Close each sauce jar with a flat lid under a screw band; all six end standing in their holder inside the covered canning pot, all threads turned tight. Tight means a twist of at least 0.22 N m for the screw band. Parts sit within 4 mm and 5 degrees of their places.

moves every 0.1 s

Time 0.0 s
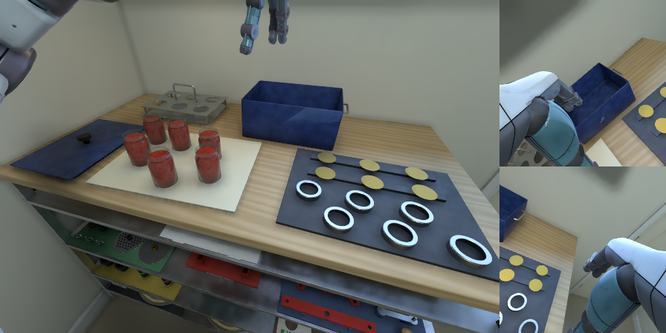C538 R608512303500600501548499587119t521486652i530630654m506630655e653508193 L507516371500600500451500413119t521514652i530370654m506370654e394516341

hold
hold
Li501500500m501500500
Li503500500m502500500
Li503500500m503500500
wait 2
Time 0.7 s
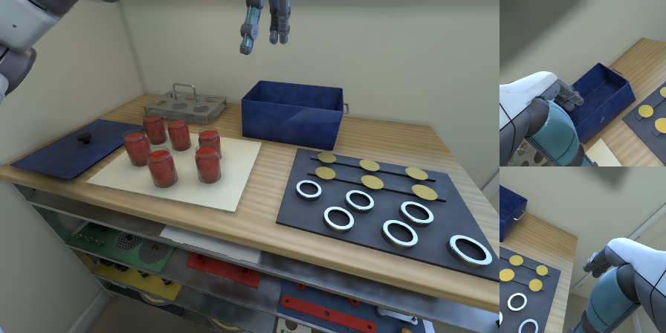C538 R608512303500600501548499587119t521486652i530630654m506630655e653508193 L507516371500600500451500413119t521514652i533371654m509370654e394516341

hold
Li501500500
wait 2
Ri501500500m501500500
Ri503500500m502500500
Rm503500500
Ri503501500
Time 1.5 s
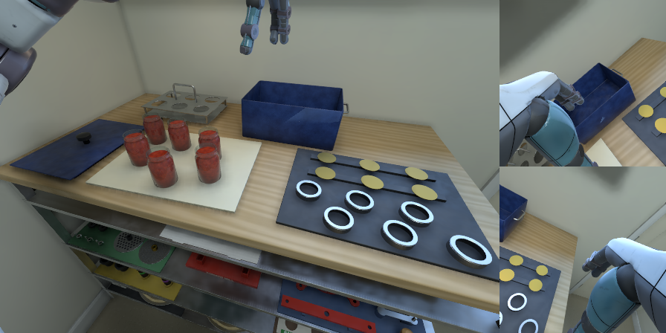C538 R608512304500600501548499587119t521486652i533629654m508630655e653508193 L507516371500600500451500413119t521514652i534371654m509370654e394516341

hold
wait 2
L500501502500499500500i500501500
L503508511500494500500t500497501i500507501m500504500
L506518522500487500500t500493501i500510501m500507500
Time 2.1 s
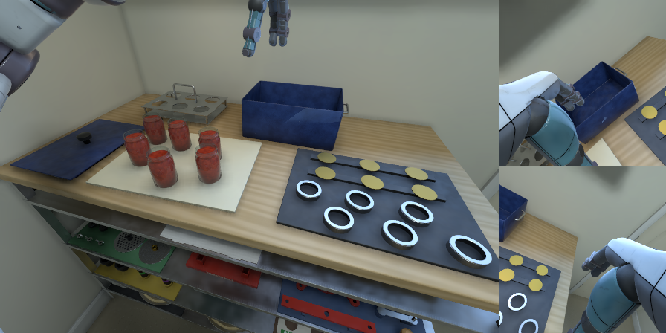C538 R608512304500600501548499587119t521486652i534630654m509630655e653508193 L508519375500600500457500410118t522512652i534376655m509372654e394517341

L510527535500480500500t500490501i500511500m500510500
L511532542500476500500t500489500i500510500m500511500
L510529537501478500500t500490500i500510500m500511500e518503508
L507521527501483500500t500490500i500510500m500511500
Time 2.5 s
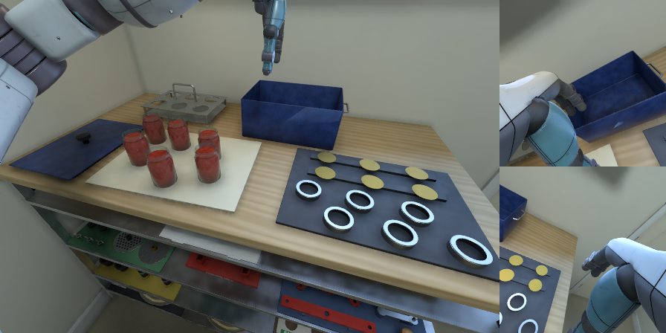C538 R608512303500600501548500587119t521486652i534630654m509630655e653508192 L512530390500600499487499401091t522499653i534389655m509386654e402519344

L503510514501491500500t500490500i500505500m500511500
Lt500494500i500505500m500505500
Lt500495500i500504500m500505500
Lt499500500i500501500m501500500
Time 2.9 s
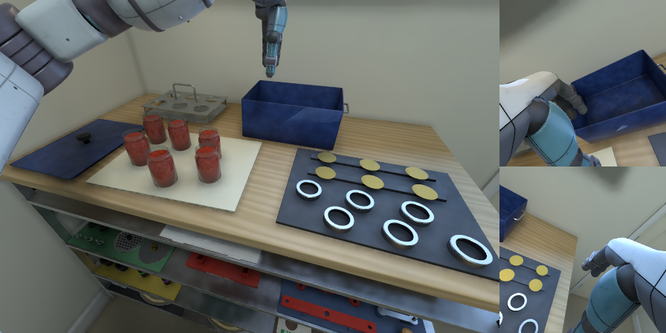C538 R608512303500600501548499587119t521486652i534630654m509630655e653508193 L512532392500600500492500400075t522490653i534396655m509394654e404519346

Lt500493500i500502500m500504500
Lt500499500i500501500m500502500e503505502
Lt500497500i500502500e506515505
Li500501500e508520505
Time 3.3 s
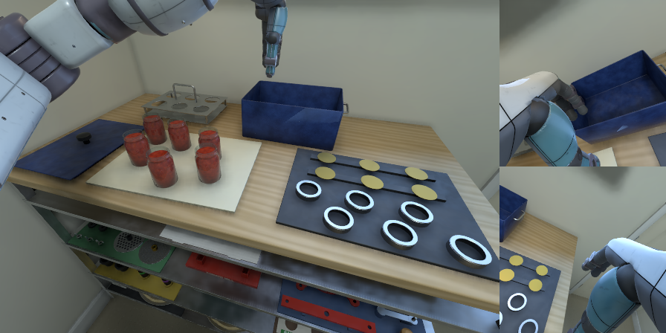C538 R608512304500600501548499587119t521486652i534630654m509630655e653508193 L512532392500600500492500400071t522488653i534397655m509396655e405522347

Li500499500e510521506
Li500499500e512521506
Le511520505
Le512521505
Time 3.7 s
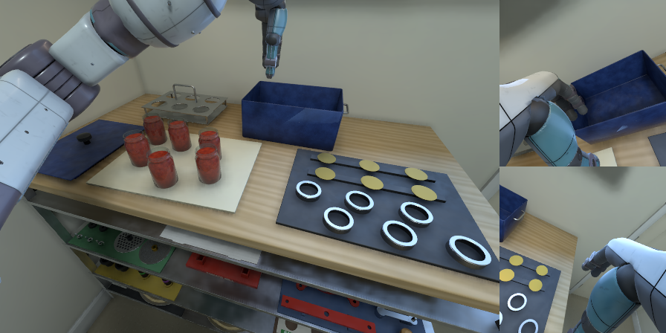C538 R608513304500600501548499587119t521486652i534630654m509630655e653508193 L512533392500600500492500400070t521487653i534396655m509396655e410532349

L501501500e513522505
Le512516504
hold
hold
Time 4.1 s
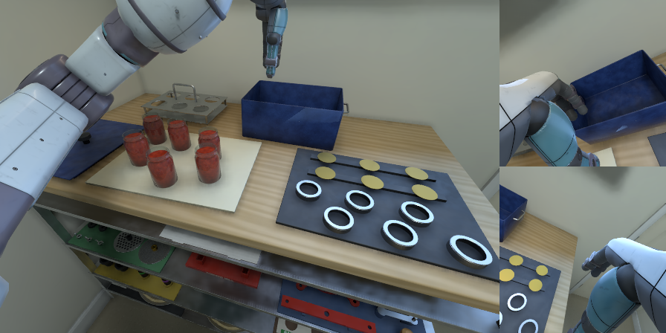C538 R608513304500600501548500587119t521486652i534630654m509630655e653508193 L512532392500600500492500400070t521487653i534396655m509396655e413538350

L499499499
hold
hold
hold
R500501500 L500501500
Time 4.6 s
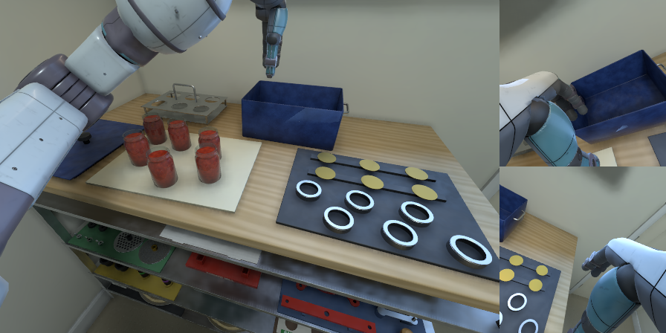C538 R608513304500600501548499587119t521486652i534630654m509630655e653508193 L512532392500600500492500400070t521487653i534396655m509396655e413537350

Re500498499 Le500500499
hold
R500500500e500495497 Le497496498
Re500494496 Le496494498
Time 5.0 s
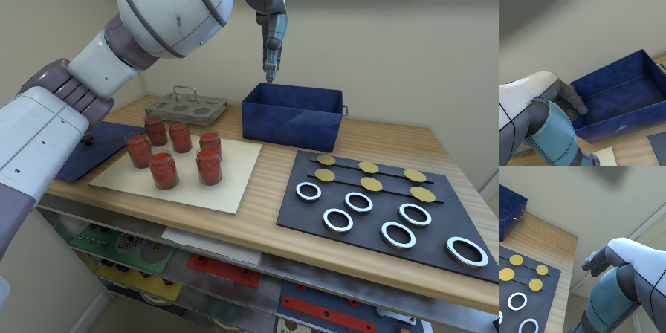C538 R609516304500600501549500587119t521486652i534630654m509630655e653510193 L513535393500600500492500400070t521487653i534396655m509396655e413540351

Re500492495 L500500500e496492497
R500501500e500492495 L500502500e496493497
Re500491495 Le495492496
Re501491495 Le495491496
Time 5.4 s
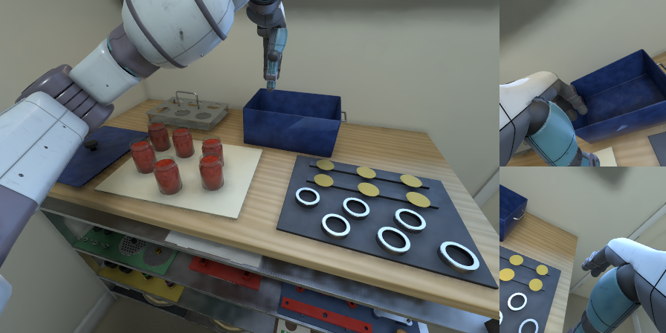C538 R609522306500600501548500587119t521486652i534630654m509630655e654513192 L513542394500600500492500400070t521487653i534396655m509396655e412543351

Re500489494 Le495490496
Re500489494 Le495491496
R500501500e500489494 Le494490496
Re500489495 Le494489496
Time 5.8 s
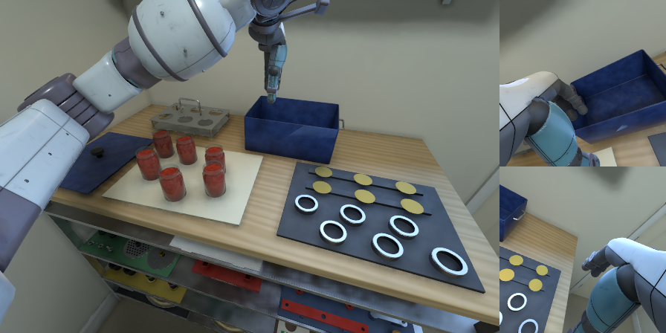C538 R610530307500600501548500587119t521486652i534630654m509630655e655515191 L514550396500600500492500400070t521487653i534396655m509396655e411546351

Re500490495 Le495491496
Re500489495 Le496490496
Re500488494 Le495488496
Re500489495 Le495489496
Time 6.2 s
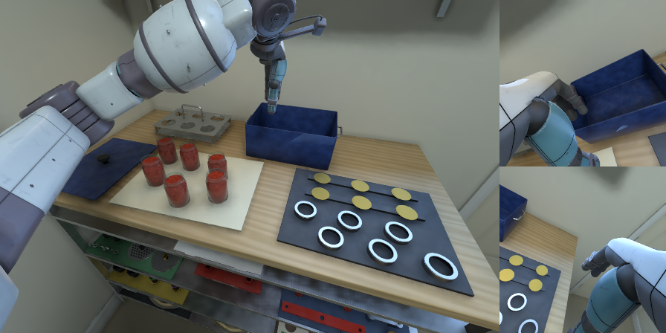C538 R611538309500600501549500587119t521486652i534630654m509630655e656519191 L515558398500600500492500400070t521487653i534396655m509396655e410550351

R500501499e500489495 L500501500e496489496
Re500487495 Le495488495
Re499485494 Le495486495
Re499485495 Le495486495
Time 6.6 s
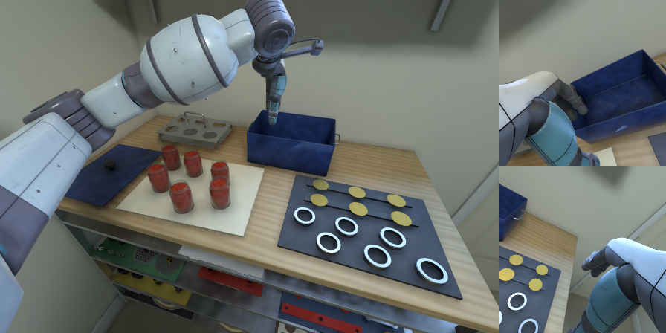C538 R612546311500600501549500587119t521486652i534630654m509630655e657521191 L516566399500600500492500400070t521487653i534396655m509396655e409552351

Re499486495 L500501500e495486495
Re499486495 Le496486495
Re499485495 Le496486495
Re498485495 L500500500e496486494
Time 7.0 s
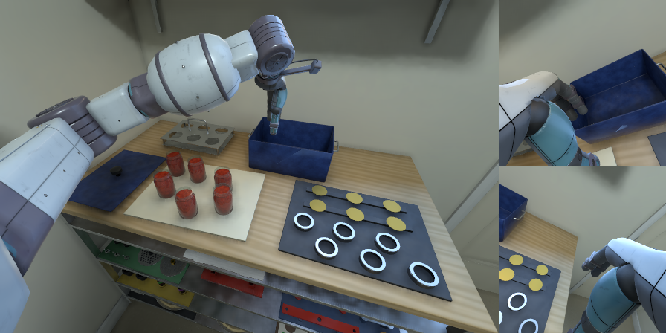C538 R614555313500600501548500587119t521486652i534630654m509630655e658524191 L518575402500600500492500400070t521487653i534396655m509396655e408556351

R500499500e498483495 Le496483494
Re498485495 L500499500e496485494
Re498490496 Le497490496
R500499500e499493497 L500499500e498493497
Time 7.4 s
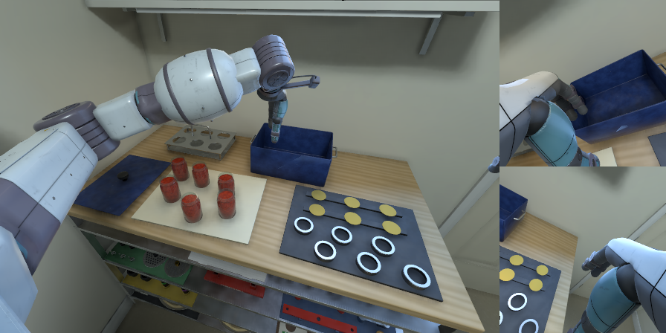C538 R615565317500600501548500587119t521486652i534630654m509630655e659527193 L520585405500600500492500400070t521487653i534396655m509396655e409559352

Re499495498 L500499500e499495498
Le499495498
hold
hold
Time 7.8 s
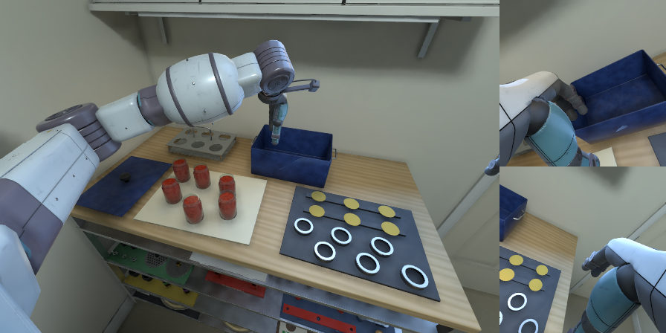C538 R616567318500600501549500587119t521486652i534630654m509630655e659528193 L520587406500600500492500400070t521487653i534396655m509396655e409560352

hold
hold
hold
R501500500501500502500i500499500m500499500 L511495510500504500500i500501500m500501500
R502501500501500504500t500504501i500496501m500496500 L523492521500509500500t500497500
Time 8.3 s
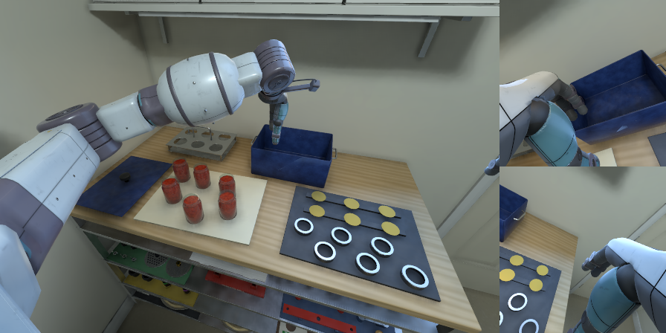C538 R616567318499600501548500587119t521486652i534630654m509630655e660528193 L522586408500600500490500401070t521487653i534397655m509396655e411559353

R506503502502500507500t500507501i500493501m500493500 L536491532500514500500t500494500i500503500m500503500
R508506504503499511500t500510501i500491501m500490500 L544493539501517500500t500499500i500501500m500501500e537495510
R510509505503499516500t500510500i500490500m500489500 L548499542501519499500t500502500e542495510
R512512505504499519500t500510500i500490500m500489500 L548506543501519499500e544499508
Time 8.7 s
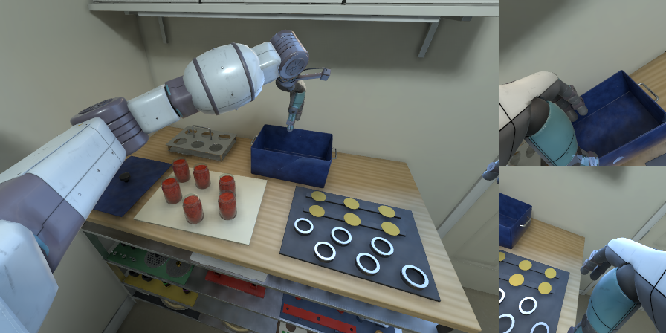C538 R618569319483599504547505588101t522497653i534619655m509619654e660532188 L538584423499600499467499406066t521484653i534398655m509398655e426558357

R514515506504500524500t500510500i500490500m500489500 L545517541501518499500e545505506
R516518508504500528500t500511500i500490500m500489500 L543526539502517499500e546508503
R518521511506501532500t500511500i500489500m500489500 L541533538502516499500e546510500
R519523512507504535500t500512500i500489500m500489500 L538535535502515499500e548509498
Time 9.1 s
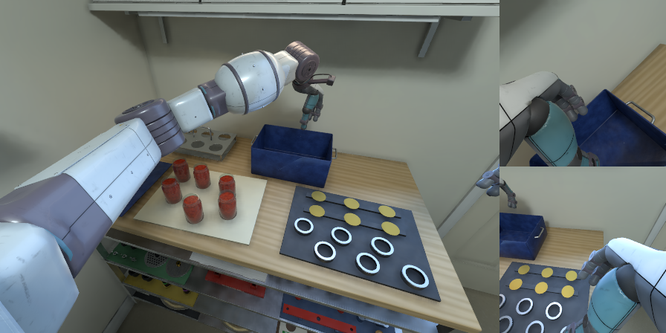C538 R623576323447584509543517589075t522510653i534606655m509605654e660540181 L557594440499600499444499417068t521486653i534398655m509398655e447559359

R519526512508508536500t500505500i500495500m500499500 L530533527501512499500
R518525512509512536500t500507500i500497500m500496500 L522522520502509499500
R516528511508516535500t500499500m500498500 L511512510502505499500
R513528510507519533500t500501500i500496500m500495500 L503503503
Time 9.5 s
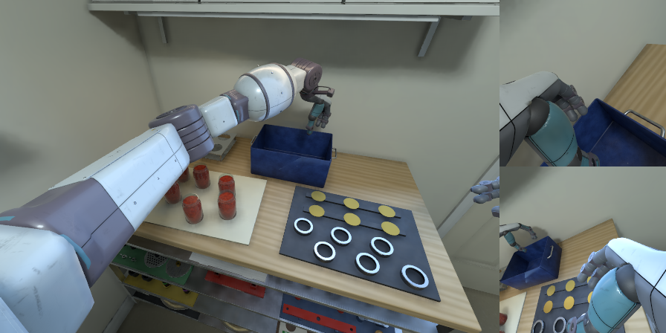C538 R629585329415545527543531585061t522518653i534599655m509599655e659551176 L566605449499600499433499426068t521486653i534398655m509398655e462562357

R510528509506522531500t500501500i500499500m500499500
R508528508504525530500t501514499i499493499m500494499
R507528506502527530500t500501500i500498500m500499500e496516487 L500501500
R505528504500528529500t500501500m500499500
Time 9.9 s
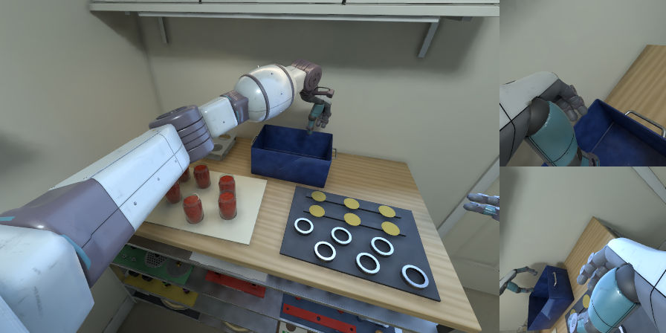C538 R633594334416510554552545573051t522524653i533595654m509595654e658561171 L566604449500600500433500426068t521486653i534398655m509398655e462562358

R503526500499529528500t499496500
R502522497498529528500
R502518492497530527500e500497496
R503514487496531526500e500495497
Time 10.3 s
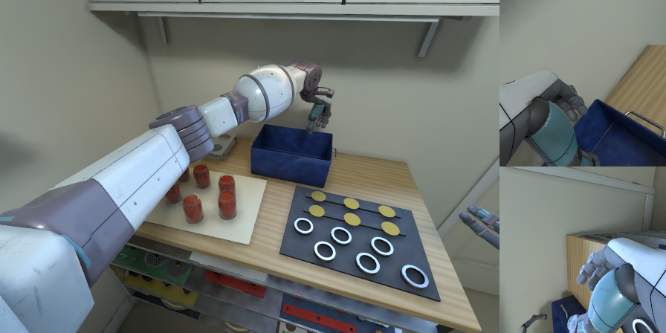C538 R637602335448482583554569549054t521521653i534595655m509596654e657562168 L566604449500600500433500426068t521486653i534398655m509398655e462562358

R505513481494530525500
R506510477492529524500
R508509472489528523500
R509506469486526521500
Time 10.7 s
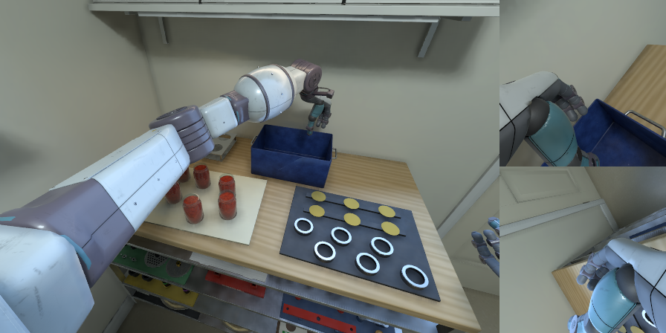C538 R643608325501483599538591515054t521521653i534595655m509596654e657559165 L566605449500600500433500426068t521486653i534398655m509398655e462562358

R510505466484524520500
R511505464483522520500
R511504462482520520500
R512502462481518521500
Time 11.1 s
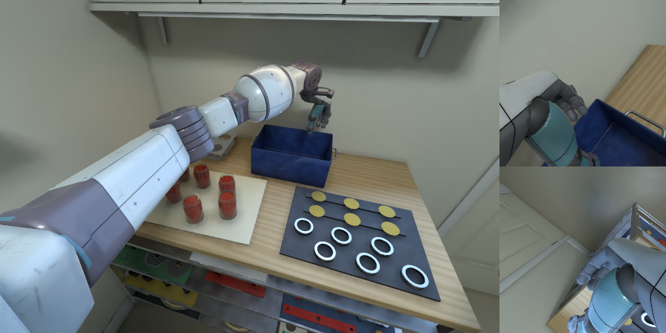C538 R649612311532508595513598487054t521521653i534595655m509596654e657553161 L567605449500600500433500426068t521486653i534398655m509398655e462562358

R512501463480516522500
R513499464480516523500
R513499466480516524500
R514499468480515524500
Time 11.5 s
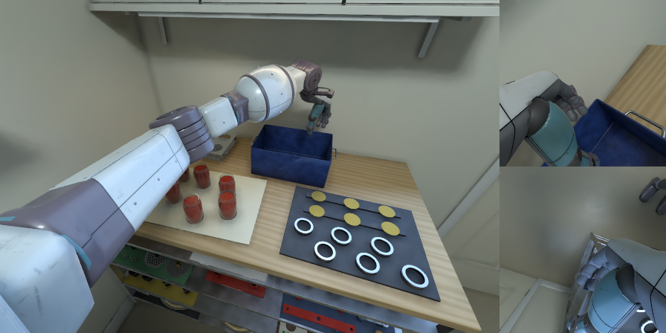C538 R655614292544551574471586459054t521521653i534595655m509596654e656549158 L567605449500600500433500426068t521486653i534398655m509398655e462562358

R515499469479515525500
R516499470478515525500e504494513
R516499471478515524500
R516499473478514522500
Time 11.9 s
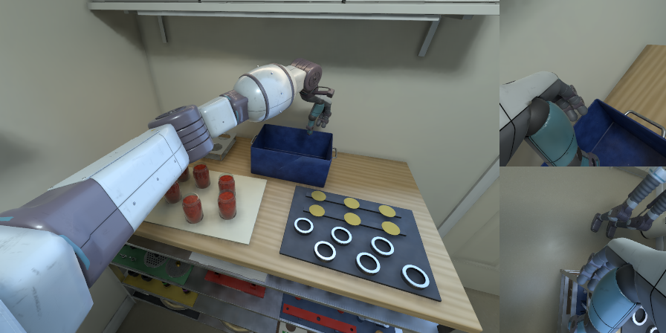C538 R661615276533583544435554447054t521521653i534595655m509596654e657546161 L566604449500600500433500426068t521486653i534398655m509398655e462562358

R515499475479512520500
R513501477480511518500
R511502480483510515500
R510502484486508512500 L500500500
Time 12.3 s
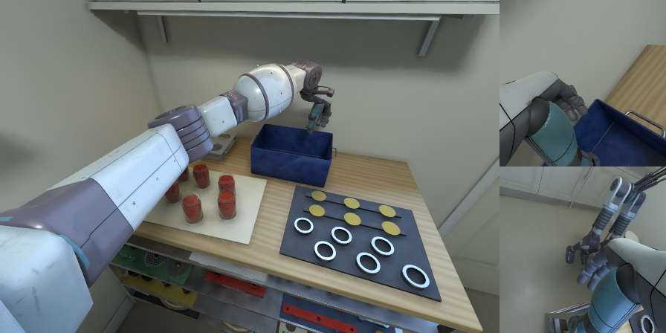C538 R666615265513598515416518449054t521521653i534595655m509596654e659547168 L566604449500600500433500426068t521486653i534398655m509398655e461562357

R508502486489507510500
R506501488492506508500
R504501492494504505500
R503501496497502502500
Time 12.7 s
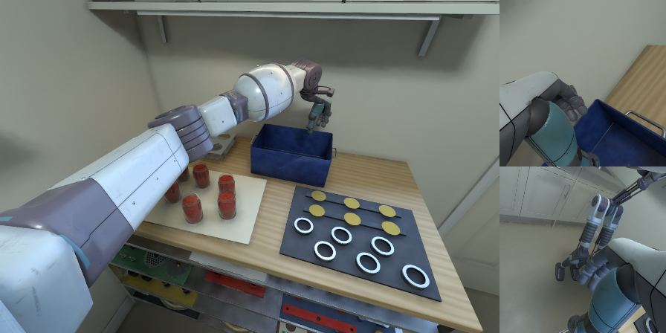C538 R668616259501600502411501455054t521521653i534595655m509596654e659548171 L566603449500600500433500426068t521486653i534398655m509398655e461562358

R501501498498501501500
hold
R500500500500500500500
hold
hold
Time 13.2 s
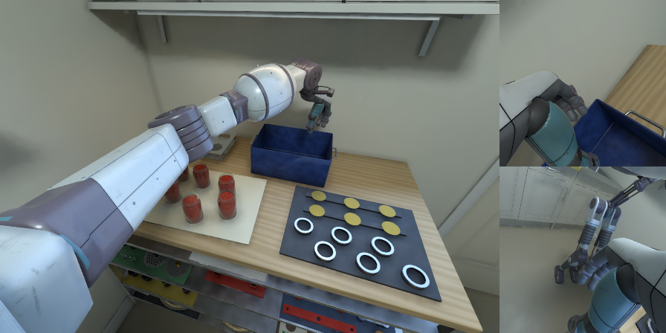C538 R668616259500600500411500455054t521521653i534595655m509596654e659548171 L566604449500600500433500426068t521486653i534398655m509398655e462562357

Le503503498
Le506509496
Le507514496
Le507516496
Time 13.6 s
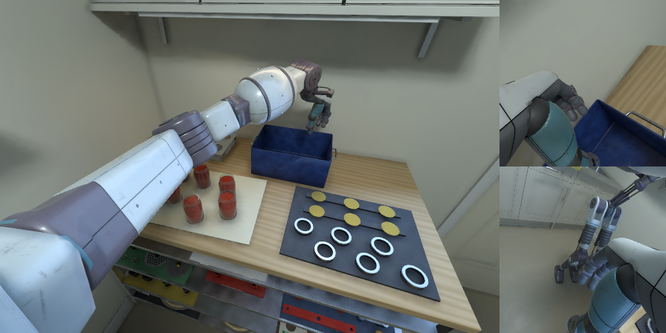C538 R669617259500600500410500455054t521521653i534595655m509596654e659549172 L566604449500600500433500426068t521486653i534398655m509398655e464566357

hold
hold
hold
hold
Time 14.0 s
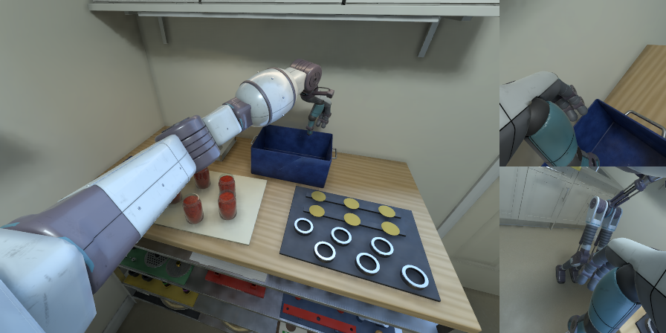C538 R669617259500600500411500455054t521521653i534595655m509596654e659549172 L566605449500600500433500426068t521486653i534398655m509398655e465568356

hold
hold
B502502505
B506506518
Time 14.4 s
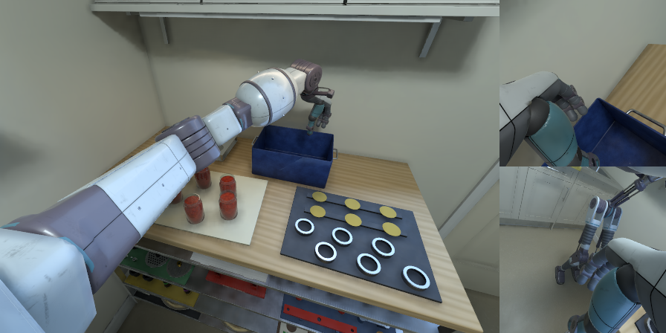C538 R669617259500600500410500455054t521521653i534595655m509596654e659549171 L566604449500600501433500426068t521486653i534398655m509398655e465569357

B511512534
B516518548
B520523560
B522526567
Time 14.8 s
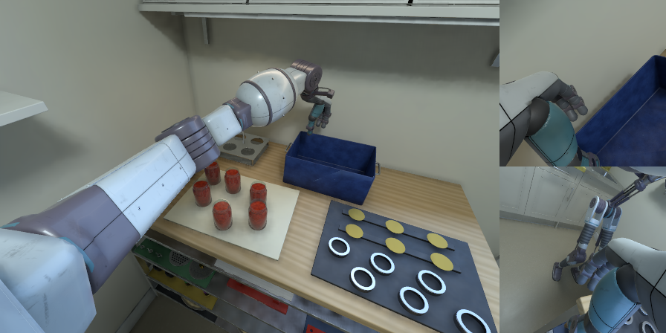C538 R668617259500600501410500455054t521521653i534595655m509596654e659549172 L566604449500600501433500426068t521486653i534398655m509398655e464568357

B523528571
B522527570
B521525565
B518521556
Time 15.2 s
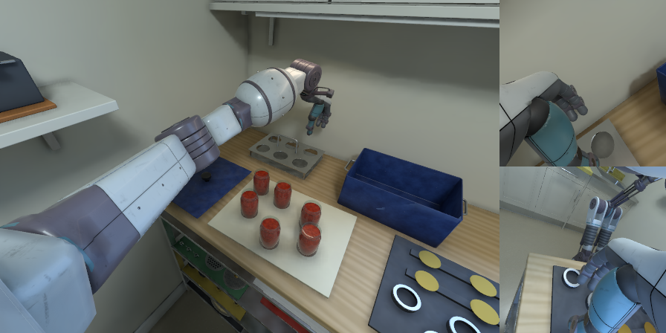C538 R669617259500600500411500455054t521521653i534595655m509596654e659549166 L566605449500600500433500426068t521486653i534398655m509398655e469568354

B514516544
B510511530
B505505514
hold
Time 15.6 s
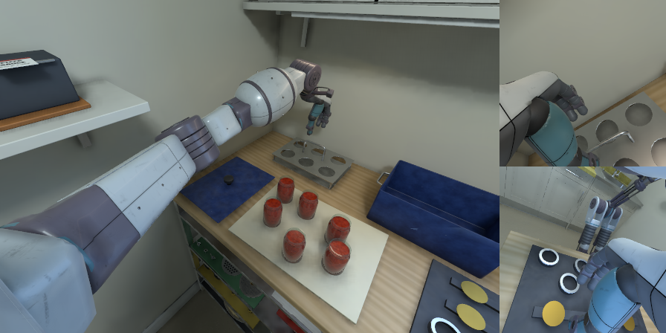C538 R669617259500600499411500455054t521521653i534595655m509596654e660549171 L567605449501600500433500426068t521486653i534398655m509398655e465568355

hold
hold
hold
hold
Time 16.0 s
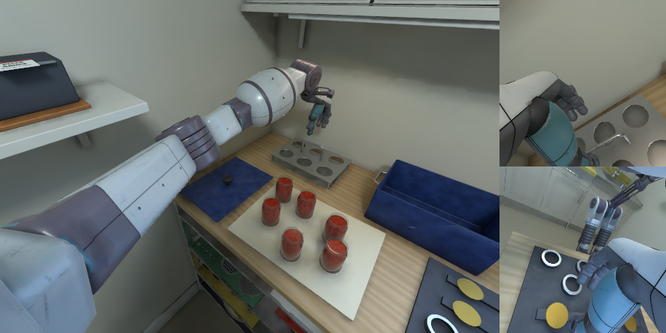C538 R669617259500600500410500455054t521521653i534595655m509596654e659549172 L566604449500600500433500426068t521486653i534398655m509398655e465568356

hold
hold
hold
L501499499
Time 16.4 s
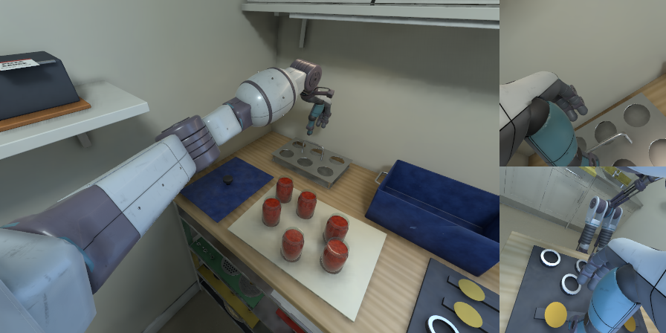C538 R669617259500600500411500455054t521521653i534595655m509596654e659549172 L566604449500600500433500426068t521486653i534398655m509398655e464568356

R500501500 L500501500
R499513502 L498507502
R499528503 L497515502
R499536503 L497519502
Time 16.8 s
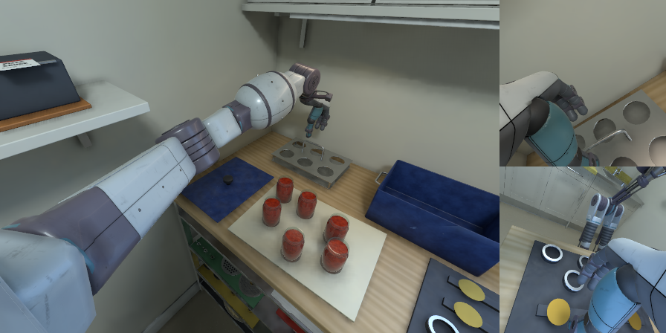C538 R668625260500600500410500455054t521521653i534595655m509596654e659550173 L566608450500600500433500426068t521486653i534398655m509398655e465570356

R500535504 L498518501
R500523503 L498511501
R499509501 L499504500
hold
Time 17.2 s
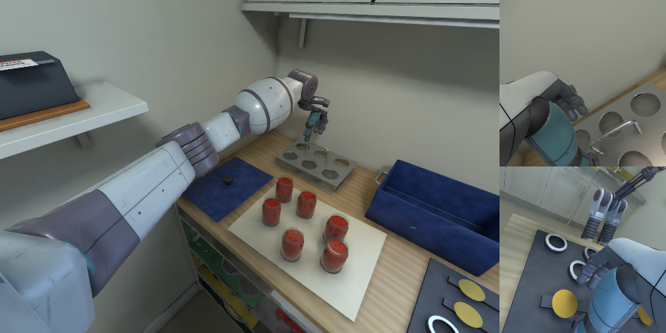C538 R668633261500600500410500455054t521521653i534595655m509596654e659554175 L565612450500600500433500426068t521486653i534398655m509398655e464572355

hold
R500500499
R501501500
R502507496 L504499495
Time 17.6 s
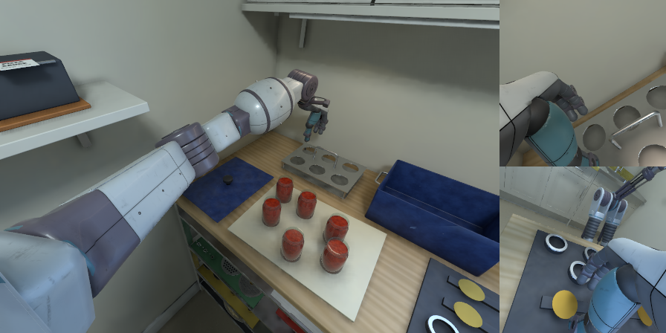C538 R668633261500600500411500455054t521521653i534595655m509596654e659554175 L565612450500600500433500426068t521486653i534398655m509398655e464572355

R502515492 L509497487
R502520491e500501498 L515497478
R502522493 L519498472
R501519497 L517503475
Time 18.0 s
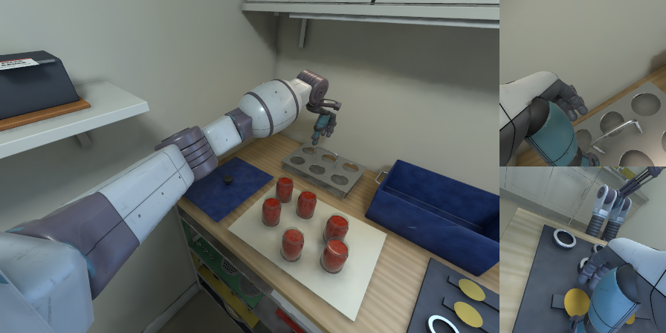C538 R669642257500600500410500455054t521521653i534595655m509596654e659554174 L572611440500600501433501426068t521486653i534398655m509398655e463574355

R500515499 L512506482499500500500
R500508500 L506505491
hold
hold
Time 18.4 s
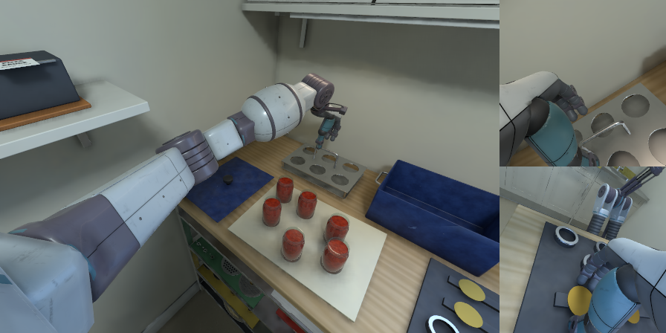C538 R669643257499600500410499455054t521520653i534595655m509595654e659556175 L574613437500600500433500426068t521486653i534398655m509398655e464576354

hold
Ri500501500
Rt500500501m501501501
hold
Rt500499501 L502500501
hold
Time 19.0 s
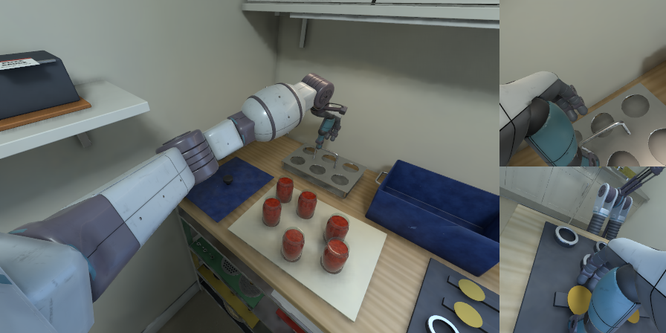C538 R669643257500600500410500456054t522521654i534596655m509596655e659555175 L574613437500600500433500426068t521486653i534398655m509398655e464576354

hold
hold
R501505500
Rt499498500
hold
Rm499500500
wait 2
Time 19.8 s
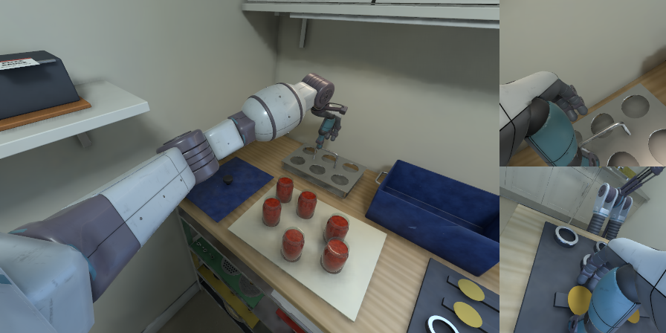C538 R669643257500600500410500455054t521521654i534596655m509596655e659555175 L575612437500600500433500426068t521486653i534398655m509398655e464576354

Rt500498500 L504513496e499503499
Rt500498499 L507527493e500510497
L508539492e501517494
Ri500499500 L507541493500499500500e502519493
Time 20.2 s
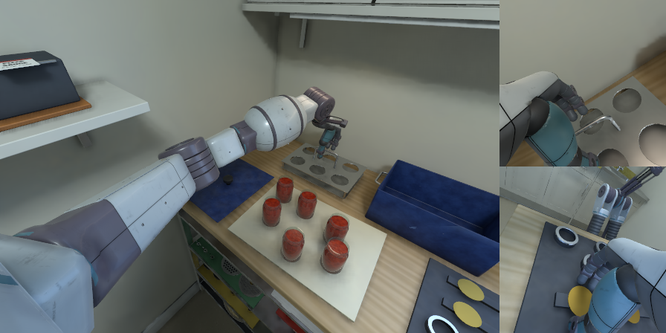C538 R669644257499600500410499455055t521520653i534596655m509596655e659556175 L577625434500600500433500426068t521486653i534398655m509398655e464580353

L505540496e502517493
L503538499
L501533500
Rt501499501m500501500 L500526500
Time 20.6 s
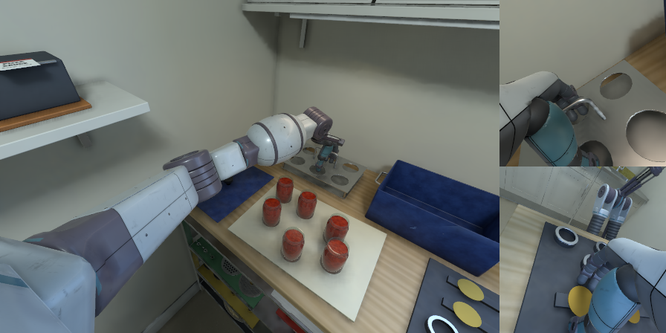C538 R669644258499600500410499455056t521519652i534596655m509596654e659556175 L578640433500600500433500425068t521486653i534398655m509398655e466587350

Rt501500501 L500514501
Rm501501500
L501500500
Ri499500500
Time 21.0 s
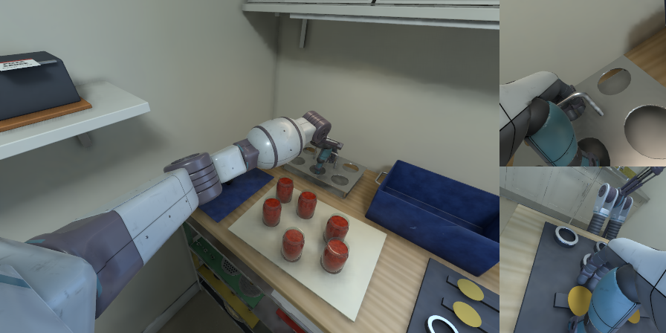C538 R669644258500600500411500455056t521519653i534595655m510596654e659556175 L578642434500600500433500425068t521486653i534398655m509398655e466589350

L501501500
Lt500496500i500503500m500504500
Lt500495500i500505500m500505500
Rt501501500 Lt500495500i500505500m500505500
Rm499500500 Lt500496500i500505500m500505500
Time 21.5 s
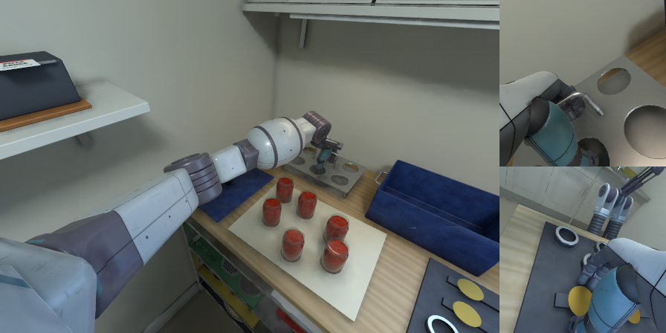C538 R669644258500600500411500455056t521519653i533596655m510596654e659556175 L578642433500600500433500425059t521482653i534402655m509402655e466589350

Lt500496500i500505500m500505500
Rt502501500 Lt500496500i500505500m500505500
Lt500496500i500505500m500505500
Lt500496500i500505500m500505500
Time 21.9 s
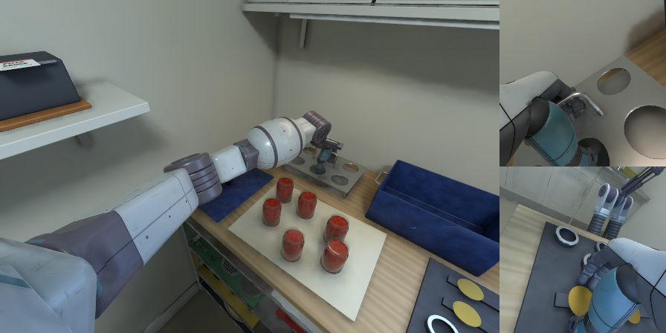C538 R669644258500600500411500455055t521520653i533596655m509596654e659556175 L578642433500600500433500425049t522478653i534408655m509409655e466589350

Ri501500500 Lt500496500i500505500m500505500
Rm500499500 Lt500496500i500505500m500505500
Lt500496500i500505500m500505500
Ri500499500m501499500 Lt500496500i500500499m500505500
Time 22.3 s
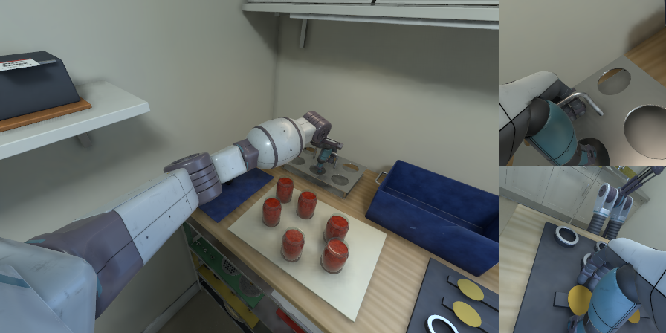C538 R669644258500600500411500455055t522520653i534596654m509596654e659556175 L578642433500600500433500425039t522473653i534413655m509415655e466589350

Lt500496500i500499500m500505500
Lt500495500m500505500
Lt500495500m500500499
Rt500501500m500501500 Lt499495500m500499499
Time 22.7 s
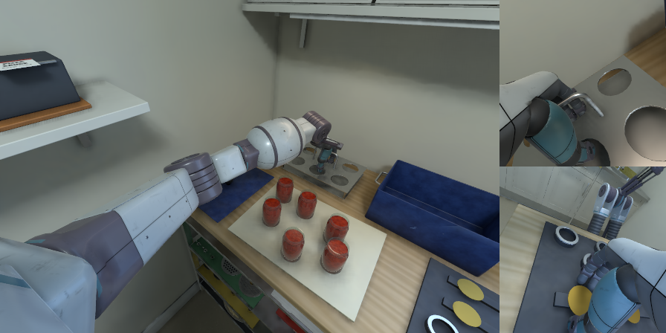C538 R669644258500600500411500455055t522520653i534596654m510595654e659556175 L578642433500600500433500425032t522468653i534412655m509418655e466589350

Lt499495500
Lt500496500
Lt500496500
Ri499498500 Lt500500499i500501500
Rm499500501 Lt500496499i500503500m500502500
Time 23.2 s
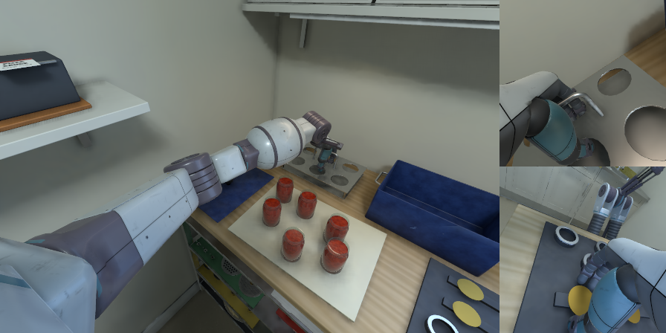C538 R669644258500600500411500455055t522520653i534596654m509596654e659556175 L578642433500600500433500425028t521463653i534413655m509417654e466589350

Lt501492498i499505499m500504499
Rt500501501 Lt501489497i499506498m500506498
hold
L501491500i500505499
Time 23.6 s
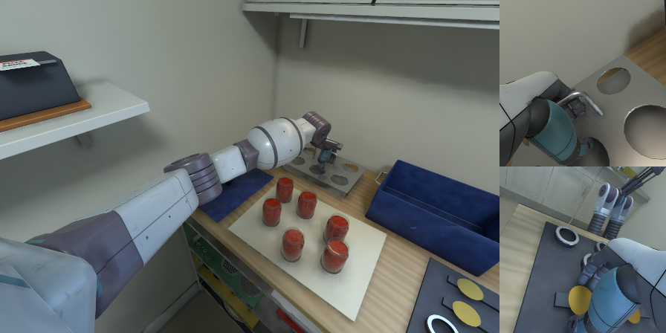C538 R669644258500600500411500455054t521520654i533595654m509596655e659555175 L577642433500600500433500425022t522460652i533415654m509419654e466589350

Rt500501500i501501500m500501500 L502476500
L503461498
L506450494e498479508
L509445491e501476508
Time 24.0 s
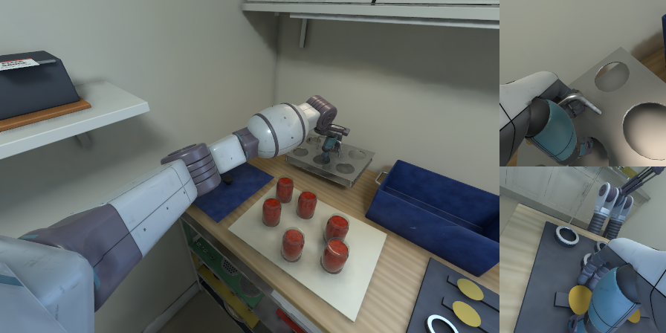C538 R669644258500600500411501455054t521521654i534595654m509596654e659555174 L579628432500600500433500425020t522459652i534417654m509420653e465583352

Ri500501500 L510443490e504476507
Rt500500499 L515449485e508479505
L522457479e513482503
L530471471e519488500
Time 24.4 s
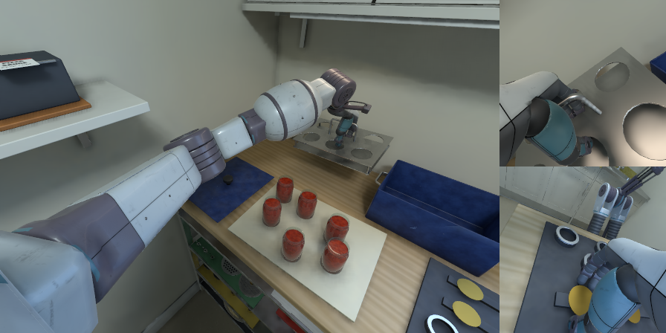C538 R669644257500600500411500455054t521520653i534595654m509596654e659555175 L586605425500600500434500425019t522459652i534417654m509421653e468575354

L537485465e522495496
Ri500501501m501500501 L541497460500501500500e526500494
L542499460e527501493
Rt500500501 L541500461e528501492
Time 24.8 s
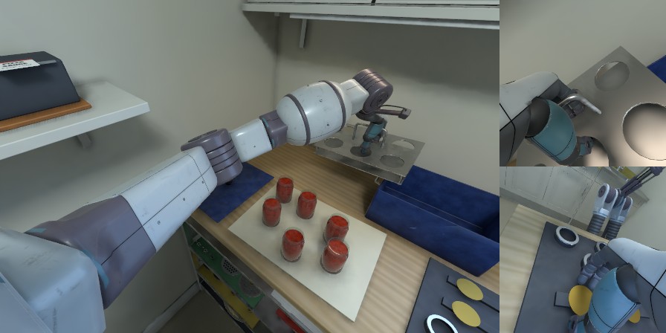C538 R669644258499600500410499455054t521521653i534595655m509596655e659556175 L604604408500600500433500426019t522458652i534417654m509421653e479574352

Ri500502500 L540500460e530501491
L541499460e531500490
Rt500499500 L541499460e532498489
L541500460e533498487
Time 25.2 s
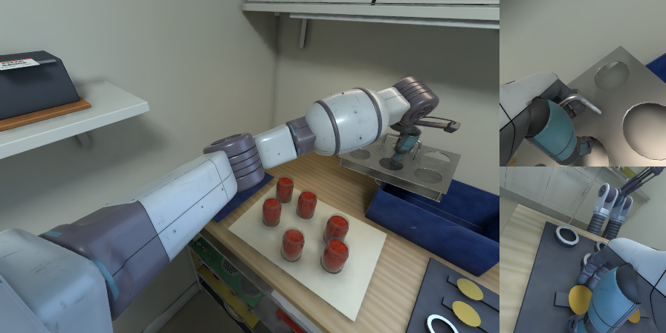C538 R669643258500600500410500455055t522521653i534596655m509596655e659555175 L621604391500600500433500426019t522458652i534417654m509421653e492574348

L541499461e534497485
Rt499499500 L541500461e535497483
L540500460e535497482
Ri499500500m499500500 L537500463e532496482
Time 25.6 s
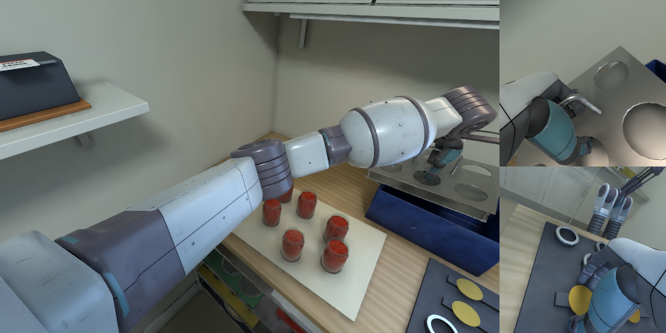C538 R669644258500600500410500455055t521521653i534596655m509596655e659556175 L638604375500600500433500426019t522458652i534417654m509421653e507573340

Rt499498500 L531500469e527496484
L521499480e518497489
Rt500498500 L509499491
Ri501500500 Lt500494499m500503499
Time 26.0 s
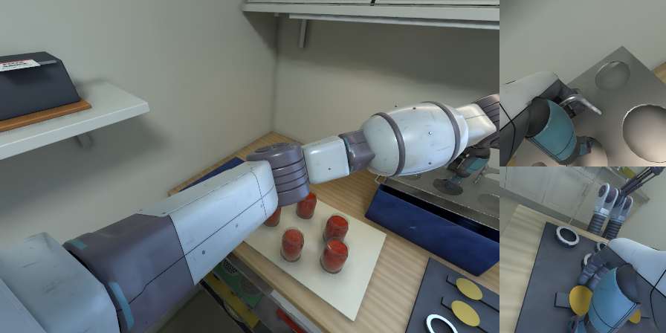C538 R669644258500600500411500455055t521520653i533596655m508596654e659556175 L645604368500600500433500426018t521458652i534417654m509421653e515572336

hold
Rt501499500
Rm501501500 Lt500493498i499504499
hold
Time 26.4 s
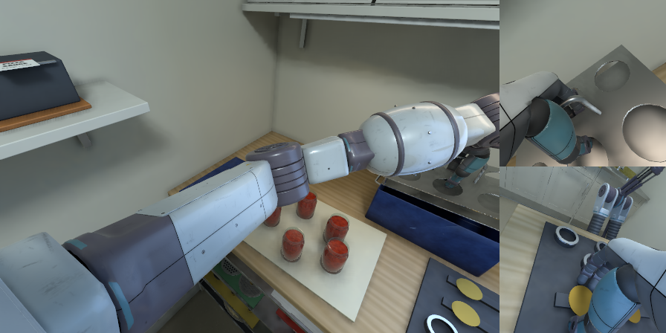C538 R669644258500600500410500455055t521520653i534596654m509595654e659556175 L645604368500600500433500426018t521458652i533418654m509422653e515572336

Rt501499501 L501499500
hold
hold
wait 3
Ri500500501
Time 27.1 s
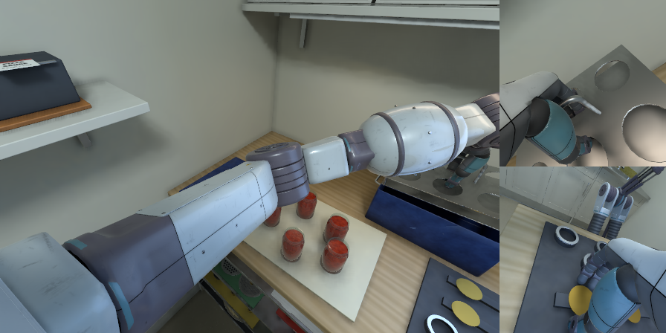C538 R669644258500600500411500455055t521520654i534596655m509596654e659555175 L645604368500600500433500426018t521458652i533418654m509422653e515572336

hold
Rt500499500
hold
Ri500501500
Rt500500499
hold
Ri500501500
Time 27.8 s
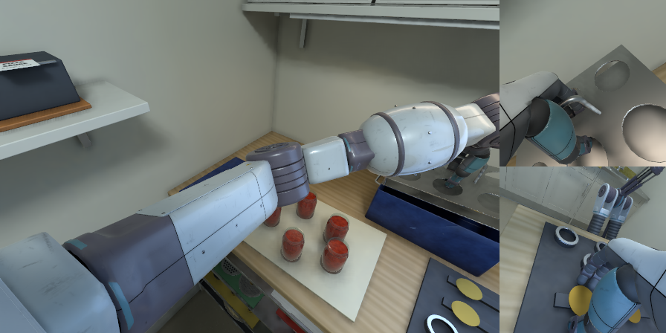C538 R669644258500600500410500455055t521520653i534595655m509596654e659556175 L645604368500600500433500426018t521458652i533418654m509422653e515572336

hold
Ri500501500
hold
Rt500501501m499499500
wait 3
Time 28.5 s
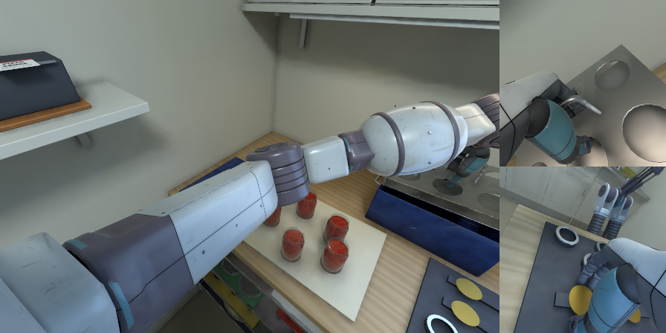C538 R669644258500600500410500455055t521520653i534596655m509595654e659556175 L645604368500600500433500426018t521458652i533418654m509422653e515572336

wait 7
Rt500499500
hold
hold
hold
hold
hold
hold
Ri499500500
hold
hold
Rm501501500
hold
hold
Ri501500500
Rt501499499
hold
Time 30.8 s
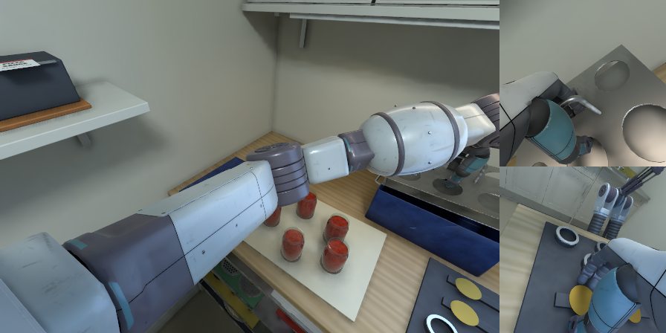C538 R669644258500600500411500455055t521520653i534596654m510596654e659556175 L645604368500600500433500426018t521458652i533418654m509422653e515572336

Rt501500500
hold
Rm499500501 L502502497499500504500e507490498
L504507493497498511500e521473492
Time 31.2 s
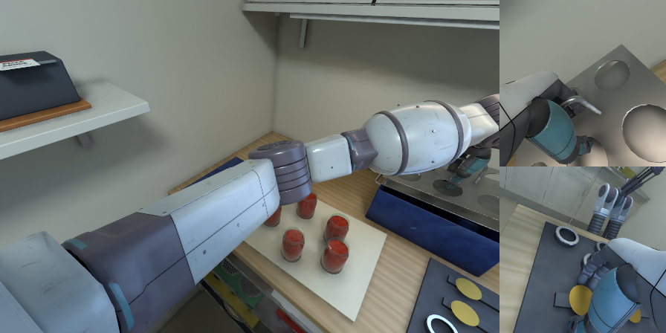C538 R669644257500600500410500455055t522520653i534596654m509596654e660556175 L646605367496600498433496426017t521457652i533418654m509422653e516570335

L504510493497497513500e524470489
L503510495498498508500e515481493
L500511499499499503500e504493498
L499511501e500497501
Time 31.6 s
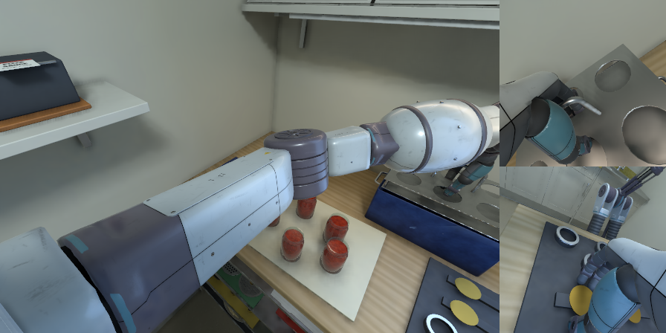C538 R669644258500600500411500455055t521520653i534596654m508596655e659556175 L645610365485599495436487424017t521457652i533418654m509422653e522562332

L500508501e499498502
Rt501501501i499500501
Lt502494499i500503500m499502500
Rm501501500
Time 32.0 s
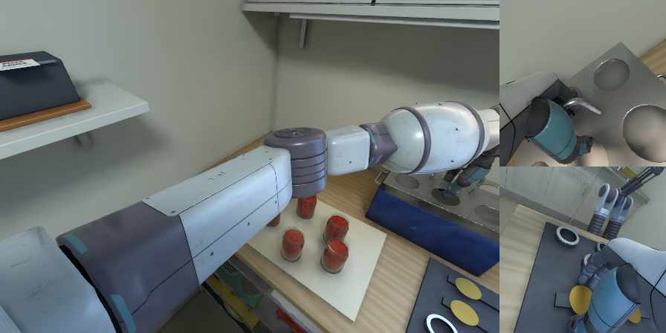C538 R669644258500600500411500455055t521520654i534596655m509596655e659555175 L646612365486599495436487424017t521457652i533418654m509423653e522562333

Rm501501500 Li500504500
Rt501500500 Lt501493498i500505499m500503499
Lt500492498
Rm500499500
hold
Ri500500499
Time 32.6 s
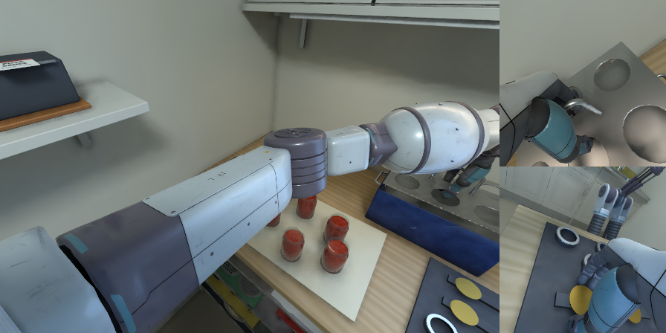C538 R669644258500600500411500455055t521521654i533596655m509596655e659555175 L646612365486599495436487424016t521458653i534418654m509424653e522562333

Rt501500499
hold
hold
Rm499501500
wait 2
Rt500500501
hold
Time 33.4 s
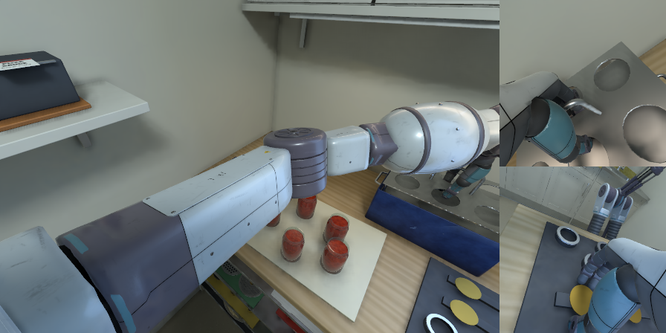C538 R669644258500600500411500455055t522520653i533596654m509596654e659556175 L646612365486599495436487424016t521458653i534418654m509424653e522562333

Ri501500501
Rm501500501
hold
L500498499e499496502
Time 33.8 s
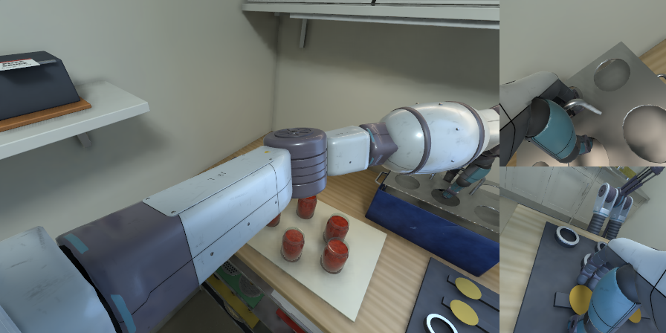C538 R669644258500600500410500455055t522520653i534595655m509596655e659555175 L646612365486599495436487424016t521458653i534419654m509424653e522562333

L500497498e498493503
Ri500501500 L499497498e497492504
L499500498e497493504
L499504499500499500500e498494503
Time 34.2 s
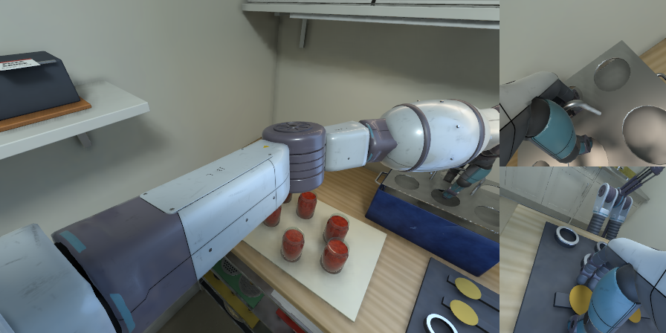C538 R669644258500600500410500456055t522520653i534595655m509596655e659556175 L645612364486599495436487424016t521458653i534419654m509423653e521559334

Rm500500499 L500506500e499495502
Rt499500500i499501500 L500507500e499496501
L500507500e499497501
Le500498501
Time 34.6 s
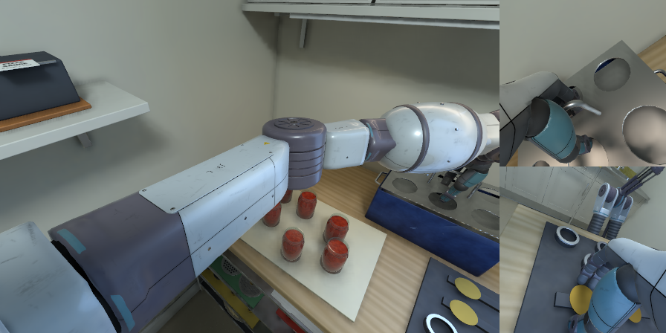C538 R669644258500600500410500455054t521521653i533596655m509596654e659555175 L645615364486599495437487424016t521458653i534419654m509423653e521558334

Ri500501500m500500501 L501501500
hold
hold
hold
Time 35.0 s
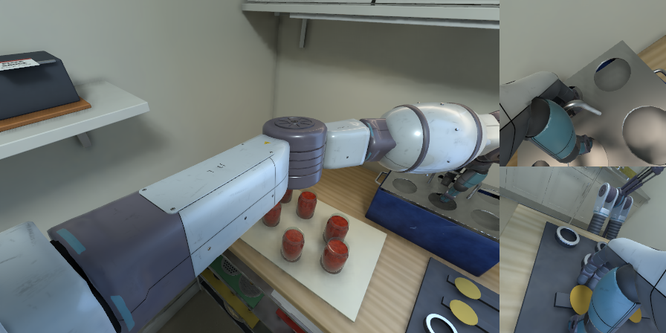C538 R669644258500600500411500455054t521520653i533596654m509596654e659555175 L645615364486599495437487424016t521458653i534419654m509423653e521557334

hold
hold
hold
L501499500499500501500t501491497m500502500
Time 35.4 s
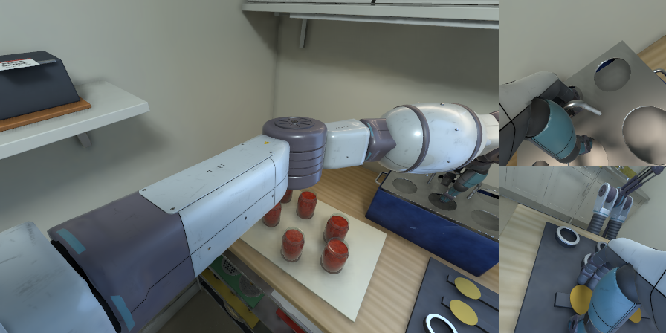C538 R669644258500600500411500455054t521520653i533596654m509596654e659555175 L645615364486599495437487424016t521458653i534419654m509423653e521558334

L501499501498499502500
L501499501498498502500
L502500500
Rt500499499i501501500 L502504500499500501500
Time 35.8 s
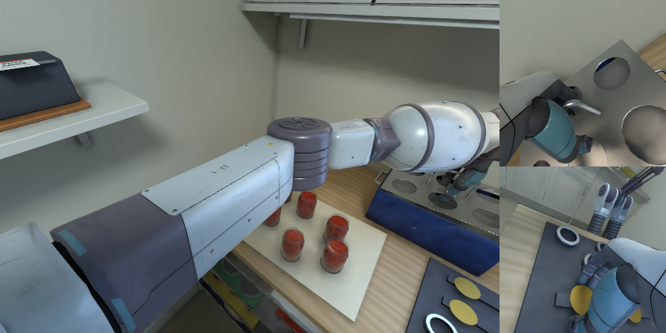C538 R669644258500600500411500455054t521520653i533596654m509596654e659555175 L645616364483598492439483423016t521457652i534419654m509423654e523557333

Rm499500500 L501507500
L500509500
L501509500
Rt500500501i500501501 L501509500
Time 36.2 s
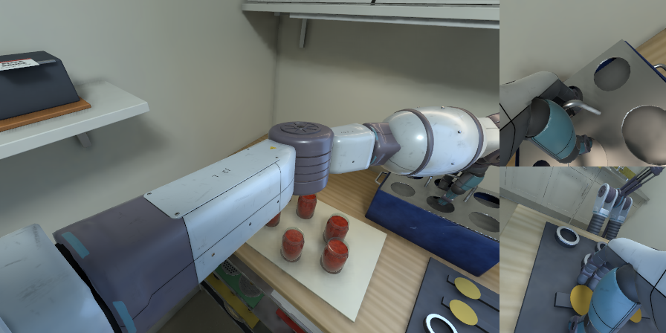C538 R669644257499600500410500455055t521520652i534596654m509595654e659556175 L645619364483598491438482423016t521457652i534419654m509423654e524559332

L501508500
hold
Rm501500500 L500501500
hold
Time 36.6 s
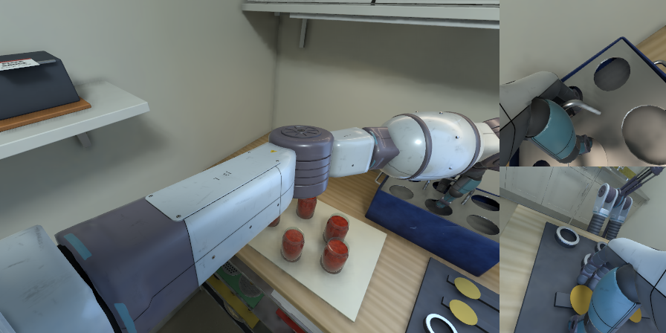C538 R669644258500600500410500455054t521521653i534596655m508596654e659556175 L645622364483598491438482423016t521457652i534419654m509423654e524561332

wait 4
Rt500499500
Ri500502500
hold
Rt501498500 L501502500
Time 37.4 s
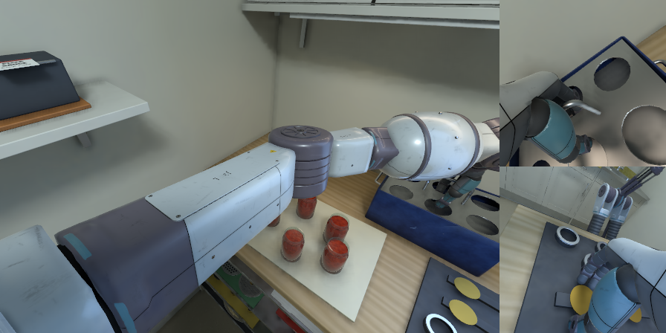C538 R669644258500600500410500455054t521521653i534596655m509596654e659555175 L645622364483598491438482423016t521457652i534419654m509423654e524561332

Ri500501500 L501512500
L501523500t502492498i499505499e501509497
L501529500e501512496
L501528501e501513496
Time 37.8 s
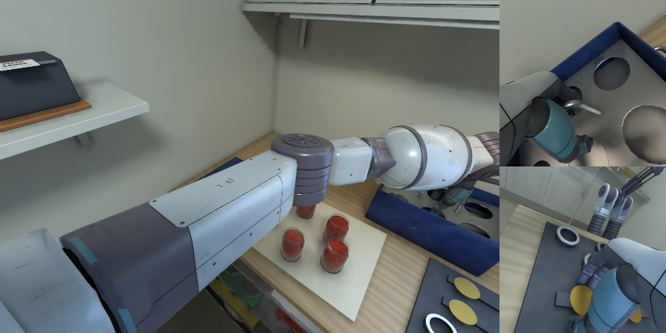C538 R669644258500600500411500455055t522520653i534596655m509596654e659556175 L645632364483598491438482423016t521457652i534419654m509423654e524565330

L500529500501499500500e501514496
L501526500e501512495
Rt500499501 L501518500e501509496
L501510500500500499500e500505498
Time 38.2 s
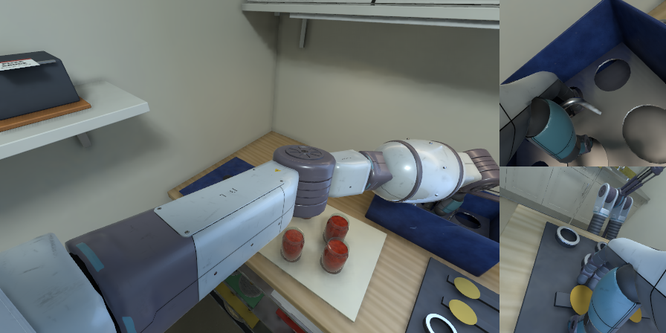C538 R669644258500600500411500455055t522520653i534596655m509595654e659556175 L645642364482598492439483423015t522457652i534419654m509424654e525570328

Le500502500
hold
L501501500
hold
hold
Rt500498500i500501500
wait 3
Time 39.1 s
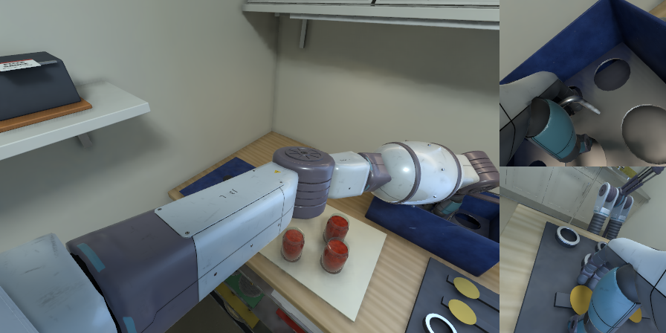C538 R669644258500600500411500455055t521520654i534596654m509595654e659556175 L645643364483598492439483423014t522456652i533419654m509424653e525570328

L501502500t500494498
Rt500499499 Lt500498500i500502500m500501500
Rm500501500 Lt500501500i500499500m500499500
hold
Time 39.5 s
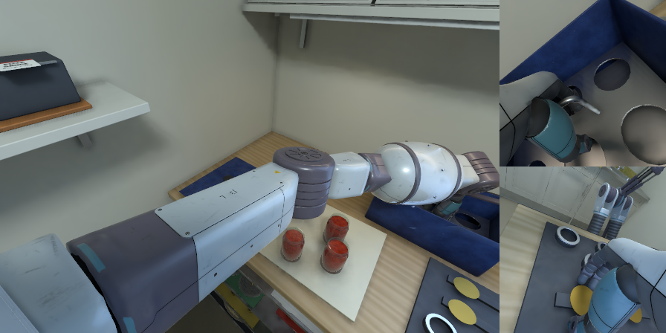C538 R669644258500600500411500455055t521520653i534596654m509595654e659556175 L645643364483598492439483423014t521456652i534419654m509425653e525571328

Lt500501500i500498500m500498500
Lt500501500i500498500m500498500
Lt500503500i500497500m500497500
Rt500500501m499501501 Lt500508500i500492500m500493500
Lt500513501i500486501m500490501
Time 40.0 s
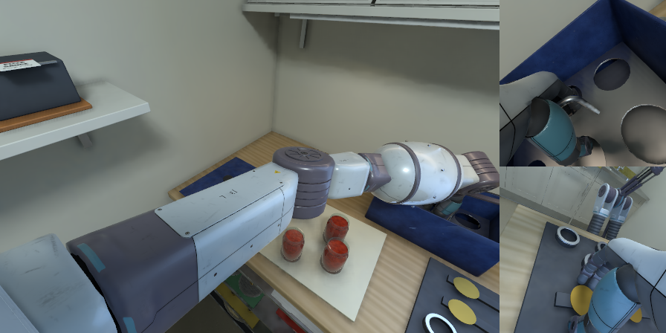C538 R669644258500600500410500455055t521520653i534596654m509596654e659556175 L645643364483598492439483423026t521462652i533414653m509418653e525571328

Lt500515501i500481501m500488501
Ri500500501 Lt500515501i500479501m500488501
Lt500514500i500477499m500488500
Lt500511500i500478499m500490500
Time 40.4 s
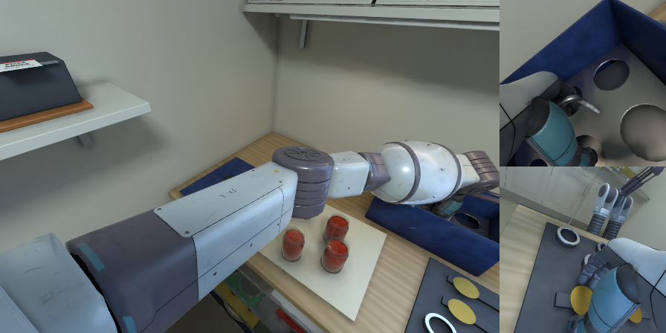C538 R669644258500600500410500455055t521520653i534596655m508596655e660556176 L645642364484598492439484423062t521480653i533394654m509403654e525571329

Rm501501500 Li500483499
Li501489499
Li501494499
Ri500501500 L500504501i501497500
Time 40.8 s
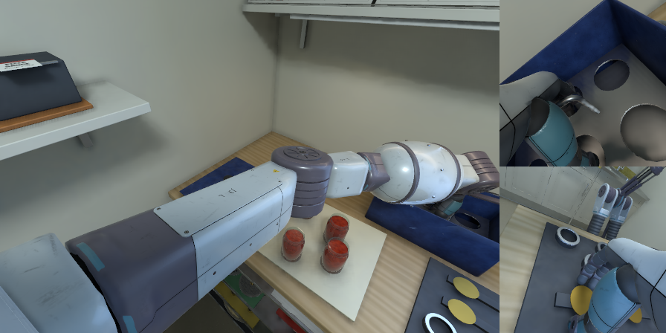C538 R669644258500600500410500455055t521520653i534596655m509597655e660556176 L645642364484598492439484423073t521485653i533385653m509399654e525571329

Rm500499500 L500493501i501500501
Ri500501499 L501479501i501502501
L501465501i500508501
L501460500i500510501e500478506
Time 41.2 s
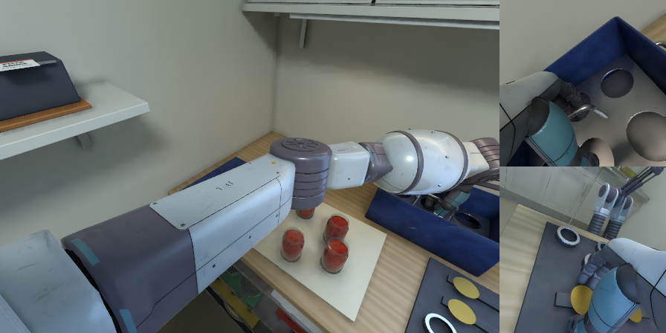C538 R669644258500600500411500455055t521520653i534596654m509596655e659556175 L645634364484598492439484423072t521485653i534387654m509399654e524567330

Ri500499500 L500459500i500509500e500476506
L500459501i500507500e500477505
L498458502499500500500e495475508
L494459504497501498500i500503500e487472514
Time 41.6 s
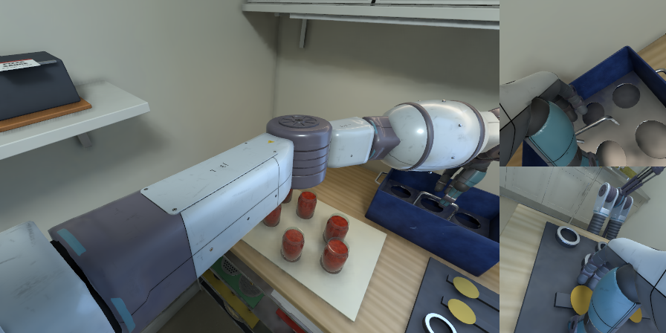C538 R669644258500600500411500455055t521520653i534596654m509596654e659555175 L644613364484598491439483423067t521485653i534397655m509399654e522556334

L482465509493502492500i500502500e464492527
L467474516489503485500e440522536
L454483523486504480500e424544537
Rt500501500i500499501 L447488528483505477500e416550531
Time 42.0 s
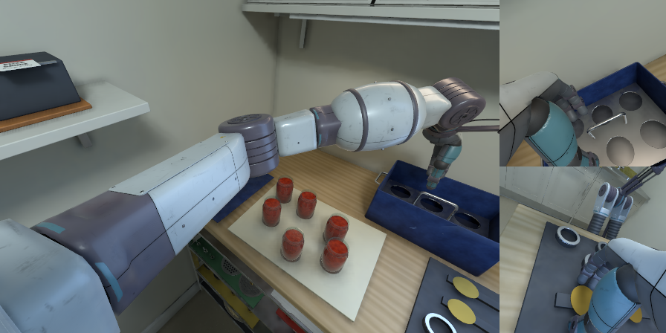C538 R669644258500600500410500455055t521520653i534596654m509595654e659555175 L630602370506597477431487429066t521485653i534398655m509399654e500561347

Rt500501500 L442493529480505476500e414551522
L439494529478505474500e417550512
L438494530477504474500e423549502
L437496532475503474500e435548493
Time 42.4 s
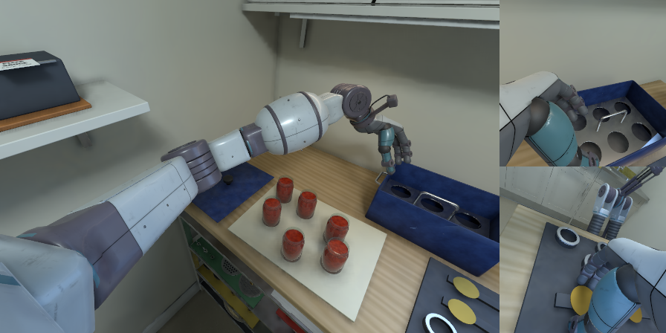C538 R669643257500600500410500455055t521520653i534595655m509595655e660555175 L606597381537578449423494436066t521485653i534399655m509399654e466581352

L438497531474503475500e448546487
Rt501501500 L440496531474503476500e461542484
Ri500501500 L446499527476503479500e473537483
L457500522480502484500
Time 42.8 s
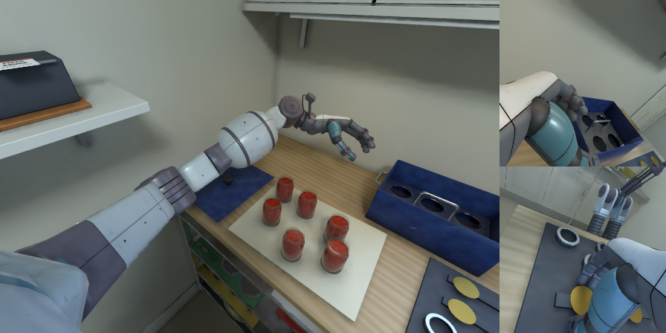C538 R669643257500600500410500455055t521520653i534595655m509596655e660556175 L582593391554541426419500441066t521485653i534399655m509399654e448599346

L471500515486502489500
L487501507492501494500
Ri500500499
L501502500
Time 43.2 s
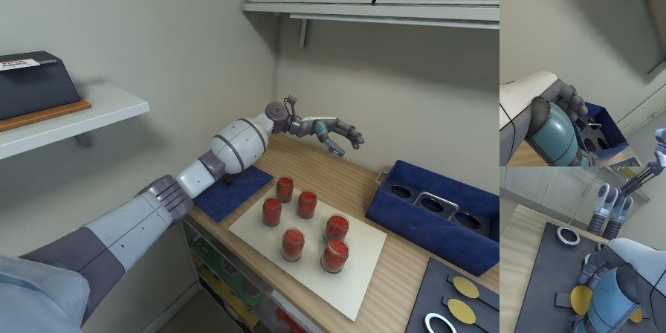C538 R669644258500600500411500455055t521520653i534596654m509596655e659556175 L576593394556529423419500442066t521485653i534399655m509399654e446604344

hold
hold
hold
Ri500500501 L501502500
Rm500501500
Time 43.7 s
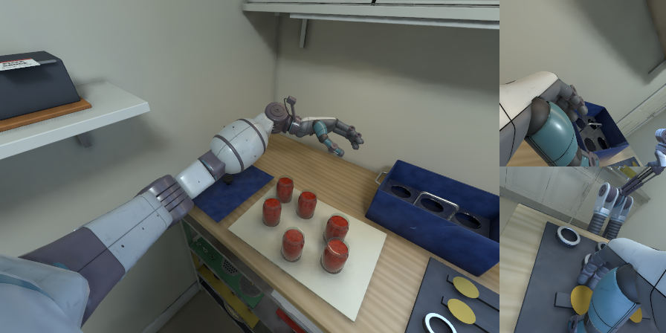C538 R669644258500600500411500455055t521520653i534596654m509596654e659555175 L576593394556529422419500442066t521485653i534399655m509399654e446604344

L501502500
hold
hold
Rm500499500
R501504500t500503500i500497500m500497500
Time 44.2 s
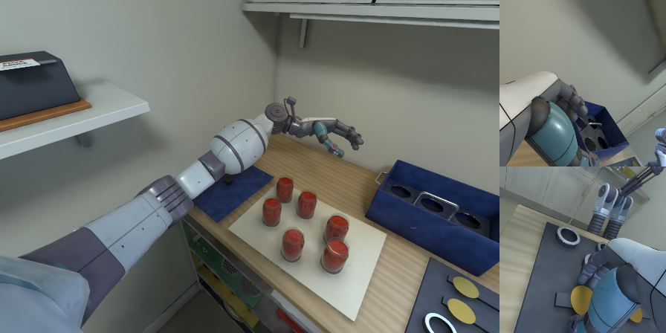C538 R669644258500600500411500455055t521520653i534596655m509596654e659556175 L576593394556529422419500442066t521485653i534399655m509399654e446604344

R501501500t500505500i500495500m500495500
R501500500m500495500
R501500500t500505500i500494500m500495500
Rt500499500i500494500m499500500
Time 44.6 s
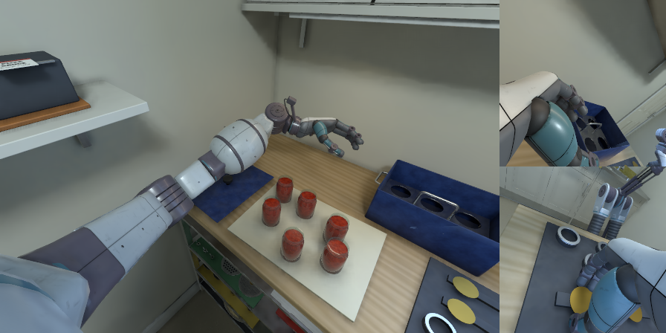C538 R669643257500600500411500455046t521524653i534589655m509592655e659555175 L576593394556529422419500442066t521485653i534399655m509399654e445604344

Ri500494500m500501500
Rt500501500i500499500m500499500
Rt500505500m500498500
Rt500504500i500501500
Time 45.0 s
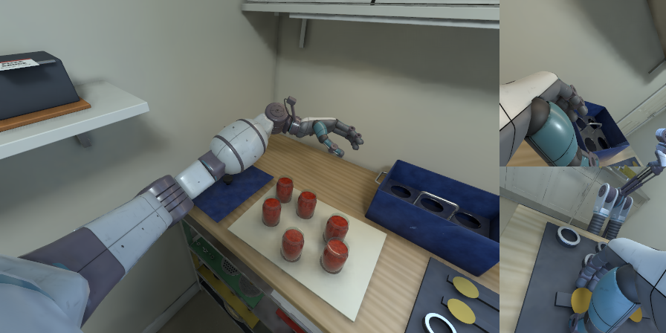C538 R669643257500600500410500455045t521524654i534587655m509592655e659555175 L576593394556529422419500442066t521485653i534399655m509399654e445604344

Rt500504499i500499499m500497499
hold
hold
Rt500503500i500499500
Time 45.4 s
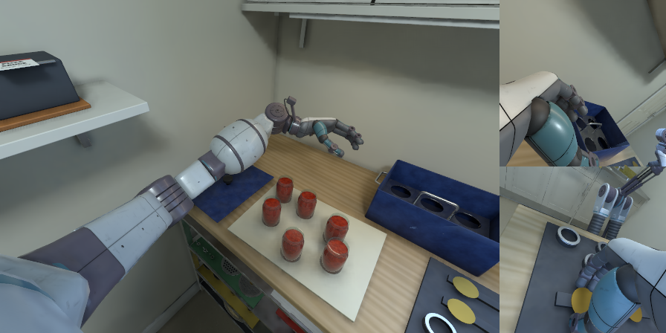C538 R669643257500600500410500455044t521524653i534587654m509591654e659555175 L576593394556529422419500442066t521485653i534399655m509399654e445604344

hold
R500499500
R500497500
R498492501
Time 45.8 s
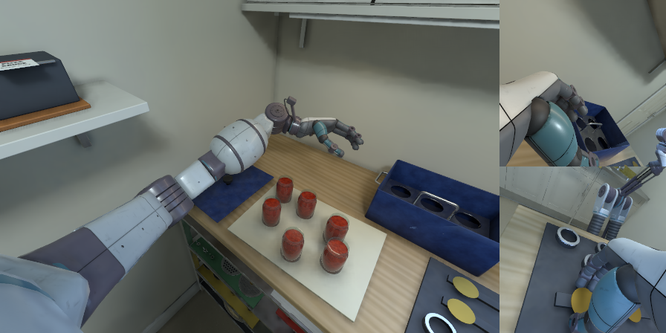C538 R669642257500600500410500455044t521524653i534586654m509591654e659555174 L576593394556529422419500442066t521485653i534399655m509399654e445604343

R494483505
R486478513
R472482525
R462488535e502500522
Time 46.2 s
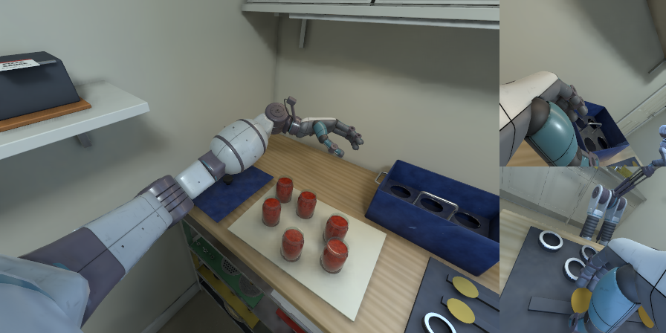C538 R661635265500600500410500455044t521524653i534586654m509591654e659554177 L576593394556529422419500442066t521485653i534399655m509399654e446604344

R458490539500499500500e502501527
R458489539e502499529
R458489538
R458488538
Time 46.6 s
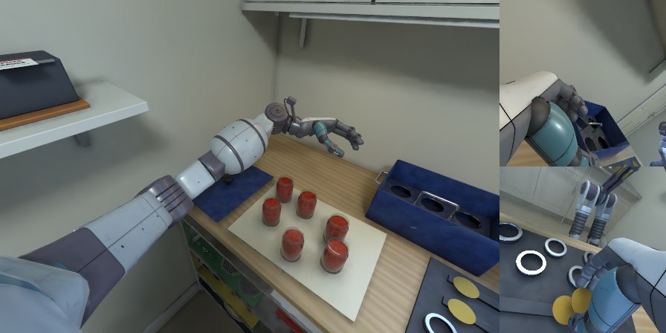C538 R645630279501600500411501455044t521524653i534586654m509591654e660554189 L576593393556529422419500442066t521485653i534399655m509399654e445604343

R458489537500499501500
R458490538e497500537
R458490538e496498538
R458488538e495499538
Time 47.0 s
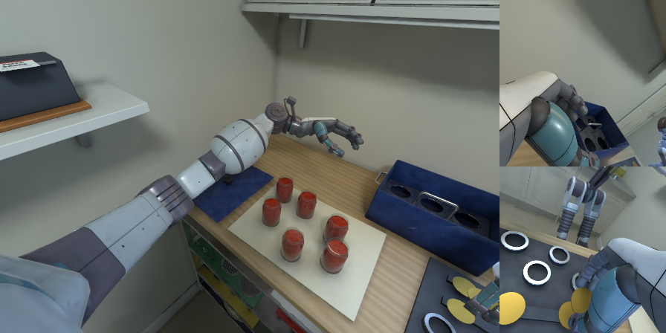C538 R626626296501600500411501454044t521524653i534586654m509591654e659555205 L576593394556529422419500442066t521485653i534399655m509399654e446604344

R458490537e493503540
R458489538e491501541
R459488538e489499542
R459489538501499500500e488499542
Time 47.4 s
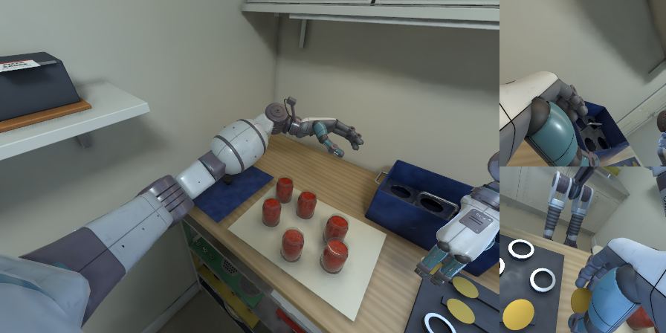C538 R606621314501600499411500454044t521524653i534586654m509591654e655555223 L576594394556529422419500442066t521485653i534399655m509399654e446604344

R458489538e486499543
R457490538e483499543
R458488538e481497543
R458490537e479498543
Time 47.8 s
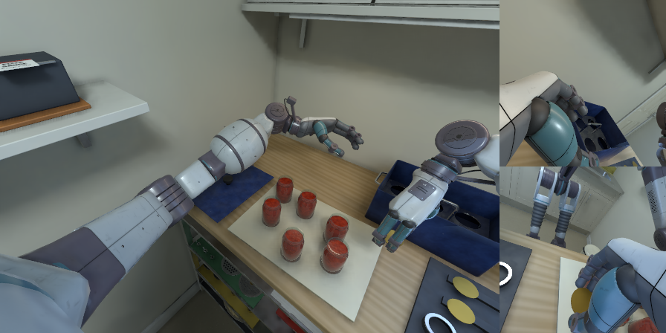C538 R588616330501600500412500453044t521524653i534586654m509591654e647554242 L576593394556529422419500442066t521485653i534399655m509399654e446604344

R458493537e477500542
R458494539501499501500e473499544
R458497539e471499543
R461499535e471501539
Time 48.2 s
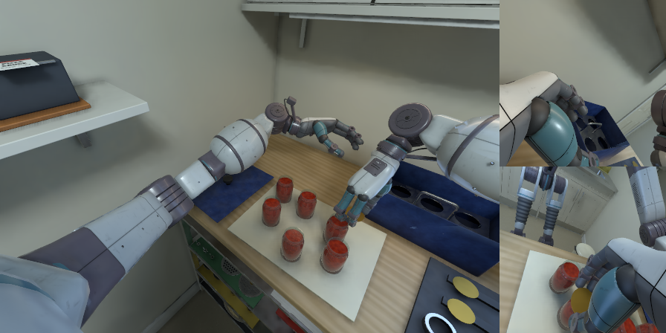C538 R569614346500600500412500452044t521524653i534586654m509591654e636553260 L576593394556529422419500442066t521485653i534399655m509399654e446604343

R468499528e475501531
R478498520e482499521
R490500509
hold
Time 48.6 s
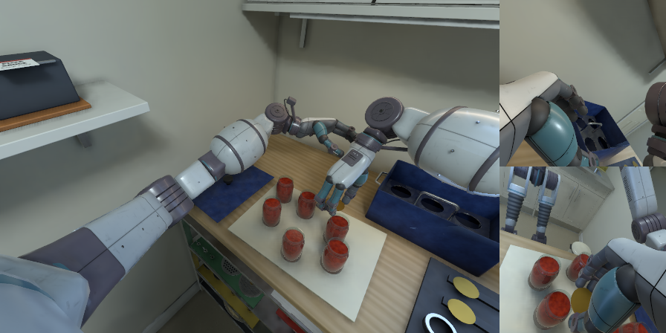C538 R561613353500600500412500452044t521524653i534586654m509591654e628554270 L576594394556529422419500442066t521485653i534399655m509399654e446604343

hold
hold
R505508492
R509516485
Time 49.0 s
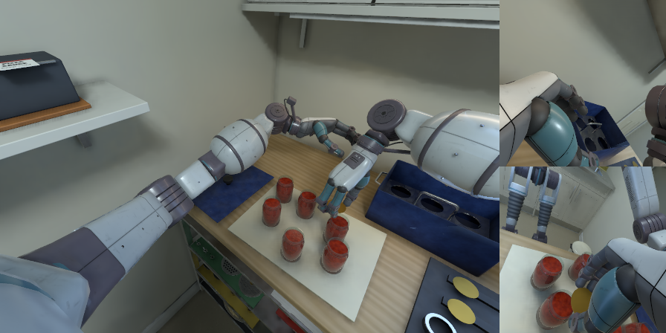C538 R563615351500600500412500452044t521524653i534586654m509591654e629554269 L576593394556529422419500442066t521485653i534399655m509399654e446604343

R510521483
R508519488
R504515494
R500511498
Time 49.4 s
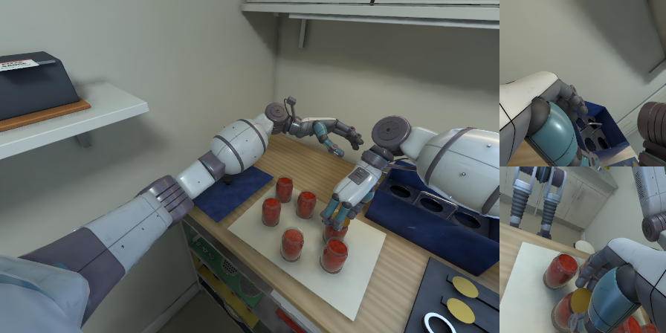C538 R565623347500600501412500452044t521524653i534586654m509591654e632559264 L576593394556529422419500442066t521485653i534399655m509399654e445604344

R499506500
hold
hold
hold
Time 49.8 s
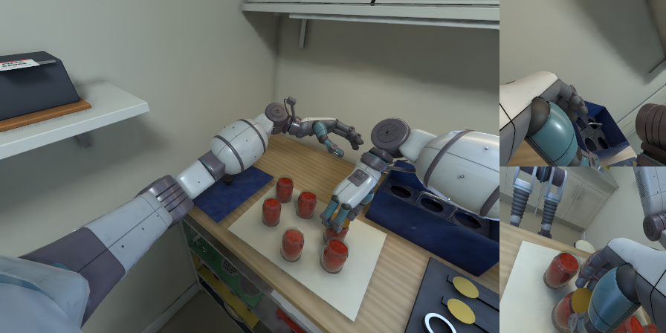C538 R565624347500600500412500452044t522524653i534586654m509591654e632560264 L576593394556529422419500442066t521485653i534399655m509399654e445604344

Rt500502500m500499500
Rt500501500m500501500
Rt500499500i500501500
R500501500m500501500
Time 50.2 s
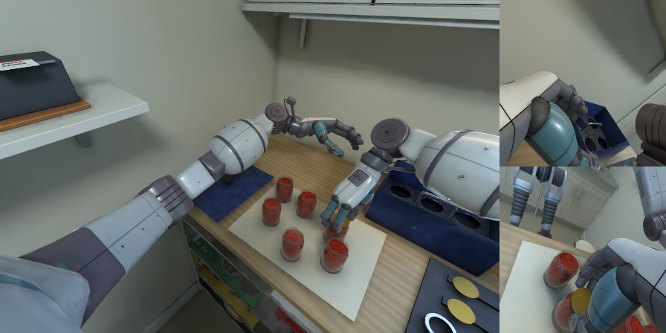C538 R565624347500600500412500452046t522522654i534587654m509592654e632560264 L576593394556529422419500442066t521485653i534399655m509399654e445604343

Rt500499500i500502500m500501500
Rt500499500i500502500m500502500
Rt500495500i500506500m500505500
Rt500491499i500511500m500508500
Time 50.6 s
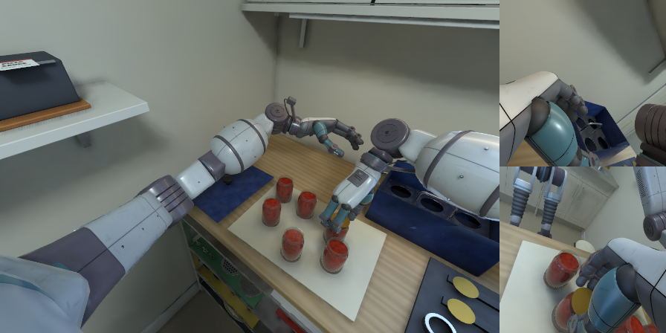C538 R565624347500600500412500452053t521519654i534591654m509596654e632560264 L576593394556529422419500442066t521485653i534399655m509399654e445604344

Ri500512500m500509500
Rt500496500i500509500m500505500
hold
hold
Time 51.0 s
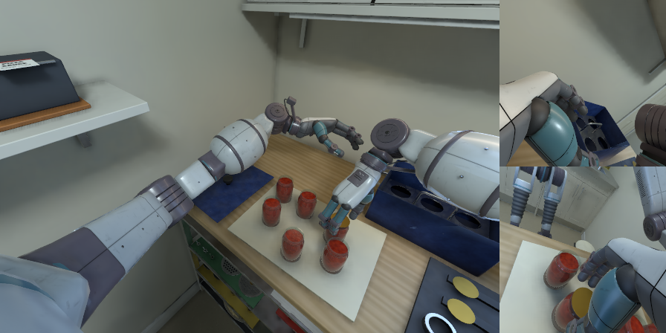C538 R565624347500600500412500452068t521513653i534602654m509602654e632560264 L576593394556529422419500442066t521485653i534399655m509399654e445604344

R500492500e501492501
R501479498500501500500e503485500
R506474486500508500500
R514483466500519500500
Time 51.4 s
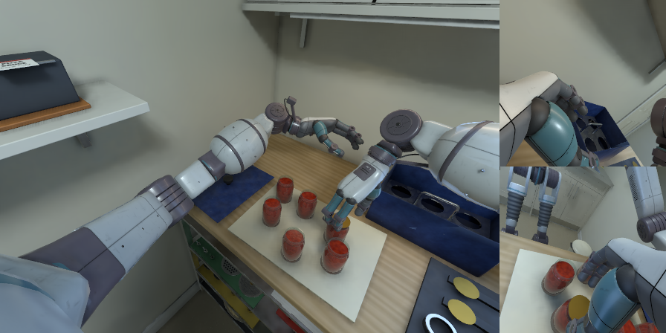C538 R566617345500600500410500456068t521514653i534602654m509602654e636555261 L576593394556529422419500442066t521485653i534399655m509399654e446604343

R523492450500527500500
R526496442500530501500e544495419
R526499441500531501500e539493412
R525502441500532501500e531494410
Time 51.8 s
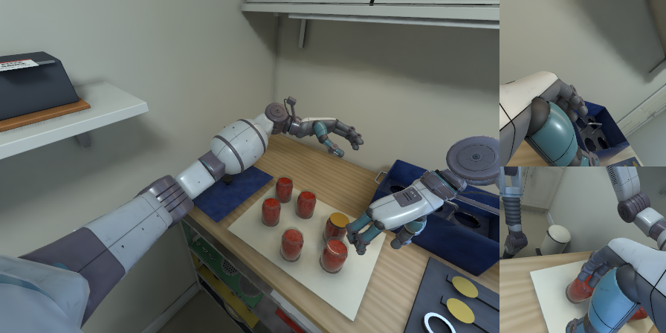C538 R576615323501600501400501497068t521514653i534602654m509602654e652553229 L576593394556529422419500442066t521485653i534399655m509399654e445604344

R524505442499532501500e523495409
R524507442499532501500e515496408
R525508442500531501500e507495407
R525509442500531501500e500494406
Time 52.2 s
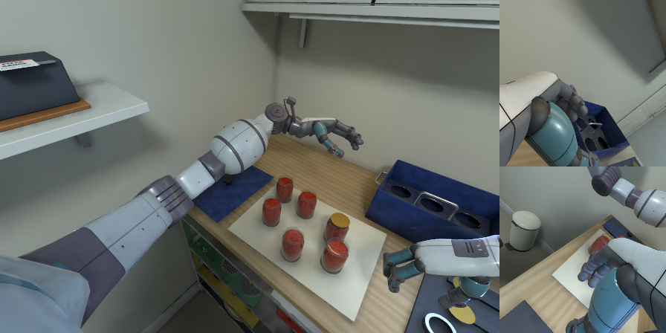C538 R588618295501600500413501549068t521514653i534602654m509602654e660551190 L576594394556529422419500441066t521485653i534399655m509399654e445604343

R525509444500530501500e492494410
R527509446500527501500e486493411
R531508448500522500500e480491418
R535509450500518500500
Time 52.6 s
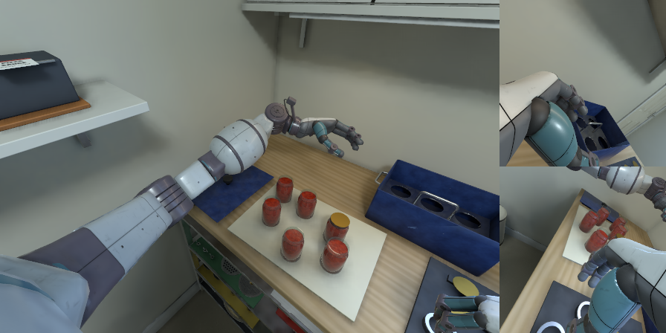C538 R599621275500600500434500575068t521514653i534602654m509602654e655547152 L576593394556529422419500441066t521485653i534399655m509399654e445604344

R536509456500513500500
R533509463499508500500
R527506473499504500500
R520504482499502500500
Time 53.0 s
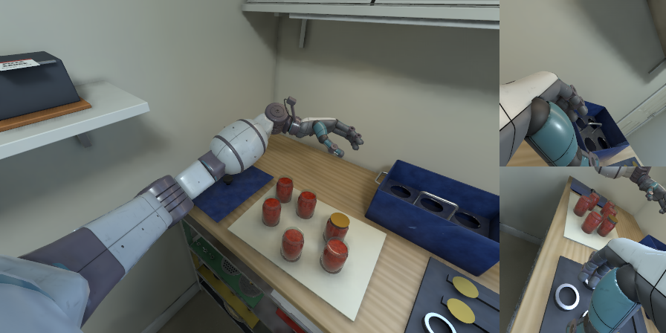C538 R614624258500600501446500584068t521514653i534602654m509602654e645544130 L576593394556529422419500441066t521485653i534399655m509399654e445604344

R512503490
R506502496
hold
R500500500
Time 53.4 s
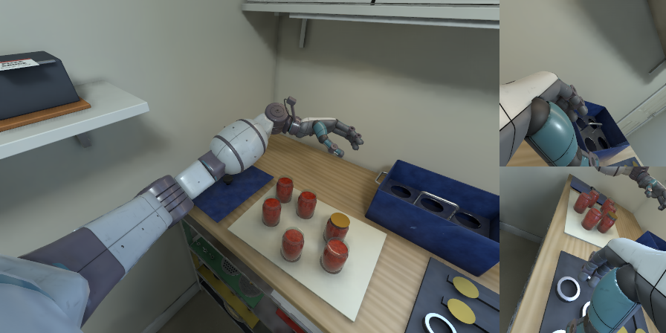C538 R617625256500600500446500584068t521514653i534602654m509602654e643543127 L576593394556529422419500442066t521485653i534399655m509399654e445604343

R499500500500501500500
hold
R500500500
hold
Re500503500
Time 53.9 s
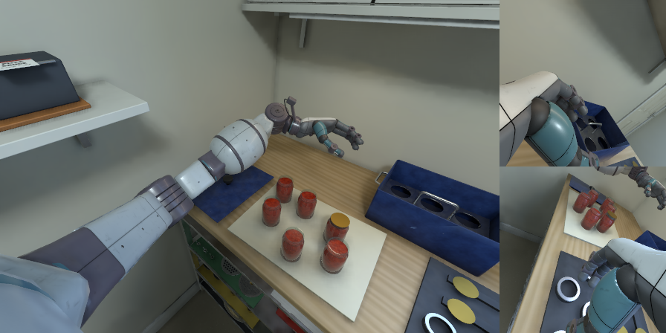C538 R616625256500600500447500585068t521514653i534602654m509602654e643543127 L576593394556529422419500442066t521485653i534399655m509399654e445604344

hold
Re499506498 Le500501500
hold
Re499506499 Le500500499
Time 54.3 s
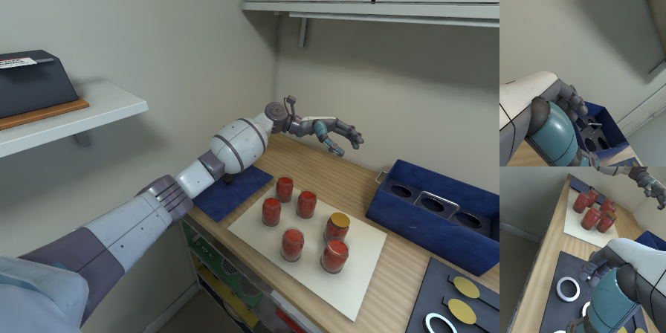C538 R616624256500600500447500585068t521514653i534602654m509602654e643545126 L576593394556529422419500442066t521485653i534399655m509399654e445604343

hold
Re499506499 Le500500499
hold
Re499506499 Le500500499
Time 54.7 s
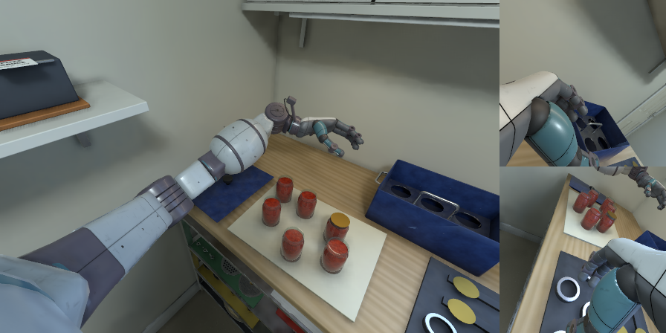C538 R616625256500600500447500585068t521514653i534602654m509602654e643547126 L576593394556529422419500441066t521485653i534399655m509399654e445604343

hold
Re498506500
hold
Re498507499
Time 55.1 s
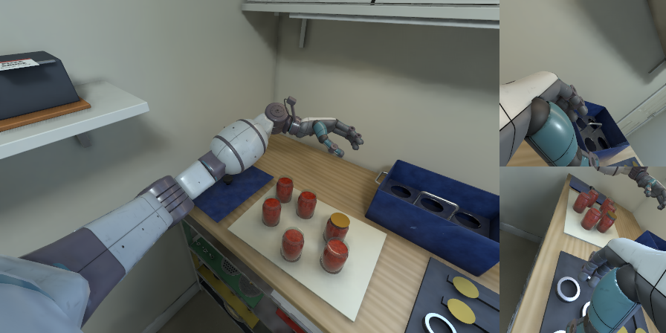C538 R616625256500600500447500585068t521514653i534602654m509602654e642550125 L576593394556529422419500442066t521485653i534399655m509399654e446604343

hold
Re498508498
hold
Re498509499
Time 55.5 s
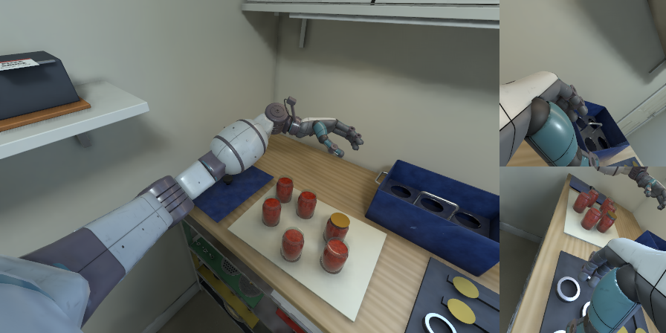C538 R616625256500600500447500585068t521514653i534602654m509602654e642553125 L576593394556529422419500442066t521485653i534399655m509399654e446604343

Re498510500
Re498510500
Re498509499
Re498510500
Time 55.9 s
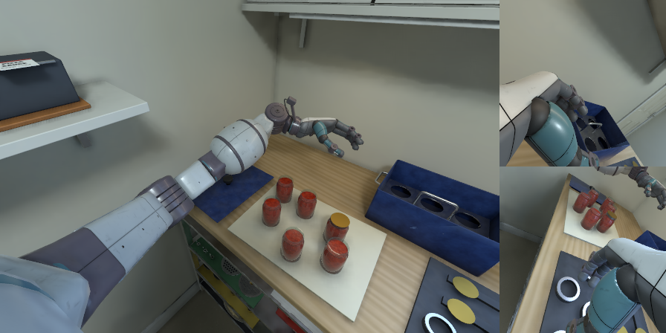C538 R616625256500600500447500585068t521514653i534602654m509602654e641557124 L576593394556529422419500442066t521485653i534399655m509399654e446604343

Re497513499
hold
Re498507500
hold
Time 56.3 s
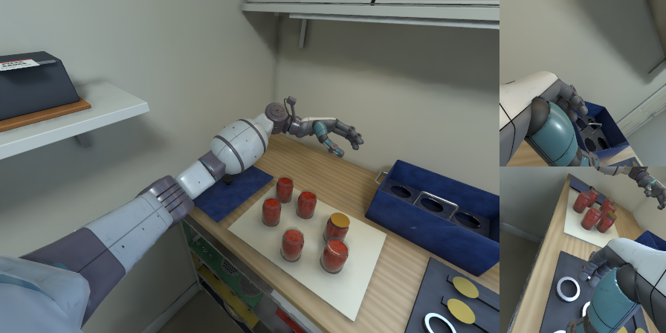C538 R617625256500600500447500585068t521514653i534602654m509602654e640561124 L576594394556529422419500442066t521485653i534399655m509399654e446604343

hold
hold
R506501495e497499495
R513503488e492501488
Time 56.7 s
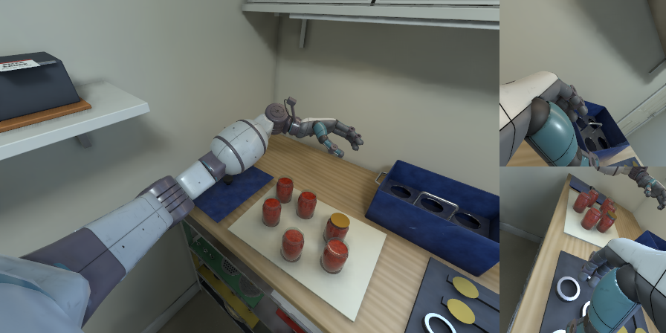C538 R618625255500600500447500585068t521514653i534602654m509602654e639561123 L576594394556529422419500442066t521485653i534399655m509399654e446604343

R521505480e486505481
R528505475500501500500e483502477
R535507469500502500500e480502476
R540509466e478509476
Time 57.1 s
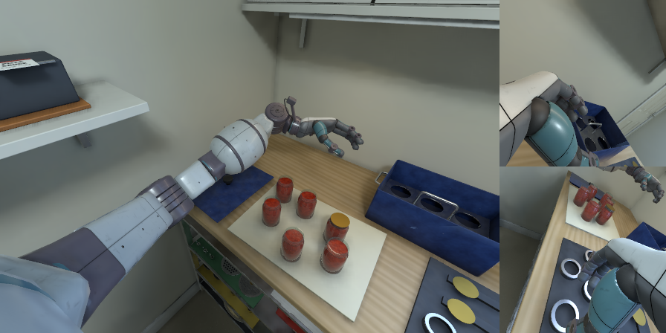C538 R629628245500600501448499586068t521514653i534602654m509602654e632563113 L576593394556529422419500442066t521485653i534399655m509399654e446604343

R544509464499502500500e478514479
R544509463499503499500e478515481
R538508467e483510486
R529507474499501500500e490506492
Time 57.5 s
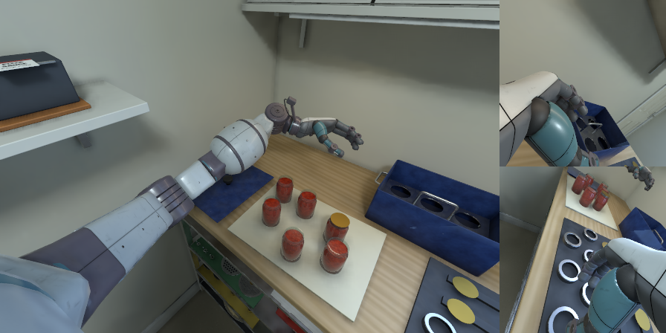C538 R647631230500600501451499587068t521514653i534602654m509602654e623569105 L576594394556529422419500441066t521485653i534399655m509399654e446604343

R517504486
hold
hold
hold
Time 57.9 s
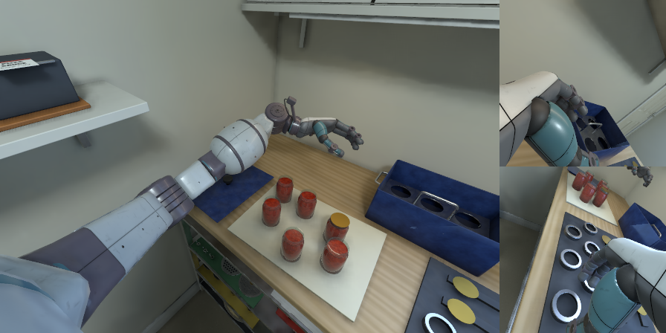C538 R651632226500600500451500587068t521514653i534602654m509602654e622569104 L576593394556529422419500442066t521485653i534399655m509399654e446604343

R496512498
R493524497e499494497
R494527497e502488498
R498522499e505485500
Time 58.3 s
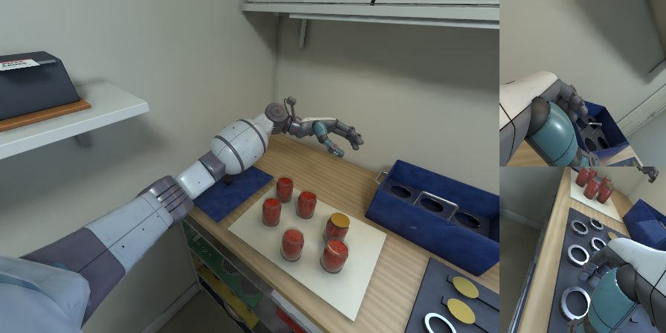C538 R649640225500600500451500587068t521514653i534602654m509602654e622566104 L576593394556529422419500442066t521485653i534399655m509399654e446604343

R499513500e504488500
hold
R500501499500500499500
hold
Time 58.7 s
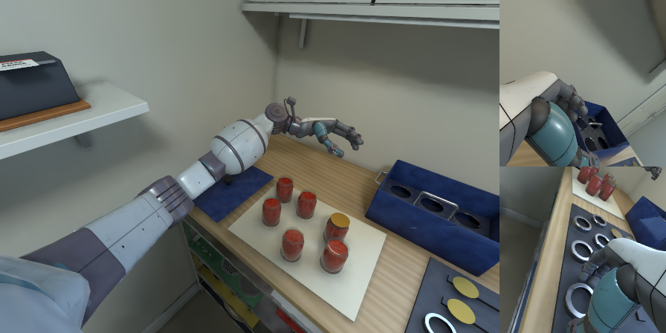C538 R649643225500600500451500587068t521514653i534602654m509602654e623564104 L576594394556529422419500442066t521485653i534399655m509399654e446604343

hold
R500501501
R500502501e503495502
Re503492501
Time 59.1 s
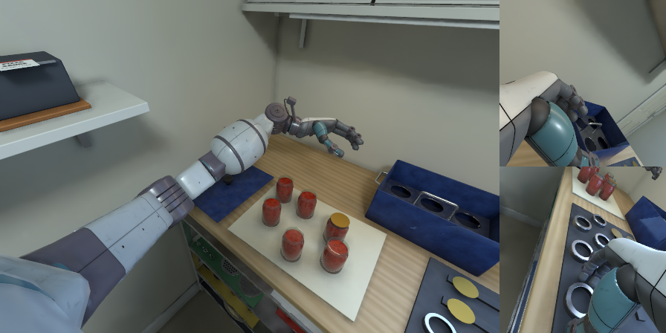C538 R649644225501600500451500587068t521514653i534602654m509602654e624563104 L576593394556529422419500442066t521485653i534399655m509399654e446604343

hold
hold
hold
R500500499t500503499i500498500m500499500
Rt500507500i500495500m500495500
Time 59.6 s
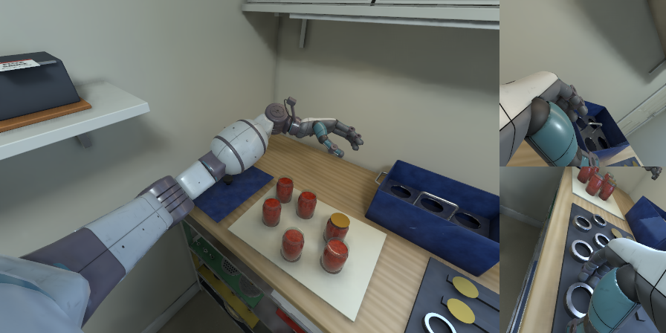C538 R649644225501600500451500587068t521514653i534602654m509602654e624562104 L576594394556529422419500442066t521485653i534399655m509399654e446604343

Ri500495500
Rt500505500i500495500m500495500
Rt500504500i500495500m500495500
R500500500i500495500m500495500
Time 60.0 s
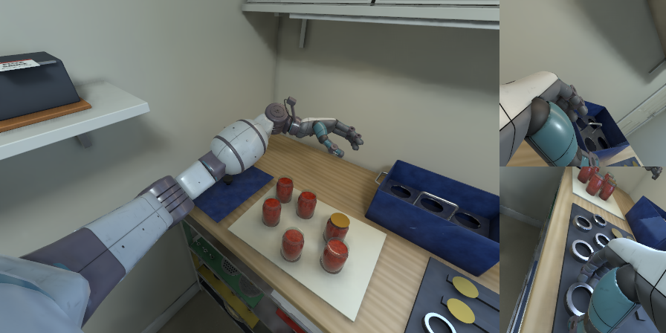C538 R649644225501600500451500587056t521520653i534597654m509597654e624562104 L576594394556529422419500442066t521485653i534399655m509399654e446604343

Rt500499500i499500500m501500500
R500498501t500506499i499499500m500499499
R498487503t501512499i499497500m500497499
R494477509500498500500t501515498i500494499m499494499
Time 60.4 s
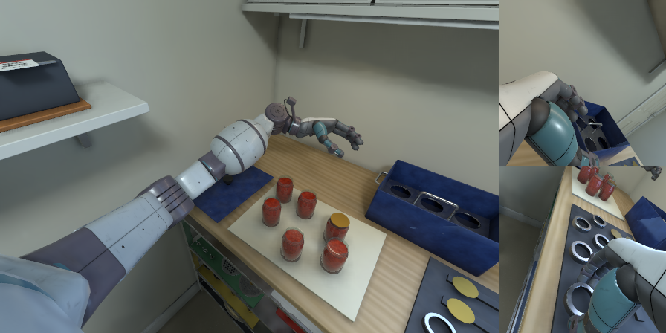C538 R649642225501600500451500587053t522521653i533596655m509595654e624561104 L576594394556529422419500442066t521485653i534399655m509399654e446604343

R483478525500494500500t501513498e515495514
R473485542500491500500t500513498i500491499m500492498e529490529
R468489550500490501500e536485539
R467490552500489501500
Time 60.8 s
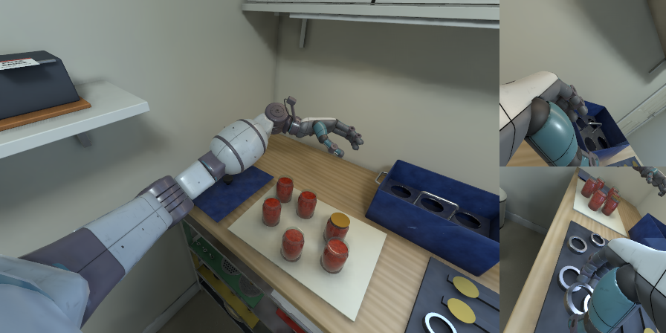C538 R639634240501600500441500581052t521522653i534595655m509595654e634557114 L576593394556529422419500442066t521485653i534399655m509399654e446604343

R466491550500489500500m500492499
R466490550500489500500
R466490550501488500500
R467490550501488501500
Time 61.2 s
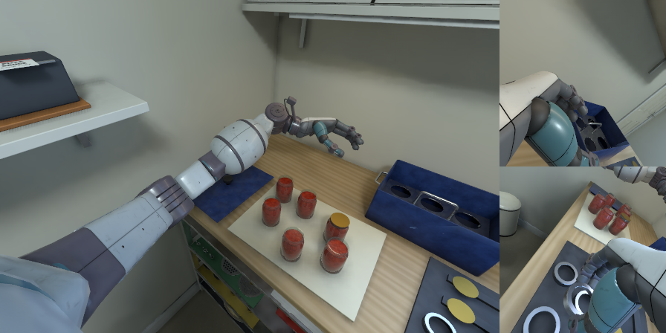C538 R624630262501600499428501570052t521522653i534594655m509595655e650545139 L576593394556529422419500442066t521485653i534399655m509399654e446604344

R467490551501489501500e525473568
R467490551500489500500e521470571
R467489550500489500500e515476570
R467490550501489500500e510490567
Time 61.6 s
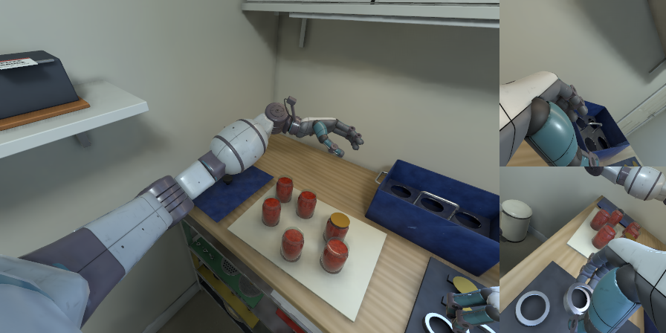C538 R609625283501600499418501557052t521522653i534594655m509594655e659534169 L576594393556529422419500442066t521485653i534399655m509399654e446604343

R467490551501489500500e506493567
R467491550501489501500e501492570
R467489551501489501500e497489567
R467490550501489500500e493492566
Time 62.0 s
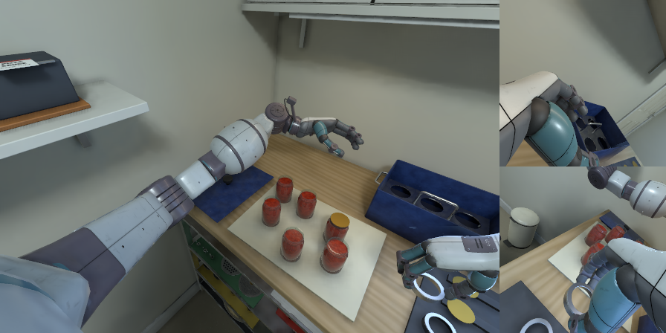C538 R595621305500600499409500542052t521522653i534594655m509594655e659530199 L576593394556529422419500442066t521485653i534399655m509399654e446604343

R467491550501489500500e489495566
R467491550500489500500e485498566
R467492551500489500500t502514498i499493499e482499563
R466495551501489500500e478504563
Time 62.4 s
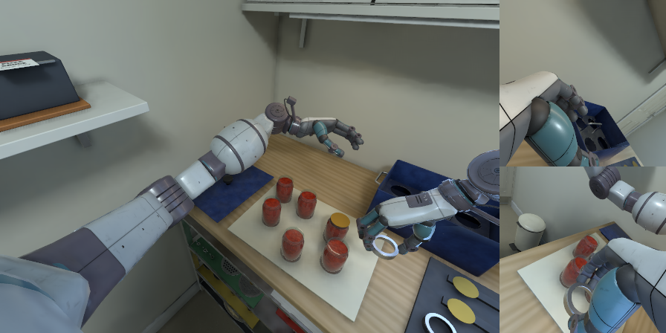C538 R581617327500600499404501526052t521522653i534594655m509594655e653529228 L576593394556529422419500442066t521485653i534399655m509399654e446604343

R466499549501489500500e475505560
R468500548501490500500e473507556
R474501540501492500500e475506546
R481502528501494500500e481507532
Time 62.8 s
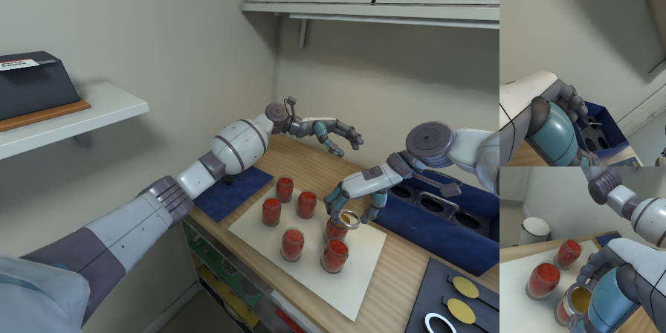C538 R568617345500600499401500513052t522522653i534594655m509594655e641532252 L576593394556529422419500442066t521485653i534399655m509399654e446604343

R491500514
R498499504501499500500
R501500499
hold
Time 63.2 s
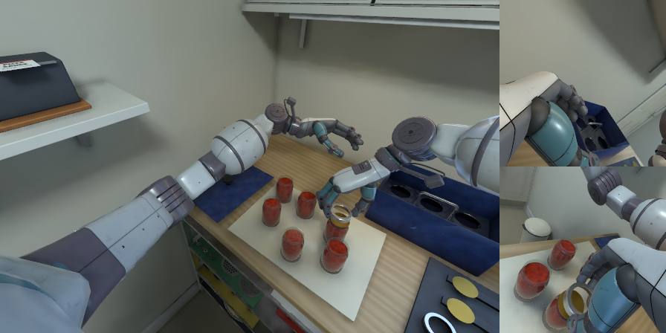C538 R564617351500600500400500509052t522522653i534594655m509594655e639533257 L576594394556529422419500442066t521485653i534399655m509399654e446604344

hold
Re502508499
Re504518497
Rt500514498e504521497
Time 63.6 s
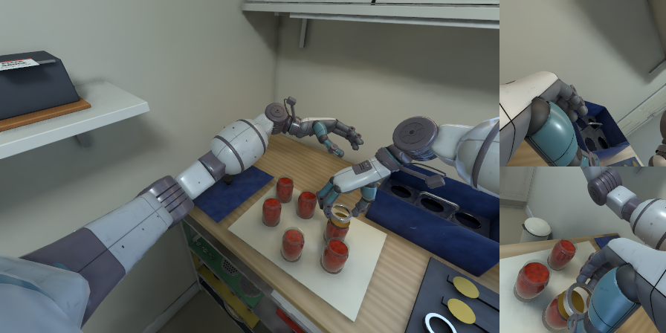C538 R564617350500600500400500509052t522522653i534594655m509594655e640536255 L576594394556529422419500442066t521485653i534399655m509399654e446604343

hold
hold
hold
hold
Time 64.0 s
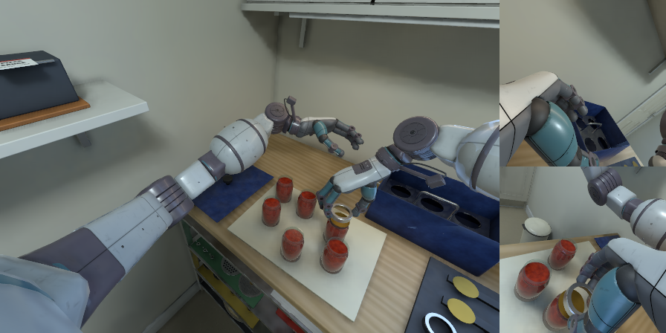C538 R564617350500600500400500509052t522522653i534594655m509594655e640539255 L576593394556529422419500442066t521485653i534399655m509399654e446604343

hold
hold
R503502495
R505505491
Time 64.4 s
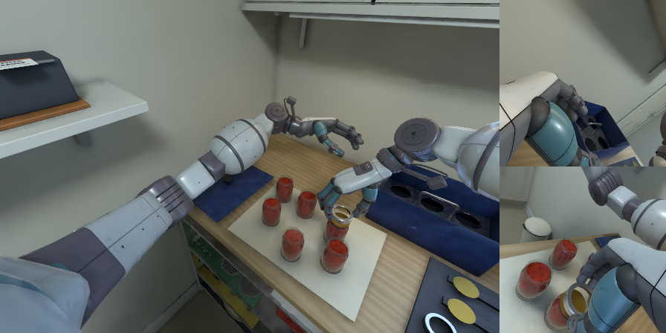C538 R565617349500600500400500509052t522522653i534594655m509594655e641539254 L576593394556529422419500442066t521485653i534399655m509399654e446604343

R503507494
R499507499
R497506502
R497504502
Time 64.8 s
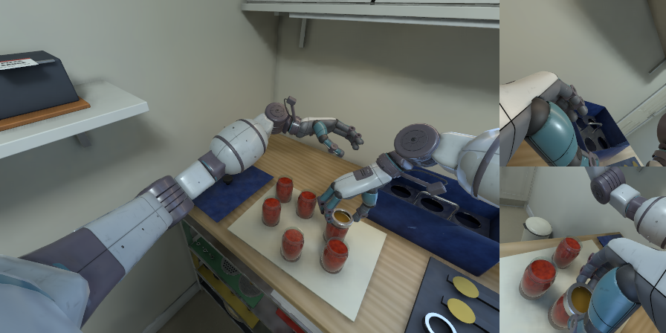C538 R565620349500600500400500509052t522522653i534594655m509594655e641541253 L576593394556529422419500442066t521485653i534399655m509399654e446604343

R498503502
R500503501
R500505501
R500506500
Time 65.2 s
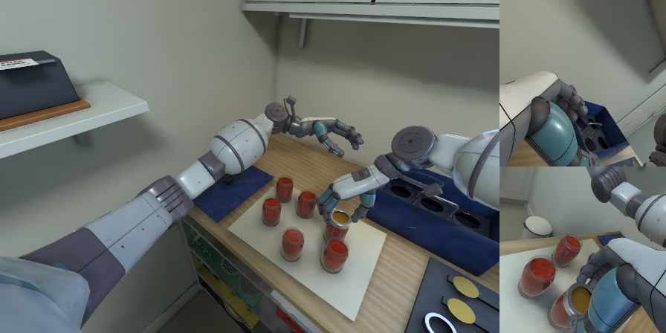C538 R565622349500600500400500509052t522522653i534594655m509594655e641542254 L576593394556529422419500442066t521485653i534399655m509399654e446604343

R500504500
hold
hold
R500506500 Lt500504500i500497500m500496500
R500509500 Lt500508500i500493500m500493500
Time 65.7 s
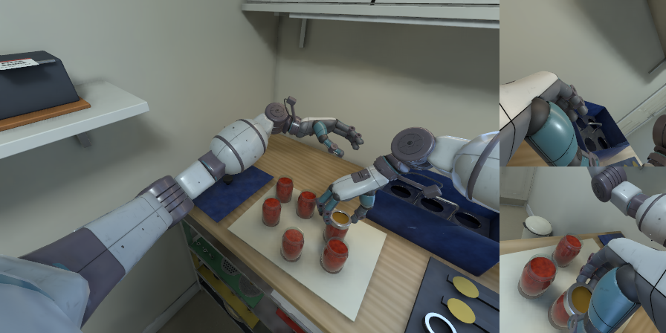C538 R565622349500600501400500509051t522522653i534594654m509594654e641543255 L576593394556529422419500442070t521487653i534397655m509397654e446604344

R500509500t499514498 Lt500510500i500490500m500490500
R500508500499503500500 Lt500508500
R501506500499517500500e506491490
R501504500500533499500e512478479
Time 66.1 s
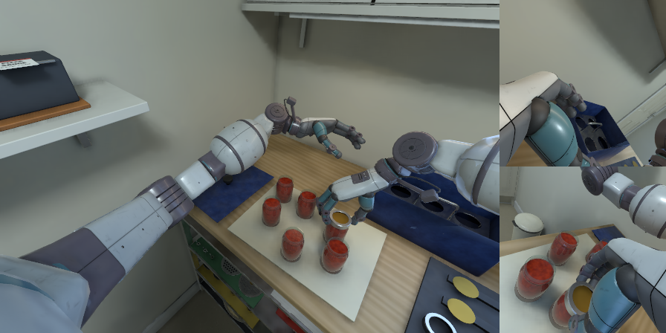C538 R565623349500600500402500519051t521521653i534593654m509594654e642541253 L576593394556529422419500442087t521496653i534388655m509388654e446604343

R501502500501537499500e510471480
R501502499501532501500
R501502500500527501500e500465493
R501502500500525500500
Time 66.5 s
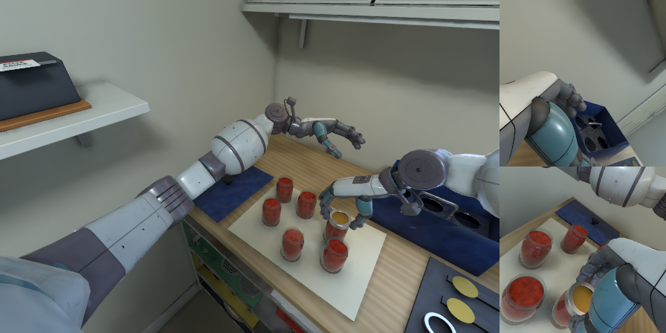C538 R565624350500600500422500562051t520522653i534593654m509594654e644529248 L576594394556529422419500442088t521496653i534388655m509388654e446604344

R500502500500524499500t502514498
R500502499500522500500e487460506
R501502498500520500500e492478503
R500502498500519500500e501500498
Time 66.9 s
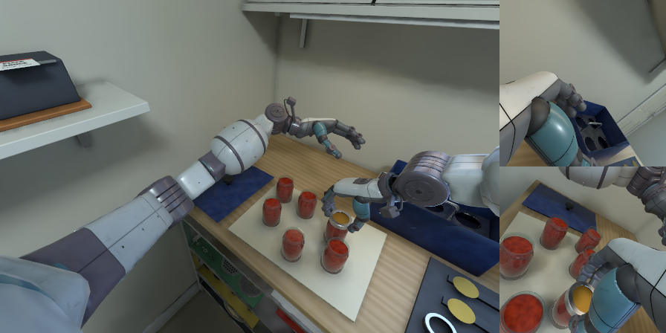C538 R565624349500600499449501586051t521522653i534594654m509594654e640514249 L576594394556529422419500442088t521496653i534388655m509388654e446605343

R500503499500519500500e509521494
R500503500500520499500e514534491
R500503500500527499500e514548492
R500503500500535499500t503514498e509550498
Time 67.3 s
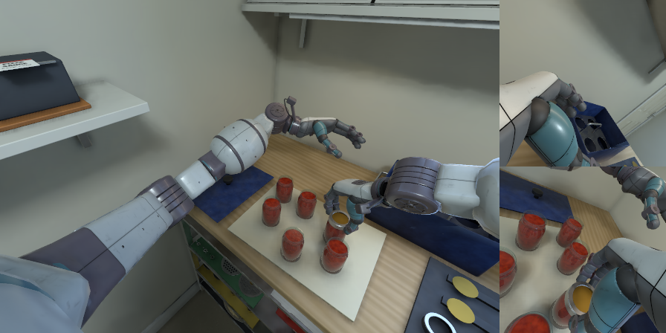C538 R565624349500600499482501598051t521522653i534594654m509594654e644526246 L576593394556529422419500442088t521496653i534388655m509388654e446604344

R501503500500541499500
R500503500500547499500e487521525
R499503500500551499500e479513536
R499503501500553499500e472511543
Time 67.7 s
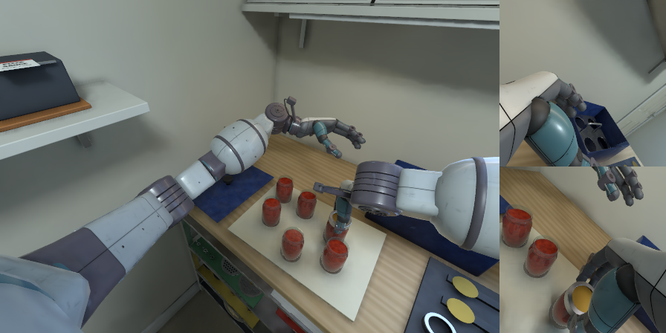C538 R565624349499600500550500587051t522522653i534594654m509594654e641537254 L576593394556529422419500442088t521496653i534388655m509388654e446604344

R499503501499553498500e467510546
R500503500499553498500e463505546
R500503500499553498500e464507542
R499503500498553498500e460492541
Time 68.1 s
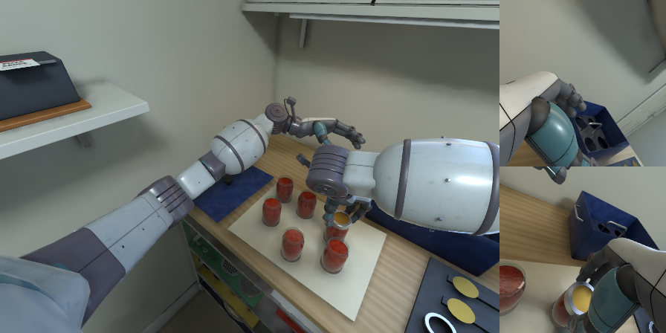C538 R565624349499600501597501526051t522522653i534594654m509594654e628541271 L576593394556529422419500442088t521496653i534388655m509388654e446604343

R499503499498550499500e458471538
R500502500499543499500e463466529
R500500500499533499500
R500494500498518499500
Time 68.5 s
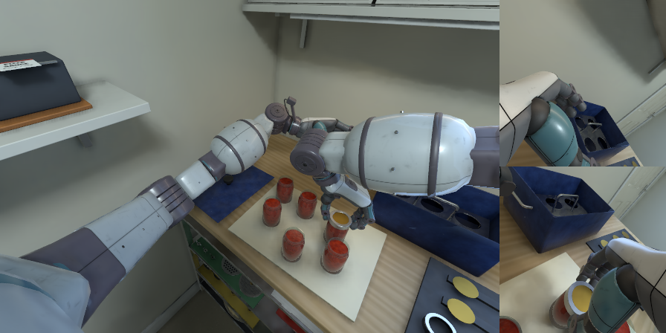C538 R565624349500600501595500470051t522522653i534594654m509594655e615532282 L576593394556529422419500442088t521496653i534388655m509388654e446604343

R501488499498501500500e498491501
R501482500499483500500t500514498e500467495
R500481499500471500500e503457489
R499479498500468500500e509465484
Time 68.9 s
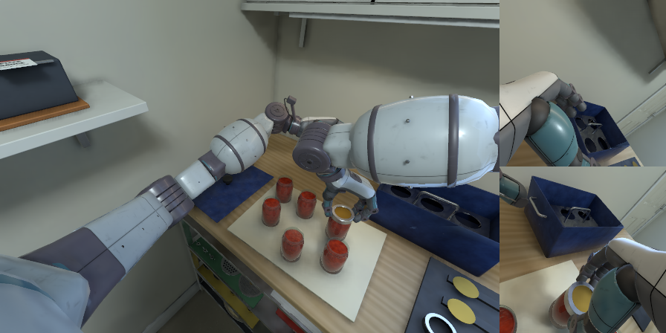C538 R565617349501600500600499497052t522522653i534594654m509594655e614521281 L576593394556529422419500442088t521496653i534388655m509388654e446604343

R500482497500468500500e517476479
R502484498500462501500e525487473
R503484499500455501500e533489464
R503483498500452501500e535488458
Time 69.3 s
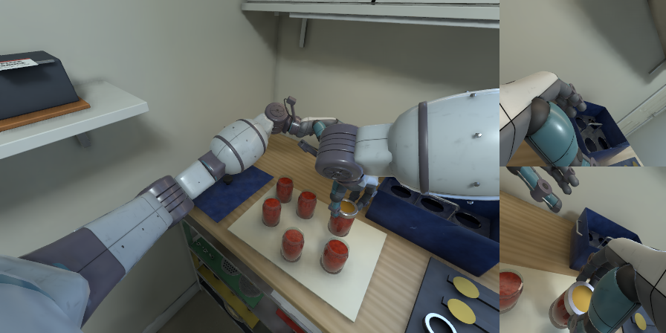C538 R565611349501600499584500554052t522522653i534594654m509594655e623514269 L576593394556529422419500441088t521496653i534388655m509388654e445604343

R502482497500452501500e534488455
R501481497500452501500e534490452
R501484497500452501500e532498453
R502485499501455502500e528498456
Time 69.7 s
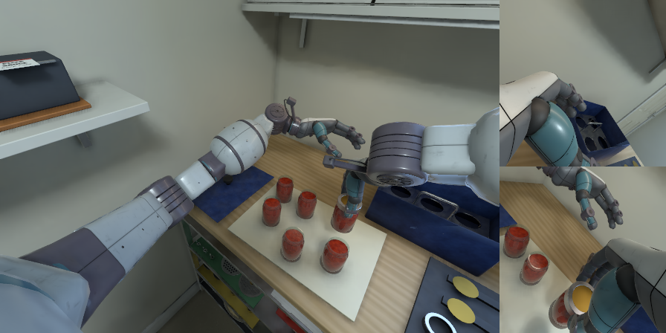C538 R566604348502600499528501596052t522522653i534594654m509594655e637510252 L576593394556529422419500441088t521496653i534388655m509388654e446604343

R503483500501458502500e521496463
R502486499500463502500e514497472 Le501499500
R502488499500469502500e509497480 Le500500501
R501490500500472502500e507499485
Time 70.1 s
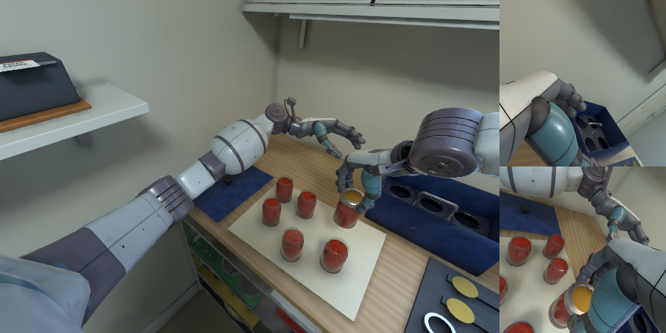C538 R566599347502600499476501597052t522522653i534594654m509594655e643508240 L576594394556529422419500442088t521496653i534388655m509388654e446604344

R501489501500473502500e506503490 Le500498500
R501488501500473502500e508514493
R501492500500473501500e512535496
R501491500500473501500e514551498 L500500499
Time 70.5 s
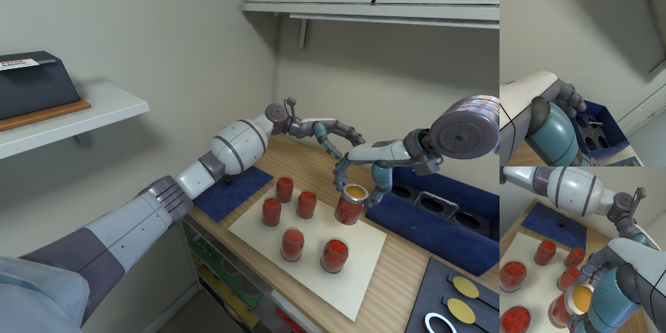C538 R566595347502600501440501580052t522522653i534594654m509594655e647514236 L576593393556529422419500442088t521496653i534388655m509388654e445604343

R502488500499471501500e509552504 L499498493500504500500
R502489499499468501500e501539512 L497502485500509500500
R501488499499465501500e495525518 L495503478500513500500
R500486499499461501500e490519525 L492504468500520500500
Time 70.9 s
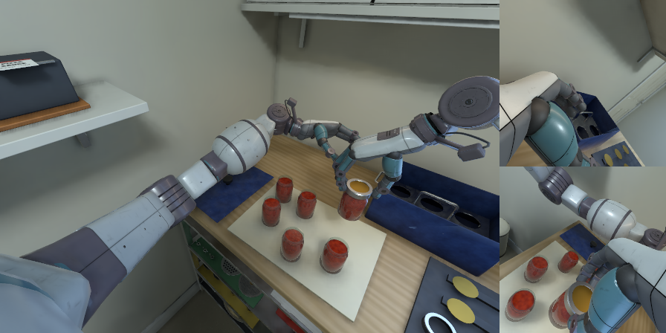C538 R567590347501600501409501542052t522522653i534594654m509594655e648531240 L574594386544529415411500454088t521496653i534388655m509388654e447604344

R500485499498456501500e484516534 L490504458500526500500
R501488500498454500500e478511541 L490505452500529500500
R500493500498452500500e474508543 L490506450500528500500
R499496500498452500500e470505545 L492505456500521500500
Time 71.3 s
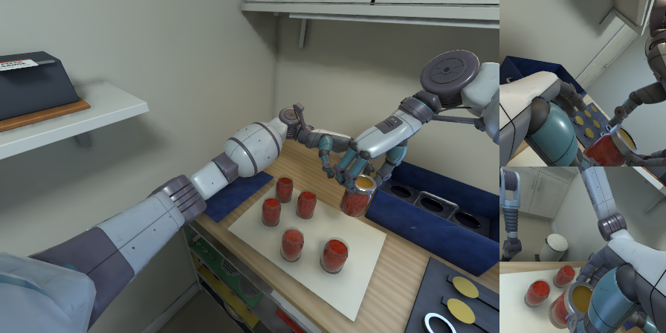C538 R568587346500600501403500474052t522522653i534594654m509594655e640536254 L568597365509529405400500491088t521496653i534388655m509388654e454603343

R498498500498453499500e469496542 L496507462500512500500
R498498500499458499500e471491536 L498507469500505500500
R497498500499465499500 L499507473
R499497500498480499500 L499506476
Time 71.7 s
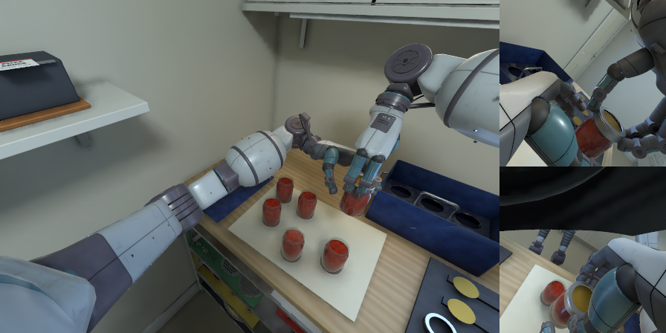C538 R568586346499600501430501429052t522522653i534594654m509594655e630535268 L568599354502530405400500498088t521496653i534388655m509388654e452608341

R500500499498493499500 L500508478
Rt499514498m500493498 L501504486
hold
hold
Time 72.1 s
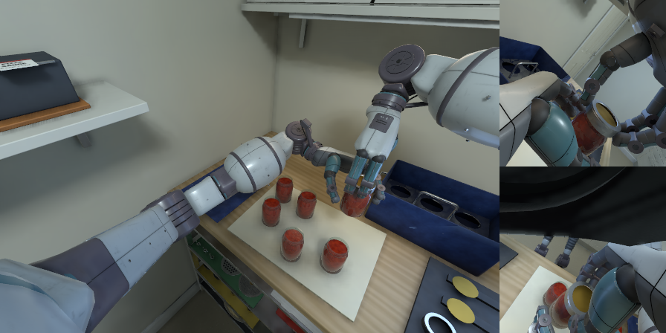C538 R568586346500600500434500425051t521522653i534594654m509594655e627535271 L568601348502530404400500498088t521496653i534388655m509388654e449611339

hold
hold
hold
L500499499
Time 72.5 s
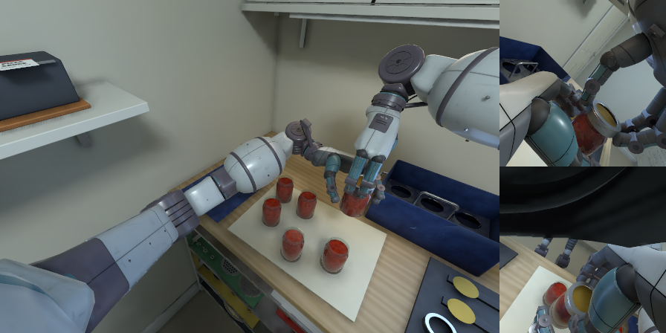C538 R568587346500600500434500425051t521522653i534594654m509594655e628535271 L568601348502529404400500498088t521496653i534388655m509388654e450611339

R500498500
hold
hold
hold
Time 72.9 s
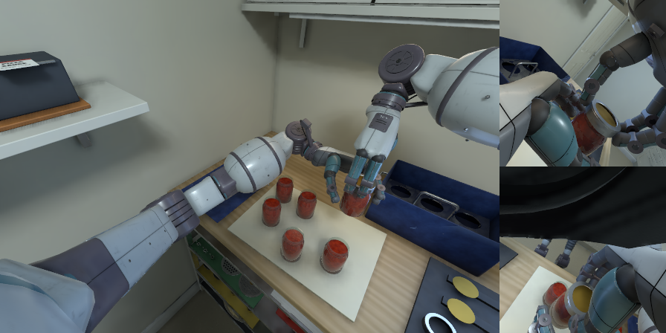C538 R568586346500600500434500425051t521522653i534594654m509594655e627535271 L568601348502529404400500498088t521496653i534388655m509388654e450611339

Rt502514498i498493499 L496500502t500498500i500502500m500502500
L493499504t500495500i500505500m500505500
L495499504i500505500m500505500
L498500502t500496500i500505500m500505500
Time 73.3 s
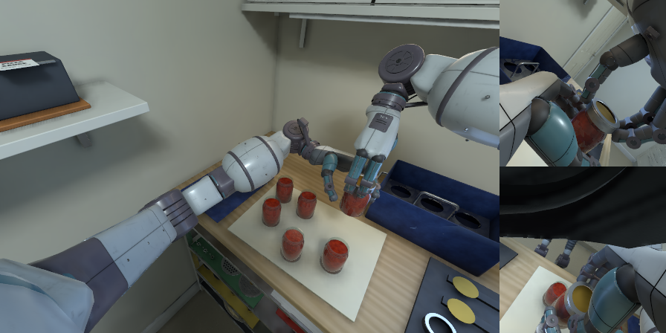C538 R568586346500600500434500425052t522522653i534594654m509594655e627535271 L566601349502529404400500498080t521493653i534392655m509392654e449611339

Lt500496500i500505500m500505500
Lt500496500i500505500m500505500
Lt500496500i500505500m500505500
Lt500496500i500505500m500505500
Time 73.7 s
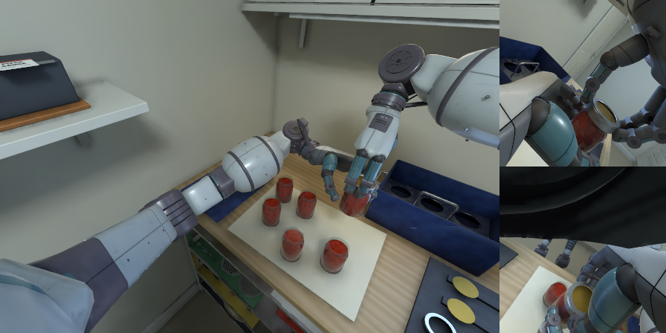C538 R568586346500600500434500425052t522522653i534594654m509594654e627535271 L566601349502529404400500498069t521488653i534398655m509399654e449611339

Lt500496500i500501500m500505500
Lt500496500i500499500m500505500
Lt500496500i500499500m501500500
Lt500496500m500499500
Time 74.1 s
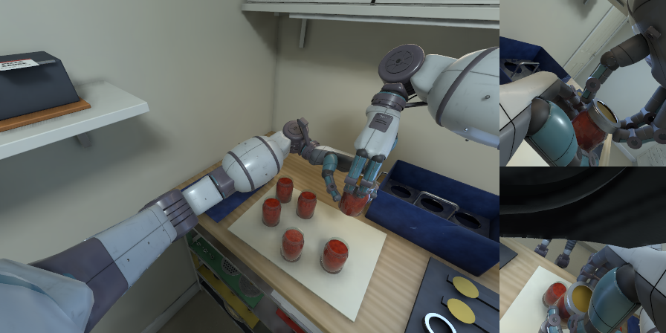C538 R567586346500600500434500425052t522522653i534594654m509594654e627535271 L566601349502529404400500498063t521484653i534399655m509402655e449611339

Lt500496500
Lt500496500
Rt500514498 Lt500496500
Lt500496500
Lt500497500
Lt500497500
Lt500496499i500503500m500503499
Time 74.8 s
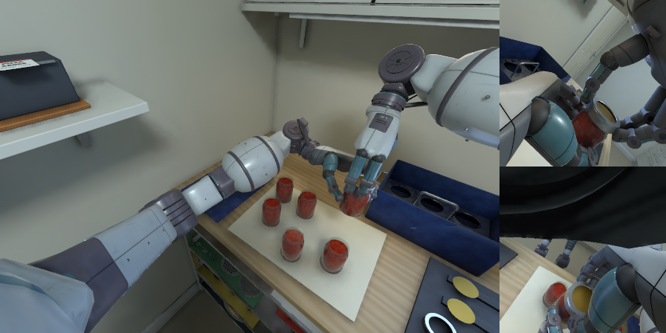C538 R568586346500600500434500425052t522522653i534594654m509594654e627535271 L566601349502529404400500498058t521477653i534398655m509400655e449611339

Lt501483497i499509499m500509498
R500499500500504500500t500518498i499492499m500492498e502498498 L499500499500499500500t502472493i499515498m500515496
R500499499500523500500t501528495i499486498m500487496e515497483 L498500500500492500500t503469492i499516498m500516496
R500500499501544500500t502533492i498484497m500484495 L496499500500485500500t503469492i499517498m499517496
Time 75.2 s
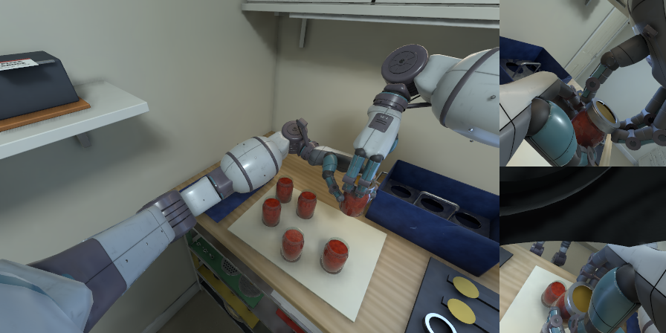C538 R567586346501600499425500434051t521522653i534593655m509594654e630535268 L566601349506529405400500493053t521475653i534401654m509402654e446612338

R501499498501555500500t503534492i498483497m500482495e535497454 L496498499500481500500e459510490
R501498498501557501500i498483497 L496498497500480500500
R501498498501555501500e530488451 L495498498499481500500t504468492
R501500499501552501500e525483453 L495500499499482500500
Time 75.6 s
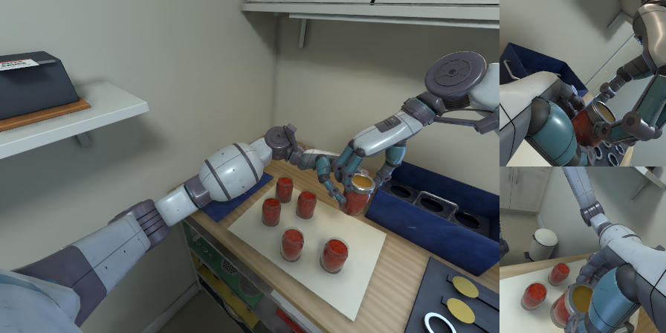C538 R567587346502600499400502509050t520522653i534593655m509594654e643532250 L565601349532530410406500466053t520475653i534401654m509402654e429616334

R501499500502546501500e518477460 L496500500499484500500
R501499499502540501500 L497500500499486500500
R500499499501536501500e507472474 L497500500500487500500
R500499499501534500500t505534491 L497500500500487500500
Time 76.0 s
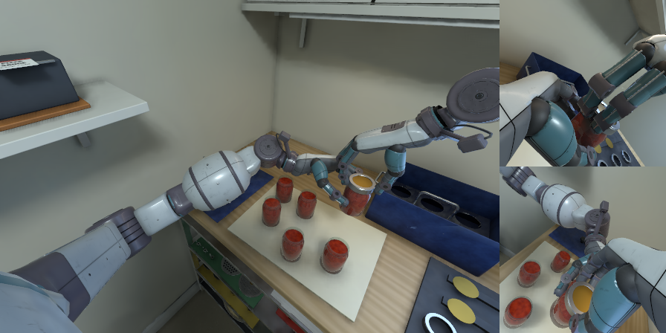C538 R567587346500600499424501565050t520523653i534593655m509594654e648522237 L565601348550530419415499447053t521475653i534401654m509402654e418618329

R500498498501533500500 L497499500500488499500
R500499498501532500500e495468492 L497500500500489500500
R500499498501531499500e495477496 L498500500500489500500
R500499499500531499500e499499503 L498499501499488500500
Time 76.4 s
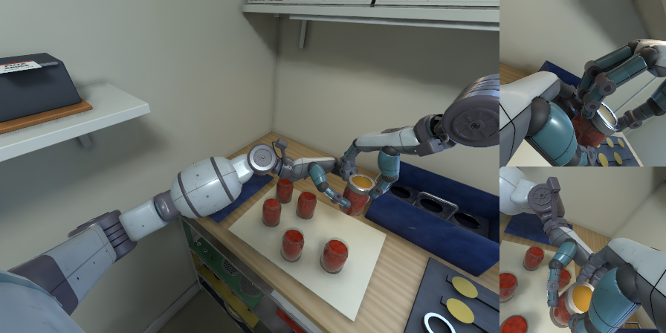C538 R568587347500600500462500593050t521523653i534594655m509594655e647510233 L565601349563530429425501434053t521475653i534402654m509403654e410617326

R499502498499533499500e503524509 L498503500499488500500
R500499500500535499500e502533515 L498499501500488500500
R500499499500538499500t504533492i497481496m499481494e497526521 L498499500500487500500
R499500498500543499500 L497500499499485500500
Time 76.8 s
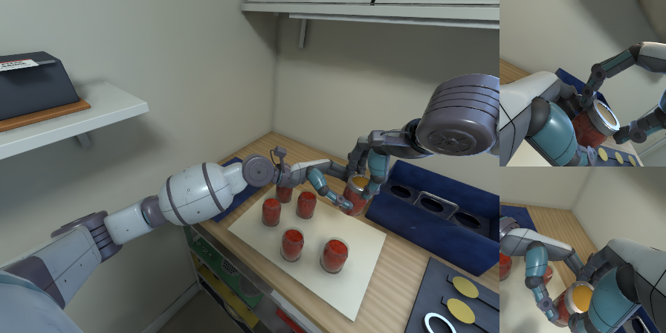C538 R568587346499600500513500599050t522523653i534594655m509594655e647521238 L565601348575530441438500422053t521476653i534402654m509403654e402616324

R498498499500547499500e478490538 L497498498500484500500e497520480
R498500499499549499500 L497500498500483500500t505466491m500515497
R499500500499549498500e467484546 L498500499499482500500
R500499500499533498500e473481532 L499499500499488499500
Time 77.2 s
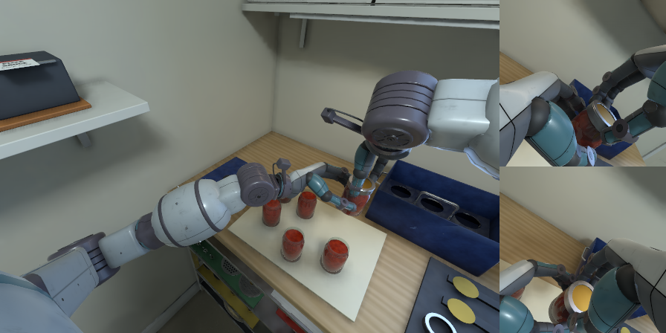C538 R567587346498600501574501567050t523523653i534594655m508594655e637517255 L564601348587530461459500409053t520476653i534403654m509403654e404627313

R500499499499513498500 L500499501500495499500
R501499498t500533491 L501499501500499500500
hold
R501500499500502499500 L500500501499499500500
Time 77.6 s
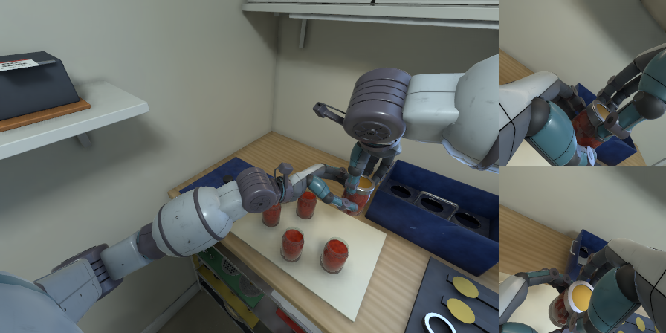C538 R567587346500600500581500558050t524523653i534594655m508593655e634514258 L564601348589530464463500407053t520476653i534403654m510403654e405630311

R500500499500515499500 L499500498500491500500
R499500499499529499500e480493523 L499500494500482500500
R499500499499535499500e470476526 L499500494499484500500
R500498500499533499500e465460522 L499498498
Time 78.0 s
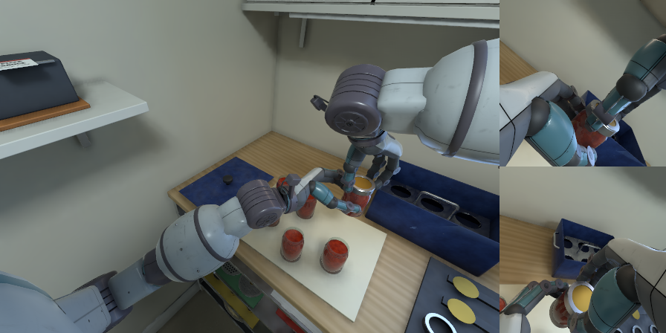C538 R567587346499600500596500527050t523523653i534594655m508593655e626510265 L564601347594530481480500402053t521476653i534403654m509403654e414643298

R500497501499522499500e473468514 Lt506466491i498514498e501499497
R500499501499509498500
R501502499
hold
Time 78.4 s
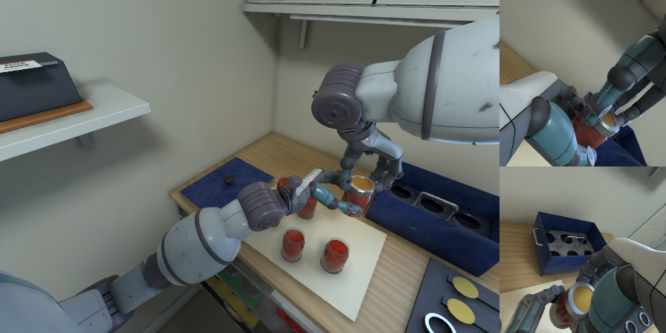C538 R567588347501600500600499508050t519522653i534593655m509593655e620503269 L565601347594529481481500402053t521476653i534402654m510403654e414643297

hold
R500499498500501500500e500496498
R499499499500502500500e495491500
R500499500500512499500e486484505 Lt507466491
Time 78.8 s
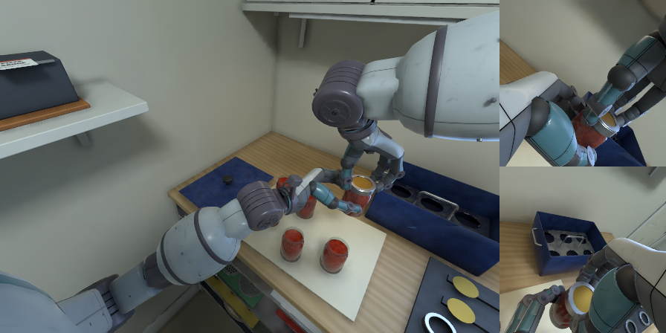C538 R567587346500600500600500507050t519522653i534593655m509593655e619501269 L564601346594530481480500402053t520476653i534402654m510403654e414643297

R500498500500523499500t506534492e474476511
R500500499499520499500e478481509
R499499499499510500500
Rt510534492
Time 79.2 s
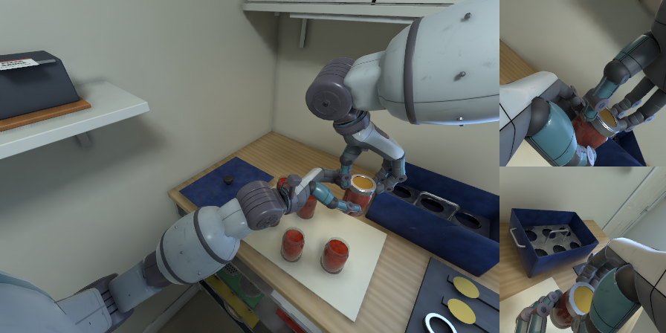C538 R567587346501600500599499484050t516522653i535592655m509594655e611494272 L564600346594529481480500402053t520475653i534403654m510402655e414643298

hold
Lt507472493i498512498m498514496
Rt511535492 Lt503488498i499505499m499506498
Lt500501500i501500500m501500500
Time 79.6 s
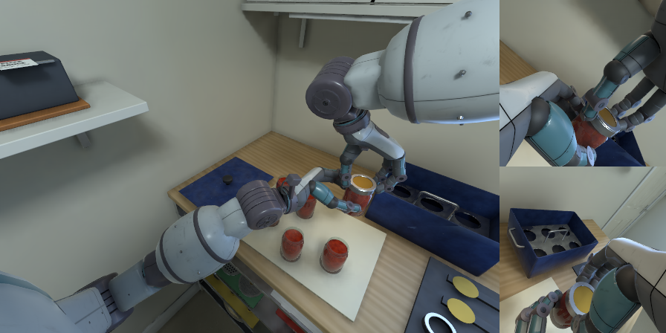C538 R567587346501600500599499484050t518522653i535592655m509594655e611494272 L564600346594529480480500402053t520476653i533402654m509402655e413642298

Li500499500m501499500
Lt500501500i500499500
R500500500500500500500 Li500499500m500498500
Lt500502500i500498500m500497500
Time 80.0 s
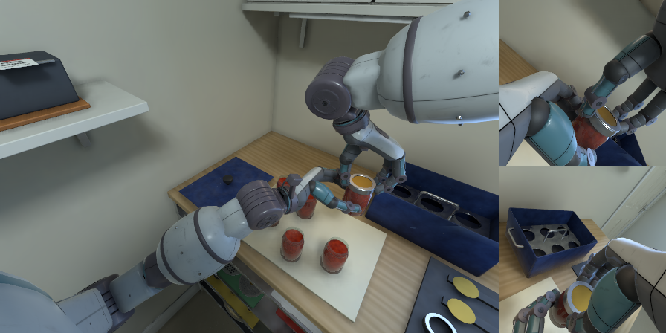C538 R567587346501600500599499483050t525522654i534593655m508592654e611494272 L564600347594530482481500402057t520478653i534400654m510401655e414643297

Rt501535491m500485495 Lt501507500i500494500m500494500
Lt501512500i500492500m499493500
Lt501509500i500495500m499496500
Lt501504500i500499500m499500500
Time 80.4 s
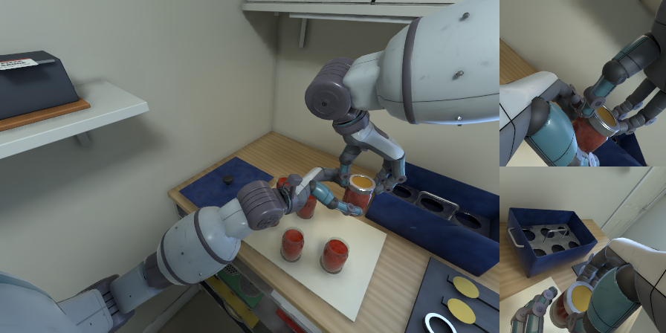C538 R567587346501600500599499483050t525522654i534593655m508592654e611494272 L564600347594530482481500402072t521486653i534394655m510395655e414643297

Lt501500500i500502500m500502500
Rt500535491 L499500500i500503500
L488496502i500503500
L474492505
R508498503500497500500 L466490510500506500500e461477510
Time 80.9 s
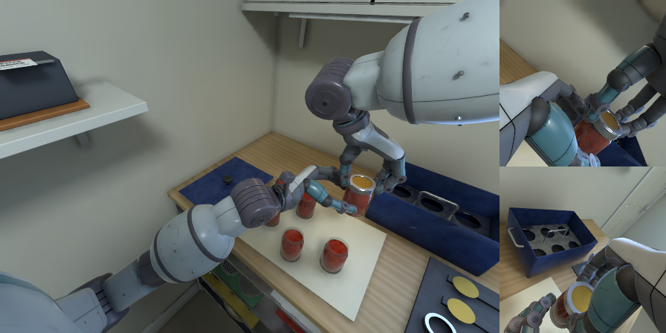C538 R567587346501600500599499483050t524522653i534593655m508592654e611494272 L559599348594530482481500402071t521488653i534396654m509396655e409641298

R519498506500492500500 L466489514500513500500e457469517
R525499508500490500500t500535491 L471490517500517500500e459461523
R525500507500491501500 L482493516500518500500e465454532
R523499507500491500500 L490495516500519500500e479459532
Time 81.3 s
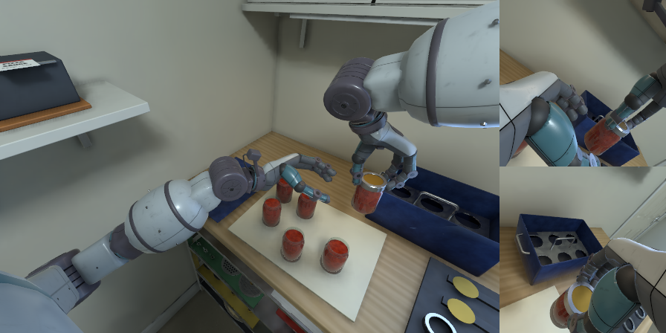C538 R577587349500600499600500495050t522522653i534593655m508592654e616495268 L547595353587530462460500408071t521488653i534397655m509396655e393626307

R522499507501491500500 L492497516499519500500e499480523
R521498507501492500500 L493496515500519500500e518500514
R525500507500491500500 L493497514500521500500e531510511
R538498512500486500500 L493495516500525500500e538504519
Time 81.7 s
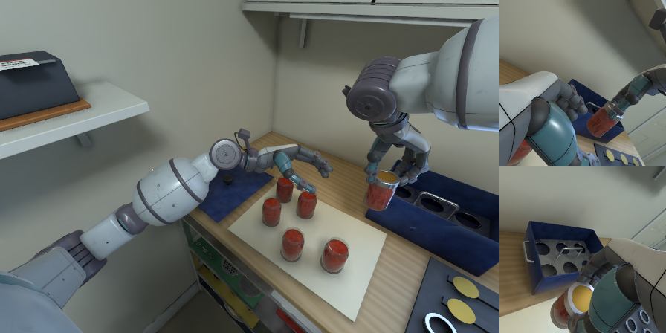C538 R585587352500600499600500507050t522522653i534593655m508593654e622495262 L544594357575530441439499421071t521488653i534397655m509396655e398622314

R550499515501484500500 L493495516500525500500e537496526
R550500515501487500500 L497496511500516499500e524495519
R542500512501492500500 L500499504500506500500
R528498509501495500500
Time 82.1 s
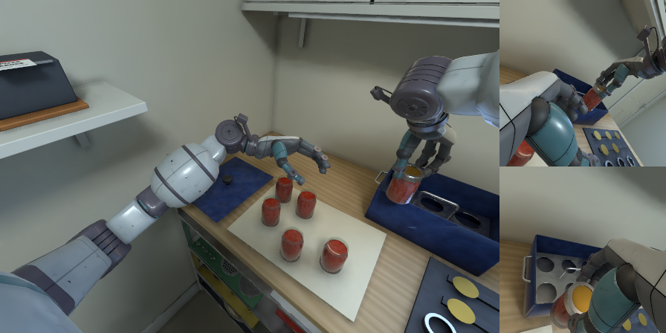C538 R605588359500600499596500527050t522522653i534593655m508593654e629498254 L540593362556529422419500441071t521488653i534397655m509396655e407621321

R518497505e505500493
R508497503e501499498
Re500500500
L500501500
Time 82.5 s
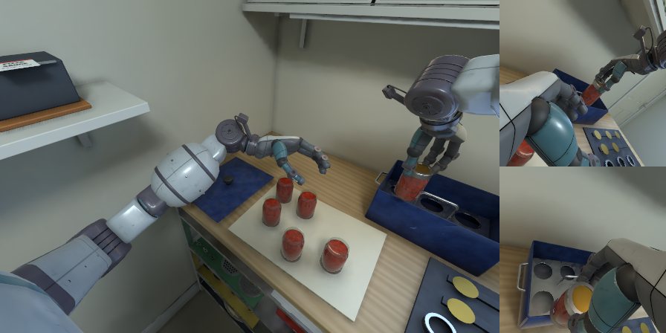C538 R611587361500600500596500529050t522522653i534593655m508593654e632499253 L541593362556529423419500441071t521488653i534397655m509396655e408621322

hold
R500498500
R500499499500499500500
hold
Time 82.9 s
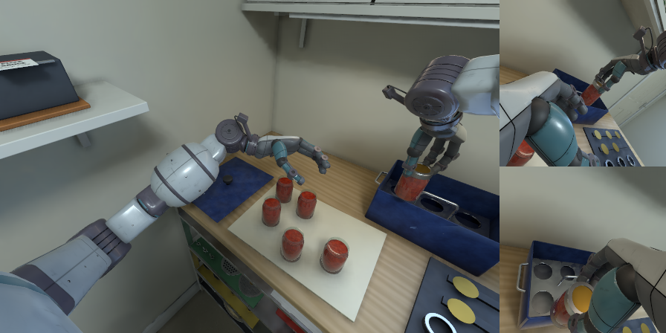C538 R611587361500600500596500530050t522522653i534593655m508593654e632499252 L541593362556529423419500441071t521488653i534397655m509396655e407621322

Rt501534491m501484495 L500500499
hold
hold
R499498500
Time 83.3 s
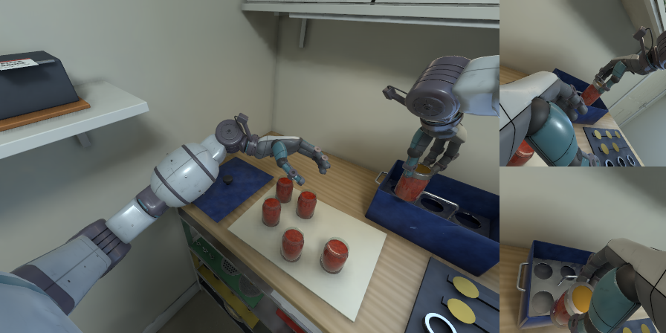C538 R611588361500600500595500530050t521522653i534593655m509593654e632499252 L541593361556529423419499441071t521488653i534397655m509396655e407621321

hold
Re506513500
Re512524498
Re514530499 L500500500
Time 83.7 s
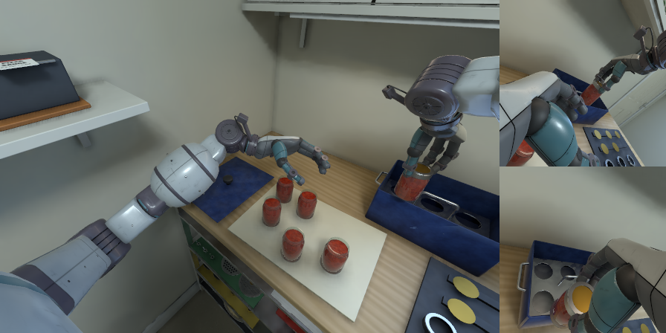C538 R611587361500600500595500530050t521522653i534593655m509593654e635504252 L541593361556529423419500441071t521488653i534397655m509396655e407621321

R500499500e512531499 Le501500500
Re511532499
R499499500e509531500
Re508532500
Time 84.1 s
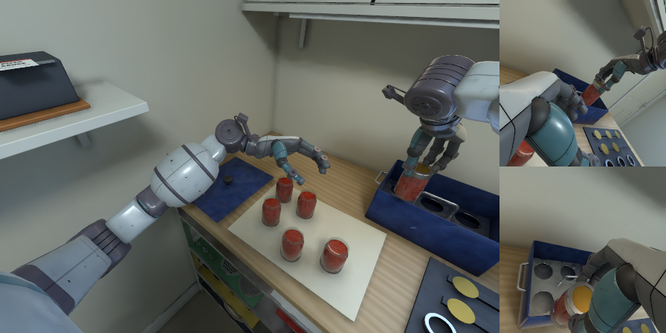C538 R611587361500600500595500530050t521522653i534593655m509593654e639518252 L540593361556529423419500441071t521488653i534397655m509396655e407621321

Re506531501
Re505530501
Re504525500
hold
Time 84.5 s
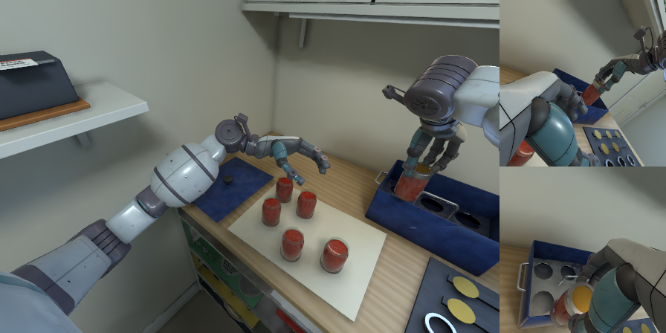C538 R611587361500600500595500530050t521522653i534593655m509593654e641530252 L540593361556529422419499441071t521488653i534397655m509396655e407621321

hold
hold
hold
hold
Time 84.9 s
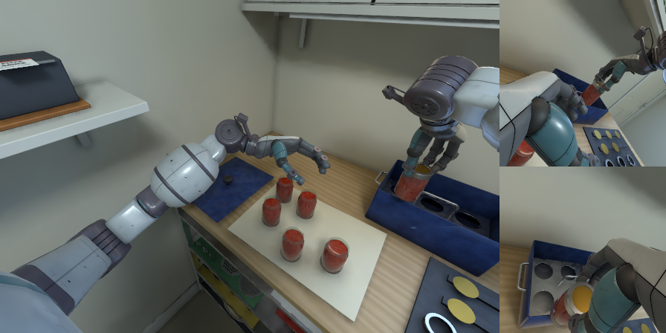C538 R611587361500600500595500530050t521522653i534593655m509593654e642531252 L540593361556529423419500441071t521488653i534397655m509396655e407621321

R508499503500501500500
R517500506
R527500508500502500500
R536500511500503500500
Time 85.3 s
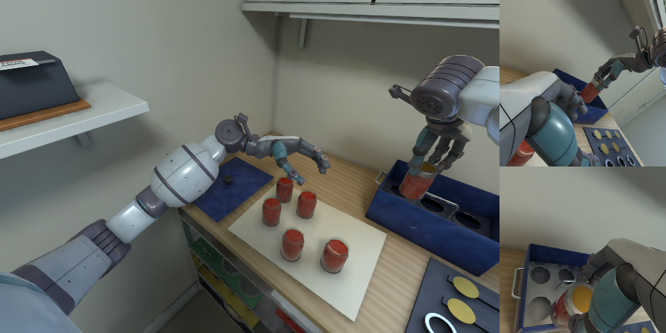C538 R618588363500600500596500528050t521522653i534593655m509593654e642532251 L540593361556529423419500441071t521488653i534397655m509396655e407621321

R546500514500507500500e499501502
R553501517501512500500e495500508
R556501518501515499500e492501513
R554501518501516499500t503535491e489503517
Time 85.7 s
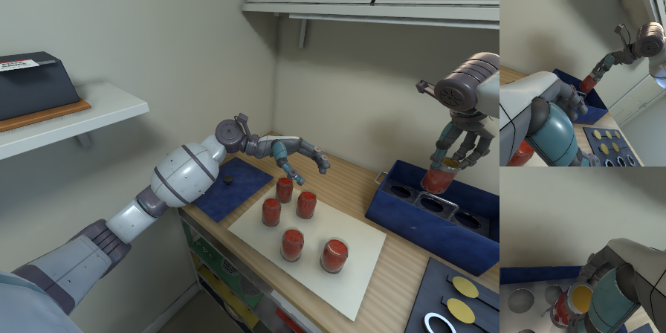C538 R639589370499600500599501513050t521522653i534593655m509593654e640532254 L540593362556529423419500441071t521488653i534397655m509396655e407621321

R545502514500514499500e488504519
R533498511501511499500e490502514
R518498505e495501508
Re498499503
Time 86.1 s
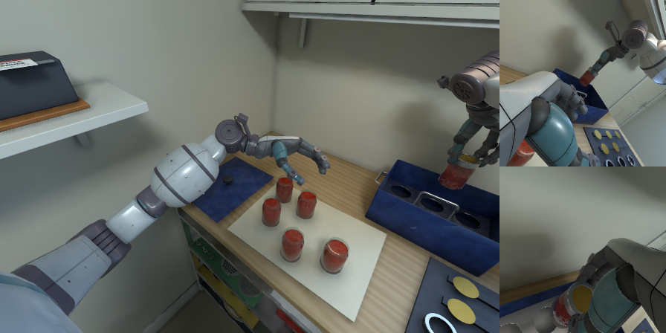C538 R654590375499600499600501497050t521522653i534593655m509593654e636534260 L540593361556529423419499441071t521488653i534397655m509396655e407621321

hold
R499499500500500499500
hold
hold
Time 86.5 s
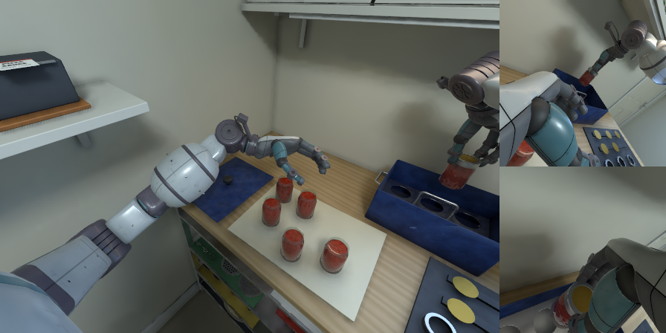C538 R654589375500600500600500497050t521522653i534593655m509593654e636534260 L540593362556529423419500441071t521488653i534397655m509396655e407621321

hold
R500508502502512501500
R501521504503524501500
R500536505502534501500e472522537
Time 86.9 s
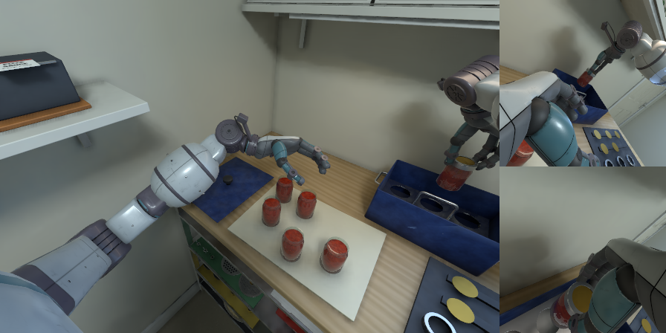C538 R655594376499600502598502480050t521522653i534593655m509593654e633537265 L540593362556530423419500441071t521488653i534397655m509396655e407622322

R500543504500539500500e463525541
R499545502499531499500e466527534
R499543499500518499500e479525521
R500538497500508499500e489521509
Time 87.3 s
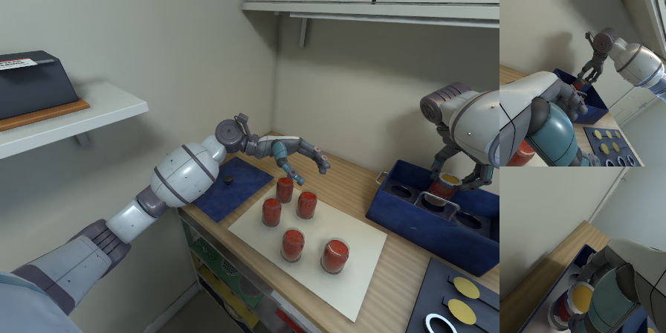C538 R655613376499600503581502441050t521522653i534593655m509593654e620548277 L540593361556529422419499441071t521488653i534397655m509396655e408621321

R500532497t504535491e494518504
R499524499e497513501
R499515500e499508500
R499507500e500504500
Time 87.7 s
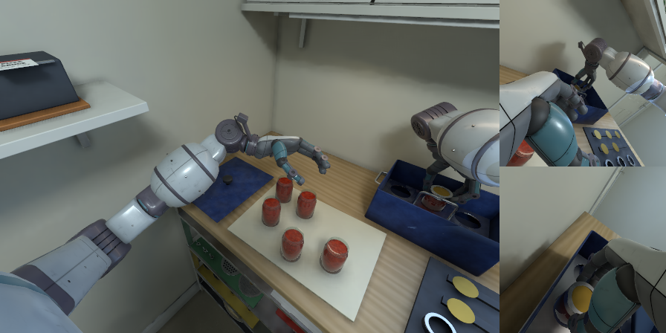C538 R654624376500600502579501439050t522522653i534593655m509593654e618554279 L540593361556529423419499441071t521488653i534397655m509396655e407621321

Re500501500
R500502500
hold
hold
R500499500
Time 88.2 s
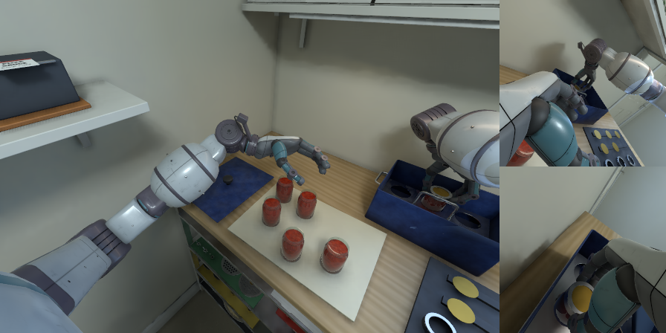C538 R655624376500600503579502439050t522522653i534593655m509593654e619554279 L540593362556529423419500441071t521488653i534397655m509396655e408621322

R499497499
hold
hold
R499499499
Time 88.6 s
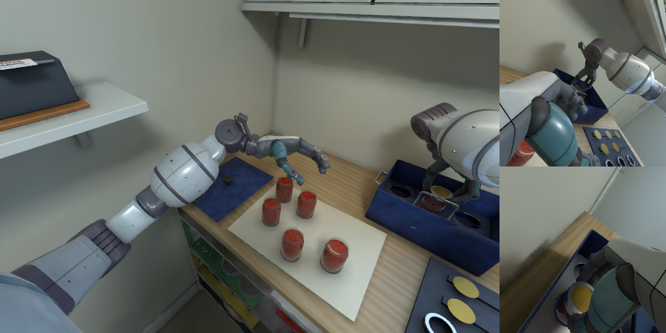C538 R654624376500600502579502439050t522522653i534593655m509593654e619554278 L540593361556529423419499441071t521488653i534397655m509396655e407621321

R499500499
hold
R500500500
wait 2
R500501500t501518497i499491498m500492498
Rt500499500i500499500m500499500
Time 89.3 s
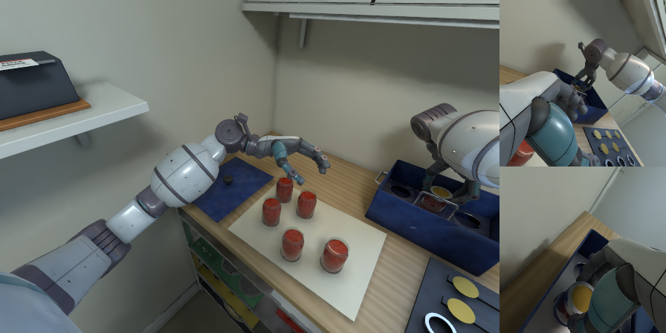C538 R654624376500600503579502439051t522522653i534593655m509593654e619554278 L540592361556529423419500441071t521488653i534397655m509396655e407621321

Ri500501500m500501500
hold
Rt500501500i500501500m500501500
Rt500499500i500501500m500501500
Rt500496500i499505500m500505500
Rt500493500i499508500m500508500
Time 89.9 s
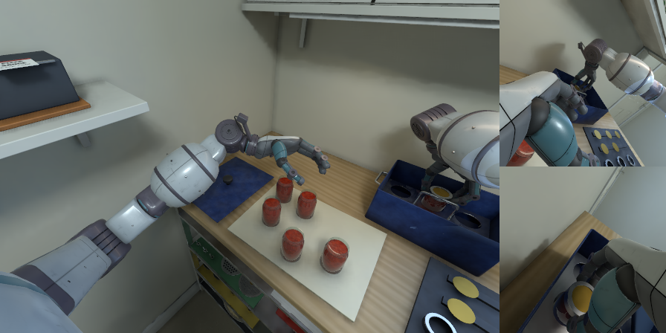C538 R654624376500600502579501439057t522518653i534596655m509596654e619554278 L540593361556529423419500441071t521488653i534397655m509396655e407621321

Rt500496500i499506500m500506500
Rt499499500i500501500m500501500
R500493500
R500480500t500501500
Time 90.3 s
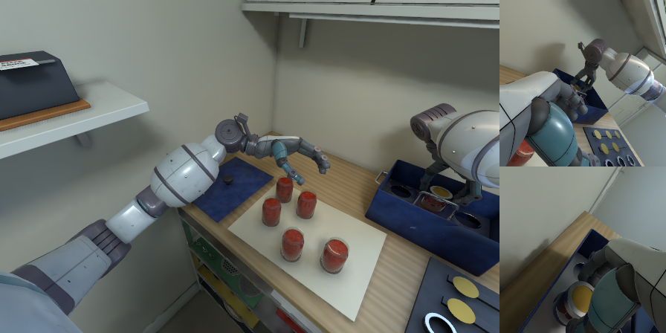C538 R654623376500600502579501439066t521515653i534601655m509601654e619554278 L540593361556529423419500441071t521488653i534397655m509396655e407621321

R500468497500499500500t500501500
R500463493500497501500e514478488
R500468482500493501500
R499479469500488500500
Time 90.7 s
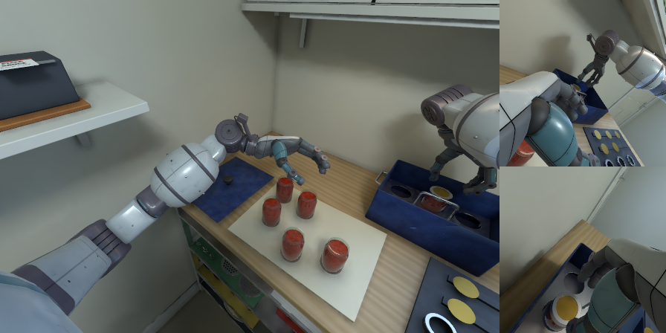C538 R654609372500600503583502444064t521515653i534600655m509600654e626546272 L541593361556529423419500441071t521488653i534397655m509396655e408621321

R499491457499485500500
R498496448499482501500e545492438
R497499443499479501500e543492432
R496500440499478501500e538494429
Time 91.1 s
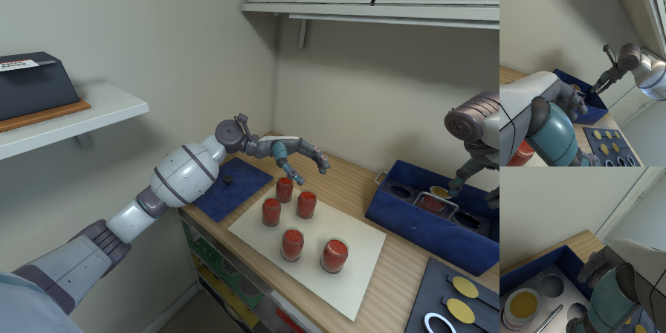C538 R653606352501600503594500467064t521515653i534600655m509600654e645543247 L540593362556529423419500441071t521488653i534397655m509396655e407621321

R496500439499477501500e533496427
R496499439499477501500e527496425
R496502439498477502500e522498423
R497499440499477501500e516498423
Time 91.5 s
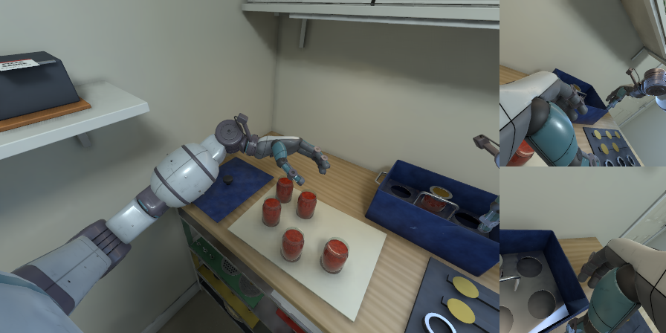C538 R652606329500600502600500496064t521515653i534600655m509600654e657541215 L540593362556529423419500441071t521488653i534397655m509396655e407621321

R497501439499477501500e511501420
R496506440499477501500e505503420
R496515442499476501500e500506418
R497528448499476501500e495510424
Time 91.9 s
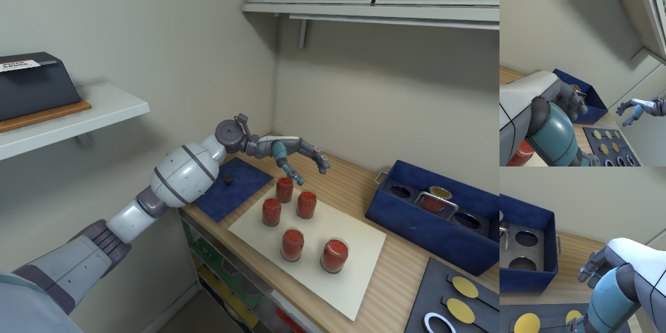C538 R650609301500600500594500535064t521515653i534600655m509600654e660542182 L540593362556529423419500441071t521488653i534397655m509396655e408621322

R498539454500477501500e491511431
R498543459500477501500
R498544462500478501500
R499535469500482500500
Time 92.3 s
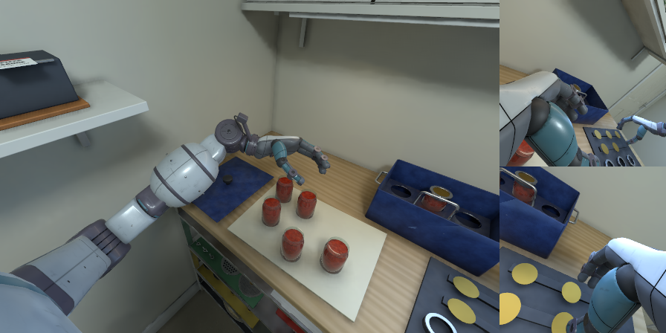C538 R649625283500600500577500564064t521515653i534600655m509600654e656546155 L540592361556529423419500441071t521488653i534397655m509396655e407621321

R499527476500487500500
R499515487
R500506496500498501500
hold
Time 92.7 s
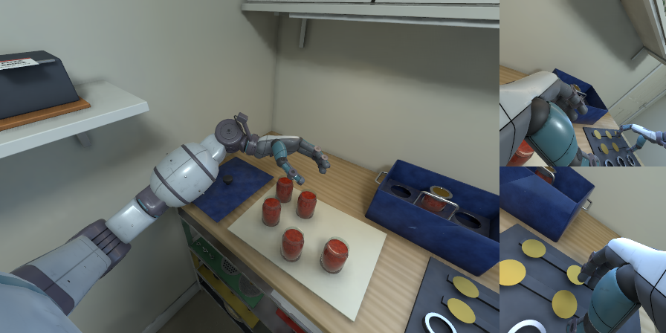C538 R649632276500600500569500573064t521515653i534600655m509600654e653547147 L540592361556529423419500441071t521488653i534397655m509396655e407621322

hold
R497512505t500501500i500499500m500499500
R493524509501500500500t500505500i500495500m500495500
R494527507t500507500i500496500m500497500
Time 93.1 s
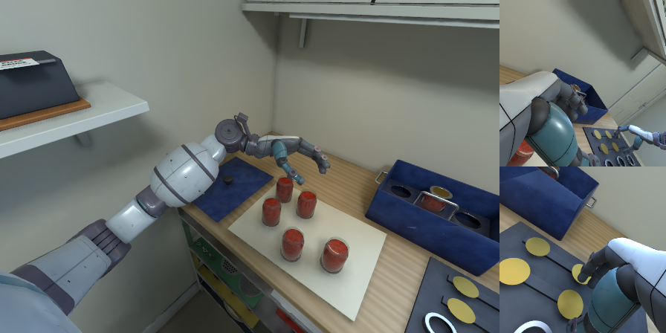C538 R647637279500600500568500573062t522517654i534599655m509599654e654548151 L540592361556529423419500441071t521488653i534397655m509396655e407621322

R499522503t500501500i500499500m500499500
R500512501t500501500i500499500m500499500
Rt500508499i500495499m500495499
Rt501511498i500494499m500494499
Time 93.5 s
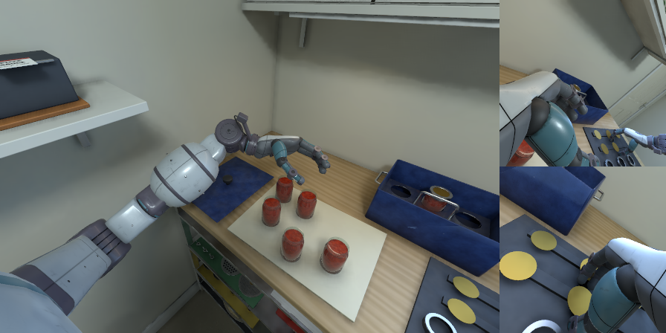C538 R647643279500600500568500573054t522521653i534595655m509596654e655550153 L540592361556529423419500441071t521488653i534397655m509396655e407621321

Rt500499500i500501500m500500501
Rm500503501
R500501500t499494501
R500502500
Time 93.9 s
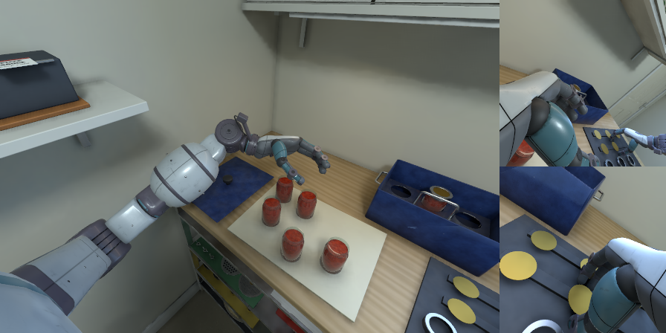C538 R647643279500600500568500573053t521522653i534596654m509595655e655550153 L540592361556529423419500441071t521488653i534397655m509396655e407621321

R500503499t500498500
Rm500501500
Rt500498500
hold
Rt500499500
R501502500t500503500i500496500m500497500
R502500501t500505500i500495500m500495500
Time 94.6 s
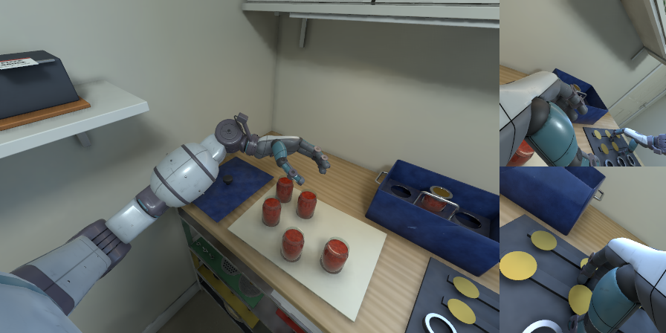C538 R647643279500600500568500573054t521521653i534596654m509596654e655550153 L540592361556529423419500441071t521488653i534397655m509396655e408621321

hold
Rt500504500i500495500m500495500
Rt500501500i500499500m500499500
Rt500502500
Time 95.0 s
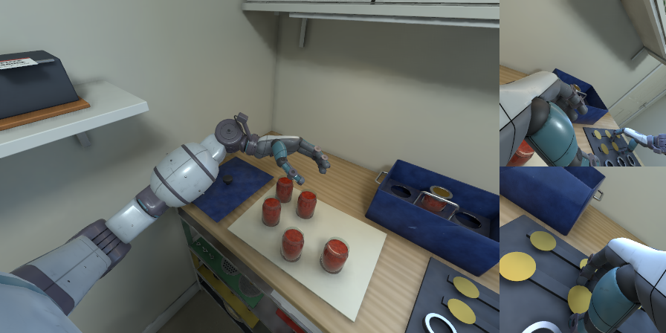C538 R647643279500600500568500573047t521523653i534591655m509591655e655550153 L540592361556529423419500441071t521488653i534397655m509396655e407621321

hold
Rt500503500i500499500m500499500
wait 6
R500499500
R500496500
R496488502
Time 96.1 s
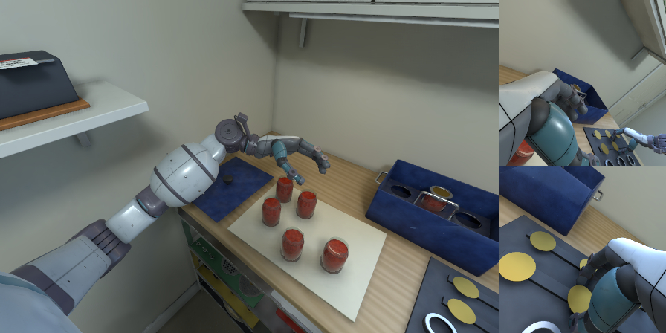C538 R647642279500600500569500573047t521524654i534592655m509592655e655550153 L540592361556529423419500441071t521488653i534397655m509396655e407621321

R490479506
R477476513e504495515
R461480522e509496531
R450483528499499500500e511499544
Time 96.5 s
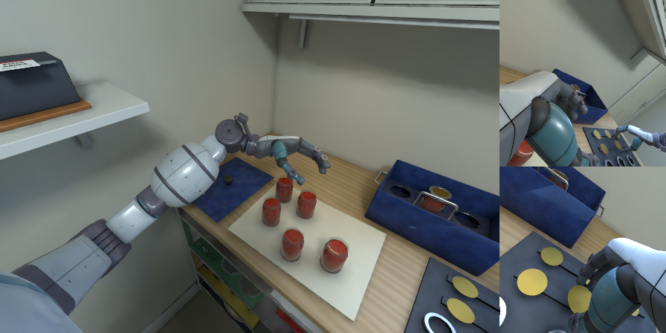C538 R640635284500600501569499573047t521524654i534592655m509592655e657548159 L540592362556529423419500441071t521488653i534397655m509396655e408621322

R447485529e510502552
R448483530e509501554
R449484529500499500500e506500558
R449483529e503498561
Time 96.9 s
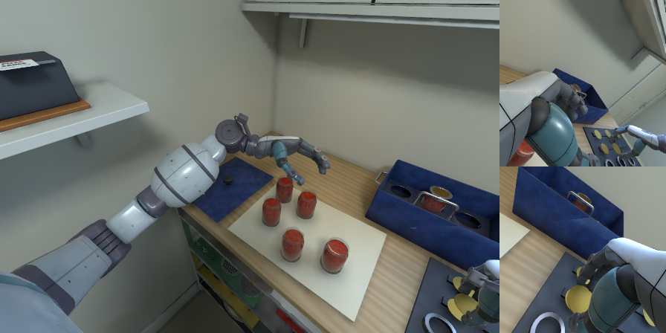C538 R615627297500600500568499574047t521524654i534592655m509592655e660549182 L540593361556529422419499441071t521488653i534397655m509396655e407621321

R449483528e499499564
R448483529e496498566
R448484529499499500500e492497568
R448484529e488495568
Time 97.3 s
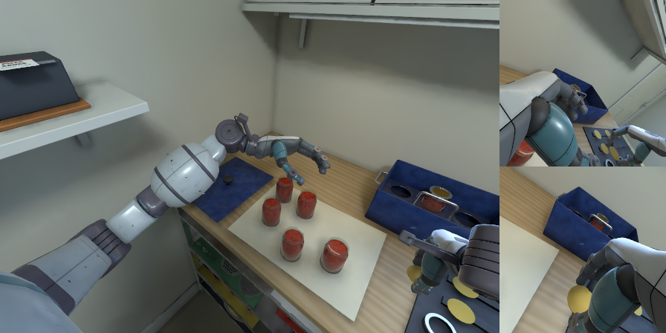C538 R593619309500600500567500574047t521524654i534592655m509592655e658548210 L540593361556529422419500441071t521488653i534397655m509396655e407621321

R448485528500499500500e483496567
R448487529500499500500e479497566
R448491529e475499565
R453494526500499500500e474500557
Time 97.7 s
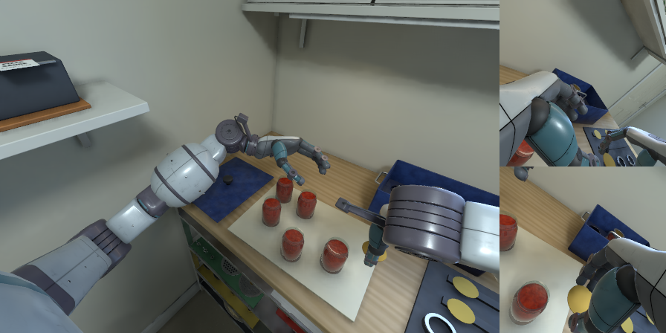C538 R570614321500600500567500575047t521524654i534592655m509592655e649547239 L540593362556529422419500441071t521488653i534397655m509396655e408621322

R462497522e477501544
R476499513e485502527
R490499505e494501511
hold
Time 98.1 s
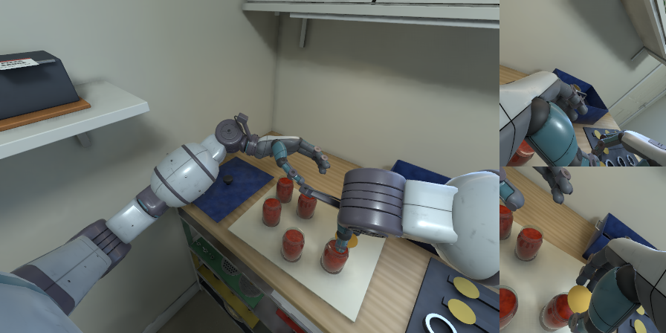C538 R559613327500600500566500575047t521524654i534592655m509592655e642547252 L540593361556529422419499441071t521488653i534397655m509396655e408621321

hold
R500502500
R497510502
R495518503
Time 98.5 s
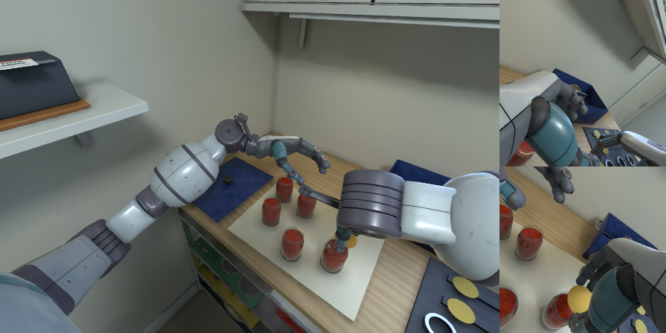C538 R559614327500600500566500575047t521524654i534592655m509592655e642548253 L540592361556529423419500441071t521488653i534397655m509396655e407621322

R496520502
R498517501e498508502
R499512500e499504501
R500509500
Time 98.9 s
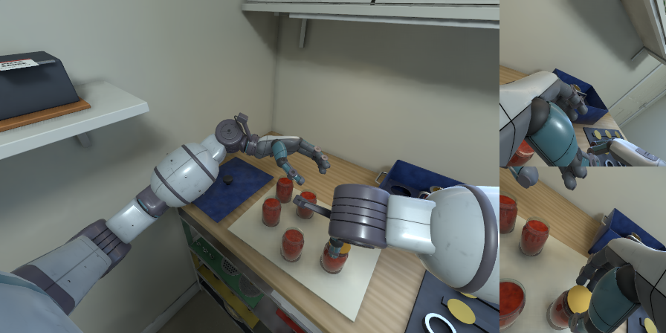C538 R557622328500600500566500575047t521524654i534592655m509592655e640552254 L540592362556529423419500441071t521488653i534397655m509396655e407621321

R500506500
hold
hold
R500501500
Rt501502500
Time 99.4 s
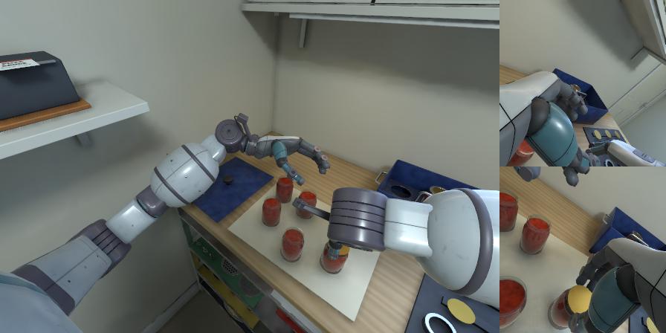C538 R557623328500600500566500575047t521524654i534591655m509591655e641553254 L540593362556529423419500441071t521488653i534397655m509396655e408621321

Rt500501500
Rt500499500i500501500m500501500
hold
Rt500499500i500502500m500502500
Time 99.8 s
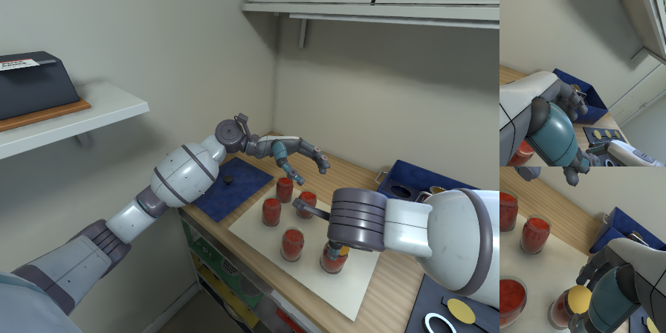C538 R557623328500600500566500575049t521522654i534592655m509592655e641553254 L540593362556529423419500441071t521488653i534397655m509396655e408621321

Rt500499500i500502500m500502500
Rt500497500i500504500m500504500
Rt500494500i500506500m500507500
Rt500491500i500508500m500508500
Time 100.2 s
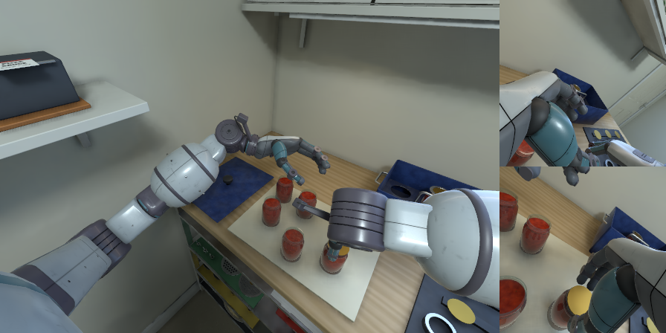C538 R557623328500600500566500575057t521519654i534596655m509596655e640553254 L540593362556529423419500441071t521488653i534397655m509396655e407621321

Rt500494500
hold
hold
R500497500t500500499
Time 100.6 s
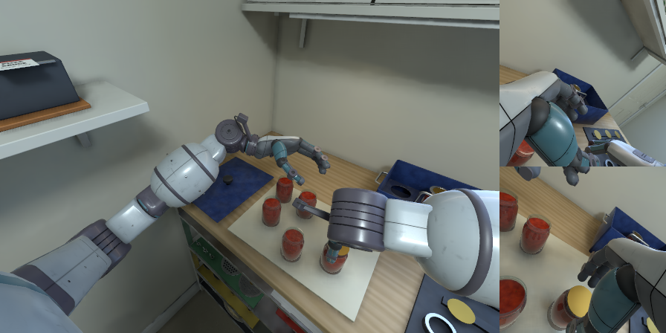C538 R557623328500600500566500575068t521513654i534602655m509602655e640553254 L540593362556529423419500441071t521488653i534397655m509396655e407621321

R502485499500498500500
R506474498500494500500e509478488
R520477494500482500500e524470462
R535487489500469500500e535475433
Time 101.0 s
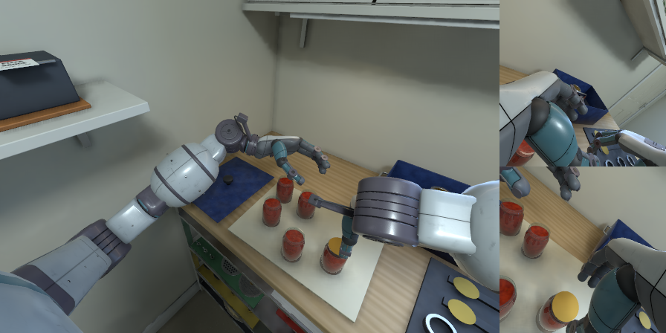C538 R563615327501600500551500586068t521513653i534602655m509602655e646545247 L541593361556529423419500441071t521488653i534397655m509396655e408621321

R542495485500464501500e536486418
R542495486500464502500e528491419
R539496488500465501500e520492427
R535497490500468501500e513493439
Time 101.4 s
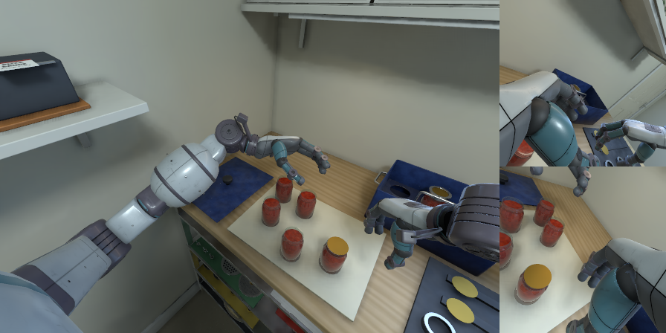C538 R580613322501600500501500600068t521513653i534602655m509602655e657540216 L540593362556530423419500441071t521488653i534397655m509396655e407622322

R531499492500472501500e508494453
R530498492501475501500e505494461
R530498491500475501500
R529498491500475501500
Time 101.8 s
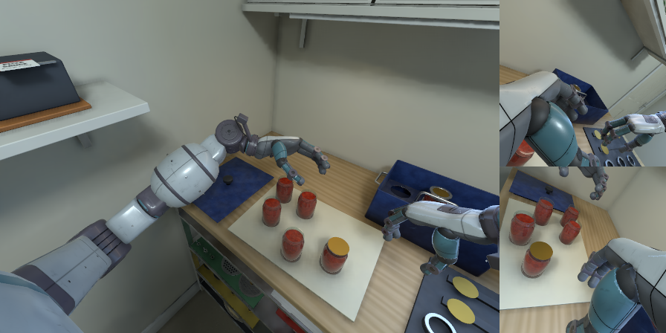C538 R592612318501600500463500593068t521513653i534602655m509602655e660537199 L540593362556529423419500441071t521488653i534397655m509396655e407622321

R527500491500475501500
R526500490500476501500
R526500489499476500500e501515488
R526502483499472500500e501523489
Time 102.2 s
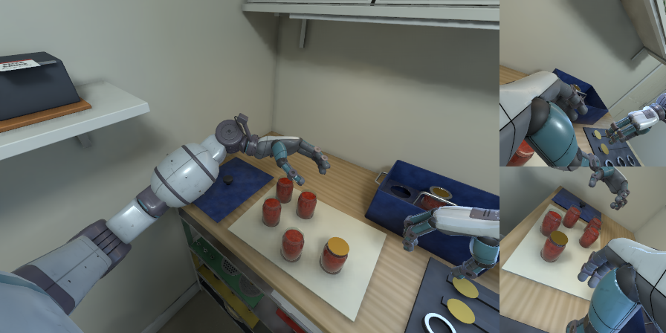C538 R603612313501600501431500573068t521513653i534602655m509602655e661540191 L541593362556529423419500441071t521488653i534397655m509396655e408621321

R527506475499468500500
R527508469499466501500
R524511458499463500500
R521517447499460500500e499507486
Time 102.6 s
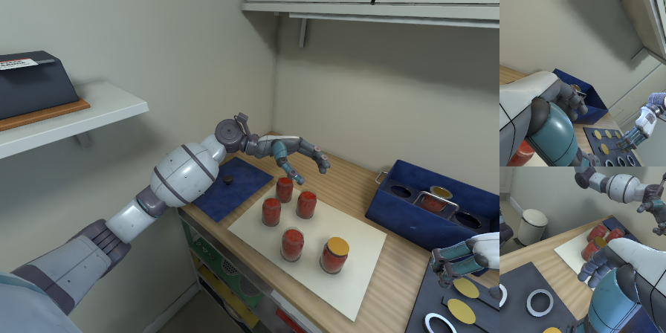C538 R614616297500600502404499528068t521513653i534602655m509602655e660547185 L540592361556529423419500441071t521488653i534397655m509396655e407621321

R517519440498459500500e499504485
R515520438498460499500e499503484
R514522438498461499500e499503483
R514521439498461499500
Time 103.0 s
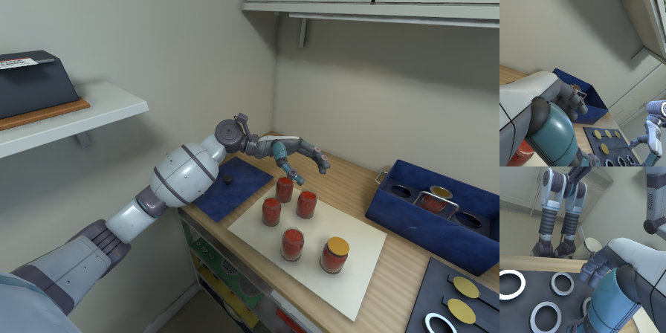C538 R620623275500600502403500477068t521513653i534602655m509602655e660548177 L540592361556529423419499441071t521488653i534397655m509396655e407621321

R513520440498462499500
R513520442498464499500e497499480
R510516452497470499500e497498485
R507511465498478499500e498497488
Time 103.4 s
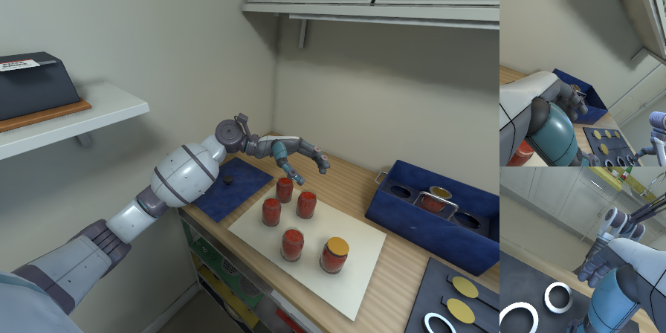C538 R626632250499600502429500430068t521513653i534602655m509602655e659549168 L541593362556529423419500441071t521488653i534397655m509396655e408622322

R504507481498487499500e499501495
R502503493e500502500
hold
hold
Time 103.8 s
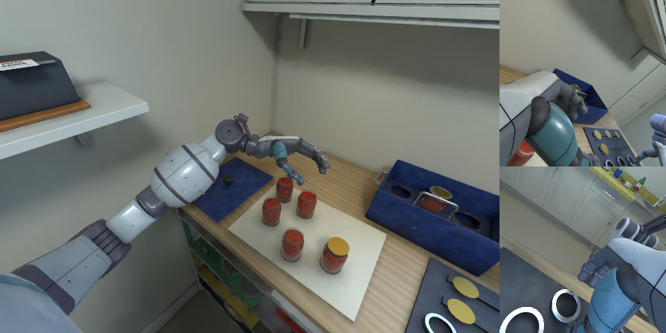C538 R626632247499600500434500425068t521513653i534602655m509602655e658549166 L540593362556529423419499441071t521488653i534397655m509396655e407621321

R504514496
R507527493
R505530494
R502524498500500499500
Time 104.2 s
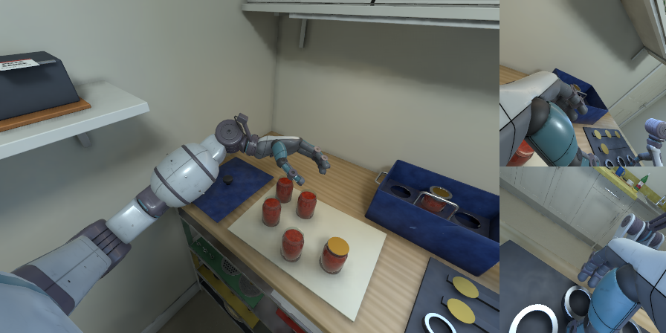C538 R628642245499600500434500425068t521513653i534602655m509602655e658551166 L540593362556529423419500441071t521488653i534397655m509396655e407621322

R500514500
hold
Rt500500501
hold
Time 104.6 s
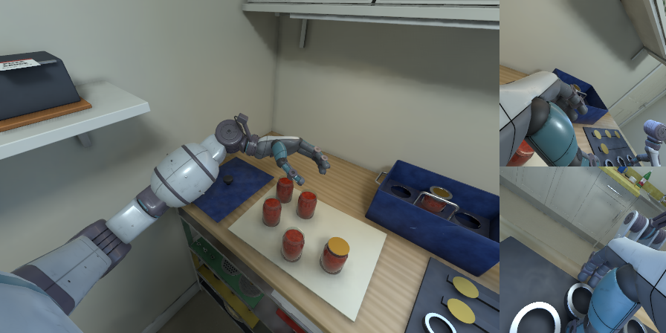C538 R629644245501600501434501425068t521513653i534602655m509602655e658552167 L541593362556529423419500441071t521488653i534397655m509396655e408621322

Rt500503501i500498500m500498500
R500502500t500505500i500495500m500494500
hold
R500501500i500495500m500494500
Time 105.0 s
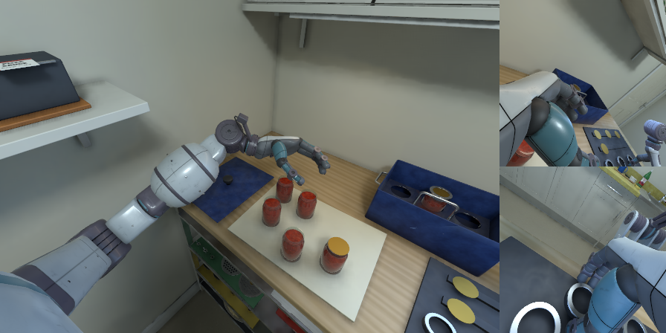C538 R628644245501600501434501425063t521515653i534598655m509599655e658552166 L540593362556529423419500441071t521488653i534397655m509396655e408621321

Rt500505500i500495500m500499499
Rt500505500i500495500
Ri500499500
Rt500505500
R500500501t500505500
R498489503t500505500
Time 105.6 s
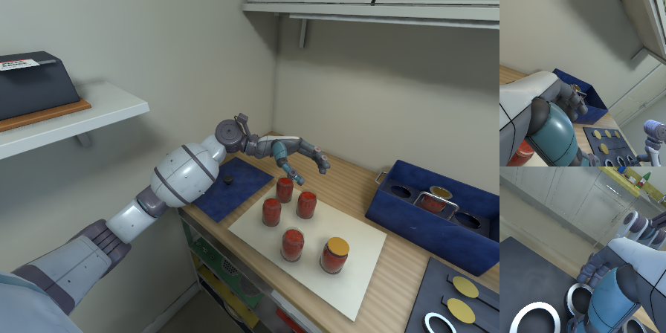C538 R628644245501600501434501425059t521518653i534596655m509599654e658552167 L540593362556529423419500441071t521488653i534397655m509396655e408621321

R494477507499498501500t500505500
R481474522499494500500t500501499i500498499e505493524
R468480537500491500500t500506499i499495499m500497500
R462485545500489500500t501511498i499492499m500494499
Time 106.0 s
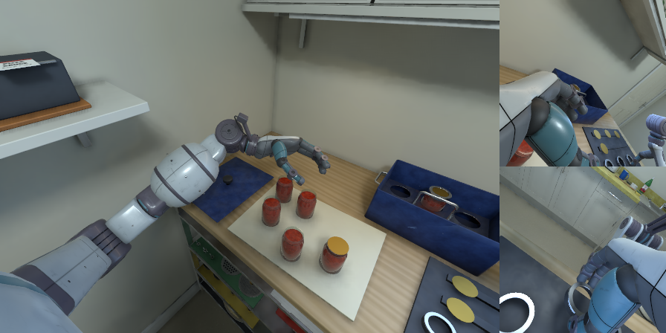C538 R623635252501600500439501421056t521521653i534596655m509598654e660550177 L540592362556530423419500441071t521488653i534397655m509396655e407621322

R461486546499489501500t501514498i499492499m500494499
R462486546500489500500t501514498i499491499m500494499e499499565
R462486545500489500500e495496566
R461485545500488500500e492496564
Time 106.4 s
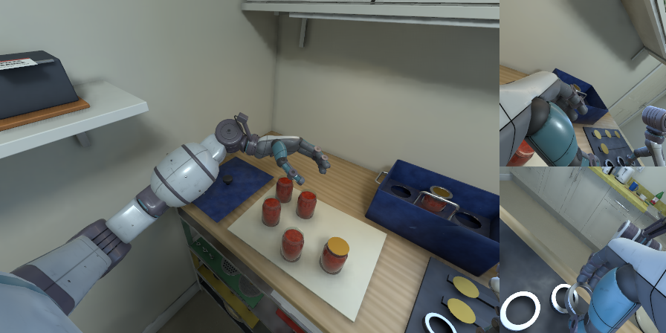C538 R604628273501600500455500411052t521522653i534595654m509596654e659550204 L540592361556529422419499441071t521488653i534397655m509396655e407621321

R461486545500488501500e487499565
R461487545500489501500e484498563
R462486546501489500500e480496562
R462485546501489500500e476495561
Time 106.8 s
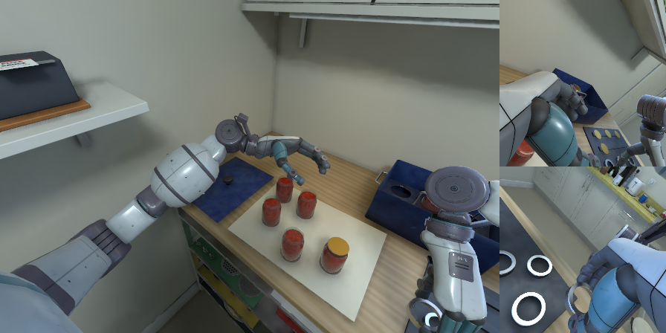C538 R587622293500600499471500404052t521522653i534594654m509596654e652549232 L540593361556529422419499441071t521488653i534397655m509396655e407621321

R462486545500489500500e473495559
R461489545501489500500e468483560
R461491545501488500500e464478558
R461494546501488500500e461479554
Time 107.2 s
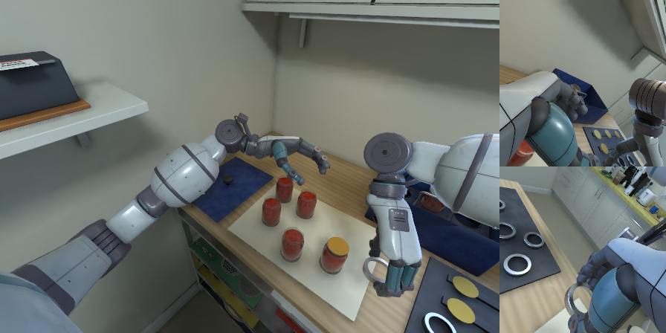C538 R570617312500600499487499401052t521522653i534594654m509596654e638543258 L540593361556529422419500441071t521488653i534397655m509396655e408621321

R463499544501489500500e458481551
R470501535501492500500e464487540
R478500526501494500500e474495527
R489501513e487500513
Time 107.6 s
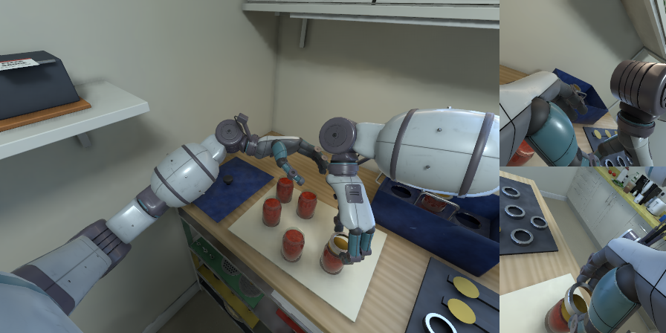C538 R558617326501600499499499400052t521522653i534594654m509596654e623538275 L541593361556529422419500441071t521488653i534397655m509396655e408621321

R498500504
hold
hold
hold
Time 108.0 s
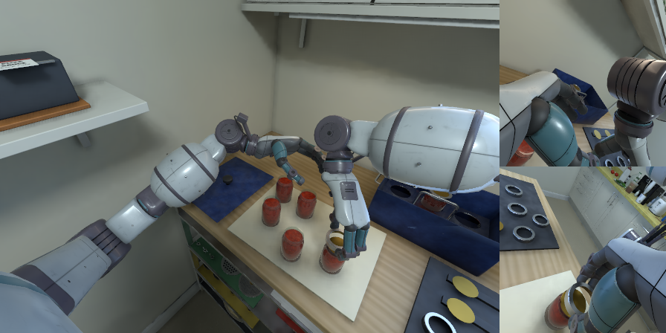C538 R556617329500600500501500400052t521522653i534594654m509596654e622538277 L540592362556529423419500441071t521488653i534397655m509396655e407621322

Re502509498
Re503516498
hold
hold
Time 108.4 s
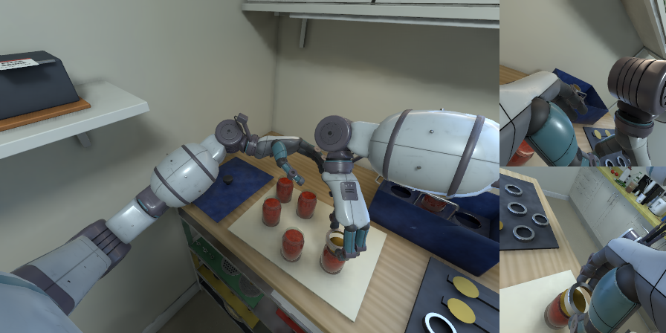C538 R556617329500600500501500400052t521522653i534594654m509596654e622542276 L540593361556529422419499441071t521488653i534397655m509396655e407621321

hold
hold
hold
hold
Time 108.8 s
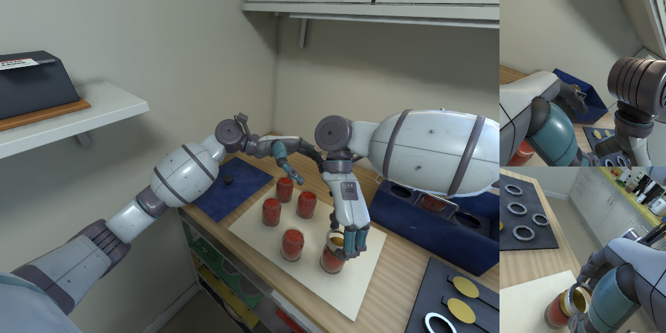C538 R556617329500600500501500400052t521522653i534594654m509596654e623541276 L540592361556529423419500441071t521488653i534397655m509396655e407621321

R504502502
R508504504e500494499
R506506502e499490500
R500505499e498490501
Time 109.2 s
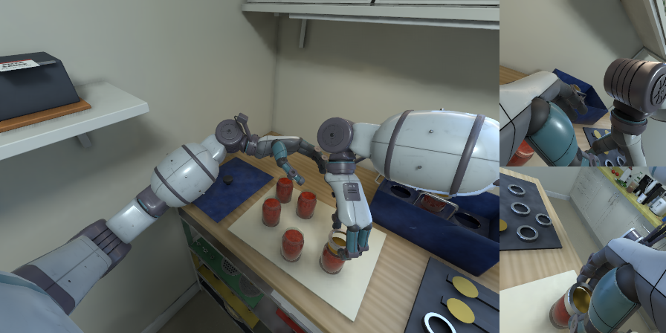C538 R558619330500600500501500400052t521522653i534594654m509596654e622540276 L540593362556529423419500441071t521488653i534397655m509396655e407621321

R498506497e499497501
R498503498
R499504498
R499504498
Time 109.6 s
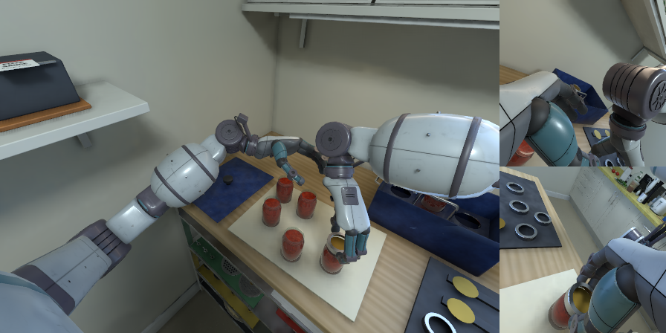C538 R557621329500600500501500400052t521522653i534594654m509596654e622539276 L540593362556529423419500441071t521488653i534397655m509396655e408622321

R500505499
R500506500
hold
hold
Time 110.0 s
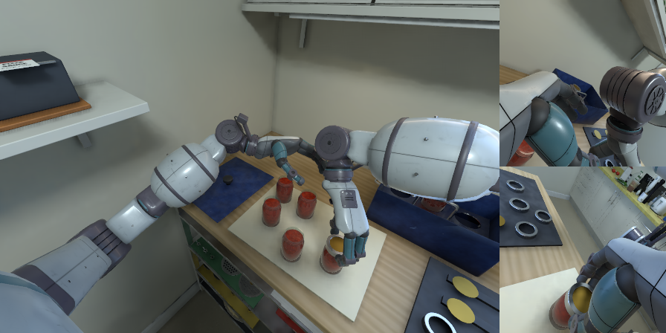C538 R557623328500600500501500400052t521522653i534594654m509596654e622541276 L540593362556529423419500441071t521488653i534397655m509396655e407621321

hold
hold
R500505500 Lt500502500i500498500m500499500
R500509500
R500509500
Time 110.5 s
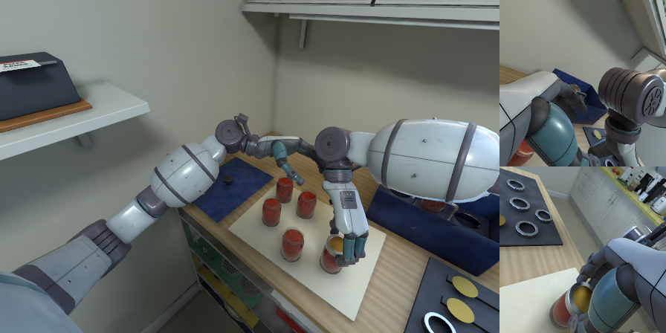C538 R557623329500600500501500400052t521522653i534594654m509596654e622541277 L541593362556529423419500441073t521489653i534395655m509396655e408622322

R500508500500503500500
R500505500500523500500e510504491
R500503500500545500500e522506478
R501503500500555501500e530508468
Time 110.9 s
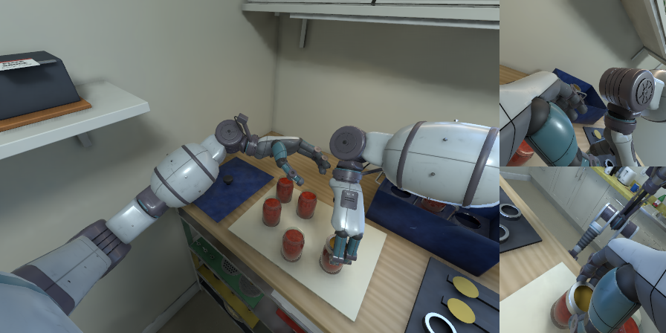C538 R557624328501600500459500409052t521522653i534594654m509596654e627542272 L541593362556529423419500441074t521489653i534395655m509395655e408622321

R501503500500557501500e534507461
R501503500500558501500t502513499m499494499e535504456
R501503500501558501500e534500453
R502503501501557501500e532494451
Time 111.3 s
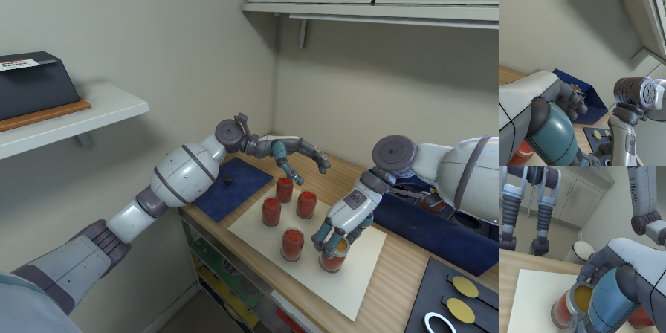C538 R557624329502600499405501469052t521522653i534594654m508596654e640543256 L540592362556529423419500441074t521489653i534395655m509395655e407621322

R502503500501555501500
R502503500501548501500e521485460
R501503499501540502500e513479471
R501503499501535501500
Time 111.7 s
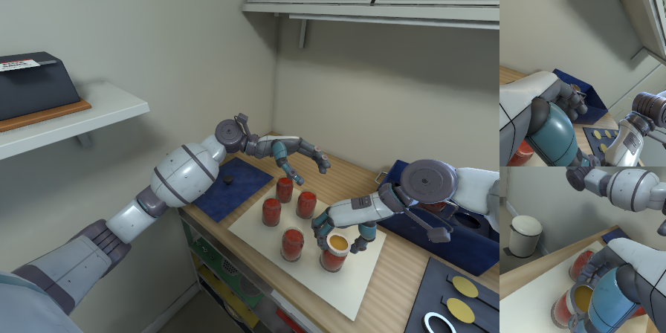C538 R557624329501600499404501529052t521522653i534594654m508596654e648535241 L540592362556529423419500441074t521489653i534395655m509395655e407621322

R500503499501531501500
R500503499501526501500e499469493
R501503499500523501500
R501503499500522500500e496480500
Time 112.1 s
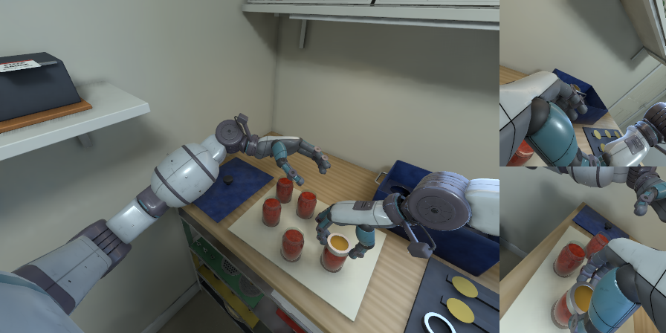C538 R557625329500600499426501567052t521522653i534594654m508596654e648523238 L541593362556529423419500441074t521489653i534395655m509395655e408622322

R499503498500522500500e504503493
R499503498500524500500e511530487
R500503498500528500500e512544487
R501503499500531500500
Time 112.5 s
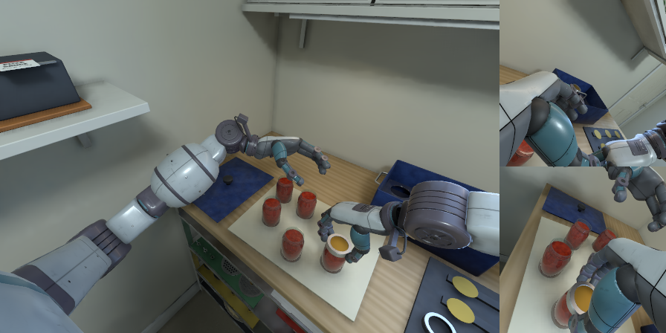C538 R557624328499600499456501590052t521522653i534594654m508596654e651530234 L540593362556529423419499441074t521489653i534395655m509395655e407621322

R501503500501532500500
R500503501501536499500
R500503500500542499500e490522523
R500504500500547499500e484517535
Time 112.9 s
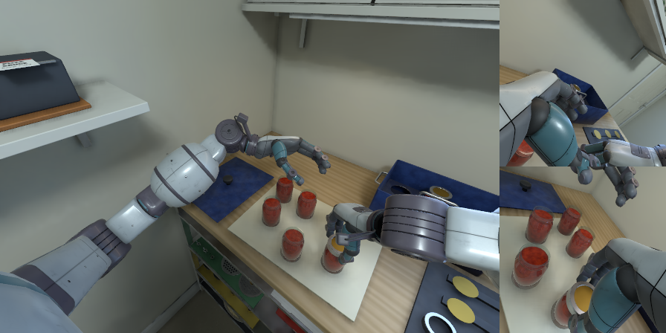C538 R557624328499600499511501599052t521522653i534594654m508596654e650541238 L540592362556529423419500441074t521489653i534395655m509395655e407621322

R499504500500552499500e477516546
R499503500500556499500e469519554
R499503500499558498500e465522555
R499504500499554498500e463516551
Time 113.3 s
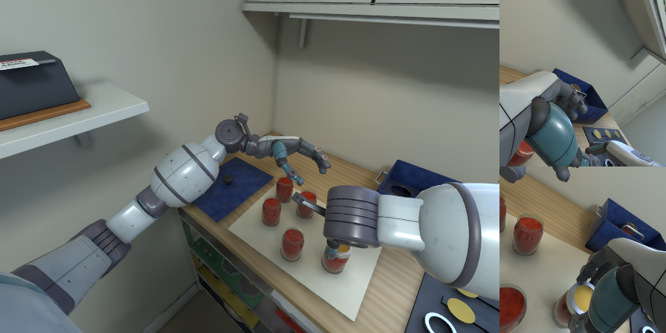C538 R557624328498600501580502560052t521522653i534594654m508596654e639549257 L540592361556529422419500441074t521489653i534395655m509395655e408621322

R499503500499544498500e466495543
R500501499499532498500e476489530
R500495499499516498500
R500488500499500499500
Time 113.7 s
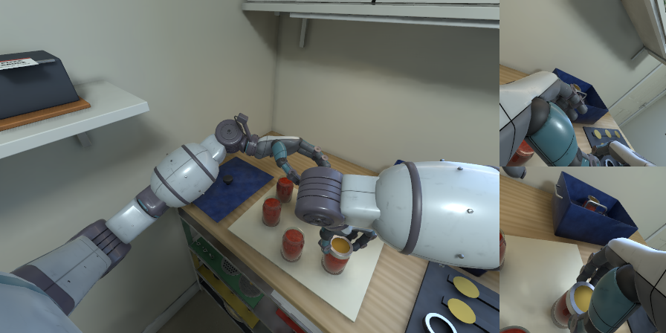C538 R557623328499600501596500527052t522522653i534594654m508596654e630547268 L540593361556529422419499441074t521489653i534395655m509395655e408621321

R500483500499482500500
R501481501500471500500e516474480
R504478504500471500500e518472476
R506475508500470500500e519475472
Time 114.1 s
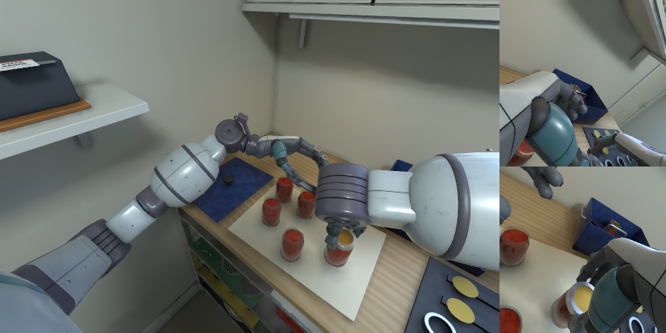C538 R558615330500600499580500561052t522522653i534594654m508596654e635538263 L540592362556529423419500441074t521489653i534395655m509395655e408622322

R508473513500462501500e526477460
R510471516500455501500e529479452
R512469517501454501500e527482450
R511470516501456502500e522487455
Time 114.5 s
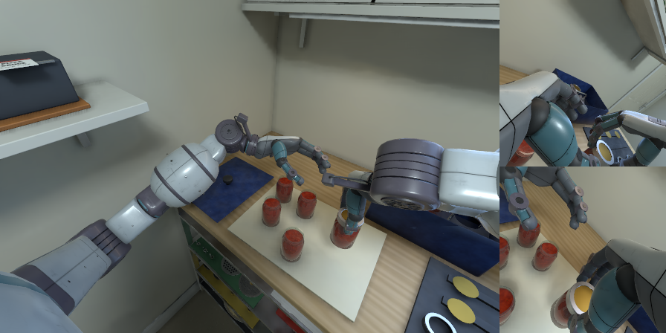C538 R561605335501600498535501594052t522522653i534594654m508596654e645529245 L540593361556529423419500441074t521489653i534395655m509395655e407621321

R509472514501460502500t500514498m501495499e516489463
R508475514501464502500e511493473
R508476514501466502500e507492480 L503500501500502500500
R508479513501468502500e504496488 L511503501500508500500
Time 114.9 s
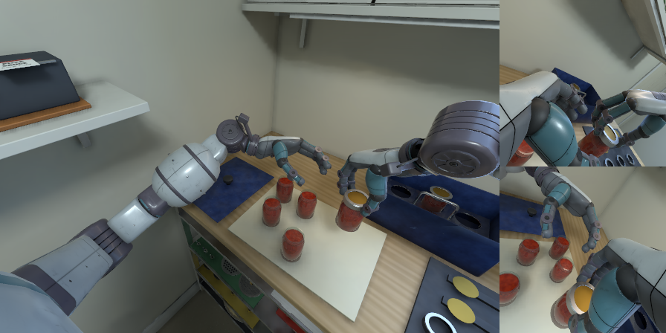C538 R565594342501600499475502597052t521522653i534594654m509596654e650525234 L542593362554529421418500443074t521489653i534395655m509395655e409622322

R508478513502469501500e502499494 L519501502500512500500
R508483511501470501500e501506500 L525504503500515500500
R506486509500469501500e501522506 L534503504500520500500
R503491505500468501500e500533511 L542506504500525500500
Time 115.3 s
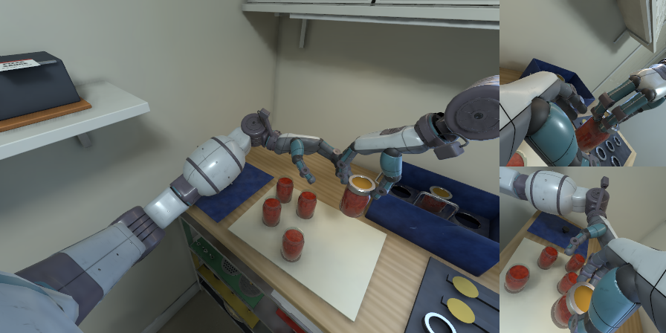C538 R567587346501600500434501575052t521522653i534594654m509596654e651528234 L553594362532529410406500467074t521489653i534395655m509395655e428619331

R503496503500466501500e497531515 L544507501501526500500
R502496503500463501500e492522521 L537506493501523500500
R500497501499460501500e487518529 L528508486501518501500
R498498500499461500500 L515509480501510501500
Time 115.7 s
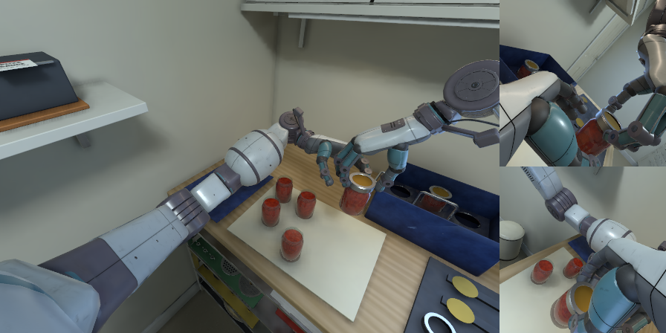C538 R568586346500600500404500529052t521522653i534594654m509596654e647539243 L565598359502529404400500498074t521489653i534395655m509395655e455611338

R497499500499466500500 L504508476
R497499500499479500500e489504519 L499508474
L499508475
L500504483
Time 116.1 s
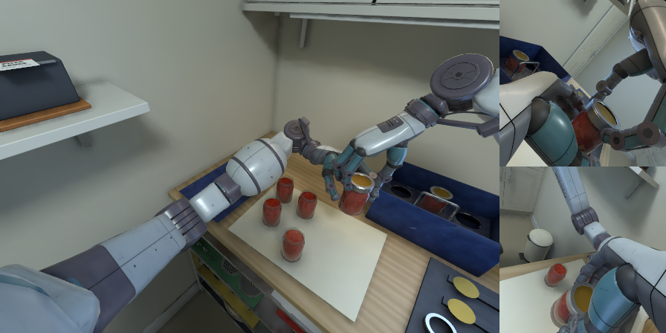C538 R568587346500600500400500503052t521522653i534594654m509596654e643542250 L566601348501529404400500499074t521489653i534395655m509395655e455616335

hold
R501499500500500500500
hold
hold
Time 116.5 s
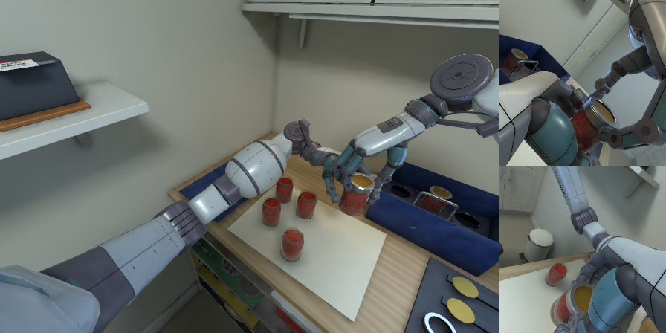C538 R568587346500600500400500503052t521522653i534594654m509596654e643542250 L566601348502529404400500498074t521489653i534395655m509395655e454617334

hold
R499498499
hold
hold
hold
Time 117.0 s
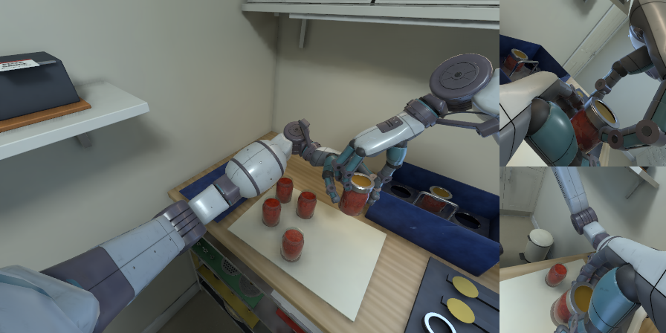C538 R567587346500600500400500503052t521522653i534594654m509596654e643542251 L566601348502529404400500498074t521489653i534395655m509395655e454617334

hold
Rt502517497i498491499m500492498 L500500502t500496500i500503500m500503500
Rt503527494i498485498m500487497 L499500504t500494500i500505500m500505500
Rt503532492i498483497m500485496 Li500505500m500505500
Rt503534491i498481496m500483495 Lt500495500i500505500m500506500
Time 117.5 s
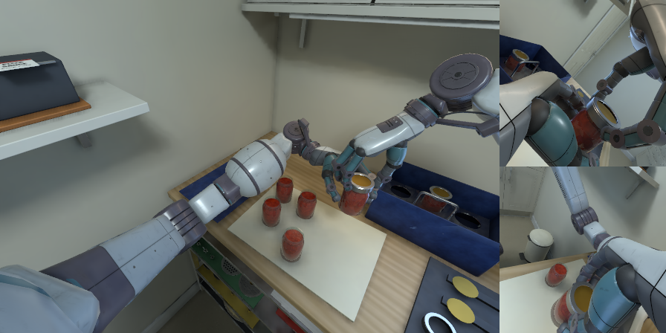C538 R567587346500600500400500503051t521523653i534593655m509596654e643542251 L566601349502529404400500498065t521485653i534399655m509399655e454617335

Lt500496500i500505500m500506500
Lt500496500i500505500m500506500
Lt500496500i500501500m500500499
Lt500496500i500499500
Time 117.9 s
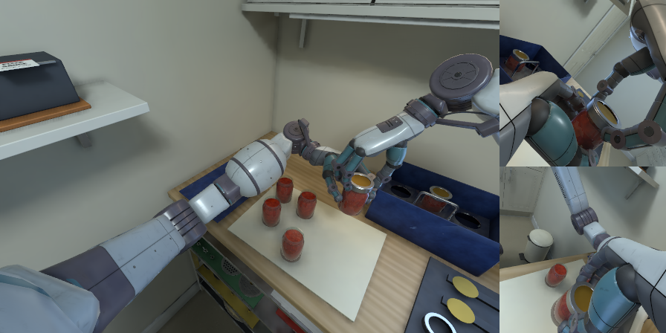C538 R567587346499600500400499503050t521523653i534593655m509596654e643542251 L566601349502529404400500498057t521480653i534403655m509403655e454617335

Lt500495500i500503500m499505499
Lt501484498i499511499m499512498
Lt502472494i498517497m499518496
R500499499500503500500 L500499500500499500500t502469492i498517497m500517495
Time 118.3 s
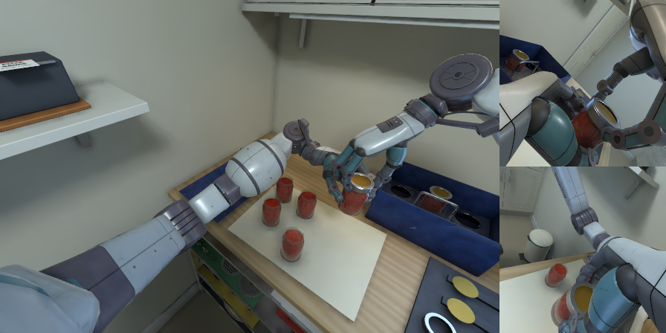C538 R567587346499600500400499503050t521523653i534593655m509596654e643542251 L566601349502529404400500498053t521479653i534405655m509405654e454617335

R500499499500520499500 L498500500500492500500t503467492i499518497m500518495
R500499499500538499500e517486469 L496500500500484500500
R500499498501544500500 L495499498500481500500
R500498497501541500500e513479470 L494498498500482499500i498517497
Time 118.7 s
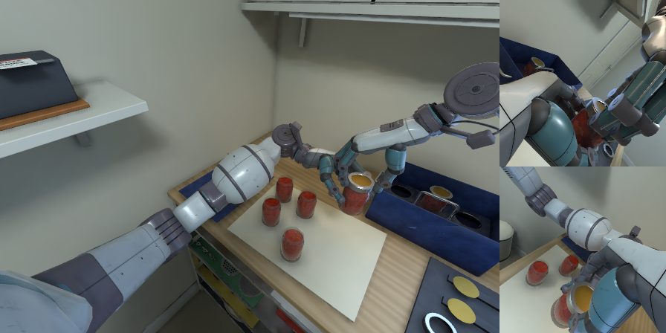C538 R567586346500600499415500553050t521524653i534593655m509596654e648537241 L566601349522530407403499477053t521478653i534405655m510405654e444621331

R501498498501537500500 L495498499500483499500
R501500500501536500500e505475482 L496500500499484500500
R501501500500535500500 L496501501499485500500
R501499499500534500500 L496499500500485499500
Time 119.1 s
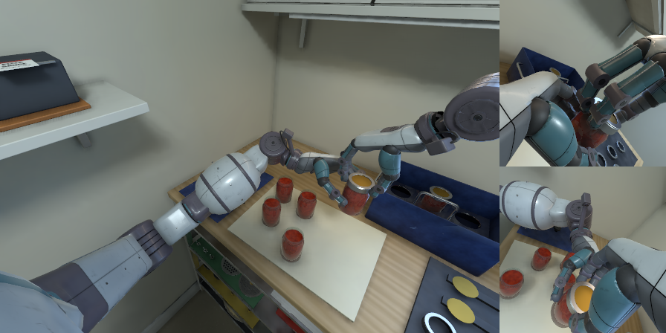C538 R567587346499600499452500588050t521524653i534593655m509596654e650528234 L566601349542530414410499456053t522478653i534405655m510405654e432626325

R501500498500535499500e499491500 L496500499500485499500
R501500498500537499500 L495500499499484500500e472506488
R501500499500538499500 L496499500499483500500e472504488
R500498500500539498500 L496498501500483499500e473503487
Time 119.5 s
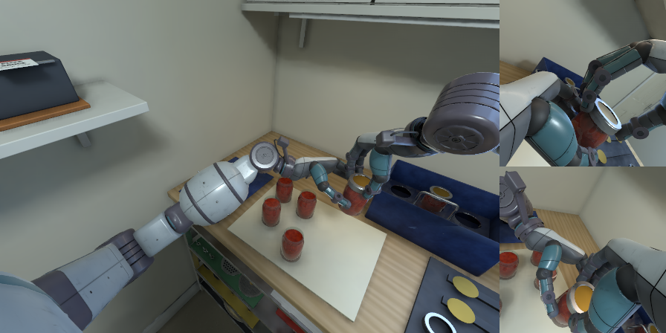C538 R567587346498600500505500600050t522524653i534593655m509596654e649524236 L566601348561530426423499436053t522478653i534405655m510406654e421629320

R500500500499543498500 L495500500500482499500e474505484
R500500500499547498500 L495500500500480499500
R500500499499551498500 L495499499500478499500
R500500499499552498500e467490548 L496500497499477499500
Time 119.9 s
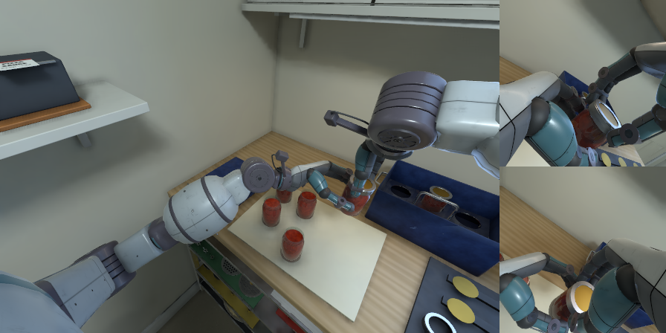C538 R567587346498600500568501573050t523524653i534593655m509596654e641520251 L565602348580530447445500417053t521479653i534406655m510406654e412631313

R500499499499535497500 L497498499499484499500
R500498499499514497500
hold
hold
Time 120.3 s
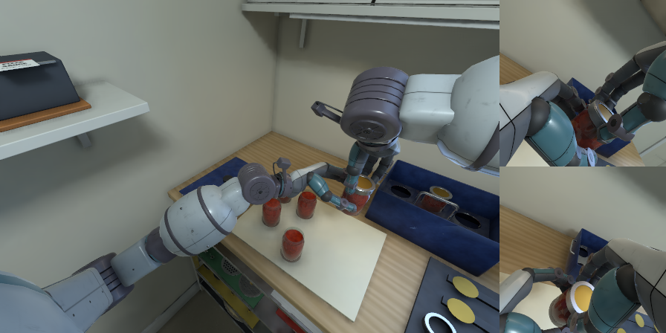C538 R567587346499600500582500557050t523524653i534593655m509595654e634518259 L565601348584529455453500412053t520479653i534406655m510406654e412636307

R502500499500511499500 L501500497499491500500
R501500499500522499500e483488517 L501500493499483500500
R499500499499528499500e472470522 L500500492499480500500
R499497500499529499500e468459520 L499497495500481499500
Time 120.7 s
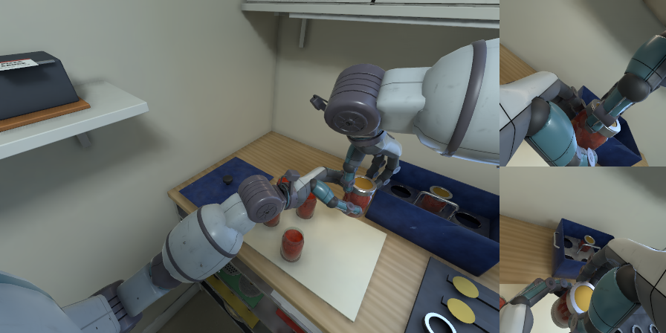C538 R567587346499600500596501528050t522524653i534593655m509596654e628513264 L566601346592529475474500403053t520479653i534406655m510406654e419646295

R500498500500519499500e477472513 L499499498500487499500
R500499500500507499500 L501500499
R501499500499501499500
hold
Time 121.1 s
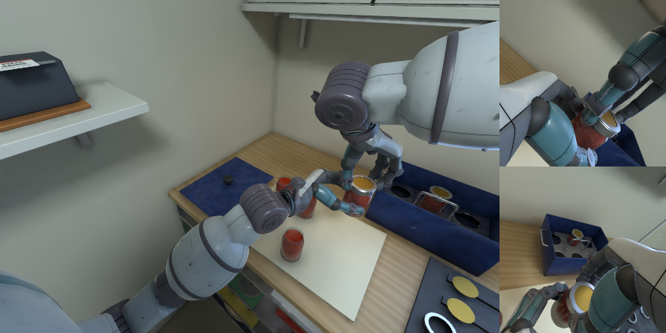C538 R567587346500600500599500517050t522524653i534593655m509596654e622506268 L566601346594529483482500402053t520479653i534406655m510406654e425651287

R500499500500501500500
R499499499500507500500e493491503
R499499499500514500500e483480507 Le500500501
R499498500500523500500e472470511 Lt506466492m499517496
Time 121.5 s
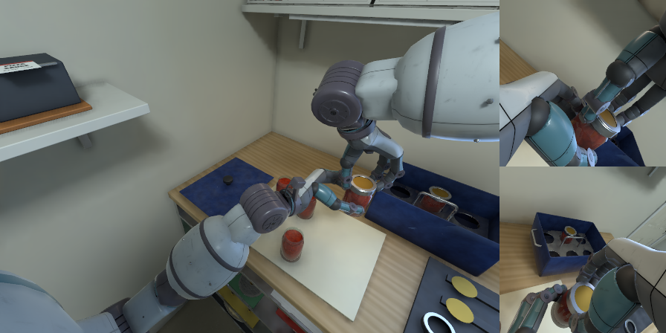C538 R567587347500600500600500503050t521524653i534593655m509596654e619502269 L566601347594529483482500402053t520479653i534406655m510406654e424651287

R499502500499528500500e468469512
R499496501500519499500e476475507
Re489489503
R501500498499502500500t508532492
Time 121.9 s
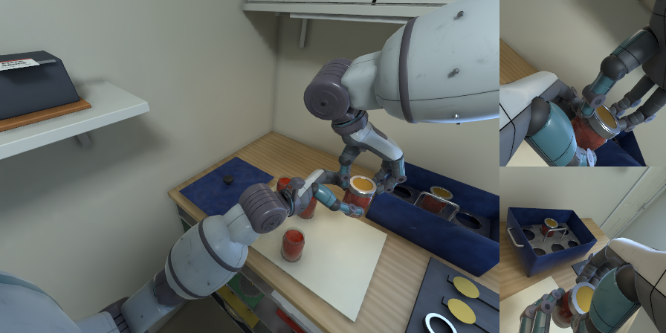C538 R567587346501600500598499482049t518524653i535592654m510597654e610493272 L566601346594529482481500402053t519479653i534407655m510406655e424651287

hold
hold
R499499499 Lt506474495i498512498m499513497
Lt502491499i499504499m500505499
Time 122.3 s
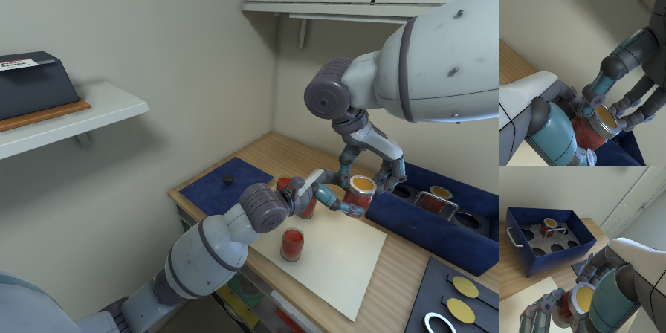C538 R567587346501600500598499481049t518524653i535592654m510596654e609493272 L566601346594529482481500402053t519479653i534407655m510406655e424651287

Rt509533492i496483496m499482495 Lt500501500i500499500m500499500
hold
Li500499500m500499500
Lt501500500i500499500m500499500
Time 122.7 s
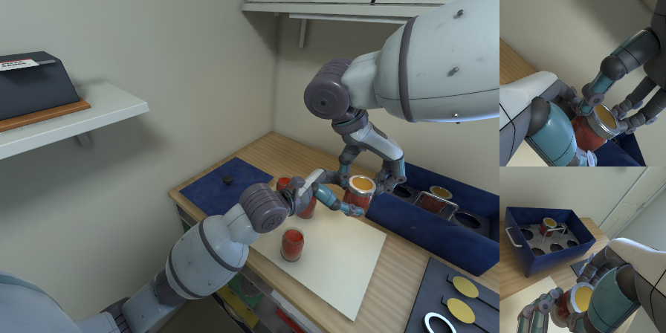C538 R567587346501600500598499481049t524523653i533592654m509595654e609493273 L566601346594529482482500402057t519482653i534405655m510404655e424651287

Lt501502500i500497500m500497500
Rt502534491m500484495 Lt501506500i500494500m500493499
Lt502508500i500492500m499493499
Lt502505500m499496500
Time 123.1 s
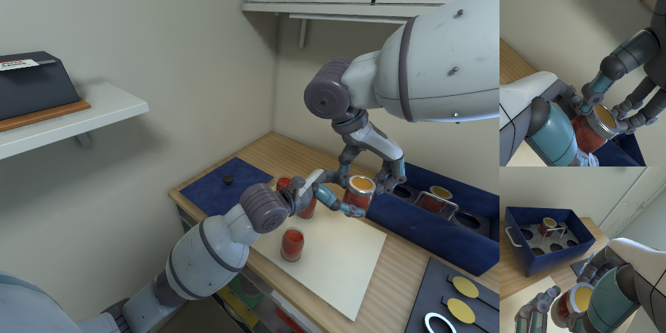C538 R567587346501600499598499480049t525523653i533592654m509594654e609493273 L566601346594529483482500402068t520487653i534399655m510398654e425651287

Rt500534491 Lt501501500
Lt501499500
L498499500
L487496502i499500500
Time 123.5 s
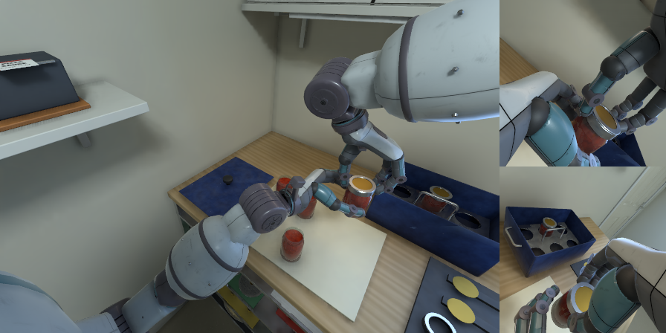C538 R567587346501600499598499480049t523523653i533592654m509595654e609493273 L565601346594529483482500402071t521488653i534396655m509396655e424651287

R501496500 L474492505t500499500
R505484498500498500500 L464489507
R512472497500496500500 L460488508
R528468498501495500500 L460486509500501500500
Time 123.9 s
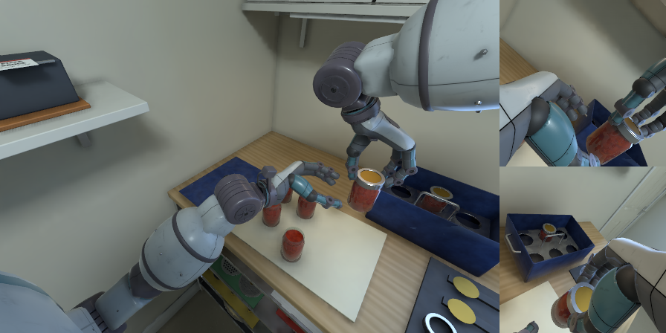C538 R570581346501600500599499483049t523523653i533592654m509595654e612490269 L552597349594529483482500402071t521487653i533396655m509396655e411647288

R543475500500494501500e523491471 L465485511500504500500
R550488504500495501500e523497474 L487484520500511501500
R550501508500497500500t501533491e520504481 L509483531500519501500
R549510511500498499500e518509486 L523483540500523500500e512460563
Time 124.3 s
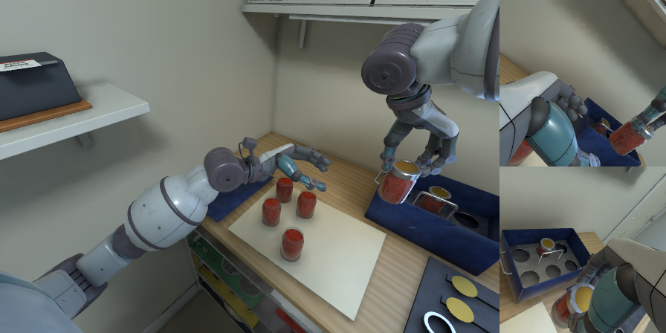C538 R589575348500600500600500490049t523523653i533592654m509595654e621489259 L545590357590530468467500406071t521487653i533397655m509397655e398631305

R549514511500498500500e517512488 L531483543500524500500e553487549
R549514510500498500500e517513489 L539481540500526500500e588504539
R554514508501498500500e516514489 L543479537500527500500e606500536
R557515509501498499500e516515489 L542481533501526500500e602487534
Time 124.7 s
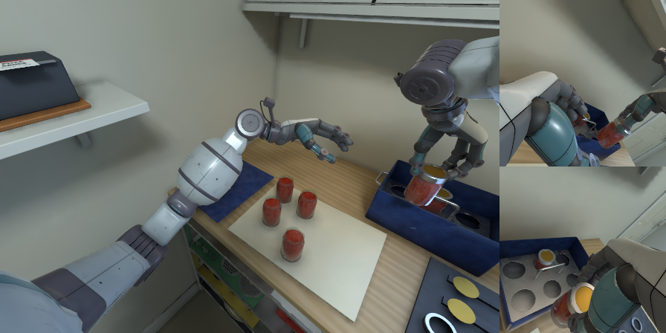C538 R613583353499600499600500494049t522523653i533592654m509595654e628495254 L561581374569529433430499428070t521487653i533397655m509397655e430628323

R557516510501498499500e515516491 L534485526501521500500e575476531
R552515510501498500500t501533491e513515493 L523490518501514500500e543475524
R542511509e509512495 L509495509500506500500
R530506506501499499500
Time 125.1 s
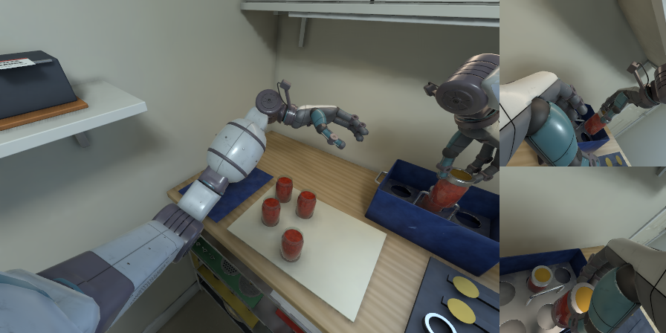C538 R632588356499600499600501496049t521523653i533592654m509595654e633500250 L568577380555529422418500442070t521487653i533397655m509397655e451619332

R514502502 L498500499
hold
hold
hold
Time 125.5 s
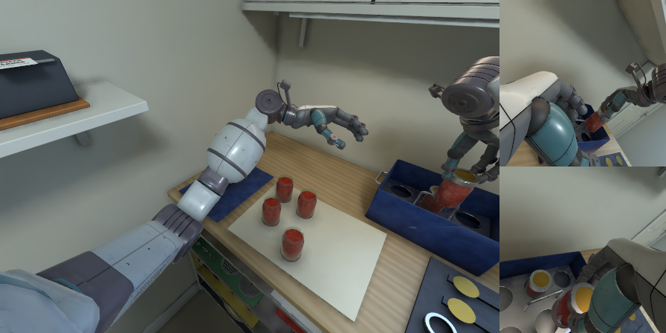C538 R637589357500600500600500496049t521523653i533592654m509595654e634502250 L569577380556529422419500442070t521487653i533397655m509397655e452619333

hold
hold
R499498501
L500500500
L500500501
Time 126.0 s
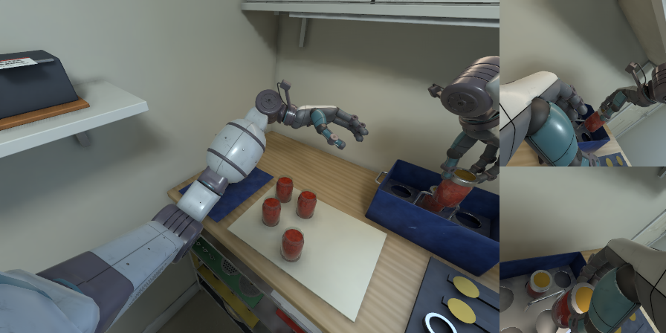C538 R637589357500600500600500496049t521523653i533592654m509595654e634502250 L569577380556529422419500442070t521487653i533397655m509397655e452619333

hold
hold
R502510501500511501500
R504522503500523503500
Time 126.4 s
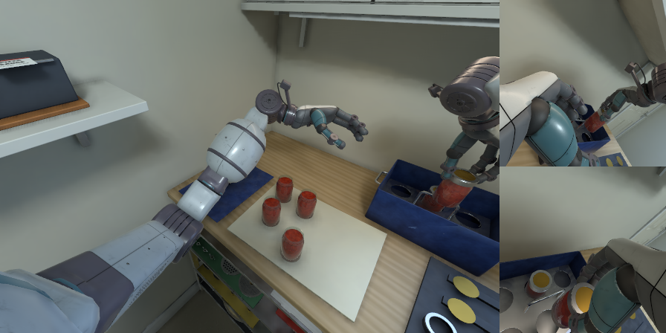C538 R637590358499600500600501490049t521523653i533592654m509595654e634503252 L569577381556529422419500442070t521487653i533397655m509397655e452619333

R503536503499533502500e486527533
R501541502499538501500e482530538
R499543501500530500500e486530530
R499544499500517499500e493531520
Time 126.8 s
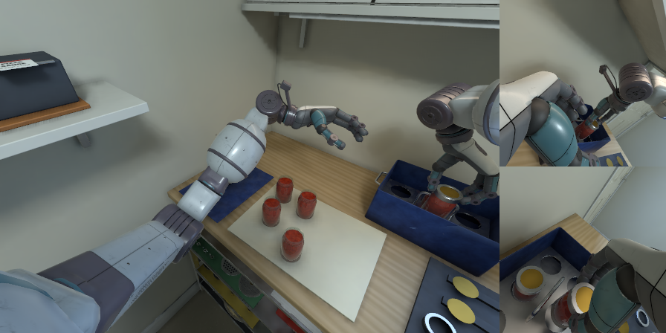C538 R638608358496600500584503445049t521523653i533592654m509595654e628516265 L569579381556529422419499442070t521487653i533397655m509397655e452619332

R500535499500507499500e496522511
R500531498e498518507
R499525498e500515504
R499516499e500508502
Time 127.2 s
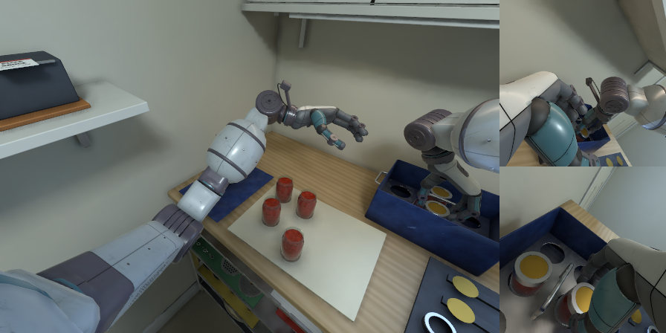C538 R637623358497600500580502440049t521523653i533592654m509595654e627525269 L569578381556529422419500442070t521487653i533397655m509397655e452619333

hold
R499501499
hold
R500500500
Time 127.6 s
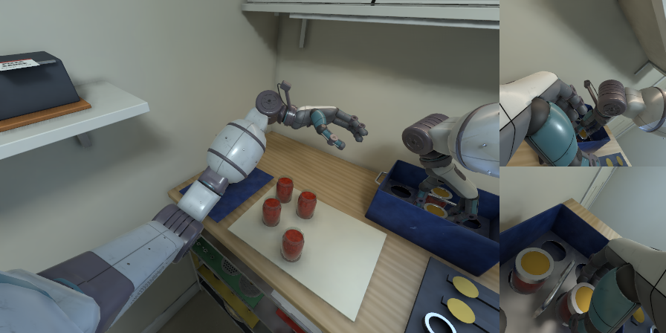C538 R637624358497600500580502440049t521523653i533592654m509595654e627526270 L569578381556529422419500442070t521487653i533397655m509397655e452619333

hold
R500501500t500517497i499492499m500492498
R500501500t501500500i500500501m500499500
Rt500499500i500501500m500501500
hold
Rt500501500i500501499m500501500
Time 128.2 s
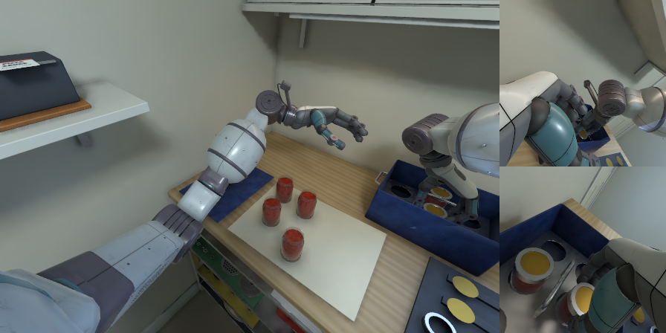C538 R637624358497600500580502440054t521520653i533593655m509597654e627526270 L569578381556529422419500441070t521487653i533397655m509397655e452619333

Rt501500500m500501500 L500500500
Rt500496500i500505500m500505500
Rt500492500i500508500m500507500
Rt500494500i500506500
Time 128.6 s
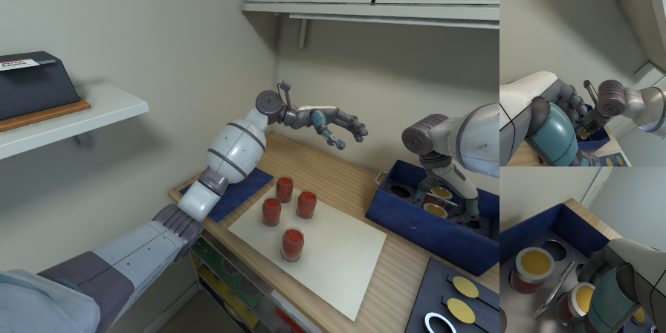C538 R637625358497600500580502440065t521515653i533599654m509603654e627526270 L569578381556529422419500441070t521487653i533397655m509397655e452619333

Rt501498500i500502500m500501500
R500493500m500498500
R500480500t500501500m500497500
R500467498500498500500t500501500
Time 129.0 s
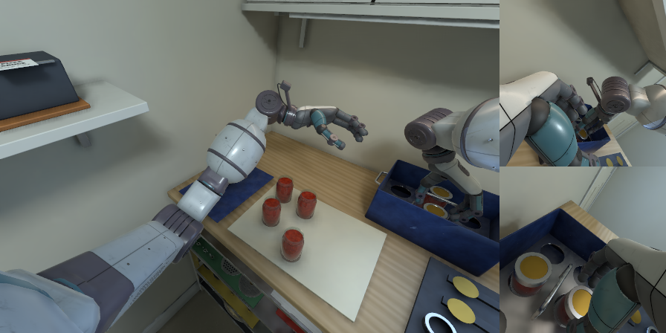C538 R637619358497600501580502440065t521515653i533600654m509601654e627524268 L569578381556529422419500442070t521487653i533397655m509397655e452619333

R499461492500496500500e506473485
R496466478500488500500e515468471
R493478460500478500500e527470453
R492490447499471500500e533474440
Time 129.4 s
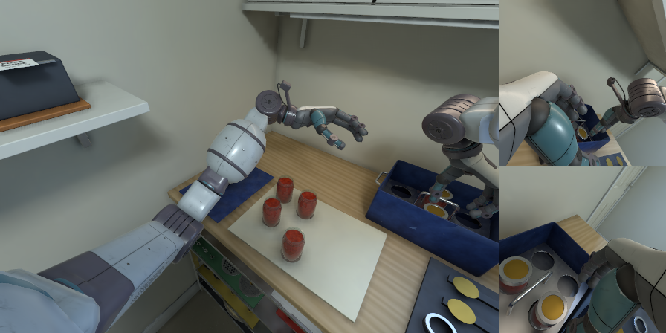C538 R636607346498600500592502461064t521515653i533600654m509601654e635512256 L569578381556529422419500441070t521487653i533397655m509397655e452619332

R492496440499467500500e533479432 Le500500499
R491501438500465500500e532487427
R490506439500464500500e531496422
R490516443499464501500e527506425
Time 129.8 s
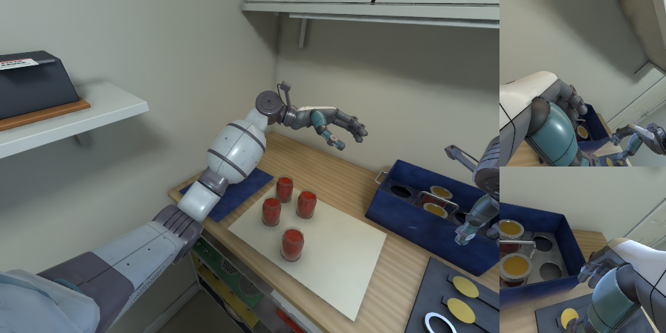C538 R632608320500600500599500513064t521515653i533600654m509601654e648506226 L569578381556529422419500441070t521487653i533397655m509397655e452620333

R491530452500464501500e522517434
R492546457500465501500e522537437
R493548463500467501500e521553434 Le500500501
R495543468500471501500e515557437
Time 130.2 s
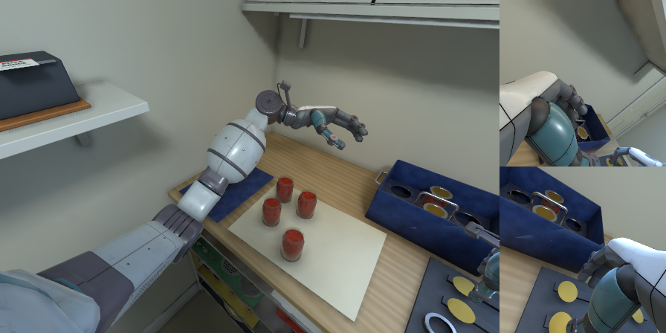C538 R628625303500600499580501560064t521515653i533600654m509601654e658519198 L569578381556529422419500441070t521487653i533397655m509397655e452619333

R497534474501477500500e508547447
R498521483501485500500e503529464
R499510492
hold
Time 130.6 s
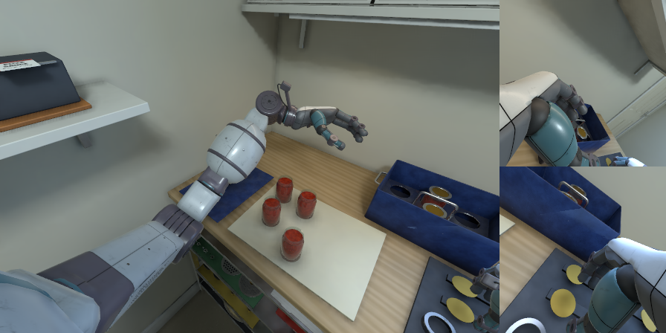C538 R628633297501600500568500573064t521515653i533600654m509601654e660533183 L569578381556529422419500441070t521487653i533397655m509397655e452619333

R501501502
hold
hold
hold
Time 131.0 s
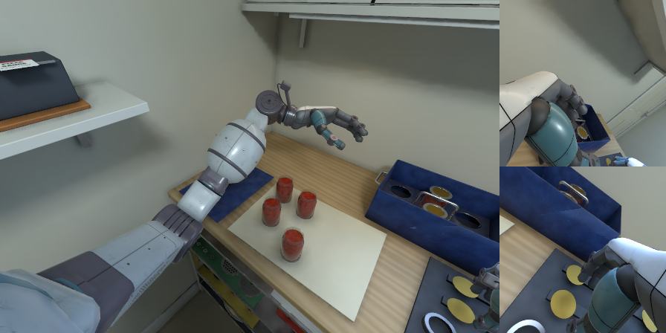C538 R628633297500600500568500573064t521515653i533600654m509601654e660533183 L569578381556529422419500442070t521487653i533397655m509397655e452619333

R501501500
R502501500
hold
hold
hold
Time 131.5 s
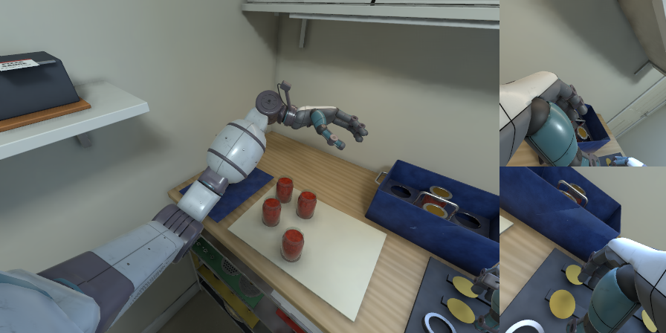C538 R629633297500600500568500573064t521515653i533600654m509601654e660533182 L569578381556529422419500442070t521487653i533397655m509397655e452619333

hold
Re501510494
Re501518491
Re501517491
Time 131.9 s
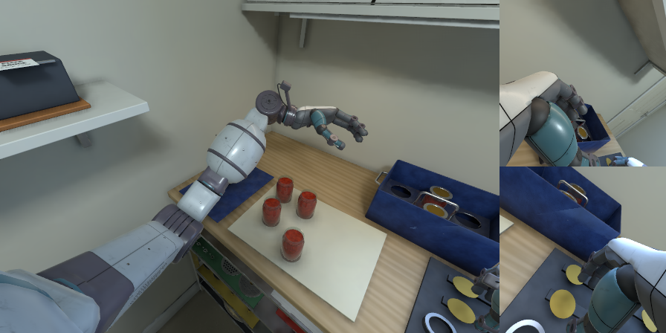C538 R629633296500600500568500573064t521515653i533600654m509601654e660537180 L569578381556529422419500441070t521487653i533397655m509397655e452619333

R500500500e500514494
Re500515494
Re500515493
Re500514493
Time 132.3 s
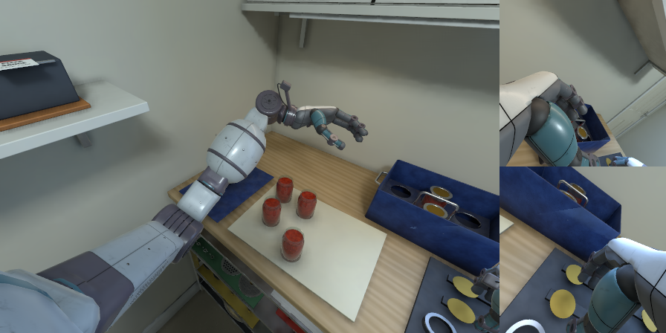C538 R628633296500600500568500573064t521515653i533600654m509601654e660543178 L569578381556529422419500441070t521487653i533397655m509397655e452619333

Re499514495
Re499513495
Re499513495
Re499513495
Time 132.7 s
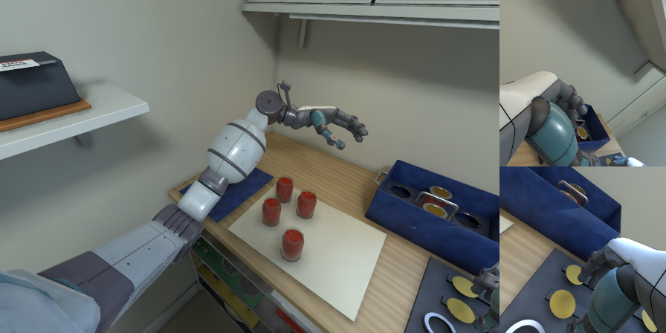C538 R629633297500600500568500573064t521515653i533600654m509601654e660549176 L569578381556529422419500441070t521487653i533397655m509397655e452619333

Re499513494
R500500500e499512495
Re499508497
hold
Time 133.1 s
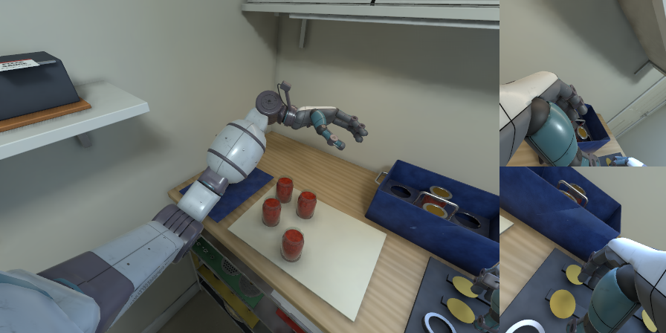C538 R629633297500600500568500573064t521515653i533600654m509601654e659554174 L569578381556529422419500441070t521487653i533397655m509397655e452619333

hold
hold
hold
hold
R494511505t500503500i500497500m500497500
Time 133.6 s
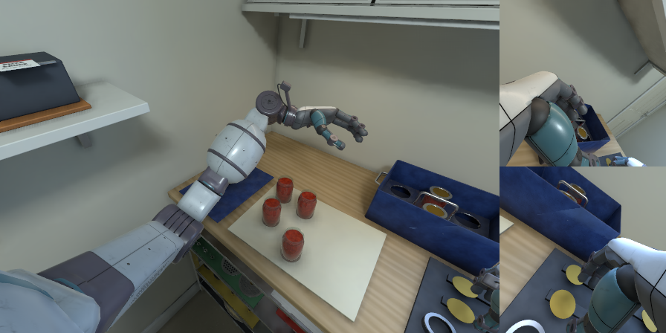C538 R629633297500600500568500573064t521515653i533600654m509601654e659554174 L569578381556529422419500441070t521487653i533397655m509397655e452619333

R489522510501500501500t500505500i500496500m500495500
R491526509t500501500i500500501m501500500
R496522504t500507499i500497500m500497499
R499513500t500501500i500499500m500499500
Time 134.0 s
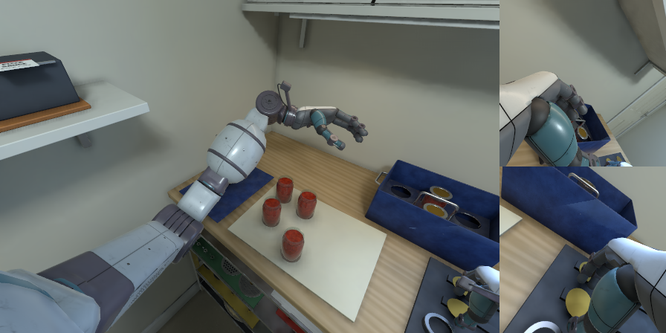C538 R625643299499600500568500573058t522519653i533598655m509598654e659559179 L569578381556529422419500441070t521487653i533397655m509397655e452619332

Rt500503500i500498500m500498500
R500500499t500509500i500495500m500495500
Rt500499500i500499500m500499500
hold
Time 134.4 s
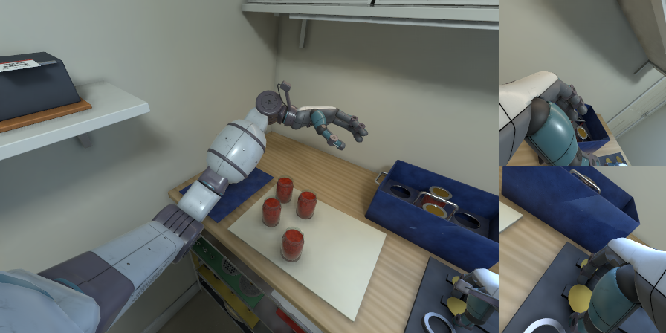C538 R625644300500600501568500573048t522525653i533594655m509594654e659559180 L569578381556529422419500441070t521487653i533397655m509397655e452619333

Ri500502500m500502501
hold
R499500501
hold
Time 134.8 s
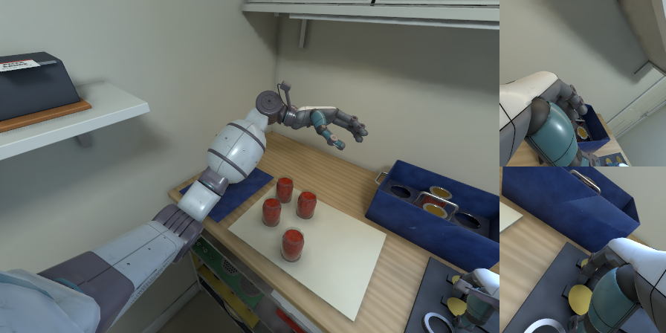C538 R625644300500600501568500573055t521520653i533596655m509596655e659559180 L569578381556529422419500442070t521487653i533397655m509397655e452619333

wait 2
R500501500
R500503500
hold
Rm500501500
hold
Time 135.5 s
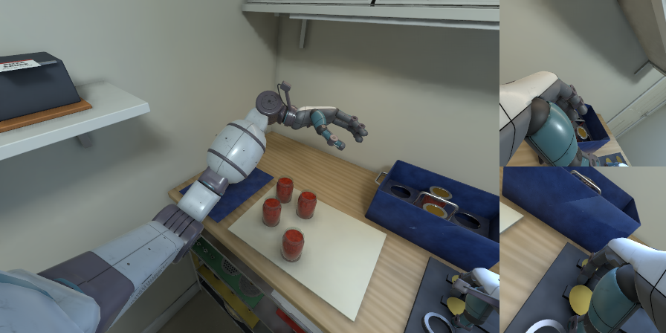C538 R625644300500600501568500573055t521520653i533596655m509595654e659559180 L569578381556529422419500442070t521487653i533397655m509397655e452619333

hold
R502501499t500501500i500499500
R503500499t500504500i500496500m500496500
R502499500t500505500i500495500
Ri500495500m500495500
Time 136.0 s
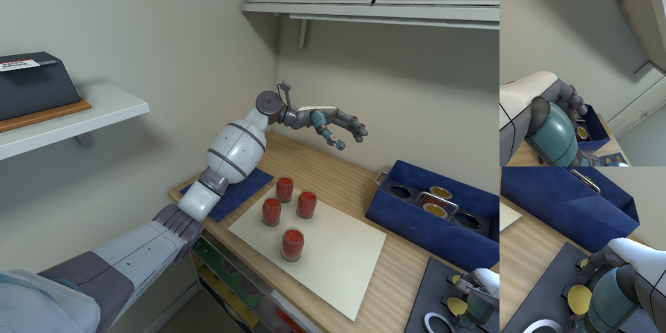C538 R626644300500600501568500573049t522523653i533592655m509593654e659559180 L569578381556529422419500441070t521487653i533397655m509397655e452619333

Rt500504500i500495500m500495500
Rt500499500i500501500m500495500
R500500500t500502500i500499500m500501500
hold
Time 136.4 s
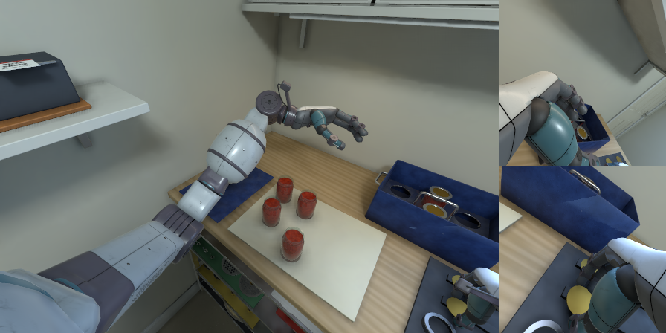C538 R626644300500600501568500573048t521522653i534591655m509590655e659559180 L569578381556529422419500442070t521487653i533397655m509397655e452619333

Rt500504500i500498500m500500499
hold
hold
Rm500499500
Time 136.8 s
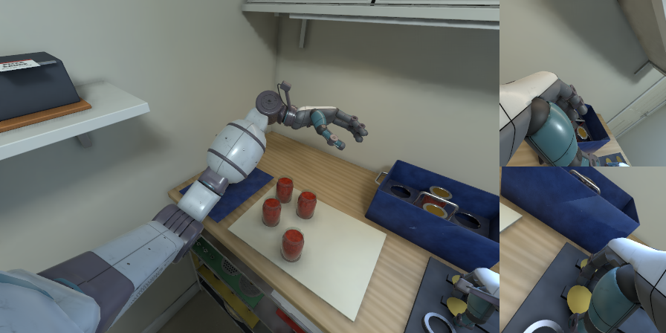C538 R626644300500600501568500573047t521523653i534591655m509591654e659559180 L569578381556529422419500441070t521487653i533397655m509397655e452619333

hold
R500500500
R500498500
R499494500
R494485502500499500500e501493504
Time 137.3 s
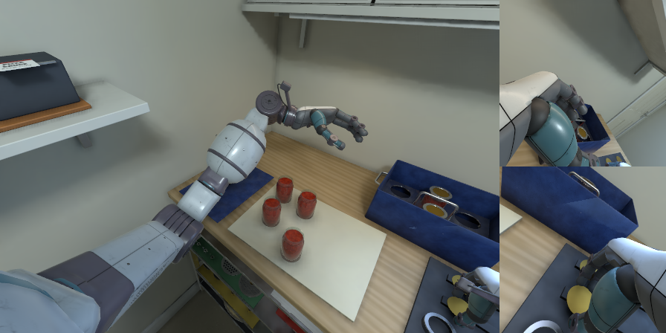C538 R625642300500600501568500573047t521523653i534591655m509591654e659559179 L569578381556529422419500441070t521487653i533397655m509397655e452619333

R485476506e502491510
R468476513500498500500e502496524
R453480518499497500500e501502540
R446484520499496500500e499503549
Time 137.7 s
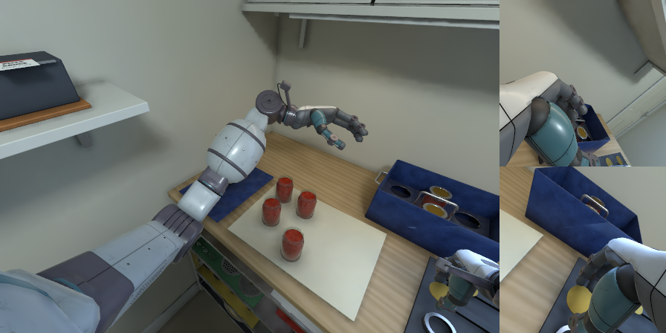C538 R610632305499600500566500575047t521523653i534591655m509591654e660557189 L569578381556529422419500442070t521487653i533397655m509397655e452619333

R445483522500496500500e496504553
R445482521500497500500e494503556
R445484520499497500500e491503558
R445483520500496500500e487501559
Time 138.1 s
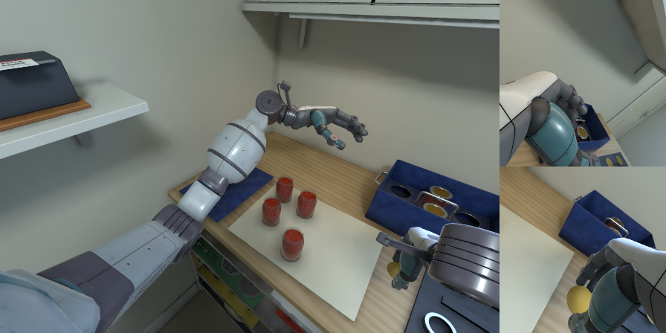C538 R589626313500600500562500578047t521523653i534591655m509591654e657558213 L569578381556529422419500442070t521487653i533397655m509397655e452619333

R445482521500496500500e484500559
R445484520499496500500e480500560
R445483521500496500500e476498560
R445485520500496500500e473498559
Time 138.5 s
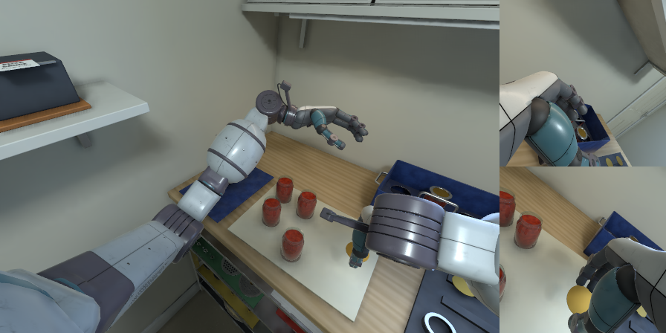C538 R563618322500600500557500582047t521523653i534591655m509591654e649558238 L569578381556529422419500442070t521487653i533397655m509397655e452619333

R445486520500496500500e470498557
R445488521500496500500e466499555
R445492520500497500500e463501552
R453497517500497500500e467502542
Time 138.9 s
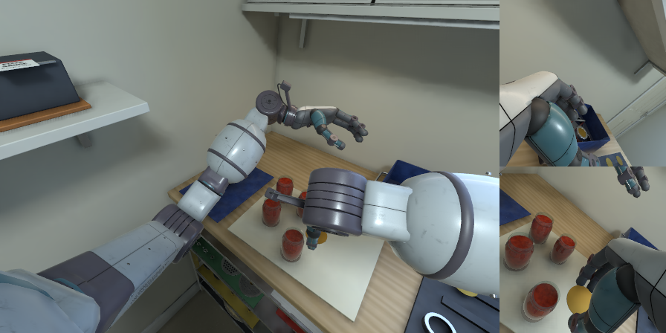C538 R539613331500600500553500585047t521523653i534591655m509591654e634558262 L569578381556529422419500442070t521487653i533397655m509397655e452619333

R465498513e475502530
R482499507e486501516
R495499502
hold
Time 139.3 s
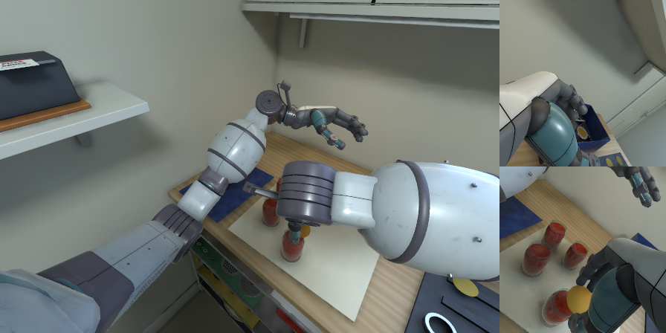C538 R532613334500600500552500585047t521523653i534591655m509591654e627558271 L569578381556529422419500442070t521487653i533397655m509397655e452619333

R501500499500499501500
hold
hold
hold
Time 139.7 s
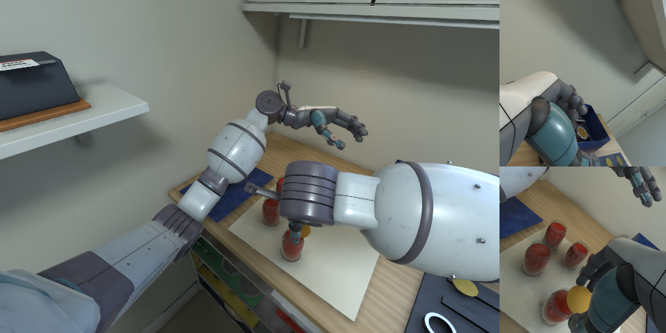C538 R532613333499600500551500586047t521523653i534591655m509591654e627558270 L569578381556529422419500441070t521487653i533397655m509397655e452619333

R500500500e500490502
Re500481503
hold
hold
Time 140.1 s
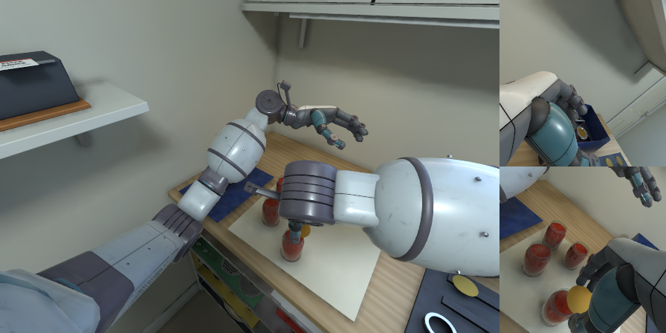C538 R532612333499600500551500586047t521523653i534591655m509591654e627553271 L569578381556529422419500442070t521487653i533397655m509397655e452619333

hold
hold
hold
hold
R498510504
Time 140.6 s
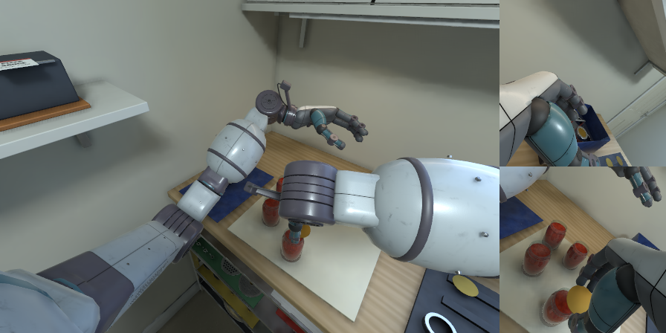C538 R532613334499600500551500586047t521523653i534591655m509591654e627553271 L569578381556529422419500441070t521487653i533397655m509397655e452619333

R495519509e493508506
R495522508
R498518506
R499515502
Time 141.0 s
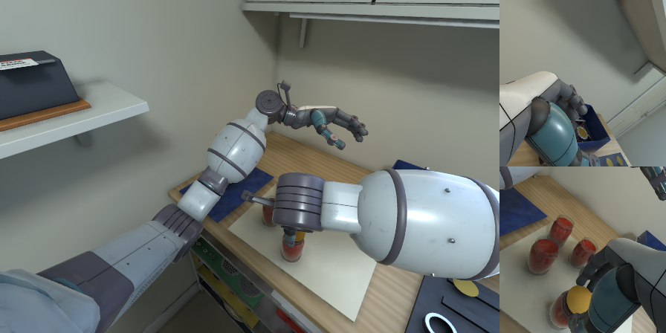C538 R531622336500600500551501586047t521523653i534591655m509591654e625557272 L569578381556529422419500441070t521487653i533397655m509397655e452619333

R500510500
hold
R500502500
hold
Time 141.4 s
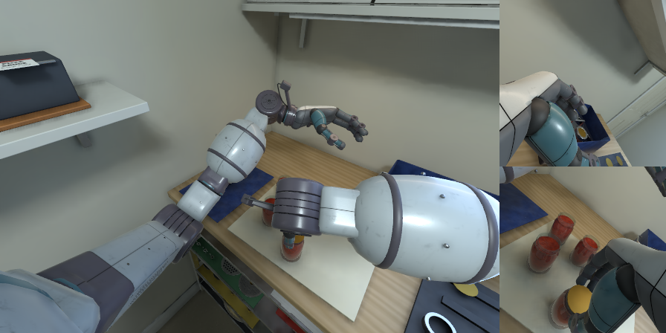C538 R530623337499600500551500586047t521523653i534591655m509591654e625559272 L569578381556529422419500441070t521487653i533397655m509397655e452619333

hold
Rt501502500
Rt500501500i500499500m500499500
Rt500499500i500501500m500501500
hold
Rt500499500i500501500m500502500
Rt500499500i500501500
Rt500497500i500503500m500503500
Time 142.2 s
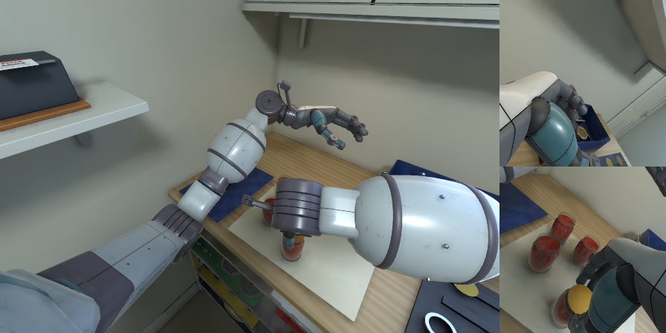C538 R530623337499600500551500586050t521522654i534592655m509593654e625559272 L569578381556529422419500442070t521487653i533397655m509397655e452619333

Rt500494500i500508500m500506500
Rt500492500i500509500m500509500
hold
hold
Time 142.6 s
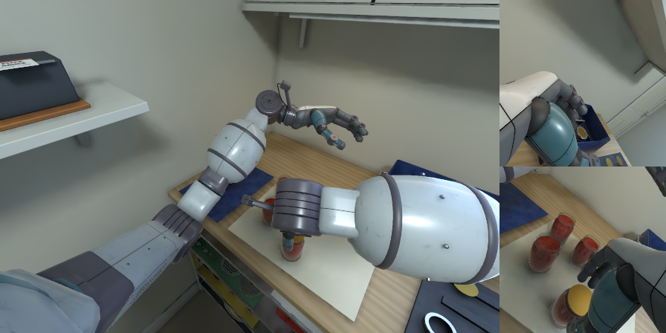C538 R530623337499600500551500586066t521515654i534601655m509601654e625559272 L569578381556529422419500441070t521487653i533397655m509397655e452619333

hold
R500497500
R502485499500499500500e503488499
R506474495500496500500e510480493
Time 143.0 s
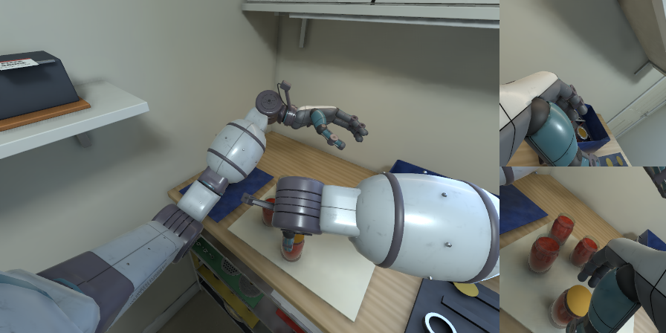C538 R531621336499600500551500586068t521514654i534602655m509602654e625557272 L569578381556529422419500441070t521487653i533397655m509397655e452619333

R520477482500486500500e528471471
R534489468500477500500e548474444
R542496461500472500500e555483425
R543501460500471501500e550491416
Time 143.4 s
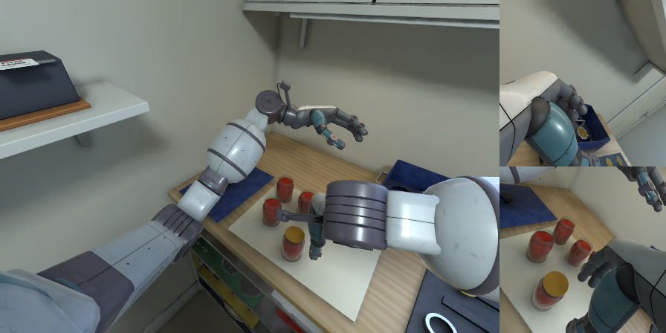C538 R541615327500600500529500596068t521514654i534602655m509602654e642547252 L569578381556529422419500441070t521487653i533397655m509397655e452619332

R541504462500470501500e544493411
R540509462499470501500e535494410
R540512462499471501500e527495411
R539511464499472501500e518492419
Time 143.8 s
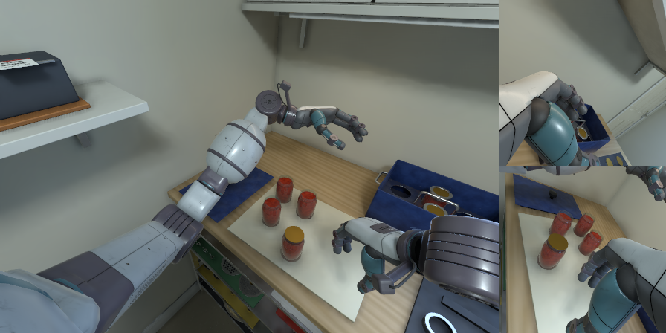C538 R558617311501600500485500599068t521514654i534602655m509602654e657544216 L569578381556529422419500441070t521487653i533397655m509397655e452619333

R538512466499473501500e511492428
R536511469500475501500e505492438
R533510471500477501500
R531510472499479500500
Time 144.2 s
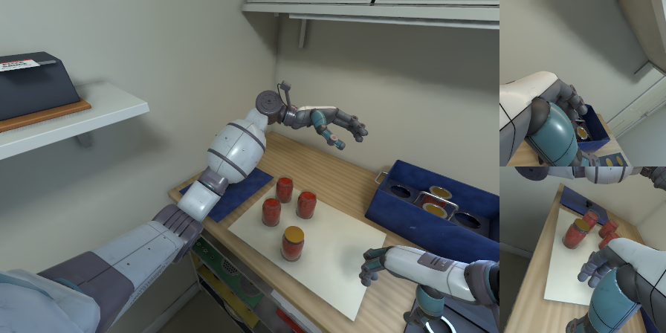C538 R575623296501600501445500584068t521514654i534602655m509602654e660542189 L569578381556529422419500441070t521487653i533397655m509397655e452619333

R530510473499479500500
R530510473499478500500
R531510472499478501500
R532511471499477501500
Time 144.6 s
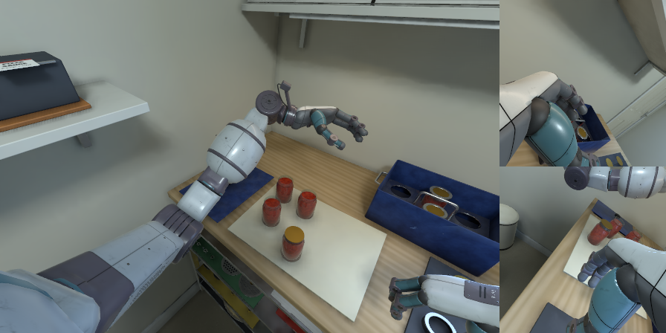C538 R588626284500600501422500562068t521514654i534602655m509602654e660543173 L569578381556529422419500441070t521487653i533397655m509397655e452619333

R536512467499474500500
R539513465499472499500
R534512469499476500500
R526509476498481500500
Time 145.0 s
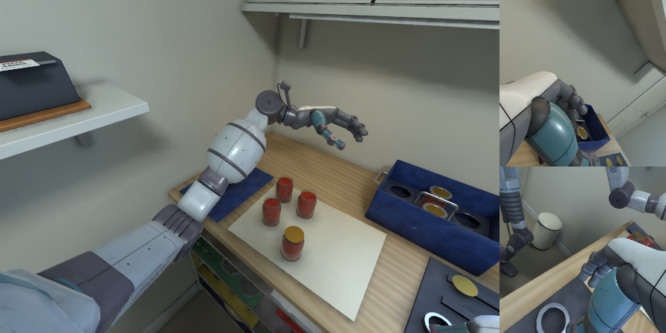C538 R603631271500600502404499530068t521514654i534602655m509602654e658546163 L569578381556529422419500441070t521487653i533397655m509397655e452619333

R515505486498489500500
hold
R501501499499499499500
hold
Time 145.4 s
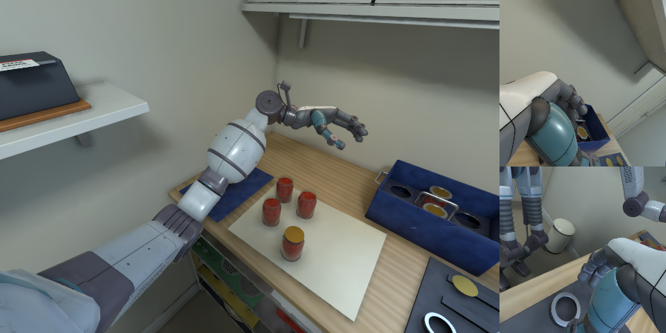C538 R607632267500600501402500520068t521514654i534602655m509602654e657546162 L569578381556529422419500441070t521487653i533397655m509397655e452619333

R500502499
R502513496499500500500
R503526493
R503529494e501502502
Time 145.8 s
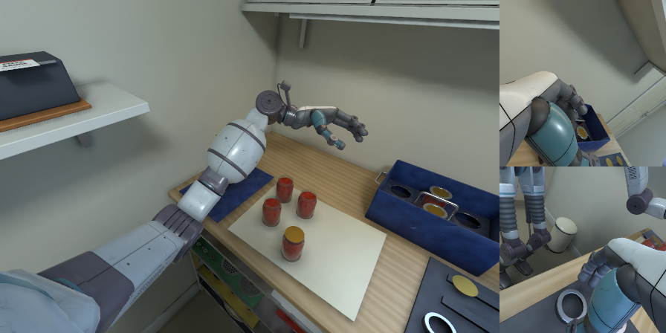C538 R607638266500600500402500520068t521514654i534602655m509602654e658548162 L569578381556529422419500441070t521487653i533397655m509397655e452619333

R501525497
R501514499
R500505500
hold
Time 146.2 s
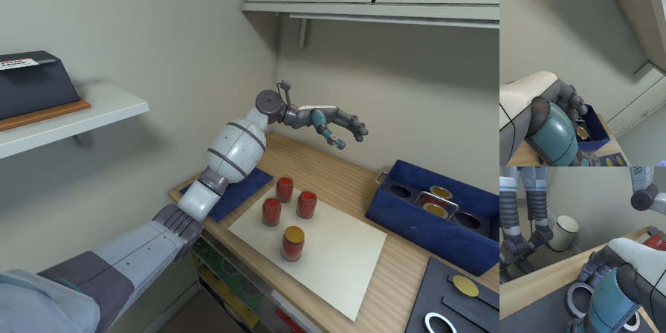C538 R608643265500600500402500520068t521513653i534602655m509602654e658548163 L569578381556529422419500441070t521487653i533397655m509397655e452619333

Rt500501500
hold
Rt500505500i500498500m500499501
R501502500t500506500i500495500m500495500
R501501500t500505500
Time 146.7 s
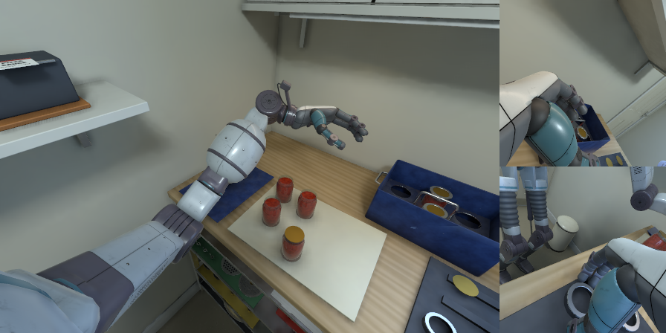C538 R607643265500600500402500520065t521515653i534600655m509601655e658548164 L569578381556529422419500441070t521487653i533397655m509397655e452619333

Rt500504500i500495500m500495500
R500501500t500504500i500494500m500495500
Rt500504500m500495500
Rt500504500i500494500m500495500
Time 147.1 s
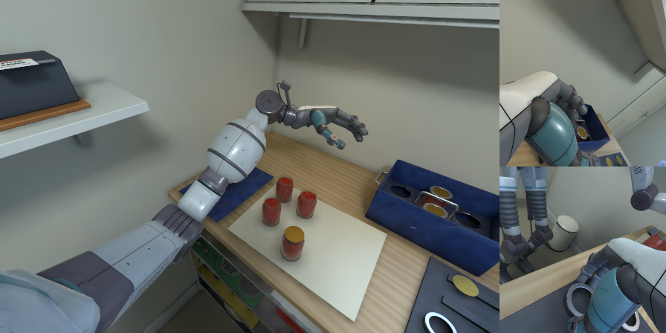C538 R607643265500600500402500520055t521519654i534595655m509595654e658548164 L569578381556529422419500442070t521487653i533397655m509397655e452619333

Rt500499500i500494500m500501500
R501499500i500494500m500501500
R499488502500499500500t500506499i499498499m500497499
R494477506500495500500t501513499i499497499m500494499
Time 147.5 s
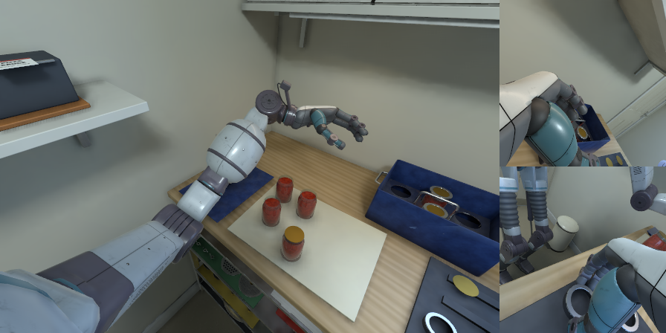C538 R607641265500600500402500519055t521517653i534591655m509594654e658547163 L569578381556529422419500441070t521487653i533397655m509397655e452619333

R480476518500486499500t501518498i499495499m500492499
R466481531500477500500t501515498i499493499
R458485539499472500500t501515498i499491499m500492498e507495581
R457487542499470500500e502493587 L500502503500500500500
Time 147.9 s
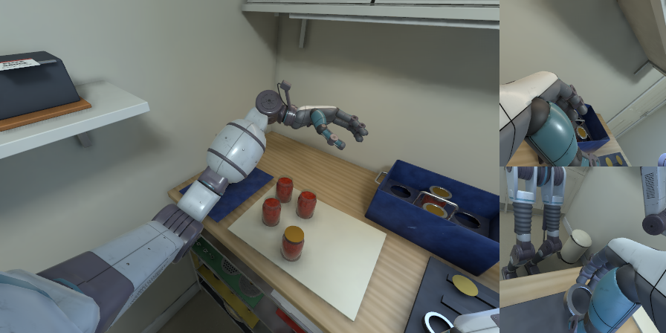C538 R597633274500600500400500495051t521520653i534592655m509593655e660546186 L569578381556529422419500442070t521487653i533397655m509397655e452619333

R457486541500470500500e495494588
R457486539500470500500e488496587
R457485538500471500500e481495585
R456485539500471500500e474494584
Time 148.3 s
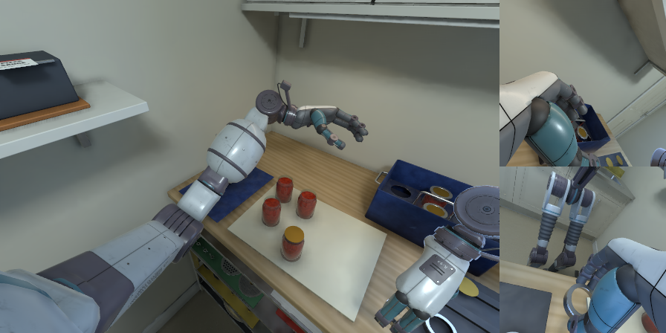C538 R576627293500600500415500447051t521520653i534592655m509593654e655544223 L569578381556529422419500442070t521487653i533397655m509397655e452619333

R456486539500470500500e468495581
R457486540500470500500e462495578
R457485540500471500500e457494573
R457487539500471500500e452494569
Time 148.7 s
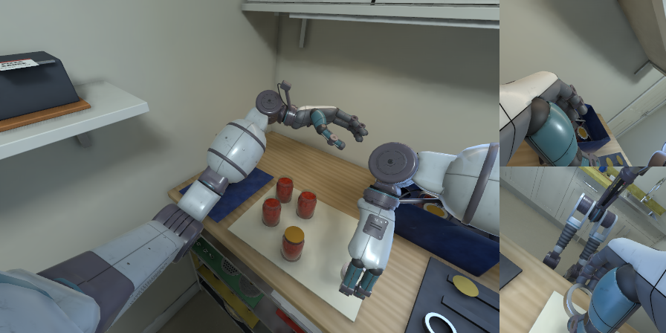C538 R560621308500600499442499419051t521520653i534592655m509593654e640542256 L569578381556529422419500442070t521487653i533397655m509397655e452619333

R457489539501470499500e448494565
R457492539501470499500e444496560
R457496539500472499500e442498554
R460499538501474500500e443498546
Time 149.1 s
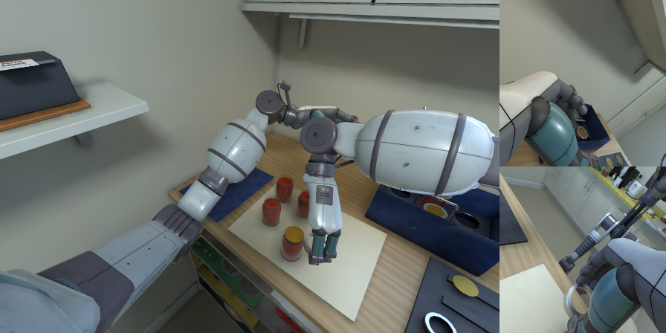C538 R541617325500600499483499402051t521520653i534592655m509593654e616540282 L569578381556529422419500442070t521487653i533397655m509397655e452619333

R468502530501478500500e453501534
R478500521501484499500e466499522
R490501510501492499500
hold
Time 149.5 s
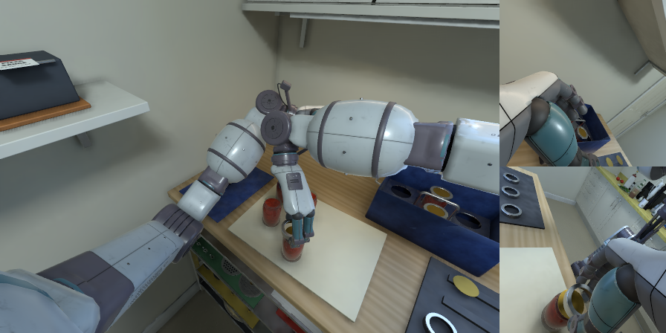C538 R529617336500600498512498401051t521520653i534592655m509593654e600540292 L569578381556529422419500442070t521487653i533397655m509397655e452619333

R502500500
hold
R501500501
R505502503501500500500
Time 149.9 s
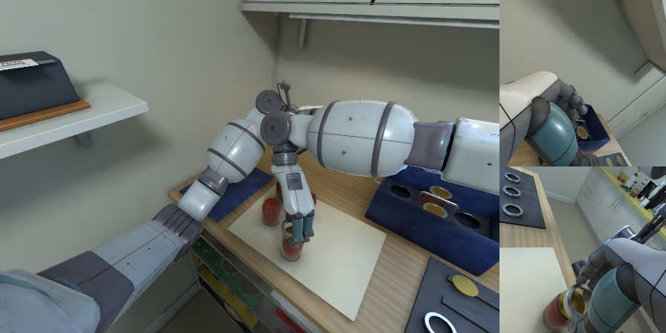C538 R529617336501600499512499401051t521520653i534592655m509593654e600540292 L569578381556529422419500442070t521487653i533397655m509397655e452619333

R509504504
R507506501
R502507498
R499506497
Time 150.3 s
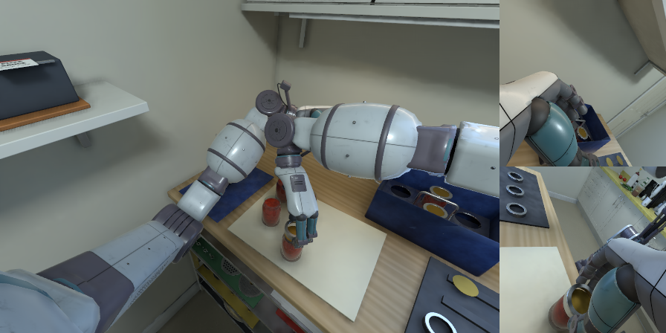C538 R531619337500600500512500401051t521520653i534592655m509593654e601541292 L569578381556529422419500442070t521487653i533397655m509397655e452619333

R499504498
R499503499
R500504499
R500506500
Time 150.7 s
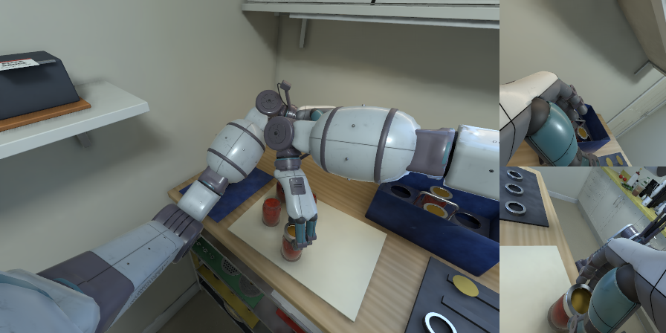C538 R531620337500600500512500401051t521520653i534591655m509592654e602542292 L569578381556529422419500442070t521487653i533397655m509397655e452619333

R500508500
hold
hold
R501501500
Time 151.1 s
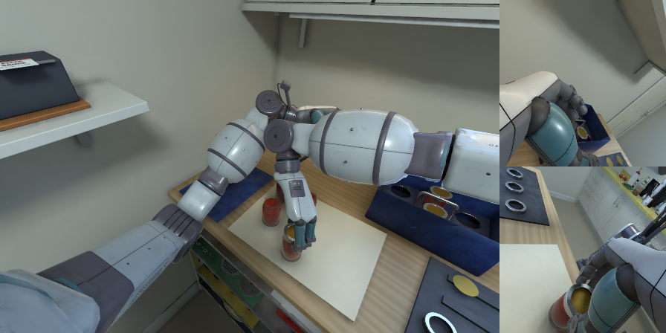C538 R531622336501600500512500401051t521520653i534591655m509593654e602543292 L569578381556529422419500442070t521487653i533397655m509397655e452619333

Re500497500
L500500500
hold
hold
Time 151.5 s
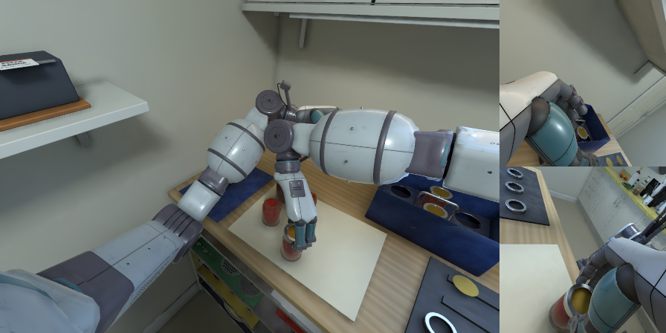C538 R531622336501600500512500401051t521520653i534591655m509593654e602542292 L569578381556529422419500442070t521487653i533397655m509397655e452619333

R500501500
R500500500
R499500500
hold
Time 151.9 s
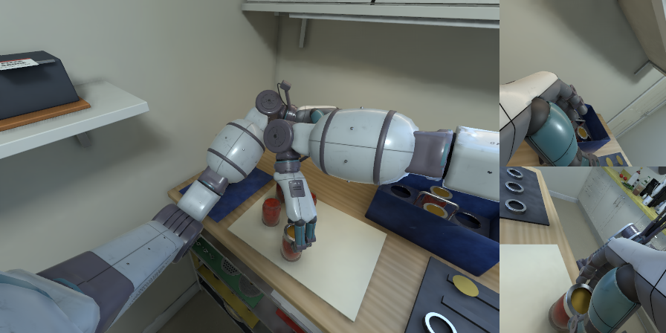C538 R531622336501600500512500401051t521520653i534591655m509593654e602542292 L569578381556529422419500442070t521487653i533397655m509397655e452619333

R499501499
R499502499
hold
R500503500
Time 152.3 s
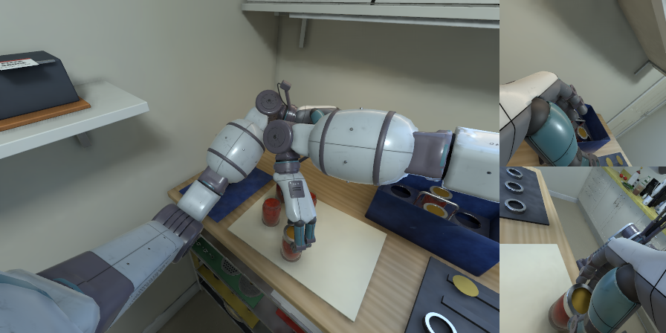C538 R530622336501600500512500401051t521520653i534591655m509592654e602543292 L569578381556529422419500442070t521487653i533397655m509397655e452619333

hold
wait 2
Le488493506
Le476485512
Le471480514
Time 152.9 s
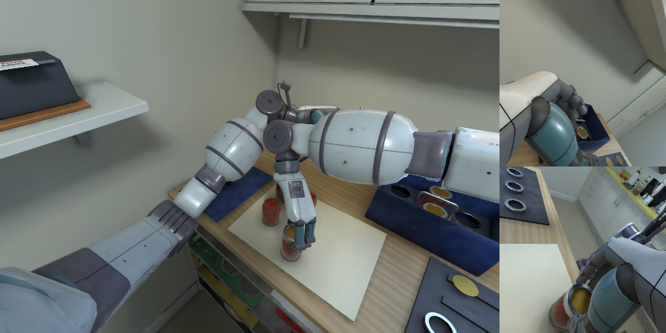C538 R530622336501600500512500401051t521520653i534591655m509592654e601543292 L569578381556529422419500442070t521487653i533397655m509397655e447616335

Le472479514
Le473478513
Le475477513
Le477476512
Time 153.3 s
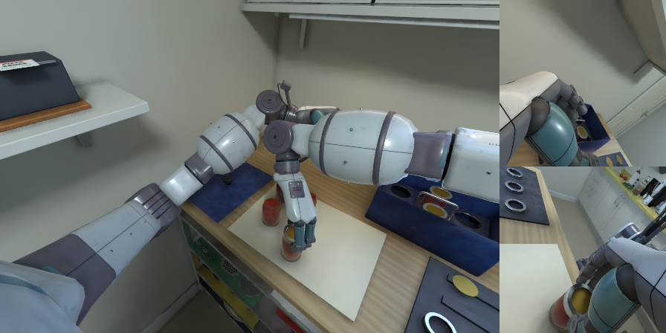C538 R530623336501600500512500401051t521520653i534591655m509592654e602543292 L569578381556529422419500442070t521487653i533397655m509397655e436607341

Le479476511
Le484481508
hold
L500501501
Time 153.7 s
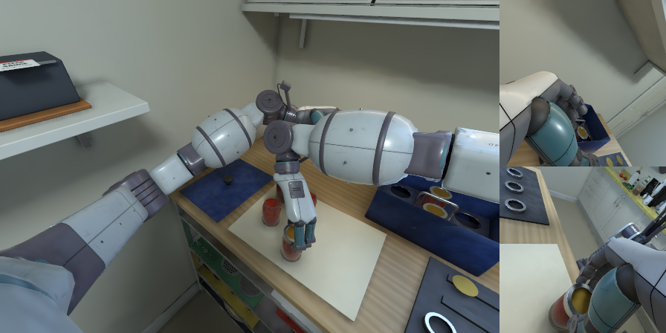C538 R531623336501600500512500401051t521520653i534591655m509592654e602543292 L569578381556529422419500442070t521487653i533397655m509397655e430599344

hold
hold
hold
R500506500 Lt500502500i500498500m500498500
R500508500
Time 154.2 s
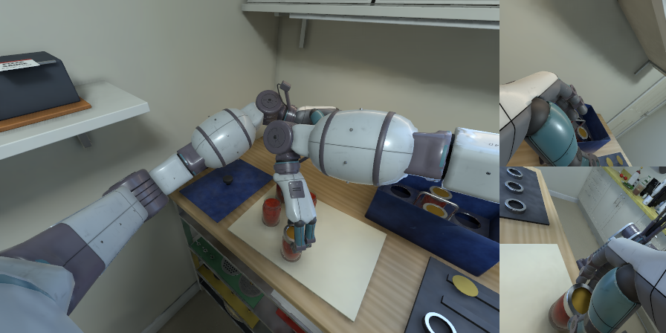C538 R530623336501600500512500401051t521520653i534591655m509592654e602543292 L569578381556529422419500442071t521488653i533396655m509396655e430600344

R500508500
R500507501499504500500
R500505501500523500500e512507493
R500503501500545501500e527508483
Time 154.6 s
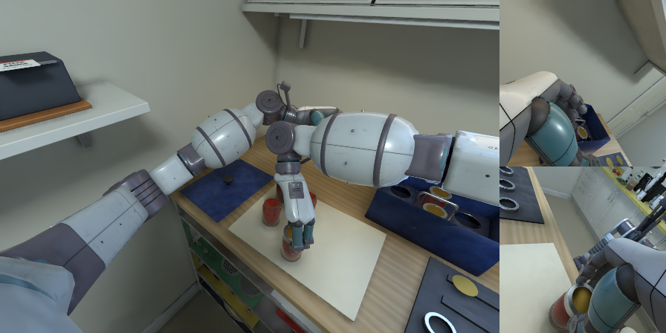C538 R530623336501600500498500400051t521520653i534591655m509592654e604544291 L569578381556529422419500442074t521489653i533395655m509395655e430600344

R501503500500556501500
R501503501500558501500e542508468
R501504501500557501500e543503464
R501504501501557501500e544498460
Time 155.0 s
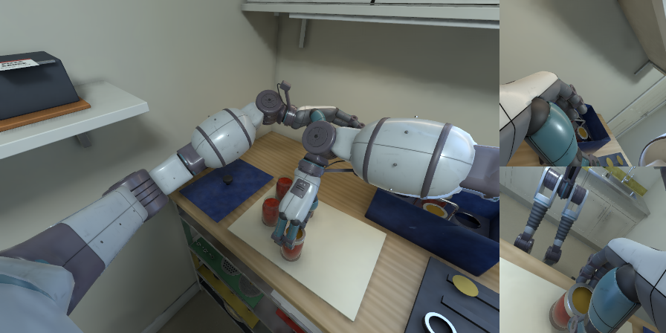C538 R530623337501600500426501433051t521520653i534591655m509592654e619546279 L569578381556529422419500442074t521489653i533395655m509395655e429600344

R501504501501556502500e541493459
R501503501501553502500e535486462
R502503501501546502500
R501503500501538502500e517475478
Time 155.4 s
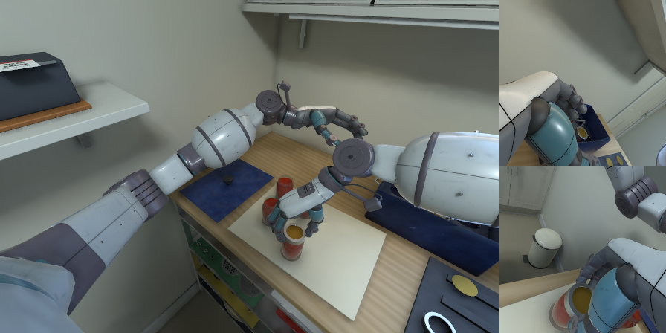C538 R530624337501600500400501503051t521520653i534591655m509592654e633540265 L569578381556529422419500442074t521489653i533395655m509395655e430600345

R501503500501534501500
R501503500501531501500
R501503500501526501500e495458497
R501503500500522500500
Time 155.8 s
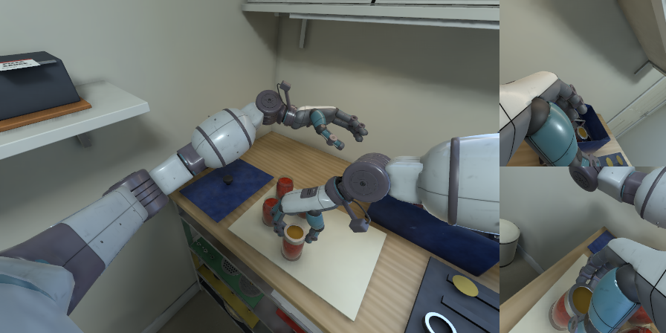C538 R530624337500600500411500547051t521520653i534591655m509592654e634523261 L569578381556529422419500442074t521489653i533395655m509395655e430600345

R501503499500520500500e492470501
R501503499500519500500e501495497
R501503499500519500500e509515494
R501503499500522500500t504515498i499493498
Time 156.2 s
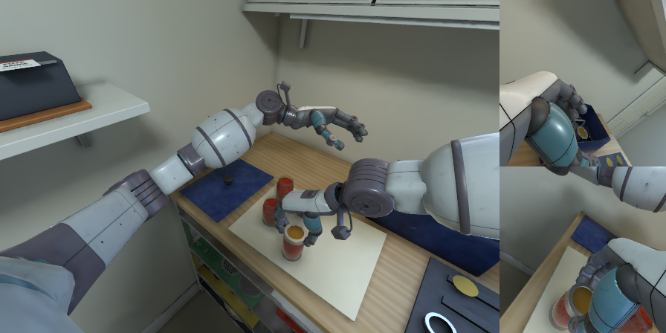C538 R530624337500600500428500570051t520520653i534591655m509592654e633519261 L569578381556529422419500442074t521489653i533395655m509395655e430600344

R501504499500526500500
R501504500501529500500
R500503500501531500500e504531502
R500503499501537500500 L500500500
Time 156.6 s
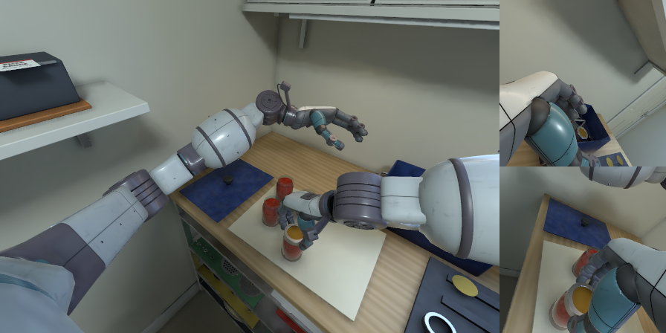C538 R530624337500600500462500593051t522520653i534592654m509592654e636530260 L569578381556529422419500442074t521489653i533395655m509395655e430600344

R500504500500544500500e486525521
R500504500500550500500e476521531
R500503500500554499500e465520540
R500503500500556498500e459522543
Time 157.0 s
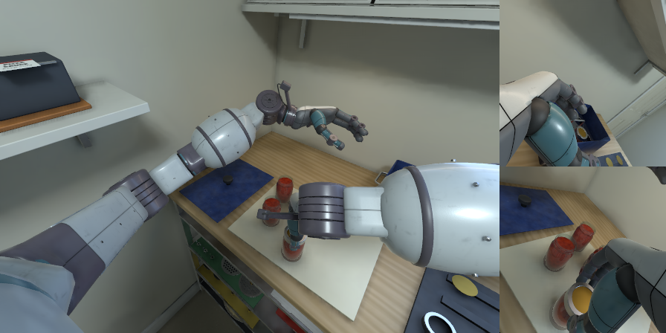C538 R531624337498600500532500595051t523520653i534592654m509592654e628540271 L569578381556529422419500442074t521489653i533395655m509395655e430600345

R500504500500557498500e456525542
R499503499500553498500t500515498i499492499e457516537
R499503499500544498500e460493532
R499500499500530498500e468473523
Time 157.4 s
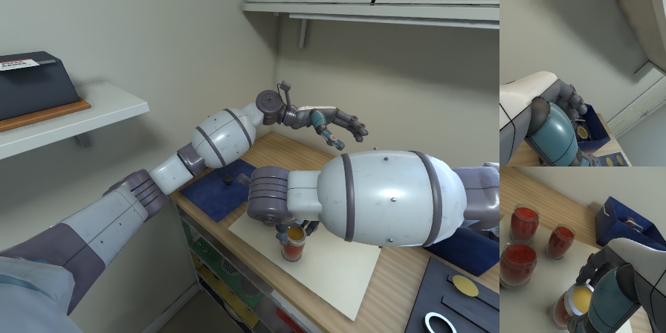C538 R531624337499600501588500547051t522520653i534591654m509592654e611544285 L569578381556529422419500442074t521489653i533395655m509395655e430599344

R500494500499515498500e480470513
R501488500499498499500e496475501
R501483500500480499500e510476491
R505480500500471500500e520474482
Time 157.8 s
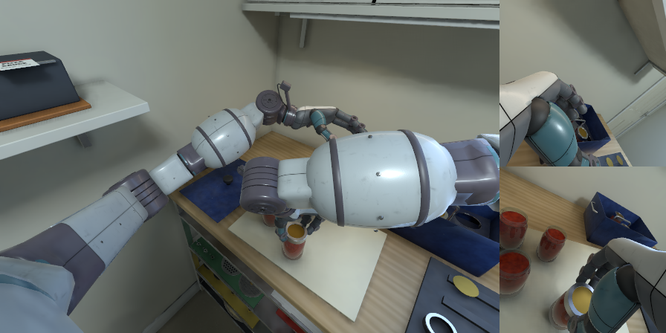C538 R531620337501600501588499548051t521520653i534592655m509592654e609533286 L569578381556529422419500442074t521489653i533395655m509395655e430599344

R510479501500473500500e528479476
R519475504500471501500e538484465
R528472508500462501500e551485449
R534471509500456501500e557482436
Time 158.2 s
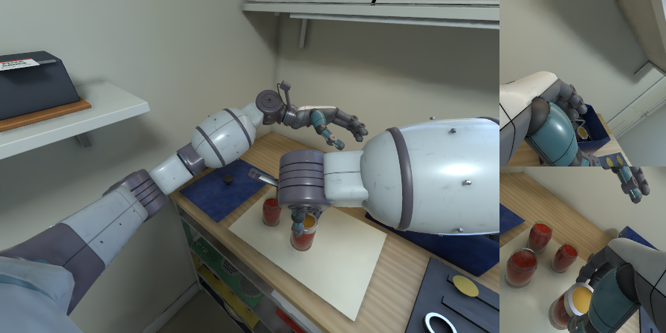C538 R536612338501600500563500578051t522520653i534592655m509592654e625525272 L569578381556529422419500442074t521489653i533395655m509395655e430600344

R535470507500456501500e552483433
R533471507501459501500e541486438
R528476507501464501500e532493448
R524478507500468501500e522492459
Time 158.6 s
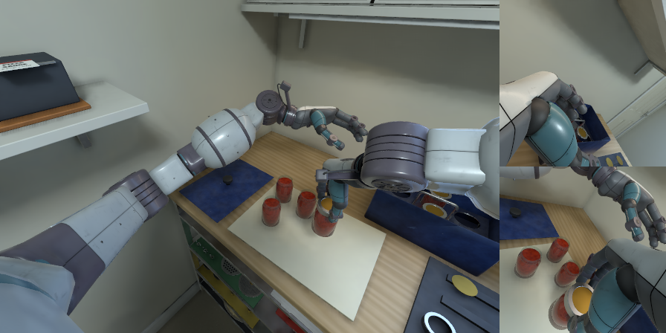C538 R551600342502600500499500600051t521520653i534592655m509592654e641519248 L569578381556529422419500442074t521489653i533395655m509395655e429599345

R522481506499470502500e516494467
R522478508500471502500e513495472 L500502498500504500500
R522481506501473501500e509499480 L500510492500508500500
R521483506501474501500 L501515489500511500500
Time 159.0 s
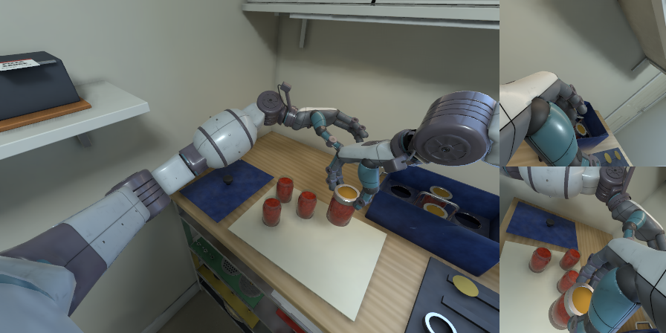C538 R559593344501600500462500592051t522520653i534592655m509592654e647517237 L569579380553529420417500445074t521489653i533395655m509395655e432600344

R519481507500474501500e508523493 L500513489500514500500
R514487505499471501500e507543502 L500521483500520501500
R510493503499468501500e503554511 L500530476500527501500
R507495502500464500500e497550518 L501531472500528500500
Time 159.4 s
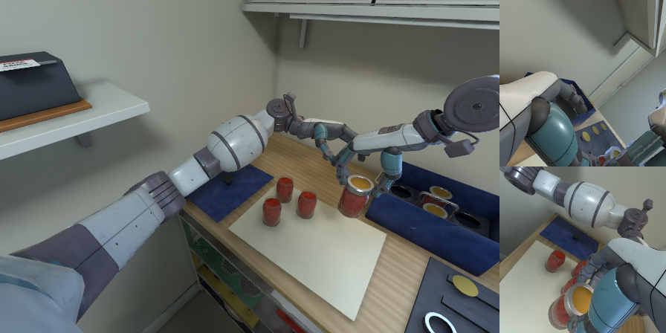C538 R567587346501600501423500564051t522520653i534592655m509592654e650532237 L567589371526529408404500472074t521489653i533395655m509395655e443601345

R504497501499460500500e490536526 L501527470500523500500
R500498500499458500500e484525533 L500521468501517500500
R496498499499460500500 L498515469501510500500
R496499499499467500500 L498511471
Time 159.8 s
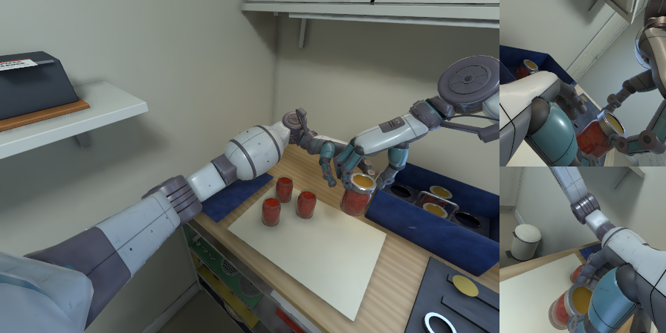C538 R567586346500600501401500510051t521520653i534592655m509592654e644545248 L566598357502529404400500498074t521489653i533395655m509395655e451604343

R498498500499481499500 L499508474
L500507477
L501504486
hold
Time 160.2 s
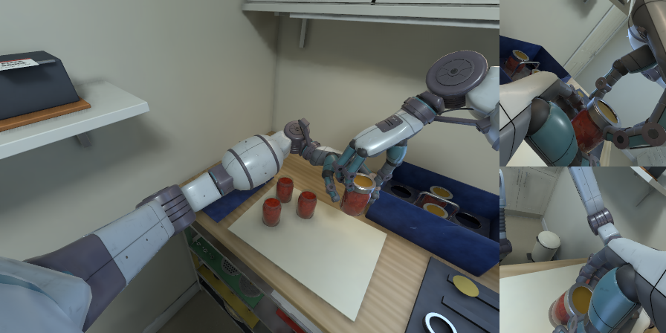C538 R567586346500600501400500493051t522520653i534592655m509592654e641546253 L566601348502530404400500498074t521489653i533395655m509395655e447609340

hold
hold
hold
hold
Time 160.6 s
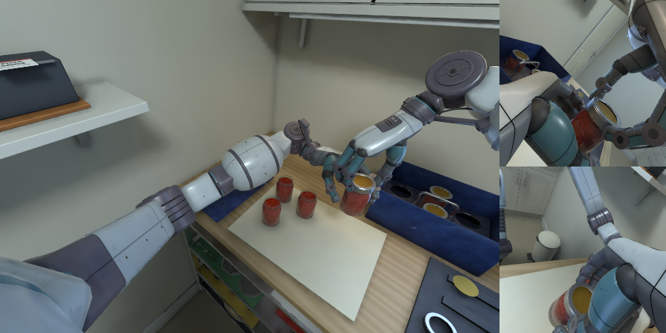C538 R567586346500600500400500494051t522520653i534592655m509592654e641546253 L566601349502529404400500498074t521489653i533395655m509395655e447609340

R500499499 L500499499
hold
R499499499
hold
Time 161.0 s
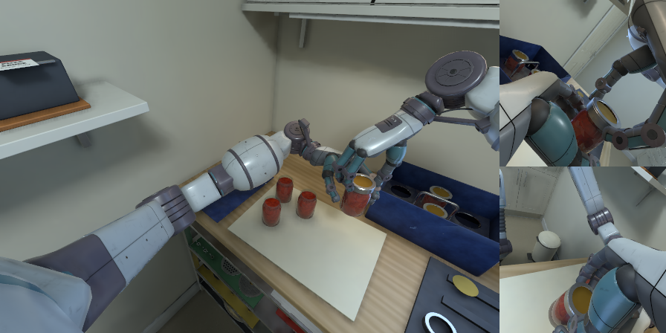C538 R567586346500600500400500494051t522520653i534592655m509592654e641546253 L566601348502529404400500498074t521489653i533395655m509395655e447609340

hold
Lt500499500m500501500
Rt502524496i498488498m500488497 L500500499t500495500i500504500m500504500
Rt503533493i498483497m499484495 L501500499t500494500i500505500m500505500
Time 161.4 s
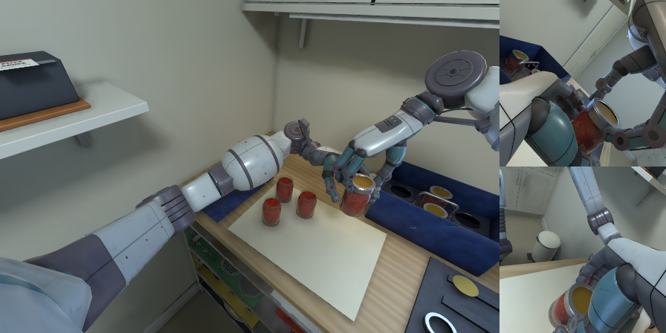C538 R567586346500600500400500494051t522520653i534591655m509592654e641546253 L566601348502529404400500498072t521488653i533395655m509396655e447609340

Rt503534493m499483495 L501500499i500505500m500505500
Rt503535492i498483496 Lt500496500i500505500m500506500
Lt500496500i500505500m500506499
Lt500496500i500505500m500506499
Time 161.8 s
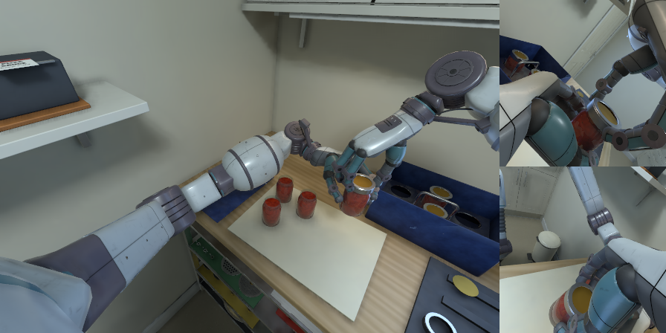C538 R567586346500600500400500494050t522521653i534591655m508592654e641546253 L567601348502529404400500498059t521482653i533402655m509403655e447609340

Lt500496500i500505500m500501500
Lt500501500i501500500
Lt501489499i500505500m500506499
Lt501476496i499511498m500512497
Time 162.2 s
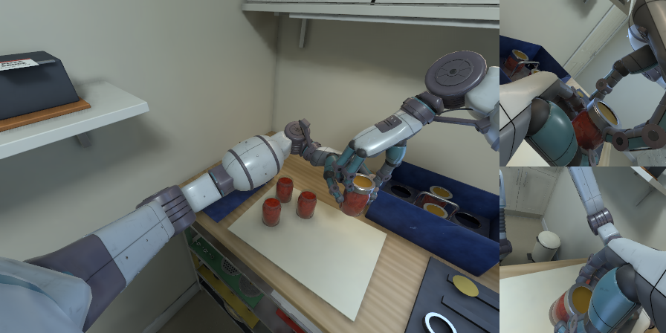C538 R567586346500600500400500494050t522521653i534591655m508592654e641546253 L567601348502529404400500498055t522480653i534405655m509405655e447609340

Lt502467493i498516497m499516495
R500499500500503500500 L499500500500498500500
R501499500500521500500 L498500500500490500500t503467492i499517497m499517495e477504497
R501499500500540500500 L496500499500481500500
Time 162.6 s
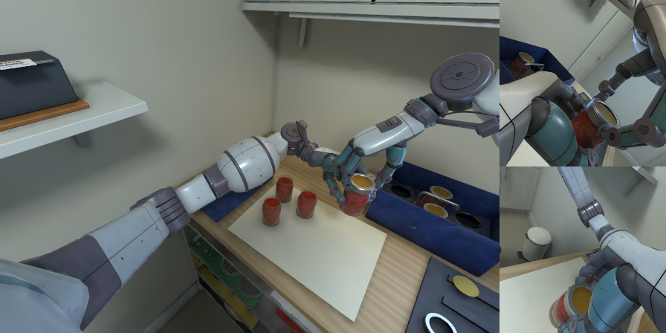C538 R567586346501600500401501514050t521521653i534591655m508592654e643545250 L567602348511530405401500488053t521478653i533405654m509405654e443609339

R500498498500546500500e520487463 L494499498500478500500
R499497498501543501500 L494498497500479500500
R500498499501540501500e512479473 L495499499500480500500
R501500500501539500500 L495501500499481500500
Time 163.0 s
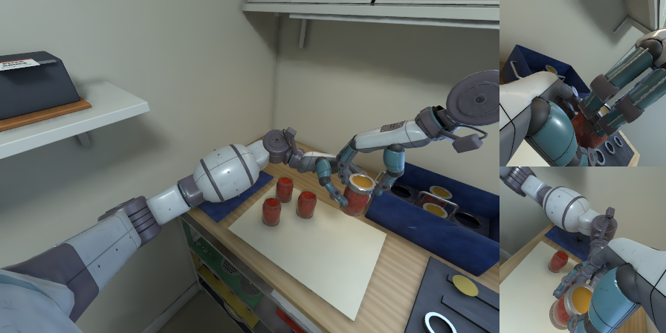C538 R567586346500600499428501570050t521521653i534591655m508592654e650539238 L566601348539530413409499459053t521478653i534405654m509405654e426613335

R501500500501537500500 L496501500499481499500
R501499500501536500500 L496500499500482499500
R501499499500537500500e499493500 L496500498500482500500
R501498499500538499500 L496499498500482500500
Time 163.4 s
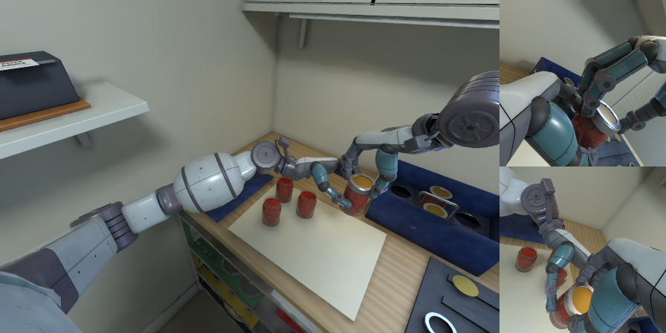C538 R568587347499600499475500597050t521521653i534591655m508592654e651533234 L566601348560530426422499437053t522478653i534405654m509405654e412614330

R500500499500538499500 L496501498500481500500
R500499500500536499500e491490518 L496500499500482500500
R500500499500535499500 L496500498500483500500
R501499499500535499500e486489525 L497499497500484499500
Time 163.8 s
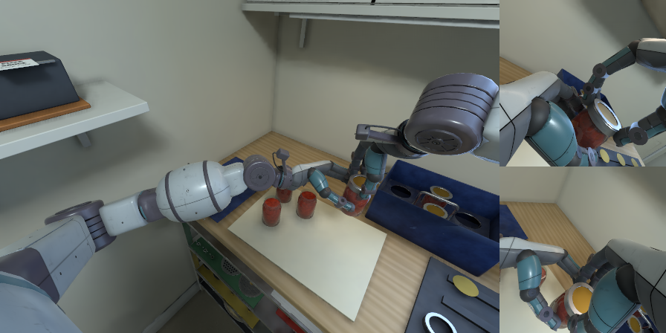C538 R568587346499600500527500596050t522521653i534591655m508592654e648530241 L566602347577530444441500419053t522479653i534406655m509406654e401609328

R501499499499536499500 L499499495500484499500e499529475
R501499499499538498500t502534491i497482496 L499499496500482499500e510548463
R500501499499539498500 L498501497499481500500
R500499500500527498500 L498500499499486500500
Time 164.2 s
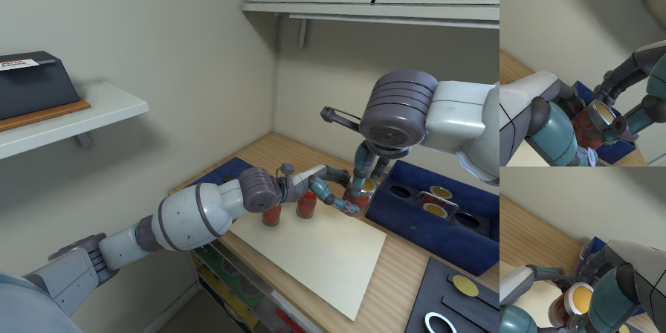C538 R568587346499600500569501572050t522521653i534591655m508592654e640527254 L566601347588530463461500408053t521479653i534406655m509406654e403625315

R500499500500511498500 L499499500
R501499499
L500500500
L500500500500499500500
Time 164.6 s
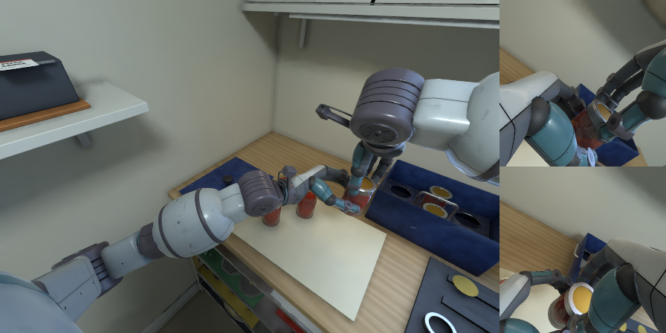C538 R568587346500600500576500565050t522521653i534591655m508592654e638527257 L565601347590530468466500406053t520479653i534406655m509406654e405629312

R500500500499506499500e497498505 L500501498500492500500
R500500499499513500500e491494511 L501501495500483500500
R501499499500521500500t501534492i498482496m501483494e485480515 L501500494500477500500
R501498499500527499500e478466519 L501499494500475499500
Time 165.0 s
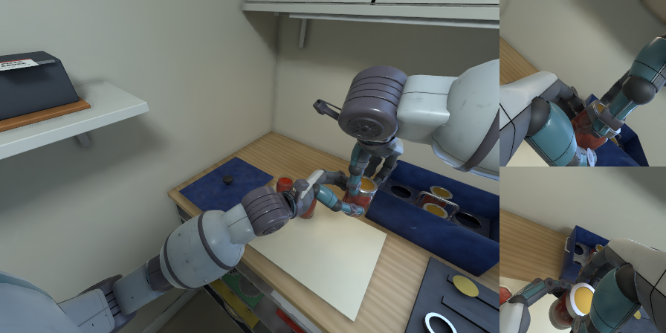C538 R568587346499600501589500546049t514522652i535590654m510594655e634524260 L566601346595530491490500400053t519479653i534406655m509405654e415643297

R500498499500521499500t509533493m500481494e480472516 L500500497500482500500t506467493
R499498499499510499500 L499500500500491500500
Rt517533493i496485496m498479493 Lt509467492i498516497m499518495
Rt519534493i496485497
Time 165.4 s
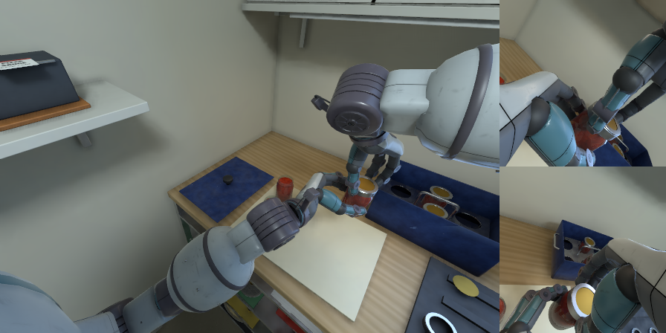C538 R568587346500600500594500535049t511522652i535589654m511594655e630516264 L566601346596529501500501400052t518479653i534407655m510405655e424651287

R501500499t516529495i497487497m498482494
Rt506512499i498495499m499492498
Rt498500500i500499500m500501500 Lt511467493i497516497
Rt499500500i500501500
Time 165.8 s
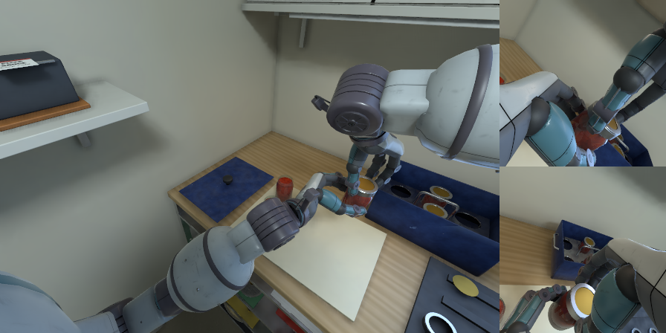C538 R568587346500600500594500535052t510520652i536591655m511595655e630516264 L566601346596530501501501400053t520479653i533407655m509406655e424651287

Rt499500500m500501500 L501500501499498500500
Rt500500499i499500500m500501500
Rt500498500i499500500m500502500 L501499500
Rt502495500i499505500m500506500
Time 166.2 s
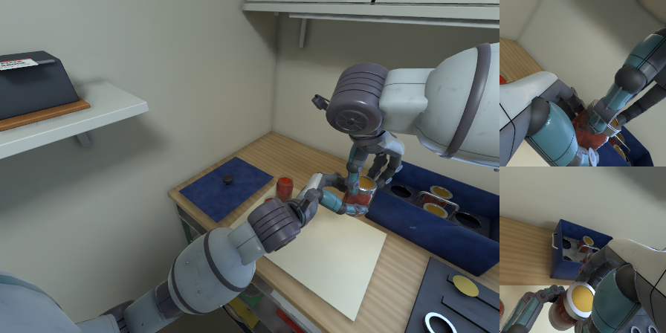C538 R568587346500600500594500533056t510519652i536594655m511597655e629516264 L566601347596529502502500400053t523480653i533407655m509407655e425652286

Rt506493501i498509499m499508500
Rt508495501i498510499
Rt508497501i498507500m499502500 Lt503465492m499515495
Ri499501500m499499499
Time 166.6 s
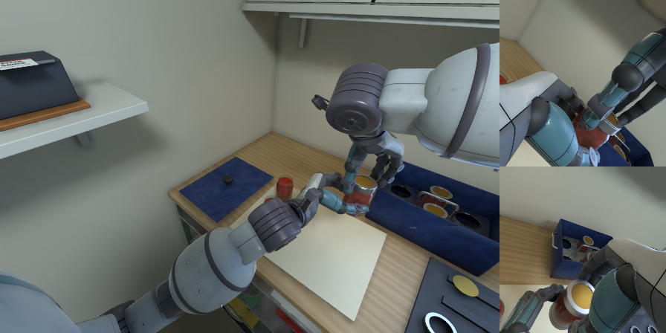C538 R568587346500600500594500533070t519513653i534605654m510604655e629516264 L566601347596530502502500400052t524480653i532406655m508407655e426652286

R500500500501500500500t503500500
R500500497507500503500i500498500m499499500
R501500494514500505500e518504479
R503500491518500507500
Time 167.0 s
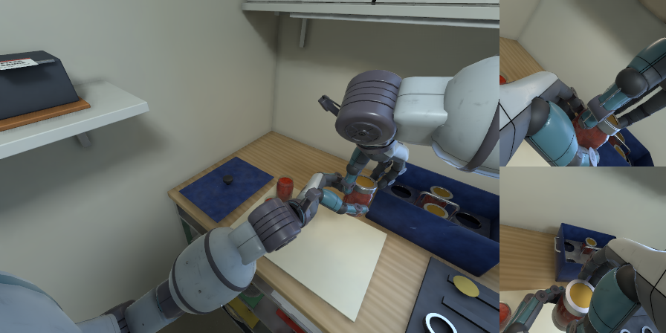C538 R568587345496599513594500533068t521513653i534603654m509602654e633518260 L566601347596529502502500400052t524479653i532406655m508407655e426652286

R502500491518500507500 Lt502466492m500515495
R501502494512500505500
R500501499505500502500
R499500501501500500500
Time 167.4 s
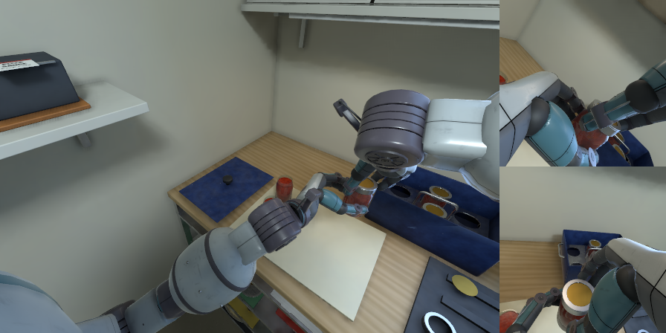C538 R568587344490596528594500533068t521513653i534603654m509602655e639522253 L566601347595530502502500400053t522479653i532406655m508407655e425652286

hold
Rt501501500i500499500m500499500
R501500502t501505500i500495500m500495500
R502500505
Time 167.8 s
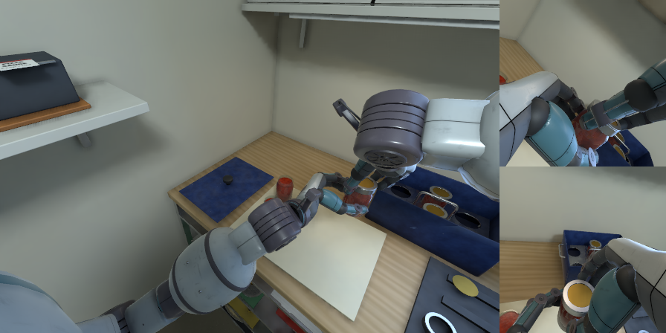C538 R569587345490596528594500533063t521516653i534600654m509600655e639522253 L566601347596530502502500400053t522479653i532406655m508407655e426652286

R501500505t500505500i500495500m500495500
R500500503t500504500i500495500m500495500
Rt500504500i500495500m500495500 Lt502466492i500516497
Rt500504500i500495500m500495500
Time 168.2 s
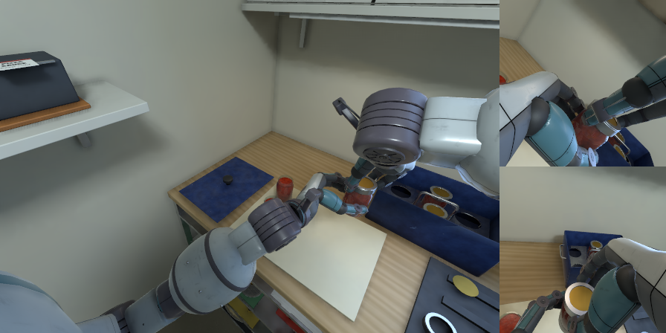C538 R569587346490596527594500533055t522520653i534596655m509595655e639522253 L566602347596530502502500400053t522479653i532406655m508407655e426652286

Rt500502500i500499500m500499500
Rt501515498i499494499m500494498
Rt502528494i499488498m500488496
Rt503532492i499485497m500485495
hold
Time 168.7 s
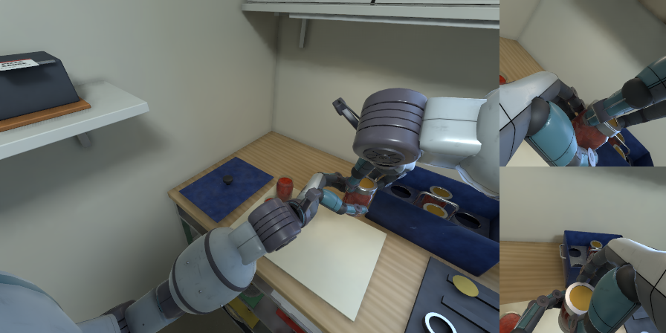C538 R569587346490596527594500533050t522523653i534594654m509593654e639522253 L566601347596530502502500400053t521479653i533406655m508406655e426652286

Rt502532492i498482497m500483495
hold
Ri498483497
Lt502471494i499514497m500514496
Lt501488498i500506499m500506498
Lt500501500i500500501m499500500
Li500499500m500499500
hold
Lt501500500i500499500m500499500
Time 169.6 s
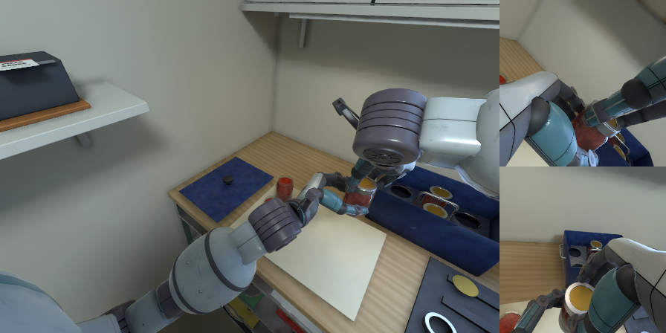C538 R569587346490596527594500533050t521522653i534593654m509593654e639522253 L566601347596529502502500400057t521482653i533404655m508405655e426652286

Lt500501500i500498500m500498500
Lt500506500i500494500m500494500
Lt500508500i500492500m501491500
Lt500505500i500495500m501494500
Lm500498500
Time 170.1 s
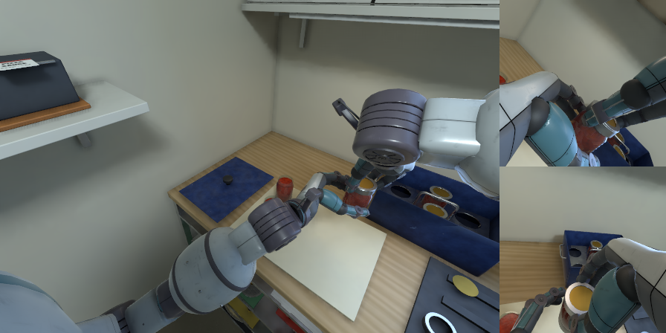C538 R569587346490596527594500533050t521522653i534593654m509593654e639522253 L566601347596530502502500400071t521488653i533397655m509396655e426652286

Lt500499500
Rt504533492 L499500500
L488496499
R501499500 L474492499
R510499507500502500500 L461492497500506500500e457489499
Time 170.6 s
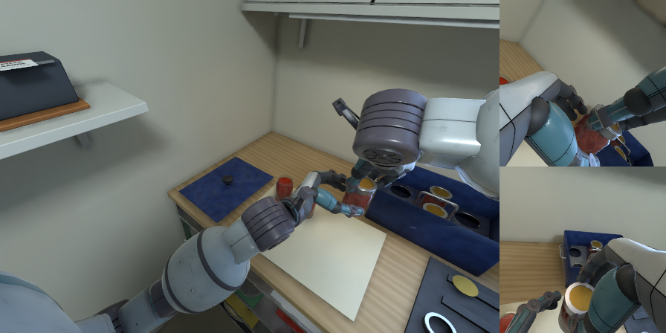C538 R569588346490596527594500534050t521522653i534593654m509593654e639522253 L562600346596530502502500400070t521487653i533397655m509396655e420651286

R522499515500504500500e502499496 L455495494500513500500e446485495
R527500519500504500500e503500495 L462500492500518500500e445480498
R527499517500504500500e503501496 L474504491500522500500e449474508
R525500516500504500500e502502497 L482507491500524500500e452467517
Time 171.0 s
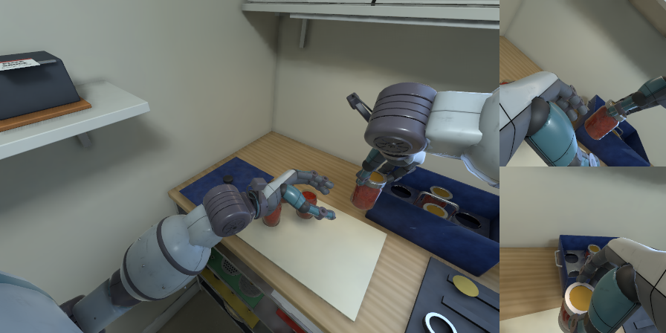C538 R579588353491596528596501528050t522522653i534593654m509593654e640522252 L546599342593530479478500402070t521487653i533397655m509397655e399642286

R524500516501503499500e501501498 L483508491500524499500e449456527
R523499515501503499500 L482507491500523499500e450446534
R522500514500504500500 L482508493499521500500e465457527
R521499514500504500500 L484507493499521500500e489482512
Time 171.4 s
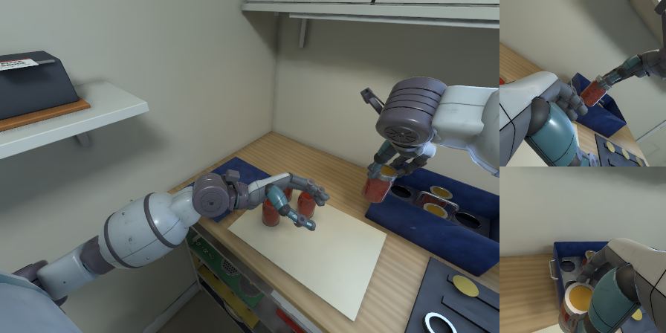C538 R589588360493596528597500523050t522522653i534593654m509593654e641523251 L538602336581530450447500415070t521487653i533397655m509397655e381624297

R522500513501503500500 L486507491499522500500e508507500
R523499514501503499500 L486506490500523500500e516514499
R532500520500505499500 L481511485500531500500e520509509
R543499529501507500500 L475514479500540500500e526503522
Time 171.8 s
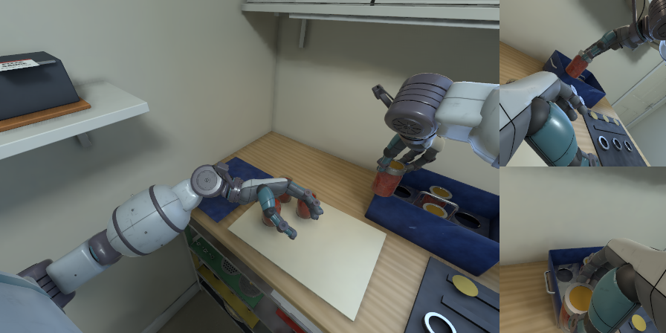C538 R600589367495596528598500518050t522522653i534593654m509593654e640524253 L530606330558530424421499439070t521487653i533397655m509397655e385627299

R550501534501508500500 L475513481500540499500
R552501534501508500500e494506511 L481509485500532500500
R552500534501507499500e491504514 L489505491500519500500
R550499532501507499500e489505517 L495501496500508500500
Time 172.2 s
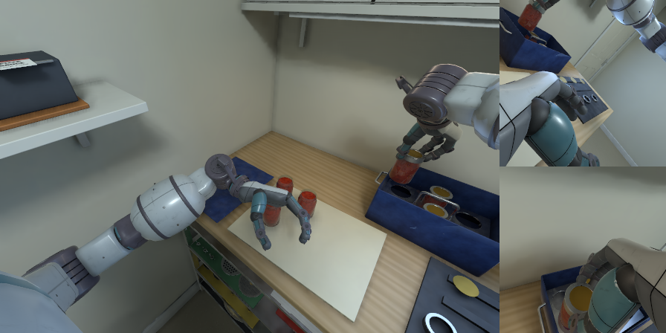C538 R619589380497596528600501508050t522522653i534593654m509593654e637526257 L520610322522529407403500477070t521487653i533397655m509397655e394627306

R542499527501507499500e489506516
R533498522501506499500e489505516
R520498514e493502509
R507499505
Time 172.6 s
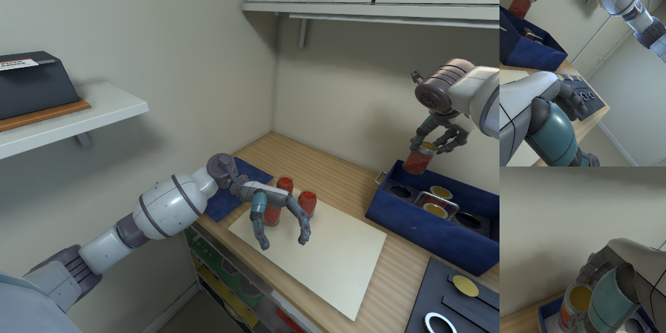C538 R637590391500596528600501499050t522522653i534593654m509593654e633529263 L519610322518529406402500481070t521487653i533397655m509397655e395627307

hold
hold
L500500499
hold
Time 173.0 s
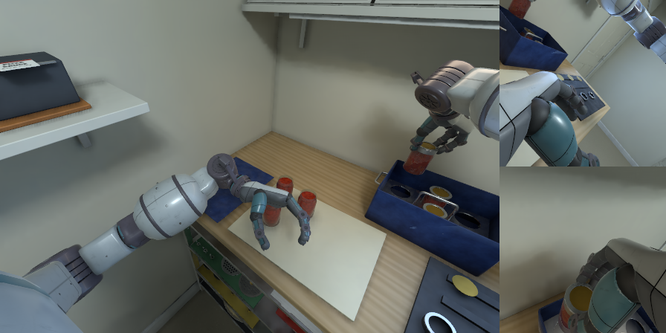C538 R637590392500596529600500499050t522522653i534593654m509593654e633529264 L519610322518529406402500481070t521487653i533397655m509397655e395627307

R500498501
L501501499
hold
hold
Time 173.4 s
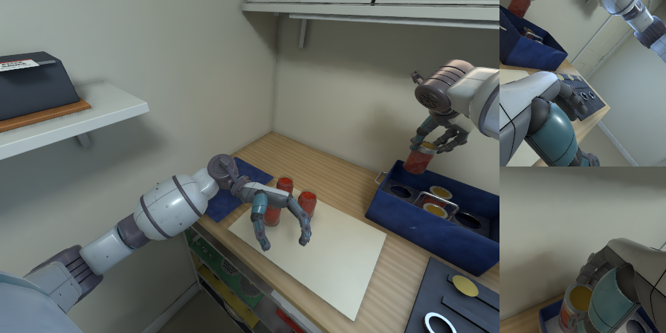C538 R637590392500596529600500499050t522522653i534593654m509593654e633529263 L520611322518529406402500481070t521487653i533397655m509397655e395627307

hold
R500512498500503499500
R500527497500506499500
R499539498500508499500e494518511
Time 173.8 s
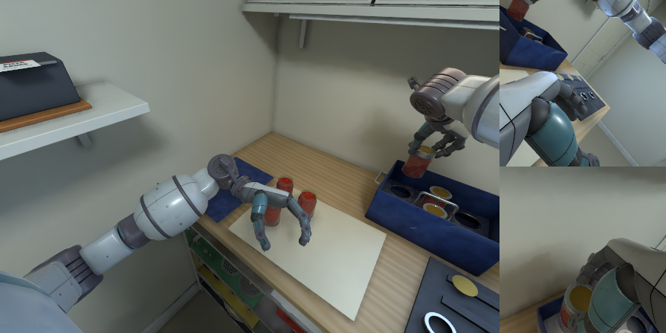C538 R637596391503596529600499494050t522522653i534593654m509593654e633532265 L520611322518529406402500481070t521487653i533397655m509397655e395627307

R499541501500508499500e492518512
R499541500500506500500e493520510
R500539499e497521504
R500534499e498518503
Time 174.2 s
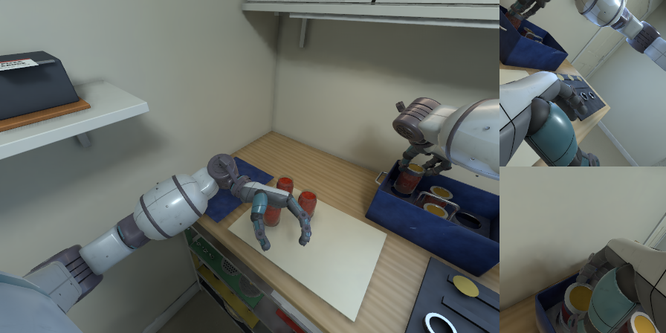C538 R637613391505596529599499486050t522522653i534593654m509593654e630540268 L520610322518529406402500481070t521487653i533397655m509397655e395627307

R499533498e498517503
R499522499e498511502
R500512500
R500505499
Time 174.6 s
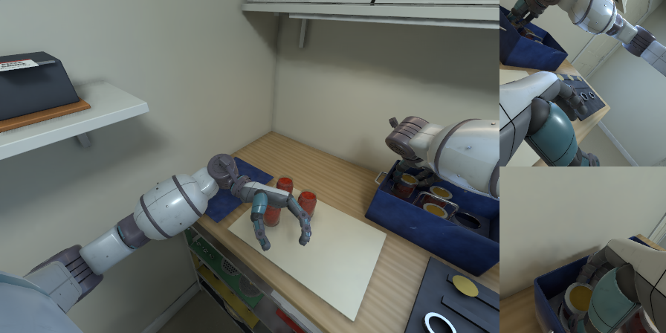C538 R637624391505596529599499486050t522522653i534593654m509593654e629546269 L520611322518529406402500481070t521487653i533397655m509397655e395627307

hold
hold
hold
Rt503525495i498487498m499488497
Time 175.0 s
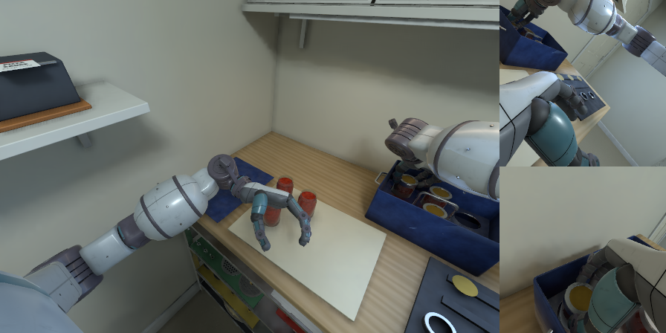C538 R637624391505596529599499486050t522522653i534593654m509593654e629546270 L520611322518529406402500481070t521487653i533397655m509397655e395627307

Rt501509499i499496499m500496499
Rt500499500i500501500m500501500
hold
Ri500501500m500501500
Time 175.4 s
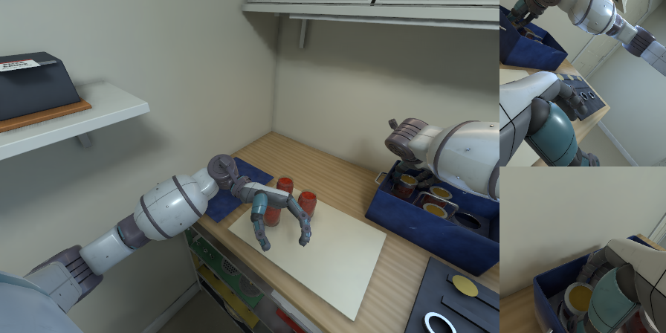C538 R637624391505596529599499486055t522519653i534595654m509595654e629546269 L520611322518529406402500481070t521487653i533397655m509397655e395627307

Rt500500499i500501500m500501500
Rt500498500i500503500m500503500
Rt500494500i500506500m500507500
Rt499494500m500505500
Rt499497500i499502500
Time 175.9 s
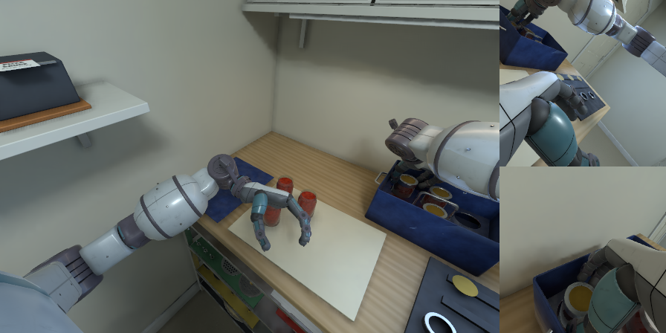C538 R637624391505596529599499486066t522514653i534601654m509600654e629546269 L520611322518529406402500481070t521487653i533397655m509397655e395627307

R500497500t500501500
R500485500
R500472499
R500462493500499500500e508478491
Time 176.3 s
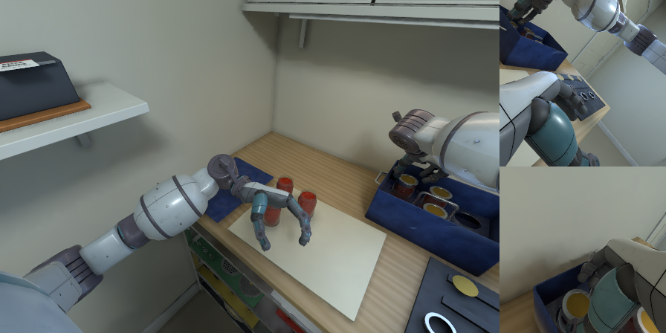C538 R637618391505596529599499486064t522515653i533600654m509600654e630544268 L520611322518529406402500481070t521487653i533397655m509397655e395627307

R501461483499497500500e515475482
R504472463497494500500e526478466
R506488446495491501500e535486449
R508496436495490501500e536490442
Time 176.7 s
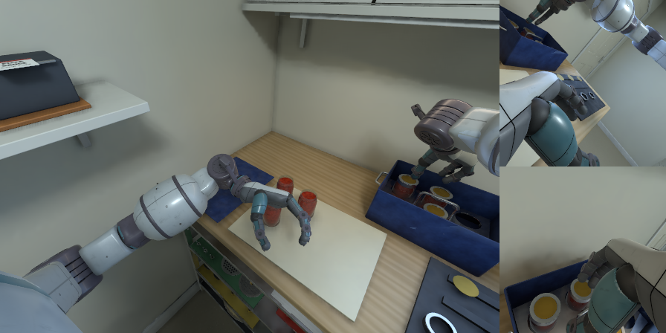C538 R639606373503597525600498496064t522516653i533600654m509600654e640535255 L520611322518529406402500481070t521487653i533397655m509397655e395627307

R508499434495490501500e533493440
R506500435495489501500e529495439
R505501435494489501500e525496438
R506499435494489501500e521495436
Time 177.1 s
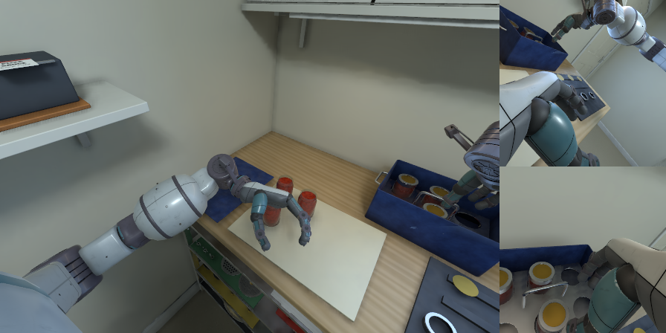C538 R641606345500598519599498512064t522516653i533600654m509600654e653532228 L520610322519529406402500481070t521487653i533397655m509397655e395627307

R507500434495489501500e517498435
R507500435495489500500e514500433
R506502434494489500500e510503432
R506504436494489500500e506506432
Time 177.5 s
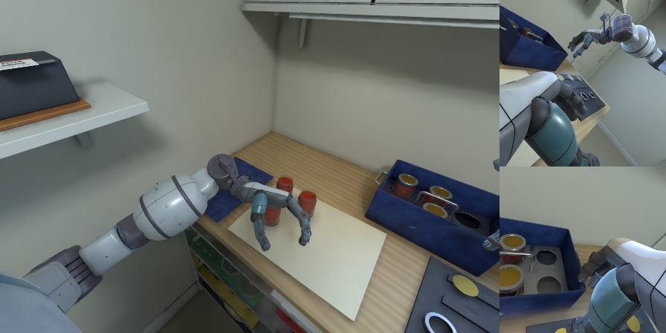C538 R644606320498599513597498526064t522516653i533600654m509600654e659532200 L520610322518529406402500481070t521487653i533397655m509397655e395627307

R506511438495489500500e502508432
R505527443495489499500
R504538451495489499500
R504547456495490499500
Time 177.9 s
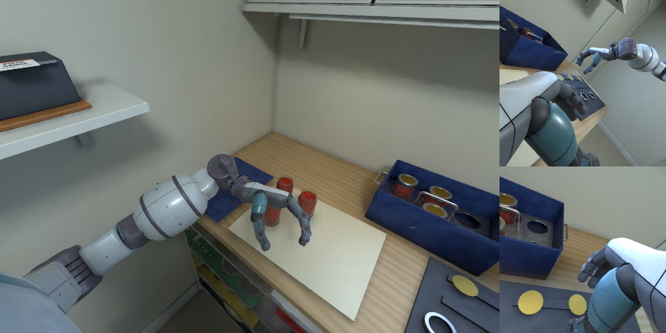C538 R647618294499600505590499543064t522516653i533600654m509600654e660538174 L520610322518529406402500481070t521487653i533397655m509397655e395627307

R504547459496490499500
R503539465497492499500
R502528474498494499500
R500515487
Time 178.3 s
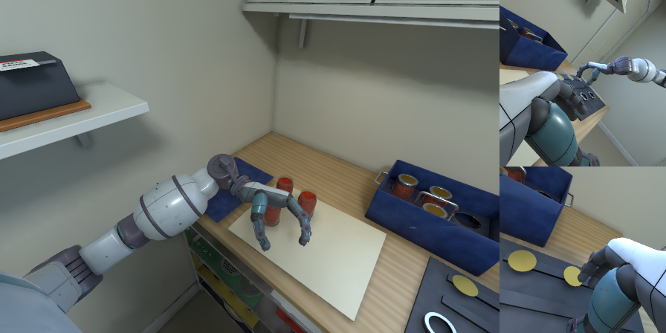C538 R648633280500600501585499553064t522516653i533600654m509600654e657544160 L520610322518529406402500481070t521487653i533397655m509397655e395627307

R500505496499499500500
hold
hold
hold
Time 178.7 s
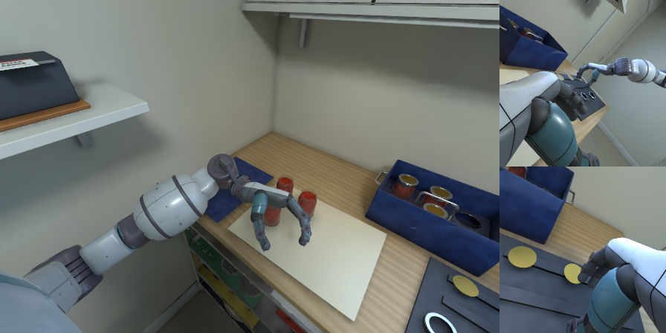C538 R648634280500600500585500553064t522516653i533600654m509600654e657544159 L520611322518529406402500481070t521487653i533397655m509397655e395627307

hold
R500500500
R501501500
hold
hold
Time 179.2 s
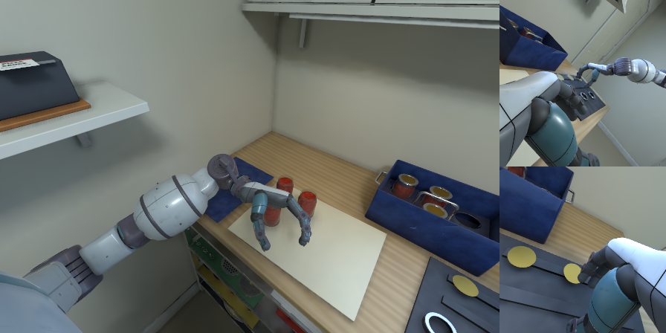C538 R648634280500600500585500553064t522516653i533600654m509600654e657544159 L520610322518529406402500481070t521487653i533397655m509397655e395627307

hold
Rt500504500i500497500m500497500
Rt500507500i500493500m500493500
Rt499510500i500490500m500490500
Rt499511500i500489500m500489500
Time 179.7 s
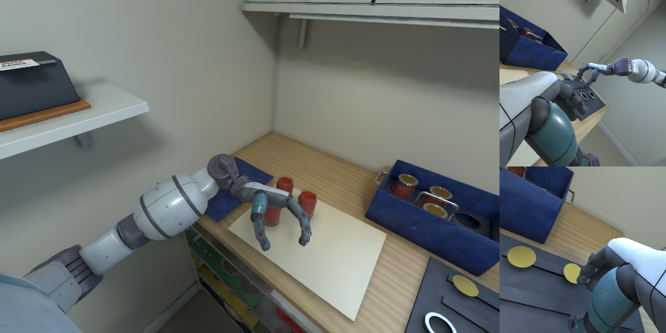C538 R648634280500600500585500553051t522522653i533594655m509594654e657544159 L520610322518529406402500481070t521487653i533397655m509397655e395627307

Rt500510500i500494500m500490500
Rt501505499m500497499
Rt500497500i500499500m500500501
Rt500499500i500497500m500499500
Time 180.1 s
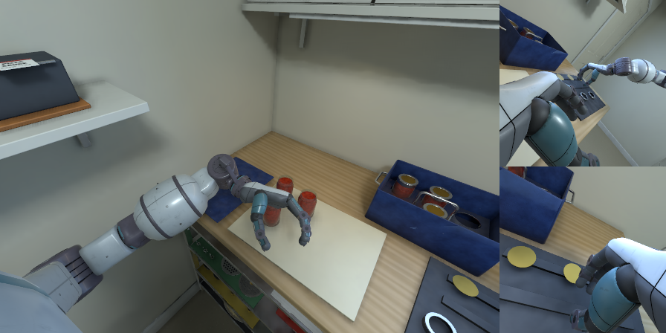C538 R648634280500600500585500553038t521528653i533587654m509587654e657544159 L520610322518529406402500481070t521487653i533397655m509397655e395627307

Ri500499500m500500501
Rt501513498i500494499m500494498
Rt500500501i500499500m500499500
Rt500499500i500501500
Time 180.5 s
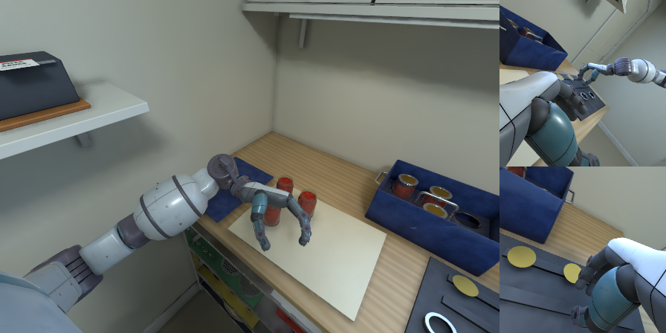C538 R648634280500600500585500553030t522533653i533583654m509583654e657544159 L520610322518529406402500481070t521487653i533397655m509397655e395627307

Rt500506499i500497499m500496499
Rt499500500i500500501m500500501
R500506501t500499501i500500501e501498505
R499515503m500503501e503498509
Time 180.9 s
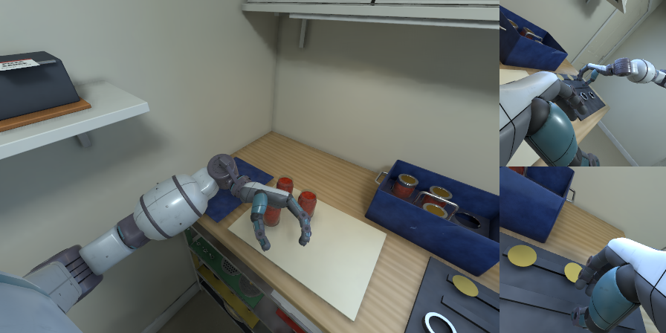C538 R648635280500600500585500553029t521534653i533584655m509583655e657544160 L520610322518529406402500481070t521487653i533397655m509397655e395627307

R499521503
R499522501
R497516497
R492508491
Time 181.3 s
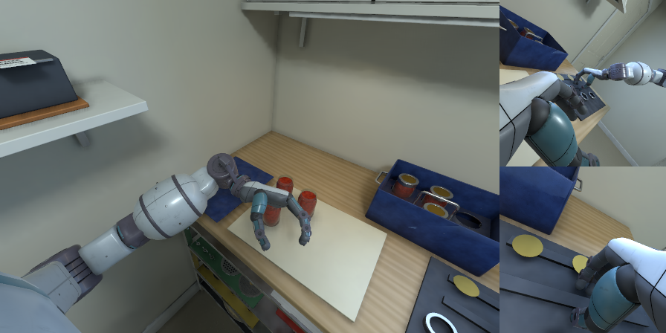C538 R647643279500600500585500553032t522532654i533584655m509585655e658545163 L520610322518529406402500481070t521487653i533397655m509397655e395627307

R489501488
R488500487
R490501489m500497499
R495501494m500496499
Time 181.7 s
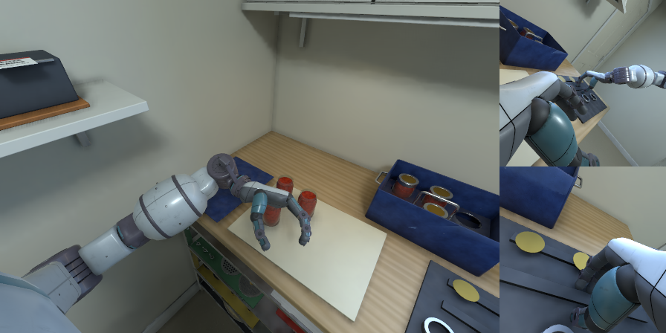C538 R643643275501600500585499553033t522532654i533584655m509587655e657546159 L520610322518529406402500481070t521487653i533397655m509397655e395627307

Rm500495499
Rm499495499
hold
R501496500t500498500i500502500m499498499
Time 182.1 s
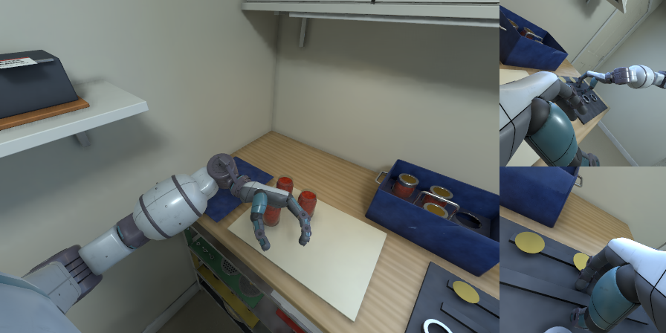C538 R643643275500600500585500553032t522531654i533584655m509585655e657546159 L520610322518529406402500481070t521487653i533397655m509397655e395627307

R505485499t500495500i500505500m500502499
R515477497t500492500i500509500m500508499
R536480493t500491499i500510499m500511500
R554489489t500493500m500509501
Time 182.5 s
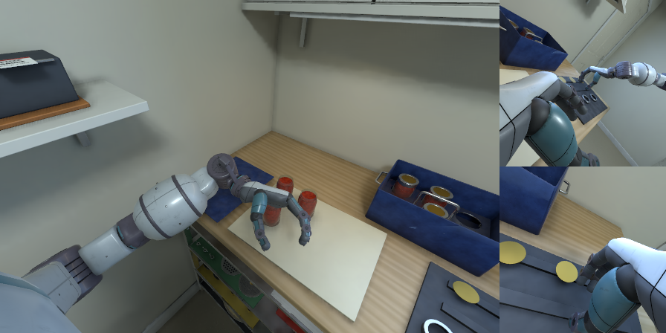C538 R653635273500600500585500553050t521523653i533594654m509593654e655545152 L520610322518529406402500481070t521487653i533397655m509397655e395627307

R562493487t500496500i500503500
R559494488
R547494491
R533495493
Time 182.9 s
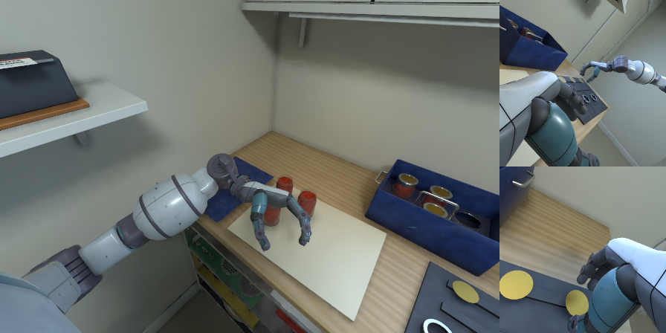C538 R676633268500600500585501553055t521520653i534596655m509596655e651546143 L520610322518529406402500481070t521487653i533397655m509397655e394627307

R516497496
hold
hold
R500500501
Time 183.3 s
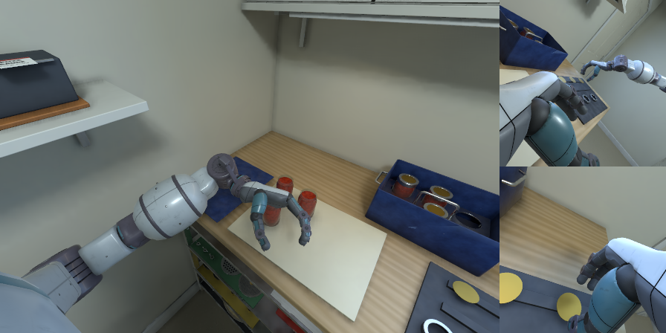C538 R678632268500600500585500553055t521520653i533596655m509596655e651546142 L520610322518529406402500481070t521487653i533397655m509397655e395627307

R500501501
R500510501e503497505
R499522502
R499526503
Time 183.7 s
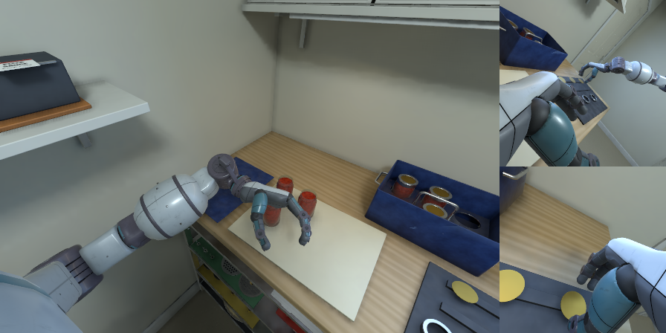C538 R678639269500600500585500553055t521520653i533596655m509596655e652546144 L520611322518529406402500481070t521487653i533397655m509397655e395627307

R499526501
R500514500
R500505499
hold
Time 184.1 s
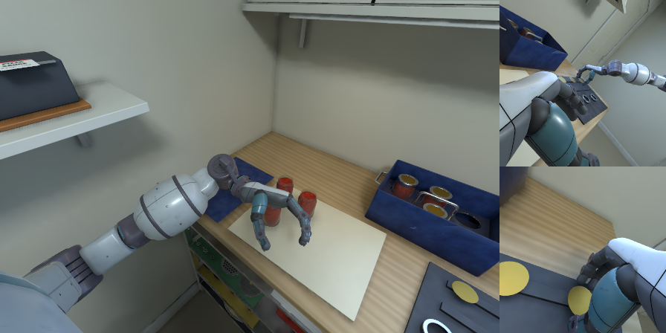C538 R678644269500600500585500553055t521520653i533595655m509596655e653546147 L520611322518529406402500481070t521487653i533397655m509397655e395627307

hold
R500501500t500502500i500499500m501499500
R500500499t500506500i500495500m500495500
hold
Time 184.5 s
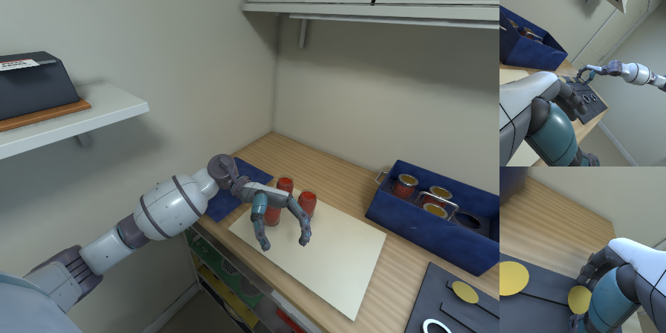C538 R678644269500600500585500553052t522522653i534594655m509594655e653546146 L520611322518529406402500481070t521487653i533397655m509397655e395627307

Rt500505500i500494500m500495500
Rt500500499i500494500m500495500
Rt500502499i500499499m500499499
hold
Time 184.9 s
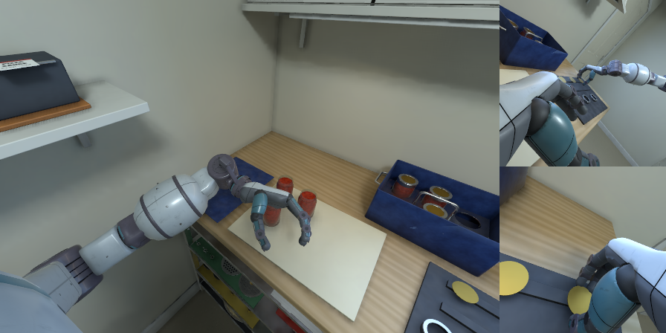C538 R678644269500600500585500553046t521523653i534590654m509590654e653546146 L520611322518529406402500481070t521487653i533397655m509397655e395627307

Rt500504500i500501500
hold
hold
hold
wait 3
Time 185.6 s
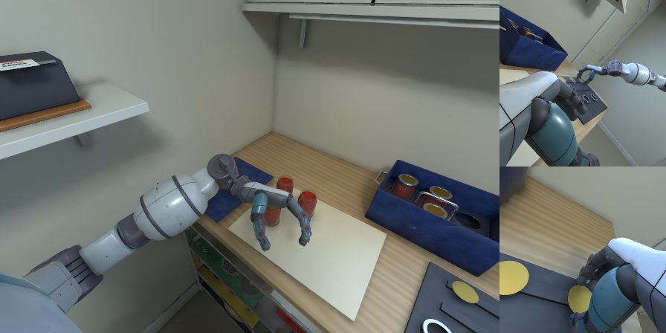C538 R678643269500600500585500553046t521524653i534591655m509591654e653546146 L520611322518529406402500481070t521487653i533397655m509397655e395627307

R500498500
R499494501
R494485505
R487479511500498500500
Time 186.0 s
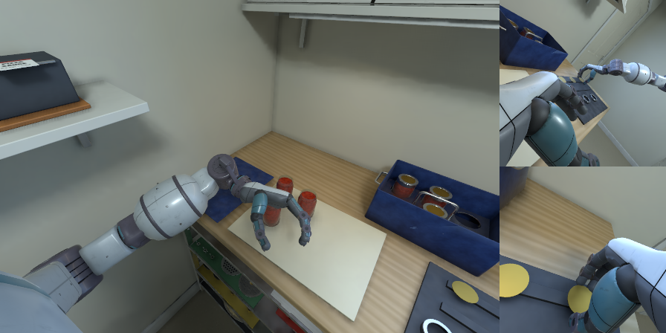C538 R677640270500600500585500553046t521524653i534591655m509591654e653546146 L520611322518529406402500481070t521487653i533397655m509397655e395627307

R474481523500496500500
R461487534500494500500e510494528
R454491539499493500500e512493538
R454491539499493500500e512491540
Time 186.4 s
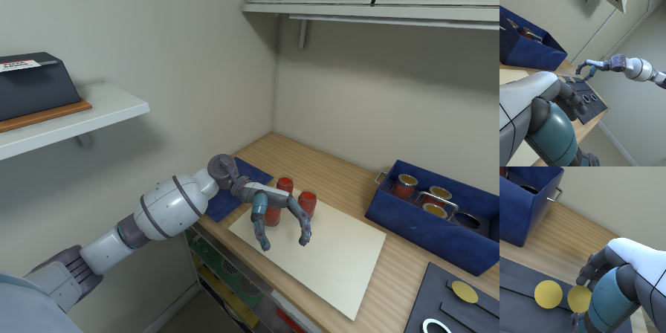C538 R662634282501600500580499559046t521524653i534591655m509592654e656544156 L520611322518529406402500481070t521487653i533397655m509397655e395627307

R454492538500493501500
R454490538500494500500
R454489539500494500500
R454491539500493500500e505491550
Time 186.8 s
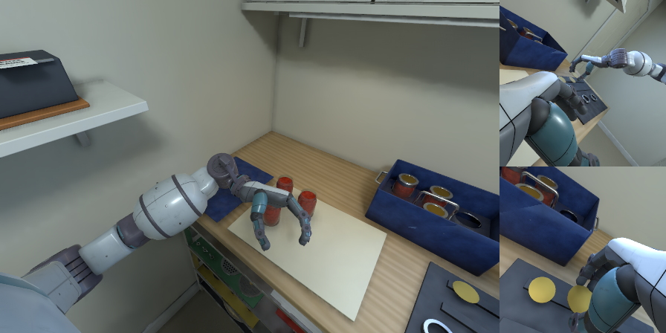C538 R642629298501600500574500567046t521524653i534591655m509592654e660541175 L520610322518529406402500481070t521487653i533397655m509397655e395627307

R454492539500493501500e503490550
R454490539500493501500e500490553
R454492538500493500500e498494553
R455489538501493500500e495493552
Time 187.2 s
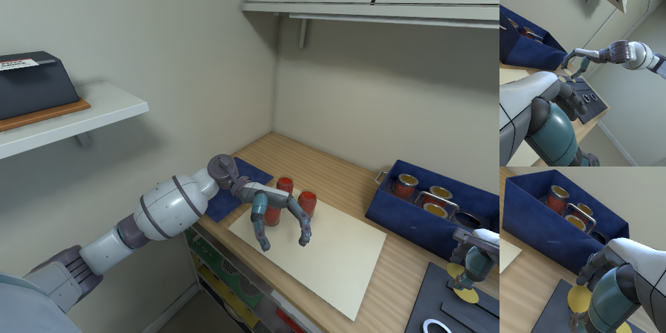C538 R622626315500600500567500574046t521524653i534591655m509592654e660537198 L520611322518529406402500481070t521487653i533397655m509397655e395627307

R454491538500493501500e493494552
R455491538500493500500e490494553
R455490539500493500500e487494553
R454490539501493500500e483494554
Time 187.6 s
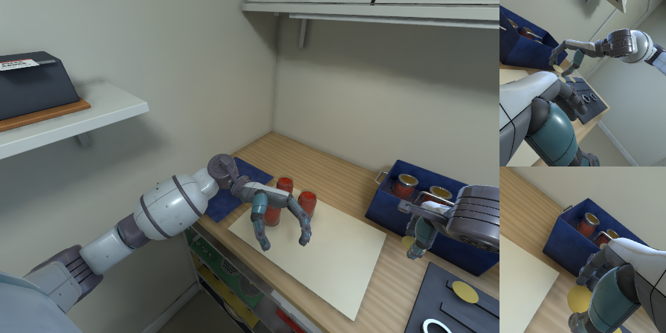C538 R603622331500600500559500581046t521524653i534591655m509592654e655535221 L520610322518529406402500481070t521487653i533397655m509397655e395627307

R454491538501494500500e482495551
R454491538500494500500e480495550
R454490538500493501500e478495547
R454490538501493500500e475496547
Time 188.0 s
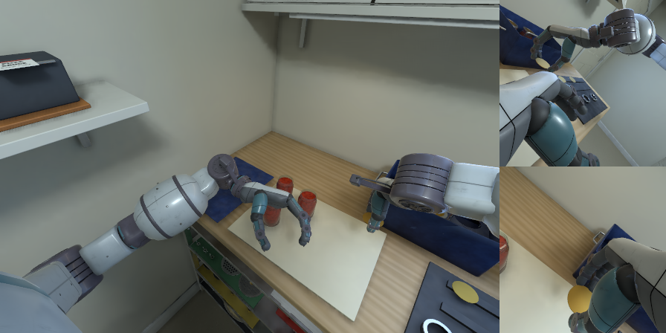C538 R582618347500600499551501586046t521524653i534591655m509592654e646532243 L520611322518529406402500481070t521487653i533397655m509397655e395627307

R455490539501493500500e473496545
R454492538500493500500e471498544
R454493539501493500500e469497542
R455496537501494501500e468500540
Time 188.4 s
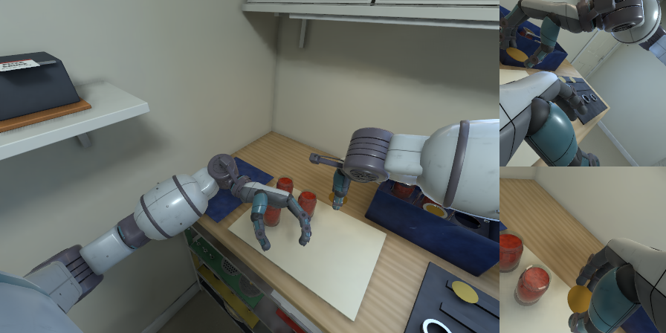C538 R563615364500600499542500591046t521524653i534591655m509592654e634531263 L520611322518529406402500481070t521487653i533397655m509397655e395627307

R462497531501495501500
R472497524501496500500
R486499513
R496499504501499500500
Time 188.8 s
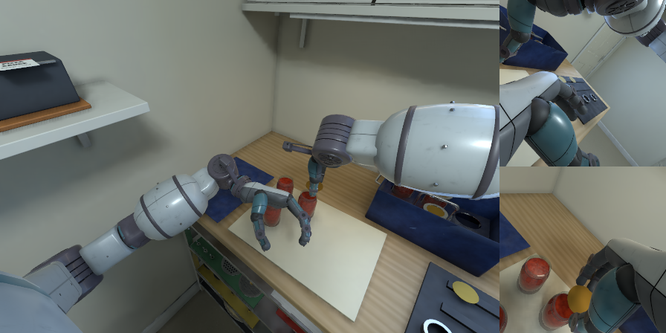C538 R550613374500600499537500593046t521524653i534591655m509592654e624532273 L520611322518529406402500481070t521487653i533397655m509397655e395627307

R501500499t501502500
hold
hold
hold
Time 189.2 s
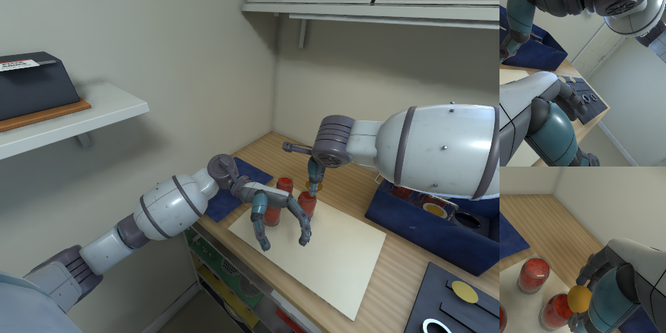C538 R550613374500600500536500593046t522524653i534591655m509591654e624532273 L520611322518529406402500481070t521487653i533397655m509397655e395627307

hold
R499501500
hold
R500500500
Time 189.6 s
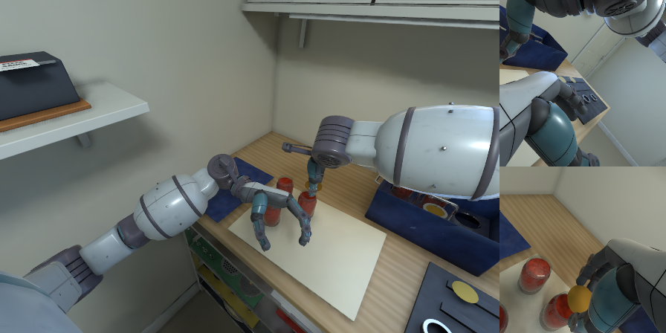C538 R550614374500600500536500593046t522524653i534591655m509591654e624532274 L520611322518529406402500481070t521487653i533397655m509397655e395627307

hold
hold
hold
Re502510499
Re503516499
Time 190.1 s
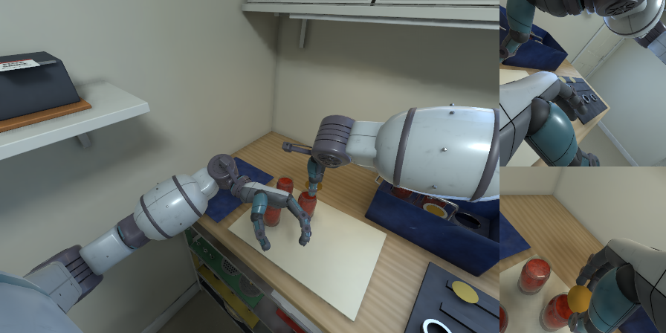C538 R550614374500600500536500593046t522524653i534591655m509591654e625534273 L520611322518529406402500481070t521487653i533397655m509397655e395627307

hold
hold
hold
hold
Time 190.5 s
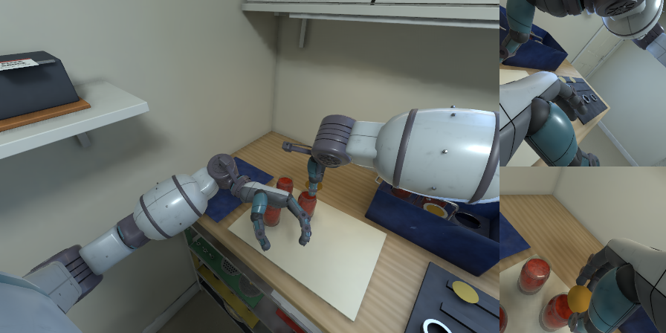C538 R550613374500600500536500593046t522524653i534591655m509591654e625536273 L520610322518529406402500481070t521487653i533397655m509397655e395627307

hold
hold
R496510501
R493519501
R494521501
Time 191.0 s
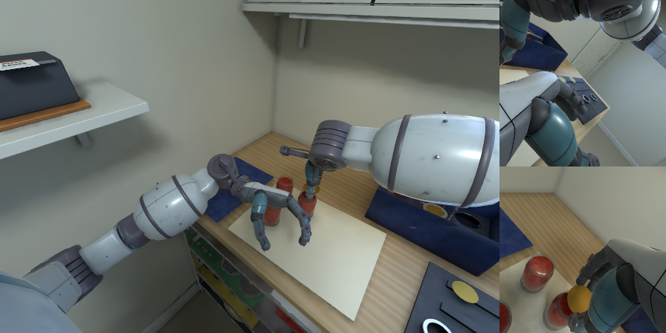C538 R548618375500600500536500593046t522524653i534591655m509591654e624539274 L520610322518529406402500481070t521487653i533397655m509397655e395627307

R497516501
R499513500
R500509500e499503501
R500504500
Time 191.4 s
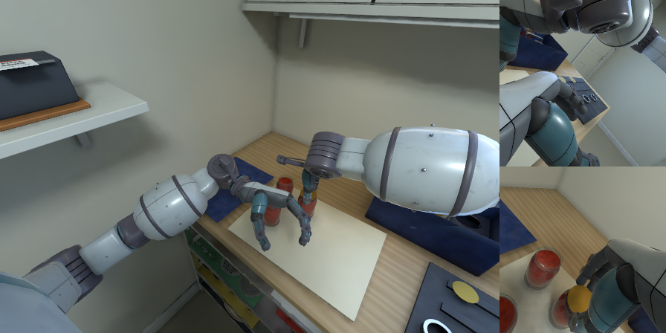C538 R547623375500600500536500593046t522524653i534591655m509591654e623542275 L520610322518529406402500481070t521487653i533397655m509397655e395627307

R500502500
hold
hold
Rt500502500
Rt500501500m500499500
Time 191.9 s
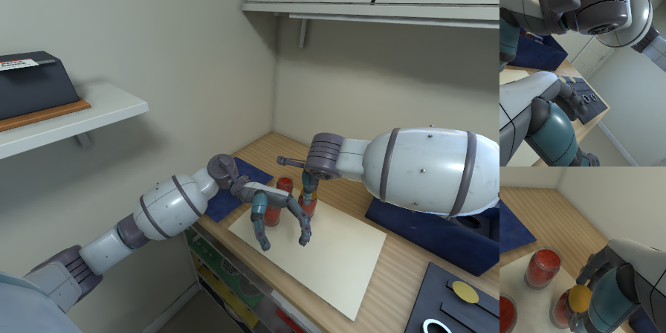C538 R547623375500600500536500593046t522524653i534591655m509592654e623542275 L520610322518529406402500481070t521487653i533397655m509397655e395627307

Rt500499500i500501500m500501500
hold
Rt500498500i500501500m500501500
Ri500502500m500501500
Rt500496500i500503500m500503500
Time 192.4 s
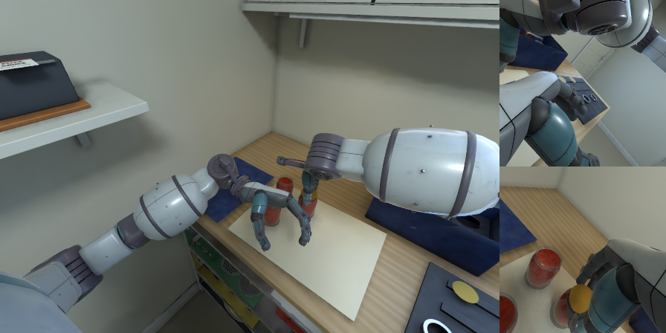C538 R547624375500600500536500593050t522523653i534593655m509594654e623542275 L520610322518529406402500481070t521487653i533397655m509397655e395627307

Rt500494500i500507500m500507500
Rt500492500i500508500m500510500
Rm500506500
Rm500502500
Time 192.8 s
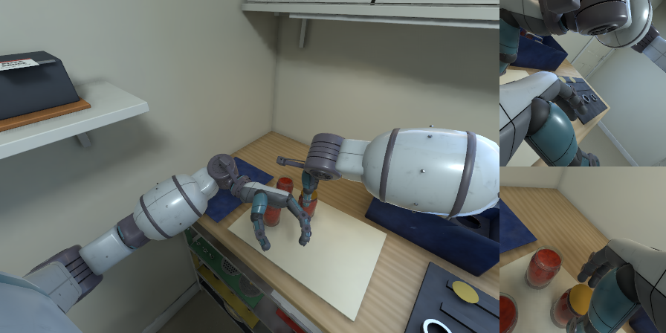C538 R547624375500600500536500593066t522515653i534601655m509603654e623542275 L520610322518529406402500481070t521487653i533397655m509397655e395627307

hold
R501497500
R502485498500499500500
R505474494500496500500
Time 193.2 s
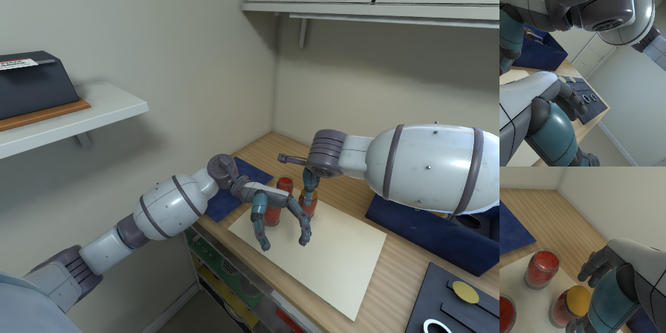C538 R548620374500600500535500594067t522514653i534602655m509602654e624541274 L520610322518529406402500481070t521487653i533397655m509397655e395627307

R517476478500485500500e527483470
R529488460499474500500e544486448
R539496449500468501500e551492432
R540500447500466502500e547495427
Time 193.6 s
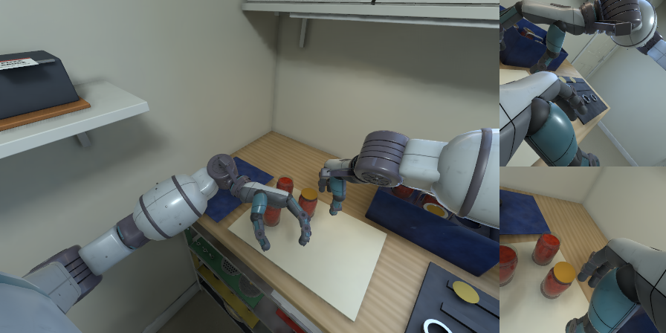C538 R558614360501600500504500600067t522514653i534602655m509602654e640535255 L520610322519529406402500481070t521487653i533397655m509397655e395627307

R537503451499467501500e536492434
R532505456499470501500e526487443
R529508459499473501500e520490450
R528507463499475501500
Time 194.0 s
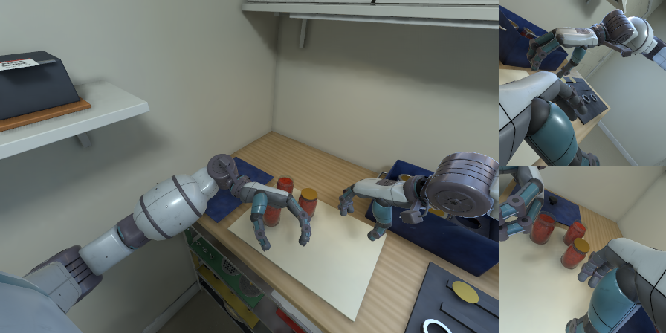C538 R574617339501600501456500590067t522514653i534602655m509602654e653531230 L520610322519529406402500481070t521487653i533397655m509397655e395627307

R528507464499475501500
R528506463499475501500e513520458
R529507462499475501500e511529459
R529508461498474501500
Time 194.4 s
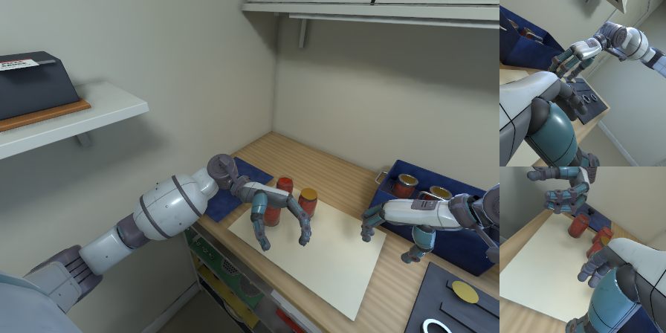C538 R586619323500600501426499567067t522514653i534602655m509602654e658538212 L520610322518529406402500481070t521487653i533397655m509397655e395627307

R531508458498472500500
R534509454499470500500
R536509451499467500500e503511470
R538510449498466500500e502505474
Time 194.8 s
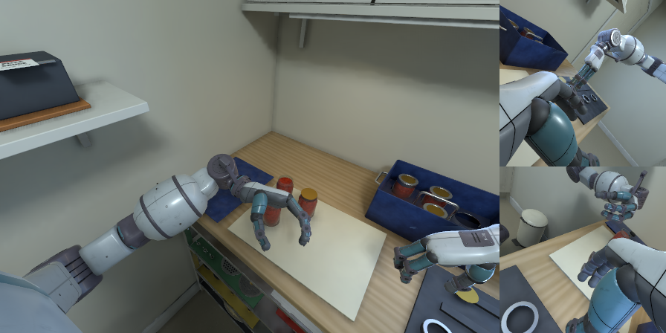C538 R601623304500600502404500528067t522514653i534602655m509602654e660545197 L520610322518529406402500481070t521487653i533397655m509397655e395627307

R539509448498465500500e501503478
R539510448498465500500e500504481
R538510448498465500500e500503483
R539509447498465499500e500501482
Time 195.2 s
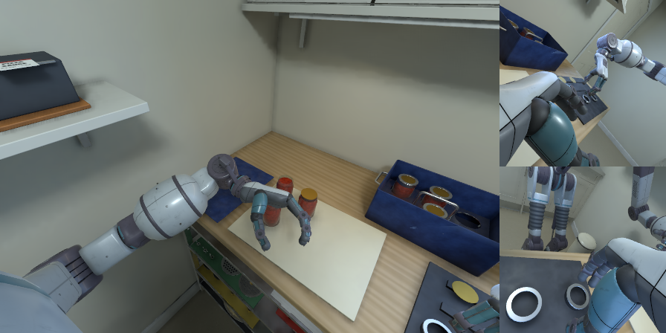C538 R617626281499600502403500477067t522514653i534602655m509602654e660547186 L520610322518529406402500481070t521487653i533397655m509397655e395627307

R539510447498464499500e499500483
R539508448498464499500e499498482
R539509448498465499500e498500480
R537511449498466499500e498501477
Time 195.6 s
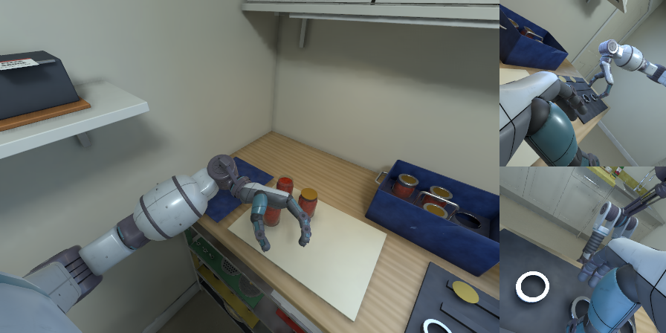C538 R634630259499600501427500432067t522514653i534602655m509602654e660547177 L520611322518529406402500481070t521487653i533397655m509397655e395628307

R531506458498472499500
R523506467498479498500
R514503481498487498500
R506502492498494499500
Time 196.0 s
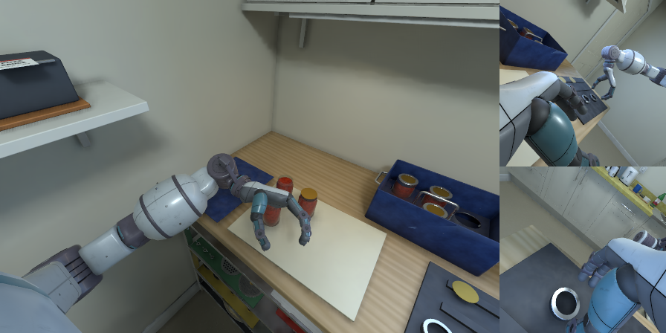C538 R643632248499600500448500415067t522514653i534602655m509602654e659546169 L520610322518529406402500481070t521487653i533397655m509397655e395627307

hold
hold
hold
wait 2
R501499500
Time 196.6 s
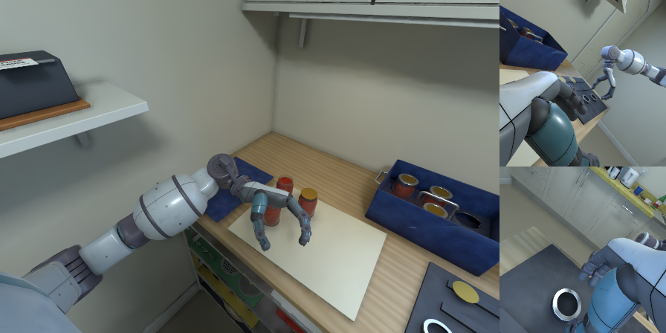C538 R643632247500600499448499414067t522514653i534602655m509602654e659547169 L520610322518529406402500481070t521487653i533397655m509397655e395627307

hold
R500500500
hold
hold
R503514496501500500500
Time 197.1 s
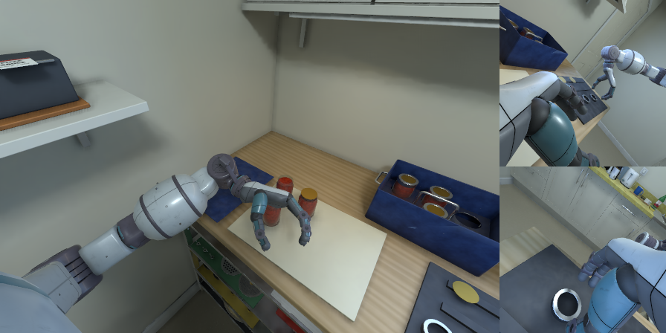C538 R643632247500600500448500414067t522514653i534602655m509602654e659547169 L520610322518529406402500481070t521487653i533397655m509397655e395627307

R505527493
R504530494
R502524498
R500514500
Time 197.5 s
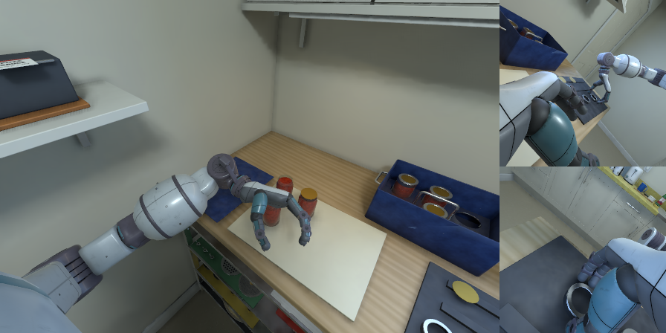C538 R644643245500600500448500415067t522514653i534602655m509602654e659550169 L520610322518529406402500481070t521487653i533397655m509397655e395627307

hold
Rt499499500
hold
Rt499502500i499499500m500499500
R500501500t499505500i500495500m500495500
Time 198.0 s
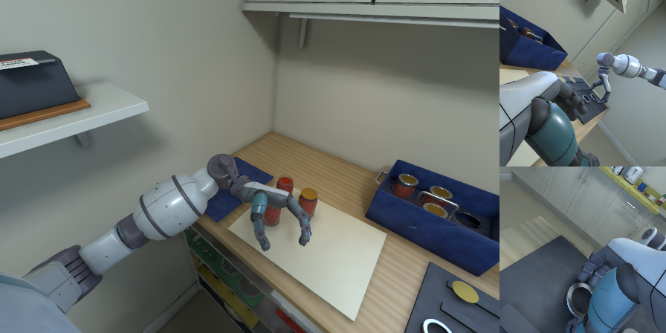C538 R645643246500600500448500415067t522514653i534602655m509602654e659550169 L520610322518529406402500481070t521487653i533397655m509397655e395627307

R500500500
Rm500495500
Rt500504500i500495500m500495500
R499500500t500504500i500494500m500495500
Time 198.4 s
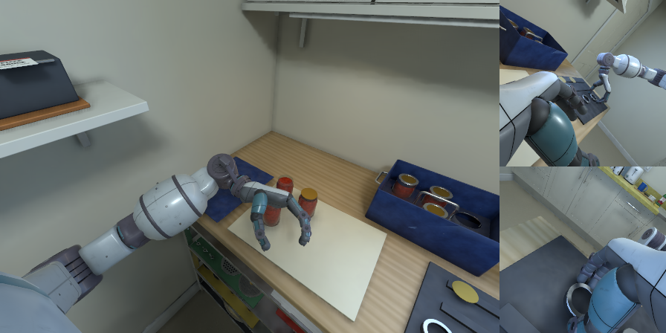C538 R644643245500600500448500415056t521519653i534596655m509595654e659550169 L520610322518529406402500481070t521487653i533397655m509397655e395627307

Rt500504500m500495500
Rt500499500i500494500m500501500
R500498501t500500499i500499500m501500500
R498487505500501500500t501506499i499497499m500497499e500495501
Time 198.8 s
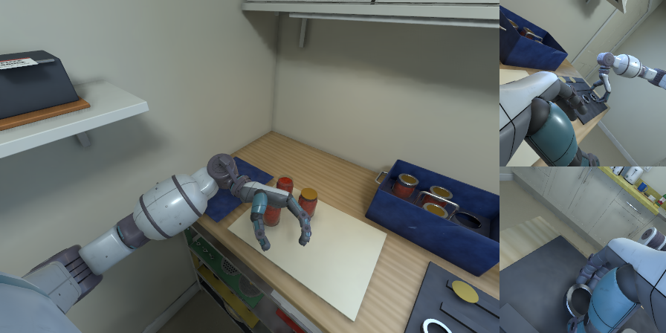C538 R644642246500600500448500415055t521518653i534593655m509595655e659550169 L520610322518529406402500481070t521487653i533397655m509397655e395627307

R493476511500504500500t501513499i499496499m500494499e501491505
R480477528500510500500t501516498i499493498m499493498
R468487543500515500500i499493499
R463490552500518500500t501515498i499492499m500492498
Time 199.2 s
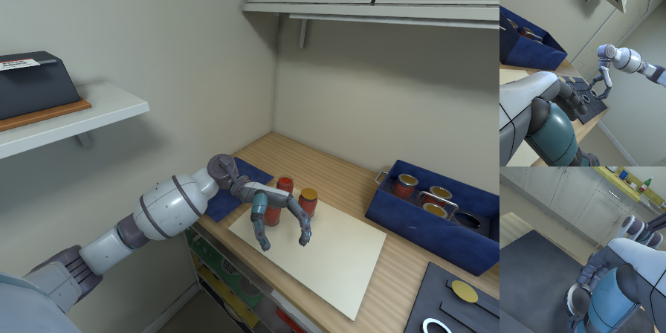C538 R634634259501600500435501424052t521521653i534592654m509593654e660548177 L520610322518529406402500481070t521487653i533397655m509397655e395627307

R463491554500519500500e502501543
R463491553500519501500e501498542
R462490552501519501500e500497539
R461491552501519501500e498502539
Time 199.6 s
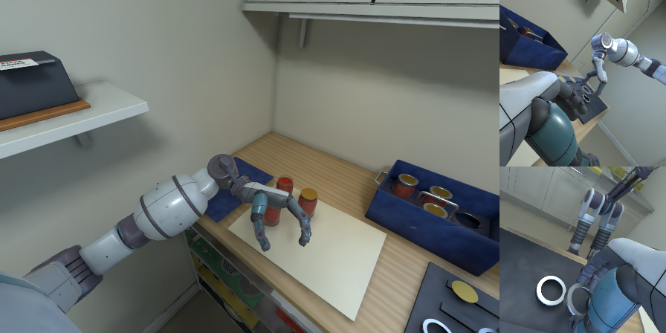C538 R618630281501600499416500445052t521520653i534592655m509593654e660548195 L520610322518529406402500481070t521487653i533397655m509397655e395627307

R462490553501520501500e496501539
R462491553501520501500e495500537
R462491553501519500500e494501537
R462490553501519500500e493501537
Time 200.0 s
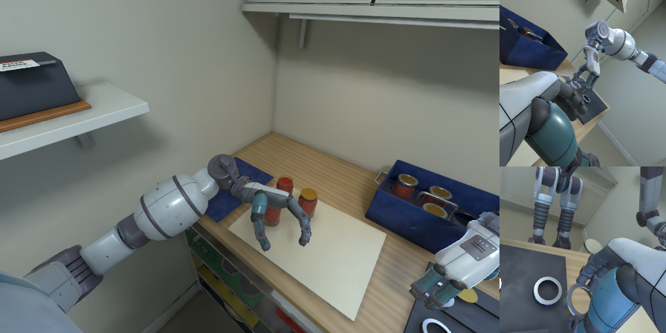C538 R602626304501600499404500471051t521520653i534592655m509593654e658548212 L520611322518529406402500481070t521487653i533397655m509397655e395627307

R462490553502519501500e492498536
R463491553502519501500e490498536
R462490553501519500500e488497538
R462490553501519500500e487496538
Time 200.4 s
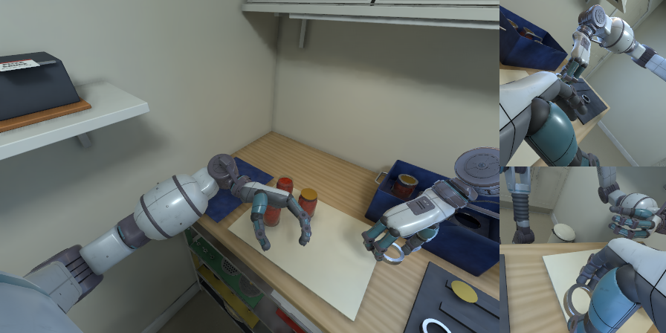C538 R585622326501600498400501499051t521520653i534592655m509593654e653547229 L520611322518529406402500481070t521487653i533397655m509397655e395627307

R462491553502519500500e486495536
R463490554502519500500e483493538
R462490553502519500500t500515498m500493499e481491538
R462492553502519501500e479491538
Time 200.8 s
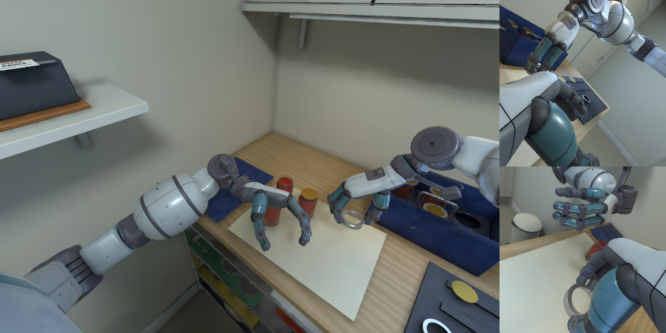C538 R571618346501600498403501523051t521520653i534592655m509593654e646544246 L520610322518529406402500481070t521487653i533397655m509397655e395627307

R462493553502519500500e476489539
R462496553502519500500e473488540
R463500551502519500500e471489539
R470500543502515500500e475491531
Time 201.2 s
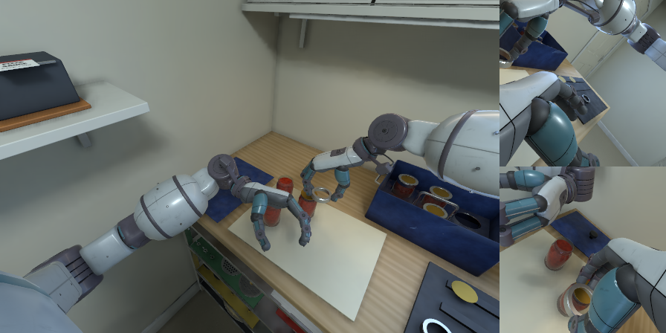C538 R553617370500600499414501551051t521521653i534592655m509594655e634539264 L520611322518529406402500481070t521487653i533397655m509397655e395627307

R479500531502511500500e480492523
R490501516
R497500505502502500500
R501501500501501500500
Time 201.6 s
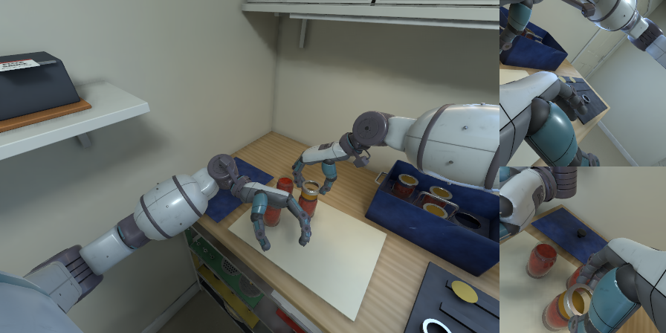C538 R549617376500600500418500557051t521521653i534592655m509594655e628537270 L520611322518529406402500481070t521487653i533397655m509397655e395627307

R501500500
R500500500
R499503495
R499505490
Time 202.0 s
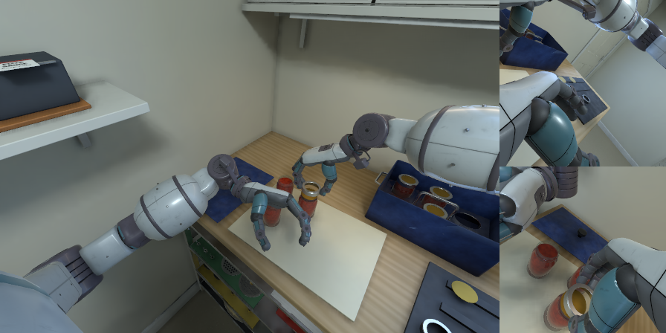C538 R548618375500600500418500558051t521521653i534592655m509594655e629537269 L520611322518529406402500481070t521487653i533397655m509397655e395627307

R499506493
R499506500
R498506503
R499505503
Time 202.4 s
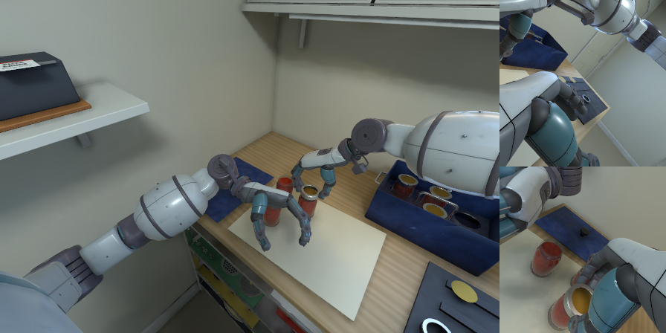C538 R548620375500600500418500557051t521521653i534592655m509594655e629538269 L520611322518529406402500481070t521487653i533397655m509397655e395627307

R500503502
R500503501
R500506500
R500508500
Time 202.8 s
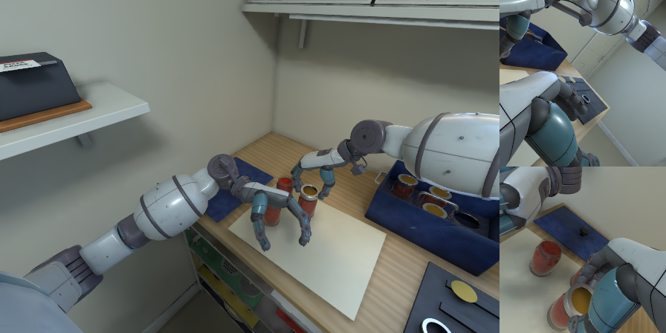C538 R548621375500600500418500558051t521520653i534592655m509593654e629539270 L520611322518529406402500481070t521487653i533397655m509397655e395627307

hold
hold
hold
R500500500
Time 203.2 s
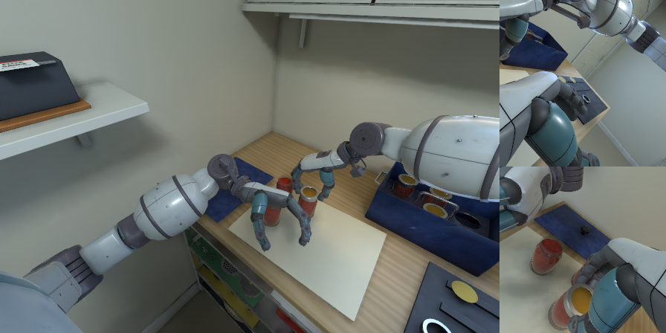C538 R548623375500600500418500558051t520521653i534592655m509593655e629540270 L520611322518529406402500481070t521487653i533397655m509397655e395627307

R500501500 Lt500502500i500498500m500498500
R500505500
R500509500e499502502
R500509500
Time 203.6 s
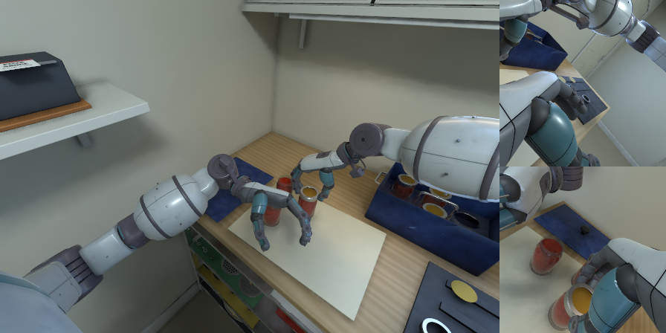C538 R548623376500600500418500558051t520520653i534592655m509593654e628540270 L520610322518529406402500481074t521489653i533395655m509395655e395627307

R500509500500501500500
R501507500500510500500
R501506500499519500500
R501504500499523500500e494461501
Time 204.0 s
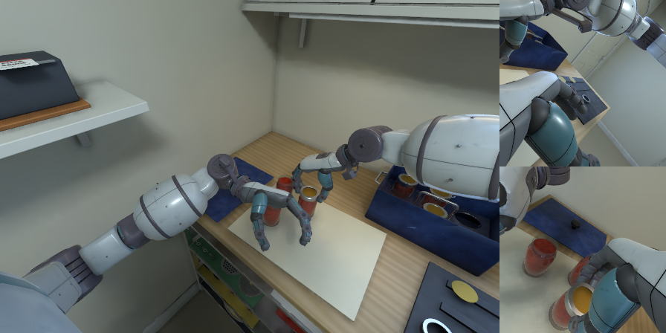C538 R548623375500600500430500572051t520520653i534592655m509593654e628534270 L520610322518529406402500481074t521489653i533395655m509395655e395627307

R501503500500524500500
R501503500500523500500e488462504
R500503499500522500500t503515498e494483502
R500504499500522500500e502504499
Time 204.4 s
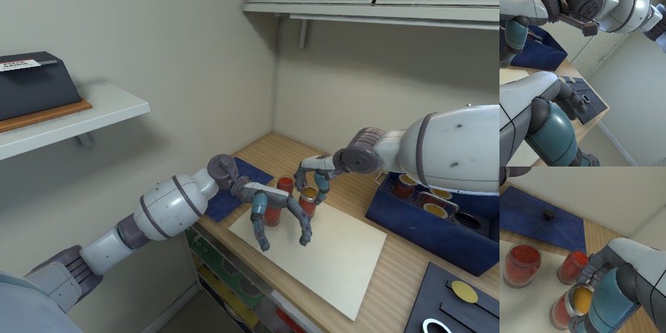C538 R548624375500600500458500591051t520521653i534592655m509593654e625521271 L520611322518529406402500481074t521489653i533395655m509395655e395627307

R500504499500522500500e507521498
R500504499500523499500e508530498
R500504499500530499500e506541501
R500504500500539499500e496535509
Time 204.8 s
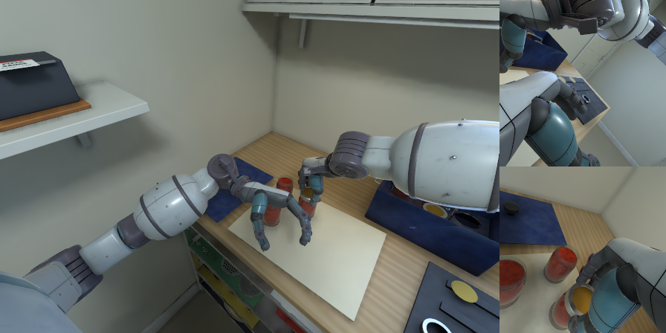C538 R548624375499600500497500600051t521521653i534592655m509593654e628532270 L520610322518529406402500481074t521489653i533395655m509395655e395627307

R500504500500546500500e484521519
R499504500500550499500e473510527
R499504500500552499500e465509532
R499504501499553499500e460510534
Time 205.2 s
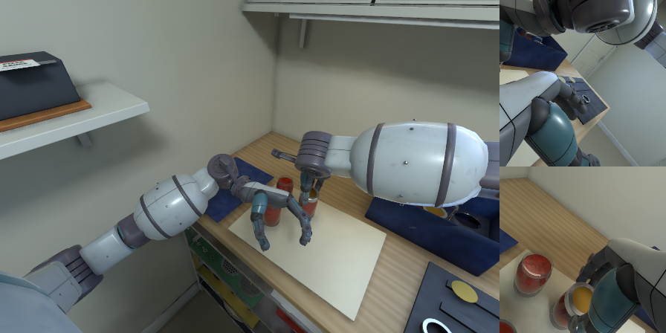C538 R548624375498600501565501576051t521521653i534592655m509593654e619539280 L520610322518529406402500481074t521489653i533395655m509395655e395627307

R500504500499553499500e457512534
R500504500499553498500e455509532
R499503500499553498500e455513529
R499504500499553499500e457513525
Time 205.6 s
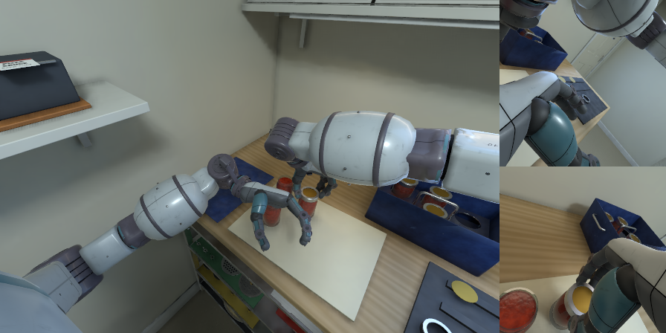C538 R548624375499600501600501509051t521521653i534592655m509593654e602543292 L520610322518529406402500481074t521489653i533395655m509395655e395627307

R500504499499549499500e459498522
R499503500499541499500e466495517
R499499500499528499500
R500493500499513500500
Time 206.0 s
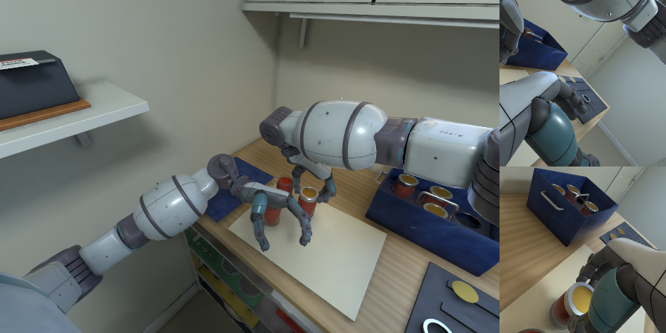C538 R548623375500600500591500459051t522521653i534592655m509593655e589543298 L520610322518529406402500481074t521489653i533395655m509395655e395627307

R501488500499496500500
R501483499500479499500
R500482494500471499500
R501481486500472500500
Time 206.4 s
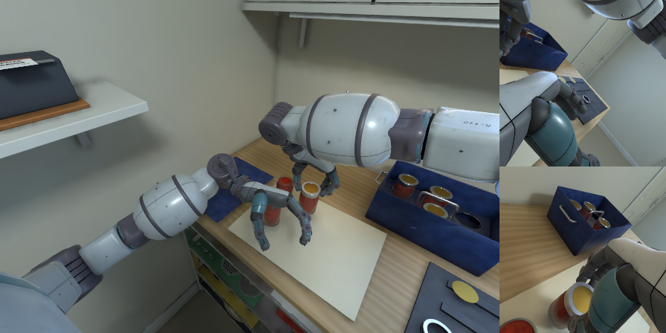C538 R548617373500600500599500487051t522521653i534592655m509593655e593537296 L520610322518529406402500481074t521489653i533395655m509395655e395627307

R503482475500470501500
R505483465500461501500e548471467
R506483457500454500500e553467458
R506482454500452500500e555470451
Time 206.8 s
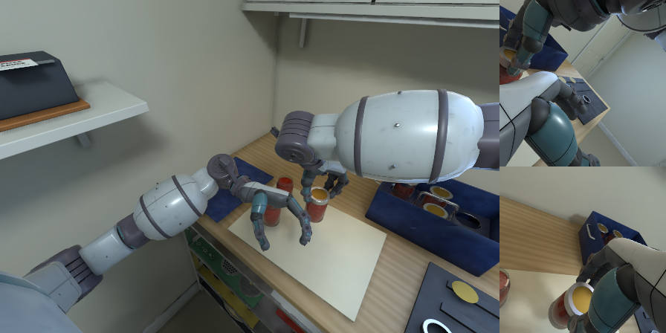C538 R550610358501600501589499545051t522521653i534592655m509593655e612526283 L520610322519529406402500481074t521489653i533395655m509395655e395627307

R506483454499452501500e555477445
R506483454499451501500t500514499m500492498e556484437
R506482455499451501500e554488431
R506483455499451501500e548491428
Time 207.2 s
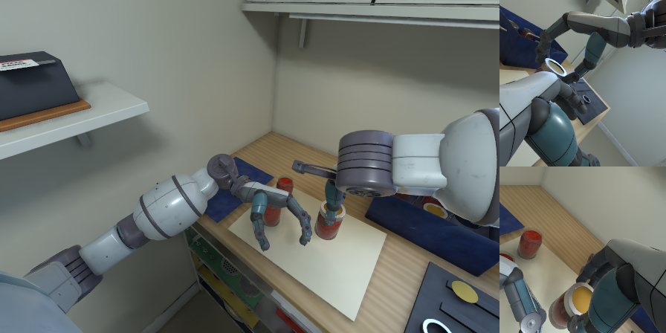C538 R553603339502600500536499593051t521520654i534592655m509593655e635517258 L520611322519529406402500481074t521489653i533395655m509395655e395627307

R506484461499453502500e540493430
R506484471499458502500e532495438
R507487479499462502500e522497450 L499501501
R507489489499466502500e514495464 L500498507500497500500
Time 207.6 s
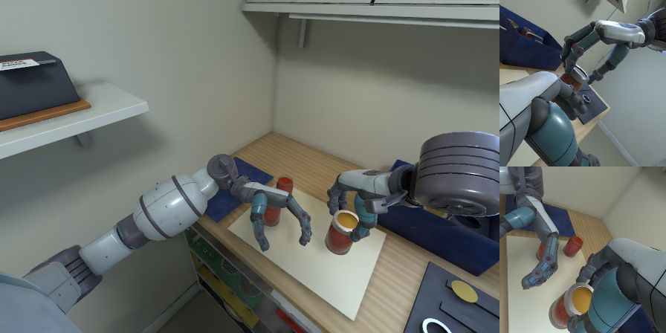C538 R555598327501600500475500597051t521520654i534592655m509593655e648515233 L520610322519529406402500480074t521489653i533395655m509395655e395627307

R507489497499471502500e508494476 L501494513500494500500
R507490501499473501500e505498486 L502493516500492500500
R506491503500473501500e503502493 L504492518500492500500
R507493508500474501500e506519498 L510492520500494500500
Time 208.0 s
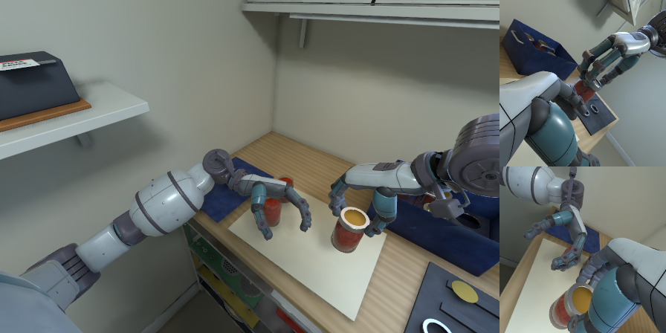C538 R558594326501600501438500579051t521520654i534592655m509593655e651514226 L522607330529530409405500470074t521489653i533395655m509395655e394626307

R508492512499474501500e506538507 L516491523500495500500
R509493513499474501500e504544512 L519491525500495500500
R510494516499472501500 L523492526500498500500
R510492521499468501500 L528490526500503500500
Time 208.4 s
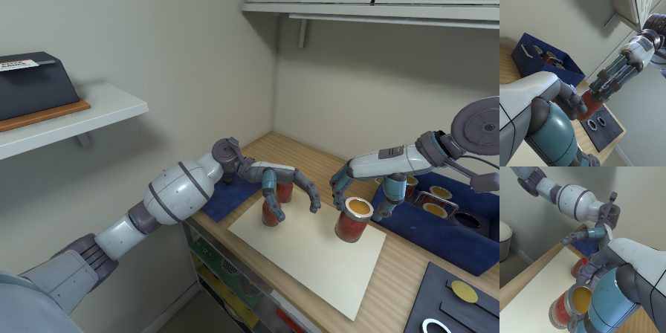C538 R561591332501600501412500547051t521520654i534592655m509593655e652529230 L531603341532529410406500466074t521489653i533395655m509395655e401626314

R509491524499465500500 L533492525500506500500
R511491528499461500500e479513548 L541492528500508500500
R513490531499455500500e471509557 L549492530500511500500
R511491526499452500500e466506558 L553491531501514500500
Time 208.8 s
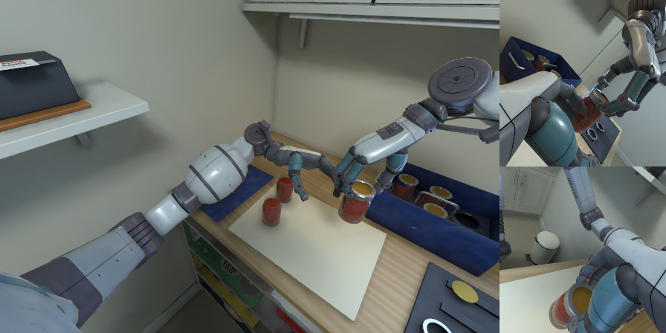C538 R566587343499600501401499487051t521520654i534592655m509592655e644536249 L548600353518528406402500481073t521489653i533396655m509395655e427622328

R506494517499452499500e464503553 L552492530501514500500
R502495508500452499500e465492546 L546493518501512500500
R499497501500451498500e466489540 L536497502501509500500
R498498499500455498500e470491533 L520503488501505500500
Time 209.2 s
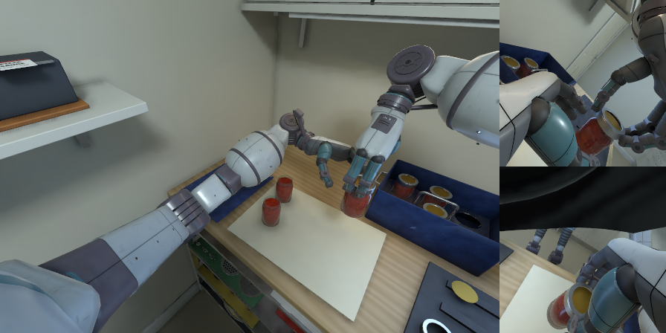C538 R567587346498600501434500425051t521520654i534592655m509592655e630536268 L566598359502528404400500498074t521489653i533395655m509395655e456612338

R498497500499462498500e474481525 L506505479
R499499500499477498500t500516498e483481515 L499509475
L499507476
R501498500500499498500 L501503484
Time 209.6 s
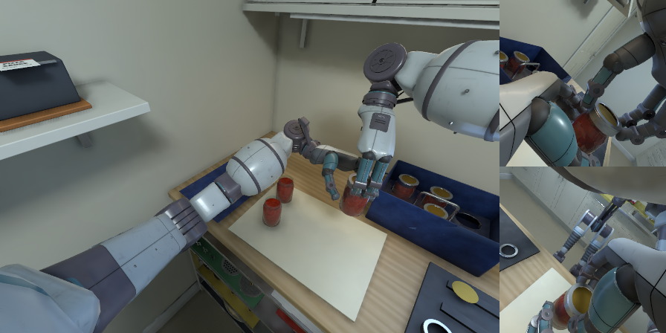C538 R568586346499600500457500410051t521520654i534592655m509592655e624530274 L567601350502529404400500498074t521489653i533395655m509395655e455616335

L501503493
hold
hold
hold
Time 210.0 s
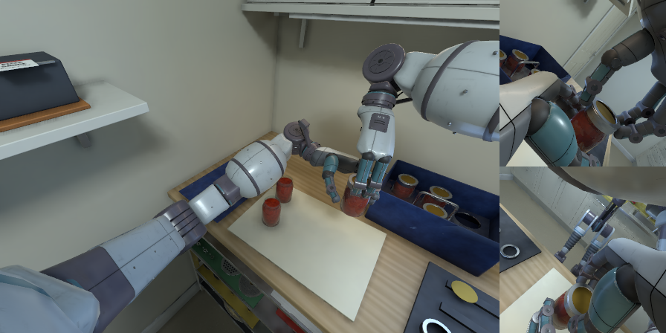C538 R568586346500600500457500410051t521520654i534592655m509592655e623530274 L566602348502529404400500498074t521489653i533395655m509395655e454617334

hold
hold
hold
L499499500
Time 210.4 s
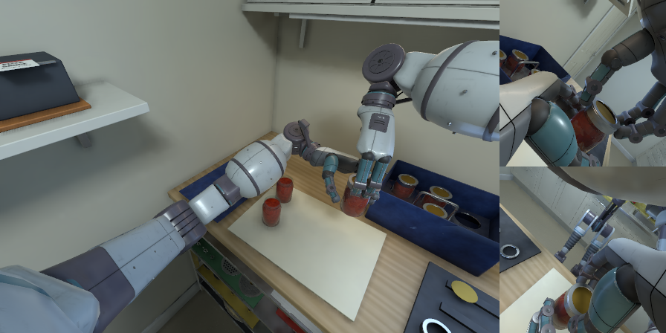C538 R568586346500600500457500410051t521520654i534592655m509592655e623530275 L566601349502529404400500498074t521489653i533395655m509395655e454617334

L499499500
hold
hold
L501500500t500498500m500501500
Rt502524495i499489498m500489496 Lt500495500i500504500m500505500
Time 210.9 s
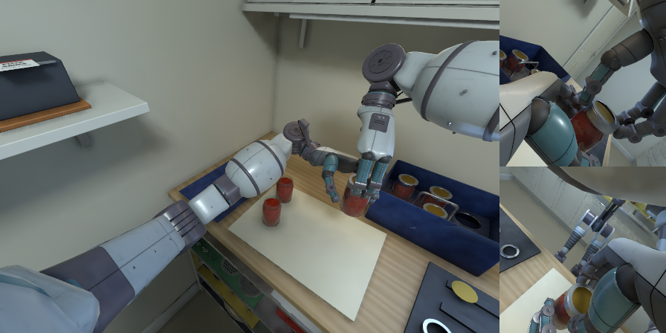C538 R568586346500600500457500410051t521520654i534592655m509592655e623530275 L566601349502529404400500498074t521489653i533395655m509395655e454617334

Rt503534492i498484497m500485495 L501500500t500495500
Rm499484495 Lt500495500i500504500m500505500
Rt503535491i498482496m499482494 Lt500496500i500504500m500505500
Lt500496500i500505500m500506500
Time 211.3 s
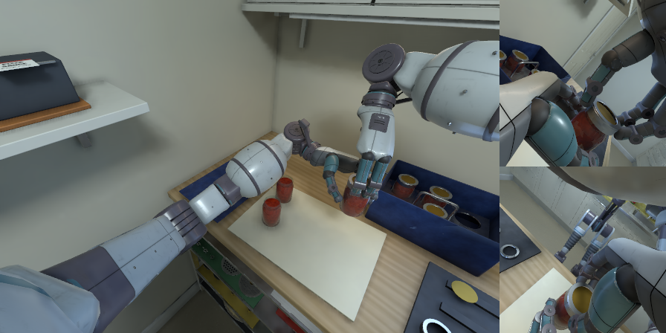C538 R568586346500600500457500410050t521521653i534592655m508592654e623530275 L567601349502529404400500498062t521483653i533400655m509401655e454617334

Lt500496500i500505500m500506500
Lt500496500i500505500m501500500
Lt500501500i500505500
Lt500495500i500503500m500504499
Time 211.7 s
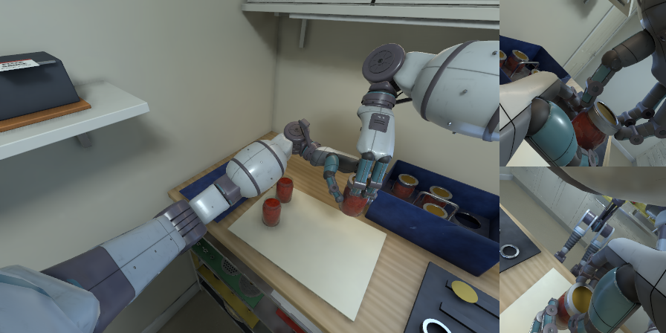C538 R568586346500600500457500410050t521522653i534592655m508592654e623530275 L567601349502529404400500498057t521481653i533404655m509403655e454617334

Lt501483497i500509498m499512497
R500499500500503500500 L499500500500499500500t502470494i499514497m499516496
R500499500500521500500e512500488 L498500500500494500500t503467493i499516497m500516496
R500500500500542500500e524500475 L497500500500488500500t503466492i499517497m500518495
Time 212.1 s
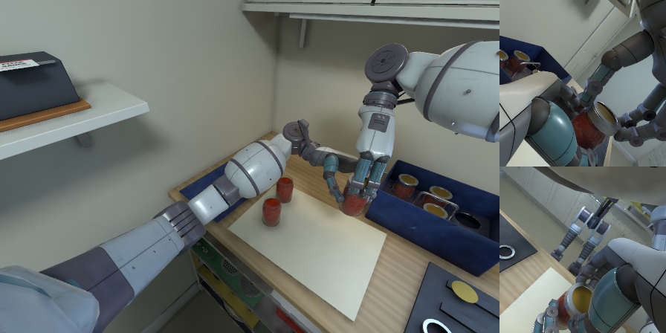C538 R567586346500600500446500416050t521521653i534591655m508592654e625530273 L567601349505529404400500495053t521479653i534406654m509405654e452618333

R500499499500552500500 L497500499500484500500
R501498499501554500500e534496458 L497498498500483500500i498517497
R500500499501554501500 L496500498500484500500
R500499500501554501500e531491453 L496499498500484500500
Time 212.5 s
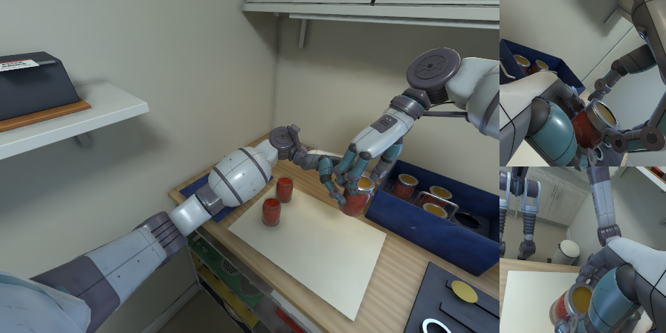C538 R567587347502600499405501468050t520522653i534591655m508592654e638529257 L566602349524530408403500474053t521479653i534406655m510405654e440623329

R501499501501552501500e526483454 L496499499500484500500
R501498500502550501500e520476457 L496499499499485499500
R501498500502544501500e513471464 L496499498499487499500
R501498499502538501500 L497499498500488500500
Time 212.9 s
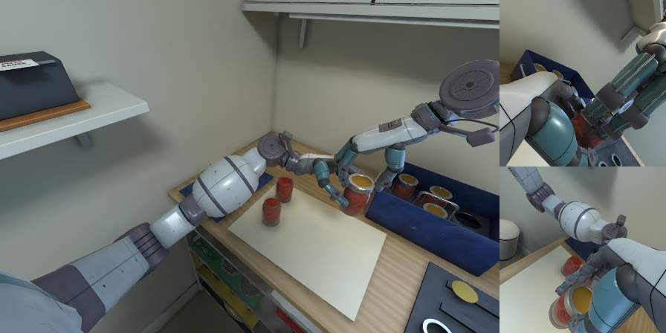C538 R567587347501600499412501547050t521522653i535592655m508592654e646519241 L566601348546529416412500452053t521478653i533405655m510405655e429628323

R501500500501535500500 L497500499500489500500
R501499501501533500500e494460486 L497499500500490500500
R501498500501530500500 L497499500500491500500
R501498499501528500500e485457495 L498499499500491499500
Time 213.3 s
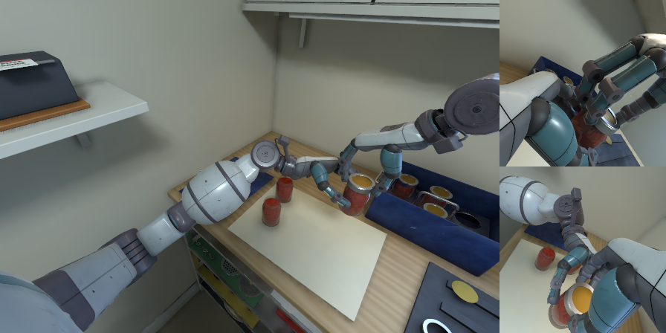C538 R567587347500600499444501583050t521522653i535592655m508592654e644504235 L566601348558530424420499440053t522478653i533405655m509405655e422629320

R501499499501527499500e485466500 L498500499500492499500
R501499499500528499500e493487502 L498499499500492500500
R501500500500529499500e502508504 L498499499500491500500
R501500500501530499500e505520508 L498500499500490500500
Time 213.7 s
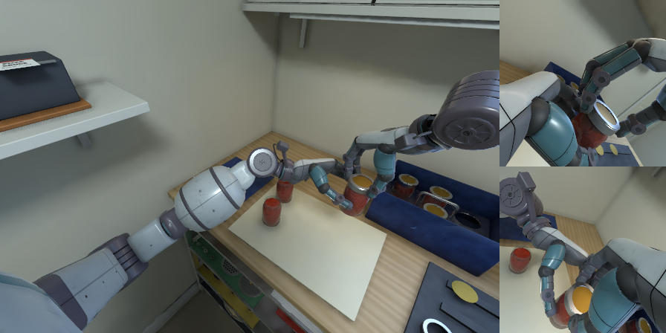C538 R568587347499600499482501598050t521522653i535591655m508592654e642498235 L566601348566530431428499430053t522479653i533405655m509405655e418630317

R501500500501532499500e503520512 L498500499500490499500
R501499500500537499500 L498499499500489499500e487503492
R500500500499542499500 L497500498500487499500
R499498501500547499500 L496497498500486499500
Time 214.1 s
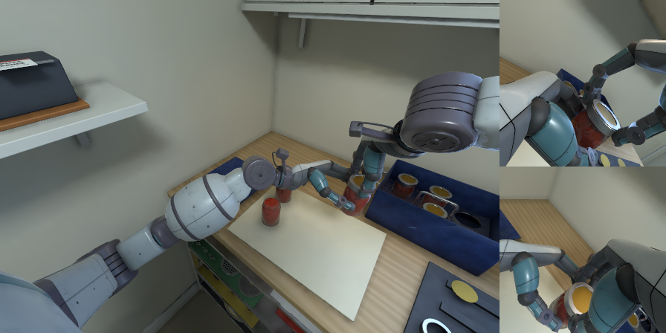C538 R568587347499600500536501593050t521521653i535591655m508592654e638501243 L566601348577530443441500419053t522479653i534405655m509405655e412631313

R500501500500551499500e468487542 L496500497500485500500
R501500500500553498500e462486545 L498499497500484500500
R501499500499552498500e462490543 L499499497500484499500
R501500499499535498500 L498500498500489499500
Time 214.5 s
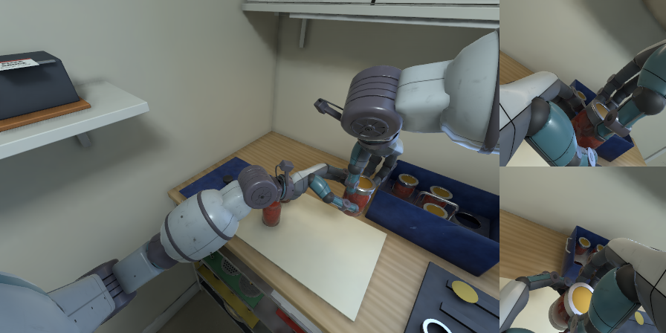C538 R568587347498600501586501551050t521521653i535591655m508592654e625498260 L566601348586530460458500409053t521479653i534405655m510405655e414640303

R501498500499515498500
R501499499
Ri497482496m500484495
R501500499500500499500 L499500500499499500500
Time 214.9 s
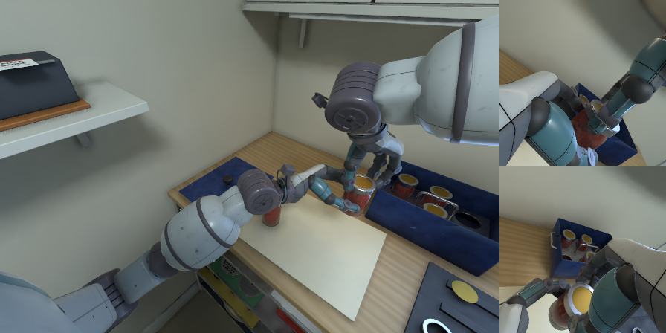C538 R568587347499600500595500530050t521521653i534591655m508592654e622498264 L565601347589530466464501407053t521479653i534405655m510405655e415642300

R501500500500514499500 L500500499499492500500
R501500500499531500500e483502519 L501500496500484500500
R500500499499537500500e475496522 L501500497500485500500
R500499499499534499500e468482519
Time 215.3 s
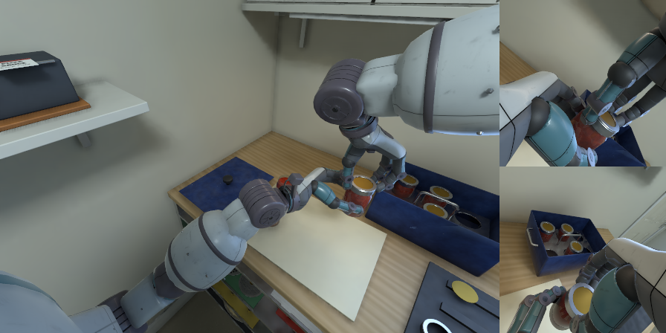C538 R568587347499600500600501495049t517521653i534590655m509593654e616498270 L566601347593530480479500402053t519479653i534406655m510405655e423650289

R499499500500523499500e473480512
Rt513535492m499481494 Lt508467493
R500499499499503500500
Rt516535492
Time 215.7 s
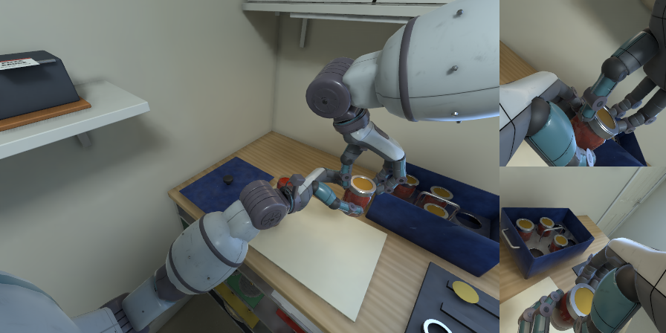C538 R568587347501600500597499476049t513521653i535589655m510593654e610493272 L566601347593530480479500402053t518479653i534407655m510405655e424650289

R501499498t514530494i497486497m499484495 Lt509467493
R500500499t506513499i499494499m500493499
Rt499500500i499500500m500500501
Rt499500500i500501500m500501500
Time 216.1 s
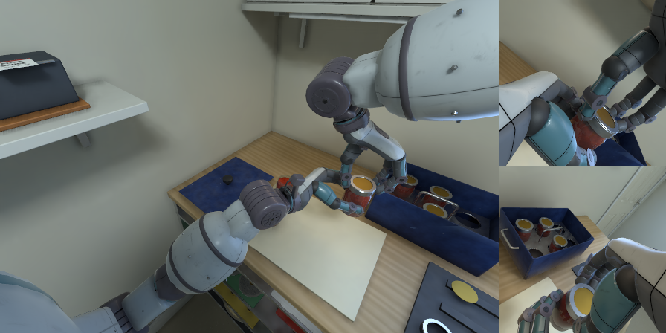C538 R568587347501600500597499476051t513520653i535590655m510594655e609493273 L566601347593530480479500402053t520479653i534407655m510405655e424650289

Rt500500499
Ri500501500m500501500
Rt500499500i500501500m500503500
Rt502496501i499507500m500506500
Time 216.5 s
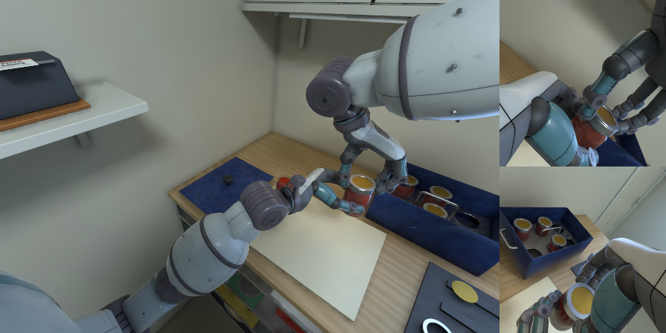C538 R568587347500600500597500475055t513518652i535593655m510595655e609493273 L566601347594530481480500402053t523479653i533406655m510406654e424650288

Rt506493501i498511500m499509500
Rt507495501
Rt506498500i499504500m499503500
Rt503501500m500500499
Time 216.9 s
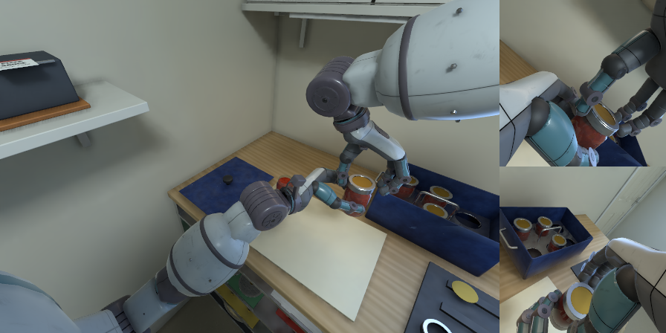C538 R568587347500600500597500475070t519512653i533603655m509603655e609493273 L566601347594530481480500402053t523479653i533406655m510406655e425651288

R500500500500499500500
R500500500497491501500t501501500m500499500
R499500500494481501500
R498500500491473501500e503496495
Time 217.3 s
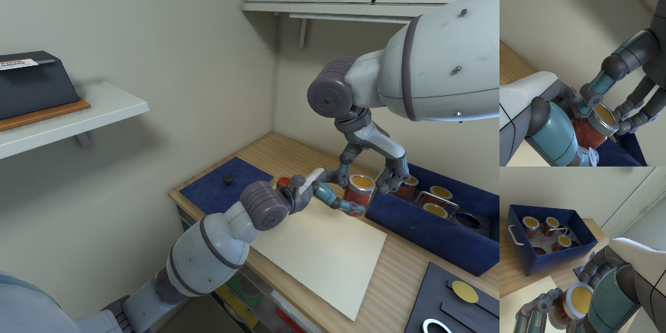C538 R568587346500600495599500489068t521514653i533602655m509602655e610493272 L566601347594530481480500402053t523479653i533406655m510406655e425651288

R498500501489469500500
R497500501489467499500
R496502500490466498500e504496494
R497501500491470496500e501493495
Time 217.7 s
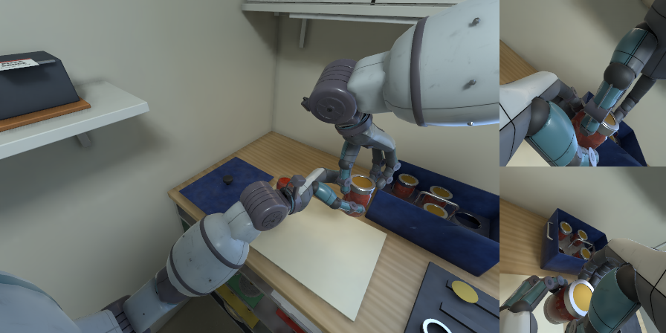C538 R567588346508598480593500536068t521514653i533602655m509602655e611491270 L566601347594530481480500402053t523479653i533406655m509406655e425651288

R497500499493475496500 Lt503466492
R497501499496484498500
R499501500498494499500
R500500500500499500500
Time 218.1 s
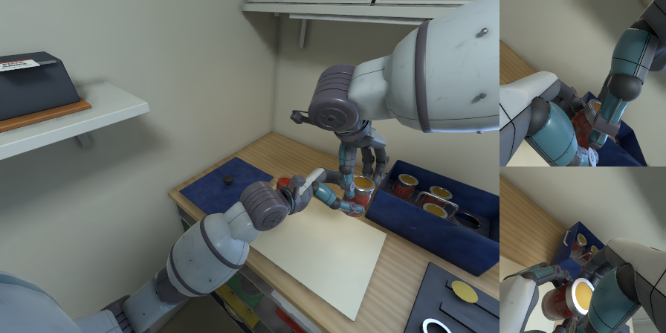C538 R567588346517596476581500558068t521514653i533602655m509602655e612490269 L566602347594530481480500402053t522479653i533406655m509406655e425651288

R500500500
Rt500501500m500499500
R501499502t500505500i500496500m500495500
R502500504m500495500
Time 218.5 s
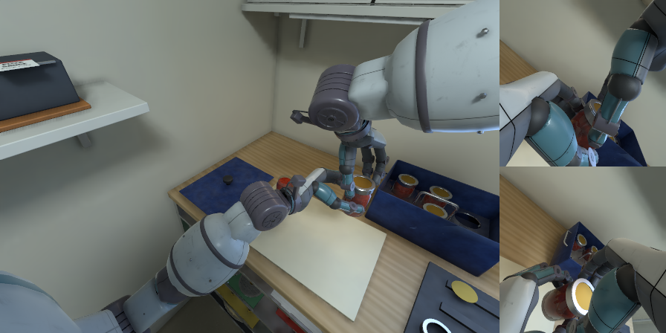C538 R567588346517596476581500558067t521514653i533602655m509602655e612490269 L566602347594530481480500402053t522479653i533406655m509406655e425651288

Rt500505500i500495500m500495500
R501500501t500504500i500495500m500495500
Rt500504500i500495500m500495500
Rt500499500i500494500m500495500
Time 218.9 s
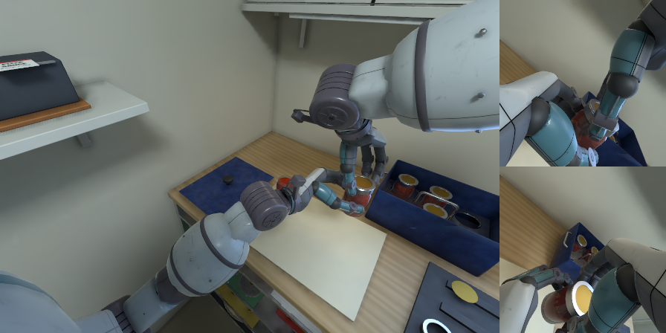C538 R567588347517596476581500558055t521519653i533596655m509595655e612491269 L566602347594530481480500402053t522479653i533406655m509406655e425651288

Rt500502500i500498500m500498500
Rt501516498i500493499m500493498
Rt502529494i499488497m499488496
Rt503534492i499484497m499485495
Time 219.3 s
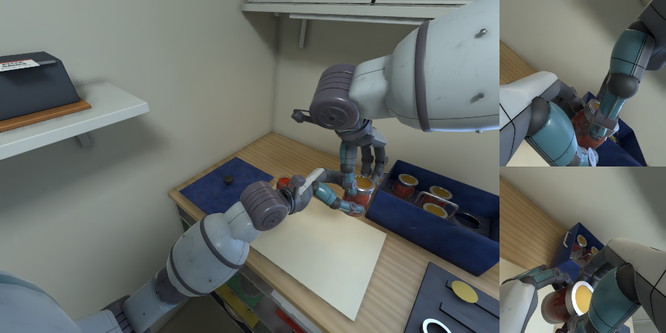C538 R567588347517596476581500558051t521521653i534594655m509593654e612491269 L566601347594530481480500402053t522479653i533406655m509406655e425651288

hold
Rt503534492i498482497m500483495
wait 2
Lt503471494i499514498m499514497
Lt501488498i499506499m500506499
Lt500501500i500499500m501500500
Lm500500499
Lm500499500
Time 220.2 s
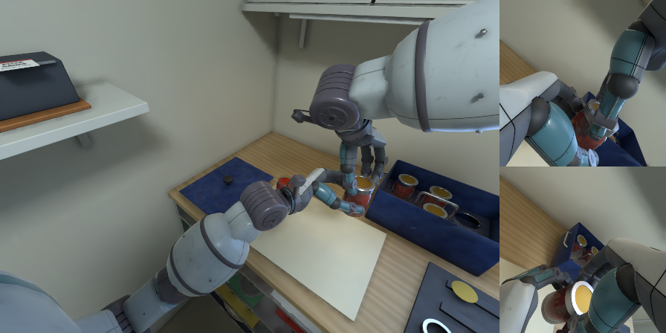C538 R567588347517596476581500558051t521521653i534593655m509592654e612491269 L566601347594530481480500402056t522481653i533405655m510405655e425651288

Lt501500500i500499500
Lt500501500i500498500m500498500
Lt500505500i500494500m500494500
Lt500508500i500492500m500492500
Lt500505500i500494500m500495500
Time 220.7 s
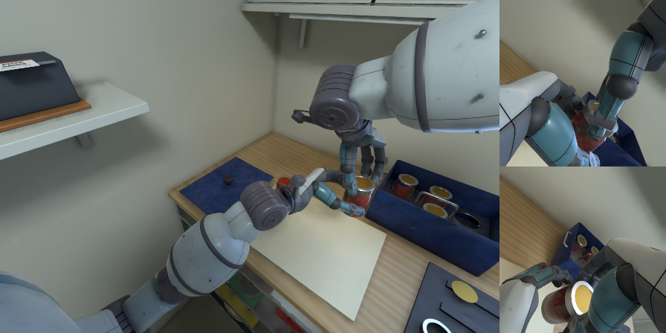C538 R567588347517596476581500558051t521521653i534593655m509592654e612491269 L566601347594530481480500402067t522486653i533399655m510399655e425651288

Lt500502500i500498500
hold
L499500500t500499500
L489497502
R500499500 L475492504
R510499501500495500500 L463489507501499504500
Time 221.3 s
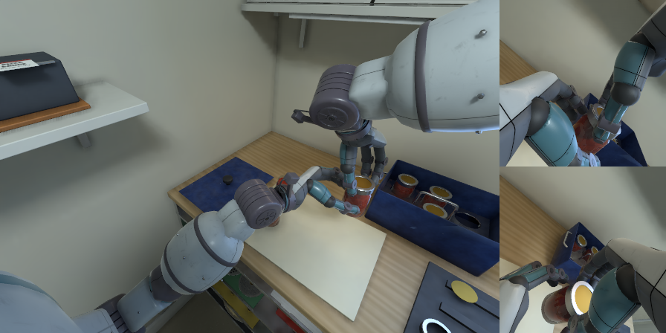C538 R567588347517596476581500558051t521521653i534593655m509592654e612491269 L561600348594530482481500402070t522487653i533397655m510397655e420649289

R524499503500488500500e519498481 L456490508502499510500e458477521
R541499503500482500500e530500468 L457493507504498522500e461464541
R552499503500477500500e539504459 L461497506506497536500e474451561
R558500503500475500500e543508453 L463500508508498543500
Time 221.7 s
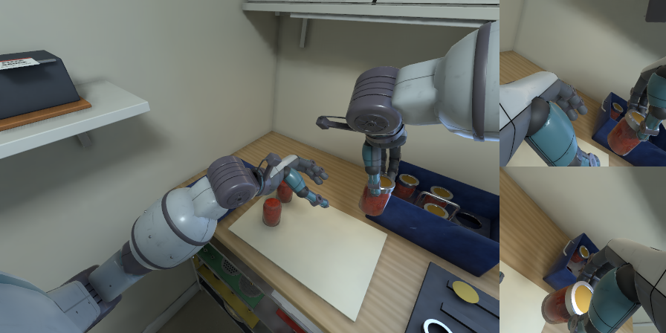C538 R583588349523595481564500577051t521521653i534593655m509592654e624491258 L543598351581557487484500401070t522487653i533397655m510397655e406635304

R558500504501475501500e541511451 L463504510508501545500
R557501504501474501500e539514449 L463509514509509543500
R557500504501473501500e536517449 L464513520511520540500
R559499504501473500500e532519451 L468517524512530534500
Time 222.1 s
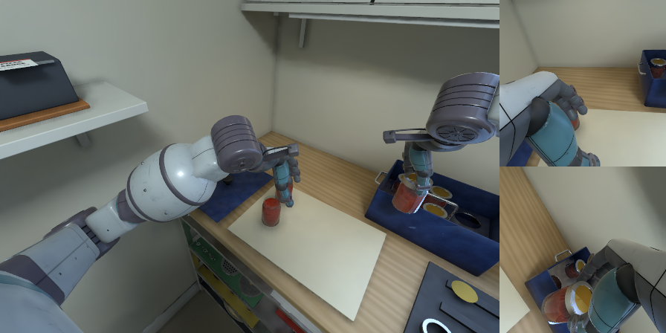C538 R607589352528596490531501595051t521521653i534593655m509592654e639497237 L525603357532594492471502404070t522487653i533397655m510397655e400611327

R560499504501473500500e528521454 L474520526511537525500
R559499504501474501500e523520459 L482519523509536516500
R554499504501476501500e517518469 L488514517507528509500
R550499504501477500500e513517476 L492510511505520505500
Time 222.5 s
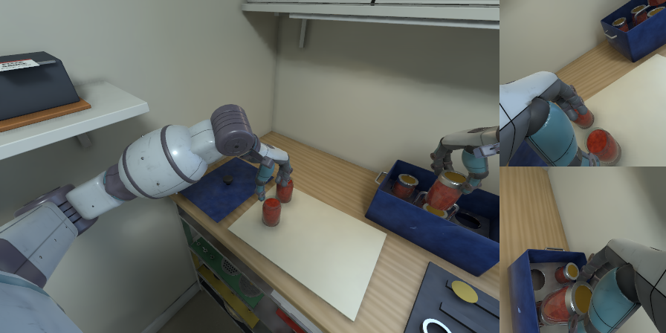C538 R632589354529596501493501600051t521521653i534593655m509592654e649505222 L515611367502600498429500430070t522487653i533397655m510397655e390598330

R547500504501479500500 L495506506503511502500
R545499505501481500500e513533487
R544498504501481500500e514546491 Le499499500
R546501503500480500500e510545497 L501500500
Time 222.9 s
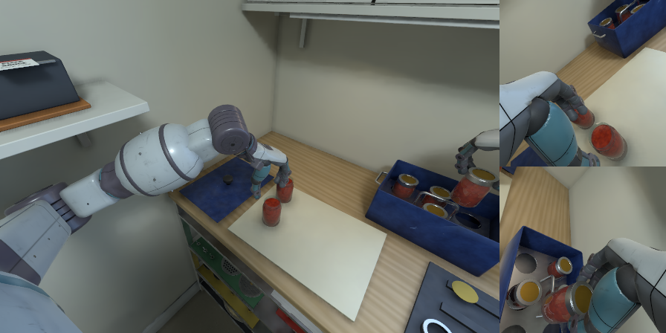C538 R651589356527596510464500593051t521521653i534593655m509592654e655519216 L514612368500600501422500437070t522487653i533397655m510397655e388597329

R547500503500479500500 Le501502499
R542499504501481500500
R535502503500483499500 L499503499499500500500
R523497503500489499500
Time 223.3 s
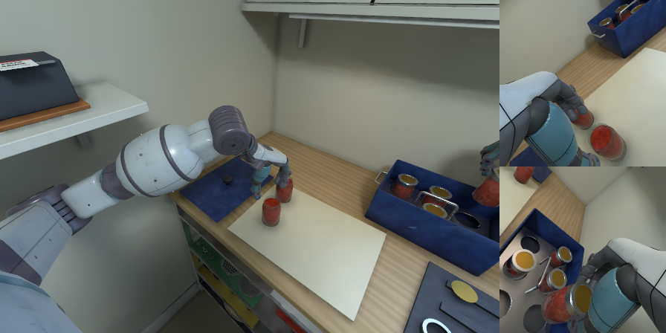C538 R667591358523596517442499581051t521521653i534593655m509592654e655532220 L514613368500600500422500437070t522487653i533397655m510397655e388598329

R509497501500495499500
hold
hold
hold
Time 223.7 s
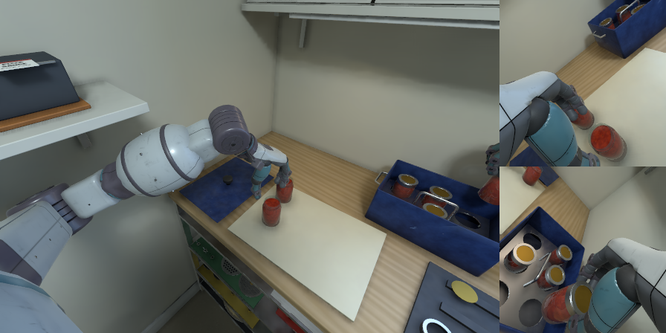C538 R672590359522596519436500577051t521521653i534593655m509592654e655533222 L514613369500600500422500437070t522487653i533397655m510397655e389598329

R500499500
hold
L500500500
L500500500
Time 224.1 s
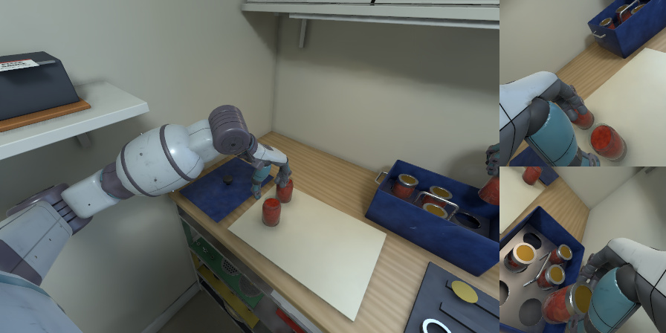C538 R672590359522596519436500577051t521521653i534593655m509592654e655533222 L514613368500600500422500437070t522487653i533397655m510397655e389598329

hold
hold
R499501500500502500500
R499510502499510502500
R499521505497518503500e498493502
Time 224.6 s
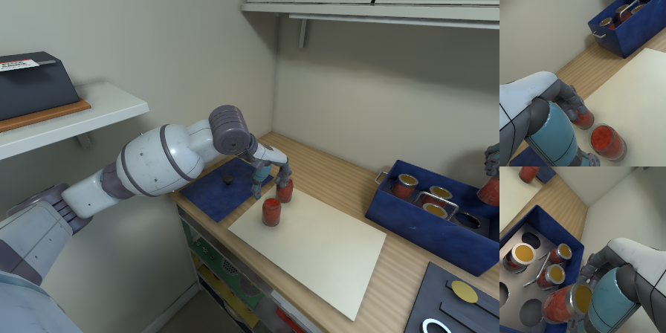C538 R672592359522596517441500581051t521521653i534593655m509592654e655533222 L514613369500600500422500437070t522487653i533397655m510397655e389598329

R498530504498524502500
R498534503499528501500
R499539500500524500500
R499539500501514499500e499501504
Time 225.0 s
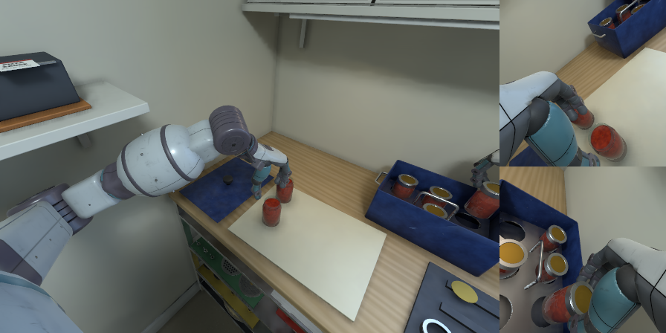C538 R672607360524597506473501596051t521521653i534593655m509592654e655530223 L514613369500600500422500437070t522487653i533397655m510397655e389598329

R500539499501507500500e499505504
R499536498
R499528498
R499518499
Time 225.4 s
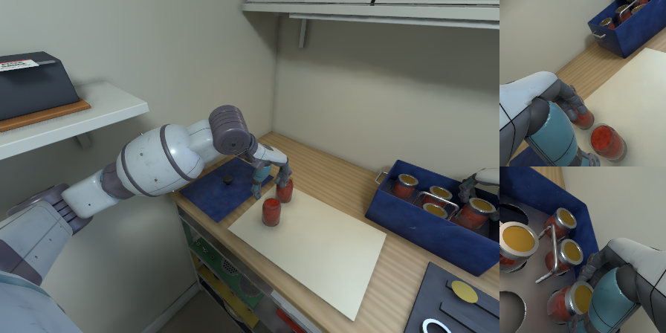C538 R671621359524597505479501598051t521521653i534593655m509592654e654534225 L514613369500600500422500437070t522487653i533397655m510397655e389598329

R499508499
hold
hold
hold
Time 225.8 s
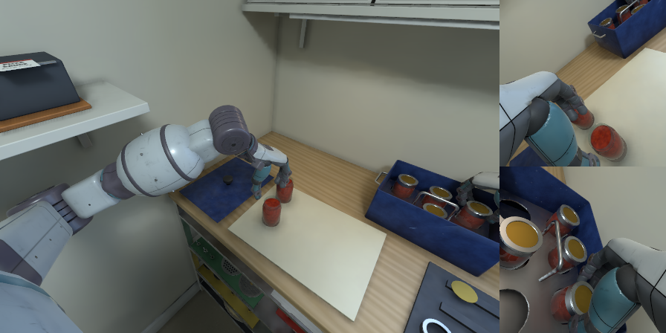C538 R671624360524597505479500598051t521521653i534593655m509593654e655536225 L514613369500600500422500437070t522487653i533397655m510397655e389598329

Rt504532492i498483496m499485496 L501502500m499501500
Rt502516498i499492499m500493499 L505513497
Rt500499500i501500500m501500500 L508526494t500495500i500502500m500502499
Ri500501500m501500500 L507531494t500498500i500501500m500502500
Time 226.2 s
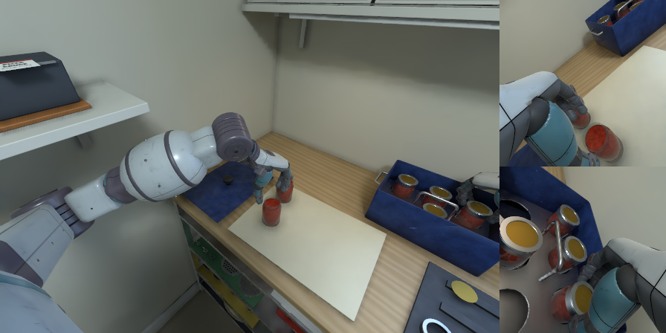C538 R671624360524597505479500598053t521520653i534594655m509593655e655536225 L516619367500600500422500437069t522486653i533397655m509398655e390600328

Rm500501500 L503528497t500498500
Rt501500500i500501500 L500517499t500494500i500503500m500504500
R499498499t500499500i500501500m500501500 L500506500t500499500i501500500m500501500
R500486500t501495500i500505500m500505500 Lt500501500i500501500
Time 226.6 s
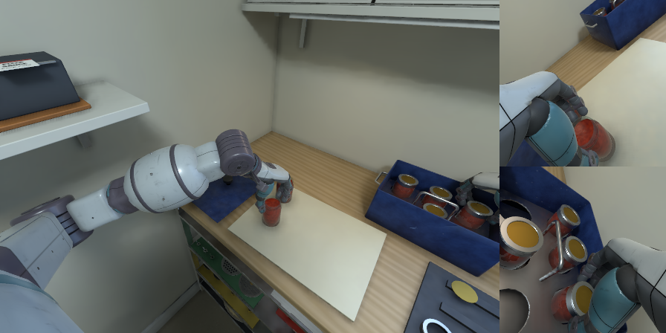C538 R671624359524597505479500598056t521519653i534596655m509596655e655536225 L517626367500600500422500437061t522482653i534399655m509401655e389603325

R500472499500499500500t501495500i500506500m500506499
R499462494500496500500t500497500i500504500e502484488
R497463485499492501500m500501500e504489480
R493473468499482502500t500501500i500499500e510511464
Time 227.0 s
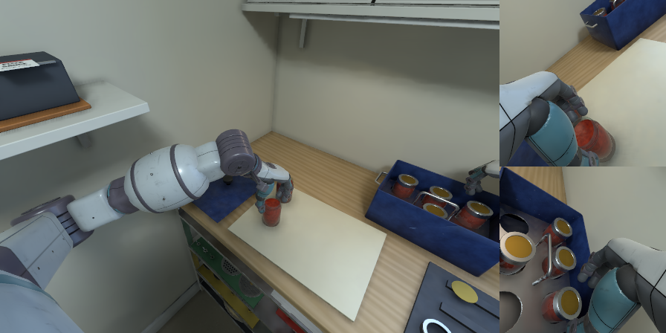C538 R671610357524597506473500596066t521515653i534601655m509601654e656531219 L517627367500600500422500437064t522484653i533399655m509400655e390604325

R490487451498472504500
R491498440497467505500
R489496439497464506500
R487500437496463505500e504511471
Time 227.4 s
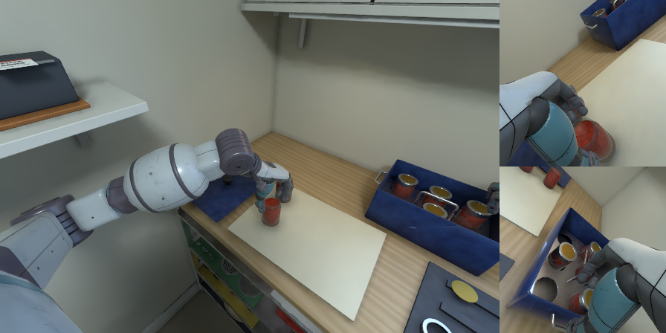C538 R665606334515598513433501574064t521515653i534600655m509600655e659540201 L517626367500600500422500437064t522484653i533399655m509400655e389603326

R486500438495463504500e502505476
R486499439494463504500e501503483
R487502440493463504500e500502487
R489517447492461502500e500506500
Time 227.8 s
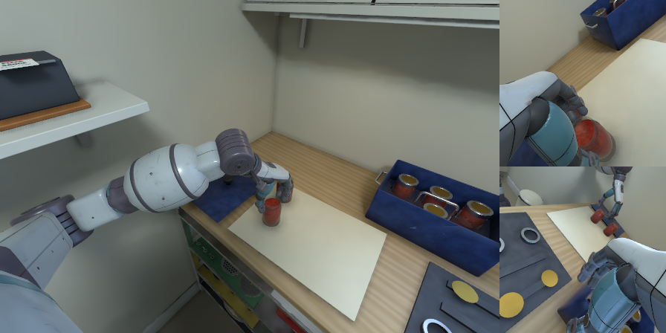C538 R660606307504599512404501529064t521515653i534600655m509600655e661541190 L517626367500600500422500437064t522484653i533399655m509400655e389603326

R490533456492460501500e500509511
R492548469492461501500e499513523
R495553480493465500500e498514529
R497547488494472499500e498509530
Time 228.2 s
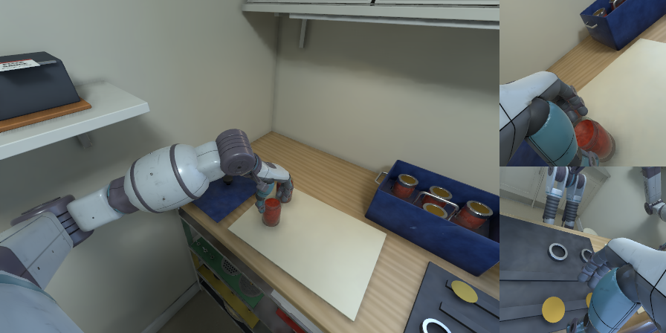C538 R656623293499600505404501473064t521515653i534600655m509600655e660546197 L517626367500600500422500437064t522484653i533399655m509400655e389603326

R497536491495479499500e498505523
R498519494497488499500
hold
hold
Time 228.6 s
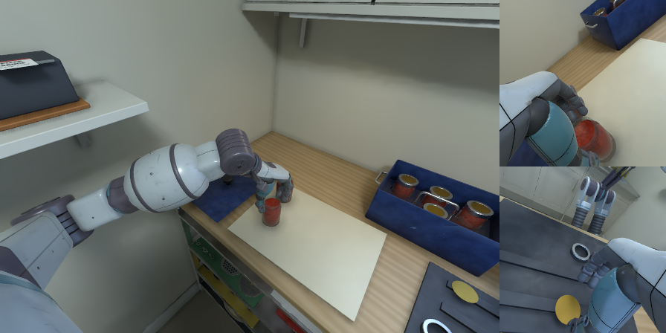C538 R655632290500600501411500455064t521515653i534600655m509600655e660547202 L517626367500600500422500437064t522484653i533399655m509400655e389603325

hold
hold
hold
hold
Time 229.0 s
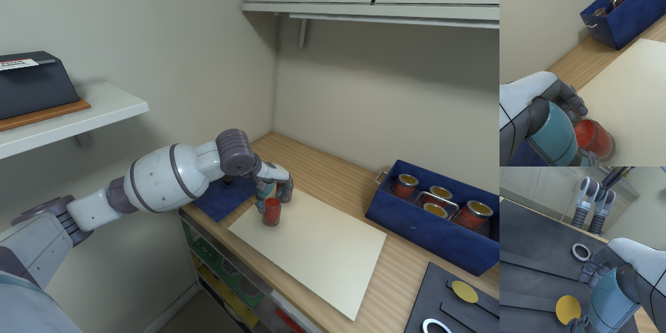C538 R655633290500600500411500455064t521515653i534600655m509600655e660547203 L517626367500600500422500437064t522484653i533399655m509400655e389603325

R500501501
hold
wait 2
Lt500497500i500503500m500503500
Lt500495500i500505500m500505500
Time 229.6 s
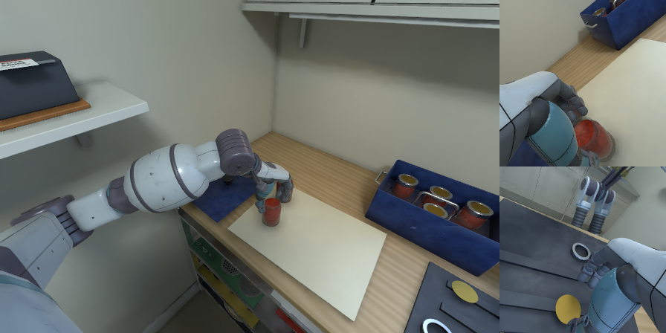C538 R655633290500600500411500455064t521515653i534600655m509600655e659548203 L517626367500600500422500437063t522484653i533400655m509401655e389603325

Li500505500m500505500
Lt500496500i500505500m500505500
Lt500496500i500505500m500505500
Li500505500m500505500
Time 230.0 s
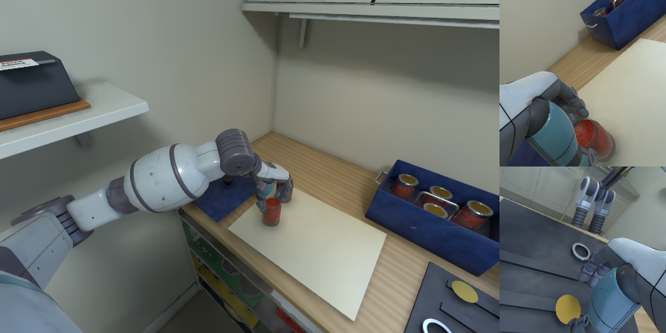C538 R655633290500600500411500455064t521515653i534600655m509600655e659548203 L517626367500600500422500437051t522478653i533407655m509407655e389603326

Lt500496500i500506500m500505500
Lt500496500i500506500m500500499
Lt500499500i500501500m500501500
Lt500493499i500503499m500504499
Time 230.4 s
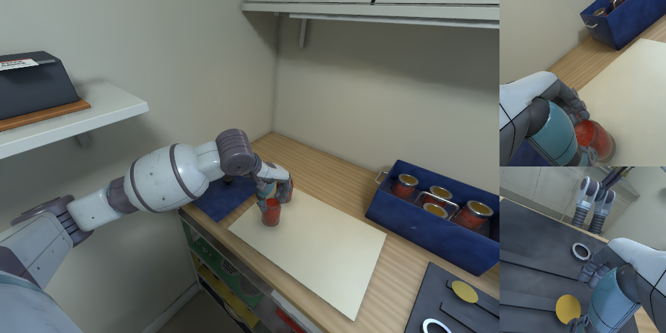C538 R655633290500600500411500455064t521515653i534600655m509600655e659548203 L517626367500600500422500437047t521477654i534410655m509409654e389603326

Lt501488498i499505499m500507499
Lt501486498i499507499m500507498
L501494499t501485498i499508499m500508498
L503482499m500508498
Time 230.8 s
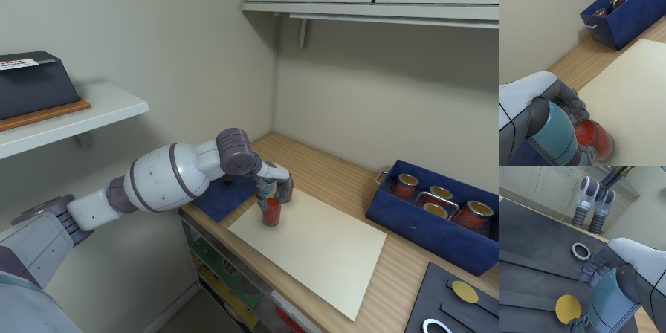C538 R655633290500600500411500455064t521515653i534600655m509600655e660548203 L517625366500600500422500437044t521475653i533411655m509411655e390603326

L513476496
L530481489t501485497
L544490483
L550496481
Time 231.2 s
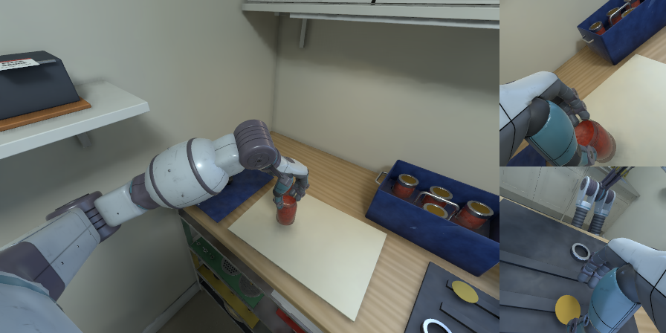C538 R655633290500600500411500455064t521515653i534600655m509600655e660548203 L531618362500600500422500437044t521475653i534411655m509411655e402606331

L551498481
L550499481
L549498482e551508508
L549499481e550506506
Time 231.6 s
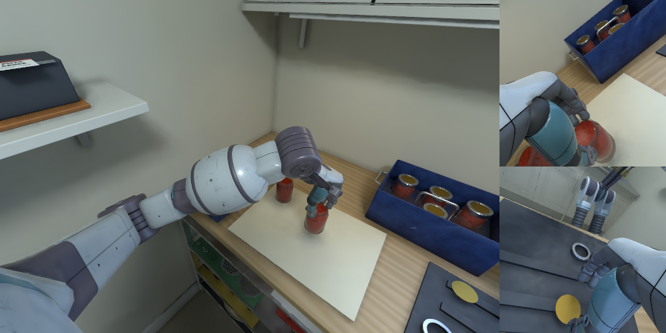C538 R655633290500600500411500455064t521515653i534600655m509600655e659548203 L550619355500600500422499437044t521475653i534411655m509411655e425612336

L543504484e542508502
L529516488e525511496
L515520494
R499498500 L504516498500501499500
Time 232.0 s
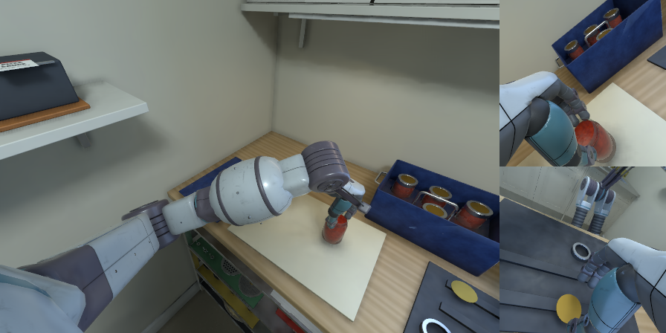C538 R655633290500600500411500455064t521515653i534600655m509600655e659548203 L563625350499600500422499437044t521475653i534411655m509411655e438616335

L500510500
hold
hold
hold
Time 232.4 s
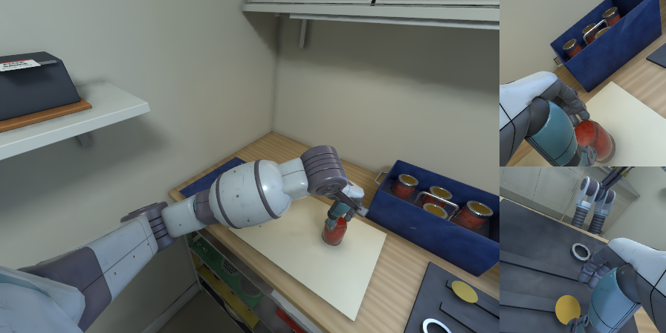C538 R656633290500600500411500455064t521515653i534600655m509600655e660548203 L564627350500600500422500438044t521475653i534411655m509411655e437617334

L500501500
Lt503485497i499508498
Re500510498
Re500516496
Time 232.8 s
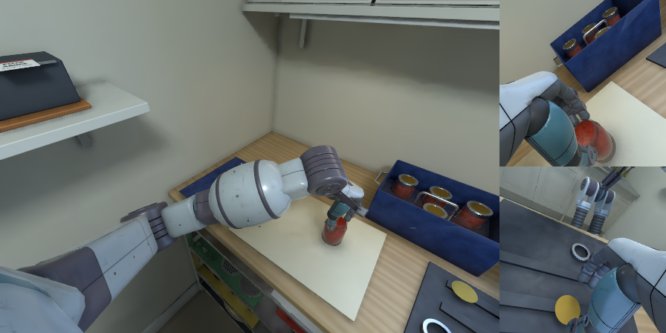C538 R655633290500600500411500455064t521515653i534600655m509600655e660549203 L563627350500600500422500438044t522476653i534411655m509411655e437617334

Re500517497
Re499515497
hold
hold
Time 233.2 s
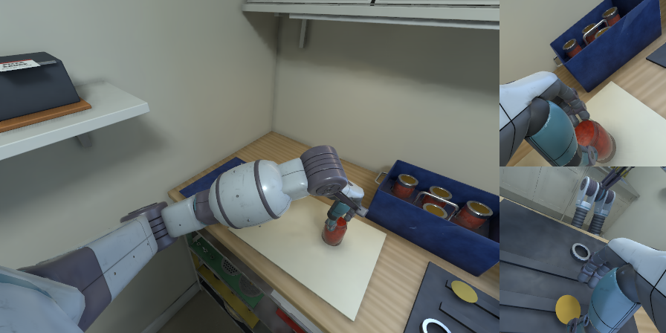C538 R656633290500600500411500455064t521515653i534600655m509600655e659555201 L563627350500600500422500438044t523476653i533412655m509411654e437617334

hold
hold
R502513500t500501500i500499500m500499500 Lt500485498
R504525499t500504500i500496500m500496500
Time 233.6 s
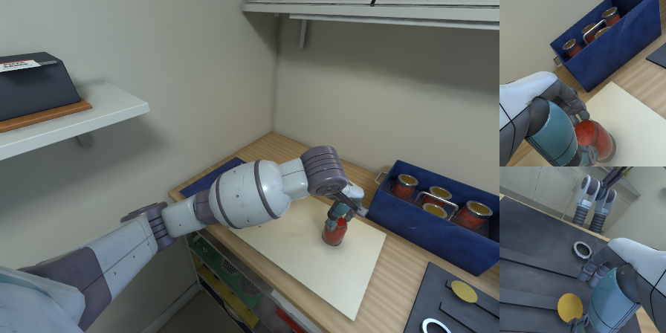C538 R656637290500600500411500455063t521516653i534600655m509600655e659556202 L564627350500600500422500438044t523476653i534411655m509411654e437617334

R504528499t500503500i500498500m500498500
R502521501t500508499i500496499m500496499
R500512501t500502500i500498500m500498500
Rt500503500i500497500m500498500
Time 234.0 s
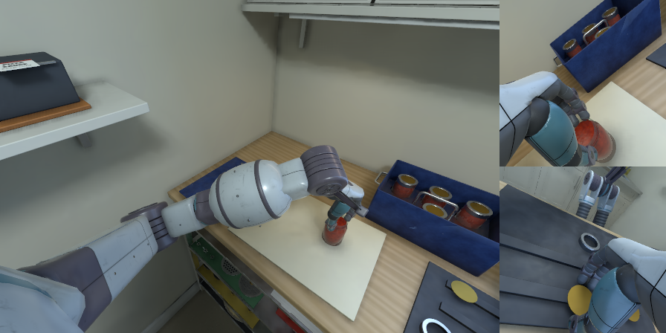C538 R657644290500600500411500455054t522521653i534596655m509596654e658560203 L564627350500600500422500438044t522476653i534411655m509411654e437617334

Rt500506500i500496500m500496500
Rt500505499
Rt500502500i500499500m500499500 L500502500t500489498i500506499m500505499
Ri500497500m500498500 Lt500496500i500502500m500502500
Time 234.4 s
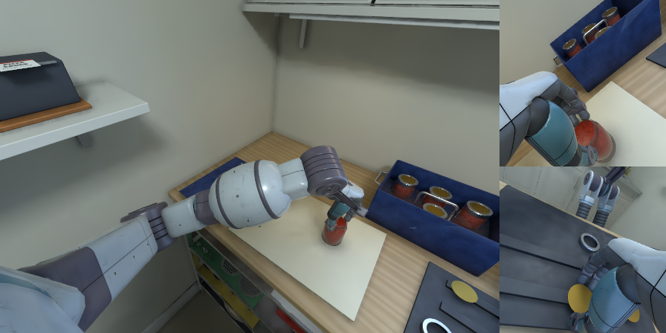C538 R657644290500600500411500455048t522525653i534594655m509593654e658560203 L563627350500600500422500438044t522476653i534411655m509411655e437617334

Rt500497501i500498500m500499500 L500501500t500501500i500499500m500499500
Rt500498500
Lt500501500i499499500
Ri500498500 Lt500501500m500499500
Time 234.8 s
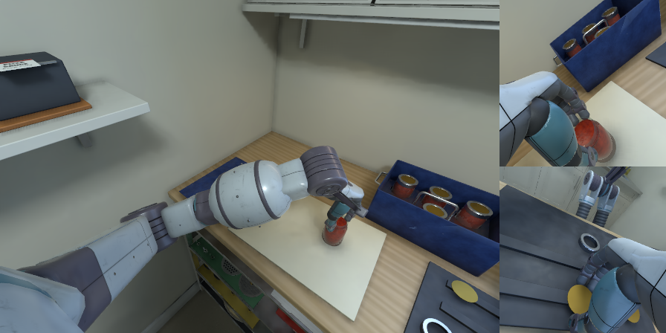C538 R657644290500600500411500455049t521523653i534593655m509592654e659560203 L563627350500600500422500438048t522477653i534409655m509410655e437617334

Rt500498500i500502500m500503500 Lt500503500i500497500m500497500
Lt500507500i500492500m500492500
Lt500508500i500490500m500491500
Lt499504500i500493500
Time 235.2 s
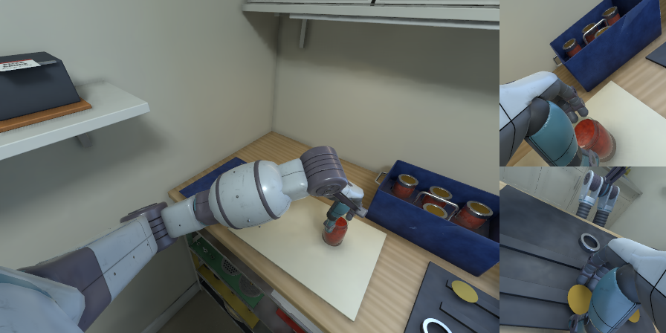C538 R657644290500600500411500455052t521522653i534594655m509595654e659560203 L563627350500600500422500438063t522484653i533400655m509401655e437617334

Li500498500
hold
L500498500
L500487500
L500474501499500499500
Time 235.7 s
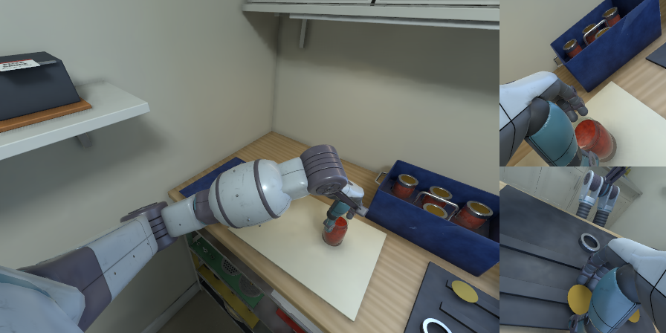C538 R657644290500600500411500455052t521522653i534594655m509595654e659560203 L563626350500600500422500438064t521484653i533400655m509400655e438616335

L499463508495500496500
L496460518488500491500
L491466534477501483500
L488474546468502476500
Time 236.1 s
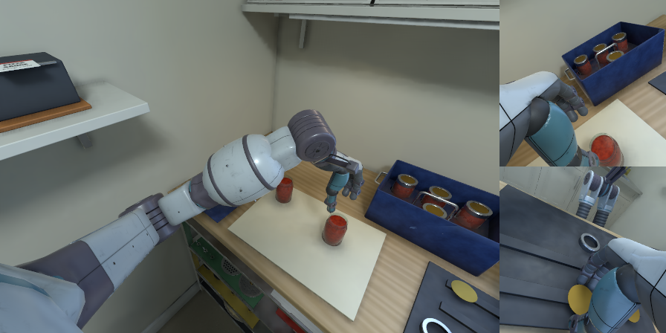C538 R657644290500600500411500455052t521521653i534594655m509595654e658560204 L562609357514597482421500438064t521484653i533400655m509400655e435613337

L486478554464502473500
L486479555463501472500
L488482552463501472500
Rt500499500i500502500 L490486547465501474500
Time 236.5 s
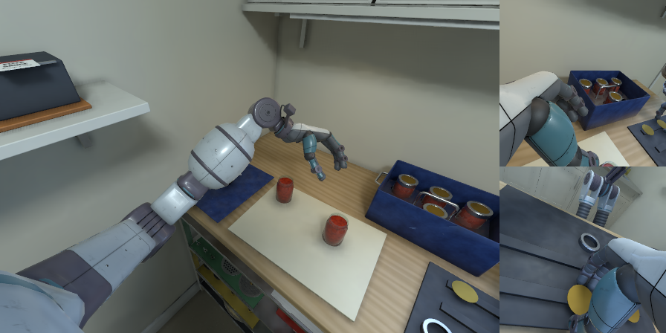C538 R657644290500600500411500455053t521521653i534594655m509595654e659560203 L558598376546563437419500441064t521484653i533400655m509400655e435619332

L492490538472500480500
L495493526480500486500
L498496513490500492500
Rt500498500i499502500
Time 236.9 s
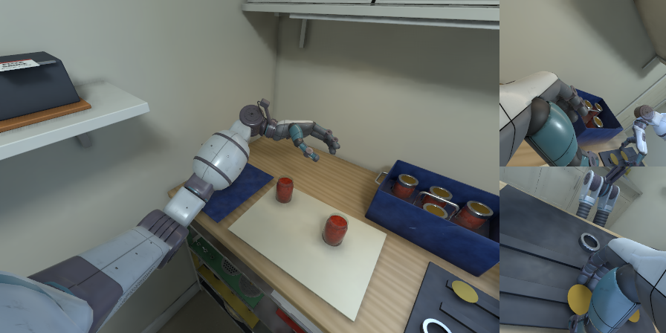C538 R657644290500600500411500455053t521521653i534595654m509596654e659560203 L556593388556530422419501442064t521484653i533400655m509400655e443622330

Rm500501500
hold
Rt500501500i500499500m500499500
R500500500t500505500i501496500m500495500
hold
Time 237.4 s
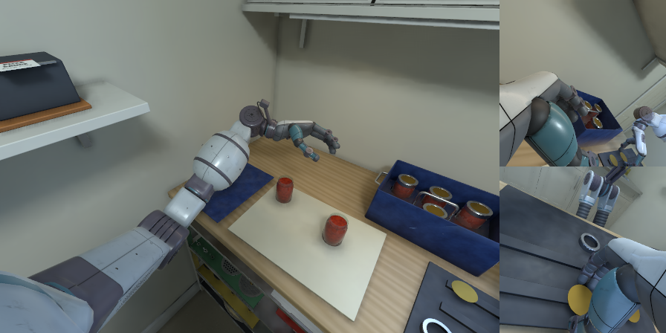C538 R657644290500600500411500455053t521521653i533595654m509594654e659560203 L556593388556529423419501442064t521484653i533400655m509400655e443622330

Ri500496500m500495500
Rt500504500i500496500m500495500
Rt500499500i500496500m500501500 L500500500499500500500
Rt500501500i500501500m500499500
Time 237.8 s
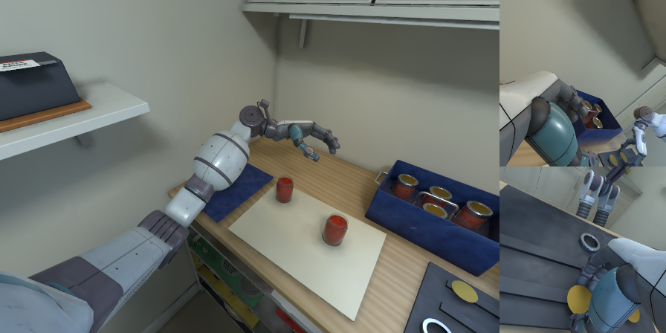C538 R657644290500600500411500455047t521523653i534591654m509590655e659560203 L556593388556529422419500442064t521484653i533400655m509400655e443622330

R500500500t500502500i500501500
Rt500503500
Ri500499500
Rm500498500
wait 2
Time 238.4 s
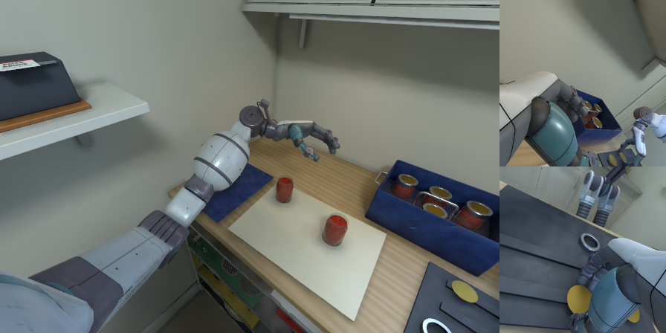C538 R657644290500600500411500455047t521523653i534591655m509590655e659560203 L556593388556529422419500442064t521484653i533400655m509400655e443622330

Rt500503500m500498499
R500500500
R500498500
R499494500
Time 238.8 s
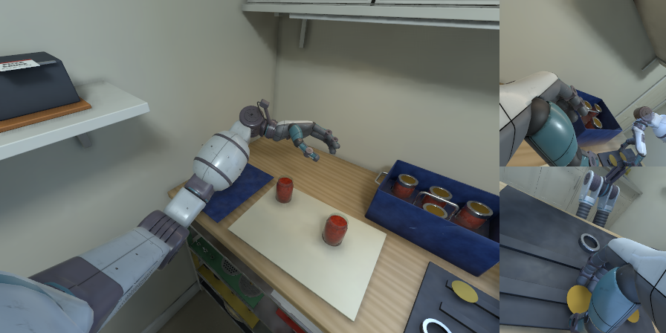C538 R657643290500600500411500455047t521523653i534591655m509590654e658560203 L556593388556529422419500442064t521484653i533400655m509400655e442622330

R495485503
R489478507
R475478517e500492510
R462483526e499494519
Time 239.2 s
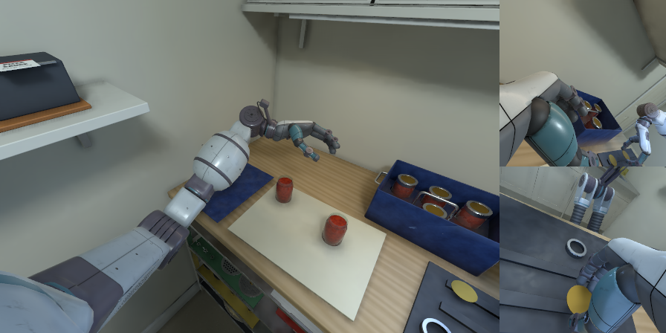C538 R651636294500600501411500455046t521523653i534591655m509590654e659557204 L556593388556529422419500442064t521484653i533400655m509400655e442622330

R455485531e497497525
R456485531e496499526
R456484531500499500500e494498528
R455487529e493499530
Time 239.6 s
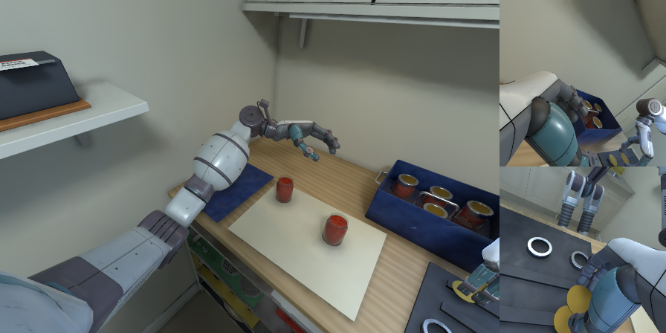C538 R630628308501600500411501454046t521523653i534591655m509590654e657556215 L556593387556529422419500442064t521484653i533400655m509400655e442622330

R455485530e492498531
R455486530e491498532
R455486531e490497533
R456485531e489497533
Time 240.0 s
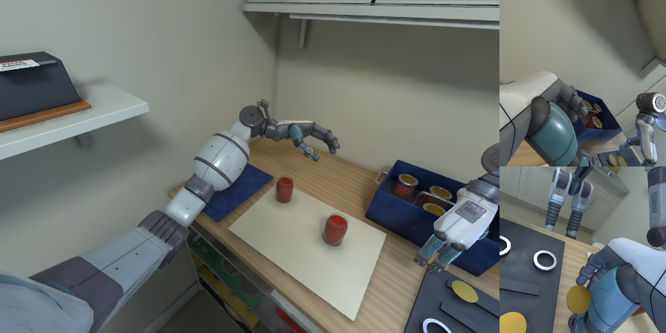C538 R610622321501600500411501454046t521523653i534591655m509590654e653554229 L556593387556529422419500442064t521484653i533400655m509400655e443622330

R456485530500499501500e487498534
R456485530e485497535 L500500500
R455486530e483496536
R454487530e481496536
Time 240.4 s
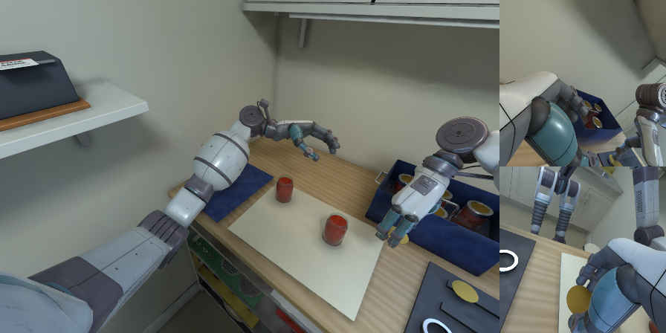C538 R591616334500600499412500453046t521523653i534591655m509590654e646553244 L556593387556529422419500442064t521484653i533400655m509400655e442622330

R454490531e479497537
R455493531501499500500e476499537
R455497531e474501537
R456497530e473500535
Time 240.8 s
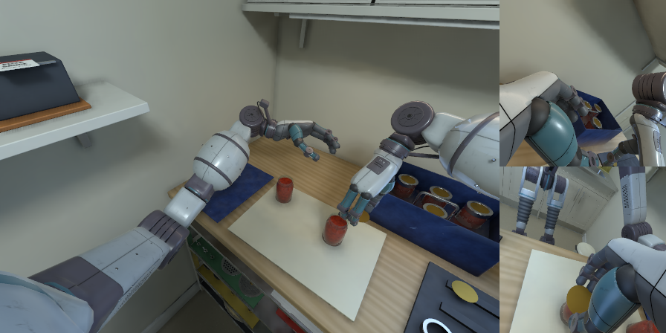C538 R571613347500600500412500452046t521523653i534591655m509590654e636552261 L556593388556529422419500442064t521484653i533400655m509400655e443622330

R462499524e477501529
R472498519e482500521
R486500510e490500511
R496500503
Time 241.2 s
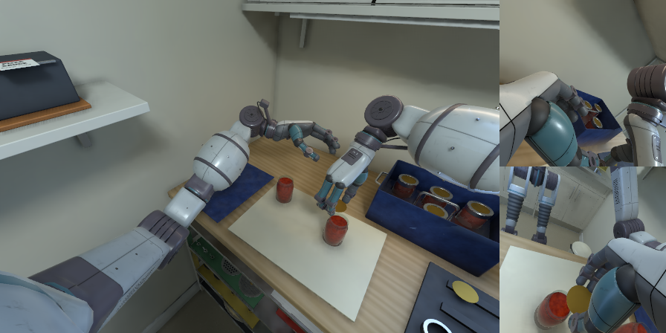C538 R561613353501600499412500452046t521523653i534591655m509590654e628552270 L556593387556529422419500442064t521484653i533400655m509400655e443622330

hold
hold
R504510494
R506519489
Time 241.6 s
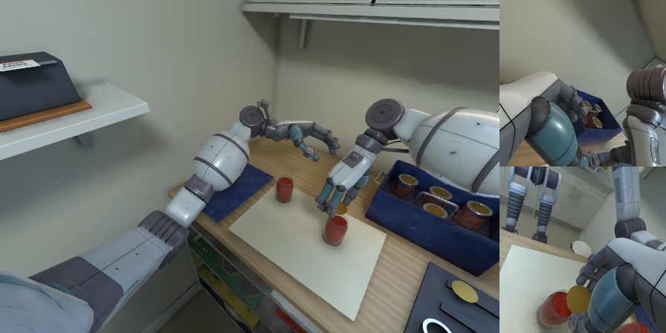C538 R562616352500600500412500452046t521523653i534591655m509590654e628553270 L556593388556529422419500442064t521484653i533400655m509400655e443622330

R507523489
R505520492
R503516496e502505497
R500510499
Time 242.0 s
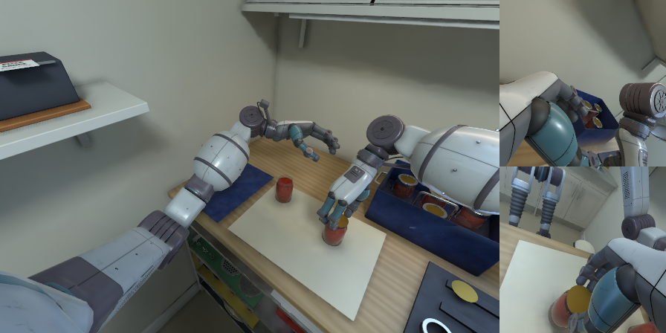C538 R564623349500600500412500452046t521523653i534591655m509590654e630558267 L556593388556529422419500442064t521484653i533400655m509400655e442622330

R499504501
R500503500
hold
hold
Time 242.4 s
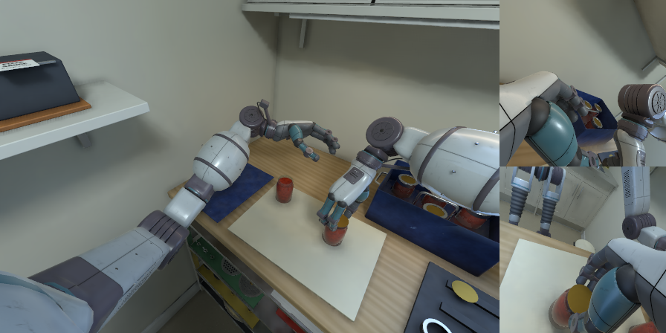C538 R564624349500600500412500452046t521523653i534591655m509590654e630558267 L556593388556529422419500442064t521484653i533400655m509400655e442622330

Rt500502500m500499500
Rt500501500m500499500
Rt500499500i500501500m500501500
hold
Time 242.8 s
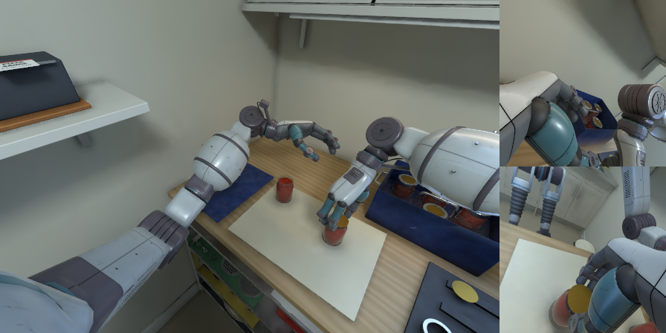C538 R564624349500600500412500452048t521523654i534592655m509590654e630558267 L556593388556529422419500442064t521484653i533400655m509400655e443622330

Rt500499500i500502500m500501500
Rt500499500i500502500m500501500
Rt500497500i500504500m500504500
Rt501494500i500506500m500509500
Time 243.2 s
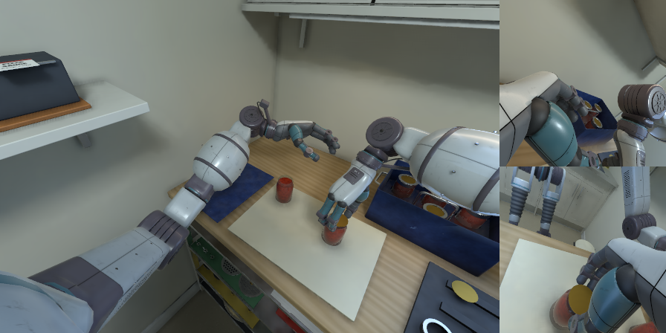C538 R564624349500600500412500452053t521521654i534595655m509593654e630558267 L556593388556529422419500442064t521484653i533400655m509400655e443622330

Rt501492500i500508500m500510500
hold
hold
hold
R500497500
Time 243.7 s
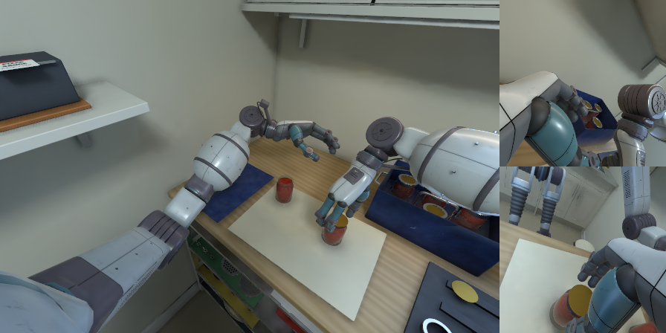C538 R564624349500600500412500452067t522514654i534602655m509602654e630558267 L556593388556529422419500442064t521484653i533400655m509400655e443622330

R501485499
R504474494500499500500
R516477478500498500500e518487480
R529489460500498500500e529491463
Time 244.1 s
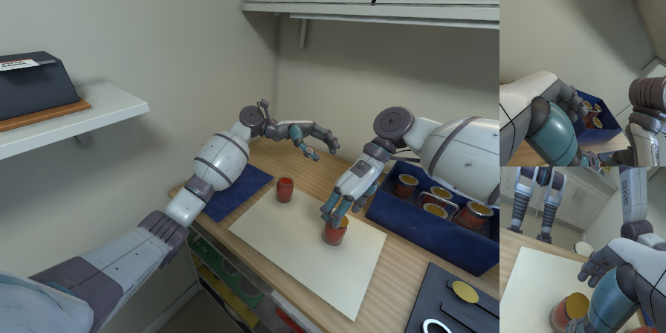C538 R567616345501600500413501451068t522514654i534602655m509602654e634554263 L556593387556529422419500442064t521484653i533400655m509400655e443622330

R536498450499497501500e533497453
R538501448499497501500e531499451
R537508448499497500500e528502449
R535511449499497500500e524503449
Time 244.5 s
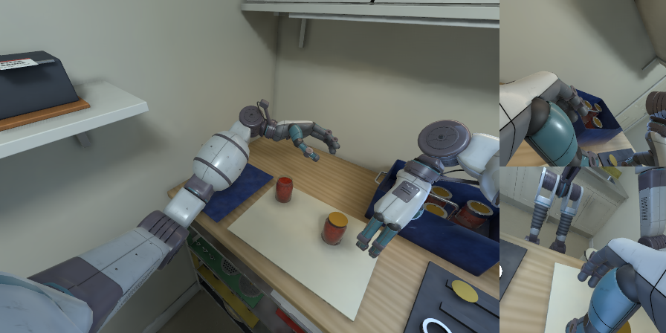C538 R582616324500600501415501448068t522514654i534602655m509602654e647553242 L555593387556529422419500442064t521484653i533400655m509400655e442622330

R535514450499496500500e521502449
R536516449499496500500e518504449
R536515449499497500500e516504448
R536514450499497500500e513502448
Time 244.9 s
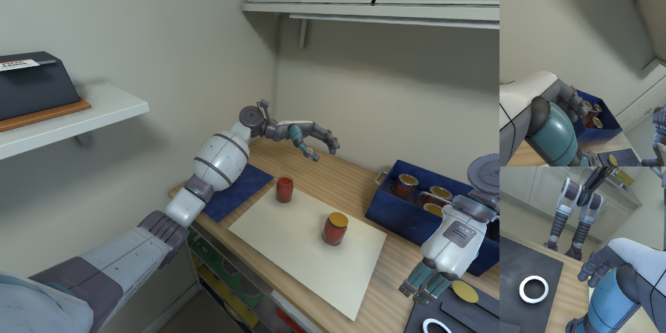C538 R596622305500600501417501444068t522514654i534602655m509602654e656554219 L556593388556529422419500442064t521484653i533400655m509400655e443622330

R536515450499497500500e510501449 L500500500
R536515450499497500500e508499449
R535515450499497500500e506498449
R534514452499497500500e503499453
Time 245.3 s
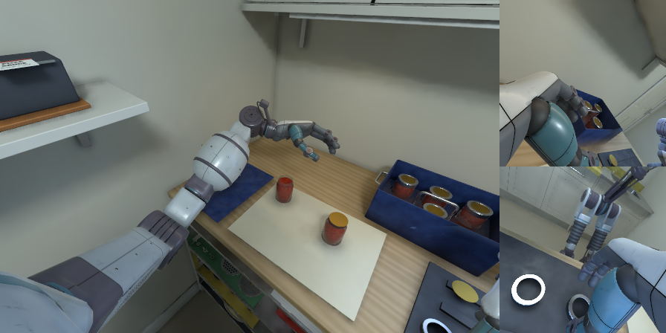C538 R611628284500600501420500440068t522514654i534602655m509602654e660554197 L556593388556529422419500442064t521484653i533400655m509400655e442623330

R528511461499497500500e501499462
R520509471e500498472
R511505485e500498486
Re500499496
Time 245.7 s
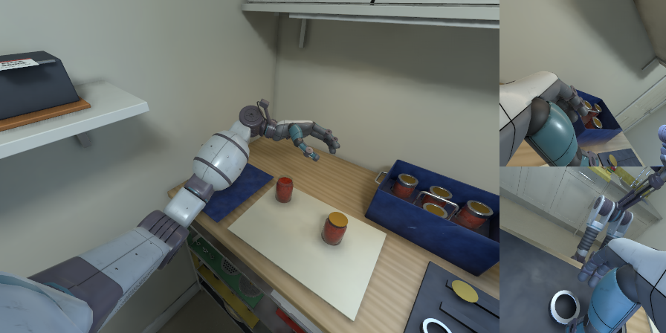C538 R622632268500600501422500438068t522514654i534602655m509602654e660553184 L555593388556529422419500442064t521484653i533400655m509400655e442622330

hold
hold
R504513498
R507526495
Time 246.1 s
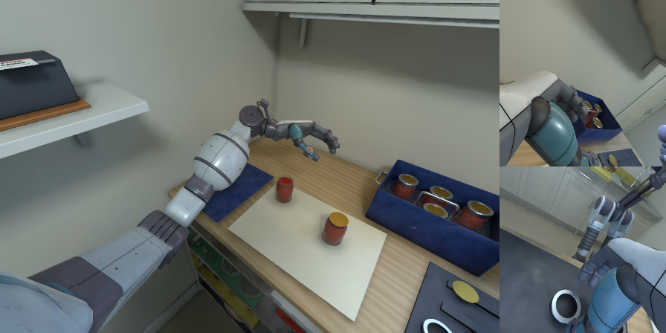C538 R623634268500600500422500438068t522514654i534602655m509602654e660554184 L556593387556529422419500442064t521484653i533400655m509400655e443622330

R505529496
R502523499500499500500
R500513500
hold
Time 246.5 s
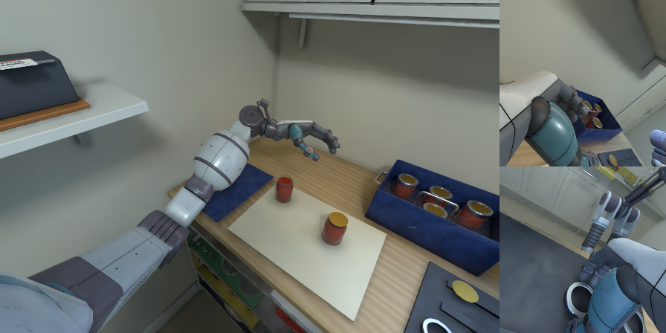C538 R624643267500600500422500437068t522514653i534602655m509602654e660557184 L556593387556529422419500442064t521484653i533400655m509400655e442622330

Rt499500500
hold
Rt499505500i500498500m500499500
R501501500i500495500m500495500
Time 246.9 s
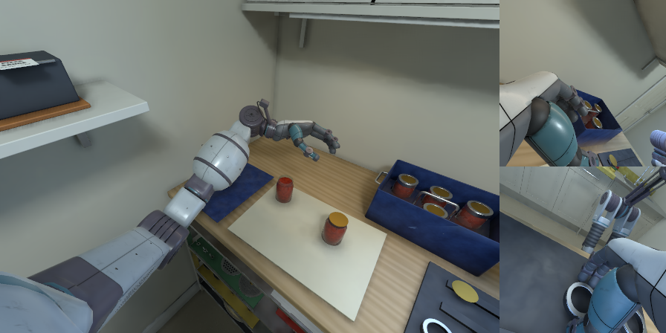C538 R624643267500600500422500437067t521514653i534601655m509602654e660557184 L556593387556529422419500442064t521484653i533400655m509400655e442622330

R500500499
Rt500505500i500495500m500495500
Ri500495500m500495500
Rt500504500i500495500m500495500
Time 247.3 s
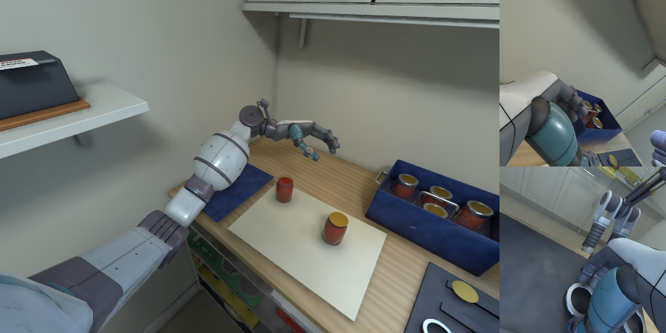C538 R624643267500600500422500437057t521518654i534595655m509596654e660557184 L556593387556529422419500442064t521484653i533400655m509400655e442622330

Rt500504500i500495500m500495500
Rt500499500i500495500m500501500
R500498501t500503500i499499500m500499500
R498487504t501509499i499498499m500497499
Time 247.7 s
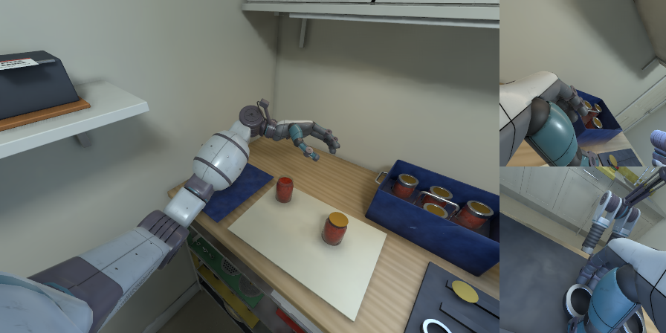C538 R624642267500600500422500437055t521517654i534592655m509594654e660557184 L555593387556529422419500442064t521484653i533400655m509400655e442622330

R493476510500498500500t501516498i499495499m500494499
R481475526500495500500t501515498i499494499m500493498e501493528
R469480542500491500500t501515498i499492499m500492498e499497551
R463483550499490500500i499491499e496501562
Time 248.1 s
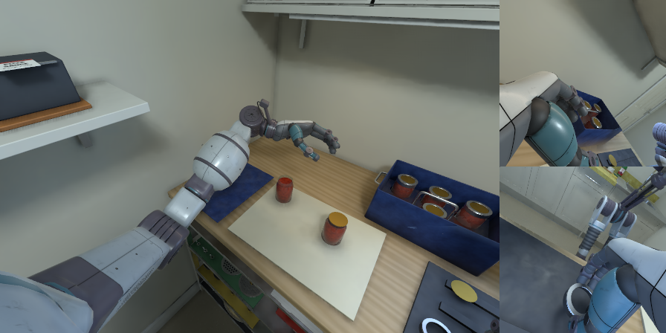C538 R615633280500600500429500430052t521520653i533592654m509593654e660556196 L556593388556529422419500442064t521484653i533400655m509400655e443622331

R462485551499490500500e492502564
R463485551500490500500e488500565
R463483550501489500500e485498563
R462484549501489500500e481498562
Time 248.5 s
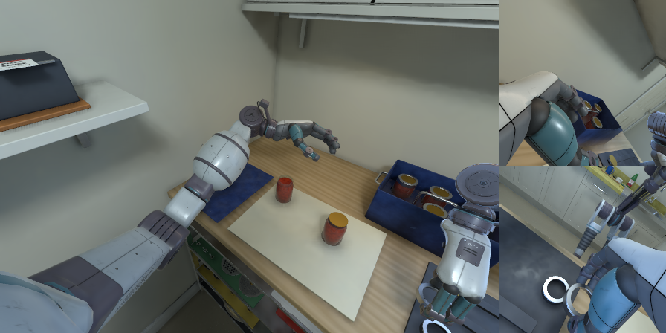C538 R598626301500600499440499420052t521520653i534592655m509593654e655555223 L556593387556529422419500442064t521484653i533400655m509400655e442622330

R462484549500490500500e477497561
R463484550500490500500e473495561
R463485550501490500500e470495559
R463486550501490500500e466495558
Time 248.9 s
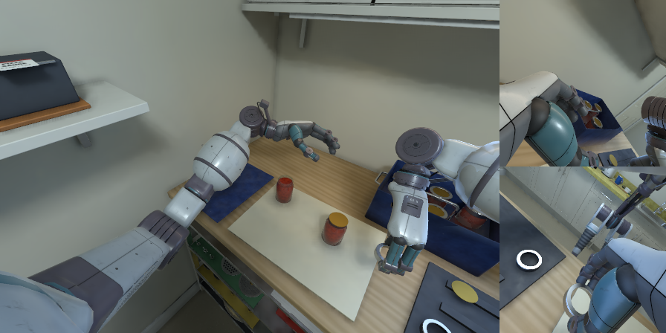C538 R582619323500600499453499412052t521520653i534592655m509593654e643554250 L556593388556529422419500442064t521484653i533400655m509400655e442622330

R462488550501490500500e462486558
R462494550501489500500e457481556
R463498549501490499500e454485552
R470500541501492499500e459483542
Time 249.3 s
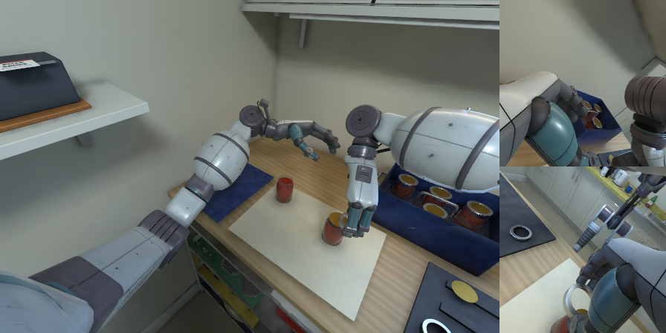C538 R566617344500600499467499406052t521520653i534592655m509593654e625548274 L556593388556529422419500442064t521484653i533400655m509400655e443622330

R478502529501494500500e469486529
R490499516
R498500504
hold
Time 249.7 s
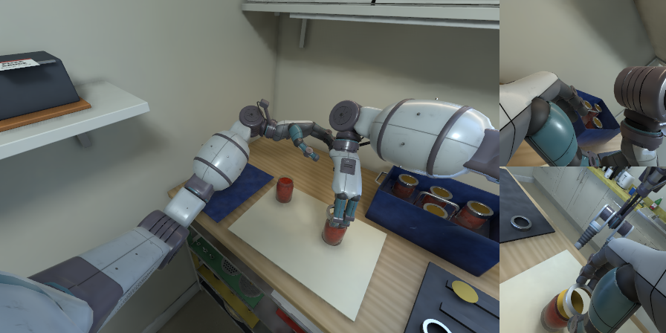C538 R562617350500600499471499404052t521520653i534592655m509593654e616545282 L556593388556529422419500442064t521484653i533400655m509400655e443622330

hold
hold
hold
R505504501
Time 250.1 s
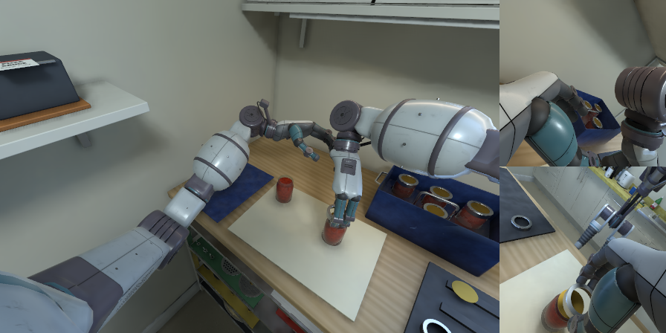C538 R562617349500600500471500404052t521520653i534592655m509593654e616545282 L556593388556529422419500442064t521484653i533400655m509400655e443622330

R509507501
R507508499
R501507498
R497505498
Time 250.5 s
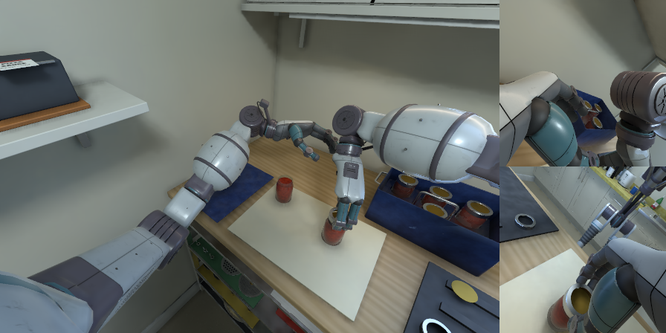C538 R564620349499600500471499404052t521520653i534592655m509593654e617546281 L556593388556529422419500442064t521484653i533400655m509400655e442622330

R497504499
R498504500
R499505500
R500504501
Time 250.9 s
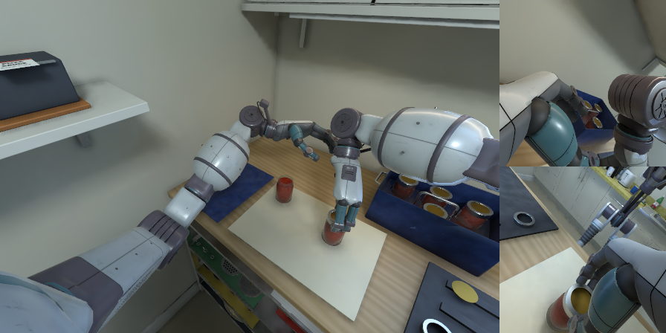C538 R563622349500600500471499404052t521520653i534592655m509593654e617548281 L556593388556529422419500442064t521484653i533400655m509400655e443622330

R500505500
R500504500
hold
hold
hold
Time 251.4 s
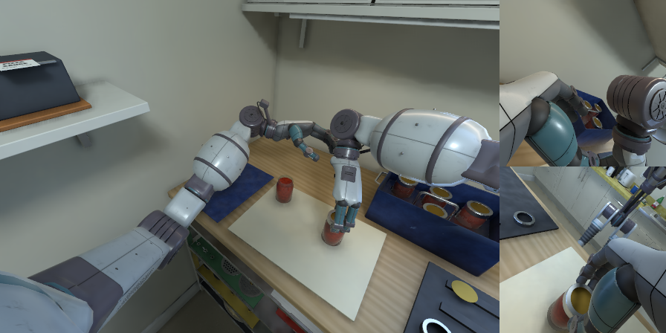C538 R563623349499600500470499404051t521520653i534592655m509592654e616548281 L556593388556529422419500442064t521484653i533400655m509400655e443622330

R501507500e499499501 Lt500501500i500499500m500499500
R501510500 Lt500505500i500495500m500495500
R500510500
R500509500500503499500
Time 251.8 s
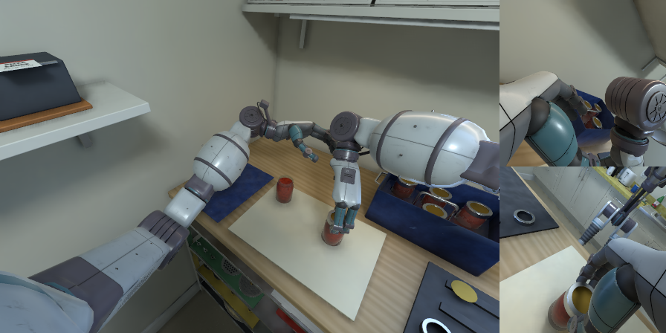C538 R563624349500600500470500405051t521519653i534591655m509592654e616548282 L556593388556529422419500442073t521488653i533396655m509395655e443622330

R500505501500523500500t500516498i500493499m500494500
R500503501500544500500e527507475
R502503500500555501500
R501503500501558501500e539503460
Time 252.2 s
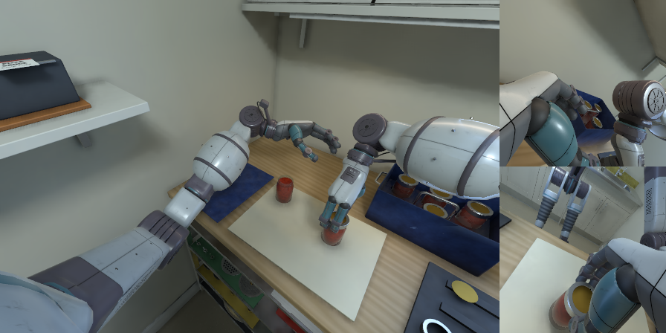C538 R563624349501600500419500441051t519520653i535592655m509592655e625550273 L556593388556529422419500442074t521489653i533395655m509395655e442622330

R501503501501558501500
R501503501501557501500e537494454
R501503500501552502500
R501503500501547502500e525484463
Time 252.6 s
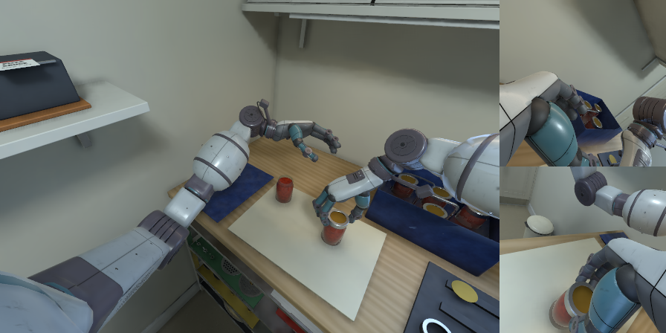C538 R563624350501600499401501516051t519520653i535592655m509592655e640547256 L556593388556529422419500442074t521489653i533395655m509395655e442622330

R501502500501541501500t503515498m499493498
R501502500501534501500
R501503500501529501500e506475488
R501502500501527501500
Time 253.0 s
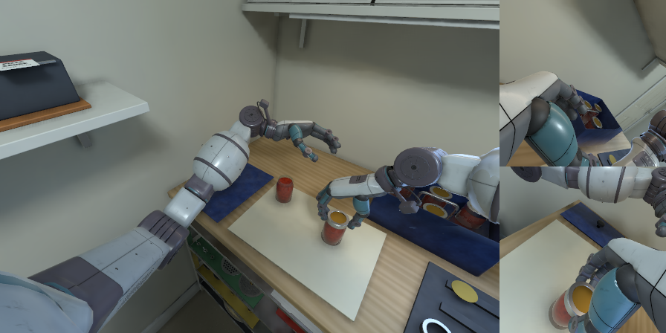C538 R563624350500600499421501561051t520520653i535592655m508592655e645537248 L556593388556529422419500442074t521489653i533395655m509395655e442622330

R501502500501526500500
R501502499501525500500
R500502499500524500500e501491496
R500503499500523500500e505512494
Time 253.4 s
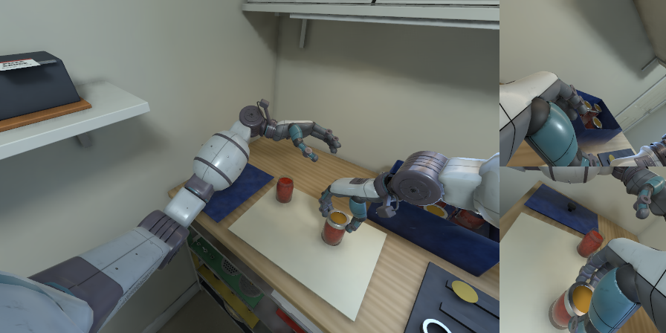C538 R563624350500600499448501585051t520520653i535592655m508592655e645527247 L556593388556529422419500442074t521489653i533395655m509395655e443622330

R501503499501524500500
R501503500501525500500
R500503500500529500500
R500503500500534500500t503514498i498492498e497516508
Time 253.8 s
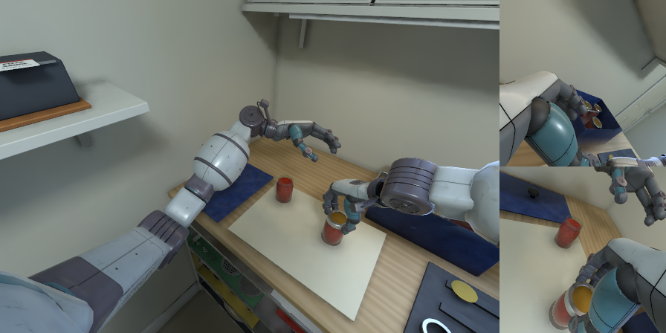C538 R564624350500600500485500599051t520520653i535592655m508592655e646533246 L556593388556529422419500442074t521489653i533395655m509395655e443622330

R501503500500537499500
R500503500500544499500e487513525
R500503500500551499500
R500503500500555498500e472512543
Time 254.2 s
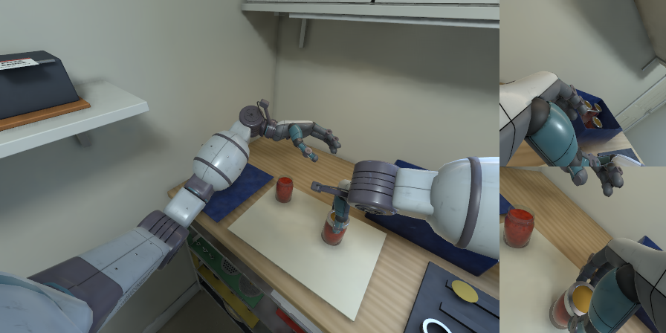C538 R564624350499600500550501586051t521520653i534592654m508592654e640539255 L555593387556529422419500442074t521489653i533395655m509395655e442622330

R500503500500557498500e466512546
R500503500500557498500
R500502499499556498500e462513542
R500503499499549498500e464491537
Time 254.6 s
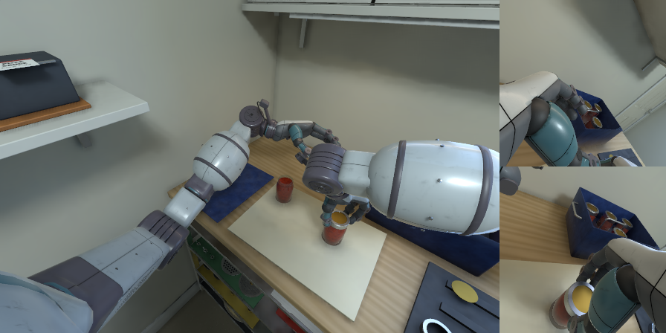C538 R564625350499600501598501522051t522520653i534592654m508592654e627545272 L556593388556529422419500442074t521489653i533395655m509395655e442622330

R499502499499538498500e468473530
R500496499499522498500e477468519
R500490500499507499500e488469508
R501484500499489499500e499468497
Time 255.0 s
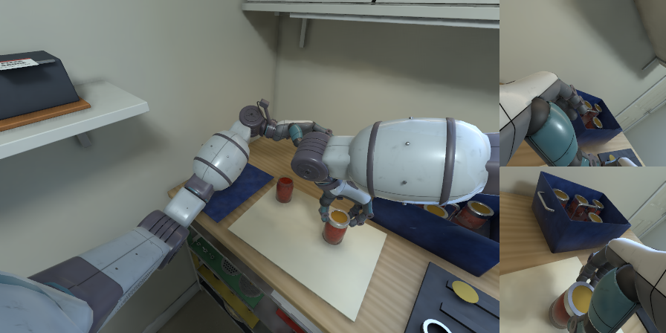C538 R564622349500600500600500498051t522520653i534592654m508592654e617533280 L556593387556529422419500442074t521489653i533395655m509395655e443622330

R501481499499474500500e511472486
R501479498500469500500t500515498m501494498e518475479
R501477498500469500500e519478477
R502476498500464500500e528486468
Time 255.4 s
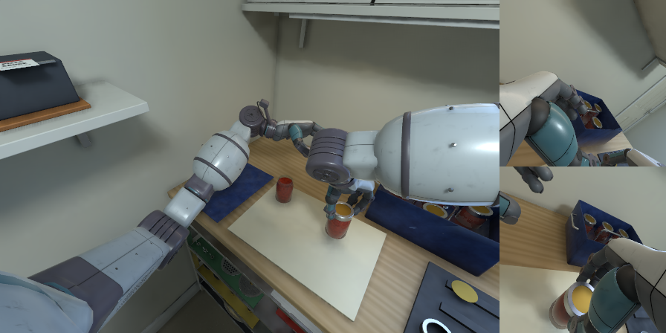C538 R564614349501600499591499543051t521520653i534592654m509592654e623522273 L556593388556529422419500442074t521489653i533395655m509395655e442622330

R502475498500457501500e535489458
R503476497500452501500e537487451
R504473497501451501500e534488449
R503475496500453502500e531492450
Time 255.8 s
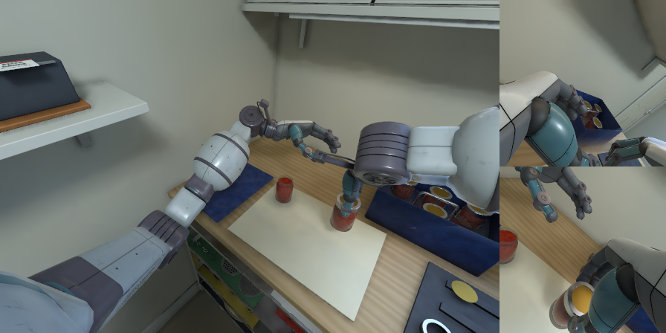C538 R565604348502600499542500591051t521520653i534592654m509592654e637517255 L556593388556529422419500442074t521489653i533395655m509395655e442622330

R502476497500455502500e527494453
R502477499501459502500e519494462 L502500496500503500500
R502480500501464502500e514495470 L506503490500508500500
R502482499500467502500 L508504486500511500500
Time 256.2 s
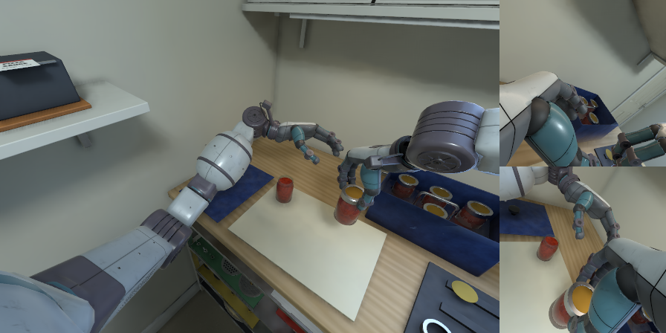C538 R566596348502600500485500599051t521520653i534592654m509592654e645515240 L557594385550529418415500448074t521489653i533395655m509395655e445622331

R503482500500468502500 L510502483501514500500
R503485499500470502500 L512506478500517501500
R502484500500471501500e507519495 L515504475500519501500
R501485500500470501500e506531502 L515504474500520500500
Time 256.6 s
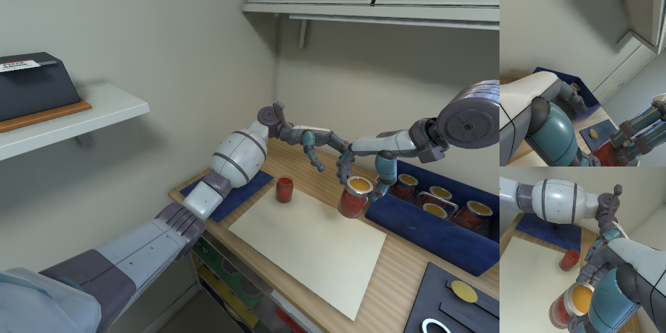C538 R567589347502600501443500582051t521520653i534592654m509592654e648517235 L561595374528529409404500471074t521489653i533395655m509395655e454618333

R501491499499468501500 L515505472500520500500
R501493500499467501500 L515504471500520500500
R500495500499464501500 L512505471500516500500
R499497499499460501500e490524527 L507507473500510501500
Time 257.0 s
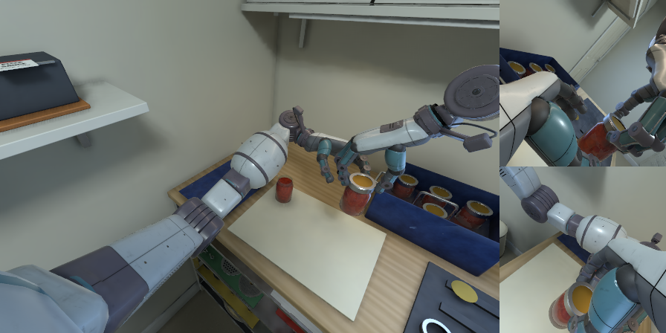C538 R567587347501600501410500543051t521520653i534592654m509592654e648530240 L566598362504529404400500496074t521489653i533395655m509395655e465615334

R498499499498459501500 L502507476
R497499500498461500500e483514533 L500507476500502500500
R498499500499469500500 L499507477
R499498500499484500500 L500506478
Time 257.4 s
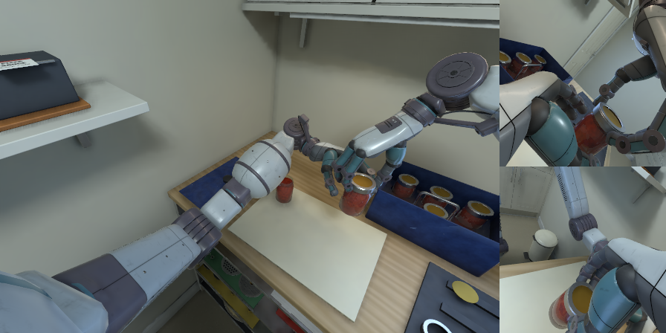C538 R567587346500600501400500494051t521520653i534592654m509592654e643537251 L566601352501529404400500499074t521489653i533395655m509395655e464620330

L500505482
L501502490
L500500497
hold
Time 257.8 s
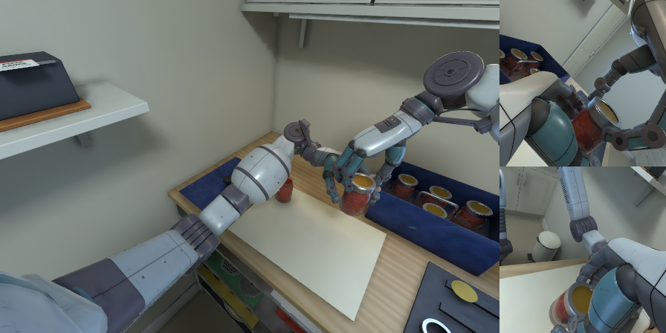C538 R567586346500600500400500493051t521520653i534592654m509592654e641537253 L566602348501529404400500499074t521489653i533395655m509395655e463624328

hold
hold
hold
hold
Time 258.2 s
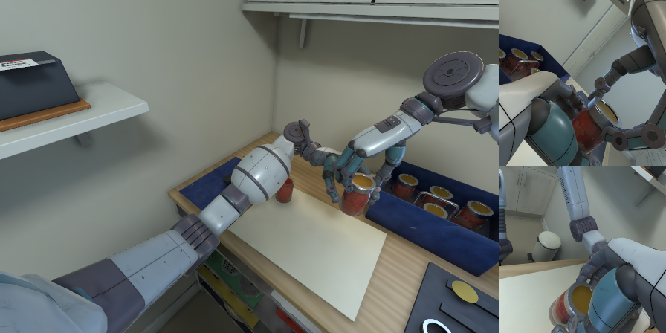C538 R567587346500600500400500493051t521520653i534592654m509592654e641537253 L566602348501529404400500499074t521489653i533395655m509395655e463624328

R499498499
R499499499
hold
hold
L500500499t500499500m500501500
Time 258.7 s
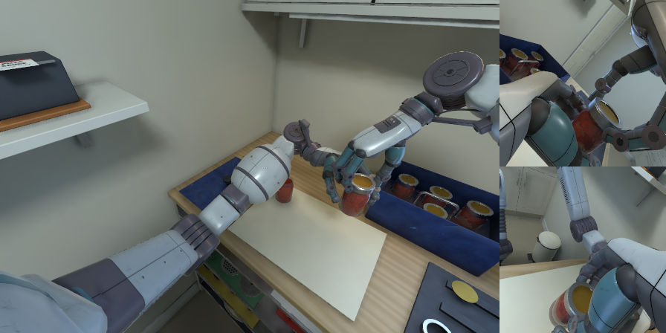C538 R567587346500600500400500493051t521520653i534592654m509592654e641537253 L566602348501529404400500499074t521489653i533395655m509395655e463624328

Rt501523496i498488498m500489497 L499500499t500495500i500504500m500505500
Rt502533493i498483497m500485495
Lt500495500i500504500m500505500
Rt502534492i498482496m500484495 Lt500496500i500504500m500505500
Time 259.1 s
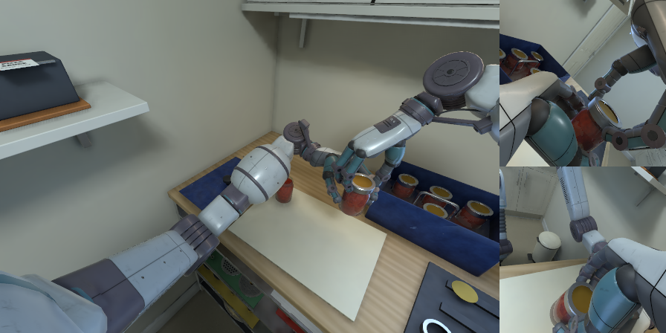C538 R567587346500600500400500493050t520521653i534591654m509592654e641537253 L566602348501529404400500499064t521484653i533399655m509400655e462624328

Li500505500m500505500
Rt503534492 Lt500497500i500505500m500505500
Lt500496500i500505500m500501500
Lt500496500i500506500
Lt500495499i500503499m500504499
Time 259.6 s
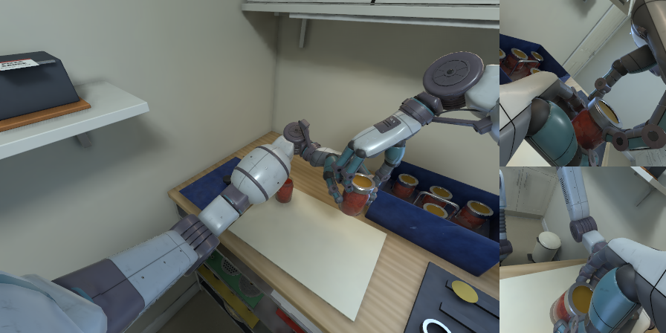C538 R567587346500600500400500493050t520521653i534591654m509592654e641537253 L566602348501529404400500499057t521481654i534405655m509403655e462624328

Lt501483497i499509498m500511497
R500498500500503500500 L499500500500498500500t502471494i499515497m499516496
R501499500500521500500e510493483 L498500500500491500500t503468493i499516497m499517495
R501499500500539500500t505534492e518483466 L496500499500483500500t503467492i499518497m499518495
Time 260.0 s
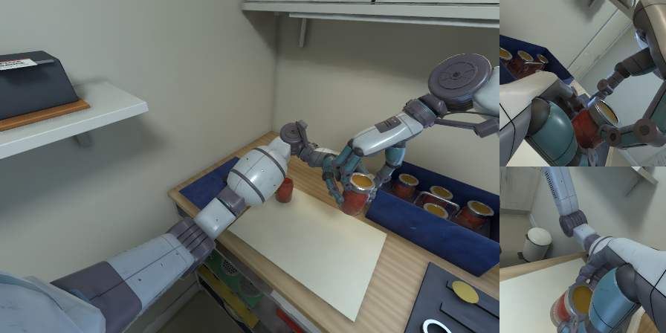C538 R567587346500600499401500514050t519521653i535591654m509592654e643536249 L566602348509529405401499490053t521479653i534406654m509405654e460625326

R500498498501544500500 L495499498500481500500
R500497498501541500500 L495498498500482499500
R501499499501539500500e508474475 L495500499500483499500
R501499501501536500500 L496501500500484500500
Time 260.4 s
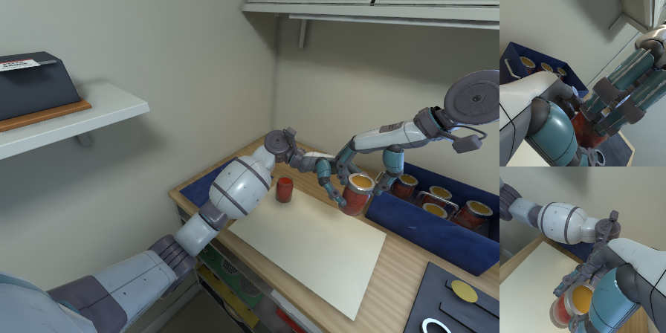C538 R567587347500600499426501567050t520521653i535591654m509592654e649527238 L566602348534529411407500465053t521478653i534406655m509405654e448634319

R501498500501534500500e501468484 L497500500499485500500
R501499499501533500500 L496500499499486500500
R500498499500532500500 L496500498500486500500
R500498499500533499500e499499502 L497499499500486500500
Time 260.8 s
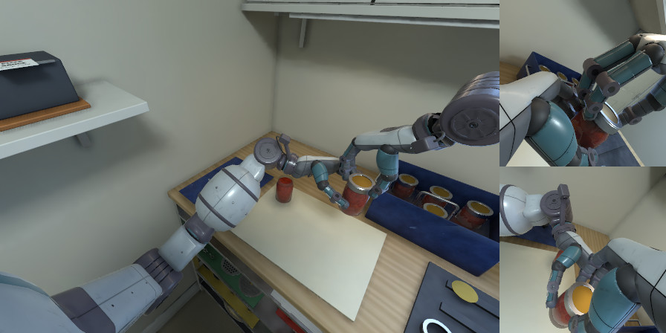C538 R567586347499600499466501594050t520521653i535591654m509592654e648515234 L565601348552530420416500446053t522478653i534406655m509405654e440639312

R501499500500534499500e501519508 L497500499500486500500e482510483
R502501500500535499500e499520513 L498502499500485500500
R501497500501539499500t505534492 L498498499500483499500
R500501498500543498500e484491529 L496502497499482500500
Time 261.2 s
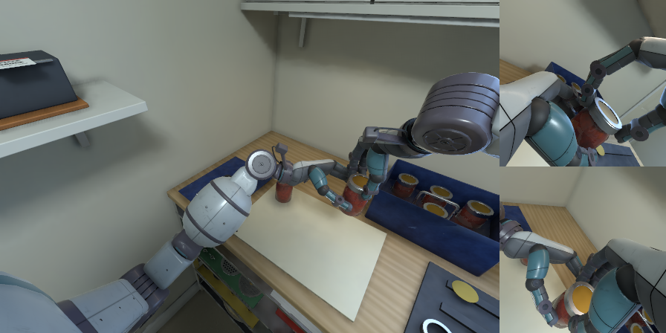C538 R567587346498600500520501598050t521521653i535591654m509592654e647521238 L565602347569529434431500428053t521479653i534406655m509405654e432643304

R499497499500547498500 L495498497500480500500
R499498500499552498500e471485545 L496499497500478500500
R500501500499543498500 L497502497499482499500
R501498500500522497500 L499500499500491499500
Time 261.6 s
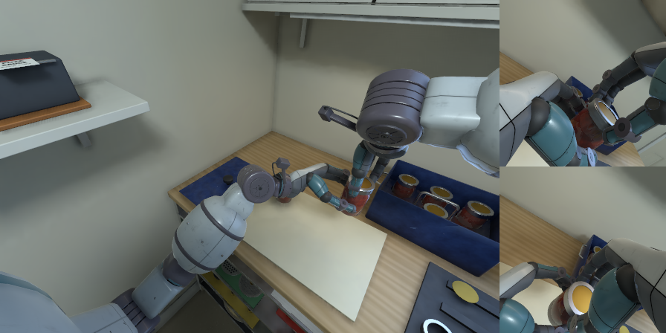C538 R567587346498600500572501570050t522520653i535591654m509591654e638517254 L565602347584529454452500413053t521479653i534406655m509405654e429650292

R502497500500506498500
hold
R501499499 L500501499499500500500
hold
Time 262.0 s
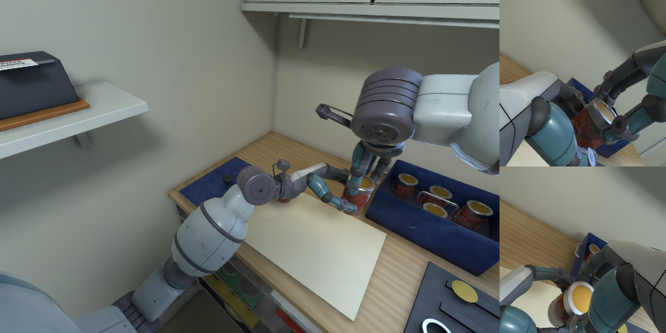C538 R567587346499600500575501566050t522520653i535591654m509591654e636517256 L565601347585529456454500411053t521479653i534406655m509405654e429650291

hold
R501499500500515499500e489495513 L500500498500489501500
R501499499500530499500e479493525 L501500496500478501500
R500499499500534499500e472477526 L500500496499483500500t505467492i497517496
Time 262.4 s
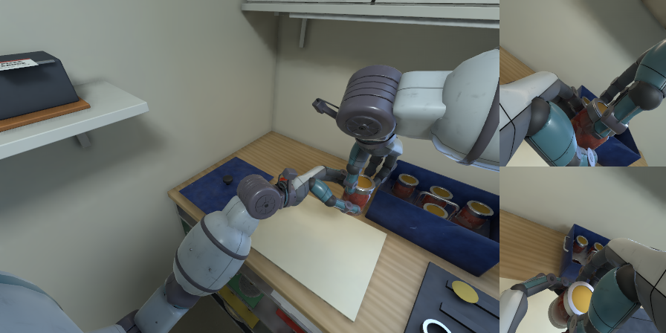C538 R567587346499600500590501543050t522521653i535591654m509591654e632516260 L565602347592529473471500404053t520479653i534406655m509405654e434655282

R500498499500531498500e468465523 L500500498499493500500
R500498500500520498500e477472514
R500499500499508499500 L499501502
hold
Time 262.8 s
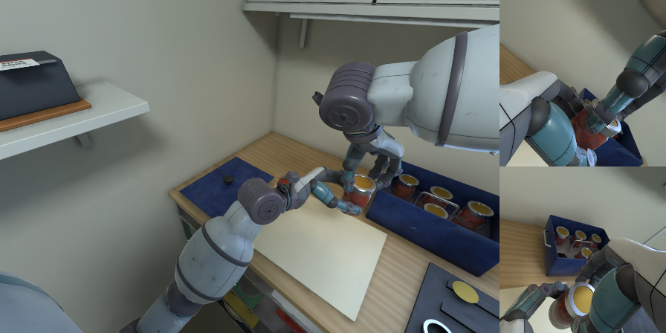C538 R568587346500600500598500521050t517521653i535590654m510592654e624506266 L566602347592529474473500404053t519479653i534407654m509405654e437656278

Rt510533493 Lt507467493
R501498499500502499500
R500498499500508499500t511534492i496483496e491490504 L498500500500496500500e502500498
R500498500500513499500e485483507 L498501500500493500500e511506484
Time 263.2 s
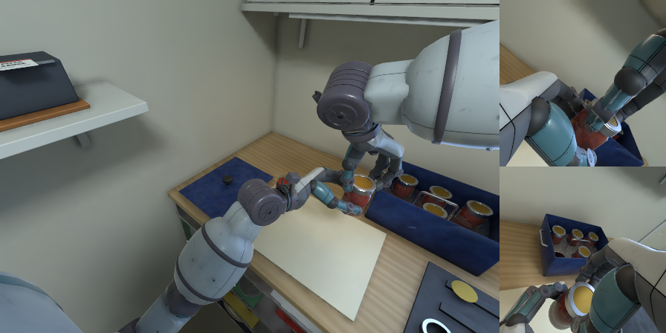C538 R567587346500600500599500517050t517521653i535590654m510592654e622505267 L566602347592529476474500403053t519479653i534407654m509405654e436656278

R500498500500511499500t512534492m498483494e488488506 Lt508467492
L499501500
Rt515534492
hold
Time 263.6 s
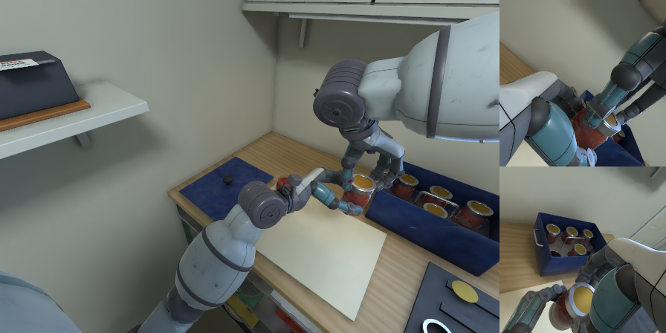C538 R567587346500600500600500509049t516521653i535590654m509592654e619502268 L566601347593529478477501403052t520479653i534407654m509405655e438657276

R501499499 Lt506475496i499513498m499514497
Rt516535492i496483496 Lt502492499i499504499m500505499
Lt500501500i499500500m500500499
Li499500500m500500499
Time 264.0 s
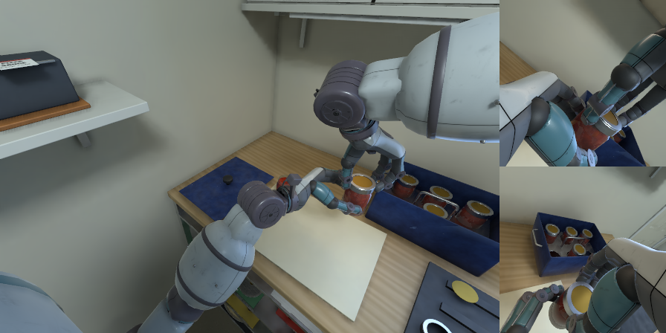C538 R568587346501600500600499509050t526520653i534591654m508589653e620501268 L565601347593529479478500402056t520481653i533405655m509404655e438657275

R500499500500502500500t507535492m500486496 Lt500501500i501500500m500499500
Rt501535492 Li501500500m500499500
Lt500502500i500498500m500497500
Rt498535492m501488497 Lt500506500i499494500m500493500
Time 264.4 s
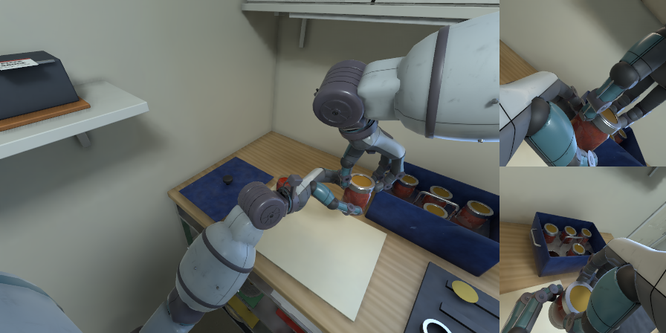C538 R568587346501600500600499507049t529520653i533592654m508588653e619502268 L565602347594529480479500402060t520482653i534402655m509402655e439658274

Lt501508500i499492499m500493500
Lt501505501i500495500m500496500
Rt499535492m500487496
Lt501499500
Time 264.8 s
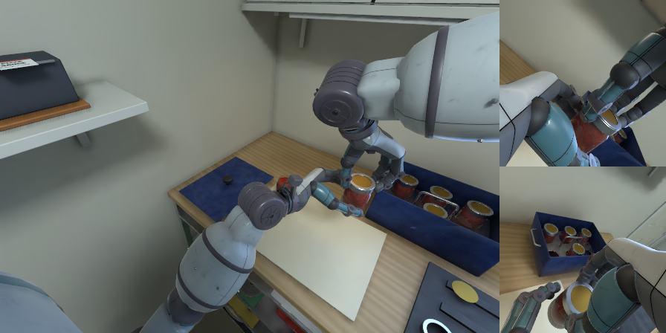C538 R568587346501600500600499507050t526520653i533592654m508589654e619502269 L565602347594529480479500402072t521488653i533396655m509396655e439658274

L498499501i500501500
R500498500500500501500t499534492 L488496503
R502498500500498501500 L476492506
R512499499500492500500e511497487 L466490510500501503500
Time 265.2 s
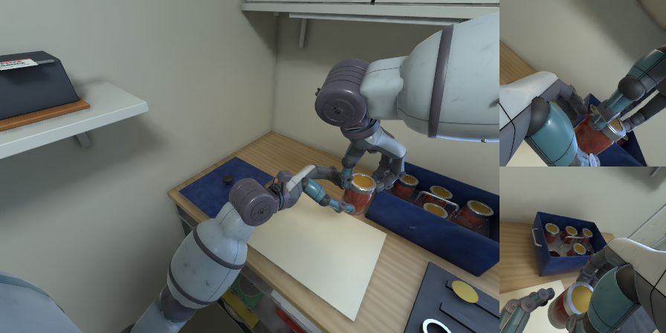C538 R569587346500600500600500510050t524520653i533591654m508590654e620502268 L558599349593529480479500402070t521487653i533397655m509396655e435657275

R526499499500484500500e522497475 L463492516502504507500e468485526
R542498499500475500500e535500459 L469499529506510518500e482477547
R554498501500471500500t500534492m501486495e541504449 L477506541510516529500e487462574
R559501508500476501500e536508453 L482510548514520535500e482445590
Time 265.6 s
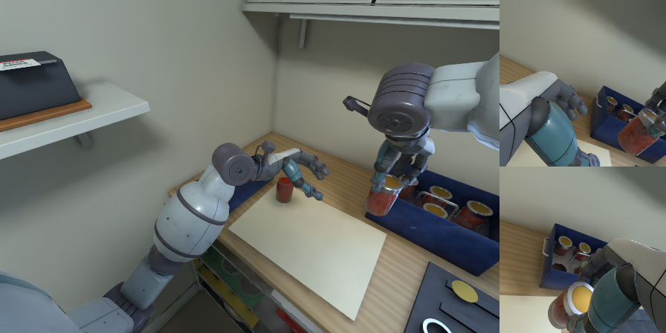C538 R587587347501600499590500544050t523520653i534591654m508590654e633502253 L545601362575558470462501407070t521487653i533397655m509396655e425647295

R557502517501486501500e525510466 L481511551517521536500e480436586
R551501527501500500500e510510490 L478512551520520535500e486437571
R545501534501512500500e497509511 L477513548522520533500
R539501540501523499500e484508531 L479513544523519529500
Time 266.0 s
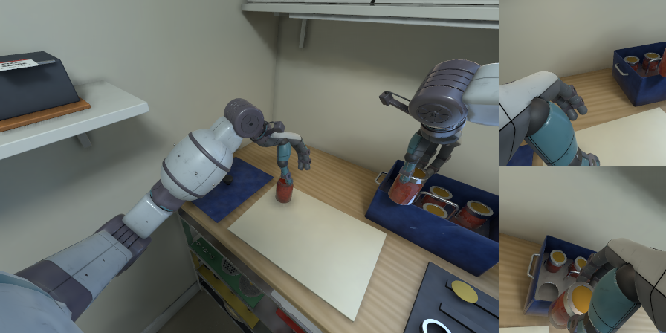C538 R606588357499600499590501543050t522520653i534591654m509591654e638506248 L536608380533591474438500421070t521487653i533397655m509396655e419622326

R535503542501530499500e475509543 L483512539523517525500
R527502537501527499500e474510541 L487510530520514519500e499484514
R519501527501520499500e479509531 L490508520515510512500e495485509
R509496514501511499500 L495502509508505506500
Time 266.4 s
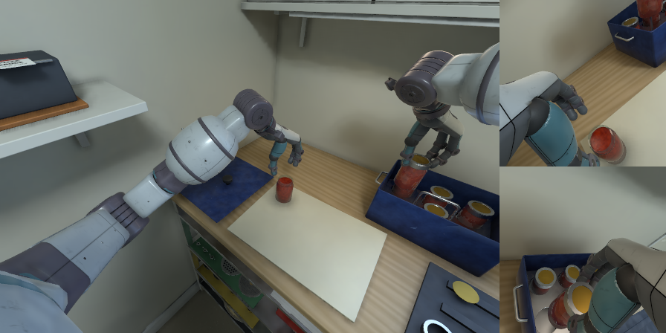C538 R619589373499600499600501506050t522521653i534591654m509591654e628510262 L527613395500600499422500437070t521487653i533397655m509396655e417611334

R502498502501504499500 L497499501503501502500
Rt500534492
hold
hold
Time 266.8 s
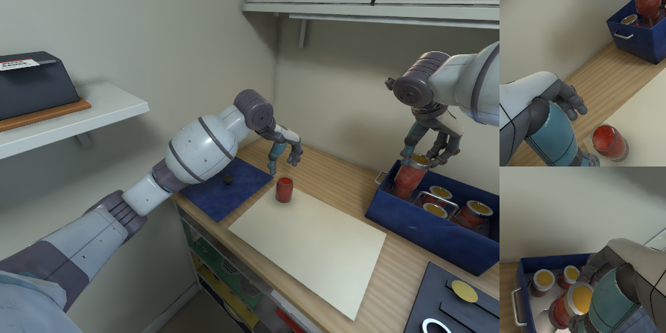C538 R619589373500600500600500504050t520521653i534591654m509591654e627511265 L527613396500600500422500437070t521487653i533397655m509396655e416609335

hold
R499499501
R499499501
Rt504533493m500484495
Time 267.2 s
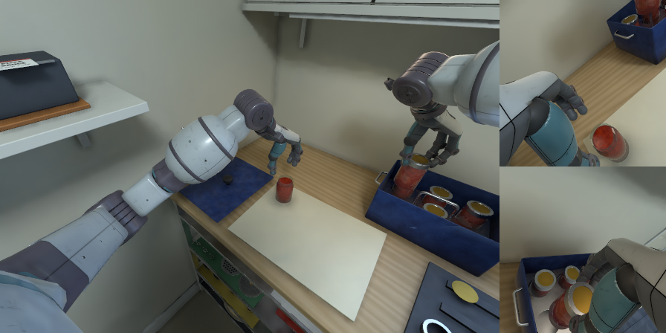C538 R619589373500600500600500504050t519521653i534591654m509591654e627511265 L527613396500600500422500437070t521487653i533397655m509396655e417609335

hold
hold
R502513499
R503527497499500501500 L500500500
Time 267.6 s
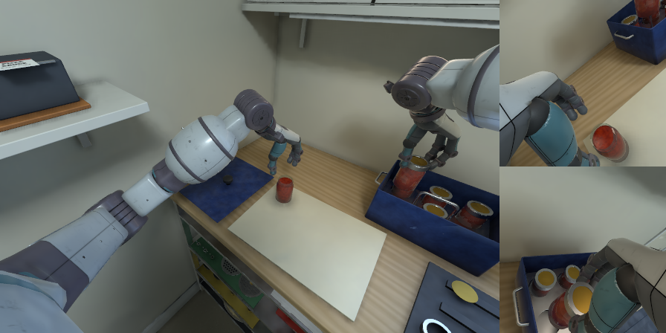C538 R619591374500600500600500504050t520520653i534591654m509591654e627512265 L528613396500600500422500437070t521487653i533397655m509396655e417609335

R502539497e503518503
R501541500e501519505
R500542500e501521505
R500541499e500521506
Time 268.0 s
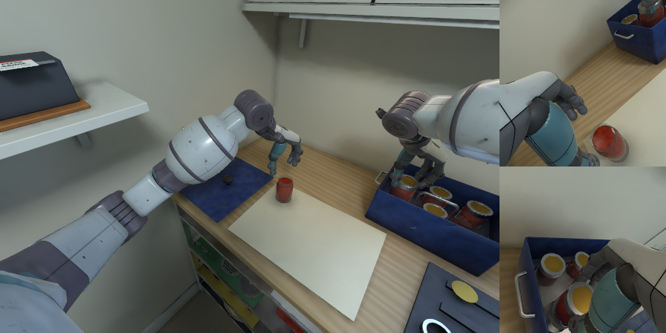C538 R620612373499600499600501504050t520520653i534591654m509591654e628521267 L528613396500600500422500437070t521487653i533397655m509396655e417609335

R499536499e499518506
R499530499e499516505
R499523499e500512502
R500513499501500500500e500507502
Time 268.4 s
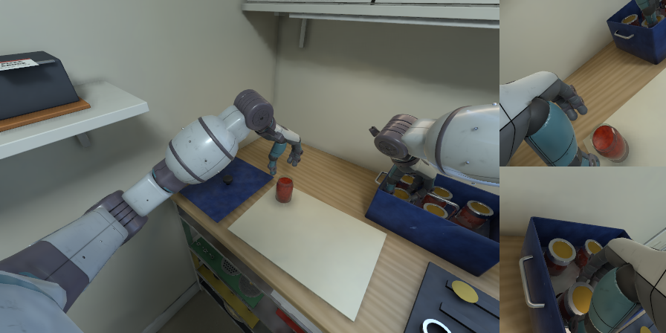C538 R620624372499600499600501504050t520520653i534591654m509591654e628528269 L528613396500600500422500437070t521487653i533397655m509396655e416609335

R499505499
hold
hold
hold
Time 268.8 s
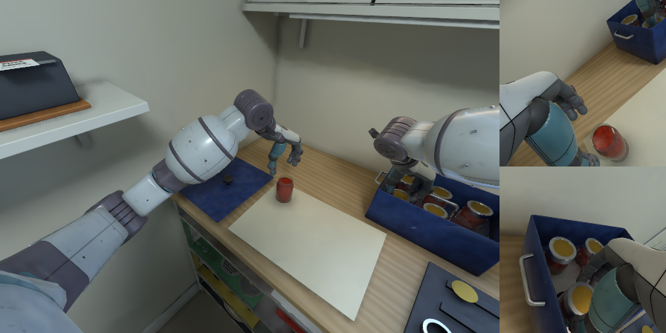C538 R620624372499600500600501504050t520520653i534591654m509591654e628529269 L528613396500600500422500437070t521487653i533397655m509396655e417609335

R500502500t503526495i498486497m500488496 L505512493t500498500i500501500m500502500
Rt501509499i499495499m500496499 L509523487m500501500
Rt500499500i500501500m500501500 L508530488t500493500i500503500m500503499
L504527495t500498500m500502500
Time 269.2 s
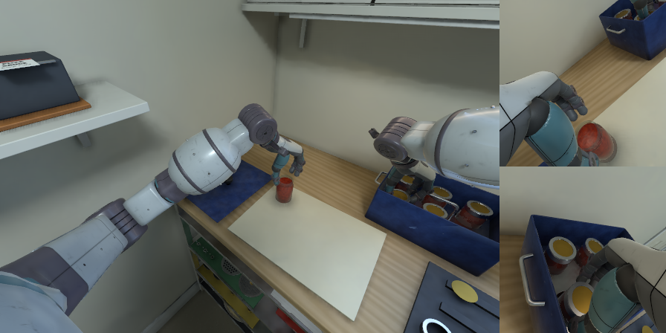C538 R620624373499600500600501504053t520518653i534592654m509592654e628529269 L530622392500600500422500437064t521483653i533399655m509398654e417613332

Ri500501500m500501500 L501517499t500496500m500503500
R500499501t500500499i500501500m500501500 L500506501t500502500m500501500
R500487501t500498500i500503500m500503500
R500474500t500495500i500507500m500507500 Lt500502500
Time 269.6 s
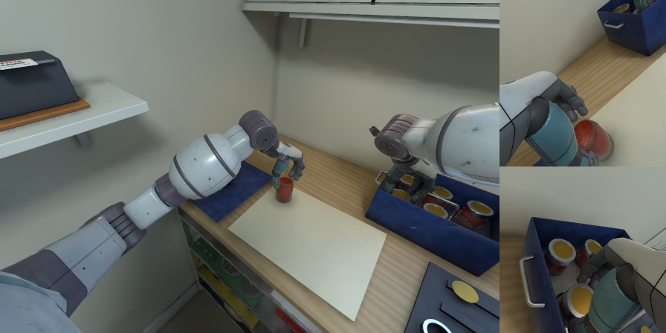C538 R620623372499600500600501504056t520517653i534594654m509594654e628528269 L530625391500600500422500437063t521484653i533400655m509400654e416615330

R501464495t501496500m500507500e504478490
R502463487500498500500t501499500e508476485
R506470472500494500500t501501500m500501500e520478469
R510483456499490500500e530483454
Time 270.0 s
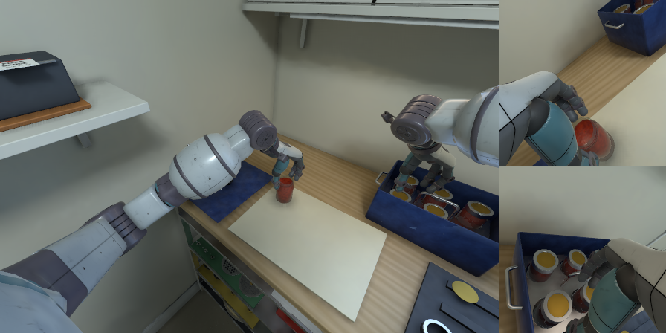C538 R621608364500600500599500510065t521515653i534600654m509600654e633519261 L531625392500600500422500437064t521484653i533400655m509400654e416615330

R513493445499488501500e534488445
R513497441500487501500e533491440 L501499499
R513500440500487500500t500501500e531496437
R512499440499487500500e528498434
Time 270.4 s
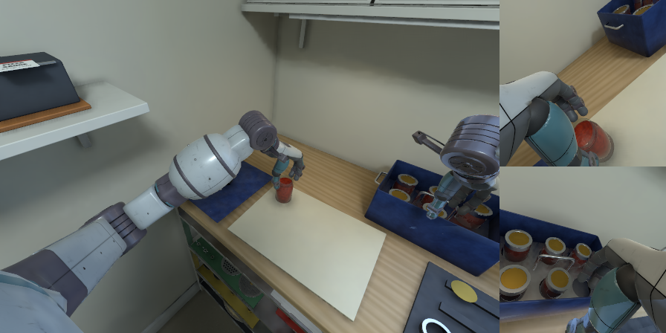C538 R626606343500600501596500527064t521515653i534600654m509600654e647515236 L530625392500600500422500437064t521484653i533400655m509400654e416615331

R512501440499487501500e525503432
R512504443499487501500e521507432
R511521450499487501500
R509537460500488501500e514532451
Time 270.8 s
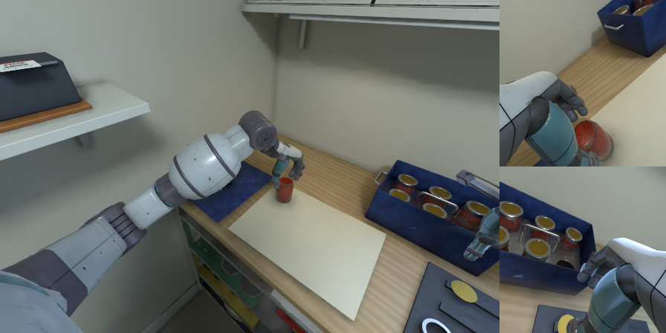C538 R631610319500600500589500545064t521516653i534600654m509600654e656519209 L531625392500600500422500437064t521484653i533400655m509400654e416615331

R510549469e511539465
R511550477500499500500e506531481
R511540486500503499500e503519494
R509529491500506500500e501513501
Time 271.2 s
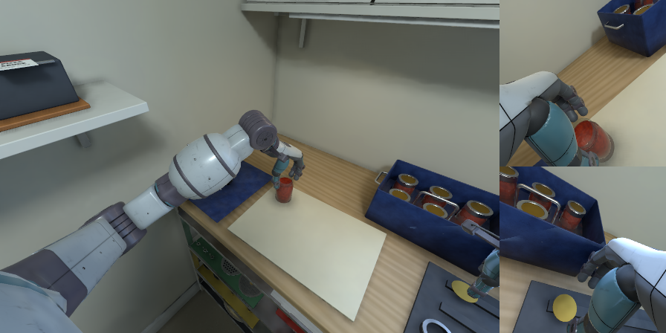C538 R636629308500600500587500549064t521516653i534600654m509600654e659531198 L530625392500600500422500437064t521484653i533400655m509400654e416615331

R505515495e500508502
R502503499e499500503
Re500498501
hold
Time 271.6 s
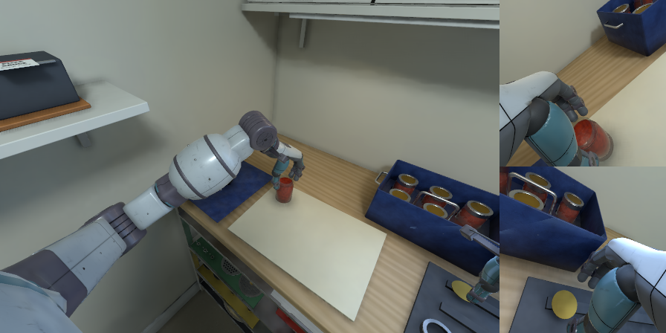C538 R637633307500600500589500546064t521516653i534600654m509600654e660532199 L530625391500600500422500437064t521484653i533400655m509400654e416615330

hold
hold
Lt500496500i500503500m500503500
Lt500495500i500505500m500505500
Lt500495500i500505500
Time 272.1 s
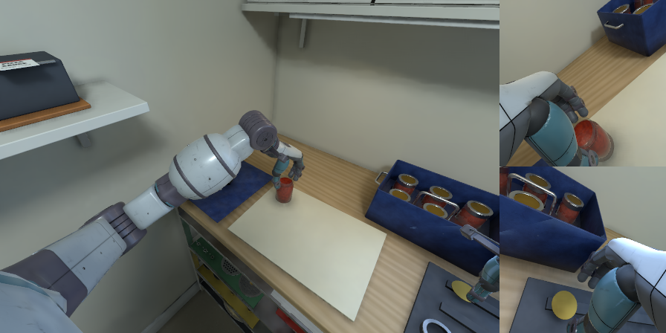C538 R637633307500600500589500546064t521516653i534600654m509600654e660532199 L530625392500600500422500437059t522482653i533402655m509402654e416615330

Lt500496500i500505500m500505500
Lt500496500i500505500m499500500
Li500505500m500499500
Lt500497500i500506500
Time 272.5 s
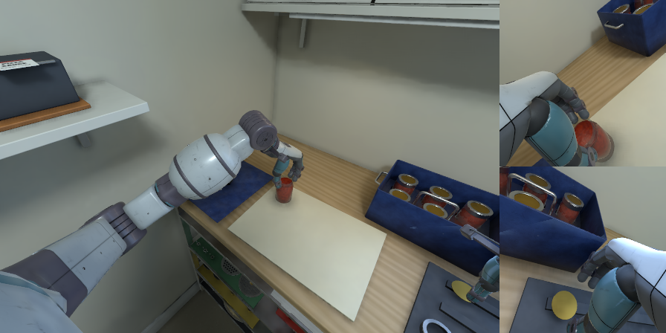C538 R637633307500600500589500546064t521516653i534600654m509600654e660532199 L530625392500600500422500437050t522477653i533408655m509404654e416615330

Lt500497500i500501500
Lt500497500
Lt500501500
Lt500496499i500505499m500502499
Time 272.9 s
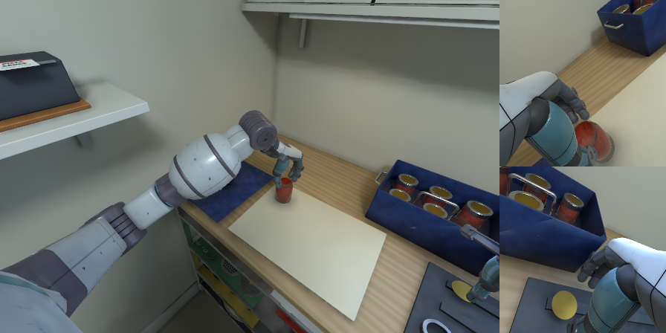C538 R637633307500600500589500546064t521516653i534600654m509600654e660532199 L530625392500600500422500437049t522476653i534409655m509403654e416615330

Lt500491499i500508499m500505499
Lt501486498i499509499m500507499
hold
L501493498t501486497i499509498m500505499
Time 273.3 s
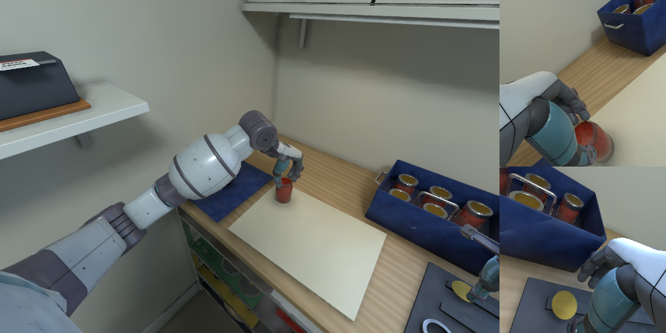C538 R637633307500600500589500546064t521516653i534600654m509600654e660532199 L530625391500600500422500437044t521474653i534411655m509407654e416615330

L504481495t501486498i499510498
L512477485
L524485470
R500501499 L532495459
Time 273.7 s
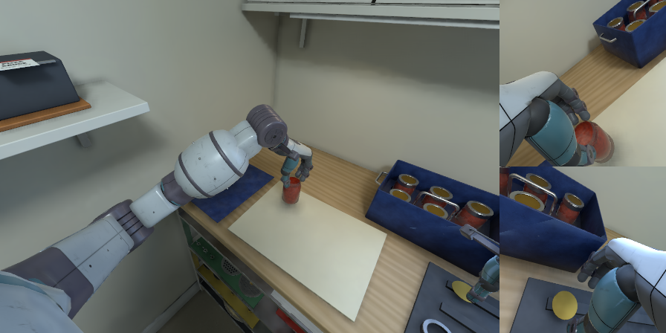C538 R637633307500600500589500546064t521516653i534600654m509600654e660532199 L538619382500600500422500437043t521473653i534412655m509407654e421615332

L535498456
L534499457
L533499457
L533499456
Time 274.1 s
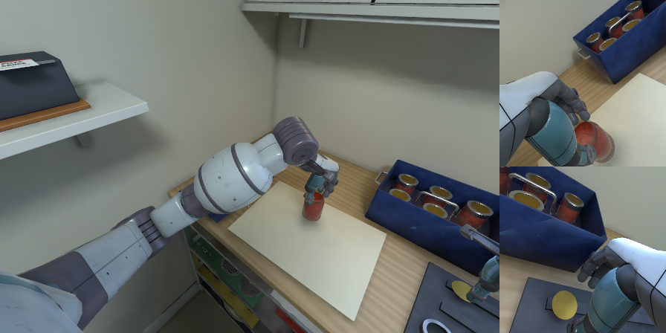C538 R637633307500600500589500546064t521516653i534600654m509600654e659532199 L550618367500600500422500437043t521473653i534412655m509407654e432619331

L534499456
L529506463t503486497
L520516475
L510521486
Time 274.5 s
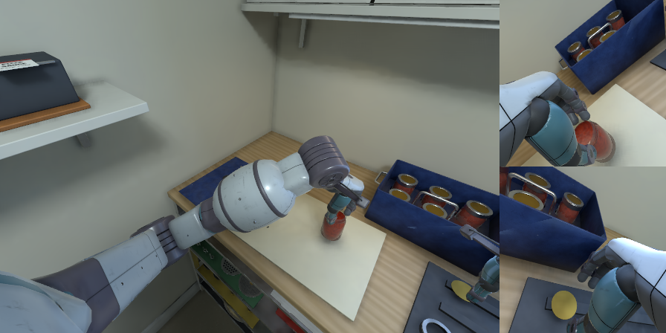C538 R637633307500600500589500546064t521516653i534600654m509600654e659532199 L563623351500600500422500437043t522473653i534412655m509407654e443624328

L503517495
L500509499
L499506501
hold
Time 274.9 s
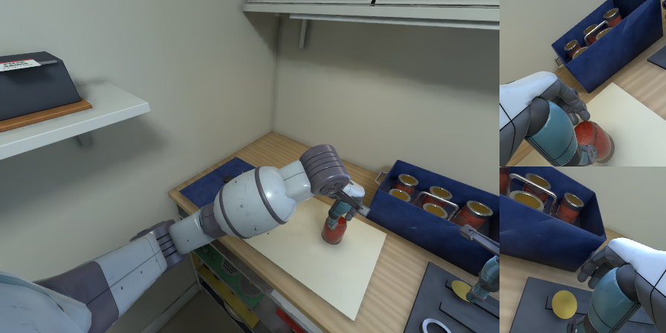C538 R637633307500600500589500546064t521516653i534600654m509600654e660532199 L564626350500600500422501437043t522473653i534412655m509408653e443626327

hold
hold
Re500505499
R500500501e501513496
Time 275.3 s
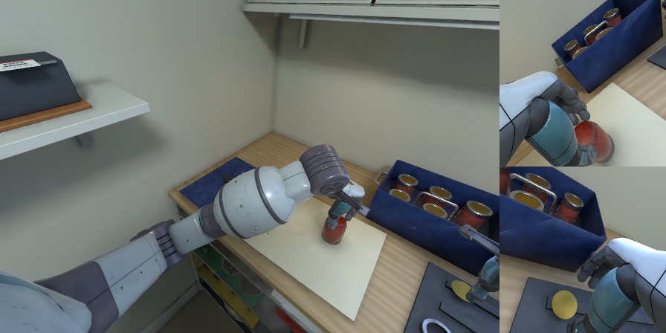C538 R637633307500600500589500546064t521516653i534600654m509600654e660533199 L564626350500600500422501437043t522473653i534412655m509408653e443626327

Re501518494
Re501521493
Re501519492
R500501500e501518493
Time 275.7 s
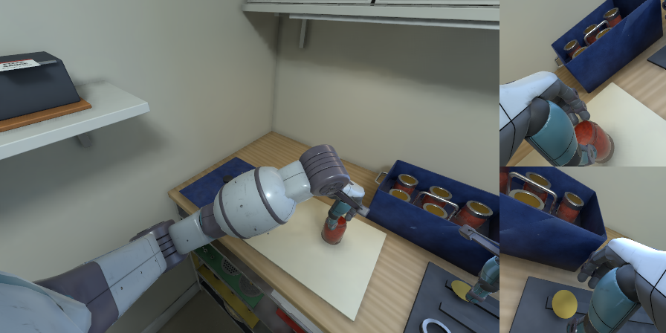C538 R637633307500600500589500546064t521516653i534600654m509600654e660541196 L564626350500600500422501437043t522473653i534412655m509408653e443626327

Re500517494
Re500516494
hold
hold
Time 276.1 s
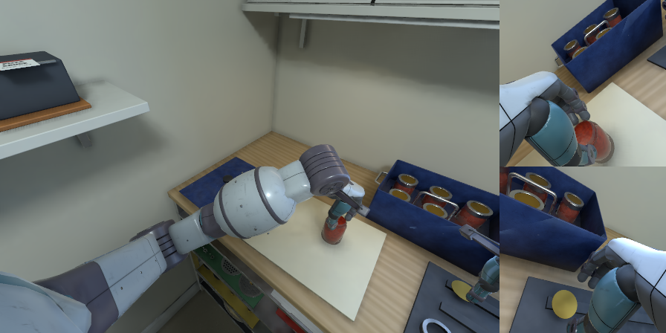C538 R637633307500600500589500546064t521516653i534600654m509600654e660547194 L564626350500600500422501437043t522473653i534412655m509408653e443626327

hold
hold
R497513507t500501500i500499500m500499500
R495524511500500499500t500504500i500495500m500496500
R497528509i499498500m500499500
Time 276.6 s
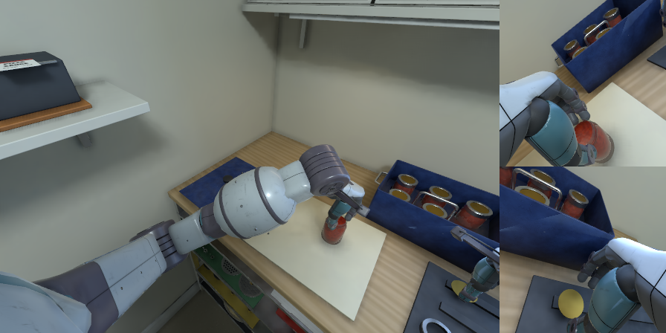C538 R636636309500600500589500546063t521516653i534600654m509600654e660549198 L564626350500600500422501437043t522473653i534412655m509408653e443626327

R499523504t500501500
R500513501i499500500m501500500
Rt500505500i500497500m500497500
Rt501511499i500494500m500494499
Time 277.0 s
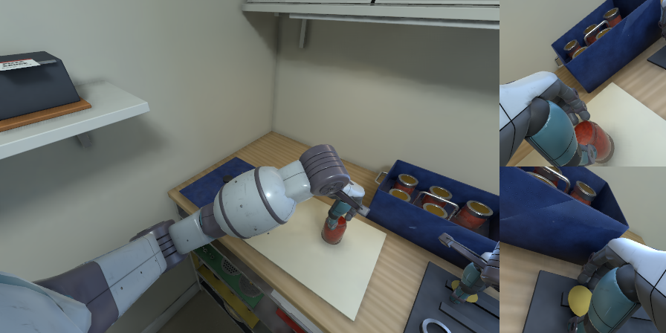C538 R636644310500600500589500546058t521519653i533597654m509598654e660552200 L564626350500600500422501437043t523473653i534412655m509408653e443626327

Rt501515499i500493500m500493499
Rt500498500i500501500m500500501 Lt500490499i499507499m500503500
Rt499493501 Lt500497500i500502500m500501500
Rt499492501i501503500m500503501 L499505501t500501500i500499500m500499500
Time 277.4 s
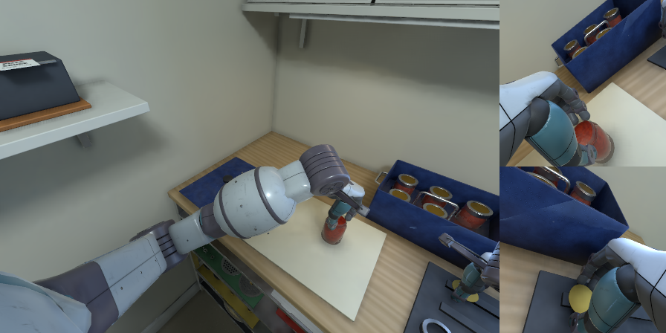C538 R636644310501600500589500546049t522525653i533594655m509594654e660552199 L564626350500600500422501437044t522474653i534412655m509408653e443626327

Rt500494500m500501500
Rt500495500 Lt500501500i500499500m500499500
Li500499500m500499500
Lt500503500i500497500m500497500
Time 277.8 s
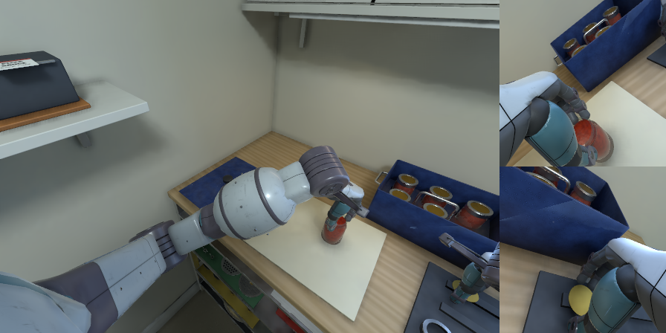C538 R636643310500600500589500546057t521518653i534596655m509596655e660552199 L563627350500600500422500437047t523476653i535410655m509406653e443626326

Ri499500500 Lt500507500i499491500m500493501
Rt500499500 Lt499509500i499489500m500492501
Rt501500500 Lt499506500i499493500m500495501
Lm500499500
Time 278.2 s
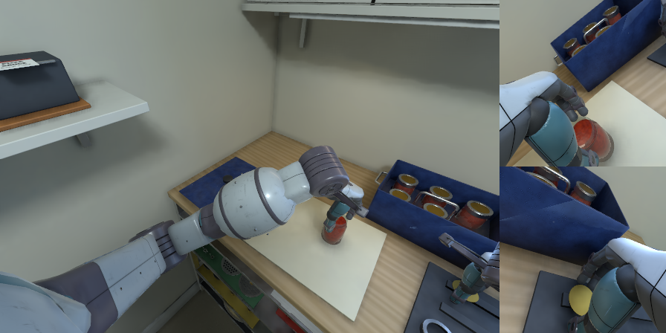C538 R636643310500600500589500546057t521518653i533596655m509596655e660552199 L563627350500600500422500437064t522483653i534399655m509398655e443626326

Rt501501500
L500498500m500502500
Rt501502500 L500486500
L501471501499502499500
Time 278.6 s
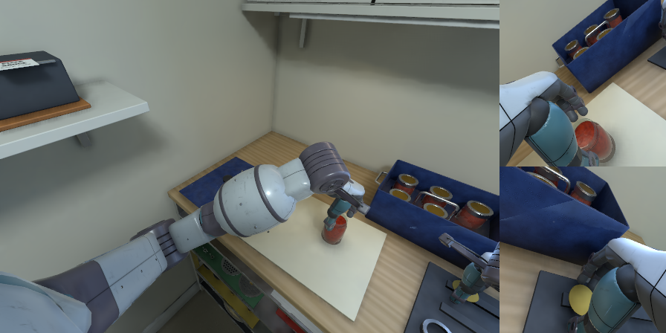C538 R636643310501600500589500546057t521518653i533596655m509596655e660552199 L563623350500600500422500437064t522484653i533399655m509400654e443626327

Rt501503500 L501460507494509496500
Rt500502500 L502458515487518493500
Rt500502500 L502467524480525490500e510489509
L503478529474529489500e519492506
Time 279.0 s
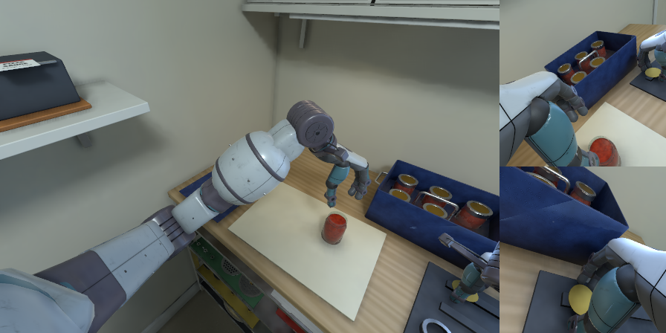C538 R636644310501600500589500546055t522520653i533596655m509596655e660552199 L565607356508597477407499462064t522484653i533399655m509400655e447620333

L505485531470526490500e529489508
L506485533468520492500
L507486534466515493500
L507485537461507494500
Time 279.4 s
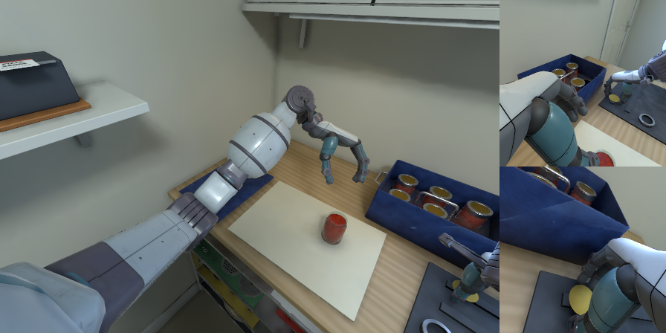C538 R636644310500600500589500546055t522520653i533596655m509596655e660552199 L566601367507578438401500489064t522484653i533399655m509400655e461613337

L507486540458500495500
Rt499501500 L505489535463494496500
L503493525471491497500
L501497513484493499500
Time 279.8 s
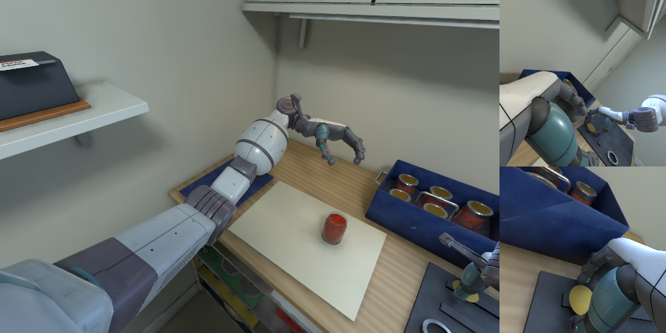C538 R636644310500600500589500546055t521520653i533596655m509596655e660552199 L569594379516534407401501484064t522484653i533399655m509400655e474608338

L500499505494497500500
hold
hold
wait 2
Rt500503500i500497500m500497500
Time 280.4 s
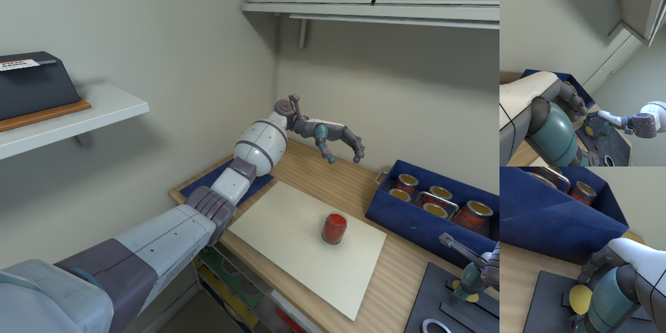C538 R636644310500600500589500546055t521521653i533596655m509596655e660552199 L569593381518529406402500481064t522484653i533399655m509400655e474608338

R501500499t500505500i500495500m500495500
Rm500495500
Rt500505500i500495500m500495500
Rt500499500i500495500m500499500
Rt500501500i501500500
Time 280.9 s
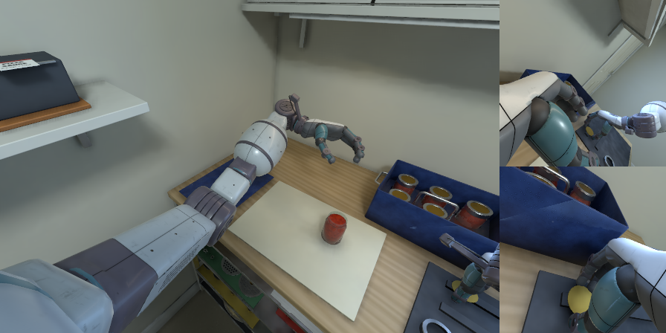C538 R636643310500600500589500546046t521523654i533590655m509591655e660552199 L569593381518529406402500481064t522484653i533399655m509400655e474608338

Rt500502499i500501500m500499499
Rt500504499i500500499m500498499
Ri500499500
hold
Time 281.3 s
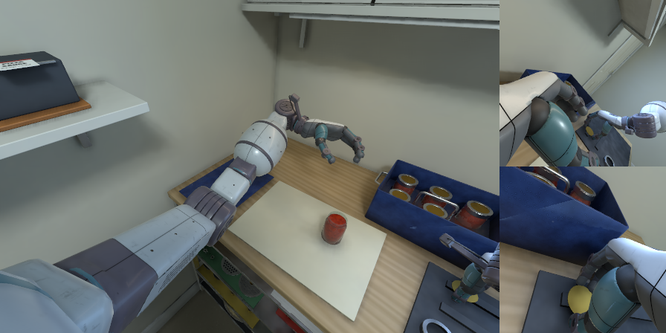C538 R636644310501600500589500546046t521524653i534591654m509591654e660552199 L569593381518529406402500481064t522484653i533399655m509400655e474608338

hold
hold
hold
hold
R500498500
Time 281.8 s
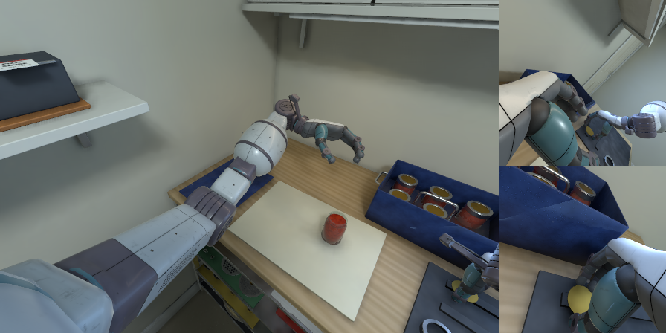C538 R636643310501600500589500546046t521524653i534591655m509591654e660552199 L569593381518529406402500481064t522484653i533399655m509400655e474608338

R499494501
R495484503
R489476506
R474474514e498491522
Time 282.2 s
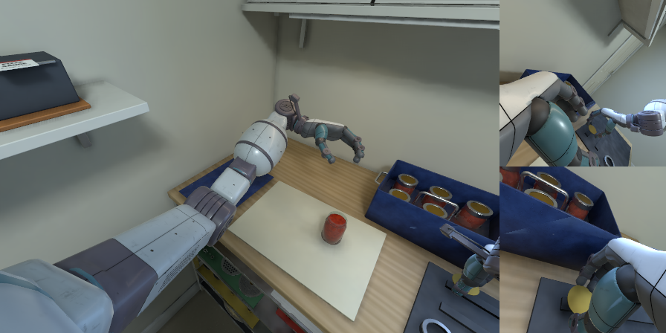C538 R634637311501600500589499546046t521524653i534591655m509591654e660550200 L569593381518529406402500481064t522484653i533399655m509400655e474608338

R460477521e496492537
R453478526e493493546
R452478526499499500500e491494547
R452477526e489493547
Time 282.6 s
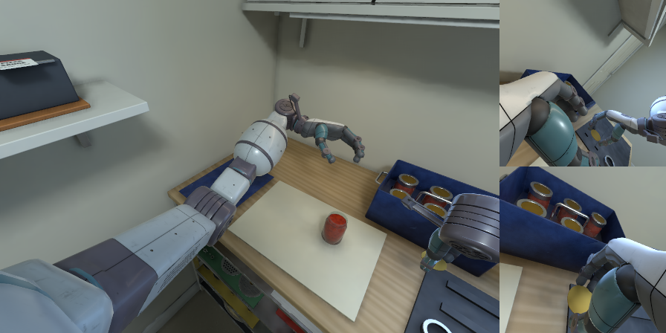C538 R612626322501600500589499546046t521524653i534591655m509591654e657547217 L569593380518529406402500481064t522484653i533399655m509400655e474608337

R453478524e486492548
R453477525e484492547
R452479525500499500500e481493548
R452480526e479494548
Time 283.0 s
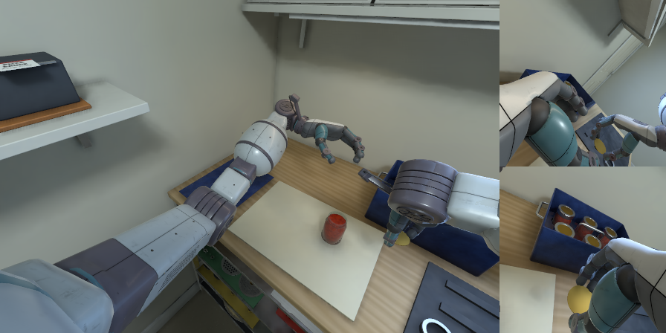C538 R595618332501600500588499547046t521524653i534591655m509591654e650544238 L569593381518529406402500481064t522484653i533399655m509400655e474608338

R452484526t501503500m500498500e476495548 L500501500
R451488527e473497548
R451493526500499500500e470499546
R459498521e473501538
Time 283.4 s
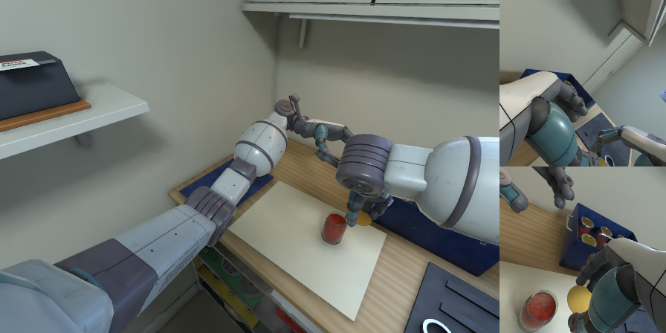C538 R571612344501600500588500548046t522524653i534591655m509590655e638543258 L569593381518529406402500481064t522484653i533399655m509400655e474608338

R469498517e480501527
R484500508e489501514
R495500502
hold
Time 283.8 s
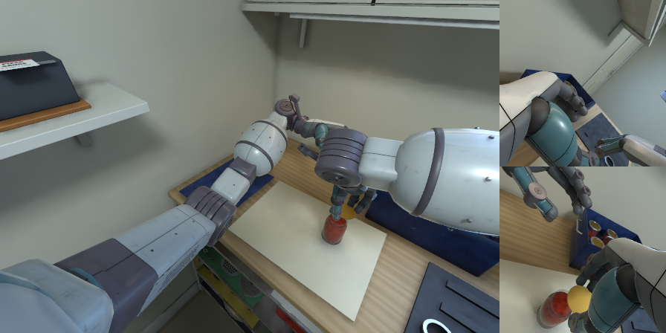C538 R565612347501600500588499548046t522524653i534591655m509590655e632543266 L569593381518529406402500481064t522484653i533399655m509400655e474608338

hold
hold
hold
R498510506
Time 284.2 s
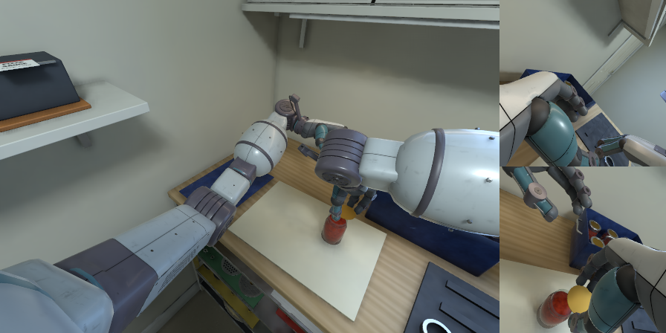C538 R565612347501600500588499548046t522524653i534591655m509590655e632543266 L569593381518529406402500481064t522484653i533399655m509400655e474608338

R497519510
R497523510
R498520507
R499516503e498506502
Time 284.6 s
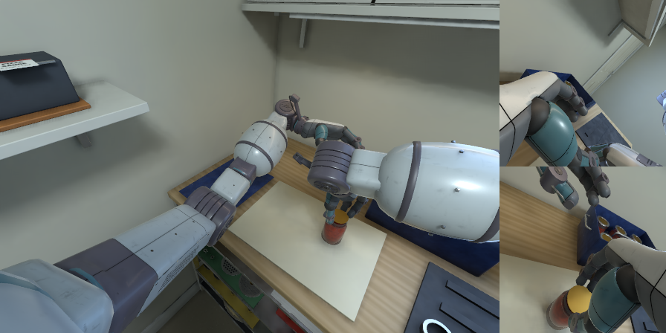C538 R564622351501600499588500548046t522524653i534591655m509590655e630548268 L569593381518529406402500481064t522484653i533399655m509400655e474608337

R500511501
hold
hold
hold
R500501500
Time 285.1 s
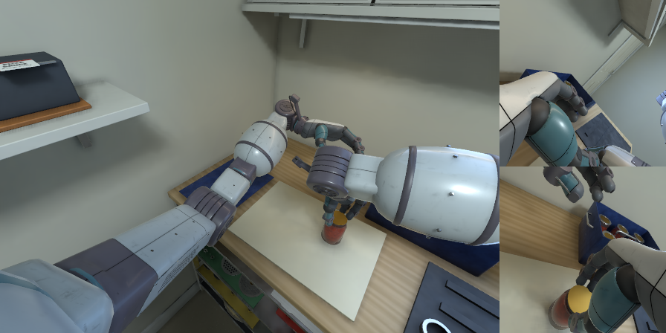C538 R564623351501600500588499548046t522524653i534591655m509590655e629549269 L569593381518529406402500481064t522484653i533399655m509400655e474608338

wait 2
Rt500501500m500499500
Rt500499500i500499500m500499500
Ri500501500m500501500
Rt500499500
Rt500499500i500502500m500502500
Rt500498500i500502500m500502500
Rt500495500i500506500m500505500
Rt500492500i500508500m500509500
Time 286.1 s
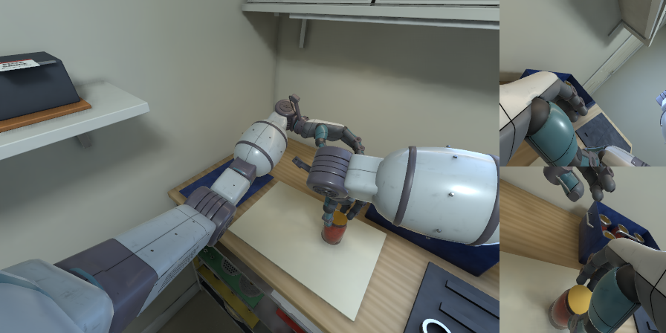C538 R564624351501600500588500548052t522521653i534594655m509594655e629549269 L569593381518529406402500481064t522484653i533399655m509400655e474608338

Rt500493500i500508500m500509500
hold
hold
hold
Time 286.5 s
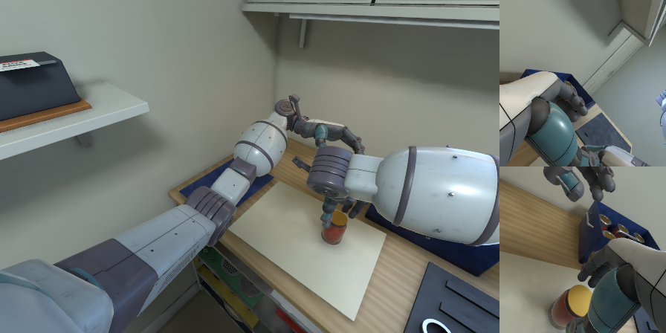C538 R564624351501600500588500548067t522514653i534602655m509602655e629549269 L569593381518529406402500481064t522484653i533399655m509400655e474608338

R500492499500499500500
R501479498500498500500
R508474489500488500500
R518483473500473500500e537481453
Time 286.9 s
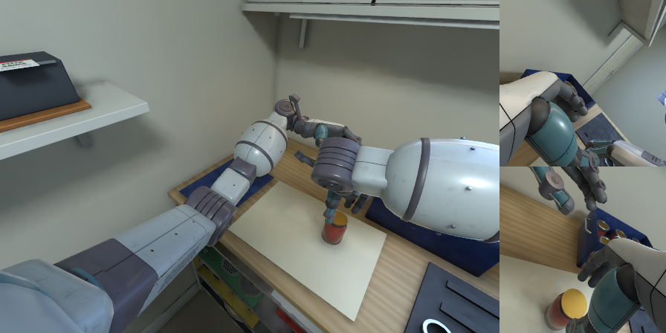C538 R564618350501600500586499551067t522514653i534602655m509603655e633545265 L569593381518529406402500481064t522484653i533399655m509400655e474608337

R525493461500462501500e548484430
R528498456500458501500e548490417
R528501457500458501500e542495412
R526507458500458502500e534499410
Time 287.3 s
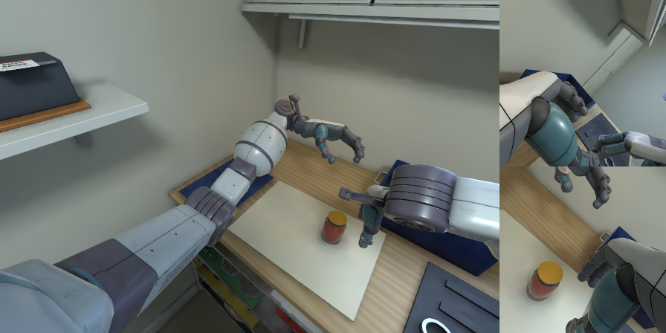C538 R576615333501600500540499592068t522514653i534602655m509603655e651540234 L569593381518529406402500481064t522484653i533399655m509400655e473608338

R525512460500458502500e525501413
R522513465500462501500e516499428
R520512470500468501500e509495445
R518512473499471502500e505491457
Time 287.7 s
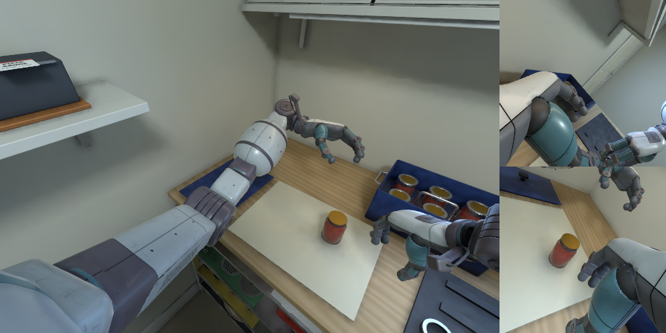C538 R585620317501600500486500599068t522514653i534602655m509603655e659539204 L569593381518529406402500481064t522484653i533399655m509400655e474608338

R518512475499473502500e503492463
R517511476500474501500e501494470
R516511477500475501500
R515511477500476501500
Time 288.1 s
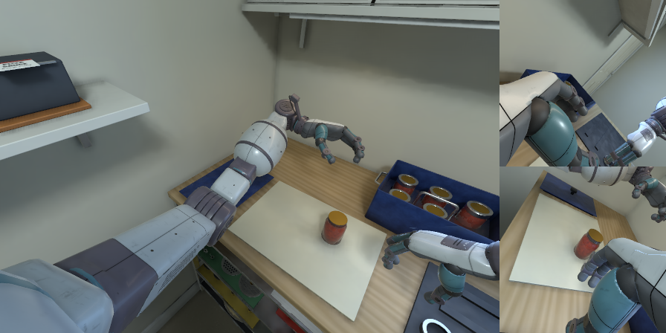C538 R592625307501600501449500586068t522514653i534602655m509603655e660537190 L569593381518529406402500481064t522484653i533399655m509400655e474608338

R516511477499475500500
R516511476499473500500e500521482
R517512475499472501500e500529481
R516513474499473501500e499526487
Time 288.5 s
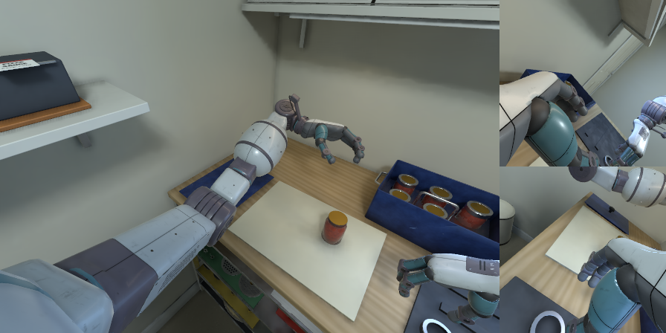C538 R599629296500600501420500560068t522514653i534602655m509603655e660545182 L569593381518529406402500481064t522484653i533399655m509400655e474608337

R515510477499476500500
R511508483499481500500
R506505491499489500500
hold
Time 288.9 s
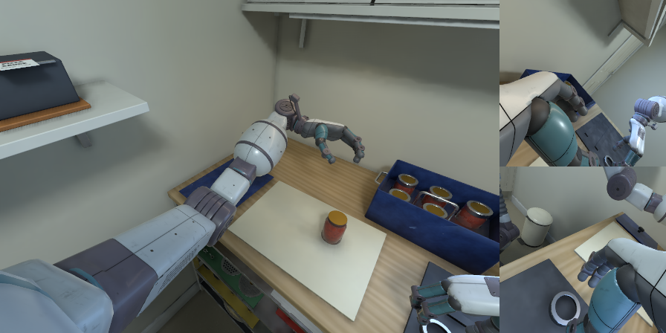C538 R603632289500600501407500536068t522514653i534602655m509603655e660549180 L569593381518529406402500481064t522484653i533399655m509400655e474608338

hold
hold
hold
hold
R501500499
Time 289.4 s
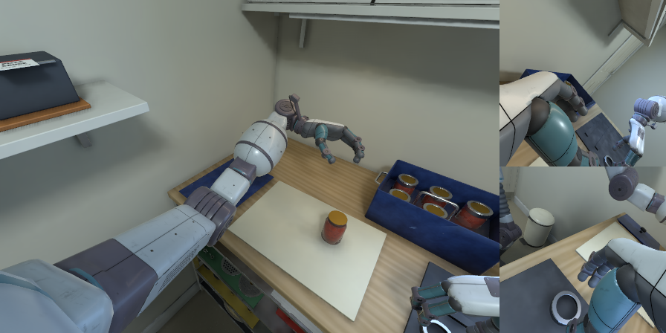C538 R603632289500600500407500536068t522514653i534602655m509603655e660549180 L569593381518529406402500481064t522484653i533399655m509400655e474608338

hold
hold
hold
R500513496
R499526493
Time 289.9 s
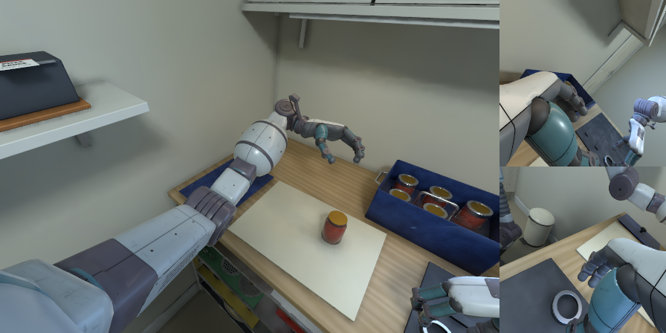C538 R604634288500600500407500536068t522514653i534602655m509603655e660549180 L569593381518529406402500481064t522484653i533399655m509400655e474608338

R500529494
R500522497
R500512499
R499504500
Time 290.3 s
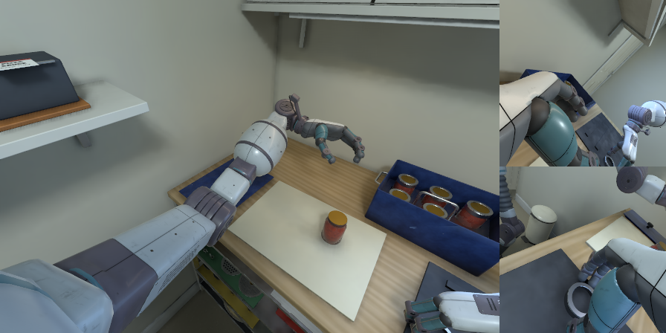C538 R603644286500600500407500536067t522514653i534602655m509602654e660553180 L569593381518529406402500481064t522484653i533399655m509400655e474608338

Re500498503
hold
hold
R500502500
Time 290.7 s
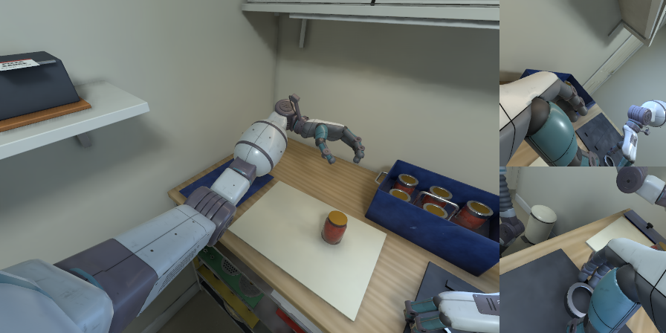C538 R603644287500600500407500536067t522514653i534602655m509602654e660552180 L569593381518529406402500481064t522484653i533399655m509400655e474608338

R500503500
Ri499500500
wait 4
R500502500t500502500i500498500m500498500
R500500500t500505500i500495500m500495500
hold
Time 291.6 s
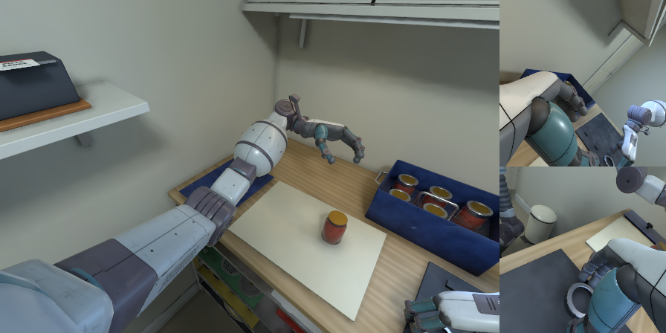C538 R603644287500600500407500536065t522515653i533601655m509600655e660552180 L569593381518529406402500481064t522484653i533399655m509400655e474608338

Rt500505500i500495500m500495500
Rt500504500i500495500m500495500
Rt500504500i500495500m500495500
Rt500499500i500495500m501500500
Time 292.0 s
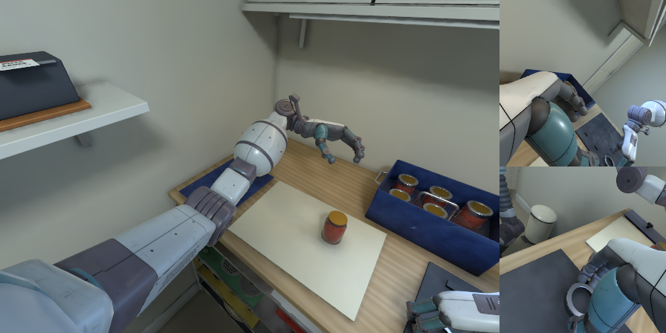C538 R603644287500600500407500536055t522519653i533595655m509595655e660552180 L569593381518529406402500481064t522484653i533399655m509400655e474608338

R500498500t499500500i500499500m500499500
R496487501500497500500t500506499i500498499m500497499
R489475503500491500500t501513499i500496499m500494499
R471473509500476500500t501516498i500494499m500493498e502493536
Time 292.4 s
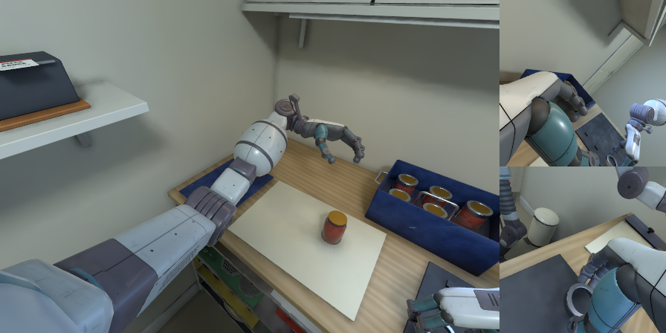C538 R601638287500600500405500530054t521520653i534594654m509594654e660551181 L569593381518529406402500481064t522484653i533399655m509400655e474608338

R454479515500462500500t501514498e500495566
R444482519499453500500t501515498i499492499m500492498e495498584
R442481522499451500500
R446481527499453500500t501514498
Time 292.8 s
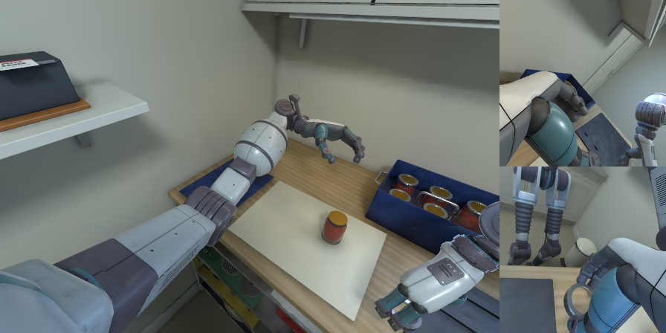C538 R580629294500600501405500468052t522521653i534593654m509594654e658550213 L569593381518529406402500481064t522484653i533399655m509400655e474608337

R453481533499457499500
R465479544500462500500
R476479555500468500500e461492579
R487482562500475499500e459490570
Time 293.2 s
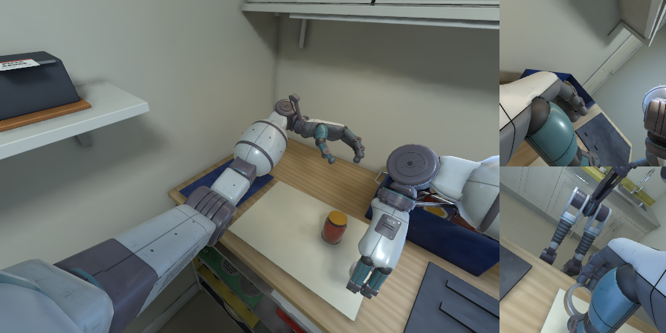C538 R565621312499600500438500422052t522521653i534593654m509594654e644549249 L569593381518529406402500481064t522484653i533399655m509400655e474608338

R494486565500480499500e458491562
R498492565500483499500e456494556
R499496565501484499500e454496551
R500499555501487499500e458497542
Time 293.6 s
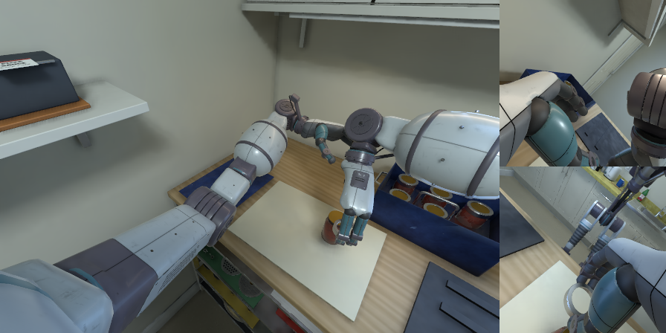C538 R563616339499600499461499408052t522521653i534593654m509594654e625547274 L569593381518529406402500481064t522484653i533399655m509400655e474608338

R500501542501490499500
R501501525502494498500
hold
R502501501501500499500
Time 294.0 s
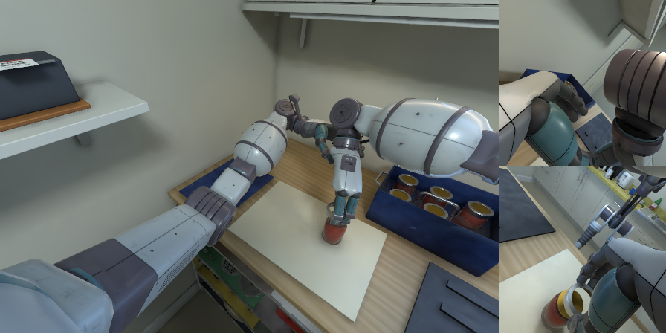C538 R562616351500600499471499404052t522521653i534593654m509594654e615547282 L569593380518529406402500481064t522484653i533399655m509400655e474608337

R501501499
L500500501
L498500513500495500500
L496499527500489500500
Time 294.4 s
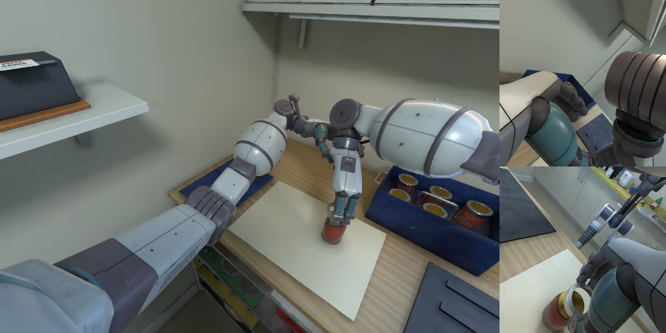C538 R562617351500600500471500404052t522521653i534593654m509594654e615547282 L569593383520529407402500479064t522484653i533399655m509400655e473608338

L483499531500480500500
L468500524501471500500
L463501505500474500500
L468499484500483499500
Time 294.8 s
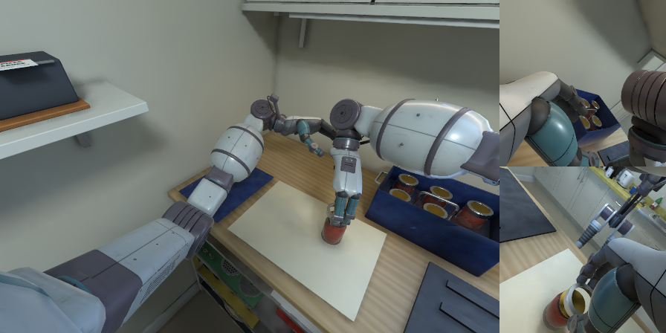C538 R562617351500600500470500404052t522521653i534593654m509594654e615547282 L560593392550530419415500447064t522484653i533399655m509400655e457619332

L483500481500492499500
hold
hold
hold
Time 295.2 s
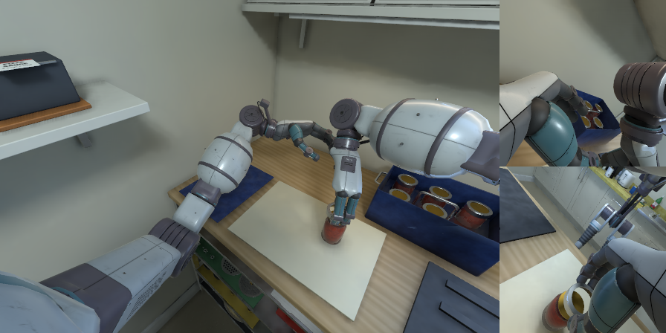C538 R562616351500600500471500404052t522521653i534593654m509594654e615547282 L556593388556530423419500441064t522484653i533399655m509400655e450626327

hold
hold
L499499499
L499499499
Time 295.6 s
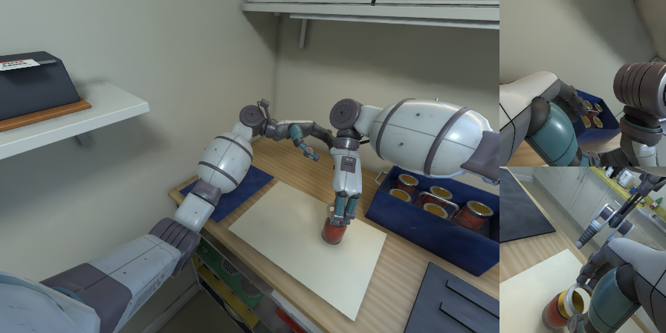C538 R562616351500600500471500404052t522521653i534593654m509594654e615547282 L556593388556530422419500442064t522484653i533399655m509400655e450626327

hold
hold
hold
R506503501e501492499
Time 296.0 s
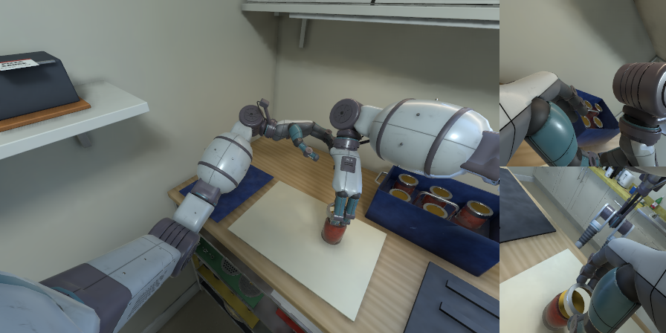C538 R562617351500600500471500404052t522521653i534593654m509594654e615547282 L555593387556530422419500442064t522484653i533399655m509400655e450626327

R512506501e501487499
R509507500e501491499
R501506498
R497506498
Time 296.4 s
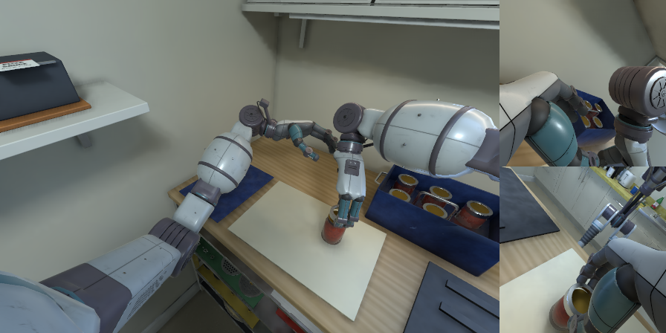C538 R565620351500600500471500404052t522521653i534593654m509594654e615544282 L555593388556530422419500442064t522484653i533399655m509400655e450626327

R498504499
R499503499
R499503499
R500505499
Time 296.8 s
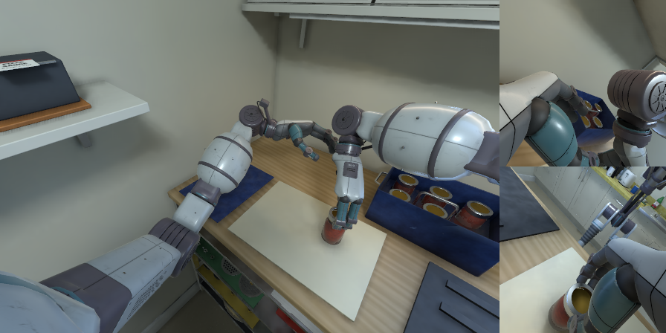C538 R565621351500600500471500404052t522520653i534593654m509594654e616545282 L555593388556530422419500442064t522484653i533399655m509400655e450626327

R500507500
R500507500
hold
Rt502515498i499494499
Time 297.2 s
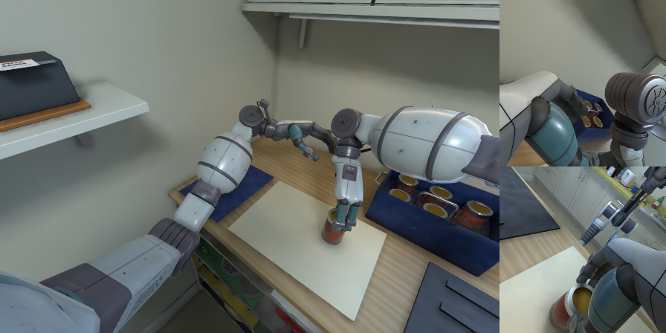C538 R565623350500600500471500404052t522521653i534592654m509594654e615546282 L555593387556530422419500442064t522484653i533399655m509400655e450626327

hold
R500501500 Lt500502500i500499500m500498500
R500505500 Lt500505500i500495500m500494500
R500508500
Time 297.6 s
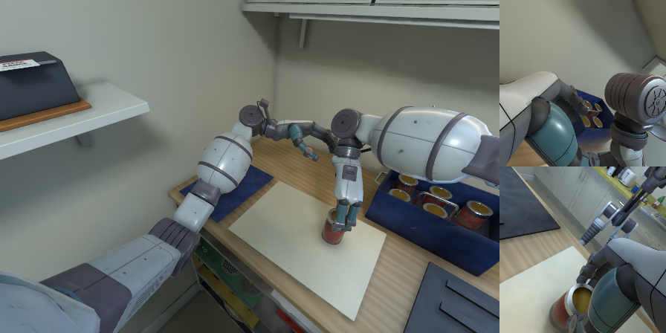C538 R565623351500600500471500404052t523521653i534593654m509594654e616546282 L555593388556530422419500442066t521485653i533399655m509399655e450626327

R500508500
R500506500500504500500
R500505501500523500500e513504489
R500503501500544500500e526505477
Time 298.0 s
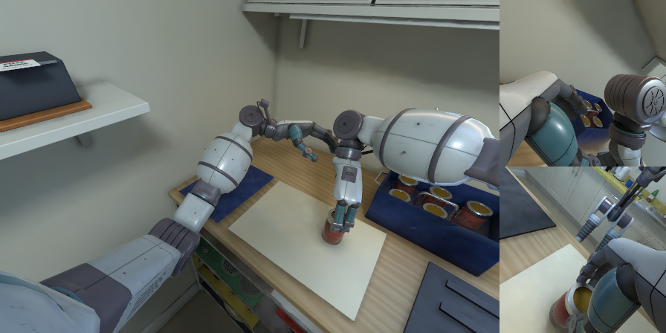C538 R565624351500600500465500406051t523521653i534592654m509593654e618547281 L555593388556530422419500442074t521489653i533395655m510395654e450626327

R501503501500555501500e536506466 L501500501
R501503501501558501500e540504459
R502504501501558501500e540500454
R502503501501557501500t499514498e538494452
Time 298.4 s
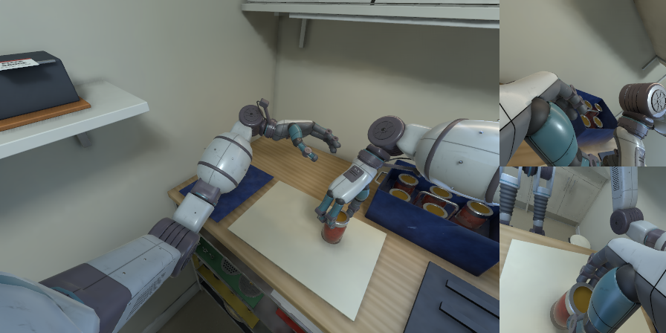C538 R564623351502600500409501460051t523521653i534593654m509594654e633547265 L555593388556530423419500442074t521489653i533395655m510394654e450626327

R502503501501553502500e532489456
R501504500501549502500
R501503500501542501500e518477471
R501503500501534501500
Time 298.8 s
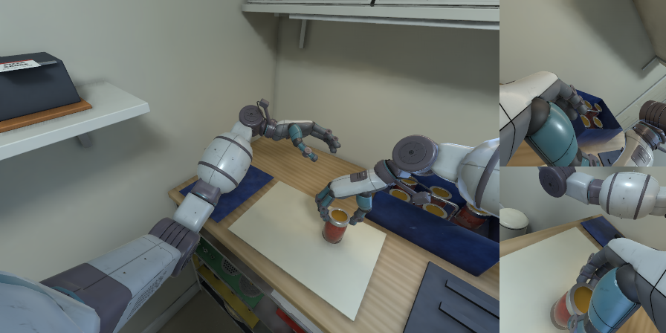C538 R564624351501600499408501539051t522521653i534592654m509594654e643539251 L555593388556530423419500442074t521489653i533395655m510394654e450626327

R501503500501529501500e505470488
R501503500501527501500
R501503500501526500500
R501503499500523500500
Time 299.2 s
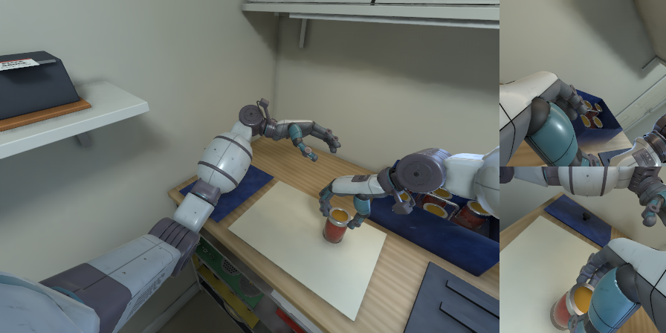C538 R564624351500600500428500570051t522521653i534592654m509594654e643525248 L555593388556530422419500442074t521489653i533395655m510394654e450626327

R501503498500521500500e496481500
R500503499500521500500e503503496
R500503499500521500500e509521492
R501503499500521500500e509527493
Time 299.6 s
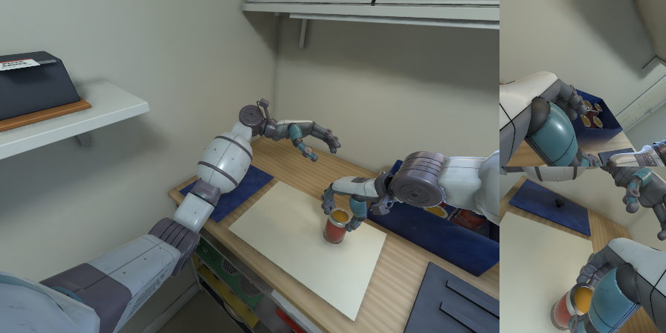C538 R564624351500600500457500590051t521521653i534592654m509594654e644523247 L555593388556530422419500442074t521489653i533395655m510394654e450626327

R501504499500525500500
R500504500500531499500
R500503500500535499500t503514499e496517511
R500503500500540499500
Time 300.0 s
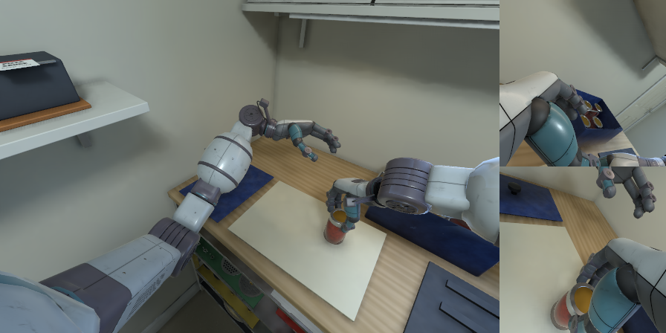C538 R565624351500600500499500600051t521521653i534592654m509594654e644532248 L555593388556530422419500442074t521489653i533395655m510394654e450626327

R500504500500546499500e484513529
R499504500500551499500e476510538
R499504500500555499500e469511544
R499504500500557499500e465515546
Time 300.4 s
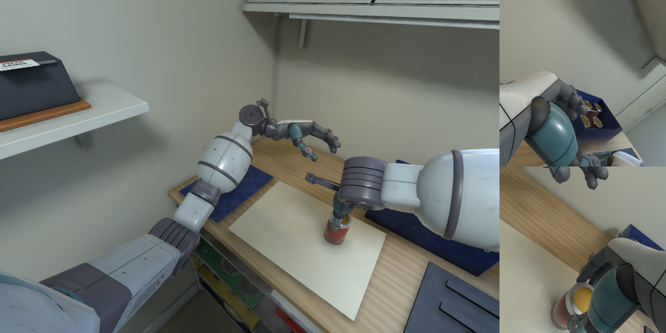C538 R565624351498600500566501575051t522521653i534593654m509594654e635537262 L555593388556530422419500442074t521489653i533395655m510394654e450626327

R499504500499557498500e464519544
R499504499499553498500e462505541
R499504499499545498500e466491533
R499500500499532499500e476493522
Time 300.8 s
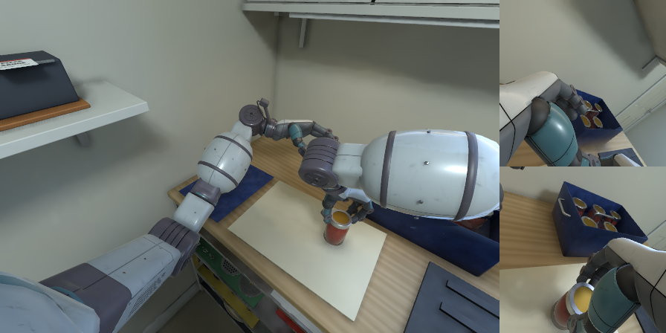C538 R565624351499600501600501509051t523521653i534593654m509594654e622538277 L555593388556530422419500442074t521489653i533395655m510394654e450626327

R499495500499516499500
R500489500499500499500
R501483500499482499500
R501480499500470500500t499514498e515475483
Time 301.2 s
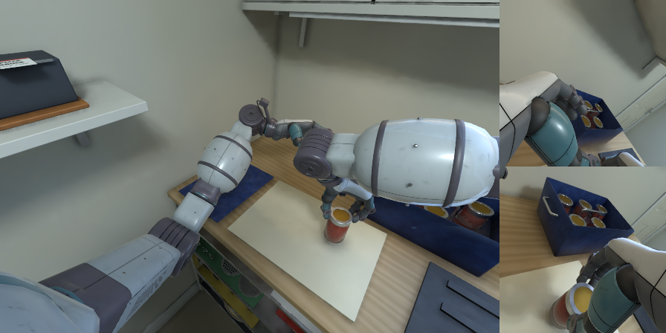C538 R565620350500600500600500506051t523521654i534593654m509594654e620535277 L555592387556530422419500442074t521489653i533395655m510394654e450625327

R500480497500468500500e519474478
R501476497500467500500e521475474
R502476497500460501500e527477465
R503476497500454501500e534480455
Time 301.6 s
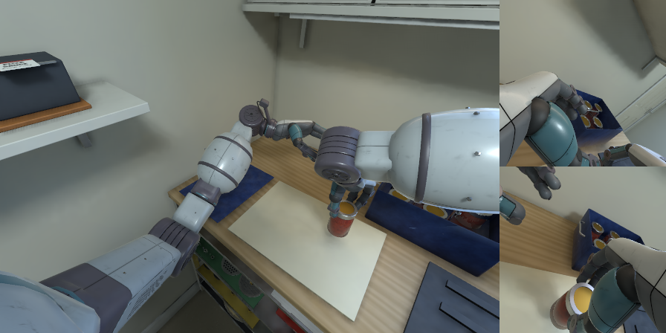C538 R565612350501600499583500556051t522521654i534593654m509594654e630525267 L555593388556530422419500442074t521489653i533395655m510394654e450626327

R503475496500451501500e535484450
R503474496501451501500e532488449
R502475496501453502500e529494451
R502477497501456502500e523495457 L500500499500499500500
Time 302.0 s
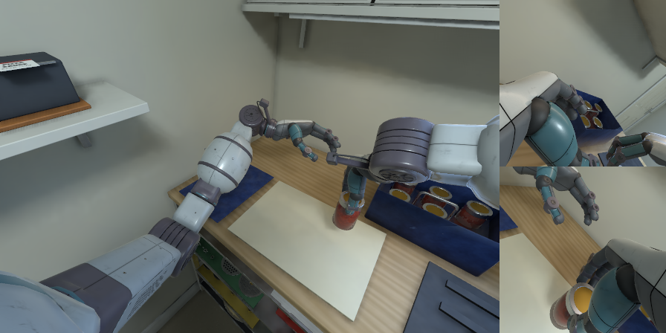C538 R566602349501600500527500596051t522521654i534593654m509594654e642519247 L555592388556530423419500442074t521489653i533395655m510394654e450626327

R502480497500461502500e516497467 L503502492500498500500
R502480499501466502500e511494474 L505499485500496500500
R502483498501468502500 L507503480
R502483498500469501500 L510504477499504500500
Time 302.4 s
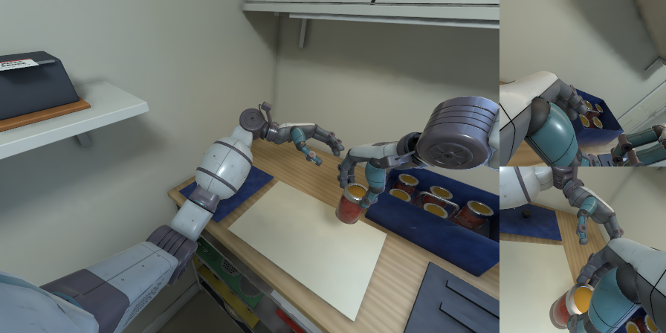C538 R567594347501600500473500596051t522521654i534593654m509594654e648517236 L557593382559530425421500438074t521489653i533395655m509394654e448630323

R502482499500470501500 L513504474500512499500
R502485500500470501500e506522497 L515505473500517500500
R502488500500469501500e505533503 L516506475500522501500
R501491500499467501500e501531510 L515504479500528500500
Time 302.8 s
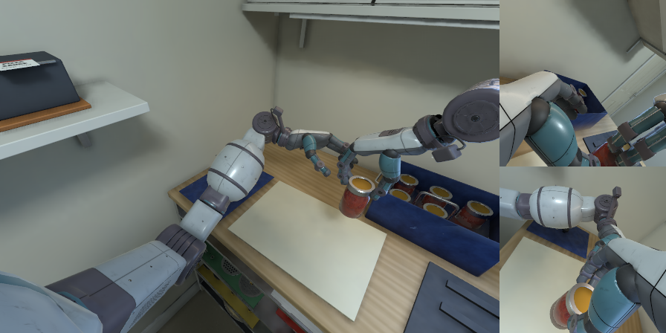C538 R567588346501600501434500575051t522521654i534593654m509594654e650525235 L563595371540530413409500458074t521489653i533395655m509394654e456628325

R500493500499465501500e496525517 L514504481500531500500
R500496500499462501500e492524524 L510505479500526500500
R499497500499458501500e487522531 L507506475500519500500e518489506
R498498500499458500500 L503508474500511501500e499498502
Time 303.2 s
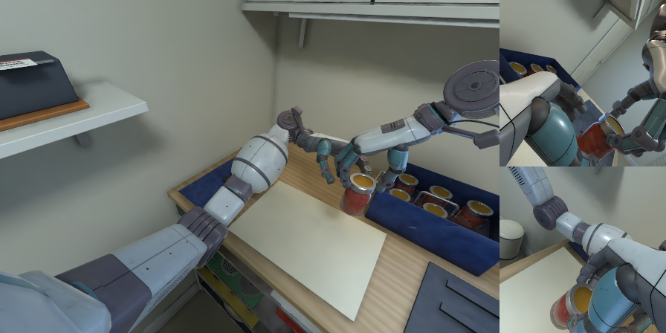C538 R568587346500600501404500528051t522521654i534593654m509594654e646535244 L566598360506529404400500494074t521489653i533394655m509394654e468619330

R498497500499461500500 L500506475e488504498
R498499500499473500500 L499507476
R498499500499488500500 L500507477
L500505483
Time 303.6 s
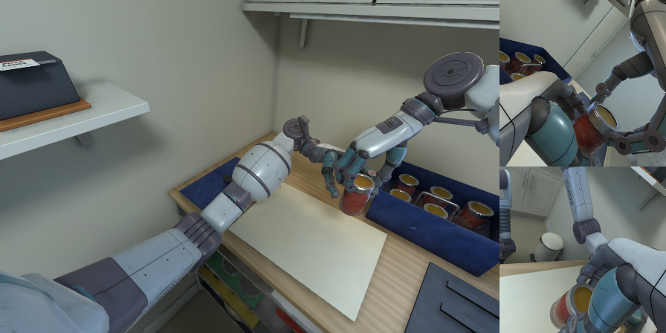C538 R568587346500600501401500488051t522521654i534593654m509594654e642539253 L567601350502529404400500498074t521489653i533394655m509394654e465623327

L501502492500500500500
hold
hold
hold
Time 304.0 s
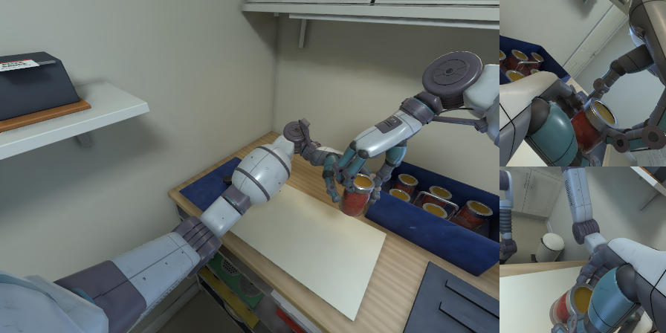C538 R567587346500600500401500488051t522521654i534593654m509594654e641538254 L566601348502529404400500498074t521489653i533394655m509394654e464624327

hold
L500500499
L501500499
hold
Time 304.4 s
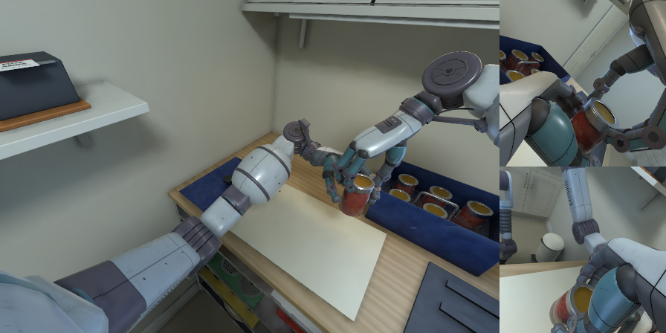C538 R567587346500600500401500488051t522521654i534593654m509594654e641538254 L567601348502529404400500498074t521489653i533394655m509394654e464625327

hold
Lt500498500i500499500
Rt500523495i499490499m500488497 L499500502t500495500i500503500m500504500
Rt501532492i498485498m499483496 L499500503t500494500i500504500m500505500
Rt501533491 Lt500495500m500505500
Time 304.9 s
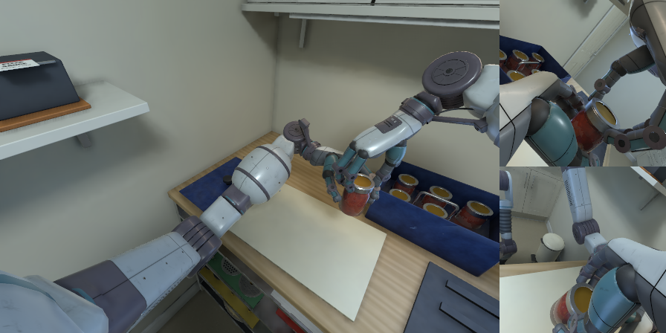C538 R567587346500600500401500488050t522522653i534592655m509595655e641538254 L566601349502529404400500498068t522485653i533397655m509397655e464624327

Rt502534491i498483497m499480495 Lt500496500i500504500m500505500
Lt500496500i500504500m500505500
Li500505500m500505500
Lt500497500i500505500m500501500
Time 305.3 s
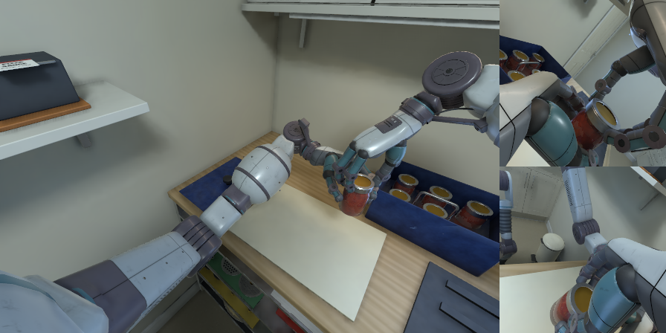C538 R567587346500600500401500488050t522523653i534592655m508594655e641538254 L566601349502529404400500498059t522481653i533401655m509402655e464624327

Lt500497500i500505500
Lt500501500i500501500m500501500
Lt500489499i500506499m499507499
Lt501476496i499512498m499513497
R500499500500503500500 L499500500500499500500t502467492i499516497m499517495
R500499500500522500500e511494482 L497500500500491500500
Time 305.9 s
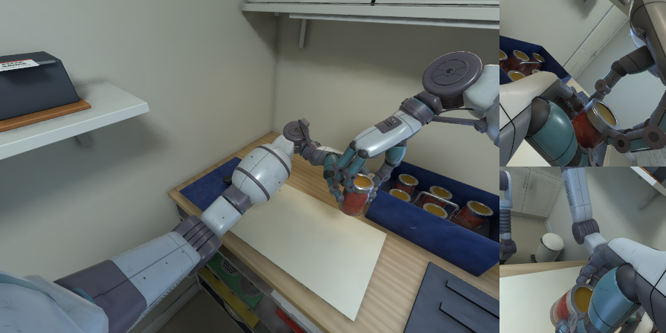C538 R567587346500600500401500490050t522523653i534592655m508594655e641539253 L566601349502529404400500497053t521478653i533404655m509404654e464624327

R500499499500541499500 L496500499500482500500t503468492i499518497m499518495
R500498497501546500500e520482461 L495499497500480500500
R500497497501543501500 L495498497500481499500
R501498498501540501500e510475472 L496499499500482499500
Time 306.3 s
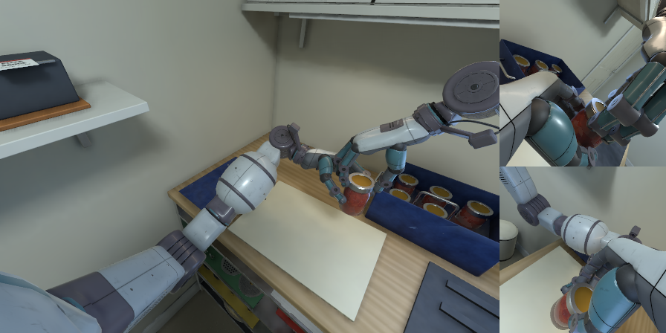C538 R567586346500600500413500549050t522523653i534592655m508594655e648532240 L566601349527530408404500472053t522477653i534404655m509404654e452633320

R502500500501537500500 L496501500499484500500
R501500500501534500500 L496500500499486500500
R501500499500532500500e499473490 L496500500500486499500
R501499498500532499500 L496500499500486499500
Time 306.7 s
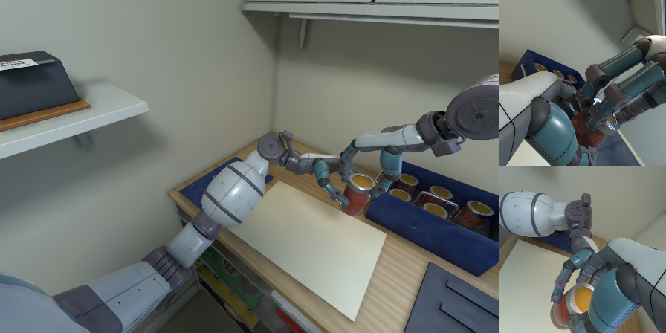C538 R567587346499600500448500585050t522523653i534592655m508595655e649521233 L566601349547529417413500451053t523477653i534404655m509404654e444639312

R500499498500533499500e499494500 L496499499500486499500
R500501498500533499500e501518507 L496500500500486500500
R502501499500535499500e499523513 L497501501500485500500
R502500500499539499500 L497500500500483499500
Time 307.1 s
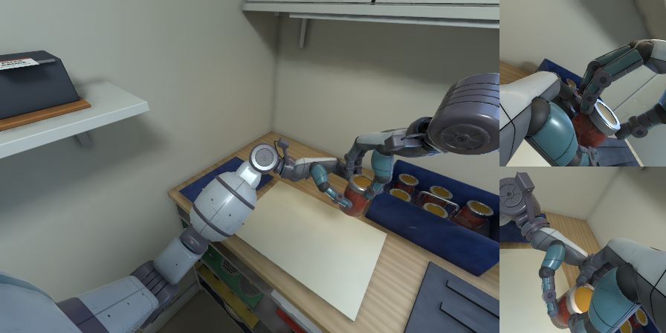C538 R567587346499600501494499600050t522523653i534592655m509595655e649524235 L566601348563530428425499434053t523478653i534405655m509405654e437643305

R500499499499542499500 L495499500500482499500
R499500498499546499500e479487536 L494500499500480499500t500467492m500516496
R499500498499550498500 L495499498500478499500
R500499499499541498500 L496499499500482499500
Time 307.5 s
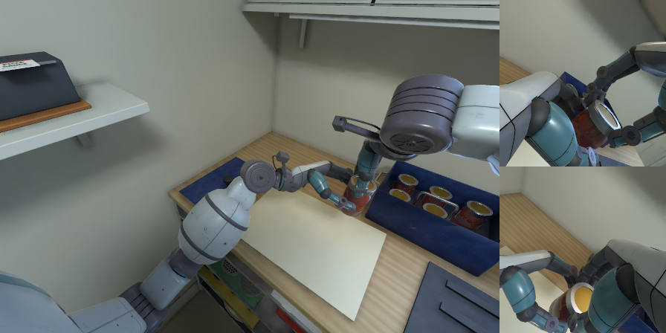C538 R568587347499600502557500582050t523523653i534592655m509594655e642522249 L566602348581530449446500416053t522479653i534406655m509406654e433650294

R500500499498521498500 L498500500499491499500
Re494495508
hold
hold
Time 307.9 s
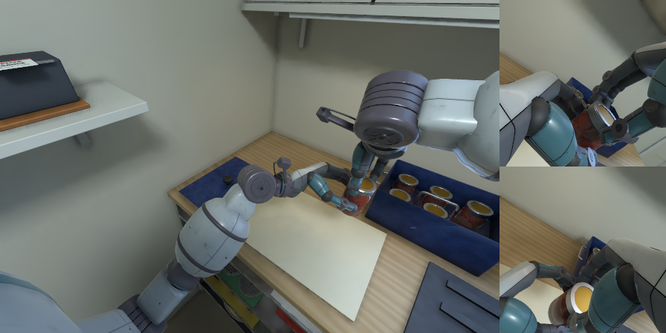C538 R567587346500600501571500570050t523523653i534592655m509594655e638520255 L565601348584529455453500412053t521479653i534406655m509406654e433652289

R500498498499515500500 L499499497500488500500
R500499499499530500500e480494525 L500500493500477500500e524521450
R499500498499535499500e473478528 L500500493500482499500
R500497499499532499500e470463523 L500498497500493499500
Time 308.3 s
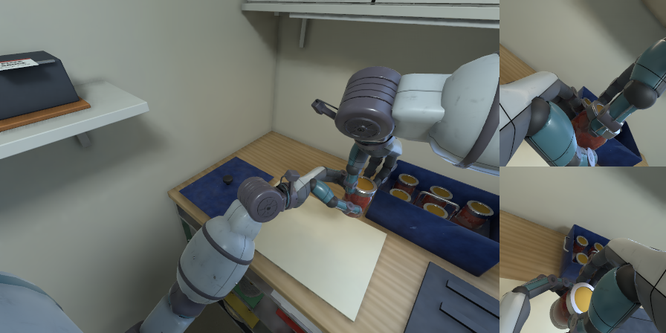C538 R567587346499600501591500543050t522523653i534592655m509594655e631517262 L565601347592529474473500404053t520479653i534406655m509406654e439657276

R499498500499520499500e478473515
hold
Lt505466492i498515497
R502497499
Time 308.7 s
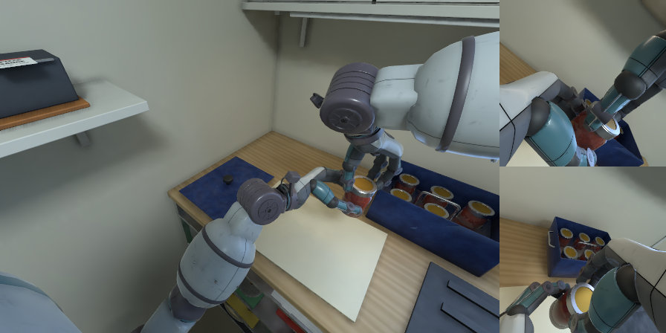C538 R567587346501600500596499526050t521523653i534592655m509595655e626510265 L565601346592529475474500404053t519479653i534407655m510405655e440657275

Re499495499 L501500499500499500500
R500499499500502500500e497493500 L500500499500496500500e497499497
R499498499500505500500e493487502 L499500499500493500500e495500497
R499500499499516500500e481476509 L499501499499494500500e497501497
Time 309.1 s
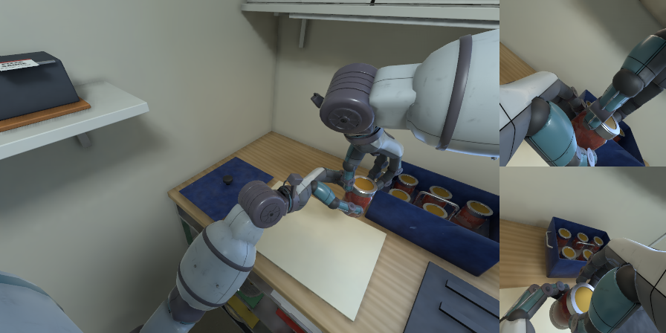C538 R567587346500600501597500524050t521523653i534592655m509595656e625507266 L566601346593529479478500402053t520479653i534406655m509405655e439658275

R499498500499525500500e470465513
R499497500500519500500m500479493e477474509 Lt507466492
L499500502500499500500
R501498498499503500500t509533492
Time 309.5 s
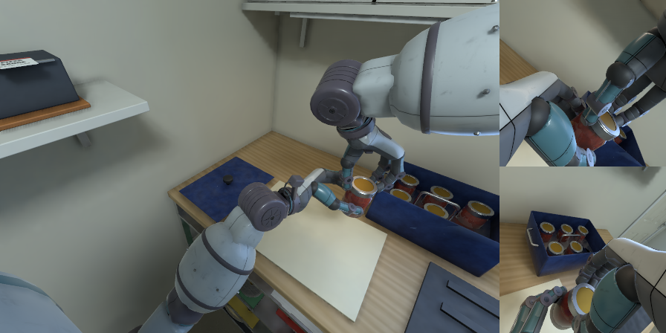C538 R567587346500600501600500501049t516523653i535591655m511596656e617498269 L566601346594529480480500402053t518479653i534407655m510405655e438657275

hold
Rt511533492 Lt509466492m499517495
Lt507474495i498512498m499513497
Lt502491499i499504499m500504499
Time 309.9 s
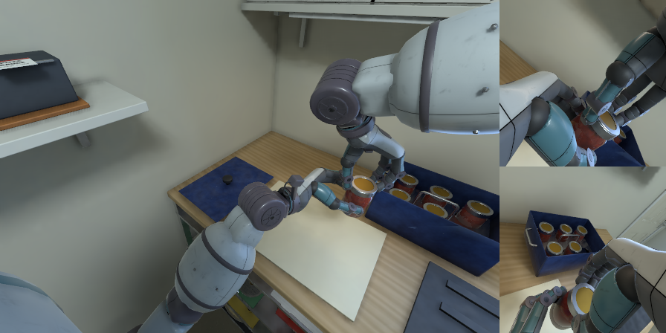C538 R567587346500600500600500501049t517523653i535591655m511596656e616498269 L565601346594529480479500402053t519479653i534407655m510405655e438657275

Lt499500500i500499500m500499500
Rt511533491i496484496 Lt500501500
Li500499500
Lt501500500i500499500m500499500
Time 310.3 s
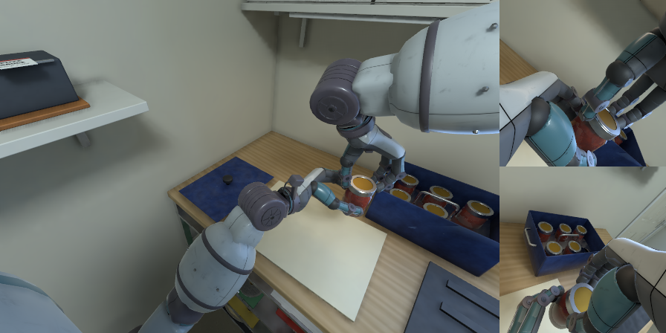C538 R567587346501600500600499500049t526522653i533591655m510593655e616498269 L565601347594529481480500402057t518482653i534405655m510403655e438658275

Rt501534491 Lt500501500i500497500m500497500
Lt501506500i500493500m500493500
Lt502508500i500492500m499493500
Lt502506500i500495500m499496499
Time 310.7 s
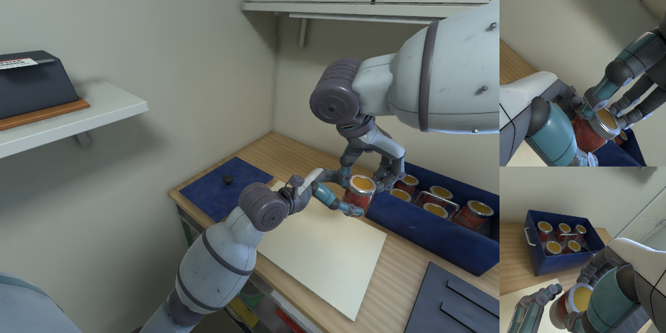C538 R567587346500600500600500499049t527522653i533592655m509593655e616498269 L565601347594529482481500402068t519486653i534398655m510397655e439658274

Rt498534491 Lt502501500
hold
L498499500
L487496502
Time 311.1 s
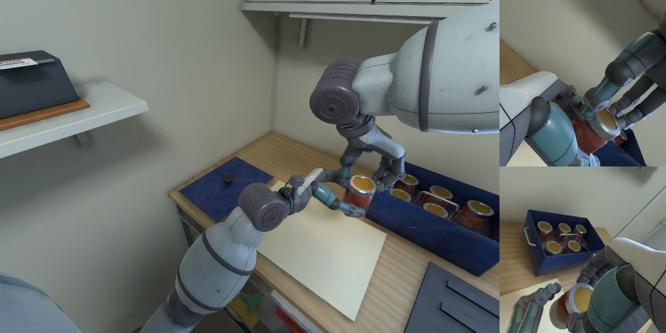C538 R567587346500600500600500499049t525522653i533592655m509593655e616498270 L565601347594529482481500402071t521488653i534397655m509396654e438658274

R502499500500499500500 L473492506
R512499499500492500500t498534491i499484497 L461491511501500502500
R525499498500483500500 L456493516501500506500
R542500495500473500500e538499457 L456502524502500512500
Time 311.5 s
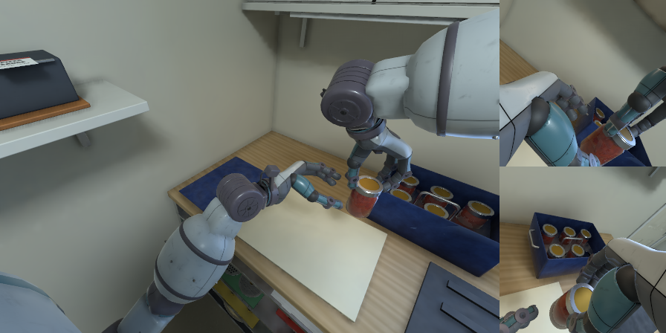C538 R571587346501600500600500508049t524522653i533591655m509593655e622498264 L553598350593531482481500402071t521488653i534397655m509396654e426654279

R554500494500466501500e547502442 L457509532504500518500
R559500494501463501500e549507433 L456513537505500522500
R560500494501462501500e548514427 L455515538504500523500
R559500494501461500500e543520426 L455515538504500522500
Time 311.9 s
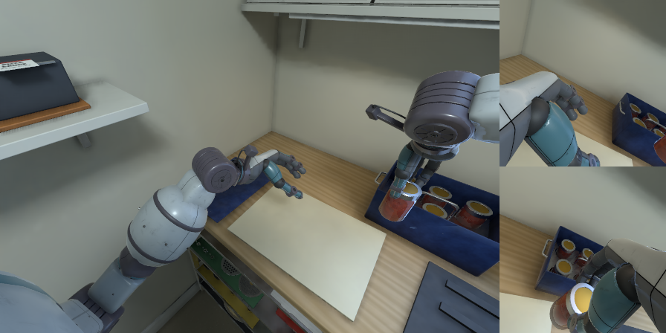C538 R593588345500600499584500554049t523522653i534591655m509594655e641501239 L533604364582556485481500402071t521488653i534397655m509396654e406642294

R558499495501461500500e536524430 L456514538504500522500
R555500495501465501500e527519437 L460513534504500520500
R551498496502469501500e517511449 L464511531504500518500
R545500496502471501500e512512461 L467513528504500517500
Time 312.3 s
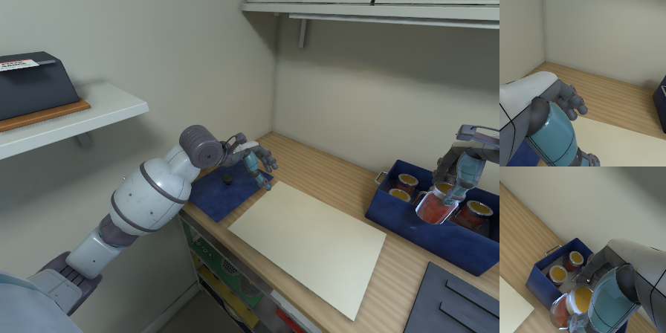C538 R617589343500600499544501590049t523522653i534591655m509594655e652509214 L514610379561578488481500402071t521488653i534397655m509396654e393628305

R540498497501473500500 L470510526504500516500
R538499497501475500500 L472510524503500515500
R538500498501477501500 L473510523503500514500
R538500498500477501500e508527490 L473511523503500514500
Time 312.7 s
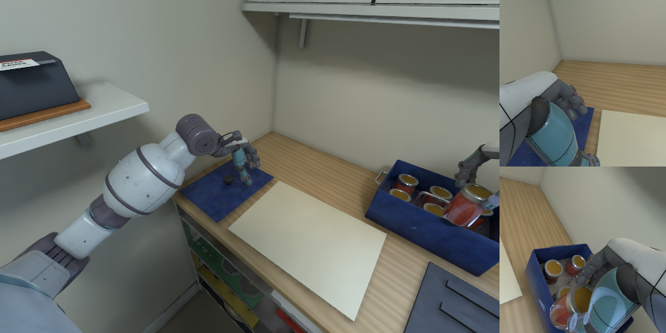C538 R636589341500600500502500600049t523522653i534591655m509594655e656516204 L499616392540591492481500402071t521488653i534397655m509396654e387618311

R537499498500477500500e507534495 L473510524503500514500e495490507
R535500497500477500500e506537500 L471511526503500515500e491480511
R533499498500479500500e503529504 L467513529504500517500
R527500497500482500500 L462515532504499519500
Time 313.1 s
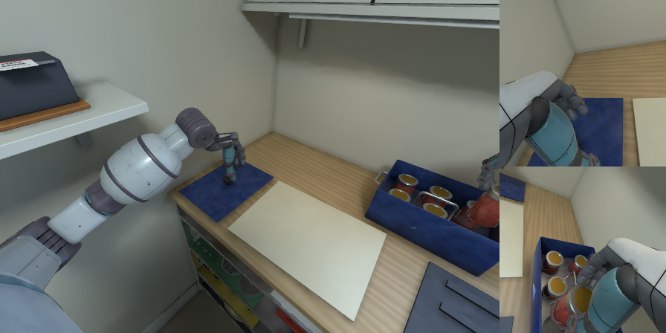C538 R651590340500600500469500595049t523522653i534591655m509594655e658530204 L485622403518598496480500402071t521488653i534397655m509396654e383610315

R514499499501490500500 L468513527503499516500
L477510519503500512500
R499498500500500499500 L488504510
L496500503501500502500
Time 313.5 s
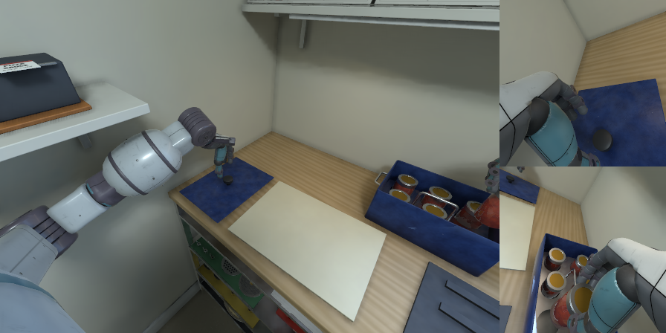C538 R655590340500600500461500592049t522522653i534591655m509594655e659533205 L474626412501600500481500402071t521488653i534397655m509396654e382606318

hold
hold
hold
hold
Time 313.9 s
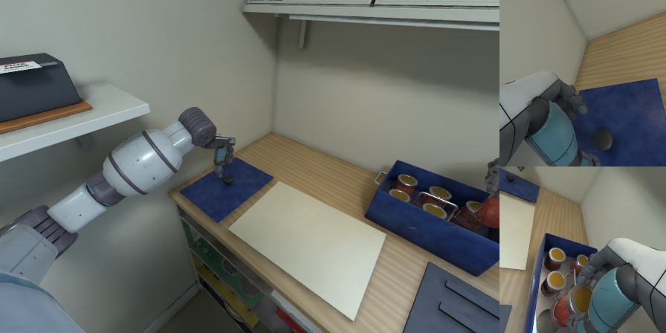C538 R655590340500600500461500592049t522522653i534591655m509594655e659533205 L474626412500600500481500402071t521488653i534397655m509396654e382606318

hold
R499498500
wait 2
R500500500500501500500
R499511501500507500500
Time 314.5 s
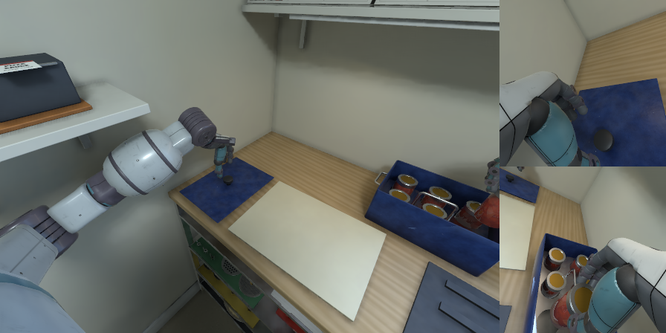C538 R655590340500600500461500592049t522522653i534591655m509594655e659533205 L474626412500600500481500402071t521488653i534397655m509396654e382606318

R498525503500515499500
R498537502500520499500
R499542501501522499500e501501495
R499544499501517500500e501504499
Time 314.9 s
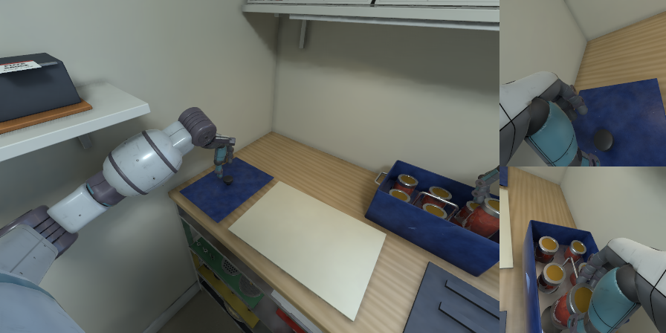C538 R654604341501600500487501599049t522522653i534591655m509594655e659534204 L474626412500600500481500402071t521488653i534397655m509396654e382606318

R499542499501509500500e501510502
R499538499e500510504
R499534499500501499500
R499524499
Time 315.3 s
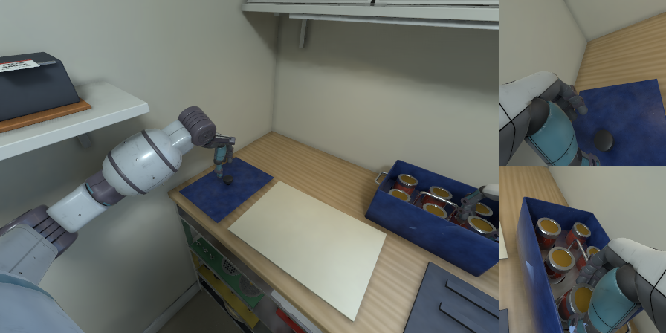C538 R654619341501600500495500600049t522522653i534591655m509594655e659537205 L474626412500600500481500402071t521488653i534397655m509396654e382605318

R499516498500500500500
R500505499
hold
hold
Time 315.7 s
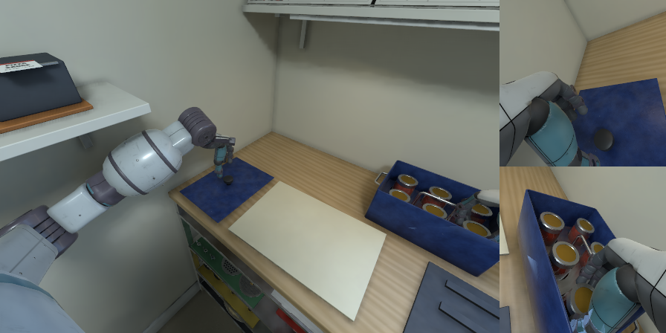C538 R654624341501600500496500600049t522522653i534591655m509594655e660539206 L474626412500600500481500402071t521488653i534397655m509396654e382606319

hold
R500506499t500526495i498489498m500485496
Rt500509499i499496500m500495499
Rt500499500i500501500m500500501
Rm500501500
R501505499i500501500
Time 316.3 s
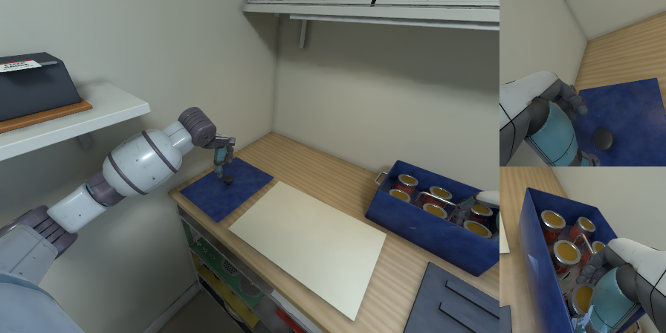C538 R654626341501600500495500600053t522520653i534592655m509596655e659539206 L474626412500600500481500402071t521488653i534397655m509396654e382606318

Rt500499500i500501500m500500499
Rt500498500i500503500m500502500
Rt500494500i500508500m500506500
Rm500508500
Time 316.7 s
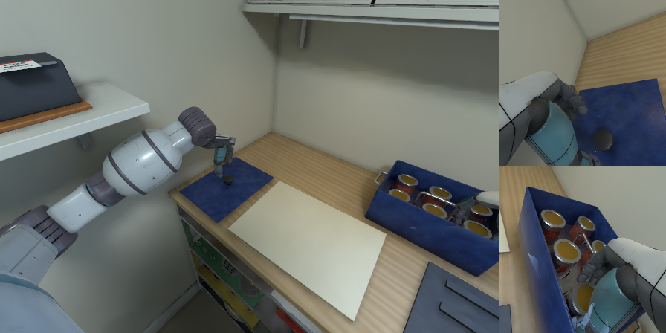C538 R654626341501600500495500600062t522516653i534598655m510600655e659540206 L474626412500600500481500402071t521488653i534397655m509396654e382606319

Rt500497500m500505500
R500498501t499500500m500500499
R500486501m499498499
R500473500
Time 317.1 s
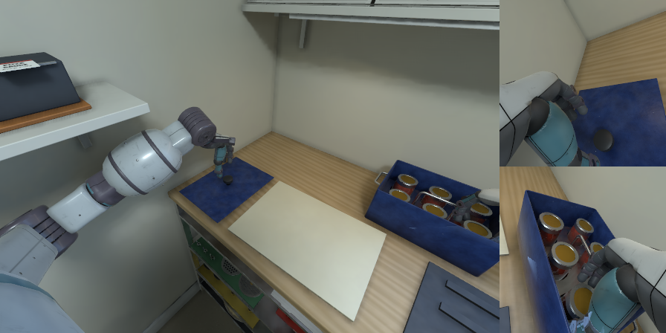C538 R654622341501600500496500600065t521515653i534601655m509601654e659539205 L474626412500600500481500402071t521488653i534397655m509396654e382606318

R504464498t500501500m500499500e501488493
R510463494500498500500e501488490
R524470487500494500500e501494485
R540476481500491500500e501500483
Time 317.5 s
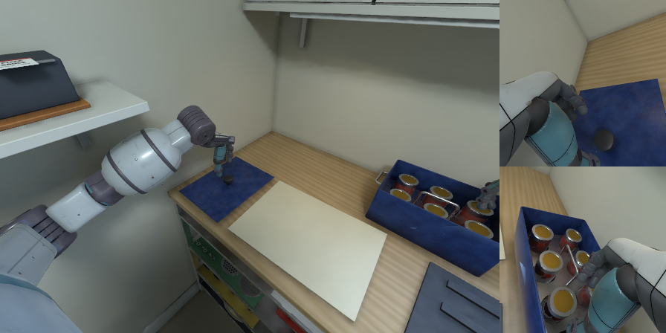C538 R659608338502600501492499600064t521516653i534601655m509601654e660534200 L474625412500600500481500402071t521488653i534397655m509396654e382605318

R551490474499489501500e502510486
R555497472499488501500e502513489 L501502499
R555497473500488501500e501510493
R554495474500488500500e500507499
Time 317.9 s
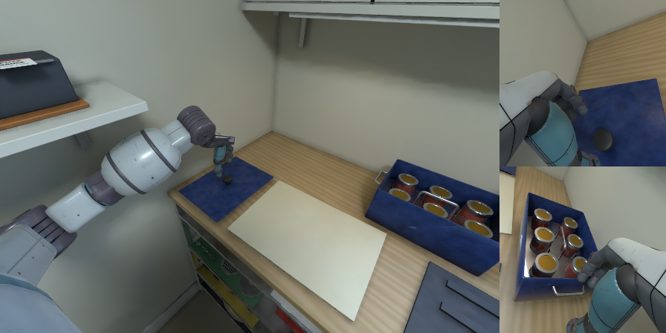C538 R684604325500600501472499596064t521516653i534601655m509601654e660538195 L474625412500600500481500402071t521488653i534397655m509396654e382605318

R554496472499488500500e499506504
R554497472499488500500e499506511
R554497473499489499500e499506517
R552497475499489499500e498504525
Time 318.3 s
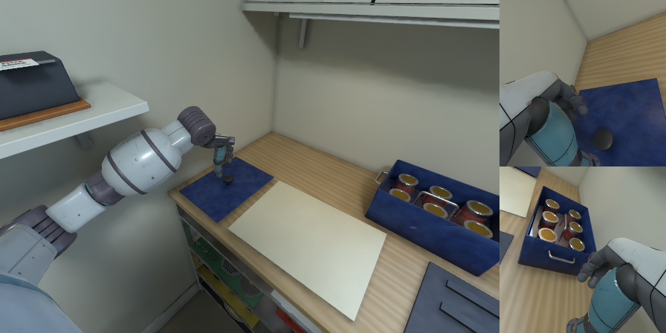C538 R707602314500600501456499590064t521516653i534601655m509601654e660541199 L474625412500600500481500402071t521488653i534397655m509396654e382605318

R542498479499491500500e497503528
R530498486499493500500
R516498493
hold
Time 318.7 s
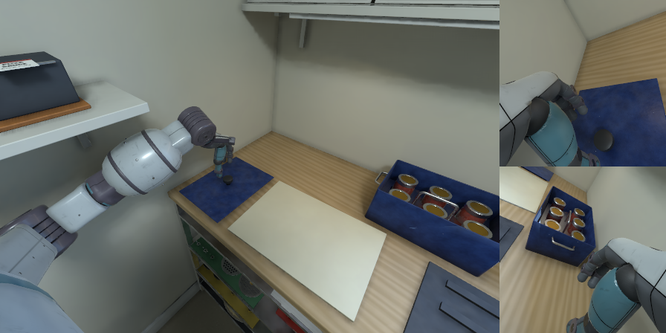C538 R718602308499600501449498586064t521516653i534601655m509601654e659543208 L474626412500600500481500402071t521488653i534397655m509396654e382605318

hold
R500500501499500499500
hold
L501502500t500497500i500501500m500501500
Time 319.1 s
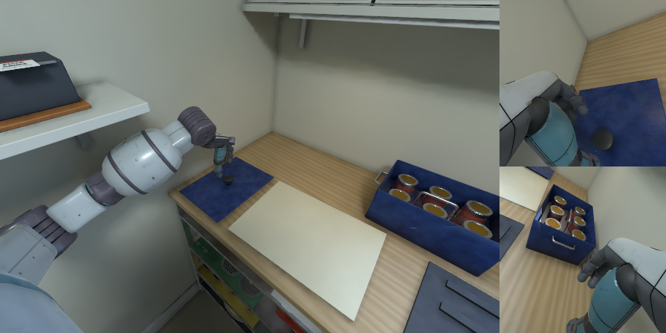C538 R718602308500600500449500586064t521516653i534601655m509601654e659543209 L474626412500600500481500402071t521488653i534397655m509396654e382605318

R500500500 L504509499t500494500i500505500m500505500
L507517497
L509523497t500495500i500505500m500505500
L508525498t500498500i500501500m500501500
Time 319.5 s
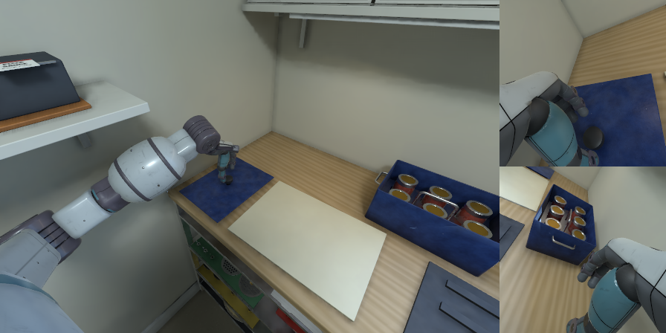C538 R718602308500600500449500586064t521516653i534601655m509601654e659543209 L477633411500600500481500402059t521482653i534402655m509402654e384608317

L505523499t500491499i499505499m500504499
L502519499t500499500i500502500m500502500
L500511499t500495500i500504500m500503500
L499504500t500503501i500499501m500500501
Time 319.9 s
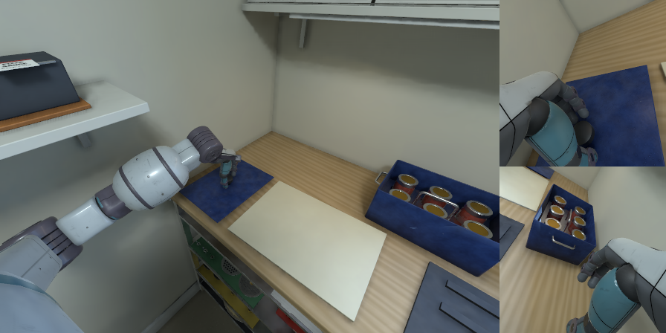C538 R718602308500600500449500586064t521516653i534601655m509601654e659543209 L478640411500600500481500402052t521477653i534406655m509404654e384612315

Li500499500
L500500500t500503500
Lt500498500i500504500m500502500
Lt500494500i500506500m500505500
Lt500495500m500505500
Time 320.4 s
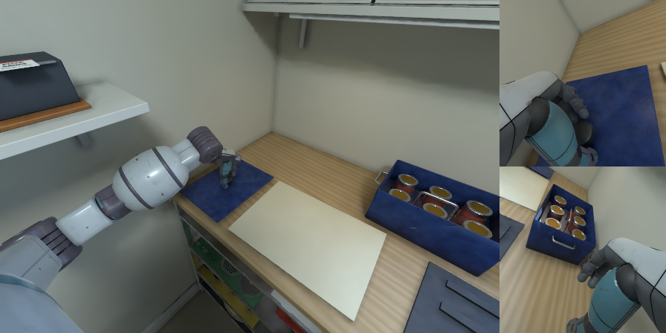C538 R718602308500600500449500586064t521516653i534601655m509601654e659543209 L478640411500600500481500402050t521477653i534408655m509406655e384612315

Lt500495500i500506500m500505500
Lt500496500i500506500m500505500
Lt500496500i500506500m500505500
Lt500496500i500506500m500505500
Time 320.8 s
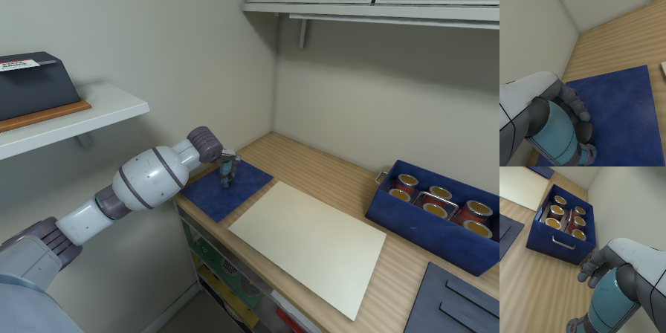C538 R718602308500600500449500586064t521516653i534601655m509601654e659543209 L478640411500600500481500402038t522472653i534415655m509412655e384612315

Lt500495500i500502500m500505500
Lt500495500m500505500
Lt500494499i499505499m500503499
Lt501483496i499512497m500508497
Lt502477493i498515496m499511495
L500498500
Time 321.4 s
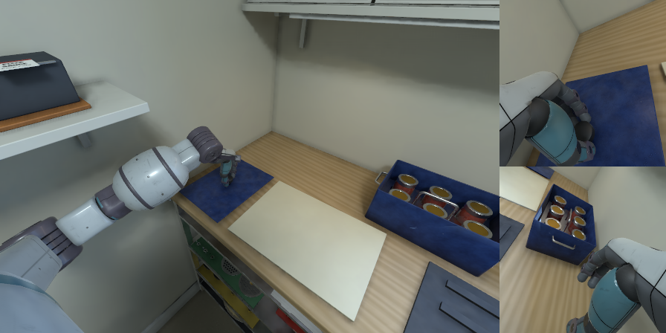C538 R718602308500600500449500586064t521516653i534601655m509601654e659543209 L478640411500600500481500402031t522468653i534417655m509416654e384612315

L500486500t502477493i498515496m499512496
L503472499500501500500t502475493i498516496m500512496
L516464496500505500500t502472491i498517495m500513495
R500500499 L531465491500509500500t503469490i498518495m500515495
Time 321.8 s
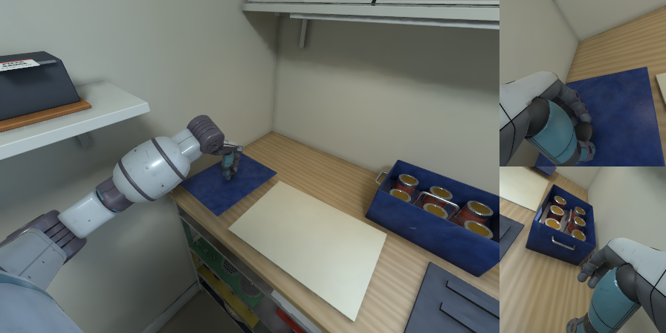C538 R718602308500600500449500586064t521516653i534601655m509601654e659543209 L482630410500600500476500403030t521468653i534418655m508417654e386609318

L543470488500512500500t503467489i497519494m500515494
L547474487500513500500i497518494
L549478486500514500500
L548477486500514500500
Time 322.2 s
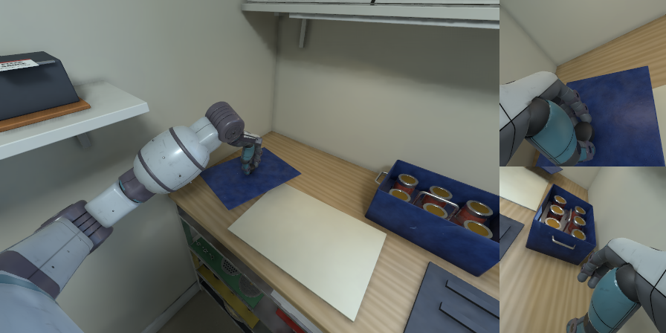C538 R718602308500600500449500586064t521516653i534601655m509601654e659543208 L502620404500600500458500409030t521468653i535419655m509417654e398610326

L548477486500514500500e532497520
L548477486500514499500e533496519
L549477486500514499500e536496517
L549477486500513500500e538495517
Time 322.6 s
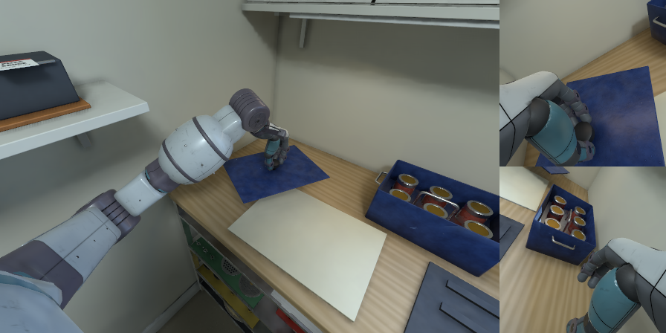C538 R718602308500600500449500586064t521516653i534601655m509601654e659543208 L523611399500600500440500420030t521468653i535419655m509417654e413608334

L548478486500513500500
L548479486500514500500
L549479486500514499500
L549482485500514499500
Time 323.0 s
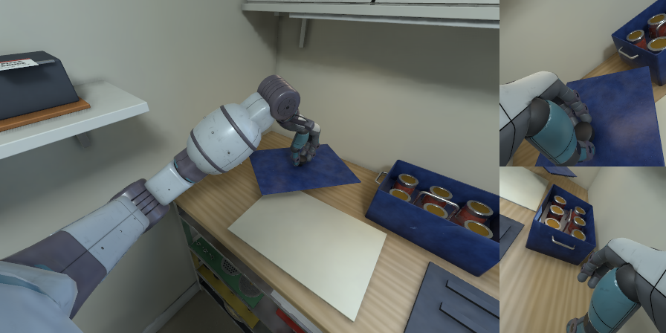C538 R718602308500600500449500586064t521516653i534601655m509601654e659543208 L544603393500600500425500434030t521468653i535419655m509417654e430605341

L550488485500514500500
L551493485500514500500
L552497485500514499500t505467489
L552498485500513499500
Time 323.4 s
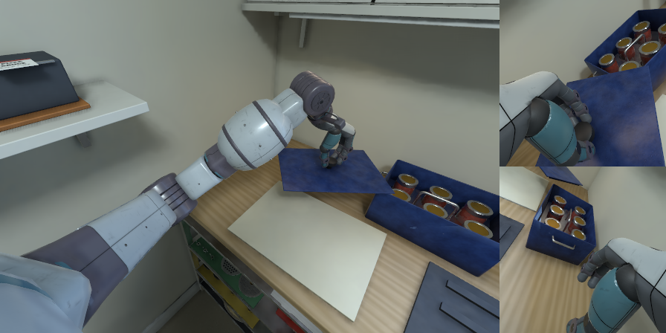C538 R718602308500600500449500586064t521516653i534601655m509601654e659543208 L566601387499600499413499451030t521468653i535419655m509417654e448603344

L552497485501513499500
L552498484501514499500
L551498485500514499500
L551498485500513499500
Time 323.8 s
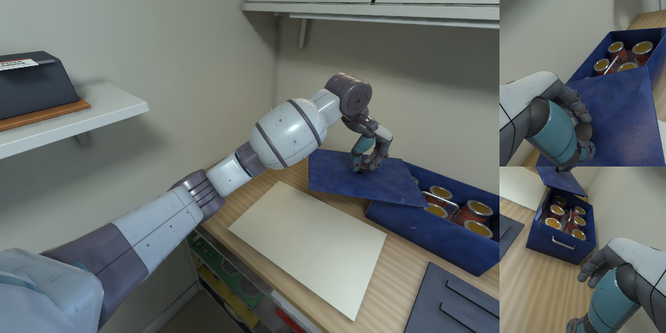C538 R718602308500600500449500586064t521516653i534601655m509601654e659543208 L586601381500600500405499468030t522468653i535419655m509417654e467599344

L552498485500513499500
L552498485501514499500
L552498485501514500500
L551498485501513500500
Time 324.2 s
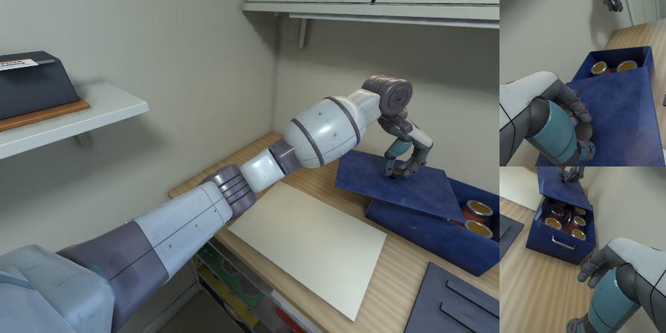C538 R718602308500600500449500586064t521516653i534601655m509601654e659543208 L611601375499600500400499490030t522468653i535419655m509417654e486593342

L551498485500513499500
L551498485500513499500
L552497485501514499500
L551497485501513499500e545465486
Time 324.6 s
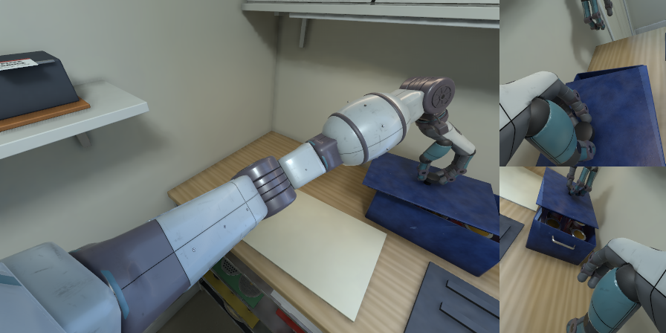C538 R718602308500600500449500586064t521516653i534601655m509601654e659543208 L634602368499600500401499511030t522468653i535419655m509417654e507583336

L543498487500511499500e535461491
L531497491500508499500e525464493
L516497496501504499500e513479496
Le503493500
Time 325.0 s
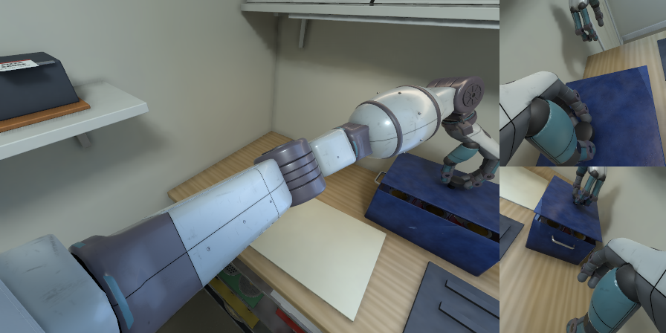C538 R718602308500600500449500586064t521516653i534601655m509601654e658543209 L645601365499600500402499521030t522468653i535419655m509417654e519569332

L498499501500500499500
hold
hold
hold
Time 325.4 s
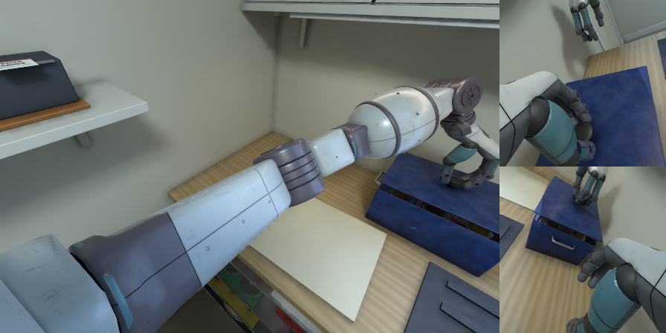C538 R718602308500600500449500586064t521516653i534601655m509601654e659543208 L645602365500600500402500521030t522468653i535419655m509417654e519569332

hold
hold
L499497500
hold
hold
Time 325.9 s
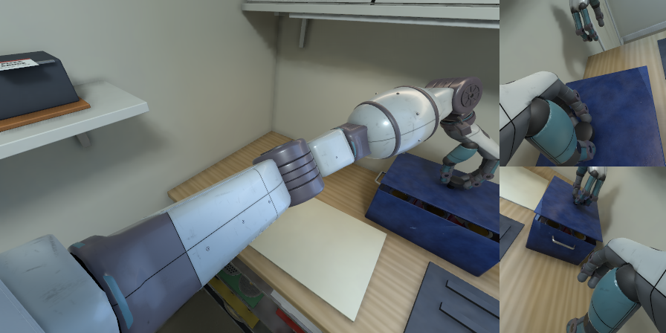C538 R718602308500600500449500586064t521516653i534601655m509601654e659543208 L645602365500600500402500521030t522468653i535419655m509417654e519570333

L500497499
hold
L500501500e500497501
L501509501500501500500e499496502
L500513501500502500500e499497502
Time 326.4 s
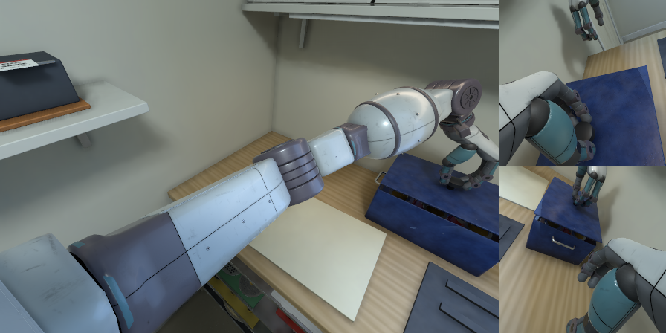C538 R718602308500600500449500586064t521516653i534601655m509601654e659543209 L646603365500600500402500522030t522468653i535419655m509417654e519569333

L500512500e498499502
L500507500e497498503
L499507500e497499503
L499505500e498499502
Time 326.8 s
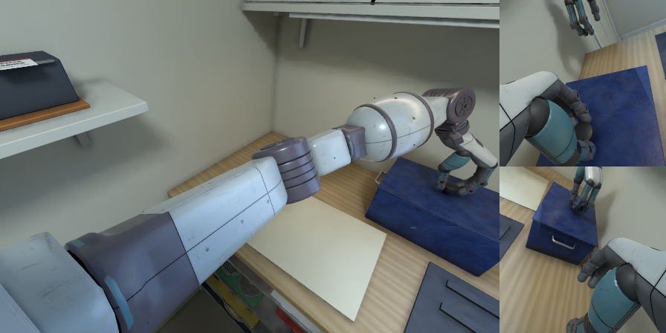C538 R718602308500600500449500586064t521516653i534601655m509601654e659543208 L646609366500600500403500523030t522468653i535419655m509417654e518568334

hold
hold
hold
L500501499t502483496i498509498m500508498
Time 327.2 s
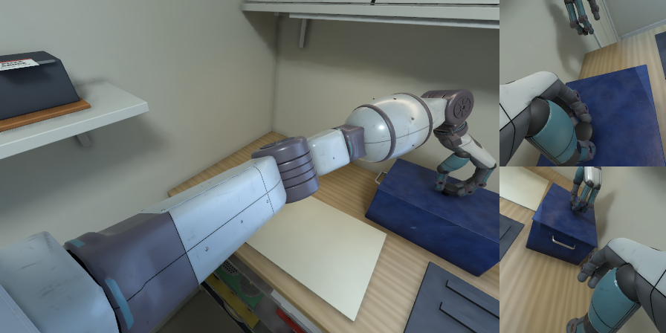C538 R718602308500600500449500586064t521516653i534601655m509601654e659543208 L646609366500600500403500523030t522468653i535419655m509417654e518568334

Lt500499500i500501500m500501500
Lt500501500i500499500m500499500
hold
R500500500 Lt500500499i500499500m500499500
Li500499500m500499500
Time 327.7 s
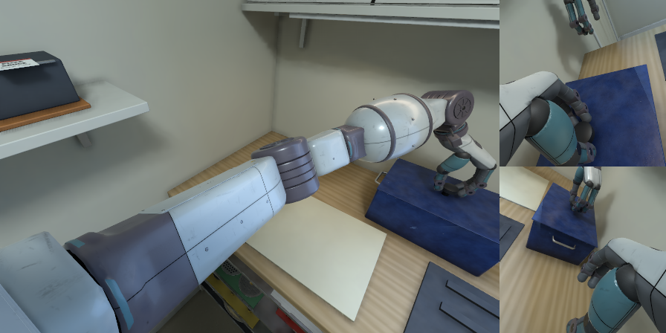C538 R718602308500600500449500586064t521516653i534601655m509601654e659543208 L646609365500600500403500523034t522471653i535417655m509415655e518568334

Lt500504500i500495500m500495500
Lt500507500i499489499m500490499
Lt500509500i499489499m500490500
Lt500505500i499493500m500495500
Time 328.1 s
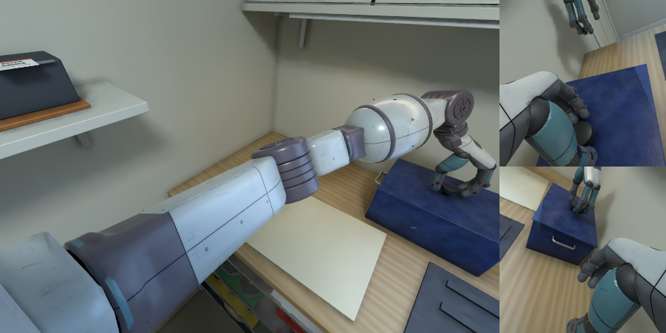C538 R718602308500600500449500586064t521516653i534601655m509601654e659543208 L646609365500600500403500523052t522478653i534406654m509405654e518568334

Li499498500
L500500500m500501500
L500494500
L500484500e498484505
L498473499e495474510
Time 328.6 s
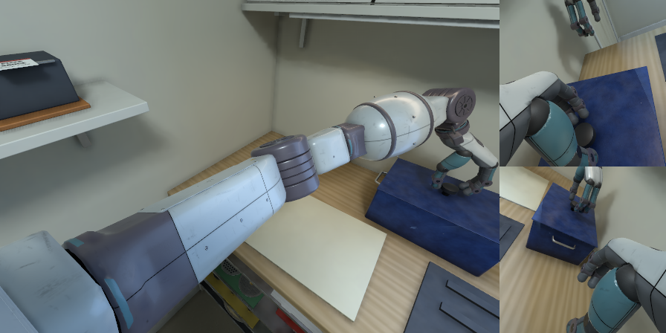C538 R718602308500600500449500586064t521516653i534601655m509601654e659543208 L646608365500600500403500523053t522479653i533406654m509406654e518566335

L495465498e491471512
L488465494e484480515
L481466489
L477472486
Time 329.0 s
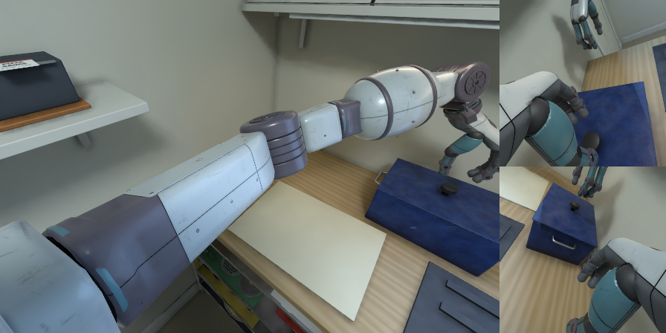C538 R718602308500600500449500586064t521516653i534601655m509601654e659543209 L641592363500600500403500523053t522479653i533406654m509406654e511557341

L479478488
L486487492
L495495496
hold
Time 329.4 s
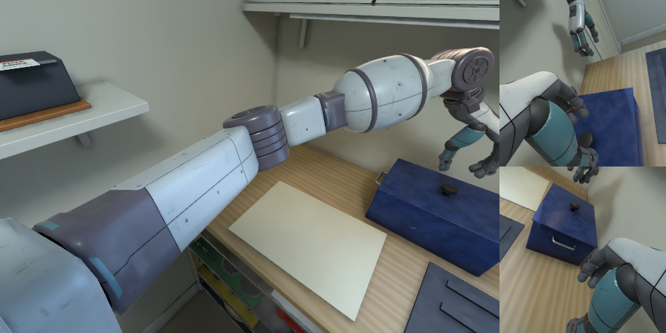C538 R718602308500600500449500586064t521516653i534601655m509601654e659543209 L635586359501600500403500522053t522479653i533406654m509406654e504557345

hold
L500500500
hold
hold
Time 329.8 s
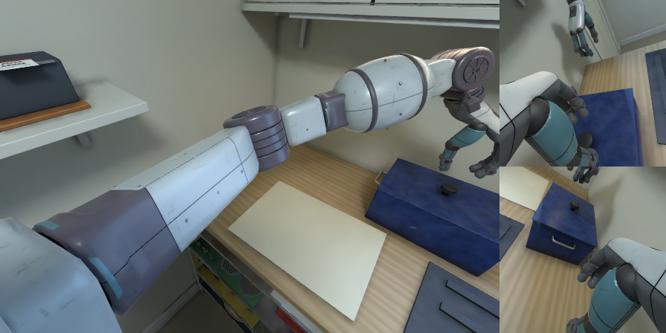C538 R718602308500600500449500586064t521516653i534601655m509601654e659543208 L635586359500600500403500523053t522479653i533406654m509406654e504557345

hold
hold
hold
hold
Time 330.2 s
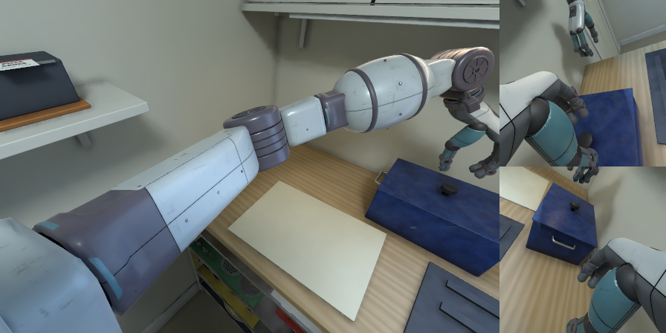C538 R718602308500600500449500586064t521516653i534601655m509601654e659543208 L635586359500600500403500523053t522479653i533406654m509406654e504557345

hold
hold
hold
hold
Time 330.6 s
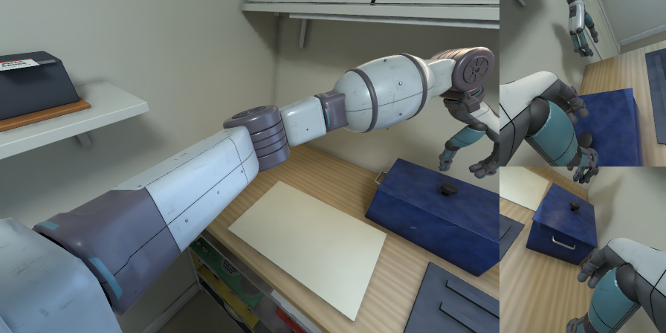C538 R718602308500600500449500586064t521516653i534601655m509601654e659543208 L635586359500600500403500523053t522479653i533406654m509406654e504557345

done
